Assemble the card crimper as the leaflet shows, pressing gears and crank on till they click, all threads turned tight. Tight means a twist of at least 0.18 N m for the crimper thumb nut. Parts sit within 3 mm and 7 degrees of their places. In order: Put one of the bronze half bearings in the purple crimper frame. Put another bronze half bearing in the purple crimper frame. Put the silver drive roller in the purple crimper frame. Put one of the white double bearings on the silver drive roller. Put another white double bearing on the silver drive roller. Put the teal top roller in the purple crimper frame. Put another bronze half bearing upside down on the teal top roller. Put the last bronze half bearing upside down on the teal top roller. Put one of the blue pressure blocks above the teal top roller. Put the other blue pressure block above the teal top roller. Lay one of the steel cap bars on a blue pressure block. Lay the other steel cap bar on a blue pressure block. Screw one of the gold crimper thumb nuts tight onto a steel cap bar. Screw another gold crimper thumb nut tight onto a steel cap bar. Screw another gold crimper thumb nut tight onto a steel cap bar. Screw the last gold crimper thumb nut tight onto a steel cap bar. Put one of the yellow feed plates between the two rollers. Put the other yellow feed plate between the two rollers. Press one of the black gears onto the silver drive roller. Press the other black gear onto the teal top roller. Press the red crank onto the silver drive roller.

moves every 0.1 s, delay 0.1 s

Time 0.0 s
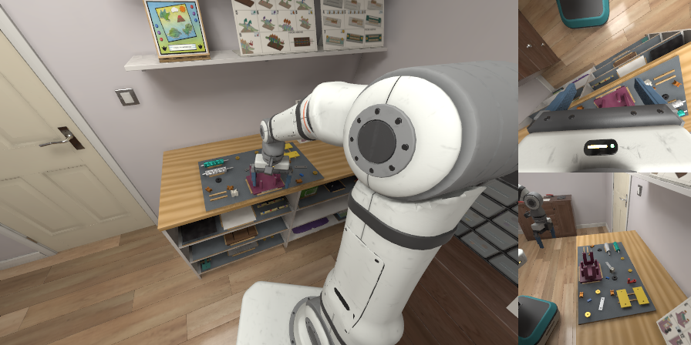C544 R508624360500600500401500510110e531521282 E506543

hold
B501500503
B503500511
B506500524
R499500500 B510500539
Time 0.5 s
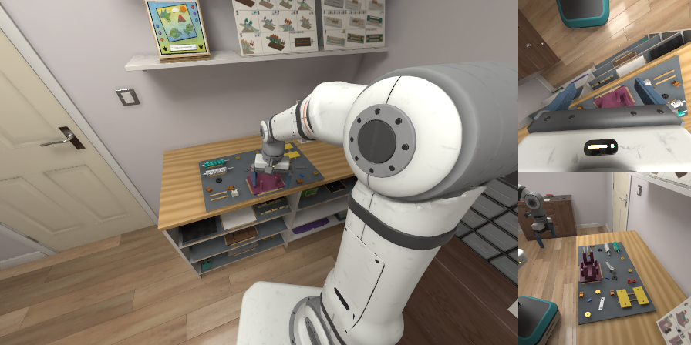C544 R508624360500600500401500510110e531521282 E506543

B514501553
B517501567
B520502580
R499500499 B522503591
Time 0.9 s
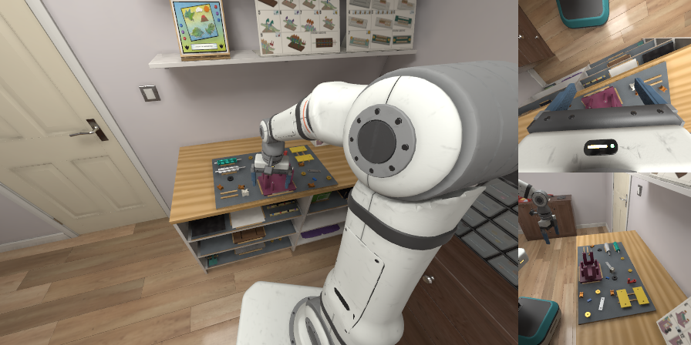C544 R508624360500600500401500510110e531521281 E506543

B524505599
B525506604
R500500500 B525506606
B527509603
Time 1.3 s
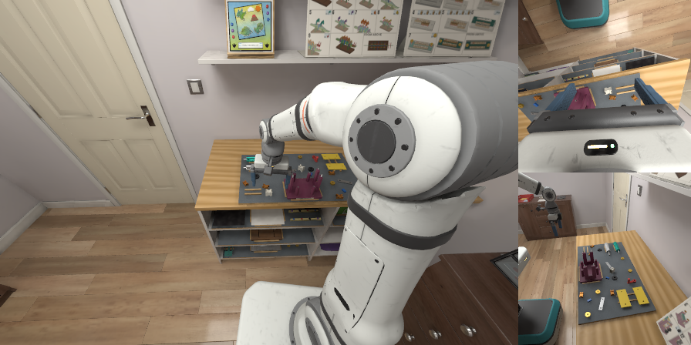C544 R508624360500600500401500510110e532521281 E506543

B526510599
B523509594
B521512587
B521516573
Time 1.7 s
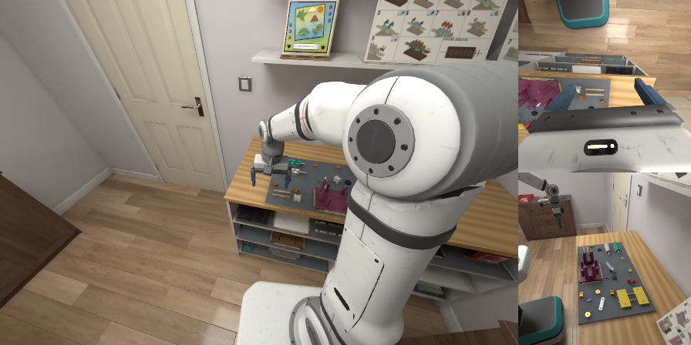C544 R507624361500600500401500510110e531521282 E506543

B517514564
B513514554
R502498498 B512518535
R499502503 B509519525
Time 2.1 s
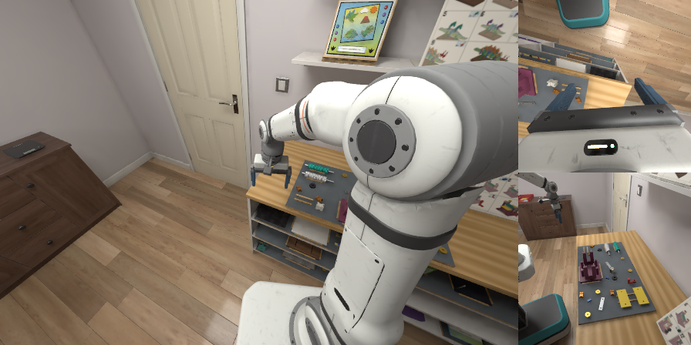C544 R507624361500600500401500510110e531521282 E506543

B506518518
hold
B508520501
B518520490
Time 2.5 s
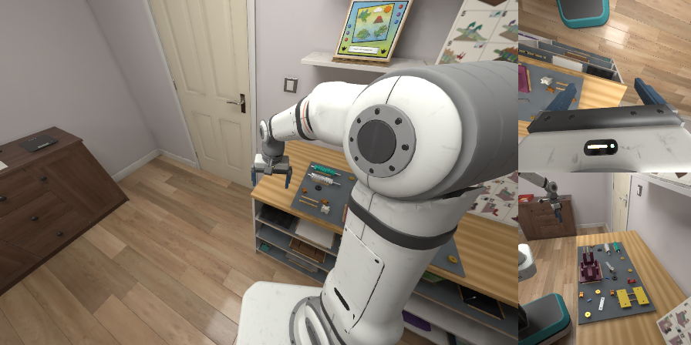C544 R508624360500600500401500510110e531521282 E506543

B530518467
R502501504 B538516444
B544515425
R501500500 B547513412
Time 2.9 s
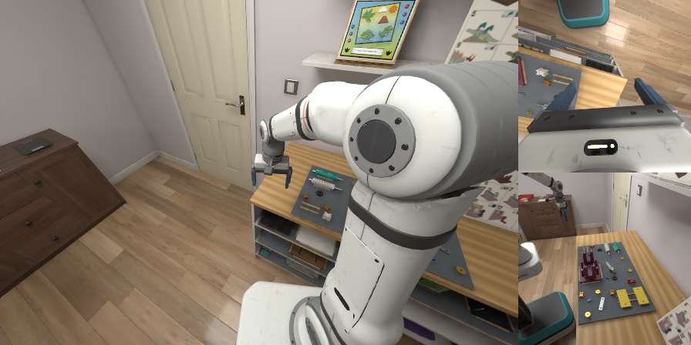C544 R508624361500600500401500510110e530521280 E506543

B547511405
R502500500 B544509402
B539508407
B530507421
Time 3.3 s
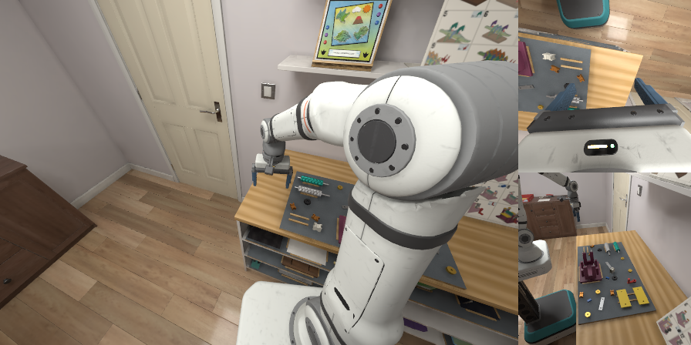C544 R509624360500600500401500510110e530521280 E506543

B519506436
hold
R499499498
hold
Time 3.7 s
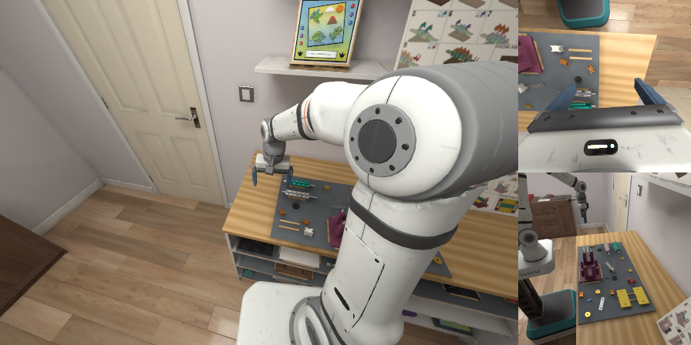C544 R509624360500600500401500510110e531521282 E506543

R499500500
R499501501
hold
hold
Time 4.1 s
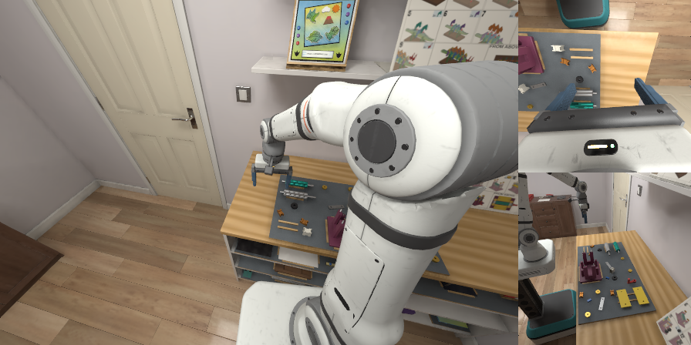C544 R508624360500600500401500510110e531521282 E506543

hold
hold
hold
B500500500 E499500
E484502
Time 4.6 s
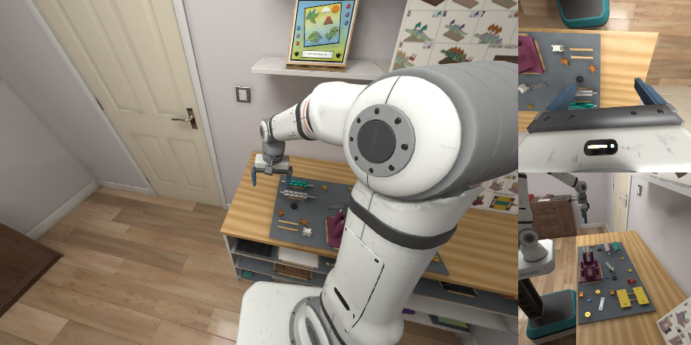C544 R508624360500600500401500510110e531521282 E506543

E456506
E422511
E394515
E380516
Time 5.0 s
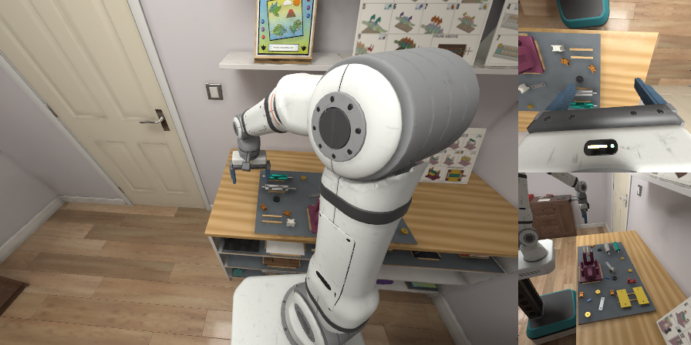C545 R482624360500600500400500490110e520520288 E494545

E386515
E409512
E444508
hold
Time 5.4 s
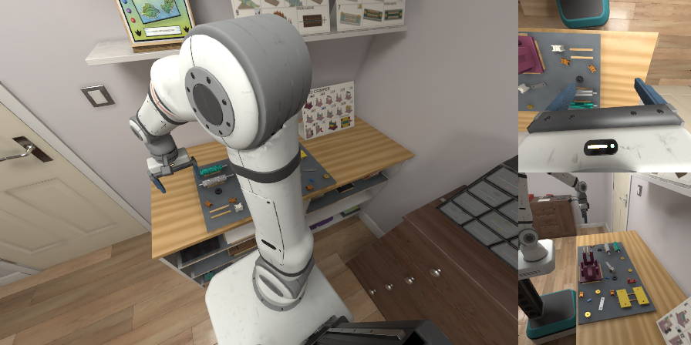C549 R426622341500600500415500447110e492519293 E468548

hold
hold
hold
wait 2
R504505503500496500460
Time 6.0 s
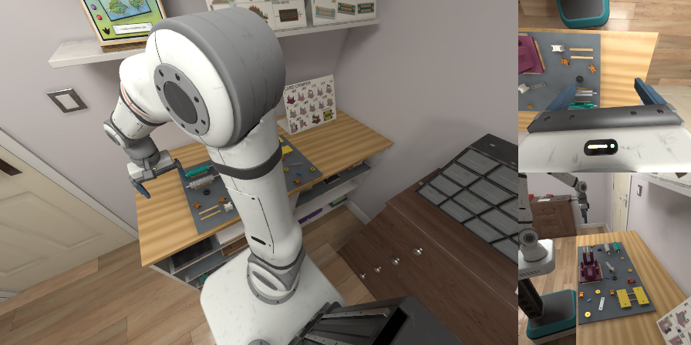C549 R419622337500600500418500442110e488519292 E465549

R510512506500491500460
R519524512500483500460
R527533517500475500460
R532539520500471500460
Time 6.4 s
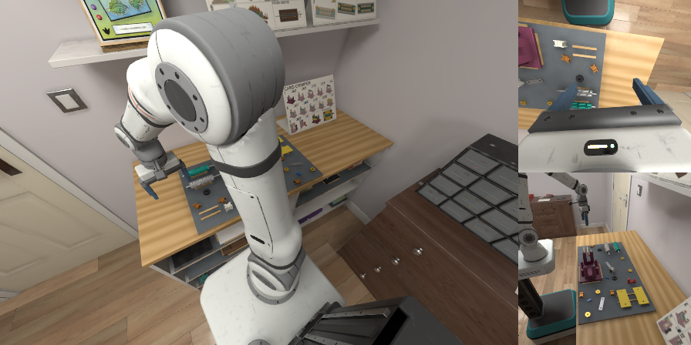C549 R424627339500600500427500432099e488519294 E465549

R534542521500469500460
R535543522500468500460
R535543522501468500463
R535542522501468500500
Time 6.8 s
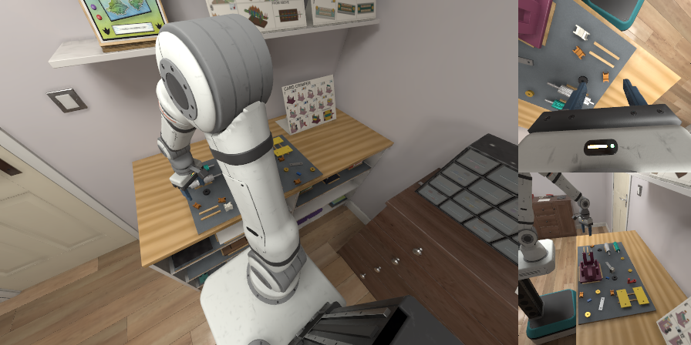C549 R438645348500600499464499407063e485521302 E465549

R534542521501469500500
R528540518501474500500
R521535513501481500500
R511528507500489500500
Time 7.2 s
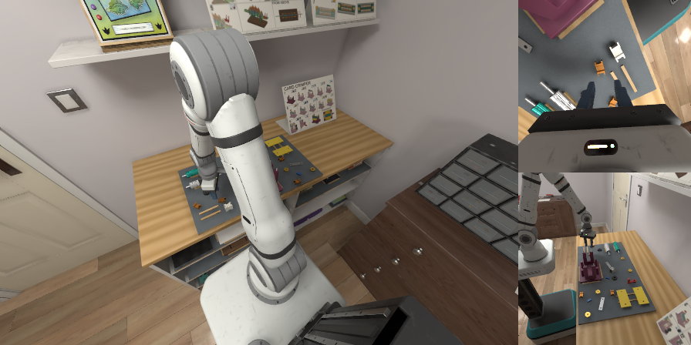C549 R451663356499600499506499400035e481526315 E465549

R504520502
R500511501
hold
R500499500501500500500
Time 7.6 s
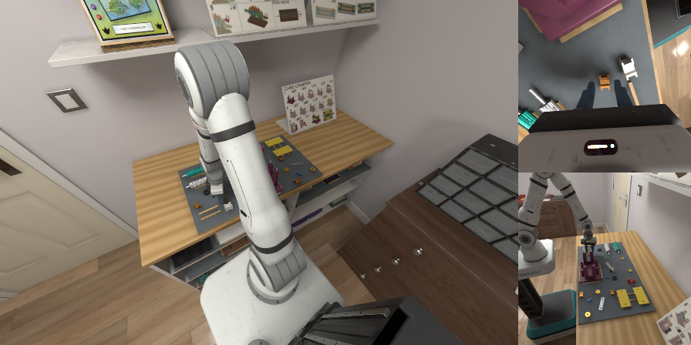C549 R455672358500600499516499401035e478530323 E465549

R500499500
hold
R500501500
R500504500
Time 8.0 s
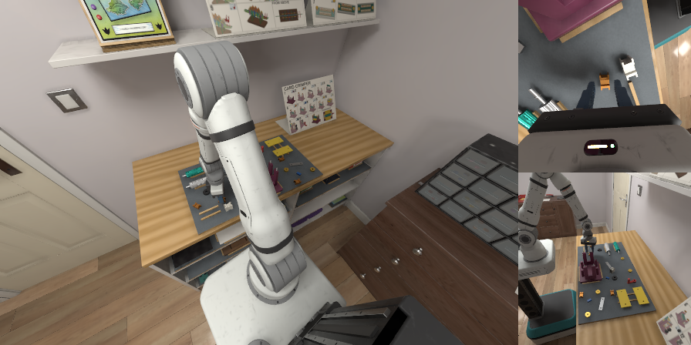C549 R454672358500600500516500401035e478530322 E465549

R499507500
R499509500500499500500
R499509500
R500506500
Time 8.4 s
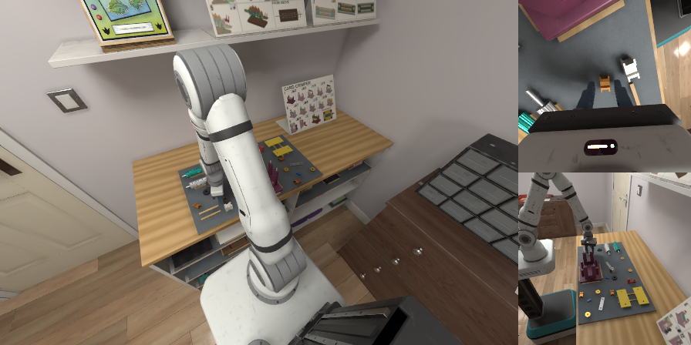C549 R454674358500600500516500401035e477532324 E465549

R500504500500500500474
hold
hold
hold
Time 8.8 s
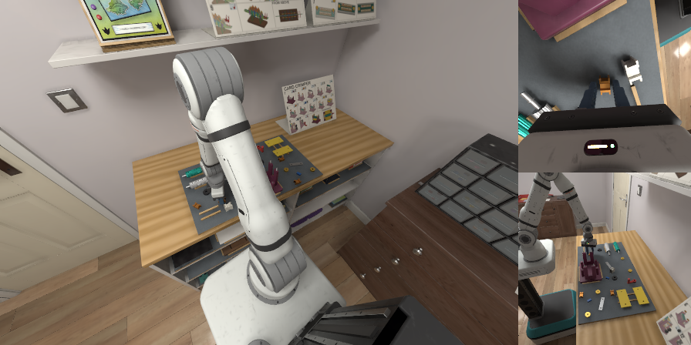C549 R454677358500600500517500401025e476533326 E465549

hold
hold
R500498500
R500491499
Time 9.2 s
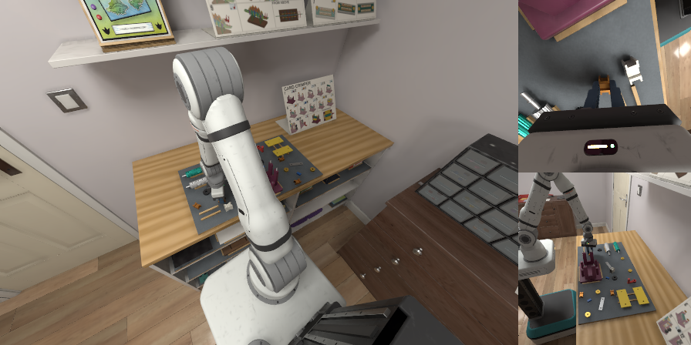C549 R454676358500600500517500401018e476533326 E465549

R501482500500501500500
R507475502500507500500
R513470505500515500500
R524463509499527500500
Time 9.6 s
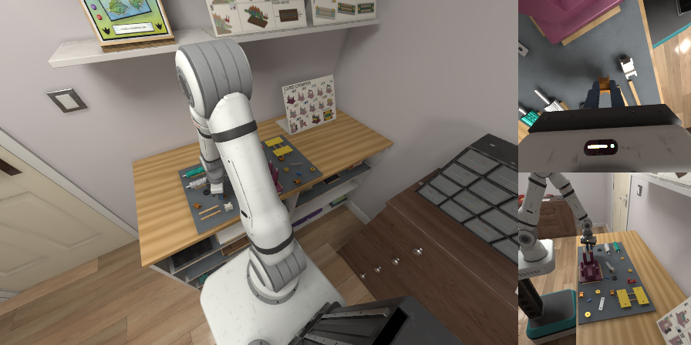C549 R456668359499600500510500400018e480529321 E465549

R532456512499538500500
R538452514500545499500
R539451514500546499500
R537455514500544499500
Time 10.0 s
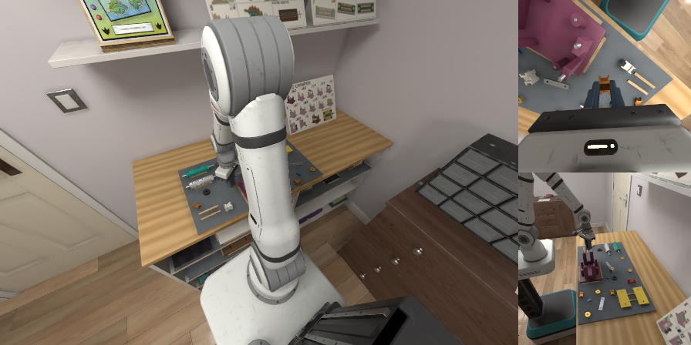C549 R469650364499600500455500411018e493522310 E465549

R534463513499540499500
R527483511499532499500
R519504508500524499500
R510516505500513500500
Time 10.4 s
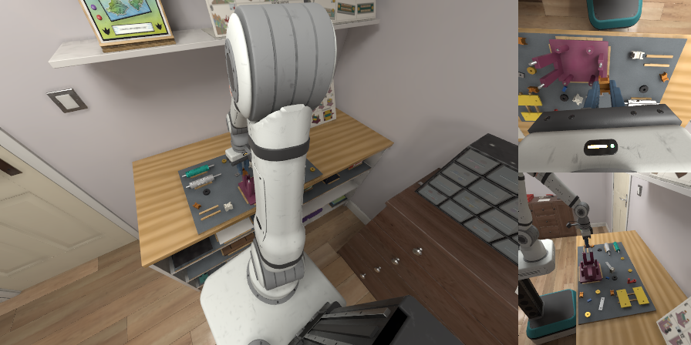C549 R482638369500600499416499445018e501518301 E465549

R503519501500505500500
R500513500
hold
hold
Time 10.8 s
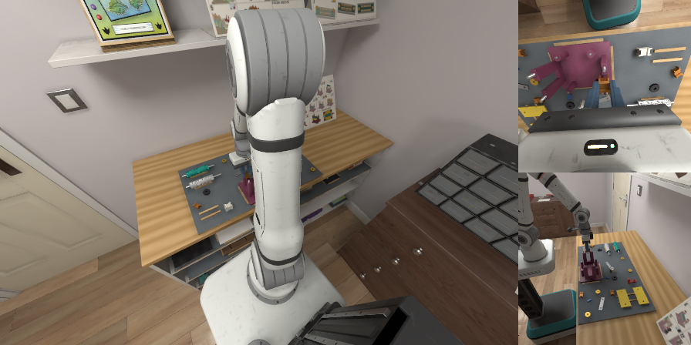C549 R484645369500600499412500452018e501520306 E465549

hold
R500503499
R499507498
R499510499
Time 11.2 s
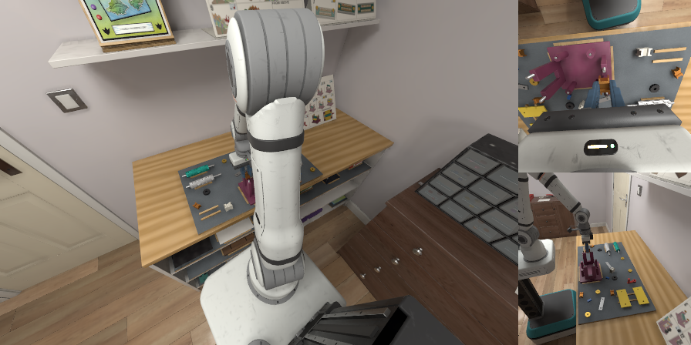C549 R484646369500600499412499452018e500520306 E465549

R499509500
R500505500
hold
hold
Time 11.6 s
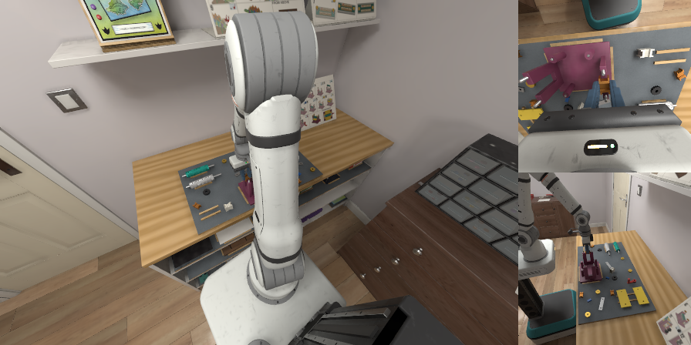C549 R483649369500600499412499452018e500521309 E465549

R500506500
R500514500
R500523500
R500529500
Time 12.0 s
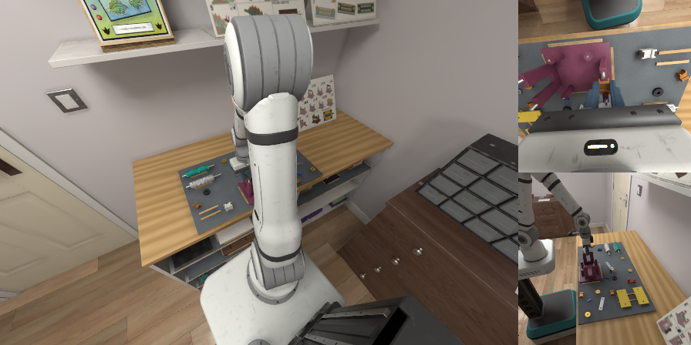C549 R483653369500600499412499452018e499521311 E465549

R500529500
R500525500
R500517499
R500511499
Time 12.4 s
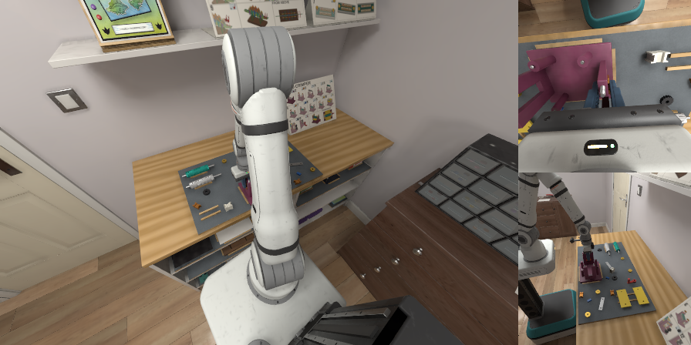C549 R483664369500600499412499452018e496526321 E465549

R500505500
hold
hold
R500502500500499500511
hold
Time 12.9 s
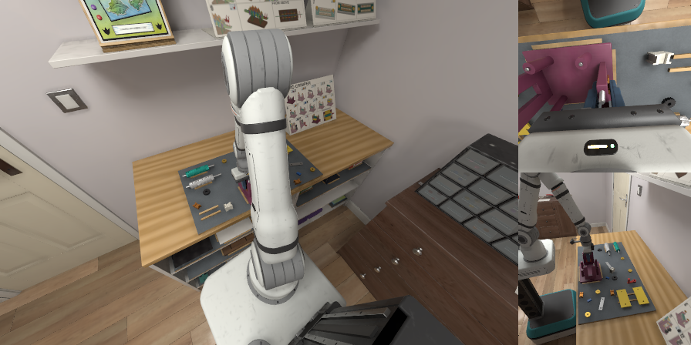C549 R483666369500600500412500452018e495527323 E465549

hold
hold
hold
hold
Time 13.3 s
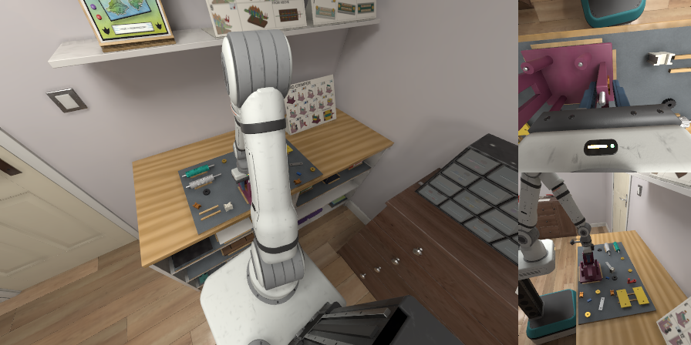C549 R483666369500600500412500452029e495527324 E465549

R500495500
R500486500
R500471500
R500455500
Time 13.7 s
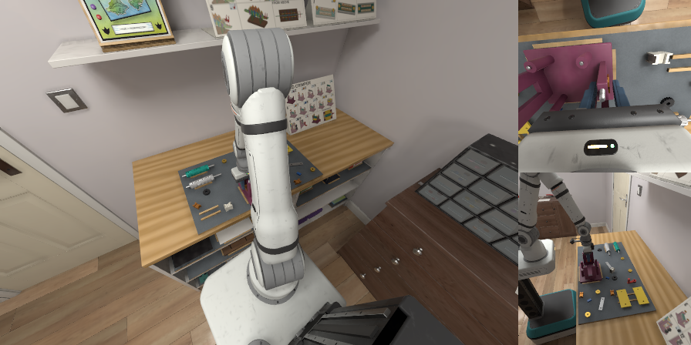C549 R483664369500600500413500452029e496526321 E465549

R497449499500499500506
R491454497500497500500
R483471494499495500500
R476490492499493500500
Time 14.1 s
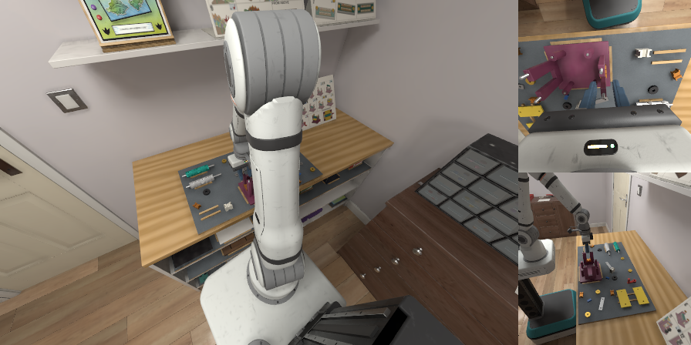C549 R482645369500600500413500450030e500520306 E465549

R467508489500490500500
R458521486500486500500
R451529483500484500500
R447532483499483500500
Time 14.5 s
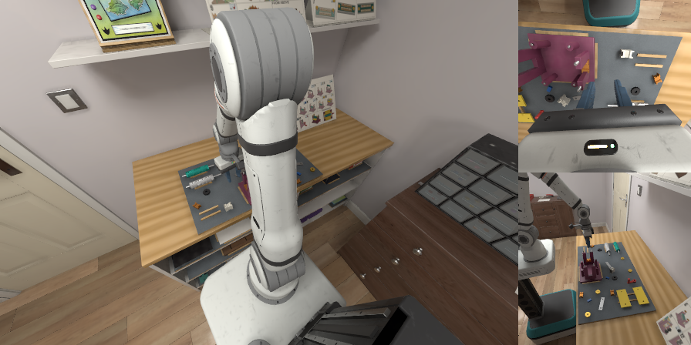C549 R468646364500600500422500438035e495520305 E465549

R446533482500483501500
R446533482500483501500
R447533481500483501500
R448532483500484501500
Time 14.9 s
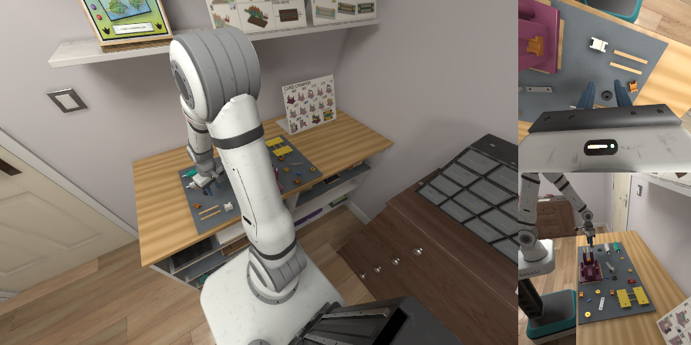C549 R446659356501600500439500420035e480526313 E465549

R457526485500486501500
R470518489499490501500
R483510494500494501500
R493505498500498501500
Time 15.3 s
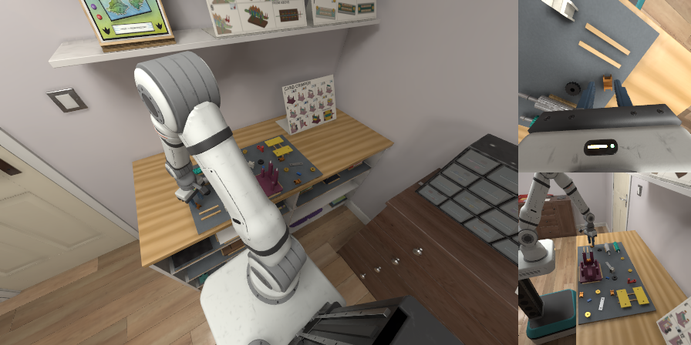C549 R429670350501600499456500410035e466533317 E465549

hold
hold
R501504501500501500500
R501507502500503500500
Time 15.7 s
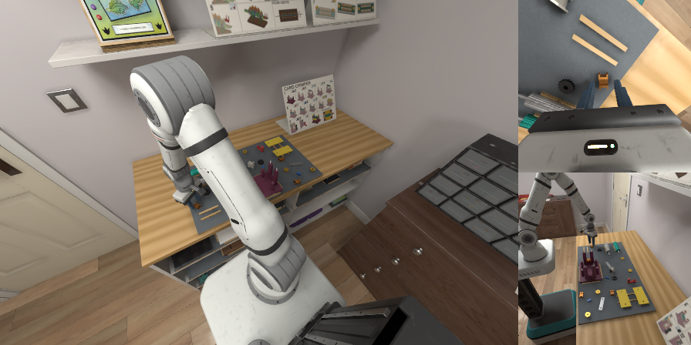C549 R427671350500600499458499409035e464534317 E465549

R501510502
R500509501500502500500
R500507500
R500504500500500500474
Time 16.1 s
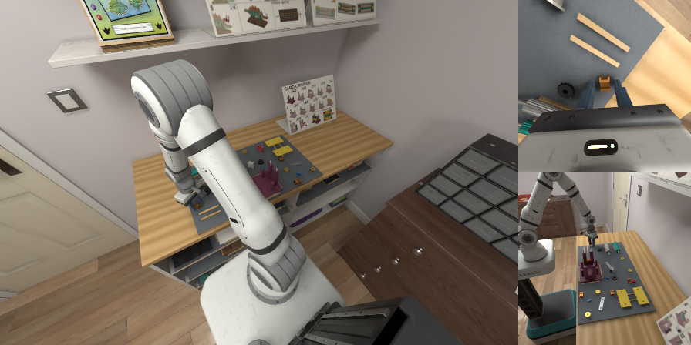C549 R427675350500600499455499411035e462536319 E465549

hold
hold
R500500500
hold
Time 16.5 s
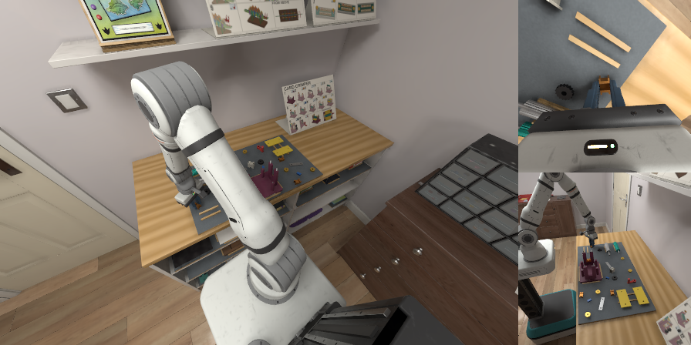C549 R427676350500600499455499411019e461537320 E465549

hold
R500499500
R500493500
R502485501
R509481503500502500500
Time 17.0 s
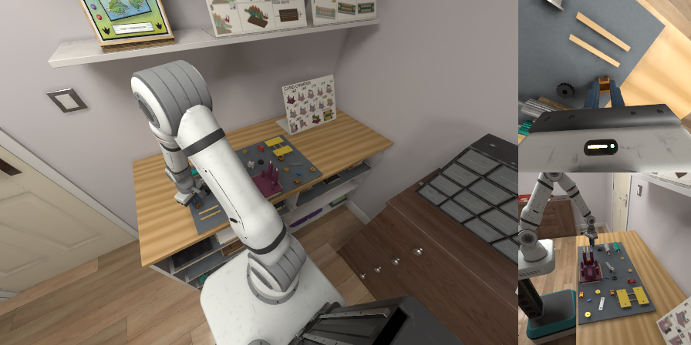C549 R427674350500600499455499411018e462536319 E465549

R518480507500504500500
R531476513500506500500
R542471517500508500500
R548468519500509500500
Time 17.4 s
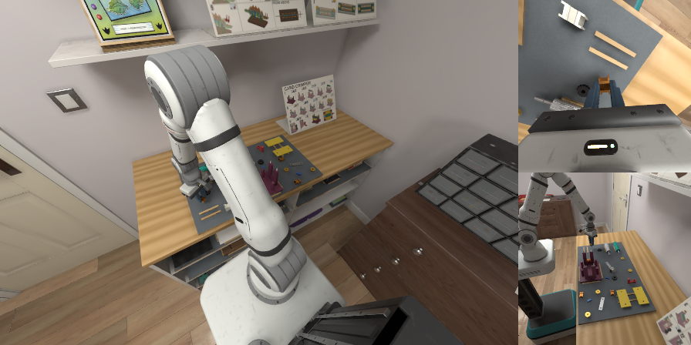C549 R437665354500600499449499414018e471530316 E465549

R549467520500510499500
R549466520500510499500
R550466520500510499500
R551467520500510499500
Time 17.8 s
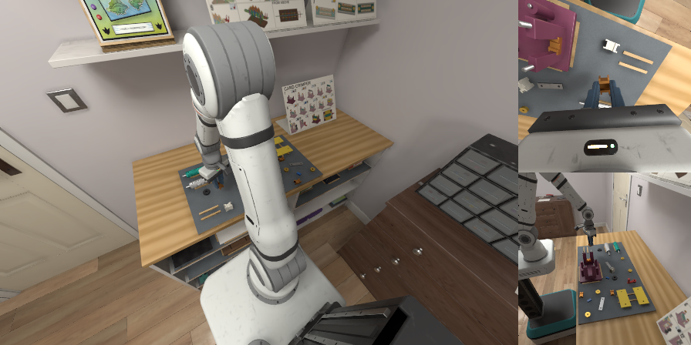C549 R457651363499600499437499422018e487523311 E465549

R551468521500510499500
R552472521500510499500
R554478522500511499500
R557487524500511499500
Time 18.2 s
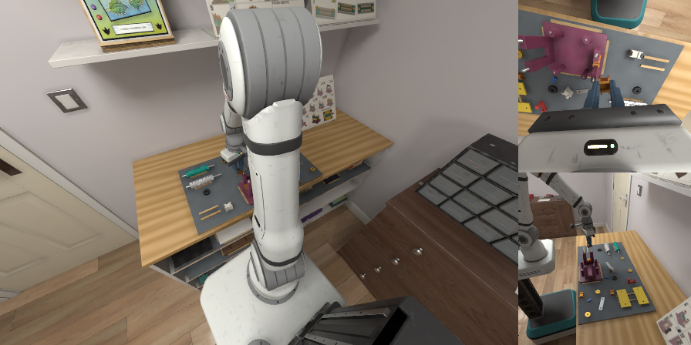C549 R479638371499600499427499432018e499519304 E465549

R558495524500511499500
R558499524500511499500
R555501523500511499500
R545508519501509499500
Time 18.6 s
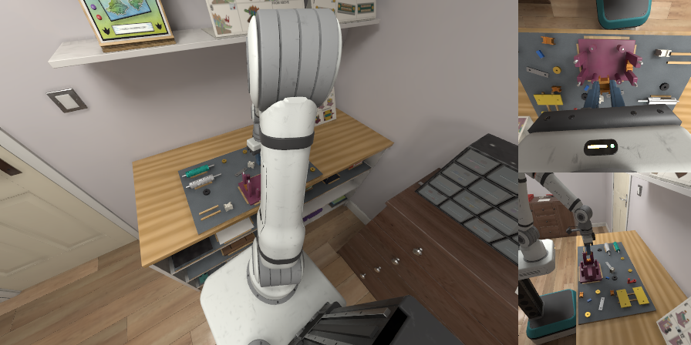C549 R503636381499600499417498445018e505520307 E465549

R532515514501506499500
R517519507500503499500
R506519503
R501513501
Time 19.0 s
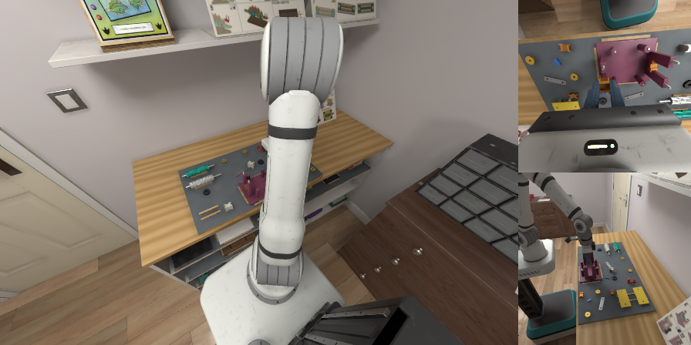C549 R514642386500600499413499452018e509522315 E465549

hold
hold
hold
R499503499
R499507499500501500500
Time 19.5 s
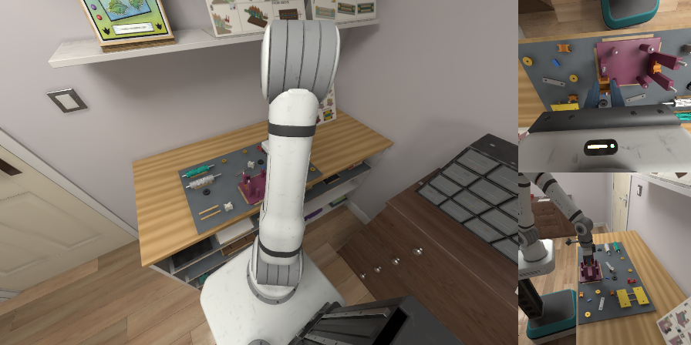C549 R514645386500600499413499452018e510523317 E465549

R499510500
R500509500
R500505500
hold
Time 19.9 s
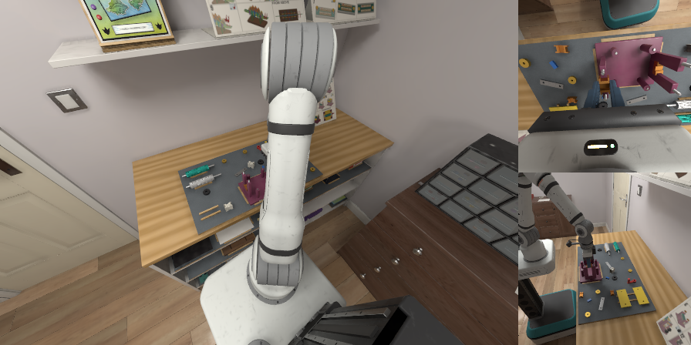C549 R514648385500600499412499452018e510524320 E465549

hold
R500506500
R500514500
R500524500
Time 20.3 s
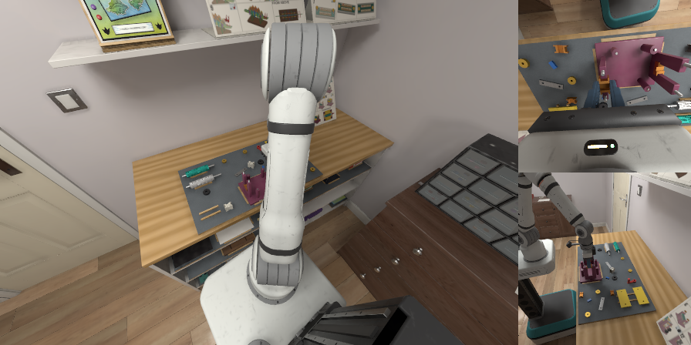C549 R514649386500600499412500452018e510525321 E465549

R500530500
R500529500
R500524500
R500516500
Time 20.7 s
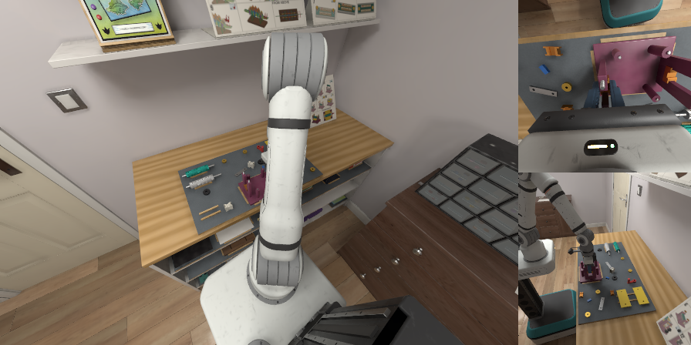C549 R514661385500600499412499452018e510529329 E465549

R500511500
R500505500
R500503500
hold
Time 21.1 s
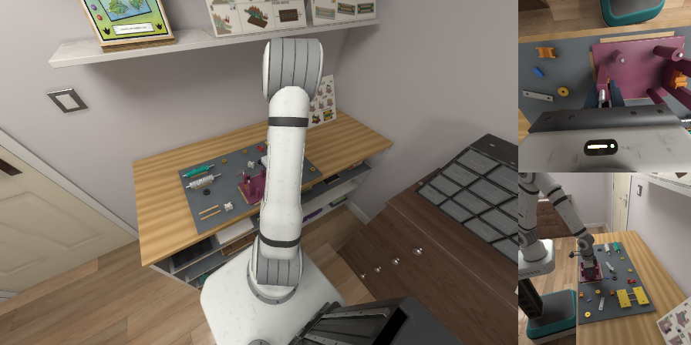C549 R514665386500600499412499452018e510531332 E465549

hold
R500503500500500500511
hold
hold
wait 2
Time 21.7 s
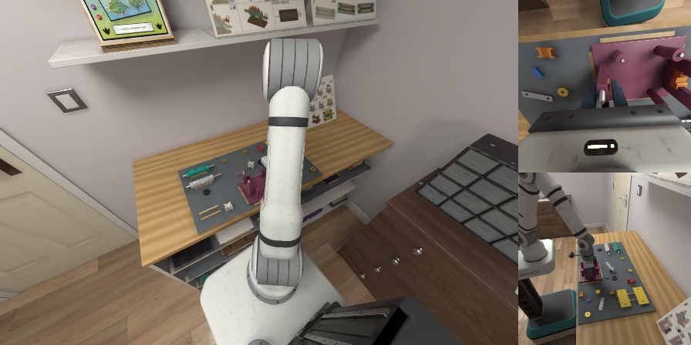C549 R514666385500600499412499452029e510531332 E465549

hold
R500495500
R500488500
R500474500
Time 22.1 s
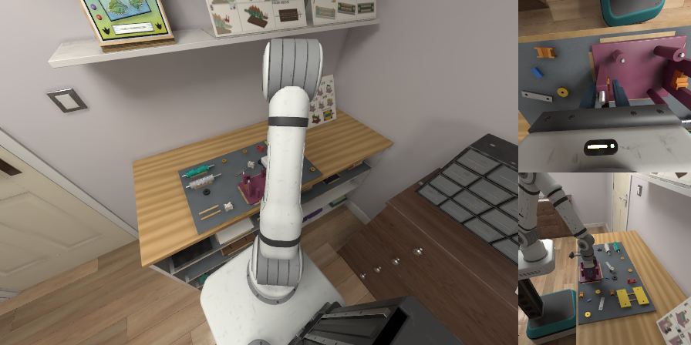C549 R514665385500600499412499452029e510531332 E465549

R500459500
R500453500
R499458500
R494467500499503500519
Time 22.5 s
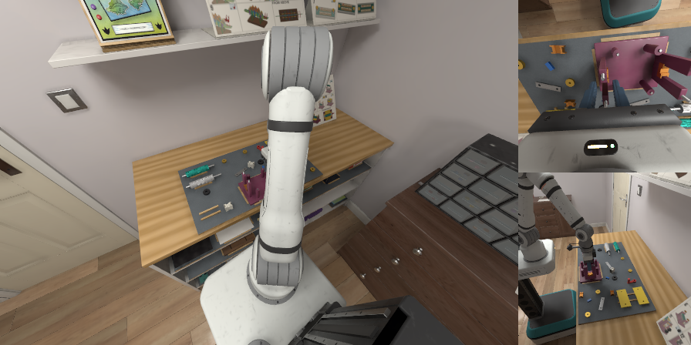C549 R514651386500600500412500452029e510525321 E465549

R484473500499508500500
R471481499500515500500
R458491499500521500500
R448499499500526500500
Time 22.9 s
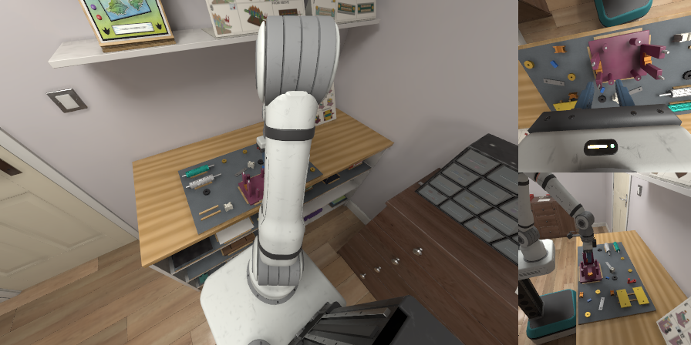C549 R507639386500600499407500463044e507522313 E465549

R442503499500529500500
R440507498500531500500
R440513498500531500500
R442520499500530501500
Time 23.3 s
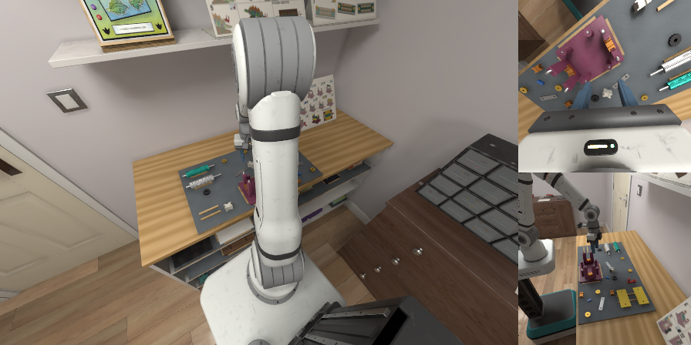C549 R484639385501600500400501503048e499522314 E465549

R443525500500529501500
R444527499500528501500
R444527499500528501500
R444527498500528501500
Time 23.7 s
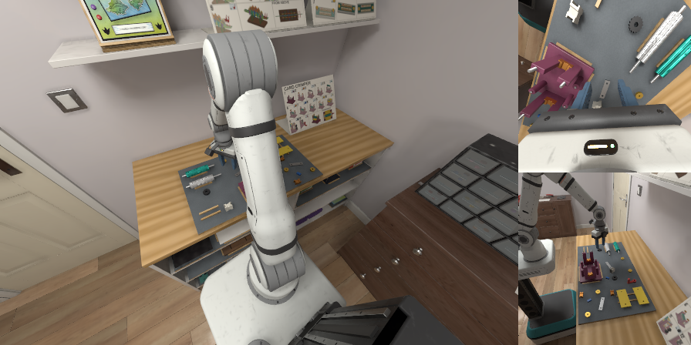C549 R460649385501600499410501545048e488527322 E465549

R444527499501528501500
R447526499501527501500
R451524499500525501500
R462521499500520501500
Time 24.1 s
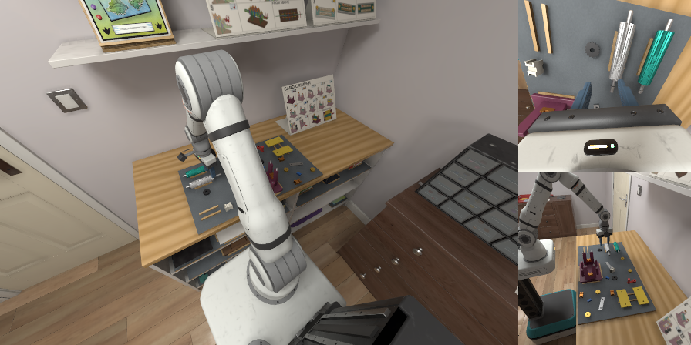C549 R437660384501600500435501576048e474536329 E465549

R477518500500512501500
R490512500500505501500
hold
R500501500
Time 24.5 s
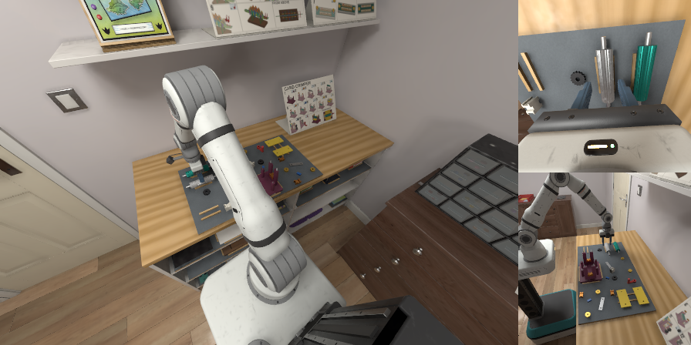C549 R426667384500600499452501588048e466542332 E465549

hold
hold
R500507502
R500514503
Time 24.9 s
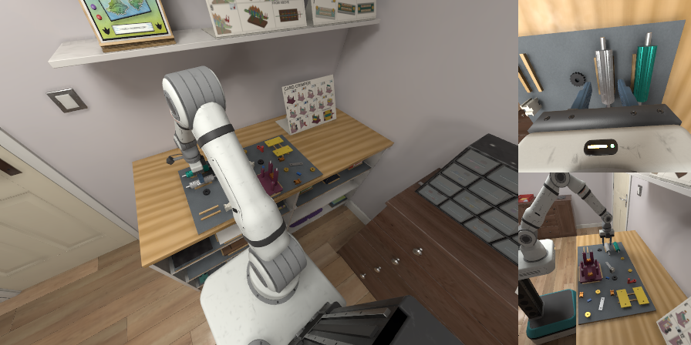C549 R426668384500600499452500588048e465542333 E465549

R500518503
R500517501
R500512500
R500506500501500500473
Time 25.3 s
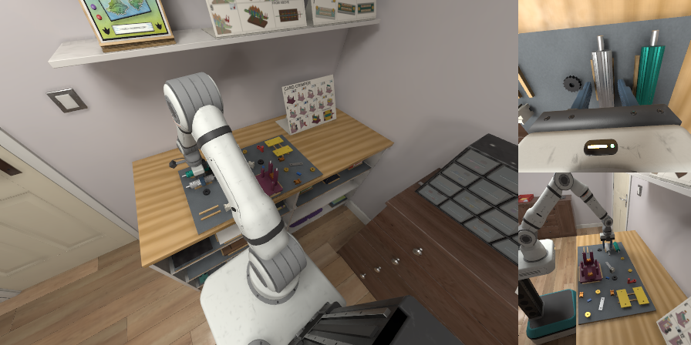C549 R426675385500600499452501588048e463546336 E465549

R500502500
hold
hold
hold
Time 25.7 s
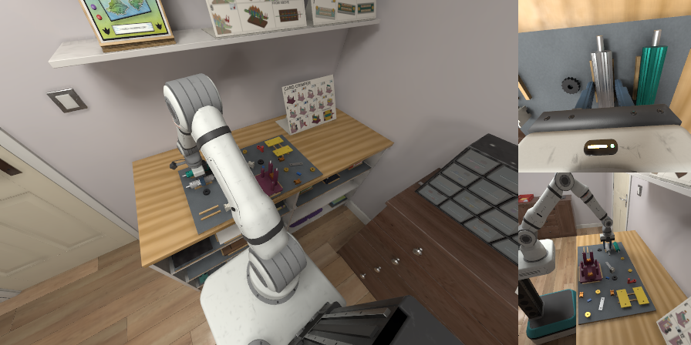C549 R426676385500600500452500588034e463547336 E465549

hold
R500499500
R500492500
R501483500
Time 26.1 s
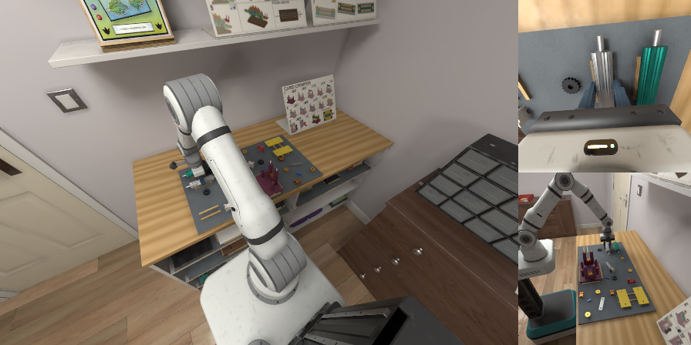C549 R426676385500600500452500588031e463547336 E465549

R506473499
R513466498
R527465497
R539466497
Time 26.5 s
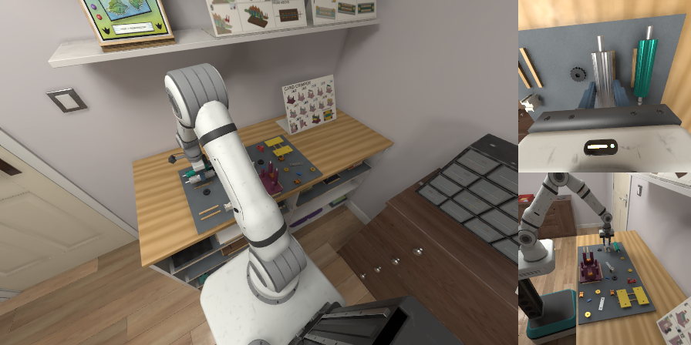C549 R430664384500600500452500588031e467541332 E465549

R546466496
R548465495
R549465495
R550465495
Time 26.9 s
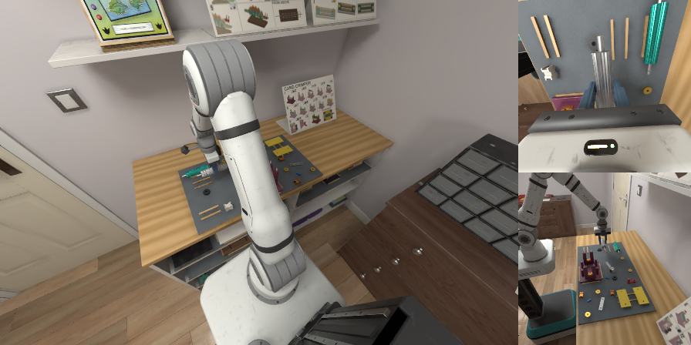C549 R449650382499600500452500588031e481530324 E465549

R550465495
R550467495
R553474495
R556483495
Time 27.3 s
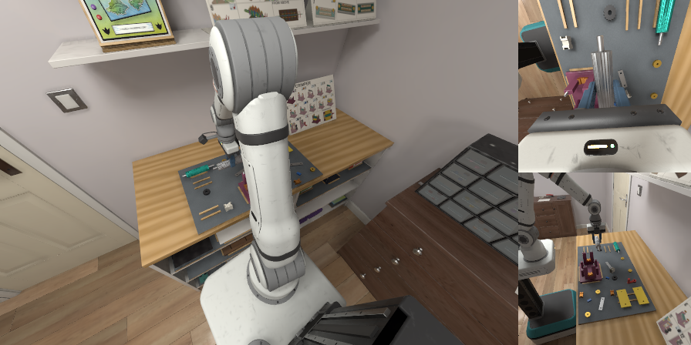C549 R470636381499600500452500588031e494522312 E465549

R558491495
R555497495
R545503496
R533510497
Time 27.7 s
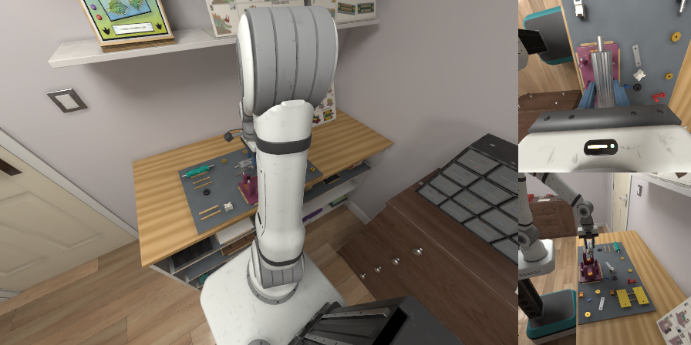C549 R493634378499600500452500588031e503519305 E465549

R518520499
R506528500
R500527501
R499520500
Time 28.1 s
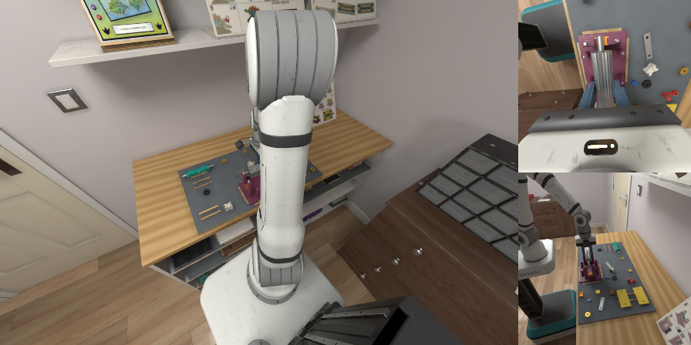C549 R499643378500600500452500588031e505520309 E465549

R500510499
hold
hold
hold
R500508500
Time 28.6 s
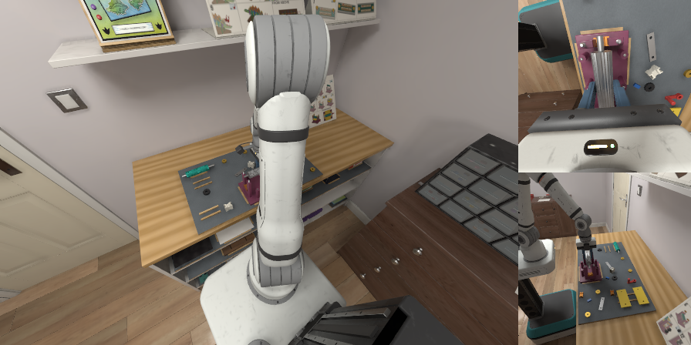C549 R499647377500600500452500588031e505522313 E465549

R500518500
R500527501
R501531500
R501527500
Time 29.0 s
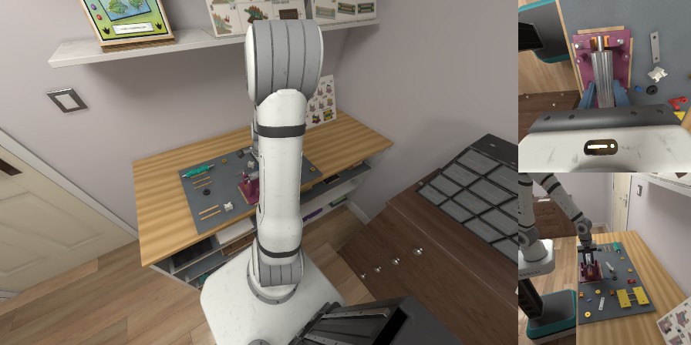C549 R499654378500600500452500588031e504524318 E465549

R500519500
R500514499
R500512499
R500507500
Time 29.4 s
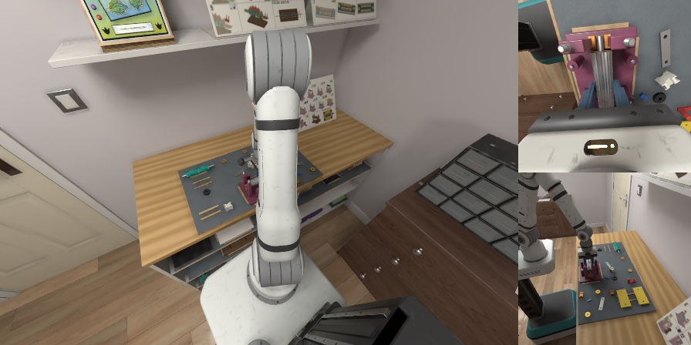C549 R499664378500600500452500588031e503527326 E465549

hold
hold
R500503500500500500512
hold
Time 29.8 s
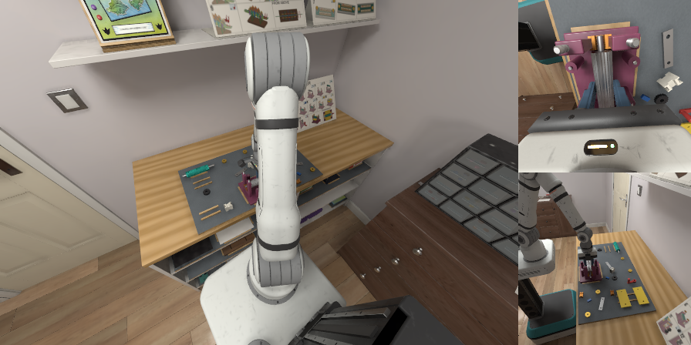C549 R499665378500600500452500588031e503528328 E465549

hold
hold
hold
hold
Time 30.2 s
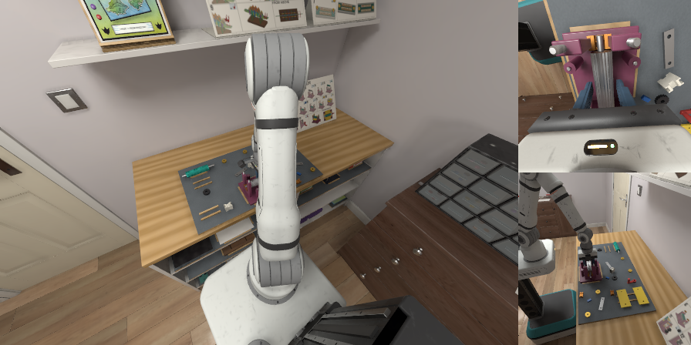C549 R499666378500600500452500588043e503528328 E465549

R500495500
R500487500
R499478501500501500500
R499474503500502500500
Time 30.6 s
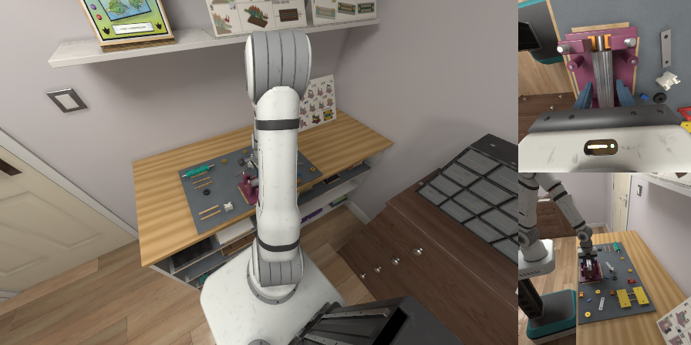C549 R499662378500600500452500588043e503527326 E465549

R495480513500508500492
R490491528500517500500
R485505542499526500500
R482516551499531500500
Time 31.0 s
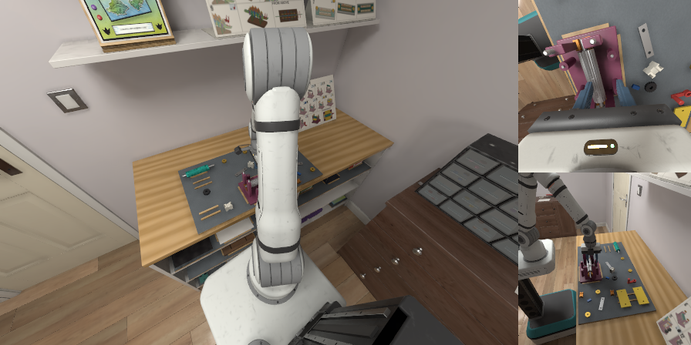C549 R496656386500600500468500595039e503526324 E465549

R481522553500533500500
R481524551501533500500
R485520542501527500500
R490514529501518500500
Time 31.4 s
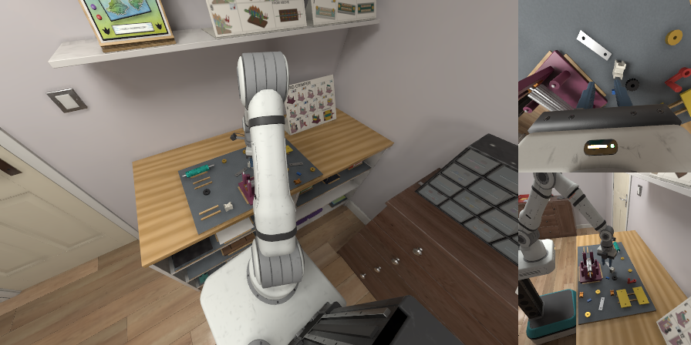C549 R489665407500600499515501599035e498538341 E465549

R495508515501510500500
R498503506
hold
hold
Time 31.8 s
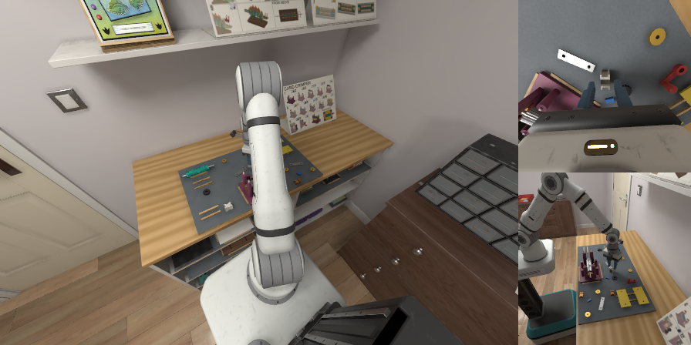C549 R487668413500600499527501596035e496544348 E465549

hold
R500504500500502501500
R500509500500504501500
R501512500500504500500
R501512500500504500500
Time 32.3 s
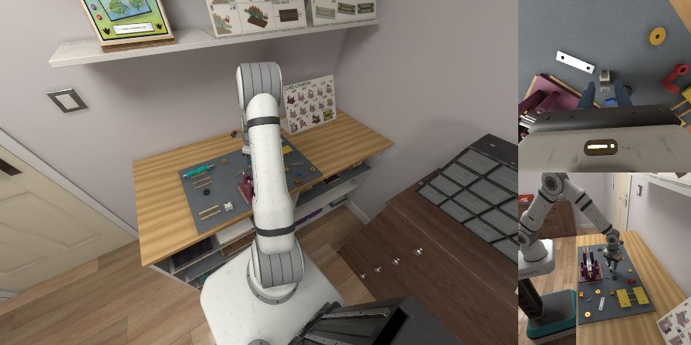C549 R487670413499600500530501595035e496544349 E465549

R500508500
R500504500500501500474
R500502499
hold
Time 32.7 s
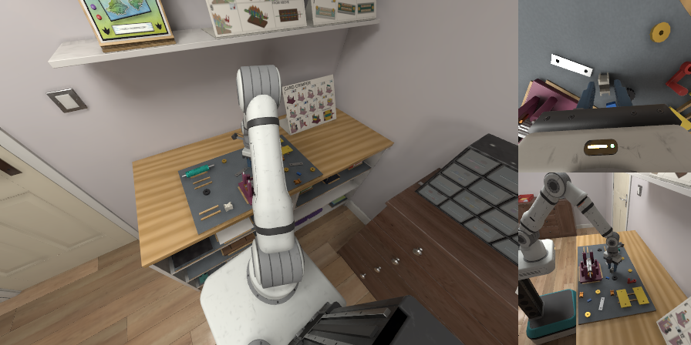C549 R487673413499600499534501594033e496546351 E465549

R500500500
hold
hold
R500498500
R500492500
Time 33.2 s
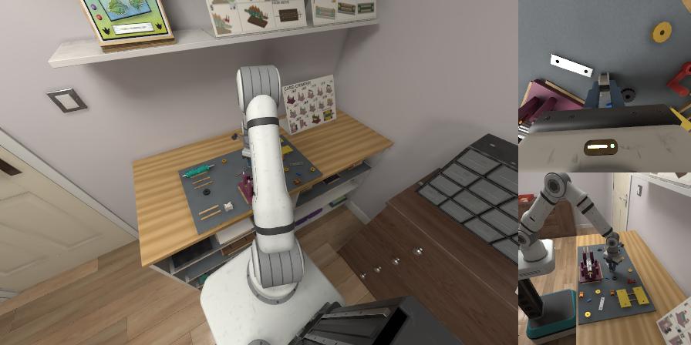C549 R487674413499600499534501594018e496546351 E465549

R501483499
R505472495500503500500
R510463490500508500500
R517457483500513500500
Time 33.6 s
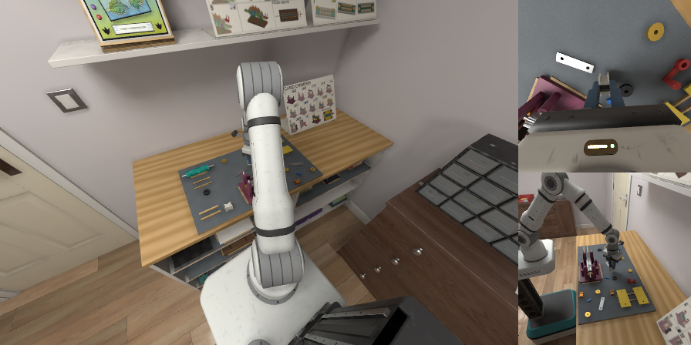C549 R488667412499600500535501594018e497543347 E465549

R523454477500517500500
R526452474499519500500
R527452473499520500500
R528456472499521499500
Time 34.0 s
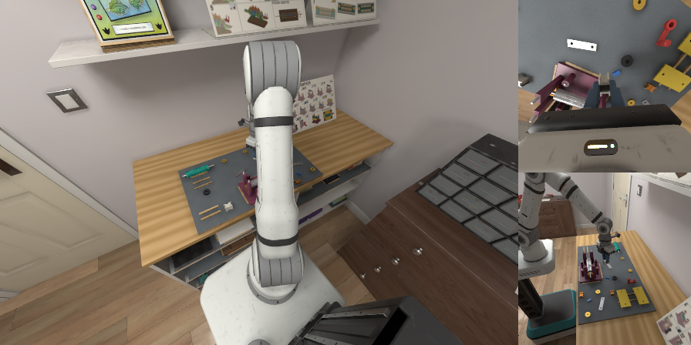C549 R496648404499600500555500583018e503530332 E465549

R530461471499522499500
R531475470499523500500
R529491471499523500500
R521510480499516499500
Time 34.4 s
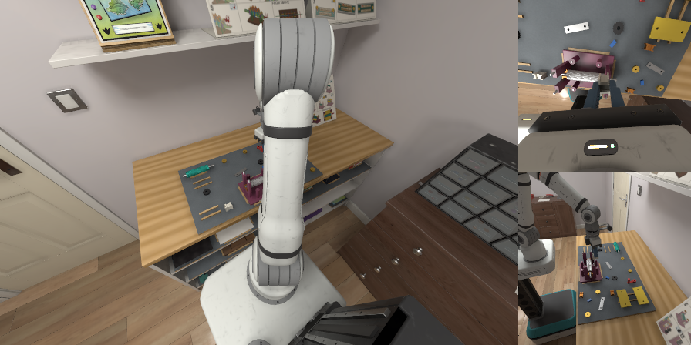C549 R508632392499600500579501561018e508522314 E465549

R511522489500508499500
R504525496500503500500
R502520499
R501511500
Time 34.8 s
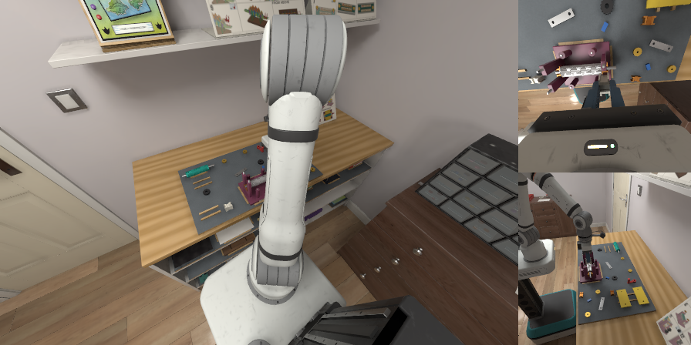C549 R514639386499600500588501548018e510522313 E465549

hold
hold
hold
R499503500
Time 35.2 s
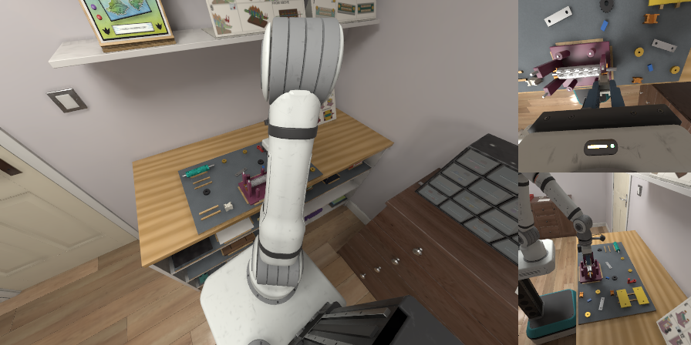C549 R514642386499600500588501548018e510522315 E465549

R499507500501500499500
R499508500
R500507500
R500504501
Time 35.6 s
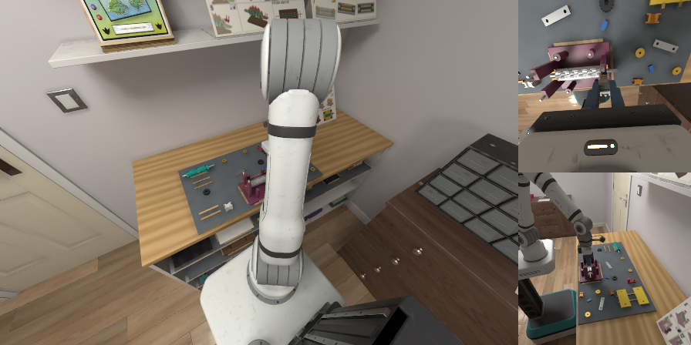C549 R514644386500600500588500548018e510523316 E465549

hold
R500500500
hold
R500501500
R500508500
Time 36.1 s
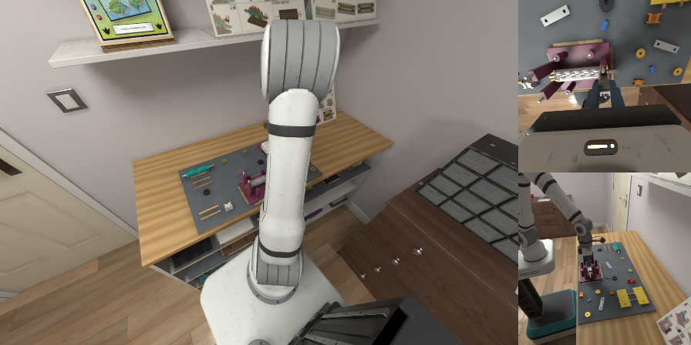C549 R514645386500600501588500548018e510523317 E465549

R500516500
R500525500
R500528500
R500523500
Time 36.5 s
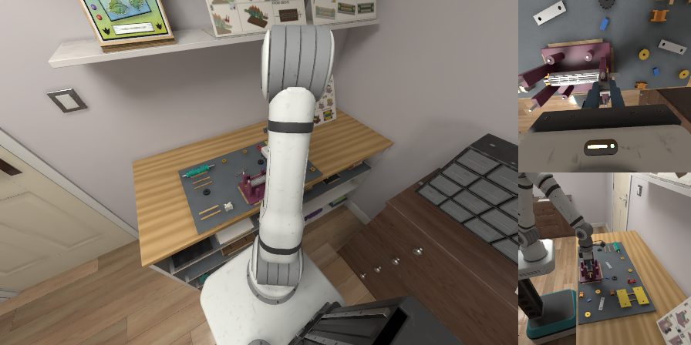C549 R514653386500600500588500548018e510525322 E465549

R500515500
R500507500
hold
hold
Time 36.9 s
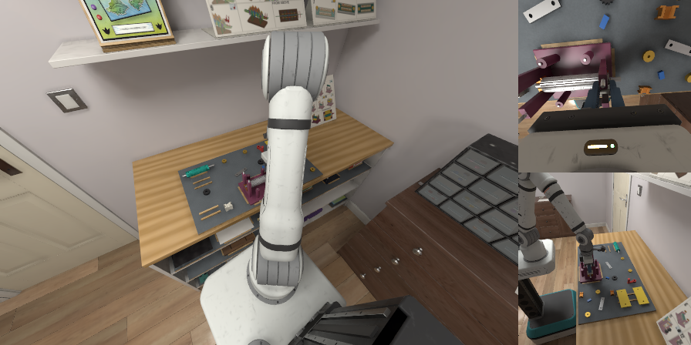C549 R514659386500600500588500548018e510528327 E465549

R501501500500500500511
hold
hold
R500500500
R500495500
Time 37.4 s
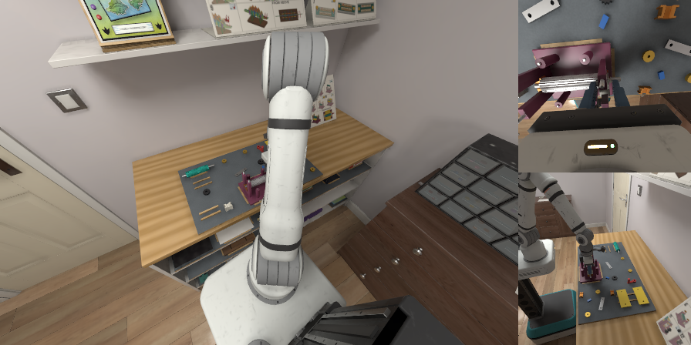C549 R514659386500600500588500548029e510528327 E465549

R500486500
R500475500
R500464500
R498466499500499500506
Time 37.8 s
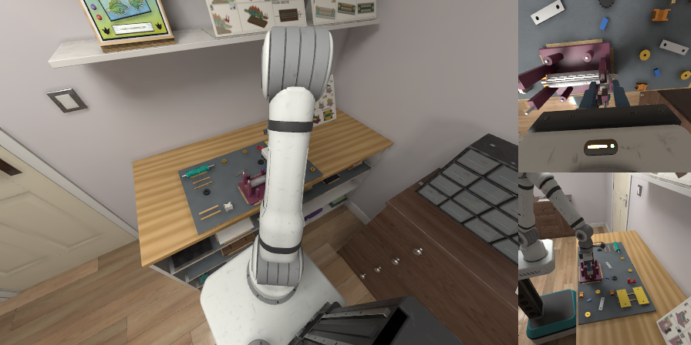C549 R514651386500600501588500548029e510526323 E465549

R496478497500497500500
R487489491499489500500
R474492481499478500500
R462492472500467500500
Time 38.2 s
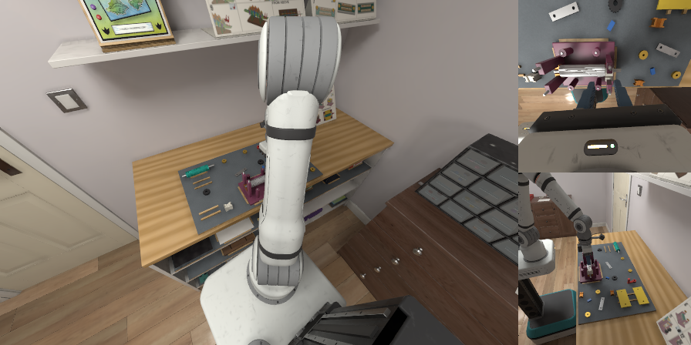C549 R510643383500600500582500558035e508522314 E465549

R454490465500460500500
R451491464500458500500
R451492464500458500500
R456500467499462500500
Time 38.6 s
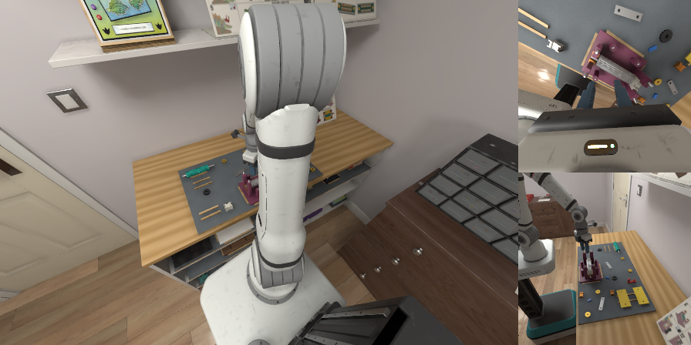C549 R491639369501600501537499593035e504518302 E465549

R464513473499468501500
R467529477499472501500
R467541477499472500500
R467546476499472500500
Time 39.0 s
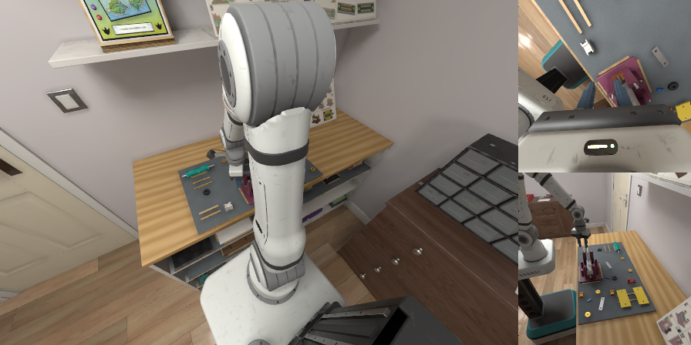C549 R475646358501600500491500600035e500518299 E465549

R468546476500473501500
R474540481500478501500
R484530488500486501500
R493518495500493501500
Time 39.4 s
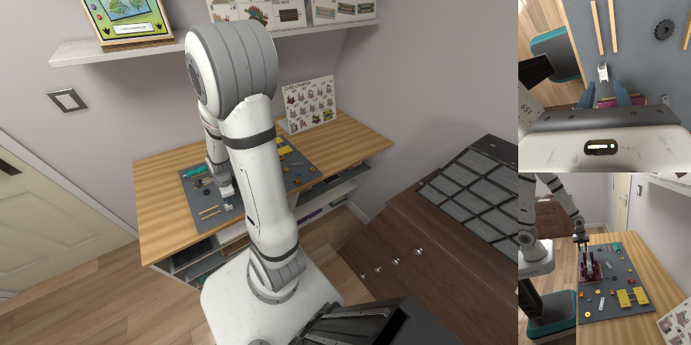C549 R464664349501600500457500590035e488523310 E465549

R498507498
hold
hold
hold
R501506500
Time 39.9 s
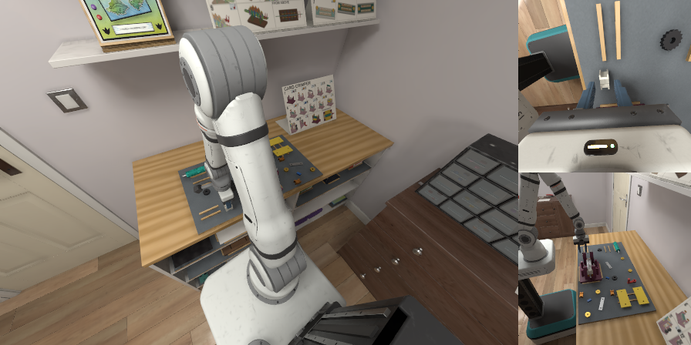C549 R463667348500600500454500589035e485525314 E465549

R501511500
R500514500
R500512500
R501509499500499500500
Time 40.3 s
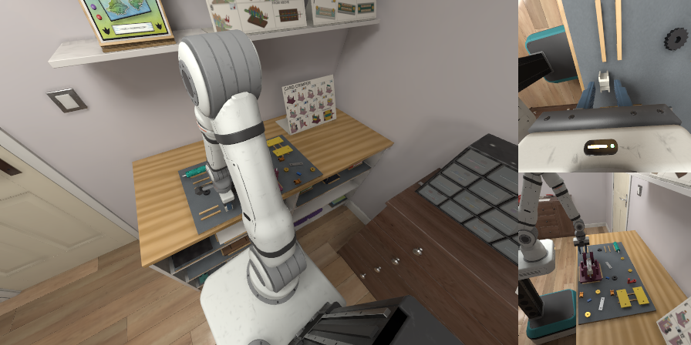C549 R463671348500600500454500589035e483526317 E465549

R500505500500499500474
hold
hold
hold
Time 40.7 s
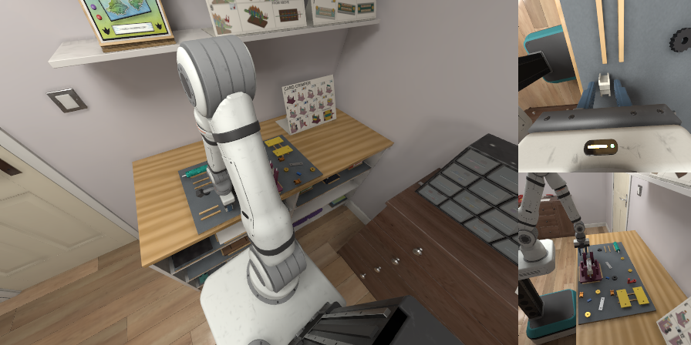C549 R463674348500600500453500588030e481528319 E465549

hold
hold
R500499500
R500493500
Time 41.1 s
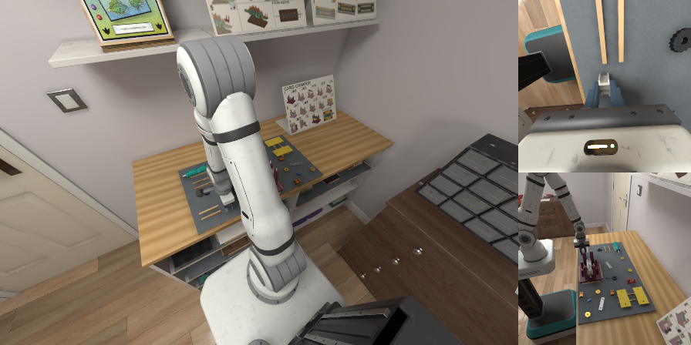C549 R463674348500600500453500588018e481528319 E465549

R501486501
R503481502500495500500
R506478505500487500500
R511472511500476500500
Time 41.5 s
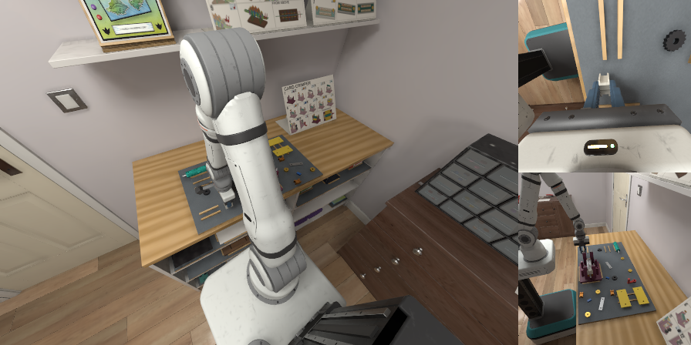C549 R464667349500600500449500586018e484525315 E465549

R516466516500466500500
R520460520500457499500
R521456523500452499500
R522454523500450499500
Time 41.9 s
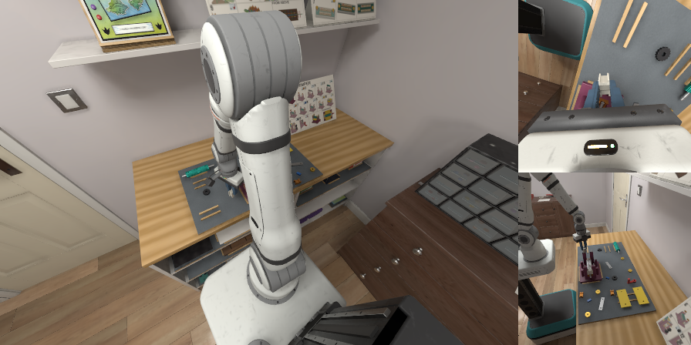C549 R470652356500600500412500548018e494520306 E465549

R522455523500450499500
R521462521500453499500
R519474519500458499500
R515494516500467499500
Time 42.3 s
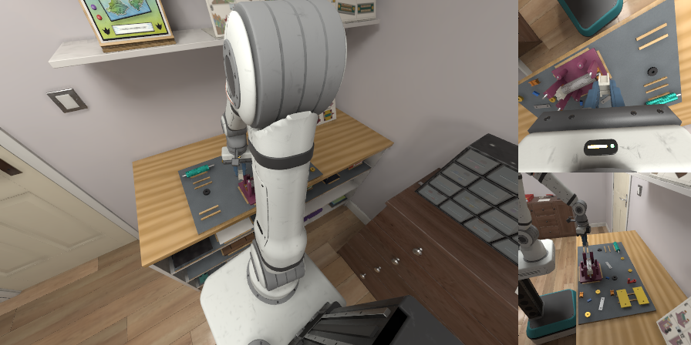C549 R479635365500600500402500480018e502518297 E465549

R510512511500476499500
R505519506500487500500
R502518502
R500510500
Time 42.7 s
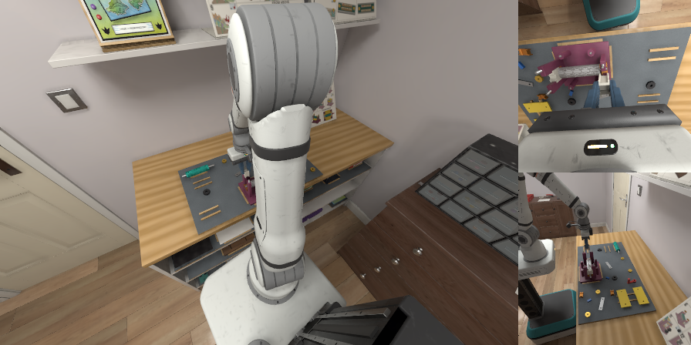C549 R483639369500600500412500452018e502518301 E465549

R500504500500500500500
R500500500
hold
R500500500
R500504499
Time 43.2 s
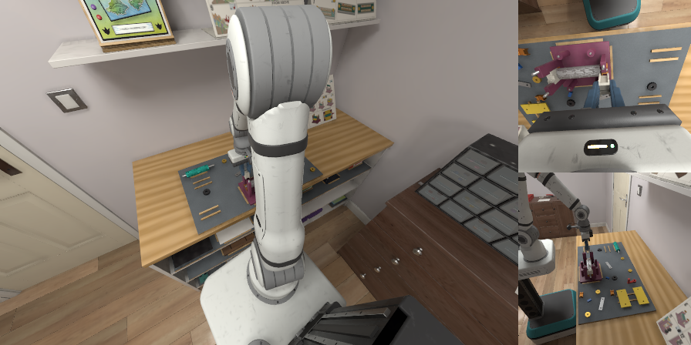C549 R483641369500600500412500452018e501519303 E465549

R501508499
R501509499
R501509500500499500500
hold
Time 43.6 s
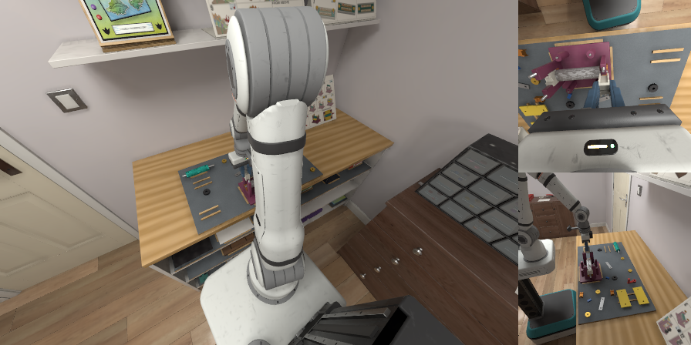C549 R484644369500600500412500452018e501519305 E465549

hold
hold
R500508499
R500517499
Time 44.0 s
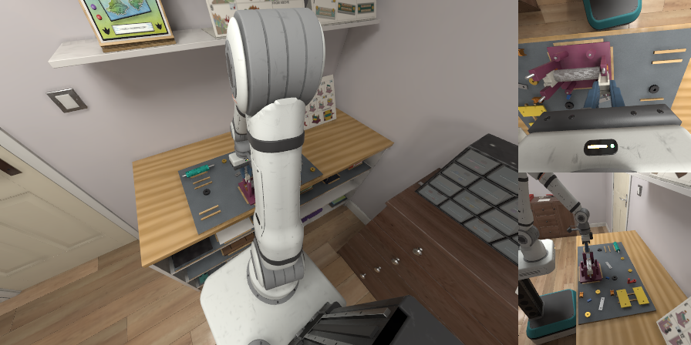C549 R484645369500600500413500451018e500520306 E465549

R500526500
R500529500
R500523499
R500514499
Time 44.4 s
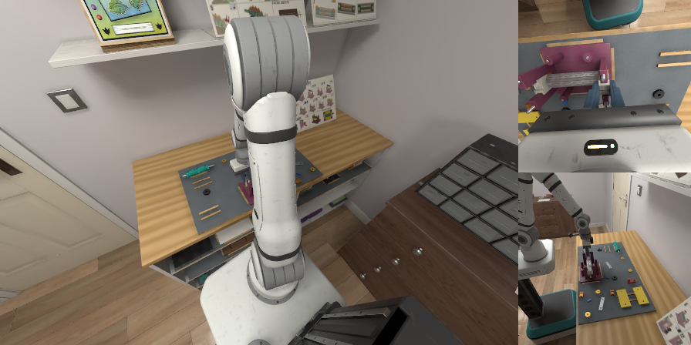C549 R484655369500600499413500451018e498522314 E465549

R500506499
hold
hold
hold
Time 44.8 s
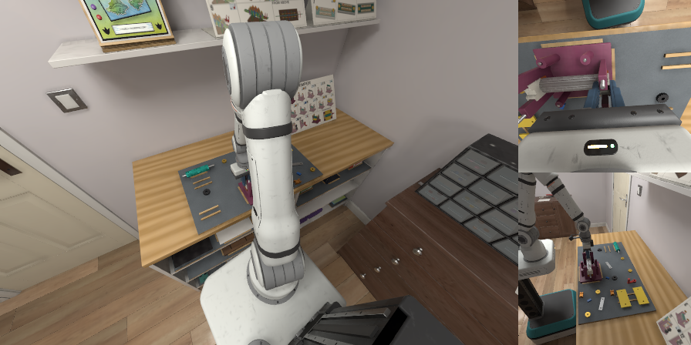C549 R483659369500600500413500451018e497524317 E465549

R500500500499500500511
hold
hold
hold
R500496500
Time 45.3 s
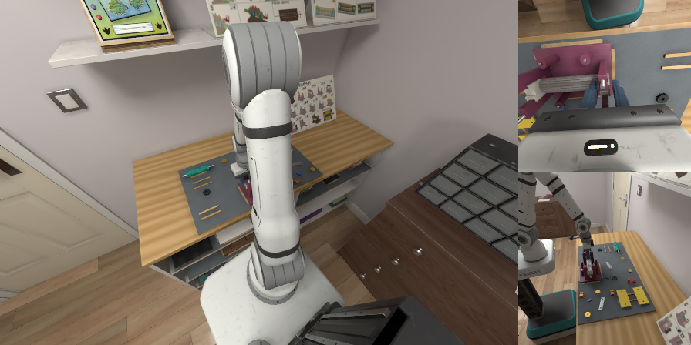C549 R483659369500600499413500451029e497524317 E465549

R500488500
R500477500
R500465500
R499464500
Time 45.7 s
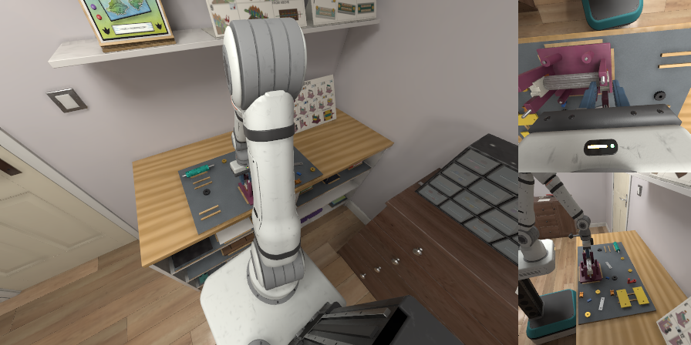C549 R483654369500600499413500451029e498522313 E465549

R498472501500499500500
R492480504500495500519
R485482508500490500500
R475490512500483500500
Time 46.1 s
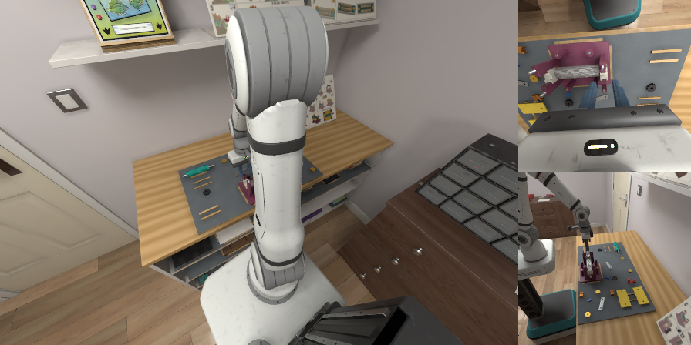C549 R482641369500600499414500449029e500519304 E465549

R464503517500477500500
R456515522500472500500
R452521524500469500500
R450523524500467501500
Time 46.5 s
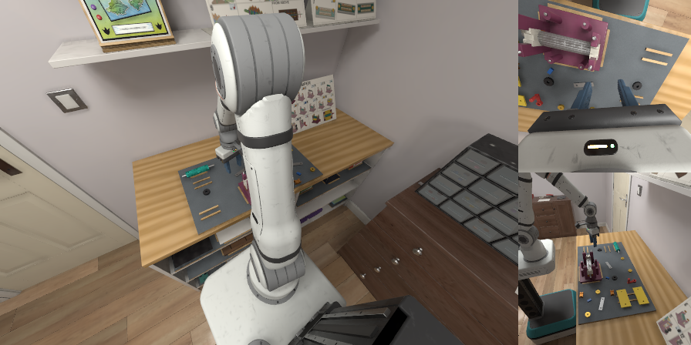C549 R468641376500600499434500425048e494522311 E465549

R449523524500467501500
R449523524500467501500
R449523524500467501500
R449522525501467501500
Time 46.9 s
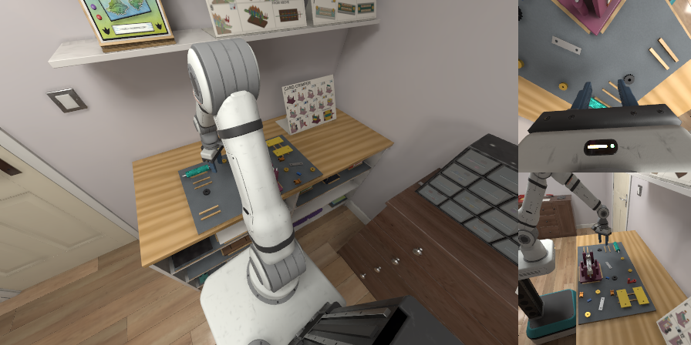C549 R447651386501600499477499403048e481531326 E465549

R450522525501467501500
R452522523500468501500
R456520521500471501500
R467518516501478501500
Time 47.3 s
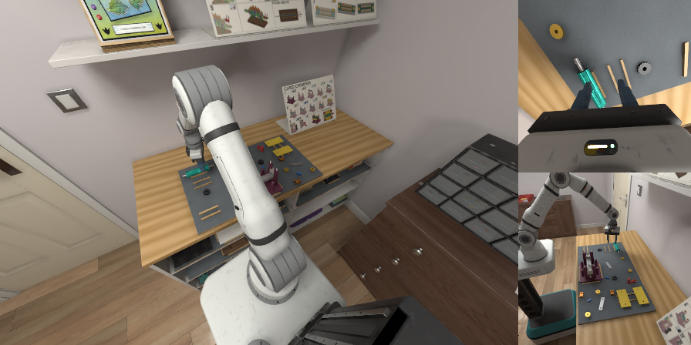C549 R426660397501600499525499403048e467544337 E465549

R481515510501487501500
R492511505500494501500
R497505502
hold
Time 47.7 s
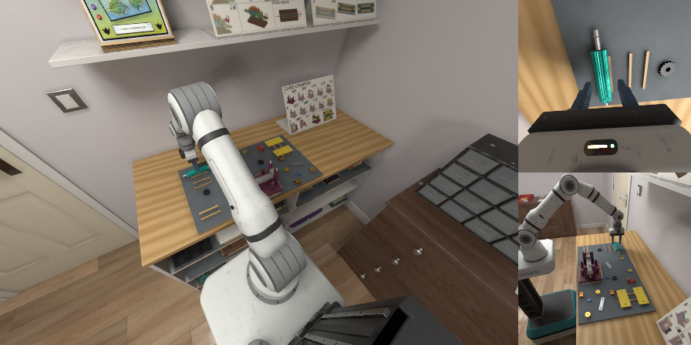C549 R416667401500600499546499411048e460553342 E465549

hold
hold
R501507502501499500500
R502514503501497500500
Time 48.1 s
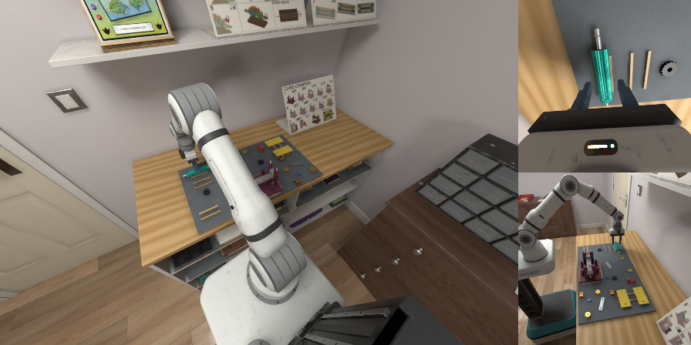C549 R416667402500600499546499411048e460553342 E465549

R501519503
R500519501
R500513500
R500507500500500500473
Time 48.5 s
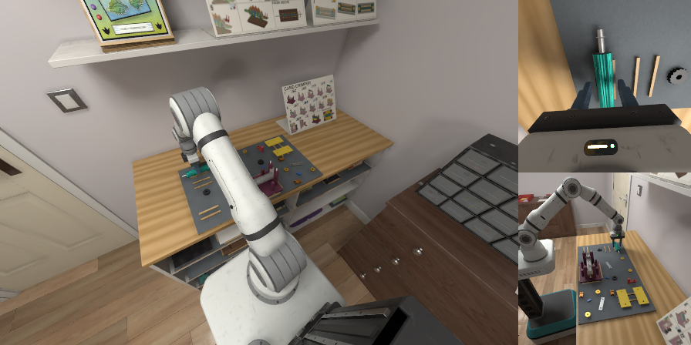C549 R416674403500600499548500412048e459557344 E465549

hold
hold
hold
hold
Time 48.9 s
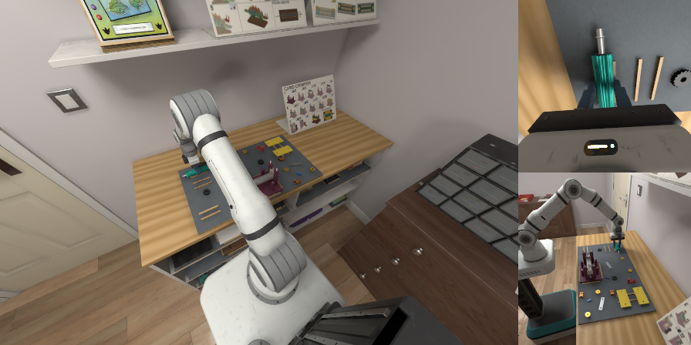C549 R416676403500600499548499412032e458558345 E465549

hold
R500498500
R500490500
R501481500
R508472498
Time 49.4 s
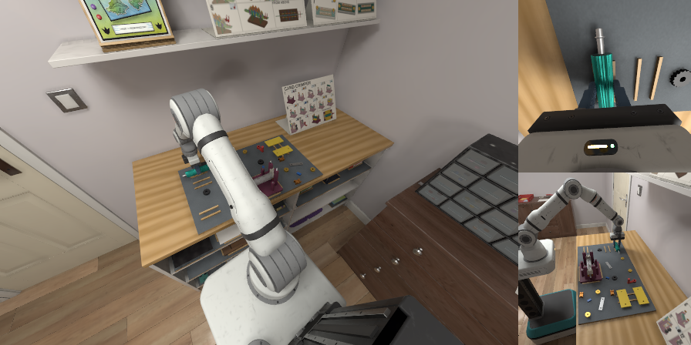C549 R416675402500600499548499412031e459557344 E465549

R517468495
R532468490
R546470486
R554472484
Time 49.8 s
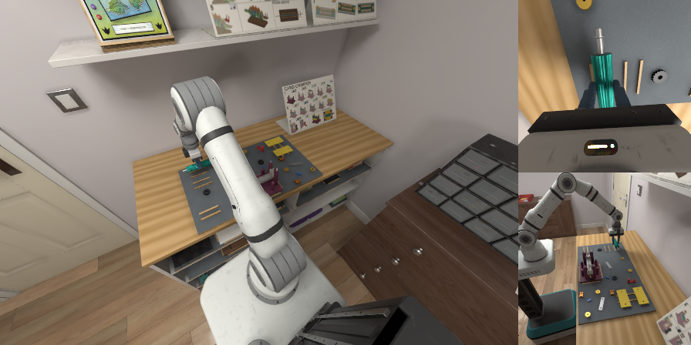C549 R424663400500600500548500412031e466547339 E465549

R556471483
R556471483
R556471483
R557471483
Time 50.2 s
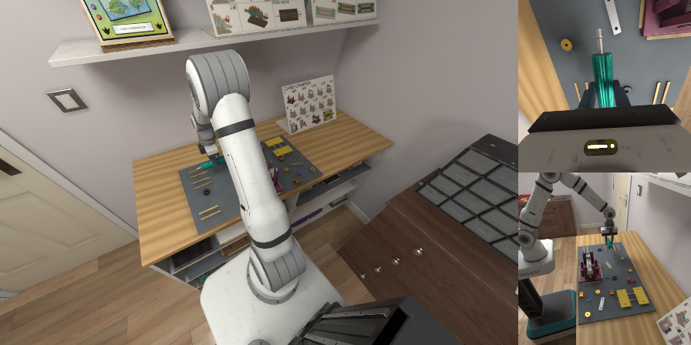C549 R446651393499600500548500412031e480534330 E465549

R557471483
R557471483
R557472483
R558479483
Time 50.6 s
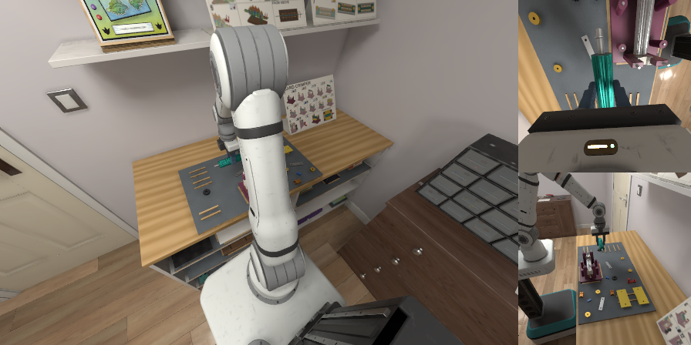C549 R470639386499600500548500412031e494524316 E465549

R558487483
R551496485
R540503488
R523517494
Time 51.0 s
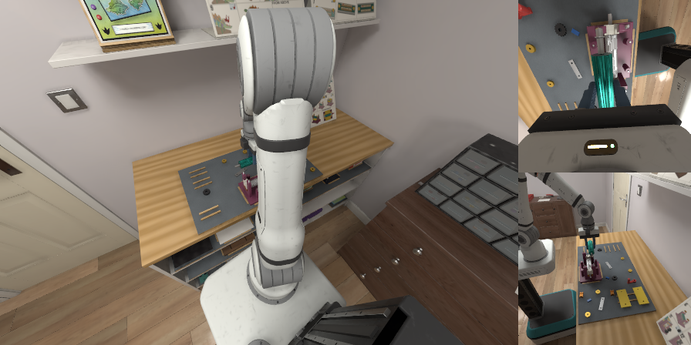C549 R493634379499600500548500412031e504519305 E465549

R510528499
R502530500
R500523500
R500512499
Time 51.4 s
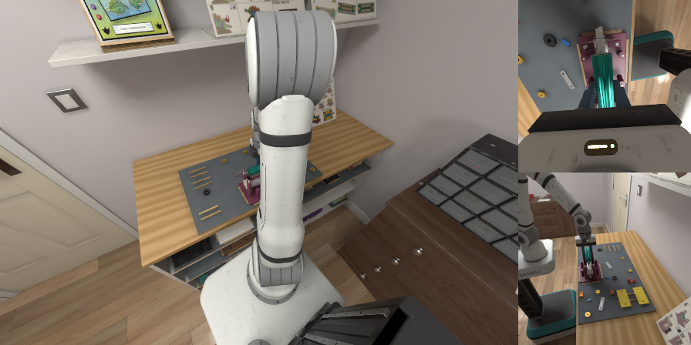C549 R499643377500600499548499412031e505521310 E465549

hold
hold
hold
R500506501
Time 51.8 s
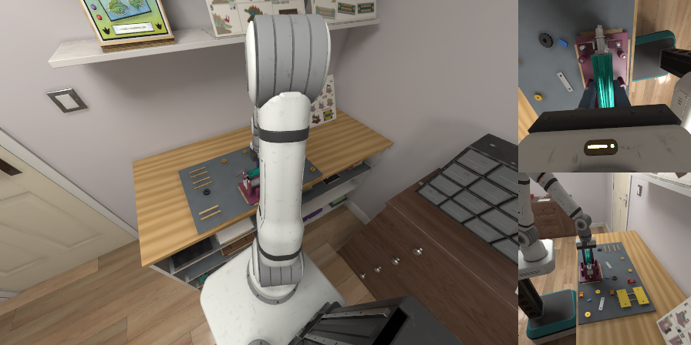C549 R499647377500600499548500412031e505521312 E465549

R500514501
R500518501
R500516500
R500514499
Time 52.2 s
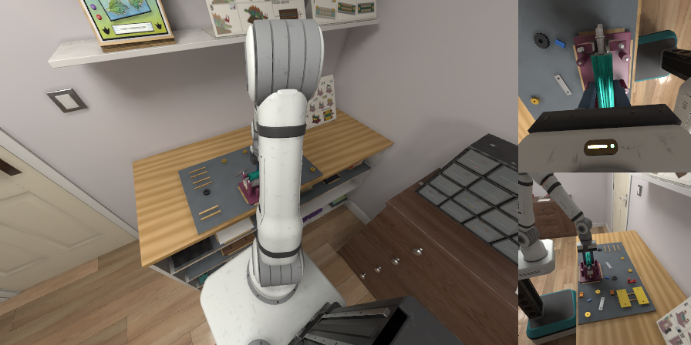C549 R499653378500600499548499412031e504523317 E465549

R500512499
R500507500
hold
hold
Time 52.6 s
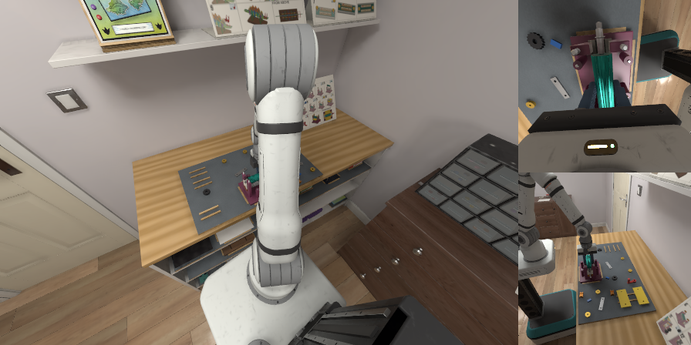C549 R499657378500600499548499412031e504525321 E465549

R500501500500500499512
hold
hold
R500500500
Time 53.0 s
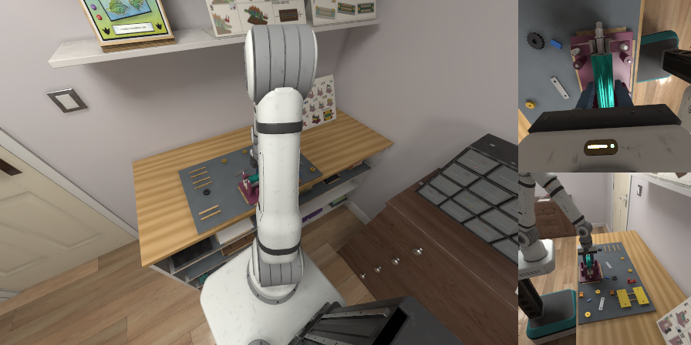C549 R499657378500600499548499412042e504525321 E465549

R500498500
R500491500
R500484500
R502478500500501501500
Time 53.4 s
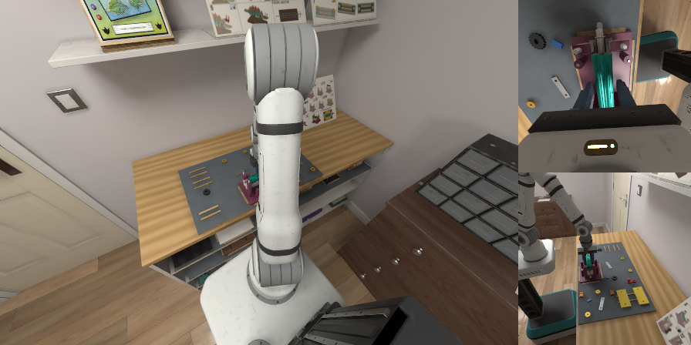C549 R499655378501600499548499412043e504524320 E465549

R506476501499501503492
R517477503497502508500
R530481505495503514500
R542489506492504519500
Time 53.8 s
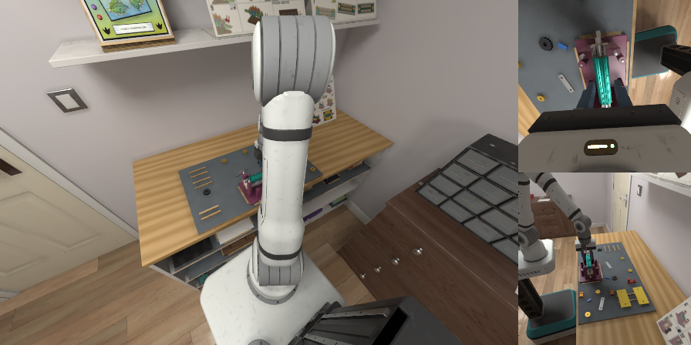C549 R504645379493600497546501411035e507522314 E465549

R548498508491504521500
R547514508491504521500
R544529507491504519500
R541538507492504517500
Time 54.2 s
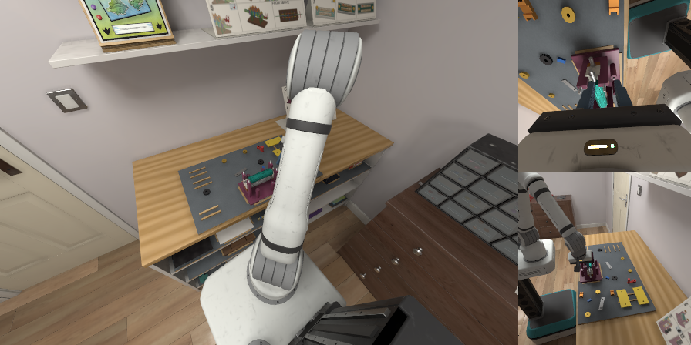C549 R523647381463592486540502408035e521527324 E465549

R539539507492504517500
R538538505492503516500
R536535505492503515500
R526527504494502511500
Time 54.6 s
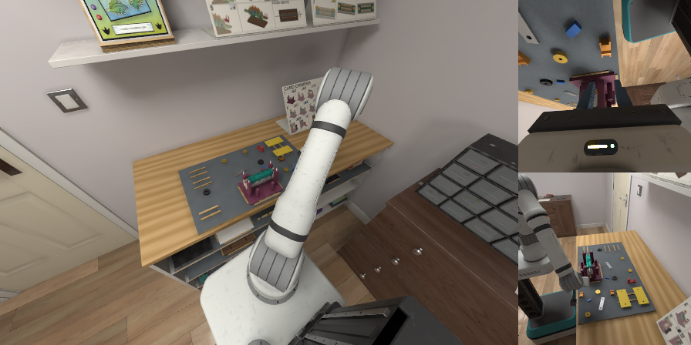C549 R540663384441577478535500406035e541545342 E465549

R516518502497501507500
R506508501
R502502500
hold
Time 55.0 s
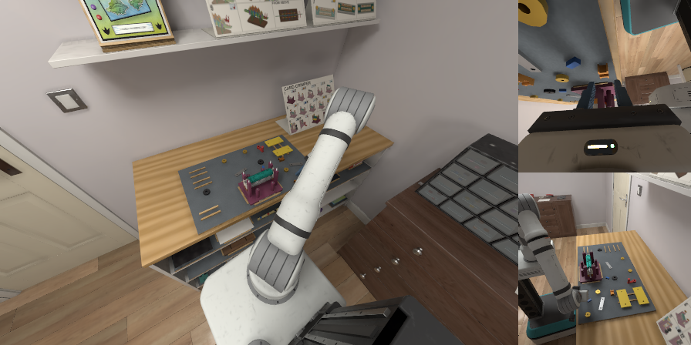C549 R546670385433570476533500406035e551558348 E465549

hold
R500506500499500500500
R499512500499499500500
R498514500500498500500
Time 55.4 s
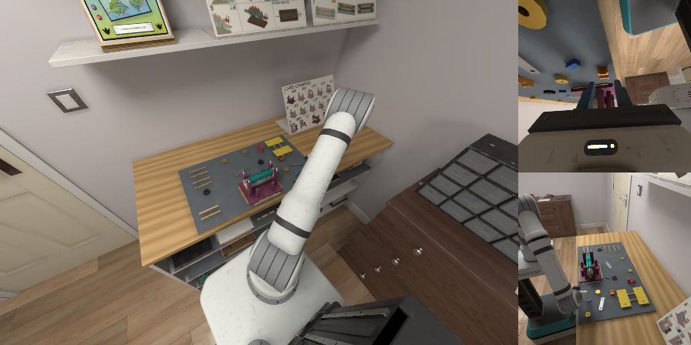C549 R546671385433570476533499406035e552558349 E465549

R499513500
R500509500
R500506500500500500474
R500502500
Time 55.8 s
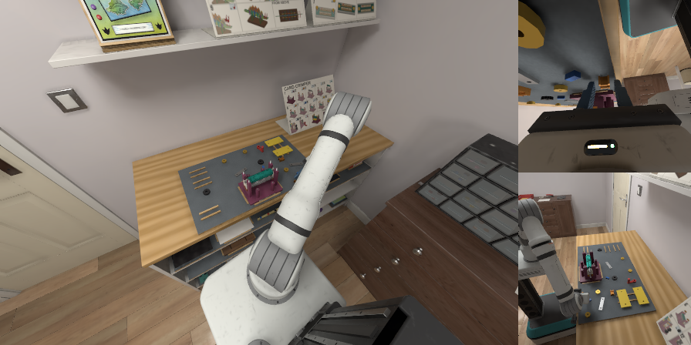C549 R545676385434570475535499406035e552562351 E465549

hold
hold
hold
hold
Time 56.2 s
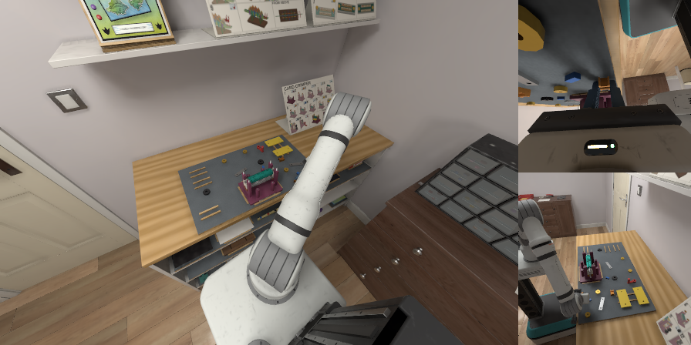C549 R546676385434571475535499406018e552562351 E465549

R500499500
R500494500
R500489500500500499500
R502490501498501495500
R504494503496502489500
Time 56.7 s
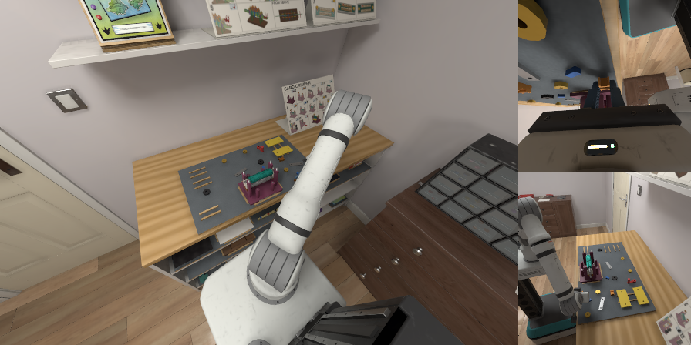C549 R546674385435571475535499406018e552560351 E465549

R506495506494505479500
R509494508493508470500
R512493510493510464500
R513494510493512461500
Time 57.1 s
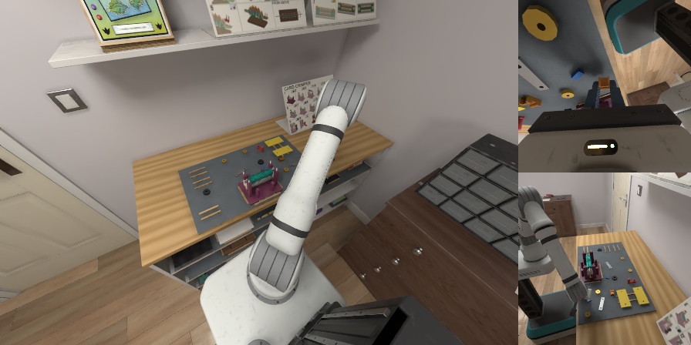C549 R549671388460587472523480405018e544553349 E465549

R513494511495513460500
R513494511497513459500
R514496511500512459500
R514499511502512459500
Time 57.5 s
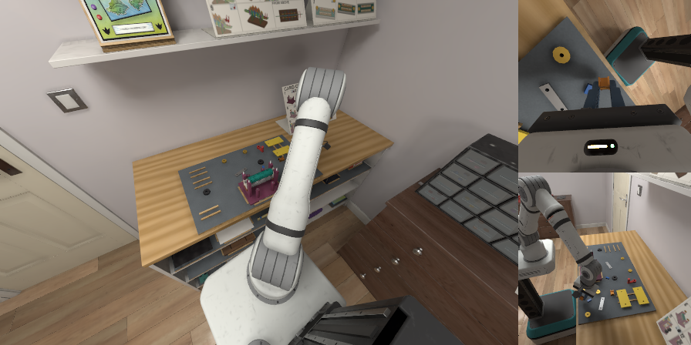C549 R555669392508595469489470405018e531547349 E465549

R513503510504512460500
R512507510505511462500
R510507509505508468500
R508507507505505476500
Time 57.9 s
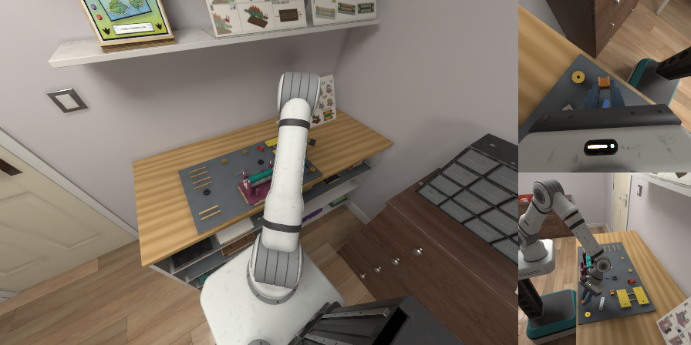C549 R560671396552579469461490408018e520551355 E465549

R505509503503503487500
R502511500501501495500
R501509499
R500505499500500500513
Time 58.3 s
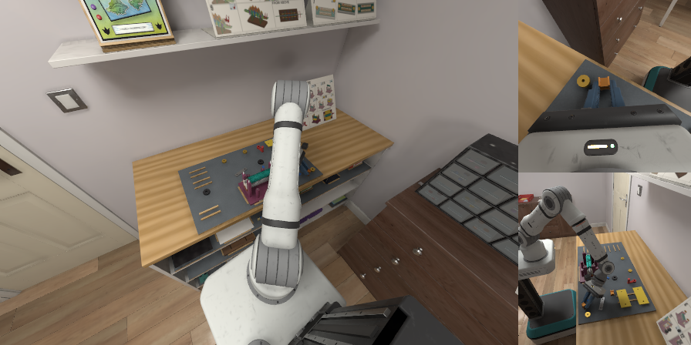C549 R562675397564570470457500410018e517558361 E465549

R500502500
hold
hold
R500500500500500501500
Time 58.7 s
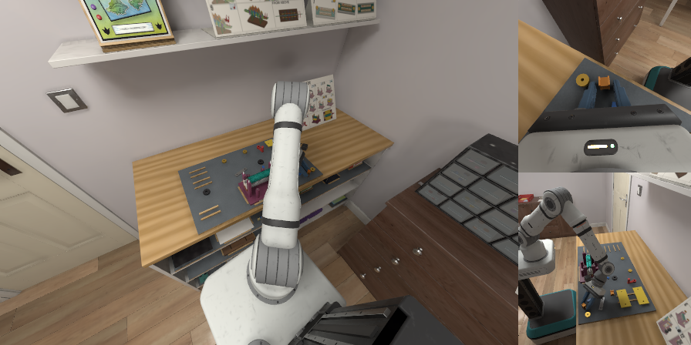C549 R562676398564571469457500410031e517558361 E465549

R500499500502500506500
R501498499506500512500
R502496498511500523500
R502495497514500532500
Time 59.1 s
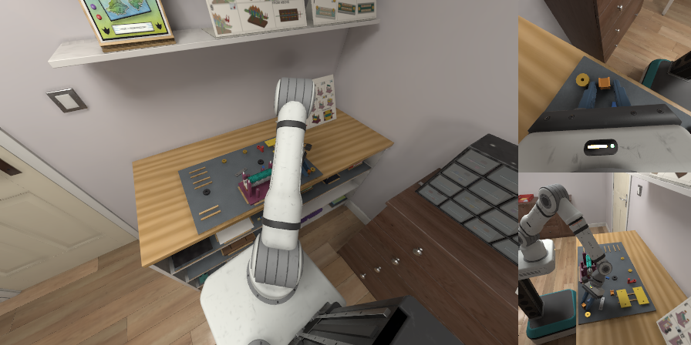C549 R562675397555580474457499410031e519555359 E465549

R502493498516500535500
R502493499516500534500
R502494500516500533500
R502496500516500533500
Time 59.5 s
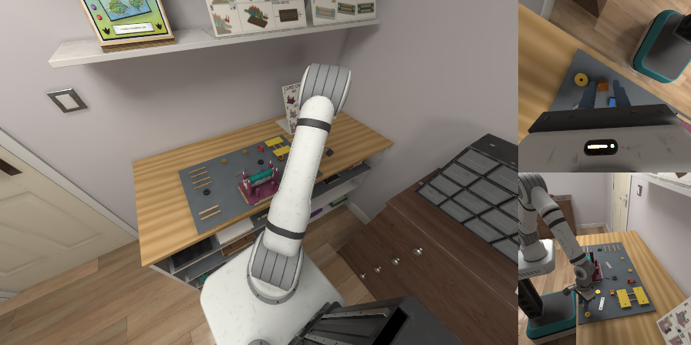C549 R562673397510599494457499410031e531544346 E465549

R502496500516500534500
R502496500517500536500
R502496500518500538500
R502497501519500538500
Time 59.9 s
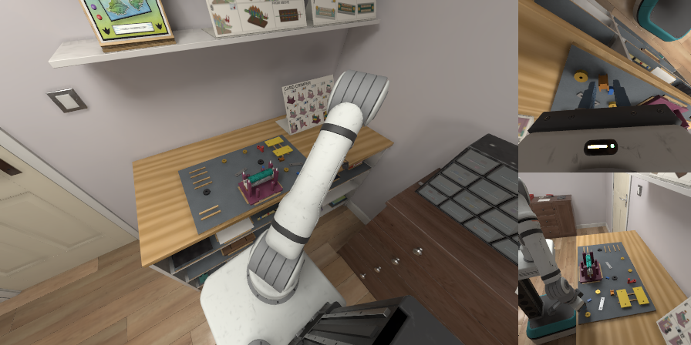C549 R563671396462591517457499410031e547545339 E465549

R502497500517500535500
R502497500513500526500
R501498500508500517500
hold
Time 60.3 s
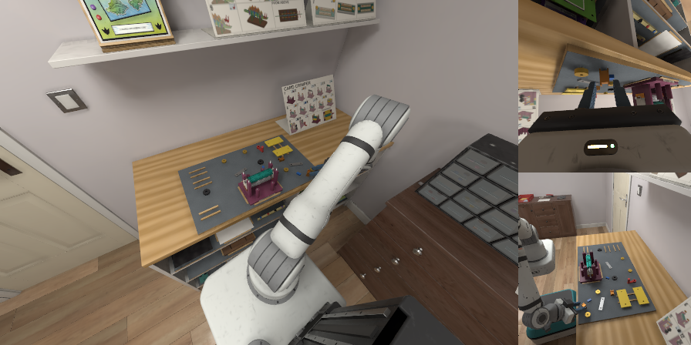C549 R564670397429561534457500410031e565558338 E465549

hold
hold
hold
hold
R498502501
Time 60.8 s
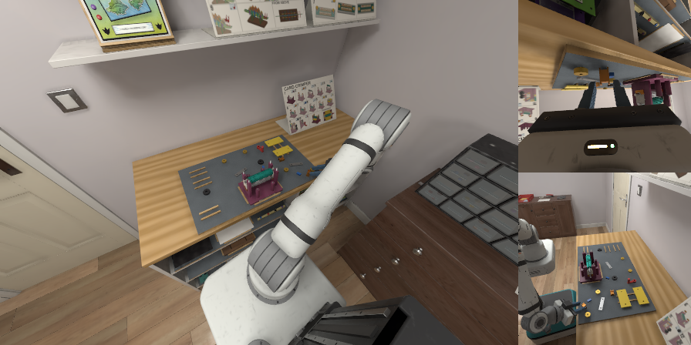C549 R564670396426558535457499410031e567561338 E465549

R496503501
R495503502
R496503501500500500478
hold
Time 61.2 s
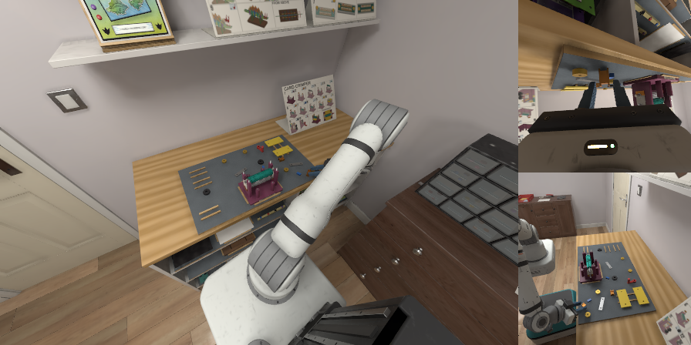C549 R563671397426558535457499410031e567561339 E465549

hold
hold
hold
hold
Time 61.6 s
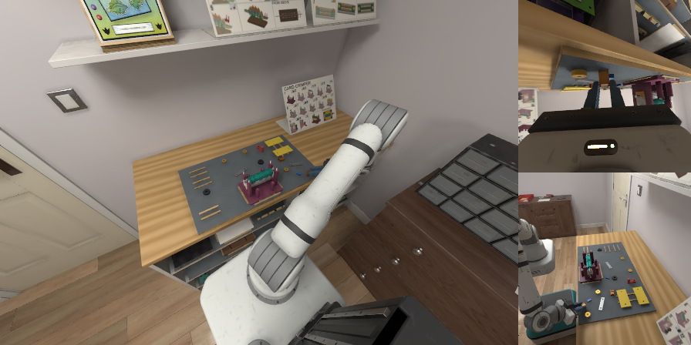C549 R562671397426558535457499410018e567561339 E465549

R500498501
R500491500
R499483500499500500500
R492479498494501495500
R481477497486503490500
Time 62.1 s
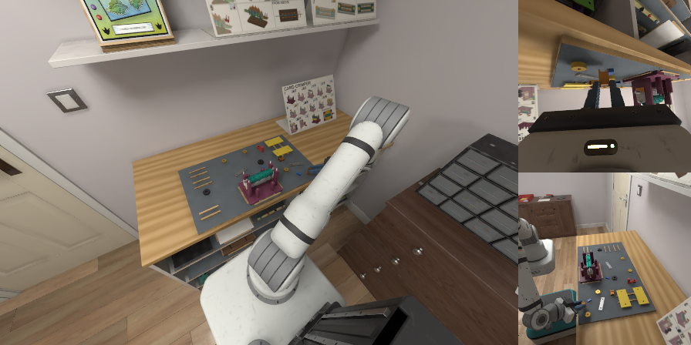C549 R562667397427559534457498410018e566559338 E465549

R468472495477505483500
R459468493470506477500
R456467493469508473500
R457467493470509472500
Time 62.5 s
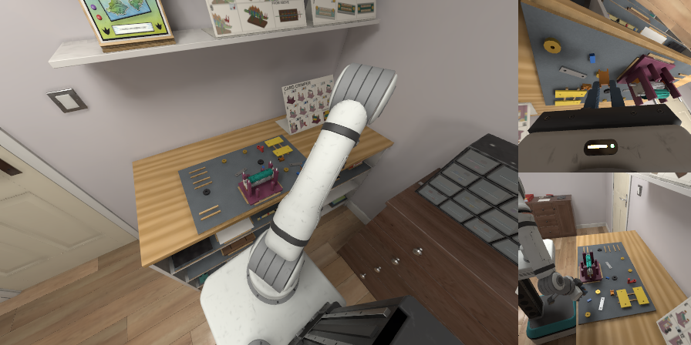C549 R548655395448585513447480417018e546541334 E465549

R458467493472510471500
R457467493473510470500
R455470492473511468500
R455474492474512466500
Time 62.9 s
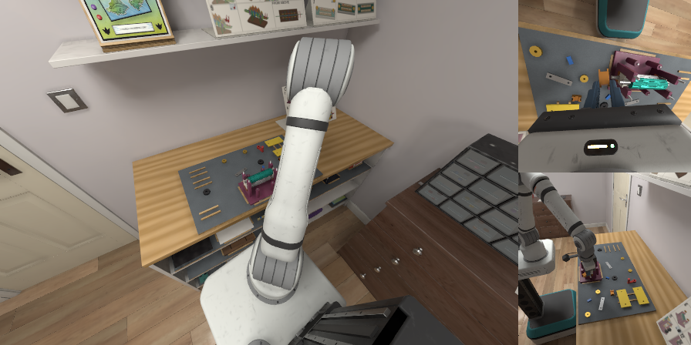C549 R530641392488597480427478436018e522530330 E465549

R459487494478510467500
R464504494481508471500
R476517496487506480500
R489522498494503491500
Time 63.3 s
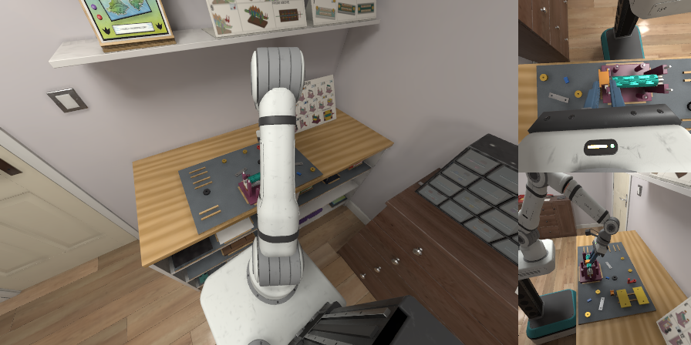C549 R514638389525584452413497451018e505535339 E465549

R498515499
R501506499
hold
hold
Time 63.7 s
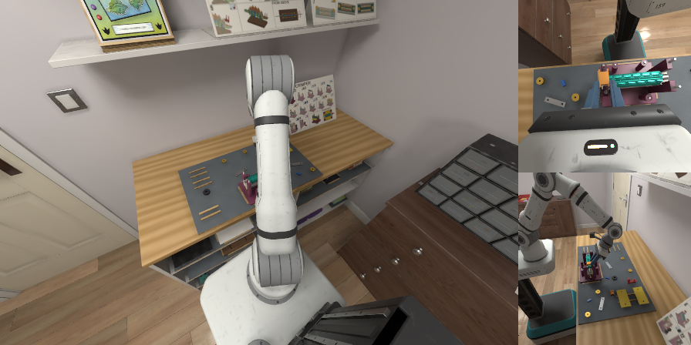C549 R513644389527582449412500452018e502540345 E465549

R500503500
R500507499499500500500
R500510499
R500509500
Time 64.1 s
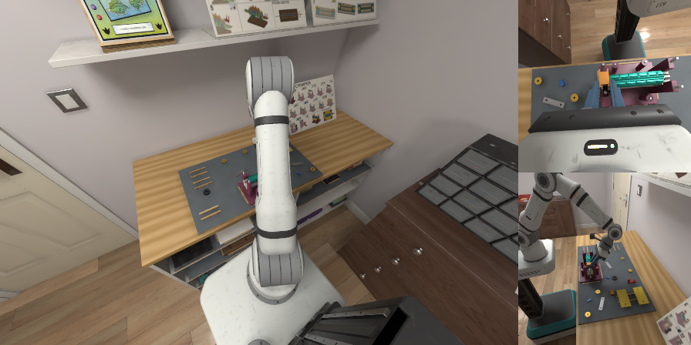C549 R513646389527581448412499452018e502540345 E465549

hold
R500501500
hold
hold
R500506500
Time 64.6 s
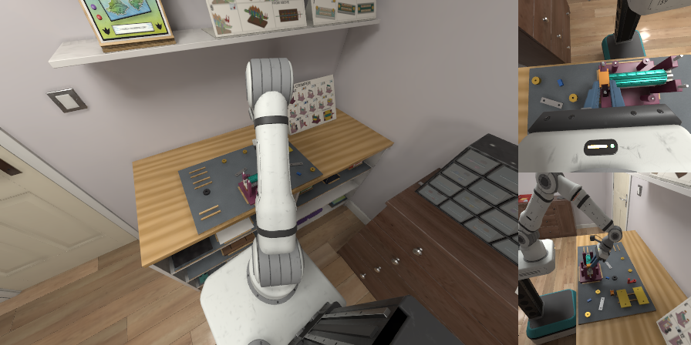C549 R513648389527581448412499452018e502542347 E465549

R500512500
R500513500
R500509500
R500504500
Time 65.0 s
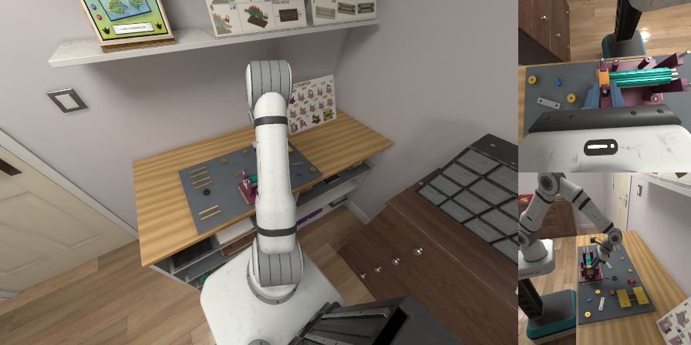C549 R513652389527581448412499452018e502543348 E465549

hold
R500500500
hold
R500500500500500500511
hold
R500499500
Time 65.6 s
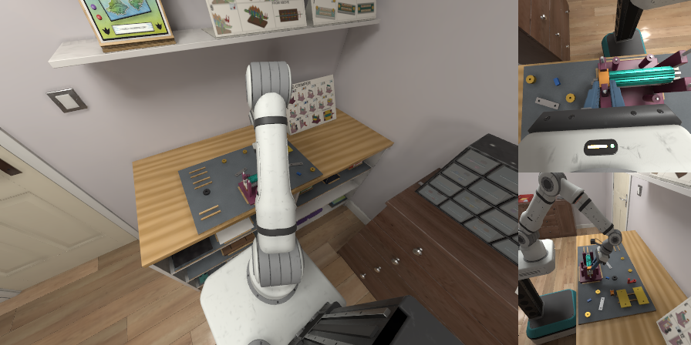C549 R513653389527581448412499452018e501544349 E465549

hold
R500498500
R499492501
R498484503
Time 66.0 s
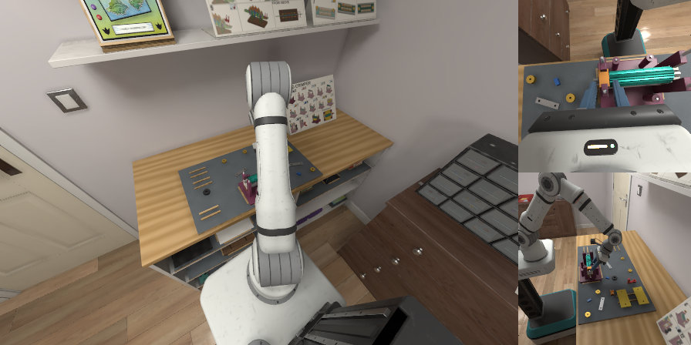C549 R513652389527581448412499452029e501544349 E465549

R498471504
R499463504500499502497
R503469509500494510500
R507484515499489520500
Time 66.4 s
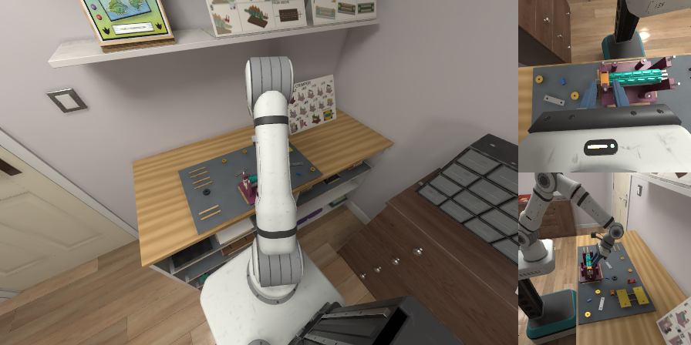C549 R512642390527582449413498452028e502540344 E465549

R511504523500482530500
R514519527502477537500
R515527529505475540500
R515530531509474540500
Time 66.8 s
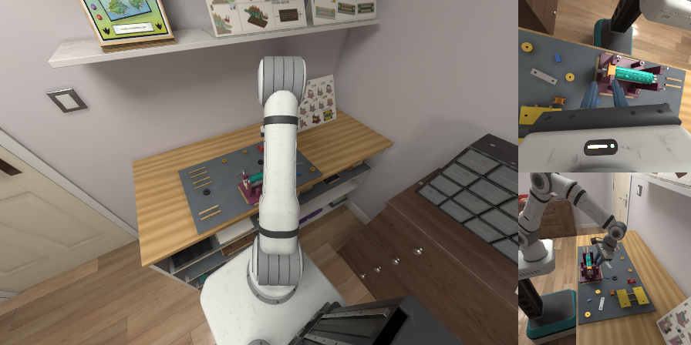C549 R516641399504588453434467433026e510541347 E465549

R515531531512473540500
R515531531515473539500
R515532531518474539500
R515531530521476537500
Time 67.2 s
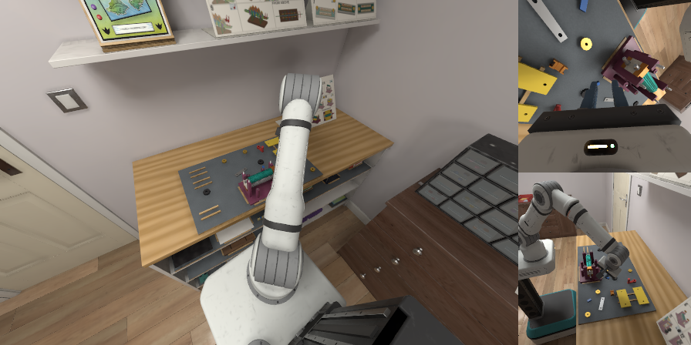C549 R522654412469587462489456411026e523554357 E465549

R514528527521480533500
R511524523520483528500
R506521515514489519500
R503517507508495510500
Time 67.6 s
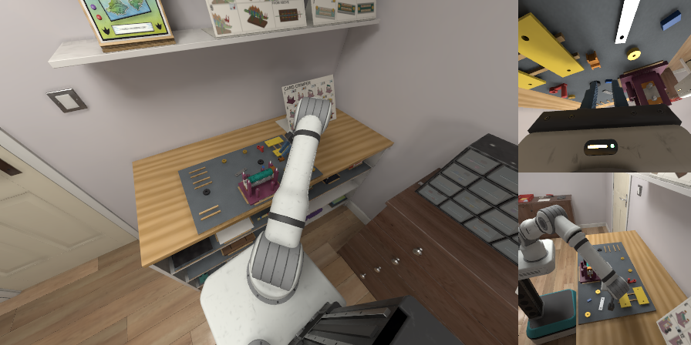C549 R528665424439574471532490406026e537573366 E465549

R501509503
hold
R500500500
hold
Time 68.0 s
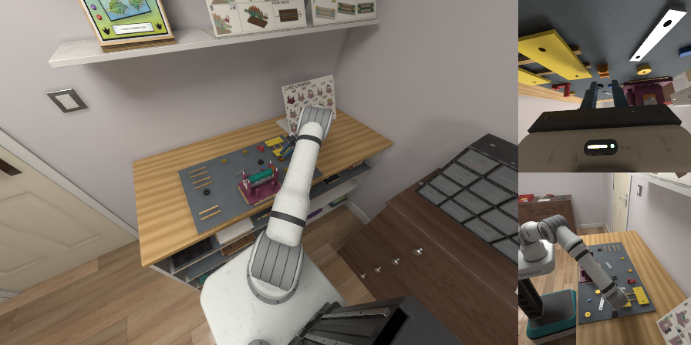C549 R529670426434570473537499407026e539579368 E465549

R500501500500499500500
R500505500
R500511500500499500500
R500514500500498500500
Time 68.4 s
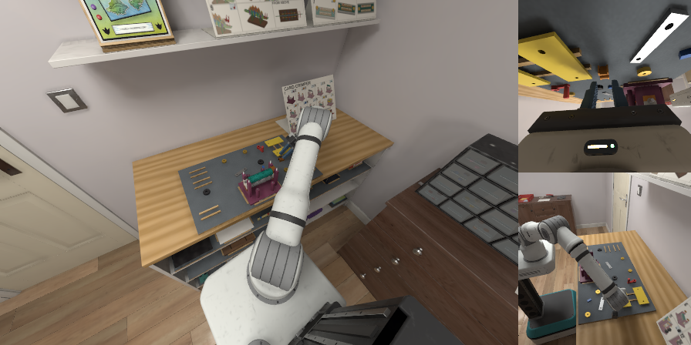C549 R529672426434570473538499407026e539580368 E465549

R500513500
R500509500
R500505500500500500483
hold
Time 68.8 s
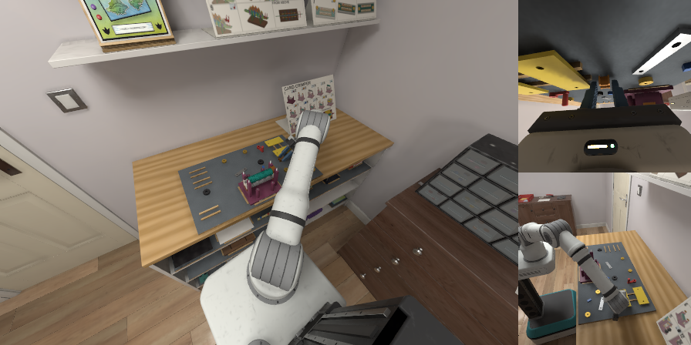C549 R529676426435570472539499408026e539584369 E465549

R500501500
hold
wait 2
R500499500
R500492500
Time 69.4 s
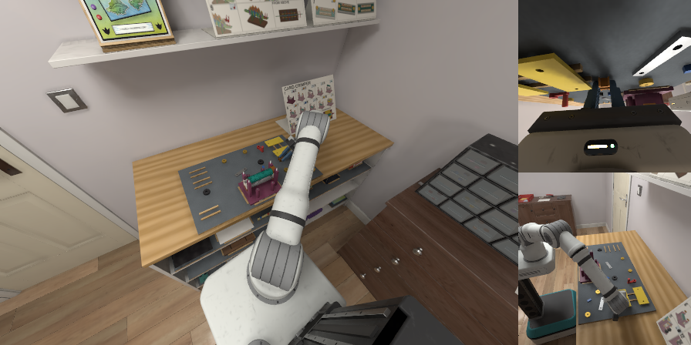C549 R529677426435570472539499408018e540584370 E465549

R500485499500500499500
R500484498498501494500
R500488497496503487500
R500493495494506476500
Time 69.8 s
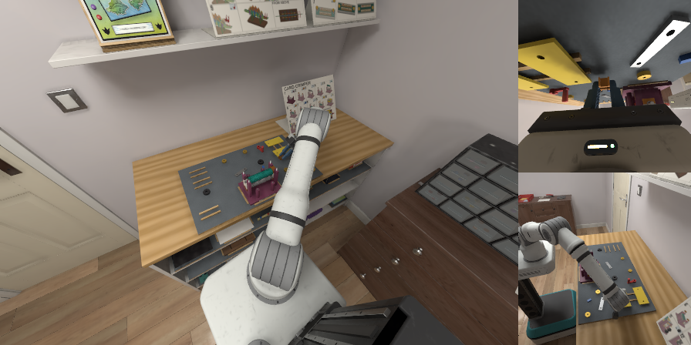C549 R529672425437572471539497408018e538580368 E465549

R500496492493509467500
R500497490493512462500
R501498490494513460500
R501498491496513459500
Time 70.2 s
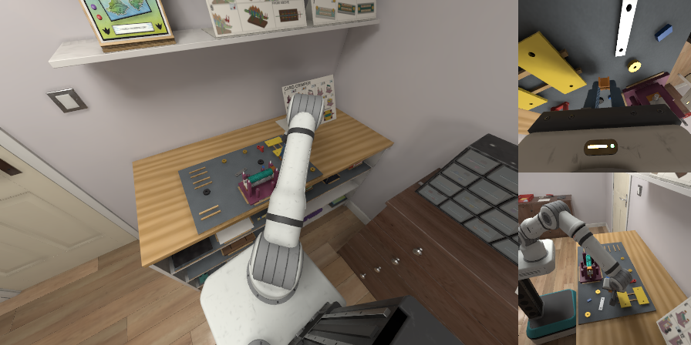C549 R529670422468590469520475405018e528567365 E465549

R500498491498513459500
R500498490501513459500
R501498490503513459500
R501498491505512460500
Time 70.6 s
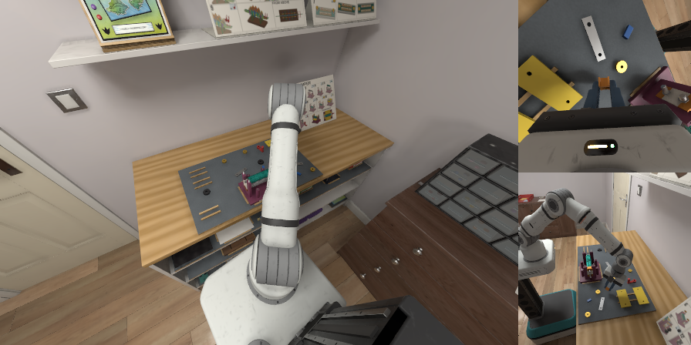C549 R529670418517593468484470406018e513560362 E465549

R500499491506511462500
R500504493506508470500
R500510495505505479500
R501514498503503489500
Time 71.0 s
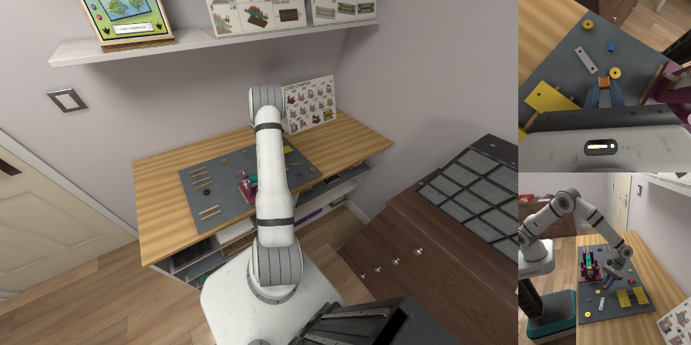C549 R530670415558576469460493409018e501562364 E465549

R500514499
R500509499
R500505499500500500513
R500502500
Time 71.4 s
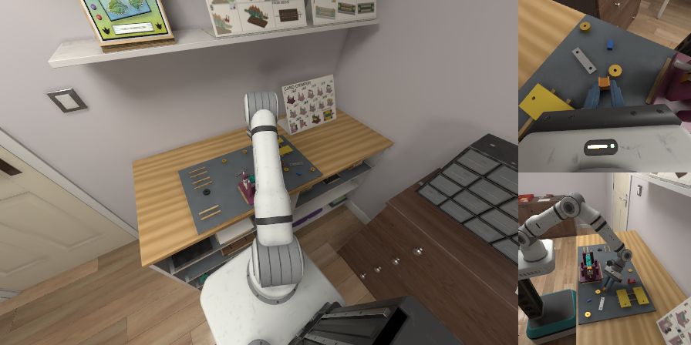C549 R530675414564571469457500410018e498567367 E465549

hold
hold
R500499499500500501500
R500499499502500506500
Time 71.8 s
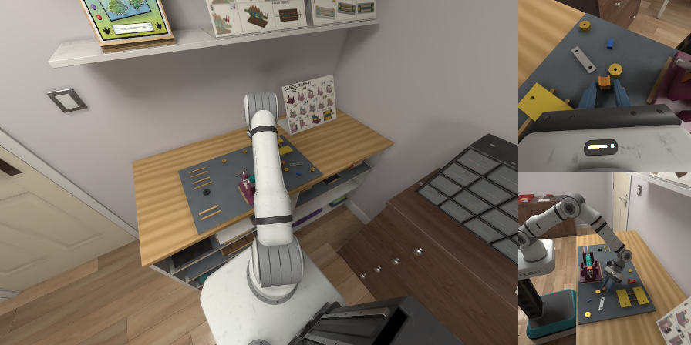C549 R530676414564570469457500410031e498568367 E465549

R501498500506500513500
R503496499511500523500
R503494498515500532500
R502493498517500537500
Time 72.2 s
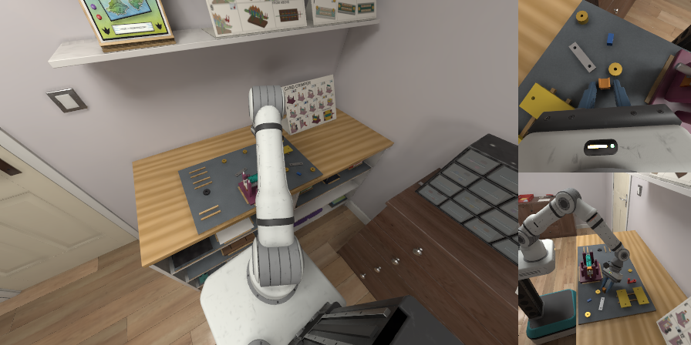C549 R530675414550583476457499410031e503560362 E465549

R502493499518500538500
R502494500517500536500
R502495500516500534500
R502496500515500533500
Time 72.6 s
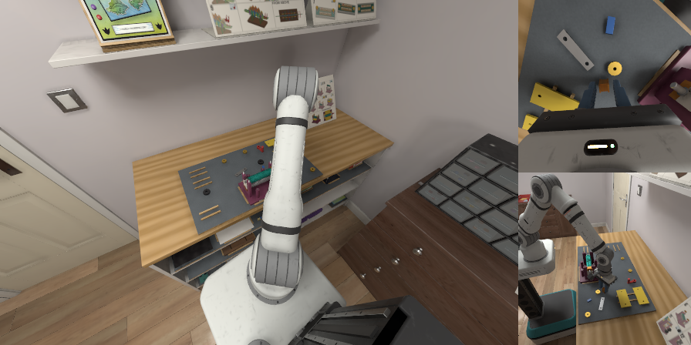C549 R531672413500600499457499410031e519546351 E465549

R502497500516500533500
R502497500516500534500
R502497500517500536500
R502496501517500534500
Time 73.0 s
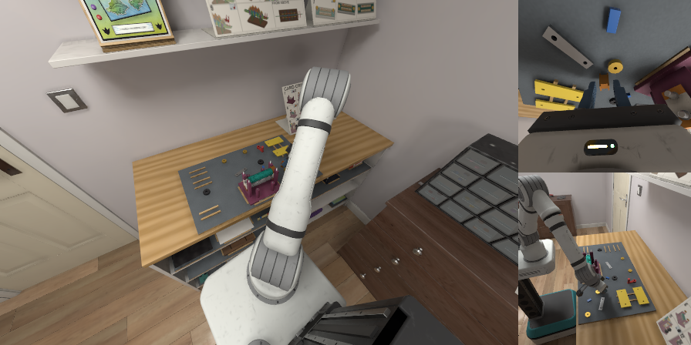C549 R531671413455587520457499410031e535547347 E465549

R502497501513500526500
R501498500508500517500
hold
hold
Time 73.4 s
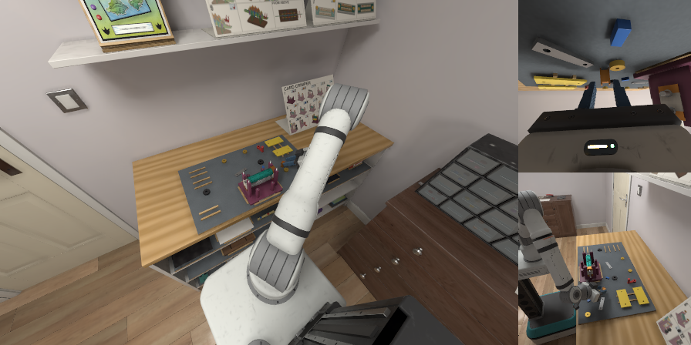C549 R532670413427560534457499410031e548557350 E465549

hold
hold
R498502501
R495504501
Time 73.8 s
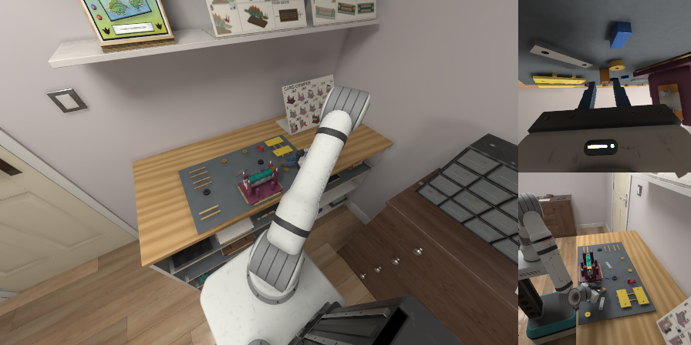C549 R532670413426558535457499410031e549557350 E465549

R495504501
R496503501500500500478
hold
hold
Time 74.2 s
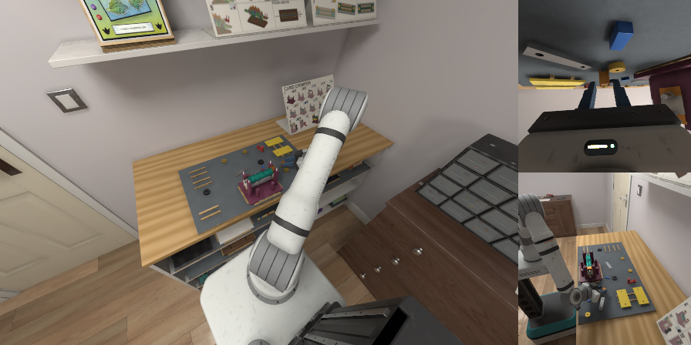C549 R531671413426558534457499410029e548558351 E465549

hold
R500498500
R500490500
R499480499
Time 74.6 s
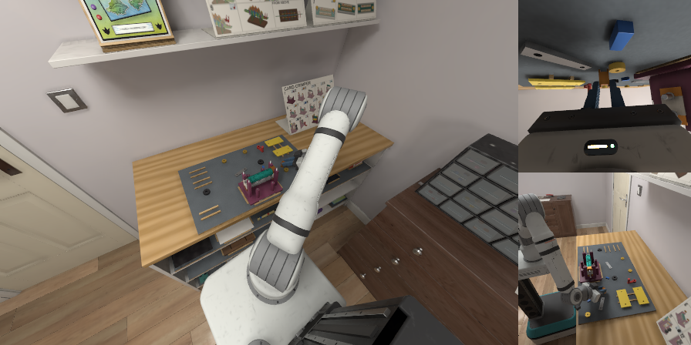C549 R530671414426558534457499410018e548558351 E465549

R494468494496501497500
R487459489490502493500
R480452483484503489500
R475451479481503486500
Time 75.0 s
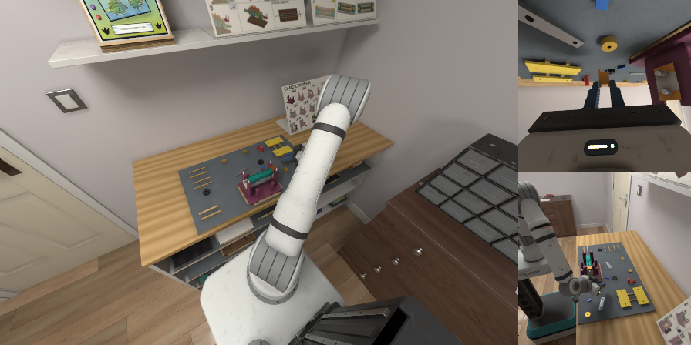C549 R528659411430563532456495411018e542547344 E465549

R473450477479504483500
R471452475478505481500
R466462470475507478500
R461475466472509475500
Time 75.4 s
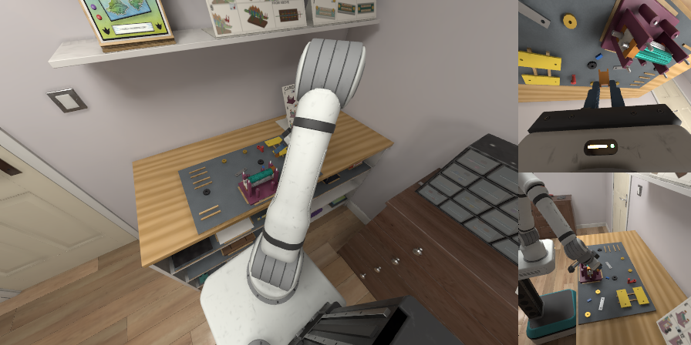C549 R517638402449585514447481417018e523529327 E465549

R457490464471511471500
R456502463471511467500
R456508463473511465500
R457510464475511466500
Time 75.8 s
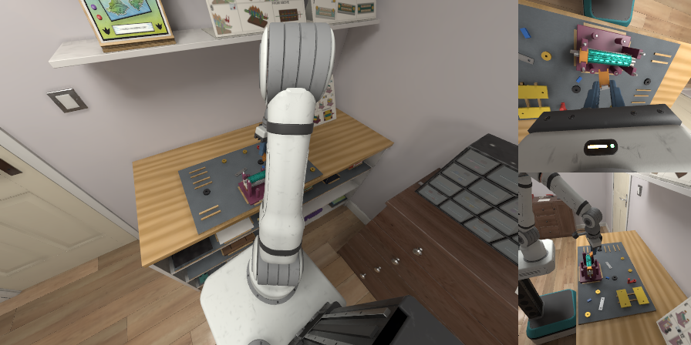C549 R499633387487597481427477436018e507524321 E465549

R462513467479510469500
R470516474484507475500
R482519485490504485500
R493520494
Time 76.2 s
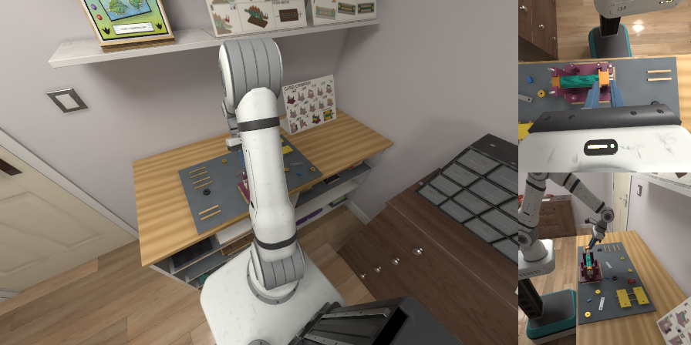C549 R484638374524585452413497451018e491531331 E465549

R499513498
R500504499500500500500
hold
R500500500
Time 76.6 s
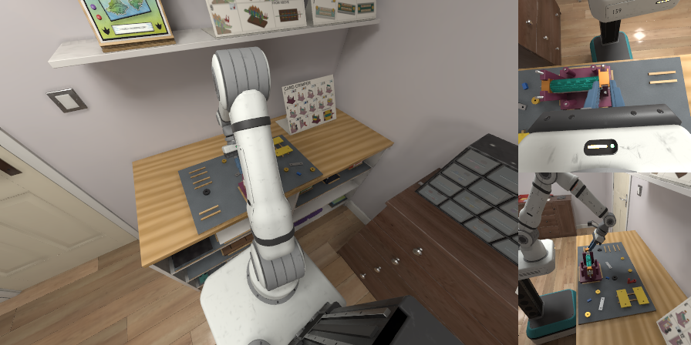C549 R482643372527582449412499452018e488535335 E465549

hold
R500504500
R500507500499500500500
R500510500
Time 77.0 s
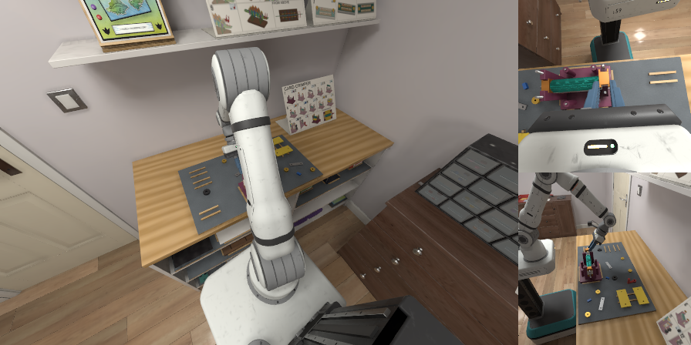C549 R482644372527581449412500452018e488535335 E465549

R500509500
R500506500
R500502500
hold
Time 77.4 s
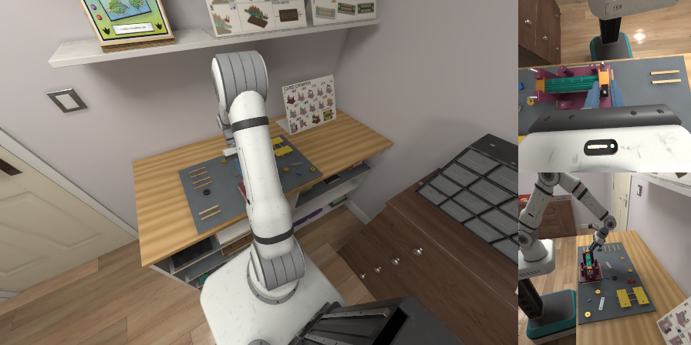C549 R482648372527581448412499452018e487537338 E465549

hold
hold
R500506500
R500512500
R500513500
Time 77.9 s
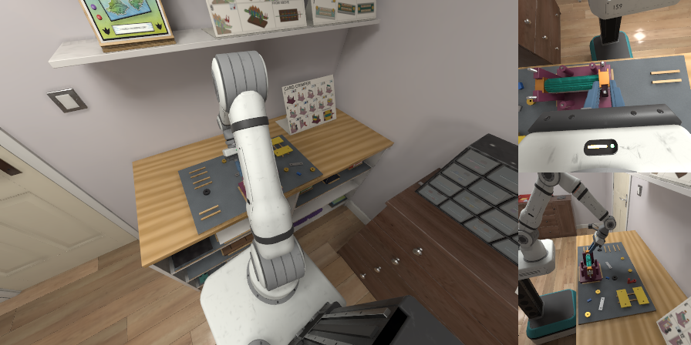C549 R482648372527581448412499452018e487537338 E465549

R500509500
R500505500
hold
hold
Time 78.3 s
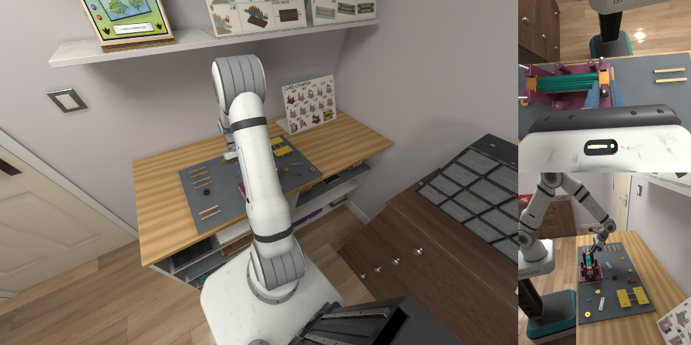C549 R482653372527581448412499452018e486539340 E465549

hold
R500499500500500500511
hold
hold
hold
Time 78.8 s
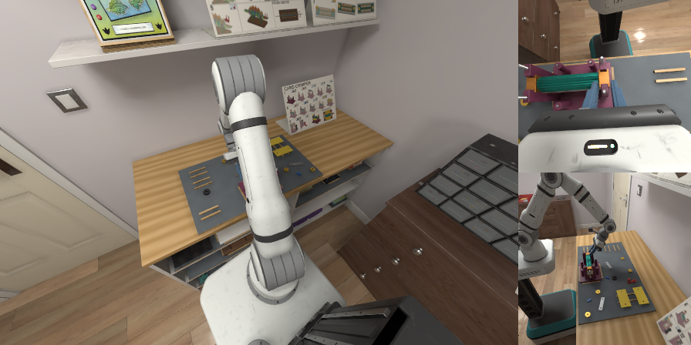C549 R482653372527581448412499452027e486539340 E465549

R500496501
R499488502
R498477503
R498465504
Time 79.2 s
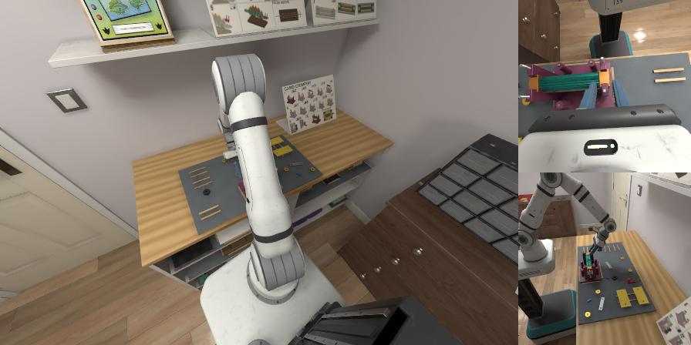C549 R482650372527581448412499452029e487538339 E465549

R502464509503502500500
R509474517509506500500
R517491528514511501500
R523509537519515502500
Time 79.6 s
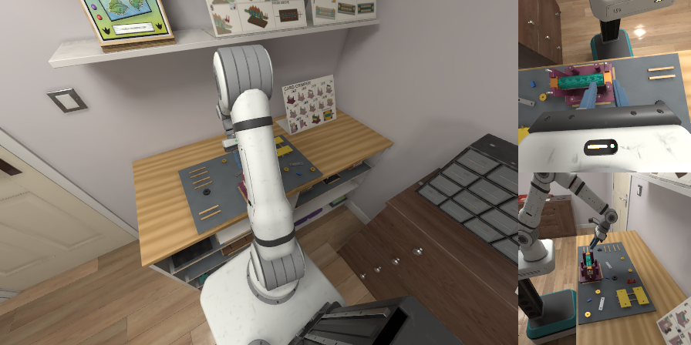C549 R483638377525584452410502455029e490533333 E465549

R525525540520516503500
R523538538519515503500
R521545535518514504500
R520547534517514505500
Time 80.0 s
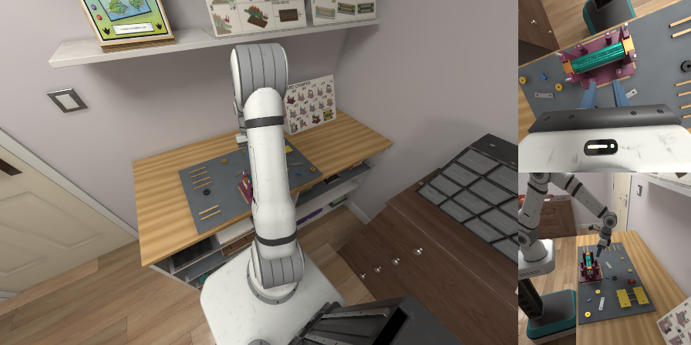C549 R492646392514595472403507478029e497534336 E465549

R520545533516514505500
R519544532515514505500
R515537525512511505500
R509527515507507503500
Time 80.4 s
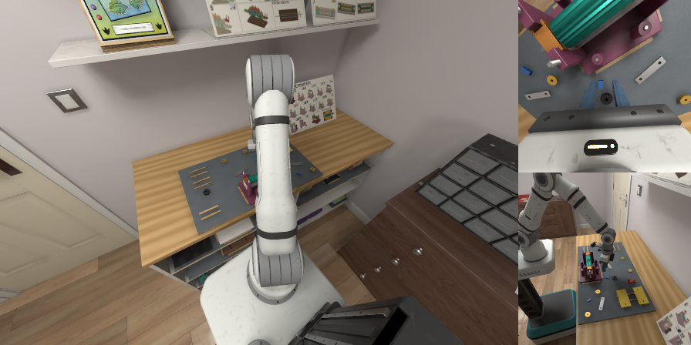C549 R501665406503600492400503499029e503540345 E465549

R504516506504503502500
R500507502
R500502500
hold
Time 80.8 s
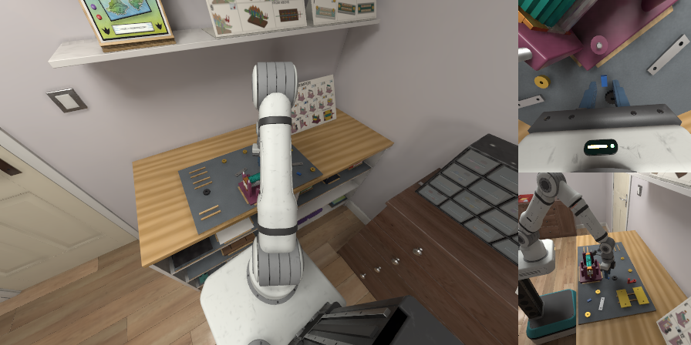C549 R503673410499600499400499506029e505544349 E465549

hold
R500504499
R501508499500501500500
R501510500
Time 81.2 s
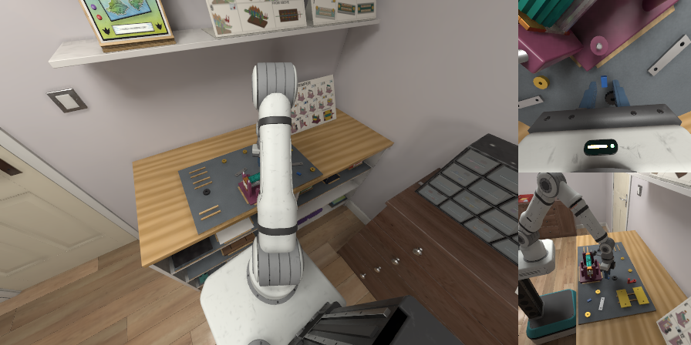C549 R503674410499600499400499506029e505544350 E465549

R500509500500501500500
R500507500
R500504499500501500471
R500502500
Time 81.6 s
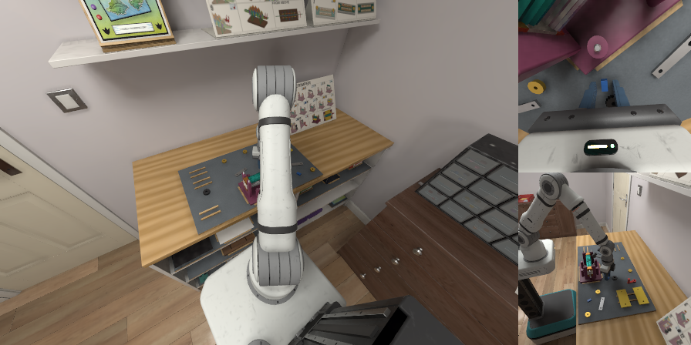C549 R503678410499600499400499507029e505546352 E465549

hold
R500500500
hold
hold
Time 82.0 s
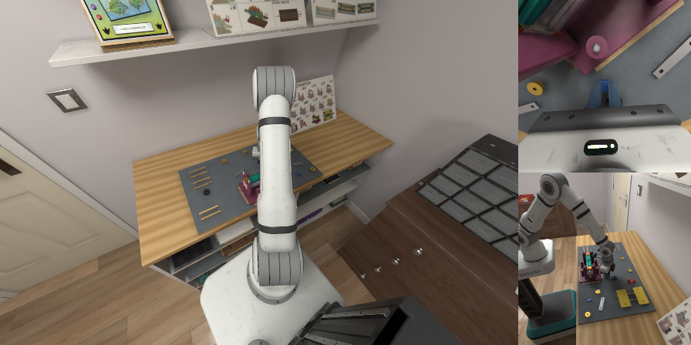C549 R503678410499600499400499508011e505547352 E465549

R500498500
R500492500
R501483499500499500500
R503470494500496500500
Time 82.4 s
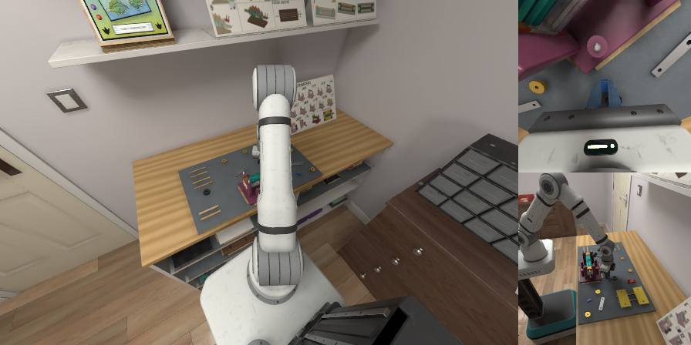C549 R503676410499600499400499508011e505546351 E465549

R505459489500493500500
R507450483500489500500
R509446481499487500500
R509446480499487500500
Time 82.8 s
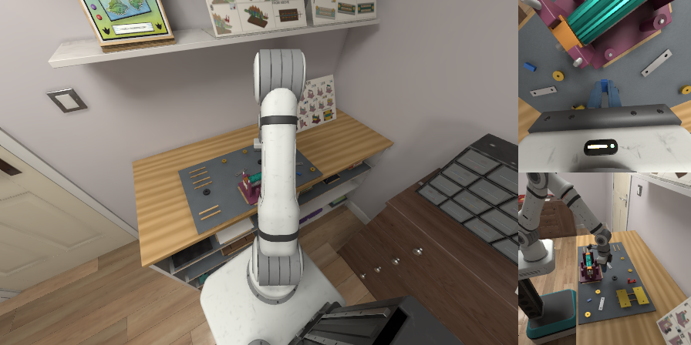C549 R505658405499600500400499495011e506536340 E465549

R510449479499486500500
R513461472500481500500
R515476466500477500500
R514497468500479500500
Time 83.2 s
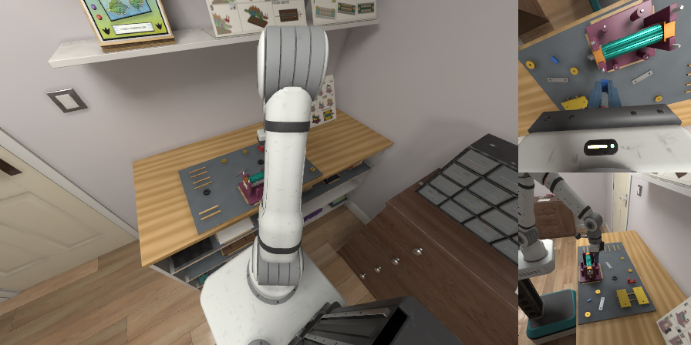C549 R510639394499600500404499471011e508525322 E465549

R511512476499483499500
R506520487499490499500
R502519496
R501511500
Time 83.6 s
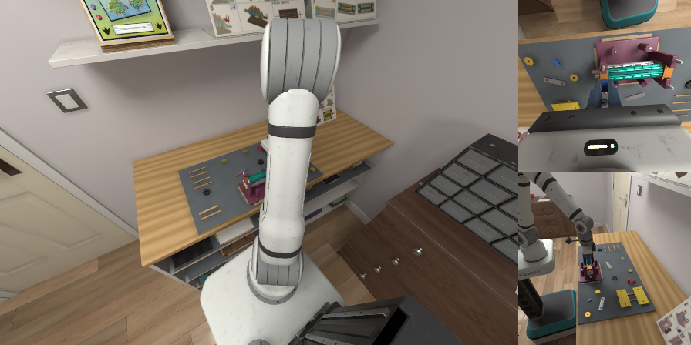C549 R514644386500600499412499452011e509523316 E465549

R500504500
hold
hold
R500503500
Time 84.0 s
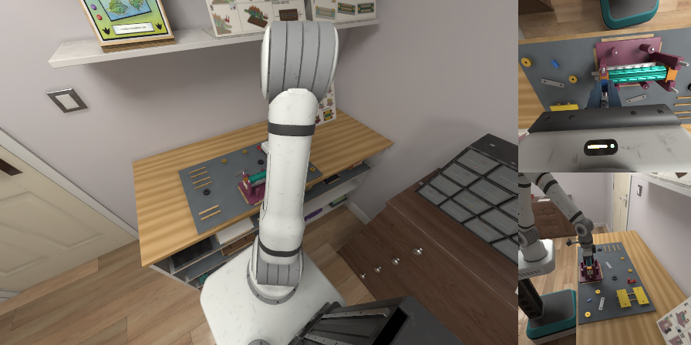C549 R514646386500600499412499452011e510524318 E465549

R500506499
R500508499
R500509499
R500509500
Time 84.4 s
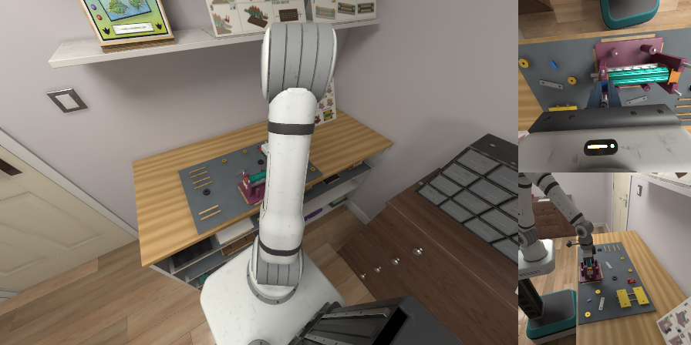C549 R514649385500600499412499452011e510524320 E465549

R501508500
R501505500
hold
hold
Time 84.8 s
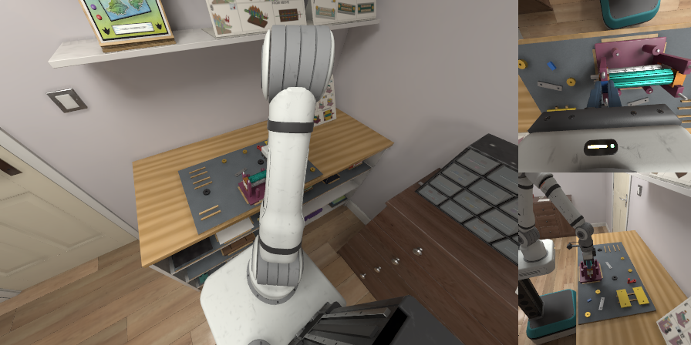C549 R514651386500600499412499452011e510525322 E465549

R500500500500500500512
hold
hold
hold
hold
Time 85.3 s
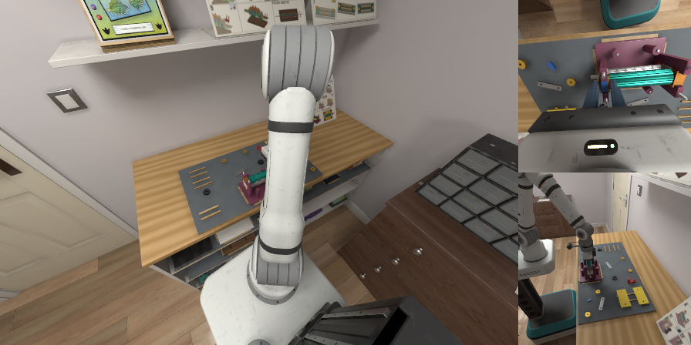C549 R514651386500600499412499452023e510525322 E465549

hold
R500496500
R500488500
R504479501500499500505
R511472504501497500500
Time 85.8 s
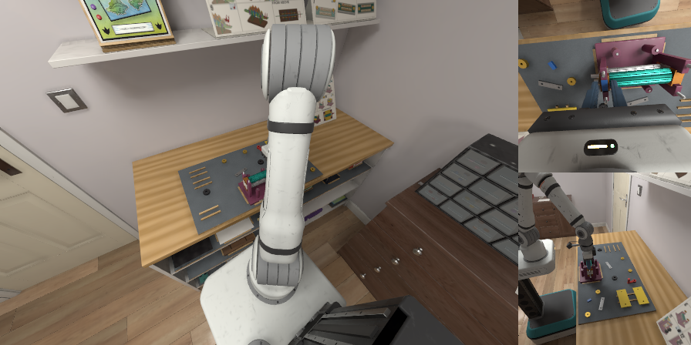C549 R514649385500600499412499452023e510524320 E465549

R519479507500495500500
R523496508500493500500
R528516511500492500500
R533531513500491500500
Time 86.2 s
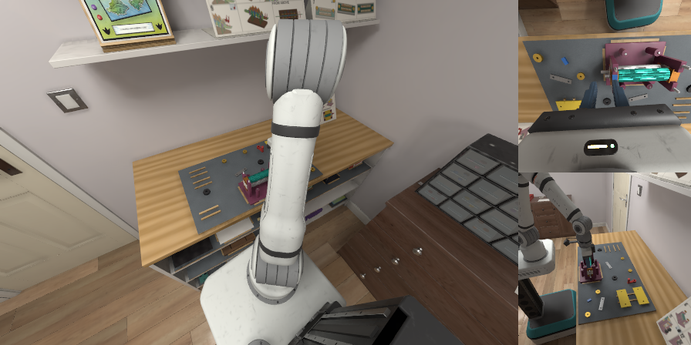C549 R521642388500600499416499446028e512523318 E465549

R538540514500490500500
R540544514500489499500
R539544514500489499500
R538542514500489500500
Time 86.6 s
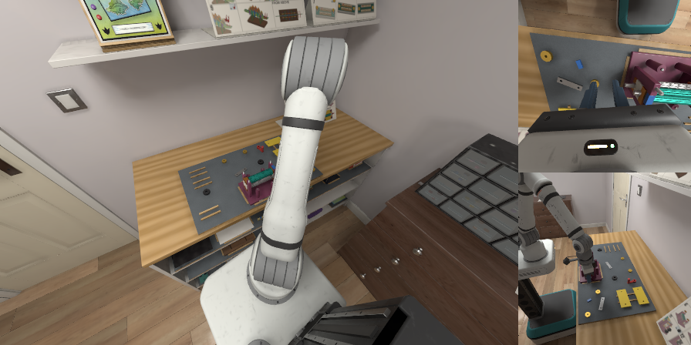C549 R536657394500600499424499435028e520531331 E465549

R532535512501491500500
R522524508501494499500
R512513504501497499500
R505505502
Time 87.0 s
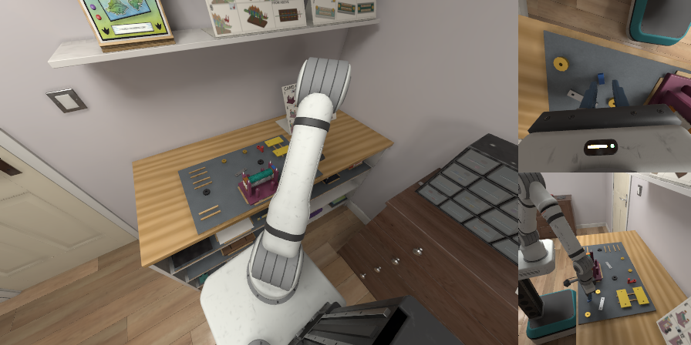C549 R549672398499600499433499425028e529541343 E465549

hold
hold
hold
R499504500500499500500
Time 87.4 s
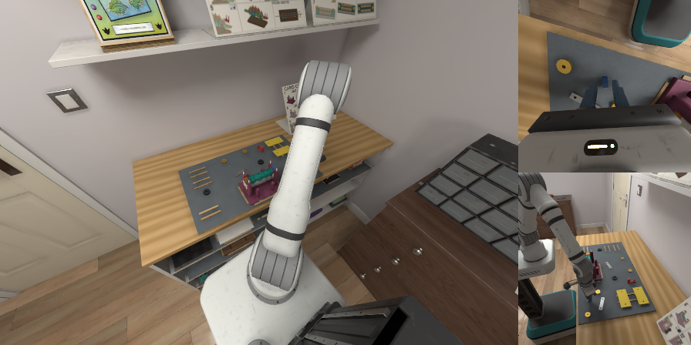C549 R551673399500600500434500425028e530542344 E465549

R499508500500498500500
R499510500500498500500
R499509501500498500500
R499507501
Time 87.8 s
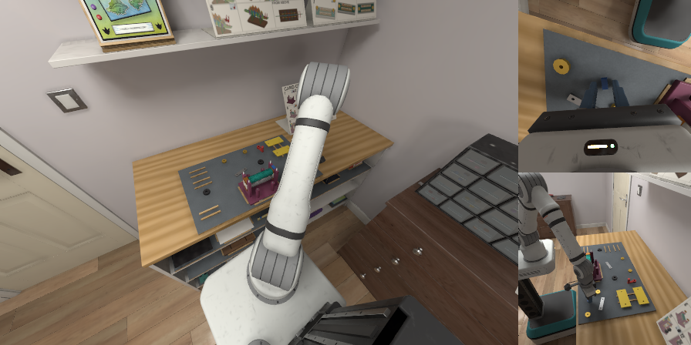C549 R550676399500600500436500423028e530544345 E465549

R500505500500500500472
R500502500500500500500
hold
hold
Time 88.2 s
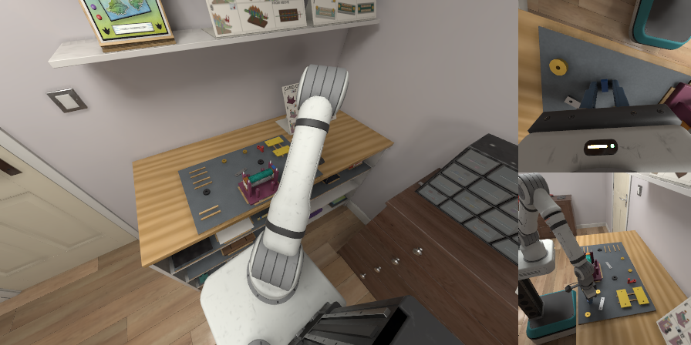C549 R550678399500600499436499423025e531545347 E465549

hold
hold
R500498500
R500492500
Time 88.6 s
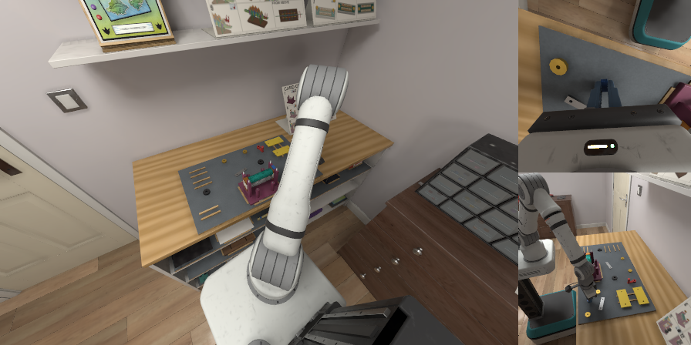C549 R550678399500600499437500423011e531545347 E465549

R499485499
R493478496500501500500
R485473493500503500500
R475466488500504500500
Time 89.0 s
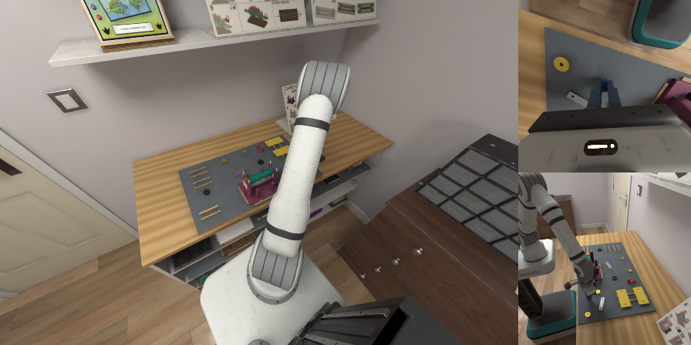C549 R549672398500600500436500423011e529541343 E465549

R467460485500505500500
R463456483499506500500
R462456482499506500500
R461457482499506501500
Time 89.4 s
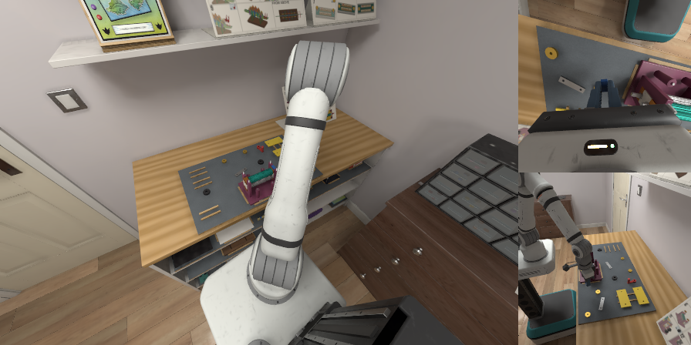C549 R537656393501600500431500428011e520530330 E465549

R459460481500507501500
R454469479500508501500
R450479477499508500500
R446489476499509500500
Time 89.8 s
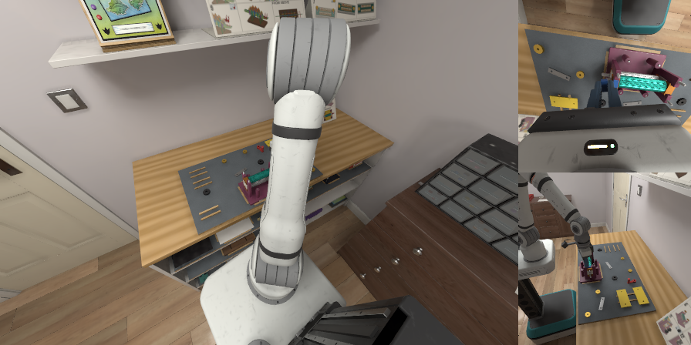C549 R519640385500600500424500435011e511522314 E465549

R445496475499509501500
R446500475500509501500
R449502477500508501500
R459509482500506501500
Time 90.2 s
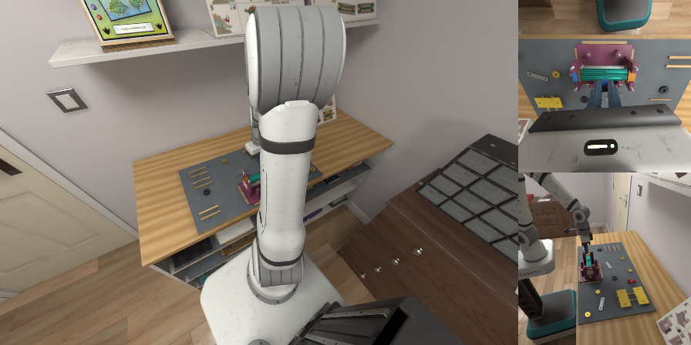C549 R496637375501600500416501446011e504519304 E465549

R471517487499505501500
R485521494
R495519498
R499511500
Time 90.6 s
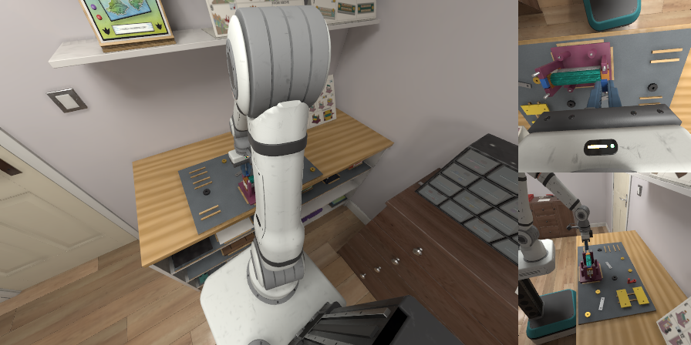C549 R484643369500600499412500452011e501519305 E465549

R500504500
hold
hold
R500503500
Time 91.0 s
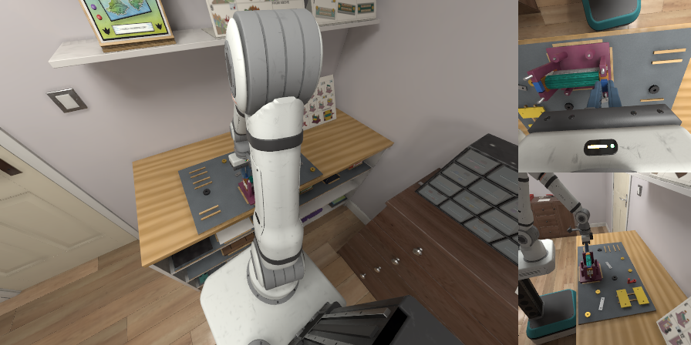C549 R483646369500600499412500452011e500520307 E465549

R500506500
R500508500
R500508500
R500508500
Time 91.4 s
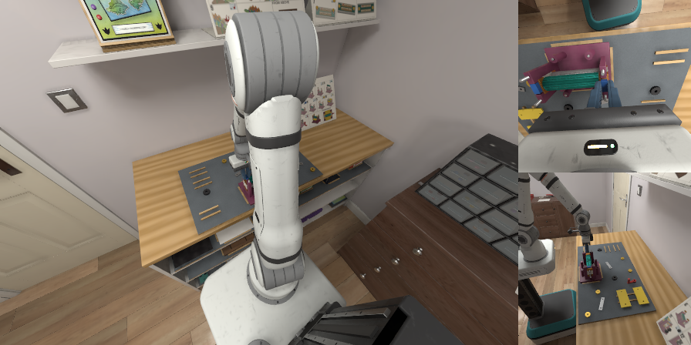C549 R483648369500600499412500452011e500520308 E465549

R500507500
R500505500
hold
hold
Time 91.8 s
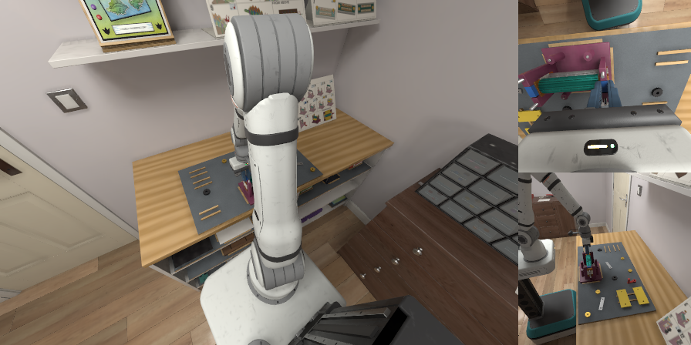C549 R483651369500600499412500452011e499521311 E465549

R500500500500500500512
hold
hold
hold
R500498500
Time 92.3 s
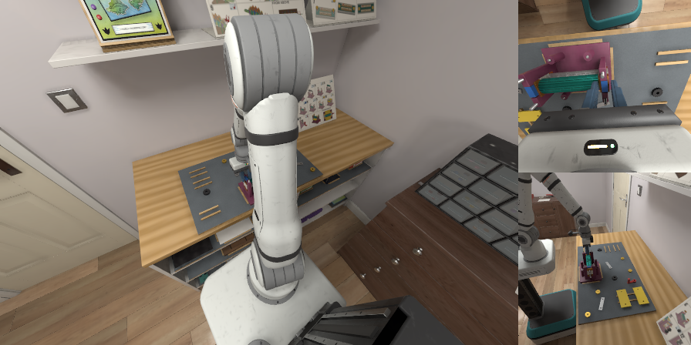C549 R483651369500600499412500452023e499521311 E465549

R500491500
R500483501500501500511
R499475506500507500500
R496473513500515500500
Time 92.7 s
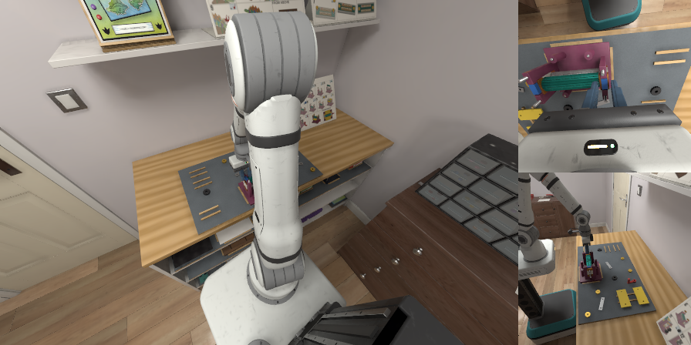C549 R483647369500600499412500452023e500520308 E465549

R493482523500525500500
R490497530500533500500
R489517536500539500500
R488533539500542500500
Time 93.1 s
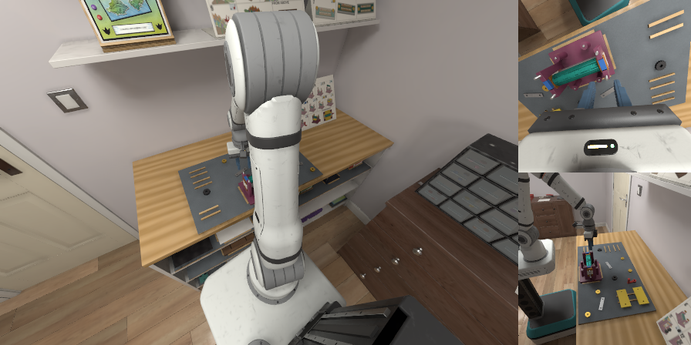C549 R481640378500600499401500485034e499521310 E465549

R488545537500540500500
R489552533500536500500
R491552530500534500500
R492548528501531500500
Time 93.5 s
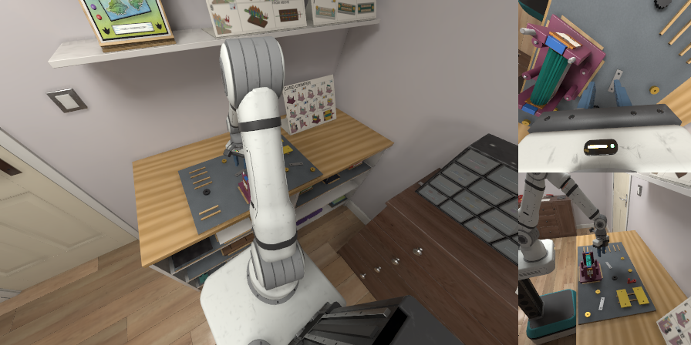C549 R476658393500600498409501541034e493532331 E465549

R494536521501523500500
R496523512501514500500
R499510505501506500500
hold
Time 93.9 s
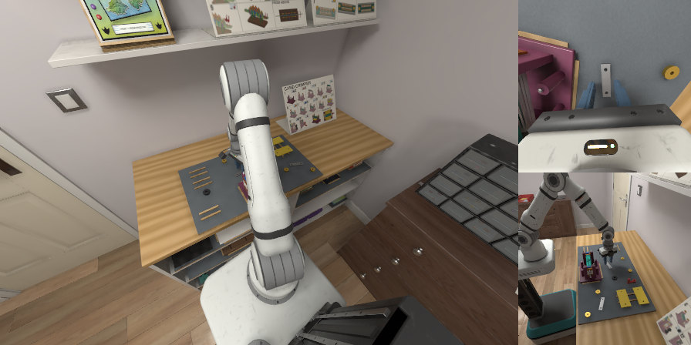C549 R473673402500600499428501570034e489543345 E465549

hold
hold
hold
R500507500500501500500
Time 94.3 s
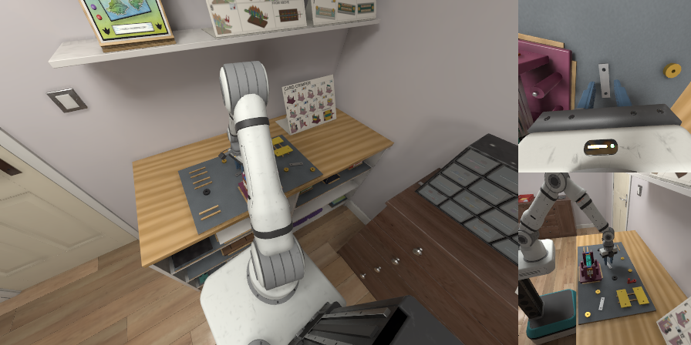C549 R473674402500600499429501571034e488543346 E465549

R500513501
R500512501
R501506500500500500475
hold
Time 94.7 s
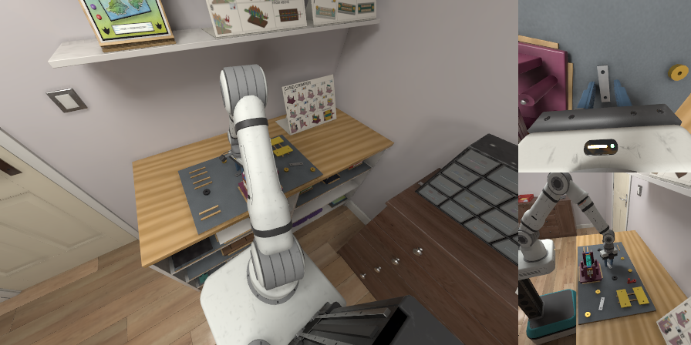C549 R473678402500600499430501571034e488545348 E465549

R500500500
hold
hold
hold
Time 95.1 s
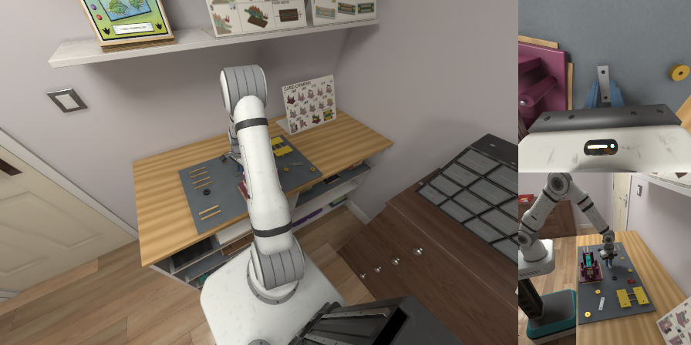C549 R473678403500600499430501571017e488546348 E465549

R500499500
R500492499
R500482499500499500500
R502470495500495500500
R504461490500489500500
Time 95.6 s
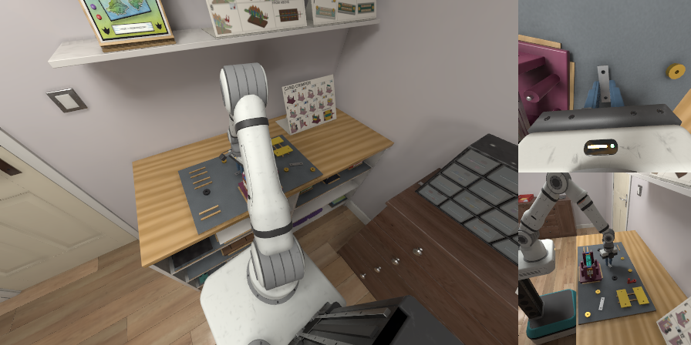C549 R473675402500600499429501571017e488544346 E465549

R506452483500482500500
R507446477500476500500
R507443474500473500500
R508445473499471500500
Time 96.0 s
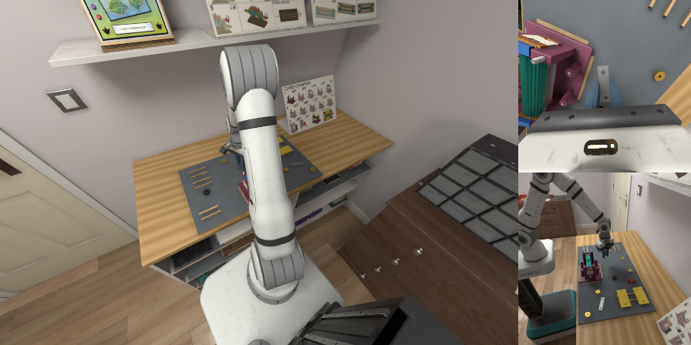C549 R475656396500600500414500552017e493532332 E465549

R509455471499467500500
R510468468499464500500
R511483463499460500500
R512495461500458500500
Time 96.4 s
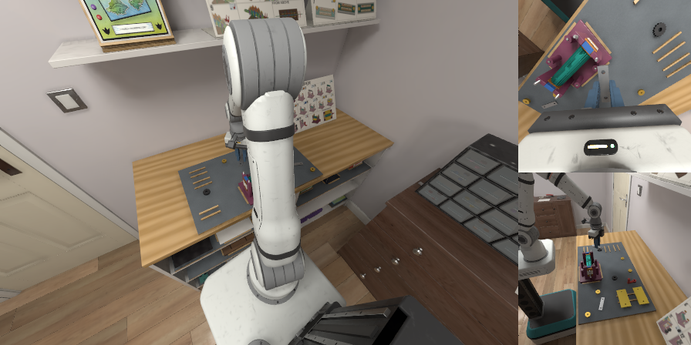C549 R479637384500600500400500507017e498522312 E465549

R510504467500463500500
R507509476500472500500
R504515488499485500500
R502517496
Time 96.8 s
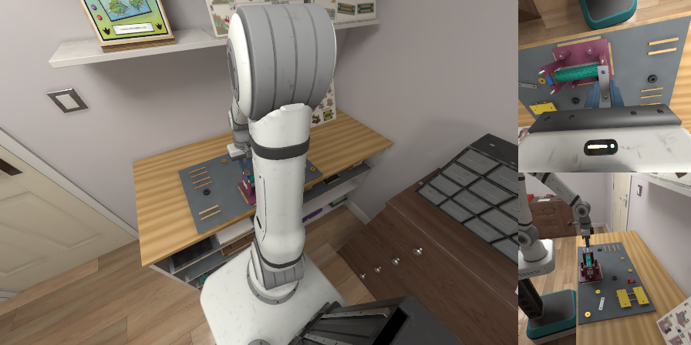C549 R483637370500600500410500456017e502518301 E465549

R500511500
hold
R500500499501500500500
hold
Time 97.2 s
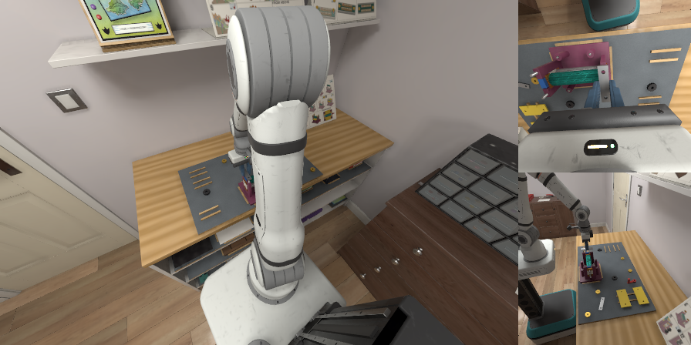C549 R483642369500600499412499452017e501519304 E465549

hold
R500503501
R500507501
R500509500
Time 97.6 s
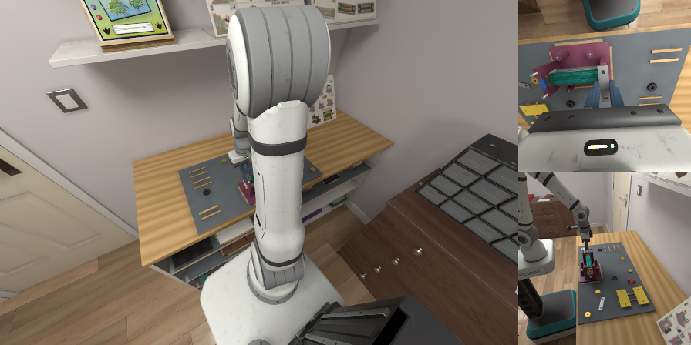C549 R483642369500600499412499452017e501519304 E465549

R500509500
hold
R500502500
hold
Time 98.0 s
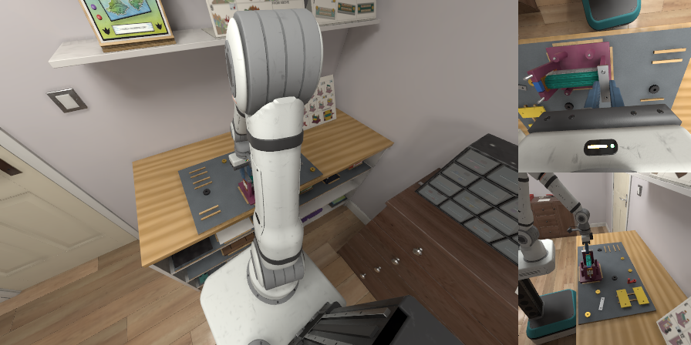C549 R483646369500600499412499452017e500520307 E465549

hold
R500504500
R500508500
R500507500
hold
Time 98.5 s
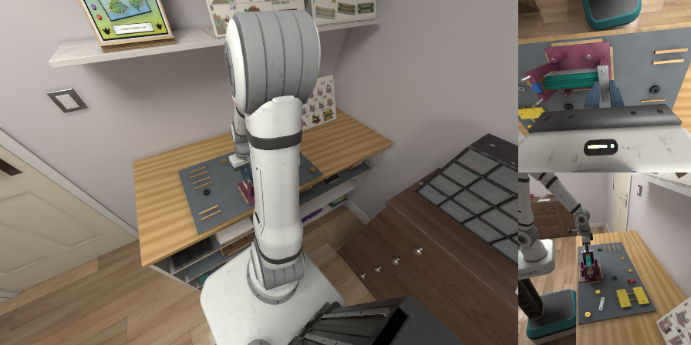C549 R483648369500600499412499452017e500520308 E465549

hold
hold
R500500500500500500511
hold
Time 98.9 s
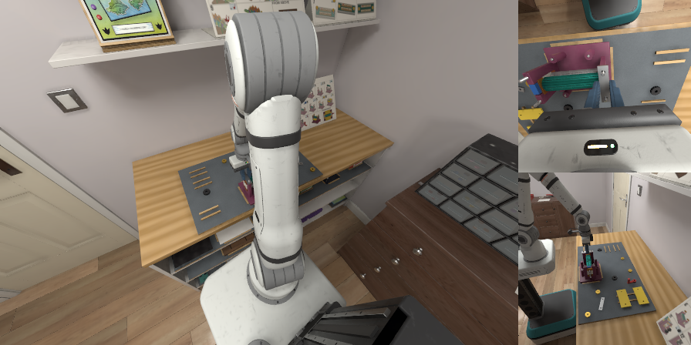C549 R483648369500600499412499452017e500521309 E465549

hold
hold
R500499500
R500491500
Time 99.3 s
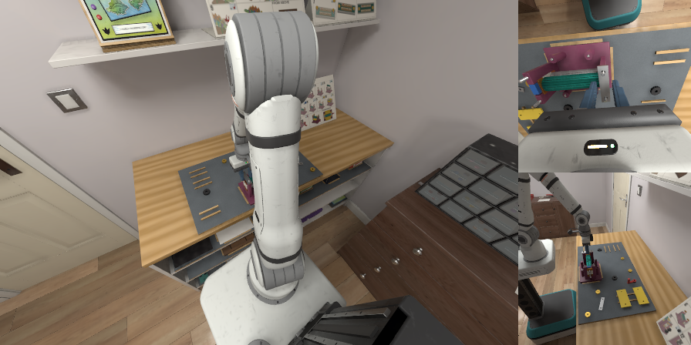C549 R483648369500600499412499452028e500521309 E465549

R500483501500499500506
R504479502500498500500
R509480506500496500500
R520484515500490500500
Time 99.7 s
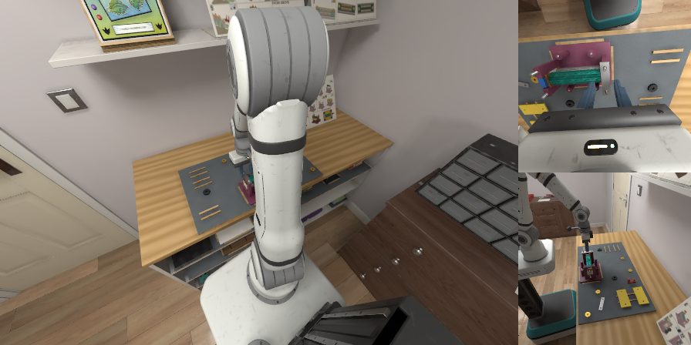C549 R484642370500600500413500450034e501519305 E465549

R532489524500483500500
R542495531500478499500
R548499535500475499500
R551503537500473500500
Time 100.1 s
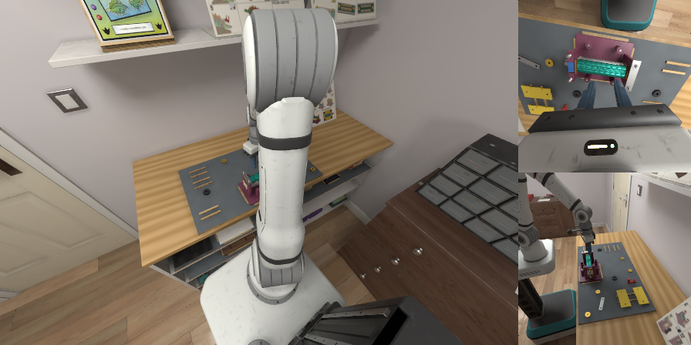C549 R499638380500600499429499429034e504520307 E465549

R551507538500473500500
R549517536500474499500
R546527534501476499500
R543535532501478499500
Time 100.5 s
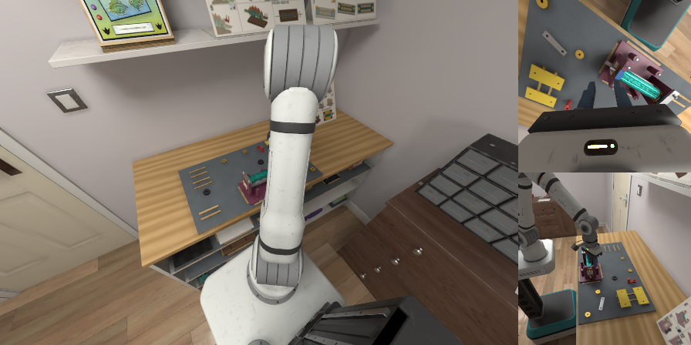C549 R520643395500600499461499408034e511525321 E465549

R541539530501479499500
R540541529501479500500
R539541529500479500500
R537539528500480499500
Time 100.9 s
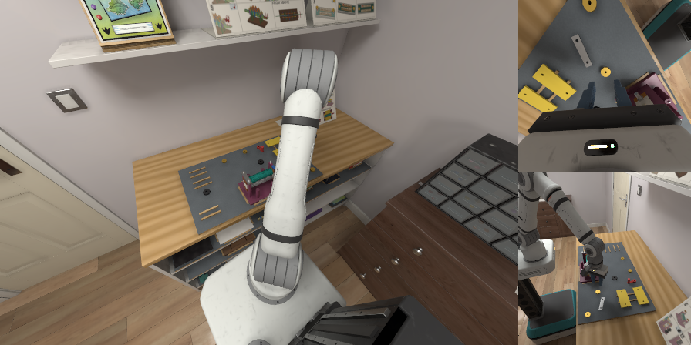C549 R537659408499600499491499400034e520536339 E465549

R533536525501482499500
R523529517501488500500
R512521509501494500500
R504511503501497499500
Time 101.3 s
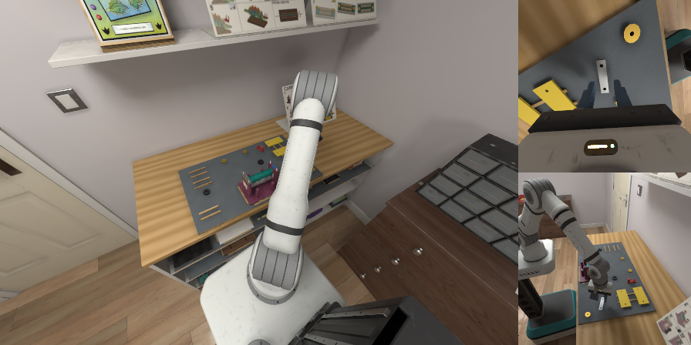C549 R549672416499600499513499401034e528549351 E465549

hold
R500500500500500500500
hold
hold
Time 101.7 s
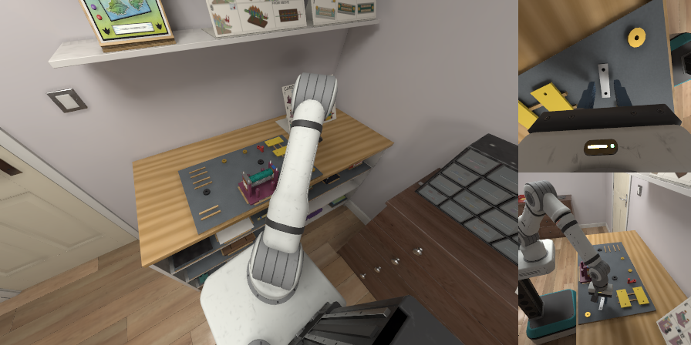C549 R550674417500600499515499401034e529551353 E465549

R499507500
R499512500
R500511500500499500500
R500506500500499500475
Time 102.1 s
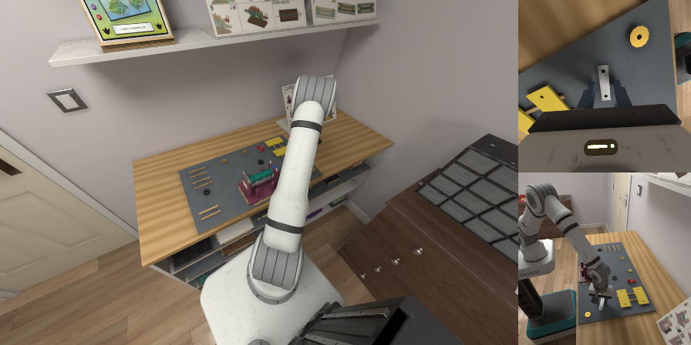C549 R549677417500600499515499401034e529553354 E465549

hold
hold
hold
hold
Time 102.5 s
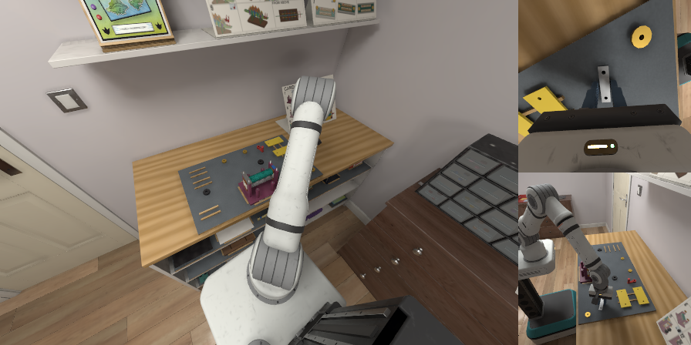C549 R549678417500600499516499401018e530553355 E465549

hold
R500499500
R500493500
R499486499500501500500
R493481494500507500500
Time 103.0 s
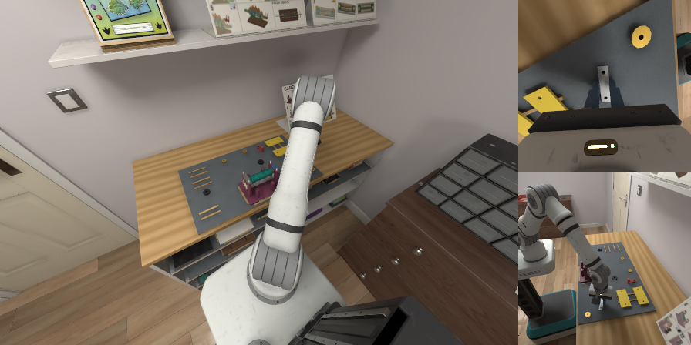C549 R549677417500600499516499401017e529553354 E465549

R485478487500515500500
R475471477500524500500
R468463471500532500500
R464458467500536500500
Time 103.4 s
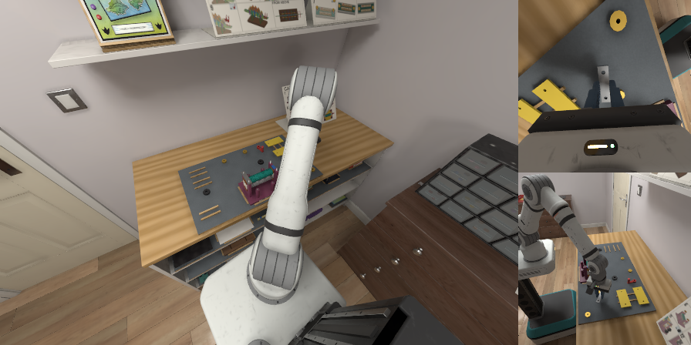C549 R543668412500600499495499400017e525544347 E465549

R463457466499537500500
R463457466499537500500
R463459467499536500500
R465466469499534501500
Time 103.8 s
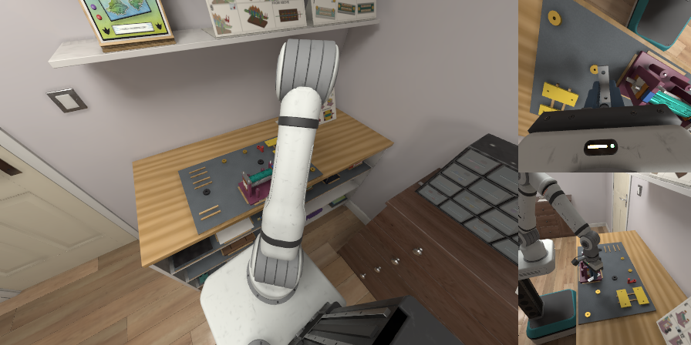C549 R528650398501600500445500417017e516529329 E465549

R469477473500531501500
R478492480500522500500
R487504488499513500500
R495507496
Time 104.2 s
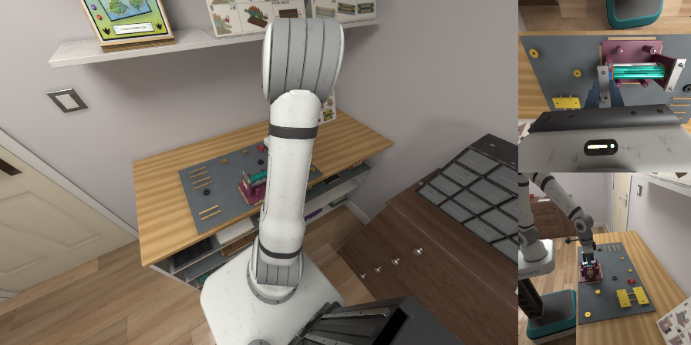C549 R515640387501600500415501448017e510522315 E465549

R499503499
hold
hold
R500504501501501500500
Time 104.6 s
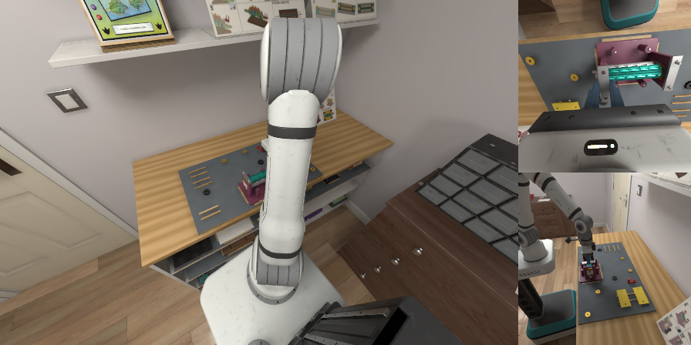C549 R514642386500600499413500452017e509522316 E465549

R500507500
R500509500
R500508500
R500505500
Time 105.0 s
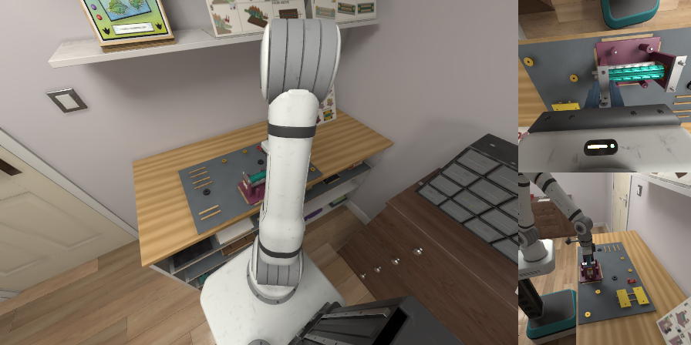C549 R514644386500600500412500452017e509523317 E465549

hold
hold
hold
R500505500
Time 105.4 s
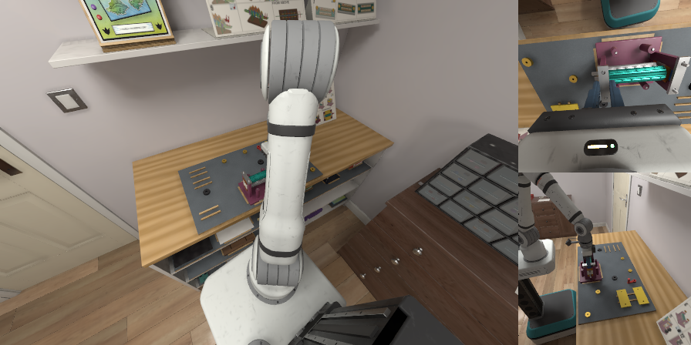C549 R514646385500600500412500452017e509523318 E465549

R500509500
R500507500
hold
hold
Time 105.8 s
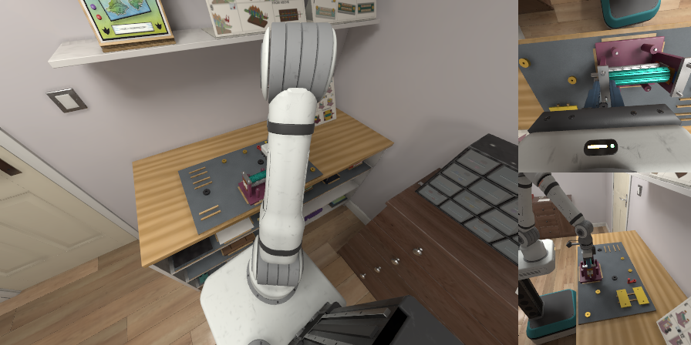C549 R514649385500600500412500452017e510524319 E465549

R500500500
hold
R500500500500500500511
hold
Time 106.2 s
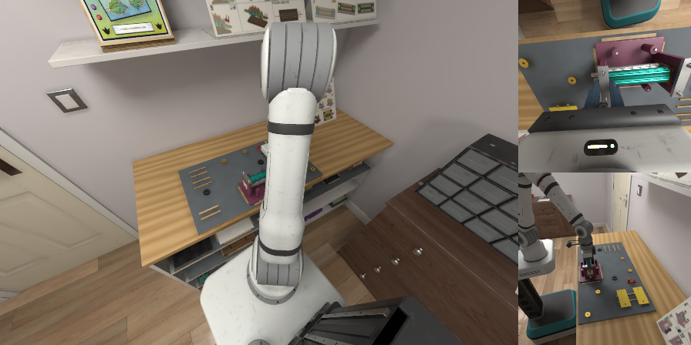C549 R514649386500600500412500452017e510524320 E465549

hold
hold
hold
hold
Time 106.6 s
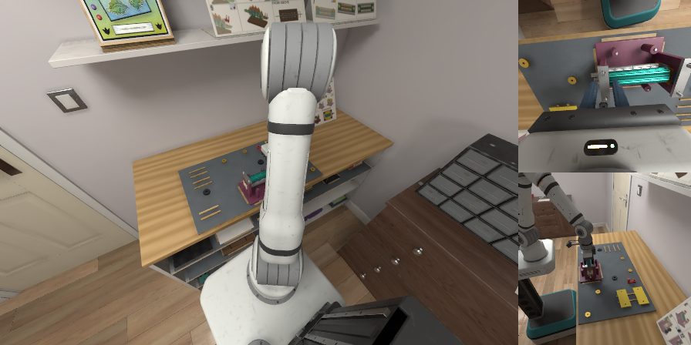C549 R514649386500600500412500452028e510524320 E465549

R501495500500499500500
R502486501500498500500
R507480507500491500514
R516480516500478500500
R522491522500471500500
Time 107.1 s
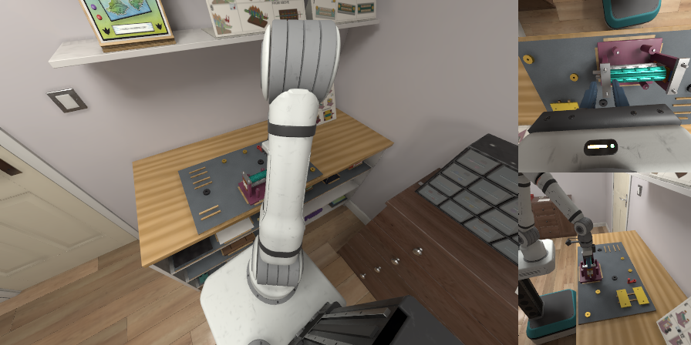C549 R515644387500600500415500447028e510523317 E465549

R522508522499470500500
R521528521499471500500
R521544522500470500500
R522553522501470500500
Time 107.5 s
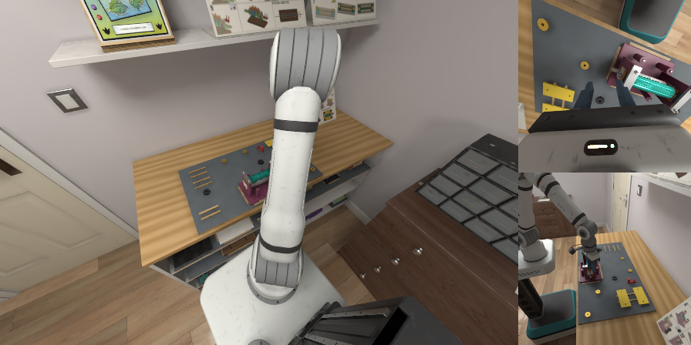C549 R524646396500600499445499417042e514527326 E465549

R522555521501471500500
R518547517500476500500
R512533512500484499500
R506517507501491499500
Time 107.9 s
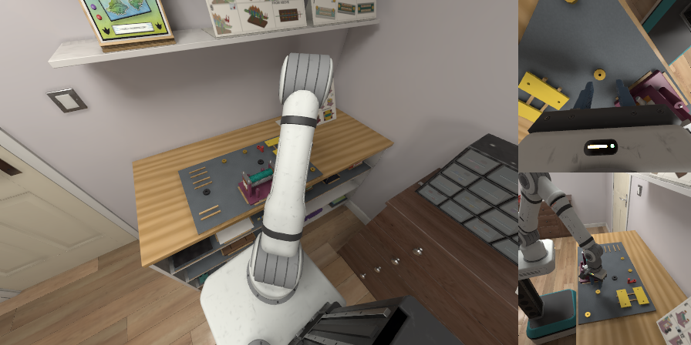C549 R533668404499600499482499402042e520540343 E465549

R502506503
hold
R500500499500500500500
hold
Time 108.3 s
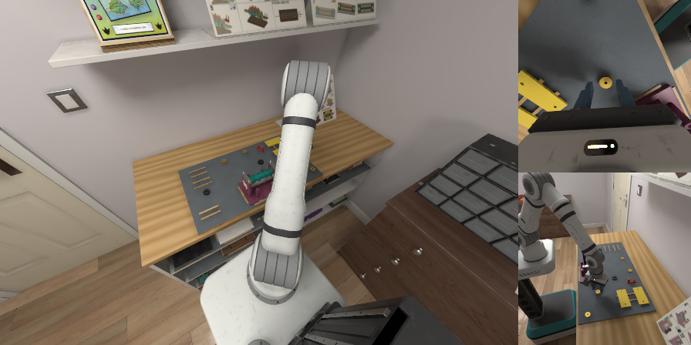C549 R535672406500600499491499400042e521543347 E465549

hold
R499504500
R498509499
R498512499
R499512499
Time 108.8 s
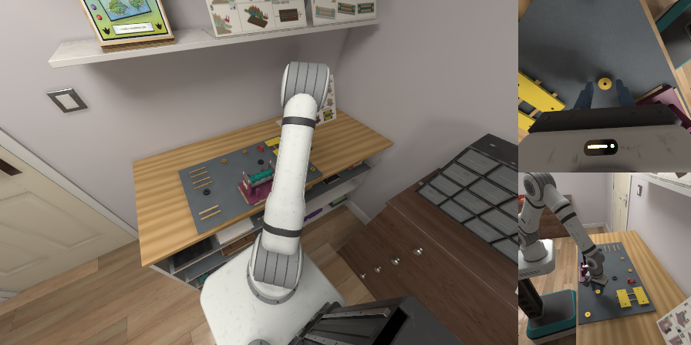C549 R534675406500600499491499400042e521544348 E465549

R500509500
R500505500500500500474
hold
hold
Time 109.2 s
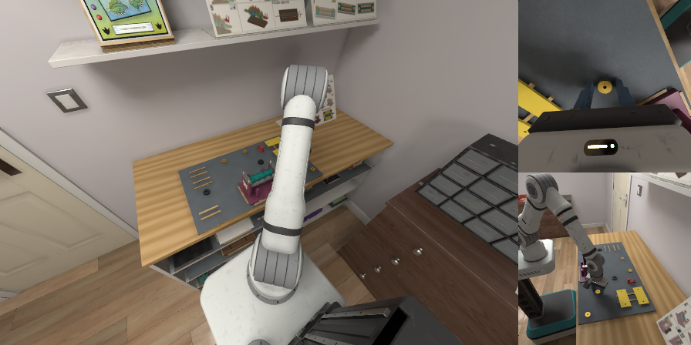C549 R534678405500600499491499400039e522546350 E465549

hold
hold
hold
R500499500
R500493500
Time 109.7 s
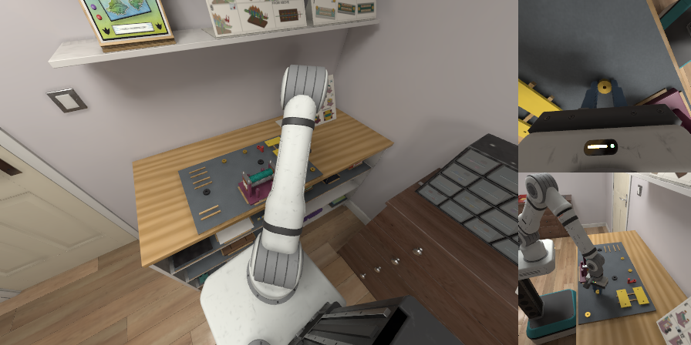C549 R534678405500600499491499400024e522546350 E465549

R500487499500499500500
R498482496500494500500
R494479491500487500500
R489469484500476500500
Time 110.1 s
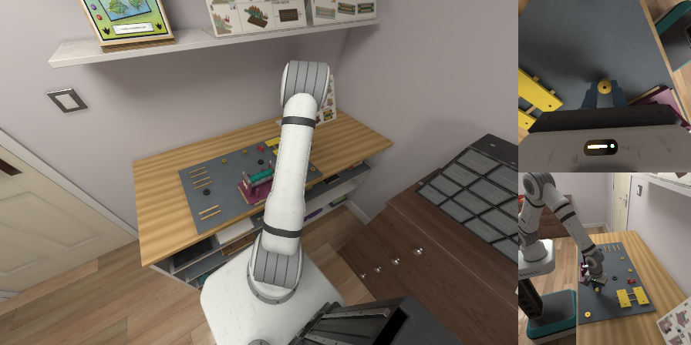C549 R533673404500600499497499400024e521543347 E465549

R485458477500466500500
R483451472500461500500
R482450471499459501500
R482452471499458501500
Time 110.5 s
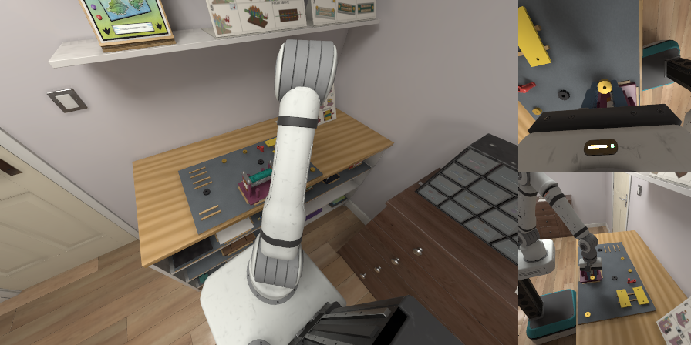C549 R527655395501600500545500411024e516531333 E465549

R482457471499458500500
R483471473500461500500
R485487477499465500500
R490501484499476501500
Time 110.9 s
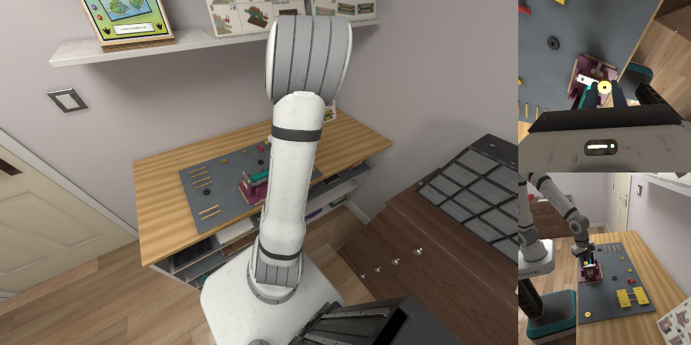C549 R520640383501600500587500451024e511522314 E465549

R494507491499487501500
R498506496500494500500
hold
R500500500
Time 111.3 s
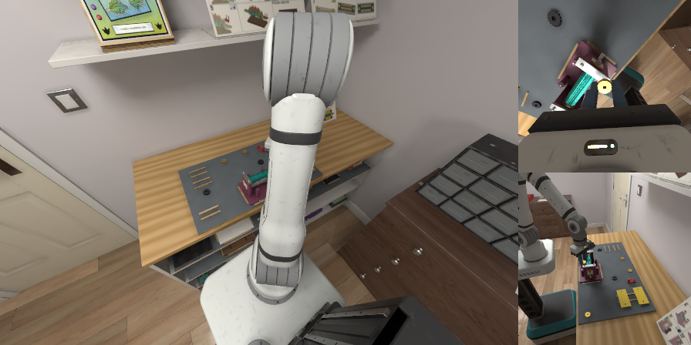C549 R517642380500600499595500468024e510521311 E465549

hold
R500501500
R500504500
R499507501
R499509501
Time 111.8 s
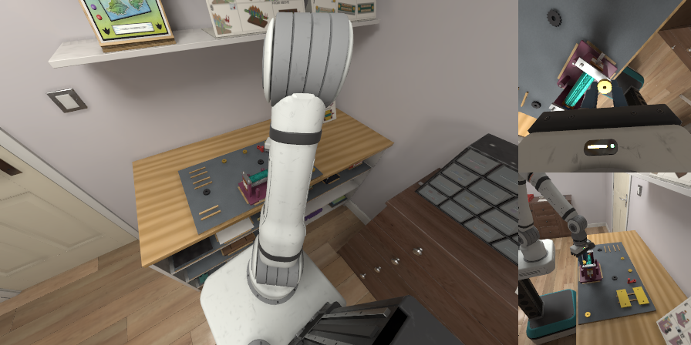C549 R517642380500600499595500468024e510521311 E465549

R500509500
hold
R500501500
hold
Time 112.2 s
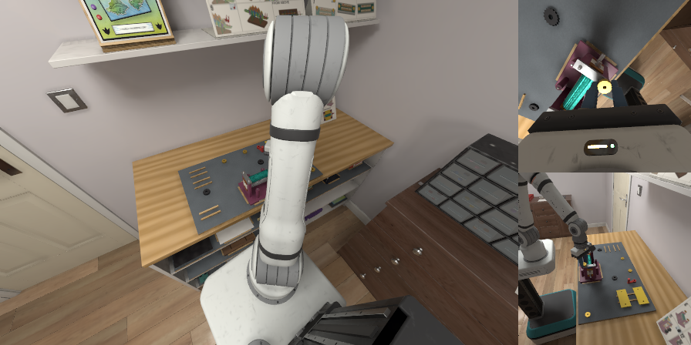C549 R517646380500600499595500468024e510522314 E465549

hold
R500502501500500500504
R500503500500504500500
R500502501500525500500
R500502501500548500500
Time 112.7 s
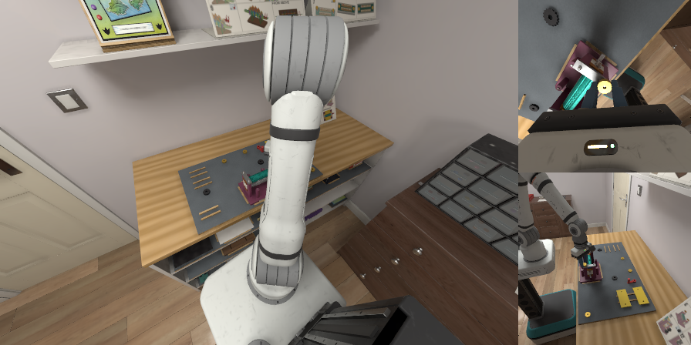C549 R517646380500600499594500466024e510522314 E465549

R500502501500559500500
R500502501500561500500
R500502501501562500500
R500502501500562500500
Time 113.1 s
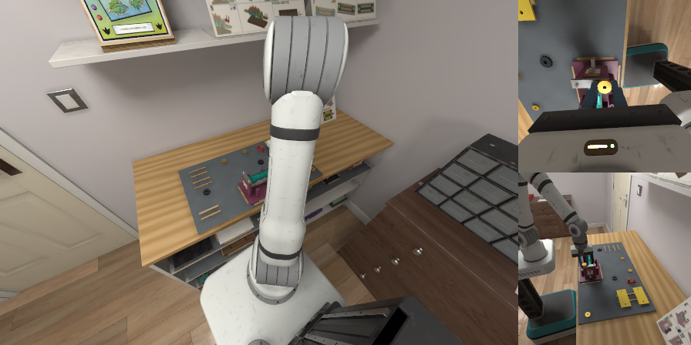C549 R517646380500600499544499410024e511522314 E465549

R500502501500562500500
R500502501500562500500
R500502501500562500500
R500502501500561499500
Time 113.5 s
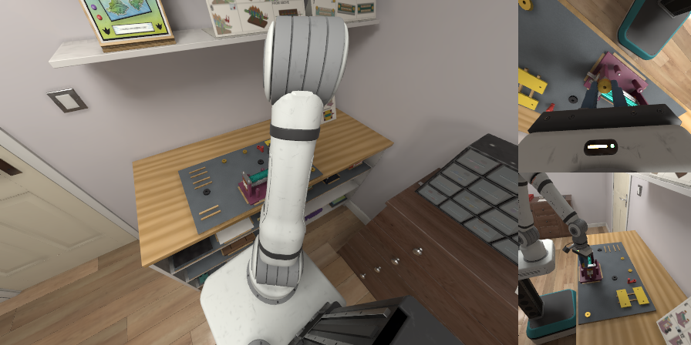C549 R517646380500600499457499410024e511522314 E465549

R500502501500561499500
R500502500500562500500
R500502500500562500500
R500502500500562500500
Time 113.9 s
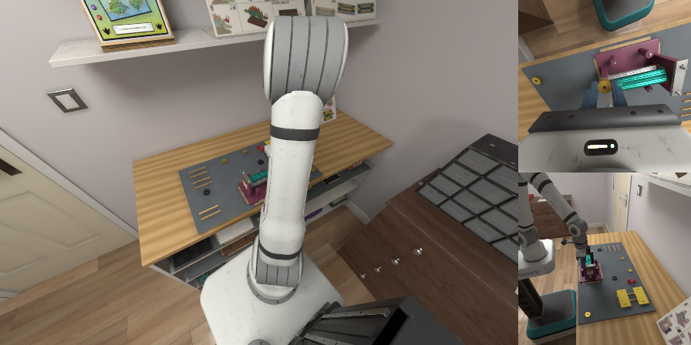C549 R517646380500600499403500477024e511522314 E465549

R500502500500562500500
R500502501500562500500
R500502501500562500500
R500502501500562499500
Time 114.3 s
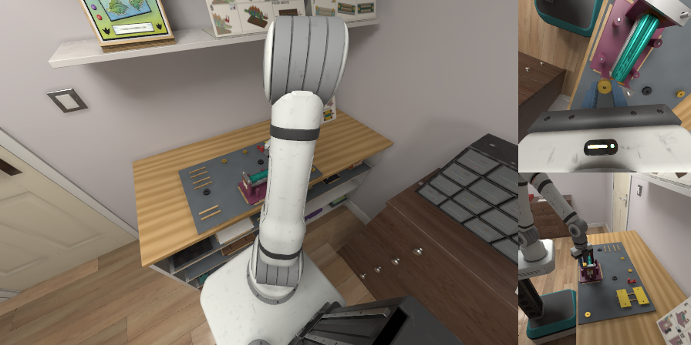C549 R517646380500600499421500562024e511522314 E465549

R500502501500562499500
R500502501500561500500
R500502501500561500500
R500502501500562500500
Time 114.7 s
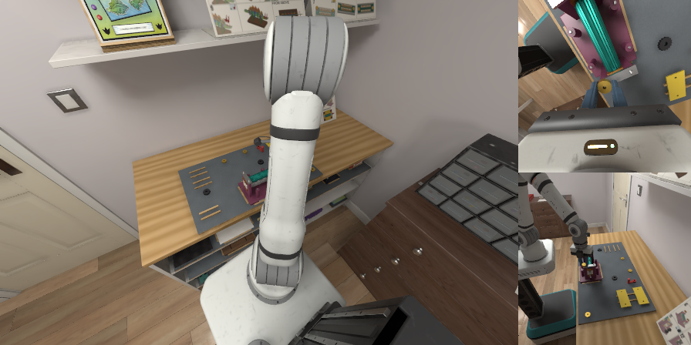C549 R517646380500600499499501600024e511522314 E465549

R500502501500562500500
R500502501500562500500
R500502501500562500500
R500502501500558500510
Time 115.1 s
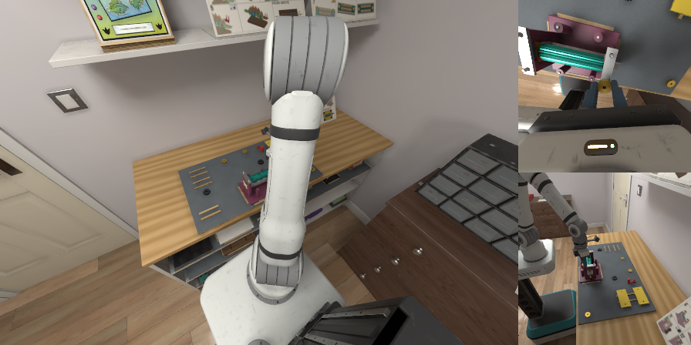C549 R517646380500600499577501564024e511522314 E465549

R500502501500537500509
hold
R500501500500503500500
R500500500500496500500
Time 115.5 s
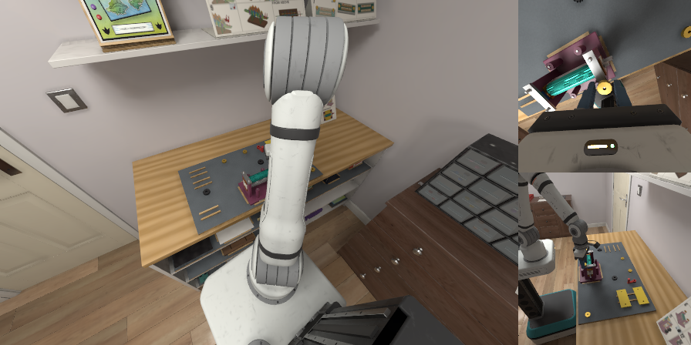C549 R517647380500600499599500514033e511522314 E465549

R500500500500475500500
R500500500500453500500
R500499500500442500500
R500499500500439500500
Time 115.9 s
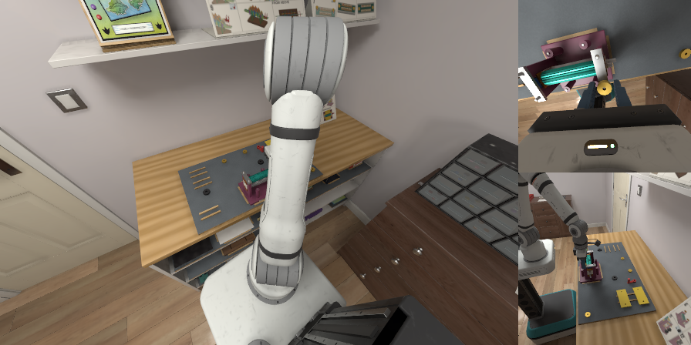C549 R517647380500600499589500546033e511522315 E465549

R500500500500438500500
R500500500500439500500
R500500500500439500500
R500500500500439500500
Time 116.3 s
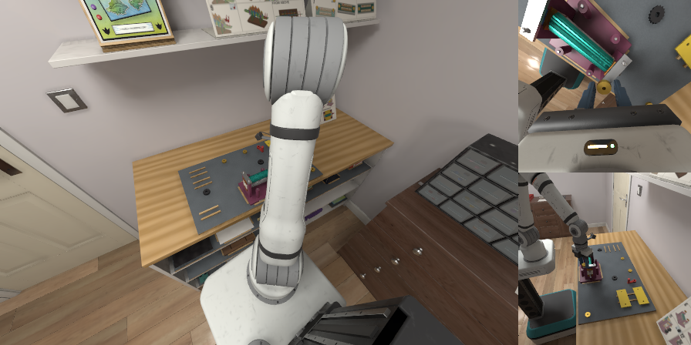C549 R517647380500600499519501598033e511522315 E465549

R500500500500439500500
R500499500500439500500
R500499500500439500500
R500500499499439500500
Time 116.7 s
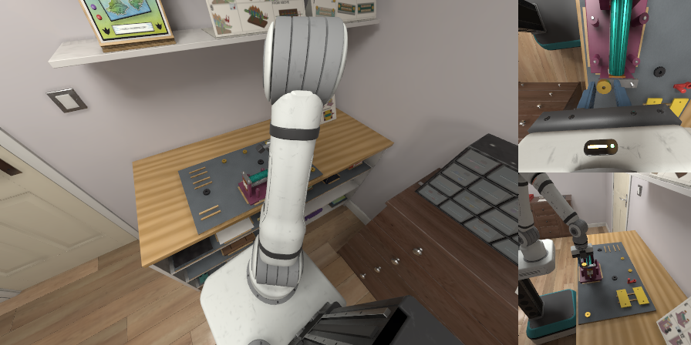C549 R517647380500600500436500576033e511522314 E465549

R500500500499439500500
R500500500500439500500
R500500500500439500500
R500500500500439500500
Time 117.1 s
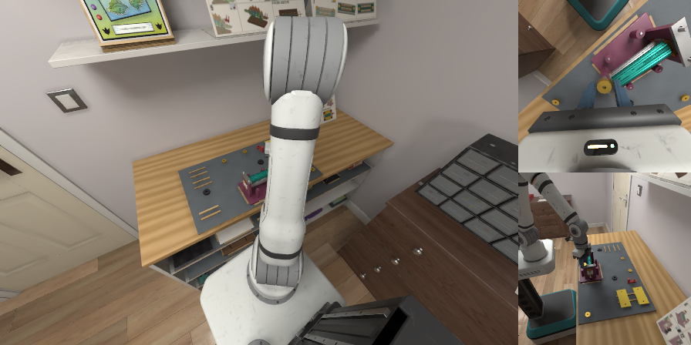C549 R517647380500600500400500498033e511522314 E465549

R500500500500439500500
R500499500500439500500
R500499500500439500500
R500500500500439500500
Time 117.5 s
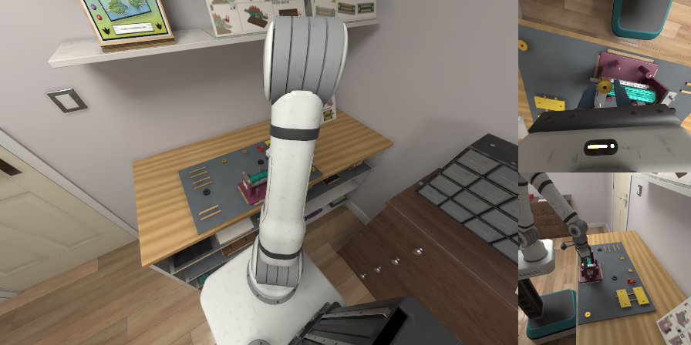C549 R517647380500600500439500421033e510522314 E465549

R500500500500439500500
R500500500500443500494
R500499500500464500500
R500500500500486500500
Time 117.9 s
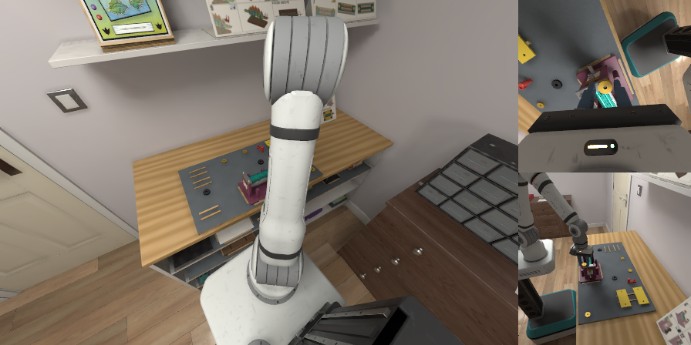C549 R517646380500600500522500402033e511522314 E465549

R500500500500498500494
R500500500500500500500
R500500501
R500500501500504500500
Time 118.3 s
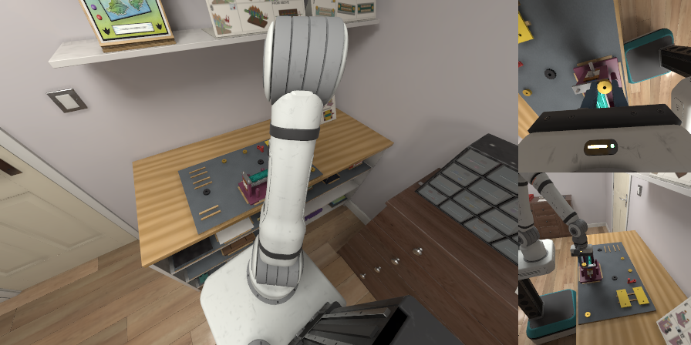C549 R517646380500600499534499406025e510522314 E465549

R500500501500525500494
R500500501500548500500
R500500501500559500500
R500500501500562500500
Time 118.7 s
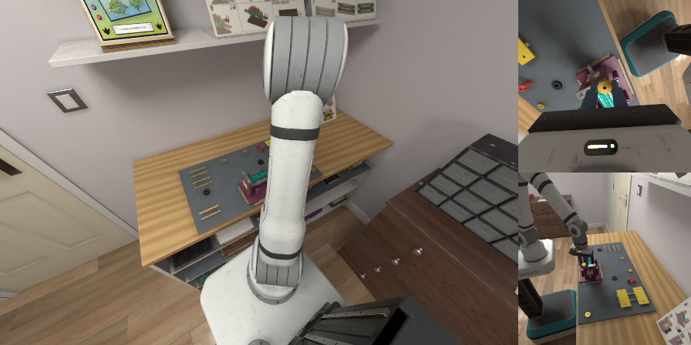C549 R517646380500600499500499400025e511522314 E465549

R500500501500562500500
R500500501500562499500
R500500501500562499504
R500500501500562500500
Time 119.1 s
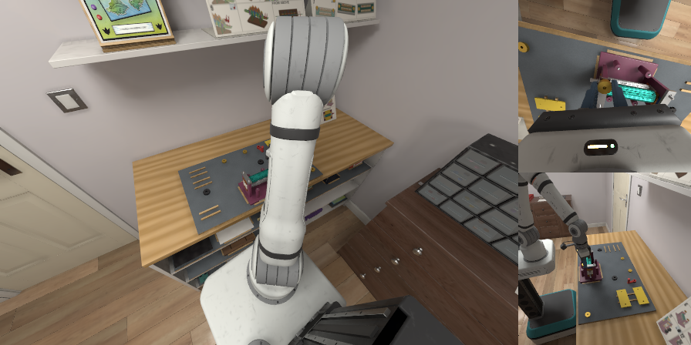C549 R517646380500600499422500437024e511522315 E465549

R500500501501562500500
R500500501501562500500
R500500501500562500500
R500500501500562500500
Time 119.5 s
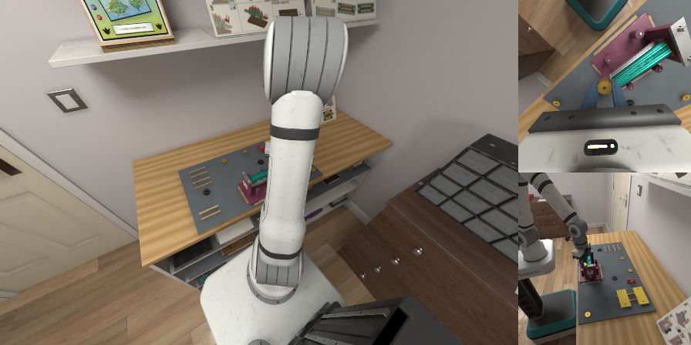C549 R517647380500600499402500522024e511522314 E465549

R500500501500561499500
R500500501500561499500
R500500501500561499500
R500500501500561499500
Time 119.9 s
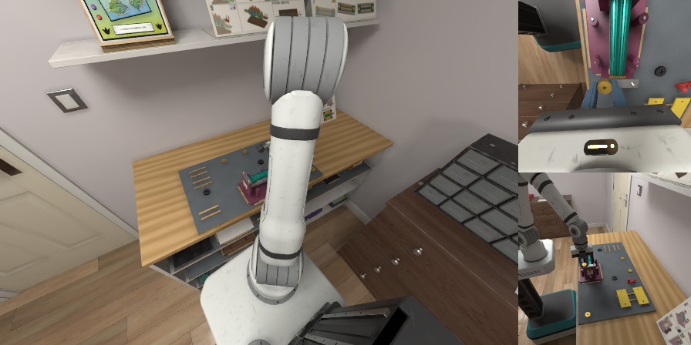C549 R517647380500600499456501590024e511522315 E465549

R500500501500561499500
R500500501500561500500
R500500501500562500500
R500500501500562499500
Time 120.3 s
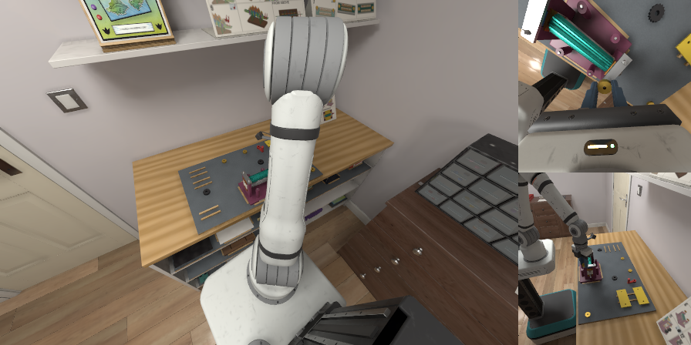C549 R517647380500600499542501591024e511522315 E465549

R500500501500561499500
R500500501500557500510
R500500501500536500509
R500500501500514499500
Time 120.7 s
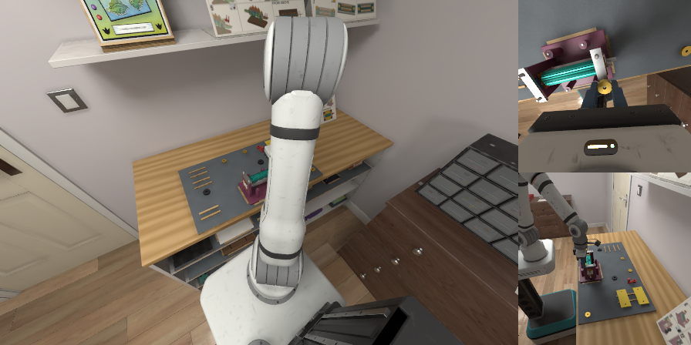C549 R517647380500600499597501525024e511522315 E465549

hold
hold
hold
hold
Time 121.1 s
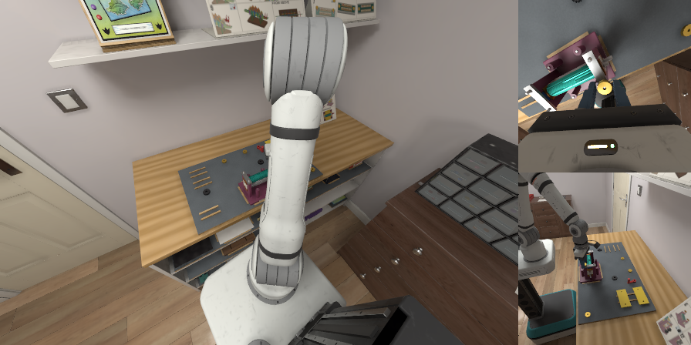C549 R517647380500600499599500513033e511522315 E465549

hold
R500500500500475500500
R500500500500450501500
R500499499500439501500
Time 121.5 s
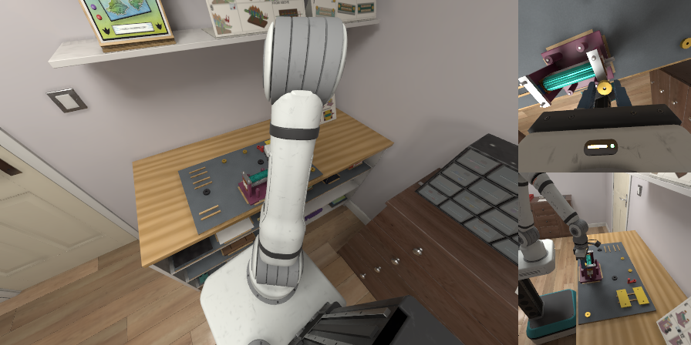C549 R517647380500600499593500536033e511522315 E465549

R500499499500439500500
R500500500500439500500
R500500500500439500500
R500500500500439500500
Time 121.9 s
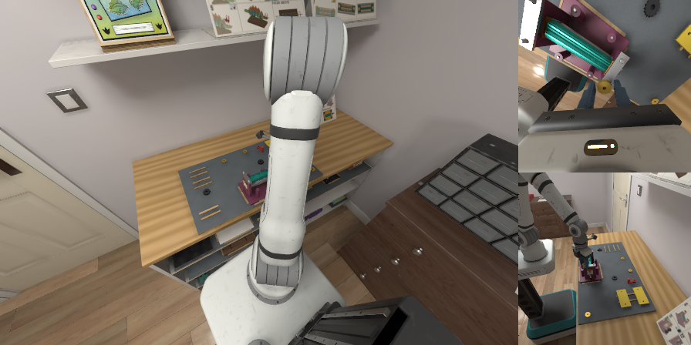C549 R517647380500600499530501595033e511522315 E465549

R500499500500439500500
R500500500500439500500
R500500500500439500500
R500500500499439500500
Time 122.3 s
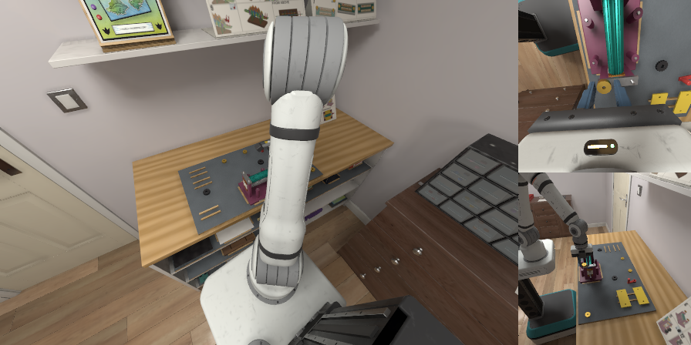C549 R517647380500600500445500583033e510522314 E465549

R500499500499439500500
R500500500500439500500
R500500500500439500500
R500500500500439500500
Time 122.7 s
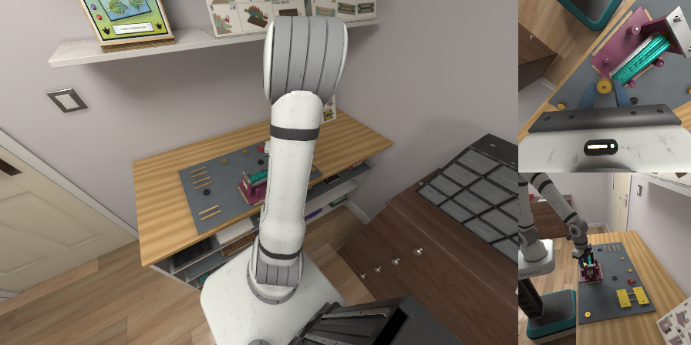C549 R517647380500600500400500509033e510522314 E465549

R500500500500439500500
R501500500500439500500
R500499500499439500500
R500499500499439500500
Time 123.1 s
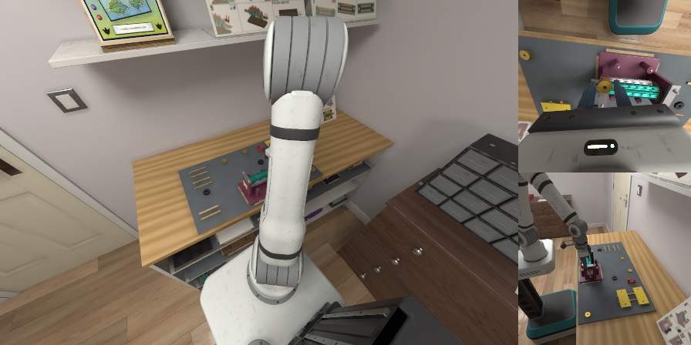C549 R517647380500600500431500428033e511522314 E465549

R500500500500439500500
R500500500500439500500
R500500500500443500494
R500500500500464500500
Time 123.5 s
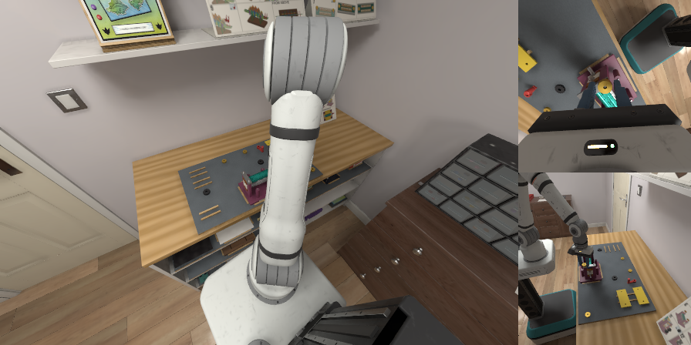C549 R517646380500600499512499401033e510522315 E465549

R500500500500486500500
R500499501500497500494
hold
hold
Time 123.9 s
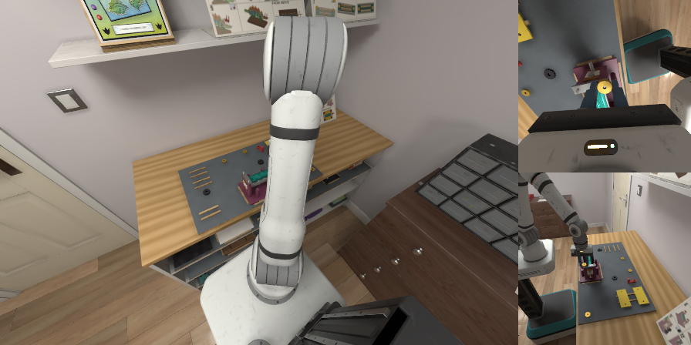C549 R517646380500600499534499406026e510522315 E465549

R500500501501505500500
R500500501501526500494
R500500501500548500500
R500500501500559500500
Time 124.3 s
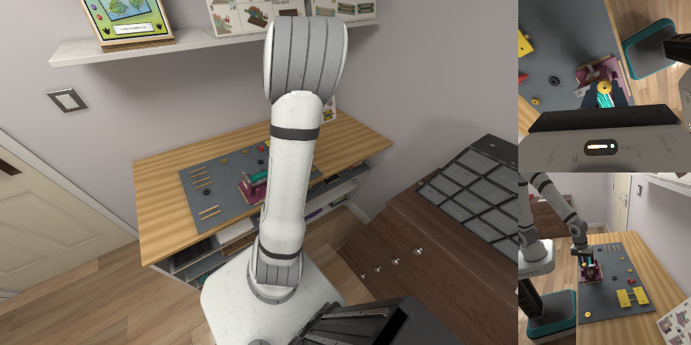C549 R517647380500600499510499401026e510522314 E465549

R500500501501561500500
R500500501501562500500
R500500501500562500500
R500500501500561500500
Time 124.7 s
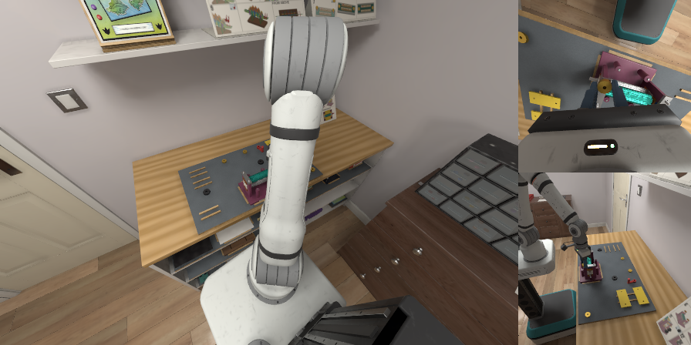C549 R517647380500600499429500430026e511522314 E465549

R500500501500561500500
R500500501500561500500
R500500501500561500500
R500500501501561500500
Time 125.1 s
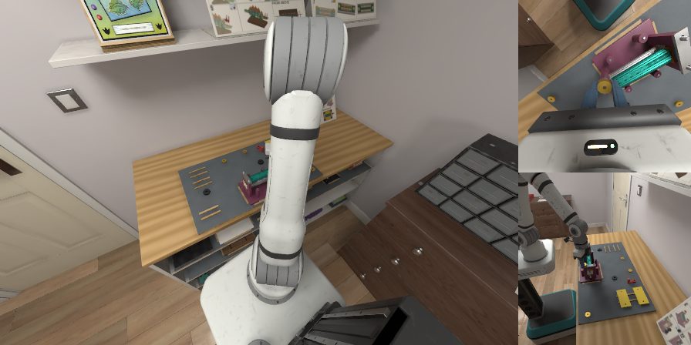C549 R517647380500600499401500511026e511522315 E465549

R500500501501561499500
R500500501500561499500
R500500501500561500500
R500500501500561500500
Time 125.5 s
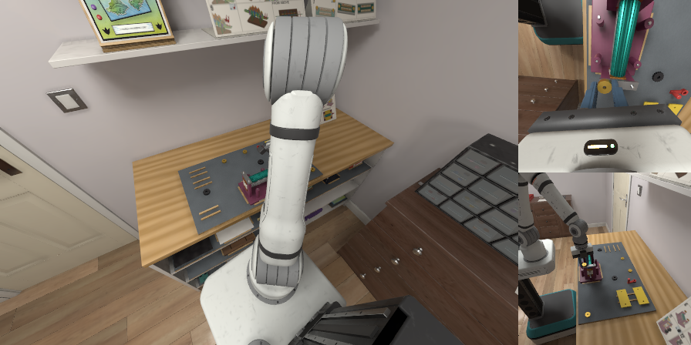C549 R517647380500600499446501584026e510522315 E465549

R500500501501562500500
R499500501501562500500
R499500501500561500500
R499500501500561500500
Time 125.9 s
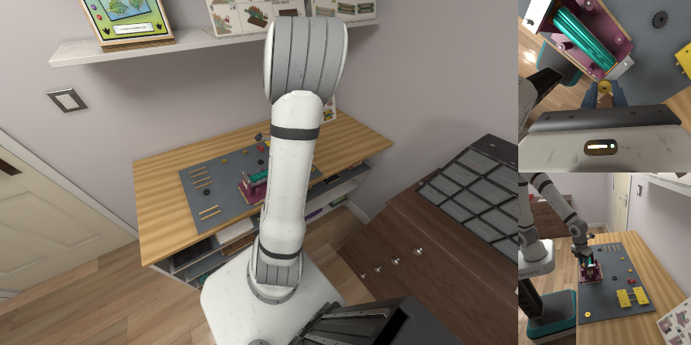C549 R517647380500600499533501595026e510522315 E465549

R500500501501561500500
R500500501501561500500
R500500501500557500510
R500500500500536500508
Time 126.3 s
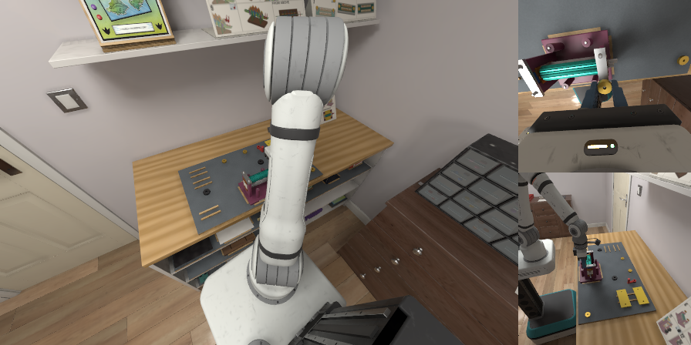C549 R517647380500600500594500534025e511522315 E465549

R500499500500514500500
hold
R500500500500496500500
R500500500500476500500
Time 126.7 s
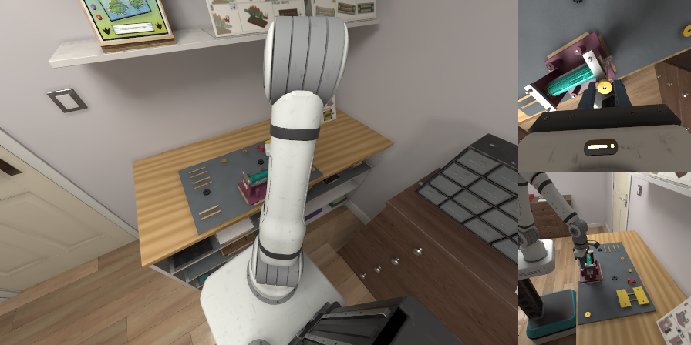C549 R517646380500600500599500514033e511522314 E465549

R500500500500455500500
R500500500500444500500
R500500500500442500500
R500500500500443500500
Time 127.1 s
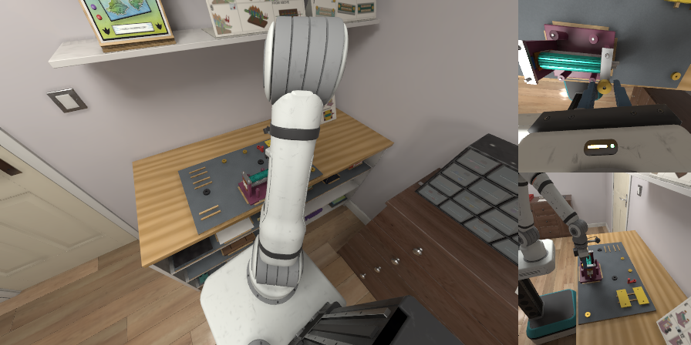C549 R517647380500600500571500571033e511522314 E465549

R500500500500443500500
R500500500500442500500
R500500500500442500500
R500499500500442500500
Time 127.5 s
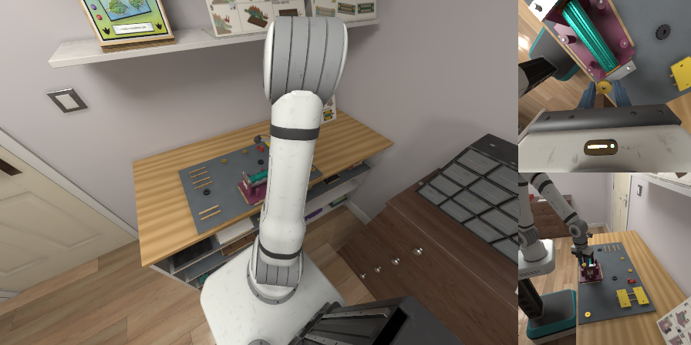C549 R517647380500600500494500600033e511522315 E465549

R500499500500442500500
R500500500500443500500
R500500500500443500500
R500500500499442500500
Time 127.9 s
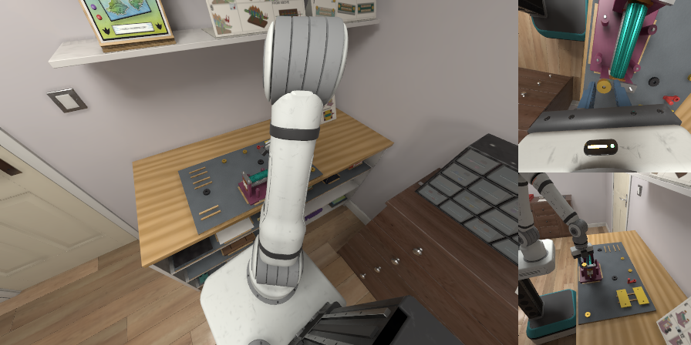C549 R517647380500600500422500562033e511522314 E465549

R500499499499442500500
R500500500500442500500
R500500500500443500500
R500500500500443500500
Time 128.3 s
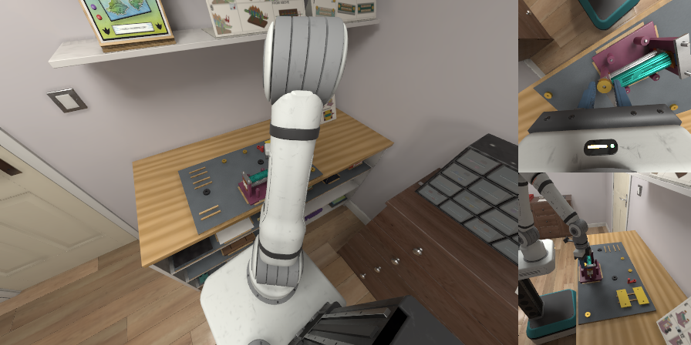C549 R517647380500600500402500482033e511522314 E465549

R500500500500442500500
R501500500500442500500
R501499500500442500500
R500499500500442500500
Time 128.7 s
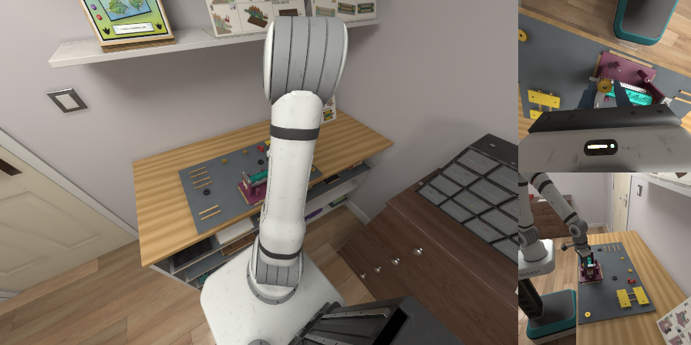C549 R517647380500600500448500415033e511522314 E465549

R500500500500443500500
R500500500500443500500
R500500500500442500500
R500499500500442500500
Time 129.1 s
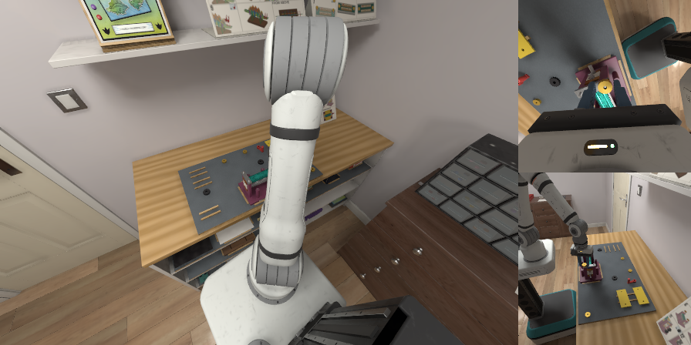C549 R517646380500600500529500404033e511522314 E465549

R500500500500446500494
R500500500500466500500
R500500500500487500500
R500499500500498500494
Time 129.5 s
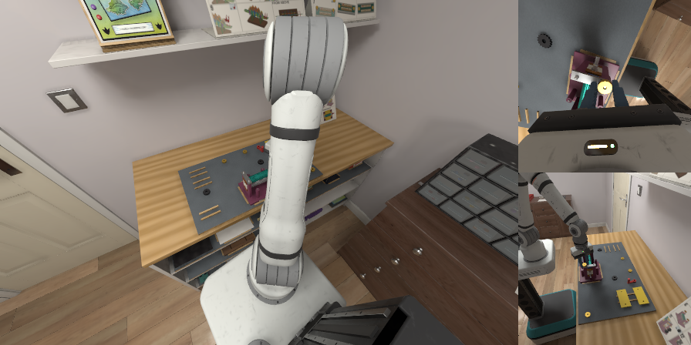C549 R517646380500600500579500439027e511522314 E465549

hold
R500500500500501500494
hold
hold
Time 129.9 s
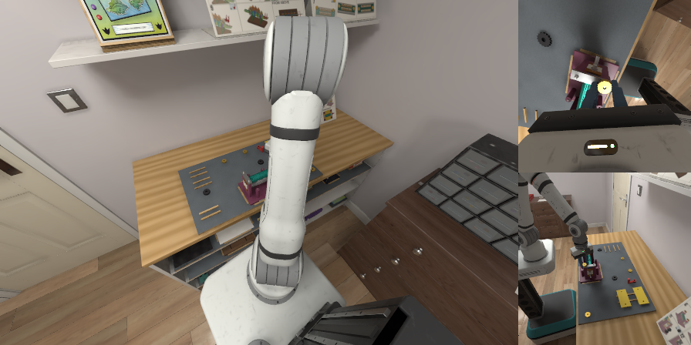C549 R517646380500600499579499439024e511522314 E465549

R500500500500523500500
R500500500500547500500
R500500500500557500500
R499500501500557500500
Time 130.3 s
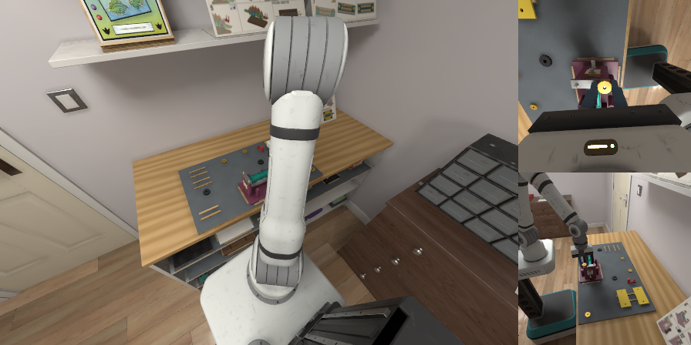C549 R517646380500600499546499411024e511522314 E465549

R499500501500558500500
R499500501500558500500
R499500501500558500500
R499500501500558500500
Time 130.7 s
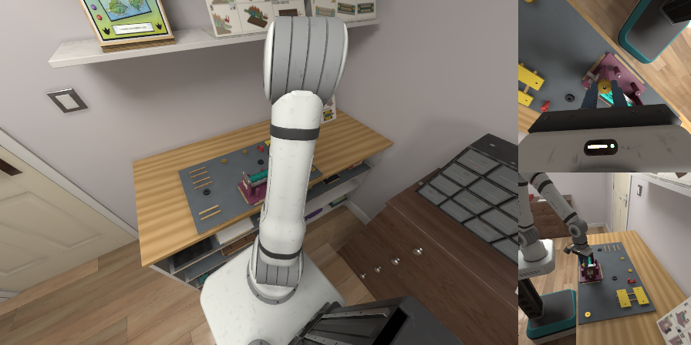C549 R517647380500600499465499406024e511522315 E465549

R500500501500558500500
R500500501500557499500
R500500501500557499500
R500500501500558499500
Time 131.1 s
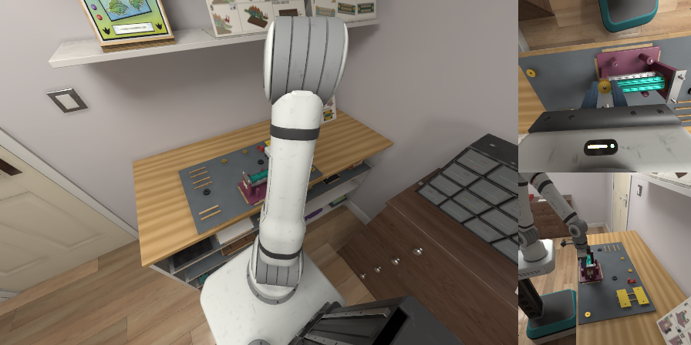C549 R517647380500600499407500464024e511522315 E465549

R500500501501558500500
R500500501501558499500
R500500501500558499500
R500500501500558500500
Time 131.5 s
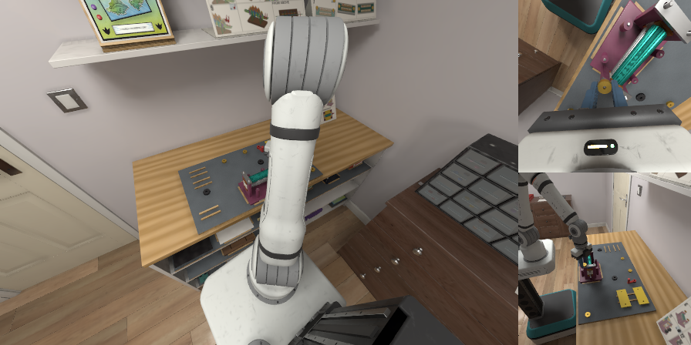C549 R517647380500600499411500546024e511522314 E465549

R500500501500558500500
R500500501500557500500
R500500501500557500500
R500500501500558499500
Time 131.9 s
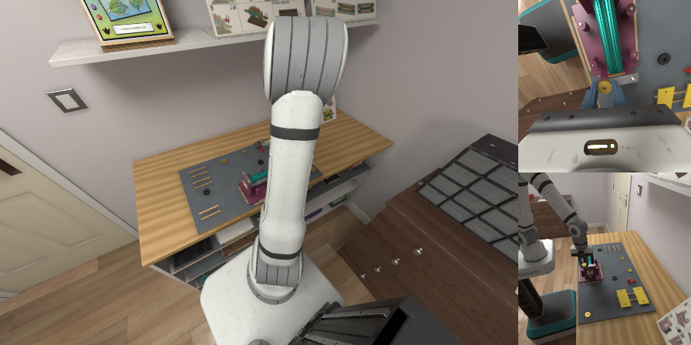C549 R517647380500600499475501597024e511522315 E465549

R501500501500558499500
R501500501500558500500
R500500501500558500500
R500500501500558500500
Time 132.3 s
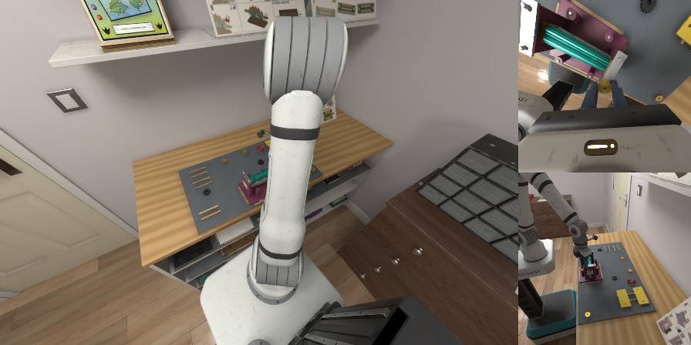C549 R517647380500600499557501582024e511522315 E465549

R500500500500558500500
R500500500500554500510
R500500500500534499509
R500500500500513499500
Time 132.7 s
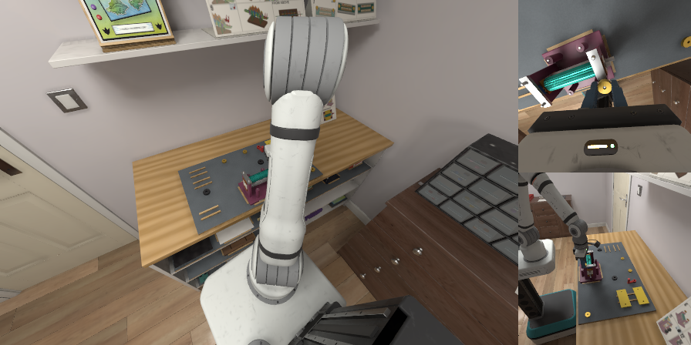C549 R517647380500600499598500518025e511522315 E465549

R500500500500502500500
R500500500500496500500
R500499500500476500500
R500499500500455500500
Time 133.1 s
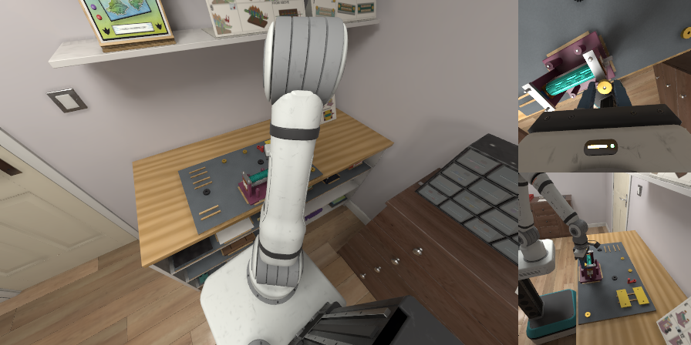C549 R517647380500600499598500519033e510522315 E465549

R500500500500445500500
R500500500500443500500
R500500500500442500500
R500500500500442500500
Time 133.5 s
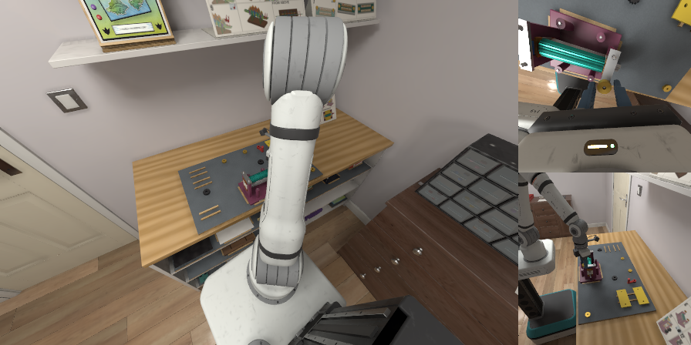C549 R517647380500600500555500583033e510522314 E465549

R500500500499442500500
R500499500499442500500
R500499500500442501500
R500500500500443501500
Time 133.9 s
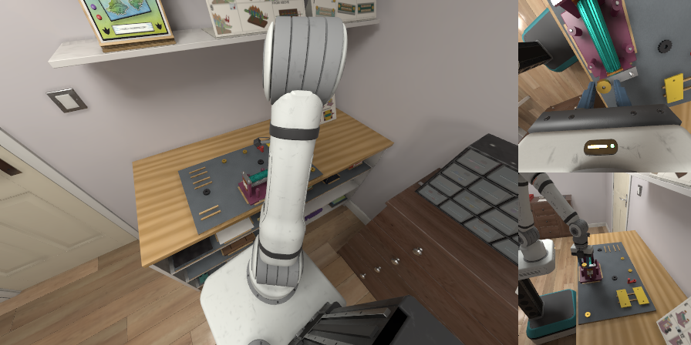C549 R517646380500600499473501596033e510522314 E465549

R501500500500443500500
R500500500500442500500
R500500499500442500500
R500500499500442500500
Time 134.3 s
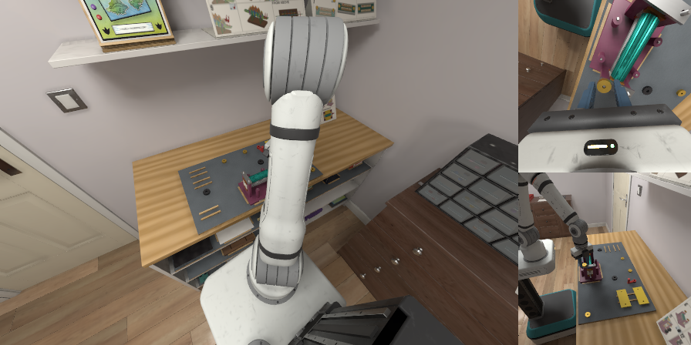C549 R517647380500600500410500544033e511522314 E465549

R500499500500442500500
R500499500500443500500
R500500500500443500500
R500500500500442500500
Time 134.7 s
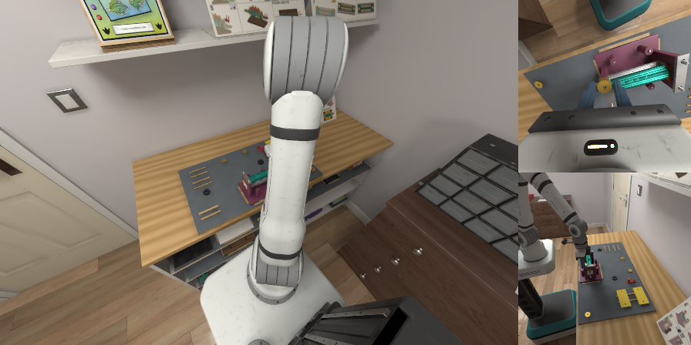C549 R517646380500600500407500463033e511522314 E465549

R500500500500442500500
R500500500500442500500
R500500500500442500500
R500500500500443500500
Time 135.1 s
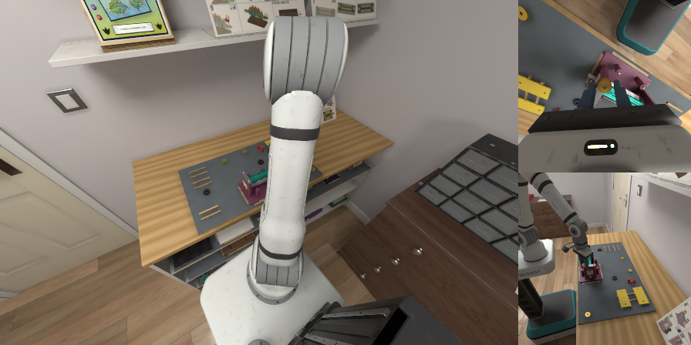C549 R517647380500600499467499406033e511522314 E465549

R500499500500443500500
R500499500500442500500
R500500500500442500500
R500500500500446500494
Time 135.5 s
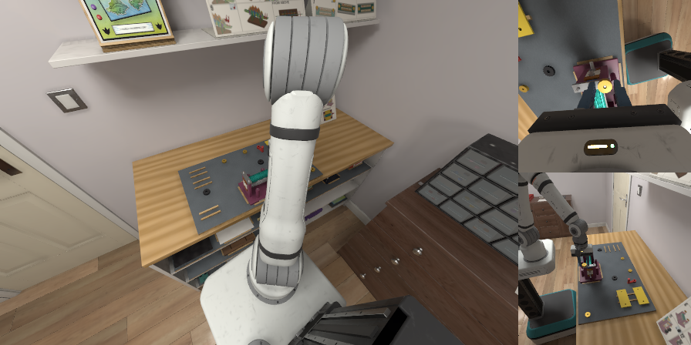C549 R517646380500600499549499413033e511522314 E465549

R500500500500466500500
R500500500500487500500
R500500500500498500494
R500500500500500500494
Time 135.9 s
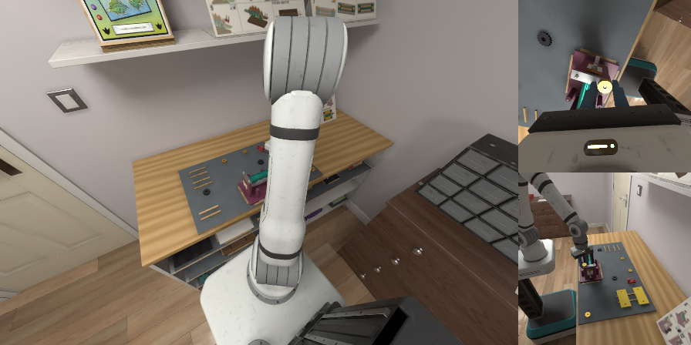C549 R517646380500600499580499440025e510522314 E465549

R500500501500501500494
hold
R500500501501500500494
hold
hold
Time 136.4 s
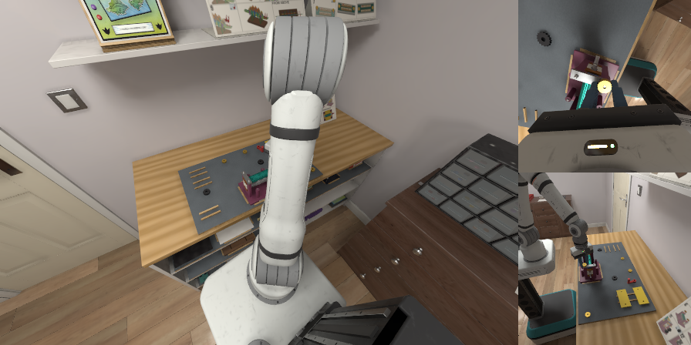C549 R517646380500600499580499440024e511522314 E465549

R500500501500524500500
R500500501500548500500
R500500501501559500500
R500500501501559500500
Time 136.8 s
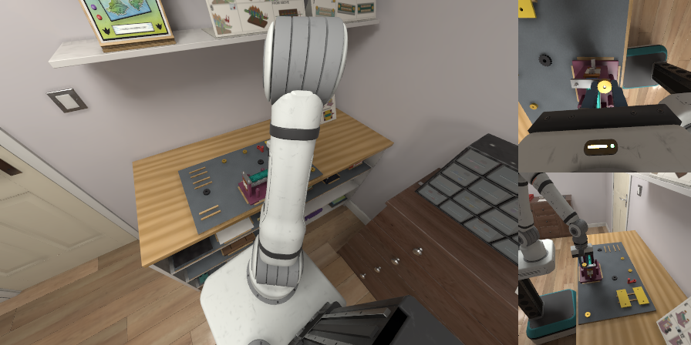C549 R517646380500600499547499412024e511522315 E465549

R500500501500559500500
R500500501500559500500
R500500501500559500500
R500500501500559500500
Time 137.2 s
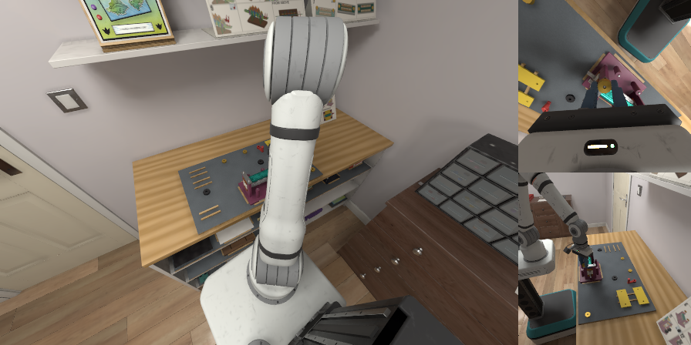C549 R517647380500600499463499407024e511522315 E465549

R500500501500559499500
R500500501500559499500
R500500501500559499500
R500500501501559500500
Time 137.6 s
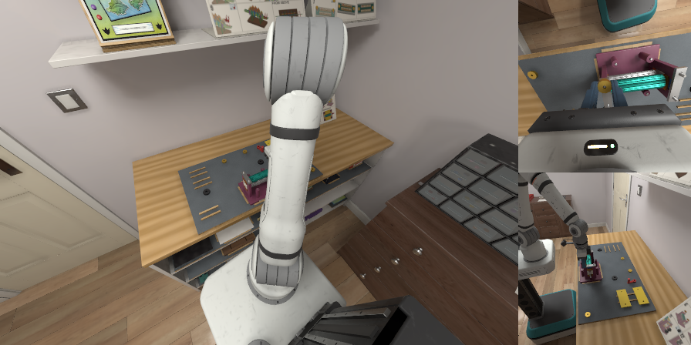C549 R517647380500600499405500467024e511522315 E465549

R500500501501559499500
R500500501500559499500
R500500501500559500500
R500500501500559500500
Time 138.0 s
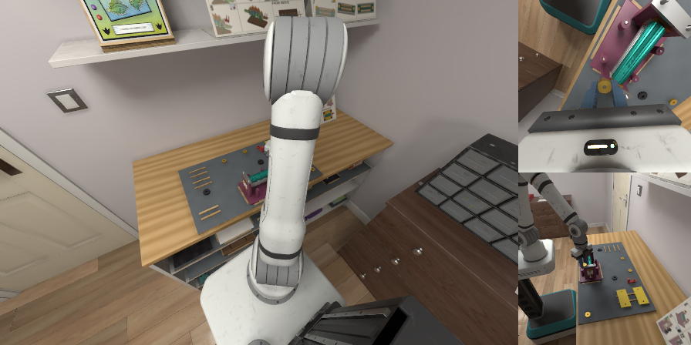C549 R517647380500600499414500551024e511522315 E465549

R500500501500559500500
R500500501500559499500
R500500501500559499500
R500500501500558500500
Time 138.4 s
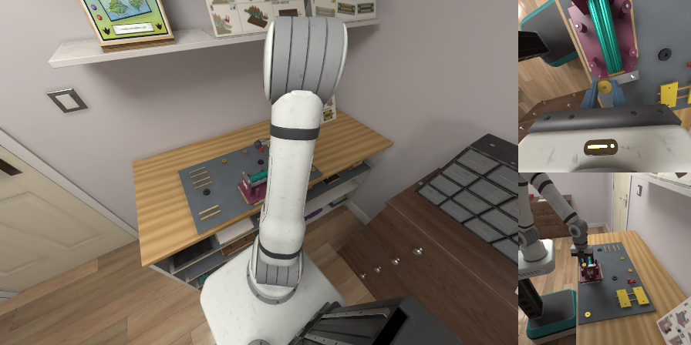C549 R517647380500600499482501598024e511522315 E465549

R500500501500558500500
R500500501500559500500
R500500501500560500500
R500500501500556499500
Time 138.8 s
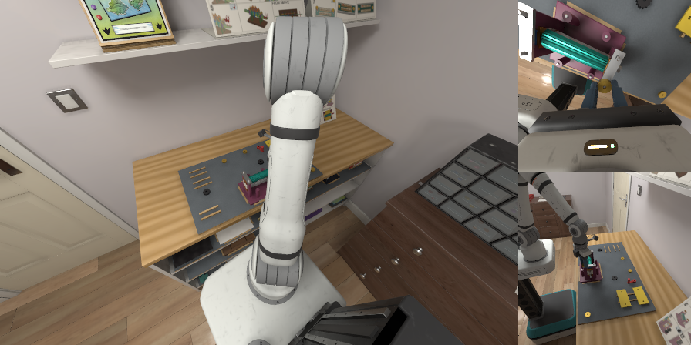C549 R517647380500600499562501578024e511522315 E465549

R500500501500536499500
hold
hold
hold
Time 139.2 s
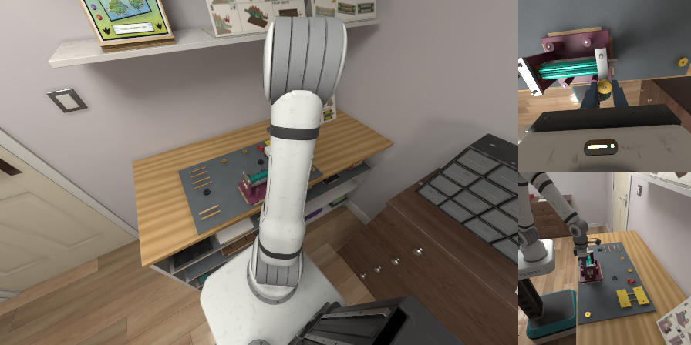C549 R517647380500600499589500546026e511522315 E465549

R500500500501501500511
hold
R500500500500501500500
hold
R500495500
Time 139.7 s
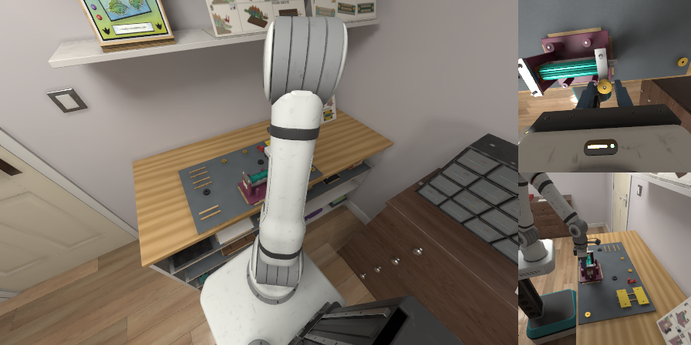C549 R517647380500600500589500546037e511522315 E465549

R500487500
R501483500500498500506
R503485501500495500500
R508491503500487500500
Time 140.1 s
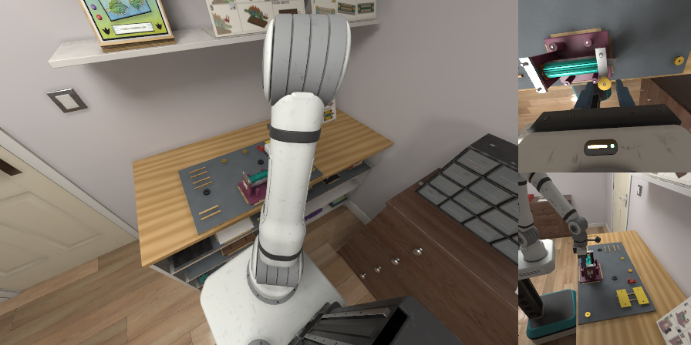C549 R517642380500600499589500546043e510521312 E465549

R514496507500475500500
R520500510500463500500
R525504512500454500500
R527509514500449500500
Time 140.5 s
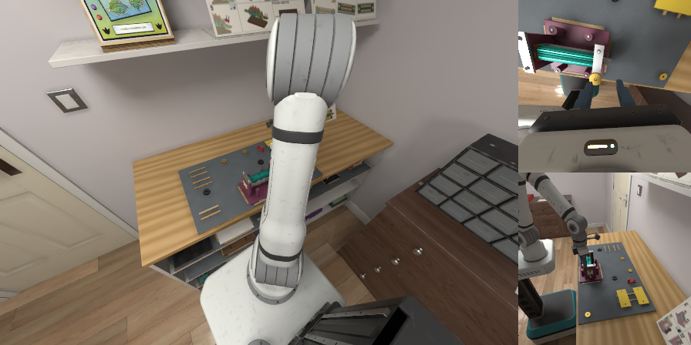C549 R523640383500600500568500573043e512521312 E465549

R528514514500447500500
R528519514500446500500
R528521514500446500500
R528521514500446500500
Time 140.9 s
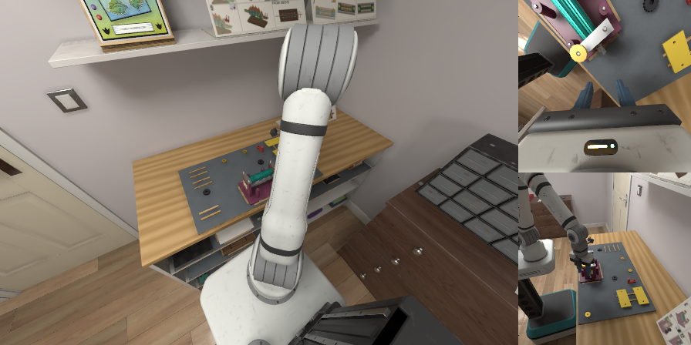C549 R534646389500600500498500600043e517525321 E465549

R529521514500447500500
R529521514500447500500
R528521514500446499500
R528521514501446499500
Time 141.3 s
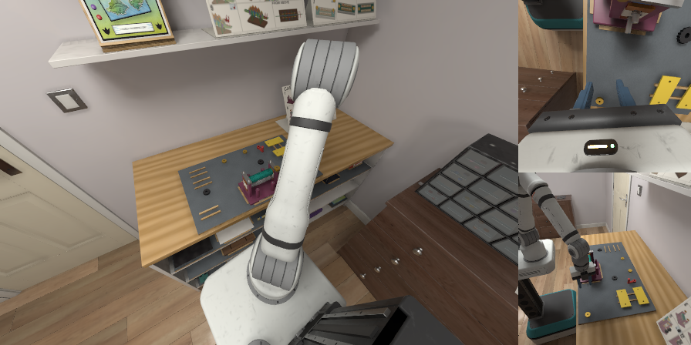C549 R546655395499600499428500570043e525532331 E465549

R528521514500446500500
R529521514500447500500
R528522515500447500500
R526520514501449500500
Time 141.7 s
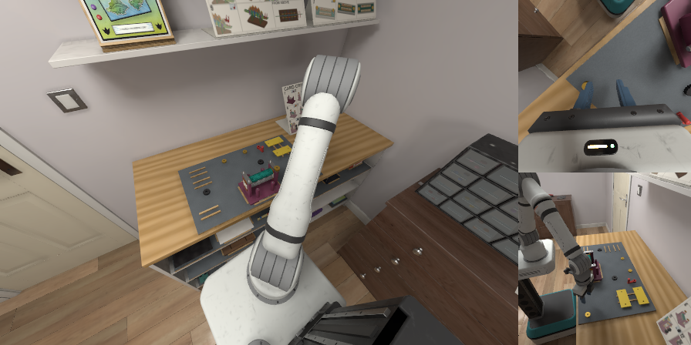C549 R558664400500600499400500498043e532540340 E465549

R524518512500455500500
R518513509500465500500
R512509506500477500500
R506505503501488500500
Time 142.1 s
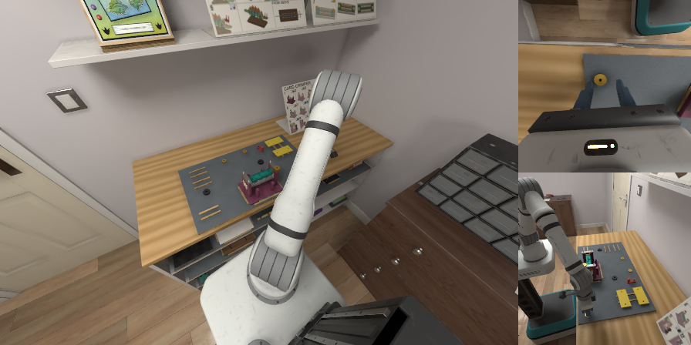C549 R568672405499600499421499438043e539548346 E465549

R502502500501495499500
hold
R500499500500500500500
R500500500
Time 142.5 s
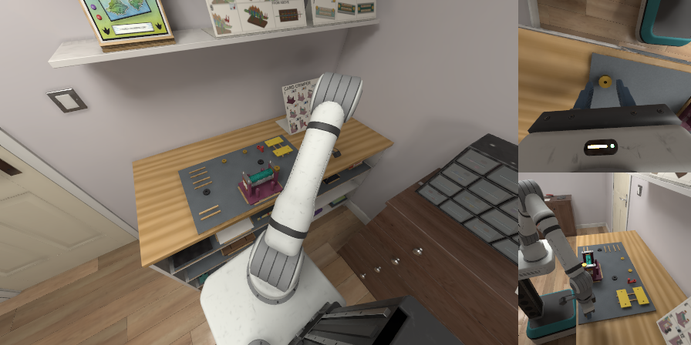C549 R570673406500600500429500429043e540549347 E465549

hold
R499502500
R500506500
R500510500
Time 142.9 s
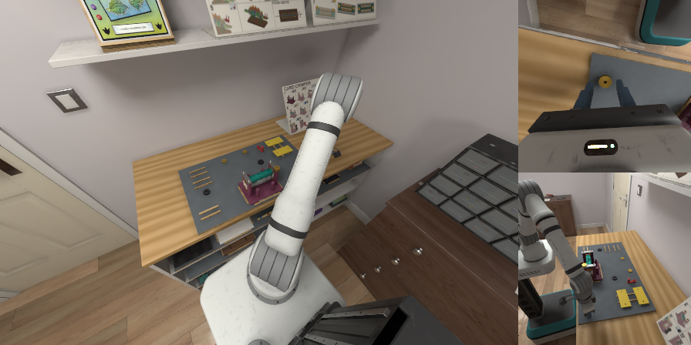C549 R570673406500600499429499430043e540549347 E465549

R500511499
R500509499
R500506499
R500503500500500500473
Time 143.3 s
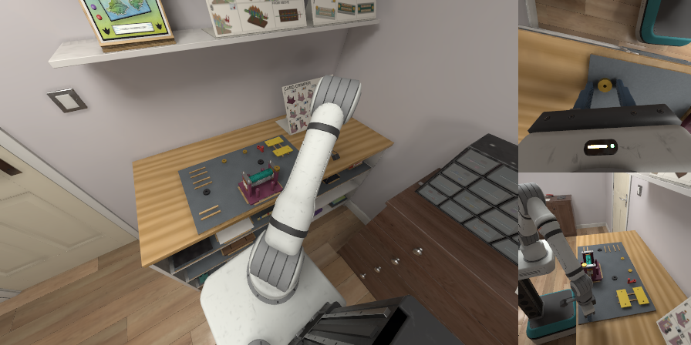C549 R570677406500600499429499430043e541551349 E465549

hold
hold
hold
hold
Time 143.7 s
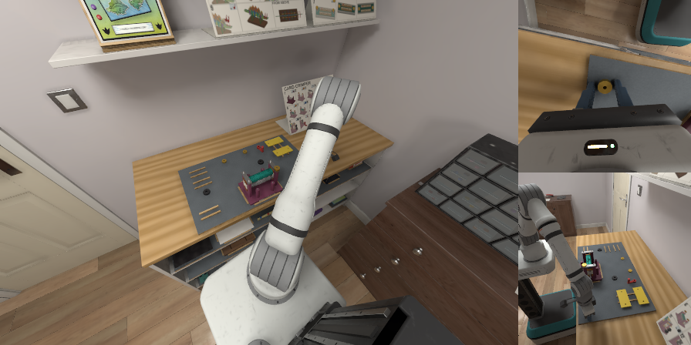C549 R570678406500600499429499430032e541552349 E465549

hold
hold
hold
R500496500
R500491500
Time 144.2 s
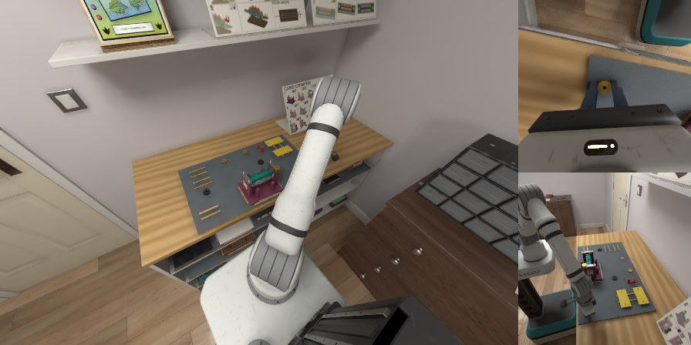C549 R570678406500600499429499430025e541552349 E465549

R497488499500498500500
R493488498500493500500
R484486496500484500500
R473481493500473500500
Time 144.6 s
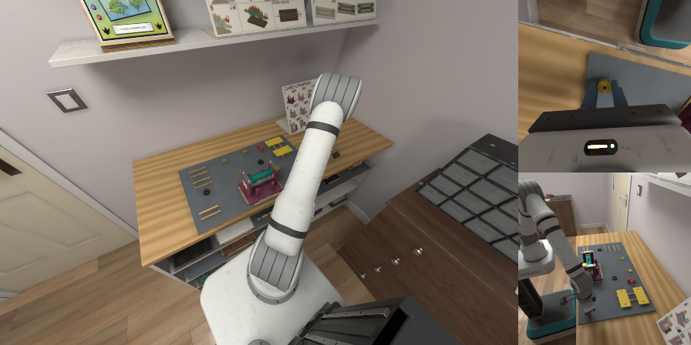C549 R568673405500600499434500425025e539549347 E465549

R463476491500463500500
R456471489500455500500
R453469488499451501500
R451468488499451501500
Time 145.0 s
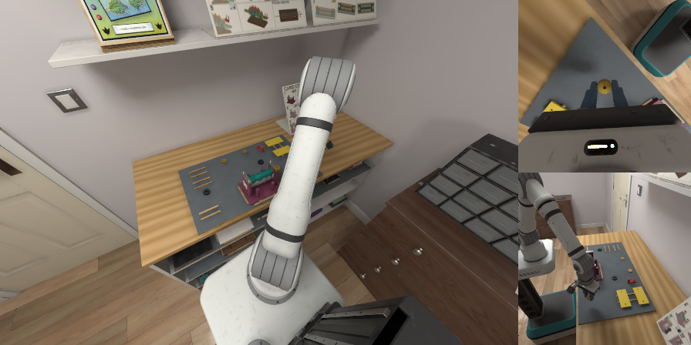C549 R552663401501600500486500401025e530540341 E465549

R451468489499451501500
R451468488500450501500
R452468488500450501500
R452469488500451501500
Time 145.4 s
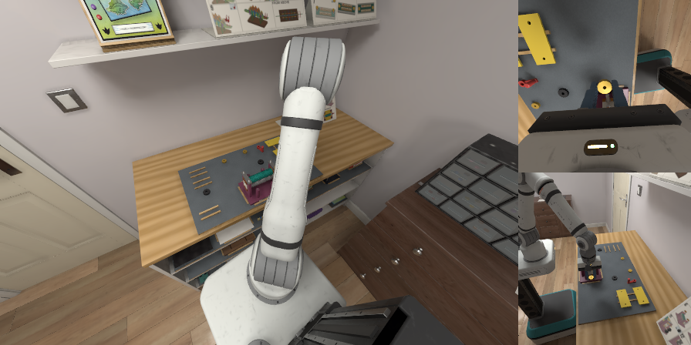C549 R531649397500600499555499417025e518530330 E465549

R456474490499456501500
R462483491499462501500
R473494494500472501500
R484504496500484501500
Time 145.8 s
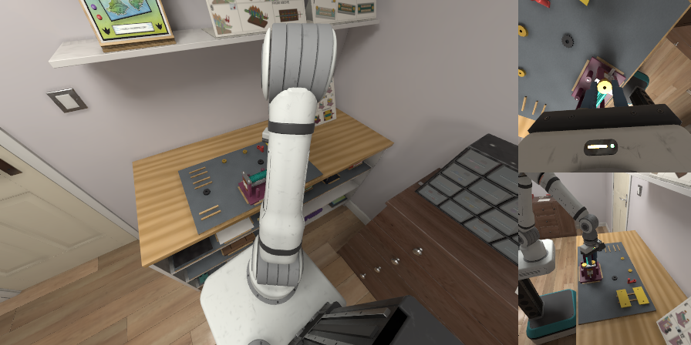C549 R514640393500600499593499464025e510524320 E465549

R493507498500493501500
hold
R500501500500499500500
hold
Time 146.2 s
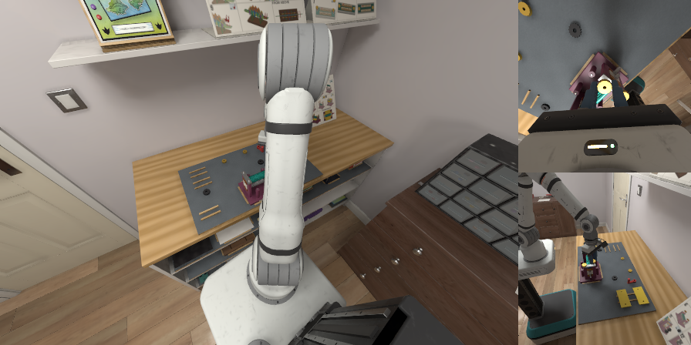C549 R511642392499600499596500474025e508524320 E465549

hold
R500503501
R500506500501500500500
R500508500
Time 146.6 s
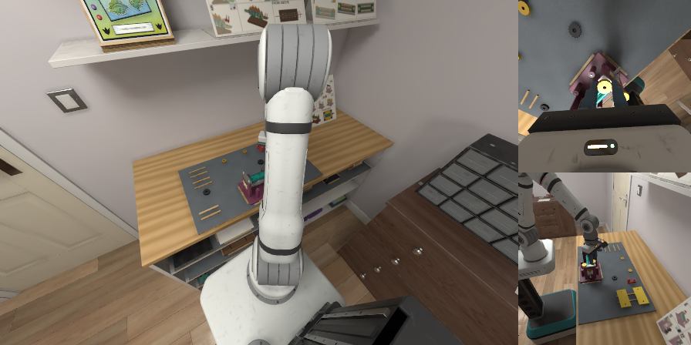C549 R511643392500600499597500474025e508525321 E465549

R500507500
R500504500
hold
R500500500
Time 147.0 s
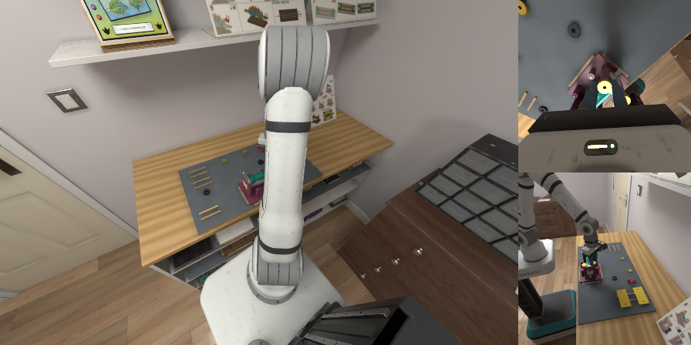C549 R511645392500600500597500474025e508525322 E465549

hold
R500500500500500500504
R500501500
R500503500501505500500
R500503500500525500500
R500502500500547500500
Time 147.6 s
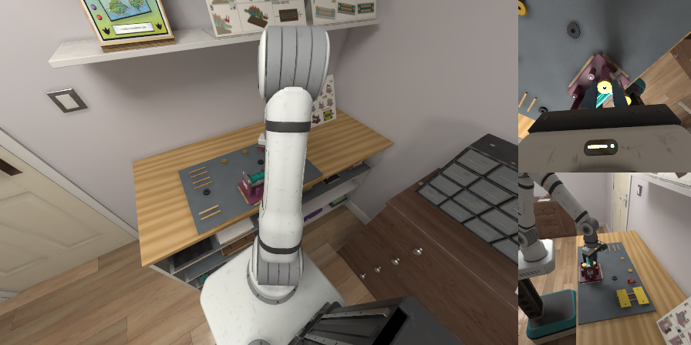C549 R511646392500600500596500472026e508525322 E465549

R500502500500559500500
R500502500500562500500
R500502500500562500500
R500502500500562500500
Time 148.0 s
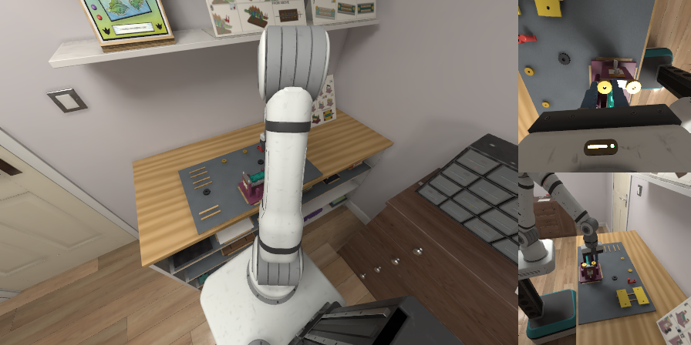C549 R511646392500600500549500413026e508525322 E465549

R500502500500562501500
R500502501500562501500
R500502501500562500500
R500502501500562500500
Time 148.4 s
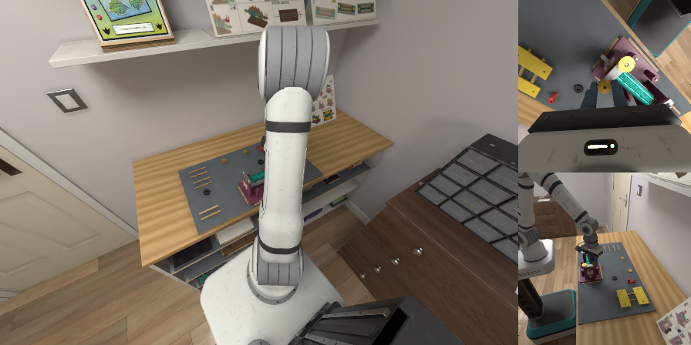C549 R511646392500600500463500407025e508525322 E465549

R500502501500562500500
R500502501500562500500
R500502501500562500500
R500502501501562500500
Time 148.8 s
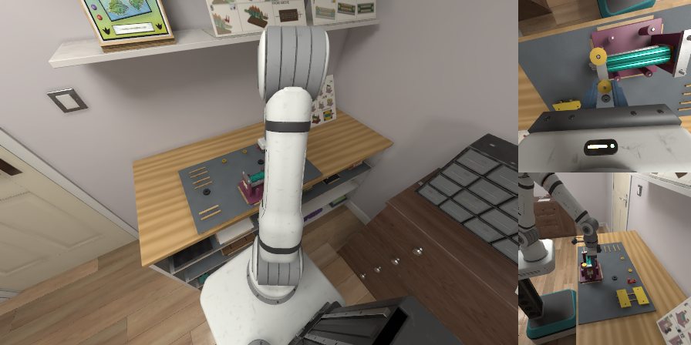C549 R511646392500600500404500471025e508525323 E465549

R500502501501562500500
R500502501500562501500
R500502501500562501500
R500502501500562500500
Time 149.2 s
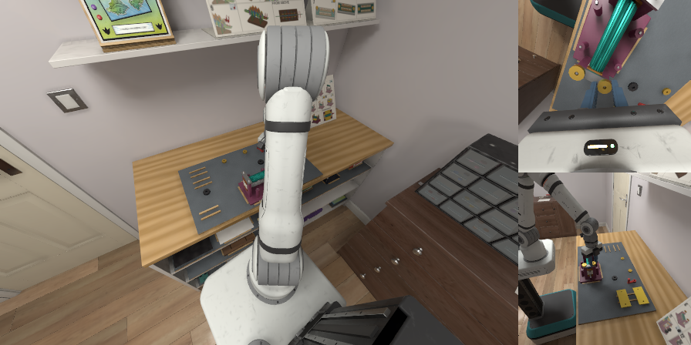C549 R511646392500600500418500557025e508525323 E465549

R500501500501562500500
R500501500501562500504
R499501501501562500500
R499501501501562501500
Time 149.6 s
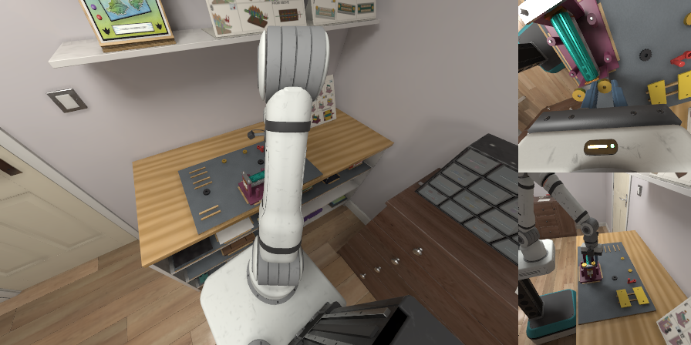C549 R511646392501600500493500600024e508525322 E465549

R499501501501562501500
R499501501501561500500
R500501501501561500500
R500501501501558500510
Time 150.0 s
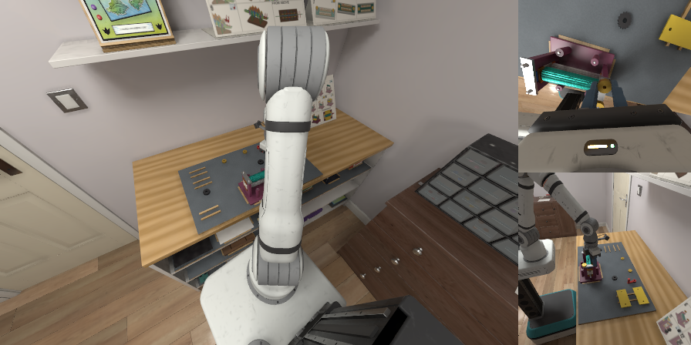C549 R511646392500600500574500568024e508525323 E465549

R500501501500537500509
R500501502500514500500
R500501501501503500500
R500500500501496500500
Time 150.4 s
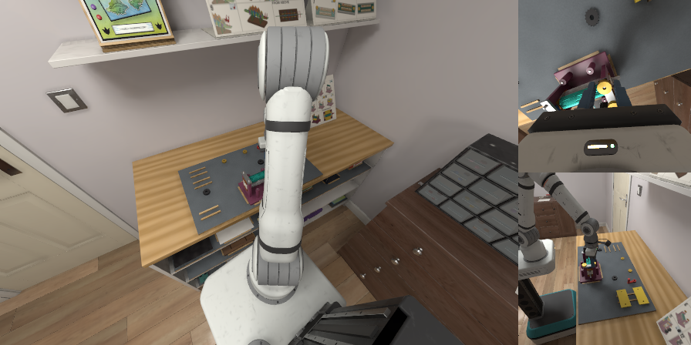C549 R511647392500600499598500519033e508526323 E465549

R500499499500475500500
R500499500500453500500
R500500500500442500500
R500500500500439500500
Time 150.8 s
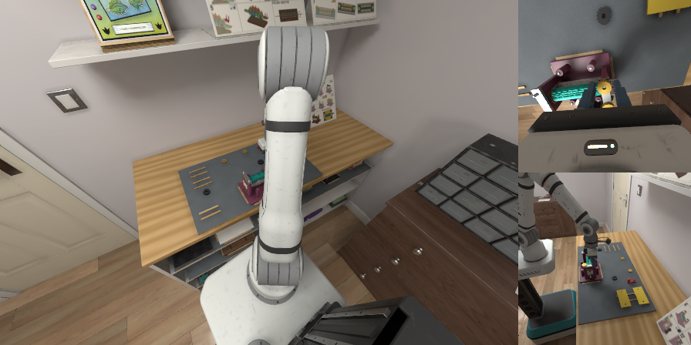C549 R511647392500600500586500551033e508525323 E465549

R500500500500439500500
R500500500500439500500
R500500500500439500500
R500500500500439500500
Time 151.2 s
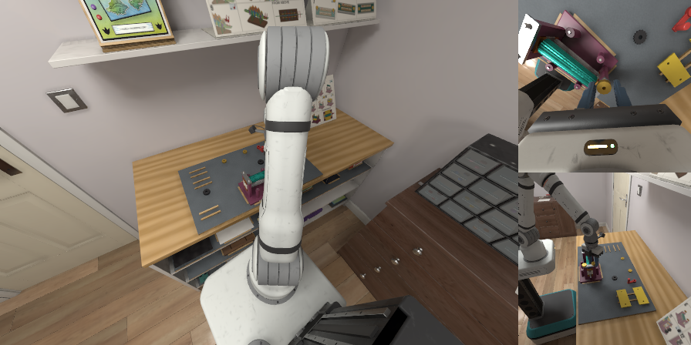C549 R511647392500600500514500599033e508526323 E465549

R500499500500439500500
R500499500500439499500
R500499500500439499500
R500500500500439500500
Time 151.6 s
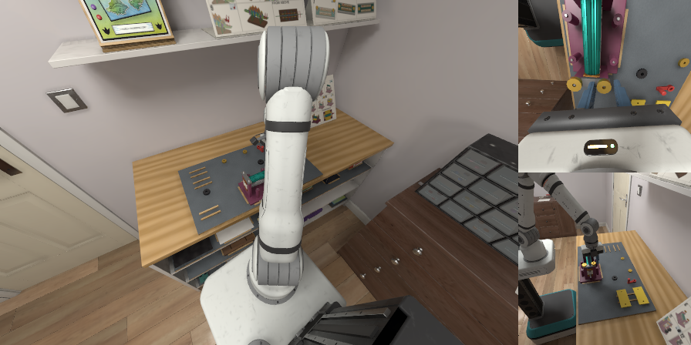C549 R511646392500600500432500573033e508525323 E465549

R500500500500439500500
R500500499500439500500
R500500500500439500500
R500500500500439499500
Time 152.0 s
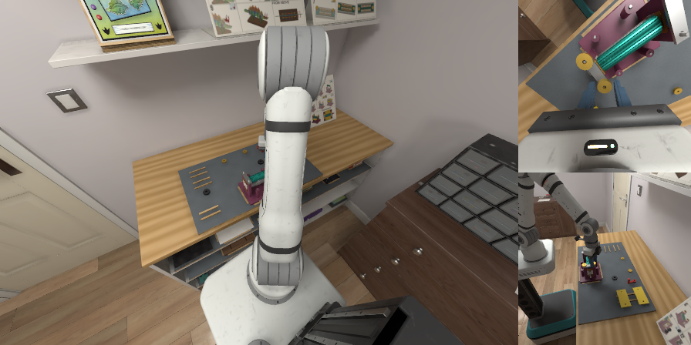C549 R511646392500600500400500492033e508525322 E465549

R501500500500439499500
R500499500500439500500
R500499500500439500500
R500500500500439499500
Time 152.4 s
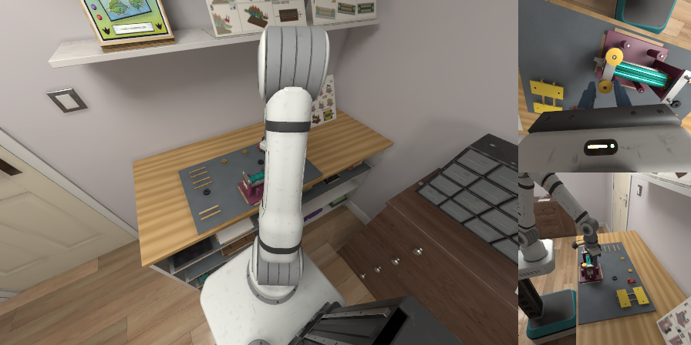C549 R511646392500600500443500418033e509525322 E465549

R500500500500438499500
R500500500500443500494
R500500500500464500500
R500500500500486500500
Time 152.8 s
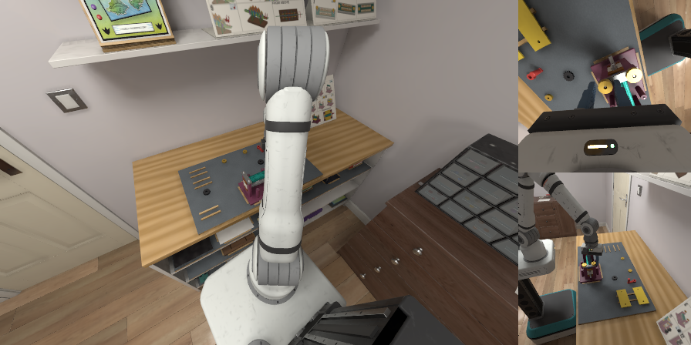C549 R511646392500600500527500404033e508525322 E465549

R500499500500498500494
hold
R500499501500500500494
hold
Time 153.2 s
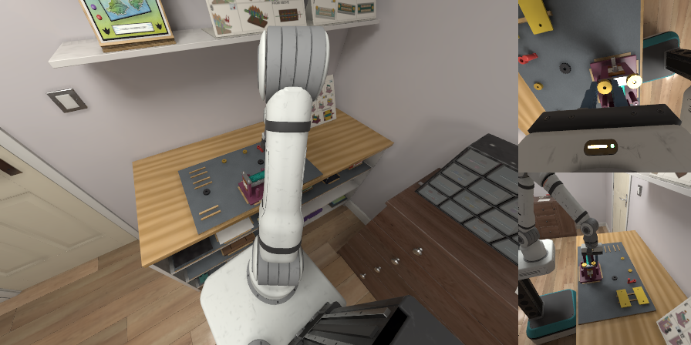C549 R511646392500600500539500408026e508525322 E465549

R500499501500500500494
R500499501500505500500
R500499501500525500500
R500499501500548500500
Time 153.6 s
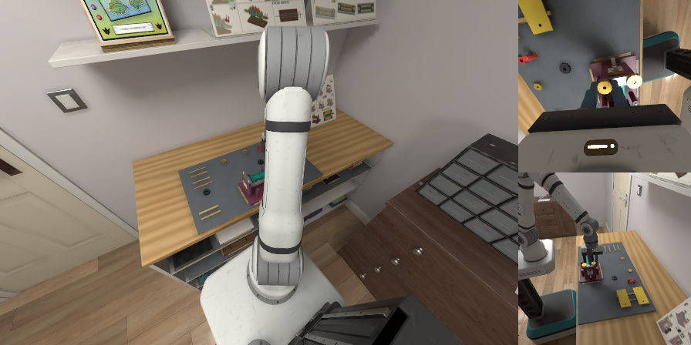C549 R511646392500600500537500407025e508525323 E465549

R499500501501559500500
R499500501501562500500
R499500501500562500504
R499500501500562500500
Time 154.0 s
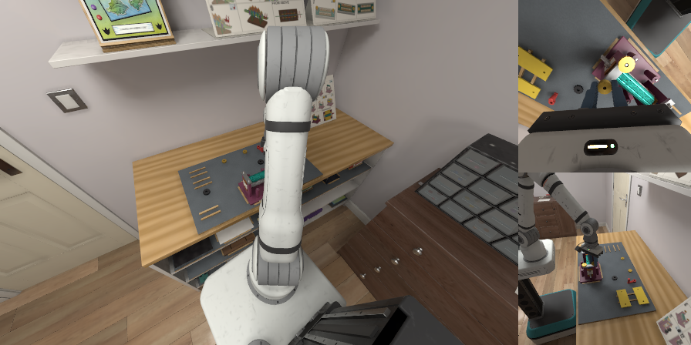C549 R511646392500600500462500407024e508525323 E465549

R499500501501562500500
R500500502501562500500
R500500502501562500500
R500500502501562500500
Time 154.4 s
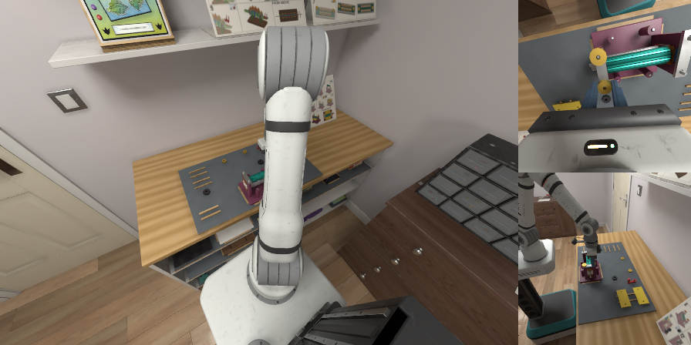C549 R511646392500600499404500471024e508525323 E465549

R500500502501562500500
R500500502501563500500
R500500502501563500500
R501500502501562500500
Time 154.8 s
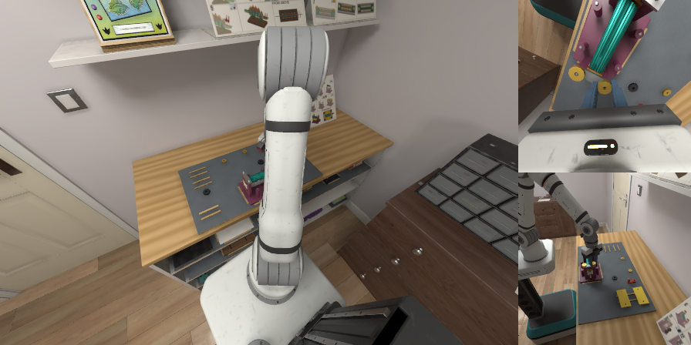C549 R511646392500600499418500557024e508526323 E465549

R501500501501562500500
R501500501501562500500
R501500501500562500500
R501500501500562500500
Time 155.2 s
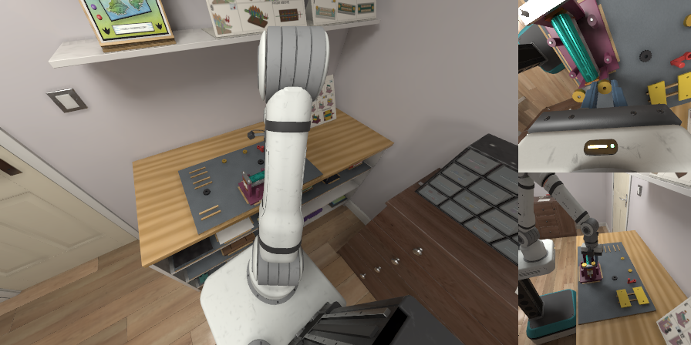C549 R511646392500600500493500600024e509525323 E465549

R501500501500562500500
R501500501500562500500
R501500500500562500500
R501500500500558500510
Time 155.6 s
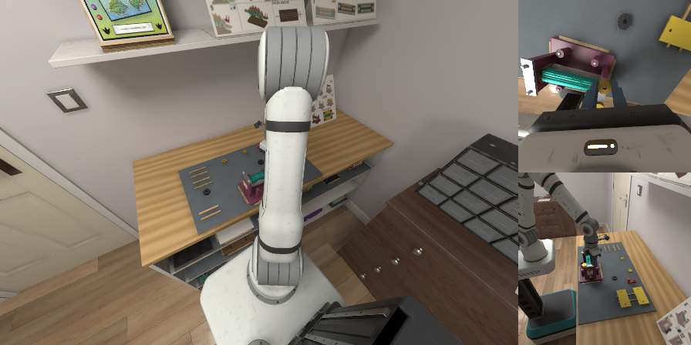C549 R511647392500600500574500567024e509526323 E465549

R501500500500536500509
R500500500500514500500
hold
hold
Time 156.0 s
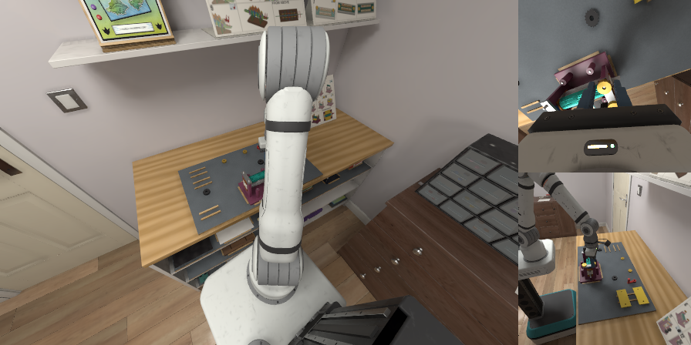C549 R511647392500600500598500518033e509526323 E465549

hold
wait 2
R500499500500475499500
R500499500500450499500
R500499500500439500500
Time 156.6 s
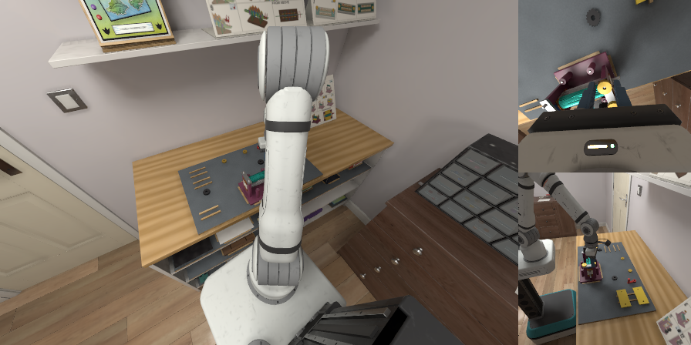C549 R511647392500600500595500531033e508525323 E465549

R500500500500439500500
R500500500500439500500
R500500500500439500500
R500500500500439500500
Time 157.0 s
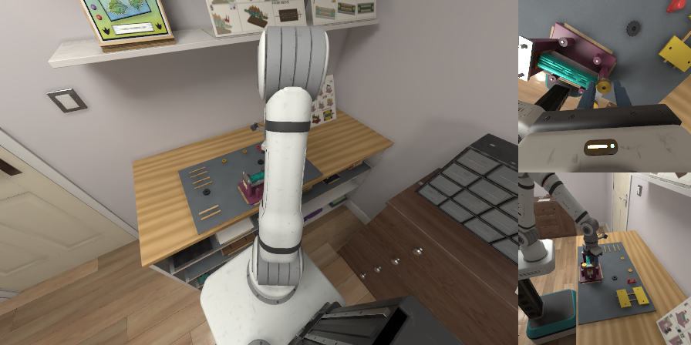C549 R511646392500600500536500593033e508525322 E465549

R501500500500439500500
R500500500500439500500
R500499500500439499500
R500499500500439499500
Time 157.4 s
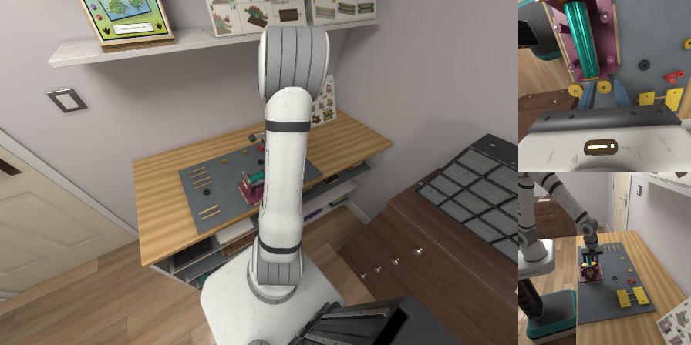C549 R511646392500600500449500586033e508525322 E465549

R500500500499439500500
R500500500499439500500
R500500500500439500500
R500500499500439500500
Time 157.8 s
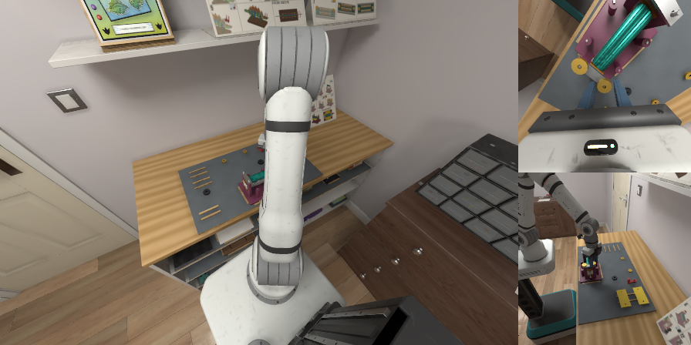C549 R511646392500600500401500515033e508526323 E465549

R500500499500439500500
R500500500500439499500
R500499500500439499500
R500499500500439500500
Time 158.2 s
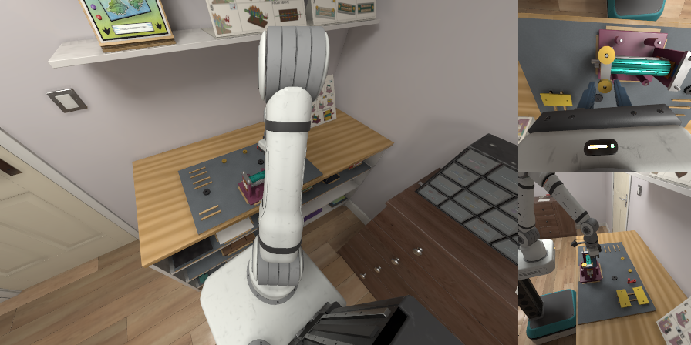C549 R511646392500600500427500432033e508525322 E465549

R500500500500439500500
R500500500500439500500
R500500500500443500494
R501500500500464500500
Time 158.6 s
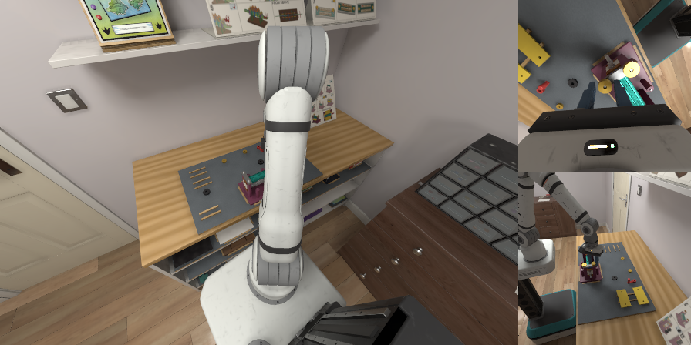C549 R511646392500600500507500400033e508525322 E465549

R500500500500486500494
R500499500500498500494
hold
R500499501500500500494
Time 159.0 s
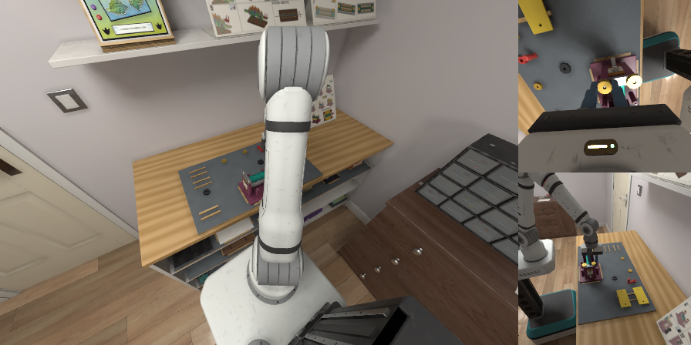C549 R511646392500600500539500408025e508525323 E465549

R500499501500504500500
R499499501501525500500
R499500501501548500500
R499500501500559500500
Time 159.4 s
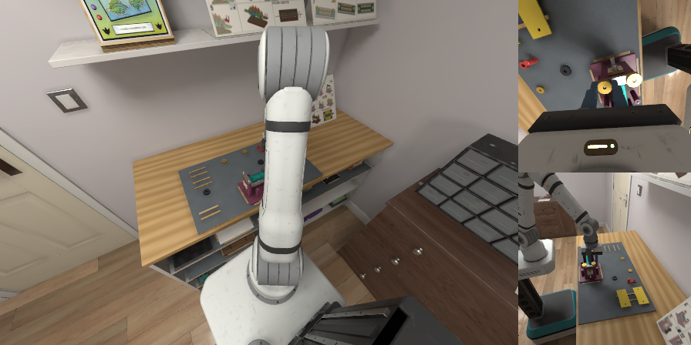C549 R511646392500600500526500403024e508525323 E465549

R499500501500562500500
R499500501501562500500
R499499501501562500500
R500499501501562501500
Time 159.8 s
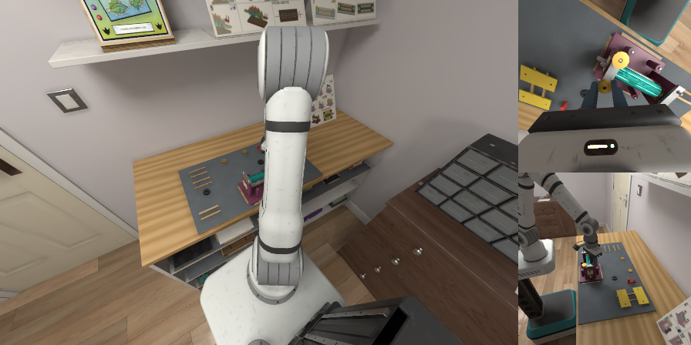C549 R511646392501600500443500418024e508525323 E465549

R500500501501562501500
R500500501501562500500
R500500502500562500500
R500499502500562500500
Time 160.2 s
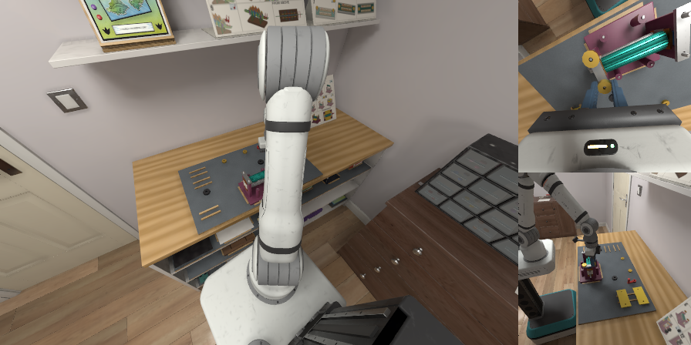C549 R511646392500600500400500493024e508525323 E465549

R500499502501562500500
R500499502501562500500
R501499501501562500500
R501500501501562500500
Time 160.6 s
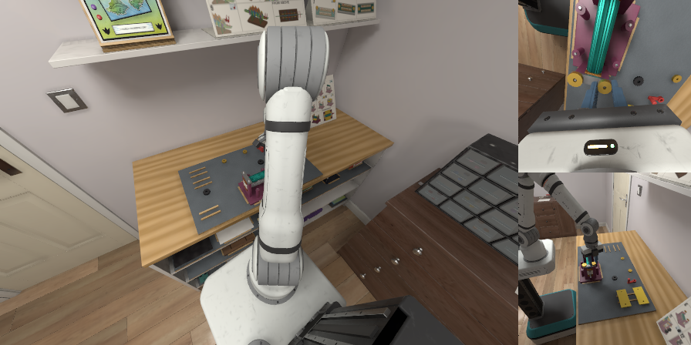C549 R511646392500600500433500574024e508525323 E465549

R501500501501562500500
R501500501500562500500
R501500501500562500500
R501500501501562500500
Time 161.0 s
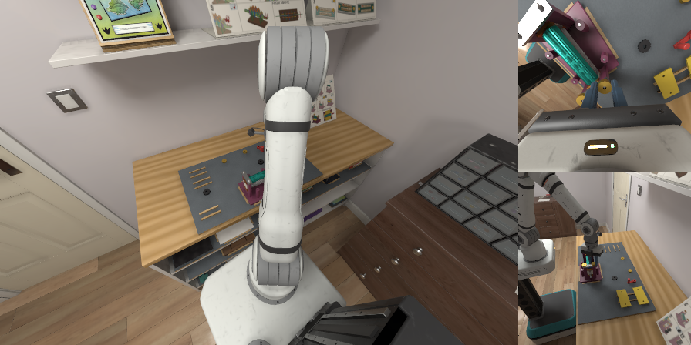C549 R511647392500600500515500599024e508526323 E465549

R501499501501562500500
R501499500500562500500
R501500500501557500510
R500499500501536500509
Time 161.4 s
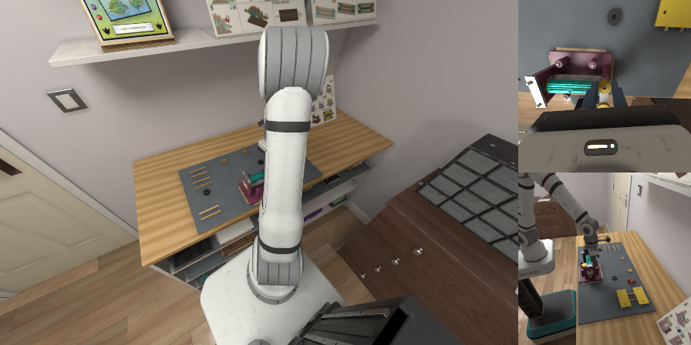C549 R511647392500600500587500549024e509526323 E465549

R500499500500514500500
hold
R500500500500496500500
R500500500500476500500
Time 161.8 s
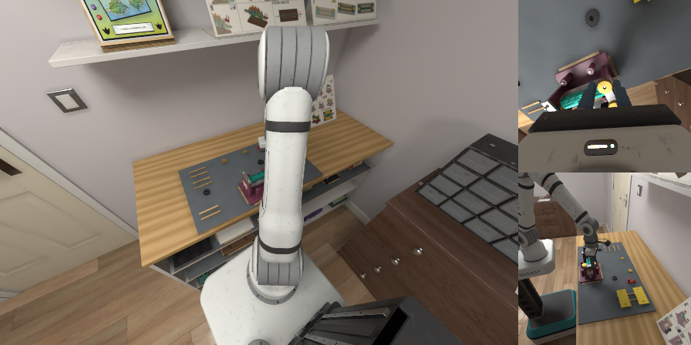C549 R511646392500600500598500518033e508525322 E465549

R500500500500455500500
R500500500500445500500
R500500500500443499500
R500500500500442499500
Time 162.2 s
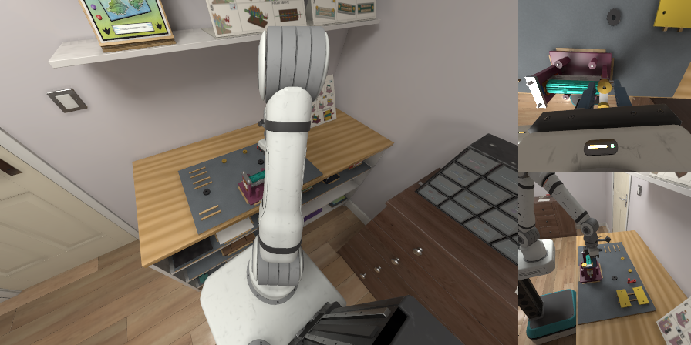C549 R511646392500600500575500566033e508525323 E465549

R500500500500442500500
R500500500500442500500
R501500500500442500500
R500499500500442500500
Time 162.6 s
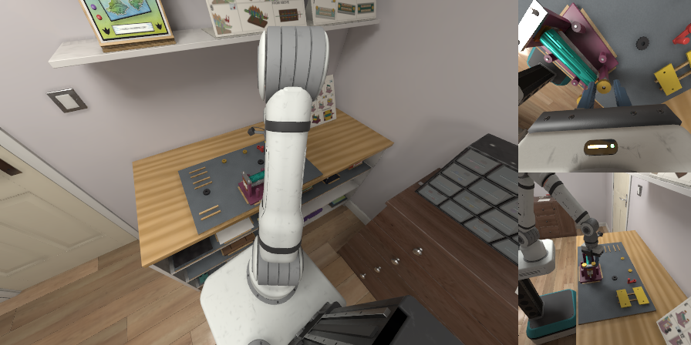C549 R511647392500600500500500600033e508525322 E465549

R500499500500443500500
R500500500500443500500
R500500499500442499500
R500500500500442499500
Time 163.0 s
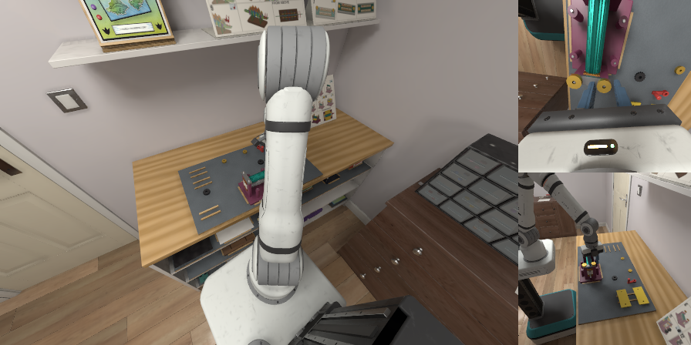C549 R511646392500600500425500566033e508525322 E465549

R500499500499442500500
R500500500499443500500
R500500500500443500500
R500500499500442500500
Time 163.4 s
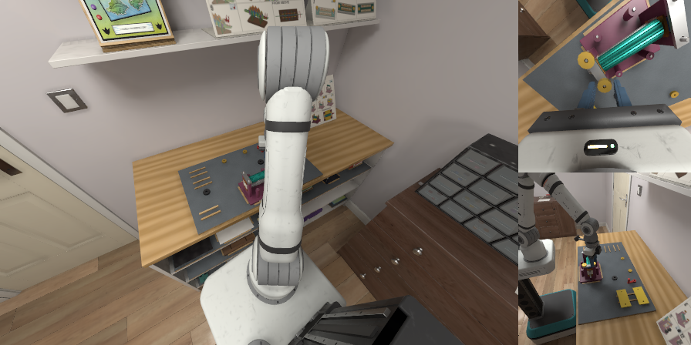C549 R511646392500600500401500488033e508525322 E465549

R500499500500442499500
R500500500500442499500
R500500500500442500500
R500500500500443500500
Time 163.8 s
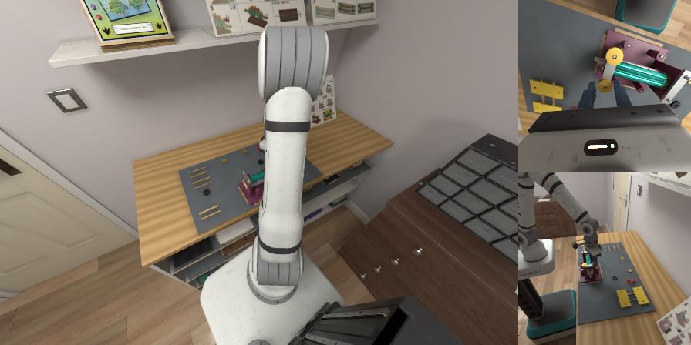C549 R511646392501600500444500417033e508525322 E465549

R501500500500443500500
R500499500500442500500
R500499500500442500500
R500500500500442500500
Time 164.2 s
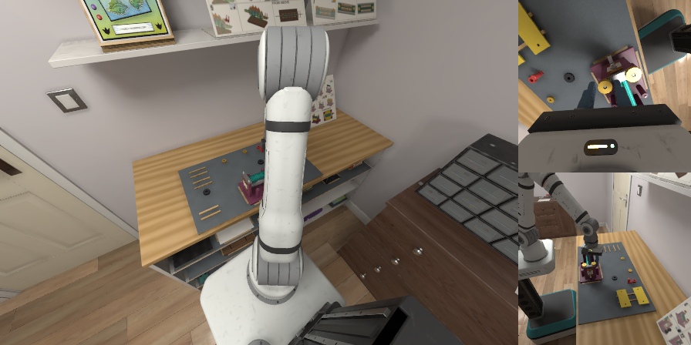C549 R511646392500600500524500403033e508525322 E465549

R500500500500446500494
R500500500500466500500
hold
R500500499500498500500
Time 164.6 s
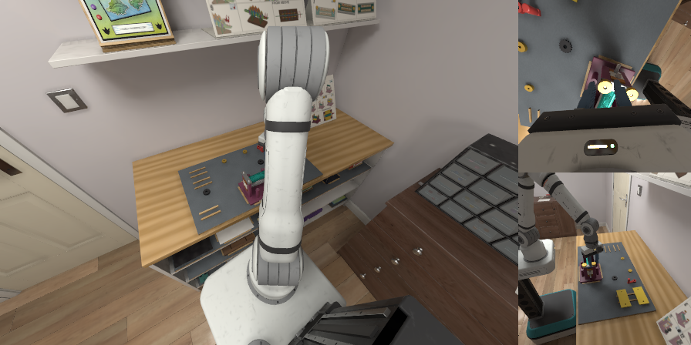C549 R511646392500600500582500442032e508525322 E465549

R500500500500500500494
hold
R500499500500500500494
hold
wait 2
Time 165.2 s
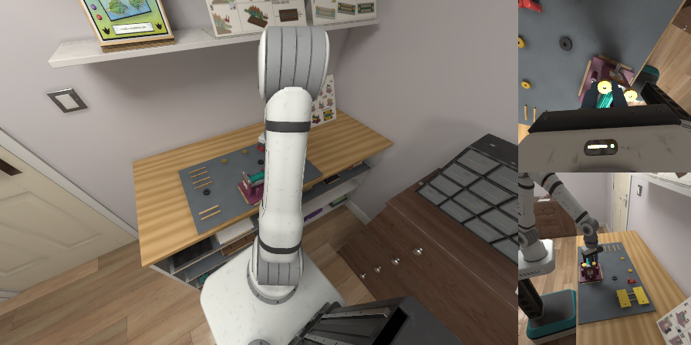C549 R511646392500600500583500444024e508525322 E465549

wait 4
R500499500500524500500
R500499500501547500500
R500499500501557500500
R500499500500557500500
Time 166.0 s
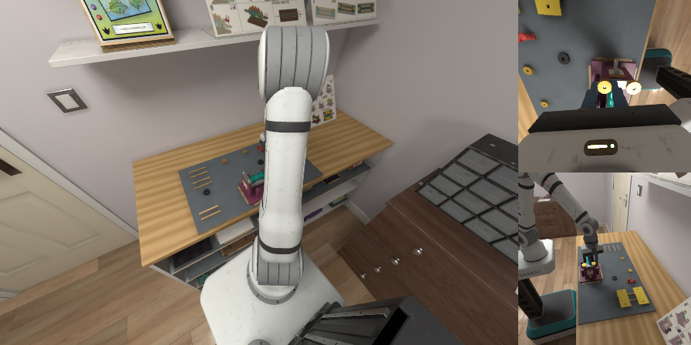C549 R511646392500600500552500414024e508525322 E465549

R500499500500558500500
R500499501500558500500
R500499501500558500500
R500499501501558500500
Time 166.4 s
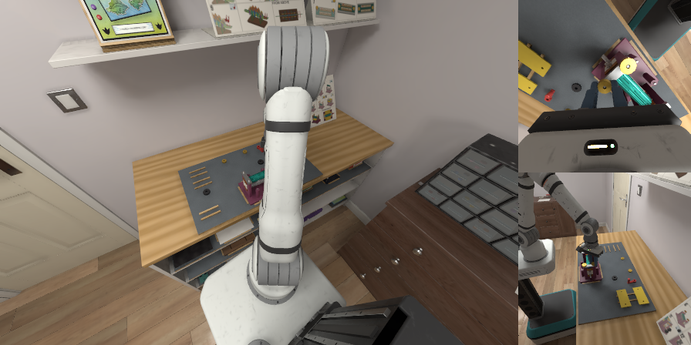C549 R511646392500600500470500405024e508525323 E465549

R500499501501558500500
R500499501501558500500
R500499501501557500500
R500499501501557500500
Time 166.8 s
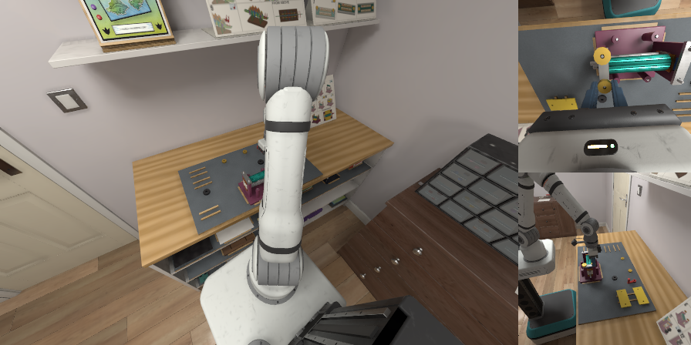C549 R511646392500600499409500460024e508525323 E465549

R500499501501558500500
R500499501501558500500
R500499501501558500500
R500499501501558500500
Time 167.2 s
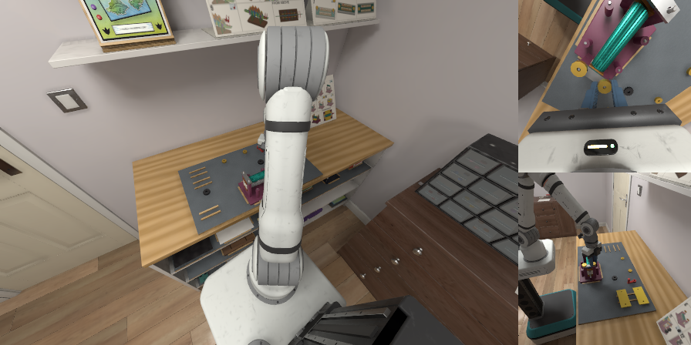C549 R511646392500600499409500541024e508525323 E465549

R500499501501558500500
R500499501501558500500
R501499501501558500500
R501499501501557500500
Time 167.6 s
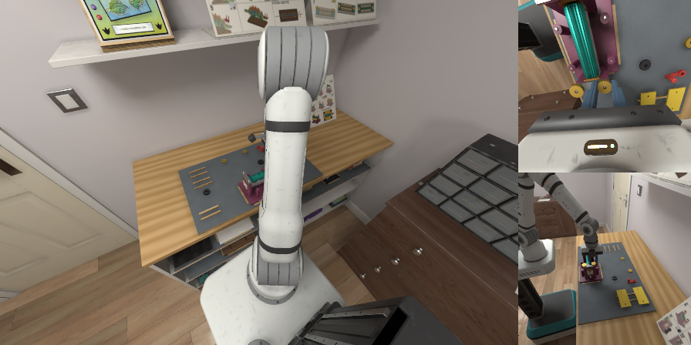C549 R511646392500600499471501596024e508525323 E465549

R501499501501557500500
R501499501501558500500
R501499501501558500500
R501499500501558500500
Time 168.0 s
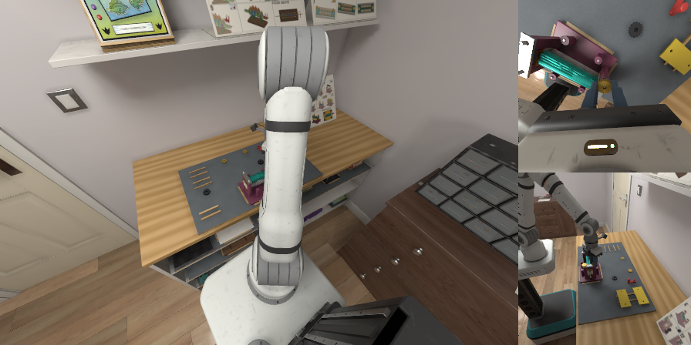C549 R511647392500600500552500585024e509526323 E465549

R500499500500558500500
R500499500500554500510
R500499500500534500509
R500499500500513500500
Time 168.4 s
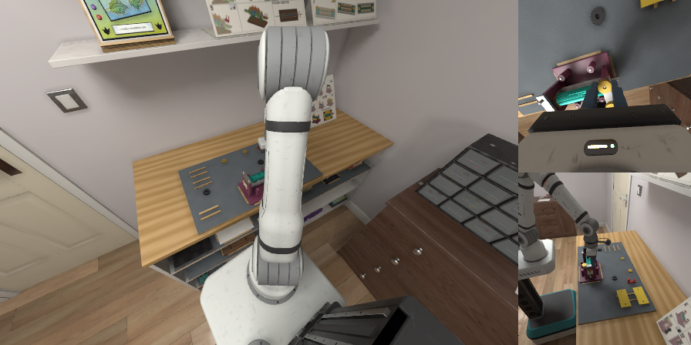C549 R511647392500600500597500523024e508525323 E465549

hold
R500499500500496500500
R500500500500476500500
R500500500500455500500
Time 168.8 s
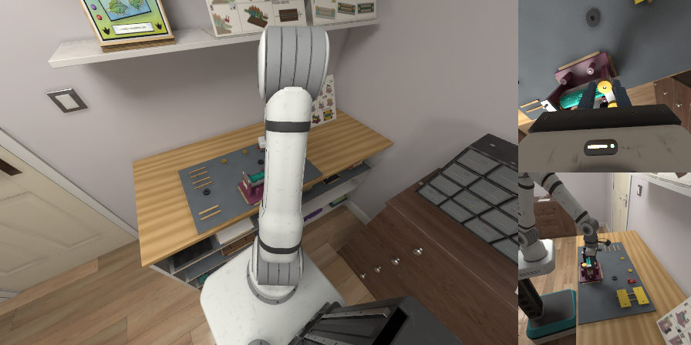C549 R511646392500600500597500524033e508525322 E465549

R500500499500445499500
R500500500500443499500
R500500500500442500500
R500500500500442500500
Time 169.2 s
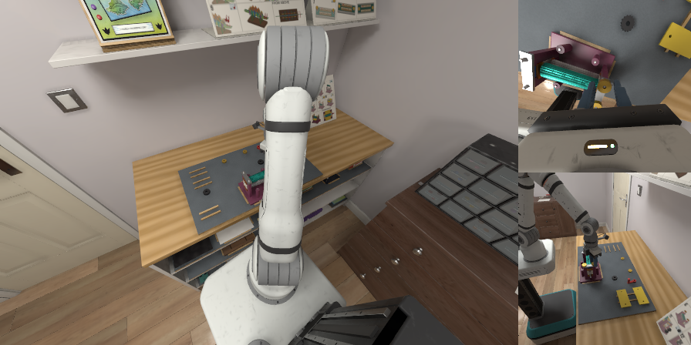C549 R511646392501600500550500586033e508525322 E465549

R501499500500442500500
R500499500500442500500
R500500500500442500500
R500500500499443500500
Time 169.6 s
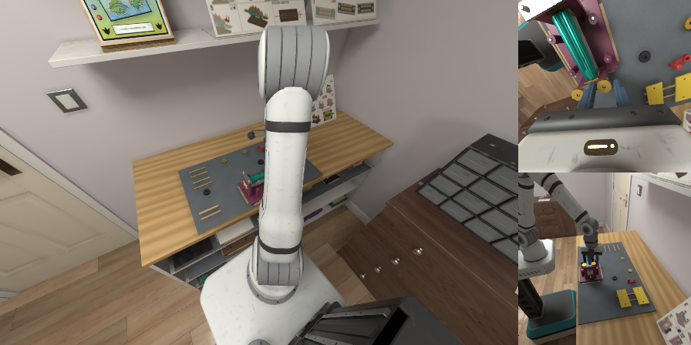C549 R511646392500600500468500595033e508525322 E465549

R500499500499443499500
R500500500500442500500
R500500499500442500500
R500500499500442500500
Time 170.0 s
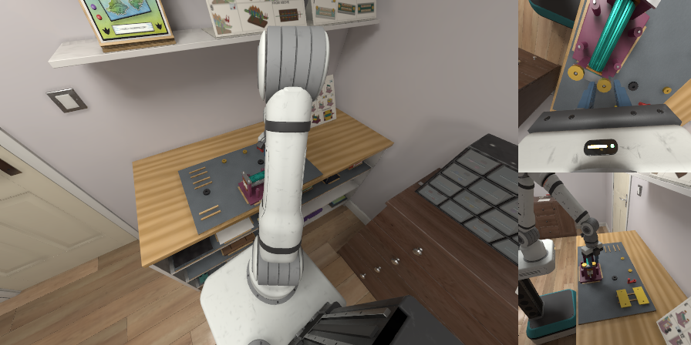C549 R511646392500600500408500539033e508525322 E465549

R500499500500442500500
R500500500500443500500
R500500500500443499500
R500500500500442499500
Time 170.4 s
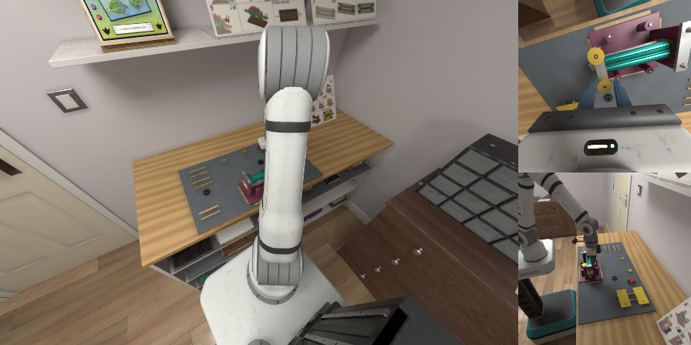C549 R511646392500600500409500458033e508525322 E465549

R500499500500442500500
R501499500500442500500
R500500500500442500500
R500500500500443500500
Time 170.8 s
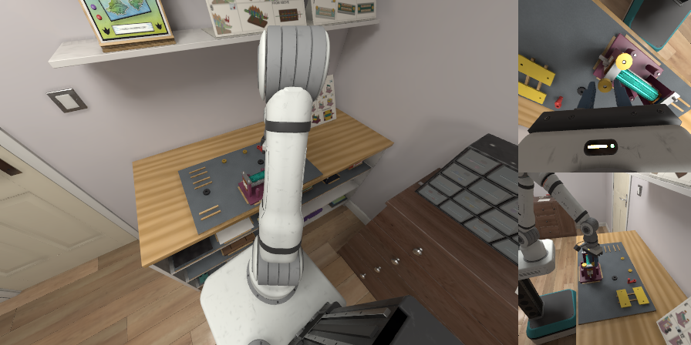C549 R511646392500600500472500404033e508525322 E465549

R500500500500443500500
R500500500500442499500
R500500500500442499500
R500500500500446500494
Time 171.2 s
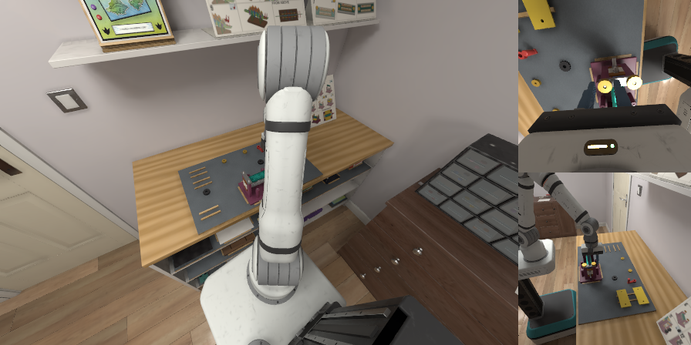C549 R511646392501600500554500416033e508525322 E465549

R500499500500466500500
R500499500500487500500
R500500500500498500494
hold
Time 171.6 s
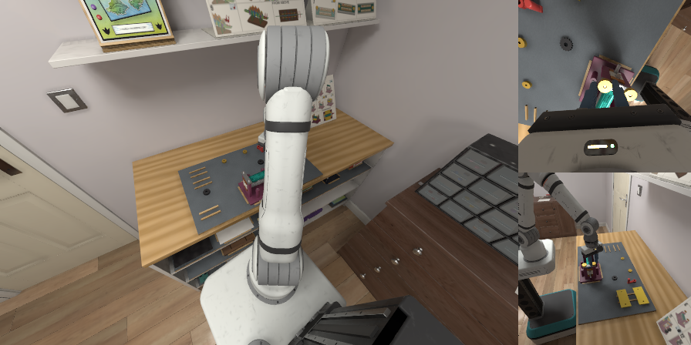C549 R511646392500600500583500444025e508525322 E465549

R500500500500500500494
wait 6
R500501500
hold
hold
R500501500500524500500
R500501500500548500500
R500501500500559500500
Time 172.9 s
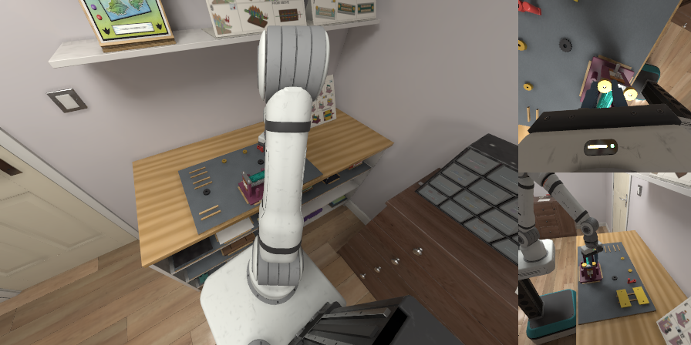C549 R511646392500600500575500434024e508525322 E465549

R500501500501559500500
R500501501501559500500
R500501501500559501500
R500501501500559501500
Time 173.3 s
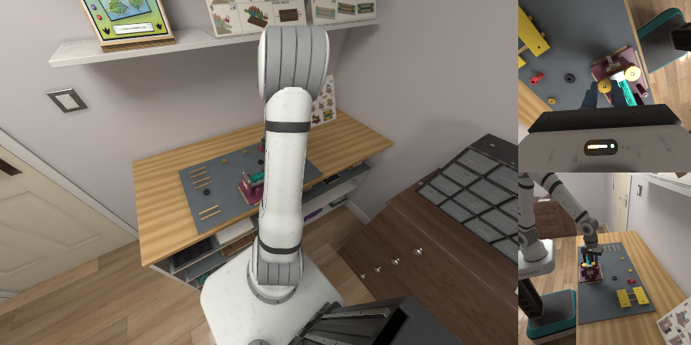C549 R511646392501600500501500400024e508525322 E465549

R500501501501560500500
R500501501501560500500
R500501501500559500500
R500501501500559500500
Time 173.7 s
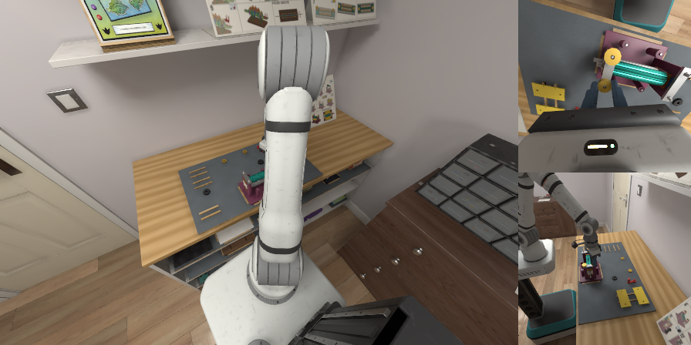C549 R511646392500600500424500435024e508525322 E465549

R500501501501559500500
R500501501501559500500
R500501501500559500500
R500501501500559500500
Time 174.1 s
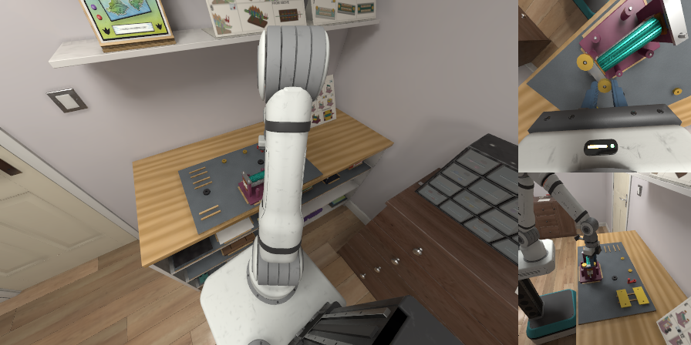C549 R511646392500600500401500514024e508525322 E465549

R500501501501559500500
R501501501501559500500
R501501501501559500500
R501501501501560500500
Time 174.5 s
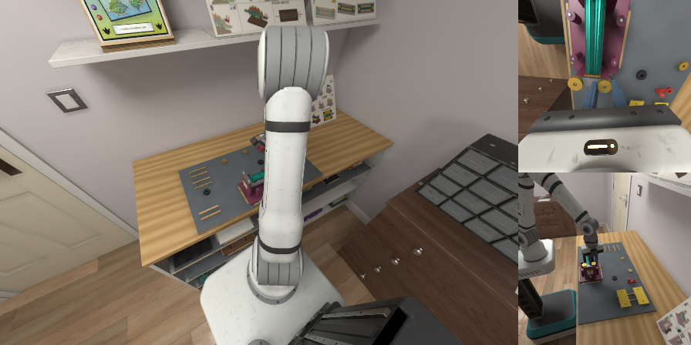C549 R511646392501600500446501584024e508525322 E465549

R501501501501560500500
R501501501501559500500
R501501501501559500500
R501501501501559500500
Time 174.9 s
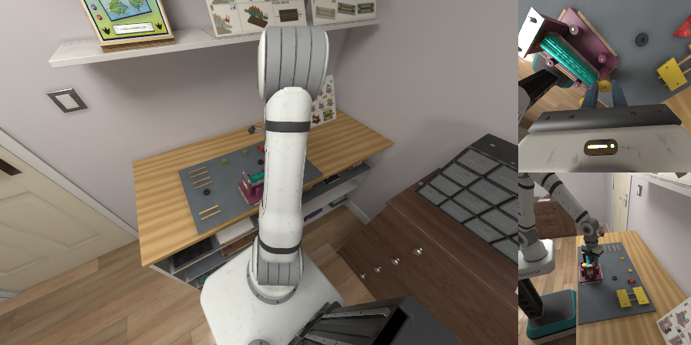C549 R511646392500600499529500596024e508525323 E465549

R501501500501555500500
R501501500501536500500
hold
R500501501500504500500
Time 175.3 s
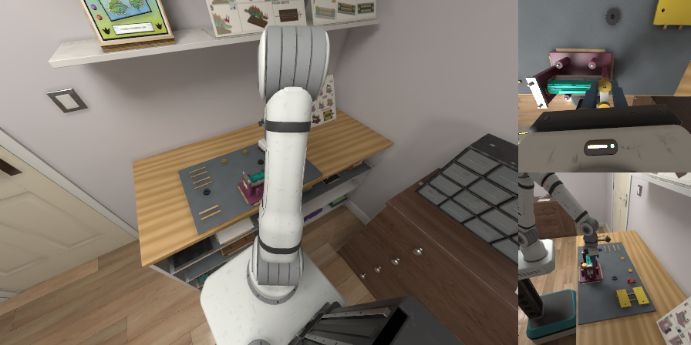C549 R511646392500600500584500554025e508525322 E465549

hold
R500501501500501500512
hold
hold
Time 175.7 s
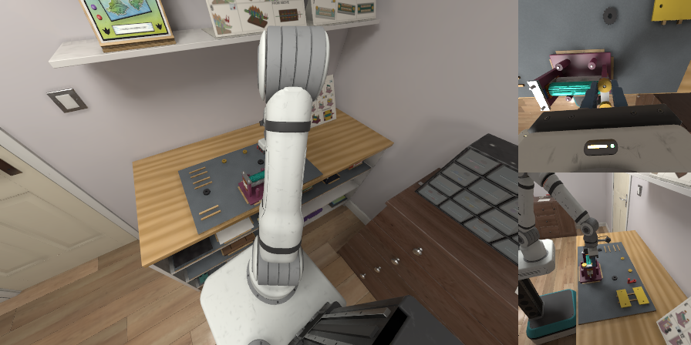C549 R511646392500600500585500552025e508525323 E465549

hold
R500498500
R500491499
R500484500500500500506
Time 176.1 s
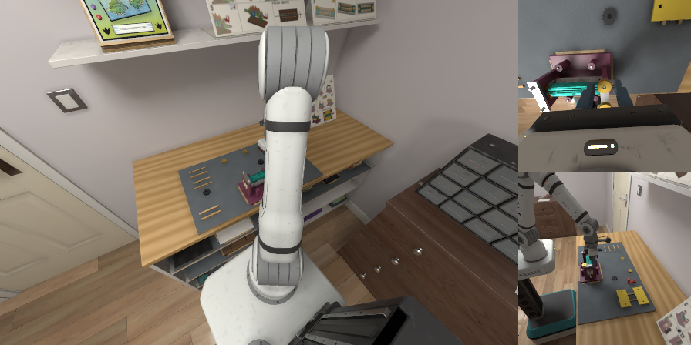C549 R511646392500600500586500552037e508525322 E465549

R497484501500497500500
R492489504500492500500
R481498510500480500500
R470507515500468500500
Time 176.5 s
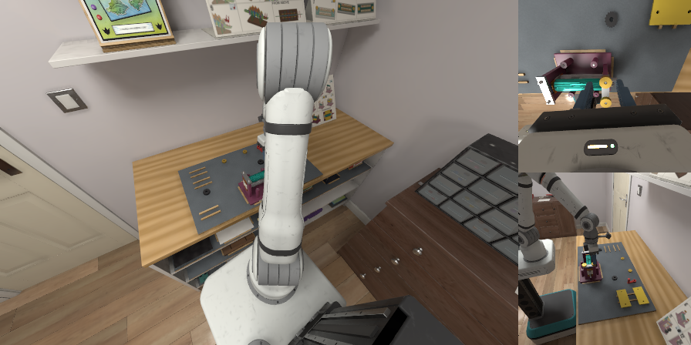C549 R509641393500600500583500556043e508524319 E465549

R459518520500457500500
R452525523500450500500
R449528524500446500500
R448529525500445500500
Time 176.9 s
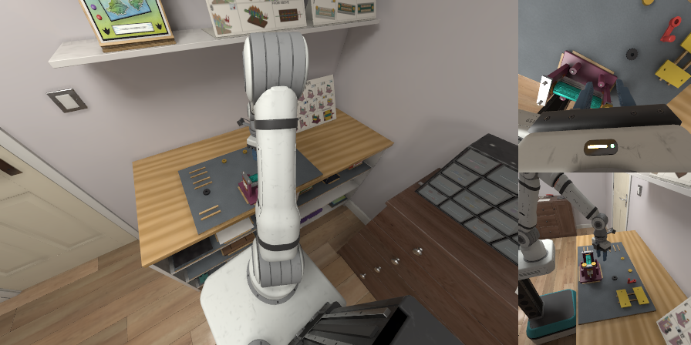C549 R493647400500600500538500593043e501529329 E465549

R448529525500445501500
R449529525500446501500
R449528524500446501500
R449528524500446501500
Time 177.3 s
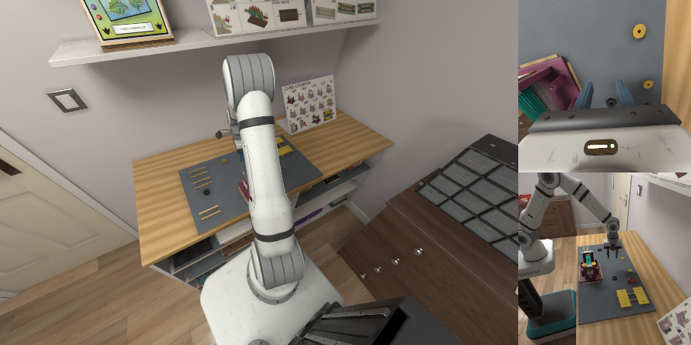C549 R472659411500600499460501592043e490540342 E465549

R453526522500451501500
R460522519500458501500
R472516513501470501500
R484510508501482501500
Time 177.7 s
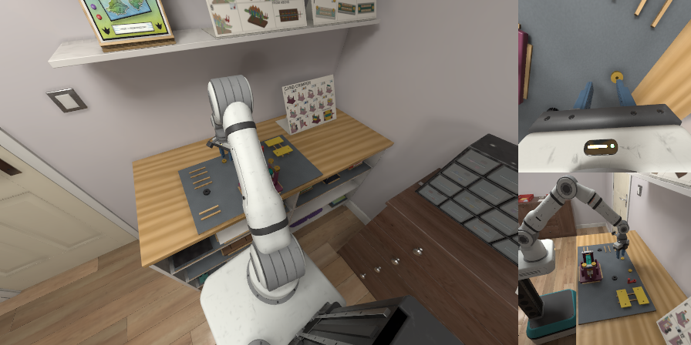C549 R452670420500600499409501542043e478553352 E465549

R493504504500492500500
R498501502500497500500
hold
hold
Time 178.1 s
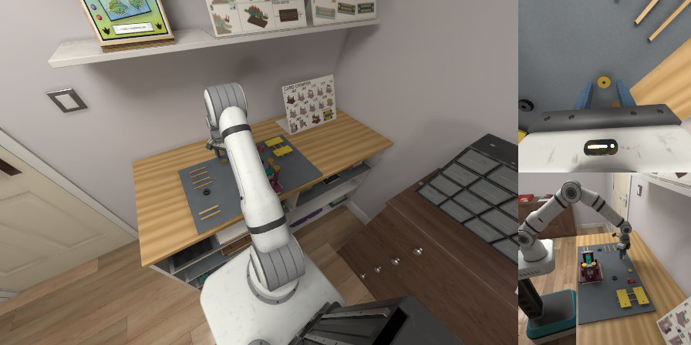C549 R448673422500600499403501526043e476557354 E465549

hold
hold
R501504499
R501509499
R501512500
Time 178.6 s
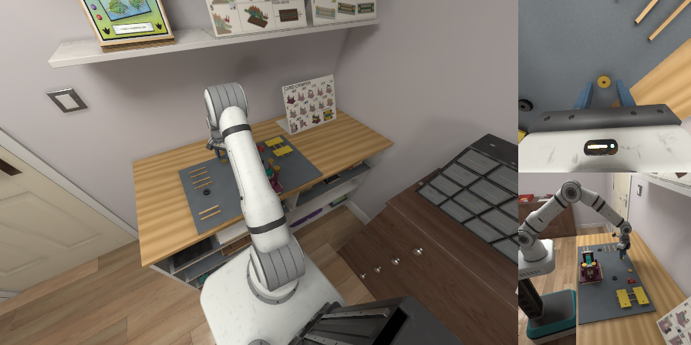C549 R448673422500600499403500526043e476557355 E465549

R501511500
R501508500
R500505500500500500473
hold
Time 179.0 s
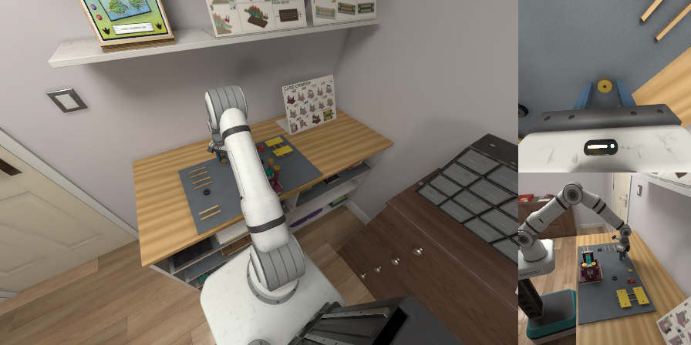C549 R448678422500600499404500526043e475560356 E465549

hold
hold
hold
hold
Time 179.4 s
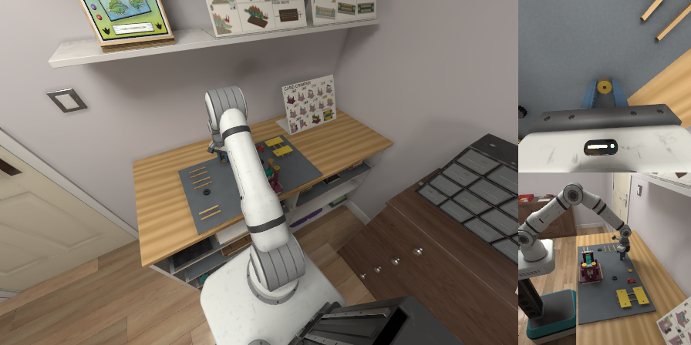C549 R448678423500600499404500526026e475560356 E465549

R500499500
R500493500
R501487499
R503486496500494500500
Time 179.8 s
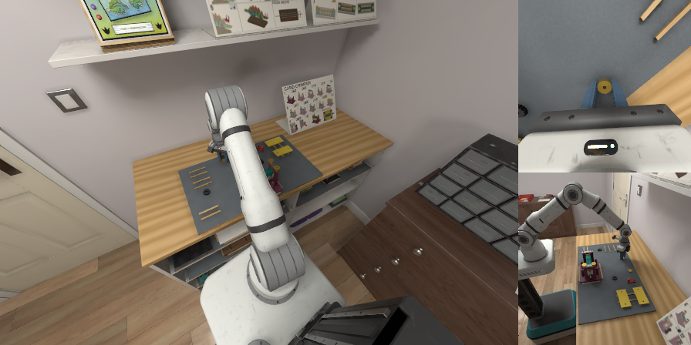C549 R448677422500600499404500526026e475560356 E465549

R506488491500486500500
R510486484500475500500
R514481478500464500500
R518476473500455500500
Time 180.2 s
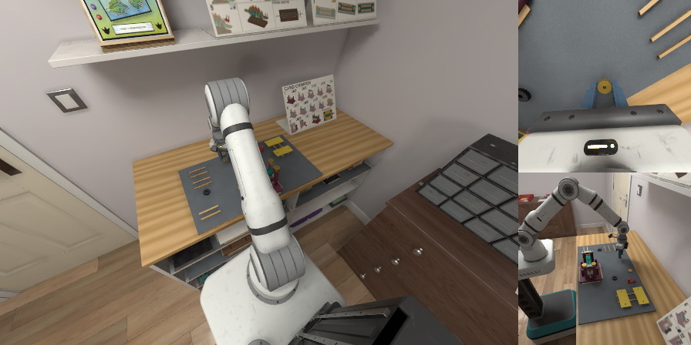C549 R451671418500600499400500499026e477554352 E465549

R520475470500450500500
R521474468499448500500
R521474468499448500500
R521474469500448500500
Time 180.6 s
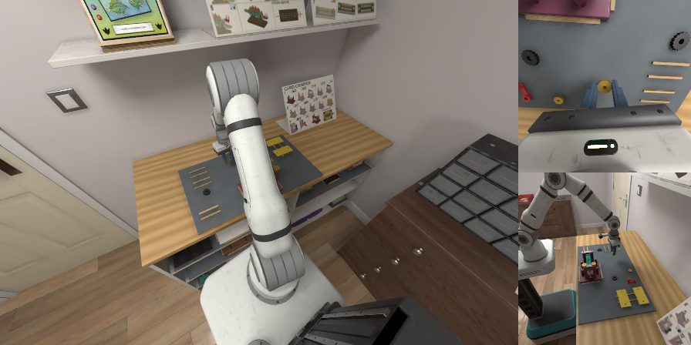C549 R459660405500600499426500433026e483541341 E465549

R521474469500448500500
R521473468500447500500
R521473468500447500500
R521474469500448499500
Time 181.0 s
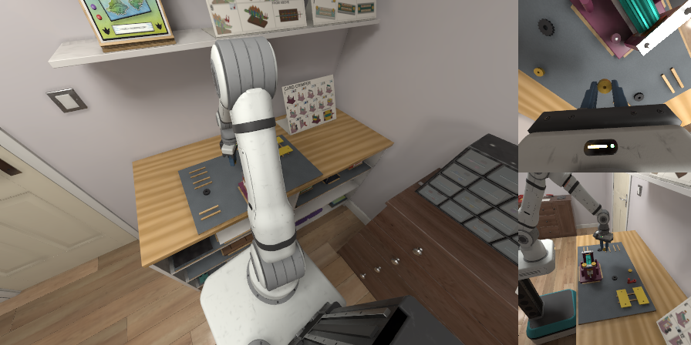C549 R468649392499600500494500400026e490530327 E465549

R521476469499448499500
R520482469499448500500
R520488469500448500500
R521494469500447500500
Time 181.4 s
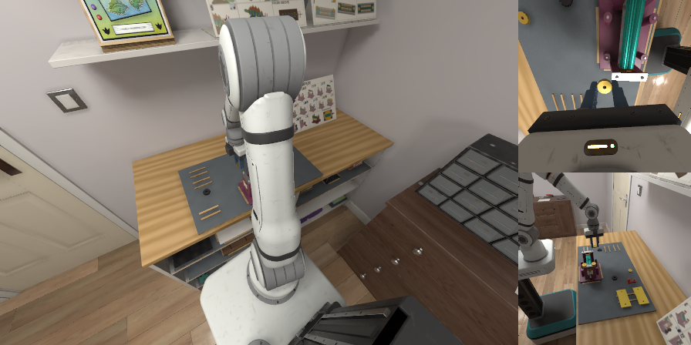C549 R477640378500600499564500423026e497522312 E465549

R520498470500449500500
R517500474500455500500
R514500478500463500500
R509504485500475500500
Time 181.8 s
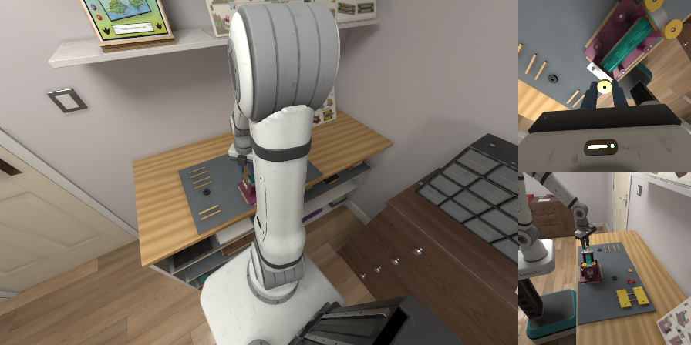C549 R485639366500600500598500483026e502518301 E465549

R506508492500487500500
R502507498499495500500
hold
hold
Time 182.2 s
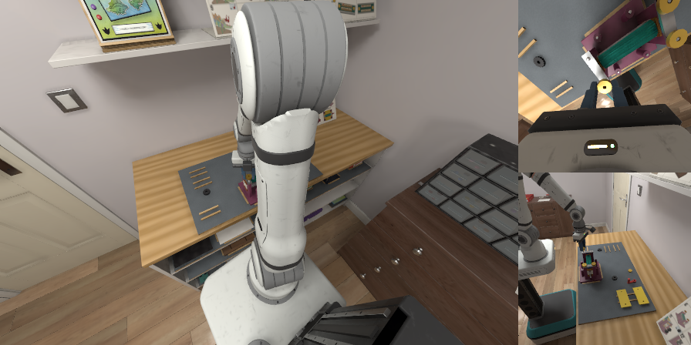C549 R487642363500600499600500500026e503518299 E465549

hold
R500503499501499499500
R500507499
R500509500
R500508500
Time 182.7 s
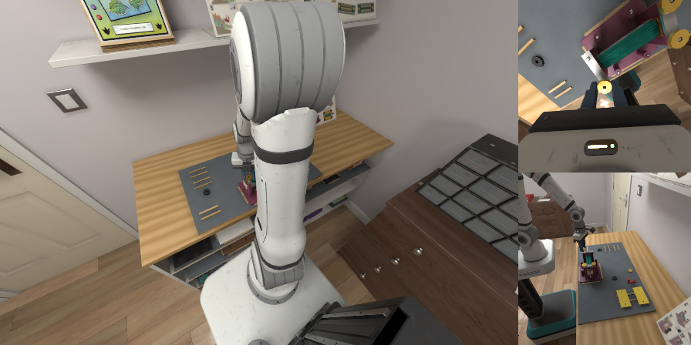C549 R487643363500600500600500501026e502518300 E465549

R500505500
hold
hold
hold
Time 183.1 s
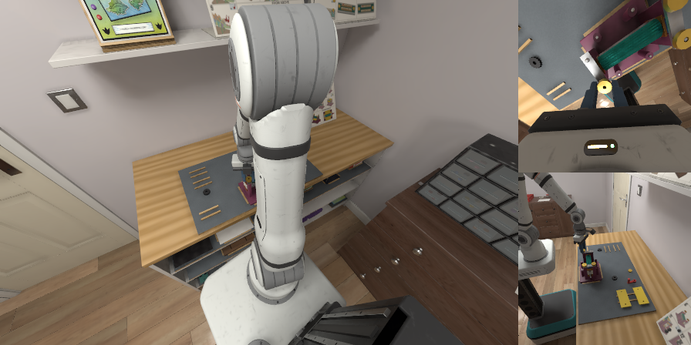C549 R487645363500600500600500501026e502518302 E465549

R500501500500500500504
R500503500500504500500
R500503500500525500500
R500502500501548500500
R500502500501559500500
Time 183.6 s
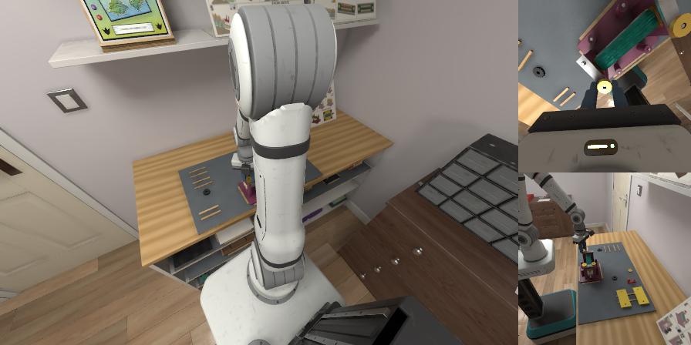C549 R487646363500600500597500477026e502519302 E465549

R500502500500561500500
R500501500500562500500
R500502500500562500500
R500502500500561500500
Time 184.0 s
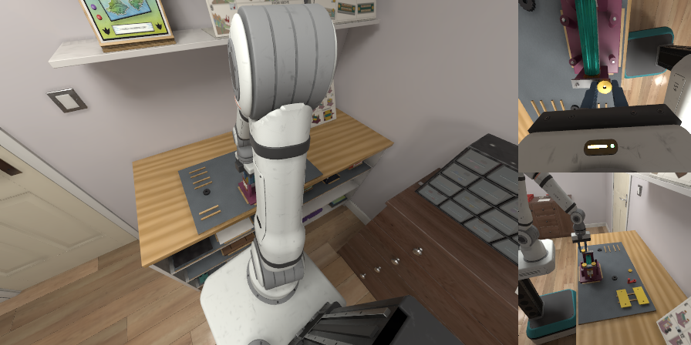C549 R487646363501600500544500410026e502519302 E465549

R500502500500561501500
R500501500501562501500
R500501500501562500500
R500501500500562500500
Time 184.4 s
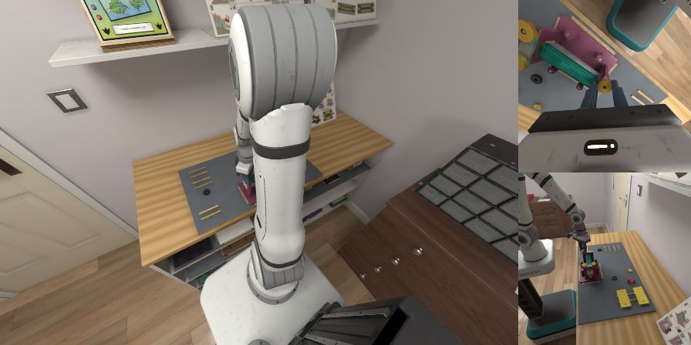C549 R487646363500600500457500410026e502519302 E465549

R500501500500561500500
R500501500500561500500
R500501500500561500500
R500501500500562500500
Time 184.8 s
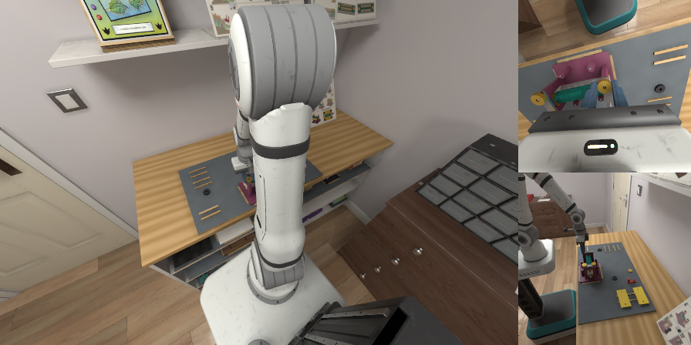C549 R487646363501600500403501476026e502519302 E465549

R500501500500562500500
R500501500501561500500
R500501500501561500500
R500501500501561500500
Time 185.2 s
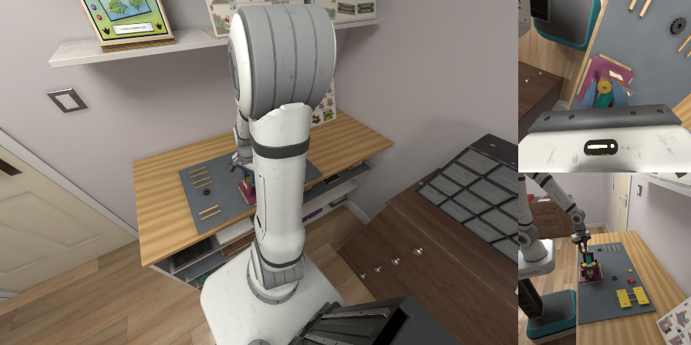C549 R487646363501600500421501561026e502519302 E465549

R500501500500561501500
R500501500501561501500
R500501500501562500500
R499501500501562500500
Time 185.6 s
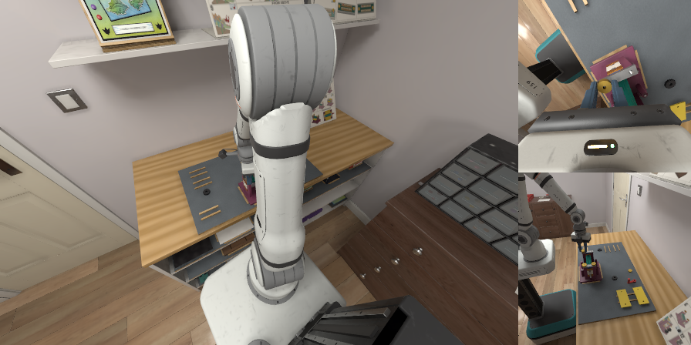C549 R487646363500600500498500600026e502519302 E465549

R499501500501561500500
R499501500501561500500
R500501500500557500510
R500501500500536500507
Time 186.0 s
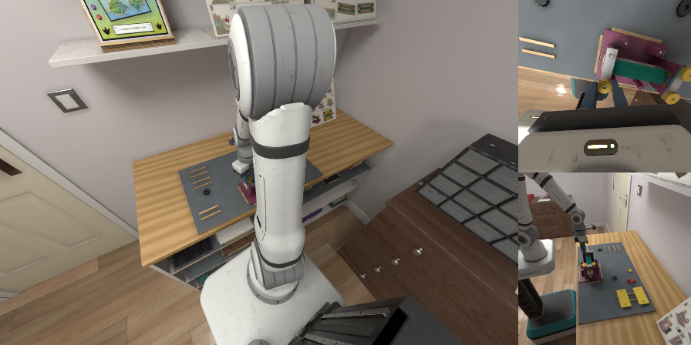C549 R487646363501600500577500564026e502519302 E465549

R500501500501514500500
hold
R500500500500496500500
R500500501500474500500
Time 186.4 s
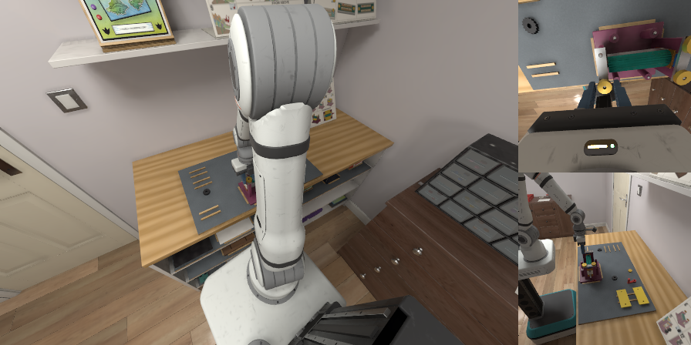C549 R487646363501600500589499546033e502519302 E465549

R500500501500452500500
R500500500500441500500
R500500499499439500500
R500500500499439500500
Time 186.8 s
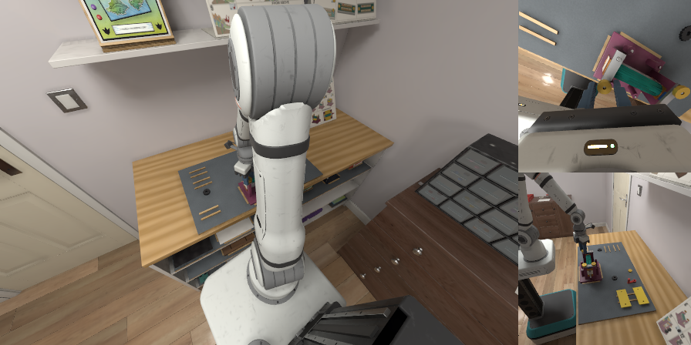C549 R487647363500600500540500592033e502519302 E465549

R500499500500439500500
R500499500500439500500
R500500500500439500500
R500500500500439500500
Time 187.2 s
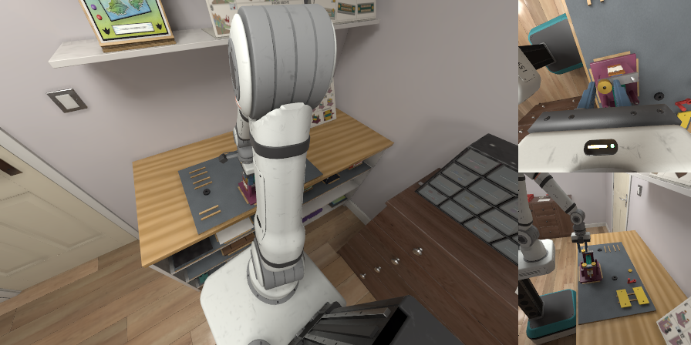C549 R487646363500600500453500588033e502519302 E465549

R500500500500439499500
R500499500500439499500
R500500500499439500500
R500500500499439500500
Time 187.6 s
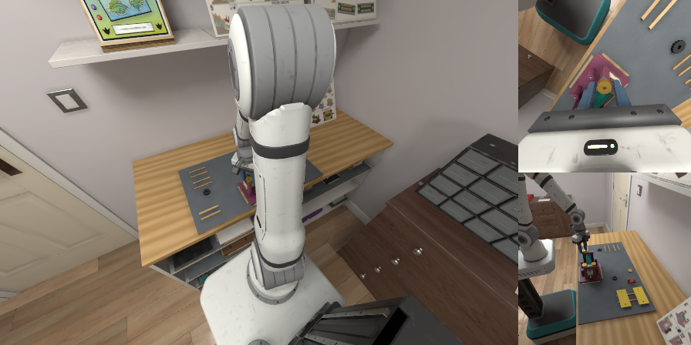C549 R487646363501600500402501519033e502519302 E465549

R500500500500439500500
R500499500500439500500
R500500500500439499500
R500500500500439499500
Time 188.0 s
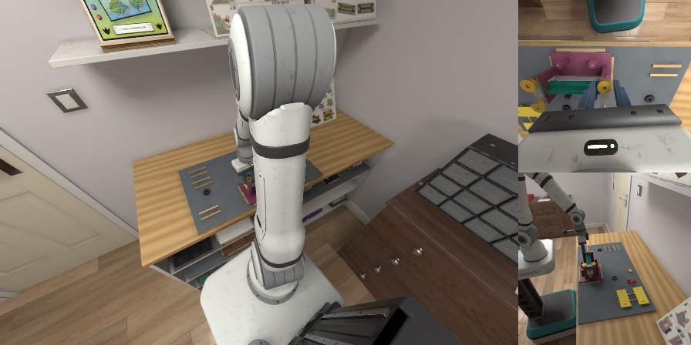C549 R487646363500600500424500435033e502519302 E465549

R500500500500439500500
R500499500499439500500
R500499500500439500500
R500500500500439500500
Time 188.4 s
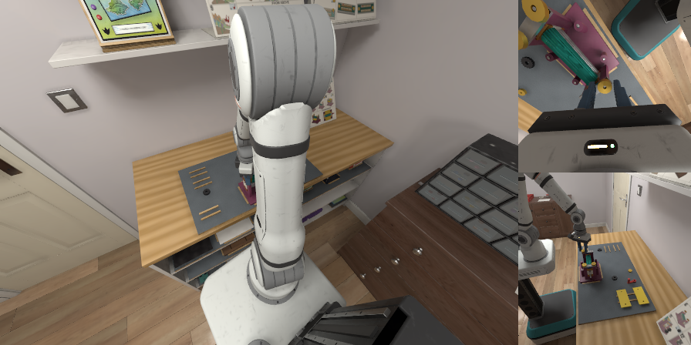C549 R486646363501600500503500400033e502519302 E465549

R501500500500443500494
R500500500500464500500
R500500500500486500500
R500500500500498500494
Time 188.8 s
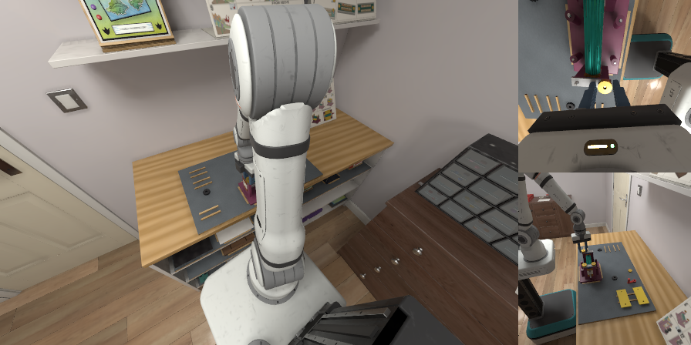C549 R487646363500600500563500422027e502519302 E465549

R500500500500500500494
hold
R500500500500504500500
R500500500500525500494
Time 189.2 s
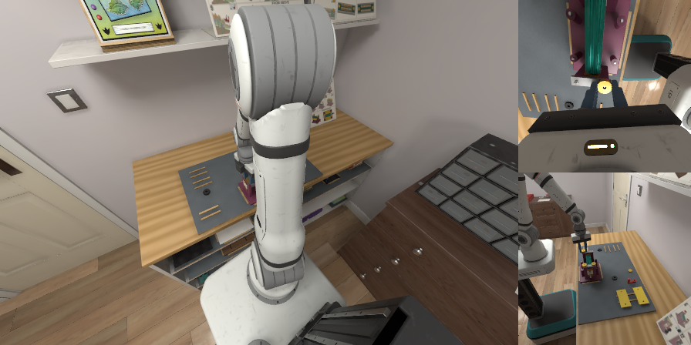C549 R487646363500600500563500423025e502519302 E465549

R500500500500548500500
R500500500500559500500
R500500500500561500500
R500500500500561500500
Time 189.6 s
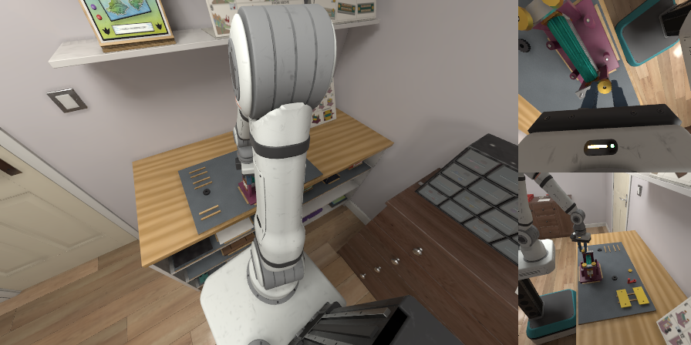C549 R487646363500600500501500400024e502519302 E465549

R500500500501561500500
R500500500501561500500
R500500500500561500500
R500500500500561500500
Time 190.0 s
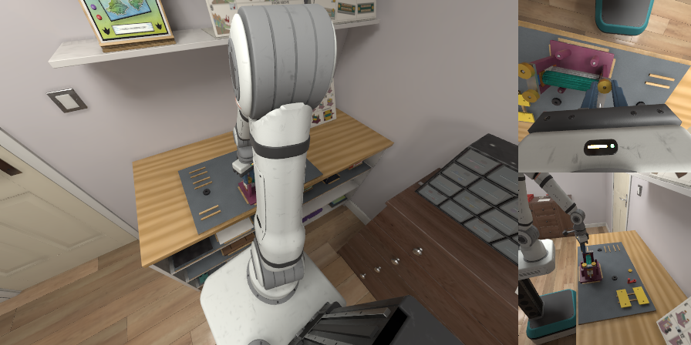C549 R487646363500600500422500437024e502519302 E465549

R500500500500561500500
R500500500500561500500
R500500500500561500500
R500500500501561500500
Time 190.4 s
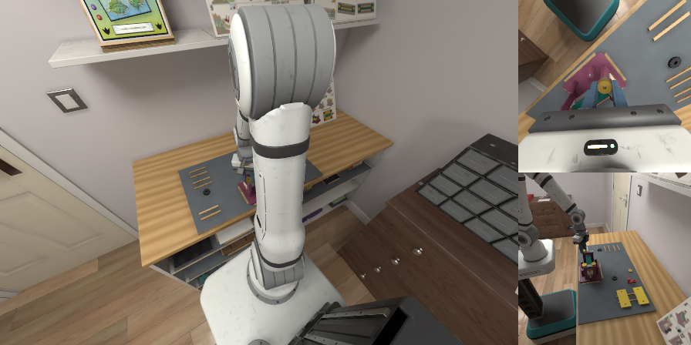C549 R487646363501600500402501521024e502519302 E465549

R500500500501562500500
R500500500500562500500
R500500500500561501500
R500500500501561501500
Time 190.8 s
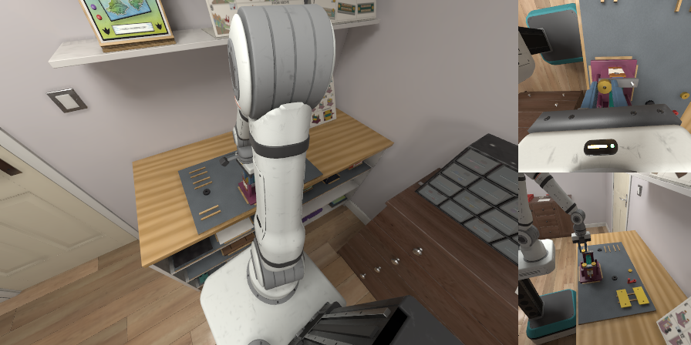C549 R487646363501600500456501590024e502519303 E465549

R500500500501561500500
R500500500501561500500
R500500500501561500500
R500500500501561500500
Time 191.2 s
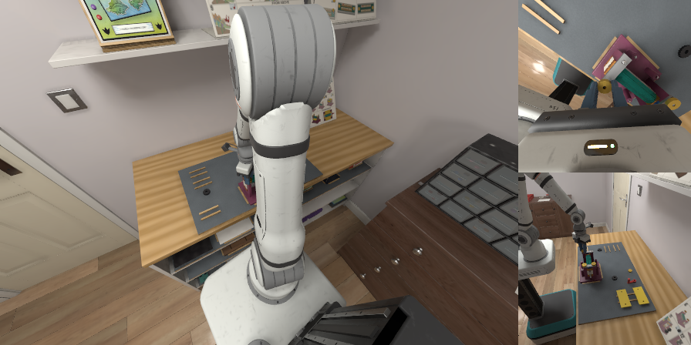C549 R487646363500600500542500591024e502519302 E465549

R500500500501557500510
R500500500500536500509
R500500500500514500500
hold
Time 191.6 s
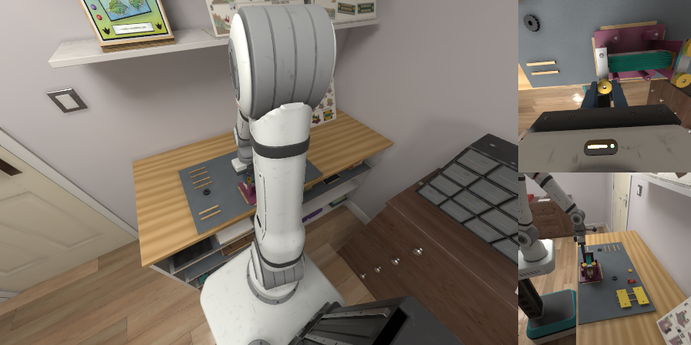C549 R487646363500600500589500547030e502519302 E465549

hold
hold
R500499500500475500500
R500499500500450500500
R500500500500440500500
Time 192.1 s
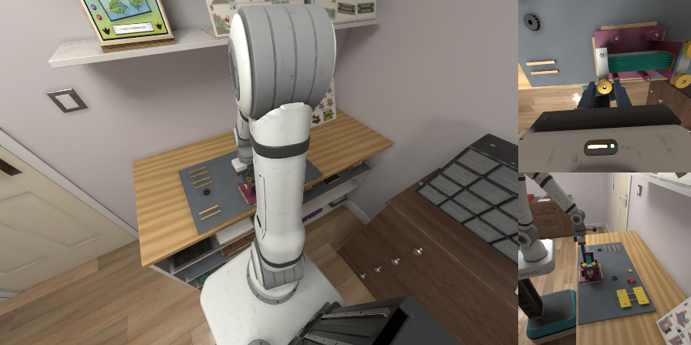C549 R487646363500600500582500557033e502519302 E465549

R500500500500439499500
R500500500500439499500
R500500500500439500500
R500500500499439500500
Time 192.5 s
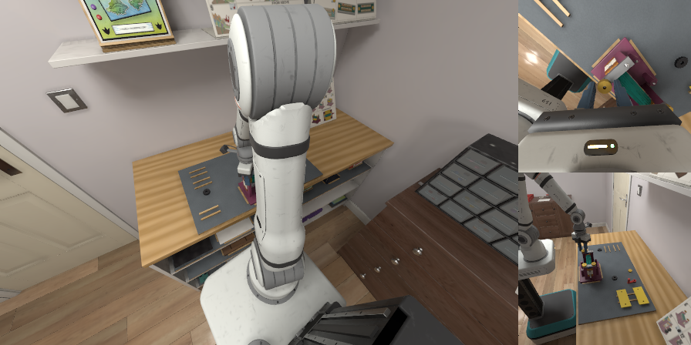C549 R487646363501600500508500600033e502519302 E465549

R500500500499439500500
R500500500500439500500
R500499500500439500500
R500499500500439500500
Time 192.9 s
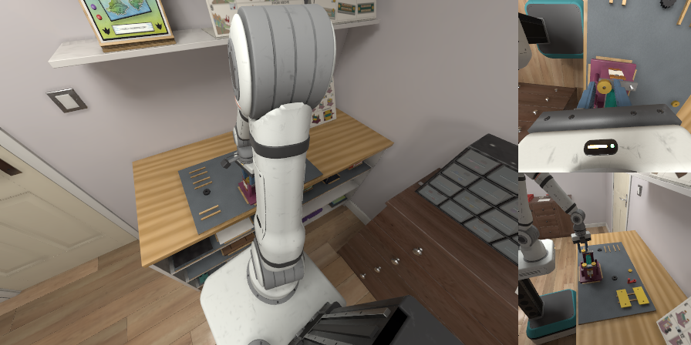C549 R487646363500600500427500568033e502519302 E465549

R500500500500439500500
R500500500500439499500
R500500500500439499500
R500500500499439500500
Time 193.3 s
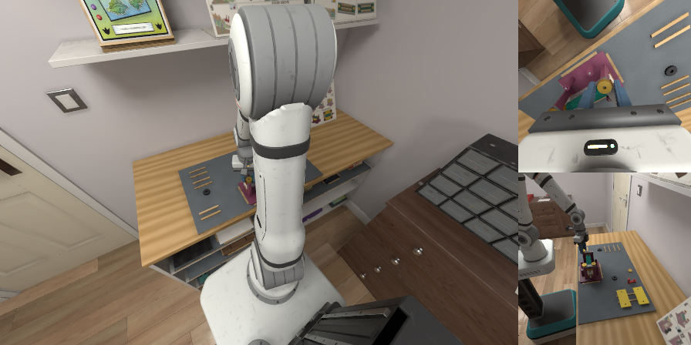C549 R487646363500600500401500486033e502519302 E465549

R501500500499439500500
R500499500500439500500
R500499500500439499500
R500500500500439499500
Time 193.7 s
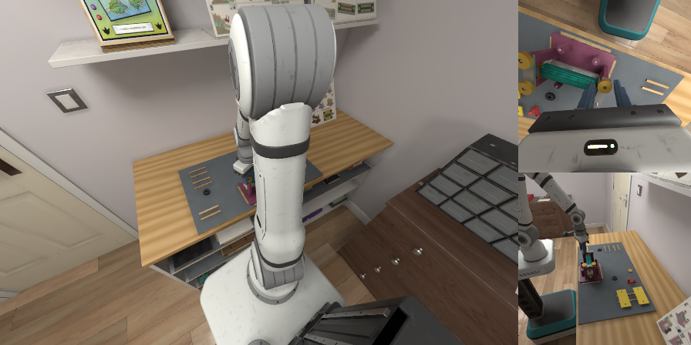C549 R487646363500600500449500414033e502519302 E465549

R500500500500439500500
R500500500500439500500
R500500500500443500494
R500500500500463500500
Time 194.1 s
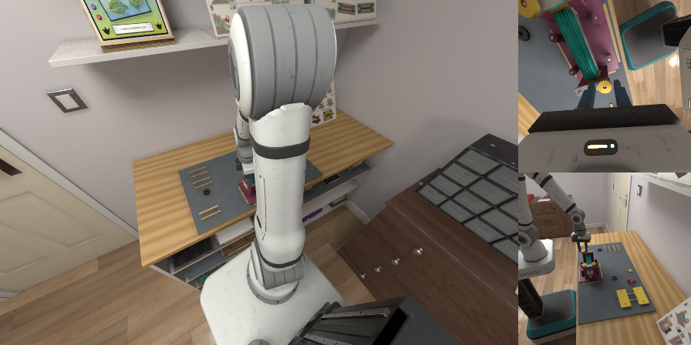C549 R487646363500600500535500406033e502519302 E465549

R500500500500486500494
R500500500500498500494
R500500500
hold
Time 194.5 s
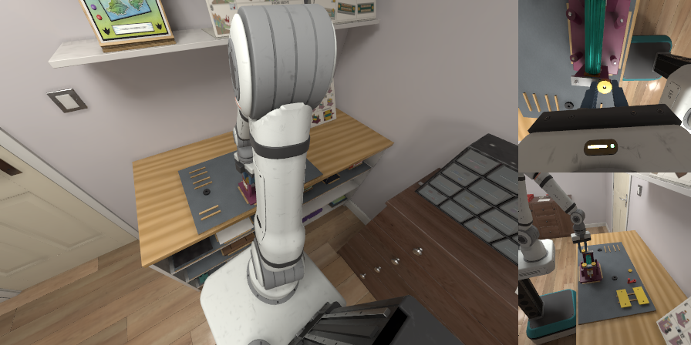C549 R487646363500600500564500423026e502519302 E465549

R500500500500504500500
R500500500500525500494
R500500500500548500500
R500500500500559500500
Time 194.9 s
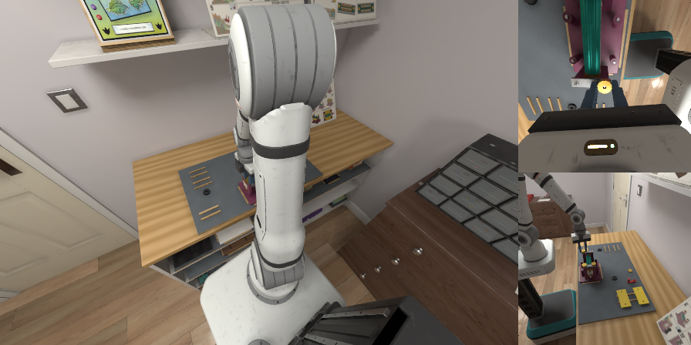C549 R487646363500600500552500414025e502519302 E465549

R500500500500560500500
R500500500500561500500
R500500500501561500500
R500500500501561500500
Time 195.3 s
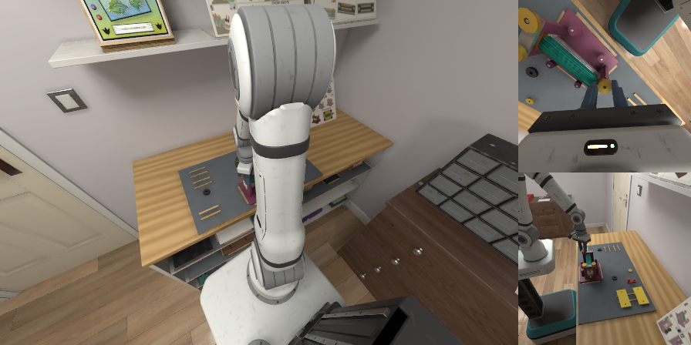C549 R487646363501600500468500405025e502519302 E465549

R500500500500561500500
R500500500500561501500
R500500500500561501500
R500500500500562500504
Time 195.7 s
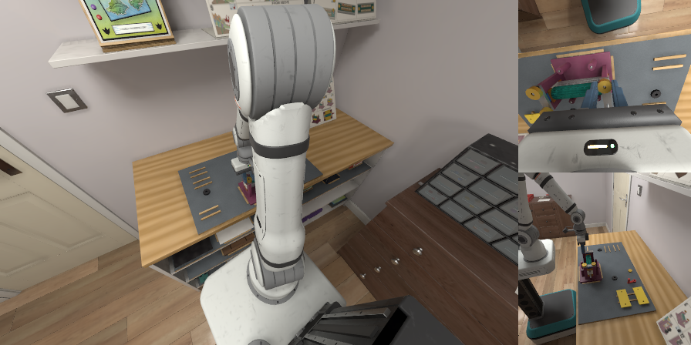C549 R487646363501600500406501466025e502519302 E465549

R500500500500562500500
R500500500501561500500
R500500500501561500500
R500500500501561500500
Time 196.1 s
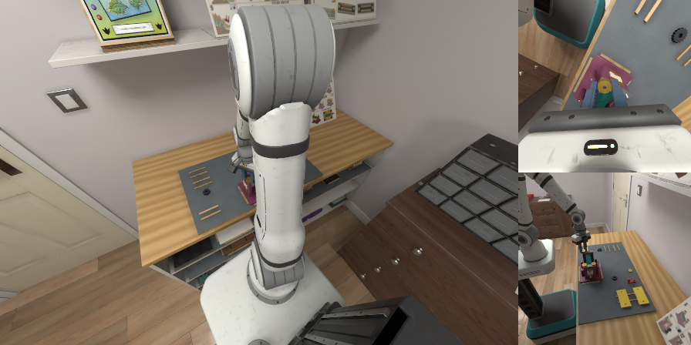C549 R487646363501600500415501552024e502519302 E465549

R500500500501561501500
R500500500501561501500
R500500500501561500500
R500500500501561500500
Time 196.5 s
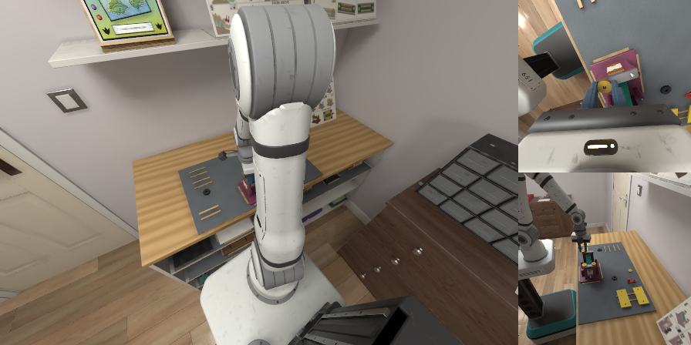C549 R487646363501600500487501599024e502519303 E465549

R500500500501561500500
R500500500501561500500
R500500500501557500510
R500500500501537500509
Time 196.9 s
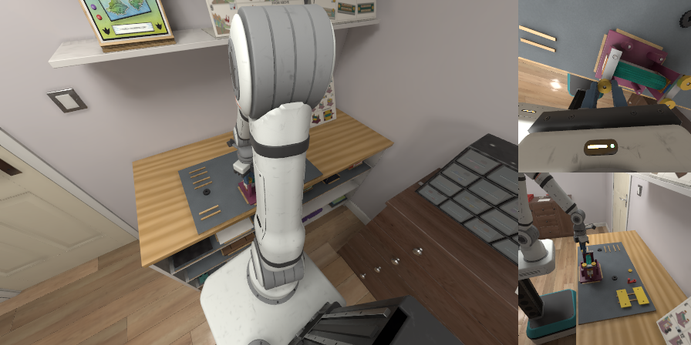C549 R487646363500600499569500572024e502519303 E465549

hold
hold
R500499500500496500500
R500499500500476500500
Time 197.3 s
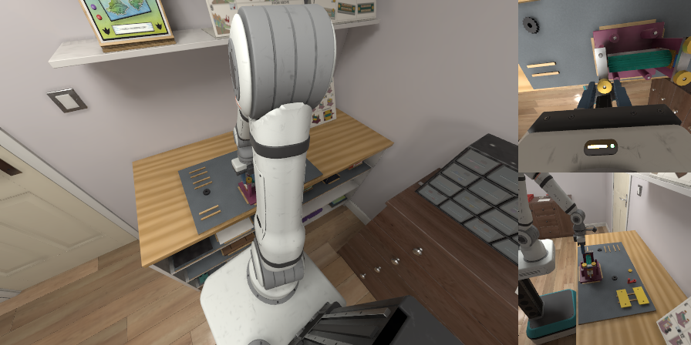C549 R487646363500600500589500546033e502519302 E465549

R500500501500455500500
R500500500500445500500
R500500500500443500500
R500500500500442500500
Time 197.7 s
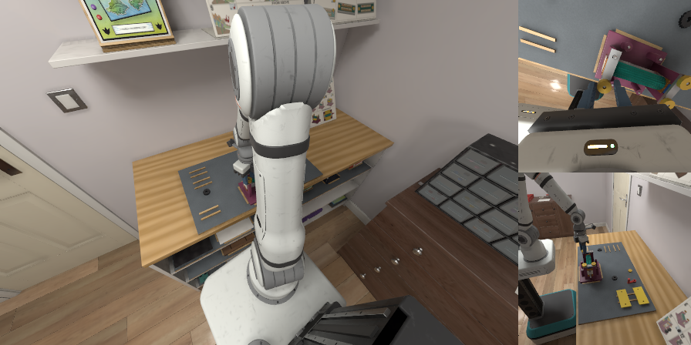C549 R487646363500600500553500585033e502519302 E465549

R500500500500442500500
R500500500500442500500
R500500500500442500500
R500499500500443499500
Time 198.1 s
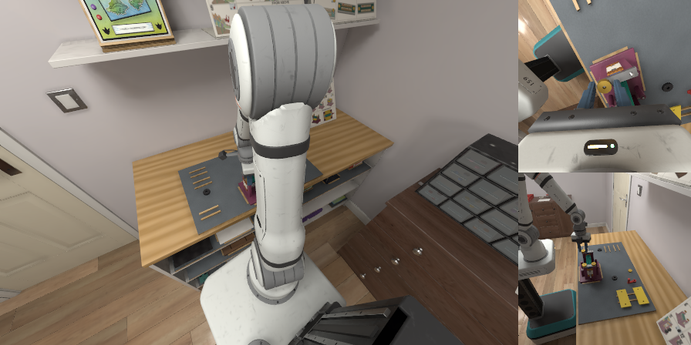C549 R487646363500600500471500596033e502519302 E465549

R500499500500443499500
R500500500499442500500
R500500500499442500500
R500500500500442500500
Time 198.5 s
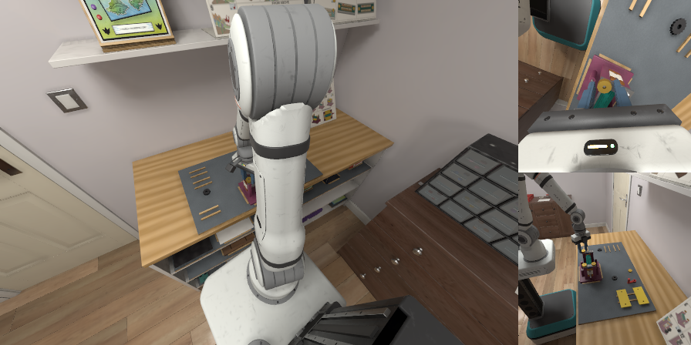C549 R487646363500600500409500542033e502519302 E465549

R500500500500442500500
R500500500500443500500
R500500500500443499500
R500499500500442499500
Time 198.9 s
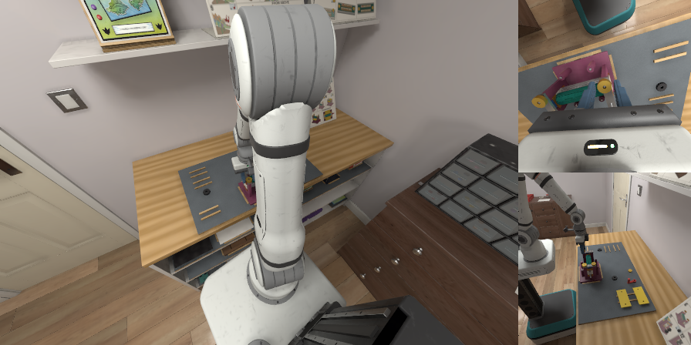C549 R487646363500600500408500460033e502519302 E465549

R500499500500442500500
R500500500499442500500
R500500500500442500500
R500500500500443500500
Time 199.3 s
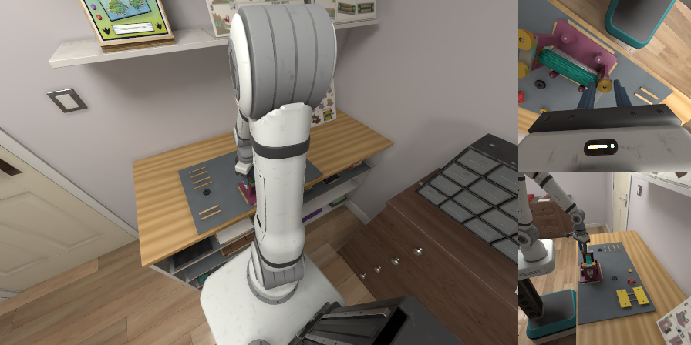C549 R487646363500600500469500405033e502519302 E465549

R501500500500443500500
R500500500500442499500
R500500500500442499500
R500499499500442500500
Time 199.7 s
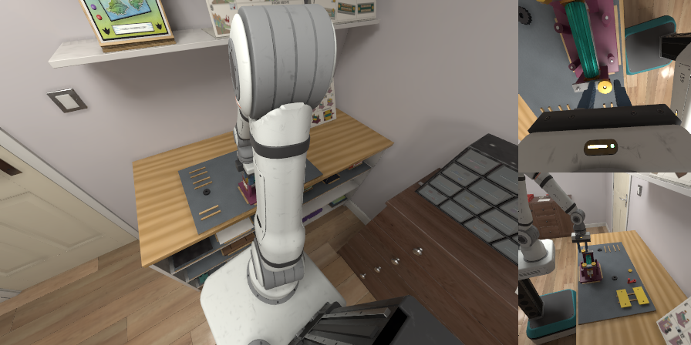C549 R487646363501600500551500414033e502519302 E465549

R500499500500446500494
R500500500500466500500
R500500500500487500500
hold
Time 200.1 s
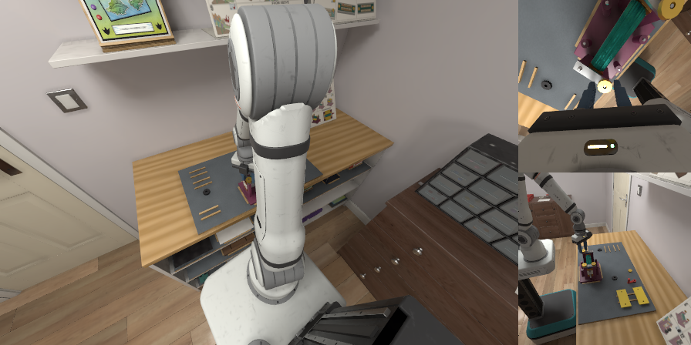C549 R486646363501600500595500468032e502519302 E465549

R500500500500500500494
R500500500
hold
hold
R500500500500524500494
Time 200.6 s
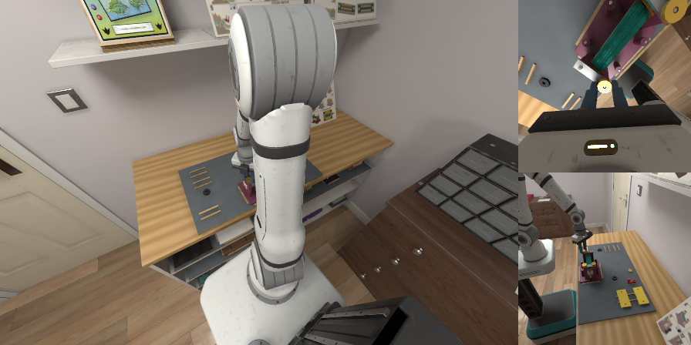C549 R487646363501600500595500470025e502519302 E465549

R500500500500548500500
R500500500500557500500
R500500500500557500500
R500500500500558500500
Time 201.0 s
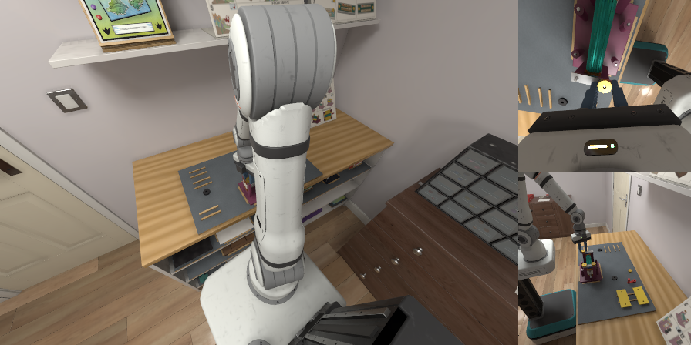C549 R487646363501600500566499425025e502519302 E465549

R500500500501558500500
R500500500501558500500
R500500500501558500500
R500500500500558501500
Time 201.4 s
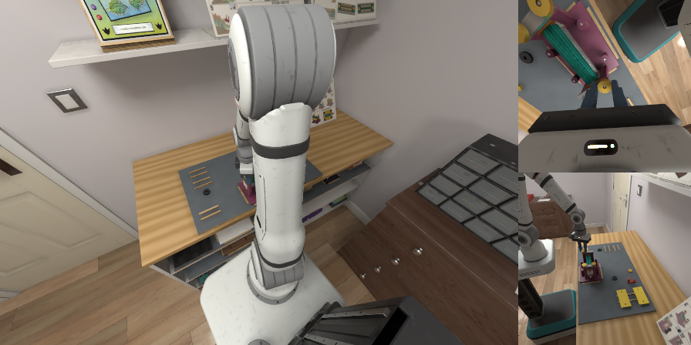C549 R487646363501600500488500401025e502519302 E465549

R500500500500557500500
R500500500500557500500
R500500500501558500500
R500500500501558500500
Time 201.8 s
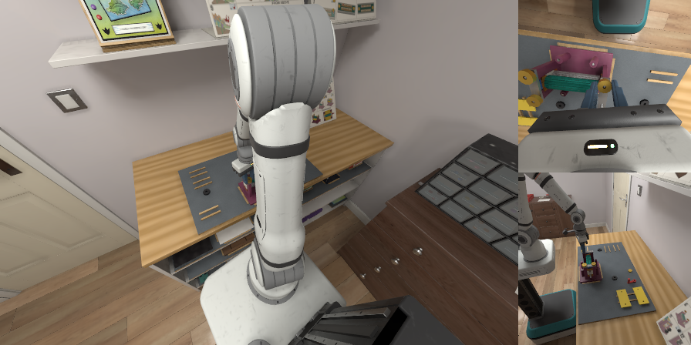C549 R487646363501600500418500443025e502519302 E465549

R500500500500558500500
R500500500500558501500
R500500500500558501500
R500500500501557500500
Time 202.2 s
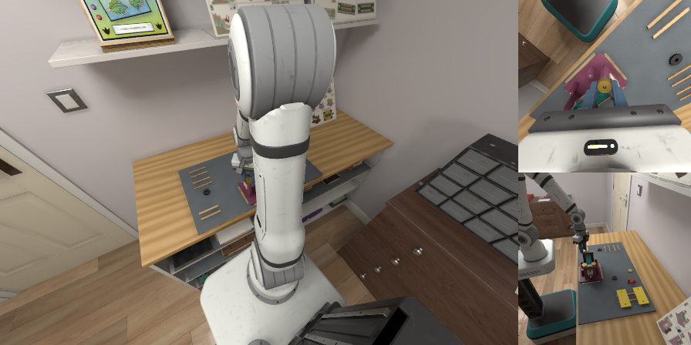C549 R487646363501600500403501524025e502519302 E465549

R500500500501557500500
R500500500500558500500
R500500500500558501500
R500500500501558500500
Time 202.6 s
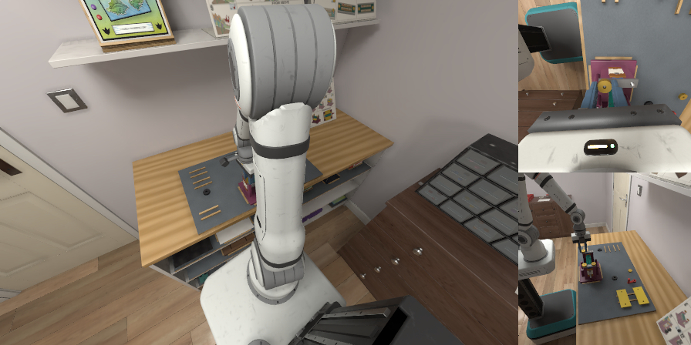C549 R487646363501600500454500589025e502519302 E465549

R500500500501558500500
R500500500500558500500
R500500500500558501500
R500500500501558500500
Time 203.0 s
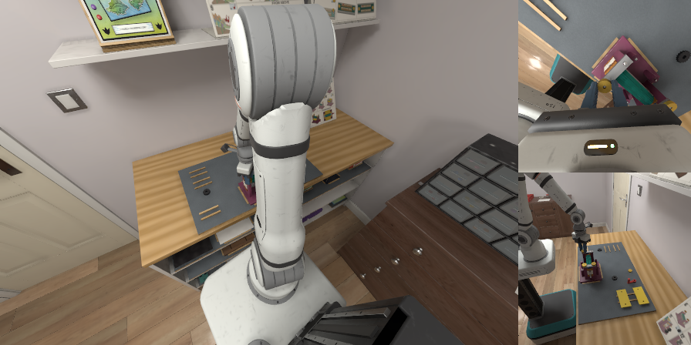C549 R487646363501600500536500593025e502519302 E465549

R500500500501554500510
R500500500500534500508
R500500500500513500500
hold
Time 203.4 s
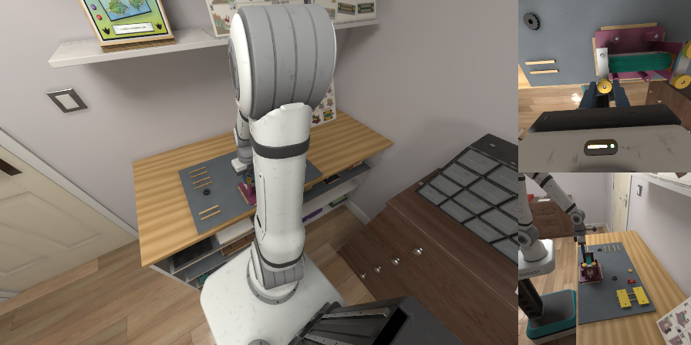C549 R487646363500600500588500547033e502519302 E465549

R500500500500496500500
R500500500500476500500
R500500500500455500500
R500499500500444500500
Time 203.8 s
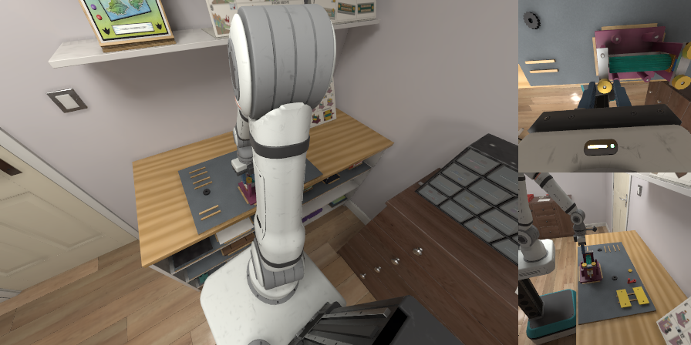C549 R487646363500600500582500557033e502519302 E465549

R500499500500442500500
R500500500500442500500
R500500500500443499500
R500500500499443499500
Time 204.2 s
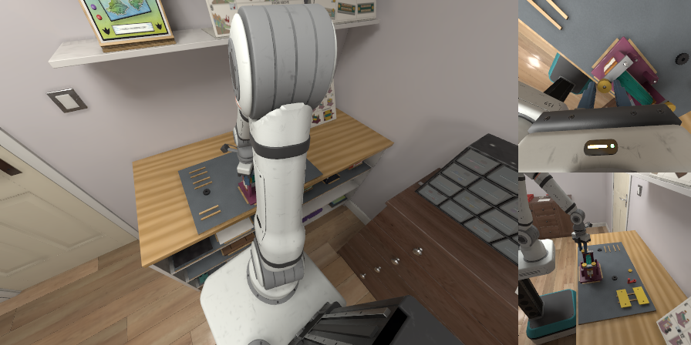C549 R487646363500600500513500599033e502519302 E465549

R500500500499442500500
R500500500500442500500
R500500500500442500500
R500499500500442500500
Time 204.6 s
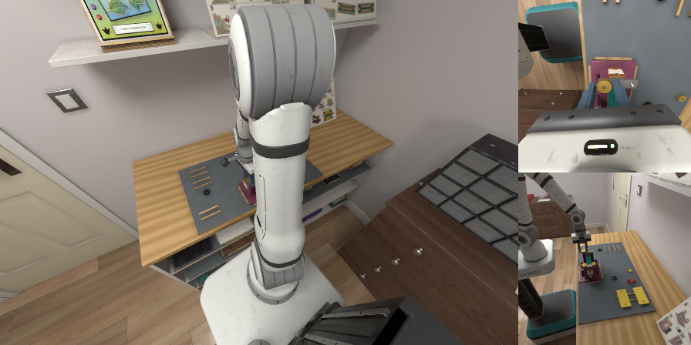C549 R487646363500600500434500575033e502519302 E465549

R500500500499443500500
R500500500500443499500
R500500500500442499500
R500499500500442500500
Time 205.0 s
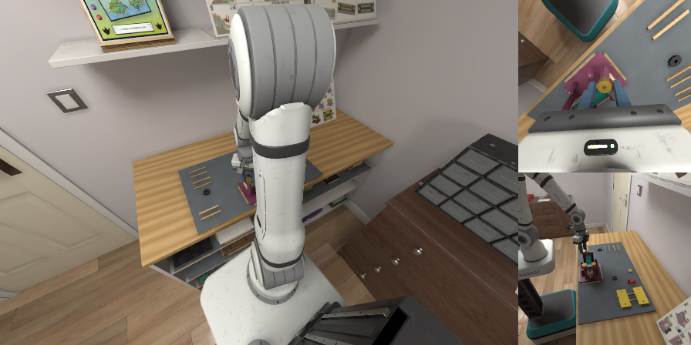C549 R486646363500600500400500501033e502519302 E465549

R501500500499442500500
R500500500500442500500
R500500500500443500500
R500499500500443499500
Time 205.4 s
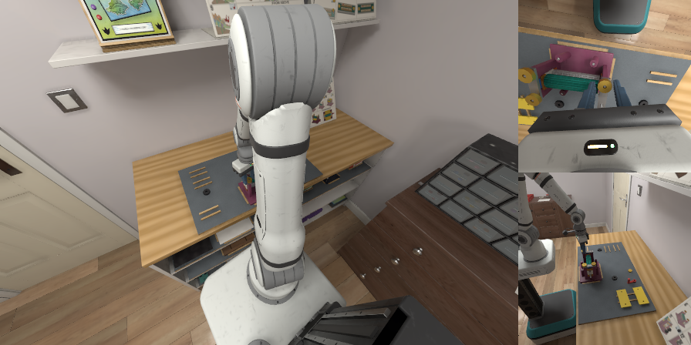C549 R487646363500600500433500426033e502519302 E465549

R500500500500442499500
R500500500500442500500
R500500499499442500500
R500499500500442500500
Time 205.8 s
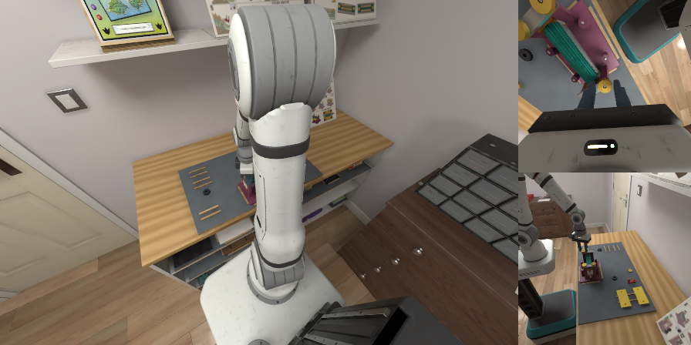C549 R487646363500600500511500401033e502519302 E465549

R500500500500443500500
R500500500500443500500
R500500500500446500494
R500500500500465500500
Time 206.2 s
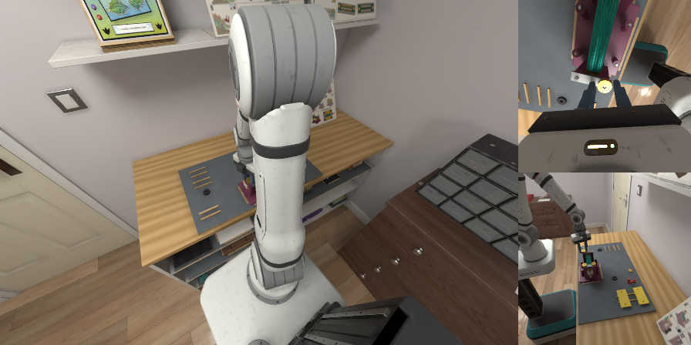C549 R487646363500600500582500442033e502519302 E465549

hold
R500500500500498500494
hold
R500500500500501500494
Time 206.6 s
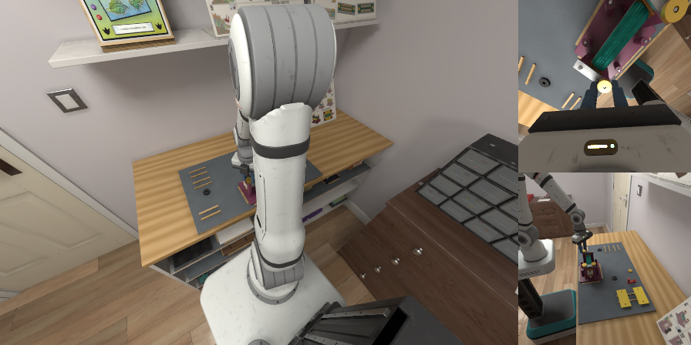C549 R487646363500600500595500470026e502519302 E465549

hold
hold
R500500500500524500500
R500500500500548500500
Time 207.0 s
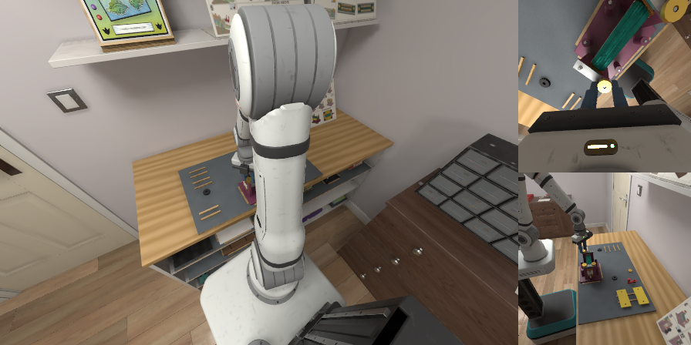C549 R487646363500600500595500469025e502519302 E465549

R500500500500558500500
R500500500500558500500
R500500500501558500500
R500500500501559500500
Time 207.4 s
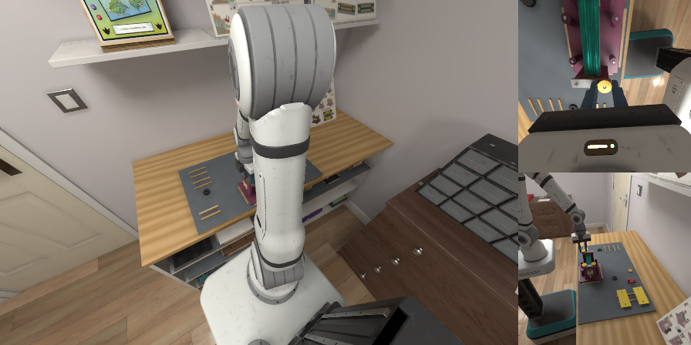C549 R487646363500600500548500412025e502519302 E465549

R500500500500559500500
R500500500500559500500
R500500500500558500500
R500500500500558500500
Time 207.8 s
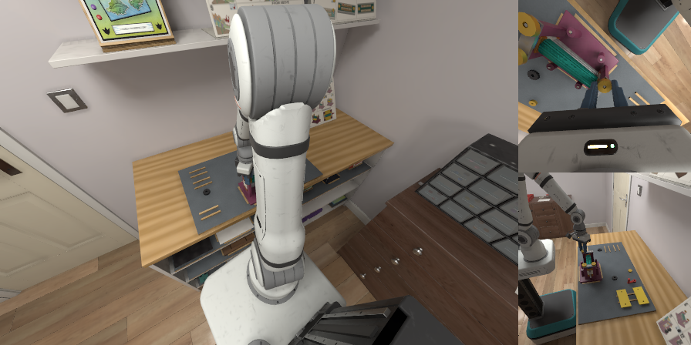C549 R487646363501600500464500407025e502519302 E465549

R500500500501559500500
R500500500501559500500
R500500500501559500500
R500500500500559500500
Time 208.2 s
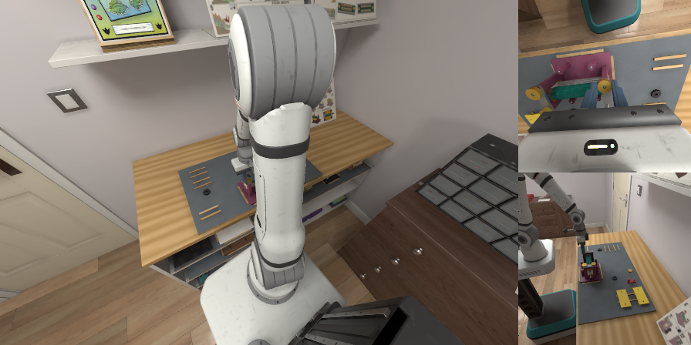C549 R487646363501600500406501466025e502519302 E465549

R500500500500559501500
R500500500500559501500
R500500500501559500500
R500500500501559500500
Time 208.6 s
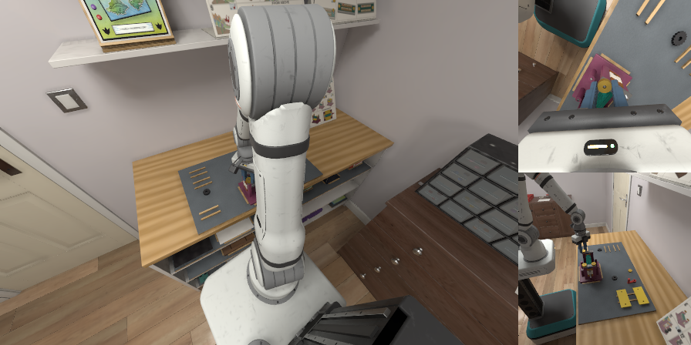C549 R487646363501600500413501549025e502519302 E465549

R500500500501558501500
R500500500501558501500
R500500500500559500500
R500500500500559500500
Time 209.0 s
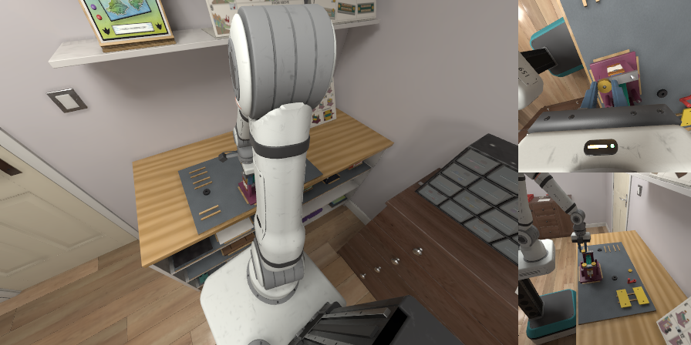C549 R487646363500600500480500598025e502519302 E465549

R500500500501559500500
R500500500501556500500
R500500500500536500500
R500500500500514500500
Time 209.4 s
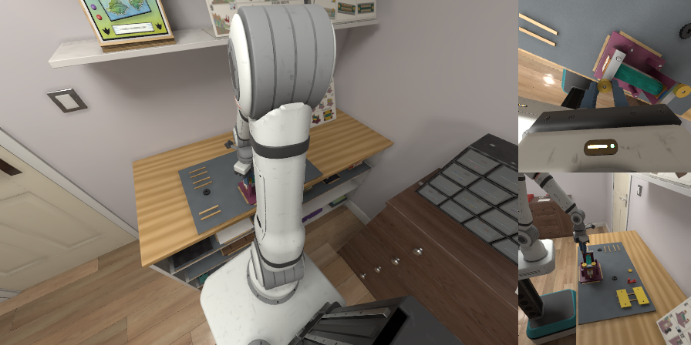C549 R487646363501600500559499581027e502519302 E465549

hold
hold
R500499500500519500500
R500500500500535500500
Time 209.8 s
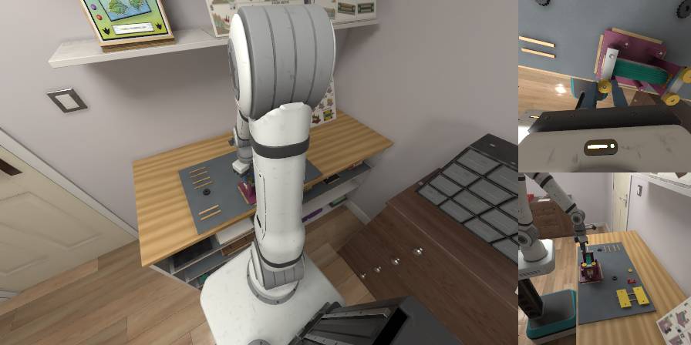C549 R487646363501600500569500573025e502519302 E465549

R500500500500528500504
hold
R500500500501503500504
hold
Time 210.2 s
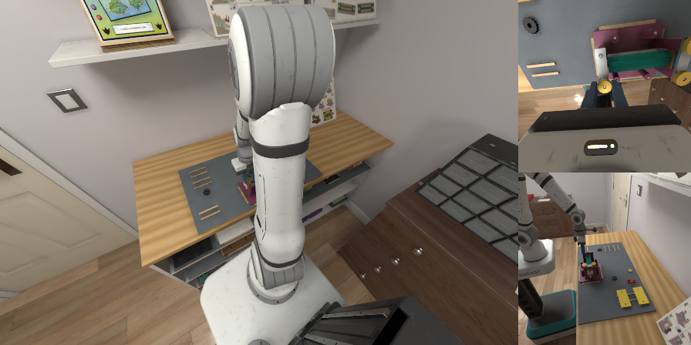C549 R487646363501600500589500546025e502519303 E465549

R500500500500501500500
hold
hold
R500500500500500500510
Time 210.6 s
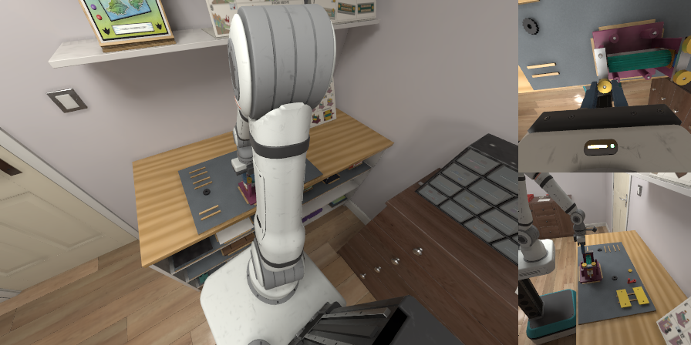C549 R487646363501600500589499545025e502519302 E465549

R500500500500500500508
hold
hold
R500499500500489500500
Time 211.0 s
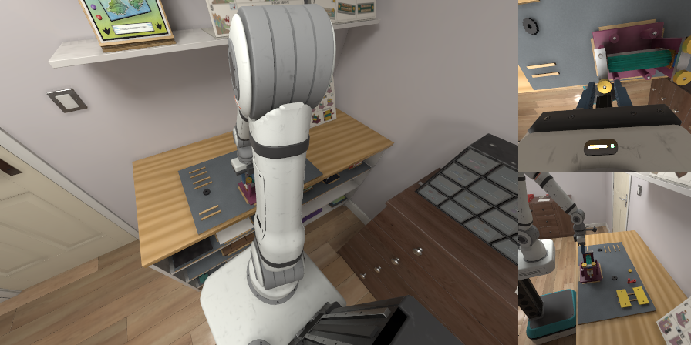C549 R487646363501600500589499545033e502519302 E465549

R500499500500468500500
R500500500500452500500
R500500500500447500500
R500500500500447500500
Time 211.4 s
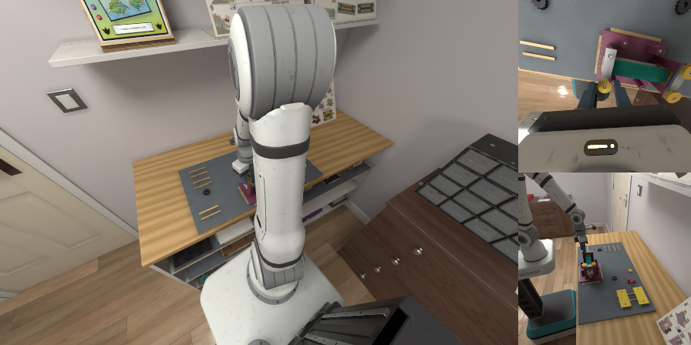C549 R487646363500600500565499576033e502519302 E465549

R500500500500447500500
R500500500499446500500
R500500500499446499500
R500500500500458500494
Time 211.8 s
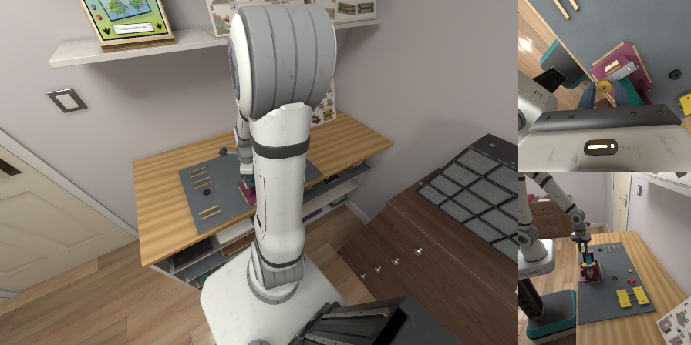C549 R487646363500600500492500600033e502519302 E465549

R500500500500479500500
hold
R500499500500500500494
hold
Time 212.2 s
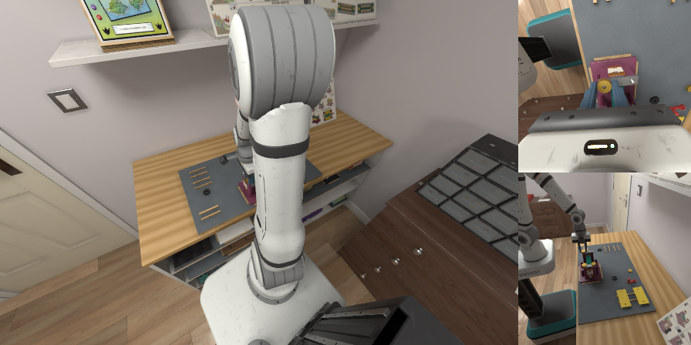C549 R487646363501600500455500589027e502519303 E465549

hold
hold
R500499500500500500494
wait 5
R500498500
hold
hold
R500498500500520500500
R500498500500536500500
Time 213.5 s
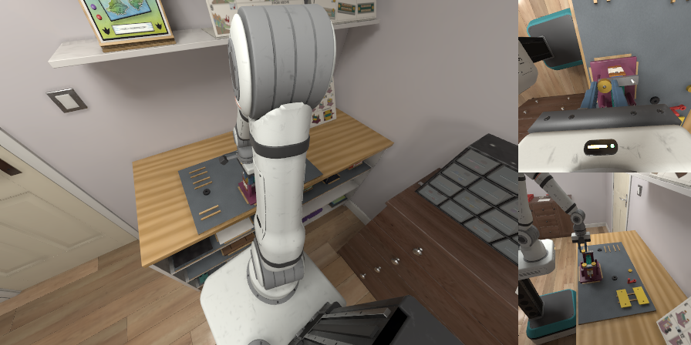C549 R487646363501600500457500590026e502519302 E465549

R500499500501529500500
hold
hold
hold
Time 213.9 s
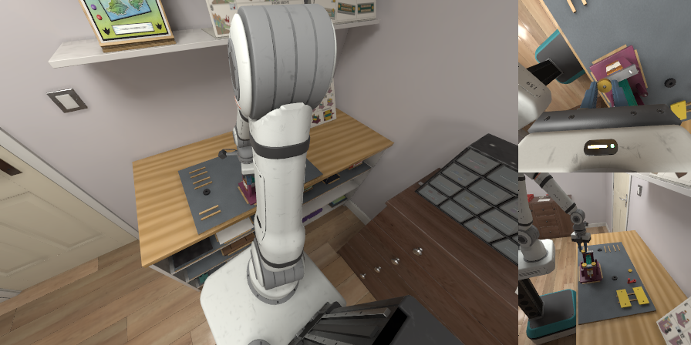C549 R487646363501600500488500599026e502519302 E465549

R500499500500500500511
hold
hold
hold
R500496500
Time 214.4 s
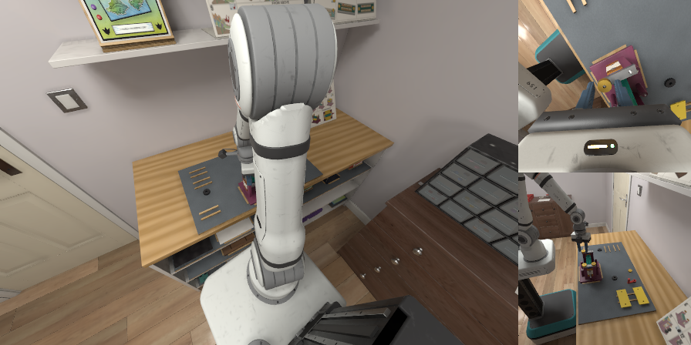C549 R487646363501600500488500599037e502519302 E465549

R500488500
R500484501500499500500
R499485504500496500500
R498490513499488500506
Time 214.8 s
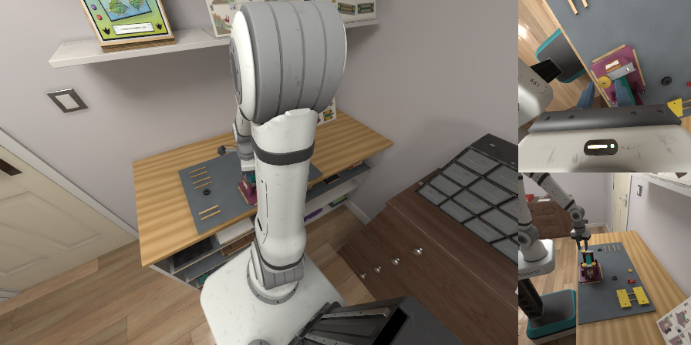C549 R487641364501600500487500599037e502518299 E465549

R496496525499477500500
R495504538500465500500
R494513548500456500500
R493520554500450500500
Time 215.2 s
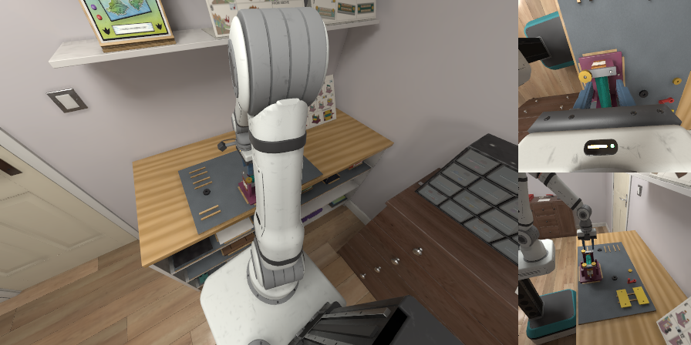C549 R485641376501600500450500586043e501519306 E465549

R492524555500448500500
R492526555500448500500
R493527555500448500500
R493527556500448500500
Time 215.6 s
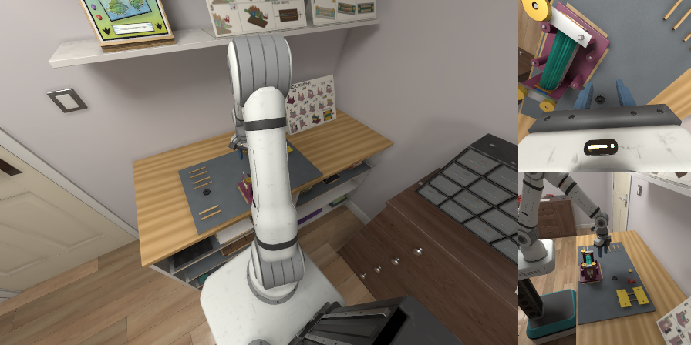C549 R482651399501600499404501529043e496529328 E465549

R493527556501448501500
R492526555501448501500
R492526555501447500500
R493525552500450500500
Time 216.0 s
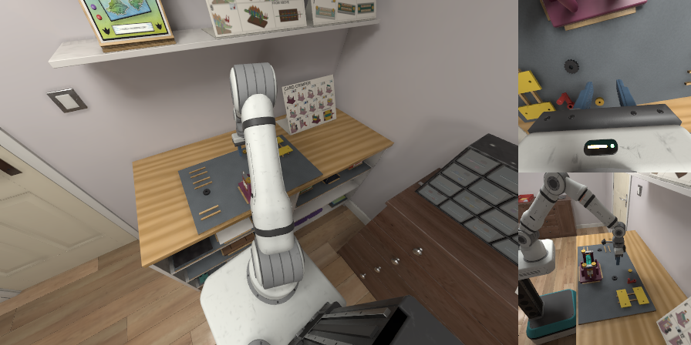C549 R479662422500600499411500454043e493544348 E465549

R494523547500456500500
R495518536501466501500
R496511523501478501500
R498505513501488500500
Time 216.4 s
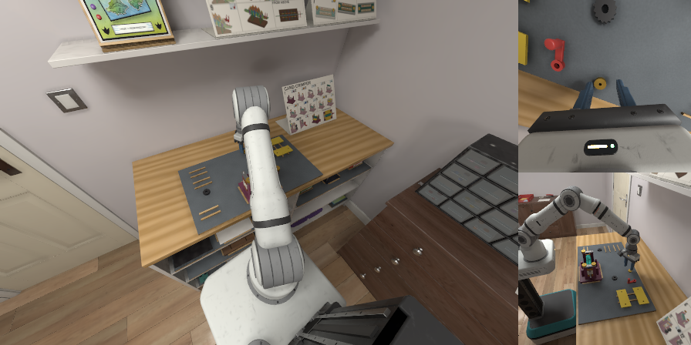C549 R477672440500600498451499413043e491562362 E465549

R500502505
R500501501501499500500
hold
hold
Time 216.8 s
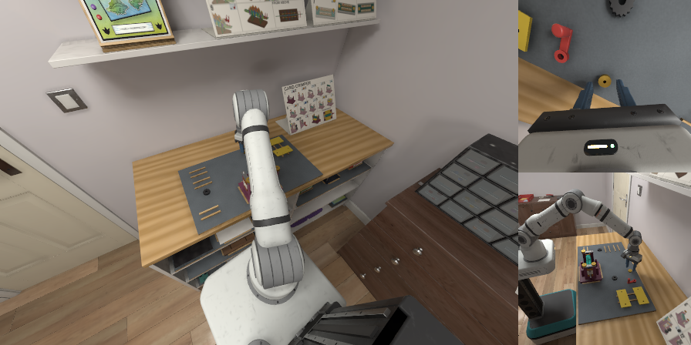C549 R476673442500600499457499410043e490565365 E465549

R500504500
R500508500
R501511500
R501511500
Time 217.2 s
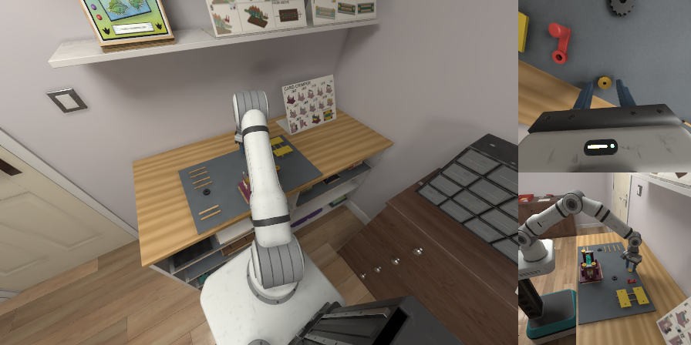C549 R476675442500600499457500410043e490566365 E465549

R501508499
R500505499500500500473
hold
hold
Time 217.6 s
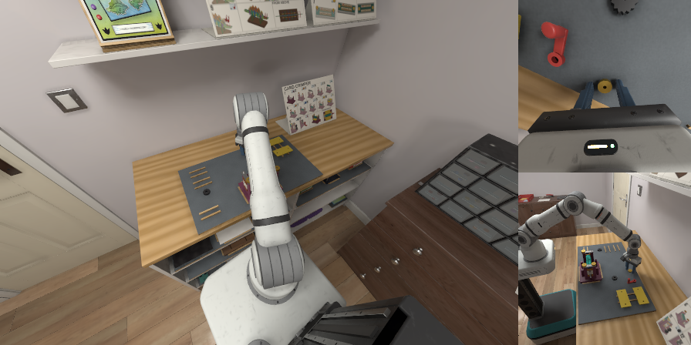C549 R477678442500600499457500410037e490568366 E465549

hold
hold
hold
R500498500
R500493500
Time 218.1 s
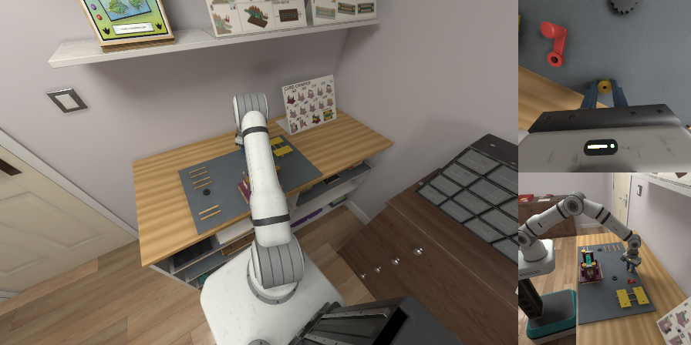C549 R477678442500600499457500410025e490568366 E465549

R500488499500499500500
R501486493500494500500
R501487485500487500500
R502482472500476500500
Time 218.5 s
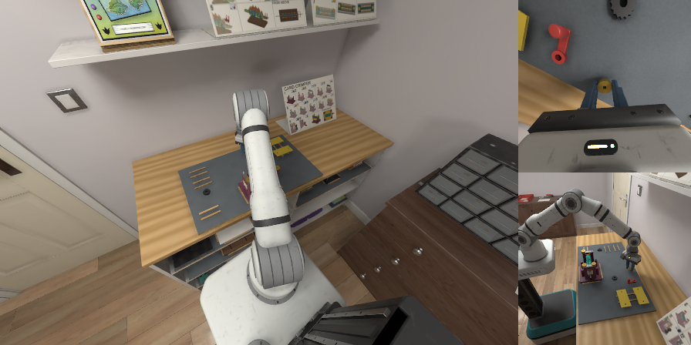C549 R477674440500600500463500407025e491565364 E465549

R502477461500466500500
R503472452499459500500
R503471448499455500500
R503471447499454500500
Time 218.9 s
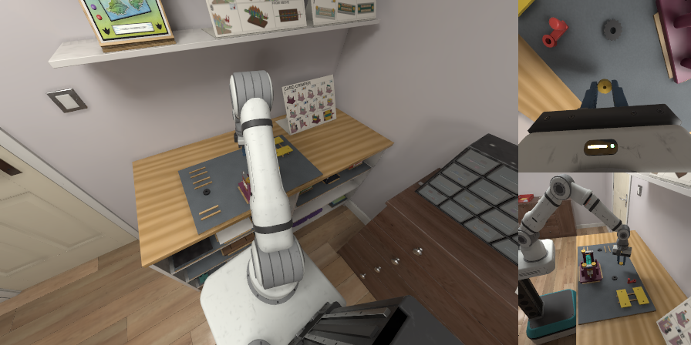C549 R478664423500600500513500401025e492550353 E465549

R503470447499453500500
R503470447499453500500
R503470447499453500500
R503470447500454500500
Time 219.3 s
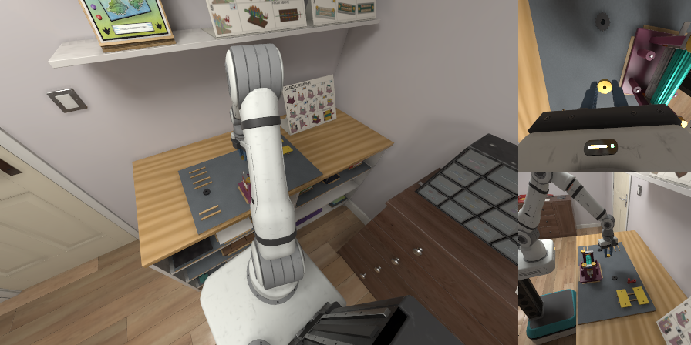C549 R479651401500600500573500432025e494533335 E465549

R503471448500455500500
R503477453499459500500
R502485462499466499500
R501496476499477500500
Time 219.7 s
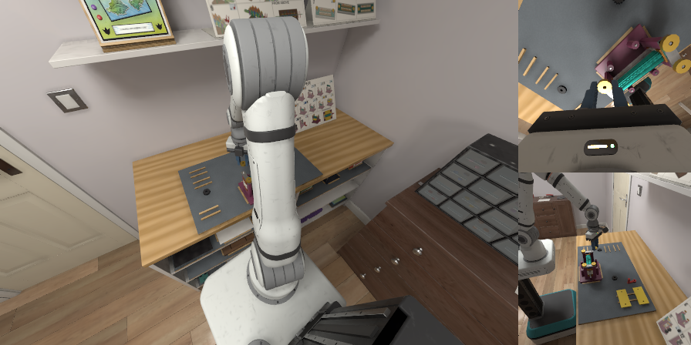C549 R480641380500600500599500488025e498522314 E465549

R501505487499488500500
R501506495499495500500
hold
hold
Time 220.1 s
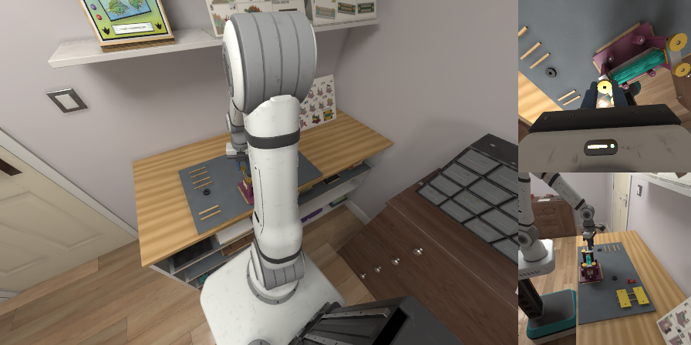C549 R480642375500600499600500505025e499521308 E465549

hold
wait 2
R500500500
R500501500
hold
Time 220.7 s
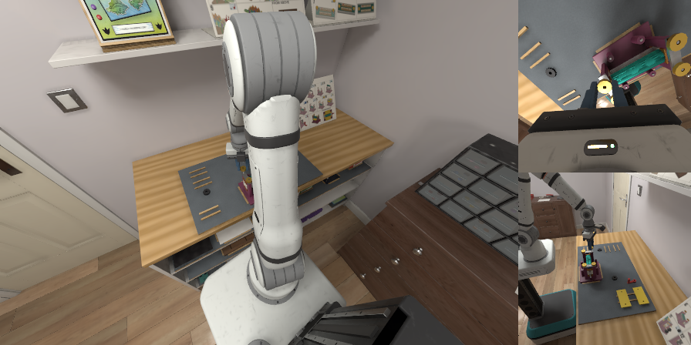C549 R480642375500600499600500505025e499521309 E465549

hold
hold
R500503500501500500500
R500506500
R500508500
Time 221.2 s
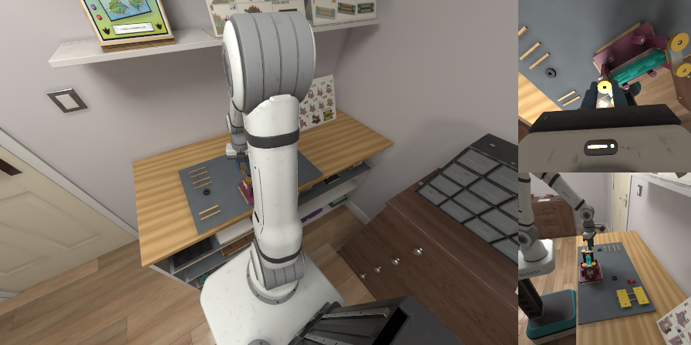C549 R480643375500600500600500505025e499521309 E465549

R500508500
hold
hold
R500500500
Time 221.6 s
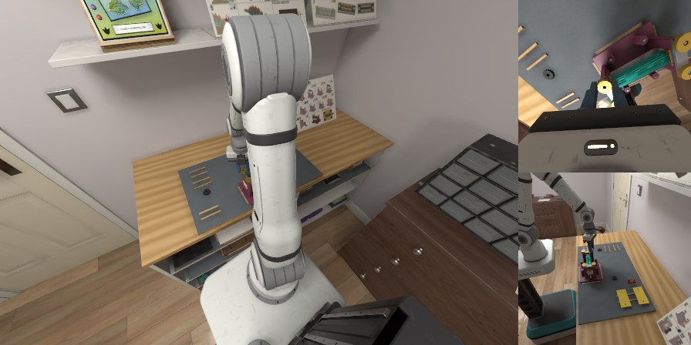C549 R480645375500600500600500505025e498521311 E465549

hold
R500500500500500500504
R500501500
R500503500500504500500
R500503500500525500500
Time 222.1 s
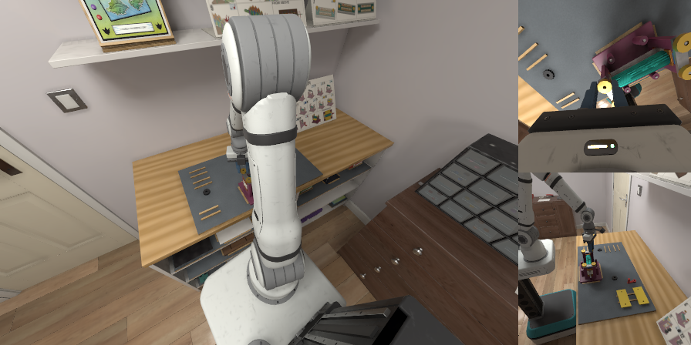C549 R480646375500600500600500504026e498521311 E465549

R500502500500548500500
R500502500500559501500
R500502500500561501500
R500502500500562500500
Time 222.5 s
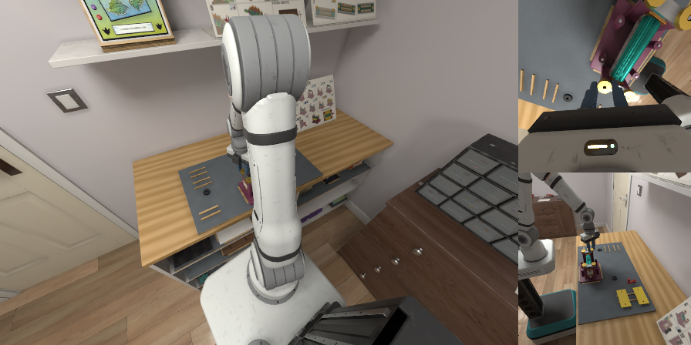C549 R480646375500600500581500441026e498521311 E465549

R500502500500562500500
R500502500500562500500
R500502500500562500500
R500502500500561500500
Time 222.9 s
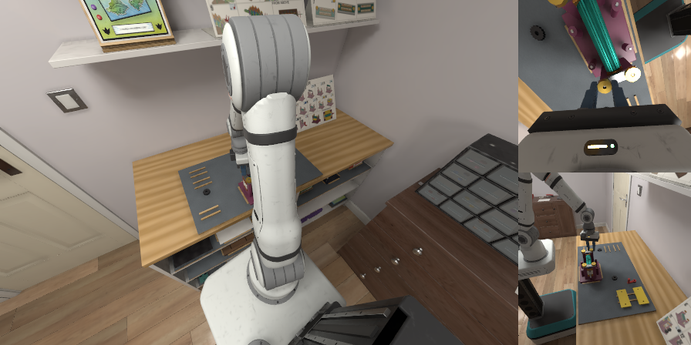C549 R480646375500600500504500400026e498521311 E465549

R500502500500561500500
R500502500500562500500
R500502500501562500500
R500502500501562500500
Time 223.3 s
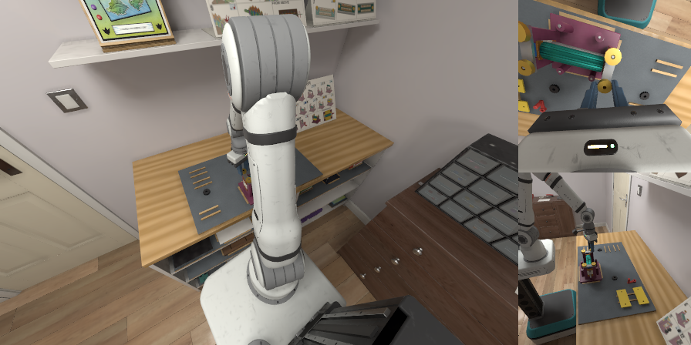C549 R480646375501600500425500434026e498522312 E465549

R500502500500562501500
R500502501500562501500
R500502501500561500500
R500502501500561500500
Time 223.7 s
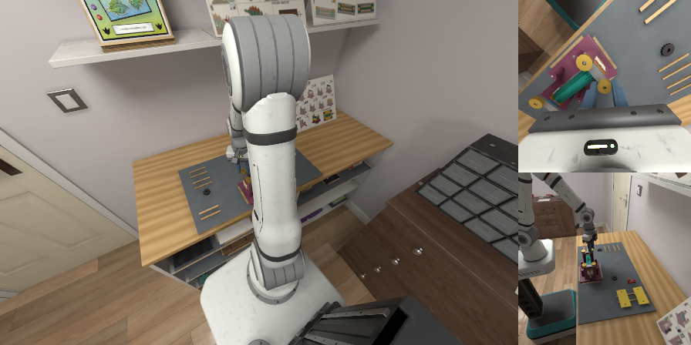C549 R480646375500600500402500517026e498521312 E465549

R500502501500562501500
R500502501500562501500
R500502501500562500500
R500502501501562500500
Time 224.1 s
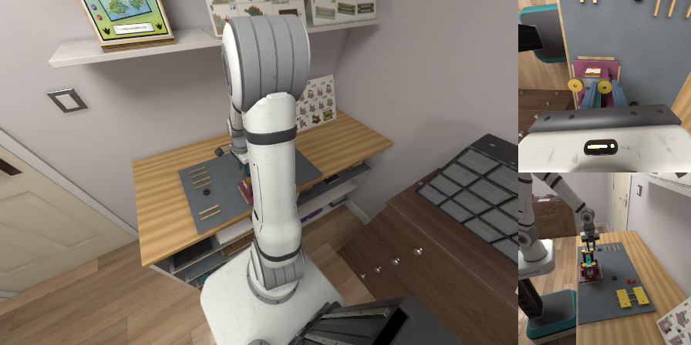C549 R480646375500600500452500588026e498522312 E465549

R500502501501562500500
R500502500500562500500
R500502500500562500500
R500502500501562500500
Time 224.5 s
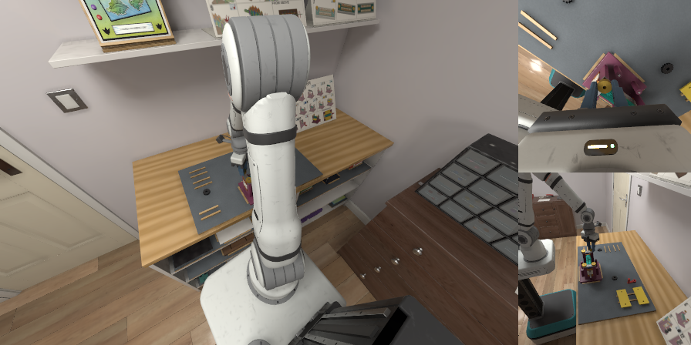C549 R480646375500600500538500592026e498522312 E465549

R500502500500557500510
R500502500500537500508
hold
hold
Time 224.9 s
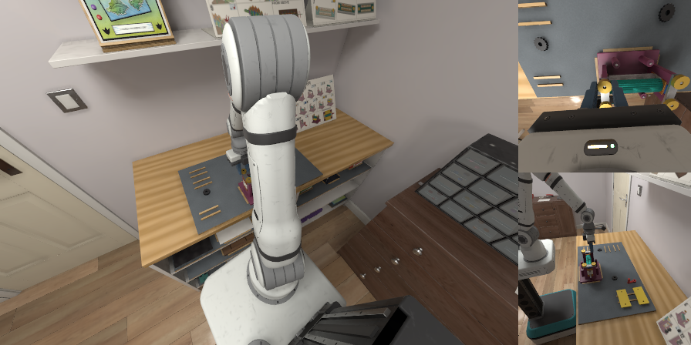C549 R480646375500600500587500550026e498522312 E465549

hold
hold
hold
hold
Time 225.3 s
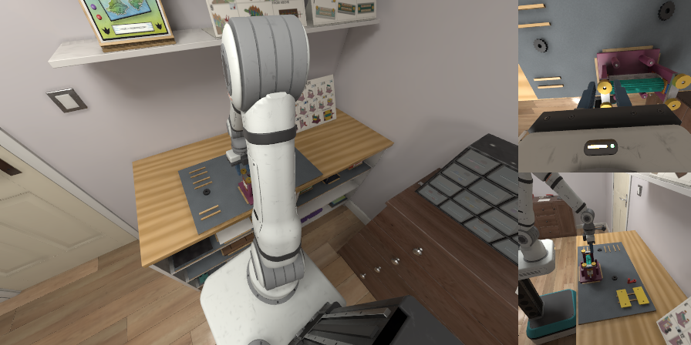C549 R480647375500600500587500549034e498522312 E465549

R500500500500496500500
R500500500500476500500
R500499500500453500500
R500499500500441500500
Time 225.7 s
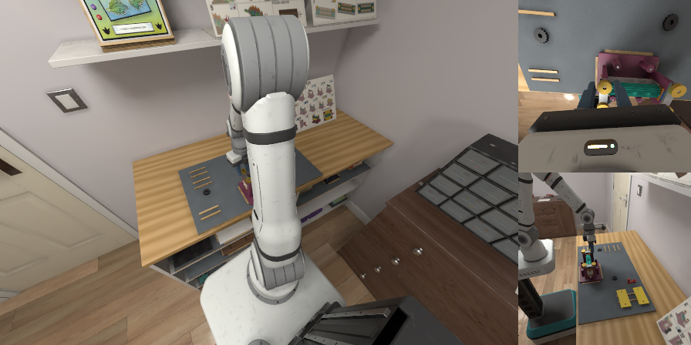C549 R480647375500600500573500568034e498522312 E465549

R500500500500439500500
R500500500500439500500
R500500500500439500500
R500500500500439500500
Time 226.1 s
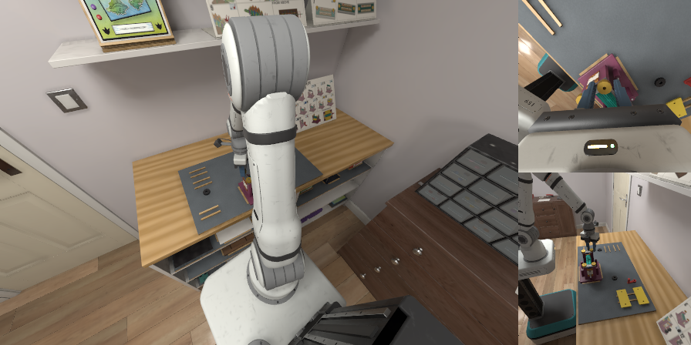C549 R480646375500600500493500600034e498522312 E465549

R500500500500439499500
R500499500500439499500
R500499500500439500500
R500500500499439500500
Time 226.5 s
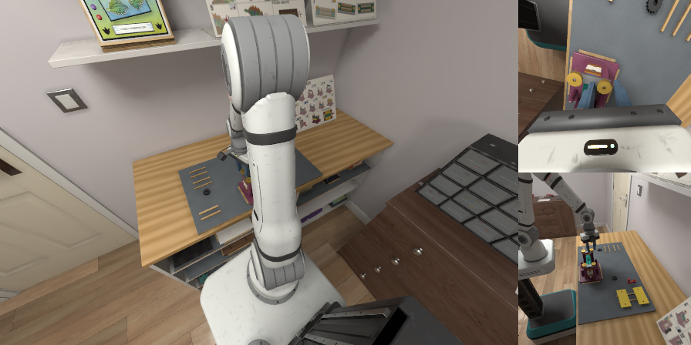C549 R480646375500600501418500557034e498522312 E465549

R500500500499439499500
R500500500500439499500
R500500500500439500500
R501500500500439500500
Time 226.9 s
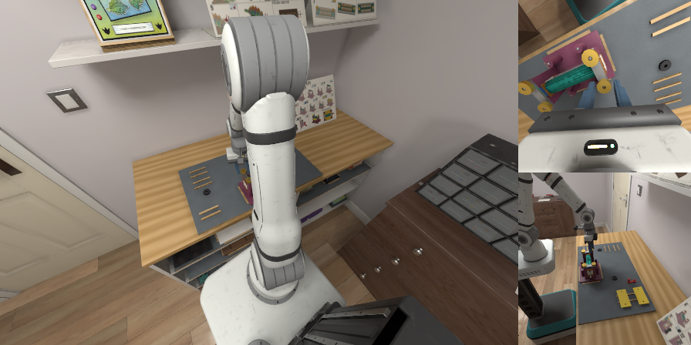C549 R480646375501600500404501471034e498522312 E465549

R500500500500439500500
R500499500500439500500
R500499500500439499500
R500500500500439499500
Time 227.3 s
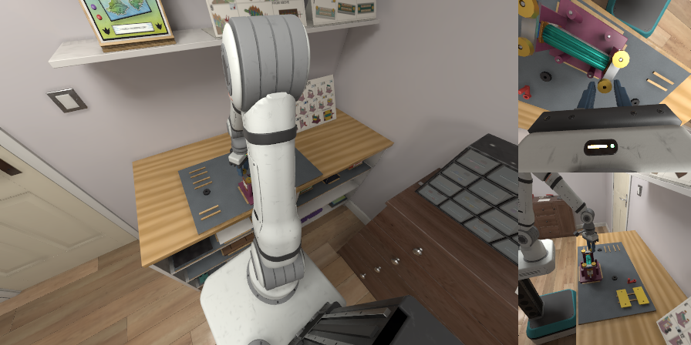C549 R480646375500600500462500407034e498522312 E465549

R500500500500439500500
R500500500500439500500
R500499500500443500494
R500500500500464500500
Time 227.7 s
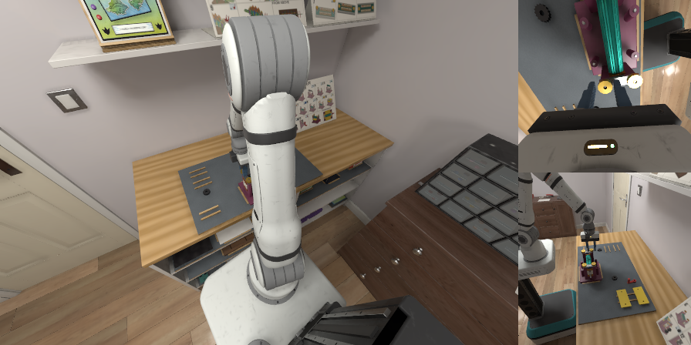C549 R480646375500600500548500412034e498522312 E465549

R500500500500486500500
R500500499500498500494
hold
R500500500500500500494
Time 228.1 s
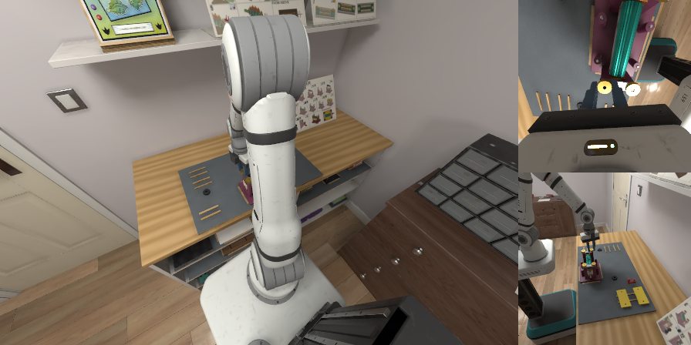C549 R480646375500600500566500425025e498522312 E465549

hold
hold
R500500500500505500500
R500500500500525500500
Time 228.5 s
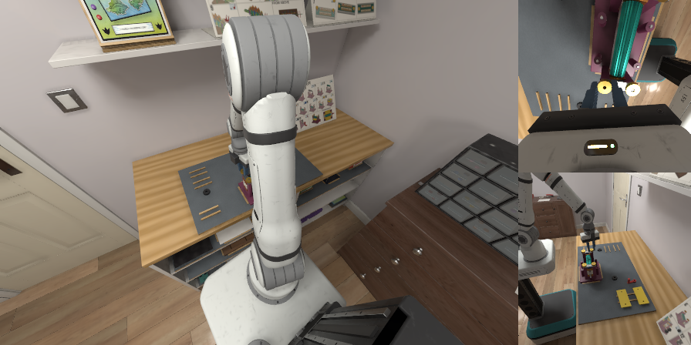C549 R480646375500600500566500425024e498522312 E465549

R500500500500547500500
R500500500500559500500
R500500501500561500500
R500500501500561500500
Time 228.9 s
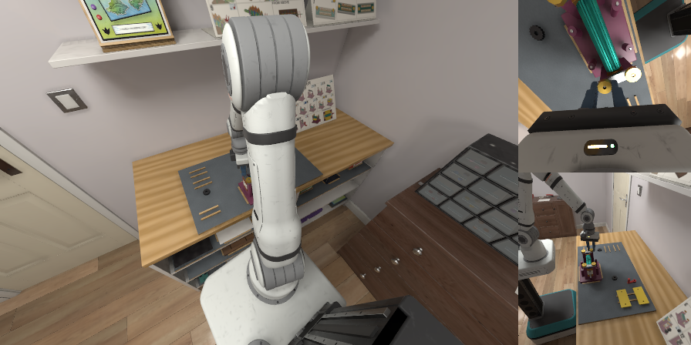C549 R480646375500600500504500400024e498522312 E465549

R500500501500561500500
R500500501501561500500
R500500501501561500500
R500500501500561500500
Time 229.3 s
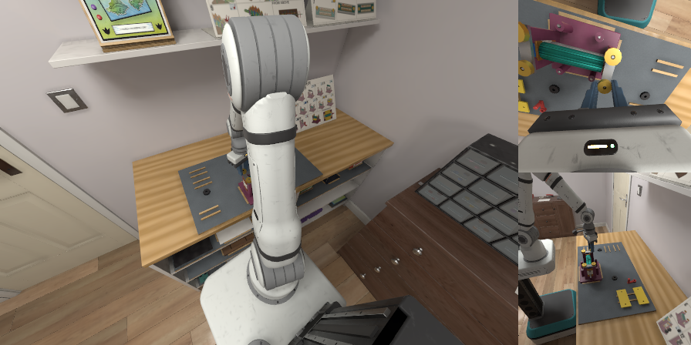C549 R480646375501600500425500434024e498522312 E465549

R500500501501561500500
R500500501501561500500
R500500501501561500500
R500500501501561500500
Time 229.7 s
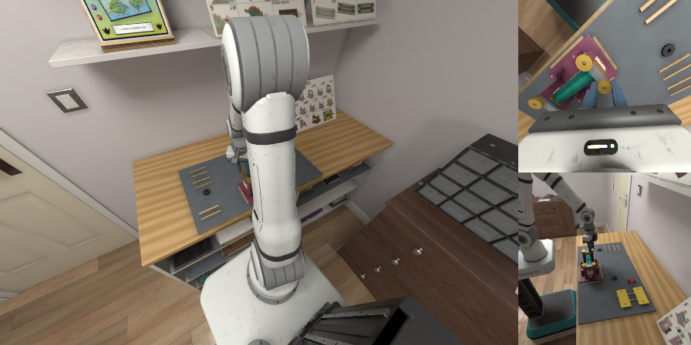C549 R480646375501600500402501517024e498522312 E465549

R500500501501561501500
R500500501501561500500
R500500501501562500500
R500500501501562500500
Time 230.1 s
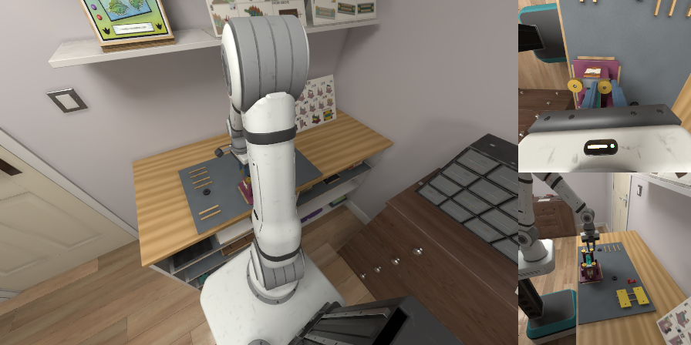C549 R480646375501600500452501588024e498522312 E465549

R500500501501561500500
R500500501501561500500
R500500501501561500500
R500500501501561500500
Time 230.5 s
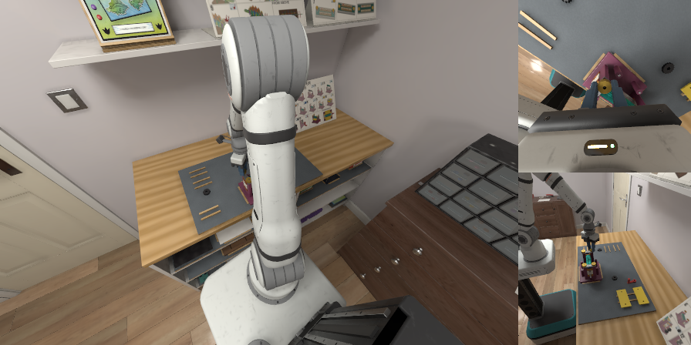C549 R480646375500600499539500592024e498522312 E465549

R500500501501557500510
R500500500501536500509
R500500500501514500500
hold
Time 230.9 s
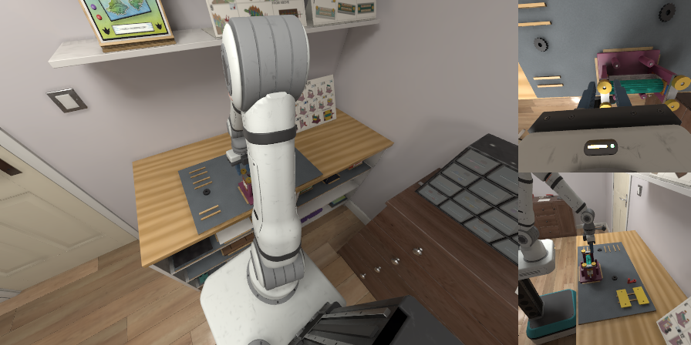C549 R480646375500600500587500550033e498522312 E465549

R500499500
hold
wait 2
R500500500500475500500
R500500500500450500500
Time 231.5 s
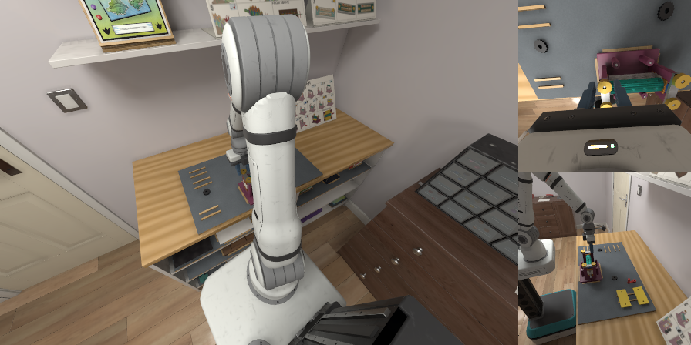C549 R480646375500600500587500549033e498522312 E465549

R500500500500440500500
R500500500500439500500
R500500500500439499500
R500500500500439499500
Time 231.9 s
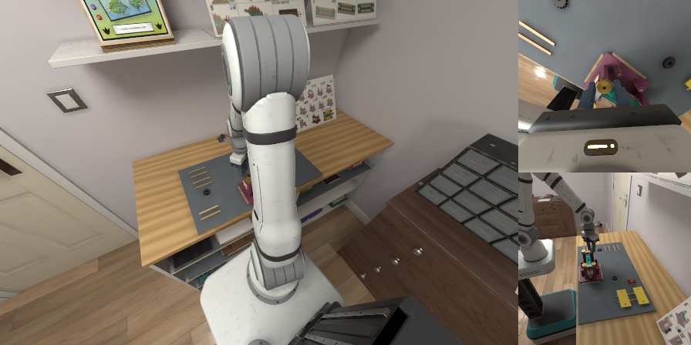C549 R480646375500600500526500597033e498522312 E465549

R500500500500439500500
R500500500499439500500
R500499500499439500500
R500499500500439500500
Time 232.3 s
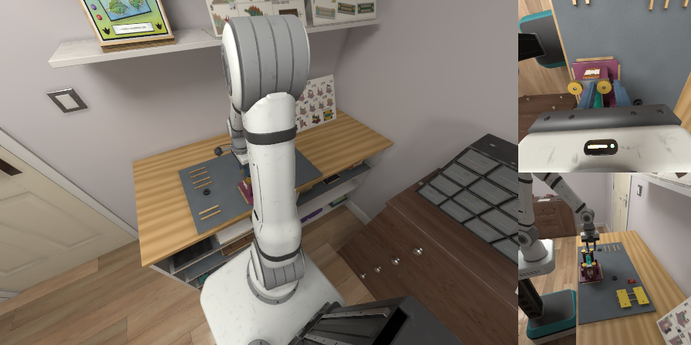C549 R480646375500600500441500581033e498522312 E465549

R500500500500439500500
R500500499500439499500
R500500500500439499500
R500500500500439500500
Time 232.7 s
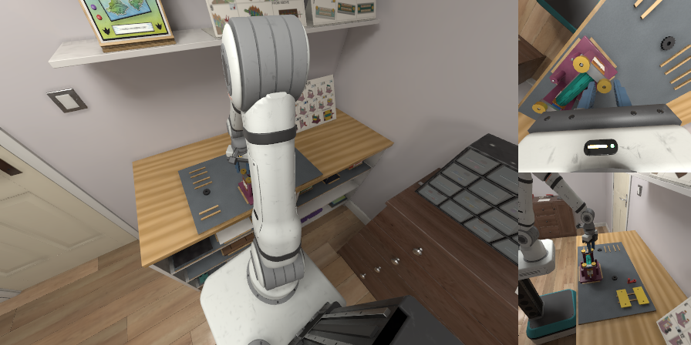C549 R480646375500600500400500505033e498522312 E465549

R501500500500439500500
R500500500500439500500
R500499500500439500500
R500499500500439499500
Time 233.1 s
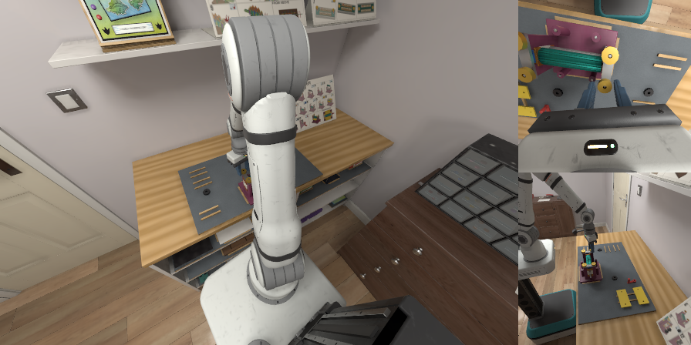C549 R480646375500600500434500425033e498522312 E465549

R500500500500439499500
R500500500500439500500
R500500500500439500500
R500500500500443500494
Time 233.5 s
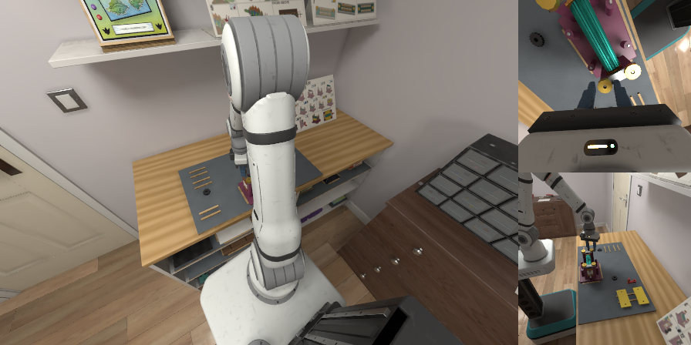C549 R480646375500600500517500401033e498522312 E465549

R500500499500463500500
R500500500500486500494
R500499500500498500494
R500499501
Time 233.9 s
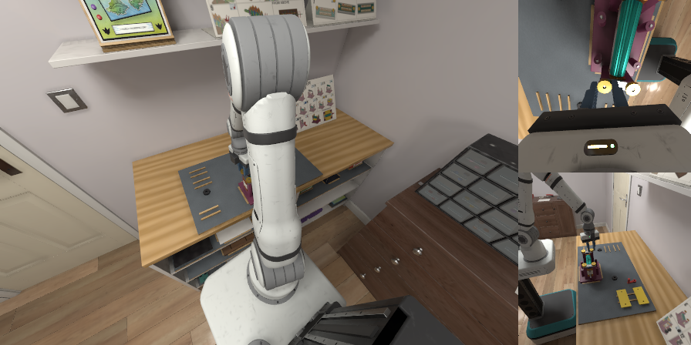C549 R480646375500600500566500425026e498522312 E465549

hold
R500499501501504500494
R500499501501525500500
R500499501500548500500
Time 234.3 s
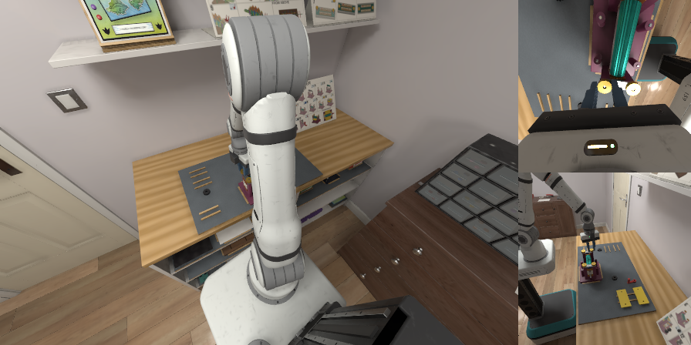C549 R480646375500600500562500421025e498522312 E465549

R500500500500559500500
R500500500500561500500
R499500500500561500500
R499499500500561500500
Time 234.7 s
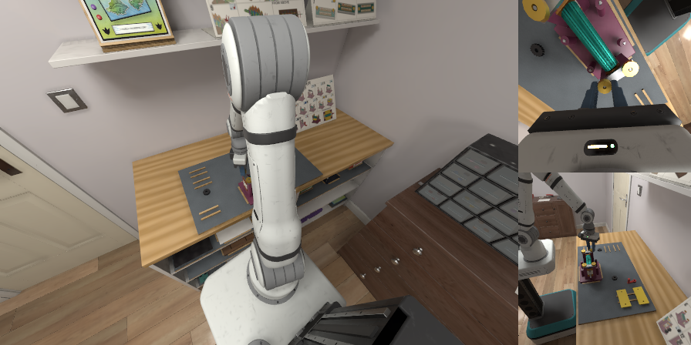C549 R480646375501600500482500402024e498522312 E465549

R499499501500561501500
R499499501501561501500
R500500501501561501500
R500500501500561500500
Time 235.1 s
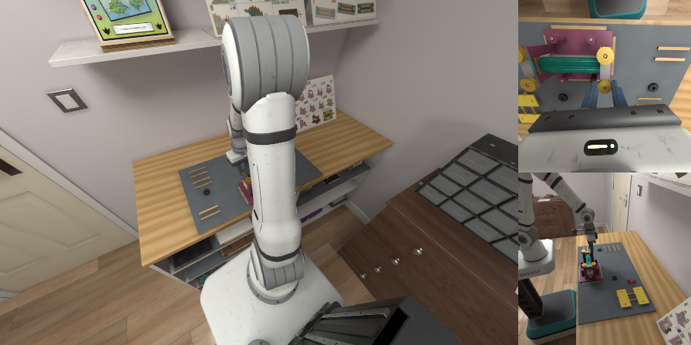C549 R480646375500600500412500452024e498522312 E465549

R500499501500561500500
R500499501501561500500
R500499501501562500500
R500499501501562500500
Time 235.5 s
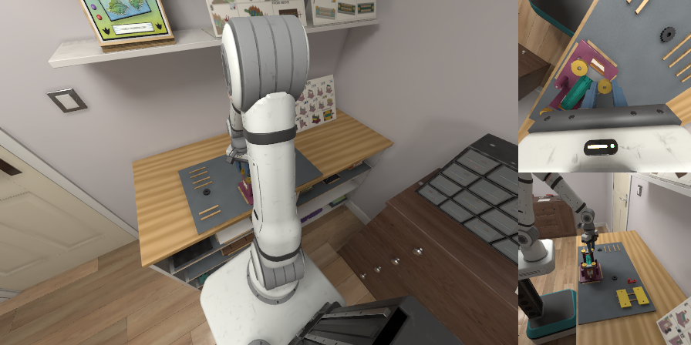C549 R480646375501600500408501539024e498522312 E465549

R500500501501561500500
R500500501501561500500
R500500501501561500500
R500500501501561501500
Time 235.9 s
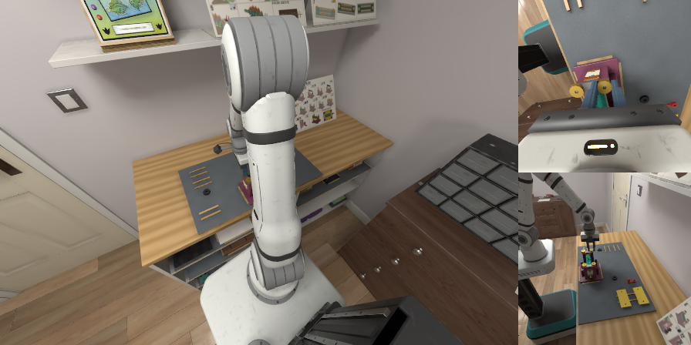C549 R480646375501600500473501596024e498522312 E465549

R500500501501561501500
R500499501501561500500
R500500500501561500500
R500500500501557500510
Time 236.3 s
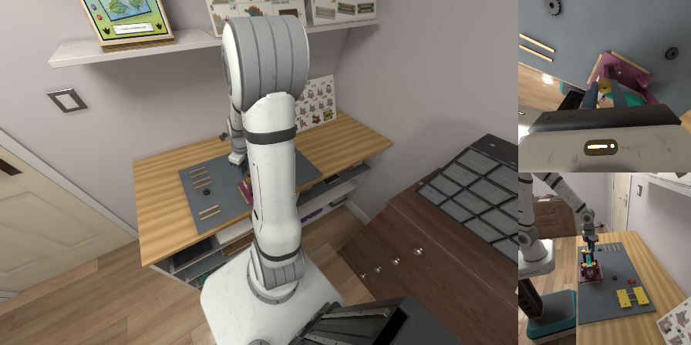C549 R480646375500600500558500582024e498522312 E465549

R500499500501537500509
hold
R500500500500502500500
R500500500500496500500
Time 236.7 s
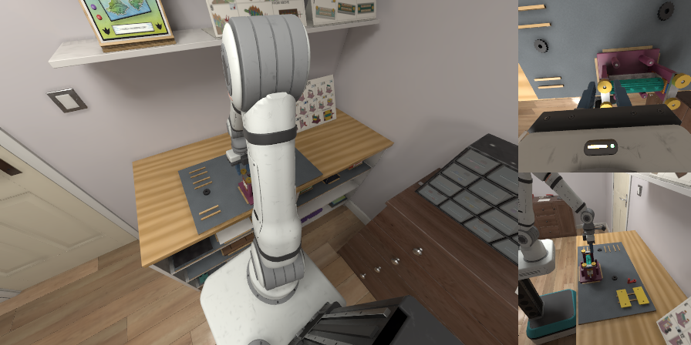C549 R480646375500600500587500549033e498522312 E465549

R500500500500477500500
R500500500500455500500
R500500500500444500500
R500500500500442500500
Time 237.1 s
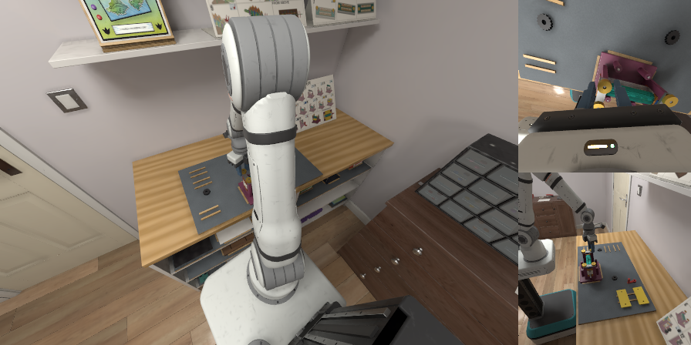C549 R480646375500600500558500581033e498522312 E465549

R500500500500443500500
R500500500500443499500
R500500500500442499500
R500499500500442500500
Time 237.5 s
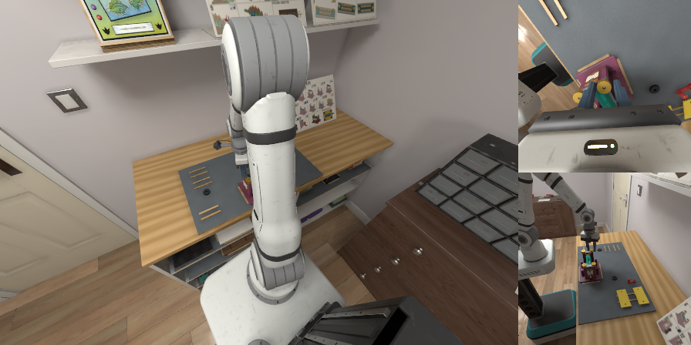C549 R480646375501600500478500598033e498522312 E465549

R500499500500442500500
R500500500500442500500
R500500499499442499500
R501500500500443499500
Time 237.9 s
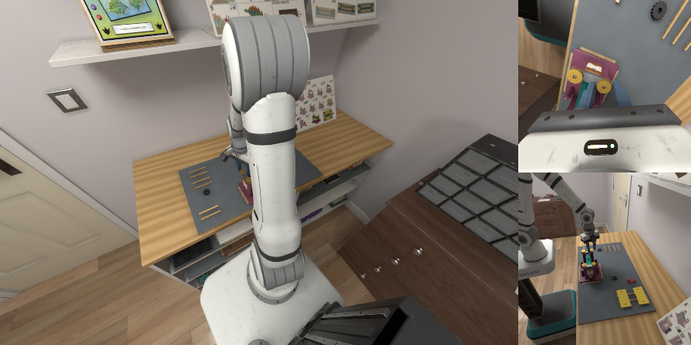C549 R480646375500600500412500548033e498522312 E465549

R500500500500443500500
R500500500500442500500
R500499500500442500500
R500499500500442499500
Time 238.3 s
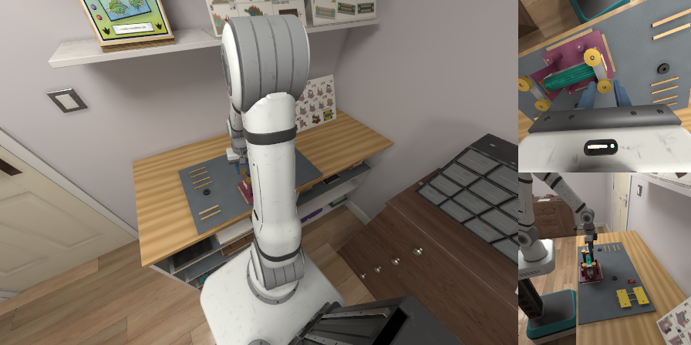C549 R480646375500600500406500466033e498522312 E465549

R500500500500443499500
R500500500500443499500
R500500500499442500500
R500500500499442500500
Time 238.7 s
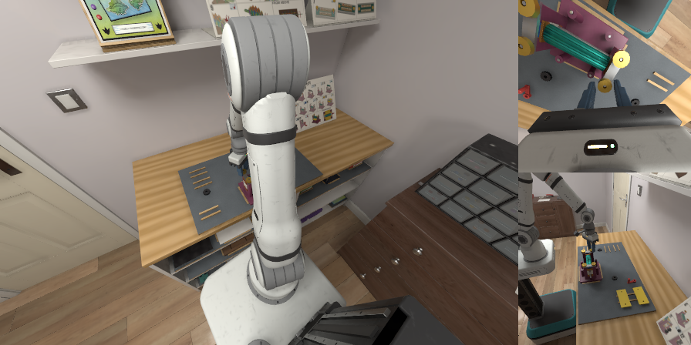C549 R480646375501600500463501407033e498522312 E465549

R500500500500442500500
R500500500501442500500
R500499499500443500500
R500499500500443499500
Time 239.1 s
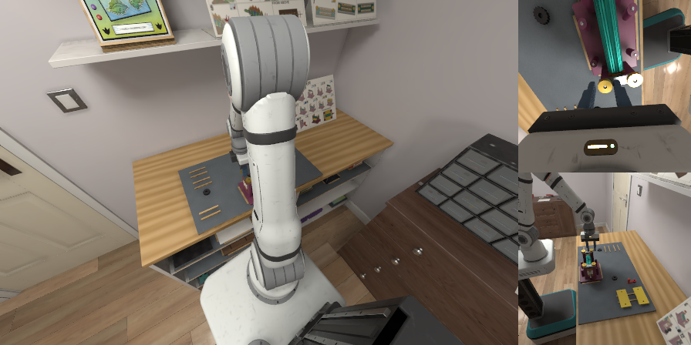C549 R480646375500600500545500411033e498522312 E465549

R500500500500442500500
R500500500500446500494
R501500500500466500500
R500500500500487500494
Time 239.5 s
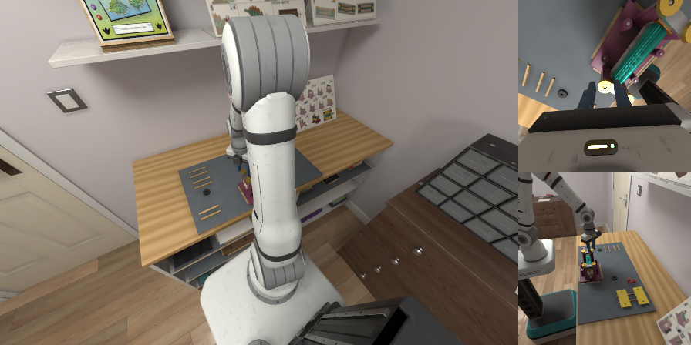C549 R480646375500600500595500469028e498522312 E465549

R500500500500498500494
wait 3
R500500500500500500494
hold
hold
R500500500500524500500
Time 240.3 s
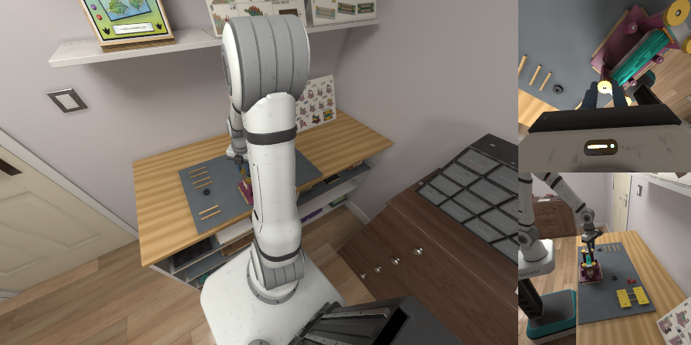C549 R480646375500600500596500473025e498522312 E465549

R500500500500547500500
R500500500500557500500
R500500500500557500500
R500500500501558500500
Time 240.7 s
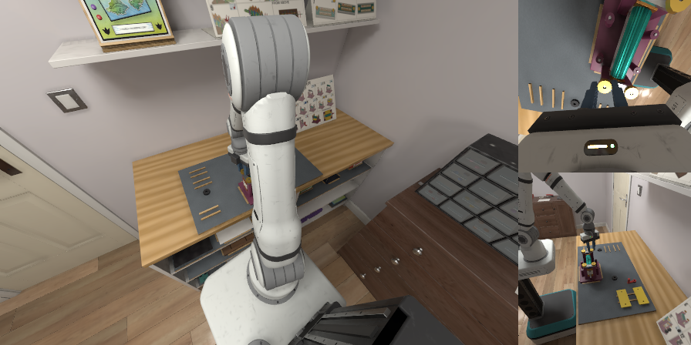C549 R480646375500600500569500428025e498522312 E465549

R500500500501558500500
R500500500500558501500
R500500500500558501500
R500500500500558500500
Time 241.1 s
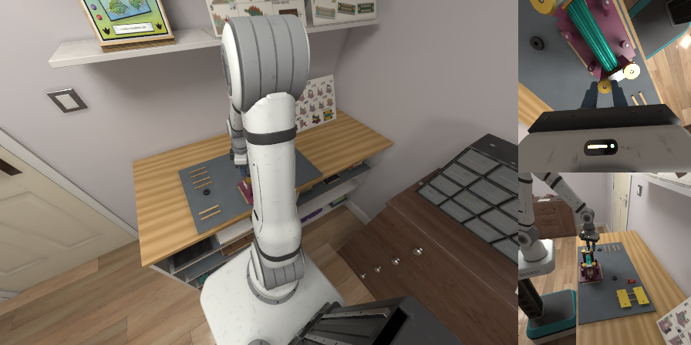C549 R480646375500600500491500400025e498522312 E465549

R500500501500557500500
R500500501500557500500
R500500501500558500500
R500500501500558500500
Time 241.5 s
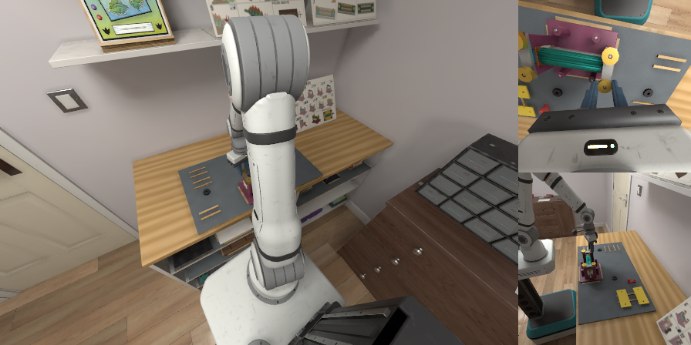C549 R480646375501600500420500440025e498522312 E465549

R500500501501558500500
R500500501501558500500
R500500501501558500500
R500500501500558501500
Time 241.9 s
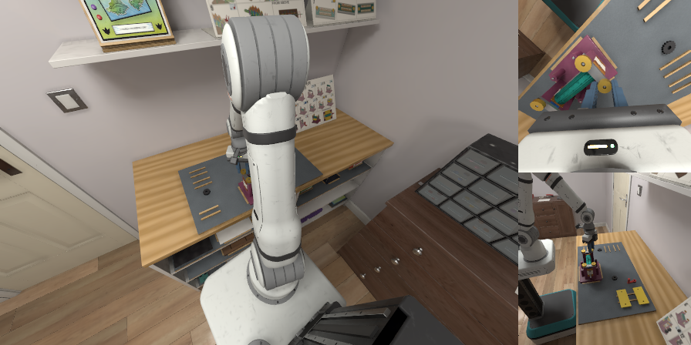C549 R480646375501600500402501521025e498522312 E465549

R500500501501557501500
R500500501501557500500
R500500501501558500500
R500500500501558501500
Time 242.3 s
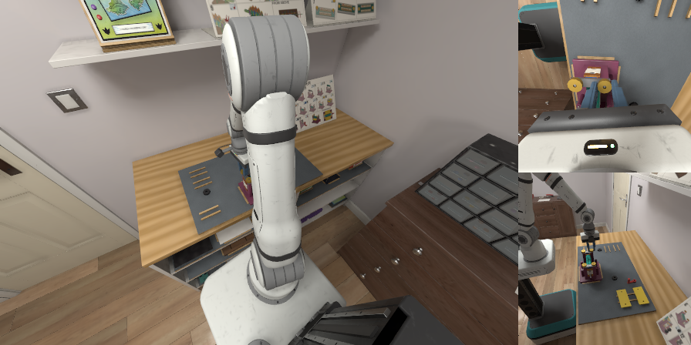C549 R480646375501600500450500587025e498522312 E465549

R500500500501558501500
R500500500500558500500
R500500500500558500500
R500500500500558500500
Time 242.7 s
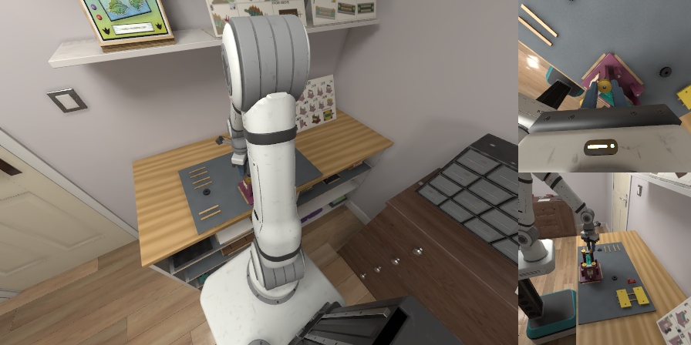C549 R480646375500600500532500595025e498522312 E465549

R500500500500554500510
R500500500500534500508
R500500500500513500500
hold
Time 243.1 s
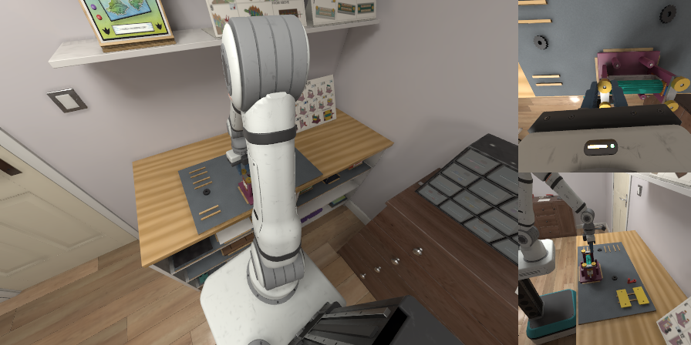C549 R480646375500600500586500551028e498522312 E465549

R500499500500496500500
R500499500500476500500
R500500500500455500500
R500500500500444500500
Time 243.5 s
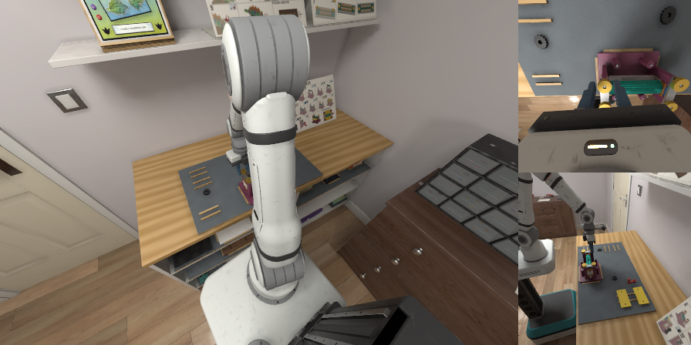C549 R480646375500600500580500560033e498522312 E465549

R500500500500442500500
R500500500500442500500
R500500500500443500500
R500500500500443500500
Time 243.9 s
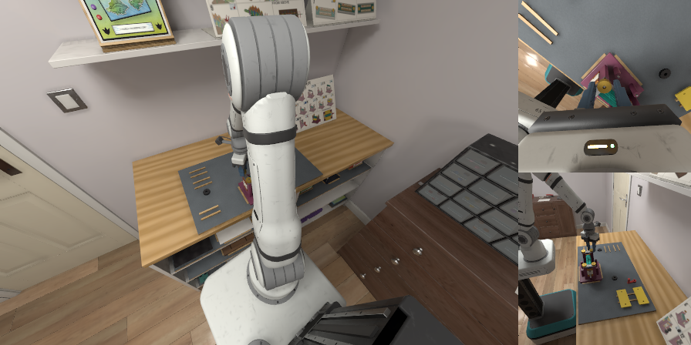C549 R480646375500600500509500600033e498522312 E465549

R500499500500442500500
R500499500500442500500
R500500500500442499500
R500500500500443499500
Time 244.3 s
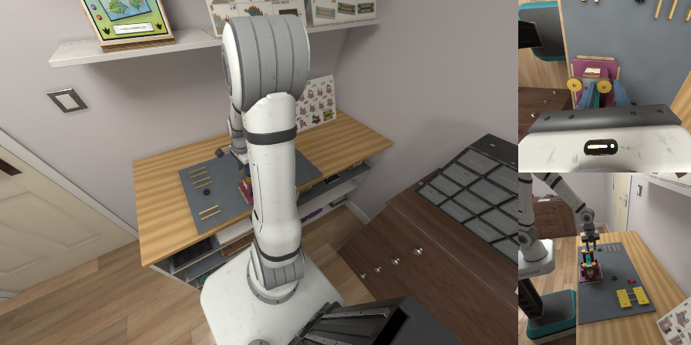C549 R480646375500600500432500573033e498522312 E465549

R500500500500443500500
R500500500500442500500
R500500500500442499500
R500499500500442499500
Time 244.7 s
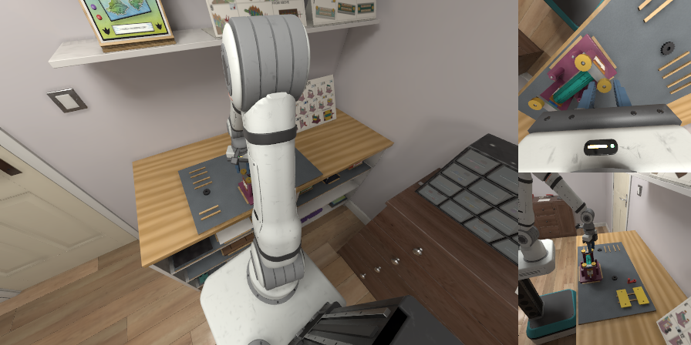C549 R480646375500600500400500497033e498522312 E465549

R500499500499442500500
R501500500499443500500
R500500500500443500500
R500500500500442500500
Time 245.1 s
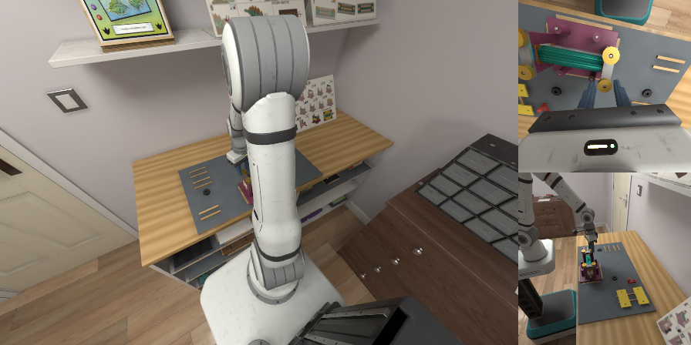C549 R480646375500600500436500423033e498522312 E465549

R500500499500442500500
R500500500500442499500
R500499500501442500500
R500499500500443500500
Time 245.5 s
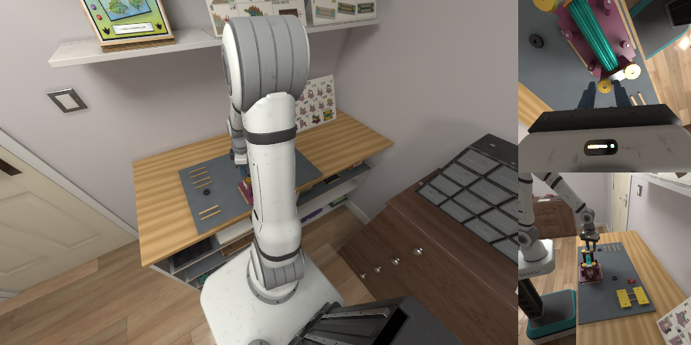C549 R480646375500600500515500401033e498522312 E465549

R501500500500443500500
R500500500500442500500
R500500500500446500494
R500500500500466500500
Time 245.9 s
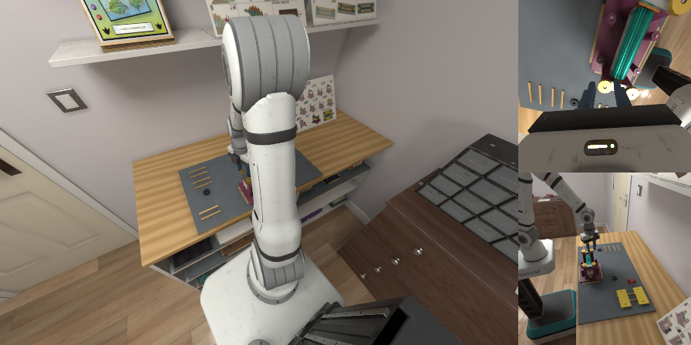C549 R480646375500600500584500445033e498522312 E465549

R500500500500487500500
R500500500500498500494
hold
hold
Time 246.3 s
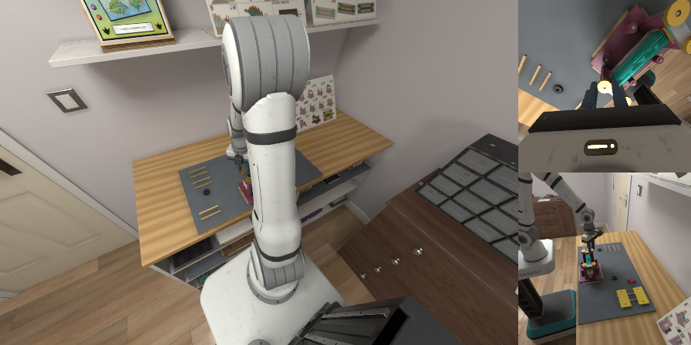C549 R480646375500600500596500474025e498522312 E465549

hold
R500500500500500500494
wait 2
R500500500500524500500
R500500500500548500500
R500500500500558500500
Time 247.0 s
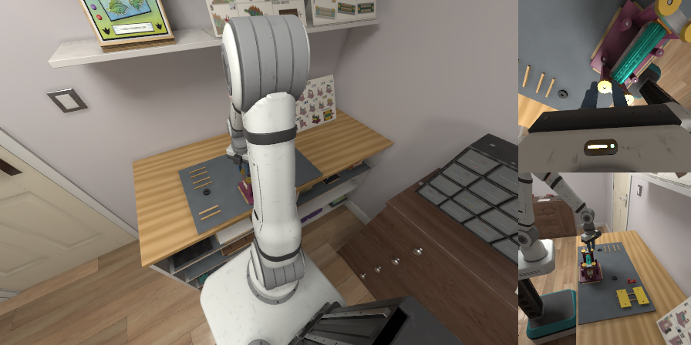C549 R480646375500600500588500452025e498522312 E465549

R499500500500559500500
R499500500500559500500
R499500500501559500500
R500500500501558500500
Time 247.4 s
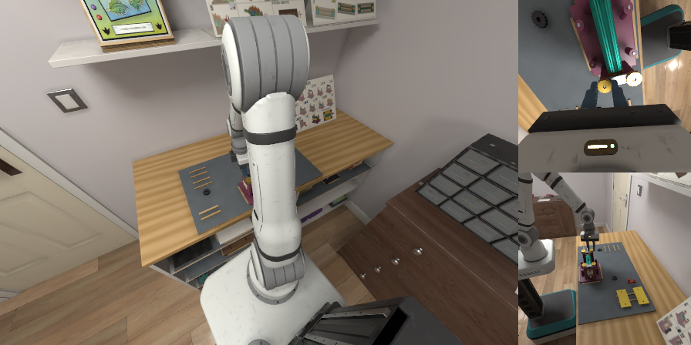C549 R480646375500600500521500402025e498522312 E465549

R500500500500558500500
R500500500500559501500
R500500500500559501500
R500500500500559500500
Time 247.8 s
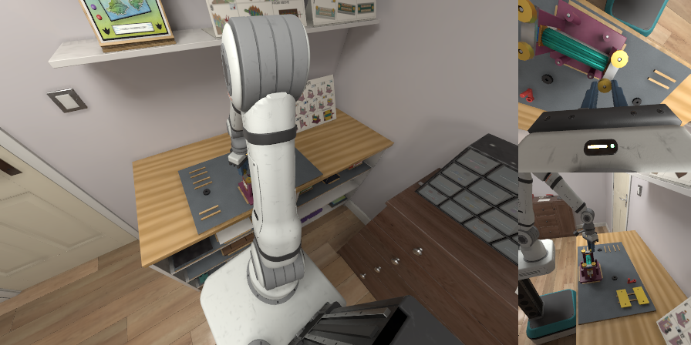C549 R480646375500600500440500420024e498522312 E465549

R500500500500559500500
R500500500500559501500
R500500500500559501500
R500500500500559501500
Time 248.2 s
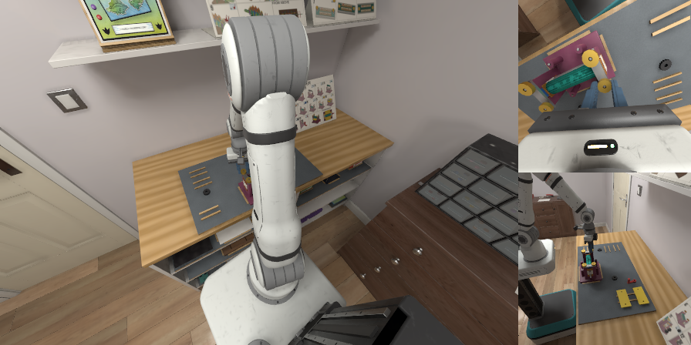C549 R480646375501600500400501494024e498522312 E465549

R500500500500558501500
R500500500501558500500
R500500500501559500500
R499500500501559501500
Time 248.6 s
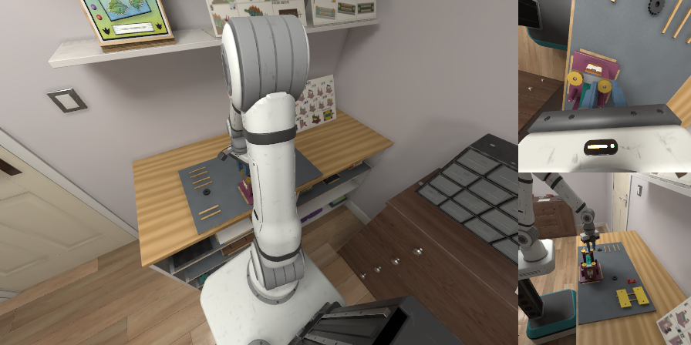C549 R480646375501600500430501571024e498522312 E465549

R499500500501559501500
R499500500501559501500
R499500500501559501500
R499500500501559500500
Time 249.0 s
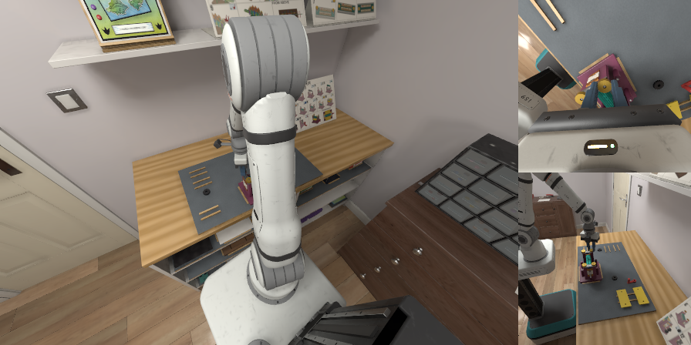C549 R480646375500600500508500600024e498522312 E465549

R499500501500556500500
R500500500500536500500
R501500500501515500500
hold
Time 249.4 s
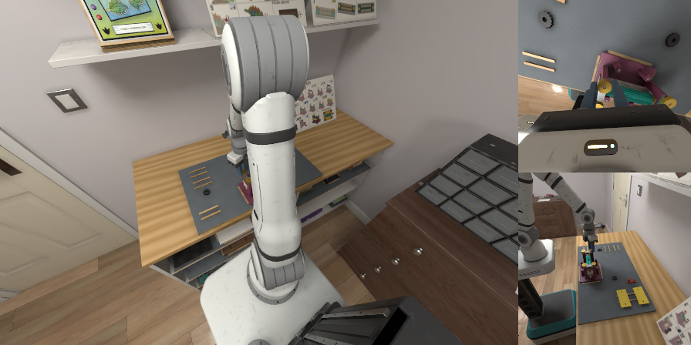C549 R480646375500600500565500576026e498522312 E465549

R500500500500500500504
hold
hold
R500500500500500500511
hold
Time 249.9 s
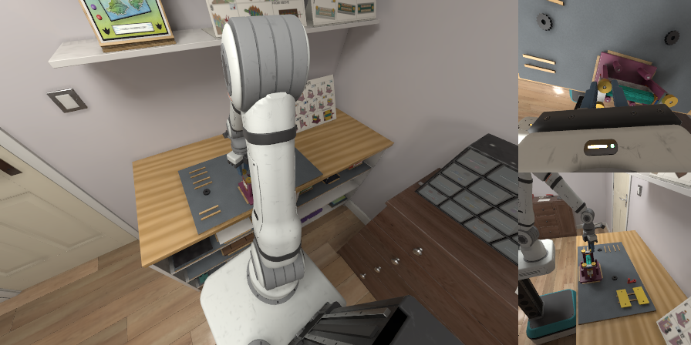C549 R480646375500600500566499575030e498522312 E465549

hold
hold
R500498500
R500492500
R501485500
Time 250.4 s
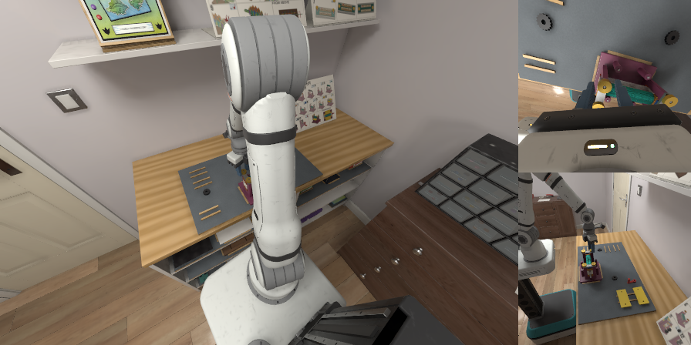C549 R480646375500600500566499575037e498522312 E465549

R503484502500499500500
R506487507499496500531
R515492519499491500500
R525497530499486500500
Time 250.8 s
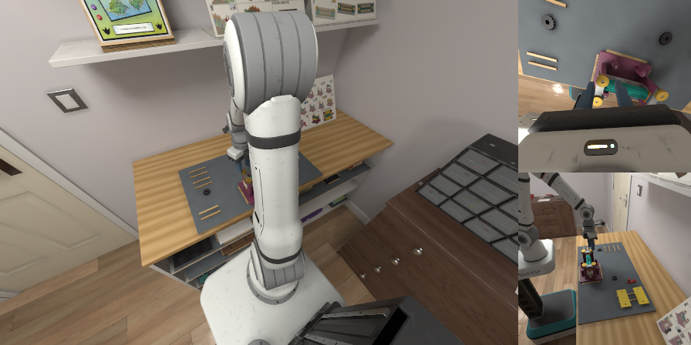C549 R481640377500600500564500576037e499520309 E465549

R533500539499482500500
R537501545499479499500
R539502547499478499500
R540504547499478499500
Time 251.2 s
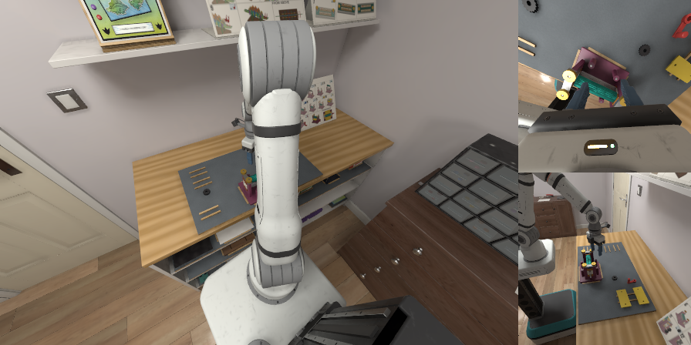C549 R494640392501600498543501590064e502524319 E465549

R539511546499478499500
R537518544499478500500
R536525543499479500500
R536528542499480499500
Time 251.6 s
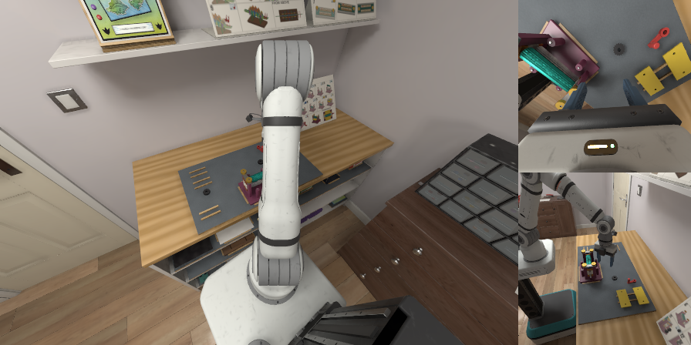C549 R510644411501600496512503599068e508533336 E465549

R535530541500481499500
R534530541500481500500
R534530541499480500500
R534530541499480500500
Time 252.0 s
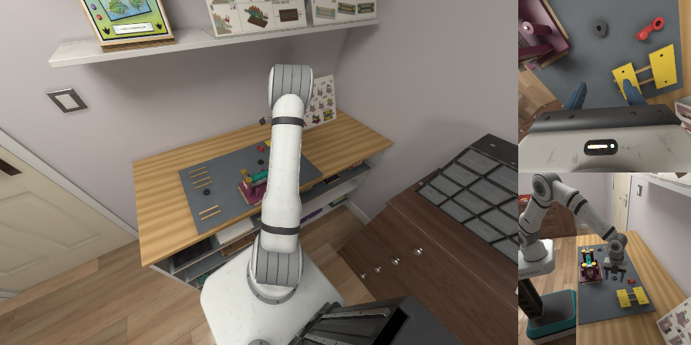C549 R525656429502600495484505599068e515548353 E465549

R532529539499482500500
R529526535499484500500
R521519525500488500500
R512513515500493500500
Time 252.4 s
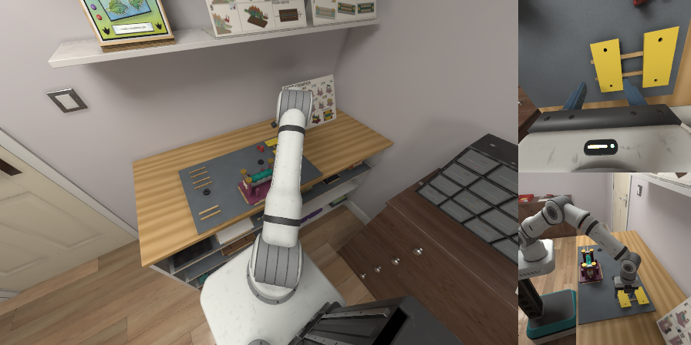C549 R539668445503600493458507591068e522568367 E465549

R504505507501497500500
hold
hold
hold
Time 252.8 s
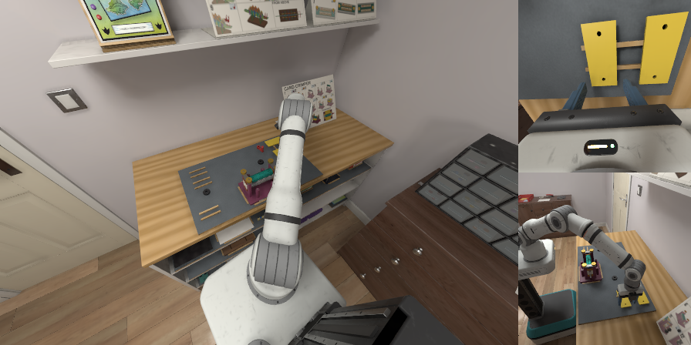C549 R542672449503600494452507588068e524574369 E465549

hold
R500504499
R500509498
R500512498
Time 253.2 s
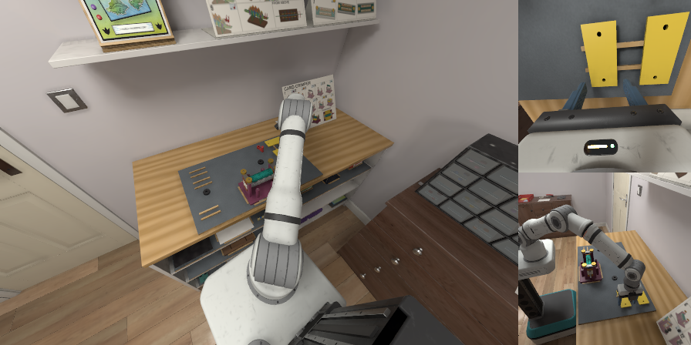C549 R542673449503600494452507588068e524574370 E465549

R500511499
R500508499
R500505499500500500475
hold
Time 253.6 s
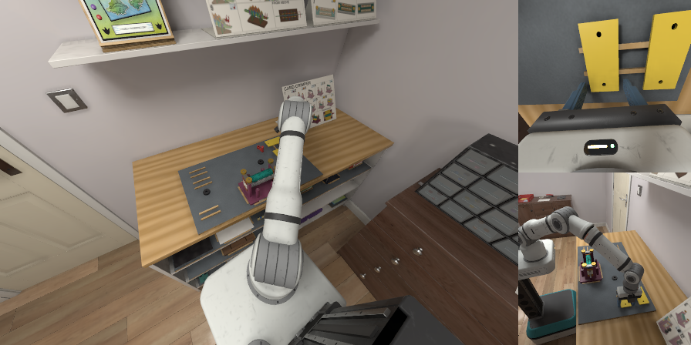C549 R542677448503600494452507588068e524576370 E465549

hold
hold
hold
hold
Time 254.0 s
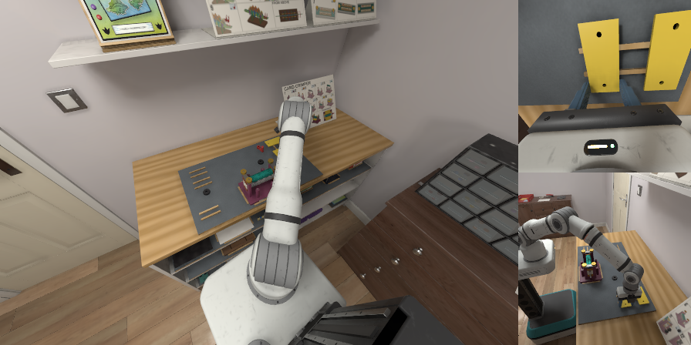C549 R542677448503600494452507588053e524576370 E465549

R500499500
R500493500
R499486499
R494484494499499499500
R487486486
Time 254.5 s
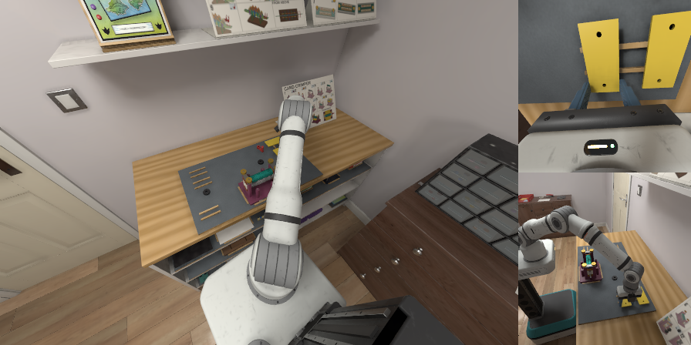C549 R542674448503600494452507588053e524574369 E465549

R475486476499499499500
R466484466499499498500
R460482460498498497500
R459481458497498498500
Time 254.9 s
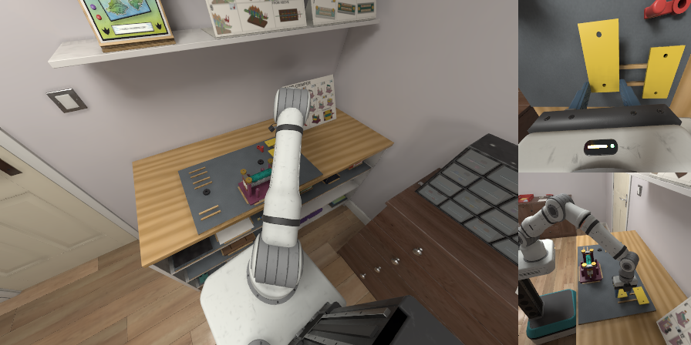C549 R533668439506600493451509587053e518562363 E465549

R458481457497498498500
R458481457498498498500
R458482457498498498500
R459482459498499498500
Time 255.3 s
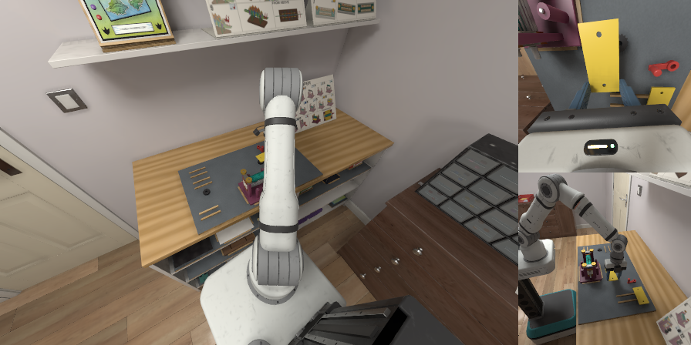C549 R515661421510599491449513585053e508546352 E465549

R464485462497499498500
R472489465498499498500
R487497470498499499500
R499504474
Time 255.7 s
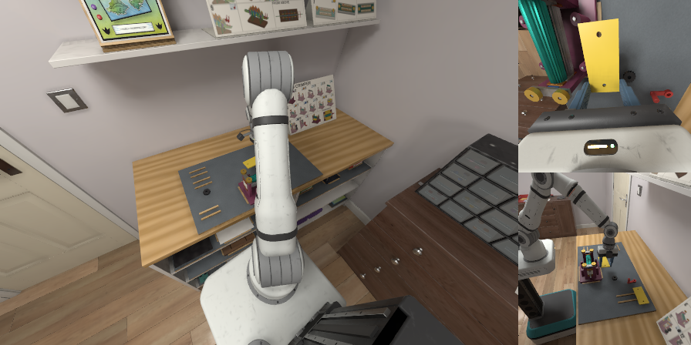C549 R500654405514598489447517583053e500536340 E465549

R506508480
R507508485
R505505492
hold
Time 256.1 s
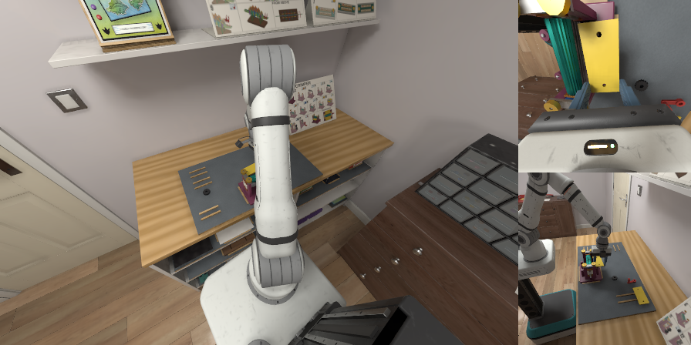C549 R501657395514598488447517583053e500534337 E465549

hold
R500499500
hold
hold
R500503499501500500500
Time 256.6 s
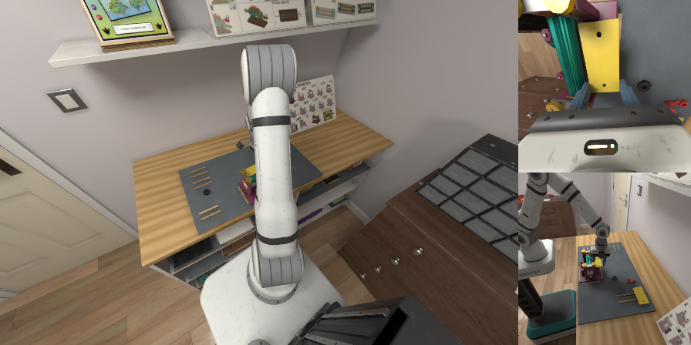C549 R502657395514598488447518583053e501534336 E465549

R500507499501501501500
R500508499
R500507500
R500505500
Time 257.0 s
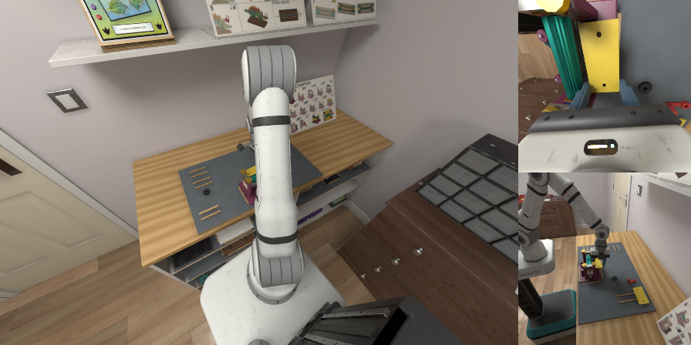C549 R502660394513599488448517584053e501534337 E465549

hold
hold
R500501500501500500510
R500501500501500500504
R499498501
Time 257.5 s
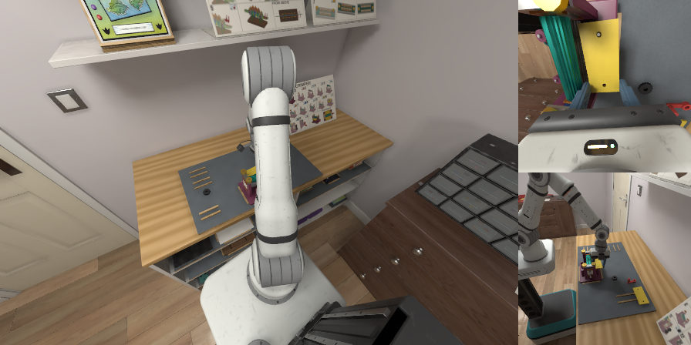C549 R502660394513599489448516584053e501534338 E465549

R499491501
R496488505501500501500
R492490512502501503500
R487494523504503505500
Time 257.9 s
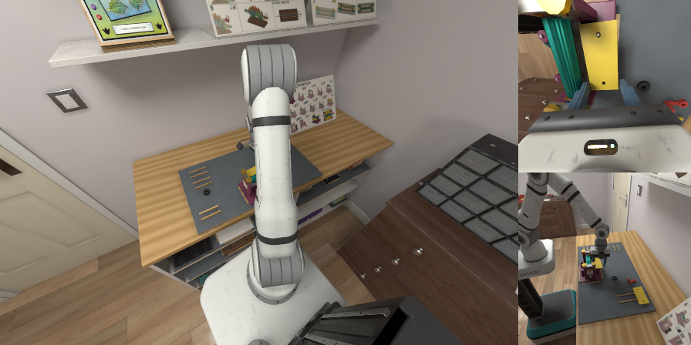C549 R501658395512599490448515584057e501534336 E465549

R482497532507504507500
R482502531507504507500
R487509523505503506500
R494512512
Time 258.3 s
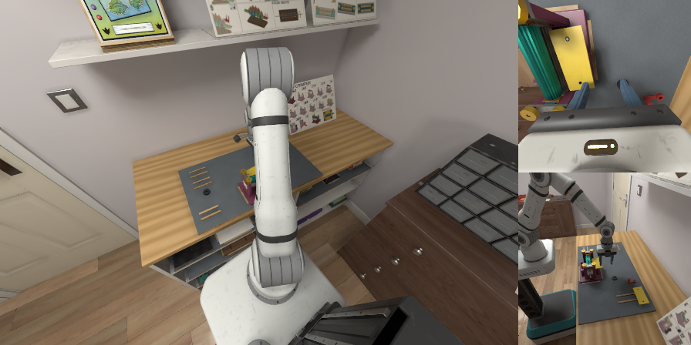C549 R494657407503600497451504587057e500536339 E465549

R500511502
R502506496501500501500
R503503494
R503500495
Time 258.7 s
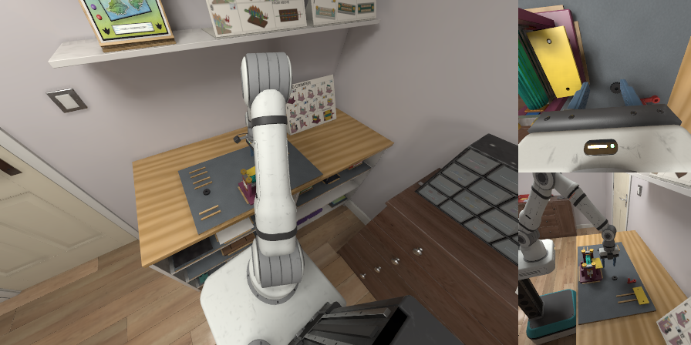C549 R493661409500600499452501588057e500538342 E465549

R502500495
R502500496
hold
hold
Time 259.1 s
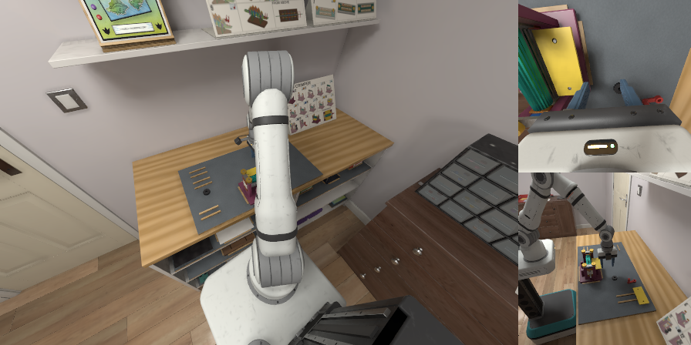C549 R494661407500600500452500588057e501537341 E465549

R498494503
R497489508500500500511
R501488513
R508492519
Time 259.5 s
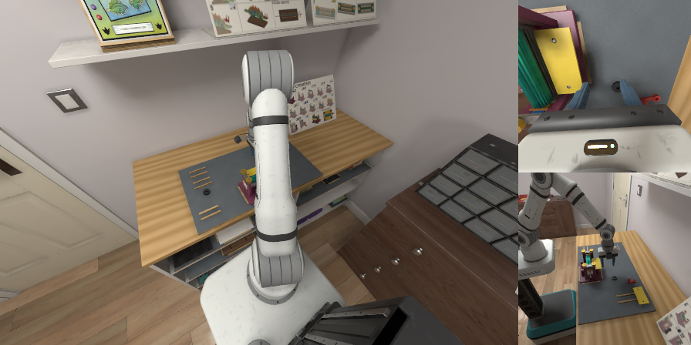C549 R493659409500600500452500588061e500537341 E465549

R518500531501500500500
R526508543
R531514550501500501500
R532514553502500501500
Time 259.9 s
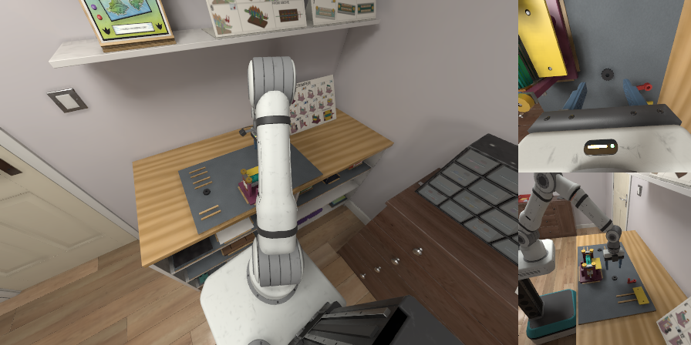C549 R500658421500600500452499588068e504542348 E465549

R533514554
R533514554502500501500
R533515554502500501500
R533514553503500501500
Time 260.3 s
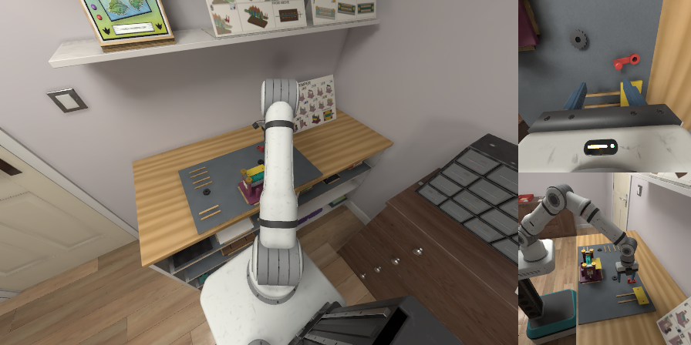C549 R514665444498600502452497588068e511559362 E465549

R531513551
R528512547502500500500
R521510534502500500500
R512507520
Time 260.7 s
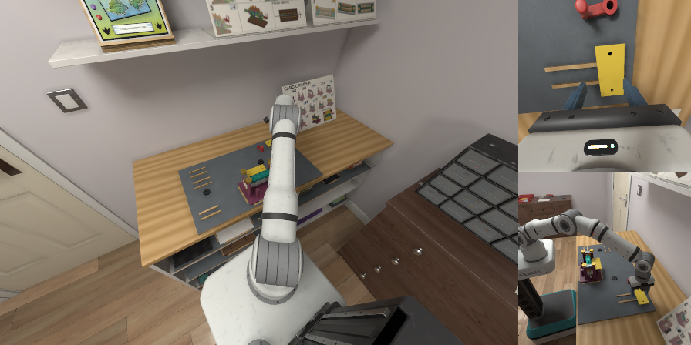C549 R527670465497600504452495588068e518584374 E465549

R505502509
R502501503
hold
hold
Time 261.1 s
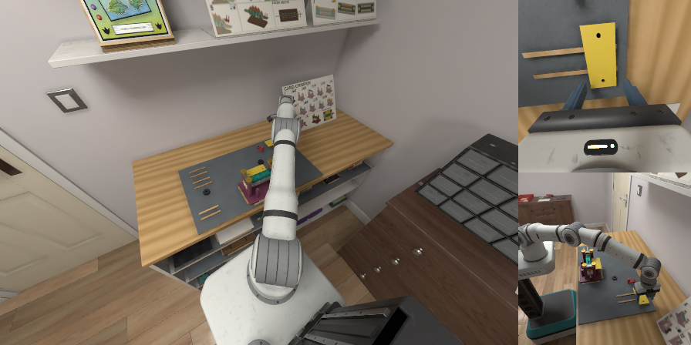C549 R530672470497600505452494588068e520594377 E465549

R500504500
R500508499
R501511499
R501509499
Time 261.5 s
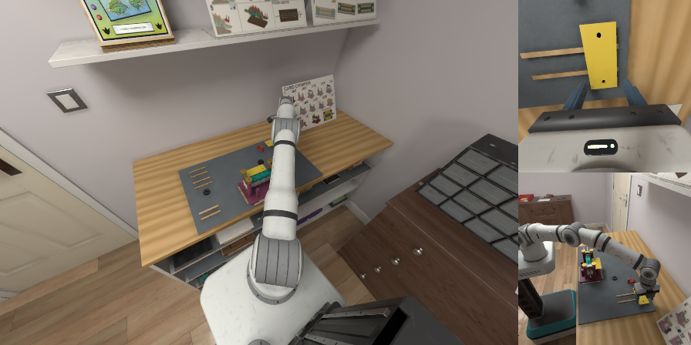C549 R530674470497600505452494588068e520594377 E465549

R500507500
R500504500500500500475
R500502500
hold
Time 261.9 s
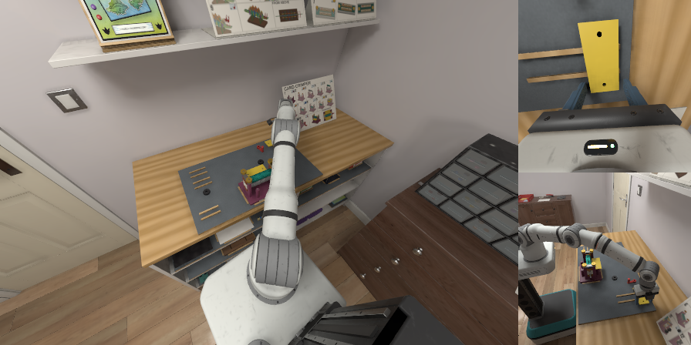C549 R531677470497600505452494588068e520596377 E465549

hold
hold
hold
R500499500
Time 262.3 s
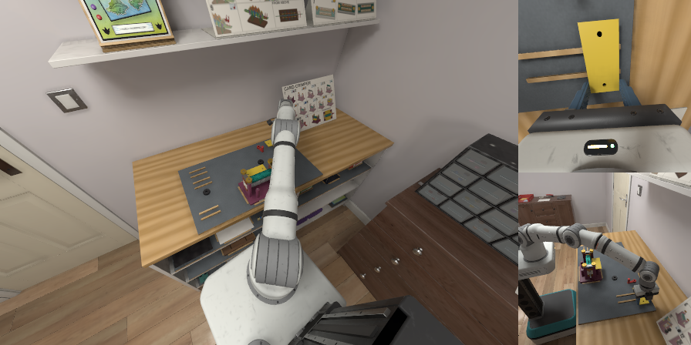C549 R531677470497600505452494588053e520596377 E465549

R500492500
R500483498
R499477490
R498475480501500500500
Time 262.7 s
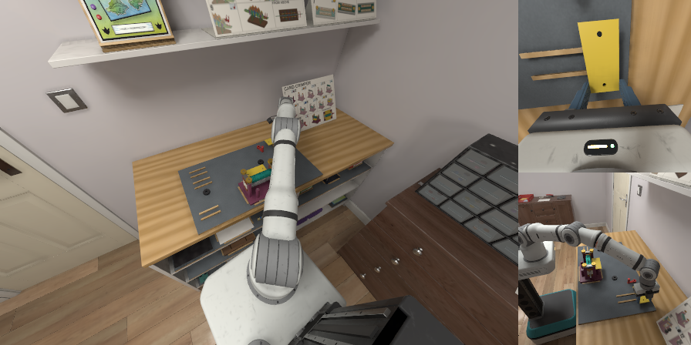C549 R531673469497600506452494588053e520594377 E465549

R497472466501501500500
R495468454501501500500
R494466448501501500500
R494466446501501500500
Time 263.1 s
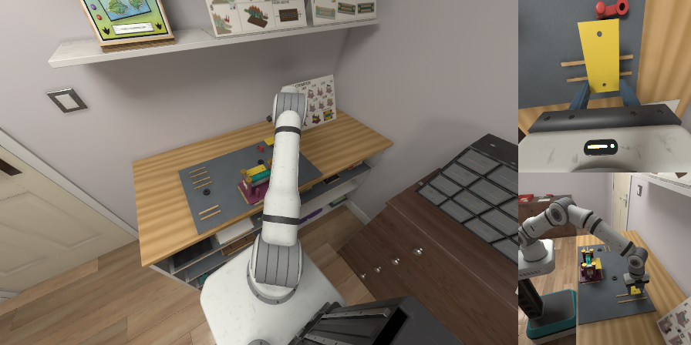C549 R529661454497600508453492588053e519568367 E465549

R495467445501501500500
R495467445501501501500
R494466445501501501500
R494467446
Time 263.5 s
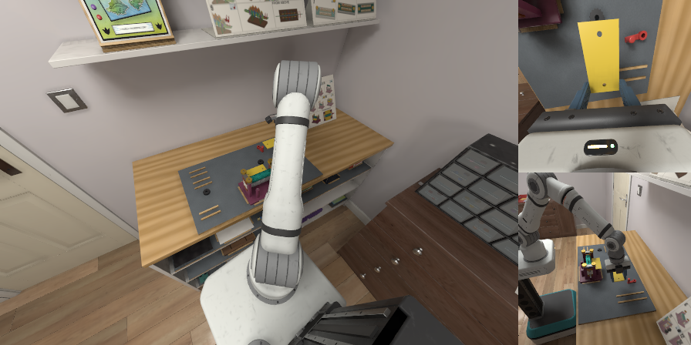C549 R527647431497599511454489588053e517543348 E465549

R494473444501501500500
R494480441
R493489438501502500500
R493496438501502500500
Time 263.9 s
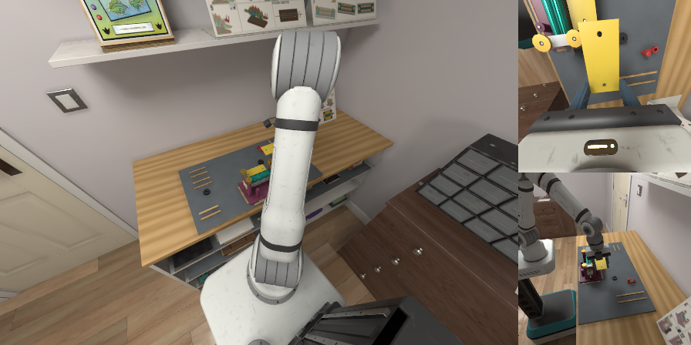C549 R524636407497599513456487589053e514527326 E465549

R493499437501501500500
R493500437501501500500
R494503438501501500500
R494507442501501501500
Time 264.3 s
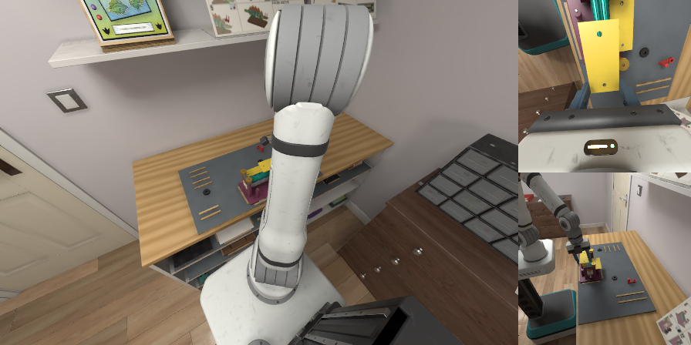C549 R521636380498599516458484589053e511519303 E465549

R496517456501501501500
R497526471
R498533488
R497534500
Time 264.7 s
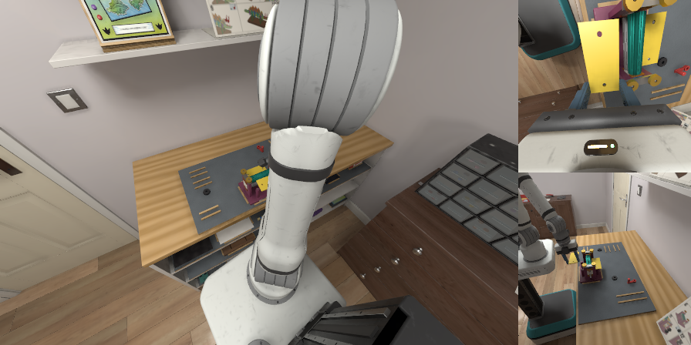C549 R519645363497598518459483589053e510517291 E465549

R494528510
R491520517
R490513518
R491509515
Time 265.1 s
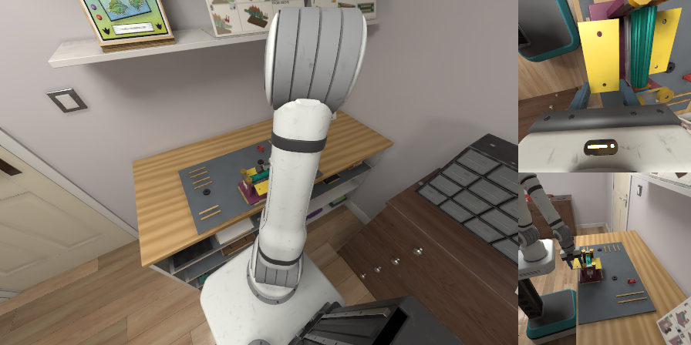C549 R516656368497599517459483590053e511519305 E465549

R495504509
hold
hold
hold
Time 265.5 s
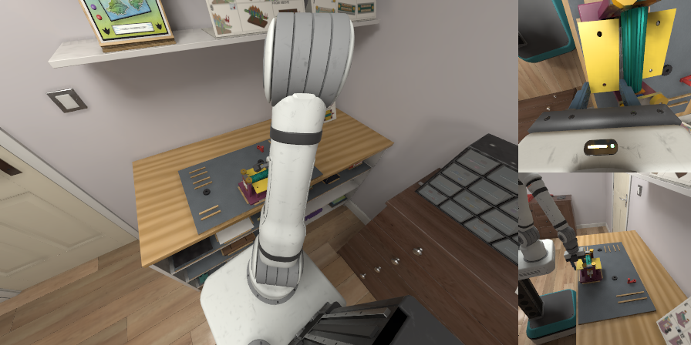C549 R514657371497598517459483589053e511521311 E465549

hold
R500503500
R500506499499500500500
R500508499
R500507500
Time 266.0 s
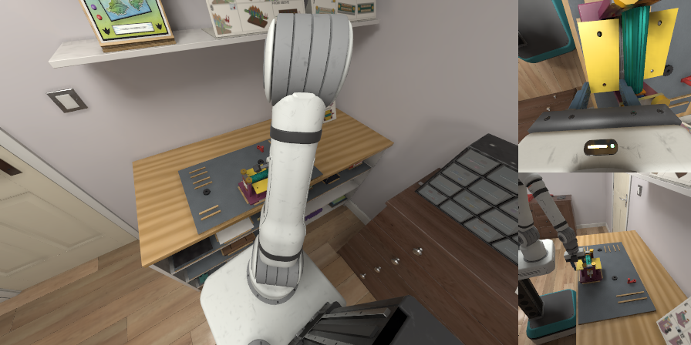C549 R514659371497599517459484590053e511521312 E465549

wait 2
R500501500
hold
R500501500500500500510
R500501500500500500504
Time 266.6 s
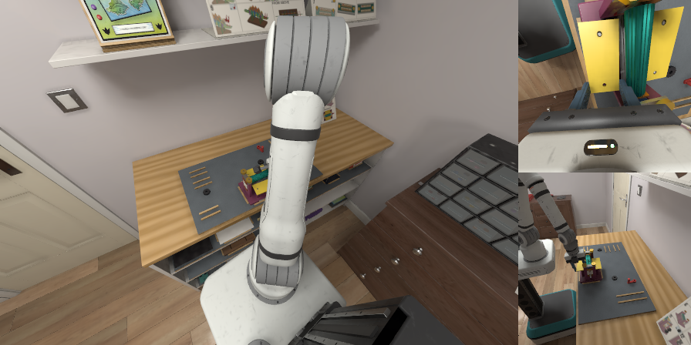C549 R514660371497599517459484590053e511522314 E465549

R500500500
R501495499
R501488497
R505488489498499499500
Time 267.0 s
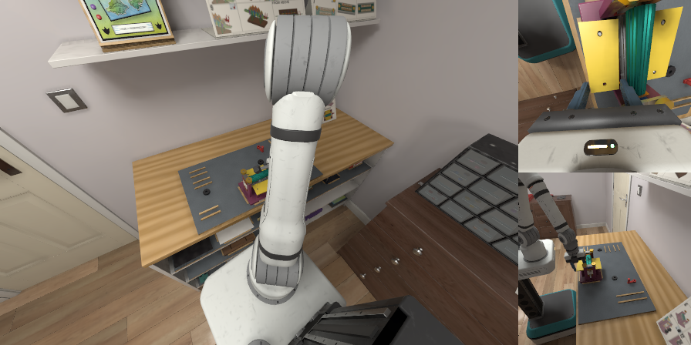C549 R515659370497599517459484590057e511522313 E465549

R509493482495498498500
R515497472491496498500
R519499466489495498500
R516505471491496498500
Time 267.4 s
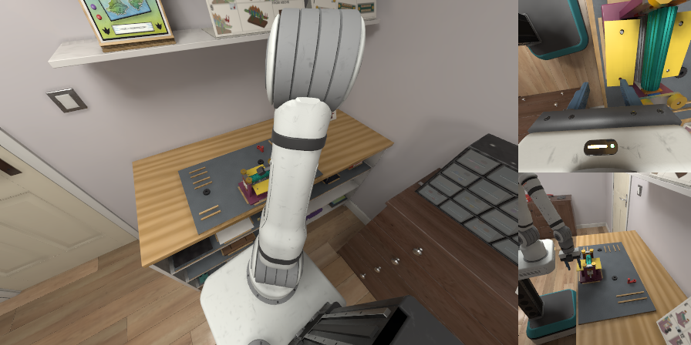C549 R519656361499600508455493589057e511520307 E465549

R510512482494498499500
R503513495
R499509502
R497504505
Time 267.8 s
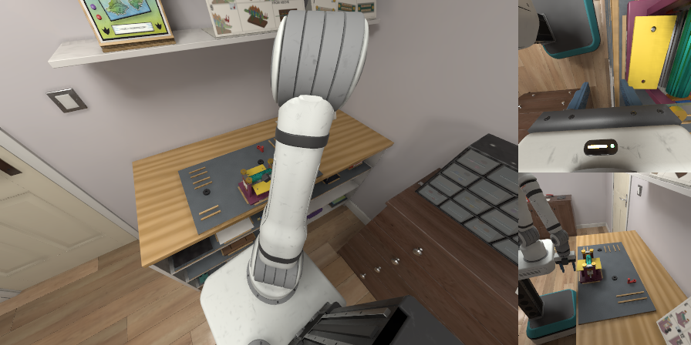C549 R522660355500600500452499588057e513520309 E465549

R497502505
R497500505
R498500504
R499500502500499500500
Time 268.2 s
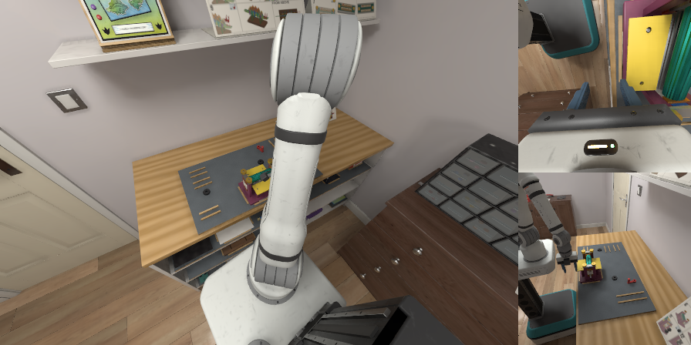C549 R521661357500600501452499588057e513521311 E465549

hold
hold
R501495497
R503490494500500500491
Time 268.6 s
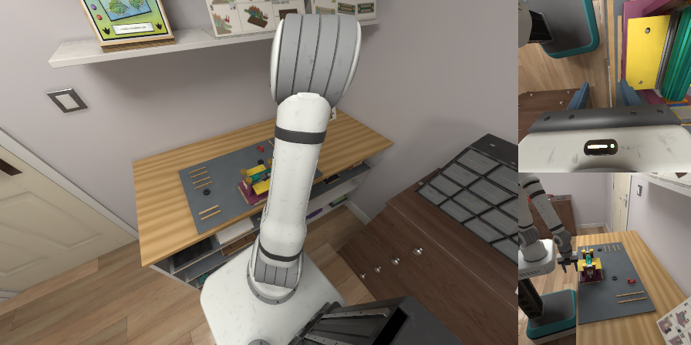C549 R521661357500600500451500587057e513521312 E465549

R502481498499497499500
R499472506498492498500
R494464518497483496500
R490460528495475495500
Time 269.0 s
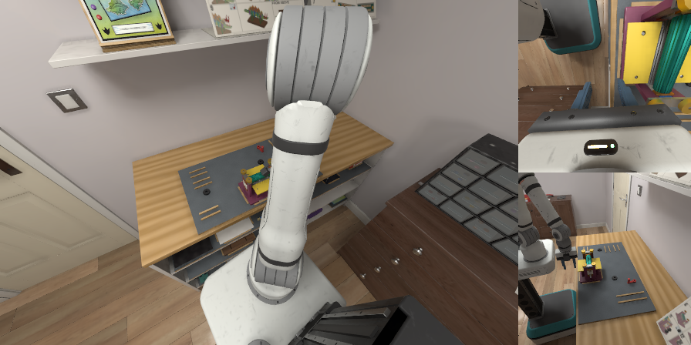C549 R521651358502600499444502583048e512519304 E465549

R487464537492468494500
R485472545489462494500
R483485550486457495500
R482497553485455496500
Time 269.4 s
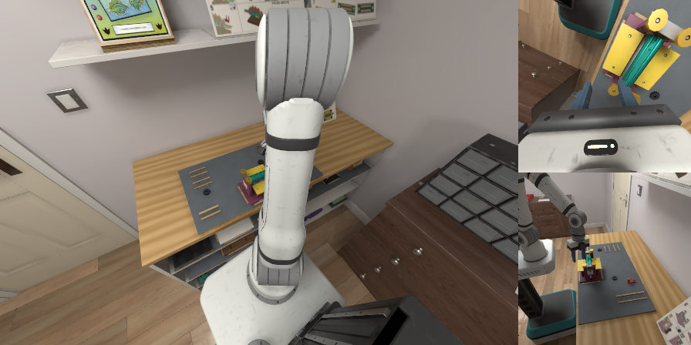C549 R516637375513599490412516545048e508520307 E465549

R482510553484456497500
R483520550483459498500
R485531544484464499500
R487539539485468500500
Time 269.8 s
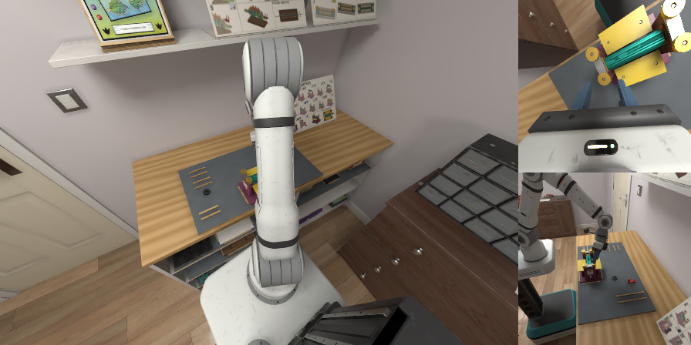C549 R509643396527594478405523481048e502530331 E465549

R488543536485471501500
R488544536485472501500
R489542534485474502500
R490538530486477502500
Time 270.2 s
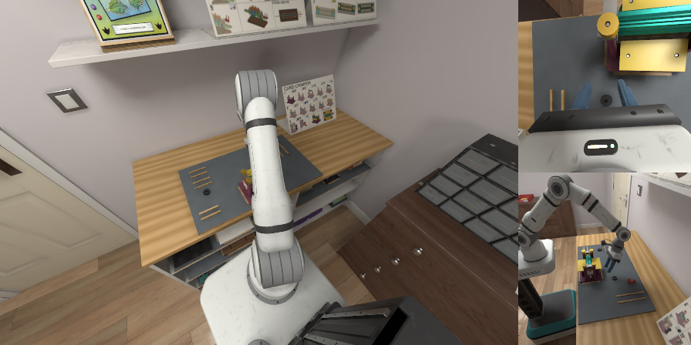C549 R503660412536588471422512439048e495549353 E465549

R493529522490483502500
R495518514494489501500
R498507506
hold
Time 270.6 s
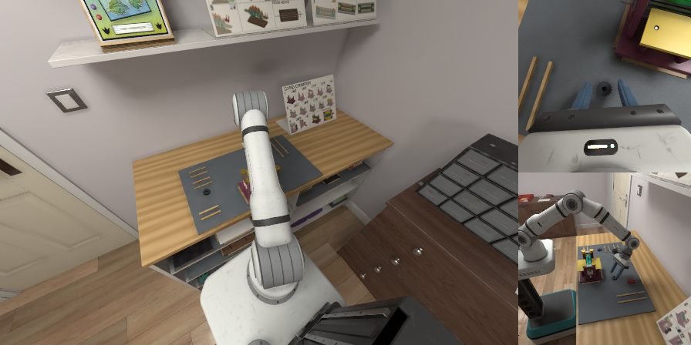C549 R501671420542585467437500422048e490566365 E465549

hold
R501500499500500500500
R501501500
R501505500
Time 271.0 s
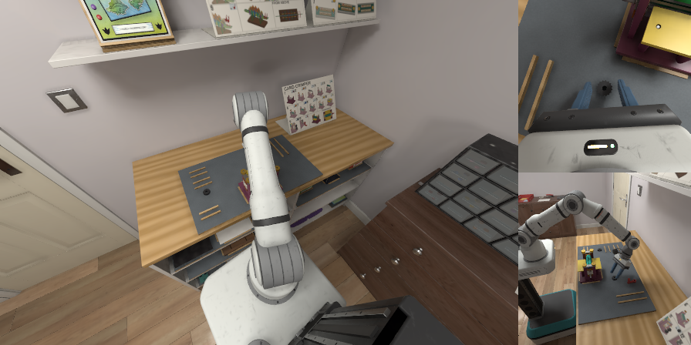C549 R501671420542585467438500422048e490567365 E465549

R501509500
R501511500
R501511501
R501508500
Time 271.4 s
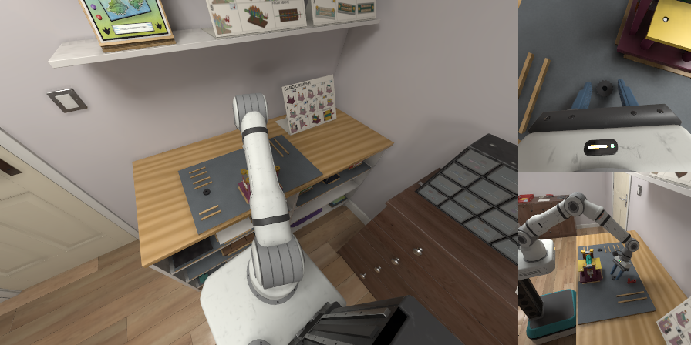C549 R501675420542585467438500422048e490569366 E465549

R501505500500500500473
R500502500
hold
hold
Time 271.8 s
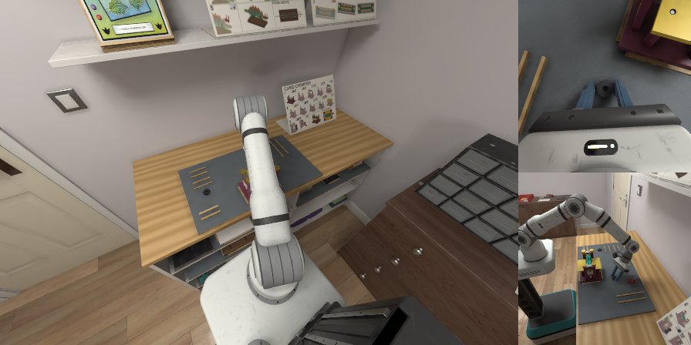C549 R501677420542585467438500422033e490570367 E465549

hold
hold
R500498499
R500493499
R501488499500499502500
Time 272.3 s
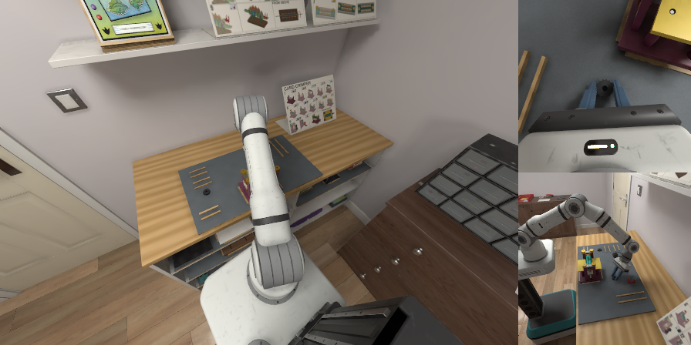C549 R501677420542585467438500422030e490570367 E465549

R504488496498496508500
R509489492495493515500
R516488485492488527500
R521485480492482537500
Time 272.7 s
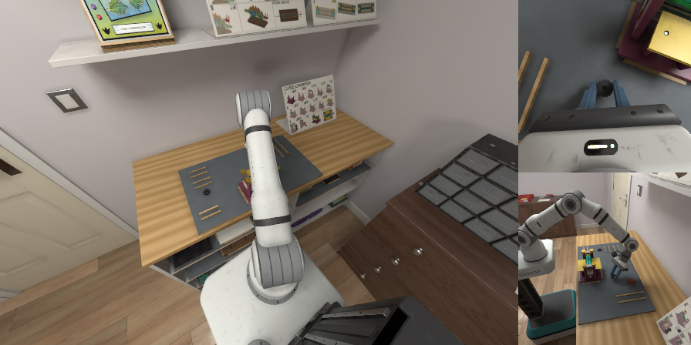C549 R503672419534588466442491419030e494565365 E465549

R525484477494479543500
R525483476496479545500
R524483476499479545500
R524483476503479546500
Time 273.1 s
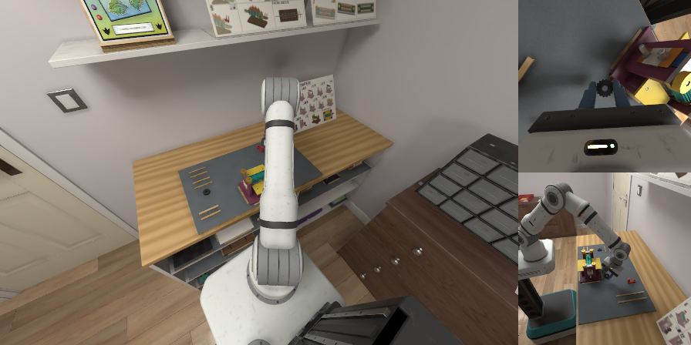C549 R512666409490592461483460410030e512555359 E465549

R525483475507480546500
R525484476509482545500
R522486478510485541500
R517489481510488535500
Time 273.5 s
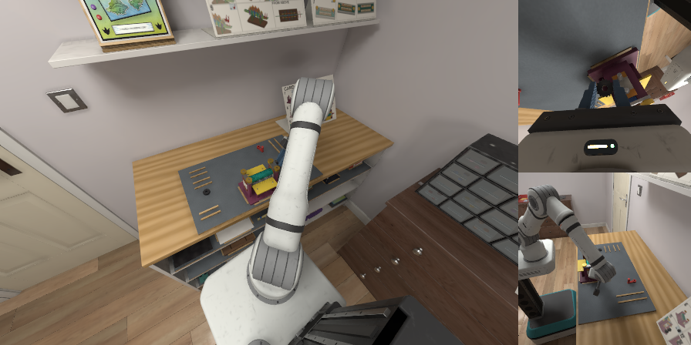C549 R522659399445573459533474409030e532555356 E465549

R507498484508493524500
R498505489504496513500
R495506494
hold
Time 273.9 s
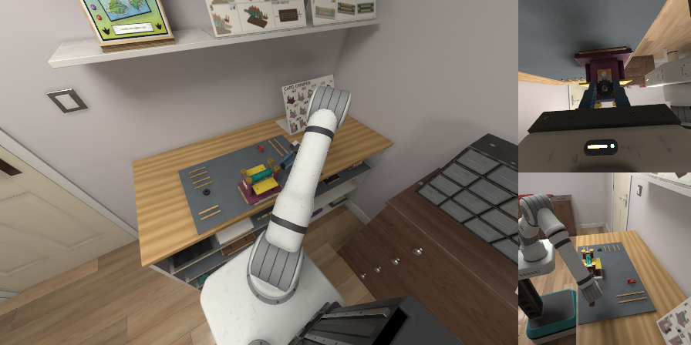C549 R526657392426554459548500412030e541560356 E465549

hold
hold
R499505500
R497512499
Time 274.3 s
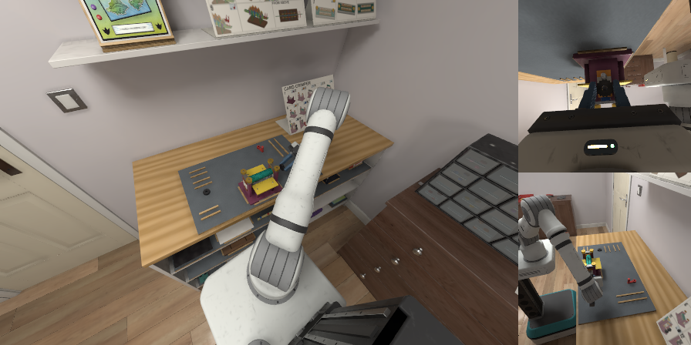C549 R526658392426553459549500413030e541561356 E465549

R496517499
R496518499
R495512498
R493505496
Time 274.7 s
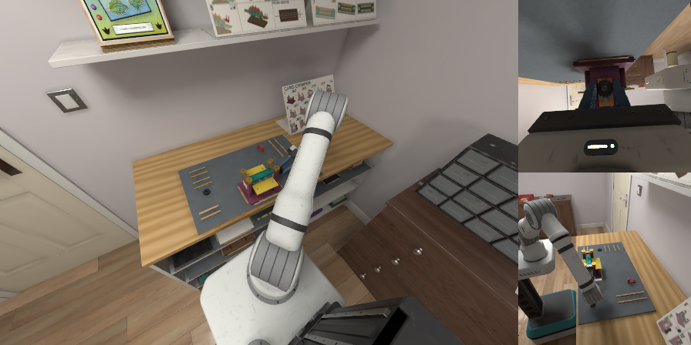C549 R524664391426553459549500413030e542564359 E465549

R492501496
R493500496
R496500497
hold
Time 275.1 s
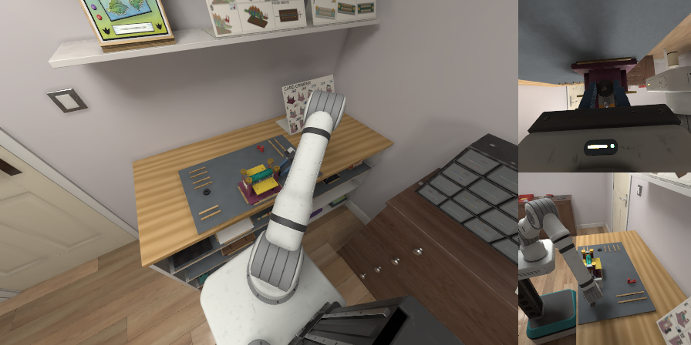C549 R521666390426553459549500413030e540564359 E465549

hold
R500500500
R499500500
R496500498
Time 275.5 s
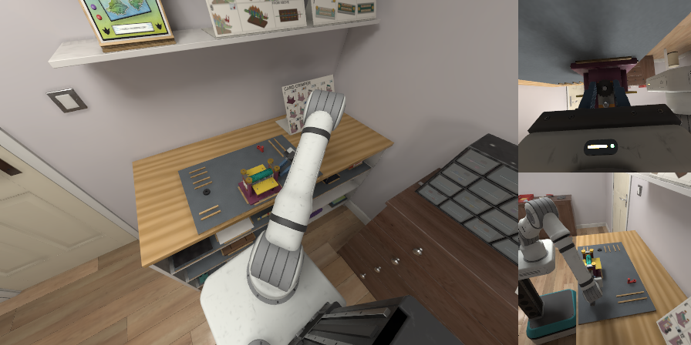C549 R521665390426553459549500413030e540563359 E465549

R493500496
R492500496
R493500496
R494500497
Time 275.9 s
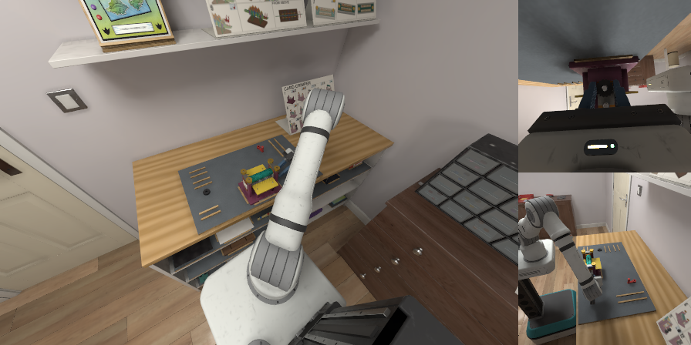C549 R519665389426553459549500413030e539562358 E465549

R495500497
hold
hold
R498500499
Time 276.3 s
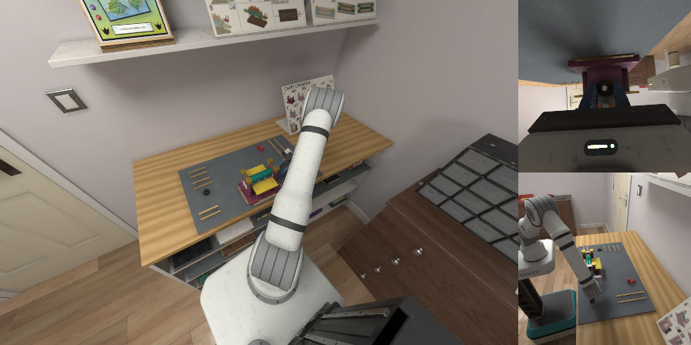C549 R517665388426554459548500412030e538561358 E465549

R501500500
R503500501
R505500502
R505500502
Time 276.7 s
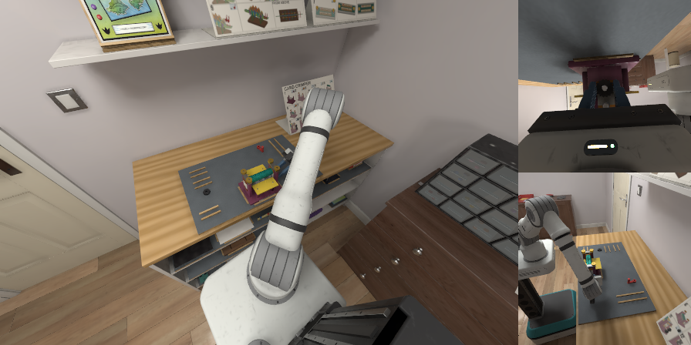C549 R519665388426553459548500412030e539562358 E465549

hold
hold
R500500500
R498500499500500500513
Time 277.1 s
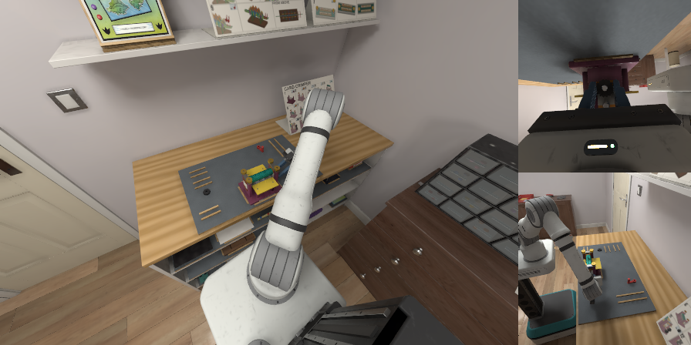C549 R519665389426553459548500412030e539562358 E465549

hold
hold
hold
R501499500
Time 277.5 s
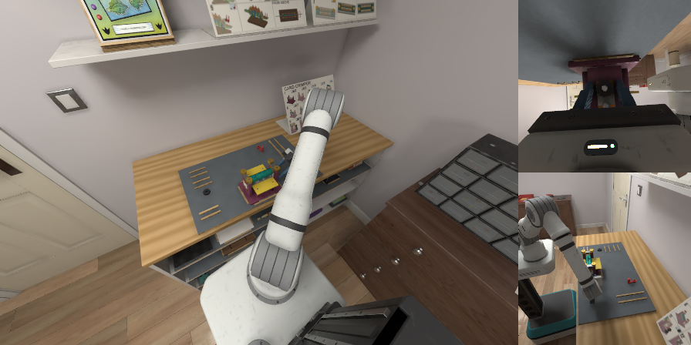C549 R518665388426553459548500412043e539562358 E465549

R506496503
R511490506
R514482508
R512473507500500499505
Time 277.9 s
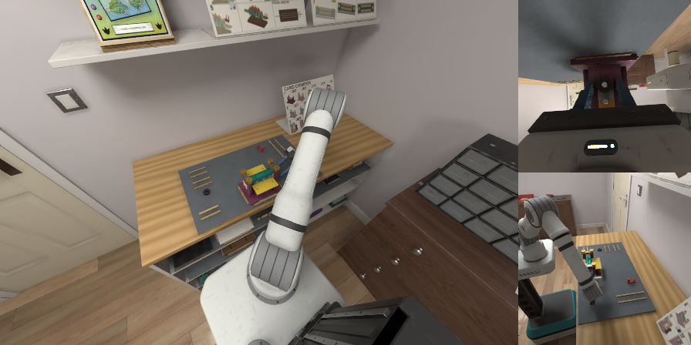C549 R521663390426553459548500412043e540562358 E465549

R504461503501500498500
R494451499502500496500
R481450495505500492500
R471457492507499488500
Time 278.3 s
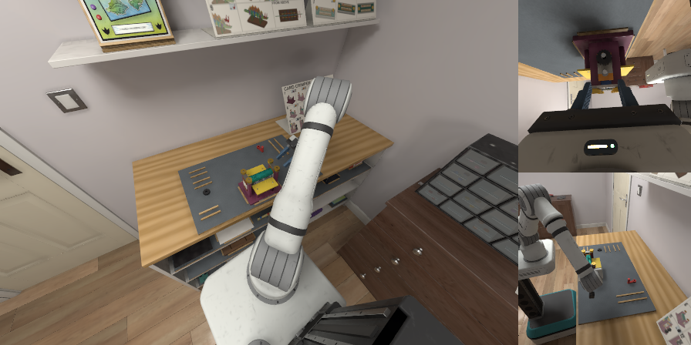C549 R521645391428557460548499412048e537553351 E465549

R459474490510499483500
R450489489513500479500
R446497487514500478500
R446499487514499477500
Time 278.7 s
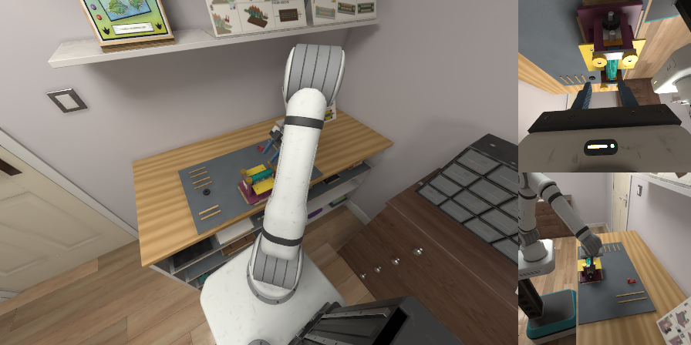C549 R503636387447580471549501413048e521533335 E465549

R447500488514499477500
R447500488514499477500
R448503487514499478500
R449509488514499478500
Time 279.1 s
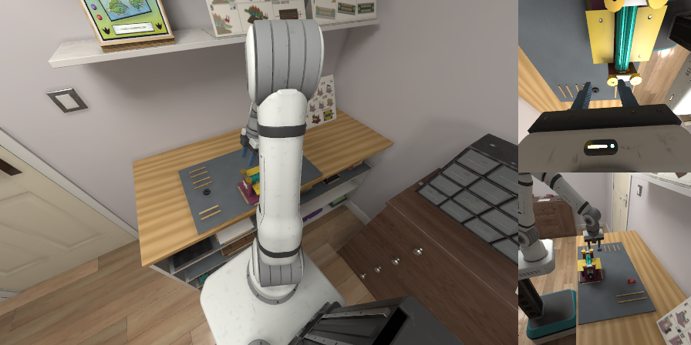C549 R481636382478597489551501414048e504523317 E465549

R452520489513500480500
R454529490512500481500
R457535490511500482500
R458537491510500482500
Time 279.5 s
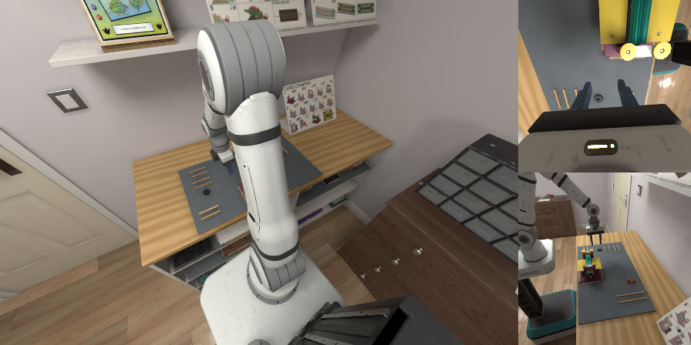C549 R460646377508599507552502415048e491523313 E465549

R459537491510500483500
R460537491511500483500
R461535491511500484500
R465532491509500485500
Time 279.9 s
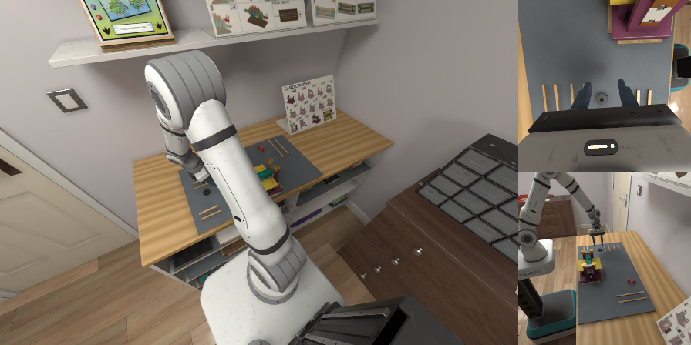C549 R443662373533592521553501415048e468533319 E465549

R476526494506500490500
R488519497503500495500
R497510499
R499503500
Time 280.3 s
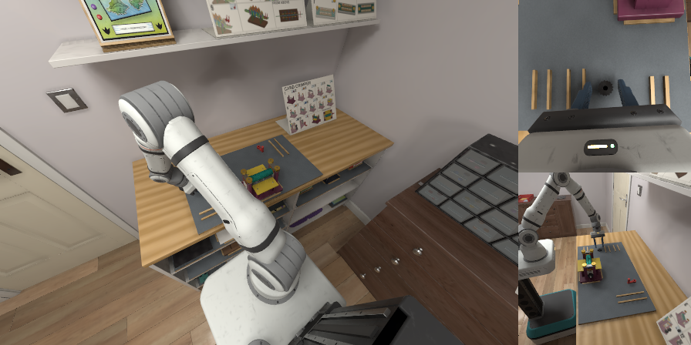C549 R434672371545585528553500415048e451545322 E465549

hold
hold
R501504500
R501508500
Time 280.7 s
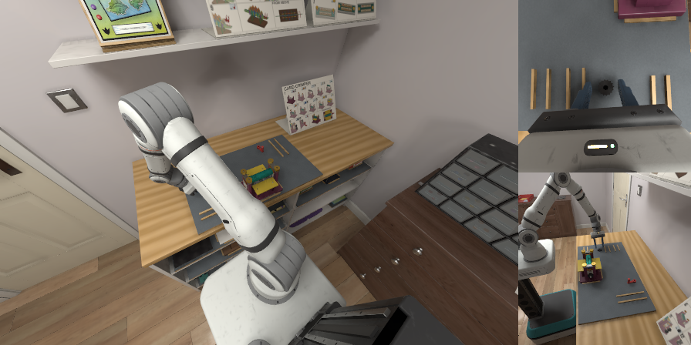C549 R434672371545585528553500415048e450545322 E465549

R501510500
R501509500
R501507500
R501504500501500500473
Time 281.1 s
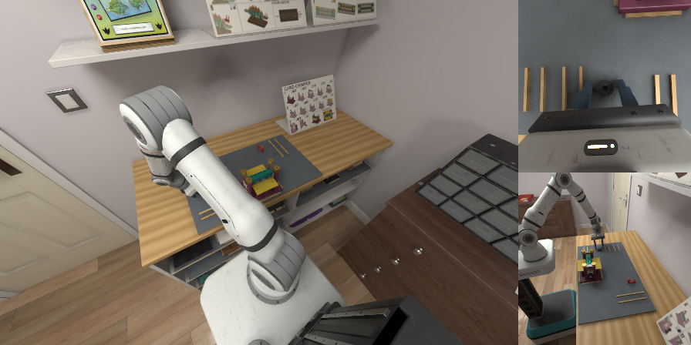C549 R435676371545585528553500415048e449548323 E465549

R500502500
R500501500500500500500
hold
hold
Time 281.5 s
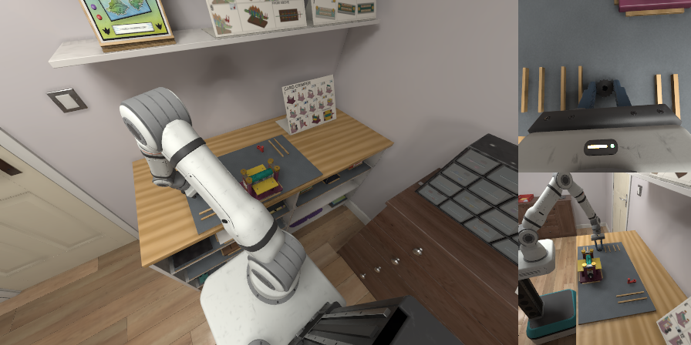C549 R435677371545585528553500415031e448548324 E465549

hold
R500498500
R500491500
R501483500
R508475501498500503500
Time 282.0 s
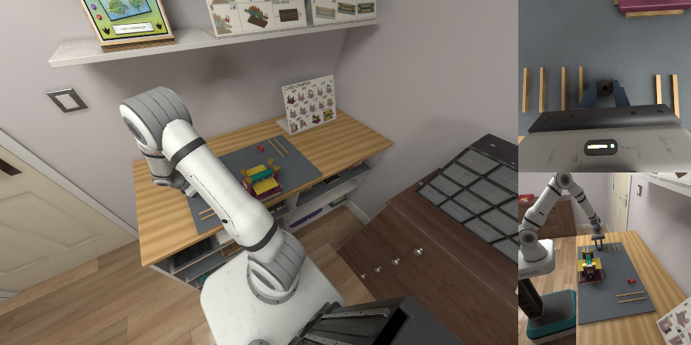C549 R435676371545585528553500415030e449548323 E465549

R518471504496500507500
R530466507493501512500
R537463509491501516500
R541460510490501517500
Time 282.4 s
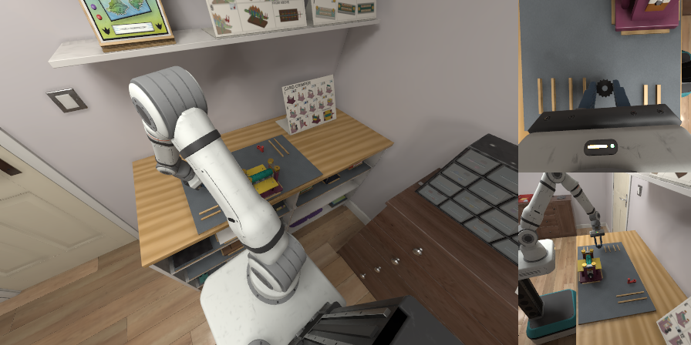C549 R442664373536590523553501415030e462537320 E465549

R542460509489500517500
R541460509489500517500
R542461510490500518500
R544466511489500519500
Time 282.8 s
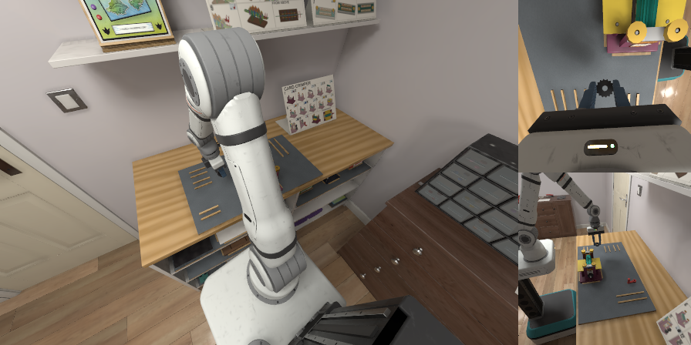C549 R459647377511599509552501414030e487524314 E465549

R547472511488500520500
R550483512487500521500
R553493513486500522500
R554499514486500523500
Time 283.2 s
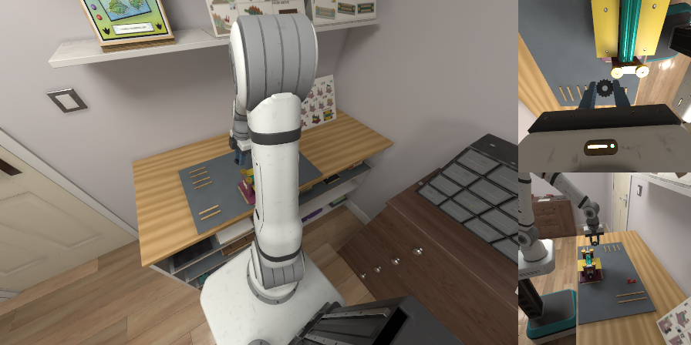C549 R479635381482598492550502414030e502522313 E465549

R555500514486500523500
R555500513486500523500
R555502513485500523500
R554508513486500522500
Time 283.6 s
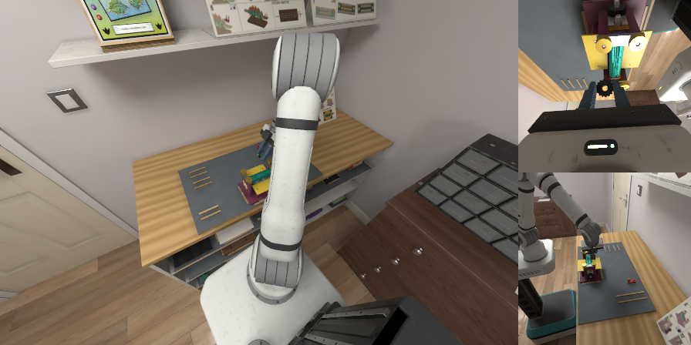C549 R502634387450583474549502413030e517530330 E465549

R549516511487500520500
R536527507489500516500
R522535504492500511500
R507531500496500505500
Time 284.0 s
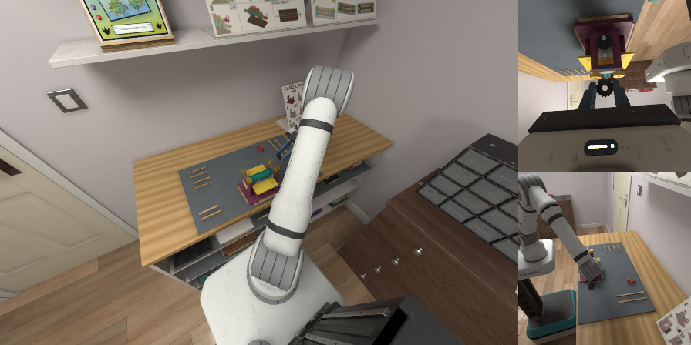C549 R522641391429558461548500412030e535548348 E465549

R497520497
R495509497500500500500
hold
hold
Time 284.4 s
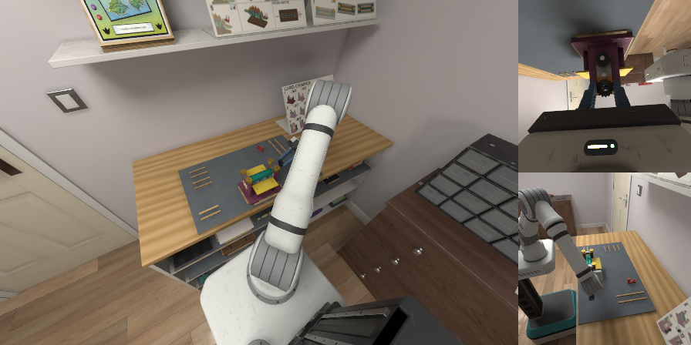C549 R523650391426553459548499412030e539555353 E465549

hold
R498508499
R496517498
R494518497
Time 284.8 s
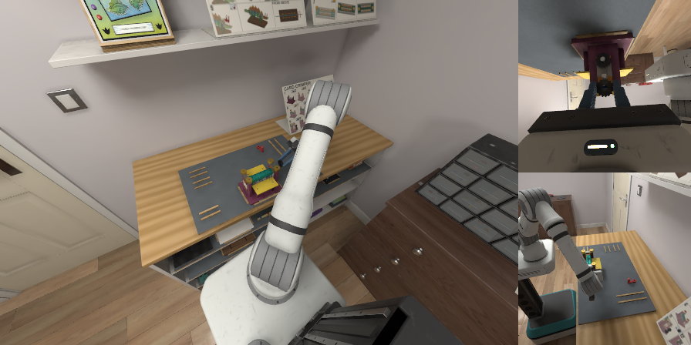C549 R523651391426553459548500412030e539556354 E465549

R493513496
R492507495
R491503495
R494500497
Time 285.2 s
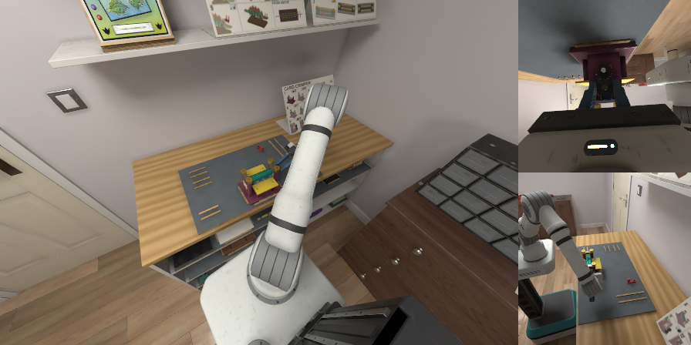C549 R520657389426553459548499412030e538558355 E465549

hold
hold
R498500499
R497500498
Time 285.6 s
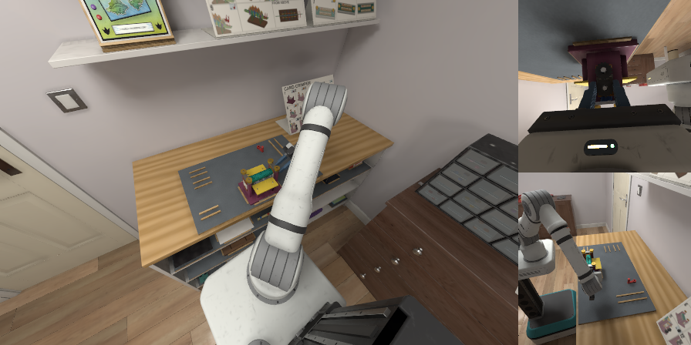C549 R519657389426553459548499412030e538557355 E465549

R496499497
R496499497
R496500497
hold
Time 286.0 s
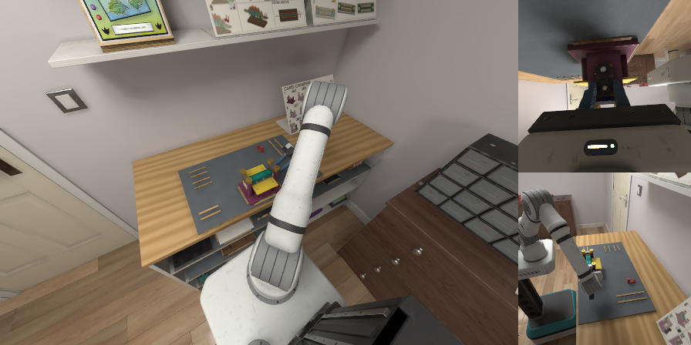C549 R518657388426553459548500412030e537556354 E465549

hold
R498500499
R501500500
R503500501
R505500502
R504500502
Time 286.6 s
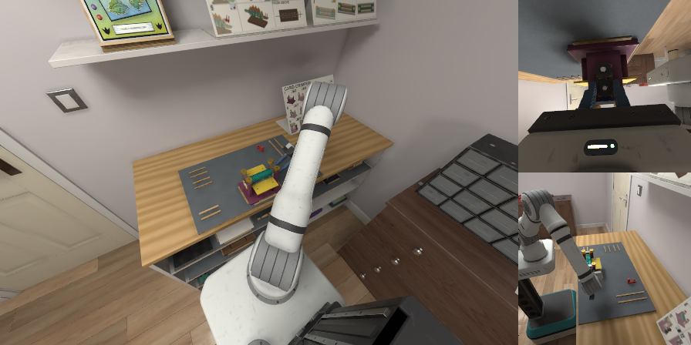C549 R518657388426553459548499412030e538557355 E465549

hold
hold
R500500500
R498500499500500499513
hold
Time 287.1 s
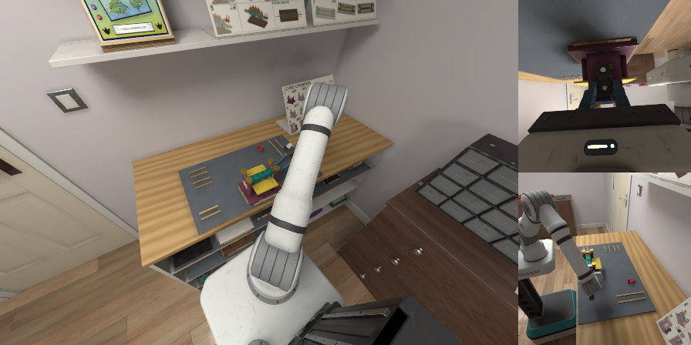C549 R519657389426553459548499412030e538557355 E465549

R498500499
hold
R501499500
R507494504
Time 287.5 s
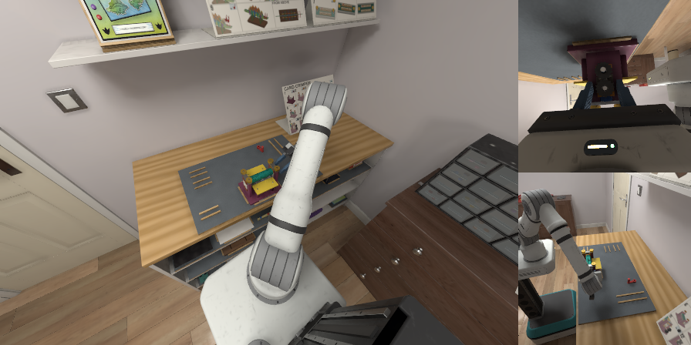C549 R518657388426553459548499412043e537557355 E465549

R513488507
R514479508
R508469505501500499500
R496457499504500494500
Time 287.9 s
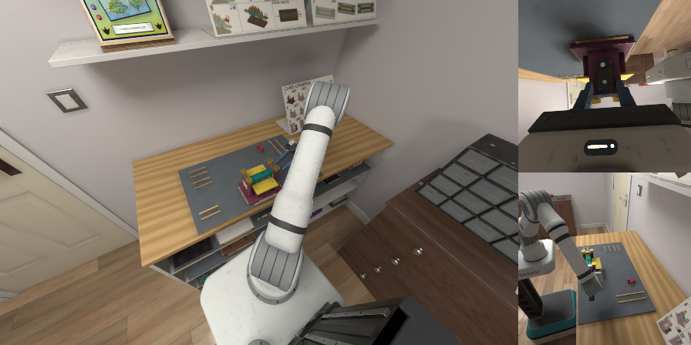C549 R522652391426553459548499412043e538556354 E465549

R483449493507500488500
R469454487510499481500
R459467483513499476500
R452482481516500471500
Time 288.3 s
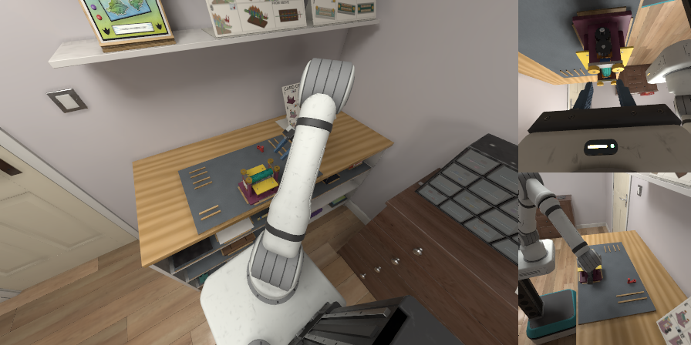C549 R516634389437569464548499412043e528538339 E465549

R449493479518500468500
R448498478519500468500
R451499480518500470500
R461499485514500477500
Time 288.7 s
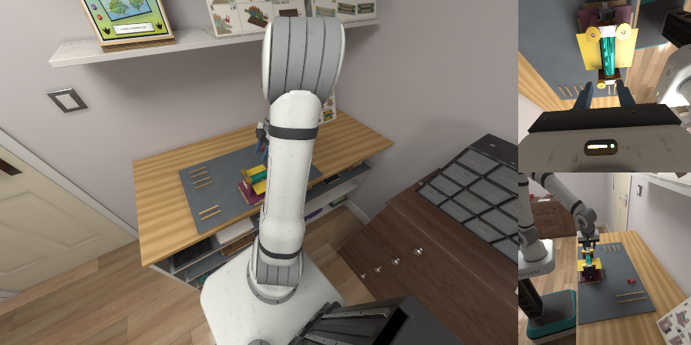C549 R495629380475596485548499412043e508521312 E465549

R474500490509500484500
R488500496504501492500
hold
R500500500
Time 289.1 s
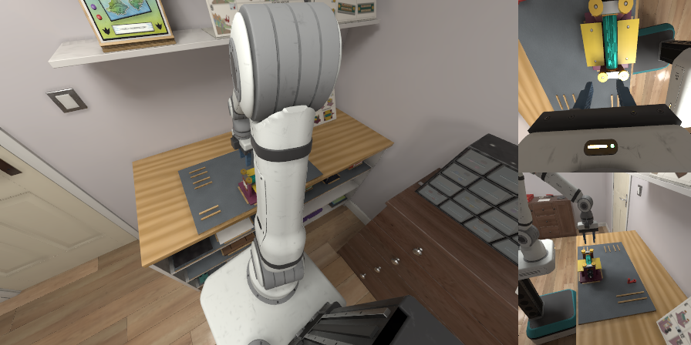C549 R483629375500600500548500412043e502518300 E465549

hold
B500500499
B502500489
B505500471
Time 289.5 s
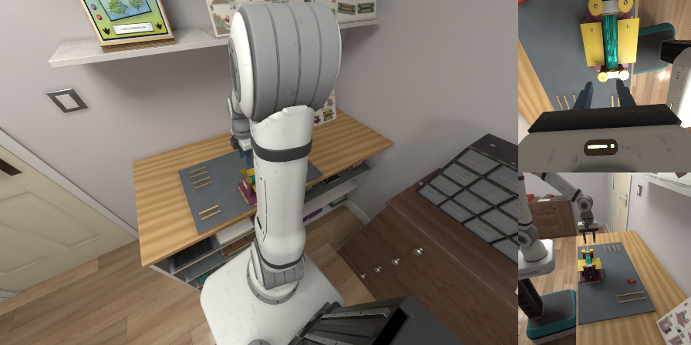C549 R483629375500600500548500412043e502518300 E465549

B508500453
R501500501 B509500443
B507500447
B504499463
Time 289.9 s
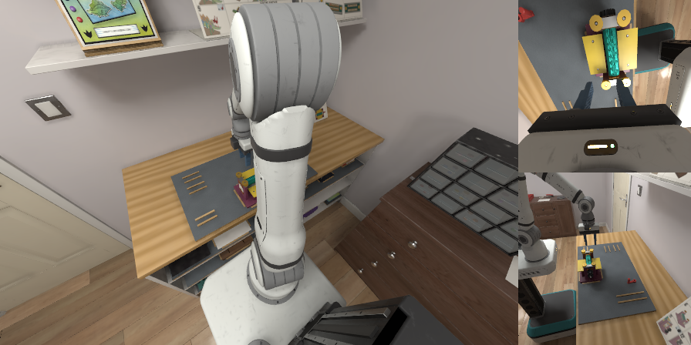C549 R483629375500600500548500412043e502518300 E465549

hold
R500500499
R499500499
hold
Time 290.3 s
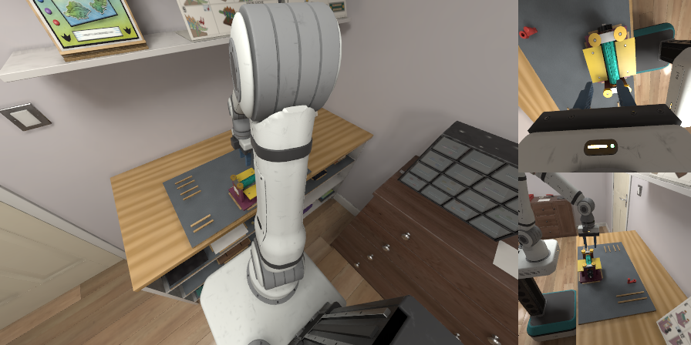C549 R483629375500600500548500412043e502518300 E465549

hold
hold
R500503506499504499495 B500500500
R498508516498508498500
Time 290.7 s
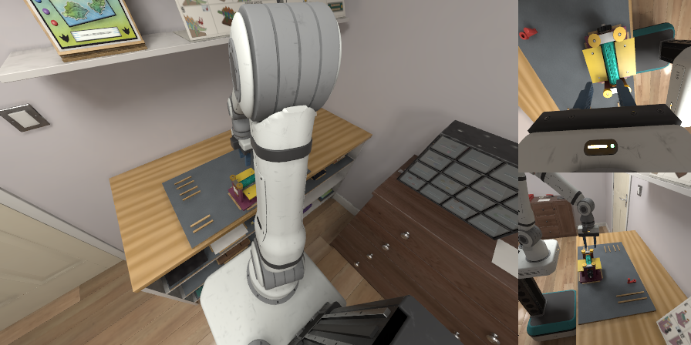C549 R483629375500600500548500412043e502518300 E465549

R497515530497515496500
R496521540496522494500
R495525547495526492500
R495526550495527491500
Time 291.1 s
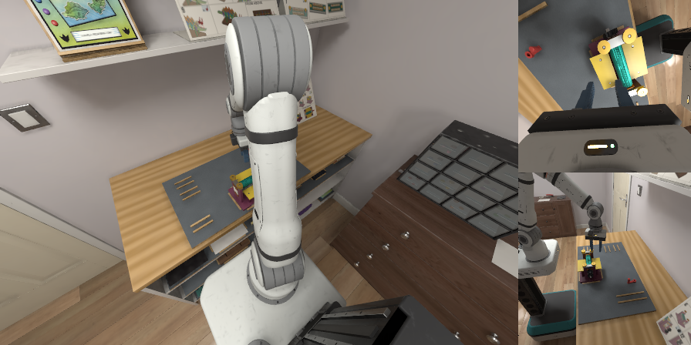C549 R482635386505600495528493404038e498523315 E465549

R495526551496527490500
R496526551497527490500
R495526550498526489500
R495526550499526488500
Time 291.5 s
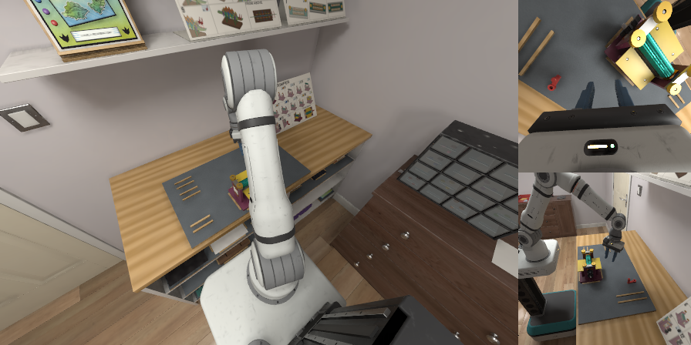C549 R480646408515598484487485402038e491538341 E465549

R495526550500526488500
R495526550500526487500
R496523546500523488500
R496521541501520489500
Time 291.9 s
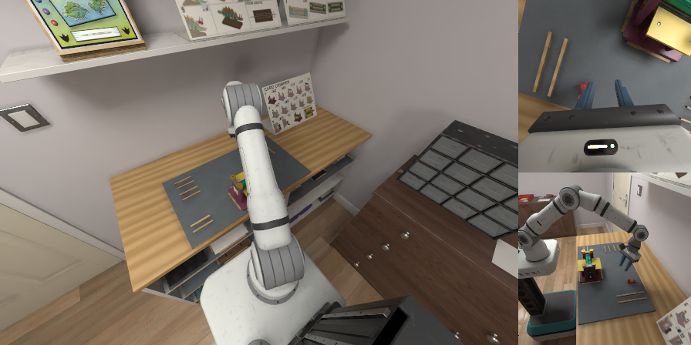C549 R478657429524594474449490415038e485563362 E465549

R497516532502516491500
R498512523501511493500
R499507513501506496500
hold
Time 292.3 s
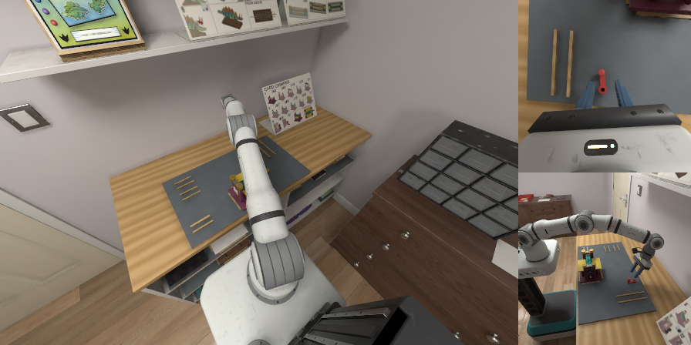C549 R477664443530590468429499429038e482591373 E465549

hold
R500499500500500500500
hold
R500500500
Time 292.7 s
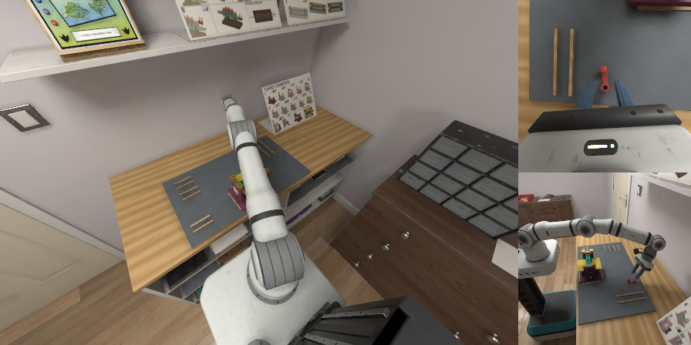C549 R477665445530590468428500431038e481596375 E465549

R500499499
R500503499
R500509500
R500516500
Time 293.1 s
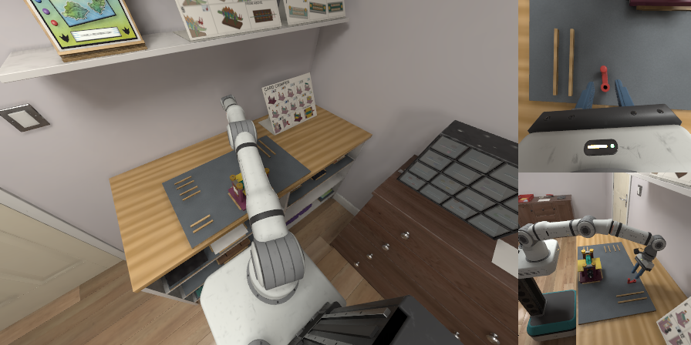C549 R476665445530590468428500431038e481596375 E465549

R501522500
R501522500
R500518500
R500512500
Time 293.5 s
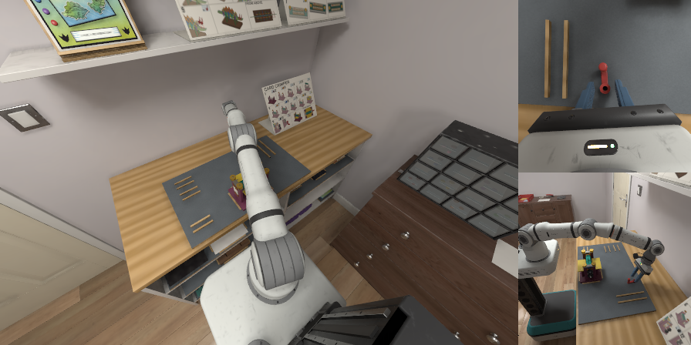C549 R477674444531590468428500431038e481600375 E465549

R500506500500500500473
R500503500
R500501500
hold
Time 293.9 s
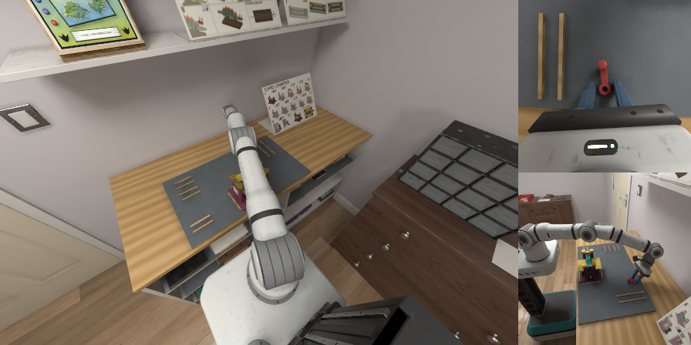C549 R477677444531590468428500431029e481602376 E465549

hold
hold
hold
R501495498500499502500
R503489496499497504500
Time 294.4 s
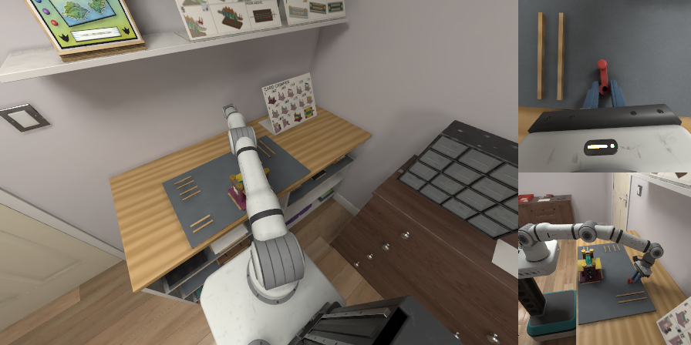C549 R477677445531590468428500431021e481603376 E465549

R510485488495493511500
R517486477492486522500
R524485468490480532500
R528483461491477538500
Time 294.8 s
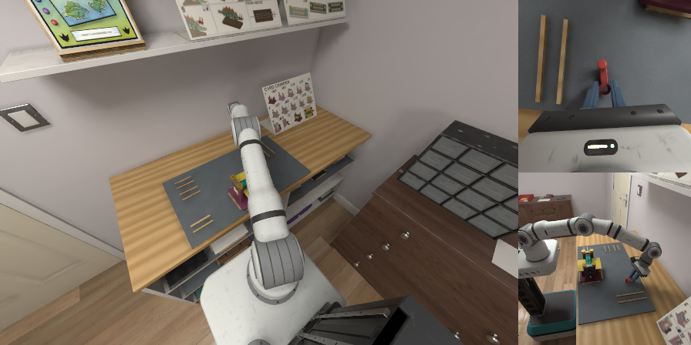C550 R481673439519592465437484424021e487588373 E465549

R530484459493475541500
R530484458495475543500
R530483458498476544500
R531483458502477545500
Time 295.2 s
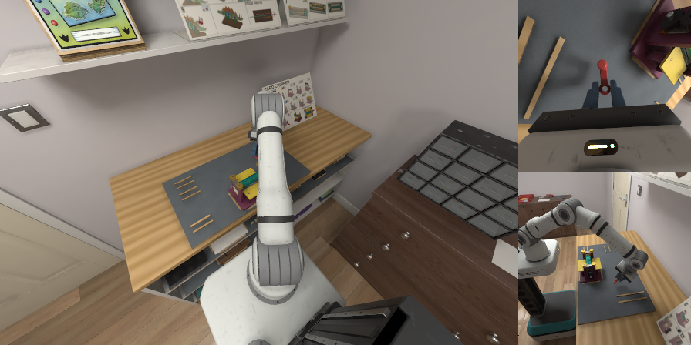C549 R492666422480587455487452413021e505568368 E465549

R531484458505479546500
R530484458508481546500
R527486461509484542500
R523488466509488536500
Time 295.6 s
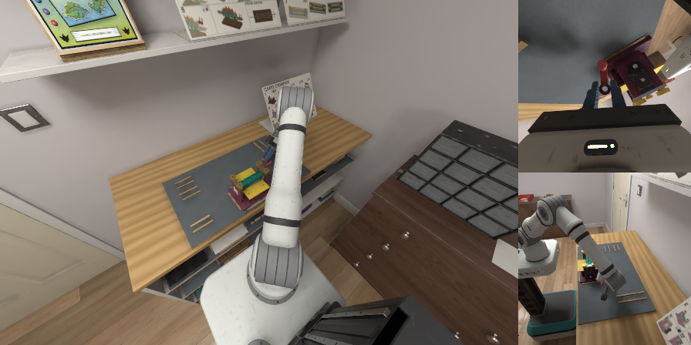C549 R505659404443565449542470415021e523563363 E465549

R514495475507492526500
R503504483504496515500
R496507490
R497504496500499501500
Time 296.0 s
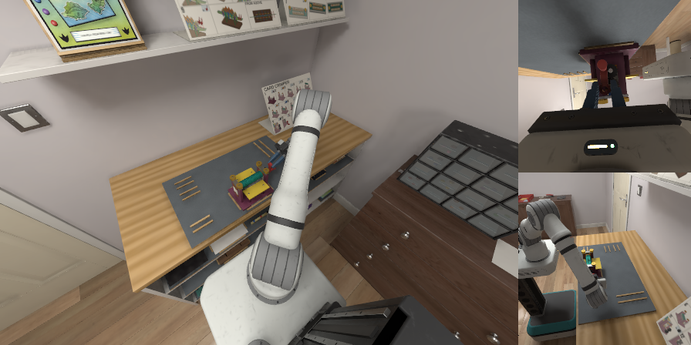C549 R511657393428545447559499419021e532564362 E465549

hold
hold
R500501500
R500505497
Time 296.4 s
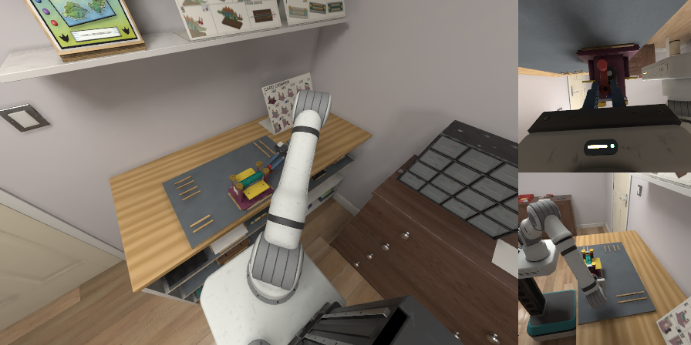C549 R510658392428544447559499419021e533565362 E465549

R501511495
R502516493
R501518492
R498513492
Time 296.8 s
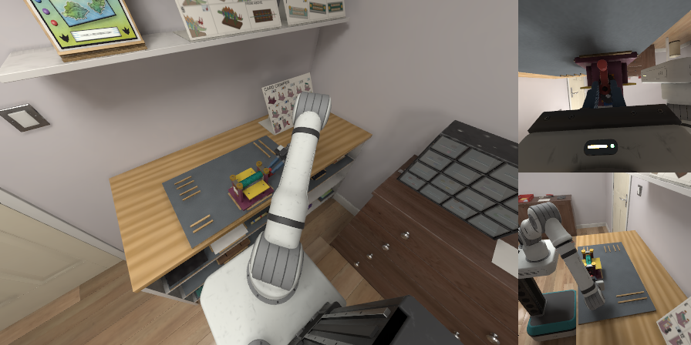C549 R510663390428544447559499419021e533566363 E465549

R495505493
R493501494
R493500495
hold
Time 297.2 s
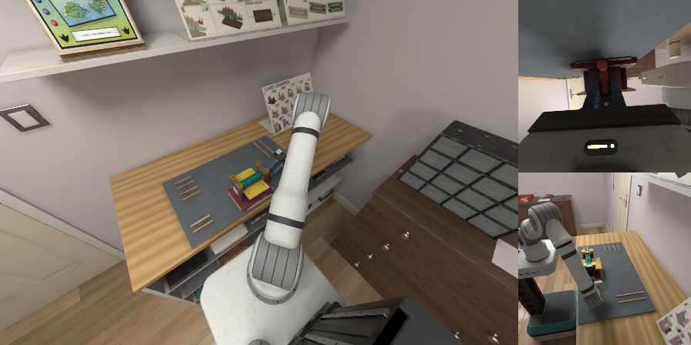C549 R508666387428544447559499419021e533567363 E465549

hold
hold
R498500498
R497500497
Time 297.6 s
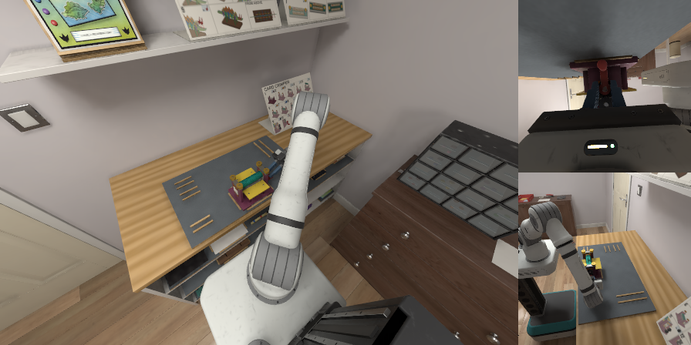C549 R508666387428544447559499420021e532566363 E465549

R496499497
R495499497
hold
hold
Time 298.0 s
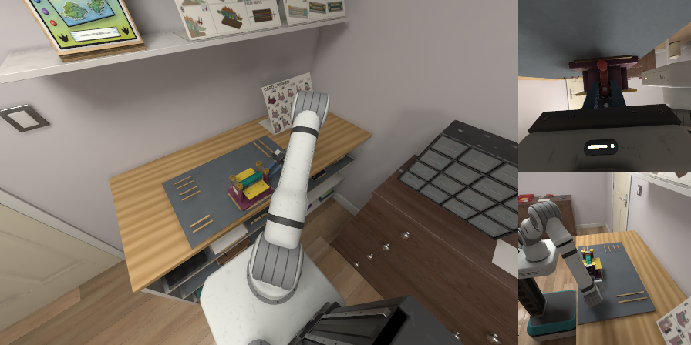C549 R507666386428544447559499420021e531566363 E465549

R498500498
R500500500
R503499502
R505499503
hold
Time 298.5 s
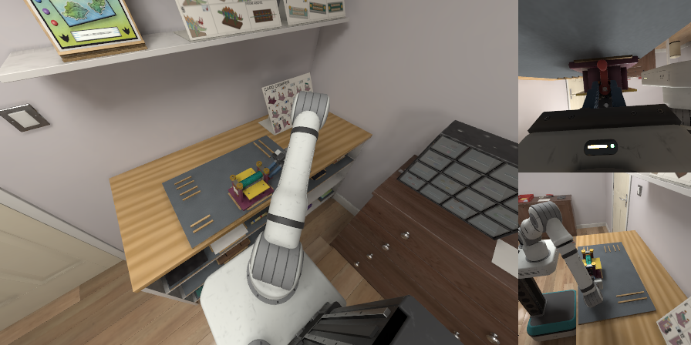C549 R507666386428544447559499420021e532566363 E465549

hold
R500500500
R498500499500500501512
R498499498
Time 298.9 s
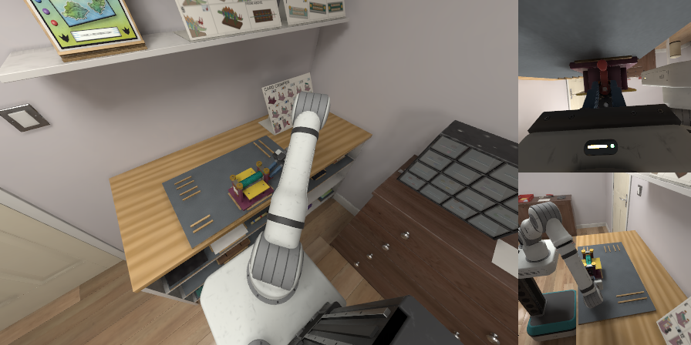C549 R508666387428544447559499419021e532566363 E465549

hold
hold
hold
hold
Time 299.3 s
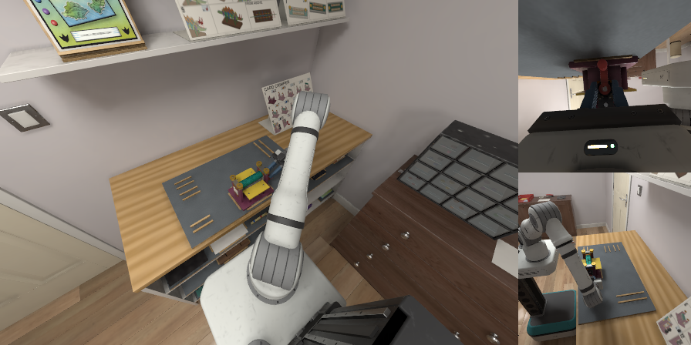C549 R507665386427544447559500419031e532566363 E465549

R501500501
R505497504
R510491508500500500517
R516479512
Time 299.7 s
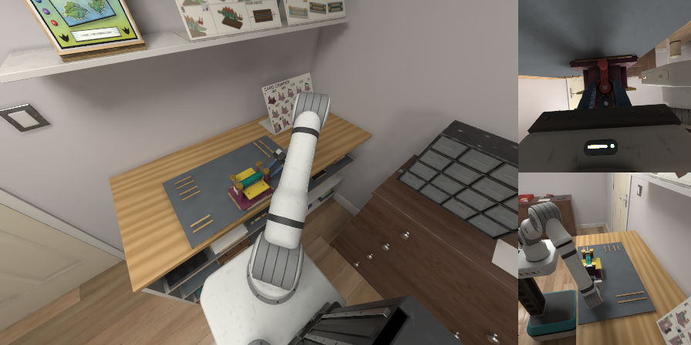C549 R509665387427544447559500419037e533566363 E465549

R520468514
R521459514
R518458513
R513467510
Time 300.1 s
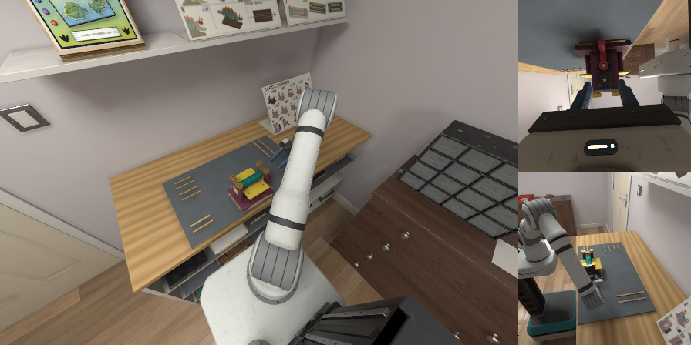C549 R517651393427544447559500419050e535563360 E465549

R508479506
R504490502
hold
R500499500
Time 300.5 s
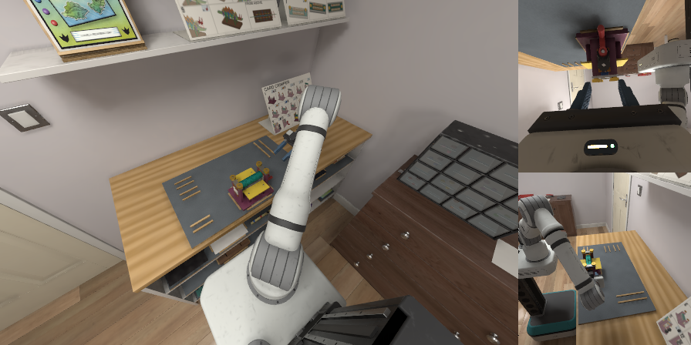C549 R520643395427544447559500419050e536560358 E465549

hold
hold
hold
hold
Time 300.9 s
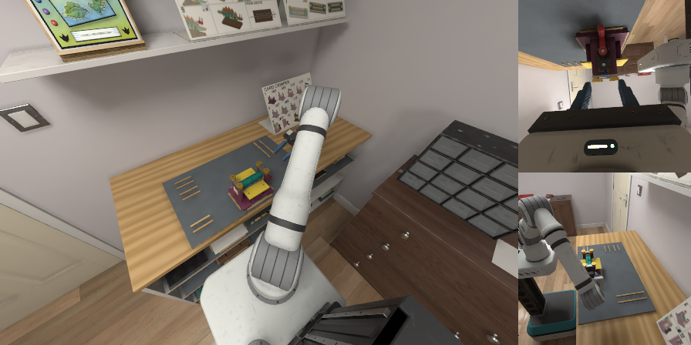C549 R520643396427544447559500419050e536560358 E465549

hold
hold
hold
hold
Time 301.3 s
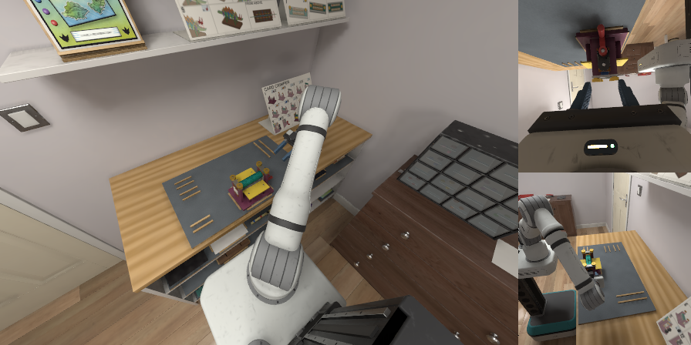C549 R520643396427544447559500419050e536560358 E465549

done
